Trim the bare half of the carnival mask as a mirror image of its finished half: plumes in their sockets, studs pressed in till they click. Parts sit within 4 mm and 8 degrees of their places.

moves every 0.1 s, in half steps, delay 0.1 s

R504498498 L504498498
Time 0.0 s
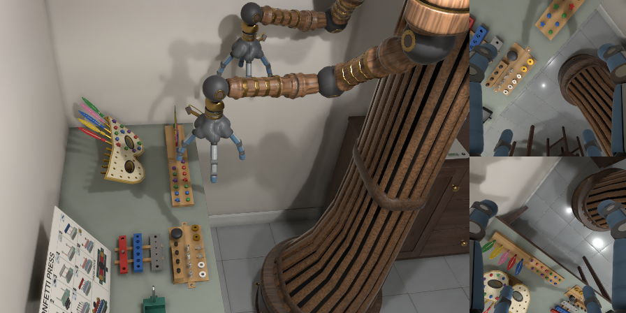C542 R532767672500600500510500401196t500390679i609500679m500609679r391500679e625715715 L501778558500600500490500599195t500610679i610500679m500390679r390500679e600714590

L507490495498500498500
L517476488495500495500
L529456476493500489500e491486511
L542436465488500483500e482458534
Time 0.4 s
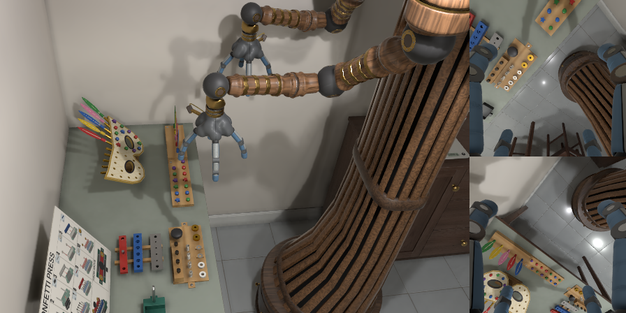C542 R532767672500600500510500401196t500390679i609500679m500609679r391500679e625715715 L503774556503600497490503599195t500610679i610500679m500390679r390500679e600714590

L550422460483500480500e475430557
L554418459483500478500e471416564
L555418457483500478500e471408560
R502498498 L555418455481500478500e472402556
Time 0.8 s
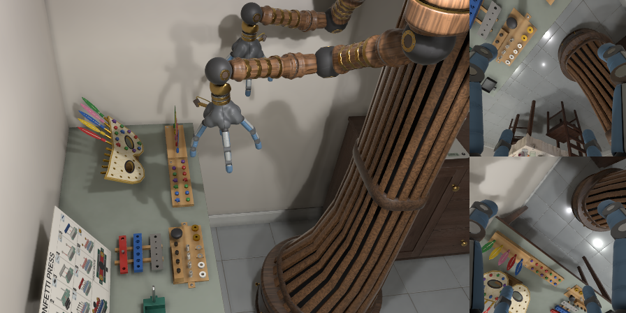C542 R532767672500600500510500401196t500390679i609500679m500609679r391500679e625716715 L514758548517598487491515598195t500610679i610500679m500390679r390500679e597701600

L555416455481500476500e472400552
L555416457481500476500e475406543
L555418457481500476500e480412535
L555418455479500476500e485432522
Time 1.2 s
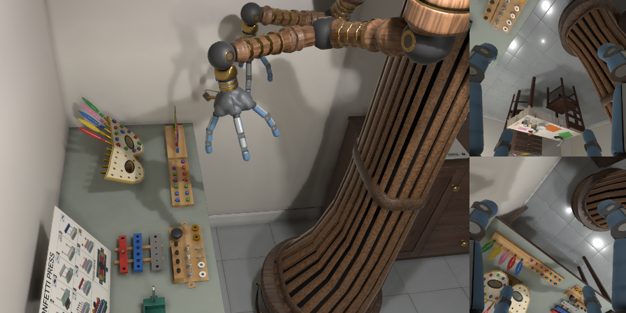C542 R532767672500600500510500401196t500390679i609500679m500609679r391500679e625716715 L526740538531592475495528596195t500610679i610500679m500390679r390500679e592681611

L555418455481500476500e491464511
L555418455481500478500e491464509
L555420455481500478500e491456511
L555418455481500476500e495468509
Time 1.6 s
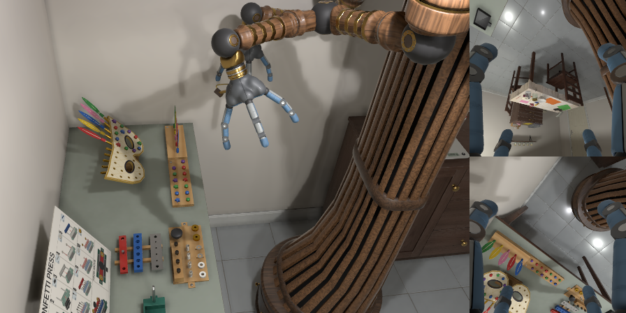C542 R532767672500600500510500401196t500390679i609500679m500609679r391500679e625716715 L538722528545581463500541591195t500610679i610500679m500390679r390500679e590669615

L555418455481500476500e498490502
L555418455481500478500
L555420455481500478500
L555420455481500476500e500506498
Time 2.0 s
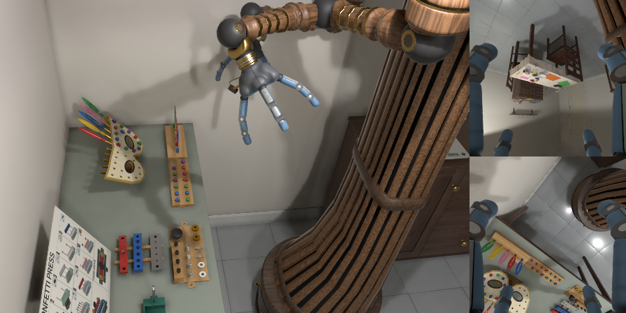C542 R532767672500600500510500401196t500390679i609500679m500609679r391500679e625715715 L548706520555570455507551586195t500610679i610500679m500390679r390500679e590665617

L555420455481500476500e500502500
L555420455481500476500e500504498
L557420453481500476500e500510496
L557420453481500478500e501522494
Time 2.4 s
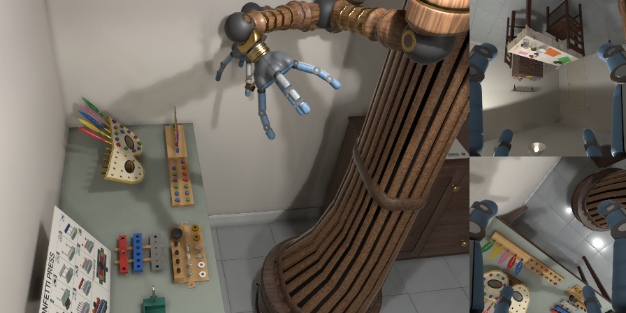C542 R532767672500600500510500401196t500390679i609500679m500609679r391500679e625716715 L561685509566551446517560578195t500610679i610500679m500390679r390500679e590665617

L557420455481500478500e501534488
L555420455481500476500e501534488
L555422453481500476500e499524490
L555422453481500478500e499520492
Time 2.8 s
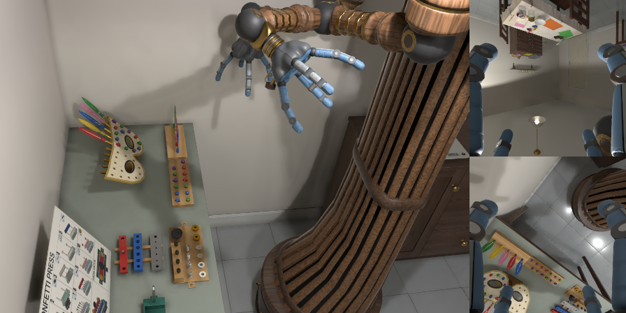C542 R532766672500600500510500401196t500390679i609500679m500609679r391500679e625716715 L572670501572536441525566571195t500610679i610500679m500390679r390500679e590669615

L548434462484500482500e499518492
L535454472488500485500e502516496
L520474483493500491500
L509488493495500495500
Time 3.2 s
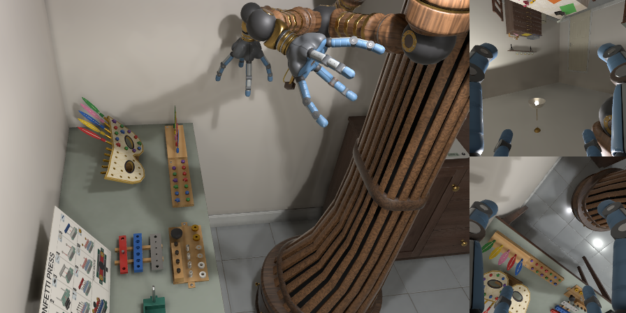C542 R532767672500600500510500401196t500390679i609500679m500609679r391500679e625715715 L582655493576519438534569564195t500610679i610500679m500390679r390500679e589672614

hold
L502500496
hold
hold
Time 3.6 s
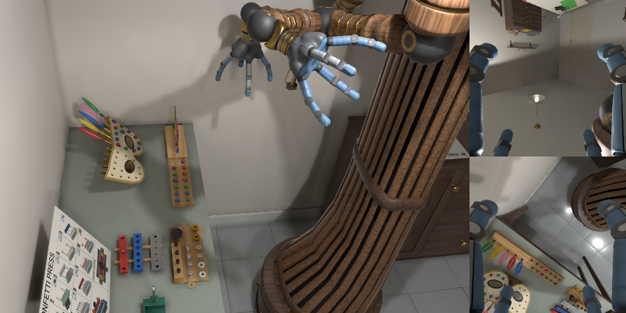C542 R532767672500600500510500401196t500390679i609500679m500609679r391500679e625715715 L582654492577517438535570563195t500610679i610500679m500390679r390500679e589673614

hold
L507500495
L507500493
hold
hold
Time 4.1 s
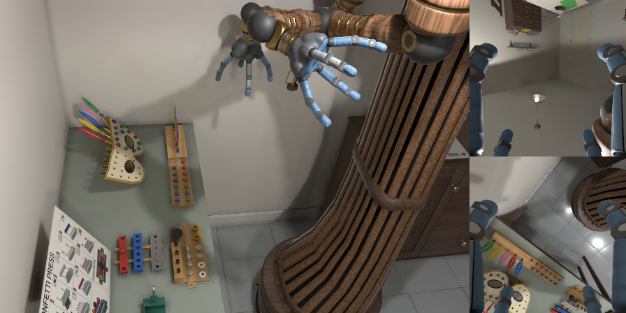C542 R532767672500600500510500401196t500390679i609500679m500609679r391500679e625715715 L582654492577517438535570562195t500610679i610500679m500390679r390500679e589673613

hold
B501501499
B503507495
B508516489
B513525482
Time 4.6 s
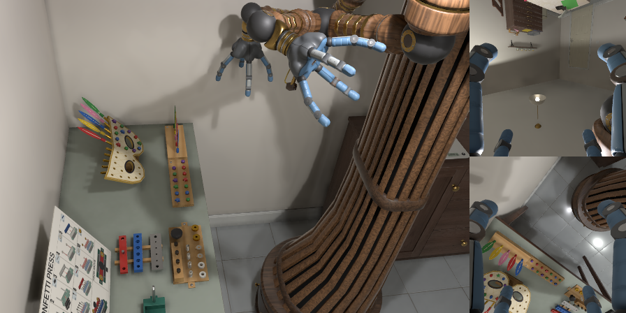C542 R532767672500600499509499400196t500390679i609500679m500609679r391500679e625715714 L581654491576517437536570562195t500610679i610500679m500390679r390500679e589673613

B518534477
B521542472
B525548467
B528552463
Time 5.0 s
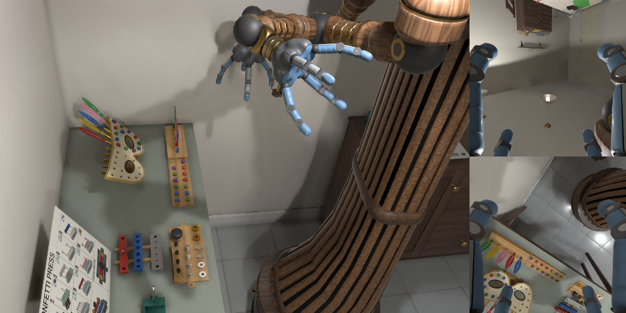C542 R533767663500600500502500400196t500390679i609500679m500609679r391500679e628716700 L567654479571517432541570559195t500610679i610500679m500390679r390500679e584673601

B530555460
B531557458
B531559458
B531558459
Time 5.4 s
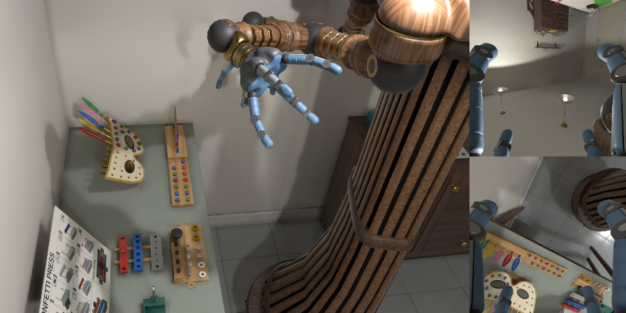C542 R533767651500600500489500401196t500390679i609500679m500609679r391500679e632716676 L544654464562517423547570554195t500610679i610500679m500390679r390500679e577673584

B530556460
B528553462
B525548466
B522542471
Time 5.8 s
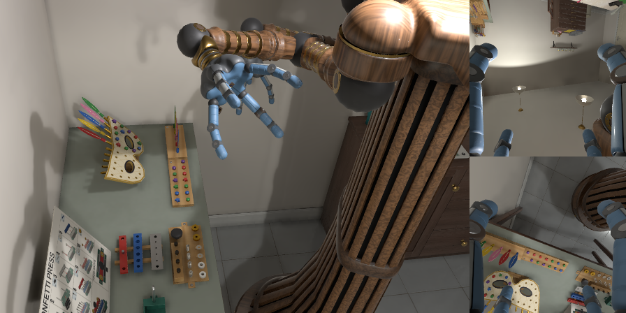C542 R531766638500600500477500403196t500390679i609500679m500609679r391500679e633715651 L520654451552517417554570548195t500610679i610500679m500390679r390500679e567673566

B518534476
B514526481
B509517487
B504509494
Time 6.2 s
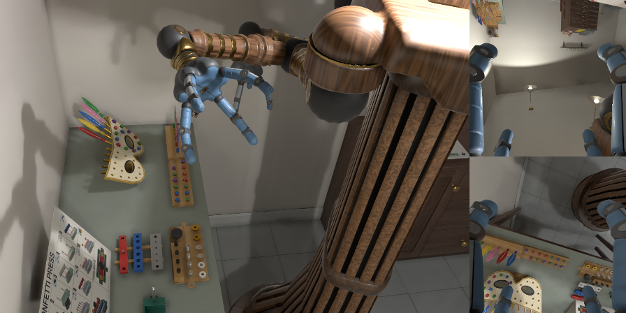C542 R529766632500600500471500404196t500390679i609500679m500609679r391500679e632715636 L506654446547517413556570544195t500610679i610500679m500390679r390500679e560673556

hold
hold
hold
hold
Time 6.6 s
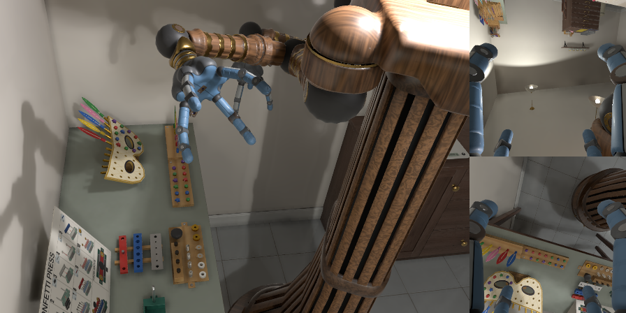C542 R530767632500600500470500405196t500390679i609500679m500609679r391500679e632715634 L505654446546517413557570543195t500610679i610500679m500390679r390500679e559673555

hold
hold
hold
hold
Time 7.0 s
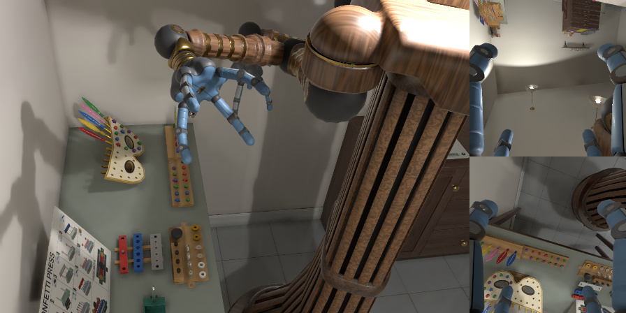C542 R529767631500600500470500405196t500390679i609500679m500609679r391500679e631716634 L504654445546517413557570544195t500610679i610500679m500390679r390500679e558673555

hold
hold
L502500496
R500500496
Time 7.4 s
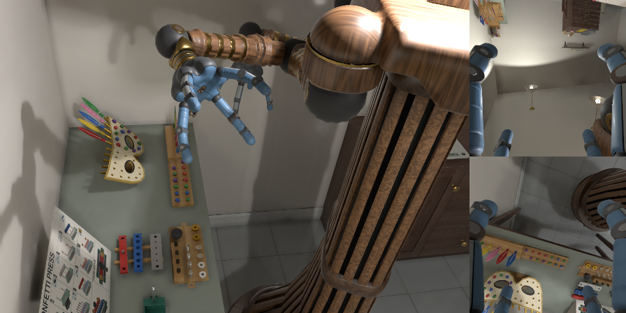C542 R529767631500600500470500405196t500390679i609500679m500609679r391500679e631715634 L505654446546517413557570544195t500610679i610500679m500390679r390500679e559673555

R499500494
R501502492498502500500
R505502493
R505504493496502502500
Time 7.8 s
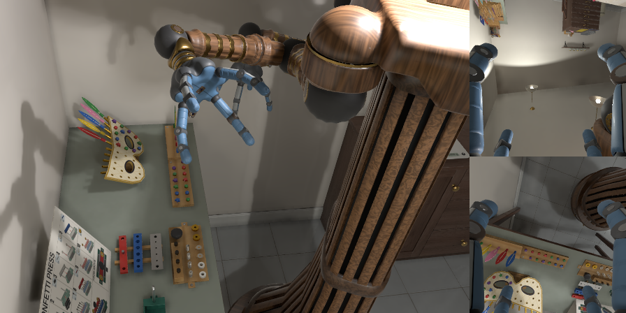C542 R529767631500600499469499405196t500390679i609500679m500609679r391500679e631716633 L504654445546517413557570544195t500610679i610500679m500390679r390500679e558673555

R505504493496504502500
R505506491496504502500
R503506490496504502500
R503506490496504502500e506512481
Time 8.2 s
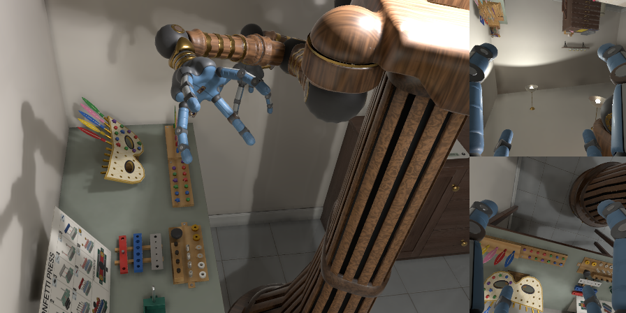C542 R530769630498600496467496406196t500390679i609500679m500609679r391500679e633717631 L504654446546517413557570544195t500610679i610500679m500390679r390500679e558673555

R505508487494504503500
R505510487495506505500
R503508488495506505500
R503508488495506505500
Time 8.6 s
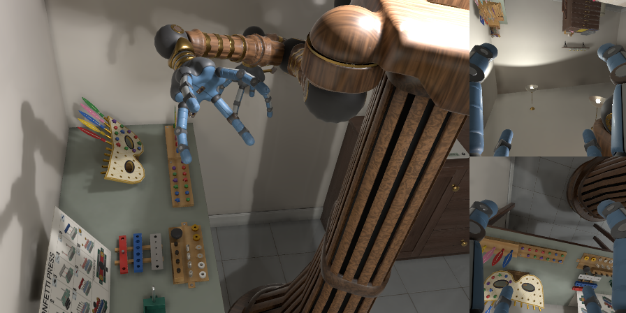C542 R530771628495600492463491407196t500390679i609500679m500609679r391500679e635719627 L504654446546517413557570544195t500610679i610500679m500390679r390500679e558673555

R502510486493508505500e507516475
R502510486493508505500e507518471
R500510486493508505500e507514471
R498510484493508505500e507514471
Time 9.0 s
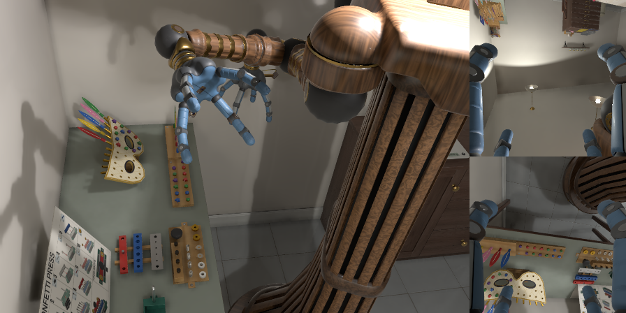C542 R530773625491599487459485410196t500390679i609500679m500609679r391500679e638722621 L504654446546517413557570544195t500610679i610500679m500390679r390500679e558673555

R498510484493508507500e506514469
R498510484491510507500e508516469
R496508484491510507500e506516467
R494508485491510509500e504516465
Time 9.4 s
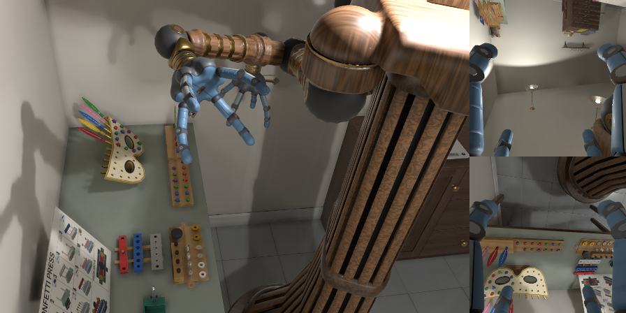C542 R529776622485597481454476415196t500390679i609500679m500609679r391500679e640725614 L504654446546517413557570544195t500610679i610500679m500390679r390500679e558673555

R490506485491512509500e504516463
R488506483491512509500e502516464
R486504486491512509500e499516462
R486504488491512511500e497518460
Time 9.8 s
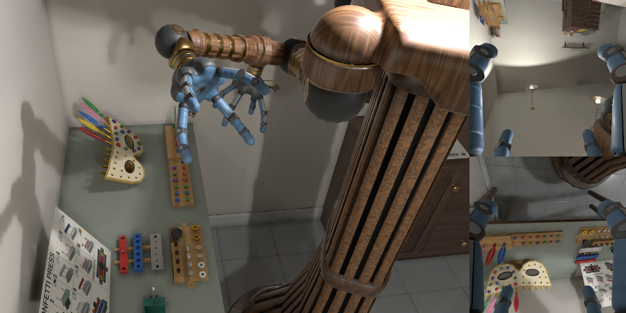C542 R526778619476594476448467421196t500390679i609500679m500609679r391500679e641728606 L504654446546517413557570544195t500610679i610500679m500390679r390500679e558673555

R484502488491512511500e497518460
R481500490491512511500e493518461
R479498492492514513500e491518459
R477498493492514513500e491518457
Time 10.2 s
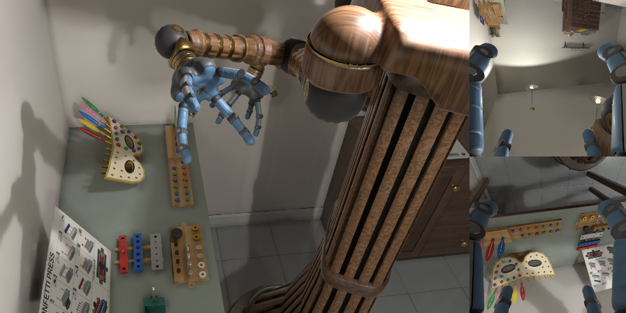C542 R522778617468591473445459427196t500390679i609500679m500609679r391500679e640732597 L504654446546517413557570544195t500610679i610500679m500390679r390500679e558673555

R473494495493514513500e487516459
R471492497494516515500e485516459
R470490504492516515500e483518460
R468486506492516515500e477518460
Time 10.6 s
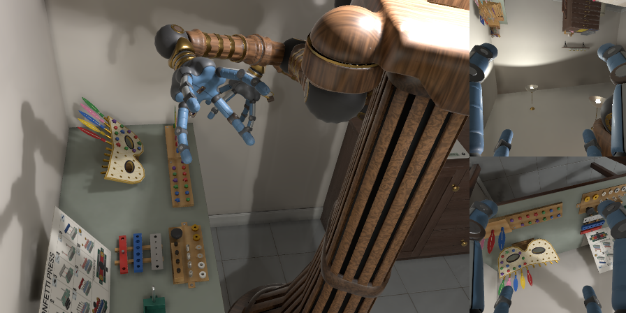C542 R514777617453584472442447438196t500390679i609500679m500609679r391500679e638736588 L504654446546517413557570544195t500610679i610500679m500390679r390500679e558673555

R469484510494516517500e477516460
R467482512494516517500e475516463
R466478516494518517500e472514465
R464476522496518519500e470514465
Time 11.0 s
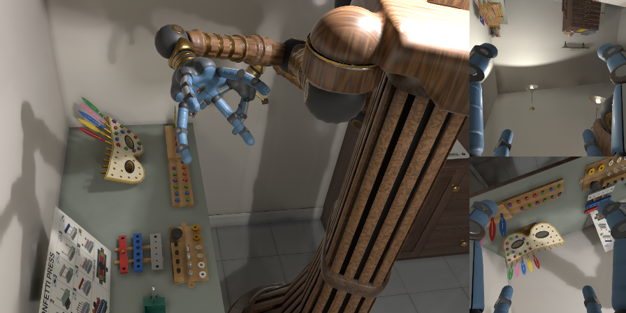C542 R506773620440576474442437449196t500390679i609500679m500609679r391500679e633739580 L504654446546517413557570544195t500610679i610500679m500390679r390500679e558673555

R465474526496518519500e466514468
R467470530496518519500e464512472
R466466534496518519500e463512474
R468464538498518518500e461512478
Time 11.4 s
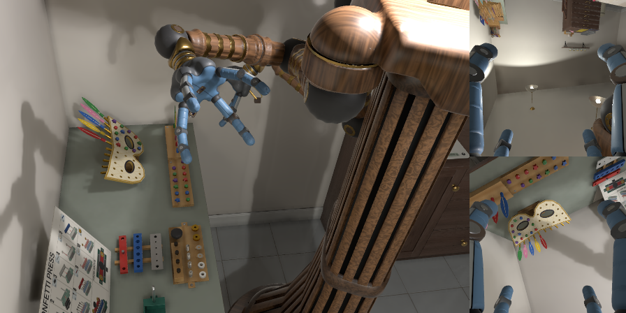C542 R498767627427566481445428459196t500390679i609500679m500609679r391500679e626742573 L504654446546517413557570544195t500610679i610500679m500390679r390500679e558673555

R469460540498518518500e459510481
R468456538496518519500e456508483
R468450538496516519500e454508487
R468446532494514519500e453508492
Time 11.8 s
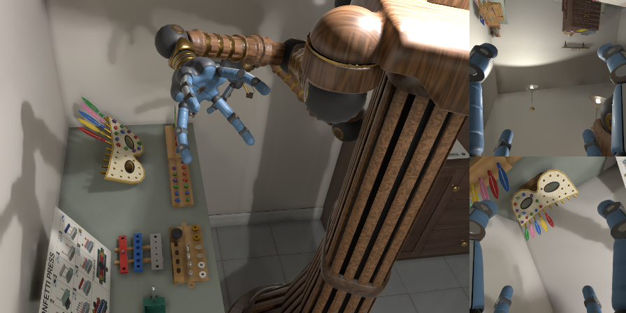C542 R491759636418556489450420467196t500390679i609500679m500609679r391500679e617744568 L504654446546517413557570544195t500610679i610500679m500390679r390500679e558673555

R465440526494512519500e451508496
R464434520492510519500e450506500
R463426510490506517500e446504504
R462420505490502517500e445504511
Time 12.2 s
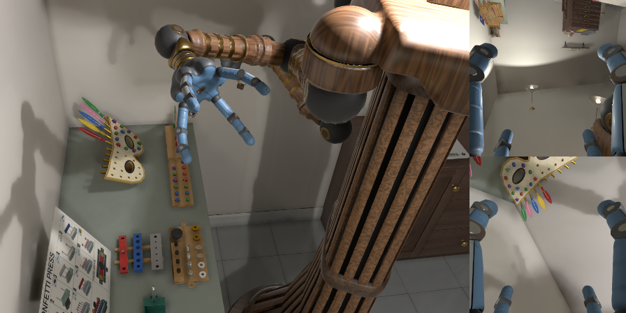C542 R482744643410542494460411476196t500390679i609500679m500609679r391500679e607746567 L504654446546517413557570544195t500610679i610500679m500390679r390500679e558673555

R462416499490500517500e446502517
R463412494490498515500e446500521
R469408492490494515500
R473406489492492513500
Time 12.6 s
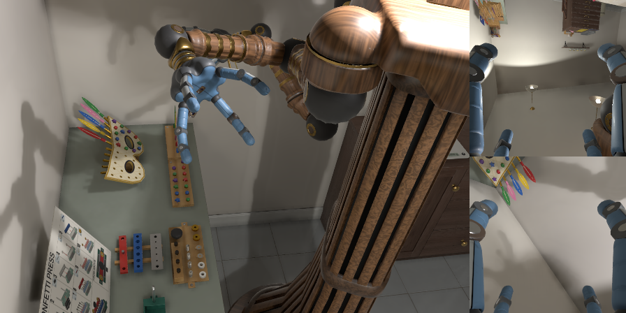C542 R473725644405531491471406484196t500390679i609500679m500609679r391500679e595746571 L504654446546517413557570544195t500610679i610500679m500390679r390500679e559673555

R476406489493492511500
R482408488493490511500e454492540
R489412489495490511500e463490547
R493404491495488511500e462488555
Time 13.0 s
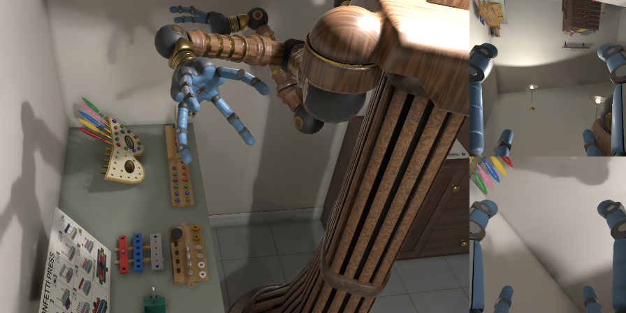C542 R468707642404523484479403487196t500390679i609500679m500609679r391500679e585745577 L504654446546517413557570544195t500610679i610500679m500390679r390500679e559673555

R497402490497488506500e461484559
R501416490500490504500e468484556
R505426489500490504500e476484555
R511432491502490502500e481482557
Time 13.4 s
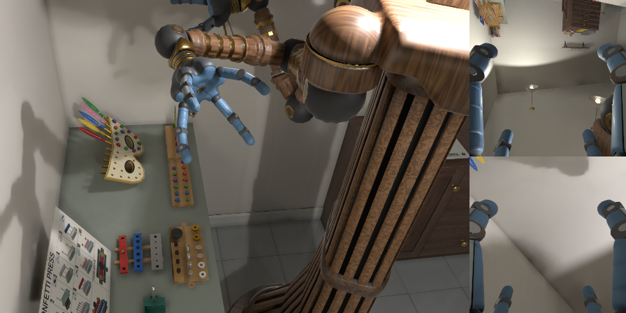C542 R467687640405518476484402487196t500390679i609500679m500609679r391500679e578742589 L504654446546517413557570543195t500610679i610500679m500390679r390500679e559673555

R515436490502490500500e485480558
R517442490504490498500e491478559
R519450488503490496500e495478559
R523456489503492494500e499476559
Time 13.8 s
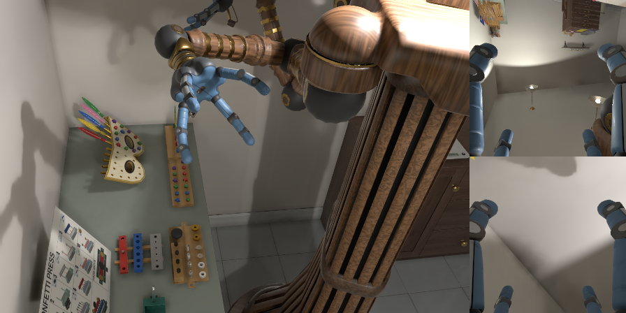C542 R470674638407520469484403484196t500390679i609500679m500609679r391500679e575738601 L504654446546517413557570544195t500610679i610500679m500390679r390500679e559673555

R525462489505492491500e505476560
R525466489507492491500e509474561
R525472491507492489500e511472561
R525476493507494487500e515470561
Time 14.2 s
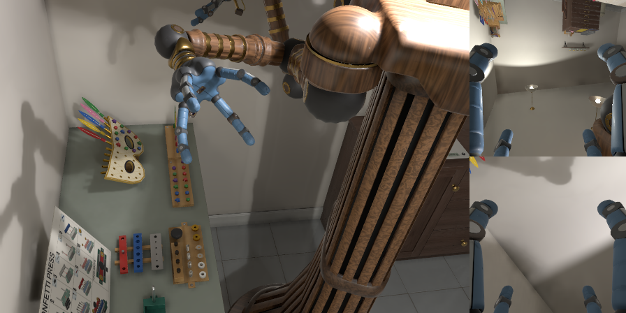C542 R475667637410528465478405480196t500390679i609500679m500609679r391500679e577733614 L504654446546517413557570544195t500610679i610500679m500390679r390500679e558673555

R526480495508496487500e519468560
R526482495508496487500e523466560
R524484495508496487500e526464561
R520488498510498485500e528460561
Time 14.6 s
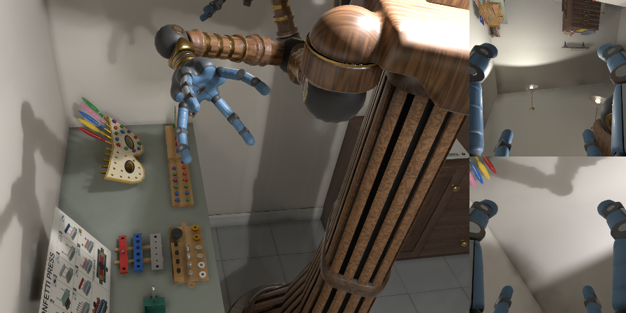C542 R480664636414538465470408474196t500390679i609500679m500609679r391500679e581726626 L504654446546517413557570544195t500610679i610500679m500390679r390500679e558673555

R516490500510500485500e529458559
R514492502508500487500e531458555
R513496505508502487500e532458551
R511500507510502487500e532456549
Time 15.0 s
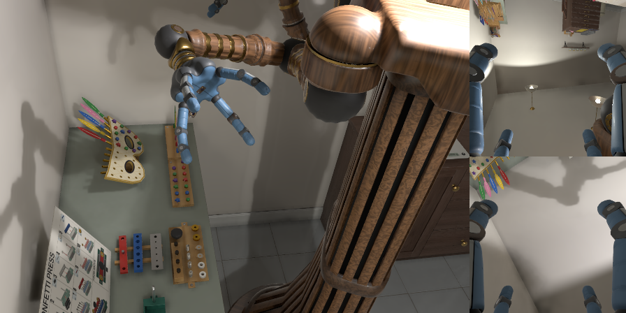C542 R484663637420550468459415468196t500390679i609500679m500609679r391500679e588718639 L504654446546517413557570544195t500610679i610500679m500390679r390500679e558673555

R513502507510502487500e532458545
R513504507508502487500e533458540
R511506507507504487500e533458536
R513508507507504487500e532458534
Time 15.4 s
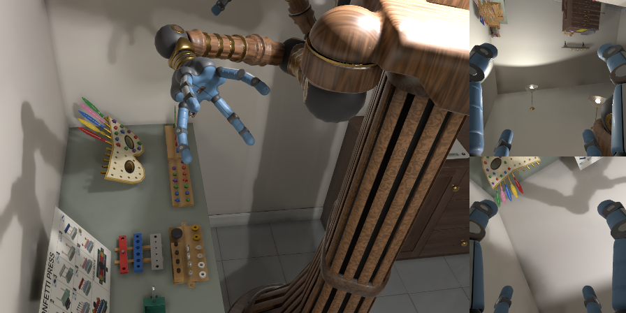C542 R486664640425561473450422463196t500390679i609500679m500609679r391500679e596709649 L504654446546517413557570544195t500610679i610500679m500390679r390500679e558673555

R515510508508504487500e532460532
R515512510508504487500e532460528
R515514510507504487500e533460526
R515514510505506487500e533462522
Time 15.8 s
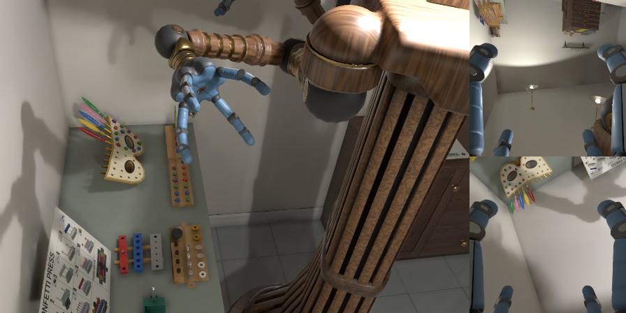C542 R489668643431569479441429461196t500390679i609500679m500609679r391500679e603700656 L504654446546517413557570544195t500610679i610500679m500390679r390500679e558673555

R518514512505506487500e533464520
R520516512507504487500e530464518
R519516510505504487500e530466518
R519516510505506489500e530468515
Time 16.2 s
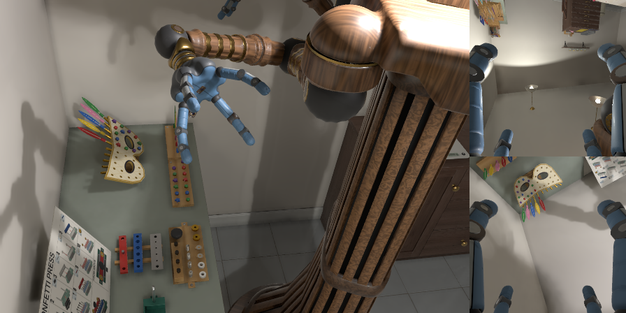C542 R493672646437576485433437461196t500390679i609500679m500609679r391500679e610692660 L504654446546517413557570544195t500610679i610500679m500390679r390500679e558673555

R520516512505506489500e528470513
R522516512505506489500e525474509
R519516510503504490500e525472509
R519514510503504490500e525472509
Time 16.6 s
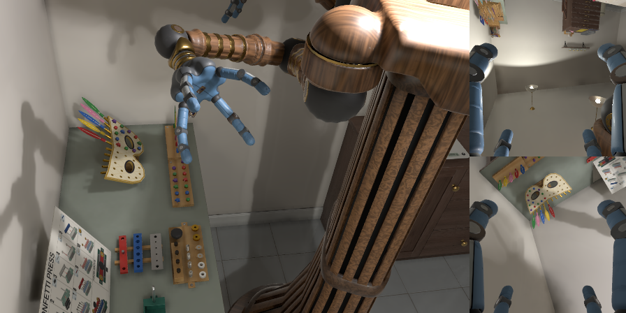C542 R497676650443581490426444462196t500390679i609500679m500609679r391500679e617685663 L504654446546517413557570544195t500610679i610500679m500390679r390500679e558673555

R519514508503504492500e521476508
R519512508503504492500e521478506
R519510508501504492500e517482504
R517510506501504494500e519480504
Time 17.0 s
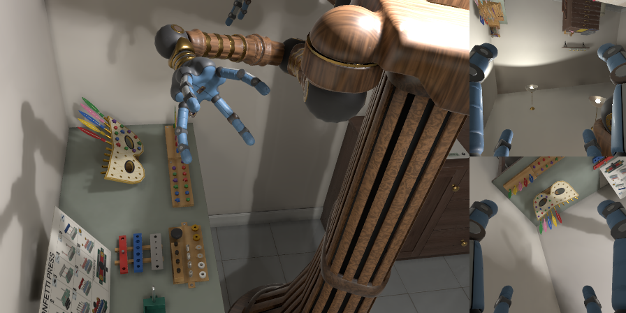C542 R501680652448585493422449464196t500390679i609500679m500609679r391500679e622679664 L504654446546517413557570544195t500610679i610500679m500390679r390500679e558673555

R515510504503504494500e517482504
R515508504501504494500e510486503
R512508503502502496500e512486503
R510506503502502496500
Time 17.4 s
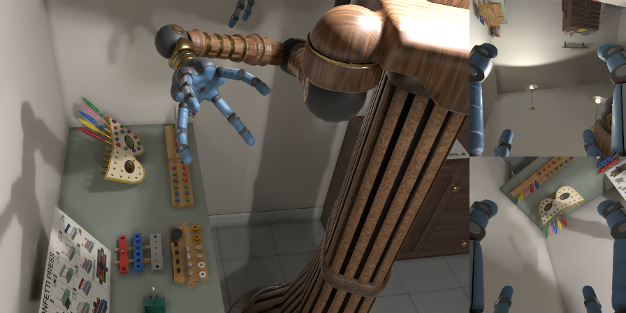C542 R504683654452588495418453466196t500390679i609500679m500609679r391500679e626676665 L504654446546517413557570544195t500610679i610500679m500390679r390500679e558673555

R510502501
R508502499500502498500
R506502499
R504500498502500498500
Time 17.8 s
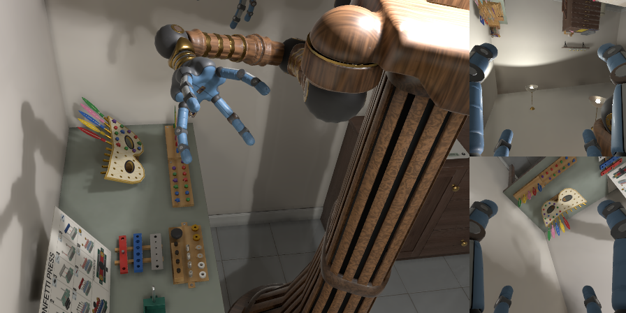C542 R505684655454588496417455467196t500390679i609500679m500609679r391500679e627674665 L504654446546517413557570544195t500610679i610500679m500390679r390500679e558673555

hold
hold
hold
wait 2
R505496493
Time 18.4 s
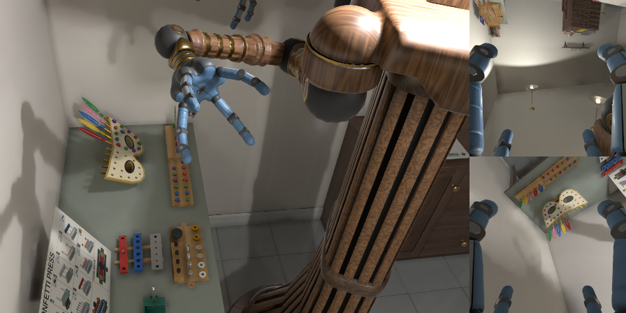C542 R506684655455589496417456466196t500390679i609500679m500609679r391500679e627674665 L504654446546517413557570544195t500610679i610500679m500390679r390500679e558673555

hold
R503496494
hold
hold
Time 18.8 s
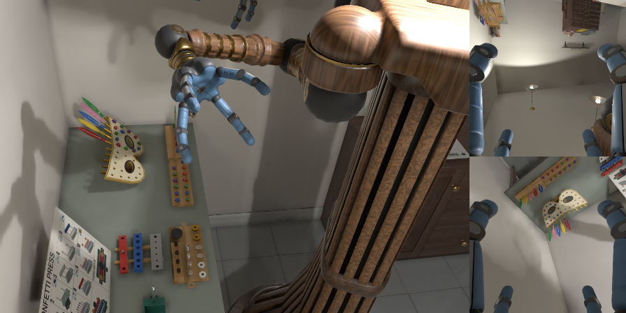C542 R506684655454589496417456466196t500390679i609500679m500609679r391500679e627674665 L504654446546517413557570544195t500610679i610500679m500390679r390500679e558673555

hold
R502500498 L503502496
R502508498e504506500 L503510496e502510500
R502518496e502518500 L502520496e502520500
R502526496e500530500 L502528496e500530500
R502534496e500538500 L502536496e502538500
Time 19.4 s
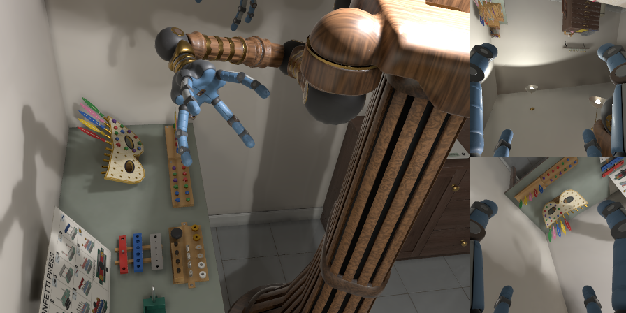C542 R506686655455589496417456466196t500390679i609500679m500609679r391500679e628675665 L504656445546517413557570544195t500610679i610500679m500390679r390500679e558676555

R502542496e502546498 L502544496e504544500
R502546496e502550496 L502550496e504546498
R502542496e502546498 L503544496e504542500
R503536496e500540500 L503538496e502538500
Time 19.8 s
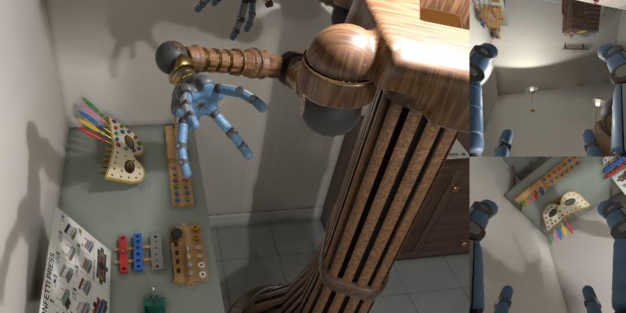C542 R506696655454589496417456466196t500390679i609500679m500609679r391500679e628685665 L504666445546517413557570544195t500610679i610500679m500390679r390500679e559685554

R503536496e500540500 L502538496e502538500
R502534496e500538500 L502536496e500538500
R502536496e500540500 L502538498e502538500
R502536496e500540500 L502538498e502538502
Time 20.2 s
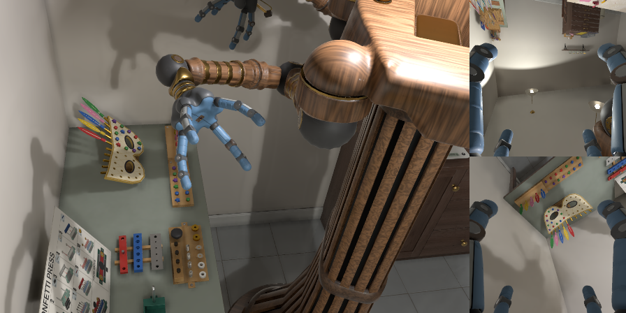C542 R506705655454589496417456466196t500390679i609500679m500609679r391500679e628693665 L504675445546517413557570543195t500610679i610500679m500390679r390500679e559694554

R502538496e500542500 L502540496e502540500
R502536498e498542500 L502538496e500538500
R502536498e498540500 L502536496e500538500
R502534496e500538500 L503536496e500538500
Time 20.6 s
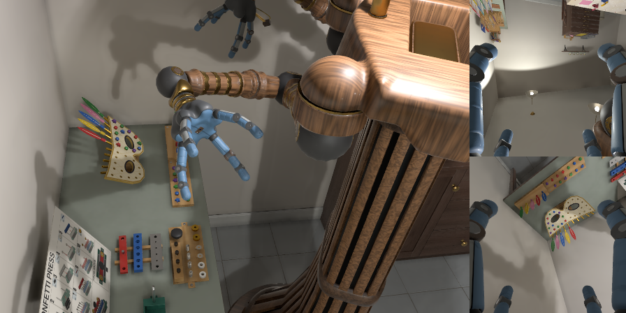C542 R506713655454589496417456466196t500390679i609500679m500609679r391500679e628702665 L504684446546517413557570544195t500610679i610500679m500390679r390500679e559702554

R502534496e500538500 L503536496e502538500
R502534496e500540500 L502536496e502536502
R502538496e500542500 L502540496e502538500
R502540496e500542498 L502542496e502542500
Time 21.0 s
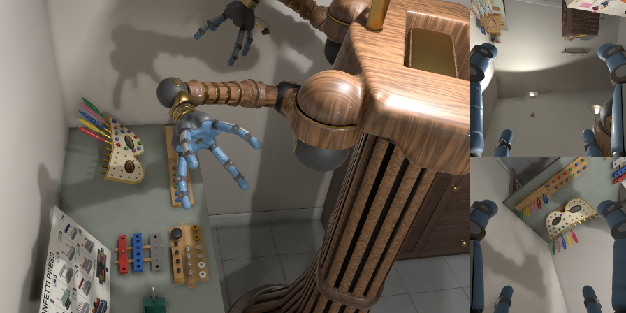C542 R506722655454589496417456466196t500390679i609500679m500609679r391500679e628710665 L504692445546517413557570543195t500610679i610500679m500390679r390500679e559710554

R502536498e500540500 L502538498e502540500
R502534498e500540500 L502536498e500538502
R502538496e500542500 L502540496e502540502
R502538496e500544500 L502542496e502542500
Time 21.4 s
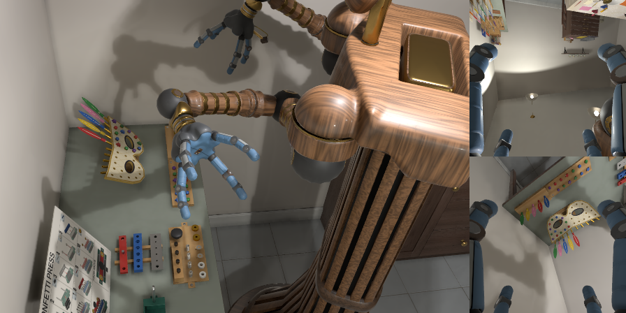C542 R506730655454589496417456466196t500390679i609500679m500609679r391500679e628719665 L504700446546517413557570544195t500610679i610500679m500390679r390500679e559719554

R502536496e500542500 L502540496e502540500
R502536496e500540500 L502538496e502538500
R502536498e500540500 L503538496e502538500
R502534498e500540500 L503536496e500538502
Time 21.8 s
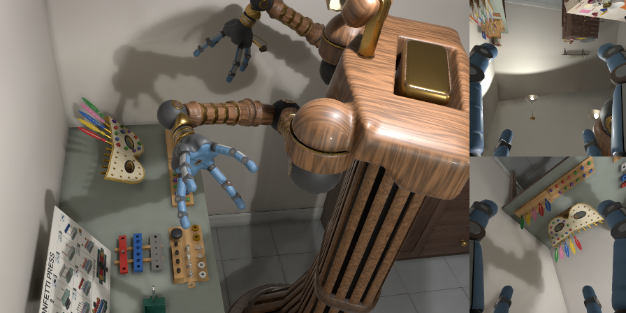C542 R506738655454589496417456466196t500390679i609500679m500609679r391500679e628728665 L504708446546517413557570543195t500610679i610500679m500390679r390500679e559728554

R502528496e498534502 L502530498e498534504
R502518496e498526504 L502520498e498524504
R502508498 L502512496
hold
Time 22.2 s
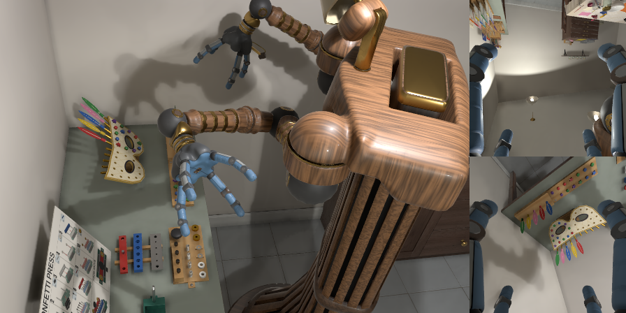C542 R506745655454589496417456466196t500390679i609500679m500609679r391500679e628735665 L504716446546517413557570544195t500610679i610500679m500390679r390500679e558735555

hold
hold
hold
R502500498 L502500498
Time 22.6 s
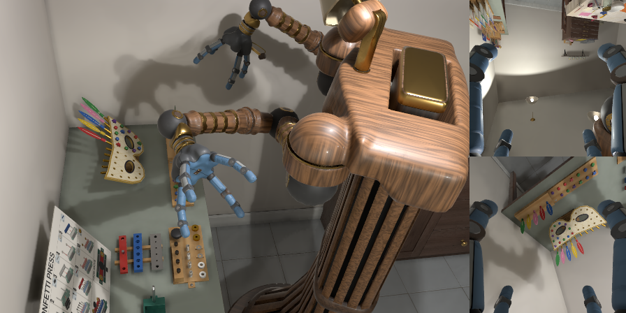C542 R506746655454589496417456466196t500390679i609500679m500609679r391500679e628735665 L504716445546517413557570544195t500610679i610500679m500390679r390500679e558736555

R502502498 L502502498
R502506496e500510500 L502508496e500508500
R502514496e500520500 L502518496e500518500
R502524496e500530500 L502526496e500528500
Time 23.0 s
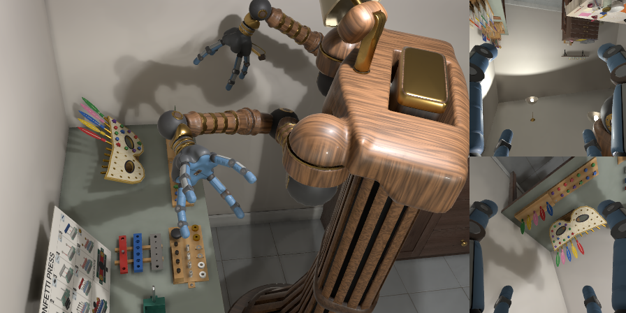C542 R506748655454589496417456466196t500390679i609500679m500609679r391500679e628736665 L504718445546517413557570544195t500610679i610500679m500390679r390500679e558736555

R502532498e500538500 L502534498e502536500
R502542498e502544498 L502542498e502544500
R502548498e502550496 L502550498e504548498
R502546496e502548496 L502548496e504546498
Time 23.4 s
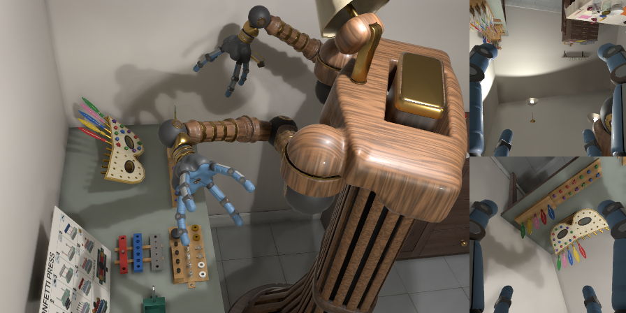C542 R506756655454589496417456466196t500390679i609500679m500609679r391500679e628744665 L504726446546517413557570544195t500610679i610500679m500390679r390500679e558744555

R502540496e500542498 L502542496e502542500
R502536496e500542500 L502538496e500538500
R502538496e500542500 L502540496e502540500
R502536498e500540500 L502538498e502538500
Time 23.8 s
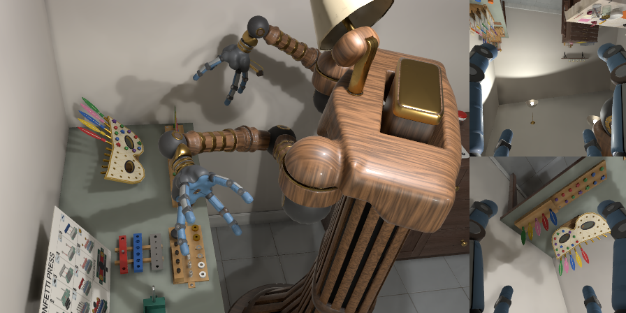C542 R506766655454589496417456466196t500390679i609500679m500609679r391500679e628753665 L504736445546517413557570544195t500610679i610500679m500390679r390500679e559754554

R502538498e500542500 L502540498e502540500
R502536496e500542500 L502538496e500538502
R502538496e500542500 L502540496e500540500
R502536498e500542500 L502540496e502540500
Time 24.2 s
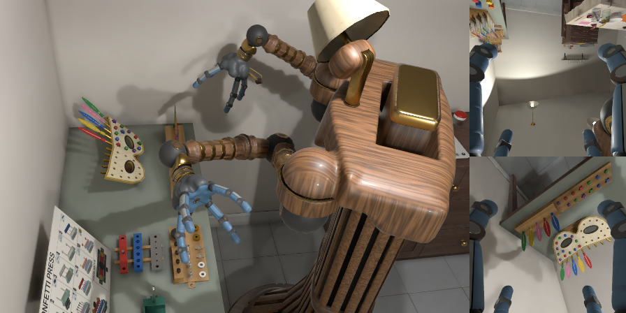C542 R506774655454589496417456466196t500390679i609500679m500609679r391500679e628762665 L504745445546517413557570544195t500610679i610500679m500390679r390500679e559762554

R502540498e500544498 L502542498e502542500
R502538498e500542500 L502540498e502540500
R502538498e500542500 L502540498e502542500
R502536496e500540500 L502538496e500540500
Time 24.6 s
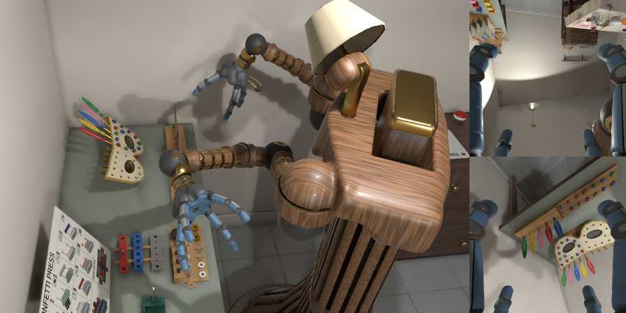C542 R506783655454589496417456466196t500390679i609500679m500609679r391500679e628771665 L504754446546517413557570543195t500610679i610500679m500390679r390500679e559771554

R502538496e500542500 L502538496e500540500
R500538498e500542500 L502540496e502540500
R500538498e500542500 L502540498e502540500
R502536496e500540500 L502538498e502538502
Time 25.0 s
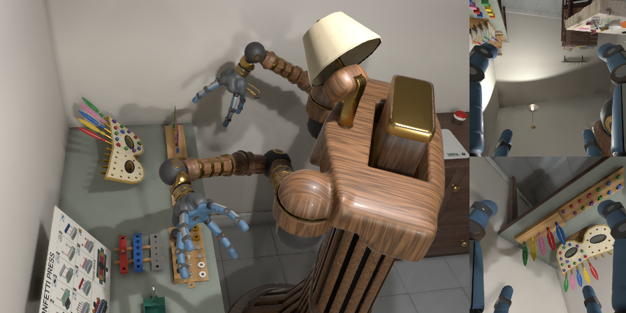C542 R506792655454589496417456466196t500390679i609500679m500609679r391500679e628780665 L504763445546517413557570544195t500610679i610500679m500390679r390500679e559780554

R502538496e500544500 L502540498e502540500
R502538498e500542500 L502540496e502540500
R502536498e500540500 L502538496e500540500
R502536498e500540500 L502538498e500540500
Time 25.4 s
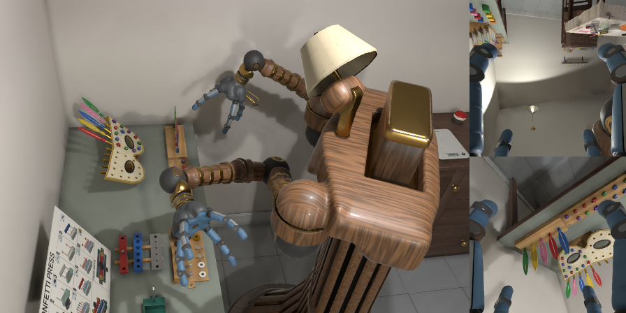C542 R506801655454589496417456466196t500390679i609500679m500609679r391500679e628789665 L504771445546517413557570543195t500610679i610500679m500390679r390500679e559789554

R502532498e498540500 L502536498e500538502
R502526498e498534504 L502528498e498532504
R502516498e498522502 L502518496e498522502
R502506498e500510500 L502510496
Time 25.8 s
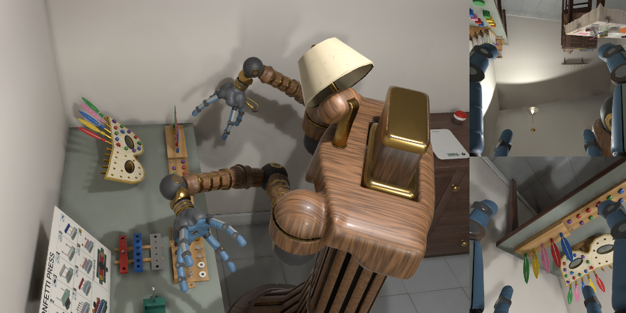C542 R506808655454589496417456466196t500390679i609500679m500609679r391500679e628797665 L504778446546517413557570544195t500610679i610500679m500390679r390500679e558797555

hold
R502500496
hold
hold
Rt500503500i495500500m500495500r505500500 L502500498
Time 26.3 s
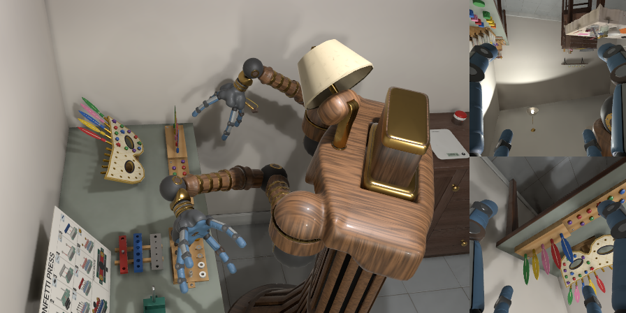C542 R506809655454589496417456466196t500390679i609500679m500609679r391500679e628798665 L504779445546517413557570544195t500610679i610500679m500390679r390500679e558798555

Rt500510502i487500503m500487503r513500503
Rt500524506i474500506m500474506r526500506
Rt500524505i474500505m500475505r526500505
Rt500519502i474500503m500474503r526500503
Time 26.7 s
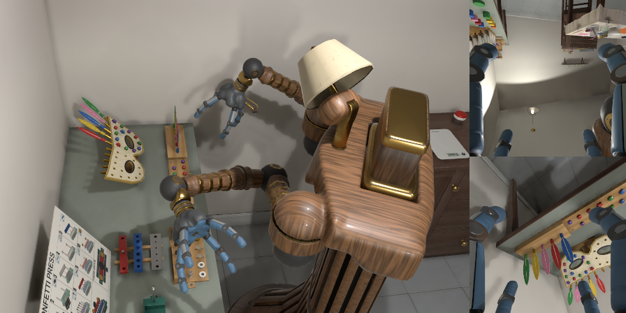C542 R506809655455589496417456466163t500408683i591500683m500591683r409500683e628798665 L504779445546517413557570544195t500610679i610500679m500390679r390500679e558798555

Rt500512500i474500501m500474501r526500501
Rt500511499i474500499m500474499r526500499
Rt500511497i478500497m500474497r523500497
Rt500514495i484500496m500475495r516500496
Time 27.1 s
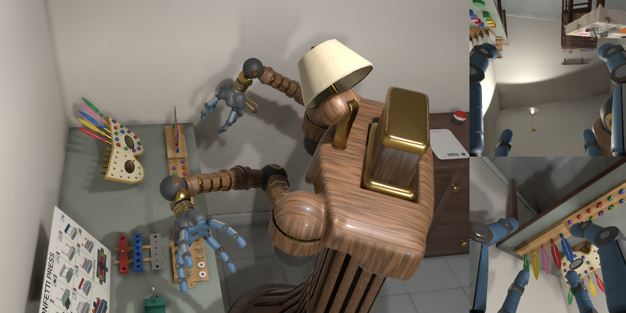C542 R506809655455589496417456466112t500427684i558500684m500558684r442500684e628798665 L504779445546517413557570544195t500610679i610500679m500390679r390500679e558798555

Rt500511496i489500496m500475494r511500496
Ri492500497m500476492r507500497
Ri495500498m500477490
Rm500478489r502500499
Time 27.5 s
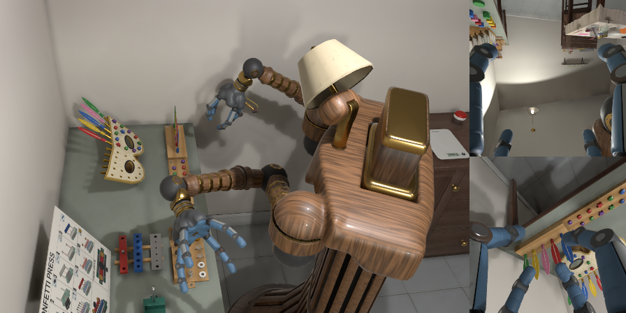C542 R506809655455589496417456466068t500440679i544500680m500527676r456500680e628798665 L504779445546517413557570544195t500610679i610500679m500390679r390500679e558798555

Rm500479487
Rm500480486
R500498498m500482485
Rm500483483
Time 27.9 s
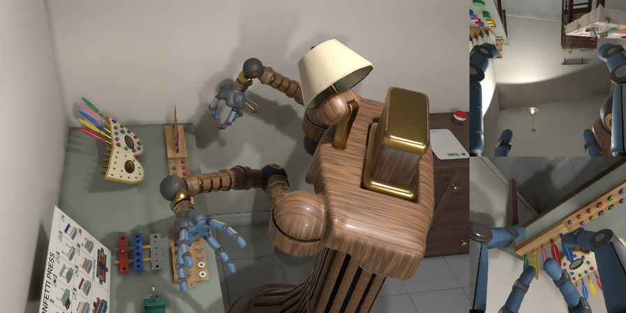C542 R506809655455589496417456466042t500440679i542500679m500501660r457500679e628798665 L504779445546517413557570544195t500610679i610500679m500390679r390500679e558798555

Rm500485482
R502498498m500486482
Rm500488481
R500498500498502502500m500489480
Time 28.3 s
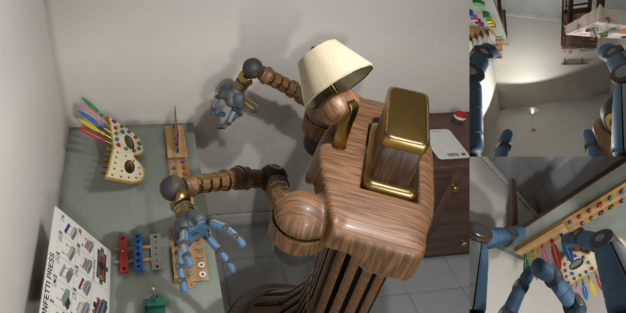C542 R506809655455589496417456466023t500440679i542500679m500482639r457500679e628798665 L504779445546517413557570544195t500610679i610500679m500390679r390500679e558798555

R497498504498506504500m500493483
R493498511497514506500m500497487
R488500516495522509500m500500490
R484500520493526511500m500500494
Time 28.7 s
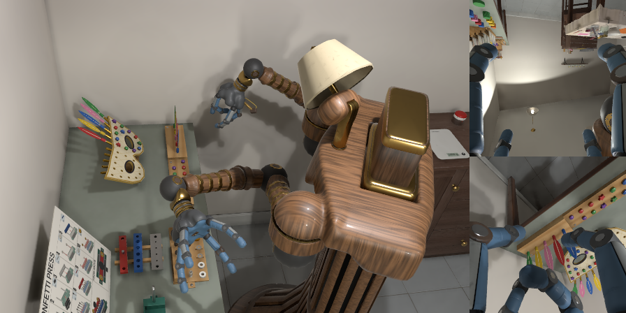C542 R504809657451587498416452474015t500440679i542500679m500474618r457500679e628800664 L504779445546517413557570544195t500610679i610500679m500390679r390500679e558798555

R483500524492528513500
R483498524492528515500
R483500524494528515500
R483500524493528513500e499526488
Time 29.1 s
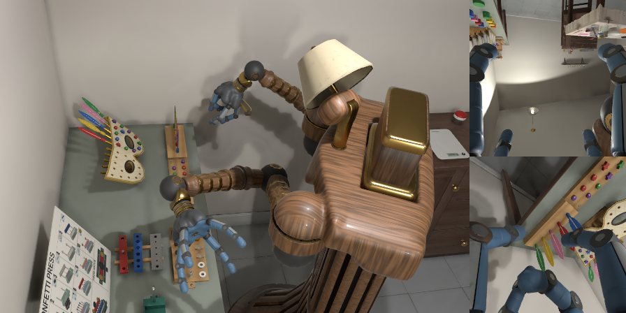C542 R500809663443582504418443495015t500440679i542500679m500474614r457500679e628806662 L504779445546517413557570544195t500610679i610500679m500390679r390500679e558798555

R483500522493528513500e499522488
R486498518495524511500e499522490
R491498511497516508500
R495498505499508506500
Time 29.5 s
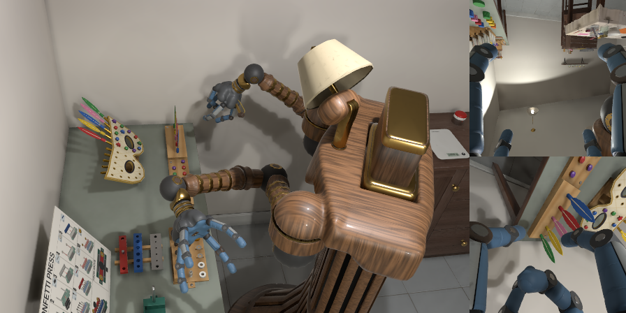C542 R496809669438577511424437513015t500440679i542500679m500474614r457500679e627811659 L504779445546517413557570544195t500610679i610500679m500390679r390500679e558798555

hold
R502498498
hold
hold
Rt500522502i489500502r511500502
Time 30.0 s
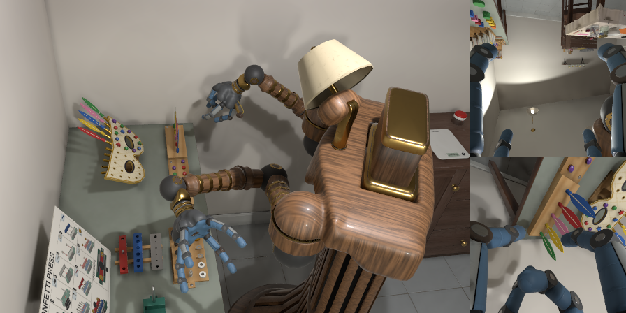C542 R496809669436576512425435514015t500440679i542500679m500474614r457500679e627813658 L504779445546517413557570544195t500610679i610500679m500390679r390500679e558798555

Rt500515506
Rt500526498i489500501r511500501
Rt500539483i486500498r514500498
Rt500541478i487500498r513500498
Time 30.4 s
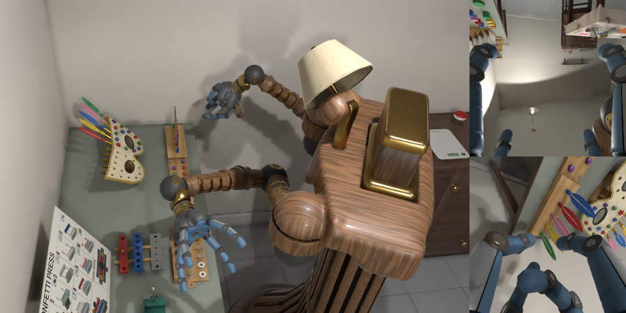C542 R496809669436576512425435514000t500466681i531500681m500474614r468500681e627813658 L504779445546517413557570544195t500610679i610500679m500390679r390500679e558798555

Rt500533478i491500498
Rt500526480
Rt500523480
Rt500521480
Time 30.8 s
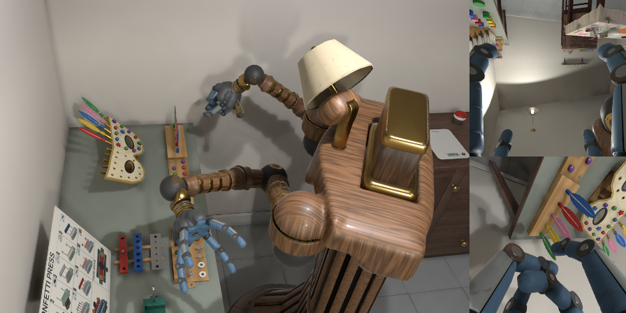C542 R496809669436576512425435514000t500509655i520500679m500475614r480500679e627813658 L504779445546517413557570544195t500610679i610500679m500390679r390500679e558798555

Rt500520471
Rt500517473
hold
R500498498t500515477
R497508504500498504500
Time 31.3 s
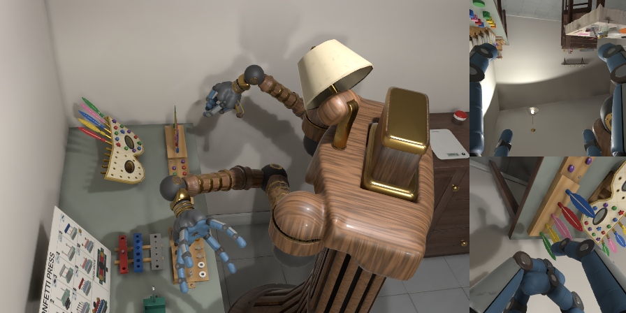C542 R496809669436576512425435514000t500519645i520500679m500477613r480500679e627813658 L504779445546517413557570544195t500610679i610500679m500390679r390500679e558798555

R492520513499494510500
R483538526500490518500
R474556537501486524500
R471564544501484528500
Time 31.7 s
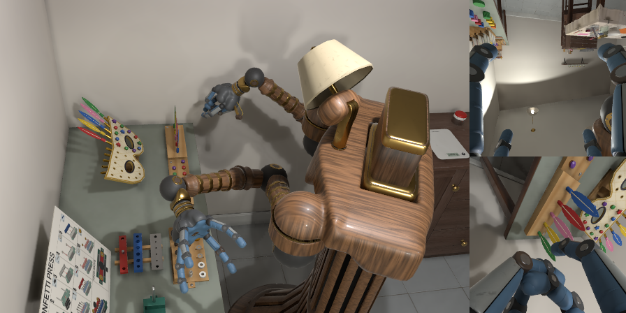C542 R493814673431571509430430511000t500520646i520500679m500478613r480500679e628820653 L504779445546517413557570544195t500610679i610500679m500390679r390500679e558798555

R469566546502484530500e501570439
R469568544502484530500
R469566544504484530500
R463564543503484528500e445566448
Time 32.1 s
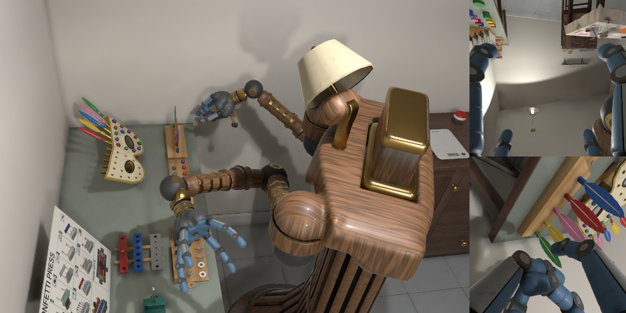C542 R486828683417555499445417503000t500520646i520500679m500477612r480500679e628835641 L504779445546517413557570544195t500610679i610500679m500390679r390500679e558798555

R456562538501486524500e417568450
R446556519500490518500e428542468
R444542507501496510500
R454524500
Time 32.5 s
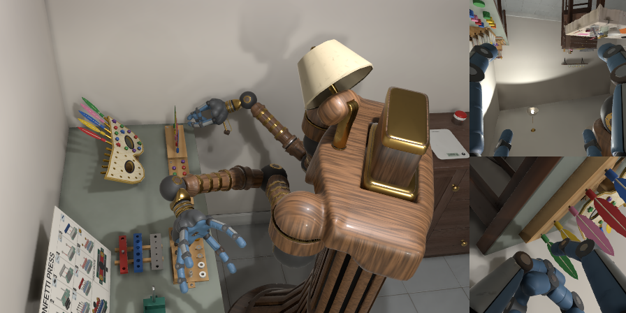C542 R477840690409541491459409497000t500520645i520500679m500478612r480500679e614847632 L504779445546517413557570544195t500610679i610500679m500390679r390500679e558798555

R465512494
R481502494
hold
hold
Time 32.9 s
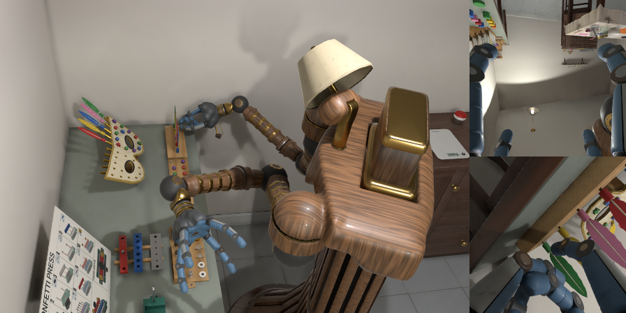C542 R468846690408538490462408496000t500520646i520500679m500477612r480500679e609847633 L504779445546517413557570544195t500610679i610500679m500390679r390500679e558798555

R494502497500500502500t500506492m500498499
R483506496
R475510495
R473510495
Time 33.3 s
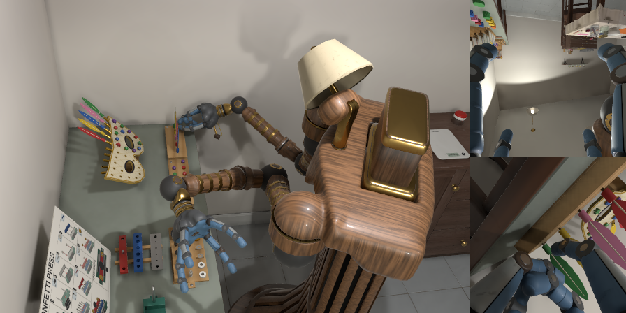C542 R466846690408538490463407496000t500519646i520500679m500478612r480500679e608847633 L504779445546517413557570544195t500610679i610500679m500390679r390500679e558798555

R477508497502500502500t500506493
R481506496
R490502497
hold
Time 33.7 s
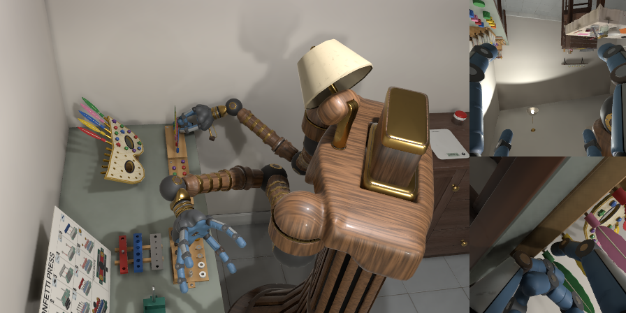C542 R460849690408537490463407496000t500519648i520500679m500477612r480500679e605847634 L504779445546517413557570544195t500610679i610500679m500390679r390500679e558798555

R502498498t500506493
Rt500506492
Ri497500500r503500500
Rt500507493
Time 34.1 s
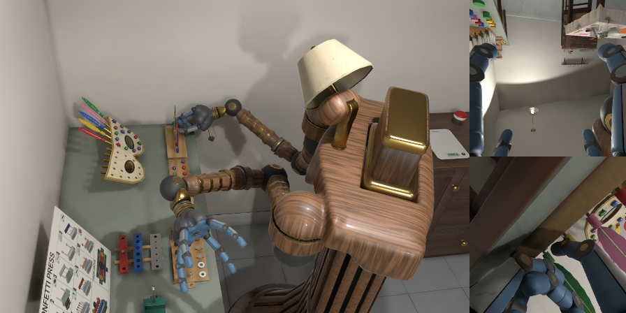C542 R460849690408537490463407496000t500519647i520500679m500478612r480500679e605847634 L504779445546517413557570544195t500610679i610500679m500390679r390500679e558798555

Rt500507493i497500500r503500500
Ri497500500r503500500
Ri497500500r503500500
Ri497500500r503500500
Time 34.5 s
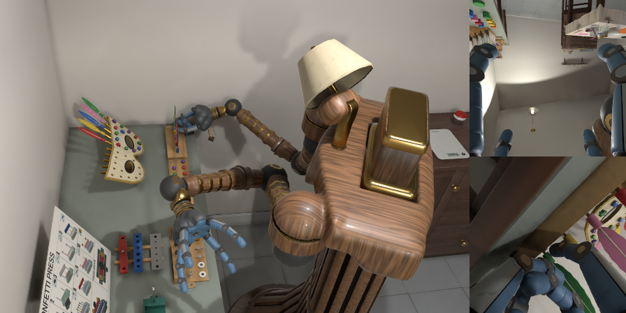C542 R460849690408537490463407496000t500519648i517500679m500478612r483500680e605847634 L504779445546517413557570544195t500610679i610500679m500390679r390500679e558798555

Ri497500500r503500500
Rt500507493i497500500r503500500
hold
hold
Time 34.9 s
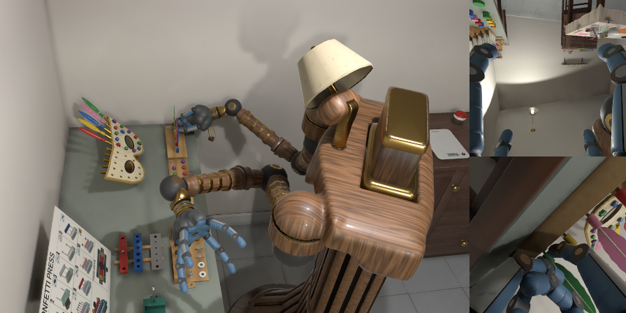C542 R460849690408537490463407496000t500519649i515500680m500477612r485500680e604847634 L504779445546517413557570544195t500610679i610500679m500390679r390500679e558798555

R502486498t500507492i497500500r503500500
R502474498
R502468498r505499498e504486518
R502466498i494499498r507499497
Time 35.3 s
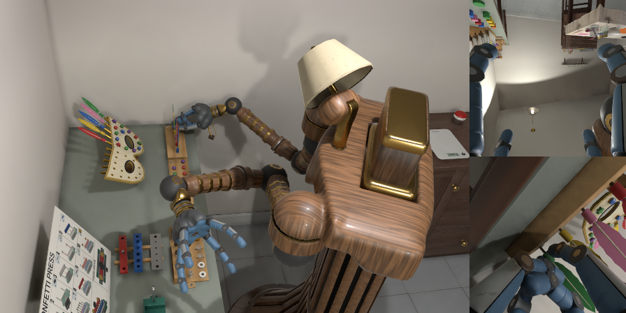C542 R460847690408537490463407495000t500519649i514500681m500478612r486500682e605847634 L504779445546517413557570544195t500610679i610500679m500390679r390500679e558798555

R502458498
R500446498
R502430498502498498500
R504416498505498495500i497501499r502502499e503458544
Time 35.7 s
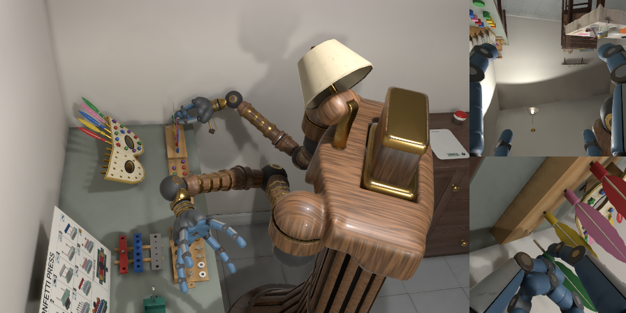C542 R460837690408537490463407495000t500519650i514499682m500478612r487499681e605843638 L504779445546517413557570544195t500610679i610500679m500390679r390500679e558798555

R508402497509498493500i496502498e505442558
R507394495511496489500i496503498r503503498e502428566
R500394480512494484500m500498499
R487404457516494480500t500507493i496500498r505500498
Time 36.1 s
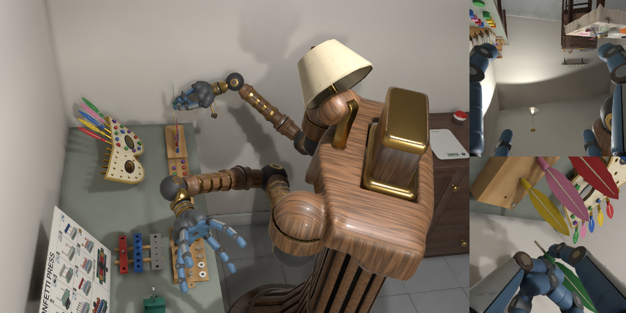C542 R461818690410543491457410490000t500519650i514501682m500478612r486501682e607831650 L504779445546517413557570543195t500610679i610500679m500390679r390500679e558798555

R469434429516494480500t500507493i495498498r507498497
R457464410514494482500e460444537
R452484403514494484500e453452530
R452492401514494484500
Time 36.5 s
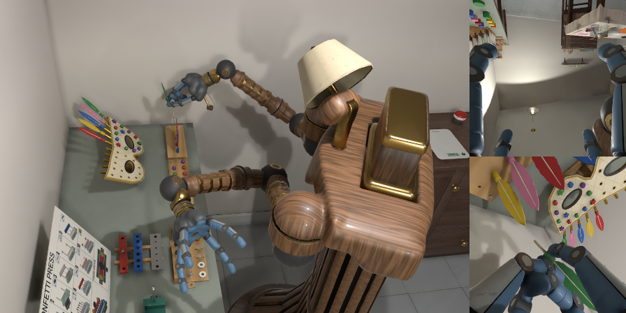C542 R455804676418557493445419478000t500520650i515500682m500478612r487500681e600816661 L504779445546517413557570543195t500610679i610500679m500390679r390500679e558798555

R452494399512494484500
R452494399512494482500
R452494399514494482500e419446516
R452494399514494484500e415442510
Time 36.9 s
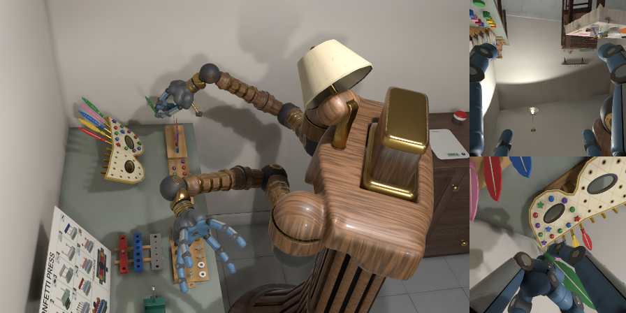C542 R444804655427568496437429468000t500519651i515500682m500478611r487500681e586807666 L504779445546517413557570543195t500610679i610500679m500390679r390500679e558798555

R452492399514494484500e405444501
R452492399512494484500e401444494
R450494399512494484500
R450494401514494484500
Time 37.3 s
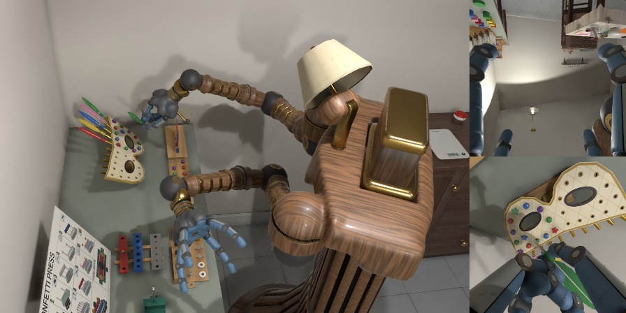C542 R433803634436577500430442458000t500520650i515500682m500478611r487500681e566794667 L504779445546517413557570543195t500610679i610500679m500390679r390500679e559798555

R452494399514494482500
R452494399512496482500e390442457
R452494399512496484500e393442448
R452492399514494484500e396444440
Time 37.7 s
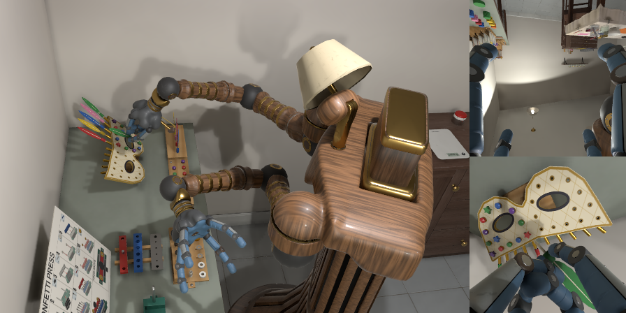C542 R420803610448585506425458450000t500520650i515500682m500478611r487500681e541781660 L504779445546517413557570543195t500610679i610500679m500390679r390500679e559798555

R452494399514494484500
R452494399514494484500
R452494399514494484500
R452498401512494484500e414458404
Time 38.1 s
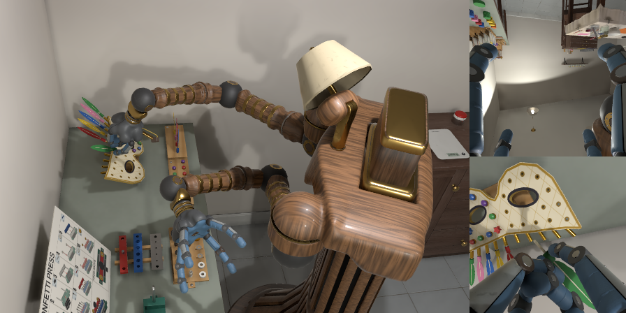C542 R409802588459590513423473443000t500520650i515500682m500478611r487500681e518770644 L504779445546517413557570543195t500610679i610500679m500390679r390500679e559798555

R449512413512496486500e426466404
R447530432511496489500
R451550460507496493500
R458560485504498498500
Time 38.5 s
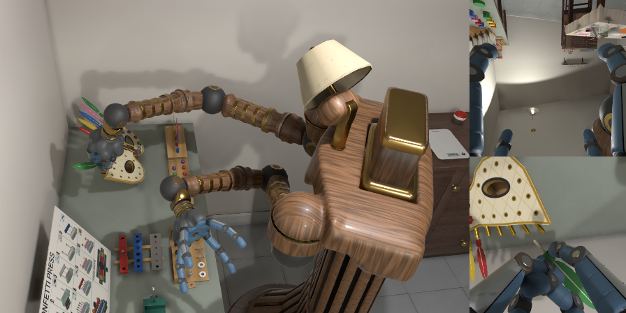C542 R398807572468593520422487438000t500520650i515500682m500478611r487500681e501763623 L504779445546517413557570543195t500610679i610500679m500390679r390500679e559798555

R473552497502500500500
R486534502
R496514502
hold
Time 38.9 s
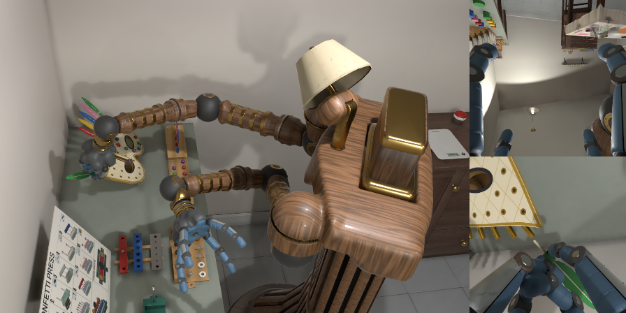C542 R392816571470593521422489438000t500520650i515500682m500478611r487500681e497767616 L504779445546517413557570543195t500610679i610500679m500390679r390500679e559798555

hold
hold
R500500500496500498500
R500500500491500495500
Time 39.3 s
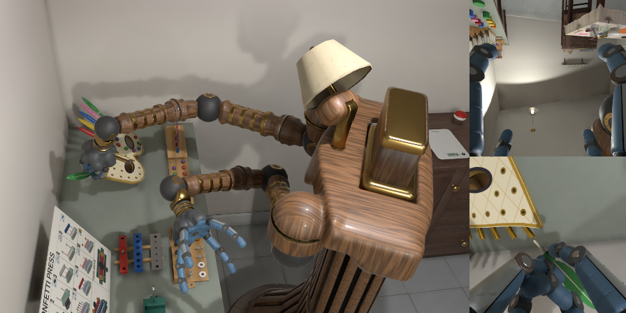C542 R392817572469593521422488438000t500520650i515500682m500478611r487500681e497767617 L504779445546517413557570544195t500610679i610500679m500390679r390500679e559798555

R502500502489500495500
R502498500489502495500
hold
R502498498
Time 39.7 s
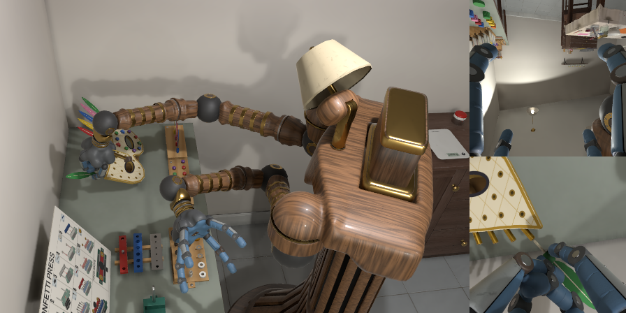C542 R392817572473595514422486440000t500520651i515500682m500478610r487500681e498769617 L504779445546517413557570544195t500610679i610500679m500390679r390500679e559798555

hold
hold
R502500500
R504500500
R506500501
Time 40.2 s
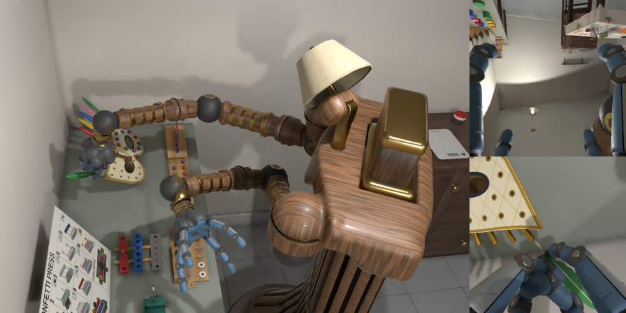C542 R392817572473595514421486440000t500520650i515500682m500478611r487500681e498769617 L504779445546517413557570544195t500610679i610500679m500390679r390500679e559798555

R506500501
hold
hold
R499498494e495492493
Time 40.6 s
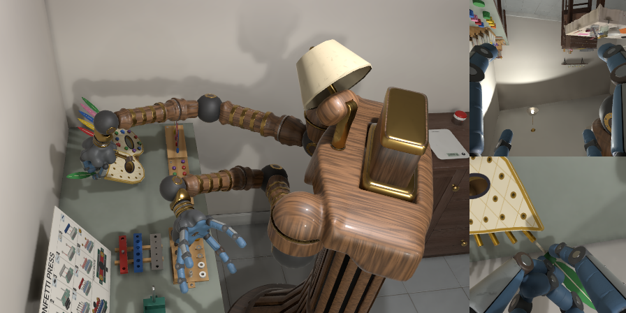C542 R393818573473595514421486440000t500520650i515501682m500478610r487502681e498769618 L504779445546517413557570544195t500610679i610500679m500390679r390500679e559798555

R497494492
hold
hold
R502498496
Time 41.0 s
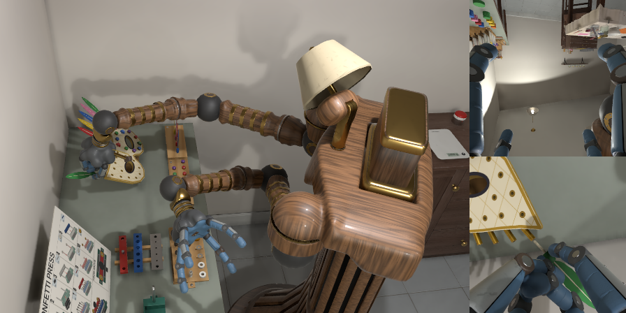C542 R392817572473595514421486440000t500520650i515500682m500478611r487500681e498768618 L504779445546517413557570544195t500610679i610500679m500390679r390500679e559798555

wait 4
R500498498
hold
hold
R504500500
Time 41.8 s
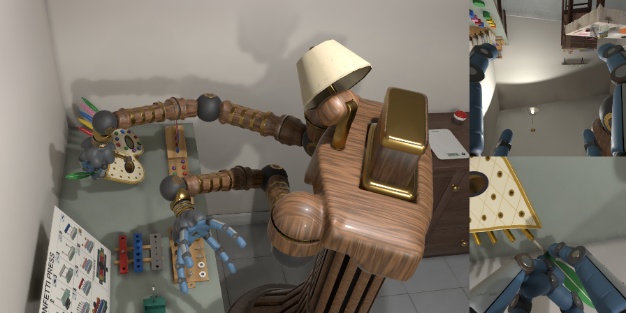C542 R392817572473595514421486440000t500520649i515500682m500478611r487500681e498768617 L504779445546517413557570544195t500610679i610500679m500390679r390500679e559798555

R504500502
R504502502
R504500500
R504500500
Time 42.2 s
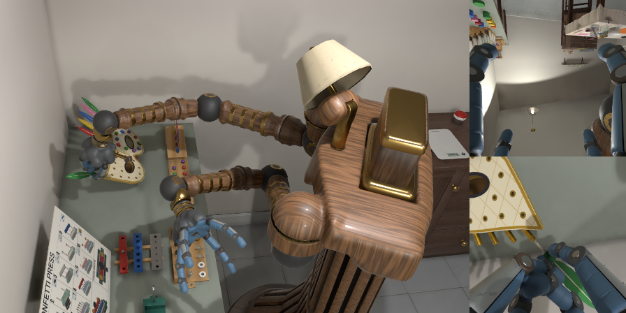C542 R392818573473595514421486440000t500520650i515500682m500478610r487500681e498768618 L504779445546517413557570544195t500610679i610500679m500390679r390500679e559798555

hold
hold
hold
R504500500
R506500501
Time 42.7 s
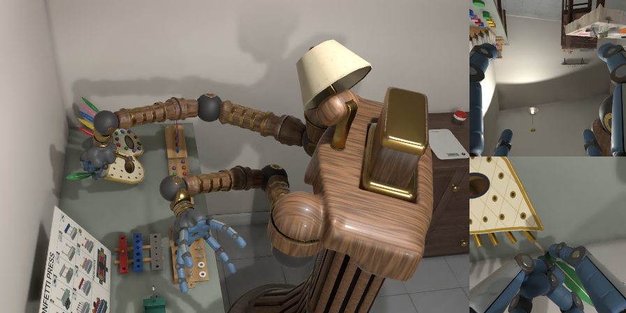C542 R393818573473595514421486440000t500520649i515501682m500478610r487501681e498768618 L504779445546517413557570544195t500610679i610500679m500390679r390500679e559798555

R506500501
hold
hold
hold
hold
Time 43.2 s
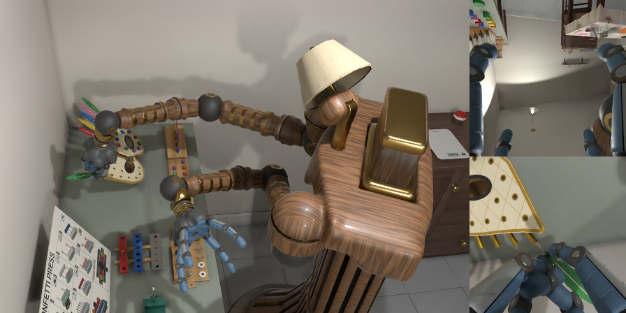C542 R393818573473595514421486440000t500520650i515500682m500478610r487500681e499769619 L504779445546517413557570544195t500610679i610500679m500390679r390500679e559798555

hold
R502498500
R502500500
R502498500
R502496500
R502496500
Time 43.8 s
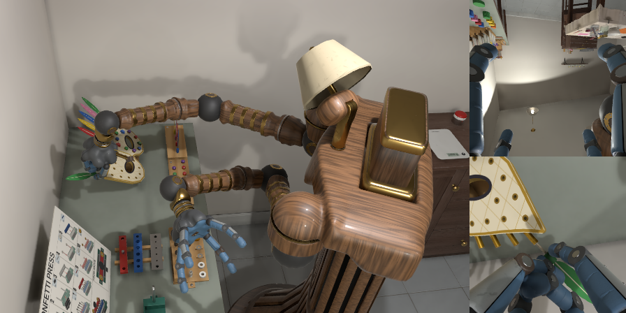C542 R393818574473595514421486440000t500520649i515500682m500478610r487500681e499769619 L504779445546517413557570544195t500610679i610500679m500390679r390500679e559798555

R500496500
hold
hold
hold
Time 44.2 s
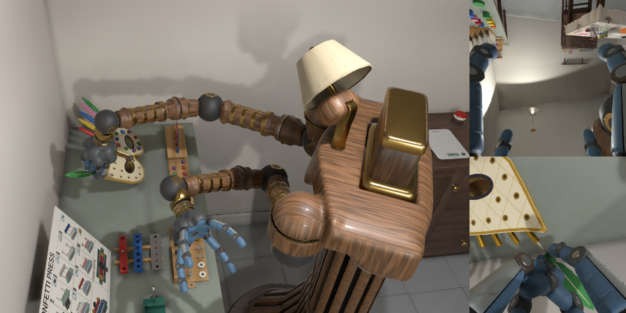C542 R393818574473595514421486440000t500520650i515500682m500478610r487500681e499769619 L504779445546517413557570544195t500610679i610500679m500390679r390500679e559798555

R506502501498500498500
R511504505
R511506509498498498500
R513506507498498496500
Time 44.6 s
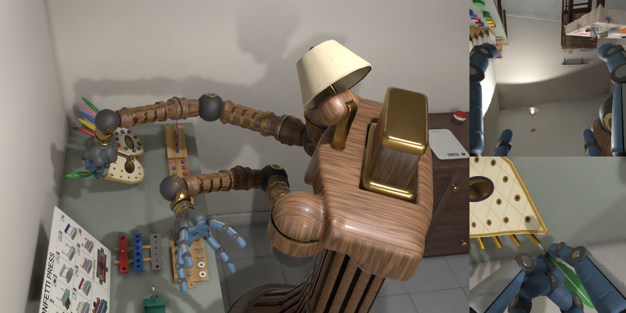C542 R394818574474596513421486440000t500520649i515500682m500478610r487500681e500769620 L504779445546517413557570544195t500610679i610500679m500390679r390500679e559798555

R513508507498498496500
R511508505498498498500m500498499r501499499
R506504503i495499498r500498499
Ri496499498r501497499
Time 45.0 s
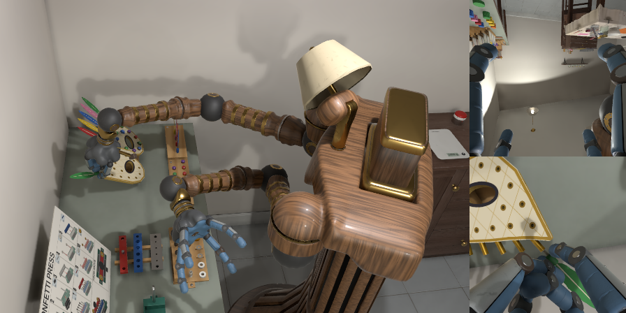C542 R396820576475596510422486439000t500520650i515501682m500478610r488501681e501771623 L504779445546517413557570544195t500610679i610500679m500390679r390500679e559798555

hold
Ri498500499r502500499
Ri503499501r497499501
Rt500507493
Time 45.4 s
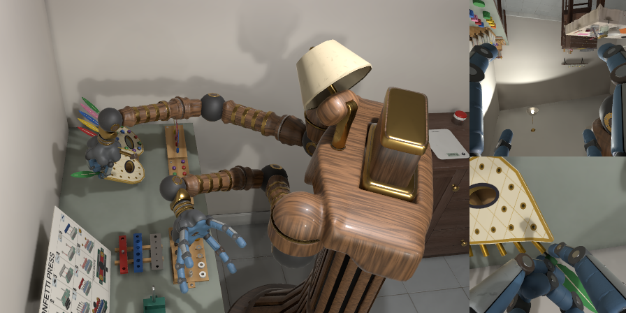C542 R397820577475596510422486439000t500520649i515500682m500478610r486499681e501771623 L504779445546517413557570544195t500610679i610500679m500390679r390500679e559798555

Ri503499500
Ri503500501r498500500
Ri503500500r497501500
Ri503500500m500498499
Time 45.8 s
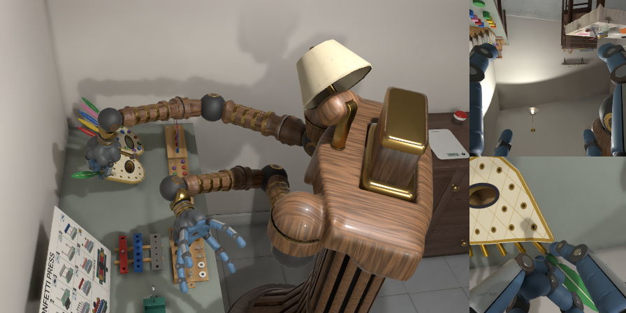C542 R397821577475596510422487439000t500521650i517500683m500478609r484498682e501771623 L504779445546517413557570544195t500610679i610500679m500390679r390500679e559798555

Ri503500500r497501500
Rt500507491i503500500m500498499r497501500
Rt500507492i503500500r498500500
Ri503500500r500500499
Rt500507492i503500500r502500499
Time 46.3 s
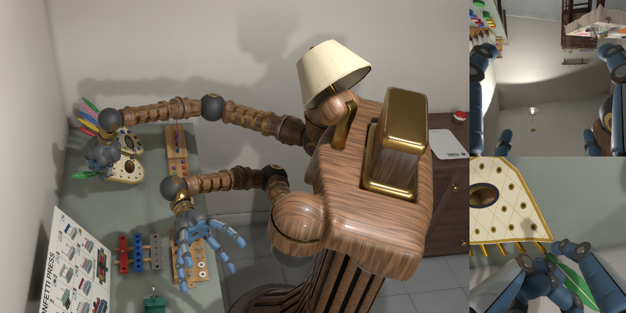C542 R397820577475596510422487439000t500521650i521500682m500479609r479500681e501771623 L504779445546517413557570544195t500610679i610500679m500390679r390500679e559798555

Rt500507493r502500499
Ri503499500
hold
R504492498i503498500
R505484495i502498500
R509468495i501498500
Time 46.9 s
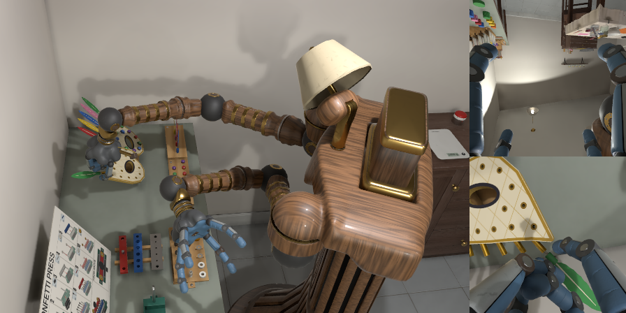C542 R397820577475596510422486439000t500521651i524500682m500478609r481500680e501771623 L504779445546517413557570544195t500610679i610500679m500390679r390500679e559798555

R515450494t500507491i497500498r500500499
R529432503498502500500t500507490i496501498r499500500e508470517
R540426515497502504500t500507491i496501498r498500500e520472536
R556450544493502509500r499500500e546502567
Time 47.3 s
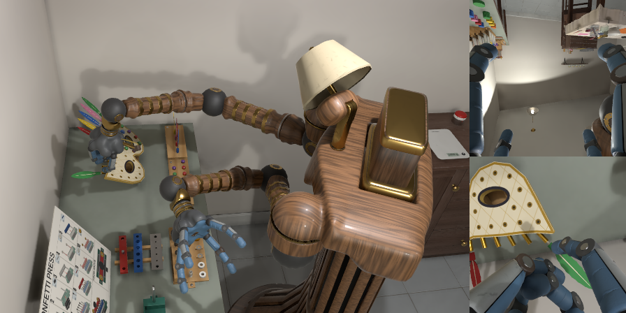C542 R401808577474596510422485440000t500521650i522499680m500479609r481500680e502767625 L504779445546517413557570544195t500610679i610500679m500390679r390500679e559798555

R567484571489502511500e574530592
R571502584488502514500r500500499e588546596
R571502584488504514500e595548589
R572504582488504514500e598550579
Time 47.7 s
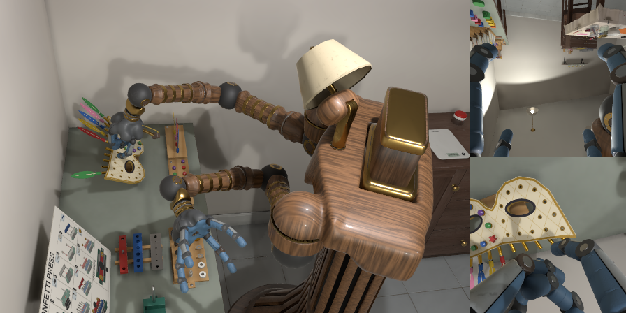C542 R415804592465594503423473442000t500521650i520500679m500478609r481500679e518770644 L504779446546517413557570544195t500610679i610500679m500390679r390500679e559798555

R572502582490504513500
R570502582490504513500
R570504582487504512500t500507491m500498499
R571504584487504512500t500507492e614554543
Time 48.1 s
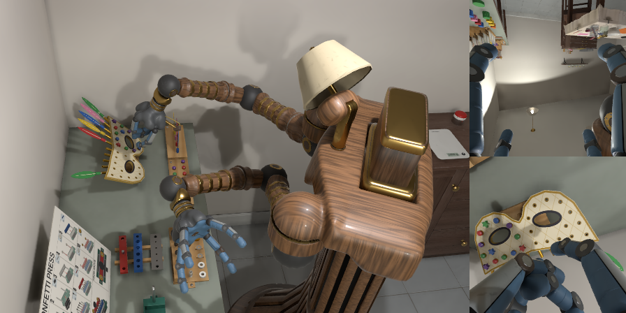C542 R430805610454589497425460448000t500521650i520500679m500478609r481500679e541782660 L504779445546517413557570544195t500610679i610500679m500390679r390500679e558798555

R571502584490504513500e615552535
R570502582490502513500t500507493e614556523
R570502580490502513500e612560513
R570502580490504513500e609558503
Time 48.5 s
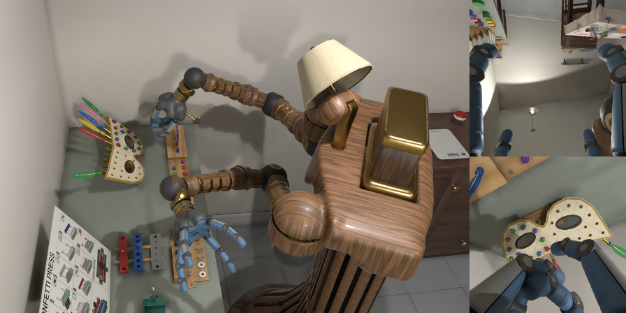C542 R446805629445583490429447454000t500521650i520500679m500479609r480500679e567795667 L504779445546517413557570544195t500610679i610500679m500390679r390500679e558798555

R570504582490504513500e606558495
R568502582488504514500t500507492e601556488
R568502582488504514500t500507491e594554481
R570502582490504513500t500507490e587552473
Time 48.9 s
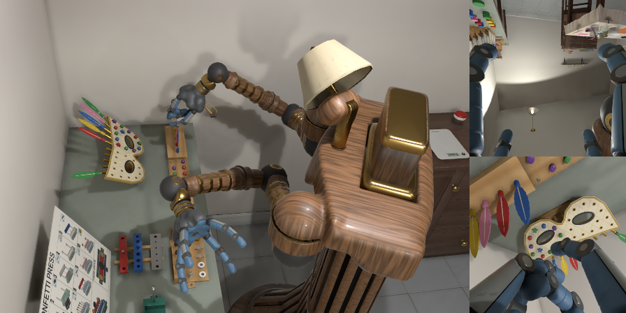C542 R461806647436575485434436461000t500521652i520500679m500478608r480500679e591807666 L504779445546517413557570544195t500610679i610500679m500390679r390500679e558798555

R570506580490504515500t500507491e579552468
R566522577486504518500e573564455
R557544572484506520500e561578440
R541572554483506522500e545594422
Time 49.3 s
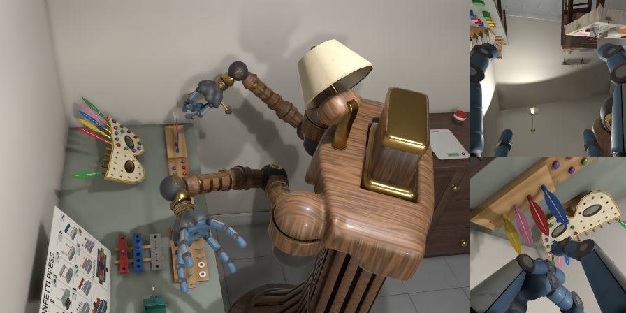C542 R475809665426564481442424470000t500521650i520500679m500479609r480500679e609820658 L504779445546517413557570544195t500610679i610500679m500390679r390500679e558798555

R524594533483506524500e527602408
R510604517483506522500
R498604504484506520500
R481596496488506518500m500498499
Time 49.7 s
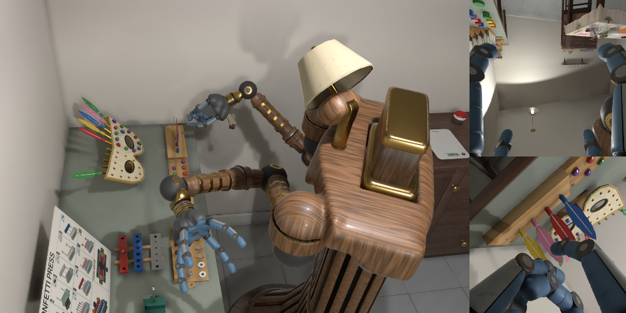C542 R480830672415547476456412483000t500521651i520500679m500478608r480500679e616842638 L504779445546517413557570544195t500610679i610500679m500390679r390500679e558798555

R469582492490504513500t500507490m500498499
R465554490495502507500t500507492e460534454
R469528490498502502500t500507493e465520476
R481510490t500507492
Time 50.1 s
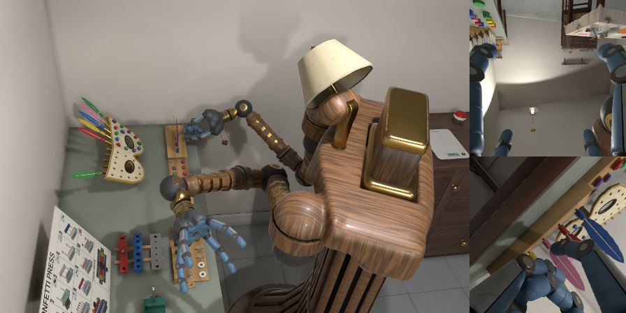C542 R472845671411537475464407490000t500521649i520499679m500479608r480500679e609854623 L504779445546517413557570544195t500610679i610500679m500390679r390500679e558798555

Rt500507492
R502496498
hold
R500498498t500507492
R491502495
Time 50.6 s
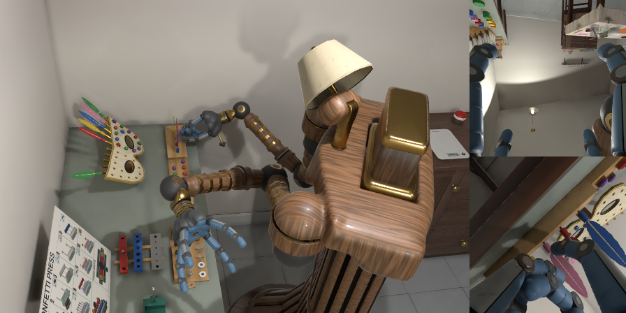C542 R471846670410537476464407490000t500521650i520500679m500478608r480500679e607855622 L504779445546517413557570544195t500610679i610500679m500390679r390500679e558798555

R483506494t500507490
R477508493t500507491
R477508491
R477508491
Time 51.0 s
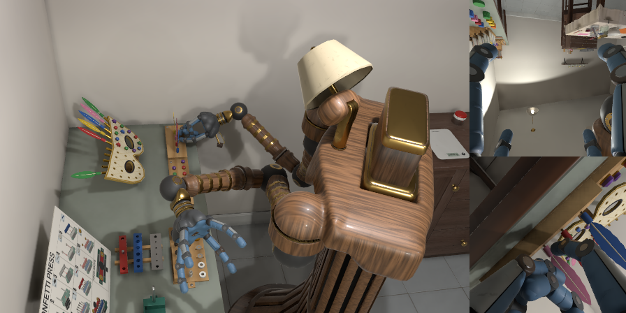C542 R467848670411538476464407490000t500521649i520500679m500479608r480500679e606855623 L504779445546517413557570544195t500610679i610500679m500390679r390500679e558798555

R481506492
R491502495
R498498496
Rr498501501
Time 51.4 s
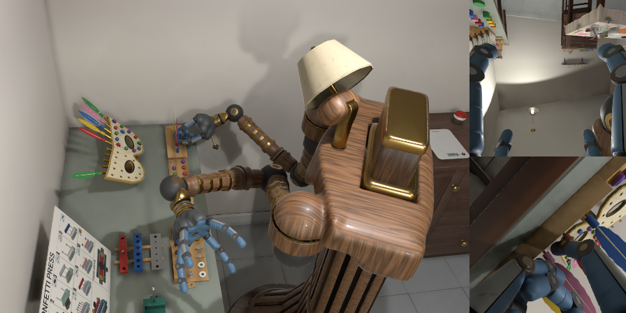C542 R464849669411538476464407490000t500521650i520500679m500478608r481500678e604855623 L504779445546517413557570544195t500610679i610500679m500390679r390500679e558798555

Rr497502501
Rt500507490r495502502
Rt500507492i497500500r500502501
Rt500507492r503501500
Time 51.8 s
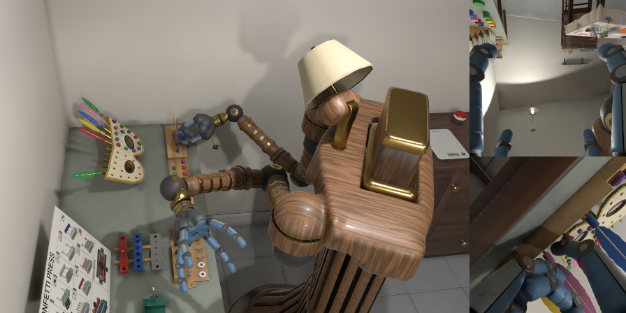C542 R463849669410538476464407490000t500521650i520500679m500478608r481500679e604855623 L504779445546517413557570544195t500610679i610500679m500390679r390500679e558798555

hold
Rt500507492i497501500r503501500
Rr503500500
Rt500507492i497500500r503500500
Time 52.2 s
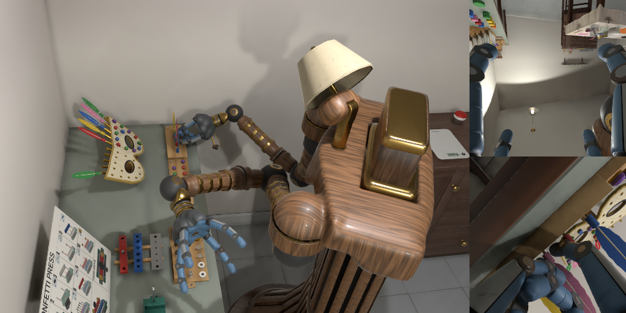C542 R463849669410538476464407490000t500522649i518500679m500478608r483501679e603855623 L504779445546517413557570544195t500610679i610500679m500390679r390500679e558798555

Rt500507492i497500500r503499500
Rt500507491
Ri497500499r503499499
Rt500507491i497500499r503499499
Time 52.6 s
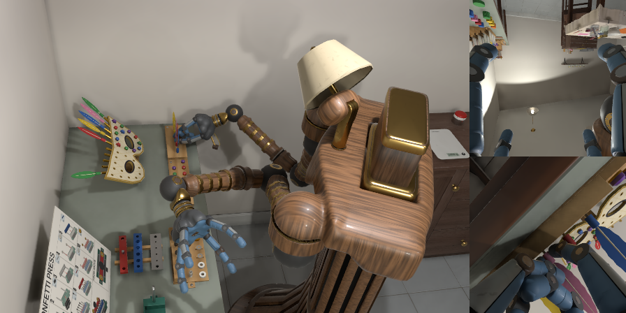C542 R463849668411538476464407490000t500521651i515500680m500478607r486500679e603855623 L504779445546517413557570544195t500610679i610500679m500390679r390500679e558798555

hold
Ri497499500
hold
R502496498
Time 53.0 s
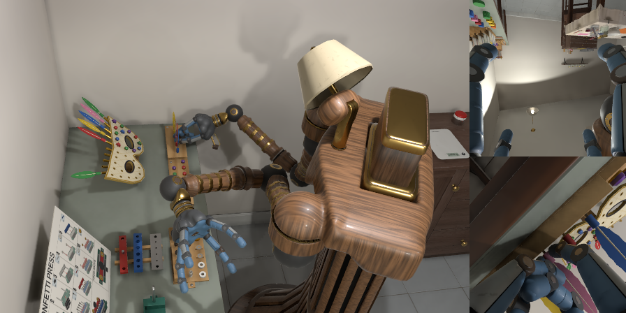C542 R463849669411538476464407490000t500522649i515500680m500479607r486500680e603855623 L504779445546517413557570544195t500610679i610500679m500390679r390500679e558798555

R502486498
R502476498
R502470498
R502466498
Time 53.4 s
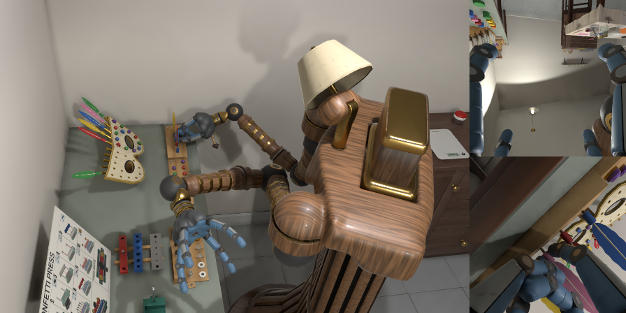C542 R463847668411538476464407490000t500521650i515499681m500478607r486499680e603854624 L504779445546517413557570544195t500610679i610500679m500390679r390500679e558798555

R502458498e503482526
R502448498
R504432500502500498500
R504416500502498496500
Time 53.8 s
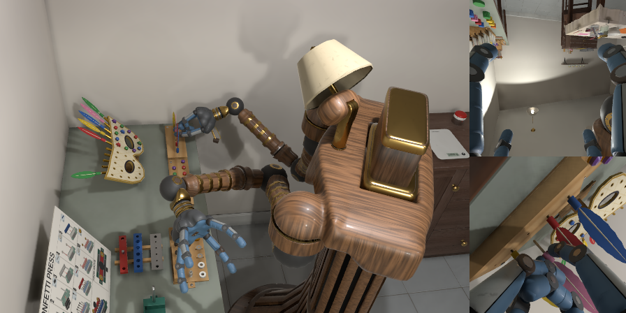C542 R463840668411538476464407490000t500522649i515499681m500478607r486499680e604851628 L504779445546517413557570544195t500610679i610500679m500390679r390500679e558798555

R506402499503496492500e499442573
R505394495507494487500e496422587
R496392482510494481500
R479404460512492478500
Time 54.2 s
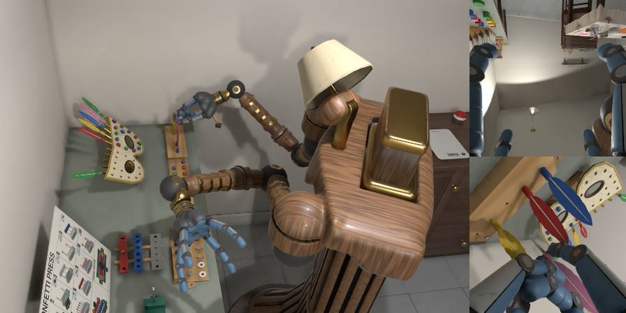C542 R464818669414545475457411487000t500521650i515499681m500478607r486499680e604839643 L504779445546517413557570543195t500610679i610500679m500390679r390500679e558798555

R458434439511492476500
R442464420511492476500e432420557
R433482411512492478500e422428542
R433490413512492478500e415434530
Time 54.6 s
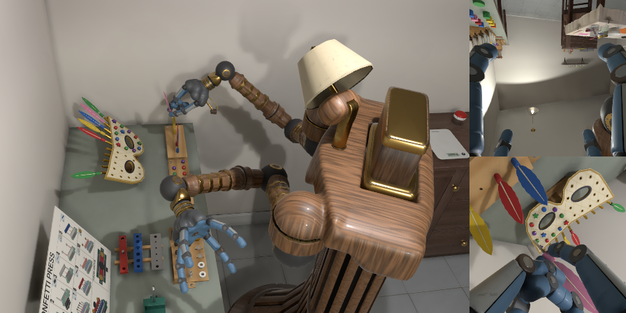C542 R456804657425562475443421477000t500522649i515499681m500478607r486499680e593819659 L504779445546517413557570543195t500610679i610500679m500390679r390500679e558798555

R435494411510492479500e406434521
R435494411510494479500e399432512
R435492409512494478500e394432503
R435492411512492478500e388430493
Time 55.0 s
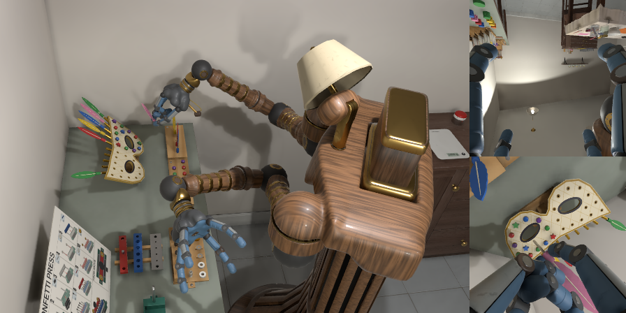C542 R441804638438575476432434468000t500521650i515499681m500478607r486499680e573804665 L504779445546517413557570543195t500610679i610500679m500390679r390500679e558798555

R433494411510492479500e385430482
R433492411510494479500e384432470
R433492411512494478500e382434458
R435494409512492478500e383434446
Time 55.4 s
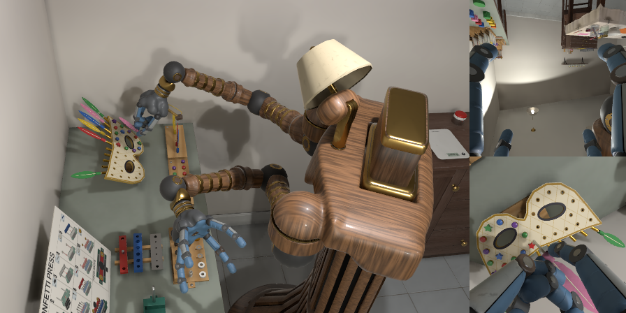C542 R428803621452585479425447460000t500522649i515499681m500478607r486499680e548788661 L504779445546517413557570543195t500610679i610500679m500390679r390500679e559798555

R435494409512492478500e387436435
R433492411512494480500e390438423
R433494411510494481500e392442410
R433496413510492479500e399444397
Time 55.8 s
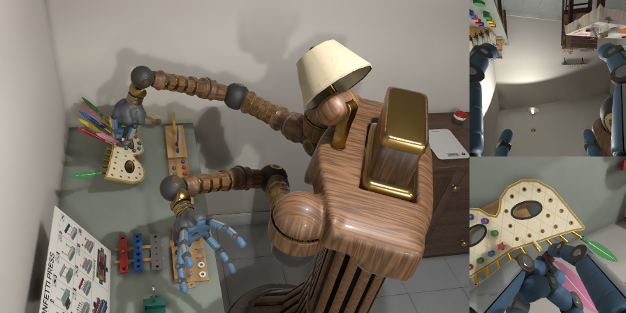C542 R412803600471594484419467451000t500521650i515499681m500478606r486499680e522774648 L504779445546517413557570543195t500610679i610500679m500390679r390500679e559798555

R434512423510494481500
R436530437510496485500
R447552464507496491500
R458560485504498498500
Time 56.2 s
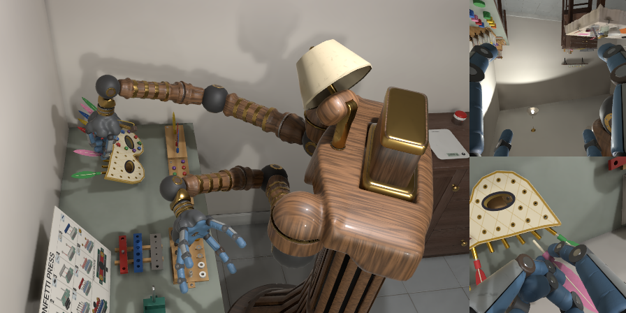C542 R397806584487599490418483445000t500522649i515499681m500478607r486499680e502764624 L504779445546517413557570543195t500610679i610500679m500390679r390500679e559798555

R474552499
R486534502
R496516502
hold
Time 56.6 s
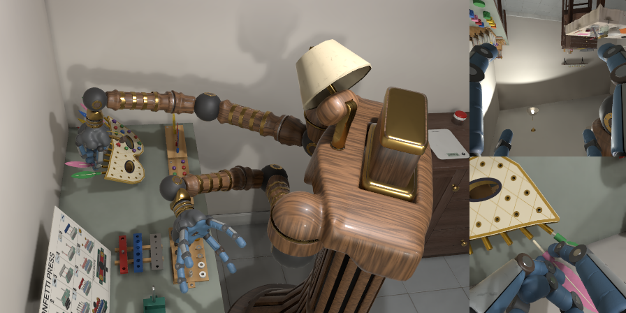C542 R390817583489599491418485444000t500521650i515499681m500478606r486499680e497766616 L504779446546517413557570543195t500610679i610500679m500390679r390500679e559798555

hold
hold
R504500500
R506502501
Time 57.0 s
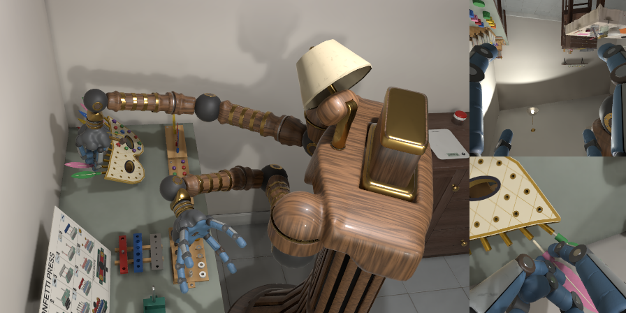C542 R390817583488599491418485444000t500522649i515499681m500478607r486499680e497767616 L504779445546517413557570544195t500610679i610500679m500390679r390500679e559798555

R506502501
R506502501
hold
hold
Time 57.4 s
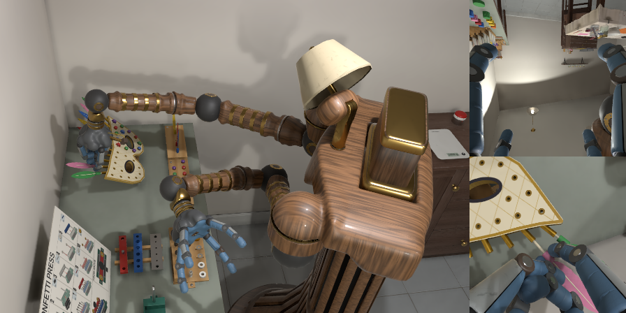C542 R391818583488599491418485444000t500521650i515499681m500478606r486499680e498768618 L504779445546517413557570544195t500610679i610500679m500390679r390500679e559798555

hold
R506500499502498500500
R510504503
R515506506502496500500e505502509
R517508506502496500500e503502510
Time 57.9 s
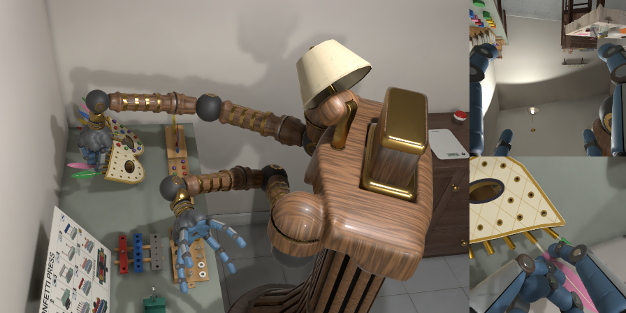C542 R392819584488599492419485444000t500522649i515499681m500478606r486499680e499769619 L504779445546517413557570544195t500610679i610500679m500390679r390500679e559798555

R515506506502496500500e503502508
R513504505
R508502499502498500500
hold
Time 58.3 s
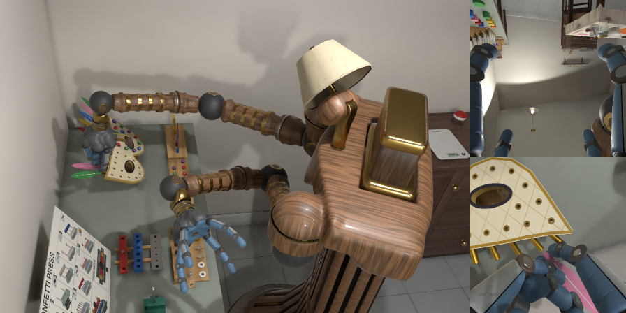C542 R394820586488599492420486441000t500522649i515499681m500478606r486499680e501769622 L504779445546517413557570544195t500610679i610500679m500390679r390500679e559798555

R502498498
hold
Ri503501500m500498500r497500500
Ri503502500
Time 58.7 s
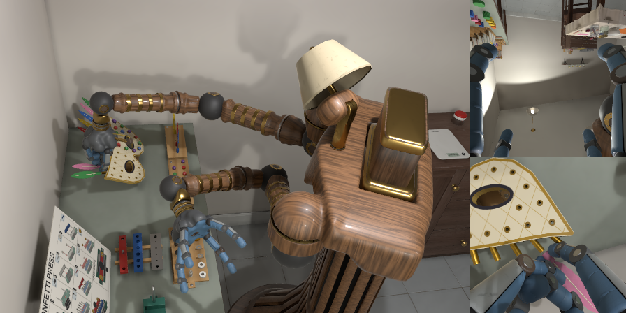C542 R395821586489599493421487441000t500522649i515499681m500478606r486500680e501769622 L504779445546517413557570544195t500610679i610500679m500390679r390500679e559798555

hold
Rt500507491i503500500r497500500
Rt500507492r499500500
Ri503499500
Rt500507492i503498500
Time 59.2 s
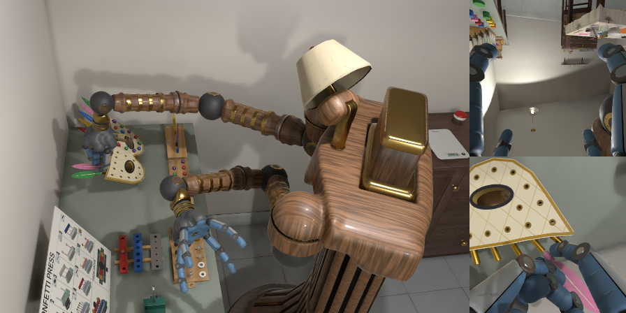C542 R395821586489599493420487441000t500522649i517500680m500478606r483500680e501769622 L504779445546517413557570544195t500610679i610500679m500390679r390500679e559798555

Rt500507492
Rm500498500
Ri503500500
hold
Rt500507491i503502500
hold
Rt500507492i503503500
R502492498i503503500
R504482498i503503501
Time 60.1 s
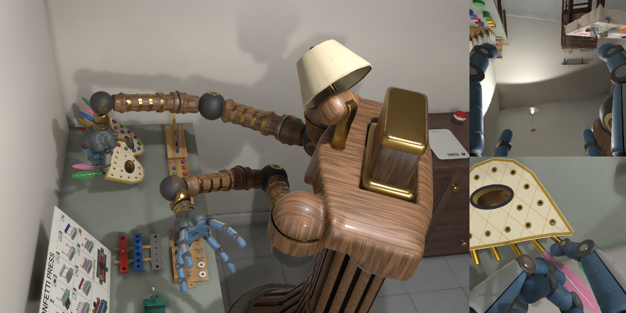C542 R395821586489599493421487441000t500522649i519500678m500478606r483500680e501769622 L504779445546517413557570544195t500610679i610500679m500390679r390500679e559798555

R506464499i501500501m500498500
R510446503i499498501r499500500
R524428513498502502500i498498500r498500500
R542426527497504506500t500507490r497500500
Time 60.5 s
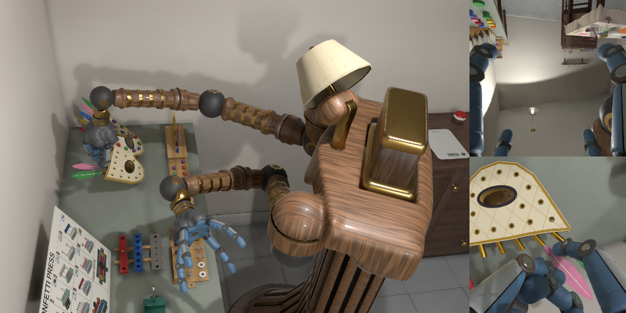C542 R396814586489599493421487441000t500522650i522502679m500478605r482500680e501766623 L504779445546517413557570544195t500610679i610500679m500390679r390500679e559798555

R564454545493506513500t500507491r498500500e558510584
R583486556492506515500e587538604
R592502563490506517500e603558604
R594504565488508520500e612564595
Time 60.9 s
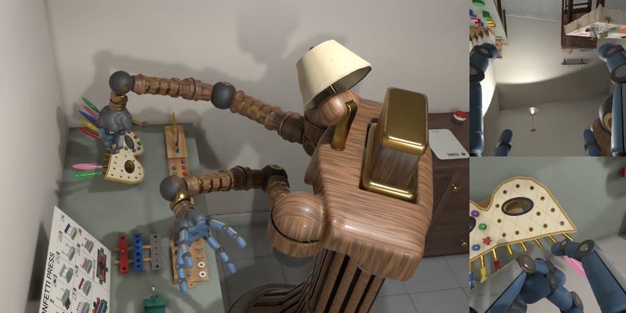C542 R409804595479597490420477445000t500522649i520501679m500478606r480500680e514768641 L504779445546517413557570544195t500610679i610500679m500390679r390500679e559798555

R594504563488508520500m500498500
R594504563490508517500
R594504563490508517500
R594504565488508518500e626568545
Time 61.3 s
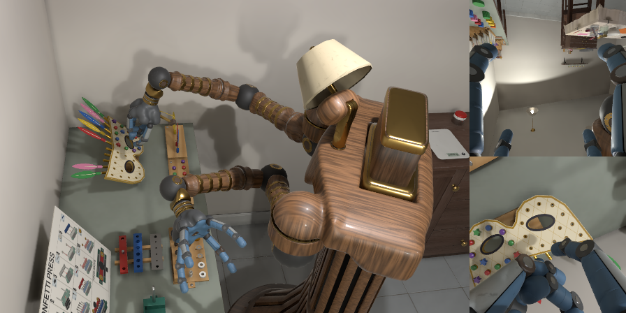C542 R426804608465593486421463451000t500522649i520501679m500478605r480500680e540782659 L504779445546517413557570544195t500610679i610500679m500390679r390500679e559798555

R594506565488506520500t500507491r500500499e633570534
R594506565490506519500t500507490
R594504563490508519500t500507491
R592504563490508517500
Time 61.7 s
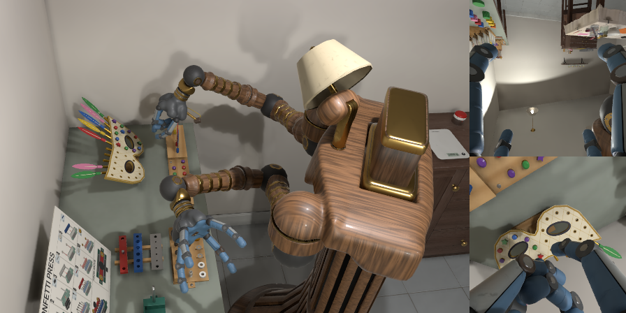C542 R449805624449584481426446459000t500522648i520501679m500478605r480500679e570798666 L504779445546517413557570544195t500610679i610500679m500390679r390500679e558798555

R592504563490508517500e625574481
R592506563490508519500e623574467
R590518562488508522500e618590445
R584534558487508524500e607604421
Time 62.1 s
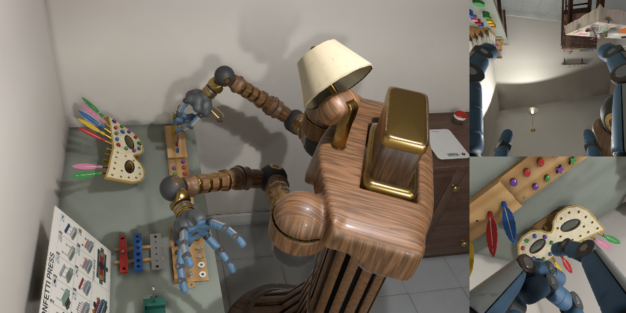C542 R469806638435573479433432469000t500522649i520501679m500478605r480500679e598815662 L504779445546517413557570544195t500610679i610500679m500390679r390500679e558798555

R562554543489510524500e583612401
R538572528489510524500e555610387
R522582513488508522500e538600385
R511586507490508519500t500507491e526586384
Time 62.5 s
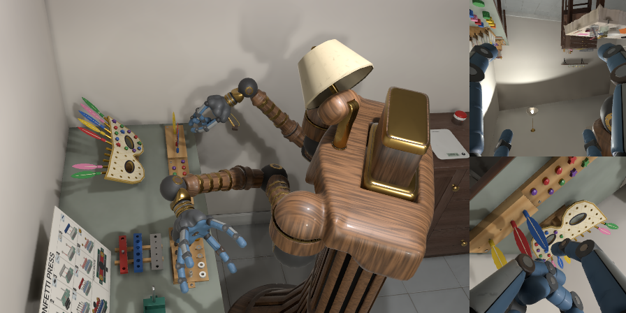C542 R482817649421558478446418480000t500522649i520501679m500478605r480500679e617840640 L505779445546517413557570544195t500610679i610500679m500390679r390500679e558798555

R502586502492508519500e506580378
R492576497494508515500e474574380
R481564494493506511500e444564390
R477558493495504509500e434552401
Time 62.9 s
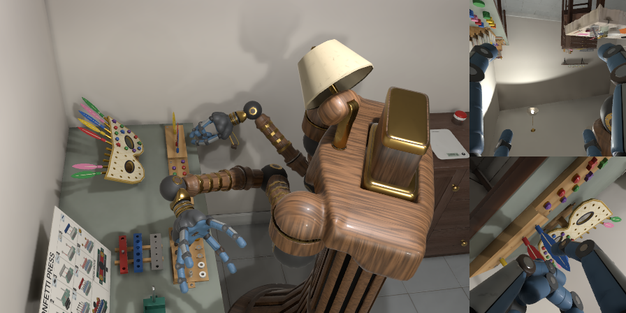C542 R482835650412543480458410488000t500522648i520501679m500478605r480500679e617858613 L504779445546517413557570544195t500610679i610500679m500390679r390500679e558798555

R473546491497504506500e443534428
R469530490e457516463
R477514493t500507492e474504487
R491502495e490500497
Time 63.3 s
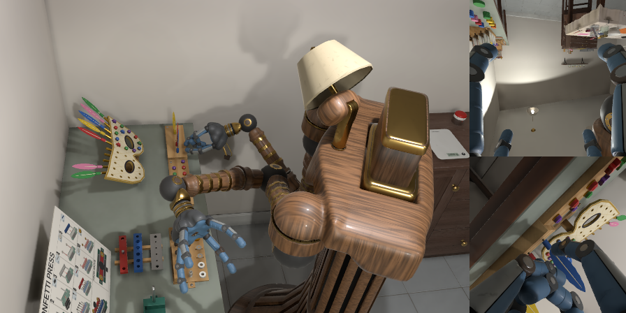C542 R476845649409538480463407492000t500522649i520501679m500478605r480500679e604867596 L504779445546517413557570544195t500610679i610500679m500390679r390500679e558798555

Re500500502
Rt500507490
Rt500507491
Rm500498500
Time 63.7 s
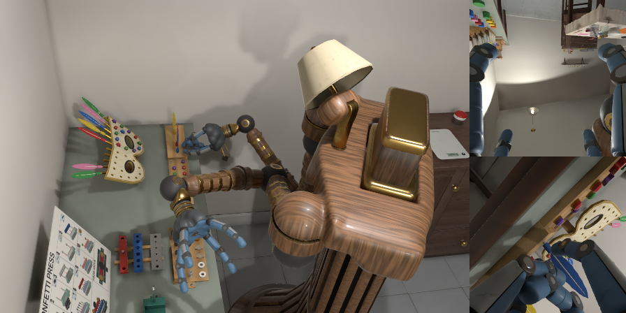C542 R474846648410538481463408492000t500522649i520501679m500478605r480500679e603867595 L504779445546517413557570544195t500610679i610500679m500390679r390500679e558798555

R498498496
R491502495
R483506494e486502498
R477508493500500502500e477504493
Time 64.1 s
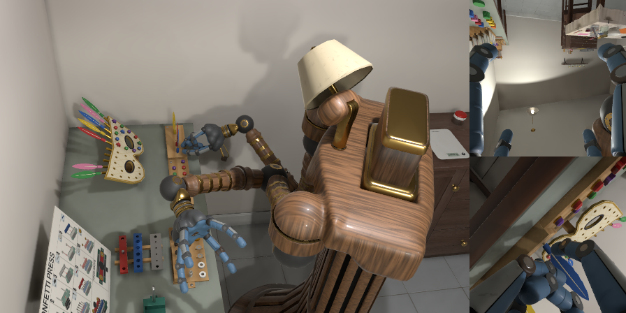C542 R473847648410538481463408492000t500523649i520501679m500478605r480500679e603867596 L504779445546517413557570544195t500610679i610500679m500390679r390500679e558798555

R473510491e477502493
R477510493e481502496
R483506492t500507491e488500497
R491502495t500507490e494500499
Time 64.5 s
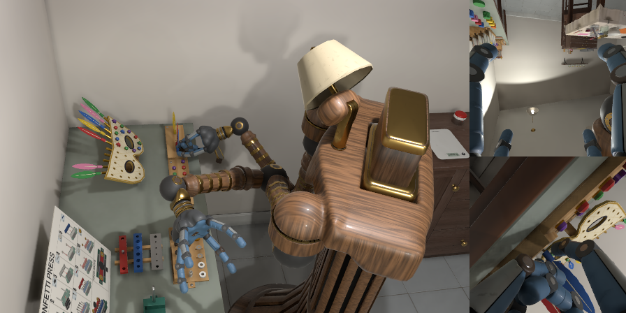C542 R468849647409538480463407492000t500522650i520501679m500478604r480500679e598867594 L504779445546517413557570544195t500610679i610500679m500390679r390500679e558798555

Rt500507491
hold
hold
Ri497499500r503500500
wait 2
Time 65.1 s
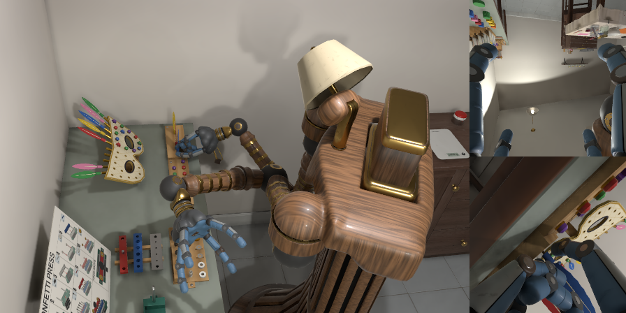C542 R467849647409537481463407492000t500523649i520500679m500478605r481500679e597867594 L504779445546517413557570544195t500610679i610500679m500390679r390500679e558798555

Ri497500500r503500500
Ri497500500r503500500
Ri497500500
Rt500507490i497500500r503500500
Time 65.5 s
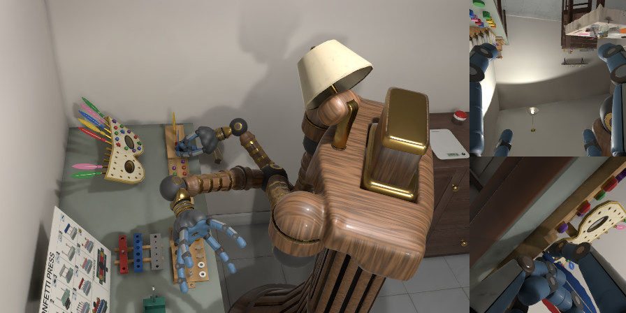C542 R467849647409537481463407492000t500522649i516500680m500478604r484500679e597867594 L504779445546517413557570544195t500610679i610500679m500390679r390500679e558798555

Rt500507491i497500500
hold
Rr503501499
Ri497501499
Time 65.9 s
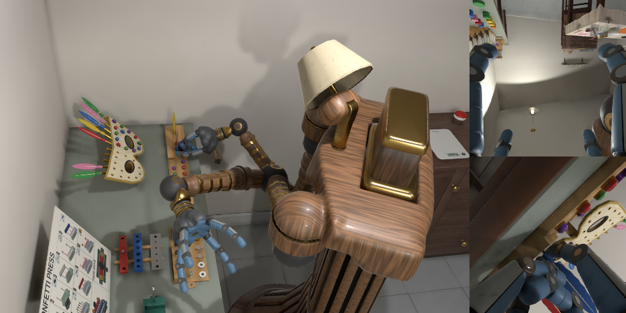C542 R467849647409537481463407492000t500523648i515500680m500478604r485500680e597867594 L504779445546517413557570544195t500610679i610500679m500390679r390500679e558798555

hold
R502496498i497500499
R502486498r503500500
R502476498e495496513
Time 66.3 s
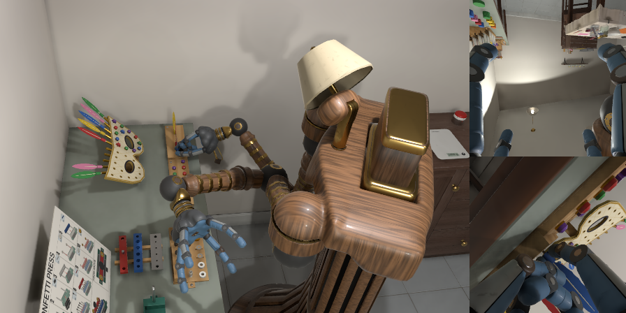C542 R467849647409537481463407492000t500522649i515500681m500478604r486500680e597867594 L504779445546517413557570544195t500610679i610500679m500390679r390500679e558798555

R502470498e490496513
R500464496e494494519
R500454498
R502444498
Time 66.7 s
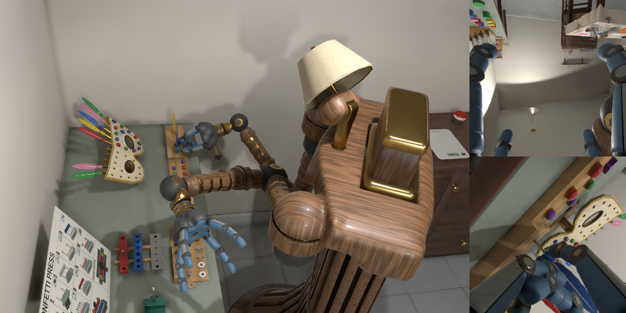C542 R467842647409538481463407492000t500523648i515500681m500478604r486500681e596867597 L504779445546517413557570544195t500610679i610500679m500390679r390500679e558798555

R504430498502500498500
R504414498502498496500e513464591
R506400499503498492500e514446619
R508394497504498485500e501430627
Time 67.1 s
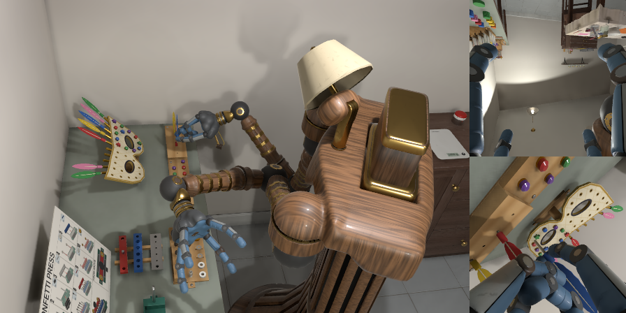C542 R467829647410540481461408491000t500523649i515500681m500478604r486500681e598862610 L504779445546517413557570544195t500610679i610500679m500390679r390500679e558798555

R492404485506496481500e481418625
R473418473508496481500e462410617
R453436459510496479500
R431460446509496475500
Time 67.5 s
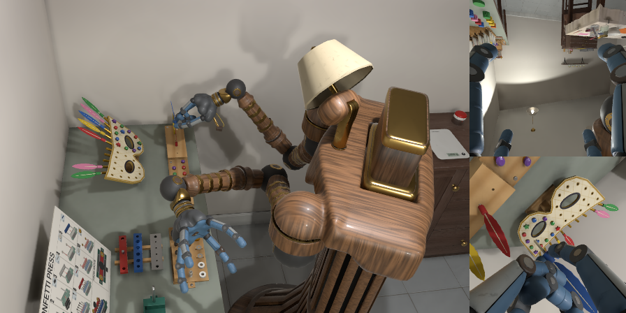C542 R464807643418555481447416486000t500523648i515500681m500478604r486500681e595844638 L504779445546517413557570543195t500610679i610500679m500390679r390500679e558799555

R416480436511496473500
R409488430511496473500
R411490430511496474500e383406532
R411492430509496475500e381406518
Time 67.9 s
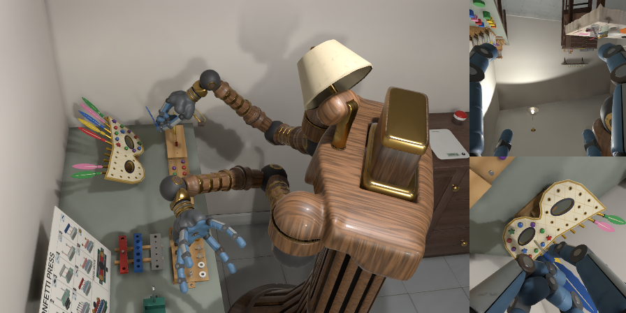C542 R445804630433572483431431478000t500523649i515500681m500478603r486500681e573823654 L504779445546517413557570543195t500610679i610500679m500390679r390500679e558799555

R411494430509496473500
R411494430511496473500
R409494430511496474500
R409494430511496474500
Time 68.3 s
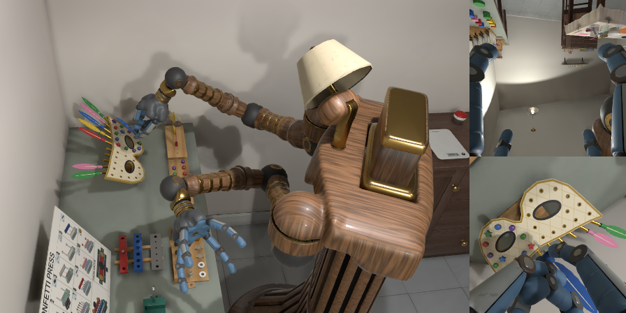C542 R425803615450586487419449471000t500523648i515500681m500478604r486500681e545802655 L504779445546517413557570543195t500610679i610500679m500390679r390500679e559798555

R411494432511496474500e378410438
R411494432509496475500e382410424
R412502436509496475500e394422410
R417518444510496479500e406436403
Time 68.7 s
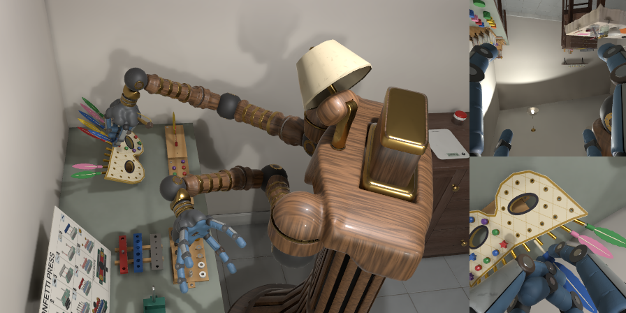C542 R405803601470595491411469466000t500523649i515500681m500478603r486500681e518782642 L504779445546517413557570543195t500610679i610500679m500390679r390500679e559799555

R427536458508498485500
R443558477505498491500
R463562492
R480550500
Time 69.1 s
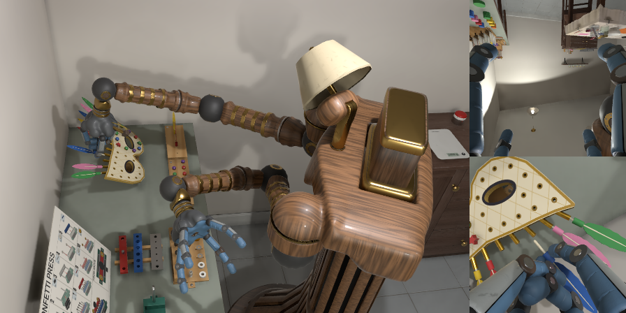C542 R391812593482598495409482463000t500523648i515500681m500478604r486500681e501772622 L504779445546517413557570544195t500610679i610500679m500390679r390500679e559798555

R492530503502500502500
R498512500
hold
R502500498
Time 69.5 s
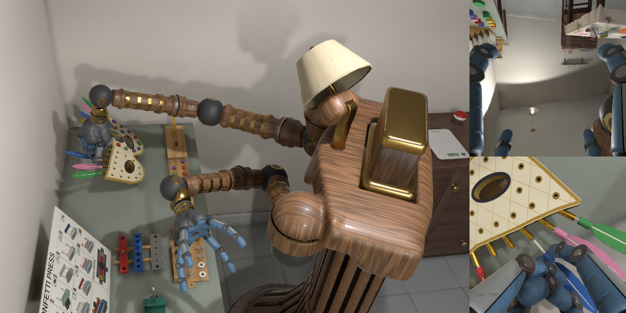C542 R388817594482598496409481462000t500523649i515500681m500478603r486500681e500774620 L504779445546517413557570544195t500610679i610500679m500390679r390500679e559798555

hold
hold
R504498500
R506498499
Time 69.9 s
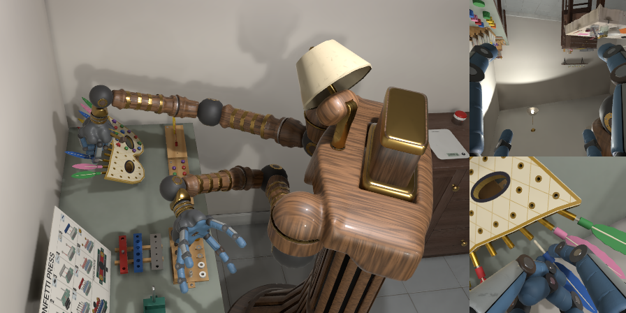C542 R388818594481598496409481462000t500523648i515500681m500478604r486500681e500775620 L504779445546517413557570544195t500610679i610500679m500390679r390500679e559798555

hold
hold
R504500500
R506500499
R506500501
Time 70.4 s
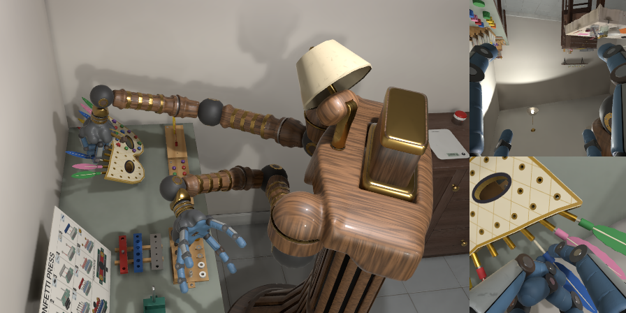C542 R389818594481598496409481462000t500523649i515500681m500478603r486500681e500775620 L504779445546517413557570544195t500610679i610500679m500390679r390500679e559798555

R506500499
R504500498
hold
hold
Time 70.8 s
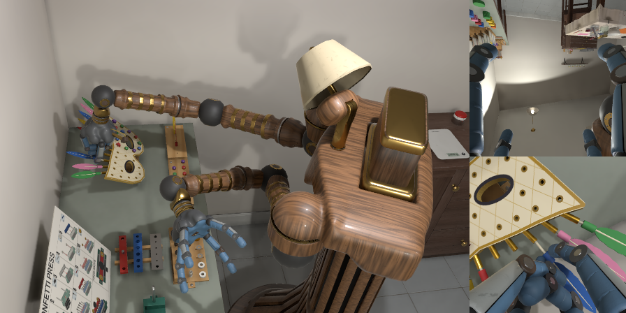C542 R390818595481598496409481462000t500523648i515500681m500478604r486500681e501776621 L504779445546517413557570544195t500610679i610500679m500390679r390500679e559798555

hold
R508500499502498500500
R512504501506494501500
R514508500508492501500
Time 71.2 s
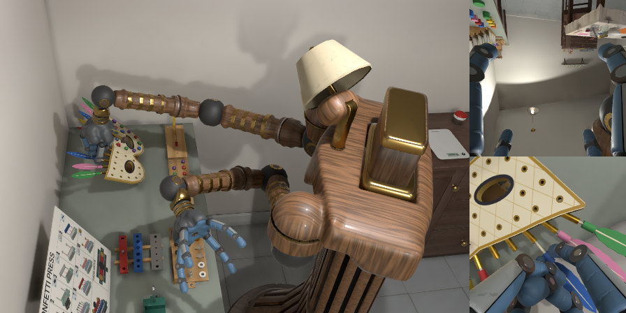C542 R390819595482598496409481462000t500523649i515500681m500478603r486500681e501776622 L504779445546517413557570544195t500610679i610500679m500390679r390500679e559798555

R516508500508494501500
R514508502506494501500
R512506501506494501500
R508504499
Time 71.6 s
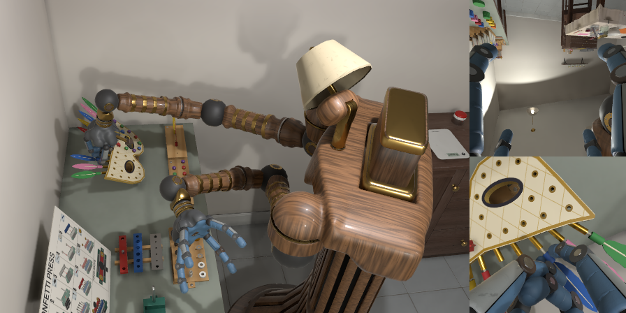C542 R393821596480598501412483456000t500523648i515500681m500478603r486501681e503778624 L504779445546517413557570544195t500610679i610500679m500390679r390500679e559798555

hold
hold
hold
Ri503499500r497500500
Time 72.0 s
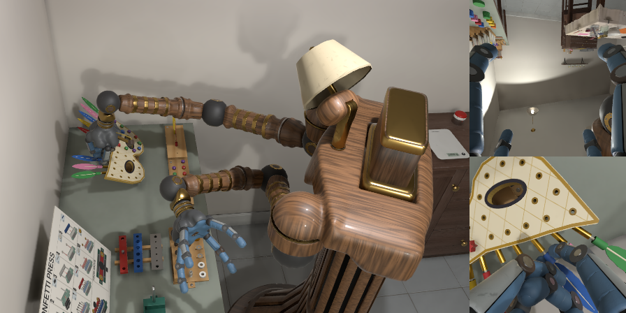C542 R394821596480598502413483455000t500523649i515501681m500478603r486501681e504779625 L504779445546517413557570544195t500610679i610500679m500390679r390500679e559798555

Rm500499501
Ri503498500
Ri503499500r498500500
Ri503500500m500499501
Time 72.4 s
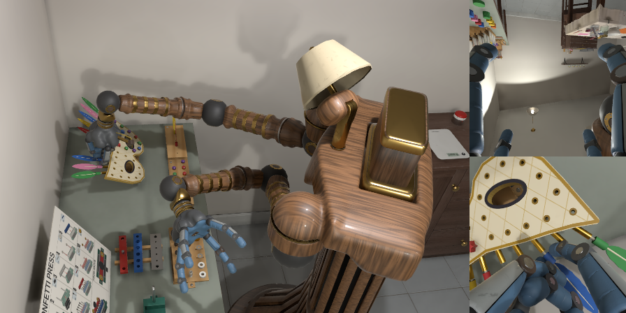C542 R394821596480598502412483455000t500523648i517499681m500478603r483501681e504779625 L504779445546517413557570544195t500610679i610500679m500390679r390500679e559798555

Ri503502500
Rt500507491
Ri503503500m500499501
Ri503503500
hold
Ri503501500
Ri503500500
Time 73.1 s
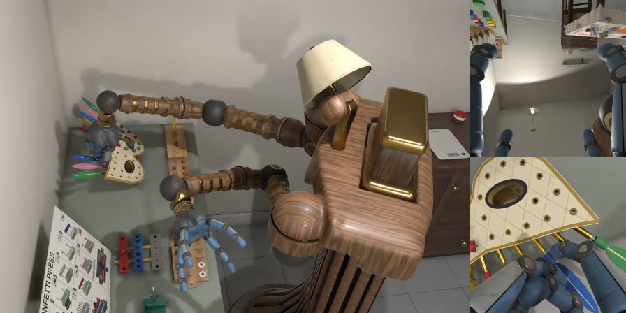C542 R394821596480598502412483455000t500524647i518501679m500479603r483501681e504779625 L504779445546517413557570544195t500610679i610500679m500390679r390500679e559798555

Ri504498501
R504492498i505497502
R506482497t500506492i505497503
R510464497e496478502
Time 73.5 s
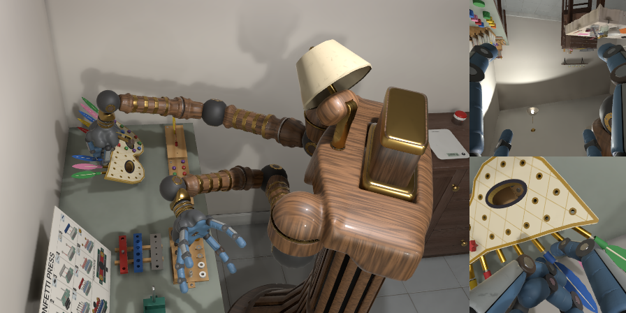C542 R394820596480598502413483455000t500524648i521499679m500479602r483501681e504779625 L504779445546517413557570544195t500610679i610500679m500390679r390500679e559798555

R514446500t500507491i499500500r498500500e499472506
R527428511498500502500t500507490i497501499r497499500e511472523
R543426525497500506500t500507489i497502499
R561452551493500511500r497499500
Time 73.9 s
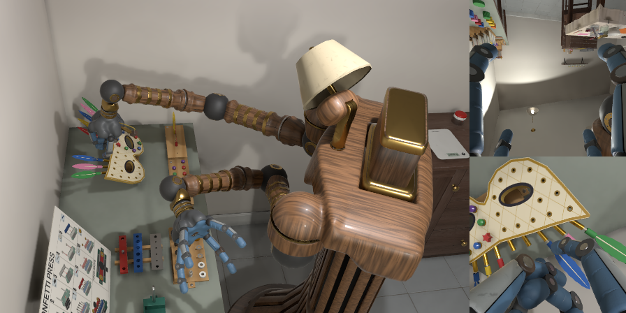C542 R398808598479598501413482455000t500524647i521499680m500479602r481500680e505774628 L504779445546517413557570544195t500610679i610500679m500390679r390500679e559798555

R573486572492500513500t500506492
R579502583490500515500t500506492r500500499e593558584
R578504581490500515500e600558577
R580502581490500515500r501500499e600558564
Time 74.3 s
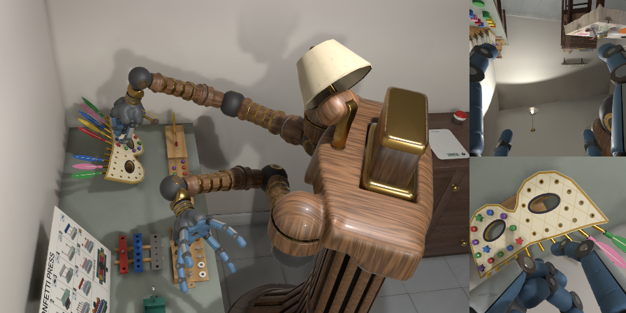C542 R414804613467594496416469456000t500524646i520500679m500479602r479500680e522782645 L504779446546517413557570544195t500610679i610500679m500390679r390500679e559798555

R580502581490500515500e603560554
R578502581490500515500e604560544
R578504581490500515500t500506491e601558534
R578504579490500515500t500506490e602558526
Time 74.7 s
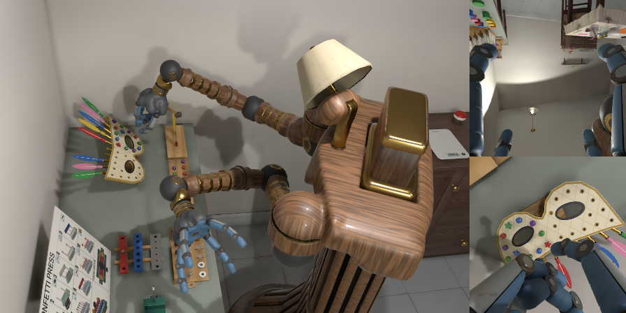C542 R431805631456589489420455459000t500523646i520500679m500478601r480500679e545795658 L504779445546517413557570544195t500610679i610500679m500390679r390500679e559798555

R578502581490500515500t500506489e599556516
R578500581490500515500t500506490e596554509
R578502579490500515500t500506492e591552501
R576504579490502515500t500506492e586548496
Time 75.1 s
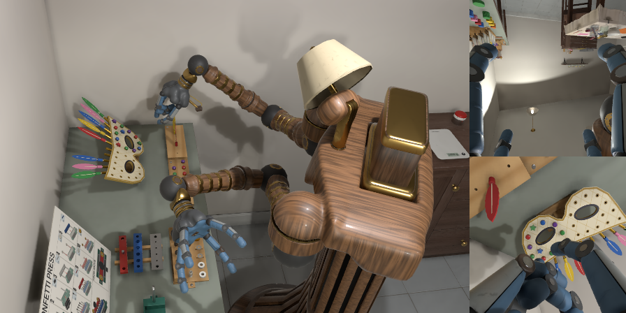C542 R448806649445581483427443463000t500524643i520500679m500478601r480500679e568808662 L504779445546517413557570544195t500610679i610500679m500390679r390500679e558798555

R576502579492502515500t500506492
R578502579492500515500t500506492
R576504579490500517500
R574518578488500520500
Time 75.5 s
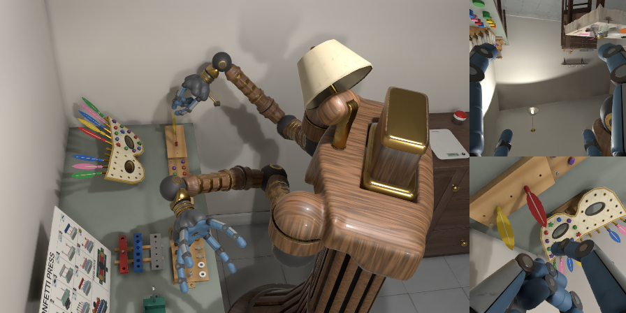C542 R465806667435572478435431468000t500524644i520500679m500478601r480500679e587818660 L504779445546517413557570544195t500610679i610500679m500390679r390500679e558798555

R567538574487500522500t500506491e560554463
R550566561487502524500t500506490m500500503
R529590543487502524500t500506489m500500503
R511606523485500524500
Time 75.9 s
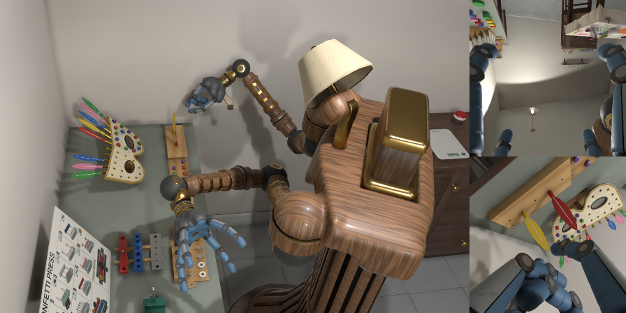C542 R477817682423557471448418476000t500524643i520500679m500478600r480500679e600831650 L505779445546517413557570544195t500610679i610500679m500390679r390500679e558798555

R497608510487502524500t500506492e502568429
R482600500490502519500t500506492e495554440
R471586493492502515500t500506492e485538456
R466558488495502509500t500506492
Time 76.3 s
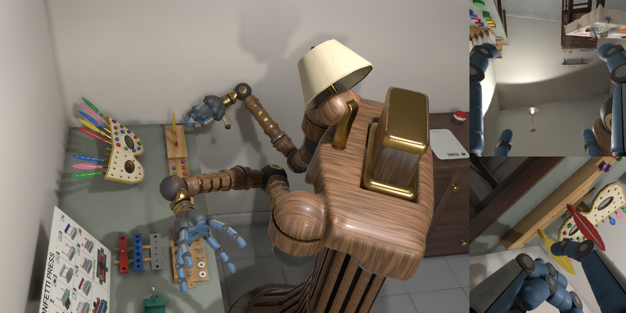C542 R475840684415541467462409485000t500524642i520500679m500479600r480500679e600846635 L504779445546517413557570544195t500610679i610500679m500390679r390500679e558798555

R468530486
R481510490m500499502
R495500495500500500500
Rt500506490m500500503
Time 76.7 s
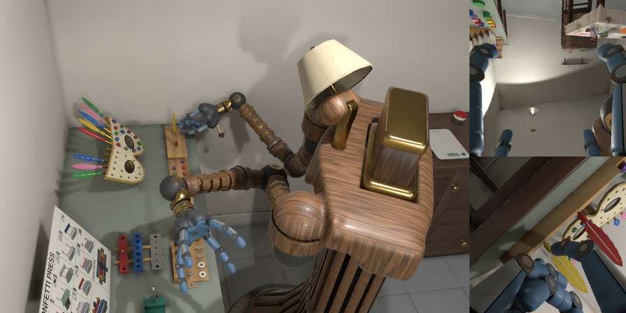C542 R469846682414538467465407486000t500524643i520500679m500478599r480500679e597849631 L504779445546517413557570544195t500610679i610500679m500390679r390500679e558798555

R502496498t500506491
hold
R499498494502506500500t500506492
R499498492500512500500t500506492m500499502
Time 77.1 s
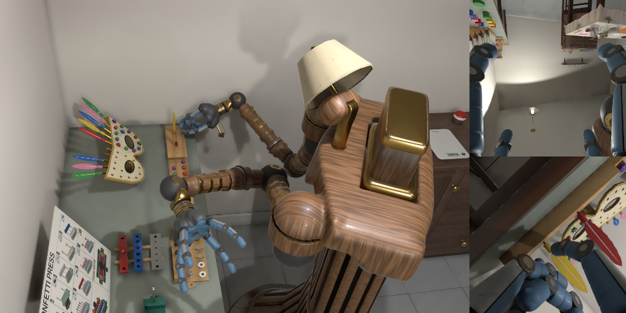C542 R469846682413538467465407487000t500524642i520500679m500479600r480500679e597849631 L504779445546517413557570544195t500610679i610500679m500390679r390500679e558799555

R501498488500520500500m500499502
R500498486500528500500m500499502
R498500482500534500500t500506492
R496500482500534502500t500506491
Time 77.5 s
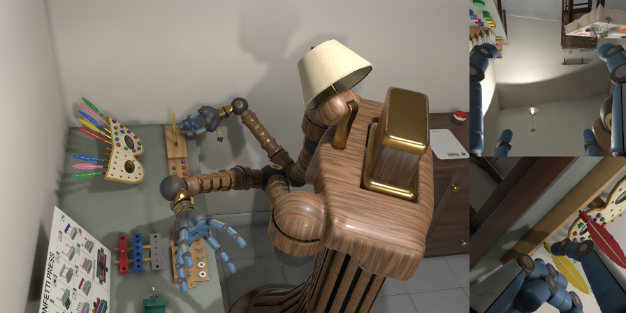C542 R468846681409538483463407493000t500524643i520500679m500479599r480500679e598855622 L504779445546517413557570544195t500610679i610500679m500390679r390500679e558799555

R496500484502532502500t500506490
R496500486502528500500t500506491
R485504490500518500500
R473508495t500506492
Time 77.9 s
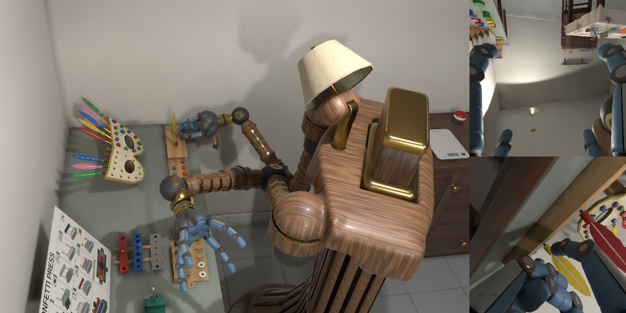C542 R467847678407538503462407501000t500524642i520500679m500479599r480500679e596863607 L504779445546517413557570544195t500610679i610500679m500390679r390500679e558798555

R472510499t500506492
R478508499
R488502497t500506492e501496510
hold
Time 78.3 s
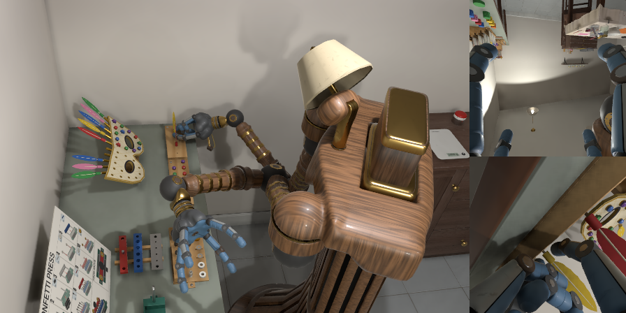C542 R462849679407538504462407502000t500524643i520500679m500479599r480500679e594863607 L504779446546517413557570543195t500610679i610500679m500390679r390500679e558799555

R502496498t500506491
Rt500506490
Rt500506491
hold
Rt500506492i497500500r503500500
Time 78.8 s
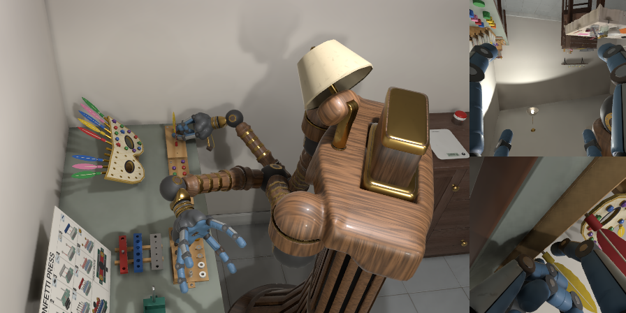C542 R461849678407538504462407502000t500524642i520500679m500479599r480500679e595863608 L504779445546517413557570544195t500610679i610500679m500390679r390500679e558799555

Rt500506492
Ri497500500
Rt500506492i497500500m500499502r503500500
Ri497500500r503500500
Rt500506491i497500500r503500500
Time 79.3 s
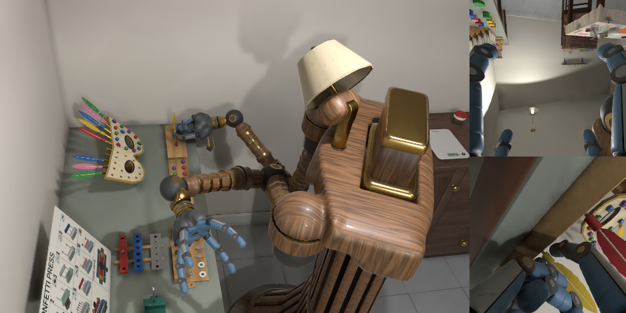C542 R461849678407538504463407502000t500524643i517500680m500479599r483500679e595863608 L504779445546517413557570544195t500610679i610500679m500390679r390500679e558799555

Rt500506490i497500500r503500500
Rt500506491i497500500r503500500
hold
Rr503501500
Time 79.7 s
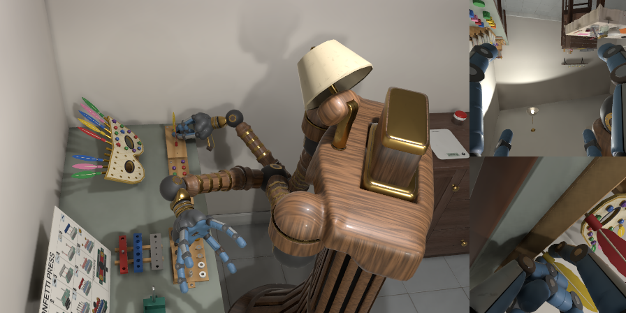C542 R461849679407538504463407502000t500525642i514500680m500479599r485500680e595863608 L504779445546517413557570544195t500610679i610500679m500390679r390500679e558799555

Ri497499499
Rr503501499
Ri496499499r505501498
R502496498500500502500r507500497
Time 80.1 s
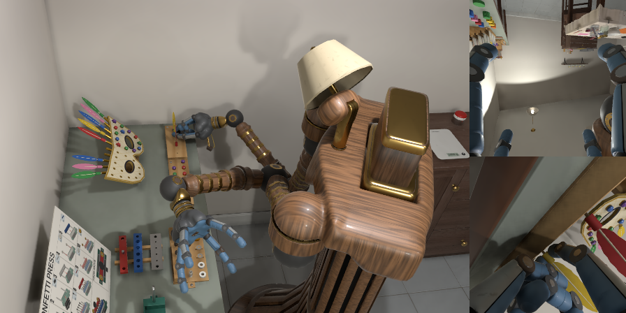C542 R461849679407538504463407502000t500525643i514500681m500479599r486500681e595863608 L504779445546517413557570544195t500610679i610500679m500390679r390500679e558799555

R502490500501500506500
R502480500499500506500
R502472498
R502466496
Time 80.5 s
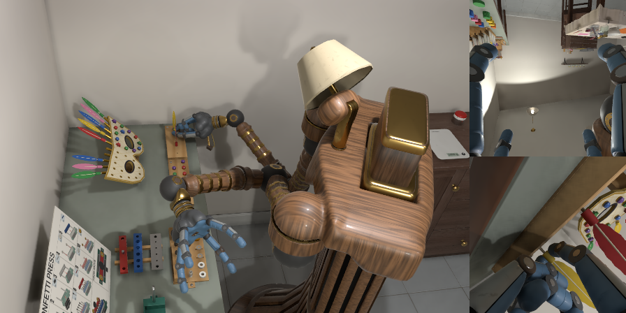C542 R461847679406535504465406502000t500525642i515499682m500480600r487500681e595863607 L504779445546517413557570544195t500610679i610500679m500390679r390500679e558799555

R502462498
R502450500
R502436498
R502418498502498496500e501468560
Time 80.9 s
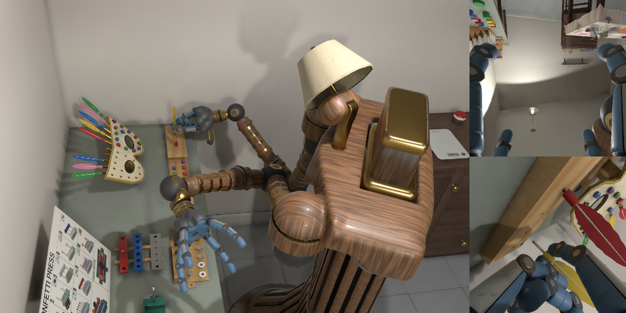C542 R461837679406535504465406502000t500525642i515499682m500479599r487500681e595861611 L504779445546517413557570544195t500610679i610500679m500390679r390500679e558799555

R502400498503494488500e499446595
R495394491502490482500e490428616
R481400476501488476500e467418613
R462420456501488474500e447416597
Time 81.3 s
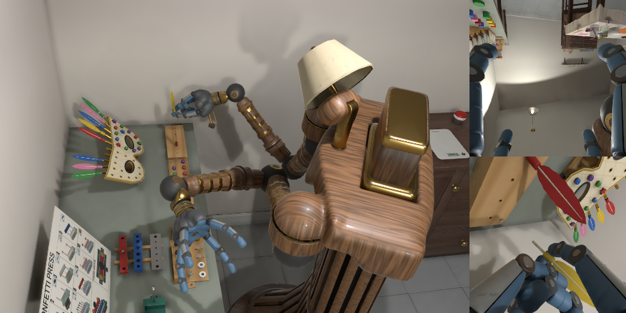C542 R460817677410545500455410499000t500525642i515499682m500479599r487500681e594851630 L504779445546517413557570543195t500610679i610500679m500390679r390500679e558799555

R442448434501488474500
R430474420501486474500
R427484416501486474500
R428486418503488475500
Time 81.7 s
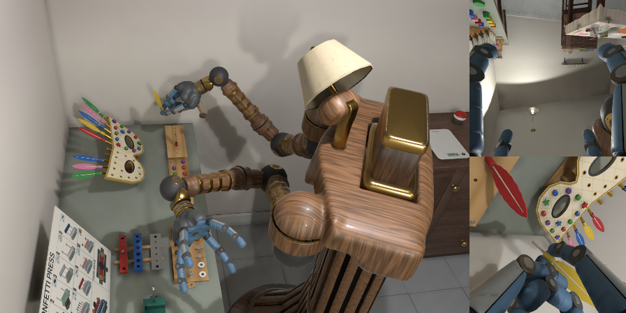C542 R447808663422562492438422494000t500525642i515499682m500479600r487500681e581834647 L504779445546517413557570543195t500610679i610500679m500390679r390500679e558799555

R427486416503488475500e411426529
R427488416501488474500e406422521
R427486416501488474500e400422508
R427488416501488476500e397424496
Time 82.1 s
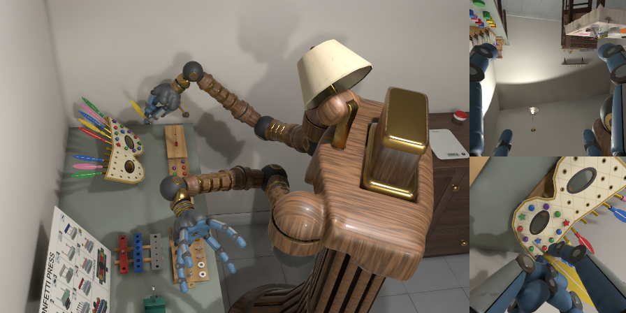C542 R433807647435575487426434488000t500525643i515499682m500479599r487500681e561817654 L504779445546517413557570543195t500610679i610500679m500390679r390500679e559799555

R427488416501488476500e395424484
R427488416503488475500e392422473
R427486414503488475500e391420461
R427488416501490476500e391422447
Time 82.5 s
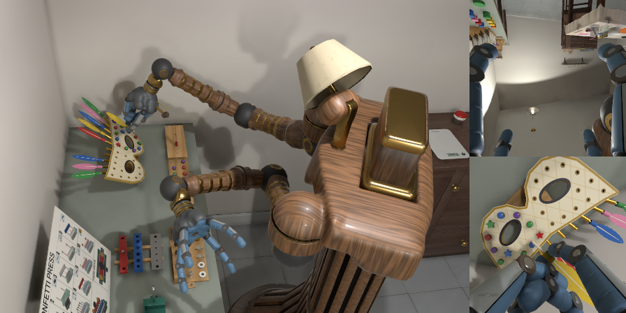C542 R417805629453586482416450480000t500525642i515499682m500479600r487500681e538800651 L504779445546517413557570543195t500610679i610500679m500390679r390500679e559798555

R427488416501490476500e394416436
R428496420501488478500e398422424
R429512432502490480500
R435534449502492484500
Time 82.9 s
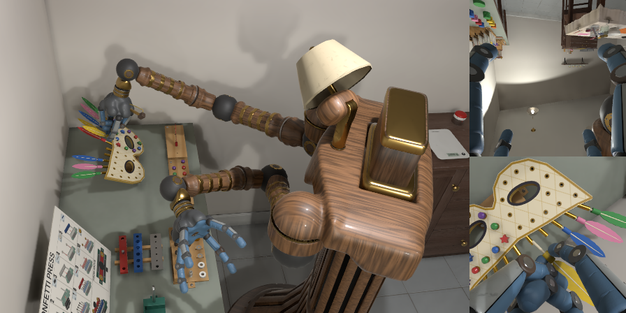C542 R399804610474594479410469471000t500525642i515499682m500479599r487500681e514782638 L504779445546517413557570543195t500610679i610500679m500390679r390500679e559799555

R448556472503496492500
R465560490502498498500
R480546498
R490526501
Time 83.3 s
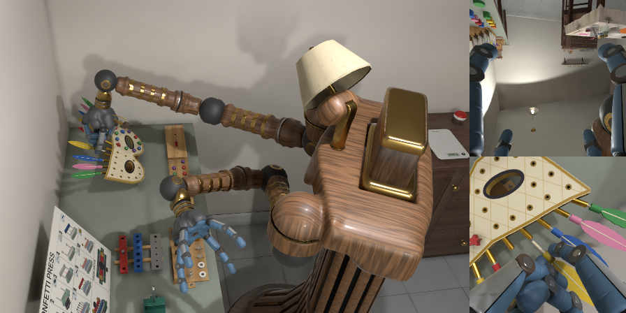C542 R389816604482596478409476468000t500525642i515499682m500479599r487500681e502776623 L504779445546517413557570543195t500610679i610500679m500390679r390500679e559799555

hold
R502500498
hold
hold
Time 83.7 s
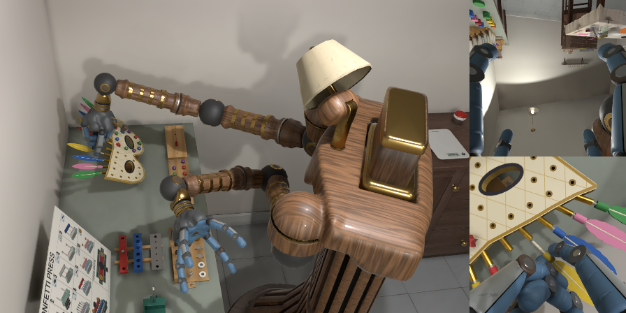C542 R388818605481596479409475468000t500525642i515499682m500479599r487500681e502777622 L504779445546517413557570544195t500610679i610500679m500390679r390500679e559798555

R502500498498498496500
R502500498491494493500
R500500498489490493500
R502500500491490493500
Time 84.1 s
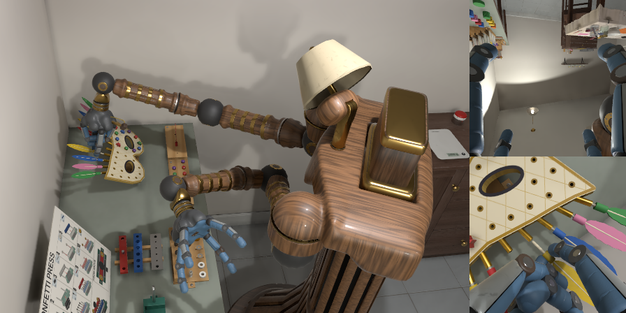C542 R388818605485595474409477466000t500525642i515499682m500479598r487500681e500775620 L504779445546517413557570544195t500610679i610500679m500390679r390500679e559798555

hold
hold
R504496498500500500500
hold
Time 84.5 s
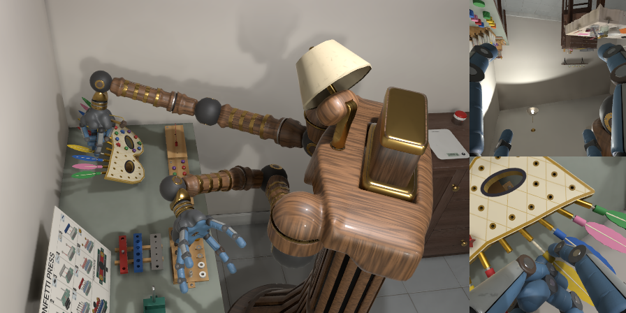C542 R388819605489595470410478463000t500525642i515499682m500479599r487500681e498772617 L504779445546517413557570544195t500610679i610500679m500390679r390500679e559798555

R504498498
R506500497
R508502499
hold
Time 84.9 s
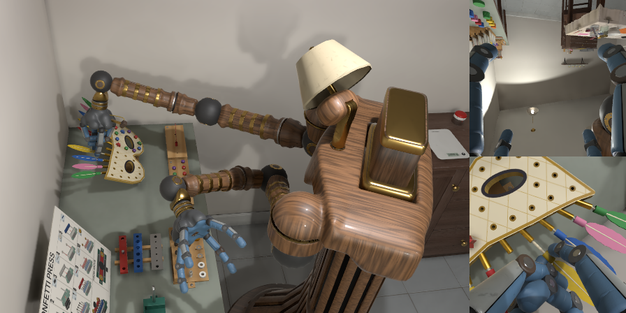C542 R388819605489595470410478464000t500525642i515499682m500479599r487500681e498772617 L504779445546517413557570544195t500610679i610500679m500390679r390500679e559798555

hold
R504498498
hold
hold
hold
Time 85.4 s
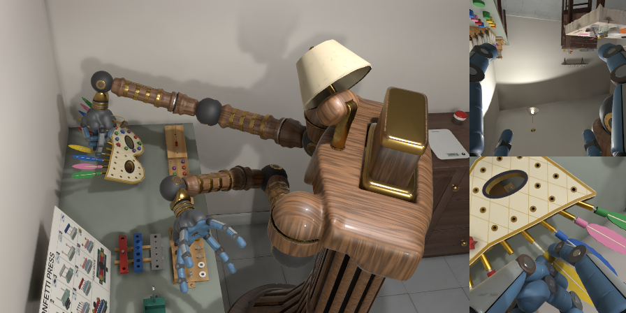C542 R388819605489595470410478463000t500525642i515499682m500479599r487500681e499773618 L504779445546517413557570544195t500610679i610500679m500390679r390500679e559798555

hold
R504498498
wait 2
R508502499
R514506500
R516508502
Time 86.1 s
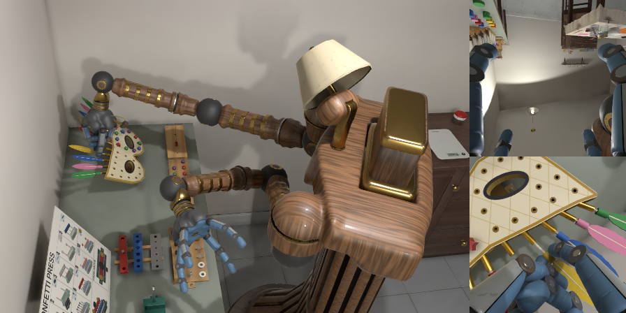C542 R389820605489595470410478463000t500525642i515499682m500479598r487500681e499774619 L504779445546517413557570544195t500610679i610500679m500390679r390500679e559798555

R516506502
R516506502
R514506502
hold
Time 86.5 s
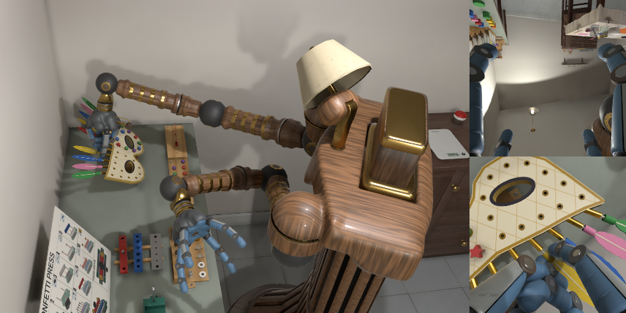C542 R393822607489595470410478464000t500525642i515499682m500479599r487500681e502778622 L504779445546517413557570544195t500610679i610500679m500390679r390500679e559798555

R504498498
hold
hold
Rt500506492i503500500r497500500
hold
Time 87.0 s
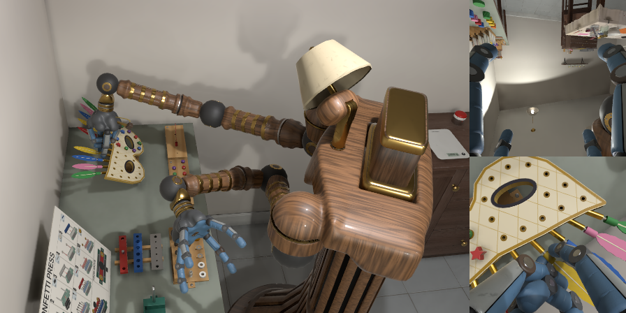C542 R393822607489595470410478463000t500525642i515500682m500479599r487501681e503779623 L504779445546517413557570544195t500610679i610500679m500390679r390500679e559798555

hold
Ri503500500r498500500
Rt500506490i503500500m500500503r497499500
Ri503500500
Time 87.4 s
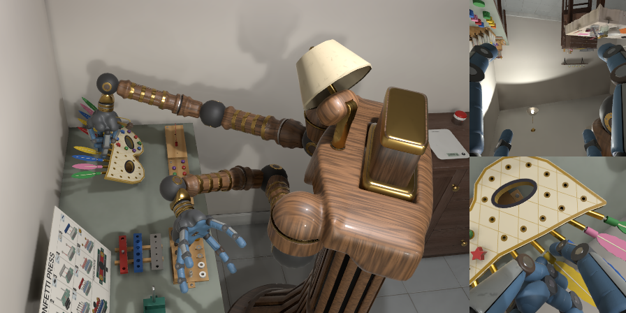C542 R393822607489595470410478464000t500525643i518500682m500479597r485501680e503779623 L504779445546517413557570544195t500610679i610500679m500390679r390500679e559798555

Ri503500500r497499500
Rt500506492i503500500r497500500
Rt500506492i503500500m500499502r497500500
Ri501500499r497500500
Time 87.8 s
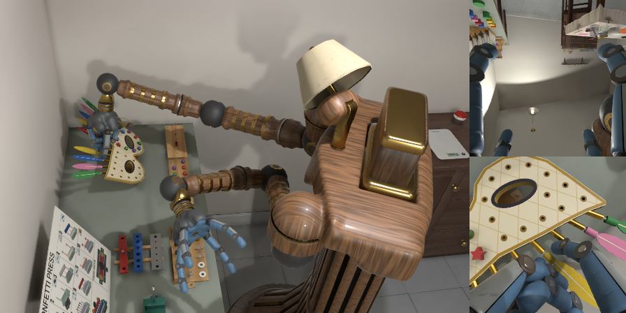C542 R393822607489595470410478464000t500525641i522500682m500480598r482500680e503779623 L504779445546517413557570544195t500610679i610500679m500390679r390500679e559798555

Rt500506492
Ri498500499r500500499
Ri498500499r501500499
R504492500t500506491
R504482502t500506490i498500499m500500503
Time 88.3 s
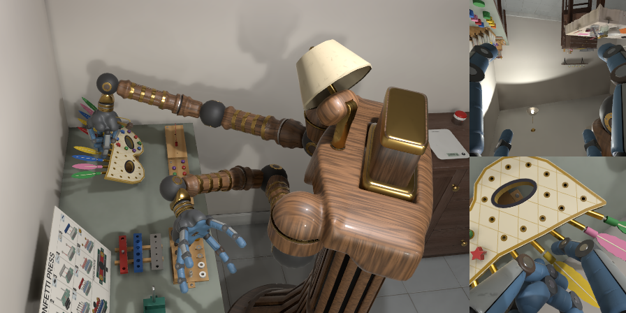C542 R393822607489595470410478464000t500525643i521500680m500480597r480500679e503779623 L504779445546517413557570544195t500610679i610500679m500390679r390500679e559798555

R505468507t500506491i499500499
R510452513e501470506
R521434524500502502500t500506492m500499502e513470525
R534428534499502506500t500506492
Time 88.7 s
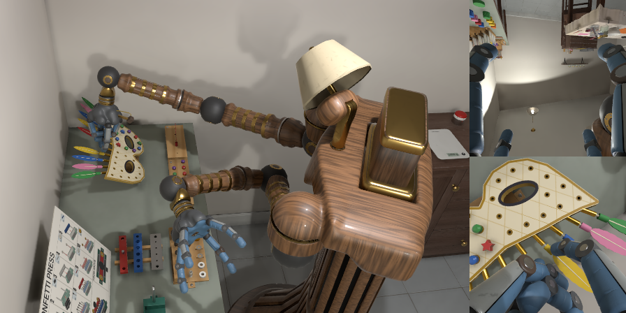C542 R394814609488595470410478464000t500526642i520500679m500480597r480500679e503776624 L504779445546517413557570544195t500610679i610500679m500390679r390500679e559799555

R553452538499502510500m500499502
R569484538497504512500
R579498541496506515500m500499502
R588500546496506519500t500506490
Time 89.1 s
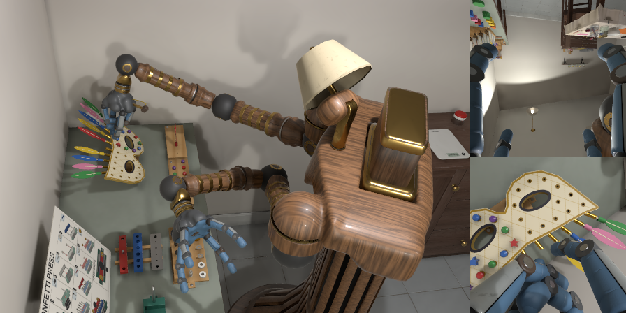C542 R404806617481594471411471466000t500526642i520500679m500480597r480500679e514781638 L504779445546517413557570544195t500610679i610500679m500390679r390500679e559798555

R597502549496506521500e602580562
R599502549496506519500e605574552
R599502549496506519500t500506492m500499502
R597504549496504519500
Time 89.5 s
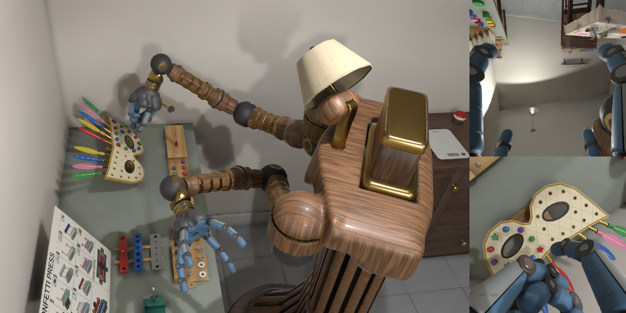C542 R427806629463588471415455472000t500526641i520500679m500481597r480500679e537798651 L504779445546517413557570544195t500610679i610500679m500390679r390500679e559798555

R597504551496504519500
R597502551496506521500t500506492
R597502551496506521500m500499502
R597502551496506519500m500499502e598562492
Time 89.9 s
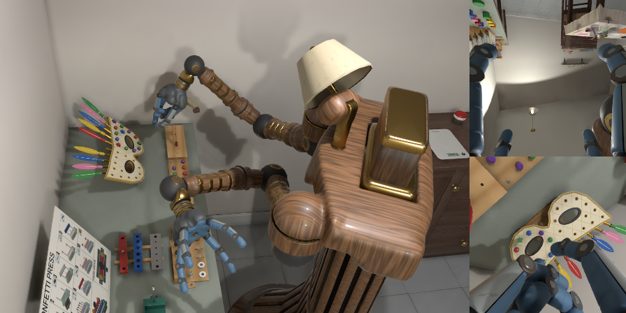C542 R447806641448580471423441477000t500526642i520500679m500481596r480500679e560815655 L504779445546517413557570544195t500610679i610500679m500390679r390500679e558798555

R597504551496506519500t500506490e595560485
R597504551498506520500t500506489e589562473
R593514549499506522500t500506490m500499502e584570458
R588530546497506525500t500506492e581582436
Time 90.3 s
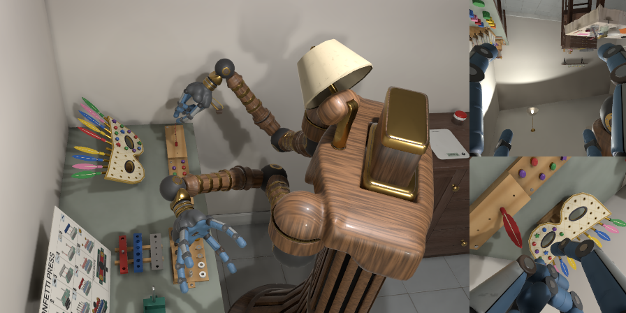C542 R466806651436572473430431481000t500526640i520500679m500481596r480500679e581830650 L504779445546517413557570544195t500610679i610500679m500390679r390500679e558798555

R573552538495508527500t500506492e577588418
R547574525497508527500e560588400
R526588515497508525500t500506492e535584385
R511594507497508525500e513578376
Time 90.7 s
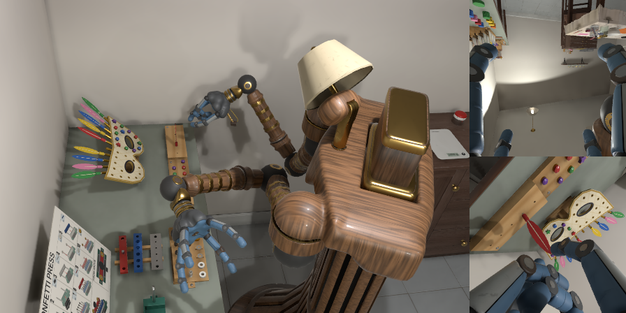C542 R481819660420554476447416487000t500526641i520500679m500481596r480500679e597849632 L505779445546517413557570544195t500610679i610500679m500390679r390500679e558798555

R500598500497508523500m500499502e501568377
R483594494498508518500t500506491e491550394
R471582491500506514500t500506489m500499502
R465554490501504508500t500506490m500499502
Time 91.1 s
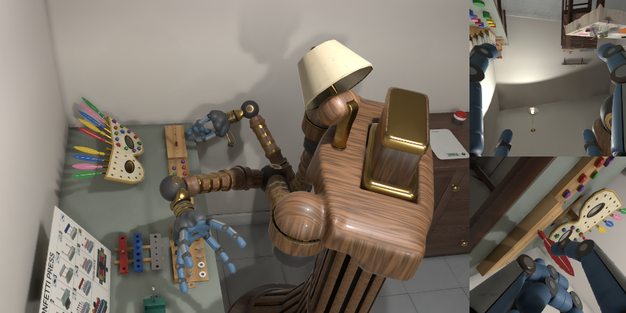C542 R479840660411540480461408492000t500526641i520500679m500481596r480500679e598864606 L504779445546517413557570544195t500610679i610500679m500390679r390500679e558799555

R467528490500502502500t500506492
R481510492t500506492
R496500497
R502496498500500500500t500506492
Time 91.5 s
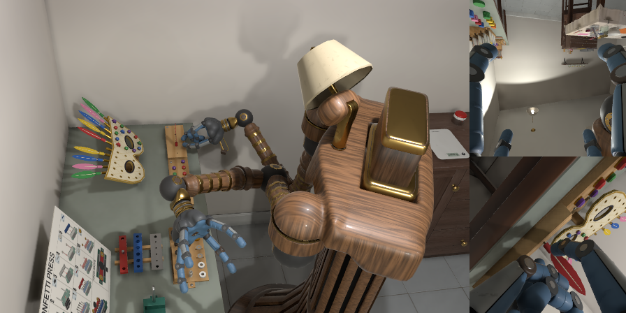C542 R473846659409538480463407492000t500527641i520500679m500482596r480500679e596866600 L504779445546517413557570544195t500610679i610500679m500390679r390500679e558799555

hold
R500498498t500506491
R491502495
R483506494t500506489m500499502
R475508493t500506490
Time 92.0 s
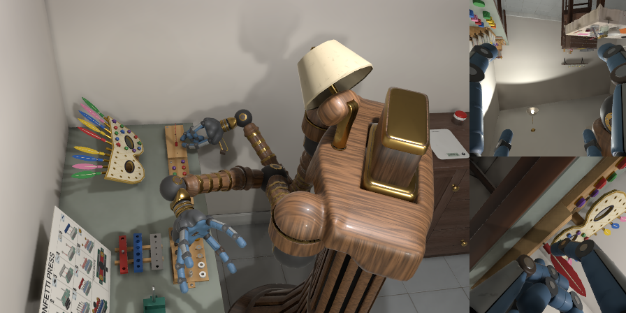C542 R472847659410538480463407492000t500527641i520500679m500482595r480500679e595866600 L504779445546517413557570544195t500610679i610500679m500390679r390500679e558799555

R473508493t500506492
R475508493t500506492
R479506492
R489502495t500506492
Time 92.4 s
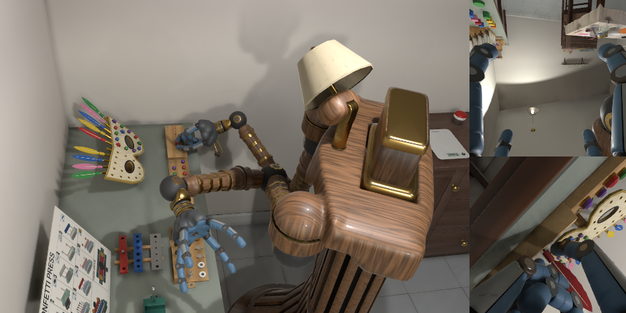C542 R466849658410538480463407492000t500527641i520500679m500482596r480500679e594865602 L504779445546517413557570544195t500610679i610500679m500390679r390500679e558799555

hold
Rt500506491
hold
Rt500506489m500499502
Rt500506490
R500496498t500506492
R498496498t500506492
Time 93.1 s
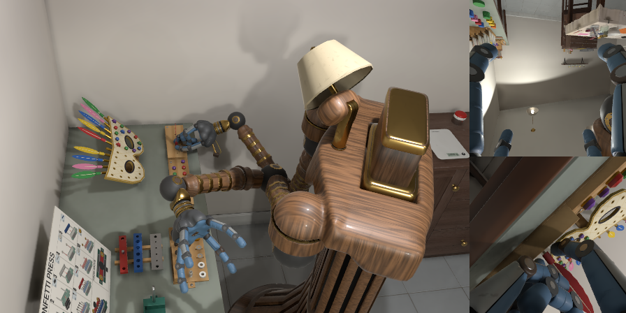C542 R465849658409538480463407492000t500527640i520500679m500482595r480500679e593865602 L504779445546517413557570544195t500610679i610500679m500390679r390500679e558799555

hold
Rt500506492
hold
Rt500506491
Rt500506490i497500500r503500500
Rt500506489m500499502
Rt500506490i497500500r503500500
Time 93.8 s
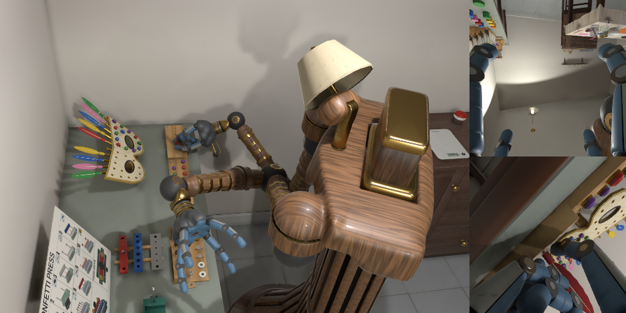C542 R464849658409538480463407492000t500527641i519500679m500482594r480500679e593865602 L504779445546517413557570544195t500610679i610500679m500390679r390500679e558799555

Rt500506492i497500500r503500500
Ri497500500r503500500
Ri497500500r503500500
Rt500506492i497500500r503500500
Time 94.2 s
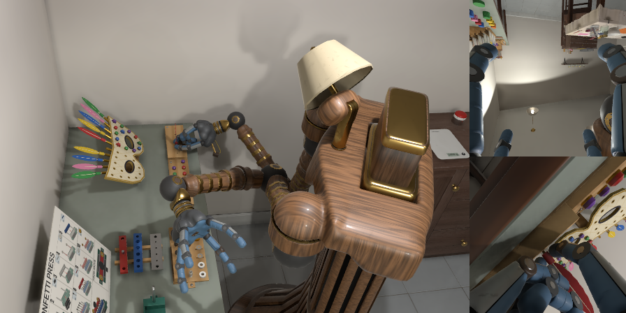C542 R464849658409538480463407492000t500527641i516500679m500482595r484500680e593865602 L504779445546517413557570544195t500610679i610500679m500390679r390500679e558799555

Rm500499501r503500500
Rt500506491i497500500
Rt500506490
Rt500506489r503500500
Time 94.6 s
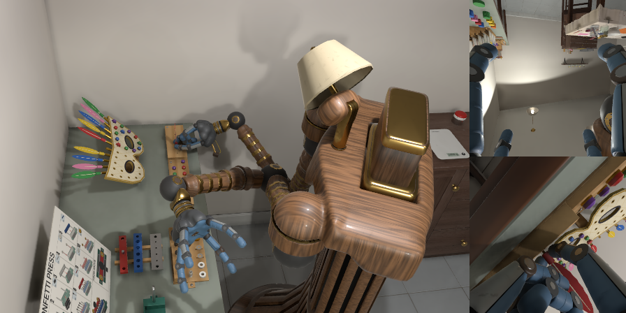C542 R464849658409538480463407492000t500527641i515500680m500483594r486500680e593865602 L504779445546517413557570544195t500610679i610500679m500390679r390500679e558799555

Ri497500499m500499501r503500499
Rt500505493i496501499m500499501r504500499
R502496498502500504500t500505493r507500497
R503494496505500507500
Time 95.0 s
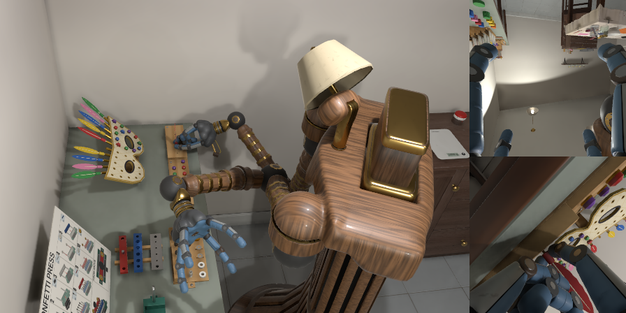C542 R464849658409538480463407492000t500528640i515500681m500483594r486500681e593865602 L504779445546517413557570544195t500610679i610500679m500390679r390500679e558799555

R503486496507500507500
R502476496
R502470498502500502500
R502468498500500502500
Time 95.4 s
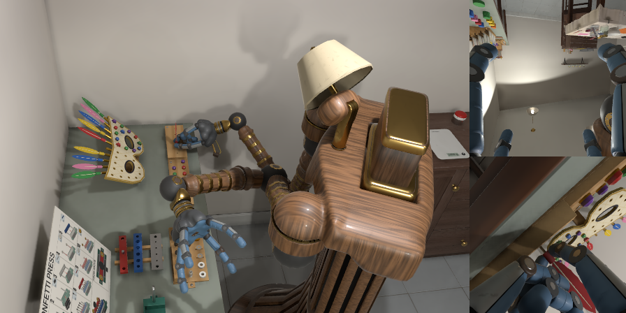C542 R465846657408535482467406489000t500528640i515501682m500483593r488500681e593866600 L504779445546517413557570544195t500610679i610500679m500390679r390500679e558799555

R502458498
R502444498
R502428498500500498500e505476556
R502410498501500492500
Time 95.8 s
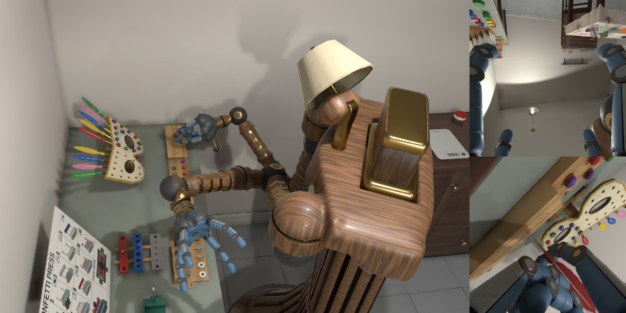C542 R465837657408534482468406489000t500528640i515501682m500483594r488500681e593864605 L504779445546517413557570544195t500610679i610500679m500390679r390500679e558799555

R498400496504500485500
R489396489506500481500
R469408480505500475500e455428608
R441434463505502471500e432418601
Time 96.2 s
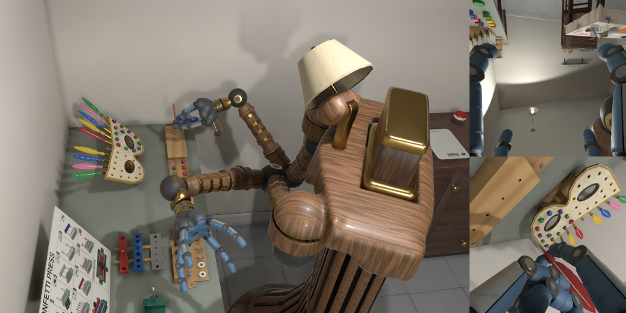C542 R464817657412544483458410487000t500528640i515501682m500483594r488500681e592854625 L504779445546517413557570543195t500610679i610500679m500390679r390500679e558799555

R417456448506502469500
R408474443509502471500
R406484441507502471500
R406488441507502471500
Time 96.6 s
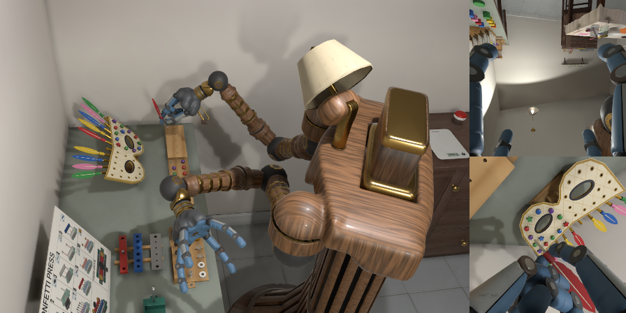C542 R448808648424564486438423484000t500528640i515501682m500483594r488500681e575835645 L504779445546517413557570543195t500610679i610500679m500390679r390500679e558799555

R406486441507502471500
R406486441507502471500
R406486441507500471500e383398496
R406486441509500471500
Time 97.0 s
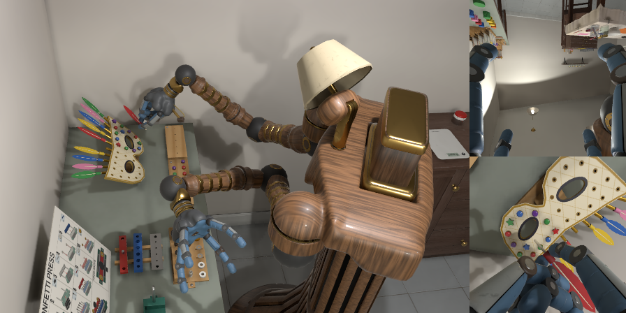C542 R427806636441580490422440482000t500528640i515501682m500483594r488500681e549814650 L504779445546517413557570543195t500610679i610500679m500390679r390500679e559799555

R408488441509502471500
R406490441507502471500
R409498445507502473500
R416514452507502477500
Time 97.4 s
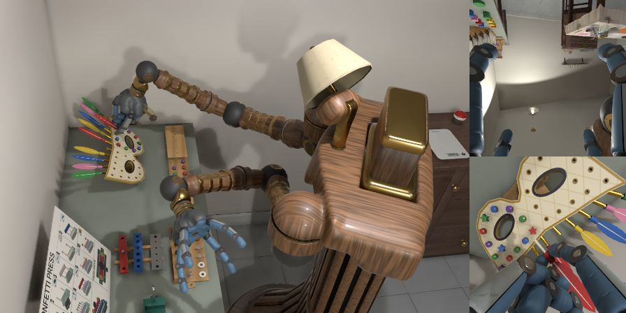C542 R406804623462592494410461480000t500528640i515501682m500483593r488500681e522791642 L504779445546517413557570543195t500610679i610500679m500390679r390500679e559798555

R427536464506500483500
R445556480503500492500
R463562492
R480548498
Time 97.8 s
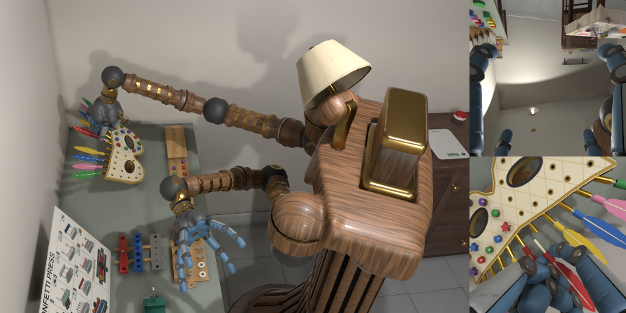C542 R390811616476597497405476479000t500528640i515501682m500483594r488500681e505779626 L504779445546517413557570543195t500610679i610500679m500390679r390500679e559798555

R492530499500500502500e495506493
hold
hold
hold
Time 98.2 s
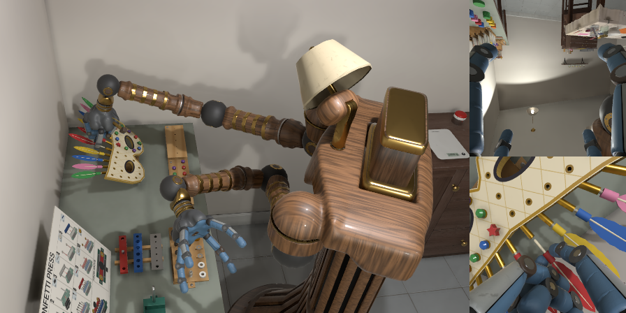C542 R387818615476597498405476480000t500528640i515501682m500483593r488500681e504780624 L504779445546517413557570543195t500610679i610500679m500390679r390500679e559798555

hold
hold
hold
R504500498
hold
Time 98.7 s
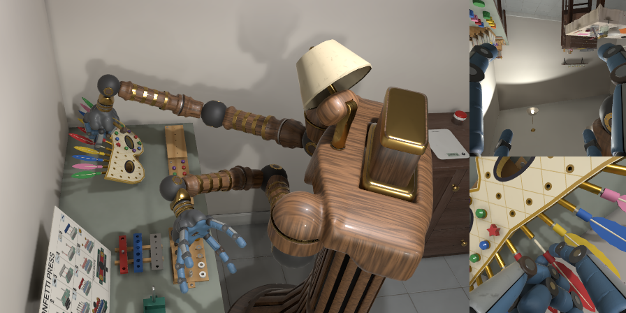C542 R387819616475597497405475480000t500528640i515501682m500483593r488500681e504780625 L504779445546517413557570544195t500610679i610500679m500390679r390500679e559798555

hold
hold
R502498496500496498500
R502498496498492498500
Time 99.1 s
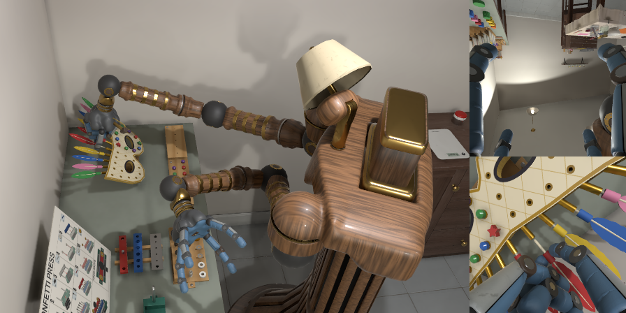C542 R387819616475597497405475479000t500528640i515501682m500483592r488500681e504781625 L504779445546517413557570544195t500610679i610500679m500390679r390500679e559798555

R502498496498490498500
R502498498498490496500
hold
R504496498500498500500
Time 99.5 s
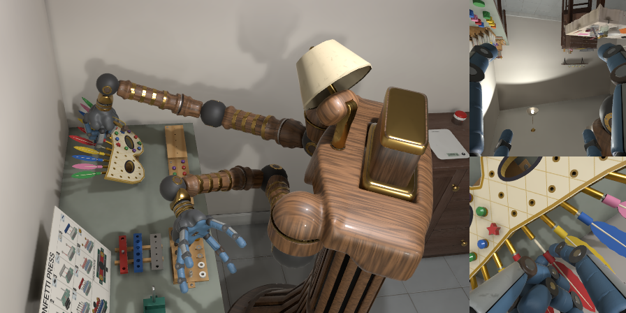C542 R387819615477597494406477473000t500528640i515501682m500483593r488500681e503779624 L504779445546517413557570544195t500610679i610500679m500390679r390500679e559798555

R504498498
hold
R504500498
R506500499
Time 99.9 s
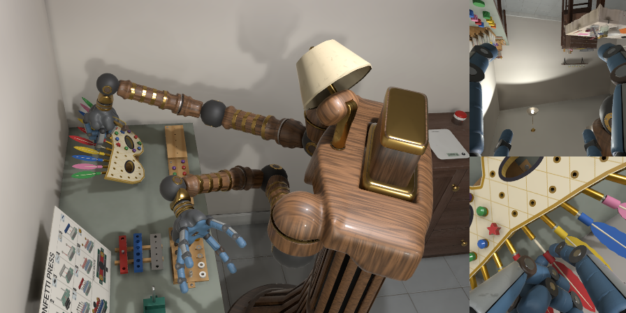C542 R387819615478597494407477473000t500528640i515501682m500483593r488500681e503779624 L504779445546517413557570544195t500610679i610500679m500390679r390500679e559798555

R506500499
R506500499
hold
hold
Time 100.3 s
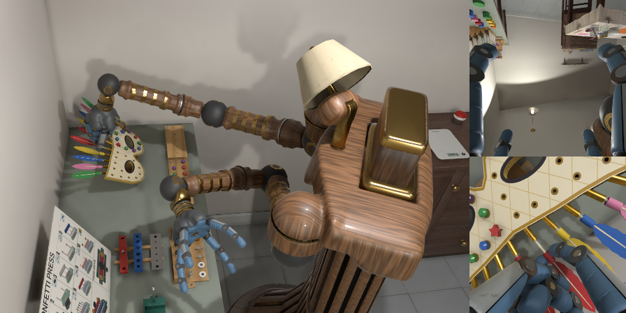C542 R388820616478597494407477473000t500528640i515501682m500483593r488500681e504780624 L504779445546517413557570544195t500610679i610500679m500390679r390500679e559798555

hold
R502498496
hold
R502498496
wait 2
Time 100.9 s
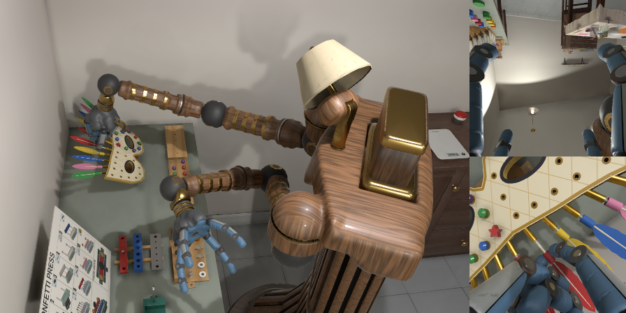C542 R388820615478597494407477473000t500528640i515501682m500483592r488500681e504780624 L504779445546517413557570544195t500610679i610500679m500390679r390500679e559798555

hold
hold
R506498497
R510502499
R512504501
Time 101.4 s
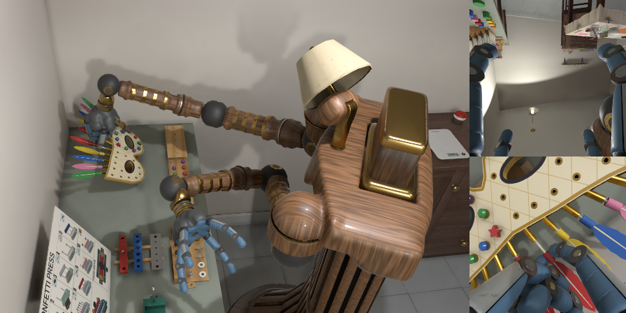C542 R388820615478597494407477473000t500528640i515501682m500483593r488500681e504781625 L504779445546517413557570544195t500610679i610500679m500390679r390500679e559798555

R514506500
R514506500
R514506502
R512504501
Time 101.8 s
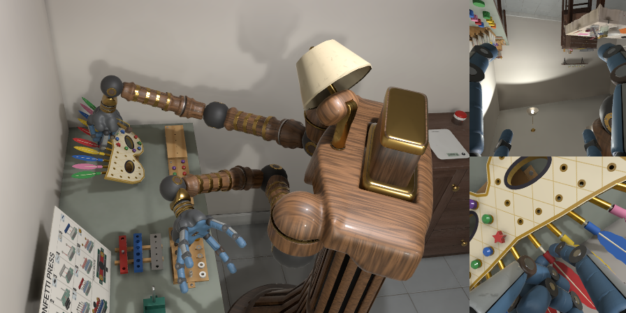C542 R391822616478597494407477473000t500528640i515501682m500483592r488500681e506784627 L504779445546517413557570544195t500610679i610500679m500390679r390500679e559798555

R510504501
hold
hold
hold
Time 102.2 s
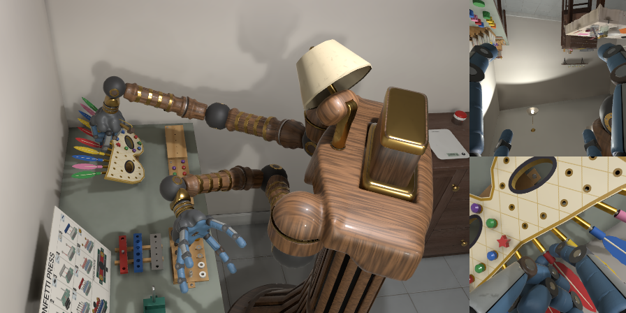C542 R392823617477597494407477473000t500528640i515501682m500483593r488501681e508785628 L504779445546517413557570544195t500610679i610500679m500390679r390500679e559798555

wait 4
Rt500505489i503498500r497500500
Rt500506490i503497500m500499502
Rt500505492i503496500m500499502
Ri503499500r498500500
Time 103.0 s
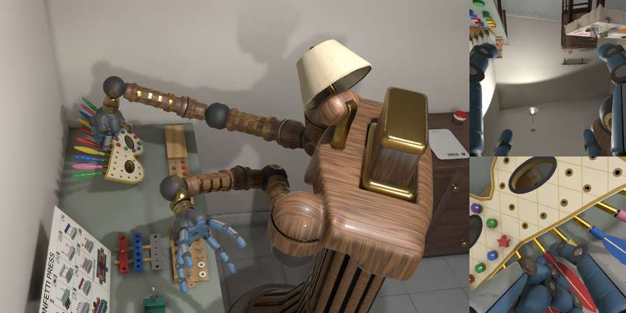C542 R392823617478597494407477473000t500528638i517500682m500483593r486501680e508785628 L504779445546517413557570544195t500610679i610500679m500390679r390500679e559798555

Rt500505493i503501500r497500500
Ri503502500
Ri503502500r497499500
Rt500505491
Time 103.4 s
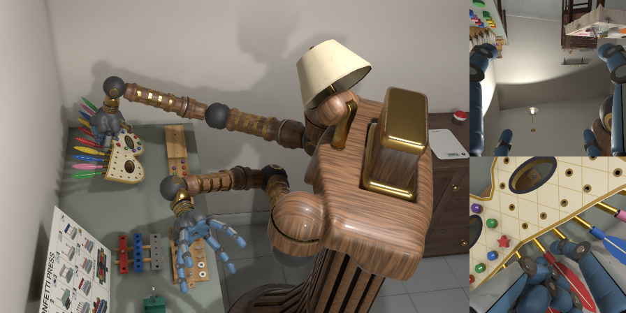C542 R392823617478597494407477473000t500528639i520499682m500483592r484501680e508785628 L504779445546517413557570544195t500610679i610500679m500390679r390500679e559798555

R502498500t500505490i503502500r497499500
Rt500505489
Rt500505490i503501500
Rt500505492i503500500r497500501
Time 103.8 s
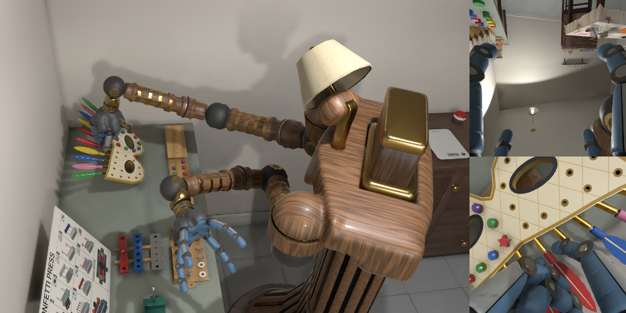C542 R393823617478597494407477473000t500528638i522501681m500483592r484500679e508785628 L504779445546517413557570544195t500610679i610500679m500390679r390500679e559798555

Rr497501502
Rt500505493i503499500
Ri503498500r498502501
Rr498502501
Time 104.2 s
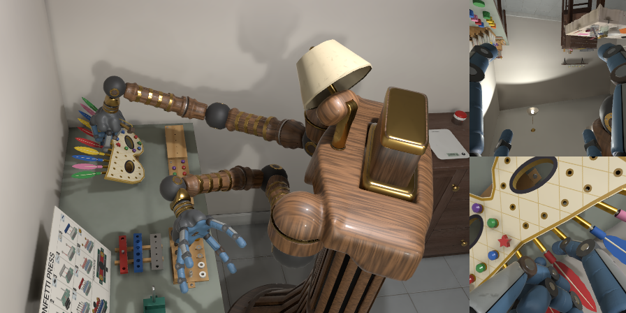C542 R393822617478597494407477473000t500528639i523501680m500483592r483500679e508785628 L504779445546517413557570544195t500610679i610500679m500390679r390500679e559798555

Rt500505492i503498500r499503501
Rt500505490i502500500
Rt500505489i500501499
Rt500505490i499503499r498502500
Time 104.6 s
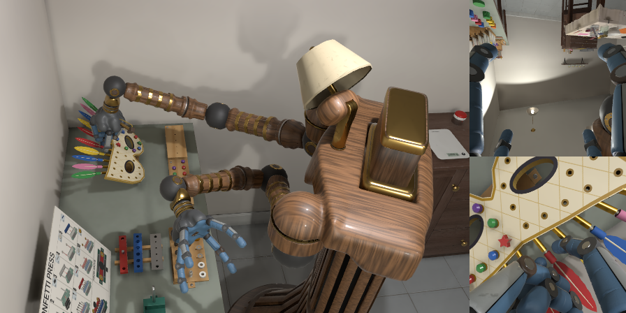C542 R393822617478597494407477473000t500528639i524498679m500483591r483500680e508785628 L504779445546517413557570544195t500610679i610500679m500390679r390500679e559798555

R502496496t500505493i497504499r498501500
R502490498i498501500r497500500
R506478499
R510464499i500498501r500499500
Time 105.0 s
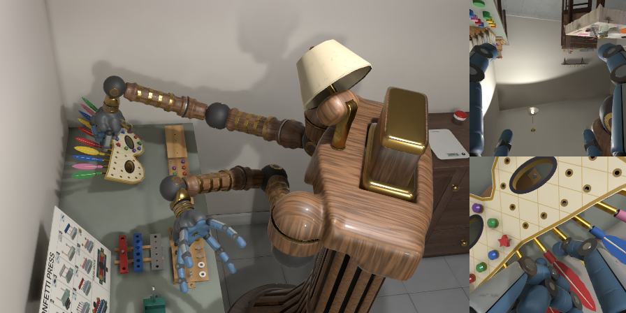C542 R393822617478597494407477473000t500528639i522502678m500483592r482501680e508785628 L504779445546517413557570544195t500610679i610500679m500390679r390500679e559798555

R516444500
R522422501e497460512
R540420495502496498500t500505490r501499499
R564446480502490496500t500505489e522488532
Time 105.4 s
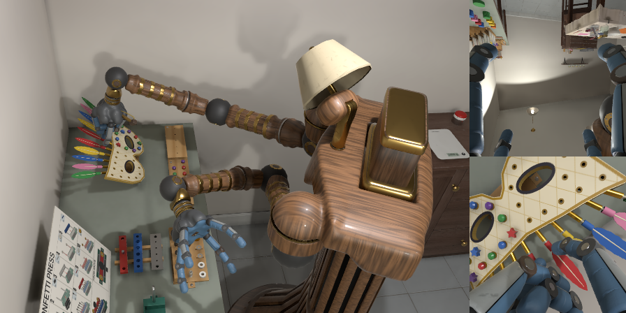C542 R396810617477597494407476473000t500528639i522500679m500483591r482501680e508780631 L504779445546517413557570544195t500610679i610500679m500390679r390500679e559799555

R583478466503484496500t500505490e538490552
R590506459503482494500t500505493e550486561
R593520457503480492500e552476560
R593526453503480490500e551466556
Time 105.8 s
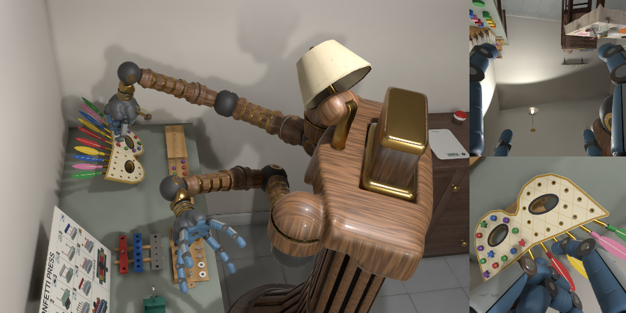C542 R412804611480598495409480463000t500528638i522500679m500483592r483500679e517778642 L504779445546517413557570544195t500610679i610500679m500390679r390500679e559798555

R595526452503480490500t500505493e548468549
R593526455501480490500e545466543
R593526455501480490500t500505492e538478534
R593524455503480492500t500505491e533502524
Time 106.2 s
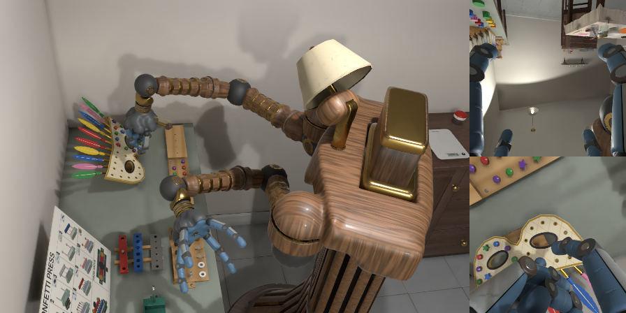C542 R432810602486599496415486449000t500529639i522500679m500483591r483500679e529770653 L504779445546517413557570544195t500610679i610500679m500390679r390500679e559799555

R593524453503480492500t500505489e531490522
R593526453503480490500t500505490e529480523
R595526452503480490500t500504493e522498515
R593526453501480490500e520512512
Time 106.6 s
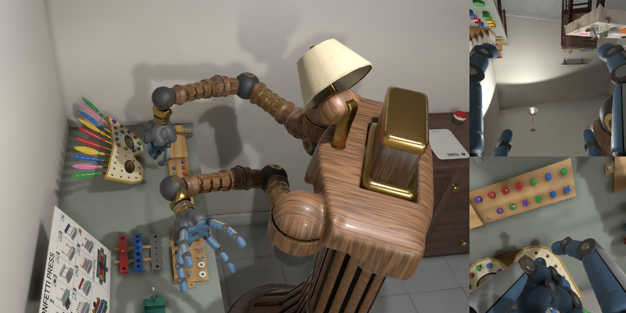C542 R452816592492600497423492437000t500528638i522500679m500483592r483500679e536767659 L504779445546517413557570544195t500610679i610500679m500390679r390500679e559799555

R591524453503480492500e518496512
R591526455503480492500t500505493e513474508
R582522458503482492500e507480505
R559514469501488494500t500505491e504498503
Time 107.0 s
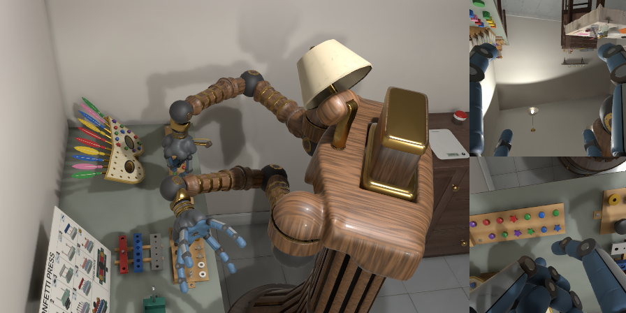C542 R470821584496600499431497428000t500528639i522500679m500483592r483500679e540765662 L504779445546517413557570544195t500610679i610500679m500390679r390500679e559798555

R534510482500492496500e502510500
R515502492t500505489e500504498
Rt500505490
Rt500505493
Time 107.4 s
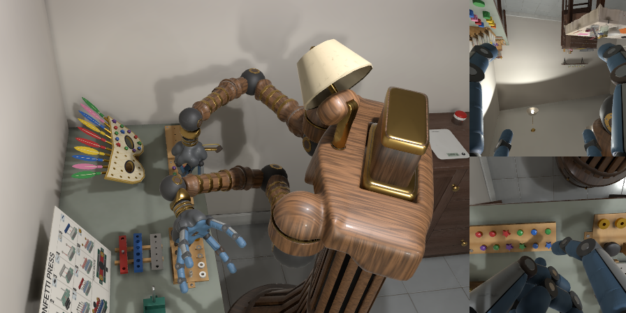C542 R481824578499600500438500422000t500528638i522500679m500483591r483500679e541765662 L504779445546517413557570544195t500610679i610500679m500390679r390500679e559799555

hold
Rt500495506
Rt500493511
Rt500496503
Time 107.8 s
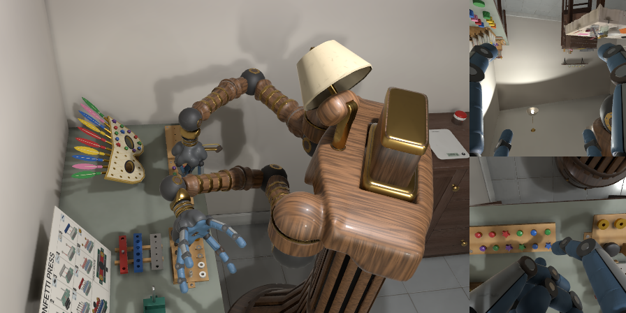C542 R481824578500600500437500422000t500528639i522500679m500483592r483500679e541765662 L504779445546517413557570544195t500610679i610500679m500390679r390500679e558799555

Rt500496503m500499503
Rt500496502
Rt500496502m500499502
Rt500496502m500499502
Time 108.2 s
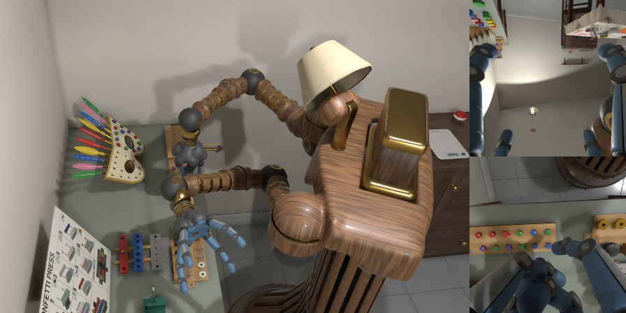C542 R481824578500600500437500422000t500521647i522500679m500481595r483500679e541765662 L504779445546517413557570544195t500610679i610500679m500390679r390500679e559799555

Rt500496502m500499502
Rt500496502m500499502
Rt500496502m500499502
Rt500496502m500499502
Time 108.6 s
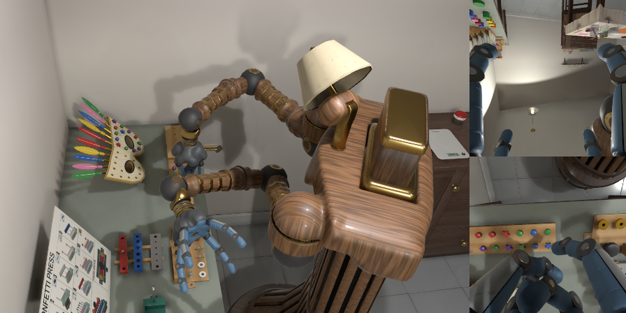C542 R481824578500600500437500422000t500516649i522500679m500480598r483500679e541765662 L504779445546517413557570544195t500610679i610500679m500390679r390500679e559799555

Rt500496502m500499502
Rt500496502m500499502
Rt500494505i505500502m500500508r495500502
Rt500473521i529500508m500511539r470500509
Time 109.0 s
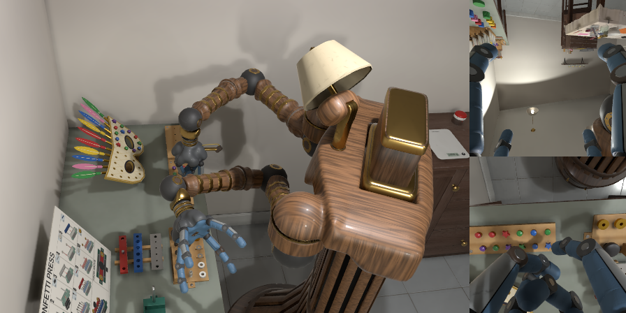C542 R481824578500600500437500422000t500511652i522500679m500479600r483500679e541765662 L504779445546517413557570544195t500610679i610500679m500390679r390500679e559799555

Rt500438532i578500504m500559577r419500505
Rt500410523i603500484m500599572r398500489
Rt500419507i585500474m500608538r410500473
Rt500443494i546500478m500579504r451500477
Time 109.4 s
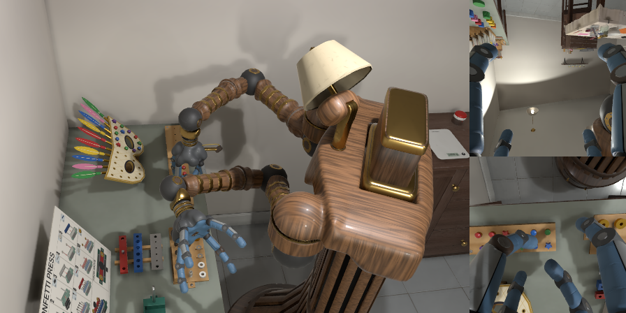C542 R481824578500600500437500422023t500464681i574500689m500507662r429500689e541765662 L504779445546517413557570544195t500610679i610500679m500390679r390500679e559799555

Rm500544493r480500487
Ri511500491r488500490
hold
Ri505500496
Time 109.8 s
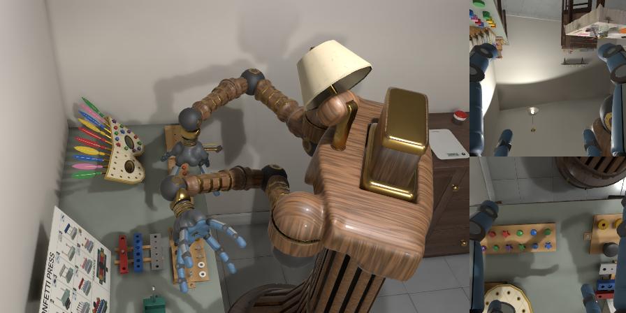C542 R481824578500600500437500422195t500391680i640500663m500605680r362500664e541765662 L504779445546517413557570544195t500610679i610500679m500390679r390500679e559799555

R502502498t500514500m500495500
R502510498t500515500m500489500
R502518498t500511499m500488500
R502522496t500505499i501500499m500489500
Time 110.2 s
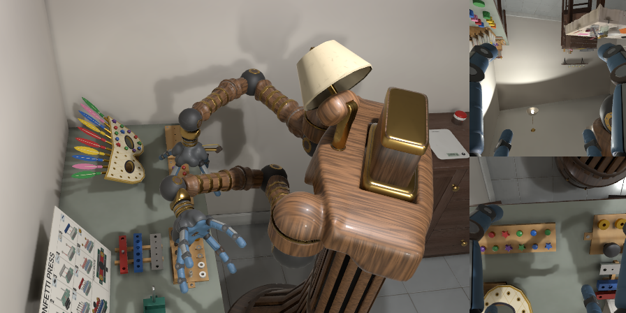C542 R481825578500600500437500422181t500402680i645500658m500603679r354500658e541765662 L504779445546517413557570544195t500610679i610500679m500390679r390500679e559799555

R502522496t500504500m500489500
R500522498t500504500m500489500
R502522498t500505500m500489500
R502524498t500507500m500488500
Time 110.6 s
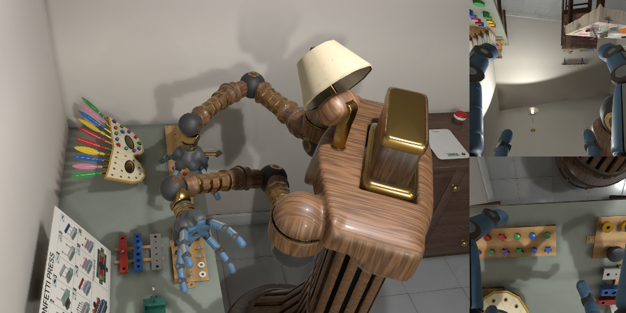C542 R481830578500600500438500422160t500409679i646500658m500588679r354500657e541769662 L504779445546517413557570544195t500610679i610500679m500390679r390500679e559799555

R502524498t500508500m500488500
R502524498t500508500m500488500
R502522498t500507500m500488500e500510496
R502522498t500507500m500488500e500508496
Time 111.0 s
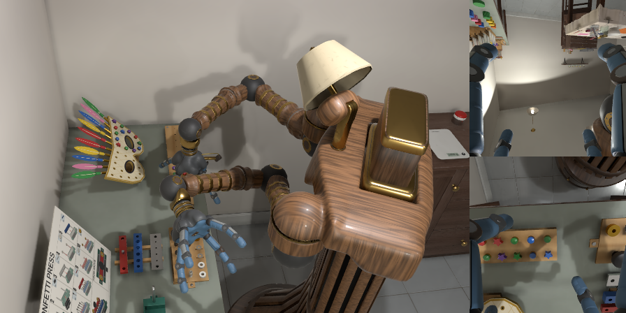C542 R481836578500600500438500422137t500418679i646500657m500574679r354500657e542772662 L504779445546517413557570544195t500610679i610500679m500390679r390500679e559799555

R502522496t500508500m500488500e500512496
R500524498500500500500t500508500m500488500e500516496
R500524498t500510500m500488500e502512500
R502524498t500511500m500488500e502514498
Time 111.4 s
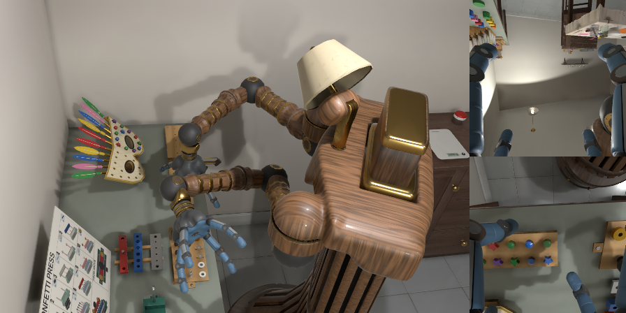C542 R481842578500600500438500422112t500428679i646500657m500560679r354500657e542775661 L504779445546517413557570544195t500610679i610500679m500390679r390500679e559799555

R502520498t500512500m500487497
R502518498t500512500m500487492
R502514498t500513500m500489489
Rt500513498m500489487
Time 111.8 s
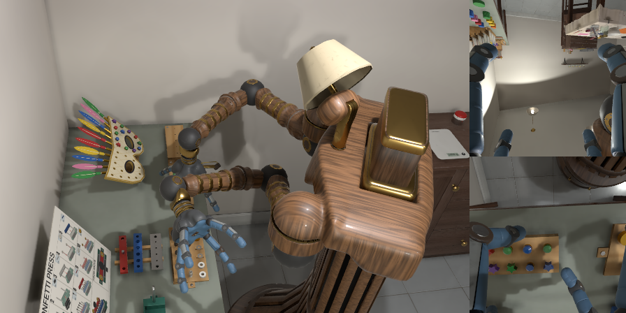C542 R481847578500600500438500422081t500443679i646500657m500543676r354500657e542777661 L504779445546517413557570544195t500610679i610500679m500390679r390500679e559798555

R500500498t500513492m500489491
Rt500512489m500489496
Rt500510488m500493499
R502498498t500512492m500495500
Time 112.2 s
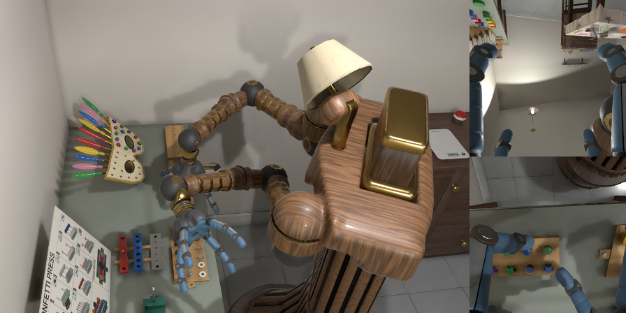C542 R481848578500600500438500422050t500460672i646500657m500529663r354500657e542778661 L504779445546517413557570544195t500610679i610500679m500390679r390500679e559798555

Rt500509495
Rt500507498m500498500
Rt500504499
Rt500501500
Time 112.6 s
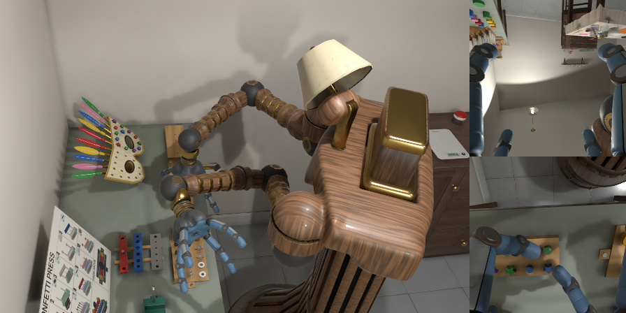C542 R481848578500600500438500422033t500473663i646500657m500524663r354500657e543778661 L504779445546517413557570544195t500610679i610500679m500390679r390500679e559798555

Rt500501497i497500502m500490494r502500502
Rt500502500i500501500m500500499r499500500
Ri501500499m500502501
hold
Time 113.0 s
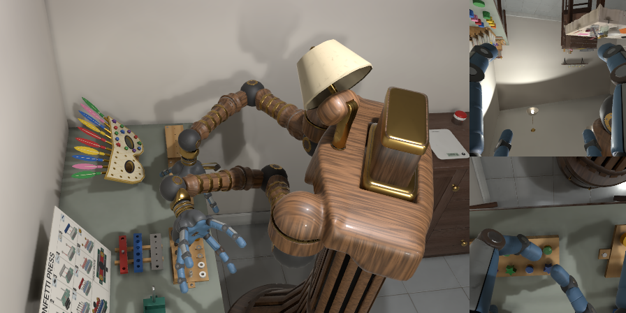C542 R481848578500600500438500422025t500475661i644500659m500519660r355500658e543778661 L504779445546517413557570544195t500610679i610500679m500390679r390500679e559798555

hold
hold
R502510498502502500500
R502522498
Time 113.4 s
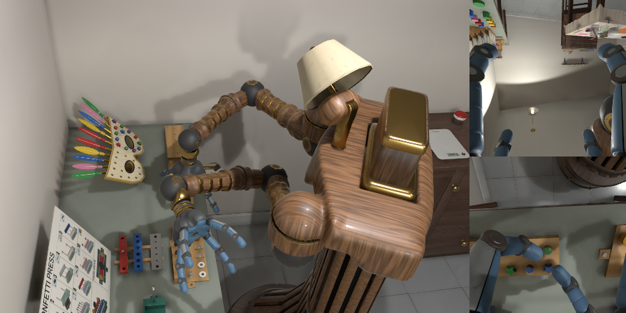C542 R481848578500600500437500422028t500476663i646500657m500523663r354500657e542778661 L504779445546517413557570544195t500610679i610500679m500390679r390500679e559798555

R502528498
R502528500
R502524500
R502518498
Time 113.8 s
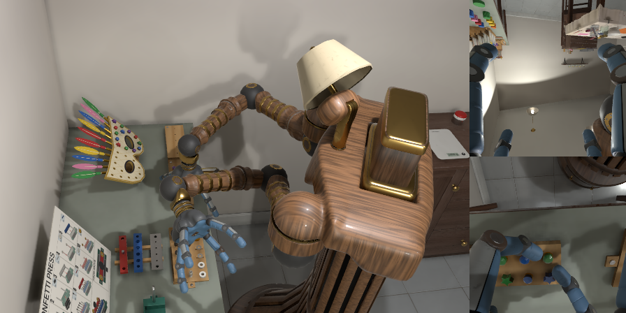C542 R481854578501600500437501422028t500476663i646500657m500523663r354500657e543781661 L504779445546517413557570544195t500610679i610500679m500390679r390500679e559798555

R502510496
hold
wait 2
Rt500505500m500495500
Rt500511500m500490500
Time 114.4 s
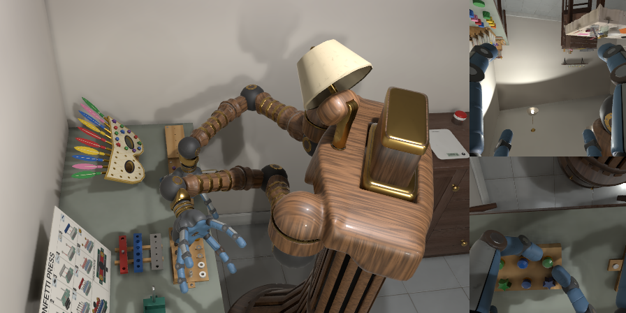C542 R481856578500600501437501422028t500476663i646500657m500523662r354500657e543783660 L504779445546517413557570544195t500610679i610500679m500390679r390500679e559798555

Rt500501499i499500501m500498499r502500501
Rt500503498i493500506m500495497r506500505
Rt500503498m500495497r508500506
Rt500504499i492500506r508500506
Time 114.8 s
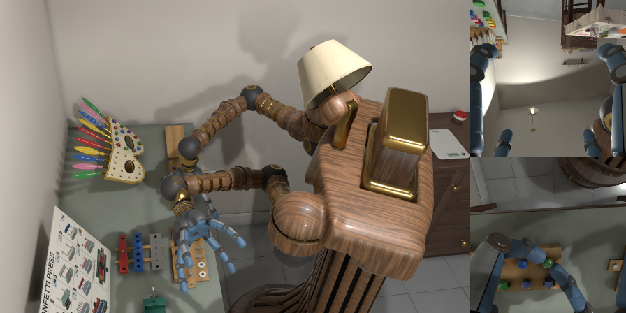C542 R481856578500600501437501422016t500482662i644500659m500517661r356500659e543783660 L504779445546517413557570544195t500610679i610500679m500390679r390500679e559799555

Ri492500506r508500506
Ri492500506r508500506
R502496498i492500505r508500505
R502488498i492500505r508500505
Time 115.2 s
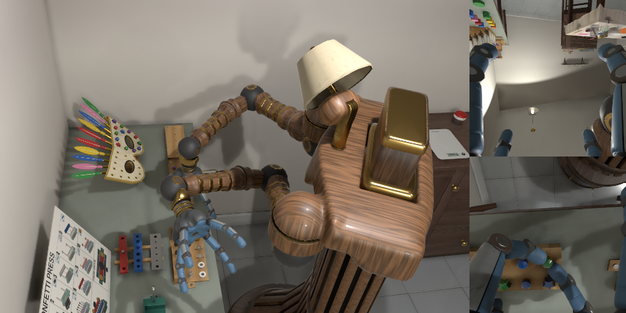C542 R481856578500600501437501422012t500484662i634500667m500515661r366500667e543783660 L504779445546517413557570544195t500610679i610500679m500390679r390500679e559798555

R502482498i492500505r508500505
R502480500i492500504r507500504
R500470500e496480502
R500452498e492470501
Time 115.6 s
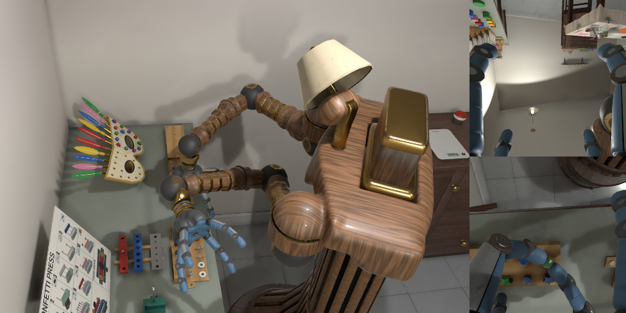C542 R481853578500600501437501422012t500484662i624500673m500515661r376500673e543782661 L504779445546517413557570544195t500610679i610500679m500390679r390500679e559798555

R492438499498500502500e499468506
R474430505499498510500
R450438516498496516500
R424456525496496521500
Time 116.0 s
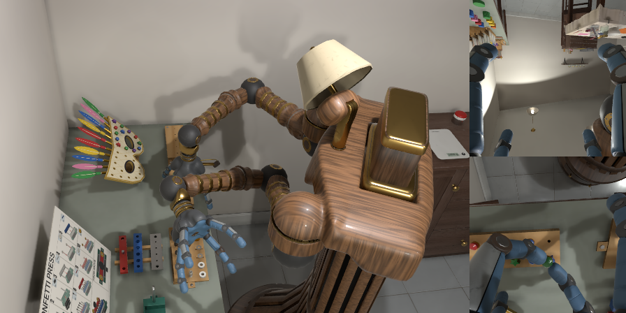C542 R478841579497600500437498422012t500484662i621500674m500515661r378500674e542774662 L504779445546517413557570544195t500610679i610500679m500390679r390500679e559799555

R409472531497496523500e507494505
R405476532499496524500e502496502
R405474532499496526500e502504500
R403474532497496527500e502506500
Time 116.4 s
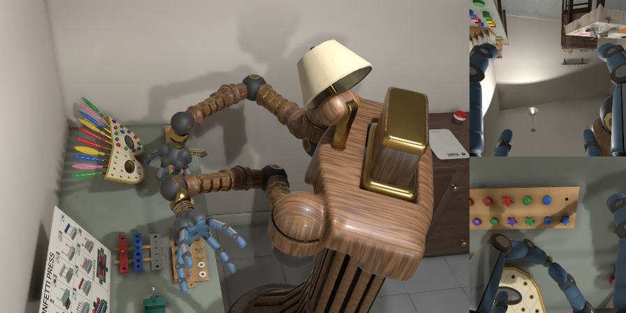C542 R459833586481598498441487420012t500484662i621500674m500515661r378500674e543772663 L504779445546517413557570543195t500610679i610500679m500390679r390500679e559799555

R403476532497496527500e500506500
R405476532497496527500
R405474532497498527500
R403474532497498527500e493516493
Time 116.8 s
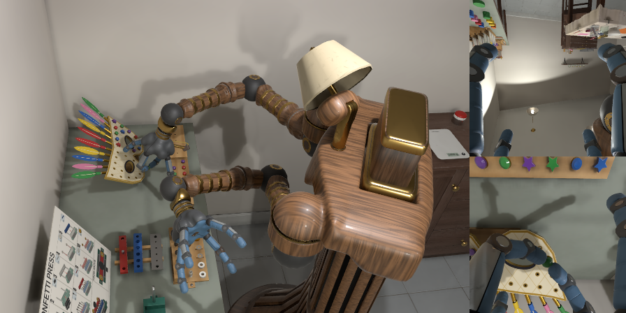C542 R437828593464593495447475419012t500484662i621500674m500515661r378500674e542773662 L504779445546517413557570544195t500610679i610500679m500390679r390500679e559799555

R405482530497496527500e491518491
R408492525499496526500e489522489
R427508517498498520500
R454524504499498512500
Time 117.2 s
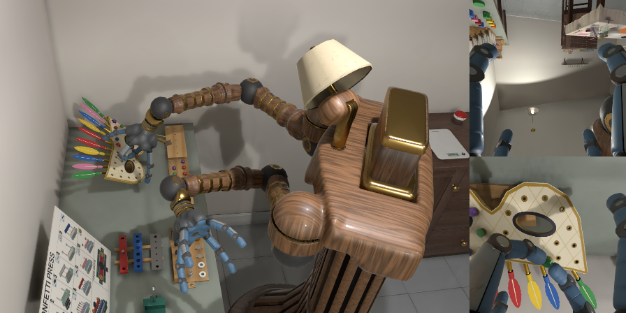C542 R415824600448585492455465418012t500484662i621500674m500515661r378500674e540776660 L504779445546517413557570544195t500610679i610500679m500390679r390500679e559799555

R477524497
R493512495500500504500
hold
hold
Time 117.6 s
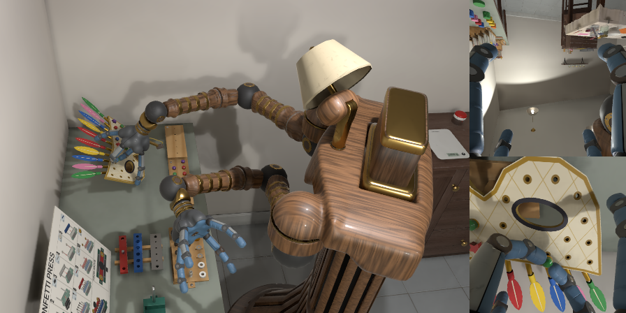C542 R408828601444582491458462418012t500484662i621500674m500515661r378500674e538780658 L504779445546517413557570544195t500610679i610500679m500390679r390500679e559798555

hold
R500500498i502500500m500498499
R500502498i504500498m500499500r497500499
R498504496t500501500i506500497r494500497
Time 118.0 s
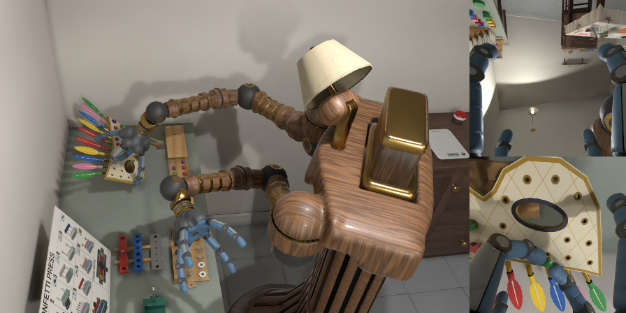C542 R408828601444582491458462418012t500484662i622500674m500515661r378500674e538780658 L504779445546517413557570544195t500610679i610500679m500390679r390500679e559799555

R496504497i507500496r493500496
R496506497i508500496m500499499r493500496
R498506496t500500499i507500496r493500496
R498504496i505500496r494500496
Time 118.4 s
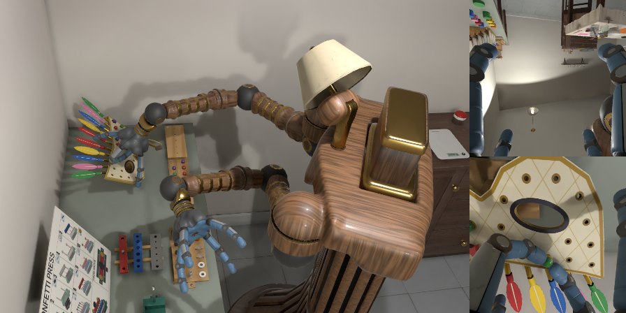C542 R407829601444582491458462418013t500484662i630500670m500516662r371500670e538781658 L504779445546517413557570544195t500610679i610500679m500390679r390500679e559799555

Rt500501500i504500496r496500497
Rm500499500r497500497
Ri503500498r497500498
Ri502500499
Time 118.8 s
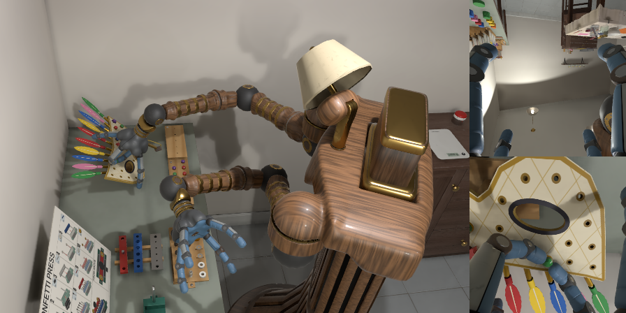C542 R407830601444582491458462418013t500484663i636500665m500516662r364500666e537781657 L504779445546517413557570544195t500610679i610500679m500390679r390500679e559799555

hold
hold
Rm500499500
Rt500499500m500501500
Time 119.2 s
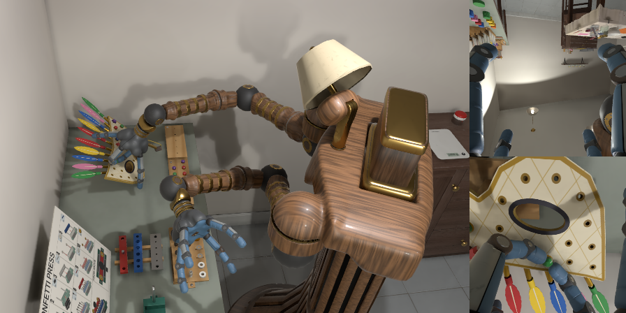C542 R407830601444582491458462418013t500484663i638500664m500516663r362500664e537781657 L504779445546517413557570544195t500610679i610500679m500390679r390500679e559799555

Rt500498500m500502500
Rt500497500m500503500
Rt500497500m500503500
Rt500495500i504500497m500506500r496500497
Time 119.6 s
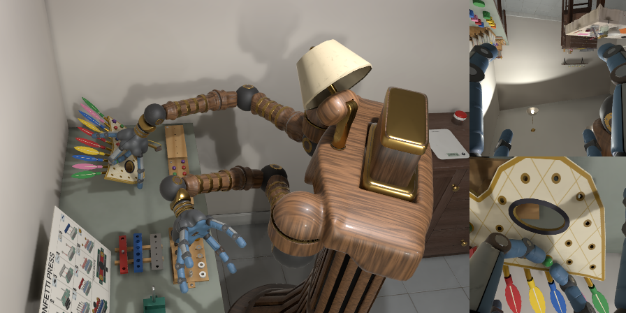C542 R407830601444582491458462418018t500481663i638500664m500518663r362500664e537781657 L504779445546517413557570544195t500610679i610500679m500390679r390500679e559799555

Ri506500495r494500495
Rt500497500i506500495r494500495
Ri505500496
R502496498r496500497
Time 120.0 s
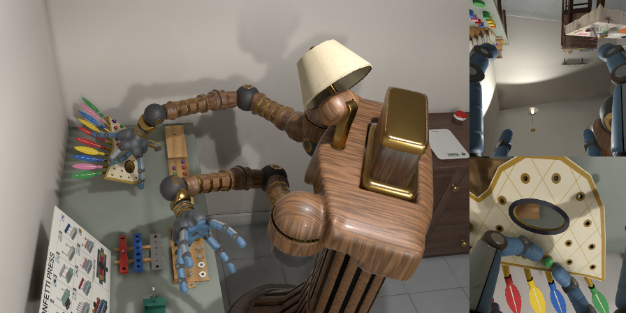C542 R407830601444582491458462418028t500477663i643500660m500523663r357500660e537781657 L504779445546517413557570544195t500610679i610500679m500390679r390500679e559799555

R510484499r498500498
R524472499
R550466494503498492500r498500498
R571470487504496485500e514462516
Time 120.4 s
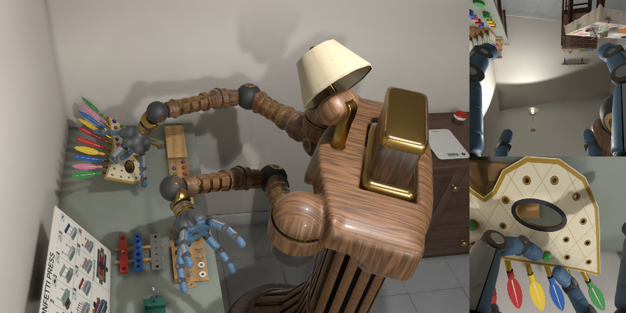C542 R411827601444582491458462418028t500476663i646500658m500524663r356500660e539780659 L504779445546517413557570544195t500610679i610500679m500390679r390500679e559799555

R583494472508494479500e510464513
R592522461509492475500e505484505
R595538456509490473500e498490500
R595540456507490473500e496492498
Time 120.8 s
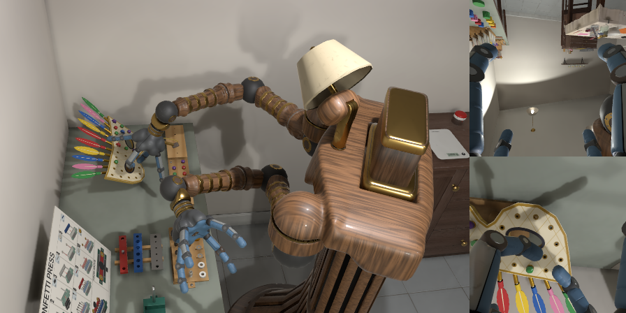C542 R430828594458590493457473414028t500476663i646500658m500524663r356500660e542774661 L504779445546517413557570544195t500610679i610500679m500390679r390500679e559798555

R595538456507490473500e491494495
R595538454509492473500e487494493
R595538452509492473500e483498490
R595540454509490471500e480502488
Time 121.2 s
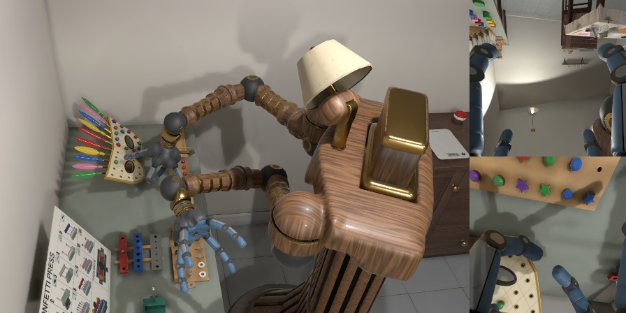C542 R451837585476597496459486410028t500476663i646500658m500524663r356500660e541772661 L504779445546517413557570544195t500610679i610500679m500390679r390500679e559799555

R593544457509490471500e478506487
R584548460507492475500e480514486
R551556474504494481500e482524484
R519558488503496490500
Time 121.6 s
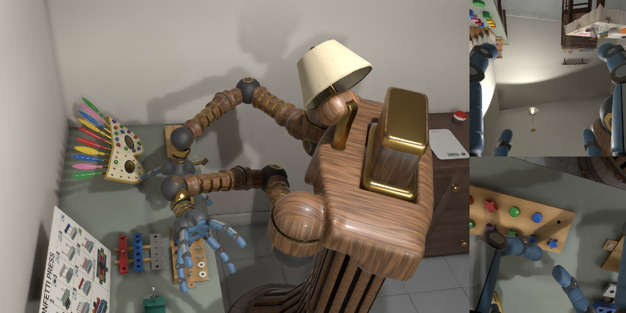C542 R468845578492600500463497407028t500476663i646500658m500524663r356500660e538774659 L504779445546517413557570544195t500610679i610500679m500390679r390500679e559799555

R503548496
R502530498500500498500
R502514498
hold
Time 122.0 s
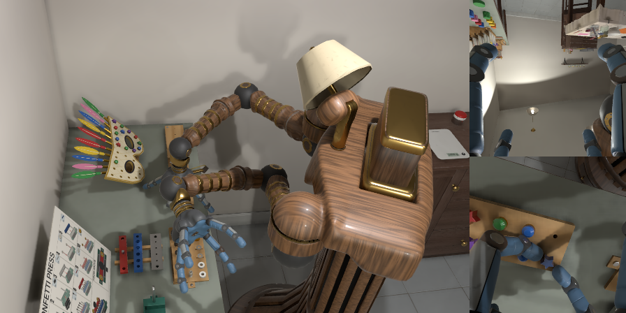C542 R471856577497600501464500407028t500476663i646500658m500524663r356500660e536779657 L504779445546517413557570544195t500610679i610500679m500390679r390500679e559799555

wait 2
Rt500505501m500495501r498500498
Rt500511500m500489500
Rt500501499m500498499
Rt500501498i496500503m500496497r501500501
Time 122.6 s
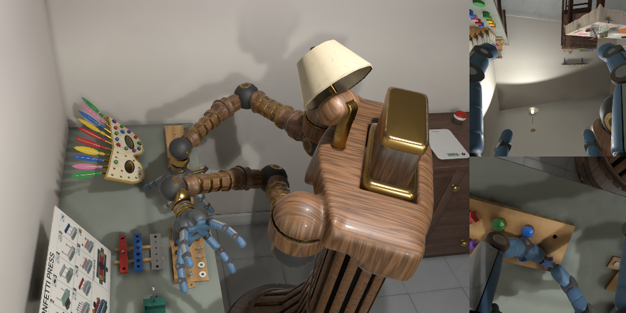C542 R471856576497600501464500407018t500482663i646500658m500519663r357500660e536779657 L504779445546517413557570544195t500610679i610500679m500390679r390500679e559799555

Ri492500507r505500504
Ri492500506m500497499r506500505
Rt500502500i493500506m500499500r504500503
Ri496500503
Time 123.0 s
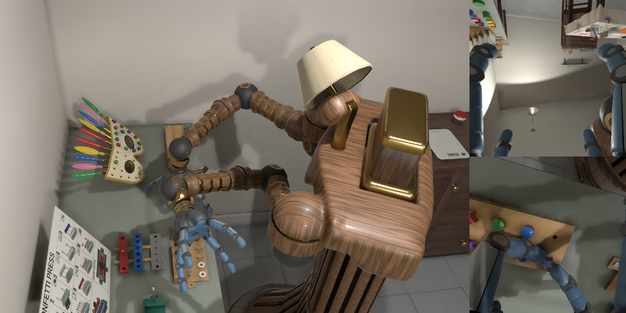C542 R471856576497600501464500407018t500481662i641500662m500518662r360500663e536779657 L504779445546517413557570544195t500610679i610500679m500390679r390500679e559799555

R502494498i497500502
R502490498i501500499m500498499r498500498
R500484498
R500482498
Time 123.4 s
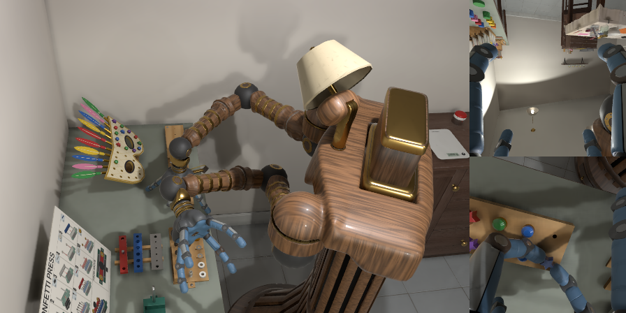C542 R471855576497600501464500407018t500482662i631500669m500519662r367500668e536779657 L504779445546517413557570544195t500610679i610500679m500390679r390500679e559799555

R502472498
R502460498
R496444500500500502500e496466502
R488428503499500508500e505460509
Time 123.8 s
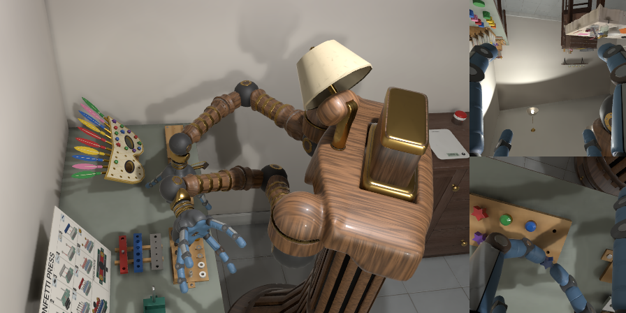C542 R471849577497600501464500407018t500482663i634500668m500519662r368500669e536776658 L504779445546517413557570544195t500610679i610500679m500390679r390500679e559799555

R467432510498500516500e509470509
R438456522497500523500e516488512
R417472530495500527500
R411476533496500531500
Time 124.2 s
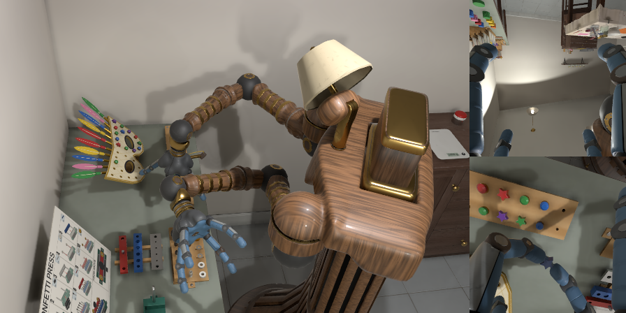C542 R462837579486599500465495407018t500482663i634500667m500519662r368500669e538769660 L505779445546517413557570544195t500610679i610500679m500390679r390500679e559799555

R411478533496502531500
R411478533494502531500m500497498e517516508
R411476533494500533500t500502499i502500498m500496498r495500496e517520506
R411476533496500533500i501500499r496500497e515526504
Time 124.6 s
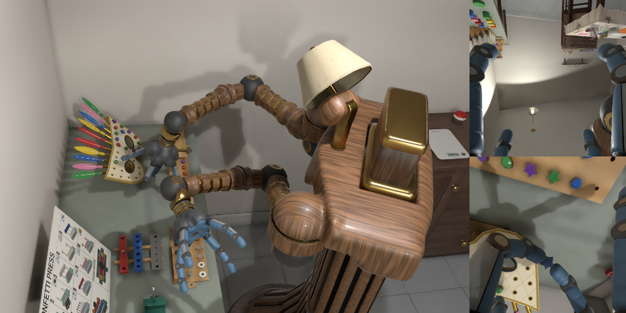C542 R442832587465594496466483407018t500482663i634500667m500519662r368500669e541772662 L504779445546517413557570544195t500610679i610500679m500390679r390500679e559799555

R413484529496500531500t500503498i501500499m500496498r497500498e510532501
R416498524496500531500i502500499r498500499e503536496
R433512514497500525500i502500499r499500499e503542494
R458524503r501500500e497538490
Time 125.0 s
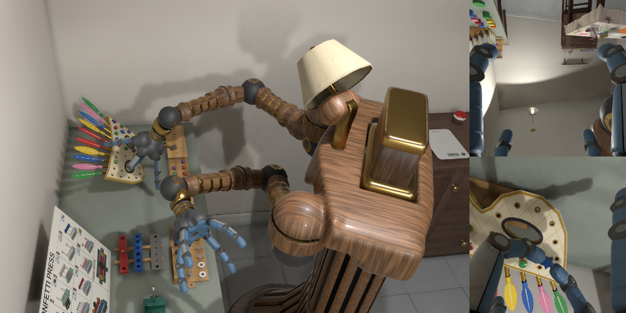C542 R422828594446584493471474408017t500482662i631500670m500518662r367500668e543777662 L504779445546517413557570544195t500610679i610500679m500390679r390500679e559799555

R479522496501502506500e495522493
R493512495500502504500r504500502
Rt500502499r506500503
Ri503500497m500498499r504500502
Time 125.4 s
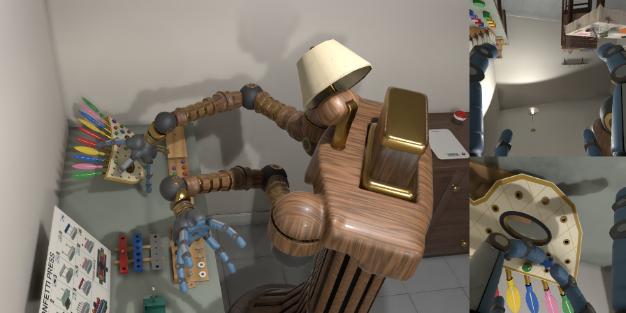C542 R416832595441580493473471408017t500482662i632500669m500518662r369500669e542782660 L504779445546517413557570544195t500610679i610500679m500390679r390500679e559799555

Ri505500496r500501500
Rr497500498
R500500496i507500495r497500498
R500502496
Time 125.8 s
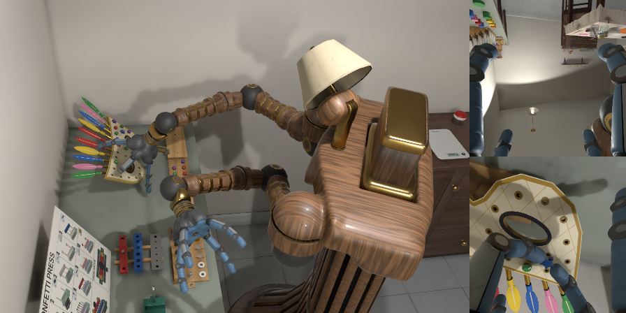C542 R416832595441580493473471408018t500482663i631500670m500519663r372500671e542782660 L504779445546517413557570544195t500610679i610500679m500390679r390500679e559799555

R498504496t500501499r497500498
R498504496i504500497r496500498
R498504496r496500498
R498504498i502500498m500498499r497500498
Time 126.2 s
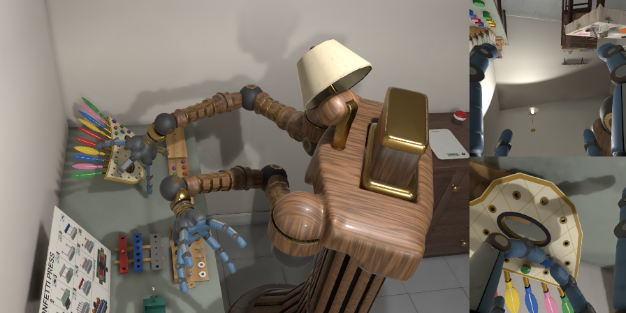C542 R415833594441580493473471408018t500482663i638500665m500519663r368500668e541782660 L504779445546517413557570544195t500610679i610500679m500390679r390500679e559799555

R498502498i502500498r497500498
hold
Rr497500498
Rt500501500i505500496
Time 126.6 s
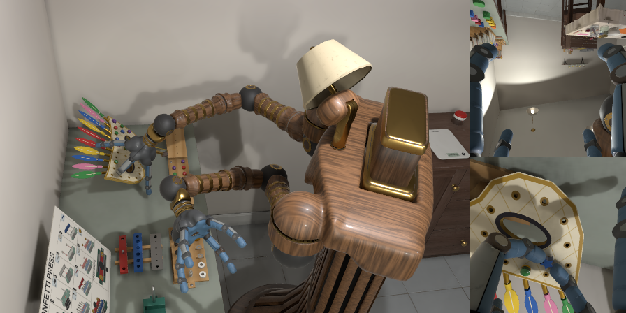C542 R414834594441580493473471408018t500482663i636500666m500519663r364500665e541783659 L504779445546517413557570544195t500610679i610500679m500390679r390500679e559799555

hold
Rr499500499
Rt500501499i501500499m500499499
Rt500500499i498500502m500499500r501500500
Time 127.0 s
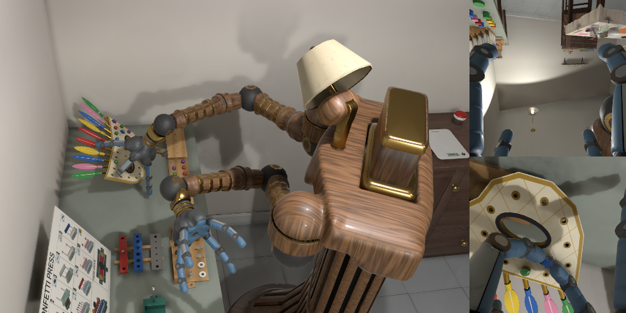C542 R414834594441580493473471408018t500481663i639500663m500519663r362500664e541783659 L504779445546517413557570544195t500610679i610500679m500390679r390500679e559799555

Rt500499500m500501500r501500501
Rt500498500m500502500
Rt500498500m500503500
Rt500497500m500503500
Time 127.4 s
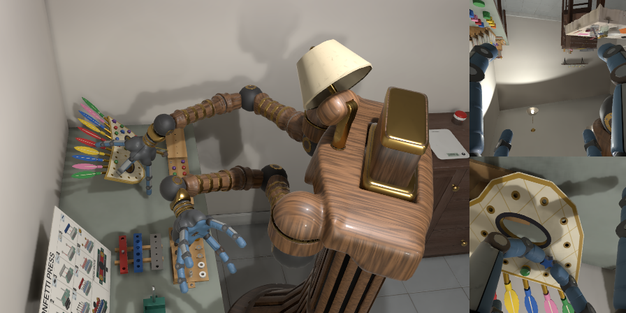C542 R414834594441580493473471408020t500480663i637500665m500520663r362500664e541783659 L504779445546517413557570544195t500610679i610500679m500390679r390500679e559799555

Rt500497500i504500497m500503500r496500497
Ri506500495r494500495
Ri507500494r494500495
Rr495500496
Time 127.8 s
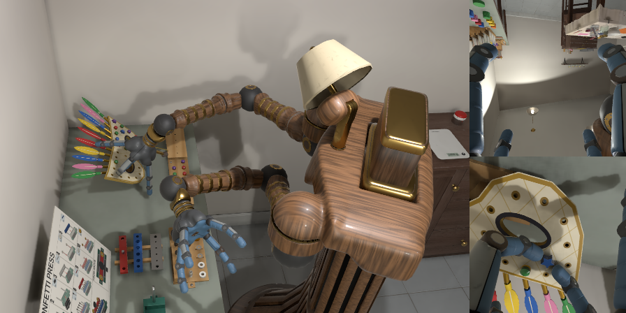C542 R414834594441580493473471408027t500477663i640500663m500523663r359500662e541783659 L504779445546517413557570544195t500610679i610500679m500390679r390500679e559799555

R506492497i503500497
R514480500i502500498
R532468500500502496500r499500499
R556460499501504488500
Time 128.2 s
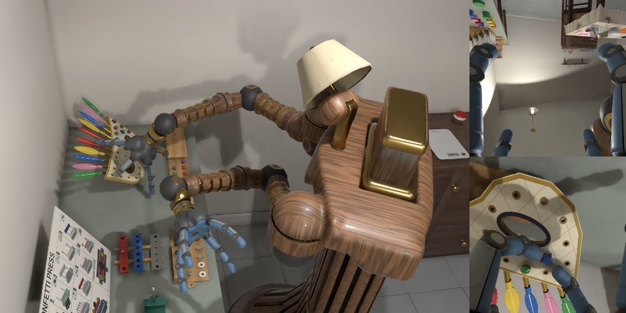C542 R416833595441580493472471408028t500476663i645500658m500524663r356500659e542782660 L504779445546517413557570544195t500610679i610500679m500390679r390500679e559799555

R578474495500508480500r498500498e514466514
R591502489501512474500e512472513
R597526486500512470500e507484507
R599534484500514468500r497500497
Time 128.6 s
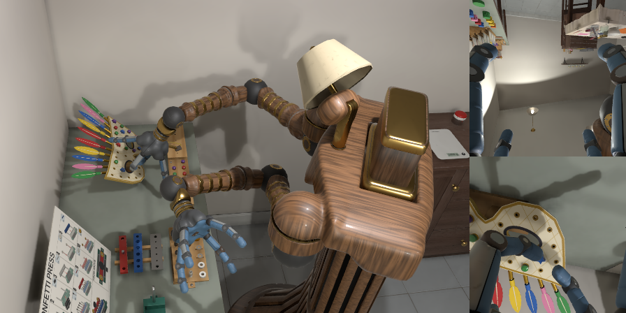C542 R432829594451587496463475410028t500476663i646500658m500524663r356500659e545776663 L504779445546517413557570544195t500610679i610500679m500390679r390500679e559799555

R601532484500514468500
R601532484500512468500e504500502
R601532486500512468500e504498502
R601532486500514468500e504502502
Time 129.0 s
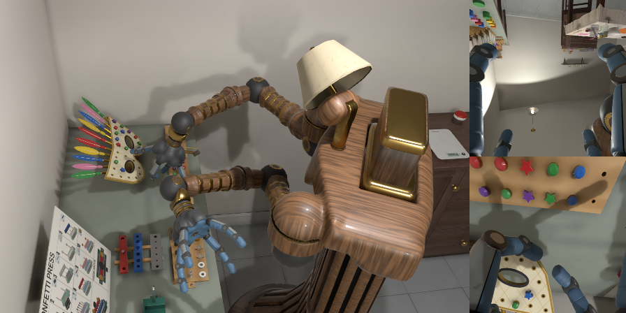C542 R454836591471596499450484415028t500476663i646500658m500524663r356500660e548776664 L504779445546517413557570544195t500610679i610500679m500390679r390500679e559799555

R597538484500514468500e502508500
R591544485500512468500
R567548490499510474500
R531554492500506484500
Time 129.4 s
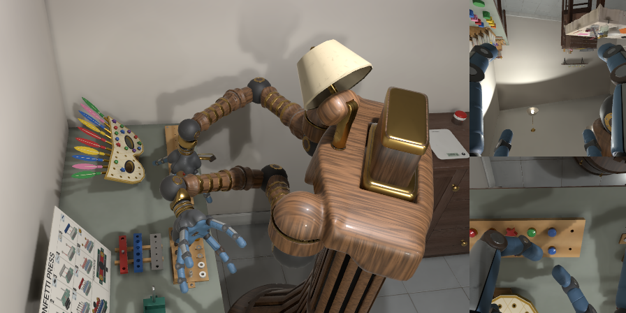C542 R475845588493600500439496421028t500476663i646500658m500524663r356500660e549777665 L504779445546517413557570544195t500610679i610500679m500390679r390500679e559799555

R510550497
R502536498
R502520498
hold
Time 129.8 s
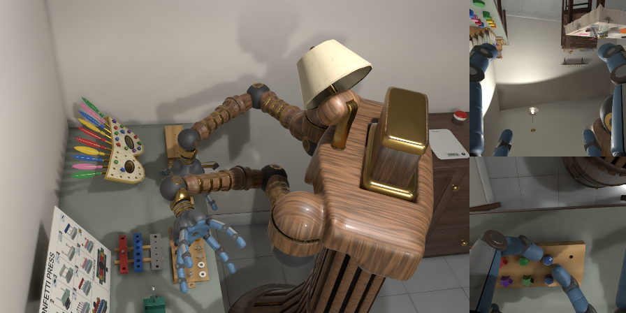C542 R479855588500600500437500422028t500476663i646500658m500524663r356500660e550783664 L504779445546517413557570544195t500610679i610500679m500390679r390500679e559798555

hold
hold
Rt500503500m500497500r498500498
Rt500508500m500492500
Rt500501500m500499500
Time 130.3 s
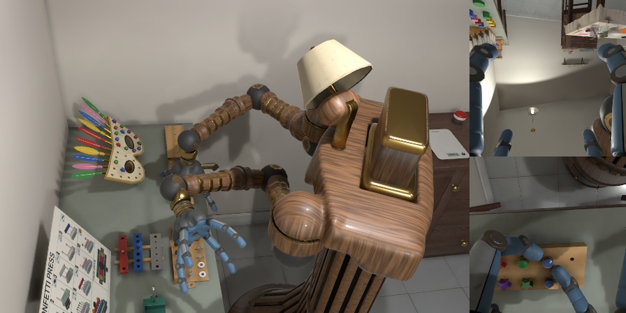C542 R479856588500600500437500422027t500477663i646500658m500523663r356500660e550784664 L504779445546517413557570544195t500610679i610500679m500390679r390500679e559799555

Rt500502498i497500503m500496497r499500499
Rt500503498i492500506m500495497r503500503
Rr506500505
Ri492500506r507500505
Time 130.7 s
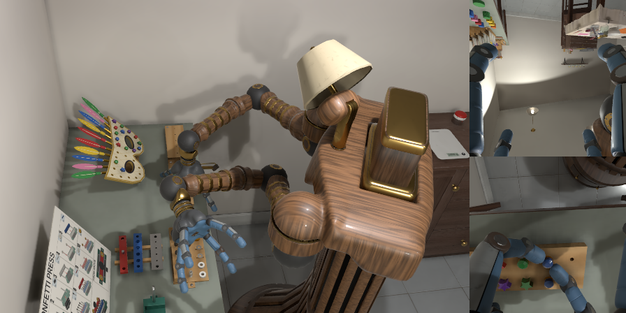C542 R480856588500600500437500422018t500481662i644500659m500518661r358500661e550784664 L504779445546517413557570544195t500610679i610500679m500390679r390500679e559799555

Ri492500506r506500505
Ri492500505r504500503
R500492498i492500505r505500504
R500486498i492500505r503500502
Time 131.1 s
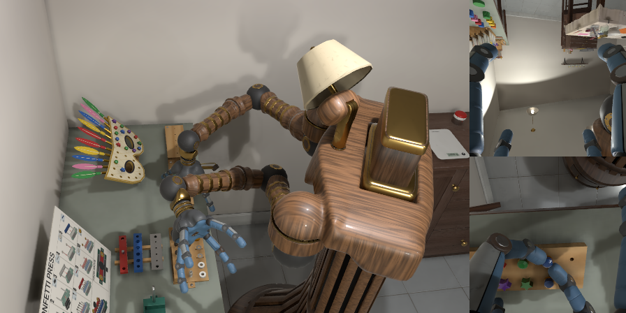C542 R480856588500600500437500422012t500484661i632500668m500515661r366500667e550784664 L504779445546517413557570544195t500610679i610500679m500390679r390500679e559799555

R502482498t500502499i493500504r501500500
R502476498i494500503r499500499
R502462498i496500502m500498499e497474504
R498446498m500497499
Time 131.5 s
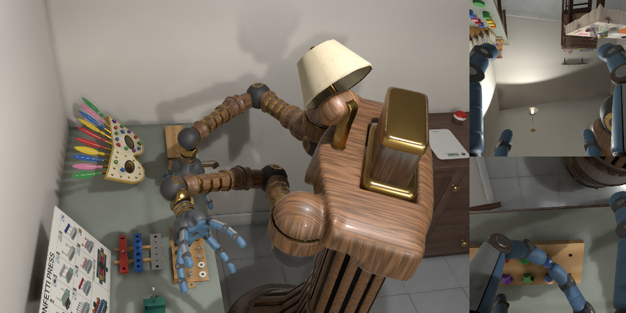C542 R480853588500600500437500422012t500484661i624500673m500516661r372500672e549782664 L504779445546517413557570544195t500610679i610500679m500390679r390500679e559799555

R484432504497504504500
R467430510495510513500
R440446521494514517500
R415466528490514521500e506500503
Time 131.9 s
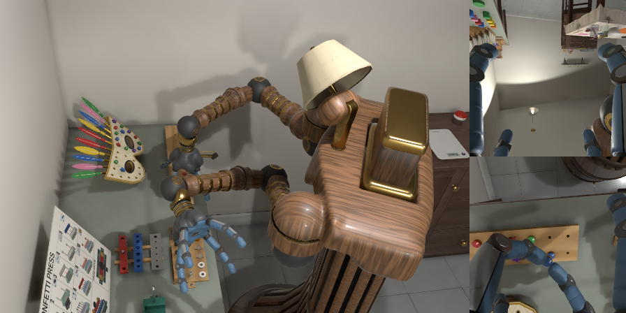C542 R476839589495600499434496425012t500484661i621500674m500515661r373500672e549775665 L504779445546517413557570544195t500610679i610500679m500390679r390500679e559799555

R405476532491516523500
R405476532491516523500
R405476532491516525500
R405476532493516525500e495514495
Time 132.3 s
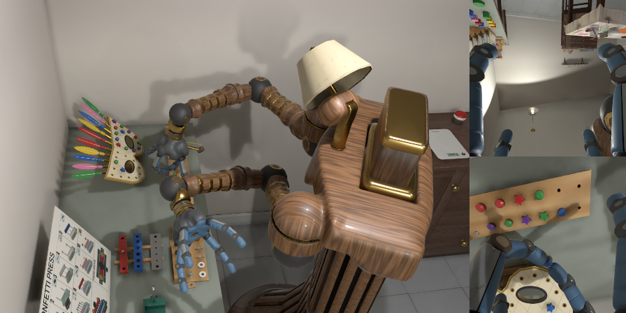C542 R458833595482598494429483432012t500484661i621500674m500515661r373500672e550776665 L504779445546517413557570544195t500610679i610500679m500390679r390500679e558799555

R405476532493516525500m501497498e491510493
R403474530493516525500e489516491
R405476530491516525500e487520490
R405478532491516525500t500502500m500497498e484520488
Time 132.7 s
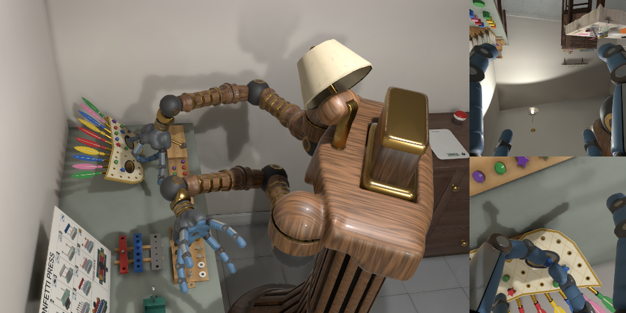C542 R433827603462592491425464444012t500484661i621500674m500515661r373500672e547779663 L504779445546517413557570544195t500610679i610500679m500390679r390500679e559799555

R409488527493516525500
R416500520495516523500
R441516509496510517500m500496498
R468526498497504510500
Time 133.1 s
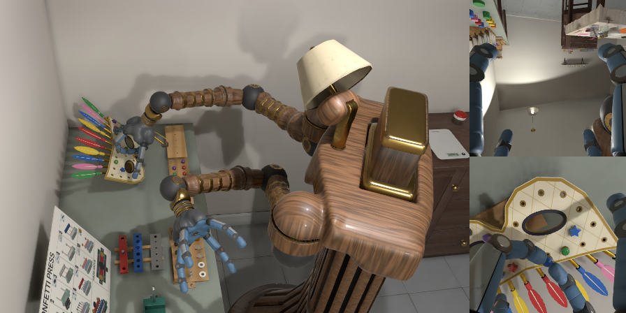C542 R413825610447584491426449455012t500484662i621500674m500515661r373500672e543783660 L504779445546517413557570544195t500610679i610500679m500390679r390500679e559799555

R487518495
R498506496t500503498
hold
hold
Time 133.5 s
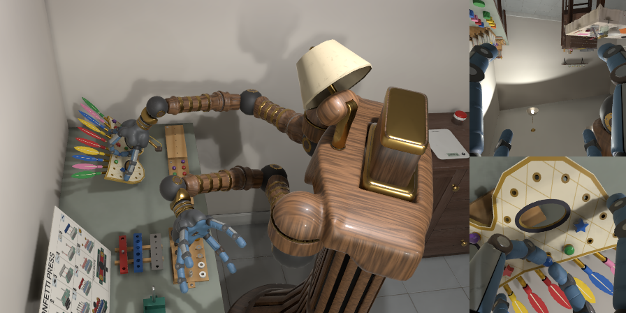C542 R408828610444582491428445457011t500484662i621500674m500515662r373500672e542787658 L504779445546517413557570544195t500610679i610500679m500390679r390500679e559799555

R500498498
R498498498
hold
R500498496
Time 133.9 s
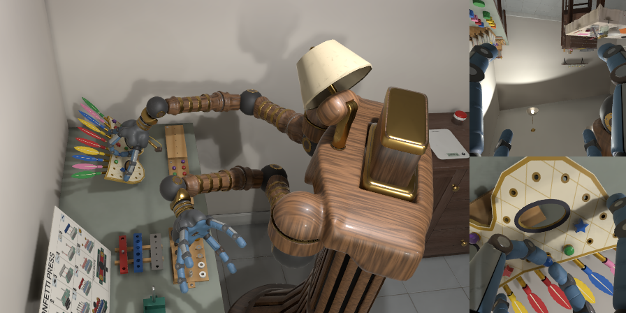C542 R408829610443582491428445457011t500484662i621500674m500515662r373500672e541788658 L504779445546517413557570544195t500610679i610500679m500390679r390500679e559799555

hold
hold
Rt500502499m499496498
R500500498i503500499m499497498r494500496
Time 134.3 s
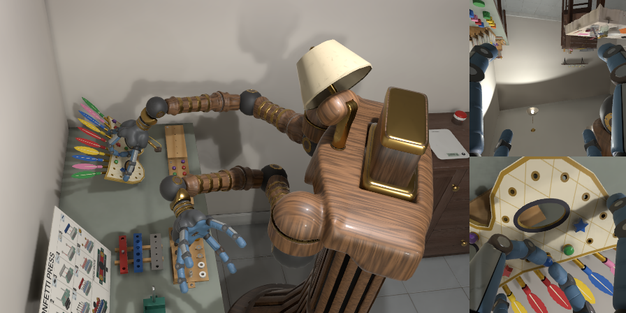C542 R407829610443582491428445457011t500484662i621500674m500515662r373500672e541788658 L504779445546517413557570544195t500610679i610500679m500390679r390500679e559799555

R498502498t500501499i505500497r493500495
R498504496t500501499i507500496m500498498r492500494
R498504496i508500495m500498499r493500495
R498504496i507500496r492500494
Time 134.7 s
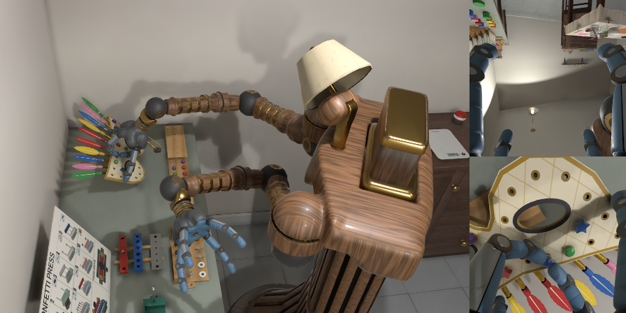C542 R407830610443582491428445457012t500484663i627500671m499515662r369500669e541788658 L504779445546517413557570544195t500610679i610500679m500390679r390500679e559799555

R498502496i506500496m501500501e492494497
R500502496i505500497m501500500r495500496
Ri504500497
Rt500500501i503500498r496500497
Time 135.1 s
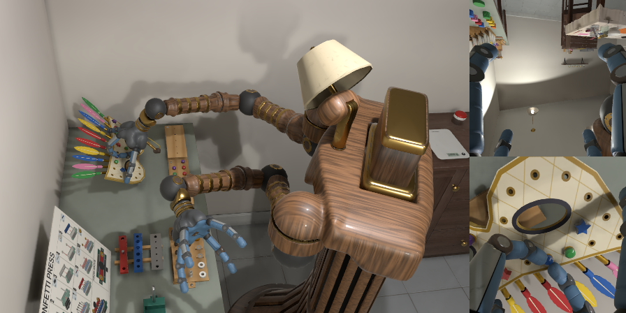C542 R406830610443582491428445457010t500485662i634500667m500514662r363500665e540787658 L504779445546517413557570544195t500610679i610500679m500390679r390500679e559799555

Ri502500498
Ri502500498
Ri501500499
Rt500499500i500500501r501500500
Ri499500501m500501500r501500501
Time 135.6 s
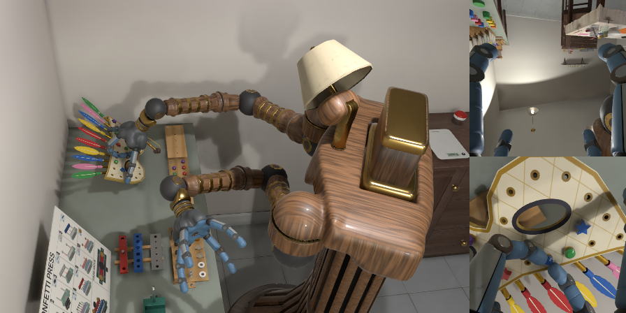C542 R406830610443582491428445457010t500485662i637500664m500515661r359500662e541787658 L504779445546517413557570544195t500610679i610500679m500390679r390500679e559799555

Rt500498500m500502500
R500500498t500498500m500503500
Rt500497500m500503500
Rt500494501i502500499m500506501r499500500
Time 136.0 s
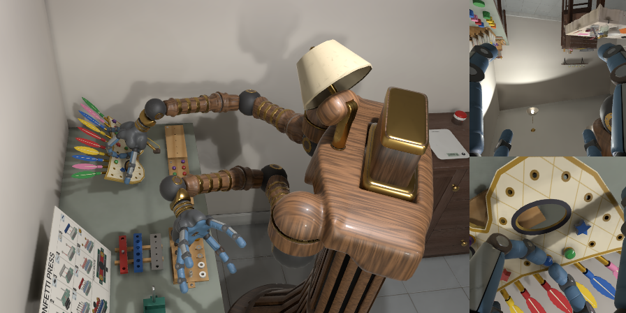C542 R406831610443582491428445457014t500483661i636500665m500516661r360500663e540787658 L504779445546517413557570544195t500610679i610500679m500390679r390500679e559799555

Ri506500496m500506501r497500497
Rt500496501i507500495r495500496
Ri506500495m500503501r495500496
R504496498r495500496
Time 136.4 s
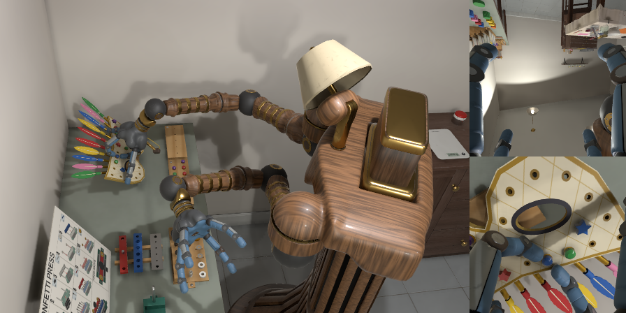C542 R406831610443582491428445457025t500478662i641500662m500522662r361500664e540787658 L504779445546517413557570544195t500610679i610500679m500390679r390500679e559799555

R510486499i502500498r496500496
R518472500502500500500i502500498
R530462496506494499500r497500497
R535462492508486501500i503500497r495500496
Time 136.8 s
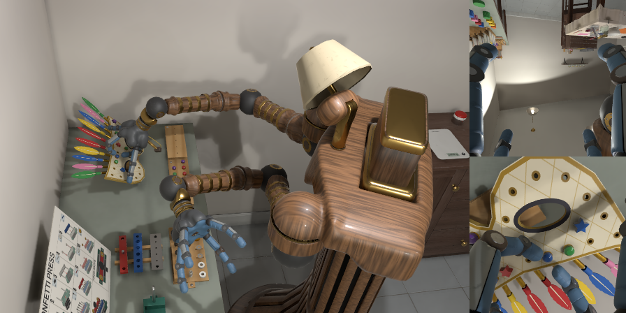C542 R408828610443582491428445457028t500477663i644500660m500523663r358500661e542786659 L504779445546517413557570544195t500610679i610500679m500390679r390500679e559799555

R528478484514478502500
R517496478519474504500r497500497
R511504474521472504500e496480502
R511506474520470502500e496480502
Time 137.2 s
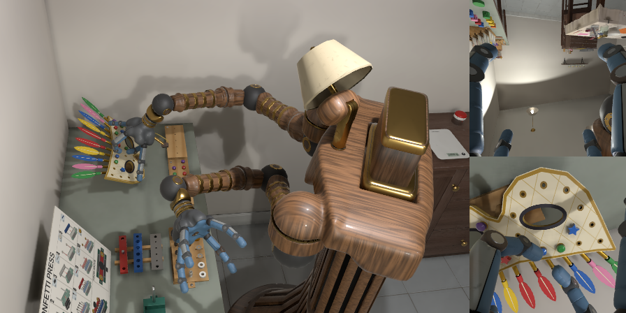C542 R414823607443582491437450441028t500477663i643500660m500524663r354500658e544783661 L504779445546517413557570544195t500610679i610500679m500390679r390500679e559799555

R513504476520470502500i504500496
R515504474521470504500
R513502474519470504500
R513504476519470504500
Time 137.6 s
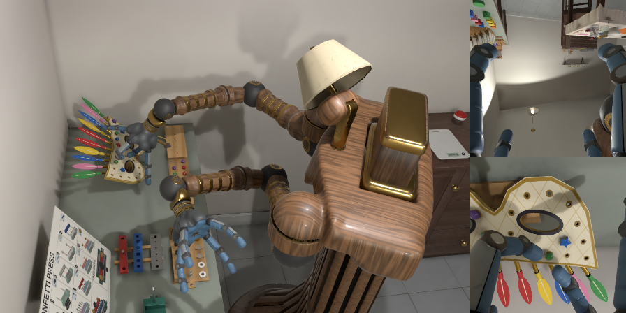C542 R416825602443582491454460421028t500477663i643500660m500524663r354500657e544779662 L504779445546517413557570544195t500610679i610500679m500390679r390500679e559799555

R513506474521470504500
R511506474521472504500
R501516478516478502500e487486495
R492528481510484501500
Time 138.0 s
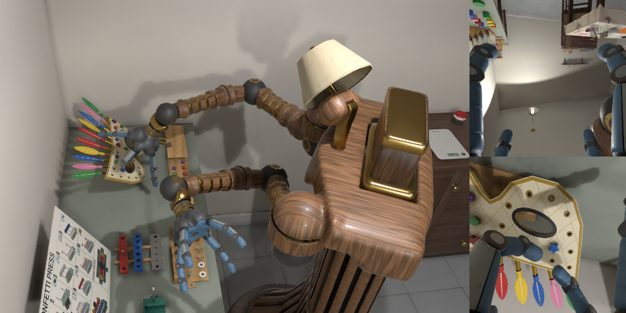C542 R418826598443582491472470409028t500477663i643500660m500524663r354500657e544776662 L504779445546517413557570544195t500610679i610500679m500390679r390500679e559799555

R482532488506490501500
R481528492
R487520495
R493512495
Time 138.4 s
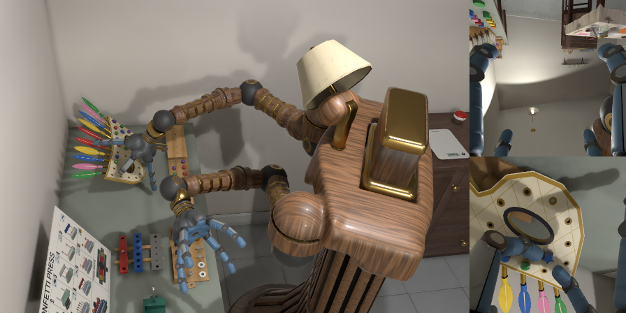C542 R415833595443582491482477404028t500477663i643500660m500524663r354500657e540777660 L504779445546517413557570544195t500610679i610500679m500390679r390500679e559799555

R498504496
hold
hold
Rt500505500i503500498m500495500
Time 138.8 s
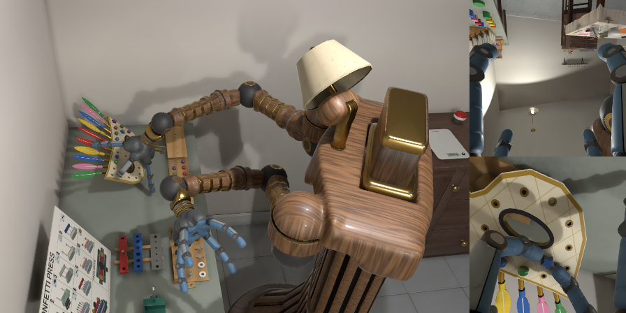C542 R414835594443582491482477404028t500477663i643500660m500524663r354500657e540778659 L504779445546517413557570544195t500610679i610500679m500390679r390500679e559799555

Rt500511500m500489500
Rt500501499i501500499m500498499r502500502
Rt500501500i501500499m500499500r500499500
Rt500501498i498500502m500498497r502500502
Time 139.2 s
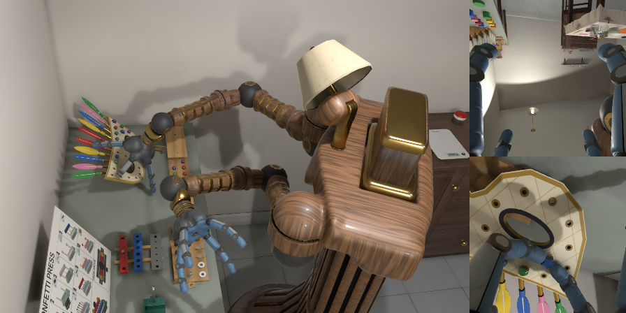C542 R414835594443582491482477404019t500481663i645500658m500519663r355500658e540778660 L504779445546517413557570544195t500610679i610500679m500390679r390500679e559799555

Ri495500504r505500504
Ri495500504
Ri496500503m500498499r505500504
Rt500501500i496500503r504500503
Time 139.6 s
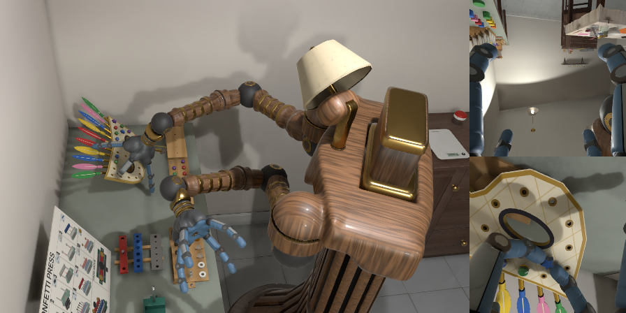C542 R414835594443582491482477404018t500482662i641500662m500519662r359500662e540778659 L504779445546517413557570544195t500610679i610500679m500390679r390500679e559799555

hold
hold
R500498498498504498500
R500498498494508499500
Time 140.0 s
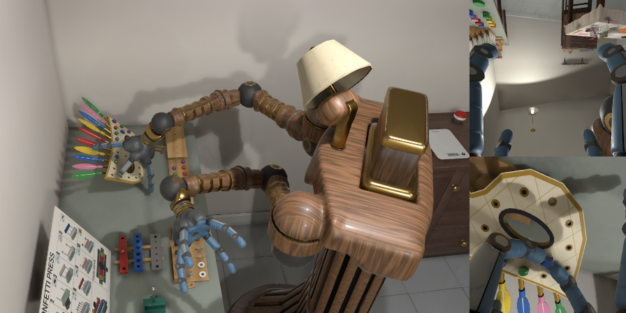C542 R414835594443582491482477404018t500482663i638500664m500519662r362500664e540778659 L504779445546517413557570544195t500610679i610500679m500390679r390500679e559799555

R502498498490514499500
R502498498488518499500
R502498496490516499500
R502498498494510499500
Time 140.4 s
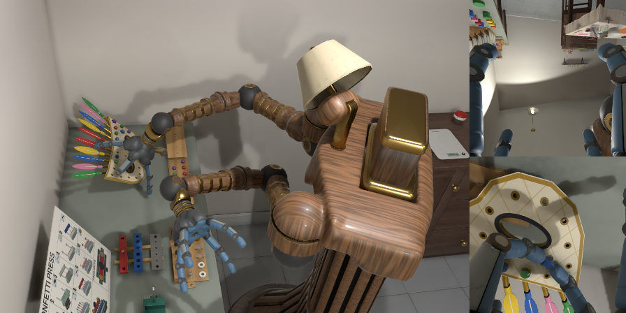C542 R414835594443582491471469409018t500482663i637500664m500519662r363500664e540781659 L504779445546517413557570544195t500610679i610500679m500390679r390500679e559799555

R502498498
hold
hold
Rm500499500
Rt500500499m500499500
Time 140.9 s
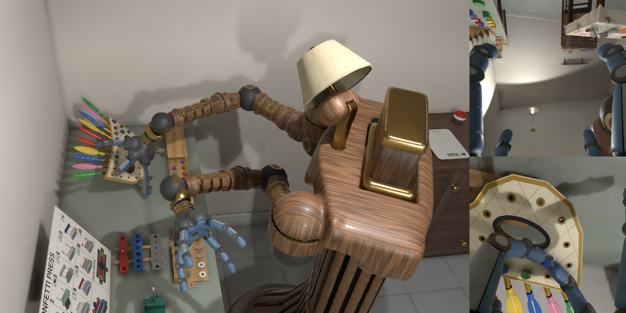C542 R414835594443582491468468411018t500482663i637500664m500519662r363500664e540782659 L504779445546517413557570544195t500610679i610500679m500390679r390500679e559799555

Rt500499500m500501500
Rt500498500m500502499
Rt500497500m500503499
Rt500497500m500503500
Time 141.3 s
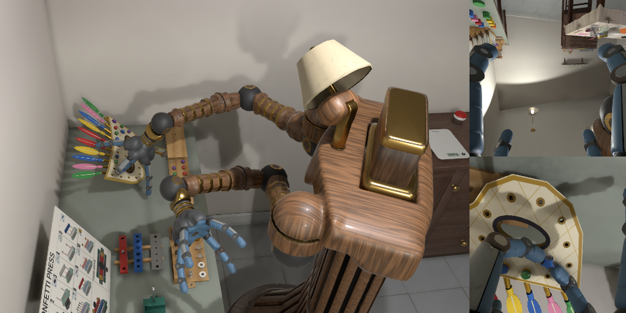C542 R414835594443582491468468411020t500481663i637500664m500520663r363500664e540782659 L504779445546517413557570544195t500610679i610500679m500390679r390500679e559799555

Rt500497500i504500497r496500497
Ri506500495r494500495
R506490497i506500495m500501500r494500495
R514478500t500499500i505500496r495500496
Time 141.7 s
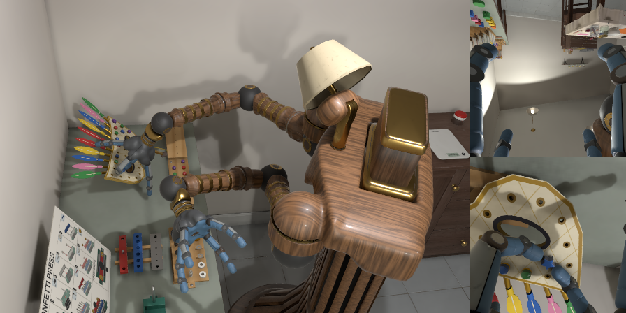C542 R414835594443582491468468411026t500477663i640500662m500523662r359500662e540782659 L504779445546517413557570544195t500610679i610500679m500390679r390500679e559799555

R527466503498508498500
R541456503495518493500e509474511
R546464500495526491500e505476507
R542490497495532489500e498494500
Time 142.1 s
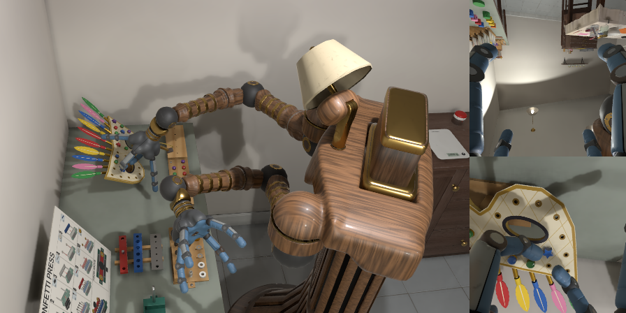C542 R421827596445583494459467415028t500476663i646500658m500523662r354500658e542779661 L504779445546517413557570544195t500610679i610500679m500390679r390500679e559799555

R538510495492534487500e494502497
R538514497492534487500
R538514497492534487500
R538514497493534489500
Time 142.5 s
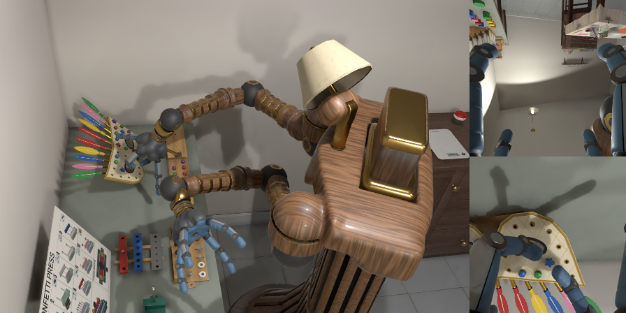C542 R429829596452588502436467431028t500476663i646500658m500523662r354500658e542778661 L504779445546517413557570544195t500610679i610500679m500390679r390500679e559799555

R538514495495532489500
R538514495494532487500
R538514497492534487500
R538514497492534487500e495510495
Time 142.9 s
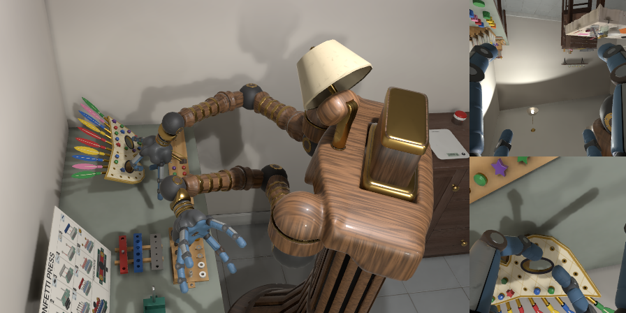C542 R438833595461592508418470451028t500476663i646500658m500523662r354500658e541781660 L504779445546517413557570544195t500610679i610500679m500390679r390500679e559799555

R538512497492532487500
R538512497492532487500
R538514497493534489500
R538514497495534489500
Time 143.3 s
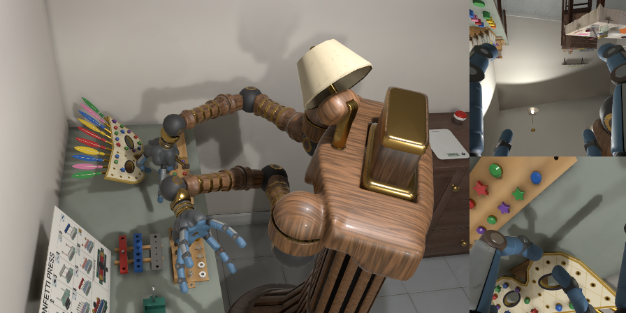C542 R445836595471595510407474473028t500476663i646500658m500523662r354500658e541784659 L504779445546517413557570544195t500610679i610500679m500390679r390500679e559798555

R538514497494532487500
R536514498492532487500e502514498
R536514500492534487500e504502503
R538514499492534487500e503486506
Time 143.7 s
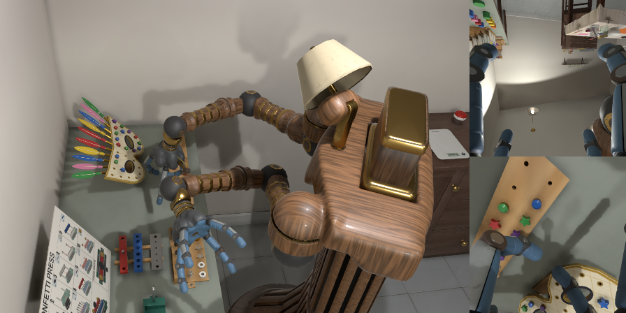C542 R455840595483598510401483502028t500476663i646500658m500523662r354500658e541788658 L504779445546517413557570544195t500610679i610500679m500390679r390500679e559798555

R538512497493532489500e505478509
R538512497493532489500e507474511
R536518500492532487500e509486509
R532526500492532487500e510510503
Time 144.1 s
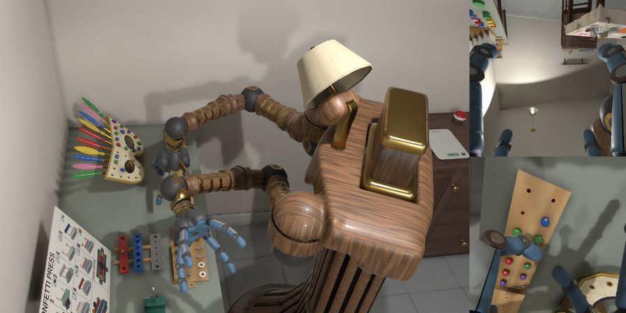C542 R463843595493599508404491525028t500476663i646500658m500523662r354500658e543784660 L504779445546517413557570544195t500610679i610500679m500390679r390500679e559799555

R524538499493528489500e512530499
R510546499495518495500e509534495
R502544498498508498500e505530493
R502534498e503520496
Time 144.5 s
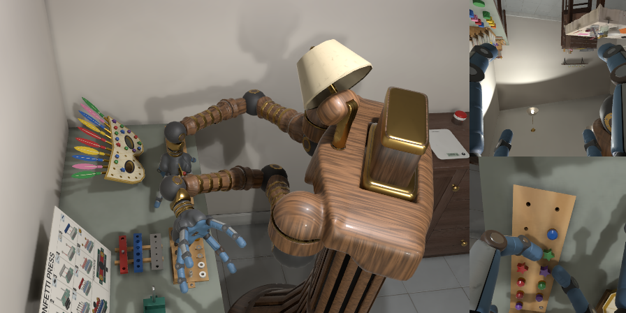C542 R468853595501600503411500545028t500476663i646500658m500523662r354500658e545789660 L504779445546517413557570544195t500610679i610500679m500390679r390500679e559798555

R502518498500500500500
hold
hold
Rt500502500m500498500
R502500498t500508500m500492500
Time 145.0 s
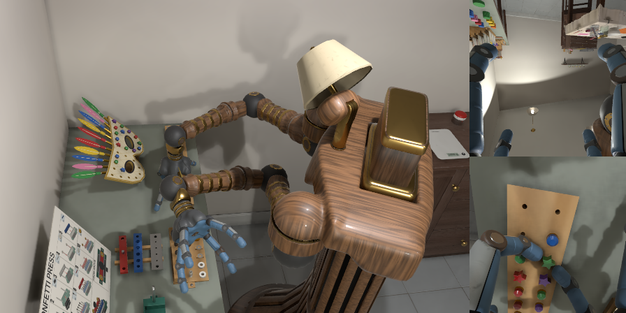C542 R468856595502600503411500545028t500476663i646500658m500523662r354500658e546791660 L504779445546517413557570544195t500610679i610500679m500390679r390500679e559799555

Rt500501500m500499500
Rt500502499i497500502m500496498r503500502
Rt500502498i493500506m500496497r507500506
Ri492500506r508500506
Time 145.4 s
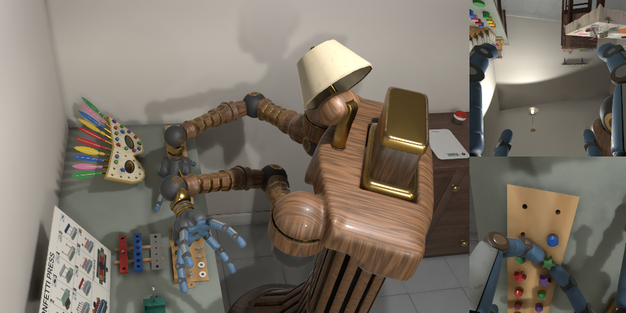C542 R468856595502600503411500545019t500480662i643500660m500519662r357500660e546791660 L504779445546517413557570544195t500610679i610500679m500390679r390500679e559799555

Ri492500506r508500506
Ri492500506r508500506
R500496498i492500505r508500505
R500492498i492500505r508500505
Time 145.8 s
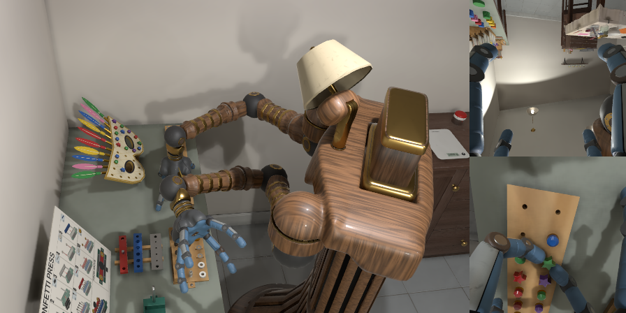C542 R468856595502600503411500545018t500481662i635500666m500518661r365500666e546791660 L504779445546517413557570544195t500610679i610500679m500390679r390500679e559799555

R502486498i492500505r508500505
R502482498i492500505r508500504
R502476498
R502464498
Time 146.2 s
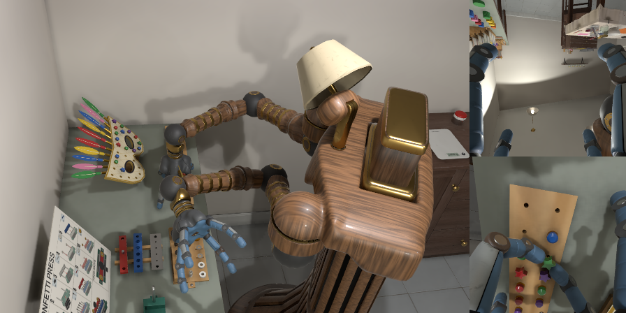C542 R468854595502600503411500545018t500481662i624500673m500518661r377500673e546790660 L504779445546517413557570544195t500610679i610500679m500390679r390500679e559799555

R500450498
R492436501499500506500e499470508
R480434504498500516500e510472513
R461458511497500525500e520496512
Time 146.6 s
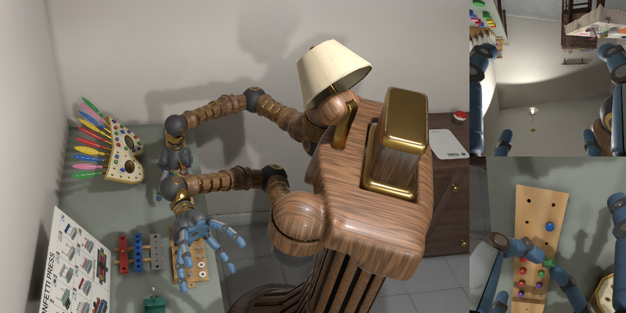C542 R467844596500600503411498545018t500481662i622500674m500518661r379500674e545786661 L504779445546517413557570544195t500610679i610500679m500390679r390500679e559799555

R443484515494500531500e527516511
R436498518494500535500e533528510
R434500520494500537500e537536508
R434498518495500539500e537540504
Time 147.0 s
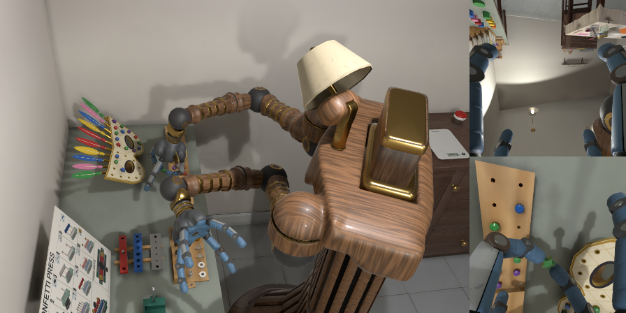C542 R453838600475597499414478546018t500481662i622500674m500518661r379500674e550787663 L504779445546517413557570544195t500610679i610500679m500390679r390500679e559799555

R436500518495500539500e538546501
R437510514494500535500e532550496
R439520511496500531500
R454528504497500523500
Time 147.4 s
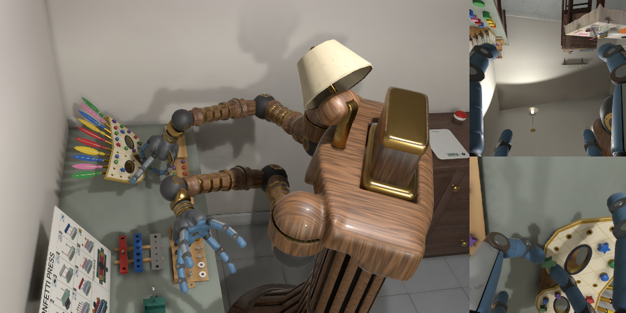C542 R439839603453588495421461547018t500481662i622500674m500518661r379500674e557795663 L504779445546517413557570544195t500610679i610500679m500390679r390500679e559799555

R471530497
R487518495
R498506496
hold
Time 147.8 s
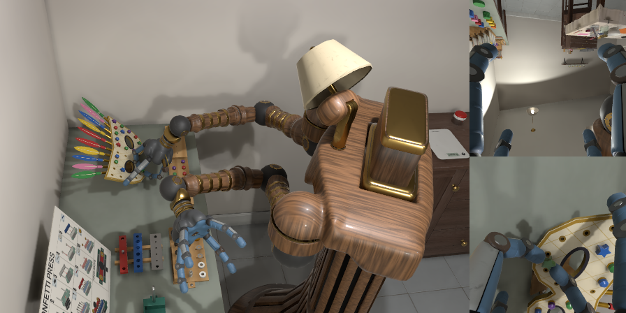C542 R431844604445583494425454547018t500481662i622500674m500518661r379500674e558802661 L504779445546517413557570544195t500610679i610500679m500390679r390500679e558798555

hold
R502500498500500502500m501498499r500500501
R500502496t500501500i502500499m501498500r498500499
R498502496i505500497m500499500r495500498
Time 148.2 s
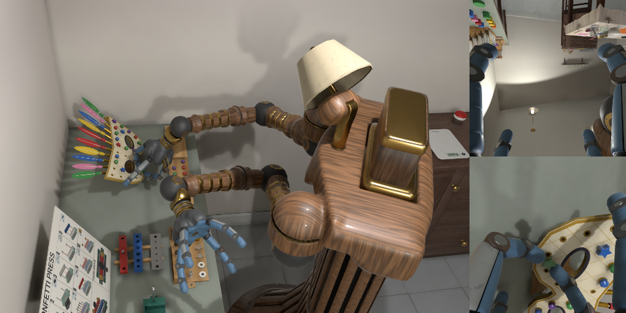C542 R432845604444583494425453547018t500481662i622500674m500518661r378500674e558803661 L504779445546517413557570544195t500610679i610500679m500390679r390500679e559799555

R498504496i507500496r493500496
R498504498i508500495r492500496
R498504498i507500495r493500496
R496504497i506500496m500499500r494500496
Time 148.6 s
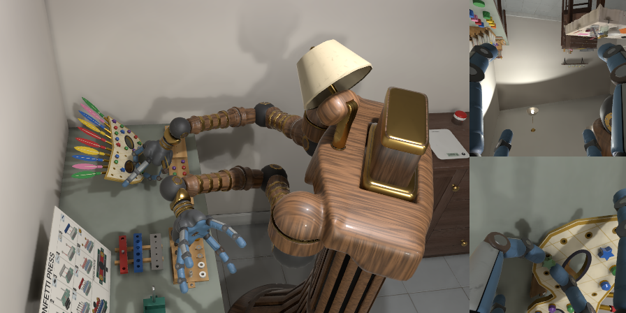C542 R431846604444583494425453547018t500481662i628500671m500519662r371500670e558804660 L504779445546517413557570544195t500610679i610500679m500390679r390500679e559799555

R498504496i505500497r496500497
R498502496i504500497r496500497
R498502498i503500498
R500500498r498500498
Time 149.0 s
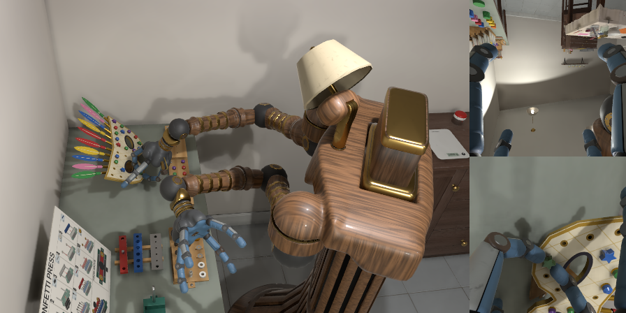C542 R430847603444583494425453547019t500481662i635500666m500519663r364500666e558804660 L504779445546517413557570544195t500610679i610500679m500390679r390500679e559799555

Ri502500499m500499499r498500498
Ri501500499
Rt500501500
Rt500501500
Rt500500499
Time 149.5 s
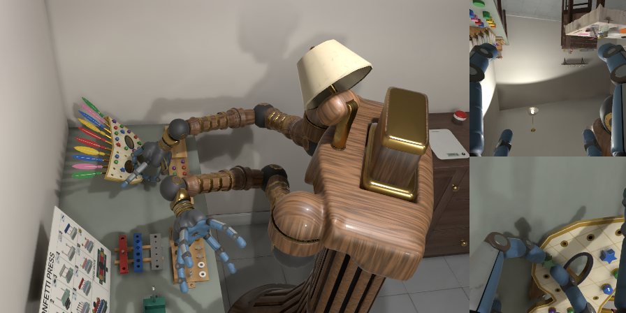C542 R430847604444583494425453547018t500481662i638500664m500519662r362500664e558804660 L504779445546517413557570544195t500610679i610500679m500390679r390500679e559799555

Rt500499500m500501500r501500501
Rt500498500
Rt500498500m500502500
Rt500497500m500503500
Ri502500498m500503500r497500498
Ri505500496m500503500r494500496
R504496498t500499500i506500495r494500495
R510486499i505500496r495500496
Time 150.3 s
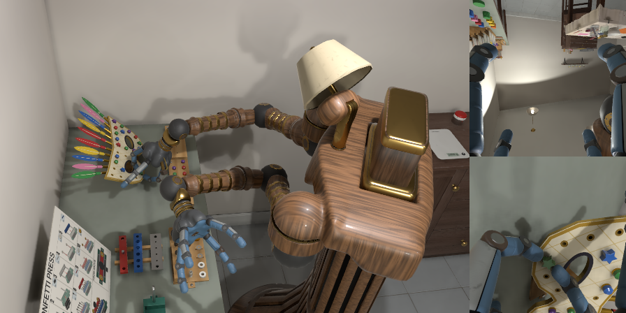C542 R430847604444583494425453547026t500477662i639500663m500522662r361500663e558804660 L504779445546517413557570544195t500610679i610500679m500390679r390500679e559799555

R520472502502500498500i503500497e505480511
R539458509501500492500i502500498r498500498e508464519
R556456517502502484500e513454525
R570476530503502475500r499500499
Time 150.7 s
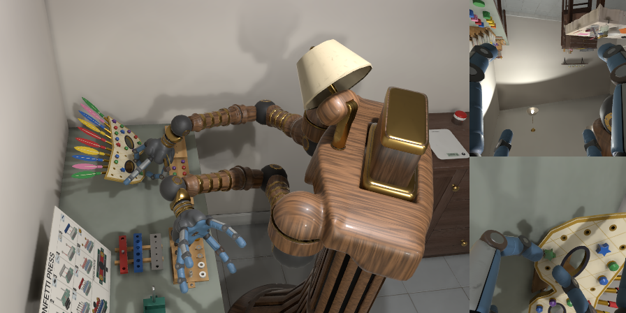C542 R435842605447584495424455547028t500477662i645500658m500524662r355500658e559800662 L504779445546517413557570544195t500610679i610500679m500390679r390500679e559799555

R575500539504502467500r496500496
R578512543506504463500r496500496
R578514543505504461500
R578514543505502461500r496500496e506462513
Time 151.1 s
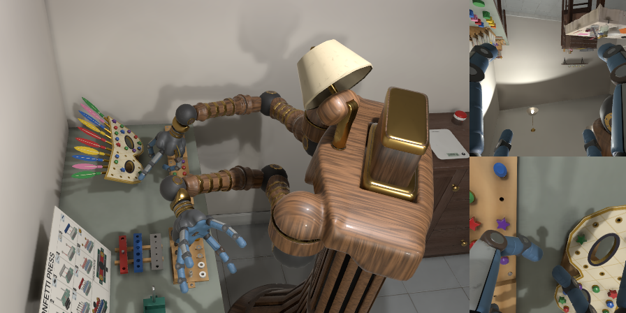C542 R451841613465594498417470548028t500477662i645500658m500524662r356500660e563792667 L504779445546517413557570544195t500610679i610500679m500390679r390500679e559799555

R578514543506502463500e508464513
R573522540506504463500e505480507
R562534533504504467500e496490500
R535544520503502477500
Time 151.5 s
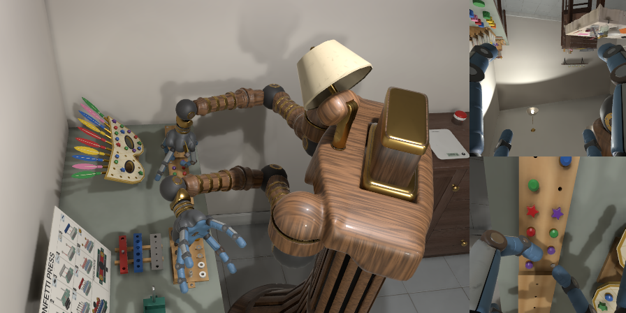C542 R469845622491600502413491549028t500477662i645500658m500524662r357500660e566786669 L504779445546517413557570544195t500610679i610500679m500390679r390500679e558799555

R513548507
R502540498502500496500
R502526496
R502510498
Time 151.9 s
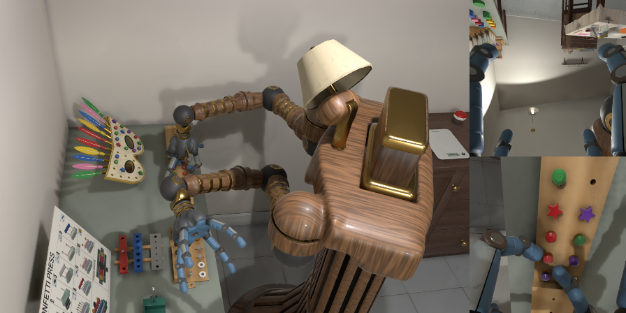C542 R473855625502600503413500550028t500477662i645500658m500524662r357500660e566788668 L504779445546517413557570544195t500610679i610500679m500390679r390500679e558799555

hold
Rt500499501m500500501
hold
Rt500502501m500498501r497500497
Rt500508501m500493501
Rt500503500m500498500
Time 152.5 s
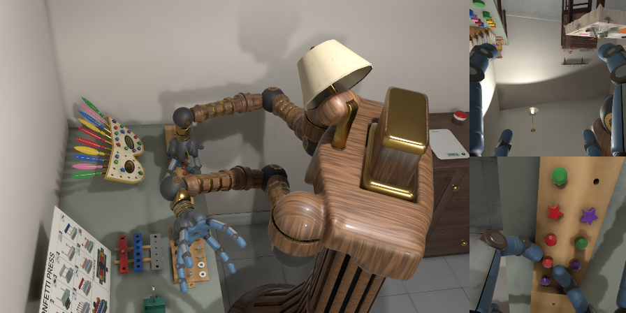C542 R473856625502600503413500550027t500477662i645500658m500523662r357500660e566789668 L504779445546517413557570544195t500610679i610500679m500390679r390500679e559799555

Rt500502499i498500502m500496498r499500499
Rt500503498i495500504m500494497r503500502
Ri493500506r506500505
Rt500502499i492500506r505500504
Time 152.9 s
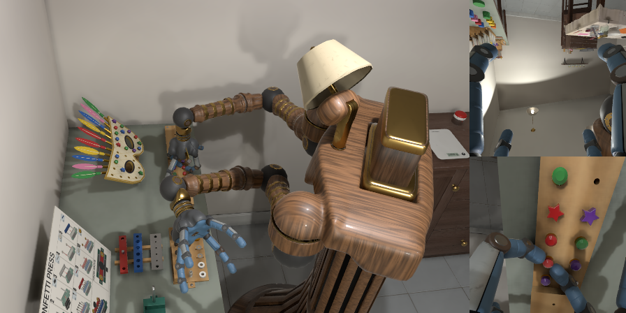C542 R473856625502600503413500550015t500482661i643500659m500517661r360500663e566789668 L504779445546517413557570544195t500610679i610500679m500390679r390500679e558799555

Ri492500506r503500502
Rt500502499i492500506
R500492498i492500505r501500501
R500486498i492500505
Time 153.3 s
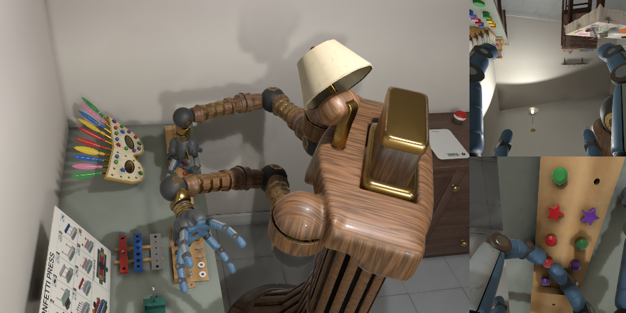C542 R473856625502600503413500550013t500483661i634500667m500516661r369500670e566789668 L504779445546517413557570544195t500610679i610500679m500390679r390500679e558799555

R502480498i492500505
R502476498
R502462498i495500503m500497498e492478503
R500448496e493472505
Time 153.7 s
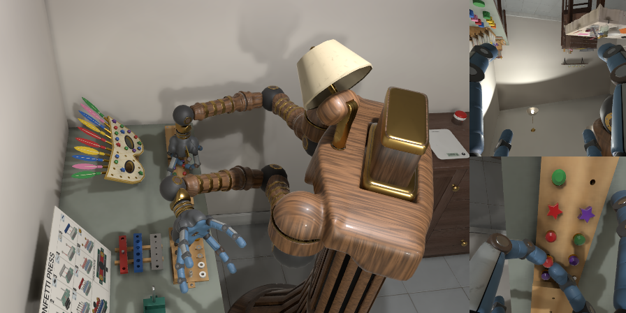C542 R473853625502600503413500550013t500484661i625500673m500516661r368500669e565788669 L504779445546517413557570544195t500610679i610500679m500390679r390500679e558799555

R489434489499500506500e493472505
R474428481497500512500e486472502
R450442468496500519500
R426462457497500523500
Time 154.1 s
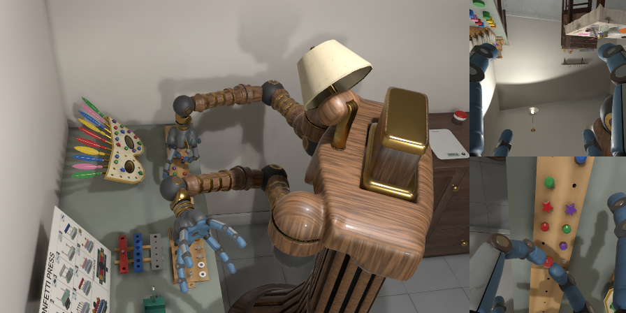C542 R471842624498600503413497550012t500484661i622500674m500516661r368500669e563781670 L504779445546517413557570544195t500610679i610500679m500390679r390500679e558799555

R415474450497500523500
R413474448497500525500
R415472448495500527500e457508479
R417472450495500527500e459506479
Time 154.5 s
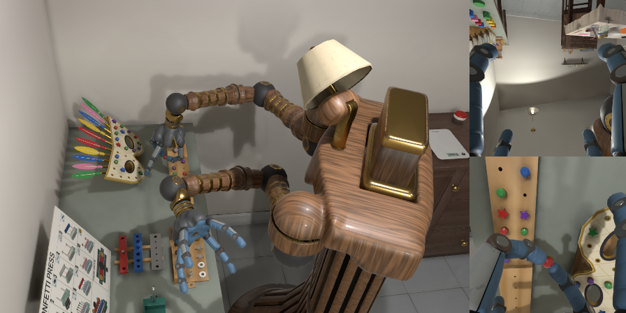C542 R452833613481598500415483550012t500484661i622500674m500516661r368500669e553782666 L504779445546517413557570543195t500610679i610500679m500390679r390500679e559799555

R417472450497500527500e457506477
R415474448497500527500e454510473
R413474450495500527500e458514473
R415476450495500525500e458514471
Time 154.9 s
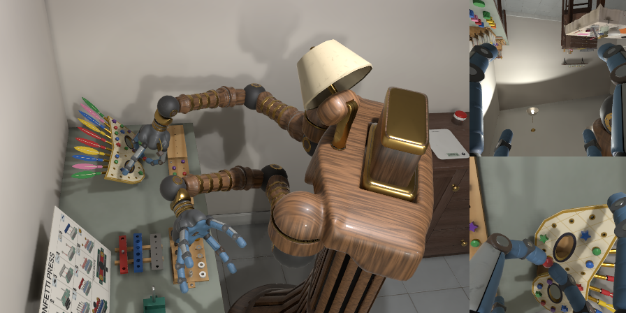C542 R435827604465594498419471551012t500484661i622500674m500516661r368500669e543782661 L504779445546517413557570543195t500610679i610500679m500390679r390500679e559799555

R420486453497500525500e462520470
R425500459497500525500e468526472
R447516474498500516500
R470526487499500508500
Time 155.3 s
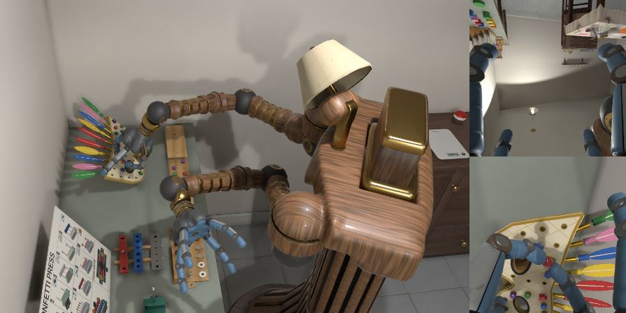C542 R413824593448585495426458552012t500484661i622500674m500516661r368500669e534785654 L504779445546517413557570544195t500610679i610500679m500390679r390500679e559799555

R490518497
hold
R502498498500500502500
hold
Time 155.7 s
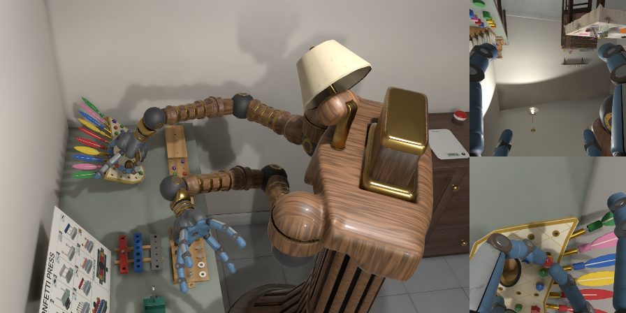C542 R409827592445583494427456552012t500484661i622500674m500516661r368500669e533788652 L504779445546517413557570544195t500610679i610500679m500390679r390500679e559799555

Rt500501500
R500502498i502500499m500498499r499500499
R500502498i504500498m500499500r497500498
R498504496t500501500i507500496
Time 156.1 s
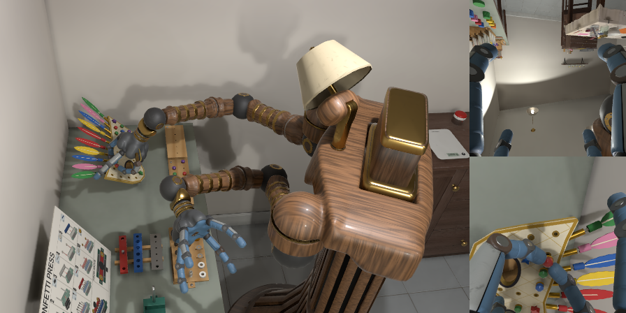C542 R409827592445583494427455552013t500483662i622500674m500515661r368500669e533789652 L504779445546517413557570544195t500610679i610500679m500390679r390500679e559799555

R496504497i508500495r497500498
R496506497i507500495r496500497
R496506497i506500496r496500497
R498504496i505500497r496500497
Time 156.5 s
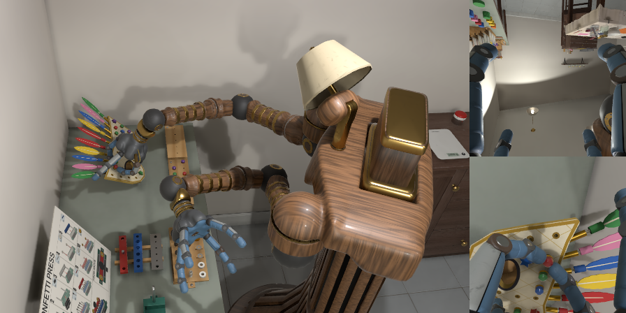C542 R408829592445583494427455552013t500483663i630500669m500516662r364500666e532789652 L504779445546517413557570544195t500610679i610500679m500390679r390500679e559799555

R498502496i504500497
Ri503500498r498500498
R502498498i503500498
Rr498500498
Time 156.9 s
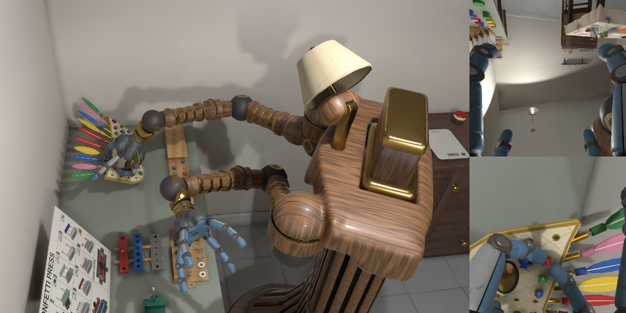C542 R407830592445583494427455552013t500484662i636500665m500516662r361500664e532790651 L504779445546517413557570544195t500610679i610500679m500390679r390500679e559799555

hold
Rm500499500r497500497
Rr498500499
Rt500499500m500501500r499500499
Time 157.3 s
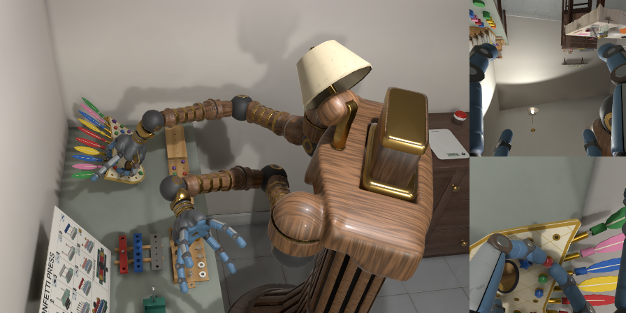C542 R407830592445583494427455552013t500484662i638500664m500516662r363500665e532790651 L504779445546517413557570544195t500610679i610500679m500390679r390500679e559799555

Rt500498500
Rt500497500m500502500
Rt500497500m500503500
Rt500495500i501500499m500506500r498500499
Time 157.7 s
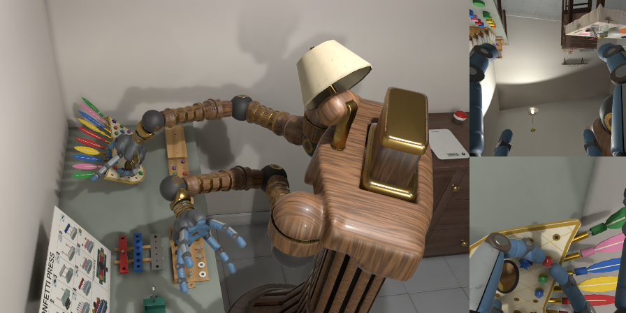C542 R407830592445583494427455552017t500481663i638500664m500518662r363500665e532790651 L504779445546517413557570544195t500610679i610500679m500390679r390500679e559799555

Ri504500497r495500496
Ri506500495r494500495
Ri506500495r495500495
R502496498r496500497
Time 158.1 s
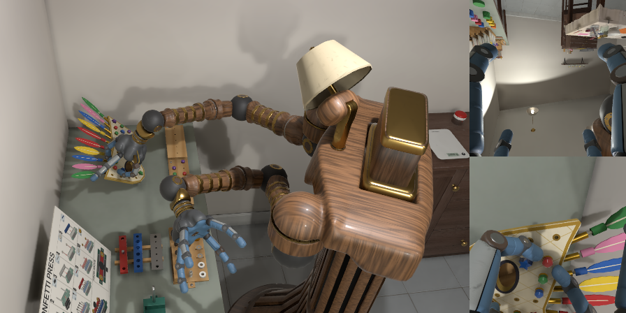C542 R407830592445583494427455552027t500477663i643500660m500523662r357500661e532790651 L504779445546517413557570544195t500610679i610500679m500390679r390500679e559799555

R510486499
R522472501i501500499
R544464501501500494500i501500499e512474517
R566468500502500486500e512466519
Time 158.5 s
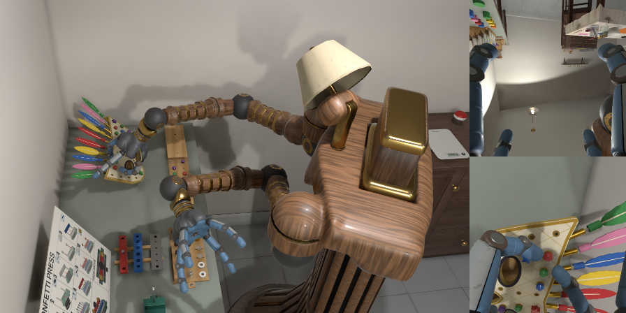C542 R411826592445583494427456552027t500477662i645500658m500523662r354500658e533789652 L504779445546517413557570544195t500610679i610500679m500390679r390500679e559799555

R582494494501502478500e514478516
R591526487503502473500r500500499e511496509
R593540487503502471500e511502507
R595542487502502469500r499500499e511502507
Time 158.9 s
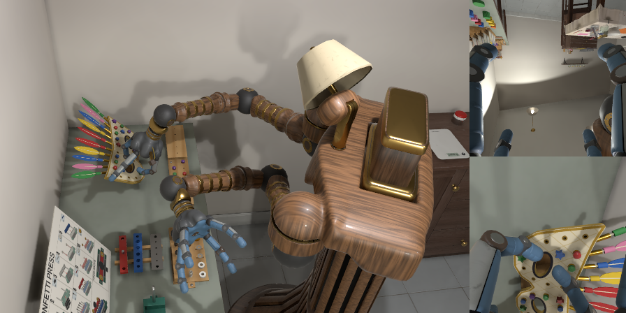C542 R426826591456590496422465552027t500477662i646500657m500523662r355500658e537785656 L504779445546517413557570544195t500610679i610500679m500390679r390500679e559799555

R595542487502502469500
R597542486502502469500
R597542486502502469500e508510501
R595544487504502469500e506508501
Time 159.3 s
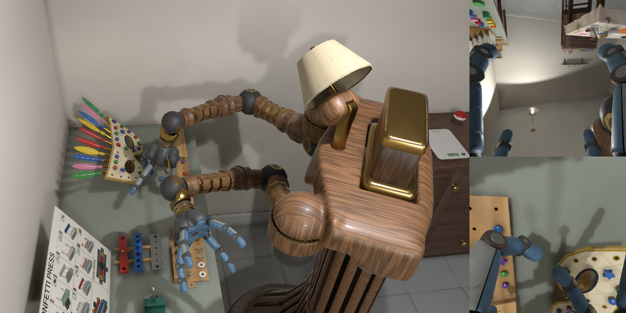C542 R450837588478598498417483553027t500477662i646500657m500523662r354500657e541787658 L504779445546517413557570544195t500610679i610500679m500390679r390500679e559799555

R587548487505502471500e506516499
R575554489503502473500e505524495
R545556493502502480500e503526494
R516554496e501526492
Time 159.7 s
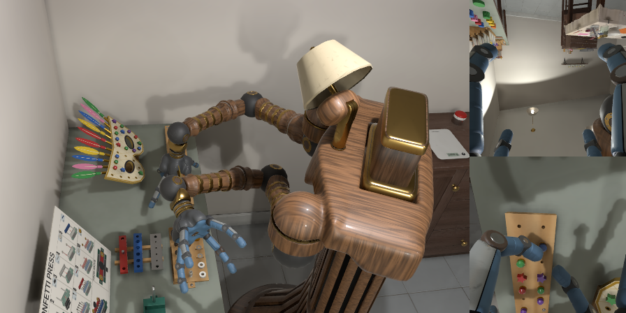C542 R467846586495600500416496554027t500477662i646500657m500523662r354500657e543790658 L504779445546517413557570544195t500610679i610500679m500390679r390500679e559799555

R502542498
R502526498500500498500
R502512498
hold
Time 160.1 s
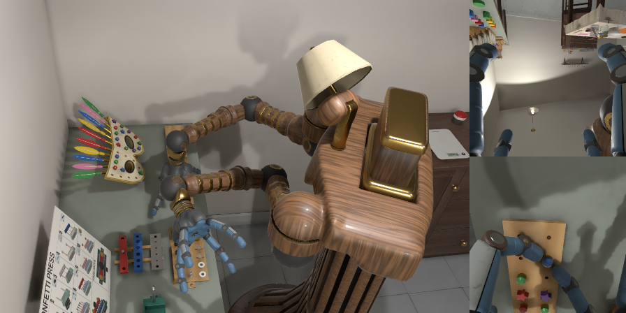C542 R469856586500600500416500554027t500477662i646500657m500523662r354500657e543794657 L504779445546517413557570544195t500610679i610500679m500390679r390500679e559799555

Rt500499501m500501501
hold
Rt500502501m500499501
Rt500508501m500493501
Rt500501500m500499500
Rt500502499i496500503m500495498r504500504
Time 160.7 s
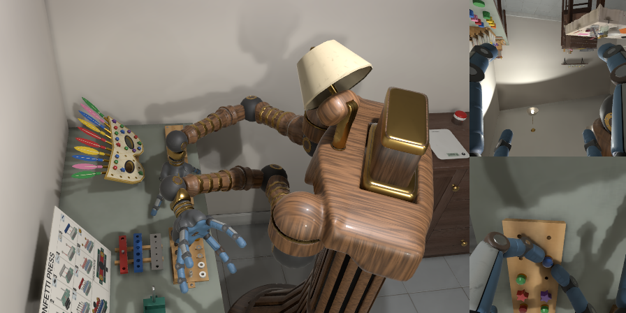C542 R469856586500600500416500555022t500480663i646500657m500521663r354500657e544795657 L504779445546517413557570544195t500610679i610500679m500390679r390500679e559799555

Rt500503498i492500506m500494497r507500506
Ri492500506r507500506
Ri492500506m500497499r508500506
Ri493500505m500498499r508500506
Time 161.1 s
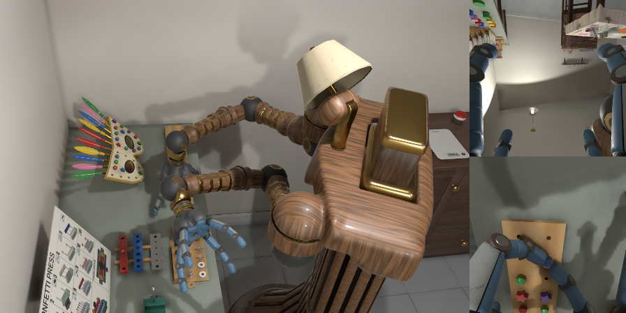C542 R469857586500600500416500555013t500484661i638500663m500516661r360500663e544795657 L504779445546517413557570544195t500610679i610500679m500390679r390500679e559799555

Ri493500505r508500506
R502492498i493500505m500497499r508500505
R502486498i493500504r507500504
R502482498t500502499i493500504r505500503
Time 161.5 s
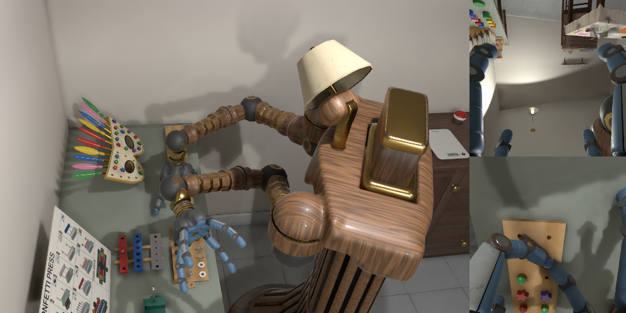C542 R469856586500600500416500555013t500483661i630500669m500515661r371500670e544795657 L504779445546517413557570544195t500610679i610500679m500390679r390500679e559799555

R502478496i494500504r506500503
R502466496i495500503m500497498
R500452498r504500502e493472505
R495436505501496506500r502500501
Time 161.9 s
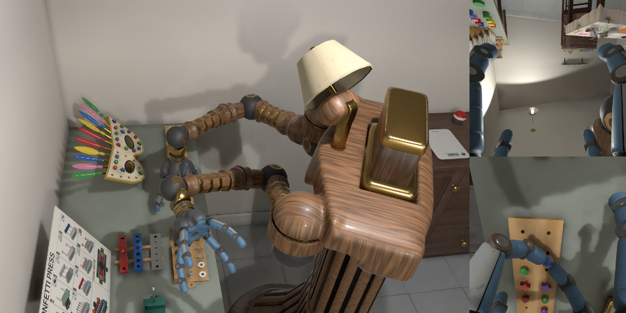C542 R469850586500600500416500555012t500484662i622500674m500515661r377500674e543792657 L504779445546517413557570544195t500610679i610500679m500390679r390500679e559799555

R485432512502490514500
R467456528500486520500
R448484540501482526500
R443498547502480530500e539502520
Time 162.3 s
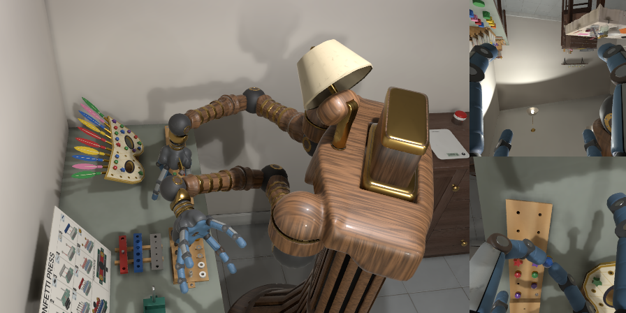C542 R463839591488599500413490547012t500484662i621500674m500515661r378500674e544786660 L504779445546517413557570544195t500610679i610500679m500390679r390500679e559798555

R441498547502482530500
R441496547502482532500
R441498547502480532500
R441498547502480532500e548526512
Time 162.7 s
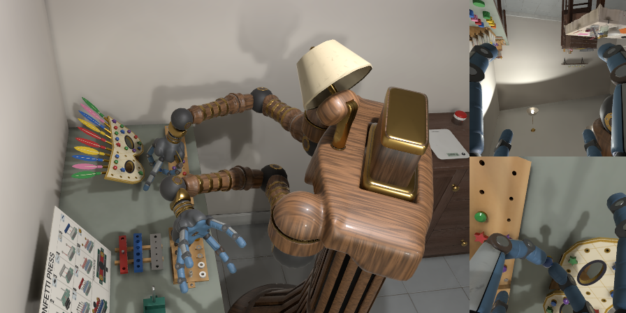C542 R451838600469595499411472536012t500484662i621500674m500515661r378500674e553788664 L504779445546517413557570544195t500610679i610500679m500390679r390500679e559799555

R441500547502482532500e543526509
R441510541502482530500e536536502
R443518531501484526500e528538497
R458526515500490518500e513534492
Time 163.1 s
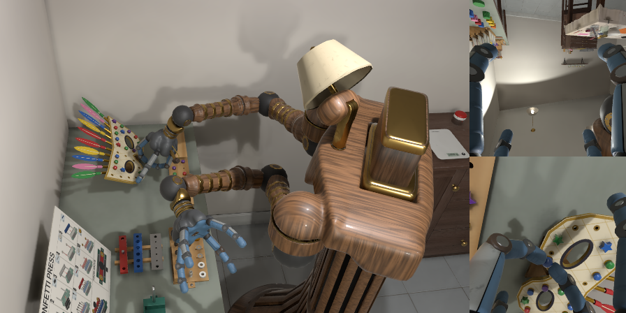C542 R435839611448585493416450521012t500484662i621500674m500515661r378500674e561793666 L504779445546517413557570544195t500610679i610500679m500390679r390500679e559799555

R474528501e499526490
R487518495500498504500e497518492
Re502508498
hold
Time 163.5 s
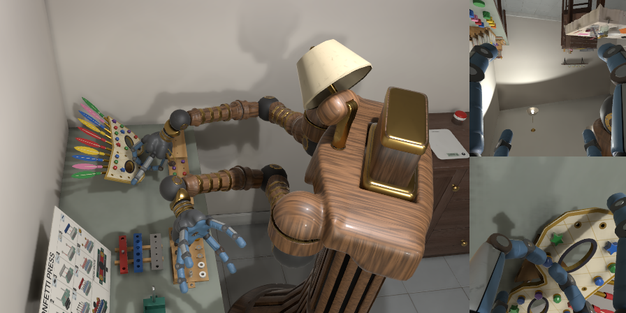C542 R430844613444582491418446518012t500484662i621500674m500515661r378500674e562798664 L504779445546517413557570544195t500610679i610500679m500390679r390500679e559798555

hold
R500500496t500502500
R498502496t500501500i502500499m500498498r498500499
R498504496i505500498m500498499r495500497
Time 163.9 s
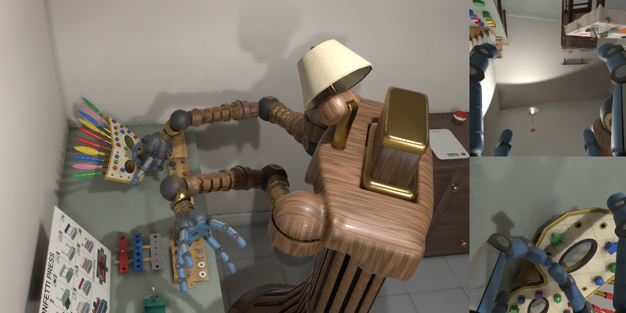C542 R430844613443582491418445518012t500484662i621500674m500515661r378500674e562798664 L504779445546517413557570544195t500610679i610500679m500390679r390500679e559799555

R498504496i507500496m500499499r493500496
R496504497t500501500i508500496m500499500r492500495
R496504497i507500495r493500496
R498504496i506500496m500499500r494500496
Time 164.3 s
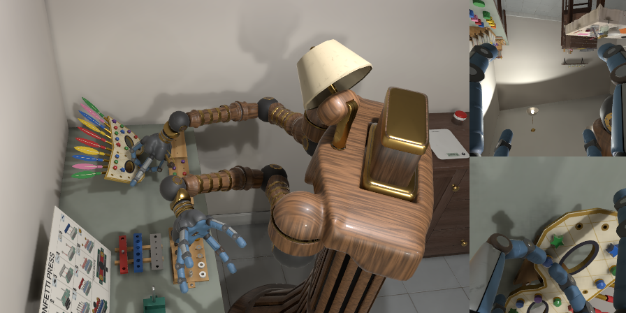C542 R429845612443582491418445518013t500483663i629500671m500516661r372500670e561799664 L504779445546517413557570544195t500610679i610500679m500390679r390500679e559799555

R500502498t500500499i505500497r495500497
R500500498i504500497m500499499r496500497
Rt500501499i502500498r496500498
Ri502500498r497500498
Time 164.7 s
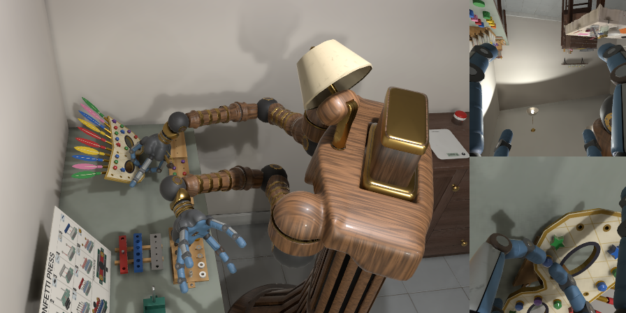C542 R428846612443582491418445518014t500483662i636500666m500516662r365500666e561800663 L504779445546517413557570544195t500610679i610500679m500390679r390500679e559799555

hold
Rt500501500m500499500r499500499
Rt500501500i499500501
Rt500499500m500501500r496500497
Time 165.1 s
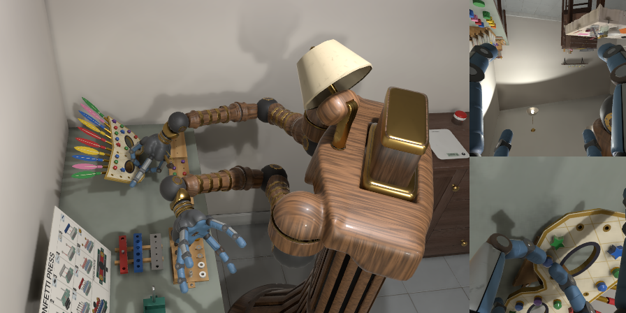C542 R428846612443582491418445518013t500483663i638500664m500516662r365500667e561800663 L504779445546517413557570544195t500610679i610500679m500390679r390500679e559799555

Rt500498500
Rt500497500m500502500
Rt500497500m500503500
Rt500495500i504500497m500506500r496500496
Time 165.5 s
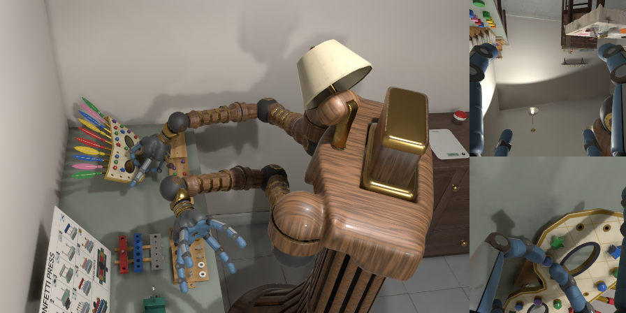C542 R428846612443582491418445518017t500481663i636500665m500518662r363500665e561800663 L504779445546517413557570544195t500610679i610500679m500390679r390500679e559799555

Ri507500495r495500496
Ri507500494m500504501
Ri505500495r495500496
R504496498i503500497r495500495
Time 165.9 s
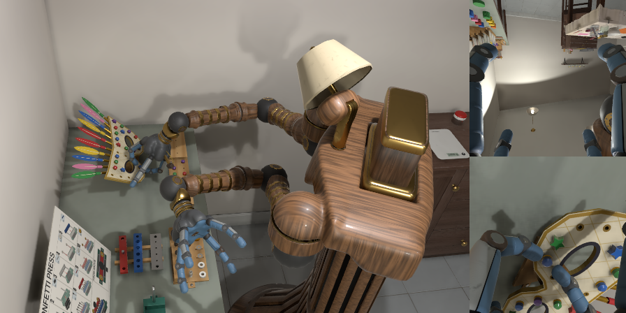C542 R428846612443582491418445518027t500477663i643500660m500523662r359500662e561800663 L504779445546517413557570544195t500610679i610500679m500390679r390500679e559799555

R510486499i503500498r496500496
R520472502r496500496
R536458502503492496500r497500497e516466518
R550454500509482489500e515448524
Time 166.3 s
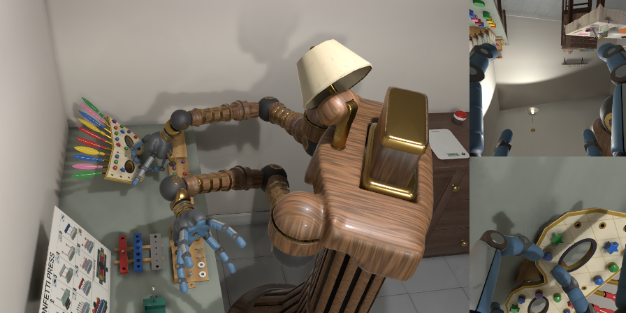C542 R431843613444582491418446517028t500476663i646500657m500523663r359500662e563799664 L504779445546517413557570544195t500610679i610500679m500390679r390500679e559799555

R554472496510474485500r497500497e511450521
R551496492512470482500r497500497e506460515
R551506490512470482500r497500497e499464510
R551508490512470482500r497500497e497464508
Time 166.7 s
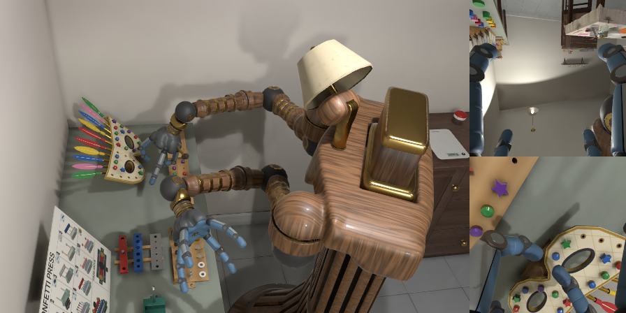C542 R443839612455588488411454496028t500476663i646500658m500523663r361500664e566789668 L504779445546517413557570544195t500610679i610500679m500390679r390500679e559799555

R551508490512470480500r496500497
R551506490514468480500
R551506488514468482500
R551508488512470482500r495500496
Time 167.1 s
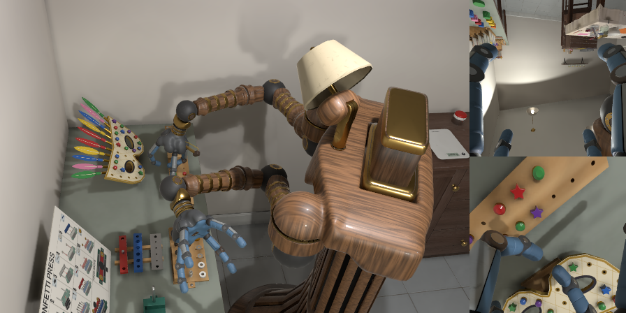C542 R454841610470595488410468471028t500476663i646500658m500523663r360500663e565781670 L504779445546517413557570544195t500610679i610500679m500390679r390500679e558799555

R551508488512470480500r495500496
R551508490514470480500r496500496e484470500
R551508488514470482500e482468498
R551508488512470482500r497500497e484474498
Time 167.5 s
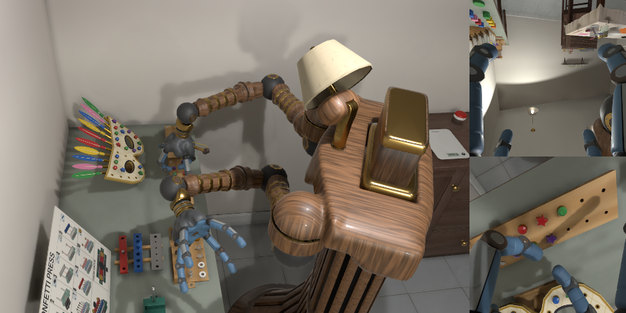C542 R466843608485599492416483449028t500476663i646500658m500523663r357500660e564775671 L504779445546517413557570543195t500610679i610500679m500390679r390500679e558799555

R547516490512472480500e477480495
R541526491512474482500e475486493
R525540493509480489500
R510548497503490494500
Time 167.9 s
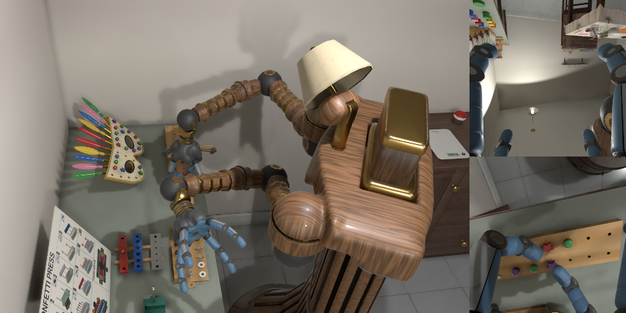C542 R476848606498600499427498431028t500476663i646500658m500523663r356500660e560770670 L504779445546517413557570544195t500610679i610500679m500390679r390500679e558799555

R502540498
R502526498
R500510498502500500500
hold
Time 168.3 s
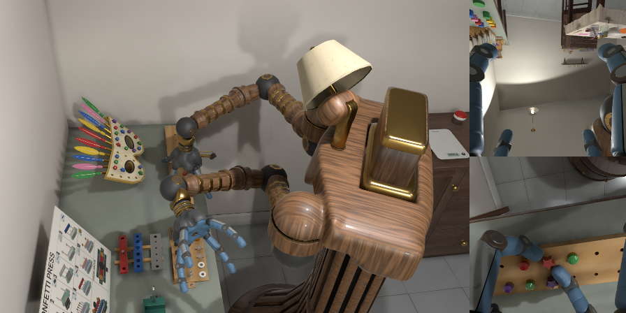C542 R477856607500600500429500429027t500477663i646500658m500523663r356500660e558774669 L504779445546517413557570544195t500610679i610500679m500390679r390500679e558799555

hold
hold
Rt500502501m500498501r498500498
Rt500508500m500492500
Rt500501500m500499500
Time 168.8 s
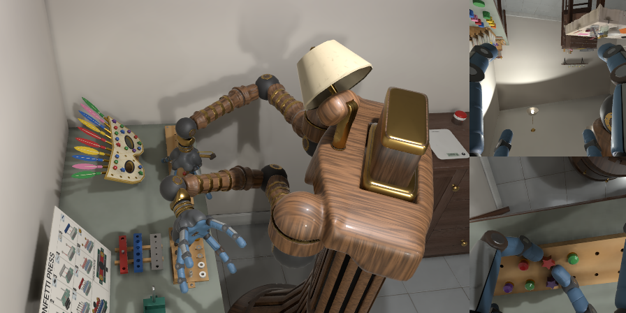C542 R476856606500600500429500429025t500478663i646500658m500522663r357500660e558774669 L504779445546517413557570544195t500610679i610500679m500390679r390500679e558799555

Rt500503498i498500502m500496497r499500499
Rt500502498i493500506m500496497r503500503
Ri492500507r506500505
Ri492500507r506500505
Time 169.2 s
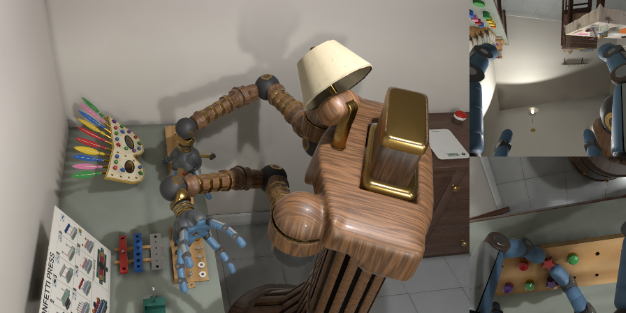C542 R476856606501600500429501429018t500481662i644500660m500519661r359500662e558774669 L504779445546517413557570544195t500610679i610500679m500390679r390500679e558799555

Ri493500505r506500504
Ri495500504r504500503
R502492498i495500503r503500502
R502486498i495500503r505500503
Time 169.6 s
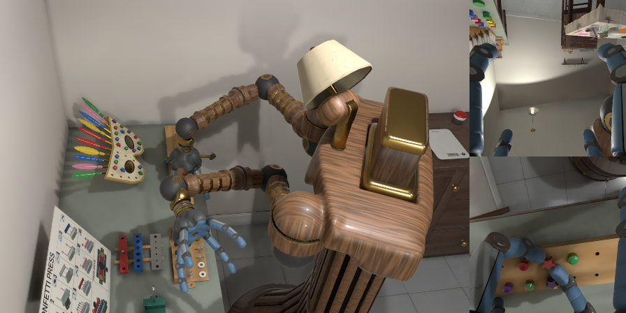C542 R476856606501600500429501429018t500481662i634500667m500518661r366500668e558774669 L504779445546517413557570544195t500610679i610500679m500390679r390500679e558799555

R502482498i497500502r503500502
R500478498i495500503r504500502
R500464498r504500502
R500450498e500472504
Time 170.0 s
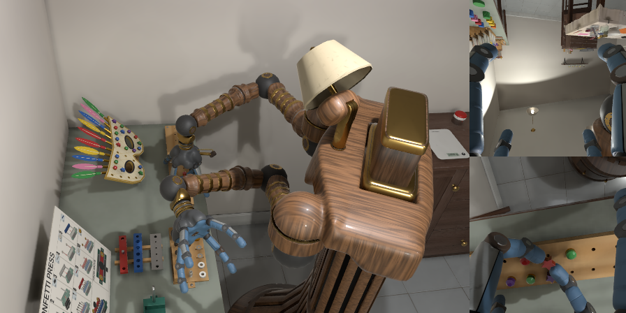C542 R476853606500600500429500429018t500481662i629500670m500518661r370500670e558773669 L504779445546517413557570544195t500610679i610500679m500390679r390500679e558799555

R492436499498500504500i497500501r504500502e505464505
R478428503497500510500i497500501r505500502e507466505
R449442508496500517500i497500501
R419464514496500521500i497500501r503500501
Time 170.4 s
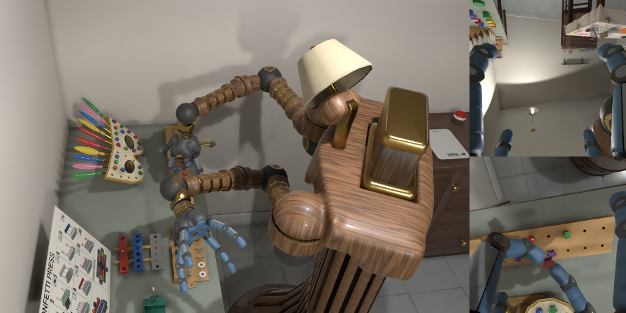C542 R472838607495600499429496429018t500481662i623500673m500518661r378500674e559765670 L504779445546517413557570544195t500610679i610500679m500390679r390500679e559798555

R405474517495500523500
R403476518495500525500e483512492
R407476517495500527500e487512493
R407474517497500527500e483512492
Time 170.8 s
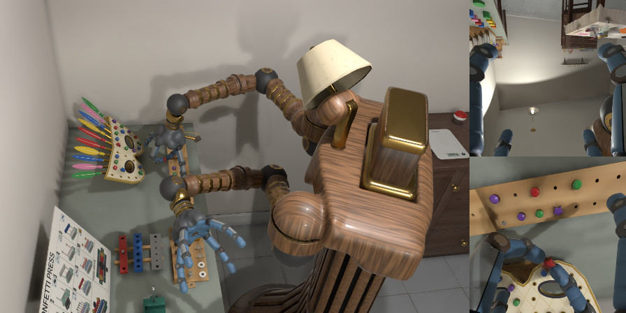C542 R454833611481598495431483430018t500481662i621500674m500518661r380500674e555767669 L504779445546517413557570544195t500610679i610500679m500390679r390500679e558798555

R407476517497500527500e481518490
R405476517495500527500e478520488
R404476520495500527500e480524488
R405480517495500525500e478526487
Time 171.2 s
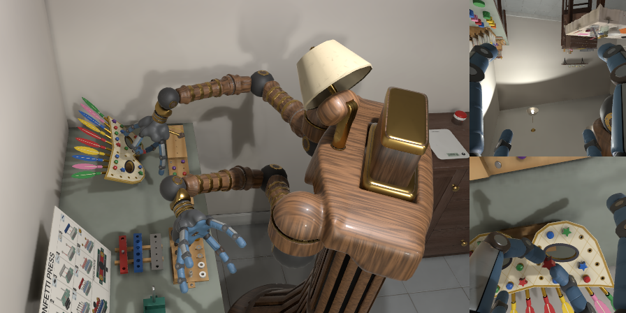C542 R432828615463593492436469430018t500481662i621500674m500518661r380500674e551769667 L504779445546517413557570544195t500610679i610500679m500390679r390500679e559799555

R411490515497500525500e474530483
R419502510497500523500e476532483
R444518503498502516500
R469524496
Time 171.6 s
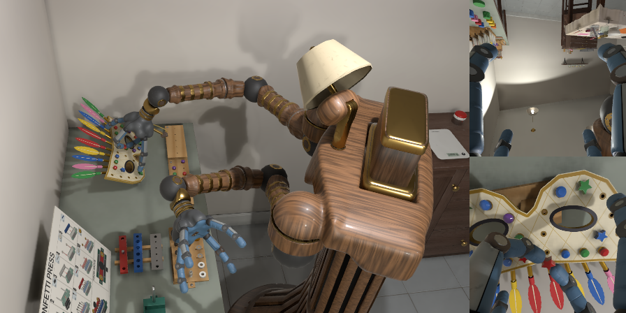C542 R410826619448585489442455431018t500481662i621500674m500518661r380500674e545774663 L504779445546517413557570544195t500610679i610500679m500390679r390500679e559798555

R489518495500500504500
hold
hold
hold
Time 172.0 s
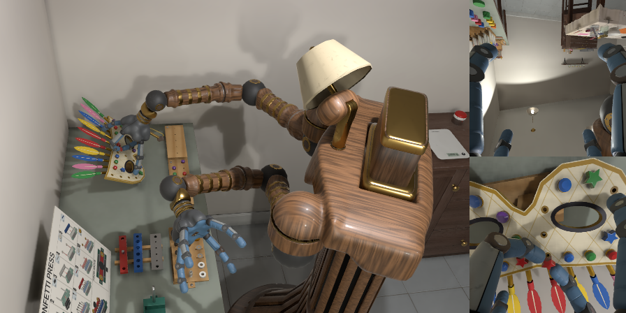C542 R408829619446583489443454432018t500481662i621500674m500518661r380500674e544777662 L504779445546517413557570544195t500610679i610500679m500390679r390500679e559799555

R500500498i501500500m500498499r499500500
R498502498i503500499m500498500r497500499
R498502496t500501499i505500498m500499500r495500498
R498502496t500501500i507500496r493500496
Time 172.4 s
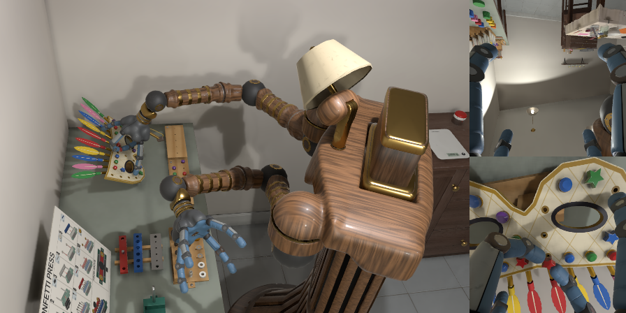C542 R407830619446583489443454432018t500481662i622500674m500518662r378500674e544778662 L504779445546517413557570544195t500610679i610500679m500390679r390500679e559799555

R498502496i507500496m500499499r493500496
R498504496i507500496r493500495
R498504496t500500499i506500496r494500496
R498504498i505500497r494500496
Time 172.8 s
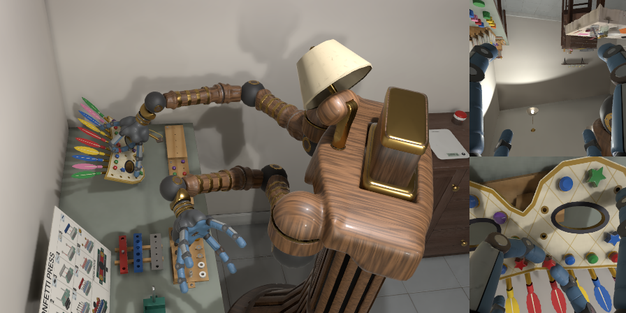C542 R407831619446583489444454432018t500481662i631500669m500519662r370500669e543778661 L504779445546517413557570544195t500610679i610500679m500390679r390500679e559799555

R498502498i504500497
R498500496t500501500i503500498m500499500r497500498
R500500496i502500498r498500498
Rr498500498
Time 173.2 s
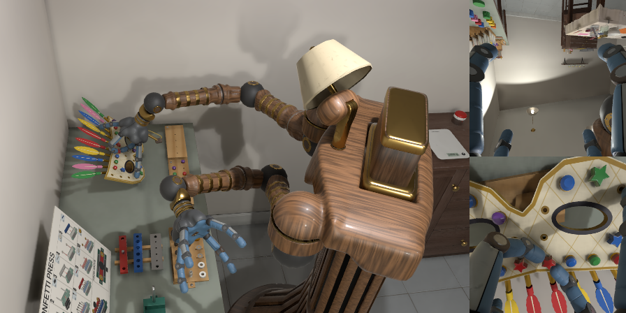C542 R406832619446583489443454432019t500481662i637500665m500519662r364500665e542779661 L504779445546517413557570544195t500610679i610500679m500390679r390500679e559799555

Rr498500499
Ri501500499
hold
Rr501500500
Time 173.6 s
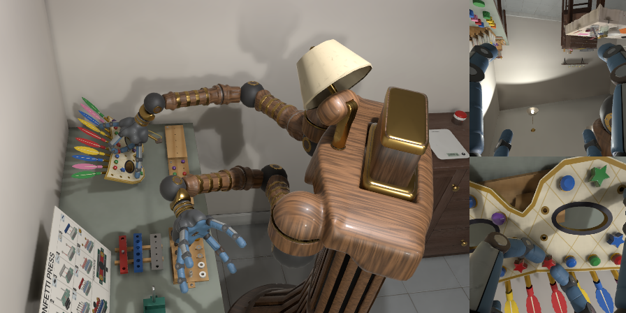C542 R406832619446583489443454432019t500481662i638500664m500519663r361500664e542779661 L504779445546517413557570544195t500610679i610500679m500390679r390500679e559799555

Rt500499500i499500501m500501500r501500500
Rt500498500m500502500
Rt500497500m500503500
Rt500497500m500503500
Ri504500497m500503500r496500497
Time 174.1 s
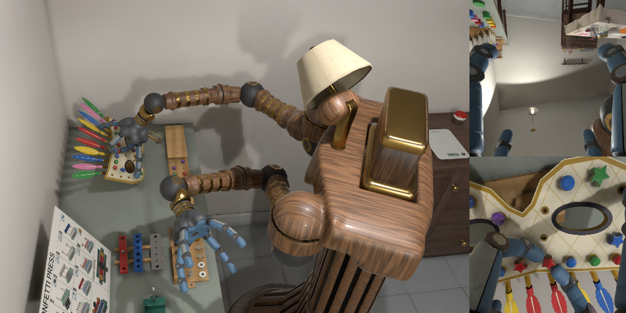C542 R406832619446583489443454432021t500479662i637500665m500520663r363500664e542779661 L504779445546517413557570544195t500610679i610500679m500390679r390500679e559799555

Ri507500495r494500496
R504494498t500499500i507500494r494500495
R510484499i505500496r496500497
R522472499
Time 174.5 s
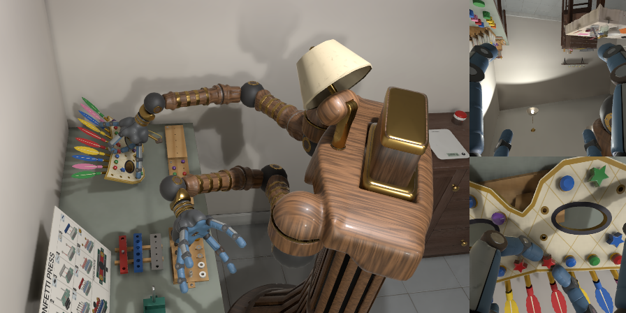C542 R406832618446583489443454432027t500476663i643500660m500523663r357500660e542779661 L504779445546517413557570544195t500610679i610500679m500390679r390500679e559799555

R544462499502500496500r498500499
R566462492505500489500e524464519
R582486480506500483500e520466516
R591516469505498477500i500500499e522480513
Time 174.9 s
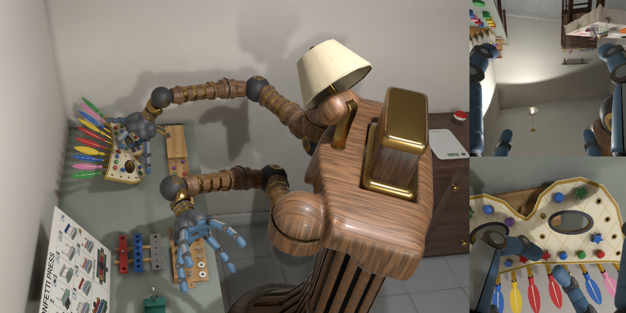C542 R417825618450586491441458431028t500476663i646500658m500523663r355500659e547774664 L504779445546517413557570544195t500610679i610500679m500390679r390500679e559799555

R595530466505498475500r498500498e517488510
R595532466507498477500i502500498e515490508
R596532464507498477500e513494507
R596530464505498475500r497500497e506492503
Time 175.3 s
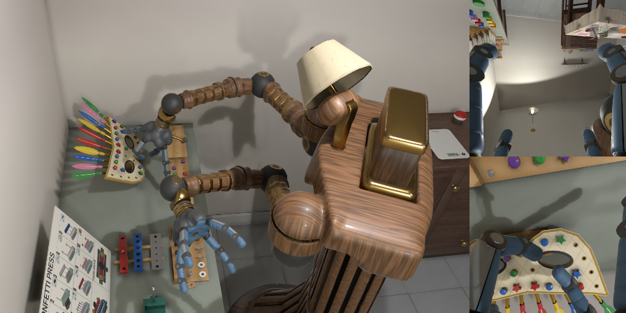C542 R438832611464593494436471429028t500476663i642500661m500523663r356500660e552771667 L504779445546517413557570544195t500610679i610500679m500390679r390500679e559799555

R596532464505498475500e509492505
R596532464507498475500e502494502
R596532464507498475500e498494500
R594532464505498477500e498498498
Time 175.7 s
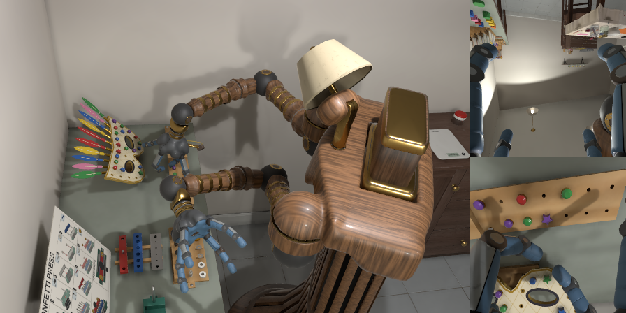C542 R459839603480598498433485427028t500476663i644500659m500523663r356500660e555769668 L504779445546517413557570544195t500610679i610500679m500390679r390500679e559798555

R589538467505498477500e496508497
R575544473505498477500e489514493
R546552482504498483500e487522492
R517554490e487522492
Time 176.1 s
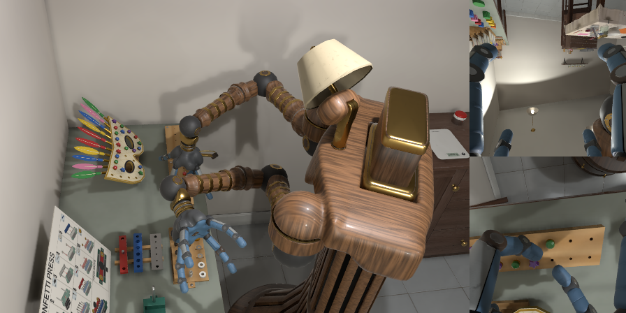C542 R476846598494600502433497426028t500476663i644500659m500523663r356500660e555770668 L504779445546517413557570544195t500610679i610500679m500390679r390500679e559798555

R502544496e493520495
R500526498500500498500e498518496
R502510498
R502502498
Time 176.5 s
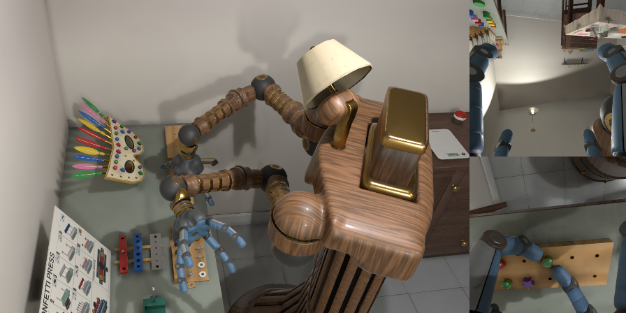C542 R478856597498600502433500425028t500476662i644500659m500523662r356500660e553774667 L504779445546517413557570544195t500610679i610500679m500390679r390500679e559798555

hold
Rt500500501m500501501
Rt500502501i502500498m500498501r498500498
Rt500508501m500492501
Rt500503500m500498500
Rt500502499i500500499m500496498r499500499
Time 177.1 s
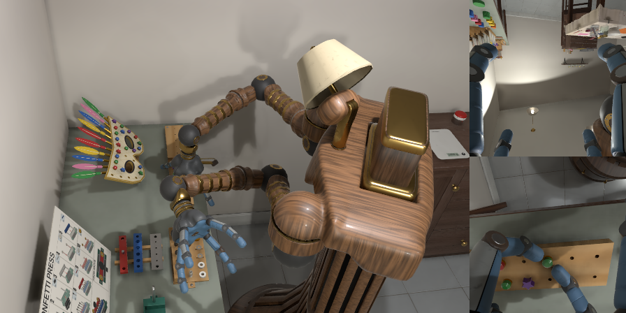C542 R478856597498600502433500425022t500480663i644500659m500521663r357500660e553774667 L504779445546517413557570544195t500610679i610500679m500390679r390500679e559798555

Rt500503498i496500503m500495497r503500502
Ri494500505r506500505
Ri495500504r506500504
R502498498i497500502r503500502
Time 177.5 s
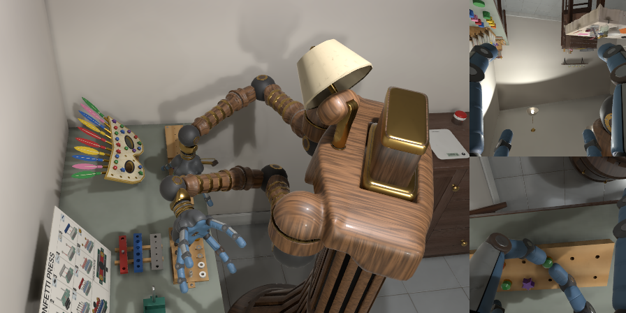C542 R478857597498600502433500425013t500483661i636500666m500516661r363500665e553775667 L504779445546517413557570544195t500610679i610500679m500390679r390500679e559798555

Ri498500501r502500501
R502492498r499500499
R502484498i502500499
R500480498
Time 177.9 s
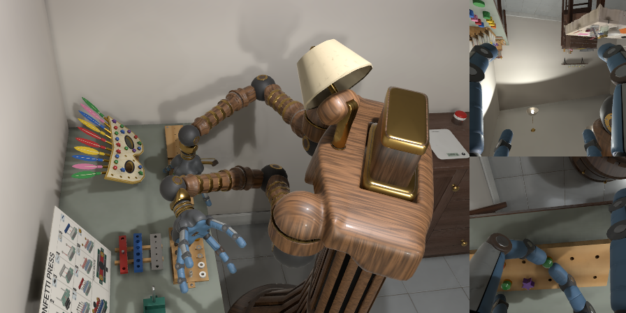C542 R478856597498600502433500425013t500484662i628500671m500516661r372500672e554774667 L504779445546517413557570544195t500610679i610500679m500390679r390500679e559798555

R502478498
R502464498
R500446498m500497499
R485432496499502506500
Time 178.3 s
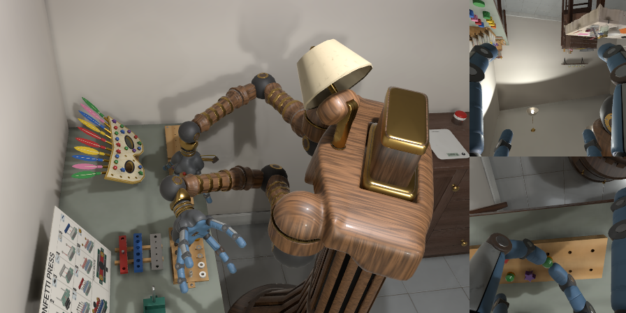C542 R478851597498600502433500426013t500484662i630500670m500516661r372500672e554772668 L504779445546517413557570544195t500610679i610500679m500390679r390500679e559798555

R469430490498502514500t500502499e498470502
R440446485496504521500m500497498e488482497
R415466480495504525500e479502492
R403476479493504529500e476520487
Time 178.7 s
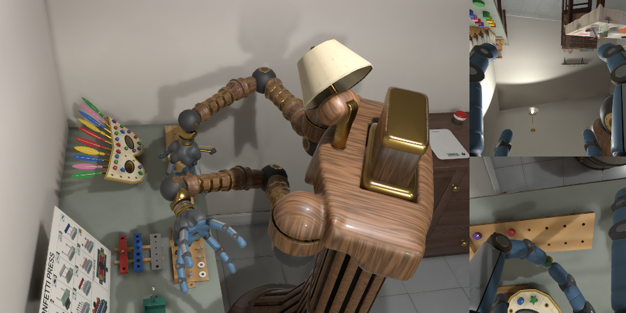C542 R472838596490600501433494426013t500484662i630500670m500515662r372500672e552766668 L504779445546517413557570543195t500610679i610500679m500390679r390500679e558799555

R401476478494506531500e476520487
R405478477494506531500e474518485
R405476477494504531500
R403474479494504531500
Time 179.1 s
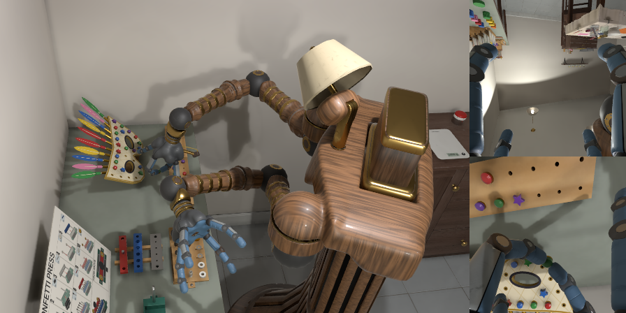C542 R448832591468595497433475430012t500484662i630500670m500515661r372500672e546769664 L504779445546517413557570543195t500610679i610500679m500390679r390500679e559799555

R403478477494504531500
R407490479493504529500e473532479
R415502480495504527500e475534479
R440518485496504519500
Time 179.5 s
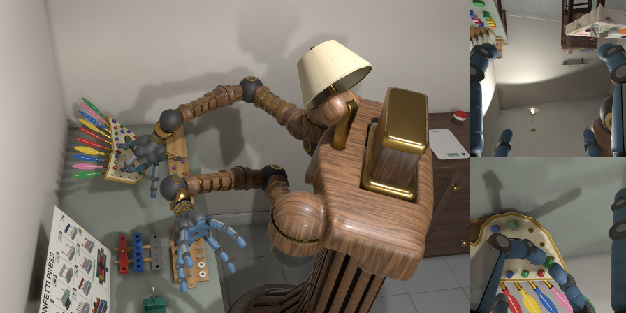C542 R426827587449586494438458434012t500484662i630500670m500515661r372500672e539774660 L504779445546517413557570544195t500610679i610500679m500390679r390500679e559798555

R469526492499502510500
R487520495
hold
hold
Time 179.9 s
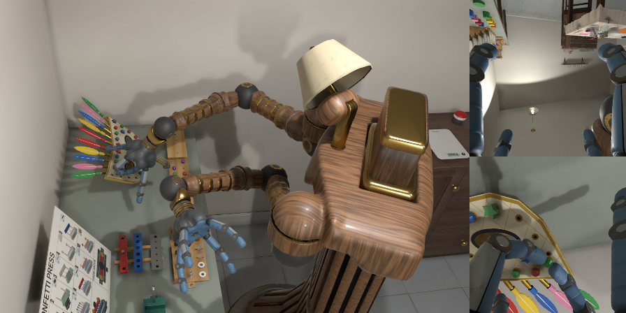C542 R416831586442581494440453435012t500484662i630500670m500515661r372500672e536779657 L504779445546517413557570544195t500610679i610500679m500390679r390500679e559798555

hold
Ri502500498
R500502496t500501500i504500497m500498499r493500495
R498504496i506500496m500499499r492500494
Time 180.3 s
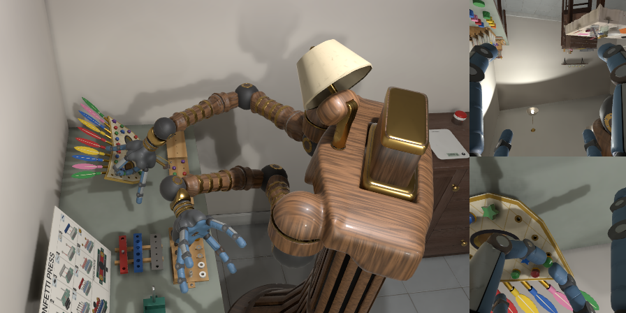C542 R416832586441581494441452435012t500484662i629500671m500515661r372500672e536780657 L504779445546517413557570544195t500610679i610500679m500390679r390500679e559798555

R496504497i508500494m500499500r491500494
R496504497i507500494r491500493
R498504496i505500496m500499500r492500494
R498504496i500500499r493500495
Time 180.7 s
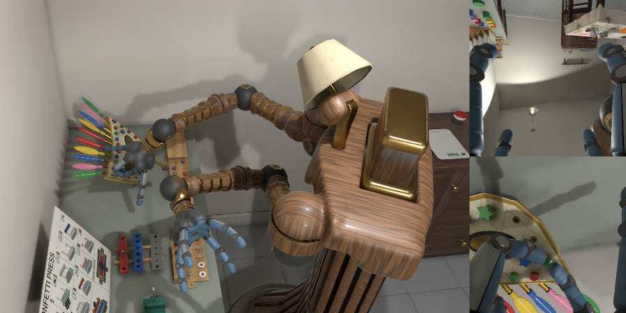C542 R415833585442581494441452435013t500484662i636500665m500516662r367500668e536780657 L504779445546517413557570544195t500610679i610500679m500390679r390500679e559798555

Rt500500499r493500495
Ri499500500
R502498498i502500499r497500498
Rt500501500
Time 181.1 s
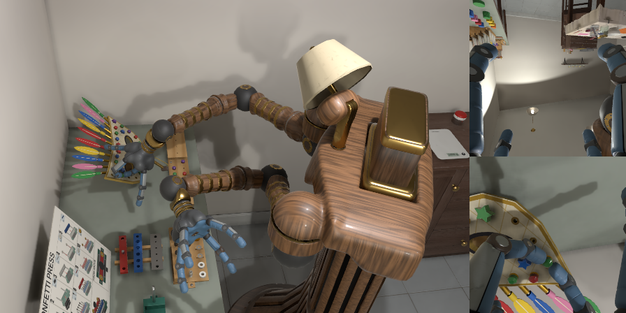C542 R415834585441581494441452435014t500483662i636500665m500516662r361500664e535781656 L504779445546517413557570544195t500610679i610500679m500390679r390500679e559798555

hold
hold
Rt500500499m500499500r501500500
Rt500499500m500501500r501500501
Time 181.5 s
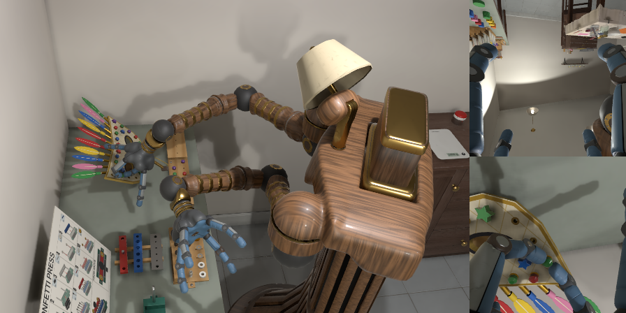C542 R415834585441581494441452435014t500483662i638500664m500516662r359500662e535781656 L504779445546517413557570544195t500610679i610500679m500390679r390500679e559798555

Rt500498500m500502500
Rt500498500m500502500
Rt500496500i501500499m500504500
Rt500495500i504500497m500506500r497500498
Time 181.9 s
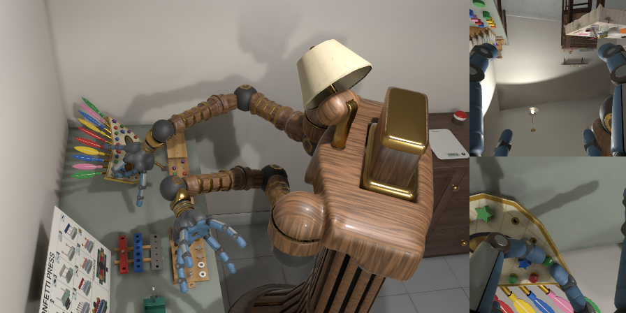C542 R415834585441581494441452435018t500481662i638500664m500518663r360500663e535781656 L504779445546517413557570544195t500610679i610500679m500390679r390500679e559798555

Ri506500495r496500496
Ri506500495r495500496
Rr495500496
R502496498i503500498
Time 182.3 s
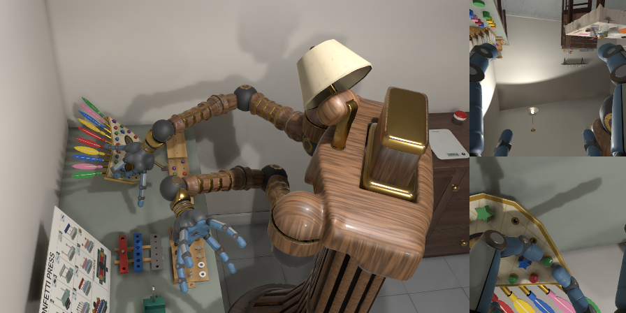C542 R415834585441581494441452435027t500476662i644500659m500523663r359500662e535781656 L504779445546517413557570544195t500610679i610500679m500390679r390500679e559798555

R510486499
R520472502500502500500
R537460506498512496500e512478513
R547460508495522491500i502500498e507472511
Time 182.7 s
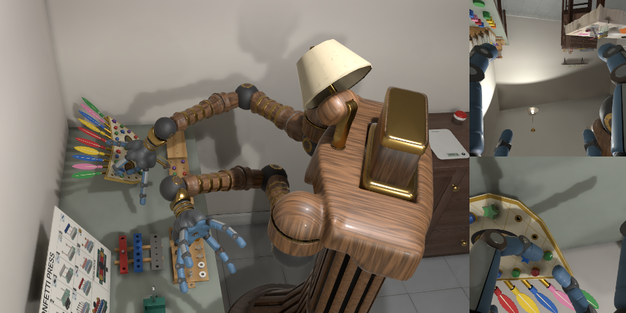C542 R418830586442581495439452437028t500476662i644500659m500523663r354500658e537780657 L504779445546517413557570544195t500610679i610500679m500390679r390500679e559798555

R548480510492528487500i502500498
R544504515492530483500
R544518515492532483500
R544520515492534483500i503500497
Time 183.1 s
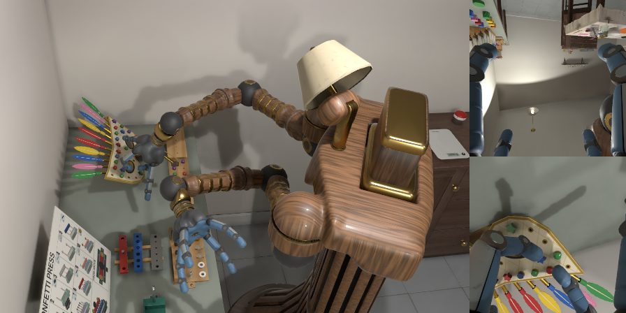C542 R428828589449586501423456454028t500476662i644500660m500524663r354500658e539777659 L504779445546517413557570544195t500610679i610500679m500390679r390500679e559799555

R544520515494534485500
R542518515494532485500
R542518515492532483500e502506500
R542518515492534483500
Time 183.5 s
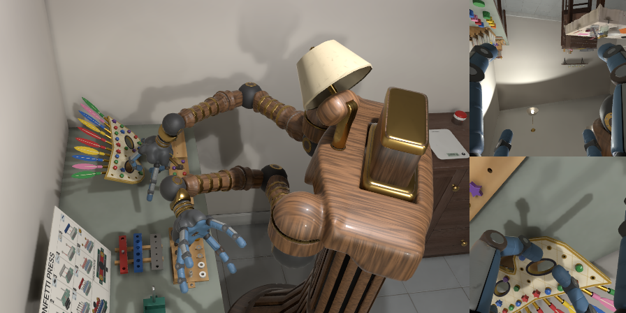C542 R438832593461592507410463478028t500476662i644500660m500524663r354500658e540780659 L504779445546517413557570544195t500610679i610500679m500390679r390500679e559799555

R542518515494532483500
R542518515494532485500
R542516517492532485500
R542518517492532485500
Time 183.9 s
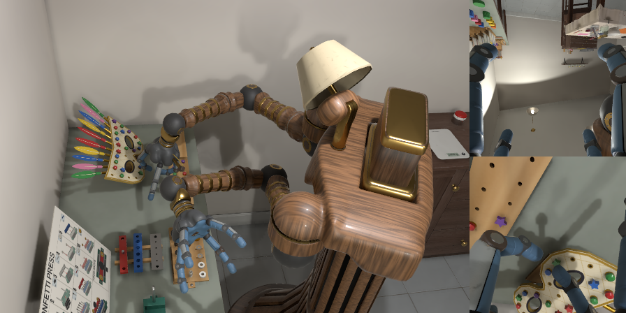C542 R448837597474596510404473504028t500476662i644500660m500524663r354500658e541782660 L504779445546517413557570544195t500610679i610500679m500390679r390500679e559799555

R542518517494534483500e510512503
R542518515494532483500e510512503
R542516515492532485500e517518504
R542520517492532485500e517498510
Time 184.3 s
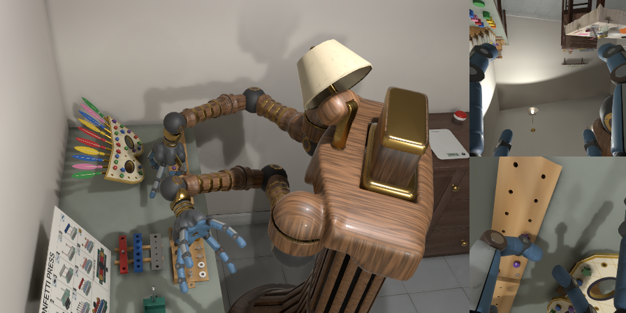C542 R457841601488599508405486529028t500476662i644500660m500524663r354500658e545786661 L504779445546517413557570544195t500610679i610500679m500390679r390500679e559798555

R540524517492532485500e516482512
R534532514494530485500e513500507
R521544508495522489500e508522497
R506550501497512494500
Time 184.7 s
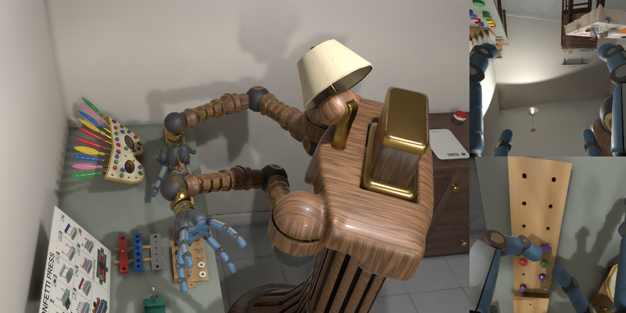C542 R465847604499600505413496549028t500476662i644500660m500524663r354500658e549786663 L504779445546517413557570544195t500610679i610500679m500390679r390500679e559798555

R500540498
R502526496500500500500
R502512496500500500500
R502502498
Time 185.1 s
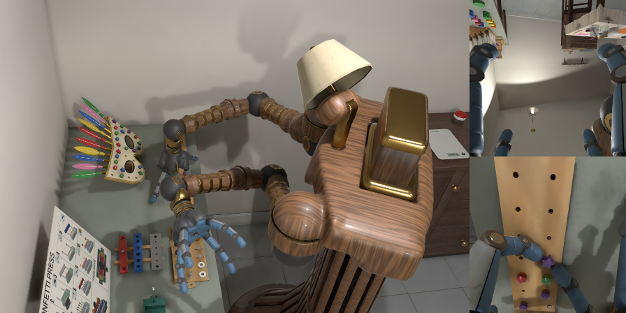C542 R466856605502600503416500554027t500477662i644500660m500523662r354500658e550791662 L504779445546517413557570544195t500610679i610500679m500390679r390500679e559798555

Rt500500501
Rm500501501
Rt500502501i502500498m500498501
Rt500507501m500492501
Rt500503500m500498500
Rt500502499i501500499m500496498r502500502
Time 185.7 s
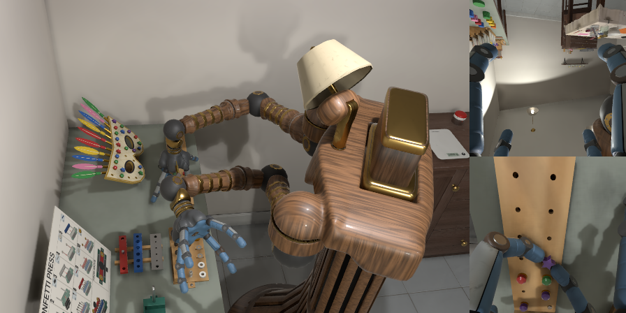C542 R466856605502600503416500554019t500481663i643500661m500519663r354500658e550791662 L504779445546517413557570544195t500610679i610500679m500390679r390500679e559799555

Rt500502498i497500502m500496497r507500506
Ri494500504r507500506
Ri495500504r508500506
Ri498500501m500498499r508500506
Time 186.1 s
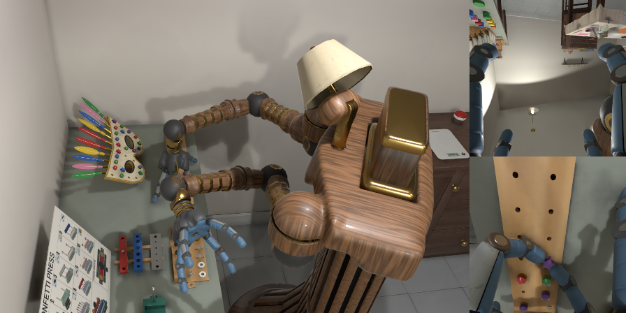C542 R466856605502600503416500554017t500482662i634500668m500518662r360500663e550791662 L504779445546517413557570544195t500610679i610500679m500390679r390500679e559799555

Rt500501500i502500498m500499500
R500492498i504500497r505500503
R500486498i507500495r502500501
R502480498m500498499
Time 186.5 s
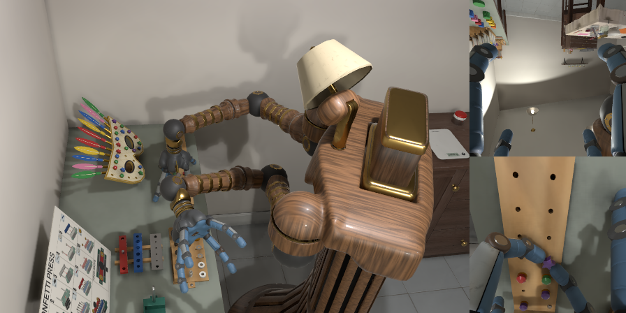C542 R466856605502600503416500554018t500481662i631500670m500519662r369500669e550791662 L504779445546517413557570544195t500610679i610500679m500390679r390500679e559799555

R502476498r501500500
R502462498i503500497r501500500
R500446496e491468505
R487432492499500506500r499500500
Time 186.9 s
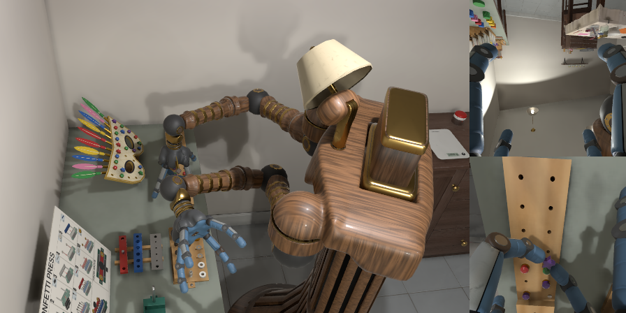C542 R466850605502600503416500554018t500481662i635500667m500519662r370500669e549789662 L504779445546517413557570544195t500610679i610500679m500390679r390500679e559799555

R470426483498500514500
R444440472496500521500
R423458463495500527500e470494485
R412466458495500529500e466496482
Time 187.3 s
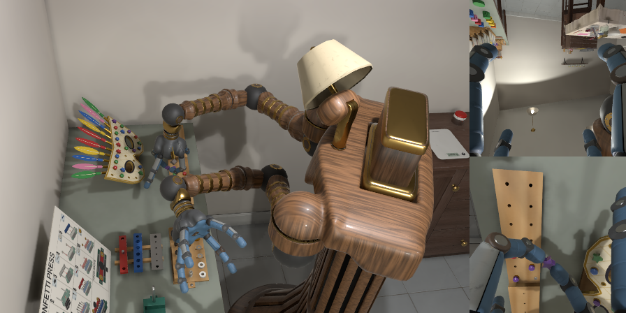C542 R456835600490599501417491554018t500481662i632500669m500519662r369500669e546783662 L504779445546517413557570544195t500610679i610500679m500390679r390500679e559799555

R412466458495500529500
R412466458496500531500t500502499i505500496m500497498r501500501
R412468458496500531500i504500497m500496498r502500501
R412468458494500531500t500503499i503500498r503500502e471508477
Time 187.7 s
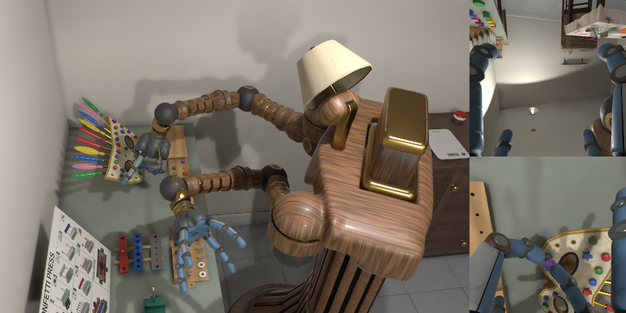C542 R436828592469595498420475555018t500482662i632500669m500519662r369500669e538782657 L504779445546517413557570544195t500610679i610500679m500390679r390500679e559799555

R412470458494500531500t500503498i502500498r503500502e471506477
R415480462496500531500i501500499m500496498r504500502
R422494467497500527500
R443512477498500518500m500495497r503500502
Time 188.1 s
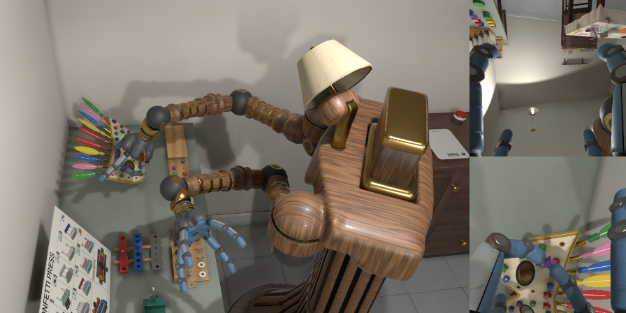C542 R416823584450587495427461556017t500482662i629500671m500518663r374500672e530784652 L504779445546517413557570544195t500610679i610500679m500390679r390500679e559799555

R468524488499500510500r504500502
R488518497
R498506500t500502499m500496498r502500501
Ri506500496m500498499r497500498
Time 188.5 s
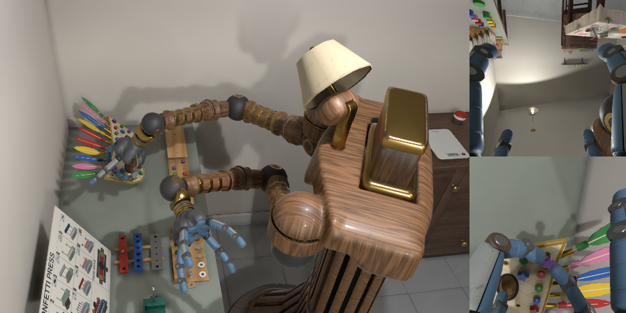C542 R409826582445583494429457557017t500482662i628500671m500518662r378500674e528788648 L504779445546517413557570544195t500610679i610500679m500390679r390500679e559799555

R503500496500500502500i507500495r494500497
R502500498i507500495m500497498r494500496
Rt500501499i505500496r495500497
hold
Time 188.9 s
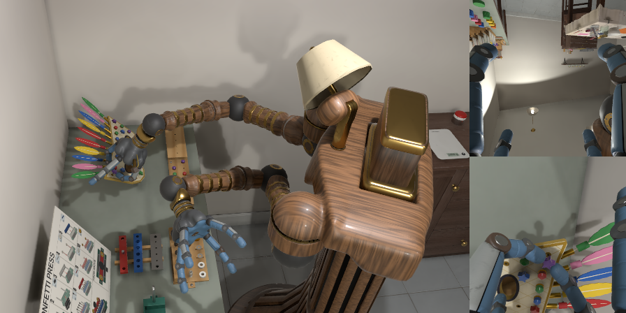C542 R409826582444583494430457556017t500482662i633500668m500519663r373500671e528789649 L504779445546517413557570544195t500610679i610500679m500390679r390500679e559799555

Ri504500497r497500498
R502498496498502500500
R500500496496506498500
R500502498496506498500
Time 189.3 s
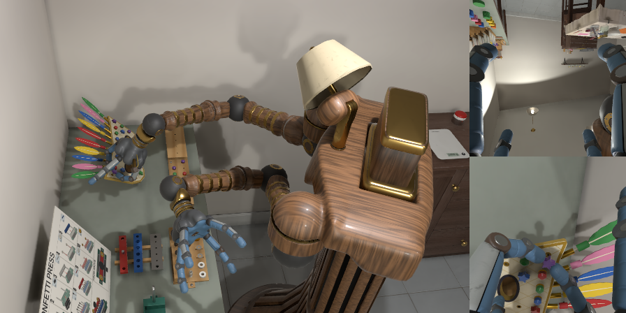C542 R409826582444583494430458558017t500482662i636500666m500518662r369500669e528789649 L504779445546517413557570544195t500610679i610500679m500390679r390500679e559799555

Ri502500498m500498499r498500499
R500500498i502500498r497500499
R498502496i503500497r497500498e498498498
R496506497t500501500i505500496r498500498e496498497
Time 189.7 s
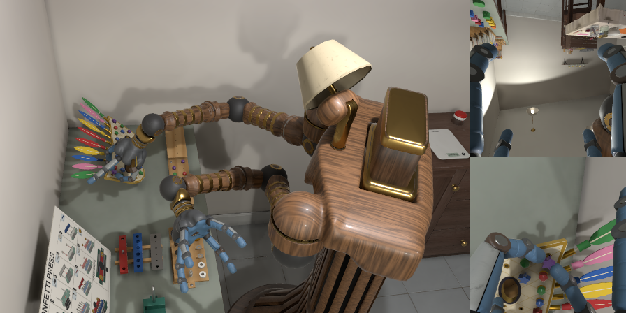C542 R408827582445583494431459560018t500482662i634500667m500518663r366500667e528790648 L504779445546517413557570544195t500610679i610500679m500390679r390500679e559799555

R496506497i506500495r497500497e496502497
R498506496i506500495m500499499
hold
Ri506500495
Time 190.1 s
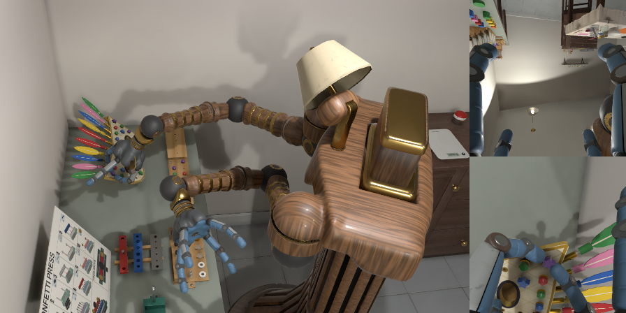C542 R407829582445583494431459560018t500481663i636500666m500518663r364500665e528790648 L504779445546517413557570544195t500610679i610500679m500390679r390500679e559799555

Rr499500499
hold
Ri502500499m500499500
Rt500499500i499500501m500499500r500500501
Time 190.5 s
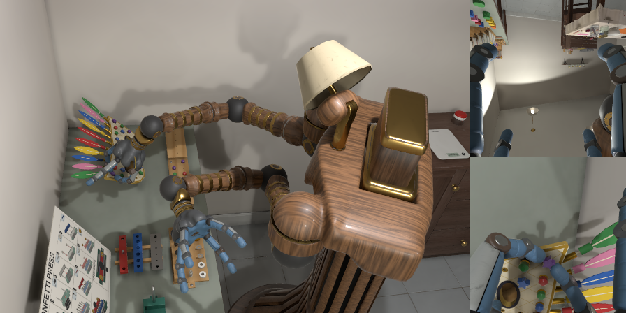C542 R407829582445583494431459560018t500481663i638500665m500519663r362500664e528790648 L504779445546517413557570544195t500610679i610500679m500390679r390500679e559799555

Rm500501500
Rt500498500m500502500r501500501
Rt500498500m500503500r501500500
Rt500497500m500503500r499500499
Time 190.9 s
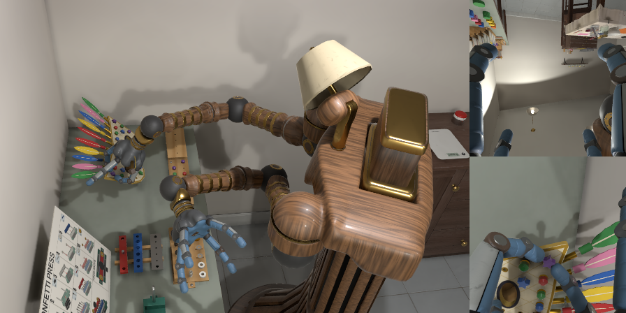C542 R407829582445583494431459560020t500480663i637500665m501520663r362500665e528790648 L504779445546517413557570544195t500610679i610500679m500390679r390500679e559799555

Rt500497500i504500497m500503500r496500496
Ri506500495r494500495
Ri506500495m499501500r494500495
Ri505500495r495500496
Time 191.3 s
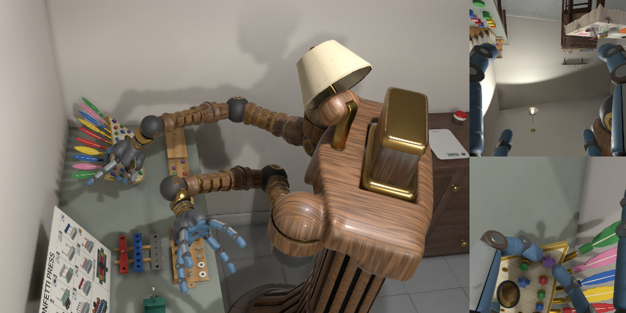C542 R407829582445583494431459560027t500477663i639500664m501523663r360500662e528790648 L504779445546517413557570544195t500610679i610500679m500390679r390500679e559799555

R506490497i505500496
R514478498i504500496
R533466506500502496500r499500499
R554462516499506490500i505500496e517478520
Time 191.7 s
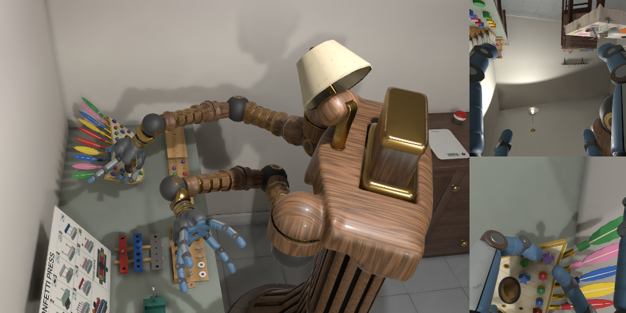C542 R409827582445583494431459560028t500476663i642500661m500523663r355500658e528789648 L504779445546517413557570544195t500610679i610500679m500390679r390500679e559799555

R572478528498510484500i503500497e525480525
R581506539500512480500i504500497e533494526
R584528544499514476500e540504527
R586536546499514474500e544510527
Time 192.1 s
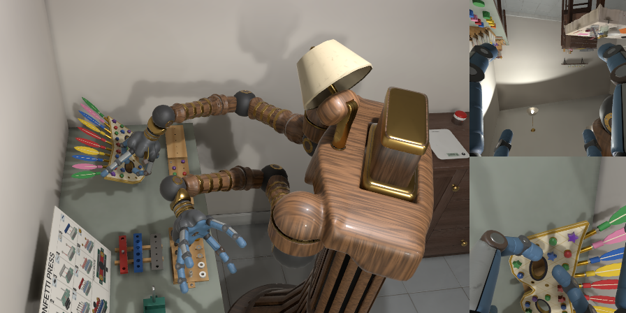C542 R423823588453588496432466565028t500476663i645500658m500523663r354500657e534786654 L504779445546517413557570544195t500610679i610500679m500390679r390500679e559799555

R588536548499514474500e545512525
R588536548499514474500e547512525
R588536546499514474500e547512523
R588538546499514474500e547512521
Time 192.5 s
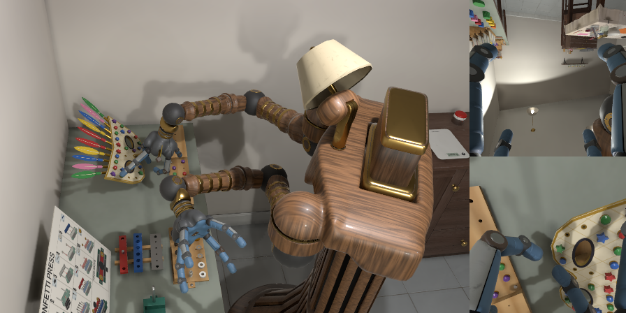C542 R445833600471596499435481573028t500476663i645500658m500523663r354500657e545789660 L504779445546517413557570544195t500610679i610500679m500390679r390500679e559799555

R588538548499514474500e549514518
R588536548499514474500e551512518
R584538546501514476500e548510516
R578546543501514476500e545492519
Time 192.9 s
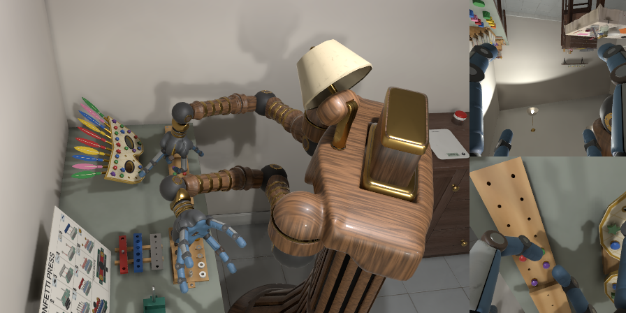C542 R465841610488599500440493580028t500476663i645500658m500523663r354500657e557792665 L504779445546517413557570544195t500610679i610500679m500390679r390500679e559798555

R558552529500510480500e530480517
R528554513499506488500e513494507
R506548501499504494500
R500534498
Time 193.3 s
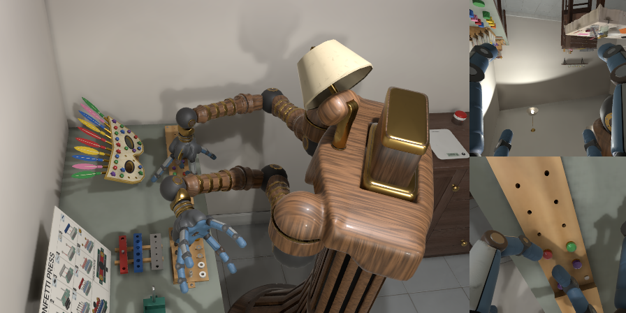C542 R475853616499600500445500584028t500476663i645500658m500523663r354500657e565790668 L504779445546517413557570544195t500610679i610500679m500390679r390500679e558799555

R502518498
hold
R502500498
hold
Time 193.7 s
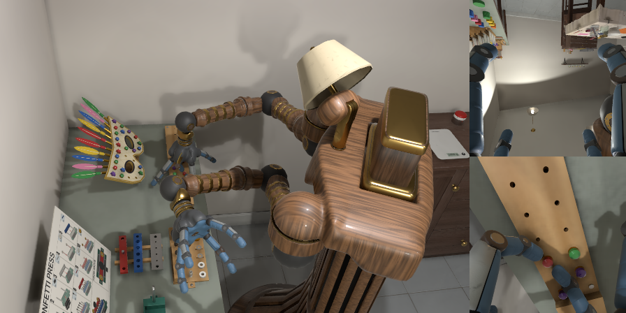C542 R475856616500600500446500584027t500477663i645500658m500523663r354500657e565793667 L504779445546517413557570544195t500610679i610500679m500390679r390500679e558799555

Rm500501500
Rt500505500m500495500
Rt500510500m500490500
Rt500501499i499500500m500497499r501500502
Rt500503498i496500504m500495497r506500505
Rt500502498i493500506m500496497r508500506
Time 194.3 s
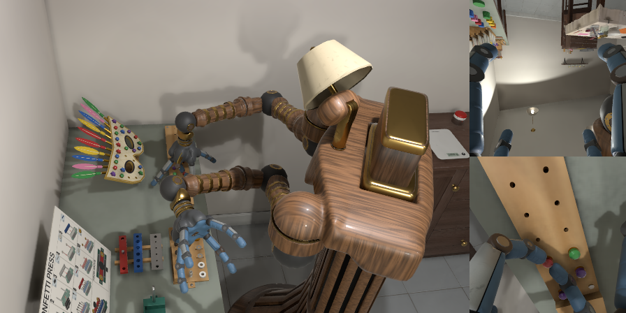C542 R475856616500600500446500584014t500483662i644500659m500517662r354500658e565793667 L504779445546517413557570544195t500610679i610500679m500390679r390500679e558799555

Ri493500505r508500506
Ri493500505r508500506
Ri495500504r508500505
R502494498i493500505r508500505
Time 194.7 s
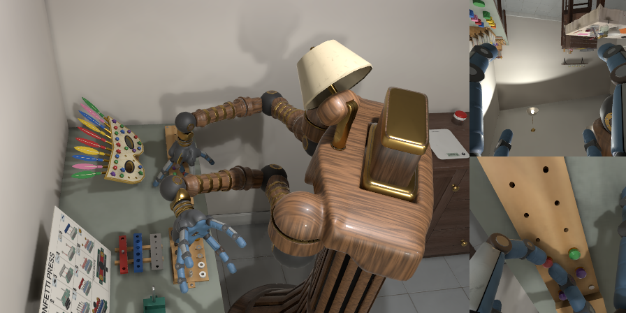C542 R475856616500600500446500584013t500484661i636500666m500516661r363500664e565793667 L504779445546517413557570544195t500610679i610500679m500390679r390500679e558799555

R502488498i494500504r507500505
R502482498i498500501r505500503
R502480498i499500500r506500504
R502472498i498500501r506500504
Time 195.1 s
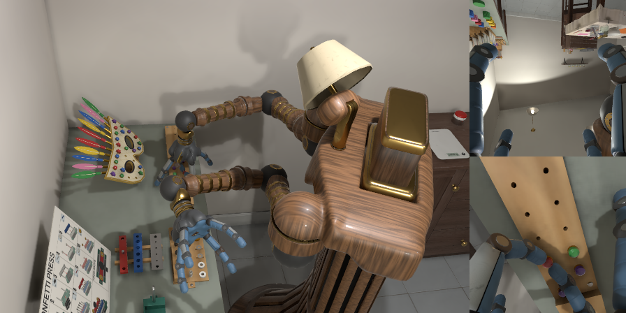C542 R475854616500600500446500584013t500484661i629500671m500516661r373500671e565792667 L504779445546517413557570544195t500610679i610500679m500390679r390500679e558799555

R502456498i496500502
R495440495500496502500i495500503e489468505
R485432490501492510500e489464505
R468444482502486518500i496500502r501500500
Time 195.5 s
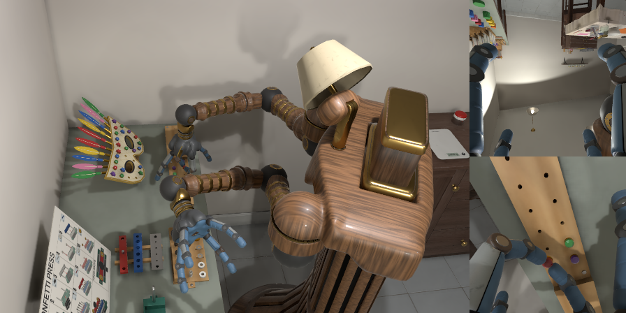C542 R474846615499600500445500583013t500484661i626500672m500516661r378500674e563788668 L504779445546517413557570543195t500610679i610500679m500390679r390500679e558799555

R450470470501482524500i498500501
R435488463501480528500
R431494462502478530500i499500500
R431496462502478532500e487516490
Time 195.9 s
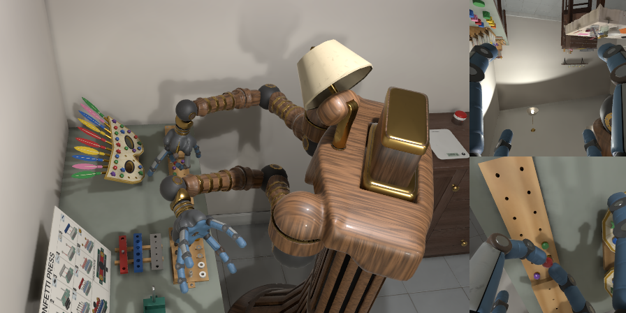C542 R463838610483598500436488576013t500484661i622500674m500516661r379500675e560786667 L504779445546517413557570544195t500610679i610500679m500390679r390500679e559799555

R433494462502478532500
R433494462502478530500
R431496462502478530500
R431502464502480532500e490532485
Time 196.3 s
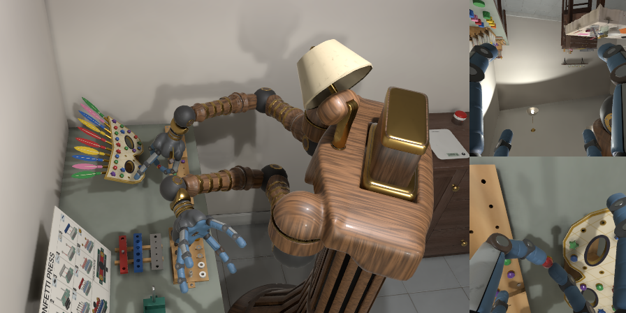C542 R447836602462592497428472564013t500484661i621500674m500516661r379500675e556789665 L504779445546517413557570544195t500610679i610500679m500390679r390500679e559798555

R434510468502480530500e494532487
R445518474501484524500e496534486
R462528484500492514500e496532486
R481526492
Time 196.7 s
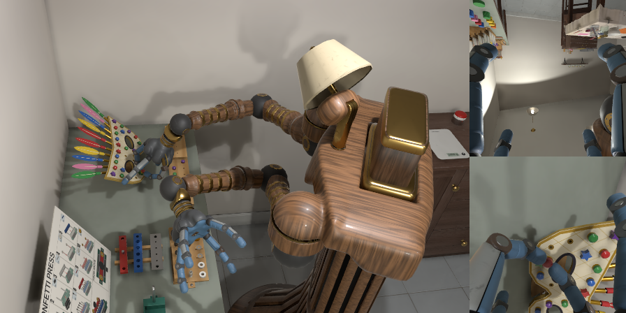C542 R432838596445583492427457553013t500484661i621500674m500516661r379500675e554795662 L504779445546517413557570544195t500610679i610500679m500390679r390500679e559798555

hold
R500502498500500502500
hold
hold
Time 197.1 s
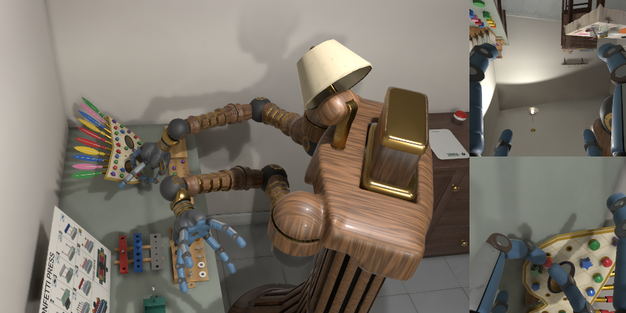C542 R429842595443582491427455552013t500484661i621500674m500516661r379500675e553798661 L504779445546517413557570544195t500610679i610500679m500390679r390500679e559799555

Ri501500499m500498500r498500499
R500502498t500501500i504500498m500499500r496500498
R498504498i506500497r493500496
R496504497i508500496r492500496
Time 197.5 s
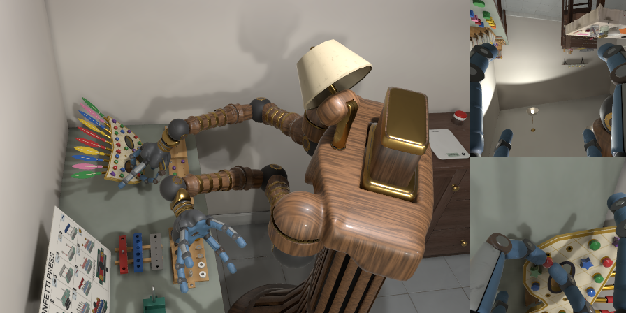C542 R429842595443582491427455552013t500484661i622500674m500516662r378500674e553798661 L504779445546517413557570544195t500610679i610500679m500390679r390500679e559799555

R496504497i508500496r492500495
R496506497i507500496m500499500r494500496
R498504498i505500496r495500496
R500502498i504500497r496500497
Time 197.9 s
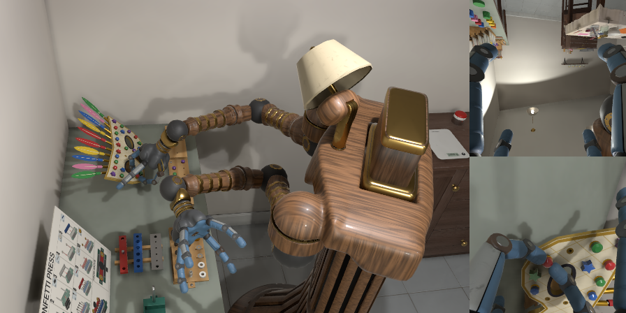C542 R428843595443582491427455552013t500484662i632500669m500516662r369500669e553799660 L504779445546517413557570544195t500610679i610500679m500390679r390500679e559799555

Rr496500498
Ri503500498r497500498
hold
Ri501500499r497500497
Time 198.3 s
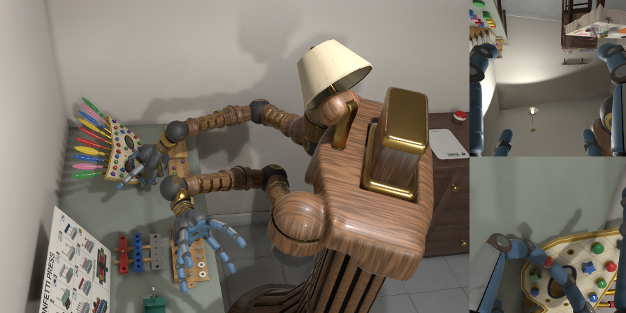C542 R428844595443582491427455552013t500484662i637500665m500516663r362500664e553799660 L504779445546517413557570544195t500610679i610500679m500390679r390500679e559799555

Rt500500501m500499499r495500496
Rt500500501r496500497
Rt500500499i500500501m500501500r498500499
Rt500499499m500502500
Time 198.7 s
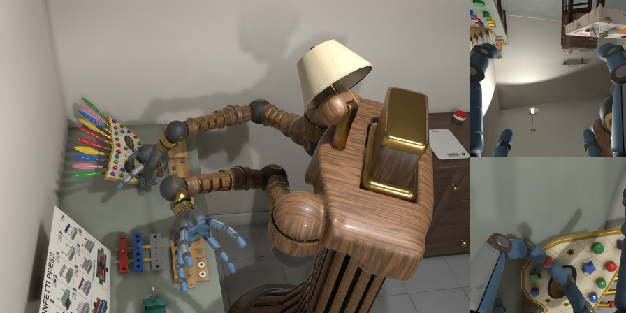C542 R428844595443582491427455552014t500483663i638500664m500516662r365500666e553799660 L504779445546517413557570544195t500610679i610500679m500390679r390500679e559799555

Rt500498499m500503500
Rt500497500m500503500
Rt500495500i503500497m500505500r496500497
Rt500495501i506500495r494500495
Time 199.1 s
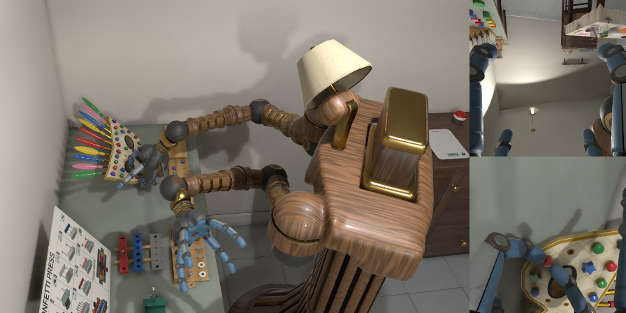C542 R428844595443582491427455552018t500481662i637500665m500519662r363500666e553799660 L504779445546517413557570544195t500610679i610500679m500390679r390500679e559799555

Ri507500494m500503501r493500494
Rr495500495
R502496498i503500497r495500496
R508488499i502500498m500501500r495500496
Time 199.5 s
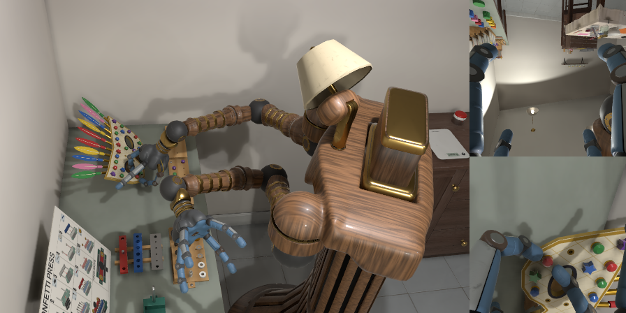C542 R428844595443582491427455552027t500476663i644500659m500523663r359500662e553799660 L504779445546517413557570544195t500610679i610500679m500390679r390500679e559799555

R518474502
R537460510503496494500e515468520
R551454522505490487500e519450528
R560474543506486481500e530450529
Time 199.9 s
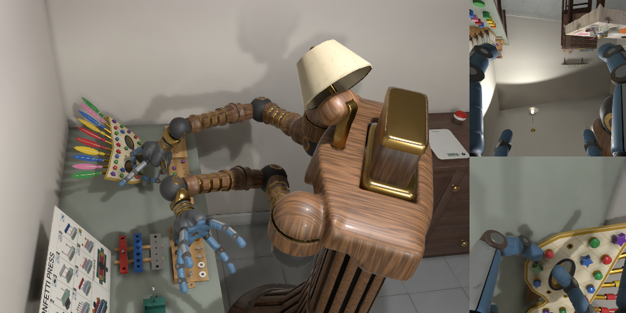C542 R430841596444582491427456552028t500476663i645500658m500524663r355500658e555796662 L504779445546517413557570544195t500610679i610500679m500390679r390500679e559799555

R564502561509482475500e536454528
R567514569511480471500e533458524
R565516569509480471500e531462520
R565516569509480471500e526462517
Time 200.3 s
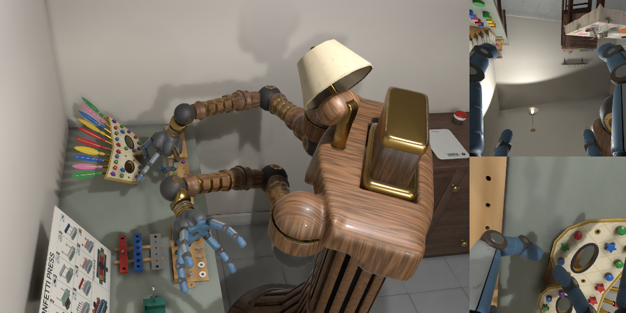C542 R444838606458590490416465540028t500476663i645500658m500524663r354500658e562786668 L504779445546517413557570544195t500610679i610500679m500390679r390500679e559799555

R567516571511480471500e524464515
R567516569511480471500e518466512
R565518569511482471500e515470510
R558526562509482473500e507478505
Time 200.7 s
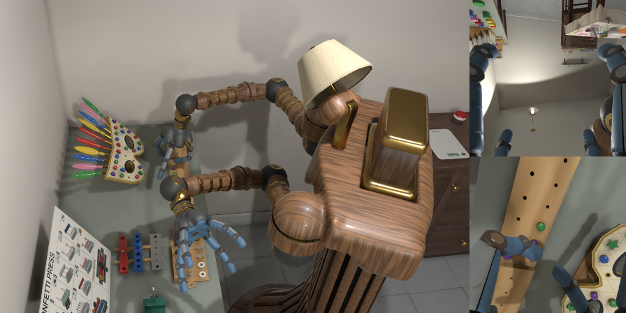C542 R461842624481598492404484523028t500476663i645500658m500524663r354500658e569779672 L504779445546517413557570544195t500610679i610500679m500390679r390500679e558799555

R548536549509484475500
R527544527506490483500
R509546507503496492500
R502536500
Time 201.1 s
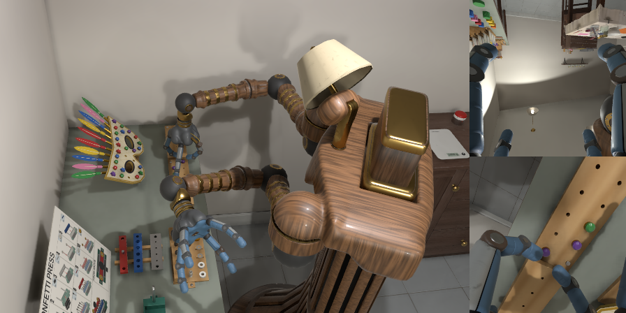C542 R472850634498600496401499511028t500476663i645500658m500524663r354500658e571776673 L504779445546517413557570544195t500610679i610500679m500390679r390500679e558799555

R502524498502500500500
R502510498
hold
hold
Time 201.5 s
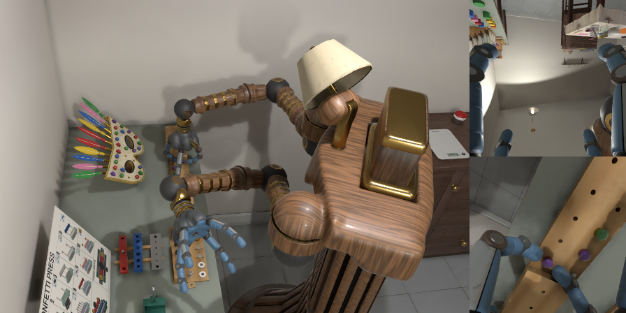C542 R472856634500600496401500511028t500476663i645500658m500523663r354500658e570780672 L504779445546517413557570544195t500610679i610500679m500390679r390500679e558799555

hold
Rt500505500m500495500
Rt500511500m500489500
Rt500501499i499500501m500498499r501500501
Rt500503498i495500505m500495497r505500504
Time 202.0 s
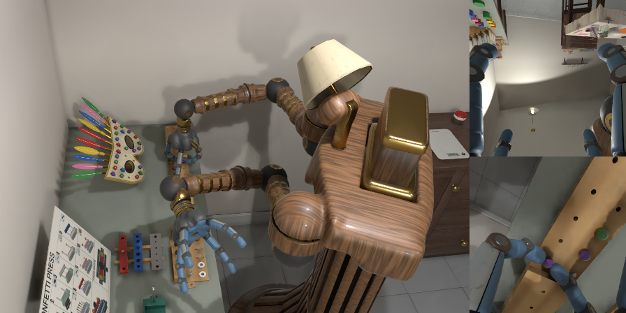C542 R472856634500600497401500511018t500482662i645500658m500519663r354500658e570780672 L504779445546517413557570544195t500610679i610500679m500390679r390500679e558799555

Rt500502498i492500506m500496497r507500506
Ri492500506m500496499r508500506
Rt500501500i492500506m500499500r508500506
Ri493500505r507500505
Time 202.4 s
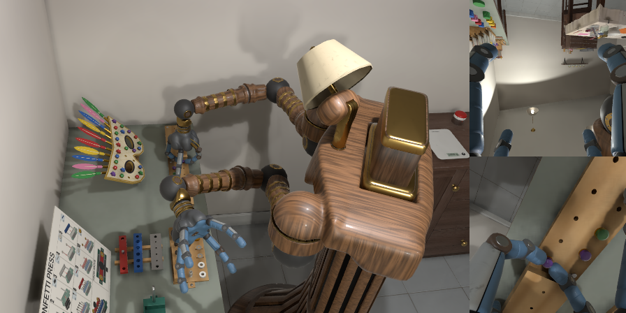C542 R472856634500600496401500511013t500484661i638500664m500516661r361500663e570780672 L504779445546517413557570544195t500610679i610500679m500390679r390500679e558799555

R502494498r506500504
R502488498
R500484498
R500480498e494486501
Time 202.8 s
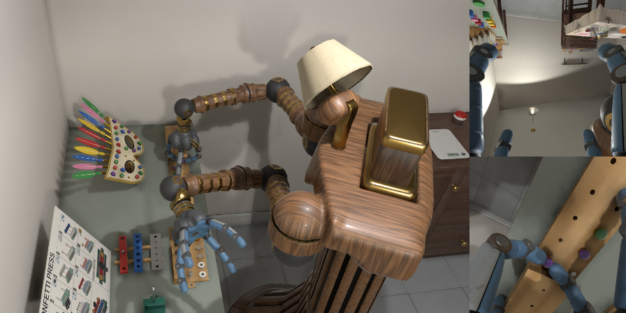C542 R472855634500600496401500511013t500484662i631500669m500516661r369500669e570779672 L504779445546517413557570544195t500610679i610500679m500390679r390500679e558799555

R502470498e496480502
R502456498e496478502
R498442496500496504500e500474504
R489430491503490510500e500470504
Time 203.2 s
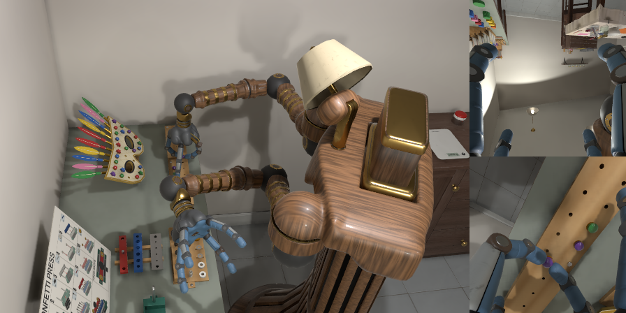C542 R472849634499600497401500511013t500484662i631500669m500516661r369500669e570775673 L504779445546517413557570544195t500610679i610500679m500390679r390500679e558799555

R474442485506484515500e494480501
R453468479506478519500e486492498
R441488477505476524500
R437492475507476525500m500498499
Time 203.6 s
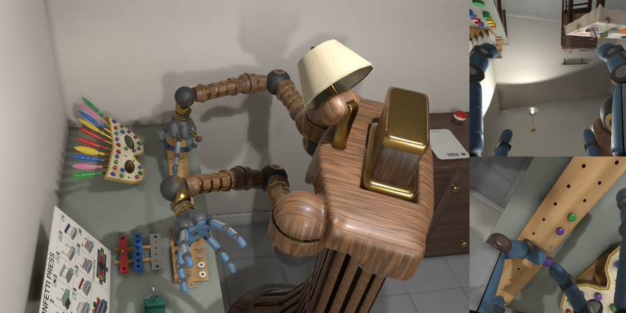C542 R463838632487599500401487496013t500484662i631500669m500516661r369500669e569770673 L504779445546517413557570544195t500610679i610500679m500390679r390500679e558799555

R438492473507474527500i499500501r501500501
R440492473507474527500i497500502m500497498r503500502
R441492475507476527500t500502499i495500503r505500503e487516493
R439492475507476527500i495500503m500497498r505500503e487516493
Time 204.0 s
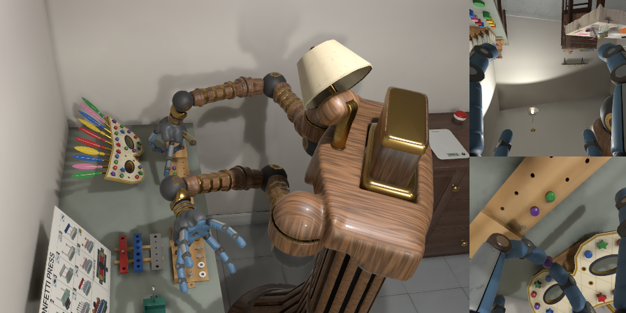C542 R449836627468595501408470477013t500483662i629500670m500516661r371500670e565773672 L504779445546517413557570544195t500610679i610500679m500390679r390500679e558799555

R439492475507474527500i494500503r506500503e489520493
R439492475505474526500e487524492
R439498477505476526500i496500502r504500502e489530491
R439508479507478525500e489536489
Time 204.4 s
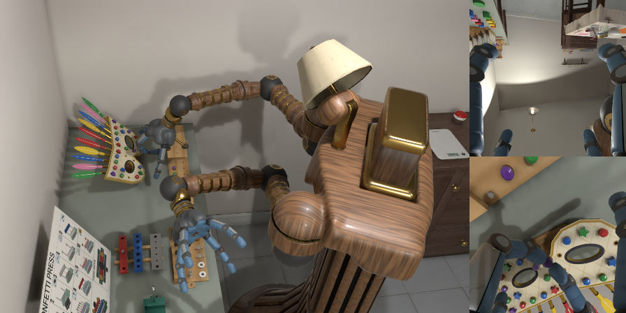C542 R434835622452588497421455458012t500484662i623500673m500516661r377500673e562776670 L504779445546517413557570544195t500610679i610500679m500390679r390500679e559798555

R449520482507482521500e486536488
R464528488504490514500e493532491
R481524494
R494510497m500498499
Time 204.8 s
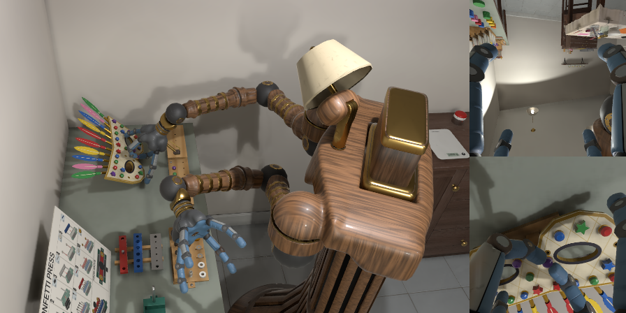C542 R424839619442581495432448448012t500484662i621500674m500516661r379500674e559782668 L504779445546517413557570544195t500610679i610500679m500390679r390500679e559799555

Ri502500499r498500499
Rt500501500i505500497m500499500r495500497
Ri507500496r493500496
Ri506500496r494500496
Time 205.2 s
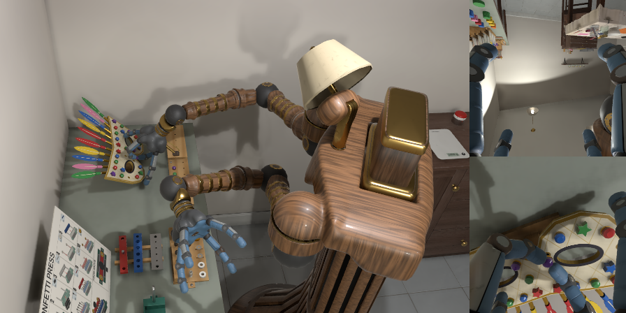C542 R424840619442581495432448448013t500484662i623500673m500516662r377500673e559783667 L504779445546517413557570544195t500610679i610500679m500390679r390500679e559799555

R500500498i505500497m500498499r495500497
R498504498
R498504496i503500498r497500498
R498504496i503500498r497500498
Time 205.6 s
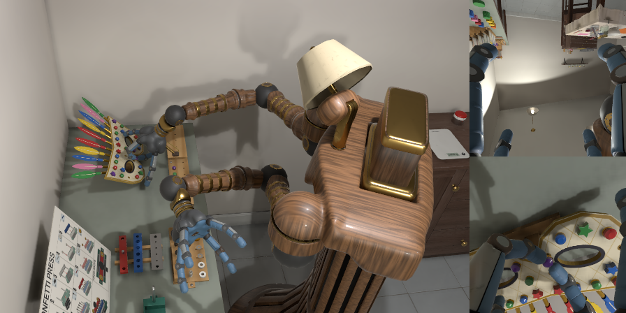C542 R423841619442581495432448448013t500484662i630500669m500516662r370500669e558784667 L504779445546517413557570544195t500610679i610500679m500390679r390500679e559799555

R496506497i504500498m500499499r496500498
R496506497i504500498m500499500r496500498
Ri503500498r497500498
R500500498i502500498r498500498
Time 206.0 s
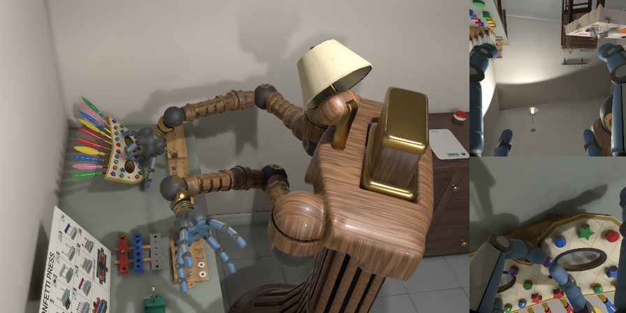C542 R422843619442581495432448448013t500484662i635500666m500516662r365500666e557785667 L504779445546517413557570544195t500610679i610500679m500390679r390500679e559799555

Ri502500498r498500498
hold
Ri502500499r498500499
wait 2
Rt500500501i498500501m500499500r502500501
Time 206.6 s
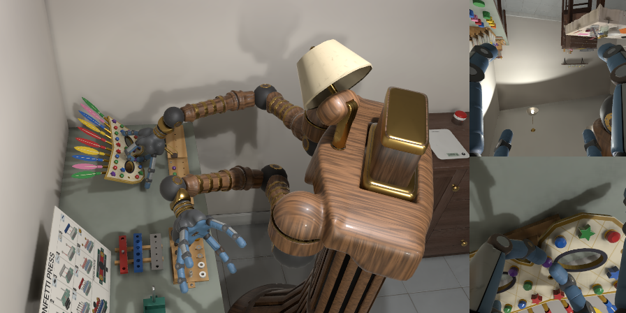C542 R422843619442581495432448448013t500484662i638500664m500516662r362500664e557785667 L504779445546517413557570544195t500610679i610500679m500390679r390500679e559799555

Rt500499500m500501500
Rt500498500i499500500m500502500r501500500
Rt500497500m500503500
Rt500497500m500504500
Rt500495500i505500497m500506500r495500497
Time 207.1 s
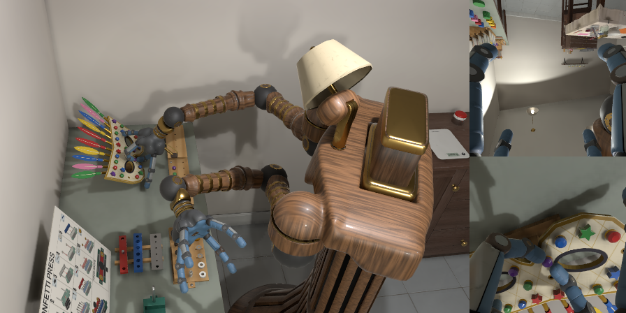C542 R422843619442581495432448448017t500482663i636500665m500518662r364500665e557785667 L504779445546517413557570544195t500610679i610500679m500390679r390500679e559799555

Ri506500496r494500496
Rt500497500i506500495r494500495
Ri504500496r496500496
R506490499
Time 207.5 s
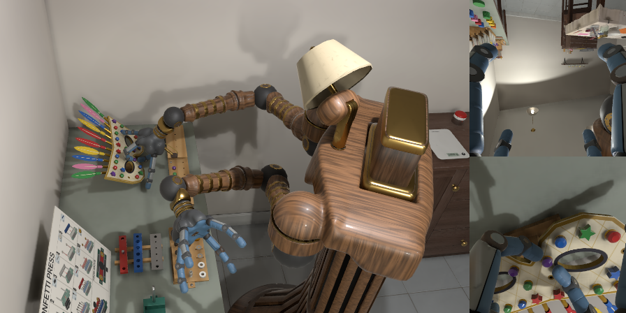C542 R422843619442581495432448448027t500477663i643500660m500523662r357500660e557785667 L504779445546517413557570544195t500610679i610500679m500390679r390500679e559799555

R516476500i502500498r498500498
R532464502502496496500i502500499
R553460504502492486500
R565472508505488477500r499500500e512444515
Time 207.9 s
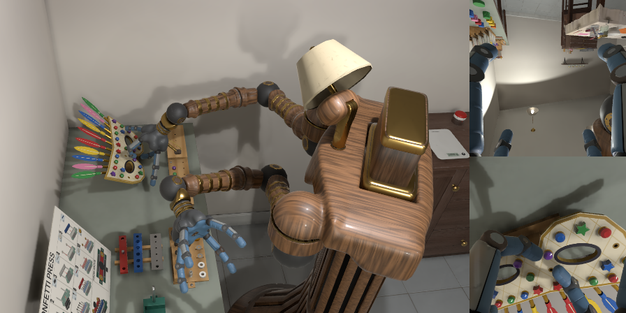C542 R425839619443582494432449447028t500477663i646500657m500524663r355500658e560783668 L504779445546517413557570544195t500610679i610500679m500390679r390500679e559799555

R567496508509484471500e501442510
R567514506510482467500
R567520506510482465500
R569522506510482465500
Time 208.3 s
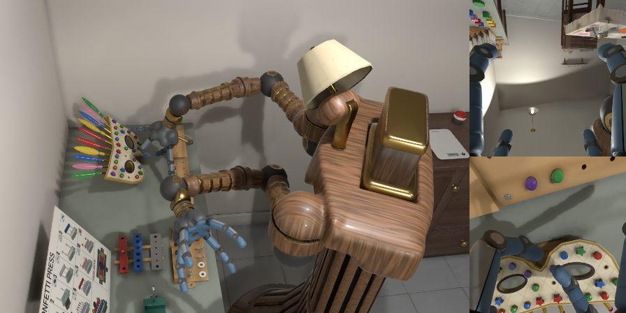C542 R442838621463593494430468436028t500477663i646500657m500524663r354500657e562771671 L504779445546517413557570544195t500610679i610500679m500390679r390500679e558799555

R569522504510484465500
R567524504510484465500e475470493
R565530504510482465500
R551538504507486471500
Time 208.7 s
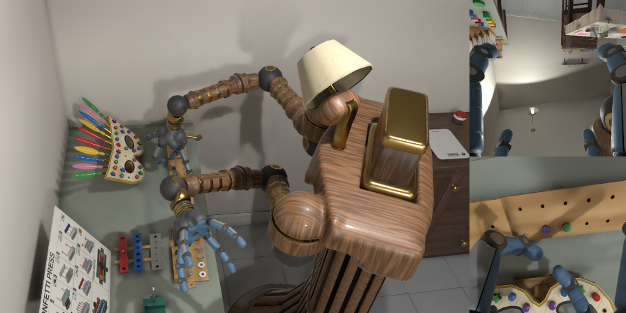C542 R458844623488599498434490426028t500476663i646500657m500524663r354500658e559765670 L504779445546517413557570544195t500610679i610500679m500390679r390500679e558799555

R526552501504492481500
R508552497503496492500
R502538498
R500520498
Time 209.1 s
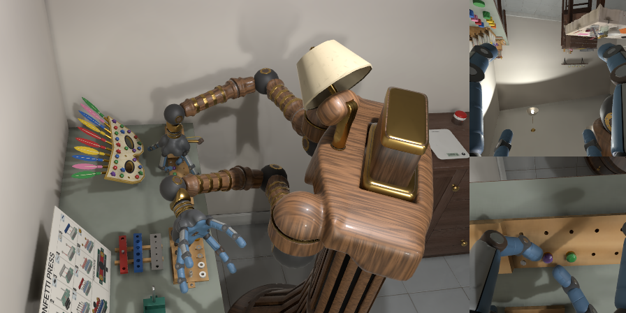C542 R463855623500600500438500422028t500477663i646500657m500524663r354500658e556767669 L504779445546517413557570544195t500610679i610500679m500390679r390500679e558799555

Re494502497
hold
hold
hold
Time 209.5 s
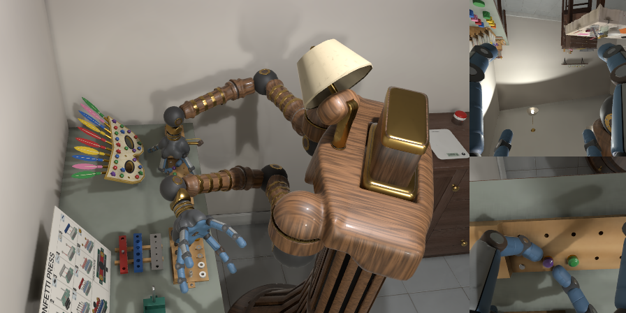C542 R463856624500600500437500422028t500477662i646500657m500524662r354500658e555768669 L504779445546517413557570544195t500610679i610500679m500390679r390500679e559798555

Rt500505501m500495501
Rt500510501m500490501
Rt500501499i499500501m500498499
R502500498t500503498i496500504m500494497r504500504
Rt500503498i492500507m500495497r508500507
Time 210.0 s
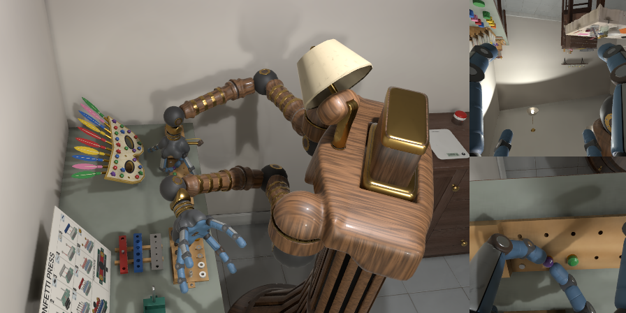C542 R463856623500600500437500422015t500483663i646500658m500517663r354500658e555768669 L504779445546517413557570544195t500610679i610500679m500390679r390500679e559798555

R502498498i491500507r509500507
Ri492500507r508500507
Ri494500505r506500505
R502494498i492500505r508500505
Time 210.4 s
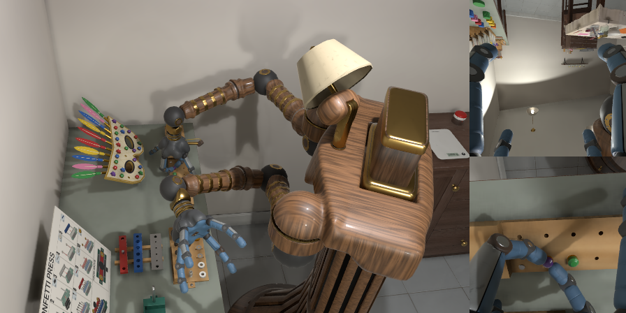C542 R463856624500600500437500422012t500484662i636500666m500516662r364500666e555768669 L504779445546517413557570544195t500610679i610500679m500390679r390500679e559798555

R502488498i496500503r506500504
R502482498i499500500m500496498
R502478498r505500503
R500466498
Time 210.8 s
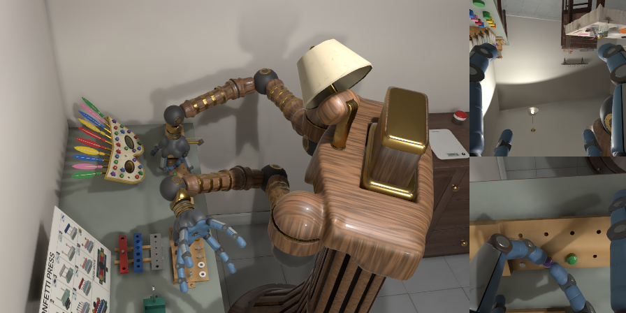C542 R463854623500600500437500422012t500484662i628500671m500516662r371500670e555767669 L504779445546517413557570544195t500610679i610500679m500390679r390500679e559798555

R500446498e500472502
R493434489501496506500e500464502
R477434473500490516500t500503498r502500501
R458446455501486524500
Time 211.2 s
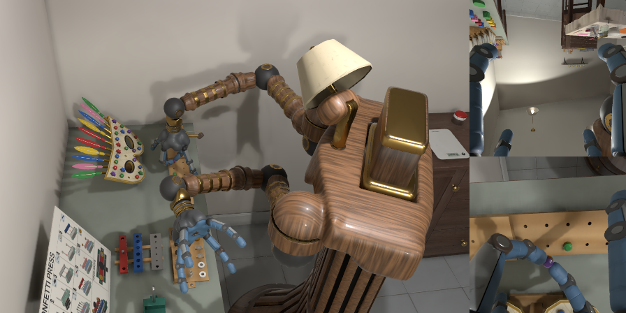C542 R462844623498600500438499421012t500484662i626500673m500515662r375500673e556761669 L504779445546517413557570544195t500610679i610500679m500390679r390500679e559799555

R445464442500484530500
R436478433500482532500e481514492
R433484429500480534500r502500501e476520489
R431484430500480534500e476526489
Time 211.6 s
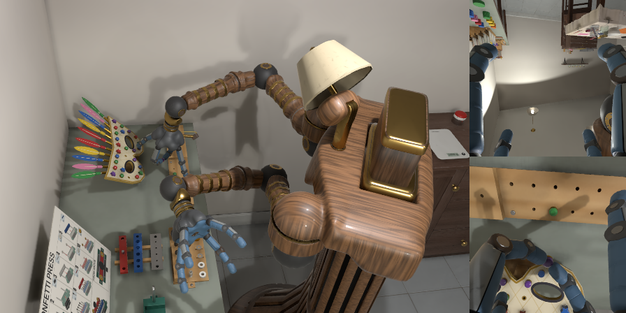C542 R450836611477597499450487414012t500484662i626500673m500515662r376500674e553761668 L504779445546517413557570544195t500610679i610500679m500390679r390500679e558799555

R433484429500480536500e476530487
R434490433500480534500e476532487
R432496438500482534500
R442510451499486528500
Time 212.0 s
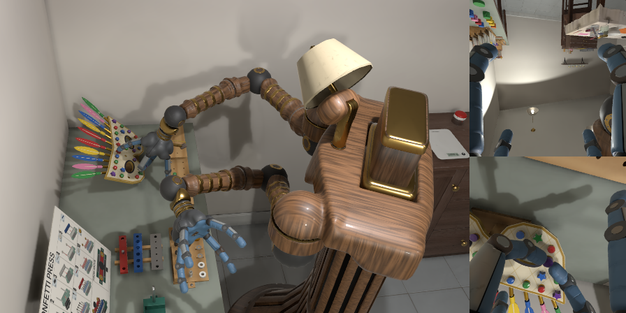C542 R435833599457590495465479409012t500484662i626500673m500515662r378500674e547766665 L504779445546517413557570543195t500610679i610500679m500390679r390500679e559798555

R460524473500492516500
R479526490
R492514499
R500502498
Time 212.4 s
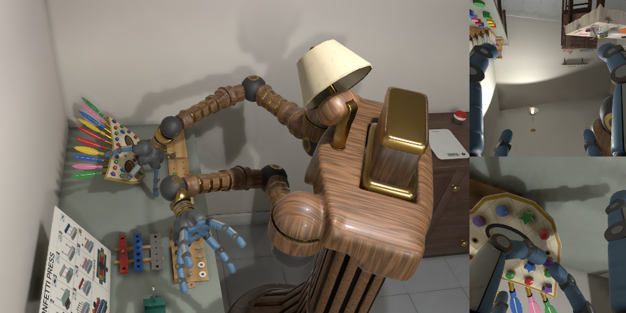C542 R423836590444582491477475406012t500484662i626500673m500515662r378500674e543773662 L504779445546517413557570544195t500610679i610500679m500390679r390500679e559799555

R502498498500500502500
hold
hold
R500502496t500502499i507500495r500500499
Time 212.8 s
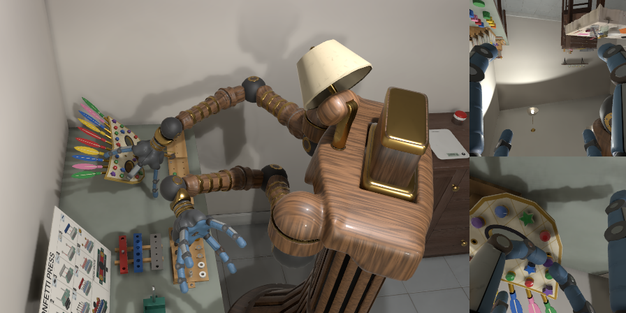C542 R423837590443582491477474406012t500484662i626500673m500515662r378500674e543774662 L504779445546517413557570544195t500610679i610500679m500390679r390500679e559799555

Ri508500494m500497498r497500498
R498504496t500501500i510500493m500498499r494500497
R496504497i510500493r492500496
R496506497i510500493r493500496
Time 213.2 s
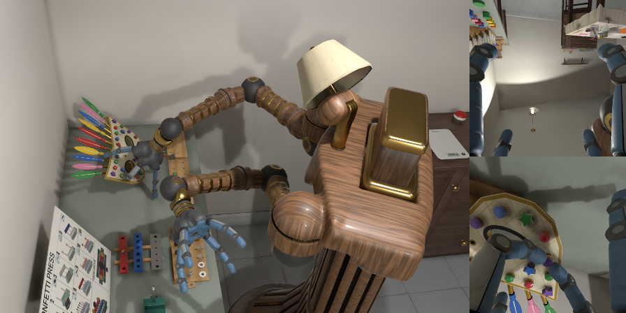C542 R422837590443582491477474406012t500484663i628500671m500515662r375500672e543775662 L504779445546517413557570544195t500610679i610500679m500390679r390500679e559799555

R498504496i508500494m500499499r494500496
R498504496i506500495r495500496
R498502496t500501499i504500496r495500496
Rr496500497
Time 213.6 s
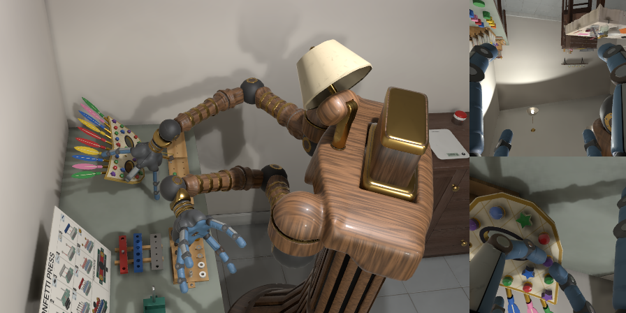C542 R422839590443582491477474406013t500484663i637500666m500516662r368500668e542776661 L504779445546517413557570544195t500610679i610500679m500390679r390500679e559799555

Ri505500496r497500498
Rr498500499
Ri506500495r498500499
Ri503500498
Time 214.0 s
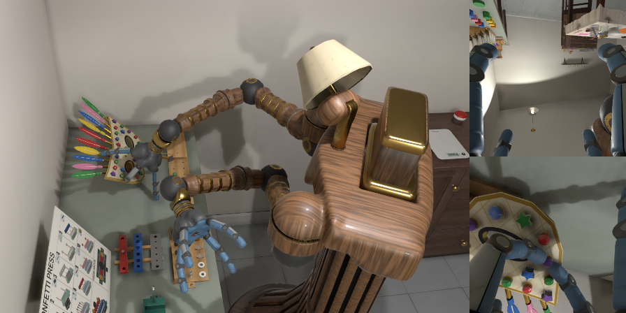C542 R421839590443582491477474406013t500484663i636500666m500516662r363500665e542776661 L504779445546517413557570544195t500610679i610500679m500390679r390500679e559799555

Rt500501500i499500500m500499500r501500500
Rt500499500i498500501m500501500
Rt500498500m500502500
Rt500498500i496500503m500502500
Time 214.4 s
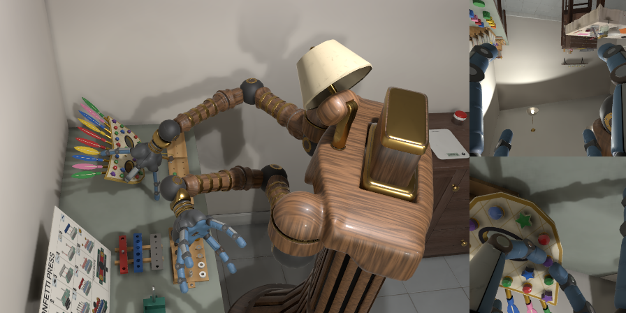C542 R421839590443582491477474406013t500484663i637500665m500516663r363500665e542776661 L504779445546517413557570544195t500610679i610500679m500390679r390500679e559799555

Rt500497500i497500503m500503500
Rt500494500i502500499m500506500r496500498
Rt500495500i508500494r494500496
Ri508500493r494500495
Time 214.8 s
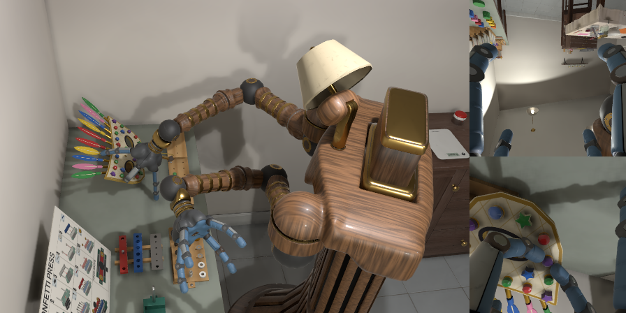C542 R421839590443582491477474406021t500479663i636500666m500520662r361500663e542776661 L504779445546517413557570544195t500610679i610500679m500390679r390500679e559799555

hold
R502496498i505500496r495500496
R510486499r495500496
R521474504500500498500e513482510
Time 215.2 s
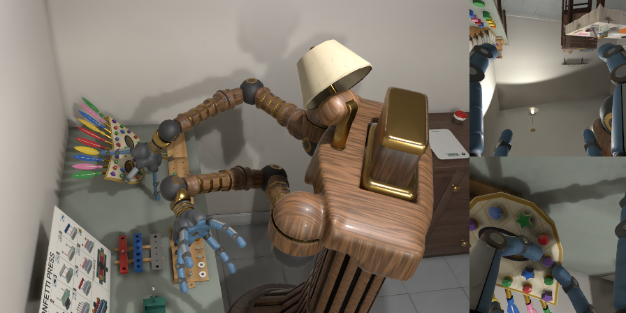C542 R421839590443582491477474406028t500476663i640500663m500523662r359500662e542776661 L504779445546517413557570544195t500610679i610500679m500390679r390500679e559799555

R540462511501500492500i505500496r497500497e518460516
R559462519502500484500
R570486532503502475500i502500498
R576514543504502467500
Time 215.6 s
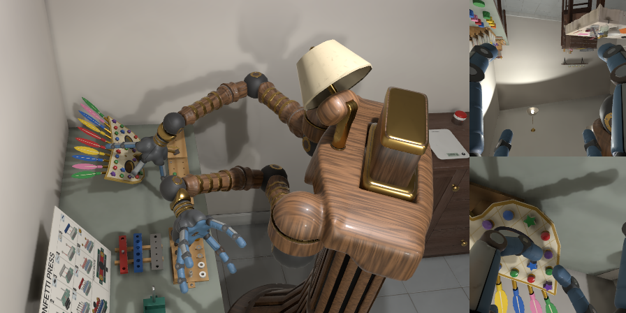C542 R430833593448585492475476406028t500476663i645500658m500523662r355500658e546768665 L504779445546517413557570544195t500610679i610500679m500390679r390500679e559799555

R576530549506502463500
R576532549505504461500e511472507
R579532551505504461500
R576532549506502463500
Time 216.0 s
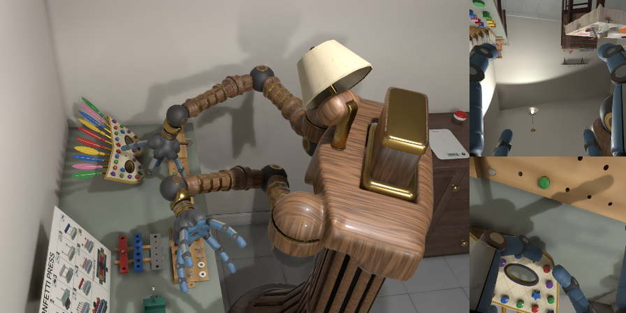C542 R447838603471595496469486406028t500476663i646500658m500523662r354500658e551762667 L504779445546517413557570544195t500610679i610500679m500390679r390500679e558799555

R572538544506502465500
R561548539506502467500
R535552522503502477500e489512495
R513552505503502490500e481518490
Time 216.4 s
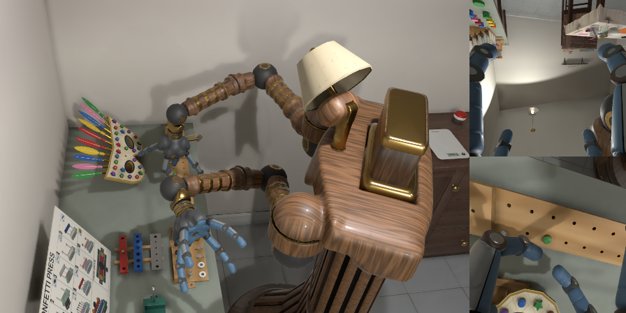C542 R463847613495600499465498406028t500476663i646500658m500523662r354500658e553761668 L504779445546517413557570544195t500610679i610500679m500390679r390500679e558799555

R504540498
R502526498
R502510498
R500502498
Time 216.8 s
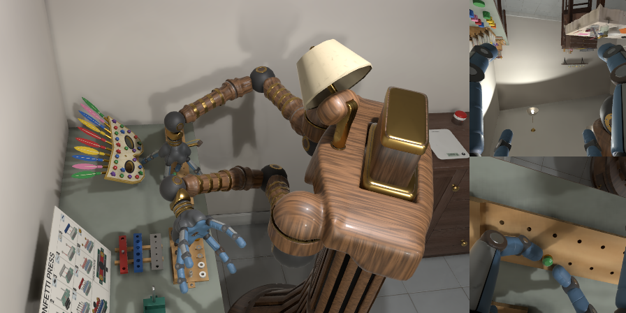C542 R465856614500600500464500407028t500476663i646500658m500523662r354500658e552765667 L504779445546517413557570544195t500610679i610500679m500390679r390500679e559799555

hold
hold
Rt500502501m500498501
Rt500508501m500493501
Rt500501500m500499500
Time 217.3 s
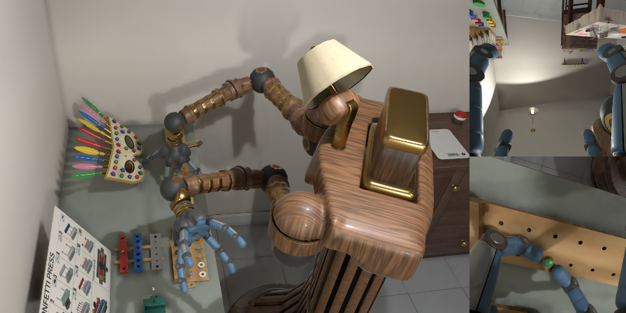C542 R465856614500600500464500407027t500477662i646500658m500523662r354500658e551765667 L504779445546517413557570544195t500610679i610500679m500390679r390500679e559799555

R502500498t500502498i496500503m500496497r504500503
Rt500503498i493500506m500494497r508500506
Ri492500506r508500506
Ri492500506r508500506
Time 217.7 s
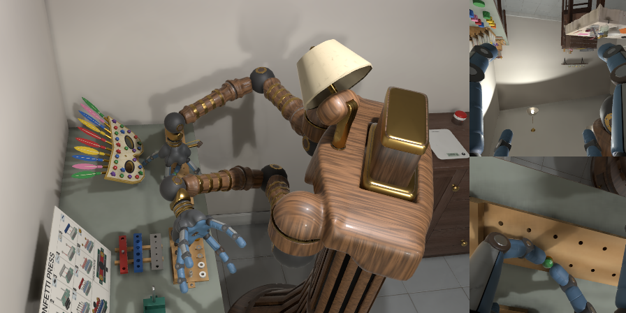C542 R464857614500600500464500407014t500483661i641500662m500516660r360500662e551765667 L504779445546517413557570544195t500610679i610500679m500390679r390500679e559799555

Ri492500506r508500505
Rt500502499i492500505r508500505
R500492498i492500505r507500504
R500484498i492500505r504500503
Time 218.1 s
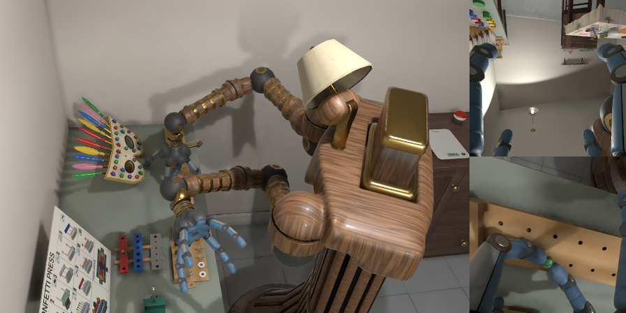C542 R465856614500600500464500407013t500483661i632500668m500515661r368500668e551765667 L504779445546517413557570544195t500610679i610500679m500390679r390500679e559798555

R502480498i493500504r504500503
R502476498i494500504r504500503
R502464498i496500502r505500503
R500448498r505500503e500472502
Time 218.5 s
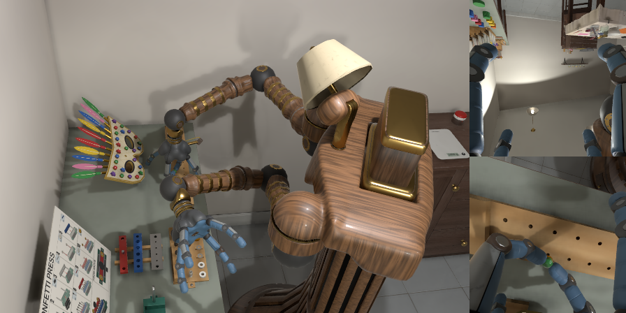C542 R464852614500600500464500407012t500484661i623500674m500515661r374500672e552763668 L504779445546517413557570544195t500610679i610500679m500390679r390500679e559799555

R488434499499498506500e509466505
R472428501498498516500e515474506
R442444507497498527500e511496505
R419468512496498533500e506516503
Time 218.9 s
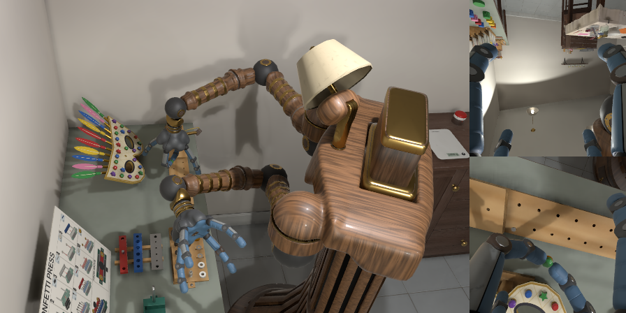C542 R459838615491600499465496406012t500484661i621500674m500515661r378500674e554756668 L504779445546517413557570544195t500610679i610500679m500390679r390500679e559798555

R407478513494498535500e504526502
R405480511494496537500e504534502
R407478511495496539500e502538500
R407478511495498539500e500542498
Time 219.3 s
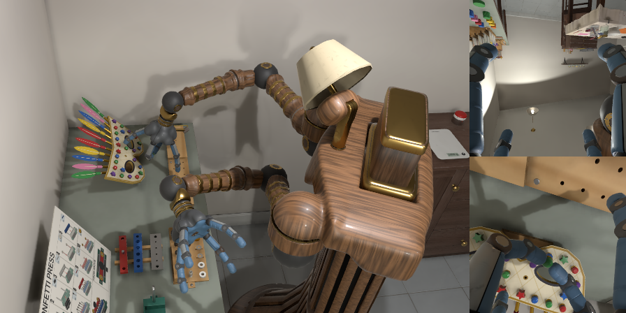C542 R441834618470595496469486406012t500484661i621500674m500515661r379500674e554761669 L504779445546517413557570544195t500610679i610500679m500390679r390500679e559799555

R410490509494498537500e498548496
R416504506496498533500
R440518501498498520500
R467526496499500510500
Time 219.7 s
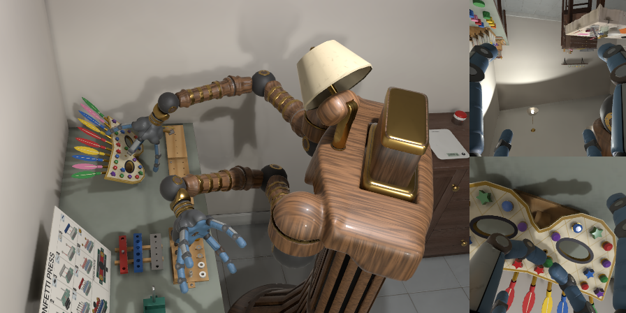C542 R418832620446583491477475406012t500484661i621500674m500515661r379500674e553769668 L504779445546517413557570544195t500610679i610500679m500390679r390500679e558799555

R487518495
hold
Rm500497498
hold
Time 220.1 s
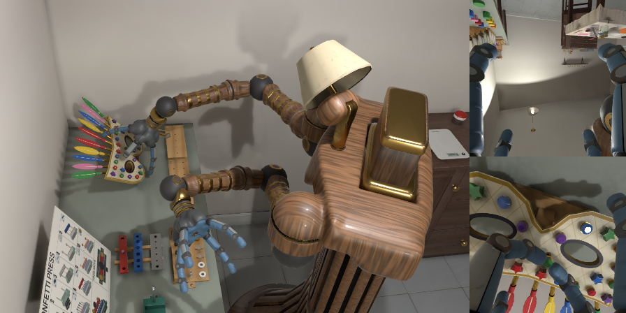C542 R415835620444582491477474406012t500484661i621500674m500515661r379500674e551773667 L504779445546517413557570544195t500610679i610500679m500390679r390500679e559799555

R502500496t500501500
R500502496i503500499m500498499r498500499
R499504494i505500497m500499500r495500497
Rt500501500i507500496r493500496
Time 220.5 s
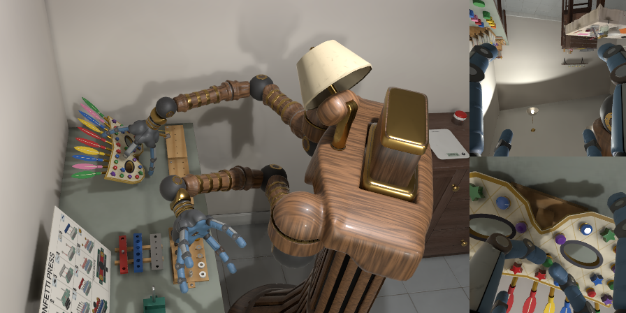C542 R415835620443582491477474406013t500483662i623500674m500515661r378500674e551774666 L504779445546517413557570544195t500610679i610500679m500390679r390500679e558799555

Ri507500496r492500495
R498500498i507500496r492500496
R496504497i506500496r493500496
R496508497i505500496r496500497
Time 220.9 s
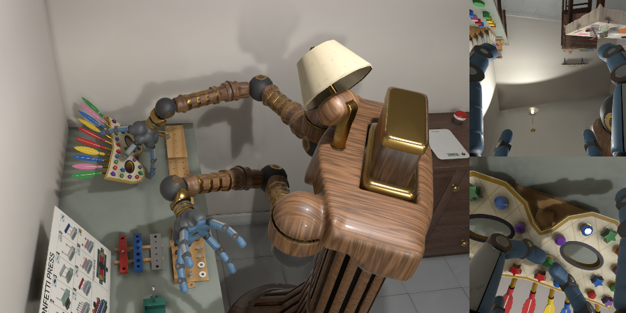C542 R415836620443582491477474406013t500483663i631500669m500516662r367500668e551774666 L504779445546517413557570544195t500610679i610500679m500390679r390500679e558799555

R496506497i504500497r497500498
R498502496i504500498m500499500r497500498
Ri503500498m499500500r498500498
Rr498500498
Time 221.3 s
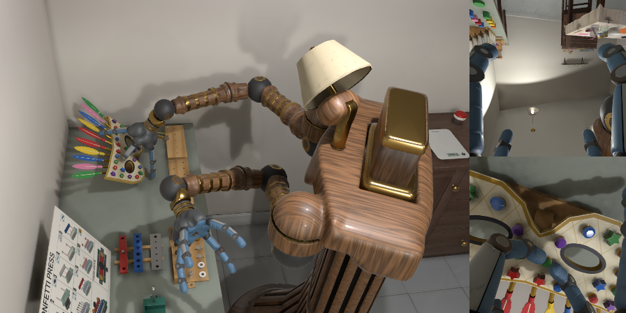C542 R414838619443582491477474406013t500483662i637500665m501516662r363500665e550775665 L504779445546517413557570544195t500610679i610500679m500390679r390500679e558799555

Ri503500498
Ri505500496r499500499
Ri504500497r501500501
Rt500499500i501500500
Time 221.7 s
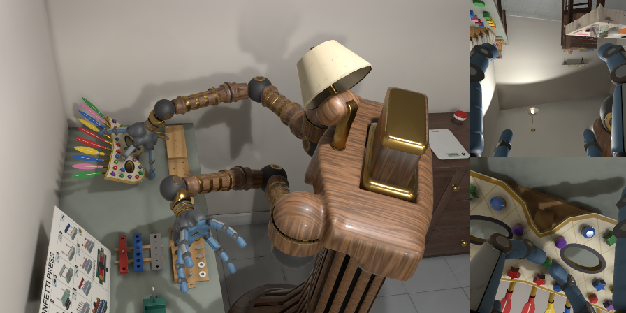C542 R414837619443582491477474406013t500483662i637500665m500516662r362500664e550775665 L504779445546517413557570544195t500610679i610500679m500390679r390500679e558799555

Rt500498500m500502500
Rt500497500m500503500
Rt500497500m500503500
Rt500495500i504500498m500506500r497500498
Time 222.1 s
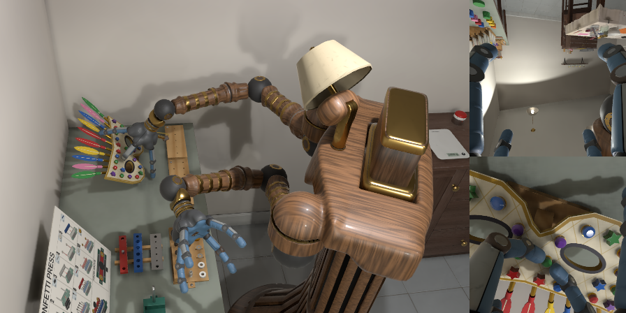C542 R414837619443582491477474406017t500481663i637500665m500517662r363500665e550775665 L504779445546517413557570544195t500610679i610500679m500390679r390500679e558799555

Ri506500495m500505501r494500495
Ri506500495r494500495
Ri504500496r495500496
R504496498r497500497
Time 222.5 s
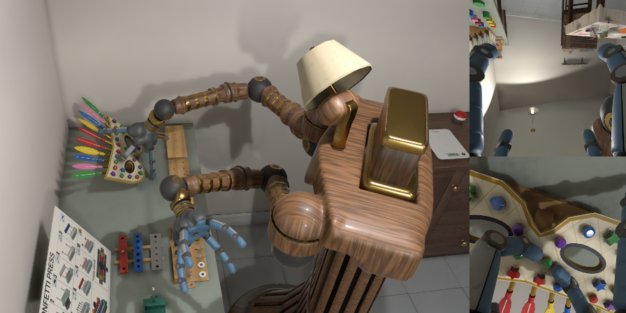C542 R414837619443582491477474406027t500477663i640500662m500523662r357500660e550775665 L504779445546517413557570544195t500610679i610500679m500390679r390500679e558799555

R510486501i505500496r498500498
R520470502500502500500r498500498
R532452502496510498500r497500497e520476512
R537444504491518495500i504500496r495500496e522468513
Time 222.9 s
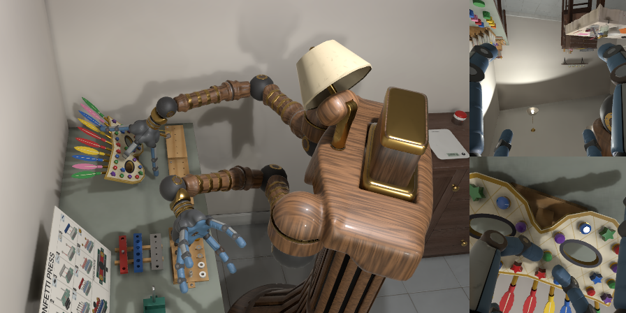C542 R417833620443582492475473407027t500477662i643500660m500523663r357500660e552774667 L504779445546517413557570544195t500610679i610500679m500390679r390500679e558799555

R524460501487524492500
R508484499485528490500r497500497
R500496496485530490500i504500496
R500496498485532490500i503500497
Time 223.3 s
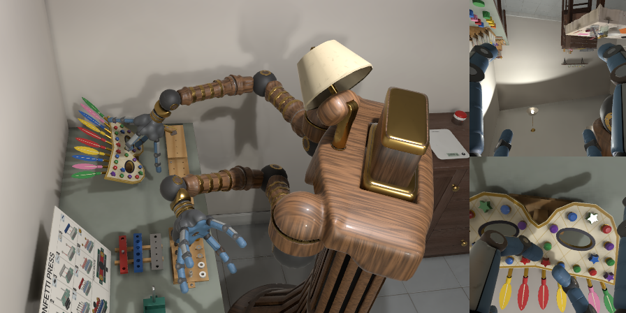C542 R421827621447584494457466417027t500477662i642500661m500523663r354500657e554770668 L504779445546517413557570544195t500610679i610500679m500390679r390500679e558799555

R502494498485532492500
R502492498485530492500e483498492
R502492498485530490500i503500497e479494490
R500494498487530490500e483498492
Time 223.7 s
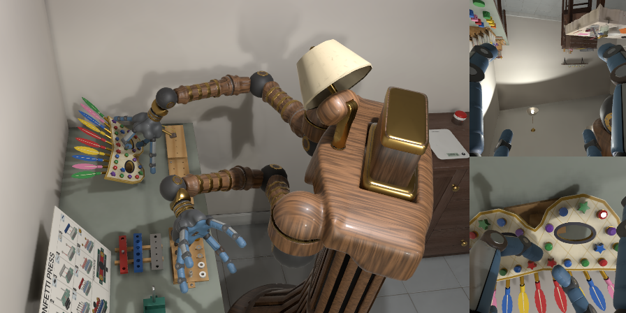C542 R421826621451587495436461434027t500477662i641500662m500523663r354500657e551770667 L504779445546517413557570544195t500610679i610500679m500390679r390500679e559799555

R502496498487530490500i503500497
R502494498485532492500i503500497
R500494498485532492500i503500497
R500494498485530490500i503500497
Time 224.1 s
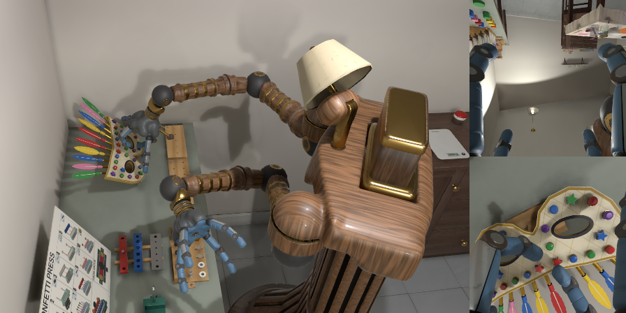C542 R421825621457590496419459457027t500477662i639500663m500523663r354500657e547770665 L504779445546517413557570544195t500610679i610500679m500390679r390500679e559799555

R502494498485530490500i503500497e483494492
R502494498487528492500
R502494496489522495500
R502496498494514497500
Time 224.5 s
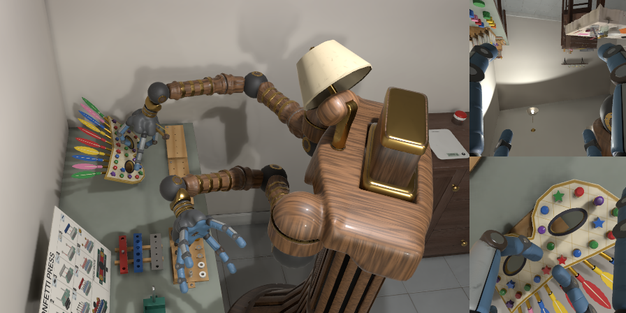C542 R421825621462592495410462480027t500477662i637500665m500523663r354500657e544769664 L504779445546517413557570544195t500610679i610500679m500390679r390500679e559799555

R502498500498506498500i506500495
hold
R500498498500500500500
Ri505500496
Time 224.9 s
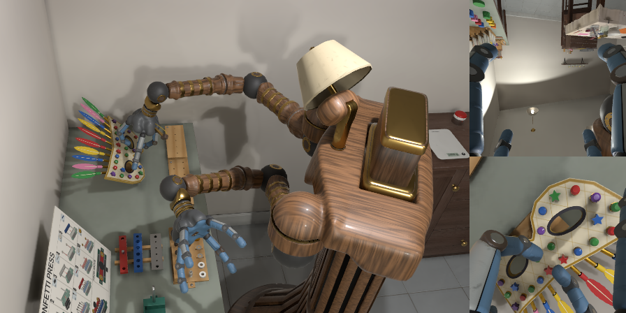C542 R421825621463593494409462485027t500477662i639500664m500523663r354500657e544770663 L504779445546517413557570544195t500610679i610500679m500390679r390500679e559799555

Ri505500496r501500501
Rt500508504i493501506m500498503r515501512
Rt500527506i459502524m500502517r550502529
Rt500542500i422504530m499504522r584503532
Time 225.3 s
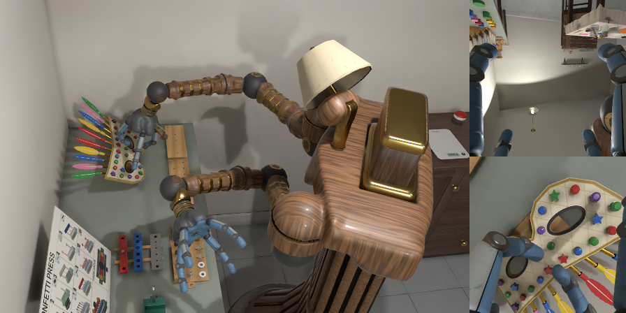C542 R421825621463593494409462485022t500482666i636500666m500523665r362500664e544770663 L504779445546517413557570544195t500610679i610500679m500390679r390500679e559799555

Rt500542491i412504520m499508519r592503520
Ri436503507m499503509r563502506
Rm500504504
Rt500499501i483501498m500494499r516500498
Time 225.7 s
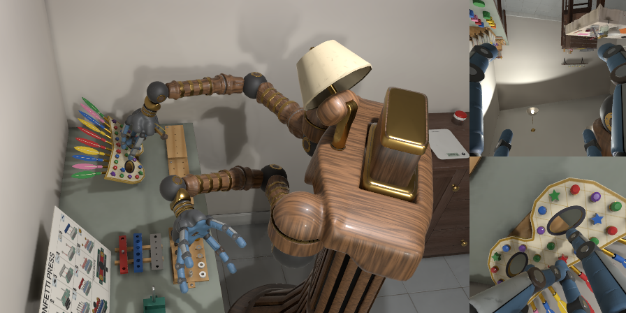C542 R421825621463593494409462485000t500526661i546505692m499533689r456504692e544770663 L504779445546517413557570544195t500610679i610500679m500390679r390500679e559799555

Rt500496503i487499495m500489494r511499495
Rt500489508i487497481m500490481r512498482
Rt500485511i494496459m501498460r508497459
Rt500478515i502496450m501502451r495497450
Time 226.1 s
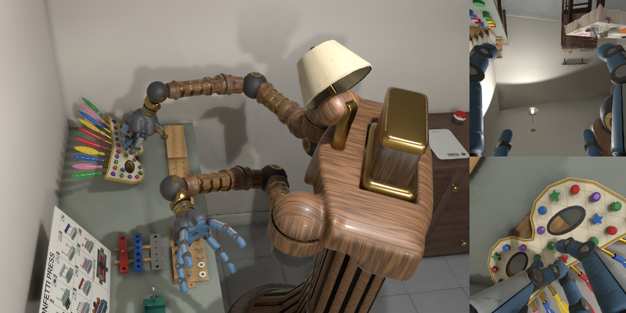C542 R421825621463593494409462485000t500523664i524503678m499529680r476502678e544770663 L504779445546517413557570544195t500610679i610500679m500390679r390500679e559799555

Rt500480513i510498467m501502462r488499464
Rt500490506m500501478r490500486
Rt500496502i506500497m500505494r494500497
Ri504500496m500504496r497500497
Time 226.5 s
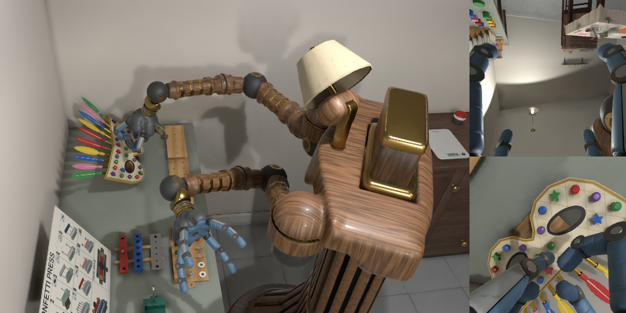C542 R421825621463593494409462485009t500502678i531500637m500531636r469500635e544770663 L504779445546517413557570544195t500610679i610500679m500390679r390500679e559799555

Rt500498501i502500496
R495506495
R489514493
R487518493
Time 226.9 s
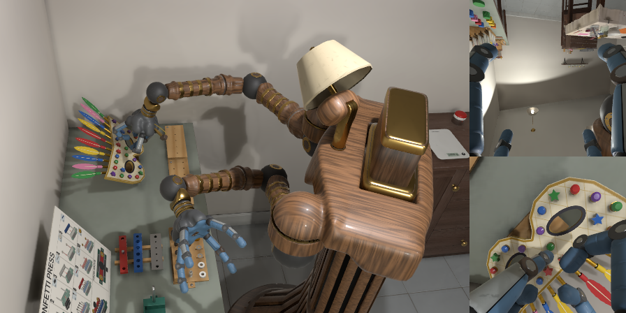C542 R420826621463593494409462485015t500500679i534500632m500534632r466500632e543770663 L504779445546517413557570544195t500610679i610500679m500390679r390500679e559799555

R487518495500500500500
R487518495
R487520495
R483526496
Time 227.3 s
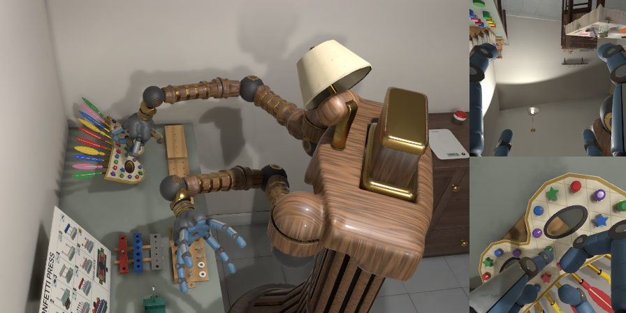C542 R418830620463593494408463485015t500500679i534500632m500534632r466500632e541772661 L504779445546517413557570544195t500610679i610500679m500390679r390500679e559799555

R481528494
R481528494t500499500
R481528496
hold
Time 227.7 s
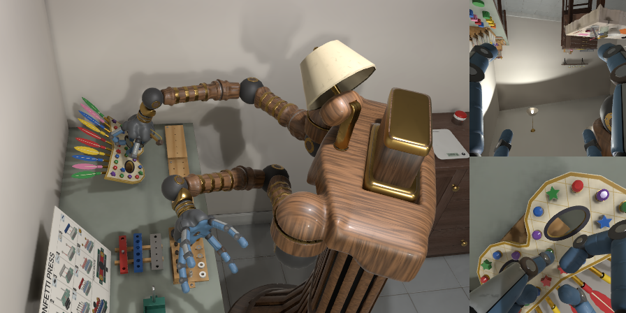C542 R417832620463593494408463485013t500502678i534500632m500534632r466500632e539774660 L506779445546517413557570543195t500610679i610500679m500390679r390500679e559799555

Rt500497502
R483522496t500498501
R496506498t500498502e504494503
R514490500t500497502
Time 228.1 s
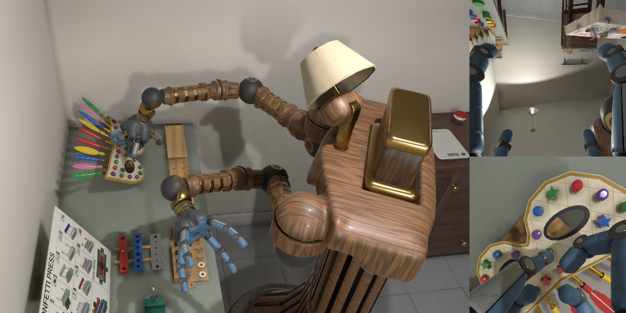C542 R417831620463593494408463485015t500501678i534500632m500534632r466500632e539774660 L505779445546517413557570544195t500610679i610500679m500390679r390500679e558799555

R538494497
R558504495t500499500
R550512496t500501499
R528516495
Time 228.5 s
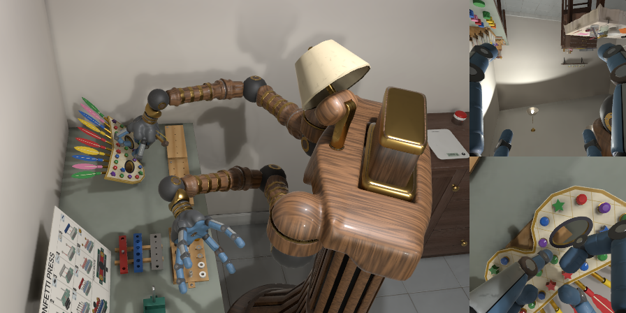C542 R424832620463593494409462485017t500499680i534500632m500534632r466500632e545774663 L504779445546517413557570544195t500610679i610500679m500390679r390500679e558799555

R503520494
R487522493
R479526494e480510488
R481528494e480508488
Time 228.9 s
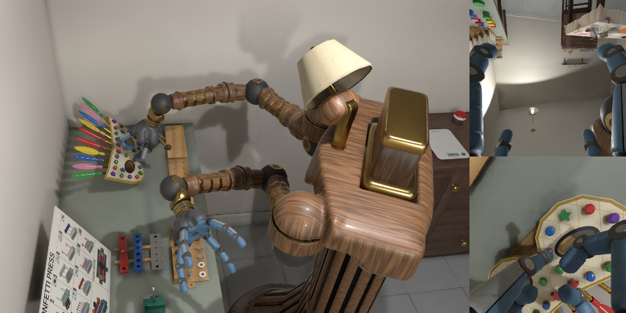C542 R425837619463593494408463485015t500500679i534500632m500534632r466500632e547777664 L504779445546517413557570544195t500610679i610500679m500390679r390500679e558799555

R481530496e482514488
hold
hold
hold
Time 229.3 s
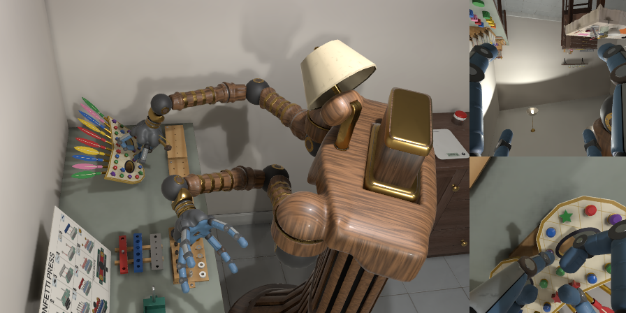C542 R425837619463593494408463485013t500502677i534500632m500534632r466500632e546777663 L505779445546517413557570543195t500610679i610500679m500390679r390500679e559799555

R496504500t500497502
R512486499
R534488482t500497502
R550494466t500499501e528504513
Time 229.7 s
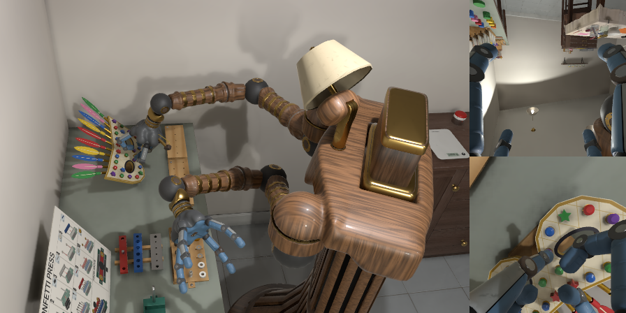C542 R425836618463593494408463485016t500499679i534500632m500534632r466500632e546777664 L503779445546517413557570544195t500610679i610500679m500390679r390500679e558799555

R542504467t500501499e519506508
R521512477
R501518488
R487522493
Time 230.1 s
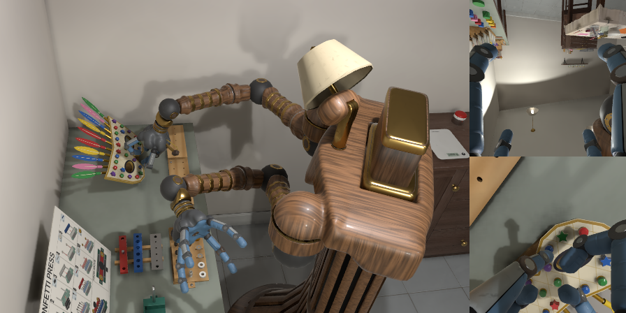C542 R433838613463593494409462485015t500500679i534500632m500534632r466500632e551778666 L505779445546517413557570544195t500610679i610500679m500390679r390500679e559798555

R481528494
R481528492
R481528494
Rt500499501
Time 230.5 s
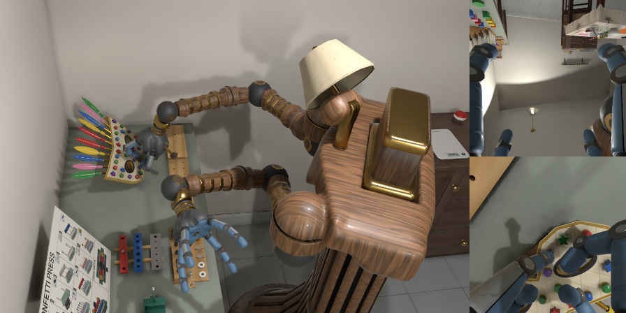C542 R431841613463593494408463485013t500502677i534500632m500534632r466500632e549780664 L505779445546517413557570543195t500610679i610500679m500390679r390500679e559798555

hold
hold
R496504497t500496503
R509484495t500496503e513492508
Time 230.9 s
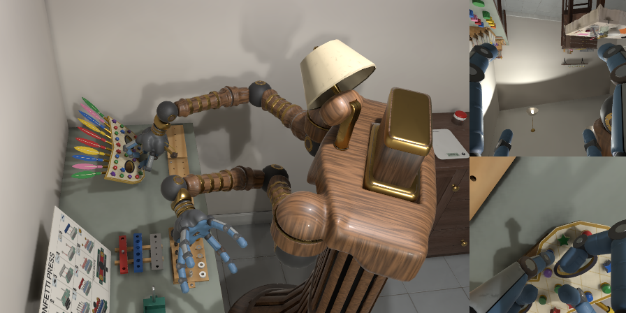C542 R431841613463593494408463485013t500502677i534500632m500534632r466500632e549780664 L505779445546517413557570544195t500610679i610500679m500390679r390500679e558799555

R519478474t500496502e511486509
R527478454
R521488457t500500499
R506502469t500501499
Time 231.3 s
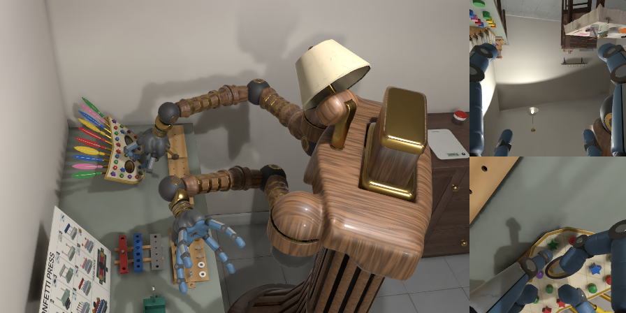C542 R433838608463593494409462485017t500498680i534500632m500534632r466500632e549778665 L504779445546517413557570544195t500610679i610500679m500390679r390500679e558799555

R494514483
R485522492t500501500
R481528494
R481530494
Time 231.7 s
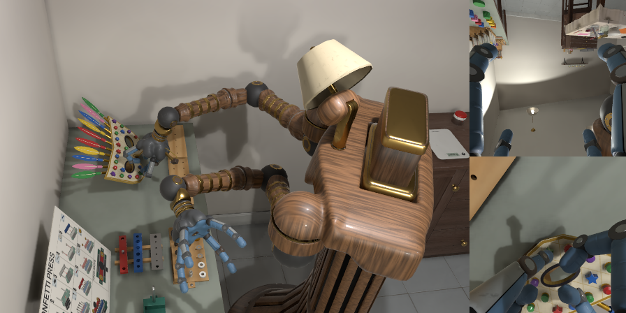C542 R433841604463593494408463485015t500500679i534500632m500534632r466500632e547780663 L504779445546517413557570543195t500610679i610500679m500390679r390500679e559799555

R479530496
hold
Rt500497501
hold
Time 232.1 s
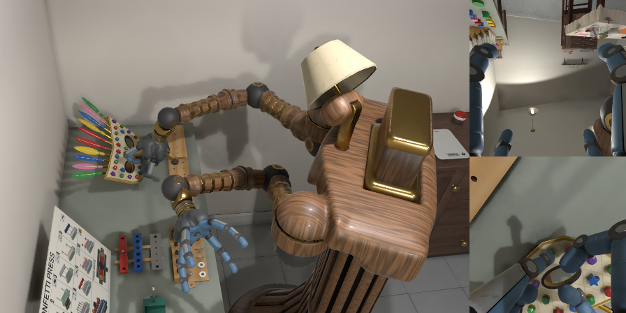C542 R433842604463593494408463485013t500502678i534500632m500534632r466500632e546781662 L505779445546517413557570543195t500610679i610500679m500390679r390500679e559799555

R483522496t500496502
R496504498e504496503
R508482497e511486509
R509468477e498484502
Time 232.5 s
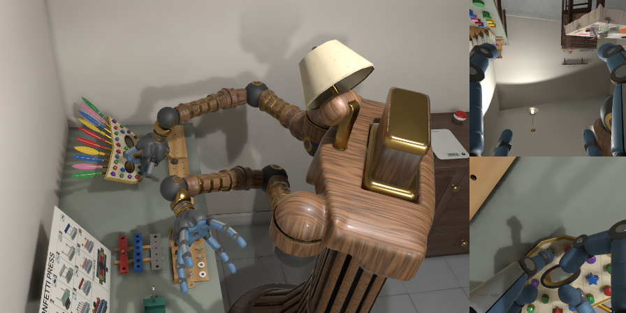C542 R433841604463593494408463485015t500500678i534500632m500534632r466500632e546780663 L505779445546517413557570544195t500610679i610500679m500390679r390500679e558799555

R507462457e483484494
R501474456t500501499
R492492469
R488510485
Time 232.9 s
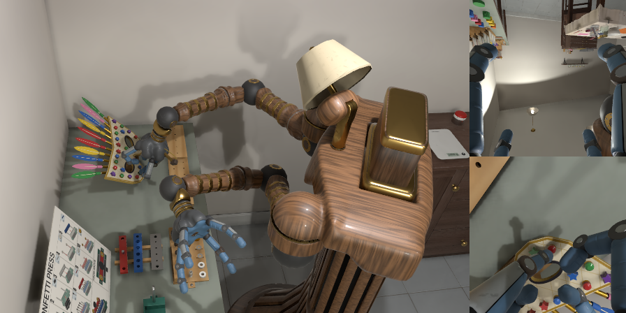C542 R433836596463593494409462485016t500499679i534500632m500534632r466500632e543777662 L504779445546517413557570544195t500610679i610500679m500390679r390500679e558798555

R485520494
R481526494
R481528494t500501500
R481528494t500501500
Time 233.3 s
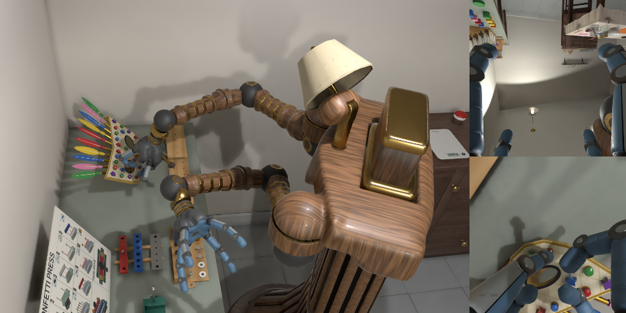C542 R431838596463593494408463485015t500500678i534500632m500534632r466500632e541779660 L505779446546517413557570543195t500610679i610500679m500390679r390500679e559798555

R481528496
Rt500498502
Rt500497502
R483522496
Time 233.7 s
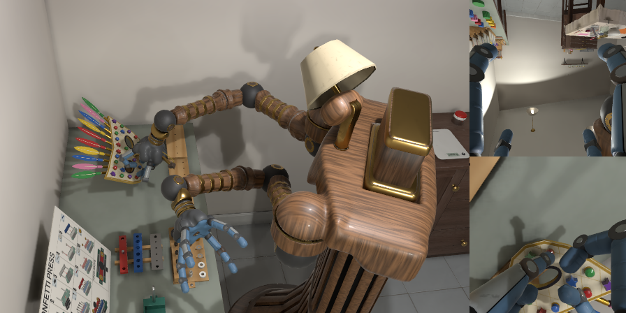C542 R431839596463593494408463485012t500503678i534500632m500534632r466500632e540779659 L505779445546517413557570543195t500610679i610500679m500390679r390500679e558799555

R496506497t500496502e504498503
R506484497t500497501e509486509
R498464484t500497501
R484452472t500499500
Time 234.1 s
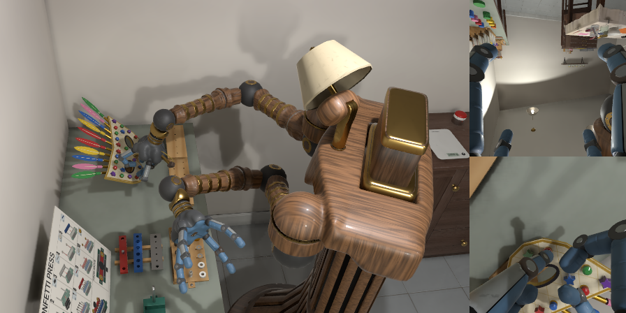C542 R430837595463593494408463485016t500499679i534500632m500534632r466500632e540778660 L503779445546517413557570544195t500610679i610500679m500390679r390500679e558799555

R481464472t500501500
R482486482
R483506490t500501499
R485518494
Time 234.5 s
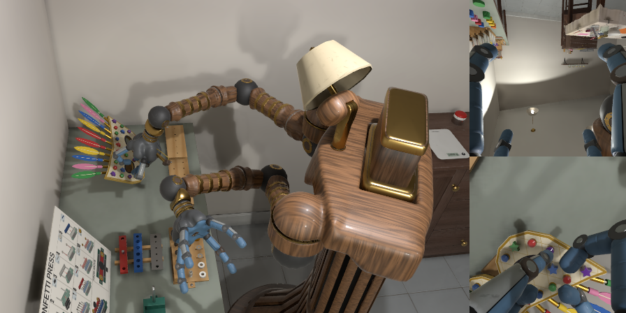C542 R426831591463593494408463485016t500500679i534500632m500534632r466500632e535774657 L504779445546517413557570544195t500610679i610500679m500390679r390500679e558799555

R483526494
R481528494
R481528494t500500501e489512489
Rt500500501
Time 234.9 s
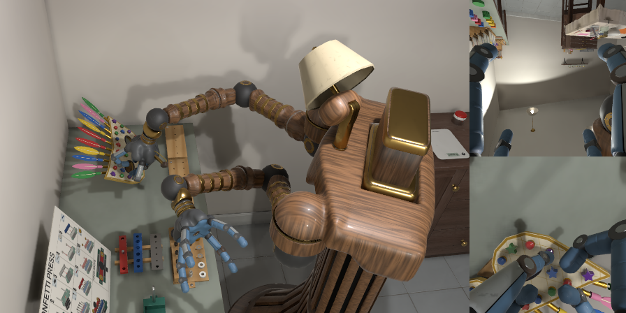C542 R425834591463593494408463485014t500501677i534500632m500534632r466500632e533776656 L505779445546517413557570543195t500610679i610500679m500390679r390500679e559799555

Rt500498502
Rt500498501
R485524496t500500499
R498508496t500500499
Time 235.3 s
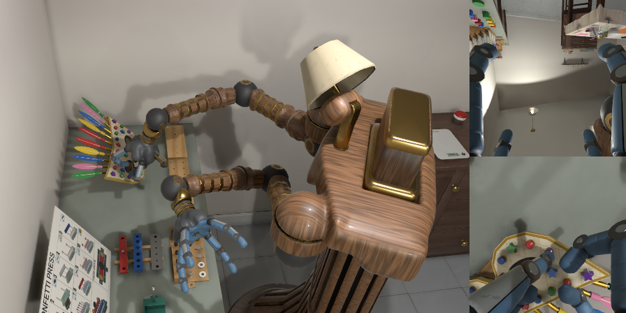C542 R424833591463593494408463485013t500502678i534500632m500534632r466500632e533775655 L505779445546517413557570544195t500610679i610500679m500390679r390500679e558799555

R506486501t500497501
R493464511t500497502
R478452521t500498501e494470501
R476464519t500501500
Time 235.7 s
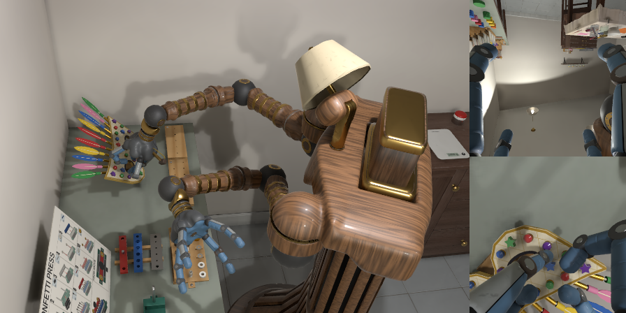C542 R423831591463593494408463485016t500499679i534500632m500534632r466500632e533774656 L503779445546517413557570544195t500610679i610500679m500390679r390500679e558799555

R479486511
R480508502
R481520496
R481528494
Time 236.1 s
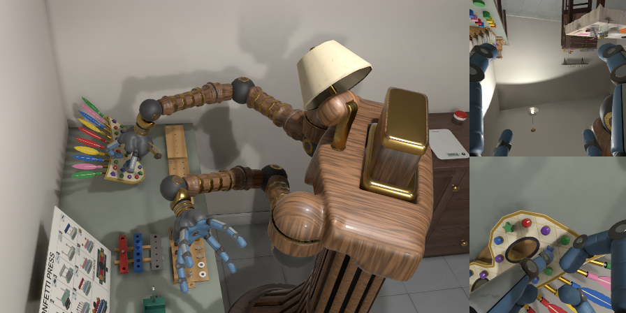C542 R418828595463593494408463485015t500500679i534500632m500534632r466500632e531771655 L504779445546517413557570544195t500610679i610500679m500390679r390500679e559799555

R481530494
R481530494t500499500
hold
hold
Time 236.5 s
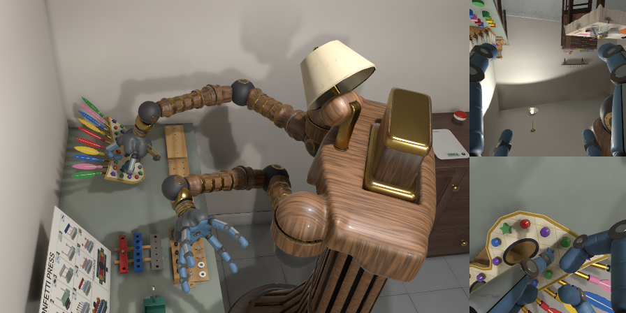C542 R417829595463593494408463485014t500501678i534500632m500534632r466500632e530773654 L506779445546517413557570543195t500610679i610500679m500390679r390500679e559799555

Rt500497501
R486524498
R498506498t500498501
R512484497t500500501e513492510
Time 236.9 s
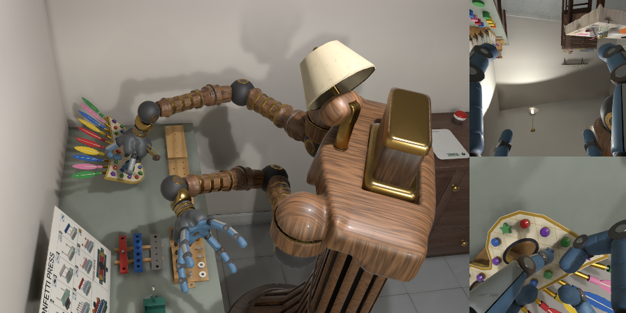C542 R417829595464593494408463485015t500500678i534500632m500534632r466500632e529773653 L505779445546517413557570544195t500610679i610500679m500390679r390500679e558799555

R519474476e505484505
R523472453t500501500e494486497
R516486452
R502498468
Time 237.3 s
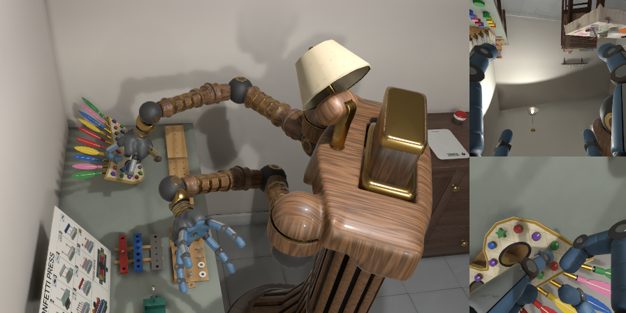C542 R419825588463593494409462485015t500500679i534500632m500534632r466500632e529770654 L504779445546517413557570544195t500610679i610500679m500390679r390500679e558799555

R492514485
R487520493
R483526494
R481528494t500499500
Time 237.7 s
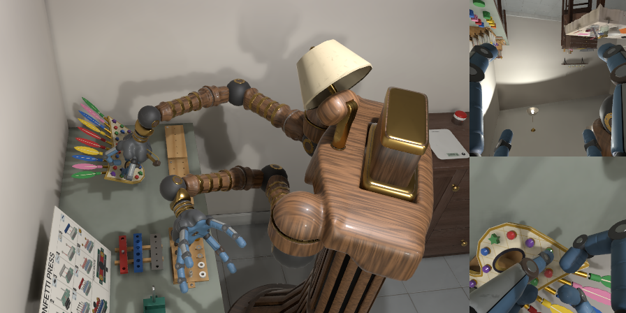C542 R418828586463593494408463485015t500500679i534500632m500534632r466500632e527772652 L504779446546517413557570543195t500610679i610500679m500390679r390500679e559799555

R481530494
hold
hold
hold
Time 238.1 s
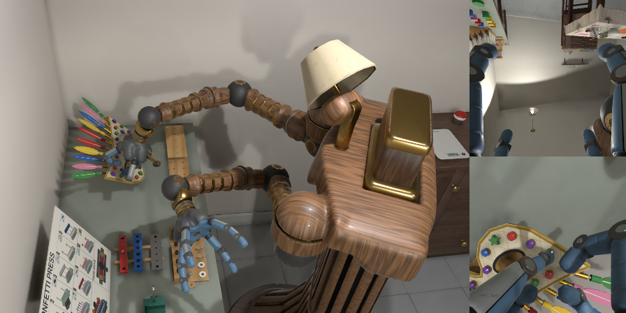C542 R418829586463593494408463485014t500502678i534500632m500534632r466500632e526773651 L505779445546517413557570543195t500610679i610500679m500390679r390500679e559799555

R496504498e504500503
R506484497t500497502e509490509
R495462489t500498501e494476499
R481448480
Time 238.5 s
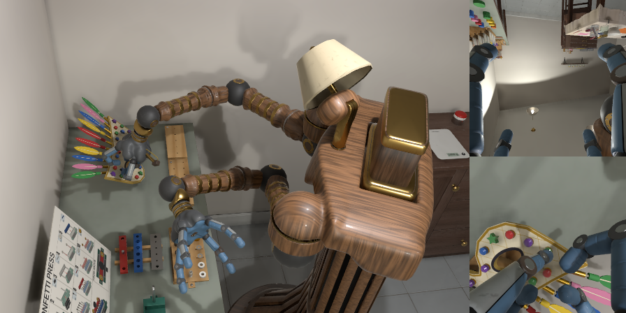C542 R417828586463593494408463485016t500499679i534500632m500534632r466500632e526771651 L504779445546517413557570544195t500610679i610500679m500390679r390500679e558799555

R478460481t500501499
R478484485
R481506492t500501500
R483520494t500501500
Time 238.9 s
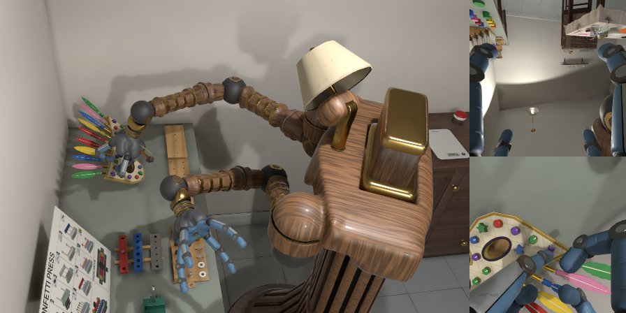C542 R412821582463593494408463485016t500499679i534500632m500534632r466500632e521767648 L504779445546517413557570544195t500610679i610500679m500390679r390500679e559799555

R481528494
R479530494
R481528494
R481530496
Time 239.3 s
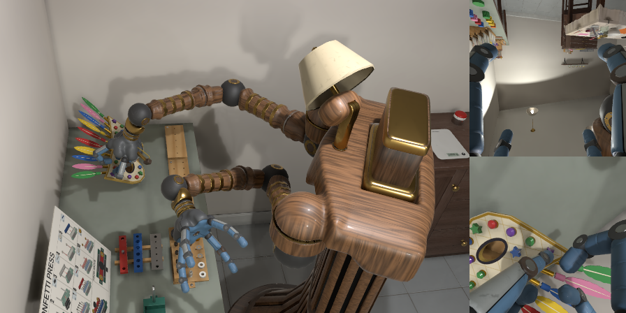C542 R410823582463593494408463485015t500500679i534500632m500534632r466500632e520769646 L505779445546517413557570543195t500610679i610500679m500390679r390500679e559799555

hold
hold
R496504498t500498501e505494505
R511484505
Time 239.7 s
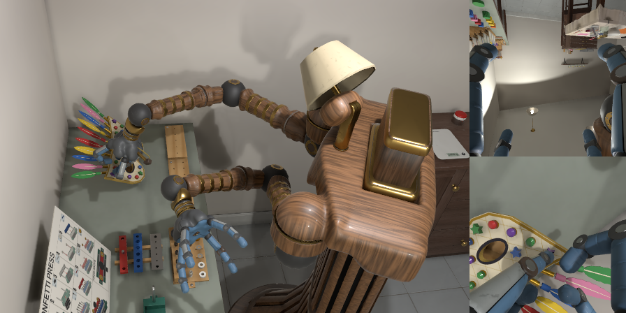C542 R410823582464593494408463485014t500501678i534500632m500534632r466500632e519769645 L505779445546517413557570544195t500610679i610500679m500390679r390500679e558799555

R518478530
R518480552
R512492549
R501504528t500501500
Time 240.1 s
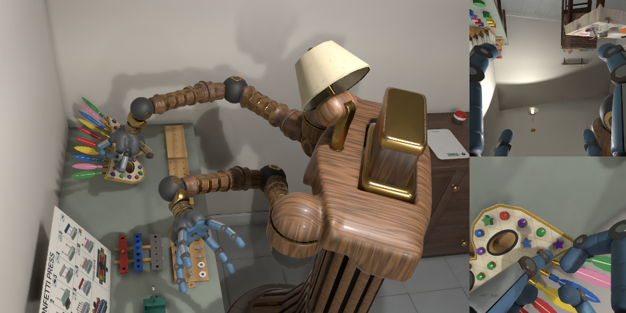C542 R412821590463593494408462485016t500499679i534500632m500534632r466500632e524767650 L504779445546517413557570544195t500610679i610500679m500390679r390500679e558799555

R491514509
R486522498
R481528494e484508486
R481528492t500499500
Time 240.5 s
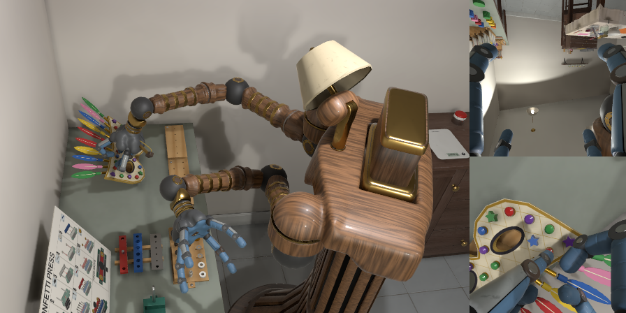C542 R410824592463593494408463485015t500500679i534500632m500534632r466500632e525770651 L504779445546517413557570544195t500610679i610500679m500390679r390500679e558799555

R481528494t500502498
Rt500499500
R481528496
Rt500498501
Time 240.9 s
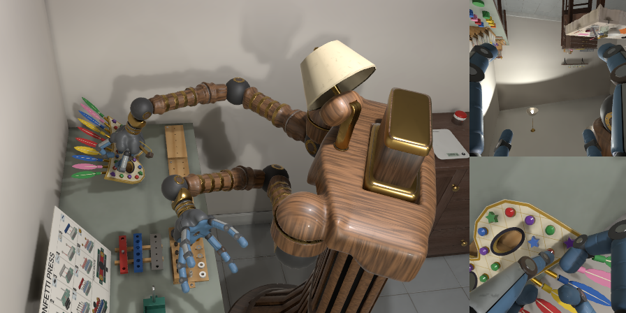C542 R411824592463593494408463485014t500501678i534500632m500534632r466500632e524769649 L505779445546517413557570543195t500610679i610500679m500390679r390500679e559799555

R483524496
R496506497t500498501
R508486503
R513480525
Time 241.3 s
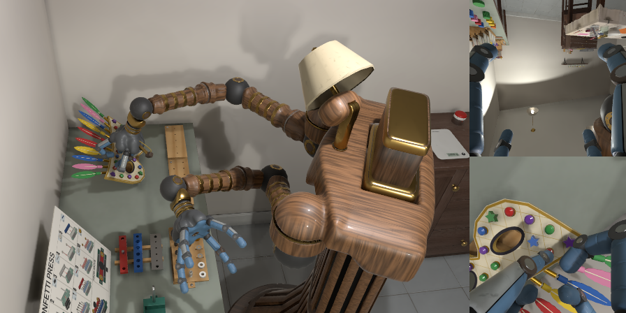C542 R410824592464593494408463485016t500499679i534500632m500534632r466500632e524769650 L504779445546517413557570544195t500610679i610500679m500390679r390500679e558799555

R513478545
R509488541t500501500e520498516
R499502524e504498503
R491514507
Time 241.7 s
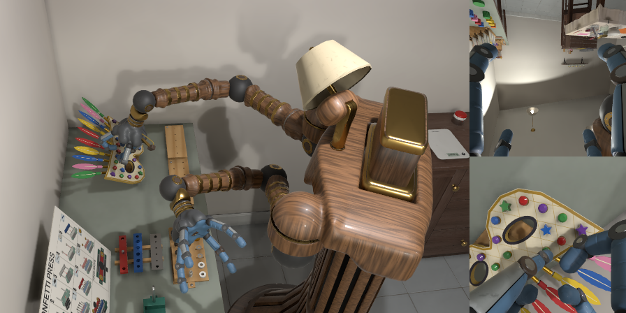C542 R412821601463593494409462485016t500499679i534500632m500534632r466500632e528768654 L504779445546517413557570544195t500610679i610500679m500390679r390500679e558799555

R486522498
R481526494
R481528494t500499500
R481530496
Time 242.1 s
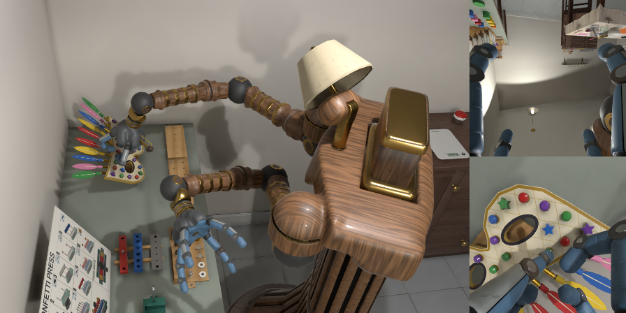C542 R410824601463593494408463485015t500500679i534500632m500534632r466500632e528769653 L505779445546517413557570544195t500610679i610500679m500390679r390500679e559799555

hold
hold
hold
R496504498
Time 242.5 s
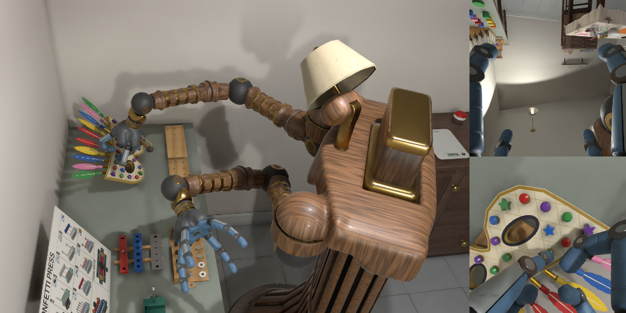C542 R410825601463593494408463485014t500501678i534500632m500534632r466500632e527770652 L505779445546517413557570544195t500610679i610500679m500390679r390500679e558799555

R509486505
R513478527t500498501e520488518
R513478545e527490521
R509488541t500501500e516498512
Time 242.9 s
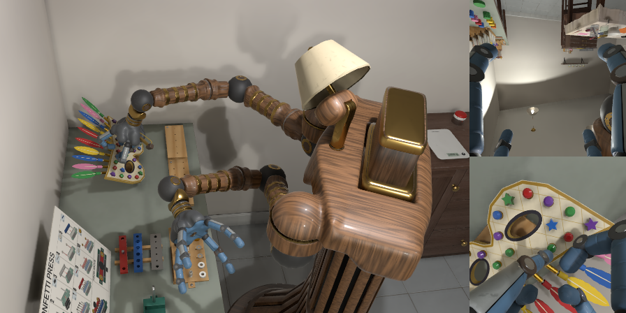C542 R410823605463593494408463485016t500499679i534500632m500534632r466500632e529769654 L503779445546517413557570544195t500610679i610500679m500390679r390500679e558799555

R501502524
R491514509
R484520498
R481526492
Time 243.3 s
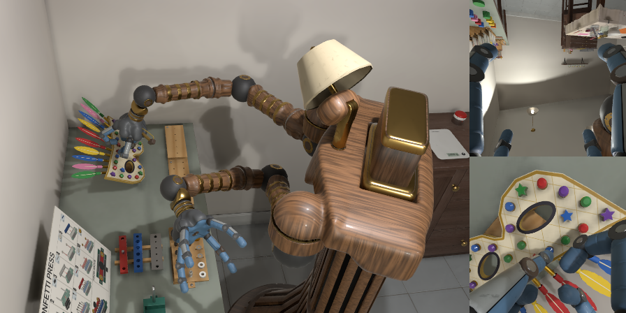C542 R410824611463593494408462485015t500500679i534500632m500534632r466500632e532769656 L504779445546517413557570544195t500610679i610500679m500390679r390500679e559799555

R481528494t500499500
R481530494
Rt500499500
hold
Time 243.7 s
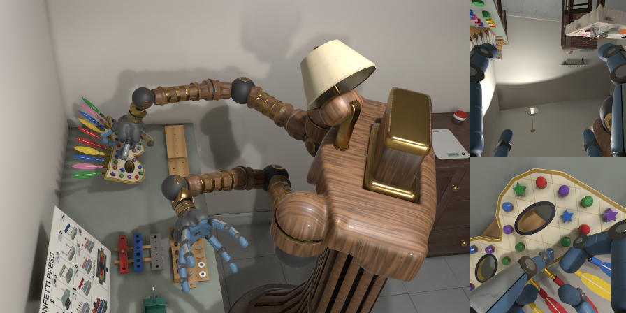C542 R409825610463593494408463485014t500501678i534500632m500534632r466500632e530771654 L506779445546517413557570543195t500610679i610500679m500390679r390500679e559799555

Rt500498501
R483524496
R498506498
R511488505e514490512
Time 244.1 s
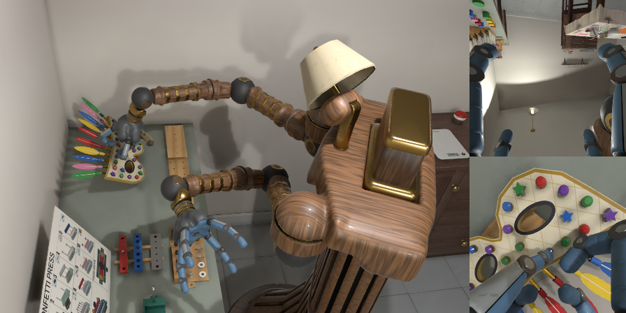C542 R409825610464593494408463485015t500500678i534500632m500534632r466500632e529771654 L505779445546517413557570544195t500610679i610500679m500390679r390500679e558799555

R515480522e524486519
R515478541
R511490539
R501504524t500501500
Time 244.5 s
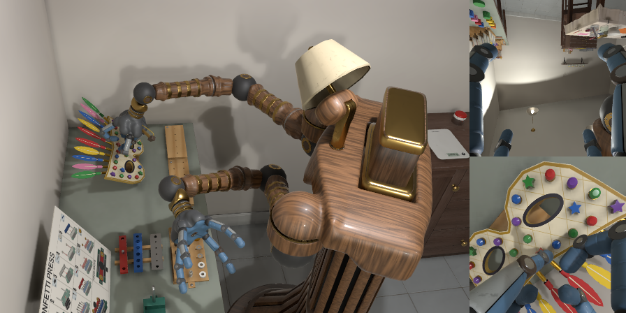C542 R410823616463593494408462485016t500499679i534500632m500534632r466500632e533769657 L504779445546517413557570544195t500610679i610500679m500390679r390500679e558798555

R489514509
R484522498
R481528492
R481528492
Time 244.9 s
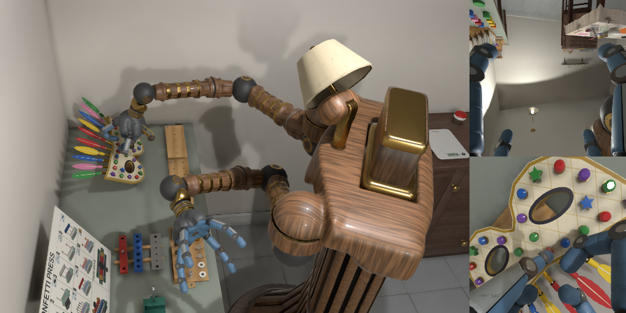C542 R409826619463593494408463485014t500501679i534500632m500534632r466500632e533771657 L504779445546517413557570544195t500610679i610500679m500390679r390500679e559798555

R481528494t500499500
hold
hold
hold
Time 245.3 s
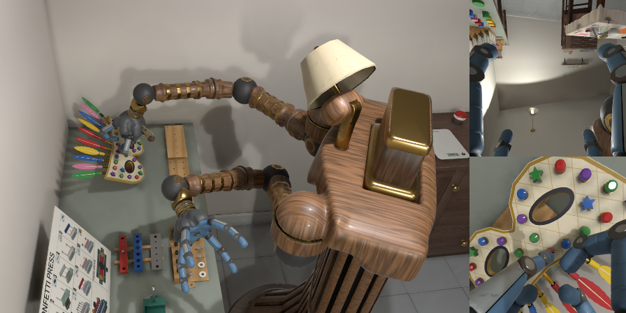C542 R409827619463593494408463485014t500501678i534500632m500534632r466500632e532772655 L505779445546517413557570543195t500610679i610500679m500390679r390500679e559798555

R498504498e502496504
R510484497
R506474485502498502500t500499501
R496468470504496502500
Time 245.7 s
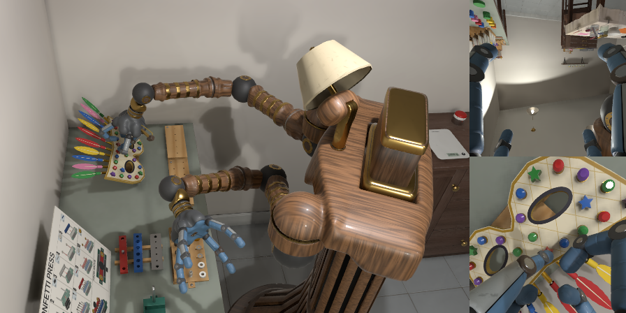C542 R409826619464593494408463485015t500500679i534500632m500534632r466500632e532770656 L504779445546517413557570544195t500610679i610500679m500390679r390500679e558799555

R481460446506492501500
R467454429508488501500t500501500e445468458
R458452420510486503500e442460453
R456454421510486503500e439464447
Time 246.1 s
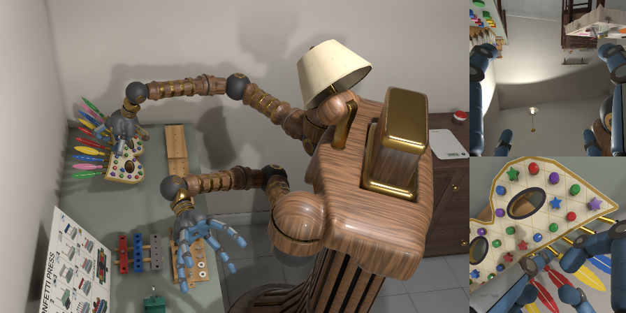C542 R403816607463593496410463477016t500500679i534500632m500534632r466500632e526765652 L504779445546517413557570544195t500610679i610500679m500390679r390500679e559799555

R457468431508488501500e445478446
R459486444506492501500e452490449
R468506468e467504464
R478520487e481512478
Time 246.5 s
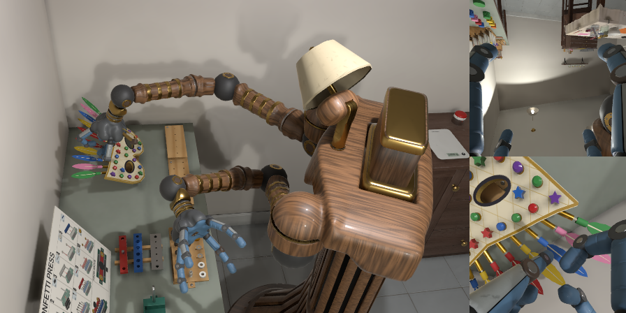C542 R393811593463593499412464468015t500500679i534500632m500534632r466500632e514758641 L504779445546517413557570544195t500610679i610500679m500390679r390500679e559798555

R488520497
R494512497
hold
hold
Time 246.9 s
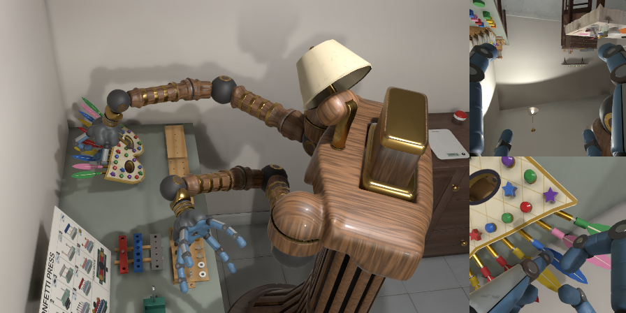C542 R390816593462593498412464468015t500500679i534500632m500534632r466500632e511760638 L504779446546517413557570543195t500610679i610500679m500390679r390500679e559799555

R502498498
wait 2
R504500500
R506502501
R508502501
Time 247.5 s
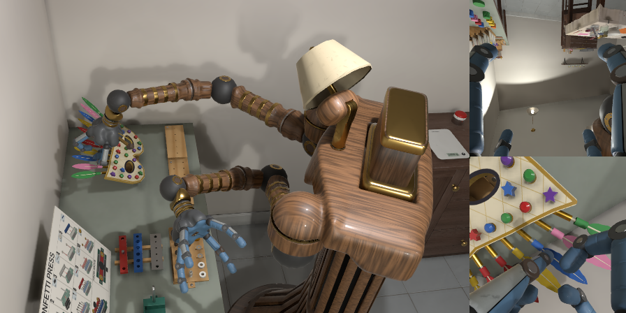C542 R391816593462593499413464468015t500500679i534500632m500534632r466500632e511760638 L504779445546517413557570544195t500610679i610500679m500390679r390500679e559799555

R508502501
R508504501
hold
R504500500
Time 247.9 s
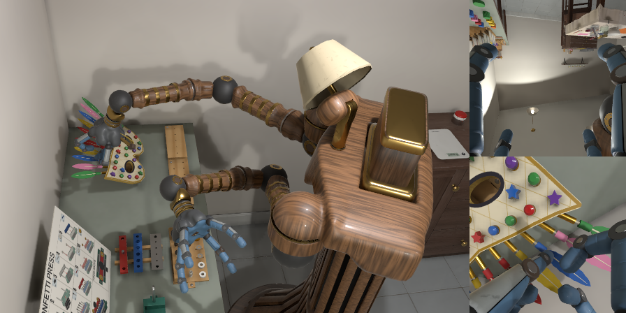C542 R392817594462593499413464468015t500500679i534500632m500534632r466500632e513761639 L504779445546517413557570544195t500610679i610500679m500390679r390500679e559799555

Rt500502498
hold
Rt500499500
R502496498
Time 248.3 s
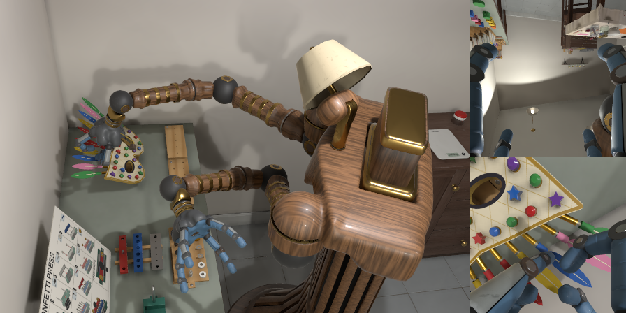C542 R392817594462593499413464468013t500503677i534500632m500534632r466500632e513761639 L504779445546517413557570544195t500610679i610500679m500390679r390500679e559799555

R506486497
R511474493500498500500t500499501
R518468466504494502500
R520470435506490501500e488480485
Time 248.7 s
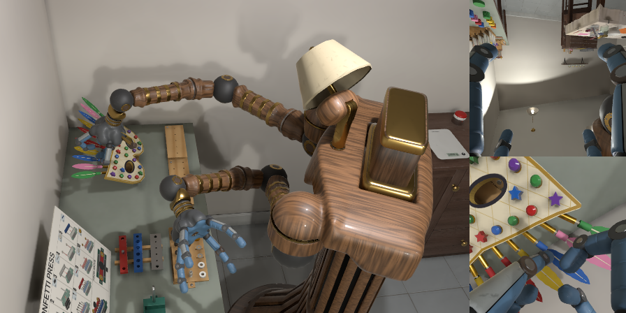C542 R393814594462593498413464467015t500500679i534500632m500534632r466500632e513760640 L504779445546517413557570544195t500610679i610500679m500390679r390500679e559799555

R519478407510486501500e474476469
R512490400510484501500e469486461
R499512426506488501500
R488526465504494502500
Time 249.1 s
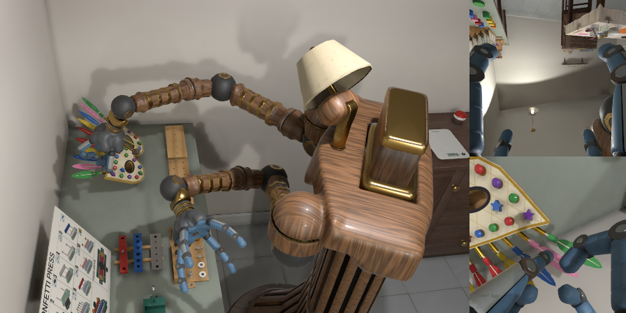C542 R397810576461592500417465457015t500500679i534500632m500534632r466500632e509756635 L504779445546517413557570544195t500610679i610500679m500390679r390500679e559799555

R487526490
R491516495
R498506498
hold
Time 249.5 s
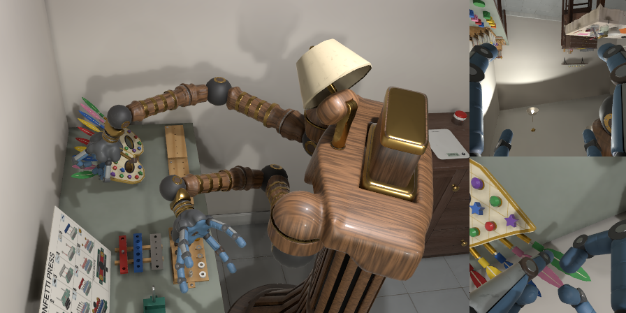C542 R394815572461592501418466454015t500500679i534500632m500534632r466500632e506758631 L504779446546517413557570543195t500610679i610500679m500390679r390500679e559798555

R502498498
hold
hold
R502498500
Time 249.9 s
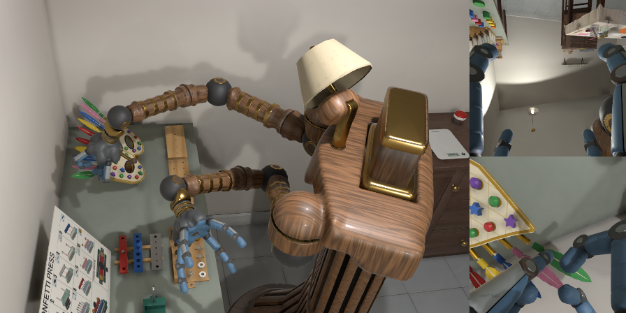C542 R394816572461592501418465454015t500500679i534500632m500534632r466500632e506759631 L504779445546517413557570544195t500610679i610500679m500390679r390500679e559798555

R504500502
R506502503
R506502503
R506502503
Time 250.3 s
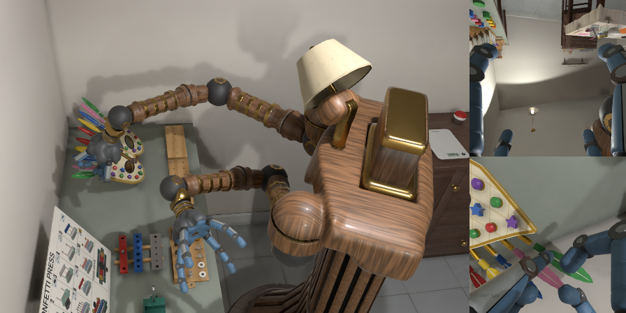C542 R394816573461592501418465454015t500500679i534500632m500534632r466500632e507759632 L504779445546517413557570544195t500610679i610500679m500390679r390500679e559798555

R504502502
Rt500499500
hold
hold
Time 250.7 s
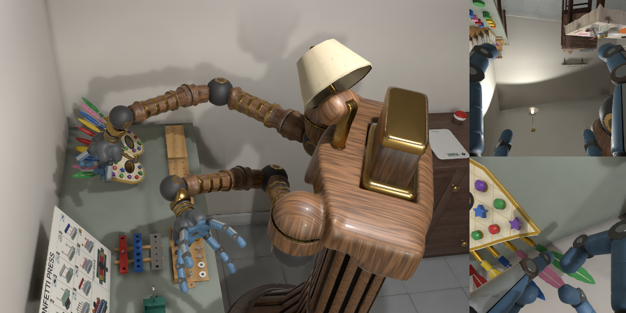C542 R395817574461592501418465454014t500501678i534500632m500534632r466500632e507760633 L504779445546517413557570544195t500610679i610500679m500390679r390500679e559798555

Rt500498501
R504498498
R504500500
Rt500498501
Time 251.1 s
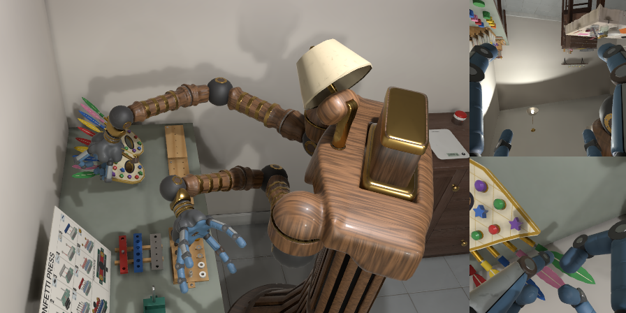C542 R395817574461592501418465454014t500501678i534500632m500534632r466500632e507760633 L504779445546517413557570544195t500610679i610500679m500390679r390500679e559798555

hold
Rt500497502
hold
Rt500496502
hold
R504498500t500496502
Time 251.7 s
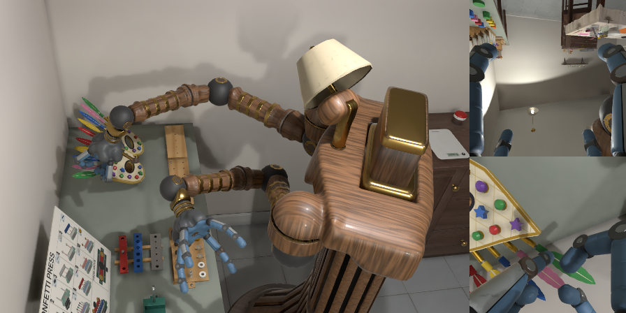C542 R395817574461592501418465454014t500501678i534500632m500534632r466500632e508760633 L504779445546517413557570544195t500610679i610500679m500390679r390500679e559798555

R506488499
R507476505500502500500t500496503
R505470528496506498500t500498501e510486513 Le494500501
R503470556494510499500t500502499e519486524
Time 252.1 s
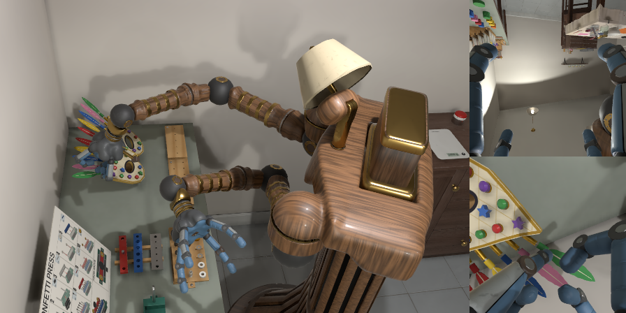C542 R396815575461592501418465454018t500497680i534500632m500534632r466500632e508759634 L504779445546517413557570544195t500610679i610500679m500390679r390500679e559798555

R494480581490514499500
R482492587490516497500t500502499
R479514557494512497500
R480526519
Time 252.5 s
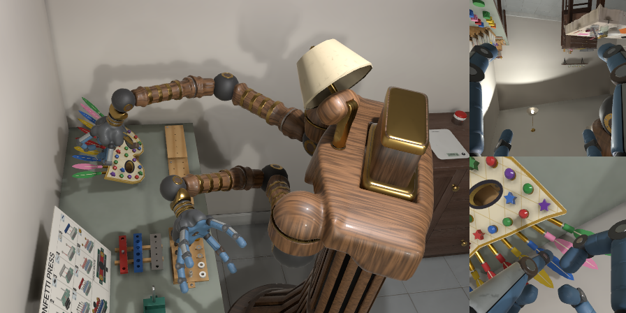C542 R395811591462592499413464465016t500499679i534500632m500534632r466500632e513758640 L505779446546517413557570543195t500610679i610500679m500390679r390500679e559798555

R486524498500502502500
R493514495
R500506496
R504502500
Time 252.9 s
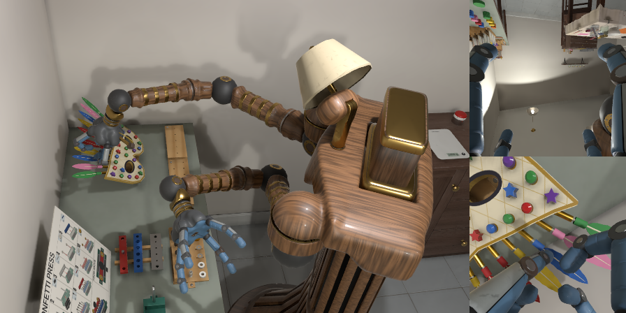C542 R391816593462593498413464468015t500500679i534500632m500534632r466500632e512761638 L504779445546517413557570544195t500610679i610500679m500390679r390500679e559798555

R506502499
R506502501
R506500501
R508500501e500496502
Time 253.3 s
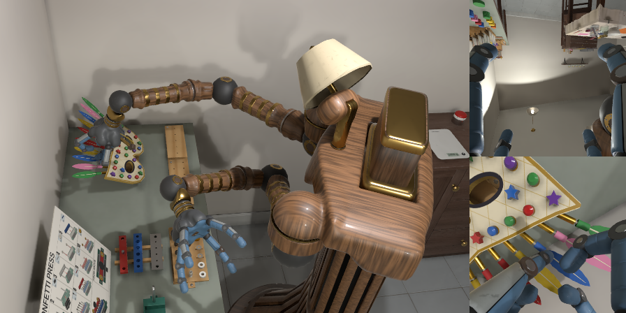C542 R392817594462592498413463468015t500500679i534500632m500534632r466500632e513762639 L504779445546517413557570544195t500610679i610500679m500390679r390500679e559798555

R508500501
R506500501
hold
hold
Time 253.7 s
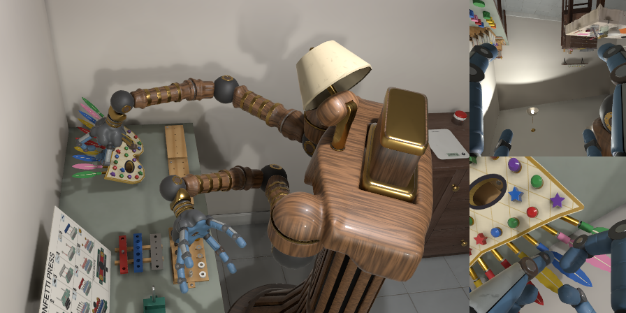C542 R393817594462592498413463468014t500501678i534500632m500534632r466500632e514761640 L504779445546517413557570544195t500610679i610500679m500390679r390500679e559799555

Rt500498501
hold
R504498498t500497501
R512486499
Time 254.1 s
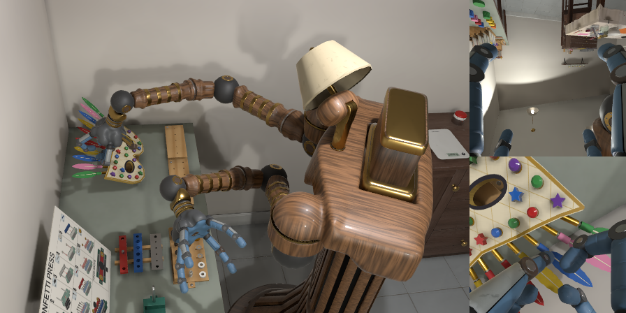C542 R393817595462592498413463468014t500501678i534500632m500534632r466500632e514761640 L504779445546517413557570544195t500610679i610500679m500390679r390500679e559799555

R521468504
R519450524500502498500
R511440545497506494500t500501500
R486450566495510493500e497476494
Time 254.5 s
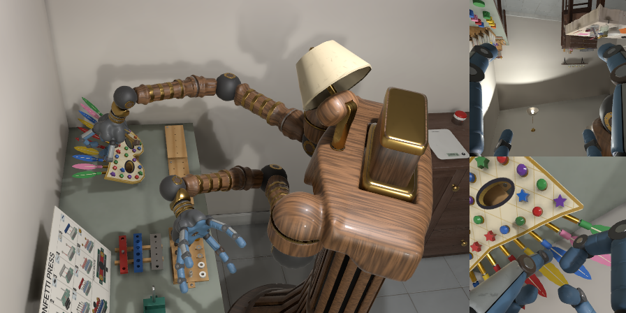C542 R396813596462592498413463468017t500499679i534500632m500534632r466500632e516759643 L504779445546517413557570544195t500610679i610500679m500390679r390500679e559799555

R465470575493512493500e479480478
R465482563495510495500
R477488541498506496500
R490494517
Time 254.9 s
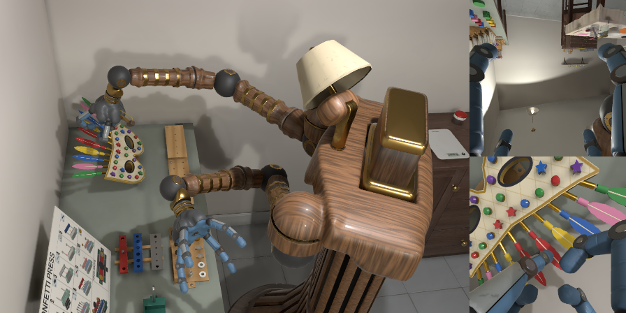C542 R391804612467594497408467477016t500500679i534500632m500534632r466500632e514754641 L504779445546517413557570544195t500610679i610500679m500390679r390500679e559798555

hold
hold
hold
Rt500491502i490500503m500491503r509500503
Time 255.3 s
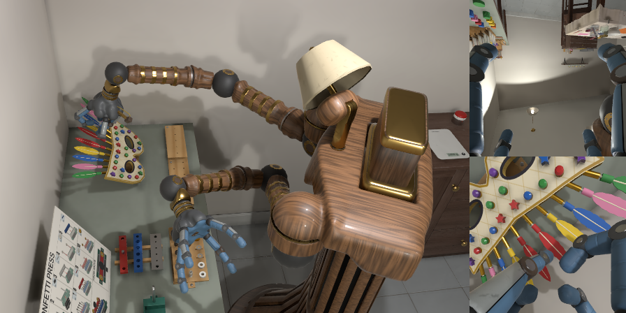C542 R390803615468595497408468478015t500500679i534500632m500534632r466500632e513754639 L504779445546517413557570544195t500610679i610500679m500390679r390500679e559798555

Rt500481506
Rt500480506i490500503m500490503r510500503
Rt500480504i493500504m500490502r508500503
Rt500479503i496500505m500490502r505500504
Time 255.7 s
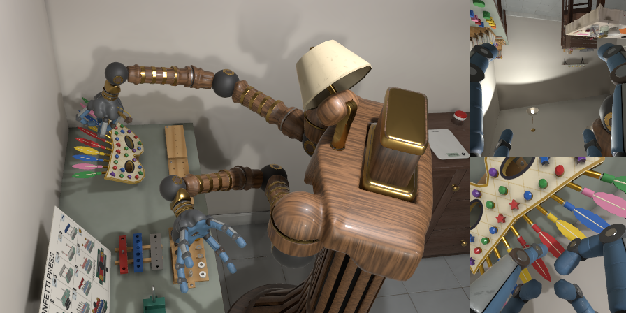C542 R390803615468595497408468478022t500486683i526500635m500527635r473500635e513754639 L504779445546517413557570544195t500610679i610500679m500390679r390500679e559798555

Rt500479502i498500506m500490502r502500506
Rt500480500i501500507m500490501r500500507
Rt500480499i502500507m500490501r499500507
Rt500480498i502500507m500490500r498500507
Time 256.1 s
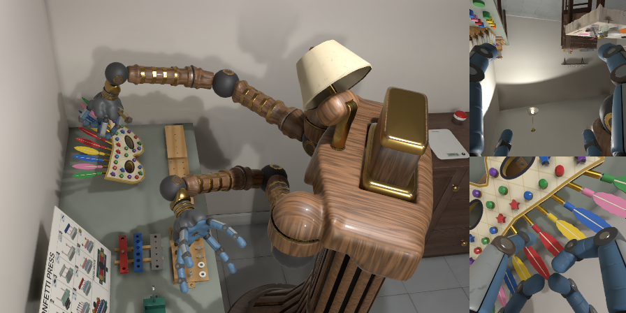C542 R390803615468595497408468478036t500460687i521500642m500515638r479500641e513754639 L504779445546517413557570544195t500610679i610500679m500390679r390500679e559798555

Rt500480497i503500507m500490500r498500507
Rt500481495i503500507m500490499r497500507
Rt500487495i503500507m500489498r497500507
Rt500497496i490500501m500489495r510500501
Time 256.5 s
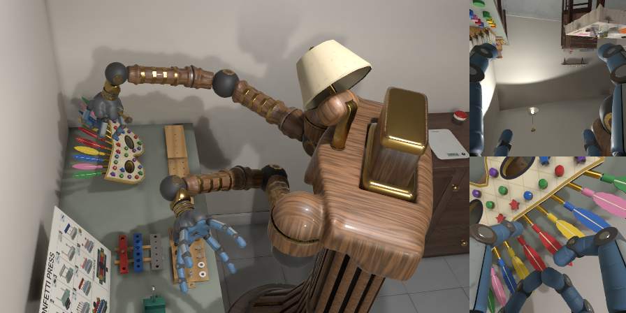C542 R390803615468595497408468478051t500431683i525500653m500502639r476500652e513754639 L504779445546517413557570544195t500610679i610500679m500390679r390500679e559798555

Ri490500502m500489492r510500501
Ri490500501m500490490r510500501
Ri489500501m500490489r511500501
Ri489500500m500491489r511500500
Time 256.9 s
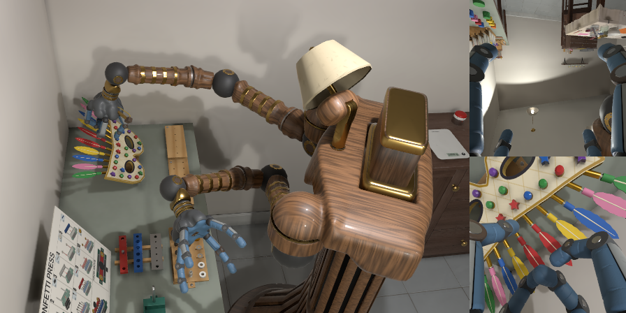C542 R390803615468595497408468478043t500428679i517500656m500490633r483500655e513754639 L504779445546517413557570544195t500610679i610500679m500390679r390500679e559798555

Ri489500500m500491488r511500500
Ri489500499m500492488r511500499
Ri489500499r511500499
Ri489500499r511500499
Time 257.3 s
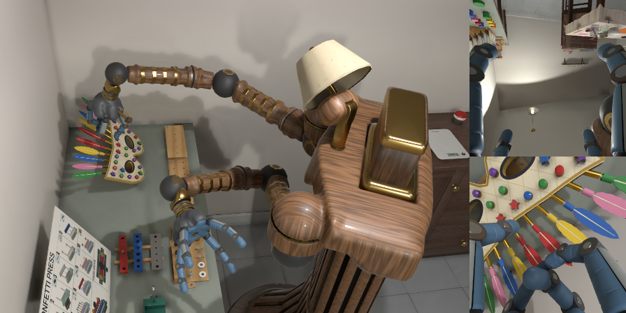C542 R390803615468595497408468478030t500428679i508500661m500477618r493500660e513754639 L504779445546517413557570544195t500610679i610500679m500390679r390500679e559798555

Ri490500499r510500499
Ri492500500r508500500
Ri494500501r506500501
Ri496500502r504500502
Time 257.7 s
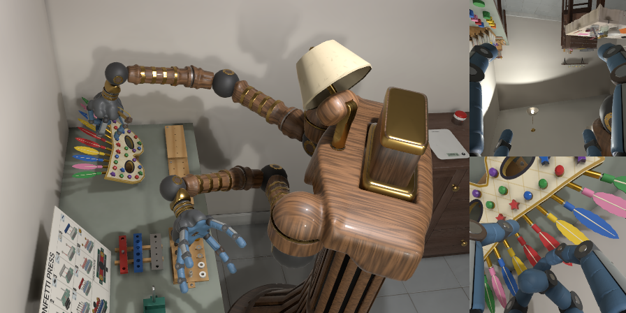C542 R390803615468595497408468478027t500428679i508500669m500475613r493500668e513754639 L504779445546517413557570544195t500610679i610500679m500390679r390500679e559798555

R502500498i498500502r502500503
R494510497i500500503r500500503
R485524496500502500500i501500504r498500504
R479534492i502500504r496500505
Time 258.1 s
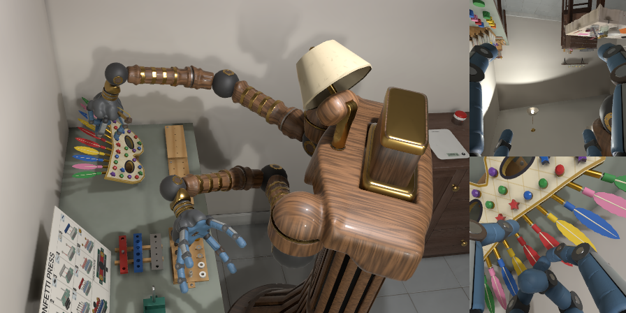C542 R389804615468595497408468478027t500428679i510500675m500475613r492500674e512755639 L504779445546517413557570544195t500610679i610500679m500390679r390500679e559798555

R479536492i502500503r496500504
R485526496
R491516495
R496508497
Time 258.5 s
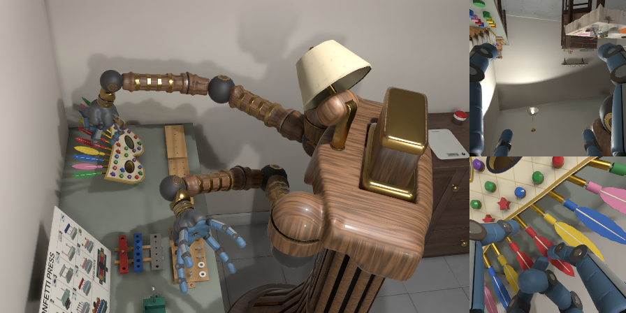C542 R385811614468595497408468479027t500428679i512500679m500475613r488500678e509759635 L504779445546517413557570544195t500610679i610500679m500390679r390500679e559798555

R498504496
R498502498
R500500498
Ri500500499r499500501
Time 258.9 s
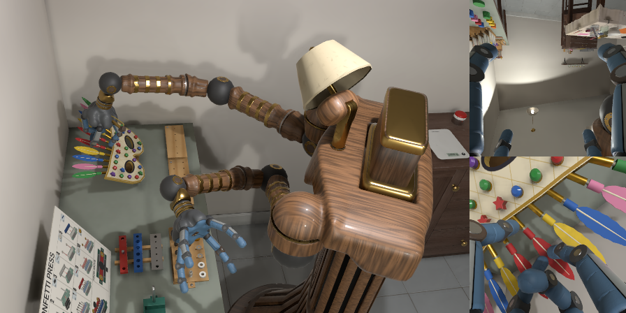C542 R383813614468595497408468479027t500428679i512500679m500475613r488500678e508759634 L504779445546517413557570544195t500610679i610500679m500390679r390500679e559798555

hold
R502498498r499500502e496496497
R508488499i501500500e502492502
R516478500i502500501r498500501e509492509
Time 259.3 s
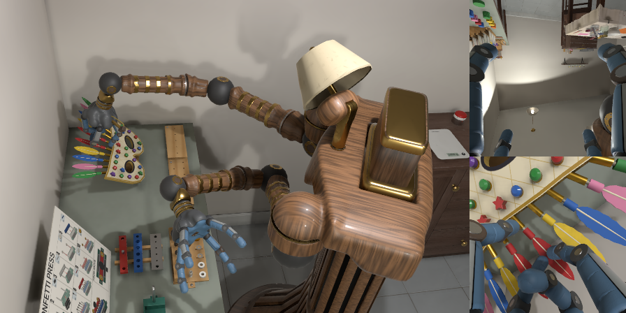C542 R383814614468595497408468479027t500428679i512500678m500475613r488500679e508759634 L504779445546517413557570544195t500610679i610500679m500390679r390500679e559798555

R520472500i501500501r500500499e507490509
R520472496i500500501r501500499
R513480476504494502500r501500499
R507490457508490501500
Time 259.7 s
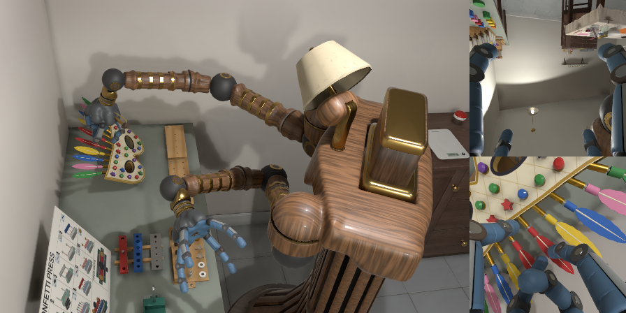C542 R386809614467595497408468479027t500428679i513500679m500475613r487500680e511756637 L504779445546517413557570544195t500610679i610500679m500390679r390500679e559799555

R499504442508486501500
R493514442508486501500
R491520463
R492518485502498500500e490504485
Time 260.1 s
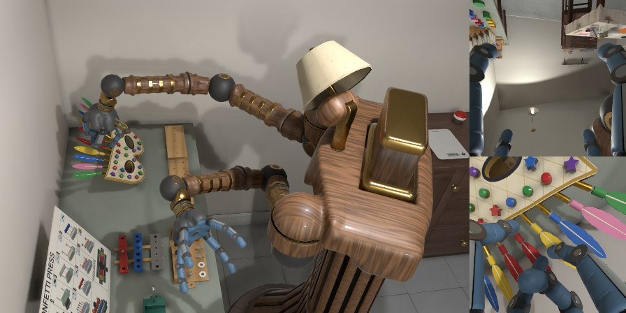C542 R386810604467594500411468468027t500428679i513500679m500475613r488500679e509757635 L504779445546517413557570544195t500610679i610500679m500390679r390500679e559799555

R494514497
R496506497
R500504496
hold
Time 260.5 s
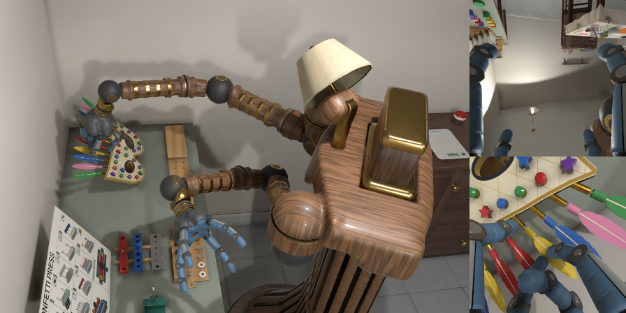C542 R385813602467594500411469467027t500428679i512500679m500475613r488500679e507757633 L504779446546517413557570543195t500610679i610500679m500390679r390500679e559798555

Ri500501500
Rr501500499
hold
R500500496i501501500r502500499
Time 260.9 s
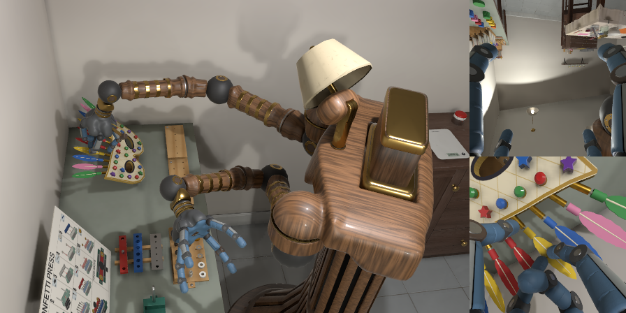C542 R385813602467594500411469467027t500428679i512500679m500475613r487500679e507757633 L504779445546517413557570544195t500610679i610500679m500390679r390500679e559798555

Ri501502500r503501499
R500500496
hold
hold
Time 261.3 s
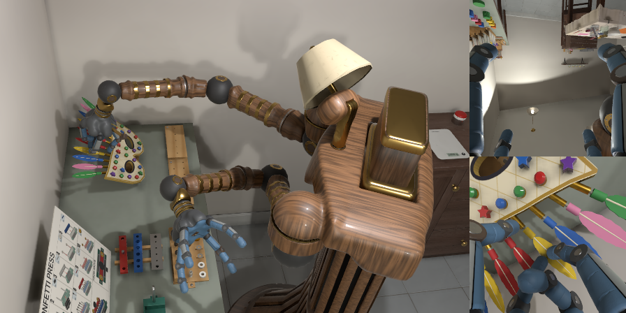C542 R384813602467594500411469467027t500428679i512500678m500475613r487500679e507757633 L504779445546517413557570544195t500610679i610500679m500390679r390500679e559798555

R510488499
R520474500
R532464500i500499500r500499500
R544464497
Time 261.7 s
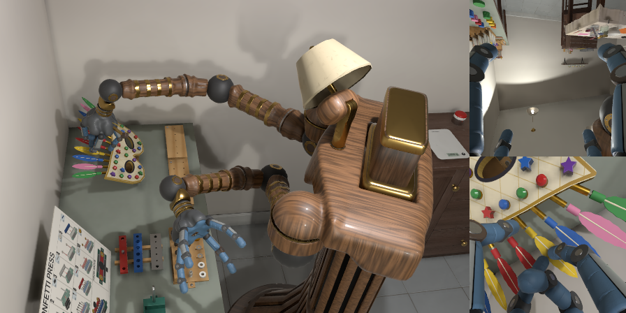C542 R386811602467594500411469467027t500428679i512502679m500475613r489501678e508756634 L504779445546517413557570544195t500610679i610500679m500390679r390500679e559798555

R569480486496504502500e538496546
R591498471494506503500e556510560
R603508465494506503500r499500500e560518559
R603512465494504501500e554520550 Le494500501
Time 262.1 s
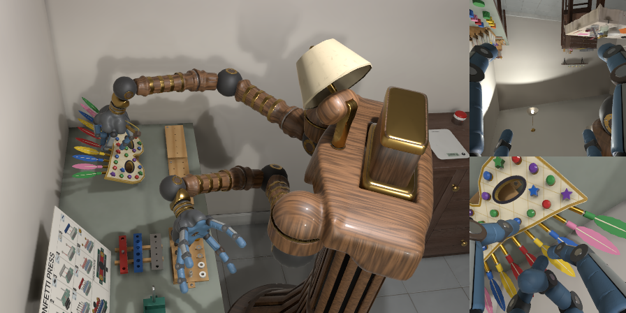C542 R398807600465594500411467470027t500428679i512500679m500475613r489500679e518755645 L504779445546517413557570544195t500610679i610500679m500390679r390500679e559798555

R603510465494504501500e550520544
R597510466494504501500e549520538
R575508473494504499500e536516528
R550506482
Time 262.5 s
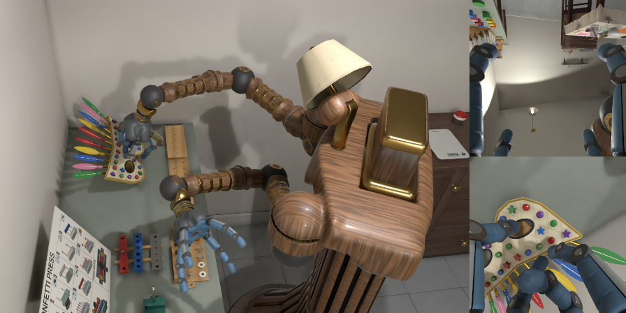C542 R422809592462592497411463475027t500428679i512500679m500475613r488500679e531759656 L504779445546517413557570544195t500610679i610500679m500390679r390500679e559798555

R525502489498502498500
hold
hold
hold
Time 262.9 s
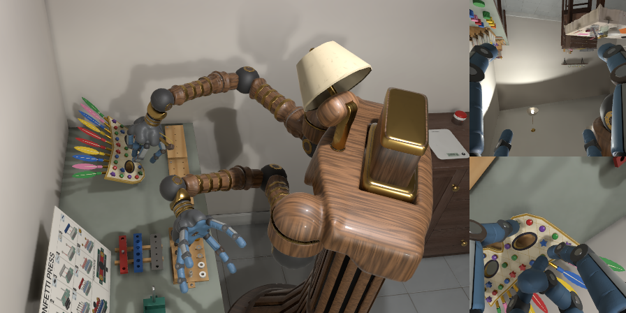C542 R429810590462592496410462478027t500428679i512500679m500475613r488500679e534760658 L504779445546517413557570544195t500610679i610500679m500390679r390500679e558799555

Rt500499500i501500501m500500501r499500501
Rt500494501i514500505m500508521r486500505
Rt500482502i546500510m500544558r454500510
Rt500471501i576500505m500591567r424500505
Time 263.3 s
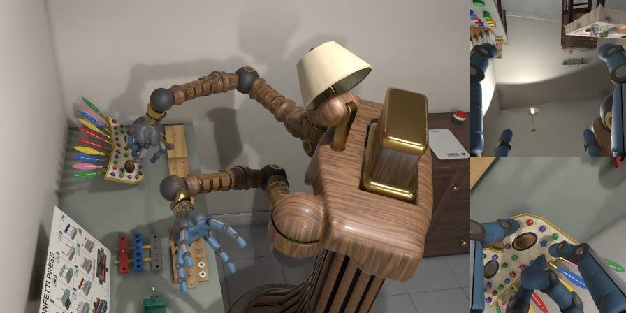C542 R429810590463593496410463478035t500424680i520500682m500478627r480500682e534760658 L504779445546517413557570544195t500610679i610500679m500390679r390500679e558799555

Rt500474499i579500495m500613543r421500495
Rt500484498i555500490m500589510r445500490
Rt500491498m500555493
Rt500495499
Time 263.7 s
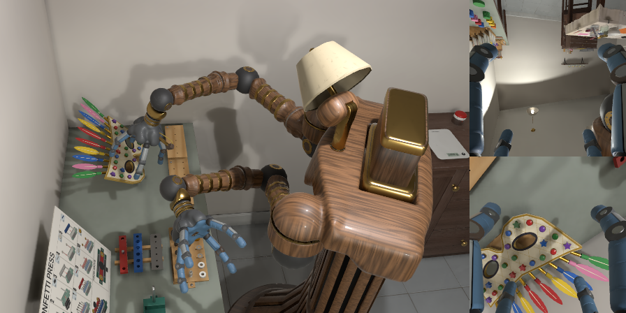C542 R429810590463593496410463478179t500394680i604500681m500593683r396500681e534760658 L504779445546517413557570544195t500610679i610500679m500390679r390500679e558799555

Rm500511497
hold
hold
hold
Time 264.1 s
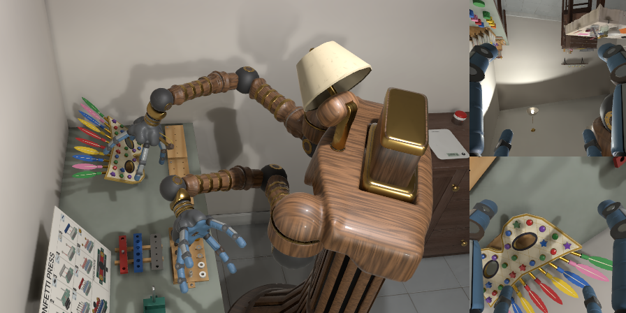C542 R429810590463593496410463478196t500390679i610500679m500610679r391500679e534760658 L504779445546517413557570544195t500610679i610500679m500390679r390500679e558799555

Rt500507501i494500501m500493501r506500501
Rt500513503i474500507m500474507r526500507
Rt500513503i474500506m500474506r526500506
Rt500512501i474500504m500474504r526500504
Rt500509501i474500502m500473502r526500502
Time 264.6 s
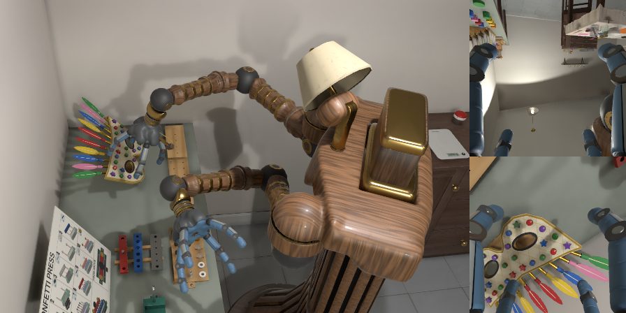C542 R429810590463593496410463478169t500402682i590500684m500590684r410500684e534760658 L504779445546517413557570544195t500610679i610500679m500390679r390500679e558799555

Rt500509500i478500500m500474500r522500500
Rt500510499i483500498m500474498r517500498
Rt500512498i489500498m500474496r511500498
Rt500513497i491500497m500475494r509500497
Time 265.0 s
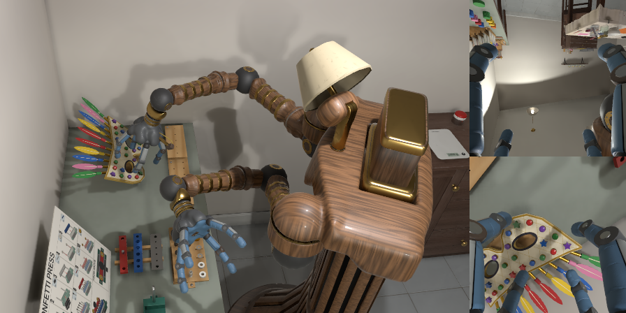C542 R429810590463593496410463478123t500415682i562500685m500558685r438500685e534760658 L504779445546517413557570544195t500610679i610500679m500390679r390500679e558799555

Ri492500497m500476493r508500497
Ri493500497m500476491r507500497
Ri494500496m500477489r506500496
Ri488500498m500478488r512500498
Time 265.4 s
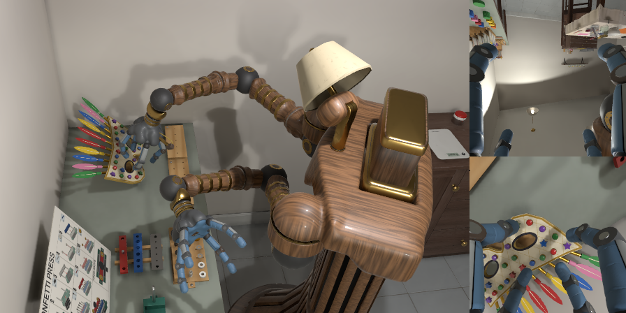C542 R429810590463593496410463478080t500428679i552500681m500527677r449500681e534760658 L504779445546517413557570544195t500610679i610500679m500390679r390500679e558799555

Ri489500502m500480486r511500502
Ri489500502m500481485r511500502
Ri489500502m500482484r511500502
Ri489500501m500484483r511500501
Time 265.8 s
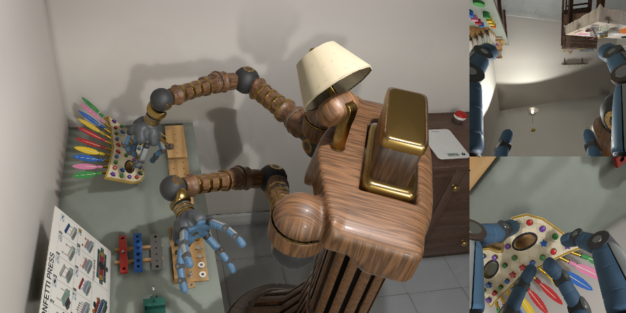C542 R429810590463593496410463478053t500428679i540500682m500500660r460500682e534760658 L504779445546517413557570544195t500610679i610500679m500390679r390500679e558799555

Ri489500501m500485482r511500501
Ri488500500m500487481r512500500
Ri486500497m500488480r514500497
Ri485500496m500492483r514500496
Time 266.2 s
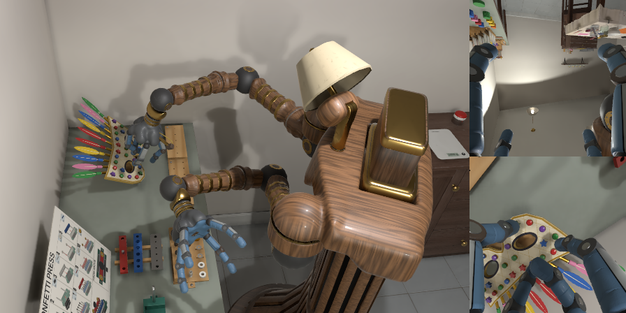C542 R429810590463593496410463478033t500428679i527500683m500481638r473500683e534760658 L504779445546517413557570544195t500610679i610500679m500390679r390500679e558799555

Rm500496486
Rm500499490
Ri498500499m500501491
hold
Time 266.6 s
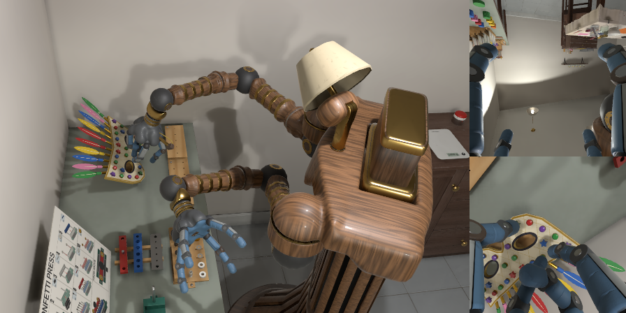C542 R429810590463593496410463478026t500428679i513500679m500473619r487500679e534760658 L504779445546517413557570544195t500610679i610500679m500390679r390500679e558799555

R500498498
R484496502502498500500
R463494509
R436490518504496498500
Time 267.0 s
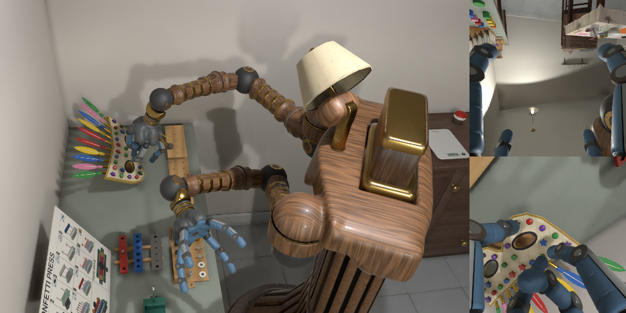C542 R428810590463593496410463477027t500428679i512500679m500474613r487500679e533760657 L504779445546517413557570544195t500610679i610500679m500390679r390500679e558799555

R412486525506494497500e447482458
R400484526506494497500e439478449
R400484526506494499500e437484443
R401484528508494499500e440488439
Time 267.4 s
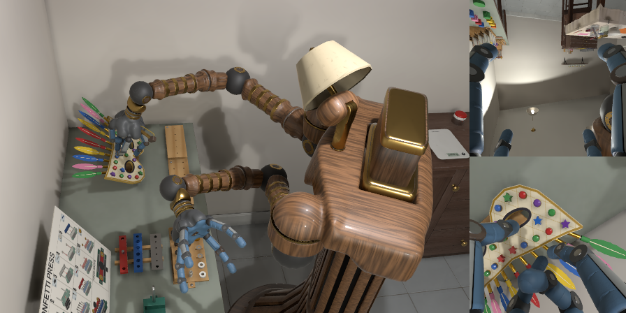C542 R409808596466594497410466472027t500428679i512500679m500474613r487500679e523757649 L504779445546517413557570543195t500610679i610500679m500390679r390500679e559799555

R405488528508496501500e438488433
R427510515504498502500e449500444
R452528502
R473528497502500504500
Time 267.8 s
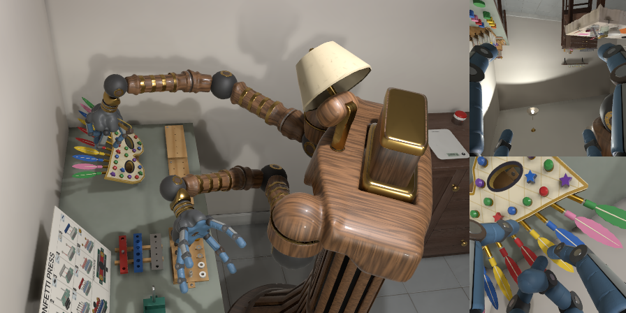C542 R390807602468595499410469468027t500428679i512500679m500474613r487500679e510755636 L504779445546517413557570543195t500610679i610500679m500390679r390500679e559799555

R488520497
R496508498
hold
hold
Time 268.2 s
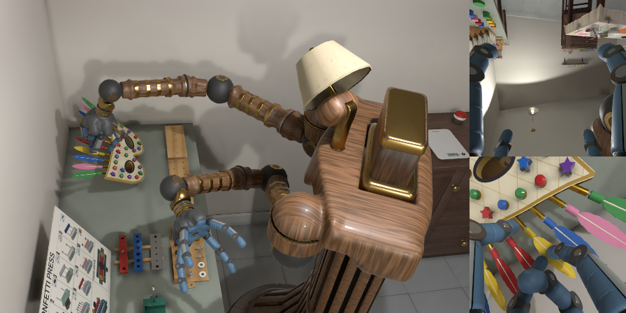C542 R385812602467594500411469467027t500428679i512500679m500474613r487500679e508757633 L504779445546517413557570543195t500610679i610500679m500390679r390500679e559799555

hold
R502498496
R502500496
R500502496
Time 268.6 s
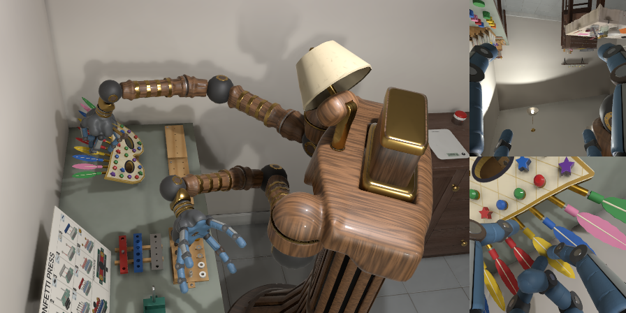C542 R385812601466594500411468467027t500428679i512500679m500474613r487500679e508757633 L504779445546517413557570544195t500610679i610500679m500390679r390500679e559799555

R500502496
hold
R502500496
R500500496
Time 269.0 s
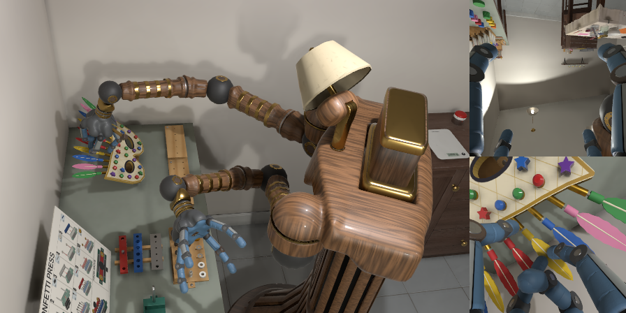C542 R385813601466594500411468467027t500428679i512500679m500474613r487500679e508758633 L504779445546517413557570544195t500610679i610500679m500390679r390500679e559799555

R500500496
R502500498r501501500
Ri501500500
R500500500r501502499
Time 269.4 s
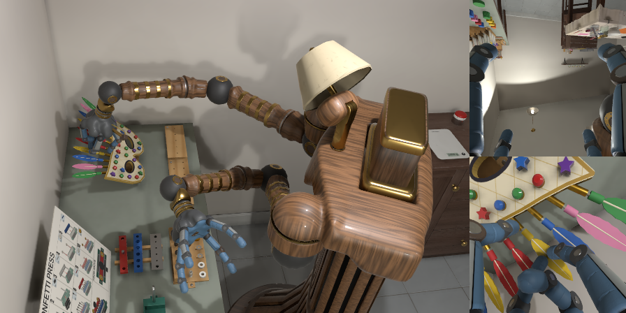C542 R385813601466594500411468467027t500428679i512500679m500474613r488500679e507758633 L504779445546517413557570544195t500610679i610500679m500390679r390500679e559798555

Ri502500501
hold
R500498498r498502501
hold
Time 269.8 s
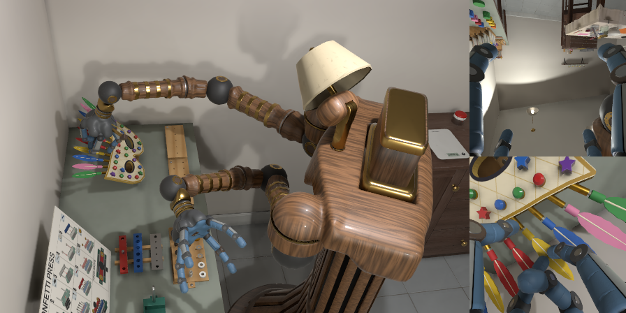C542 R385813602466594500411468467027t500428679i513500679m500474613r489500678e507758633 L504779445546517413557570544195t500610679i610500679m500390679r390500679e559799555

hold
hold
R502498500
R504494500
R506492499
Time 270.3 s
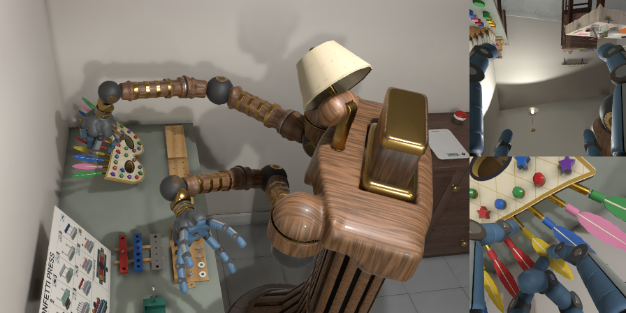C542 R385813602466594500411468467027t500428679i513500679m500474613r489502678e507758633 L504779445546517413557570544195t500610679i610500679m500390679r390500679e559799555

R506490497i499500500r499498501
R512482499
R522470499r500498500
R536462500
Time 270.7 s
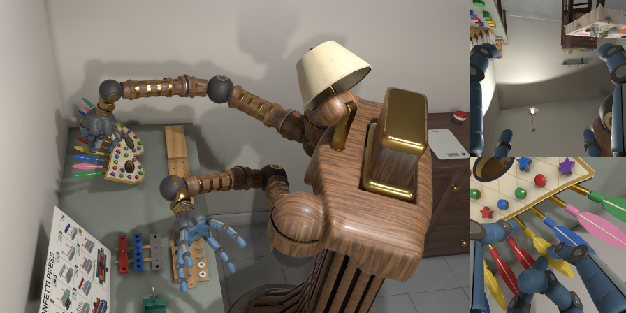C542 R386811602466594500411468467027t500428679i513500680m500474613r487501679e508757634 L504779445546517413557570544195t500610679i610500679m500390679r390500679e559799555

R550464496500502500500e528484531
R571484483496504500500e542496545
R589504473494504501500e551514554
R597512468494504501500e551520552
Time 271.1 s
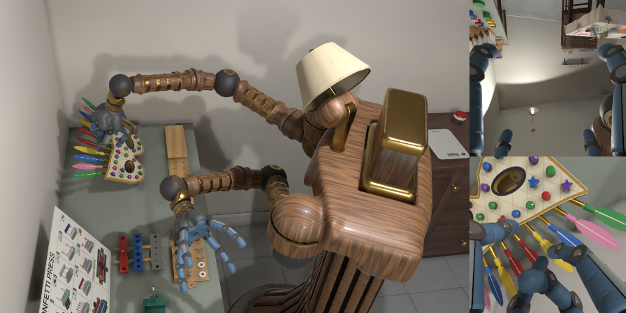C542 R397805601465594500411467469027t500428679i512500679m500474613r488500679e516754642 L504779445546517413557570544195t500610679i610500679m500390679r390500679e558799555

R598516464494504501500e554522550
R598516464494506501500e552520544
R593516467494506501500e545526537
R569508474e533516526
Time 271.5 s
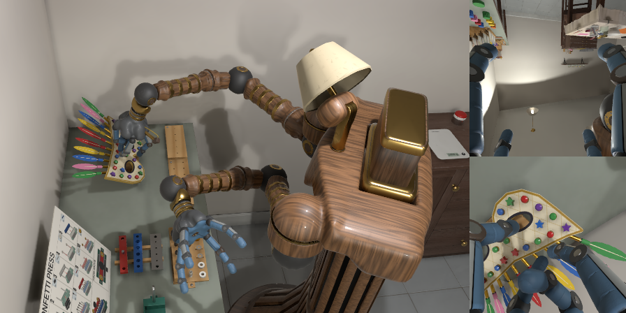C542 R418808594463593498410464474027t500428679i512500679m500474613r488500679e528758654 L504779445546517413557570544195t500610679i610500679m500390679r390500679e558799555

R546508482496502498500e522512515
R523504489
hold
hold
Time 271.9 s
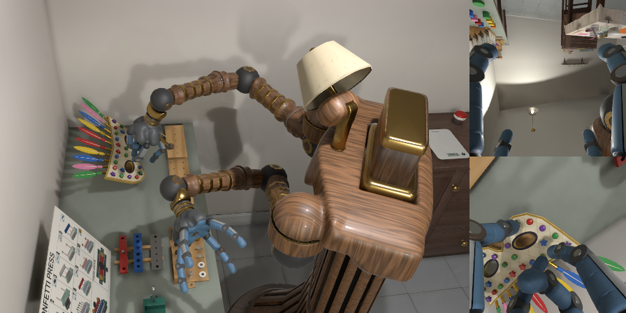C542 R429810590462592496410462477027t500428679i512500679m500474613r488500679e534760658 L504779445546517413557570544195t500610679i610500679m500390679r390500679e558799555

hold
Rt500521500i516500501m500513526r484500502
Rt500517500i541500500m500561561r458500500
Rt500506499i541500500m500574558r457500500
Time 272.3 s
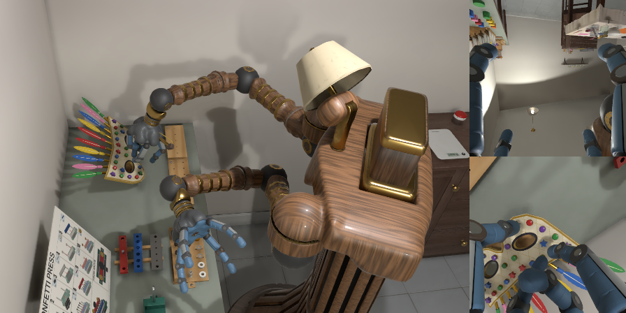C542 R429810590463593496410463477024t500433679i515500680m500476619r485500679e534760658 L504779445546517413557570544195t500610679i610500679m500390679r390500679e558799555

R502498498t500491500i535500499m500573535r464500499
Rt500485500i528500499m500550511r478500500
Rt500484500i524500499m500530503r478500499
Rt500483500i521500499m500525500r479500499
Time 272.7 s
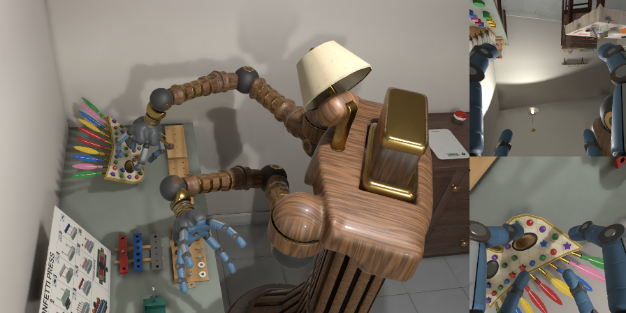C542 R429810590463593496410463477104t500434679i561500679m500558679r439500680e534760658 L504779445546517413557570544195t500610679i610500679m500390679r390500679e558799555

Rt500483500i519500500m500522500r479500500
Rt500486500i518500500m500521500r481500500
Rt500483500i518500500m500519500r482500500
Rt500483499i518500499m500518499r482500499
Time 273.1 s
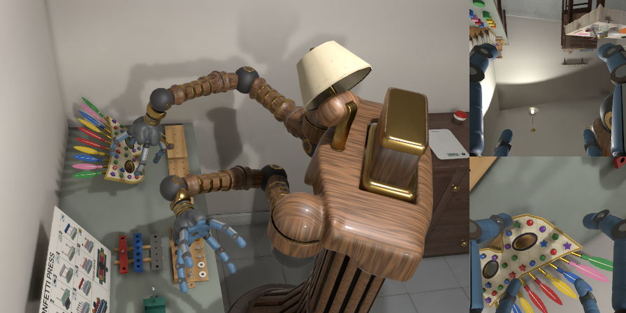C542 R429810590463593496410463477150t500415679i584500679m500584679r416500679e534760658 L504779445546517413557570544195t500610679i610500679m500390679r390500679e558799555

Rt500484500i516500499m500511500r489500500
Rt500491501i511500500m500510500r490500500
Rt500496501m500506500r493500500
Rt500497500
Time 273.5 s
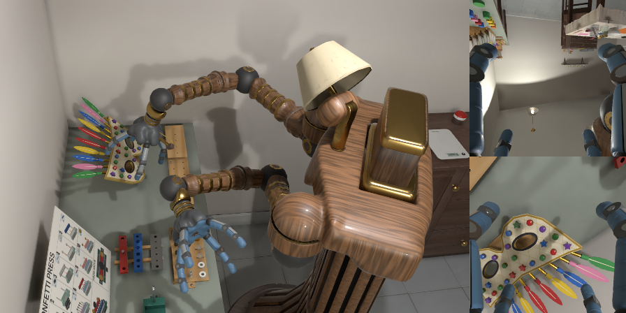C542 R429810590463593496410463477194t500393679i608500678m500606679r395500679e534760658 L504779445546517413557570544195t500610679i610500679m500390679r390500679e558799555

Rt500497499
Rt500499499
hold
hold
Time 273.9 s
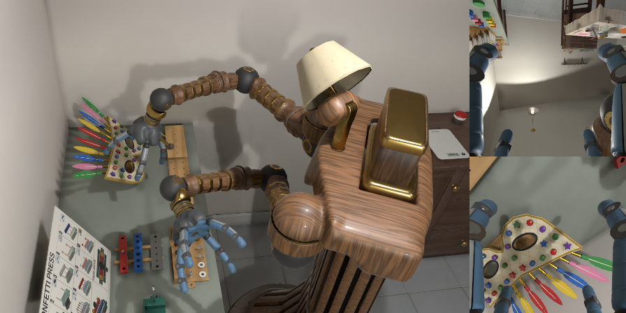C542 R429810590463593496410463477196t500390679i610500679m500609679r390500679e534760658 L504779445546517413557570544195t500610679i610500679m500390679r390500679e558799555

hold
hold
hold
hold
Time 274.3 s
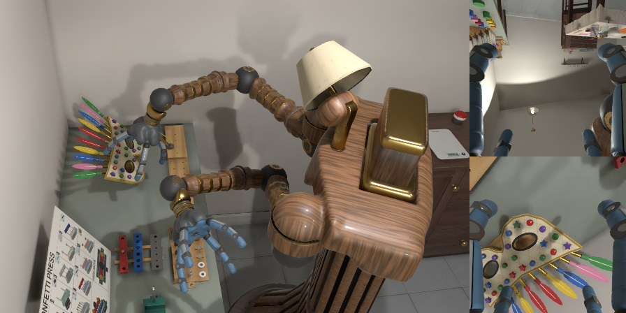C542 R429810590463593496410463477196t500390679i610500679m500609679r390500679e534760658 L504779445546517413557570544195t500610679i610500679m500390679r390500679e558799555

hold
hold
hold
hold
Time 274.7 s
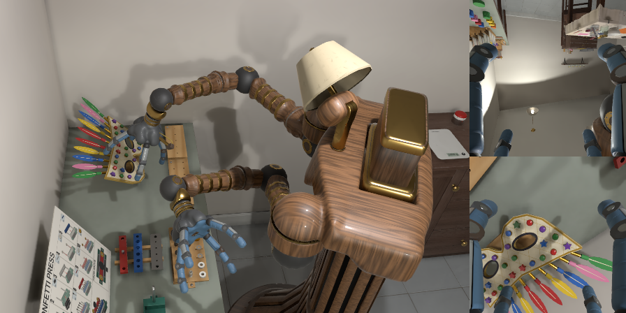C542 R429810590463593496410463477196t500390679i610500679m500609679r390500679e534760658 L504779445546517413557570544195t500610679i610500679m500390679r390500679e558799555

done
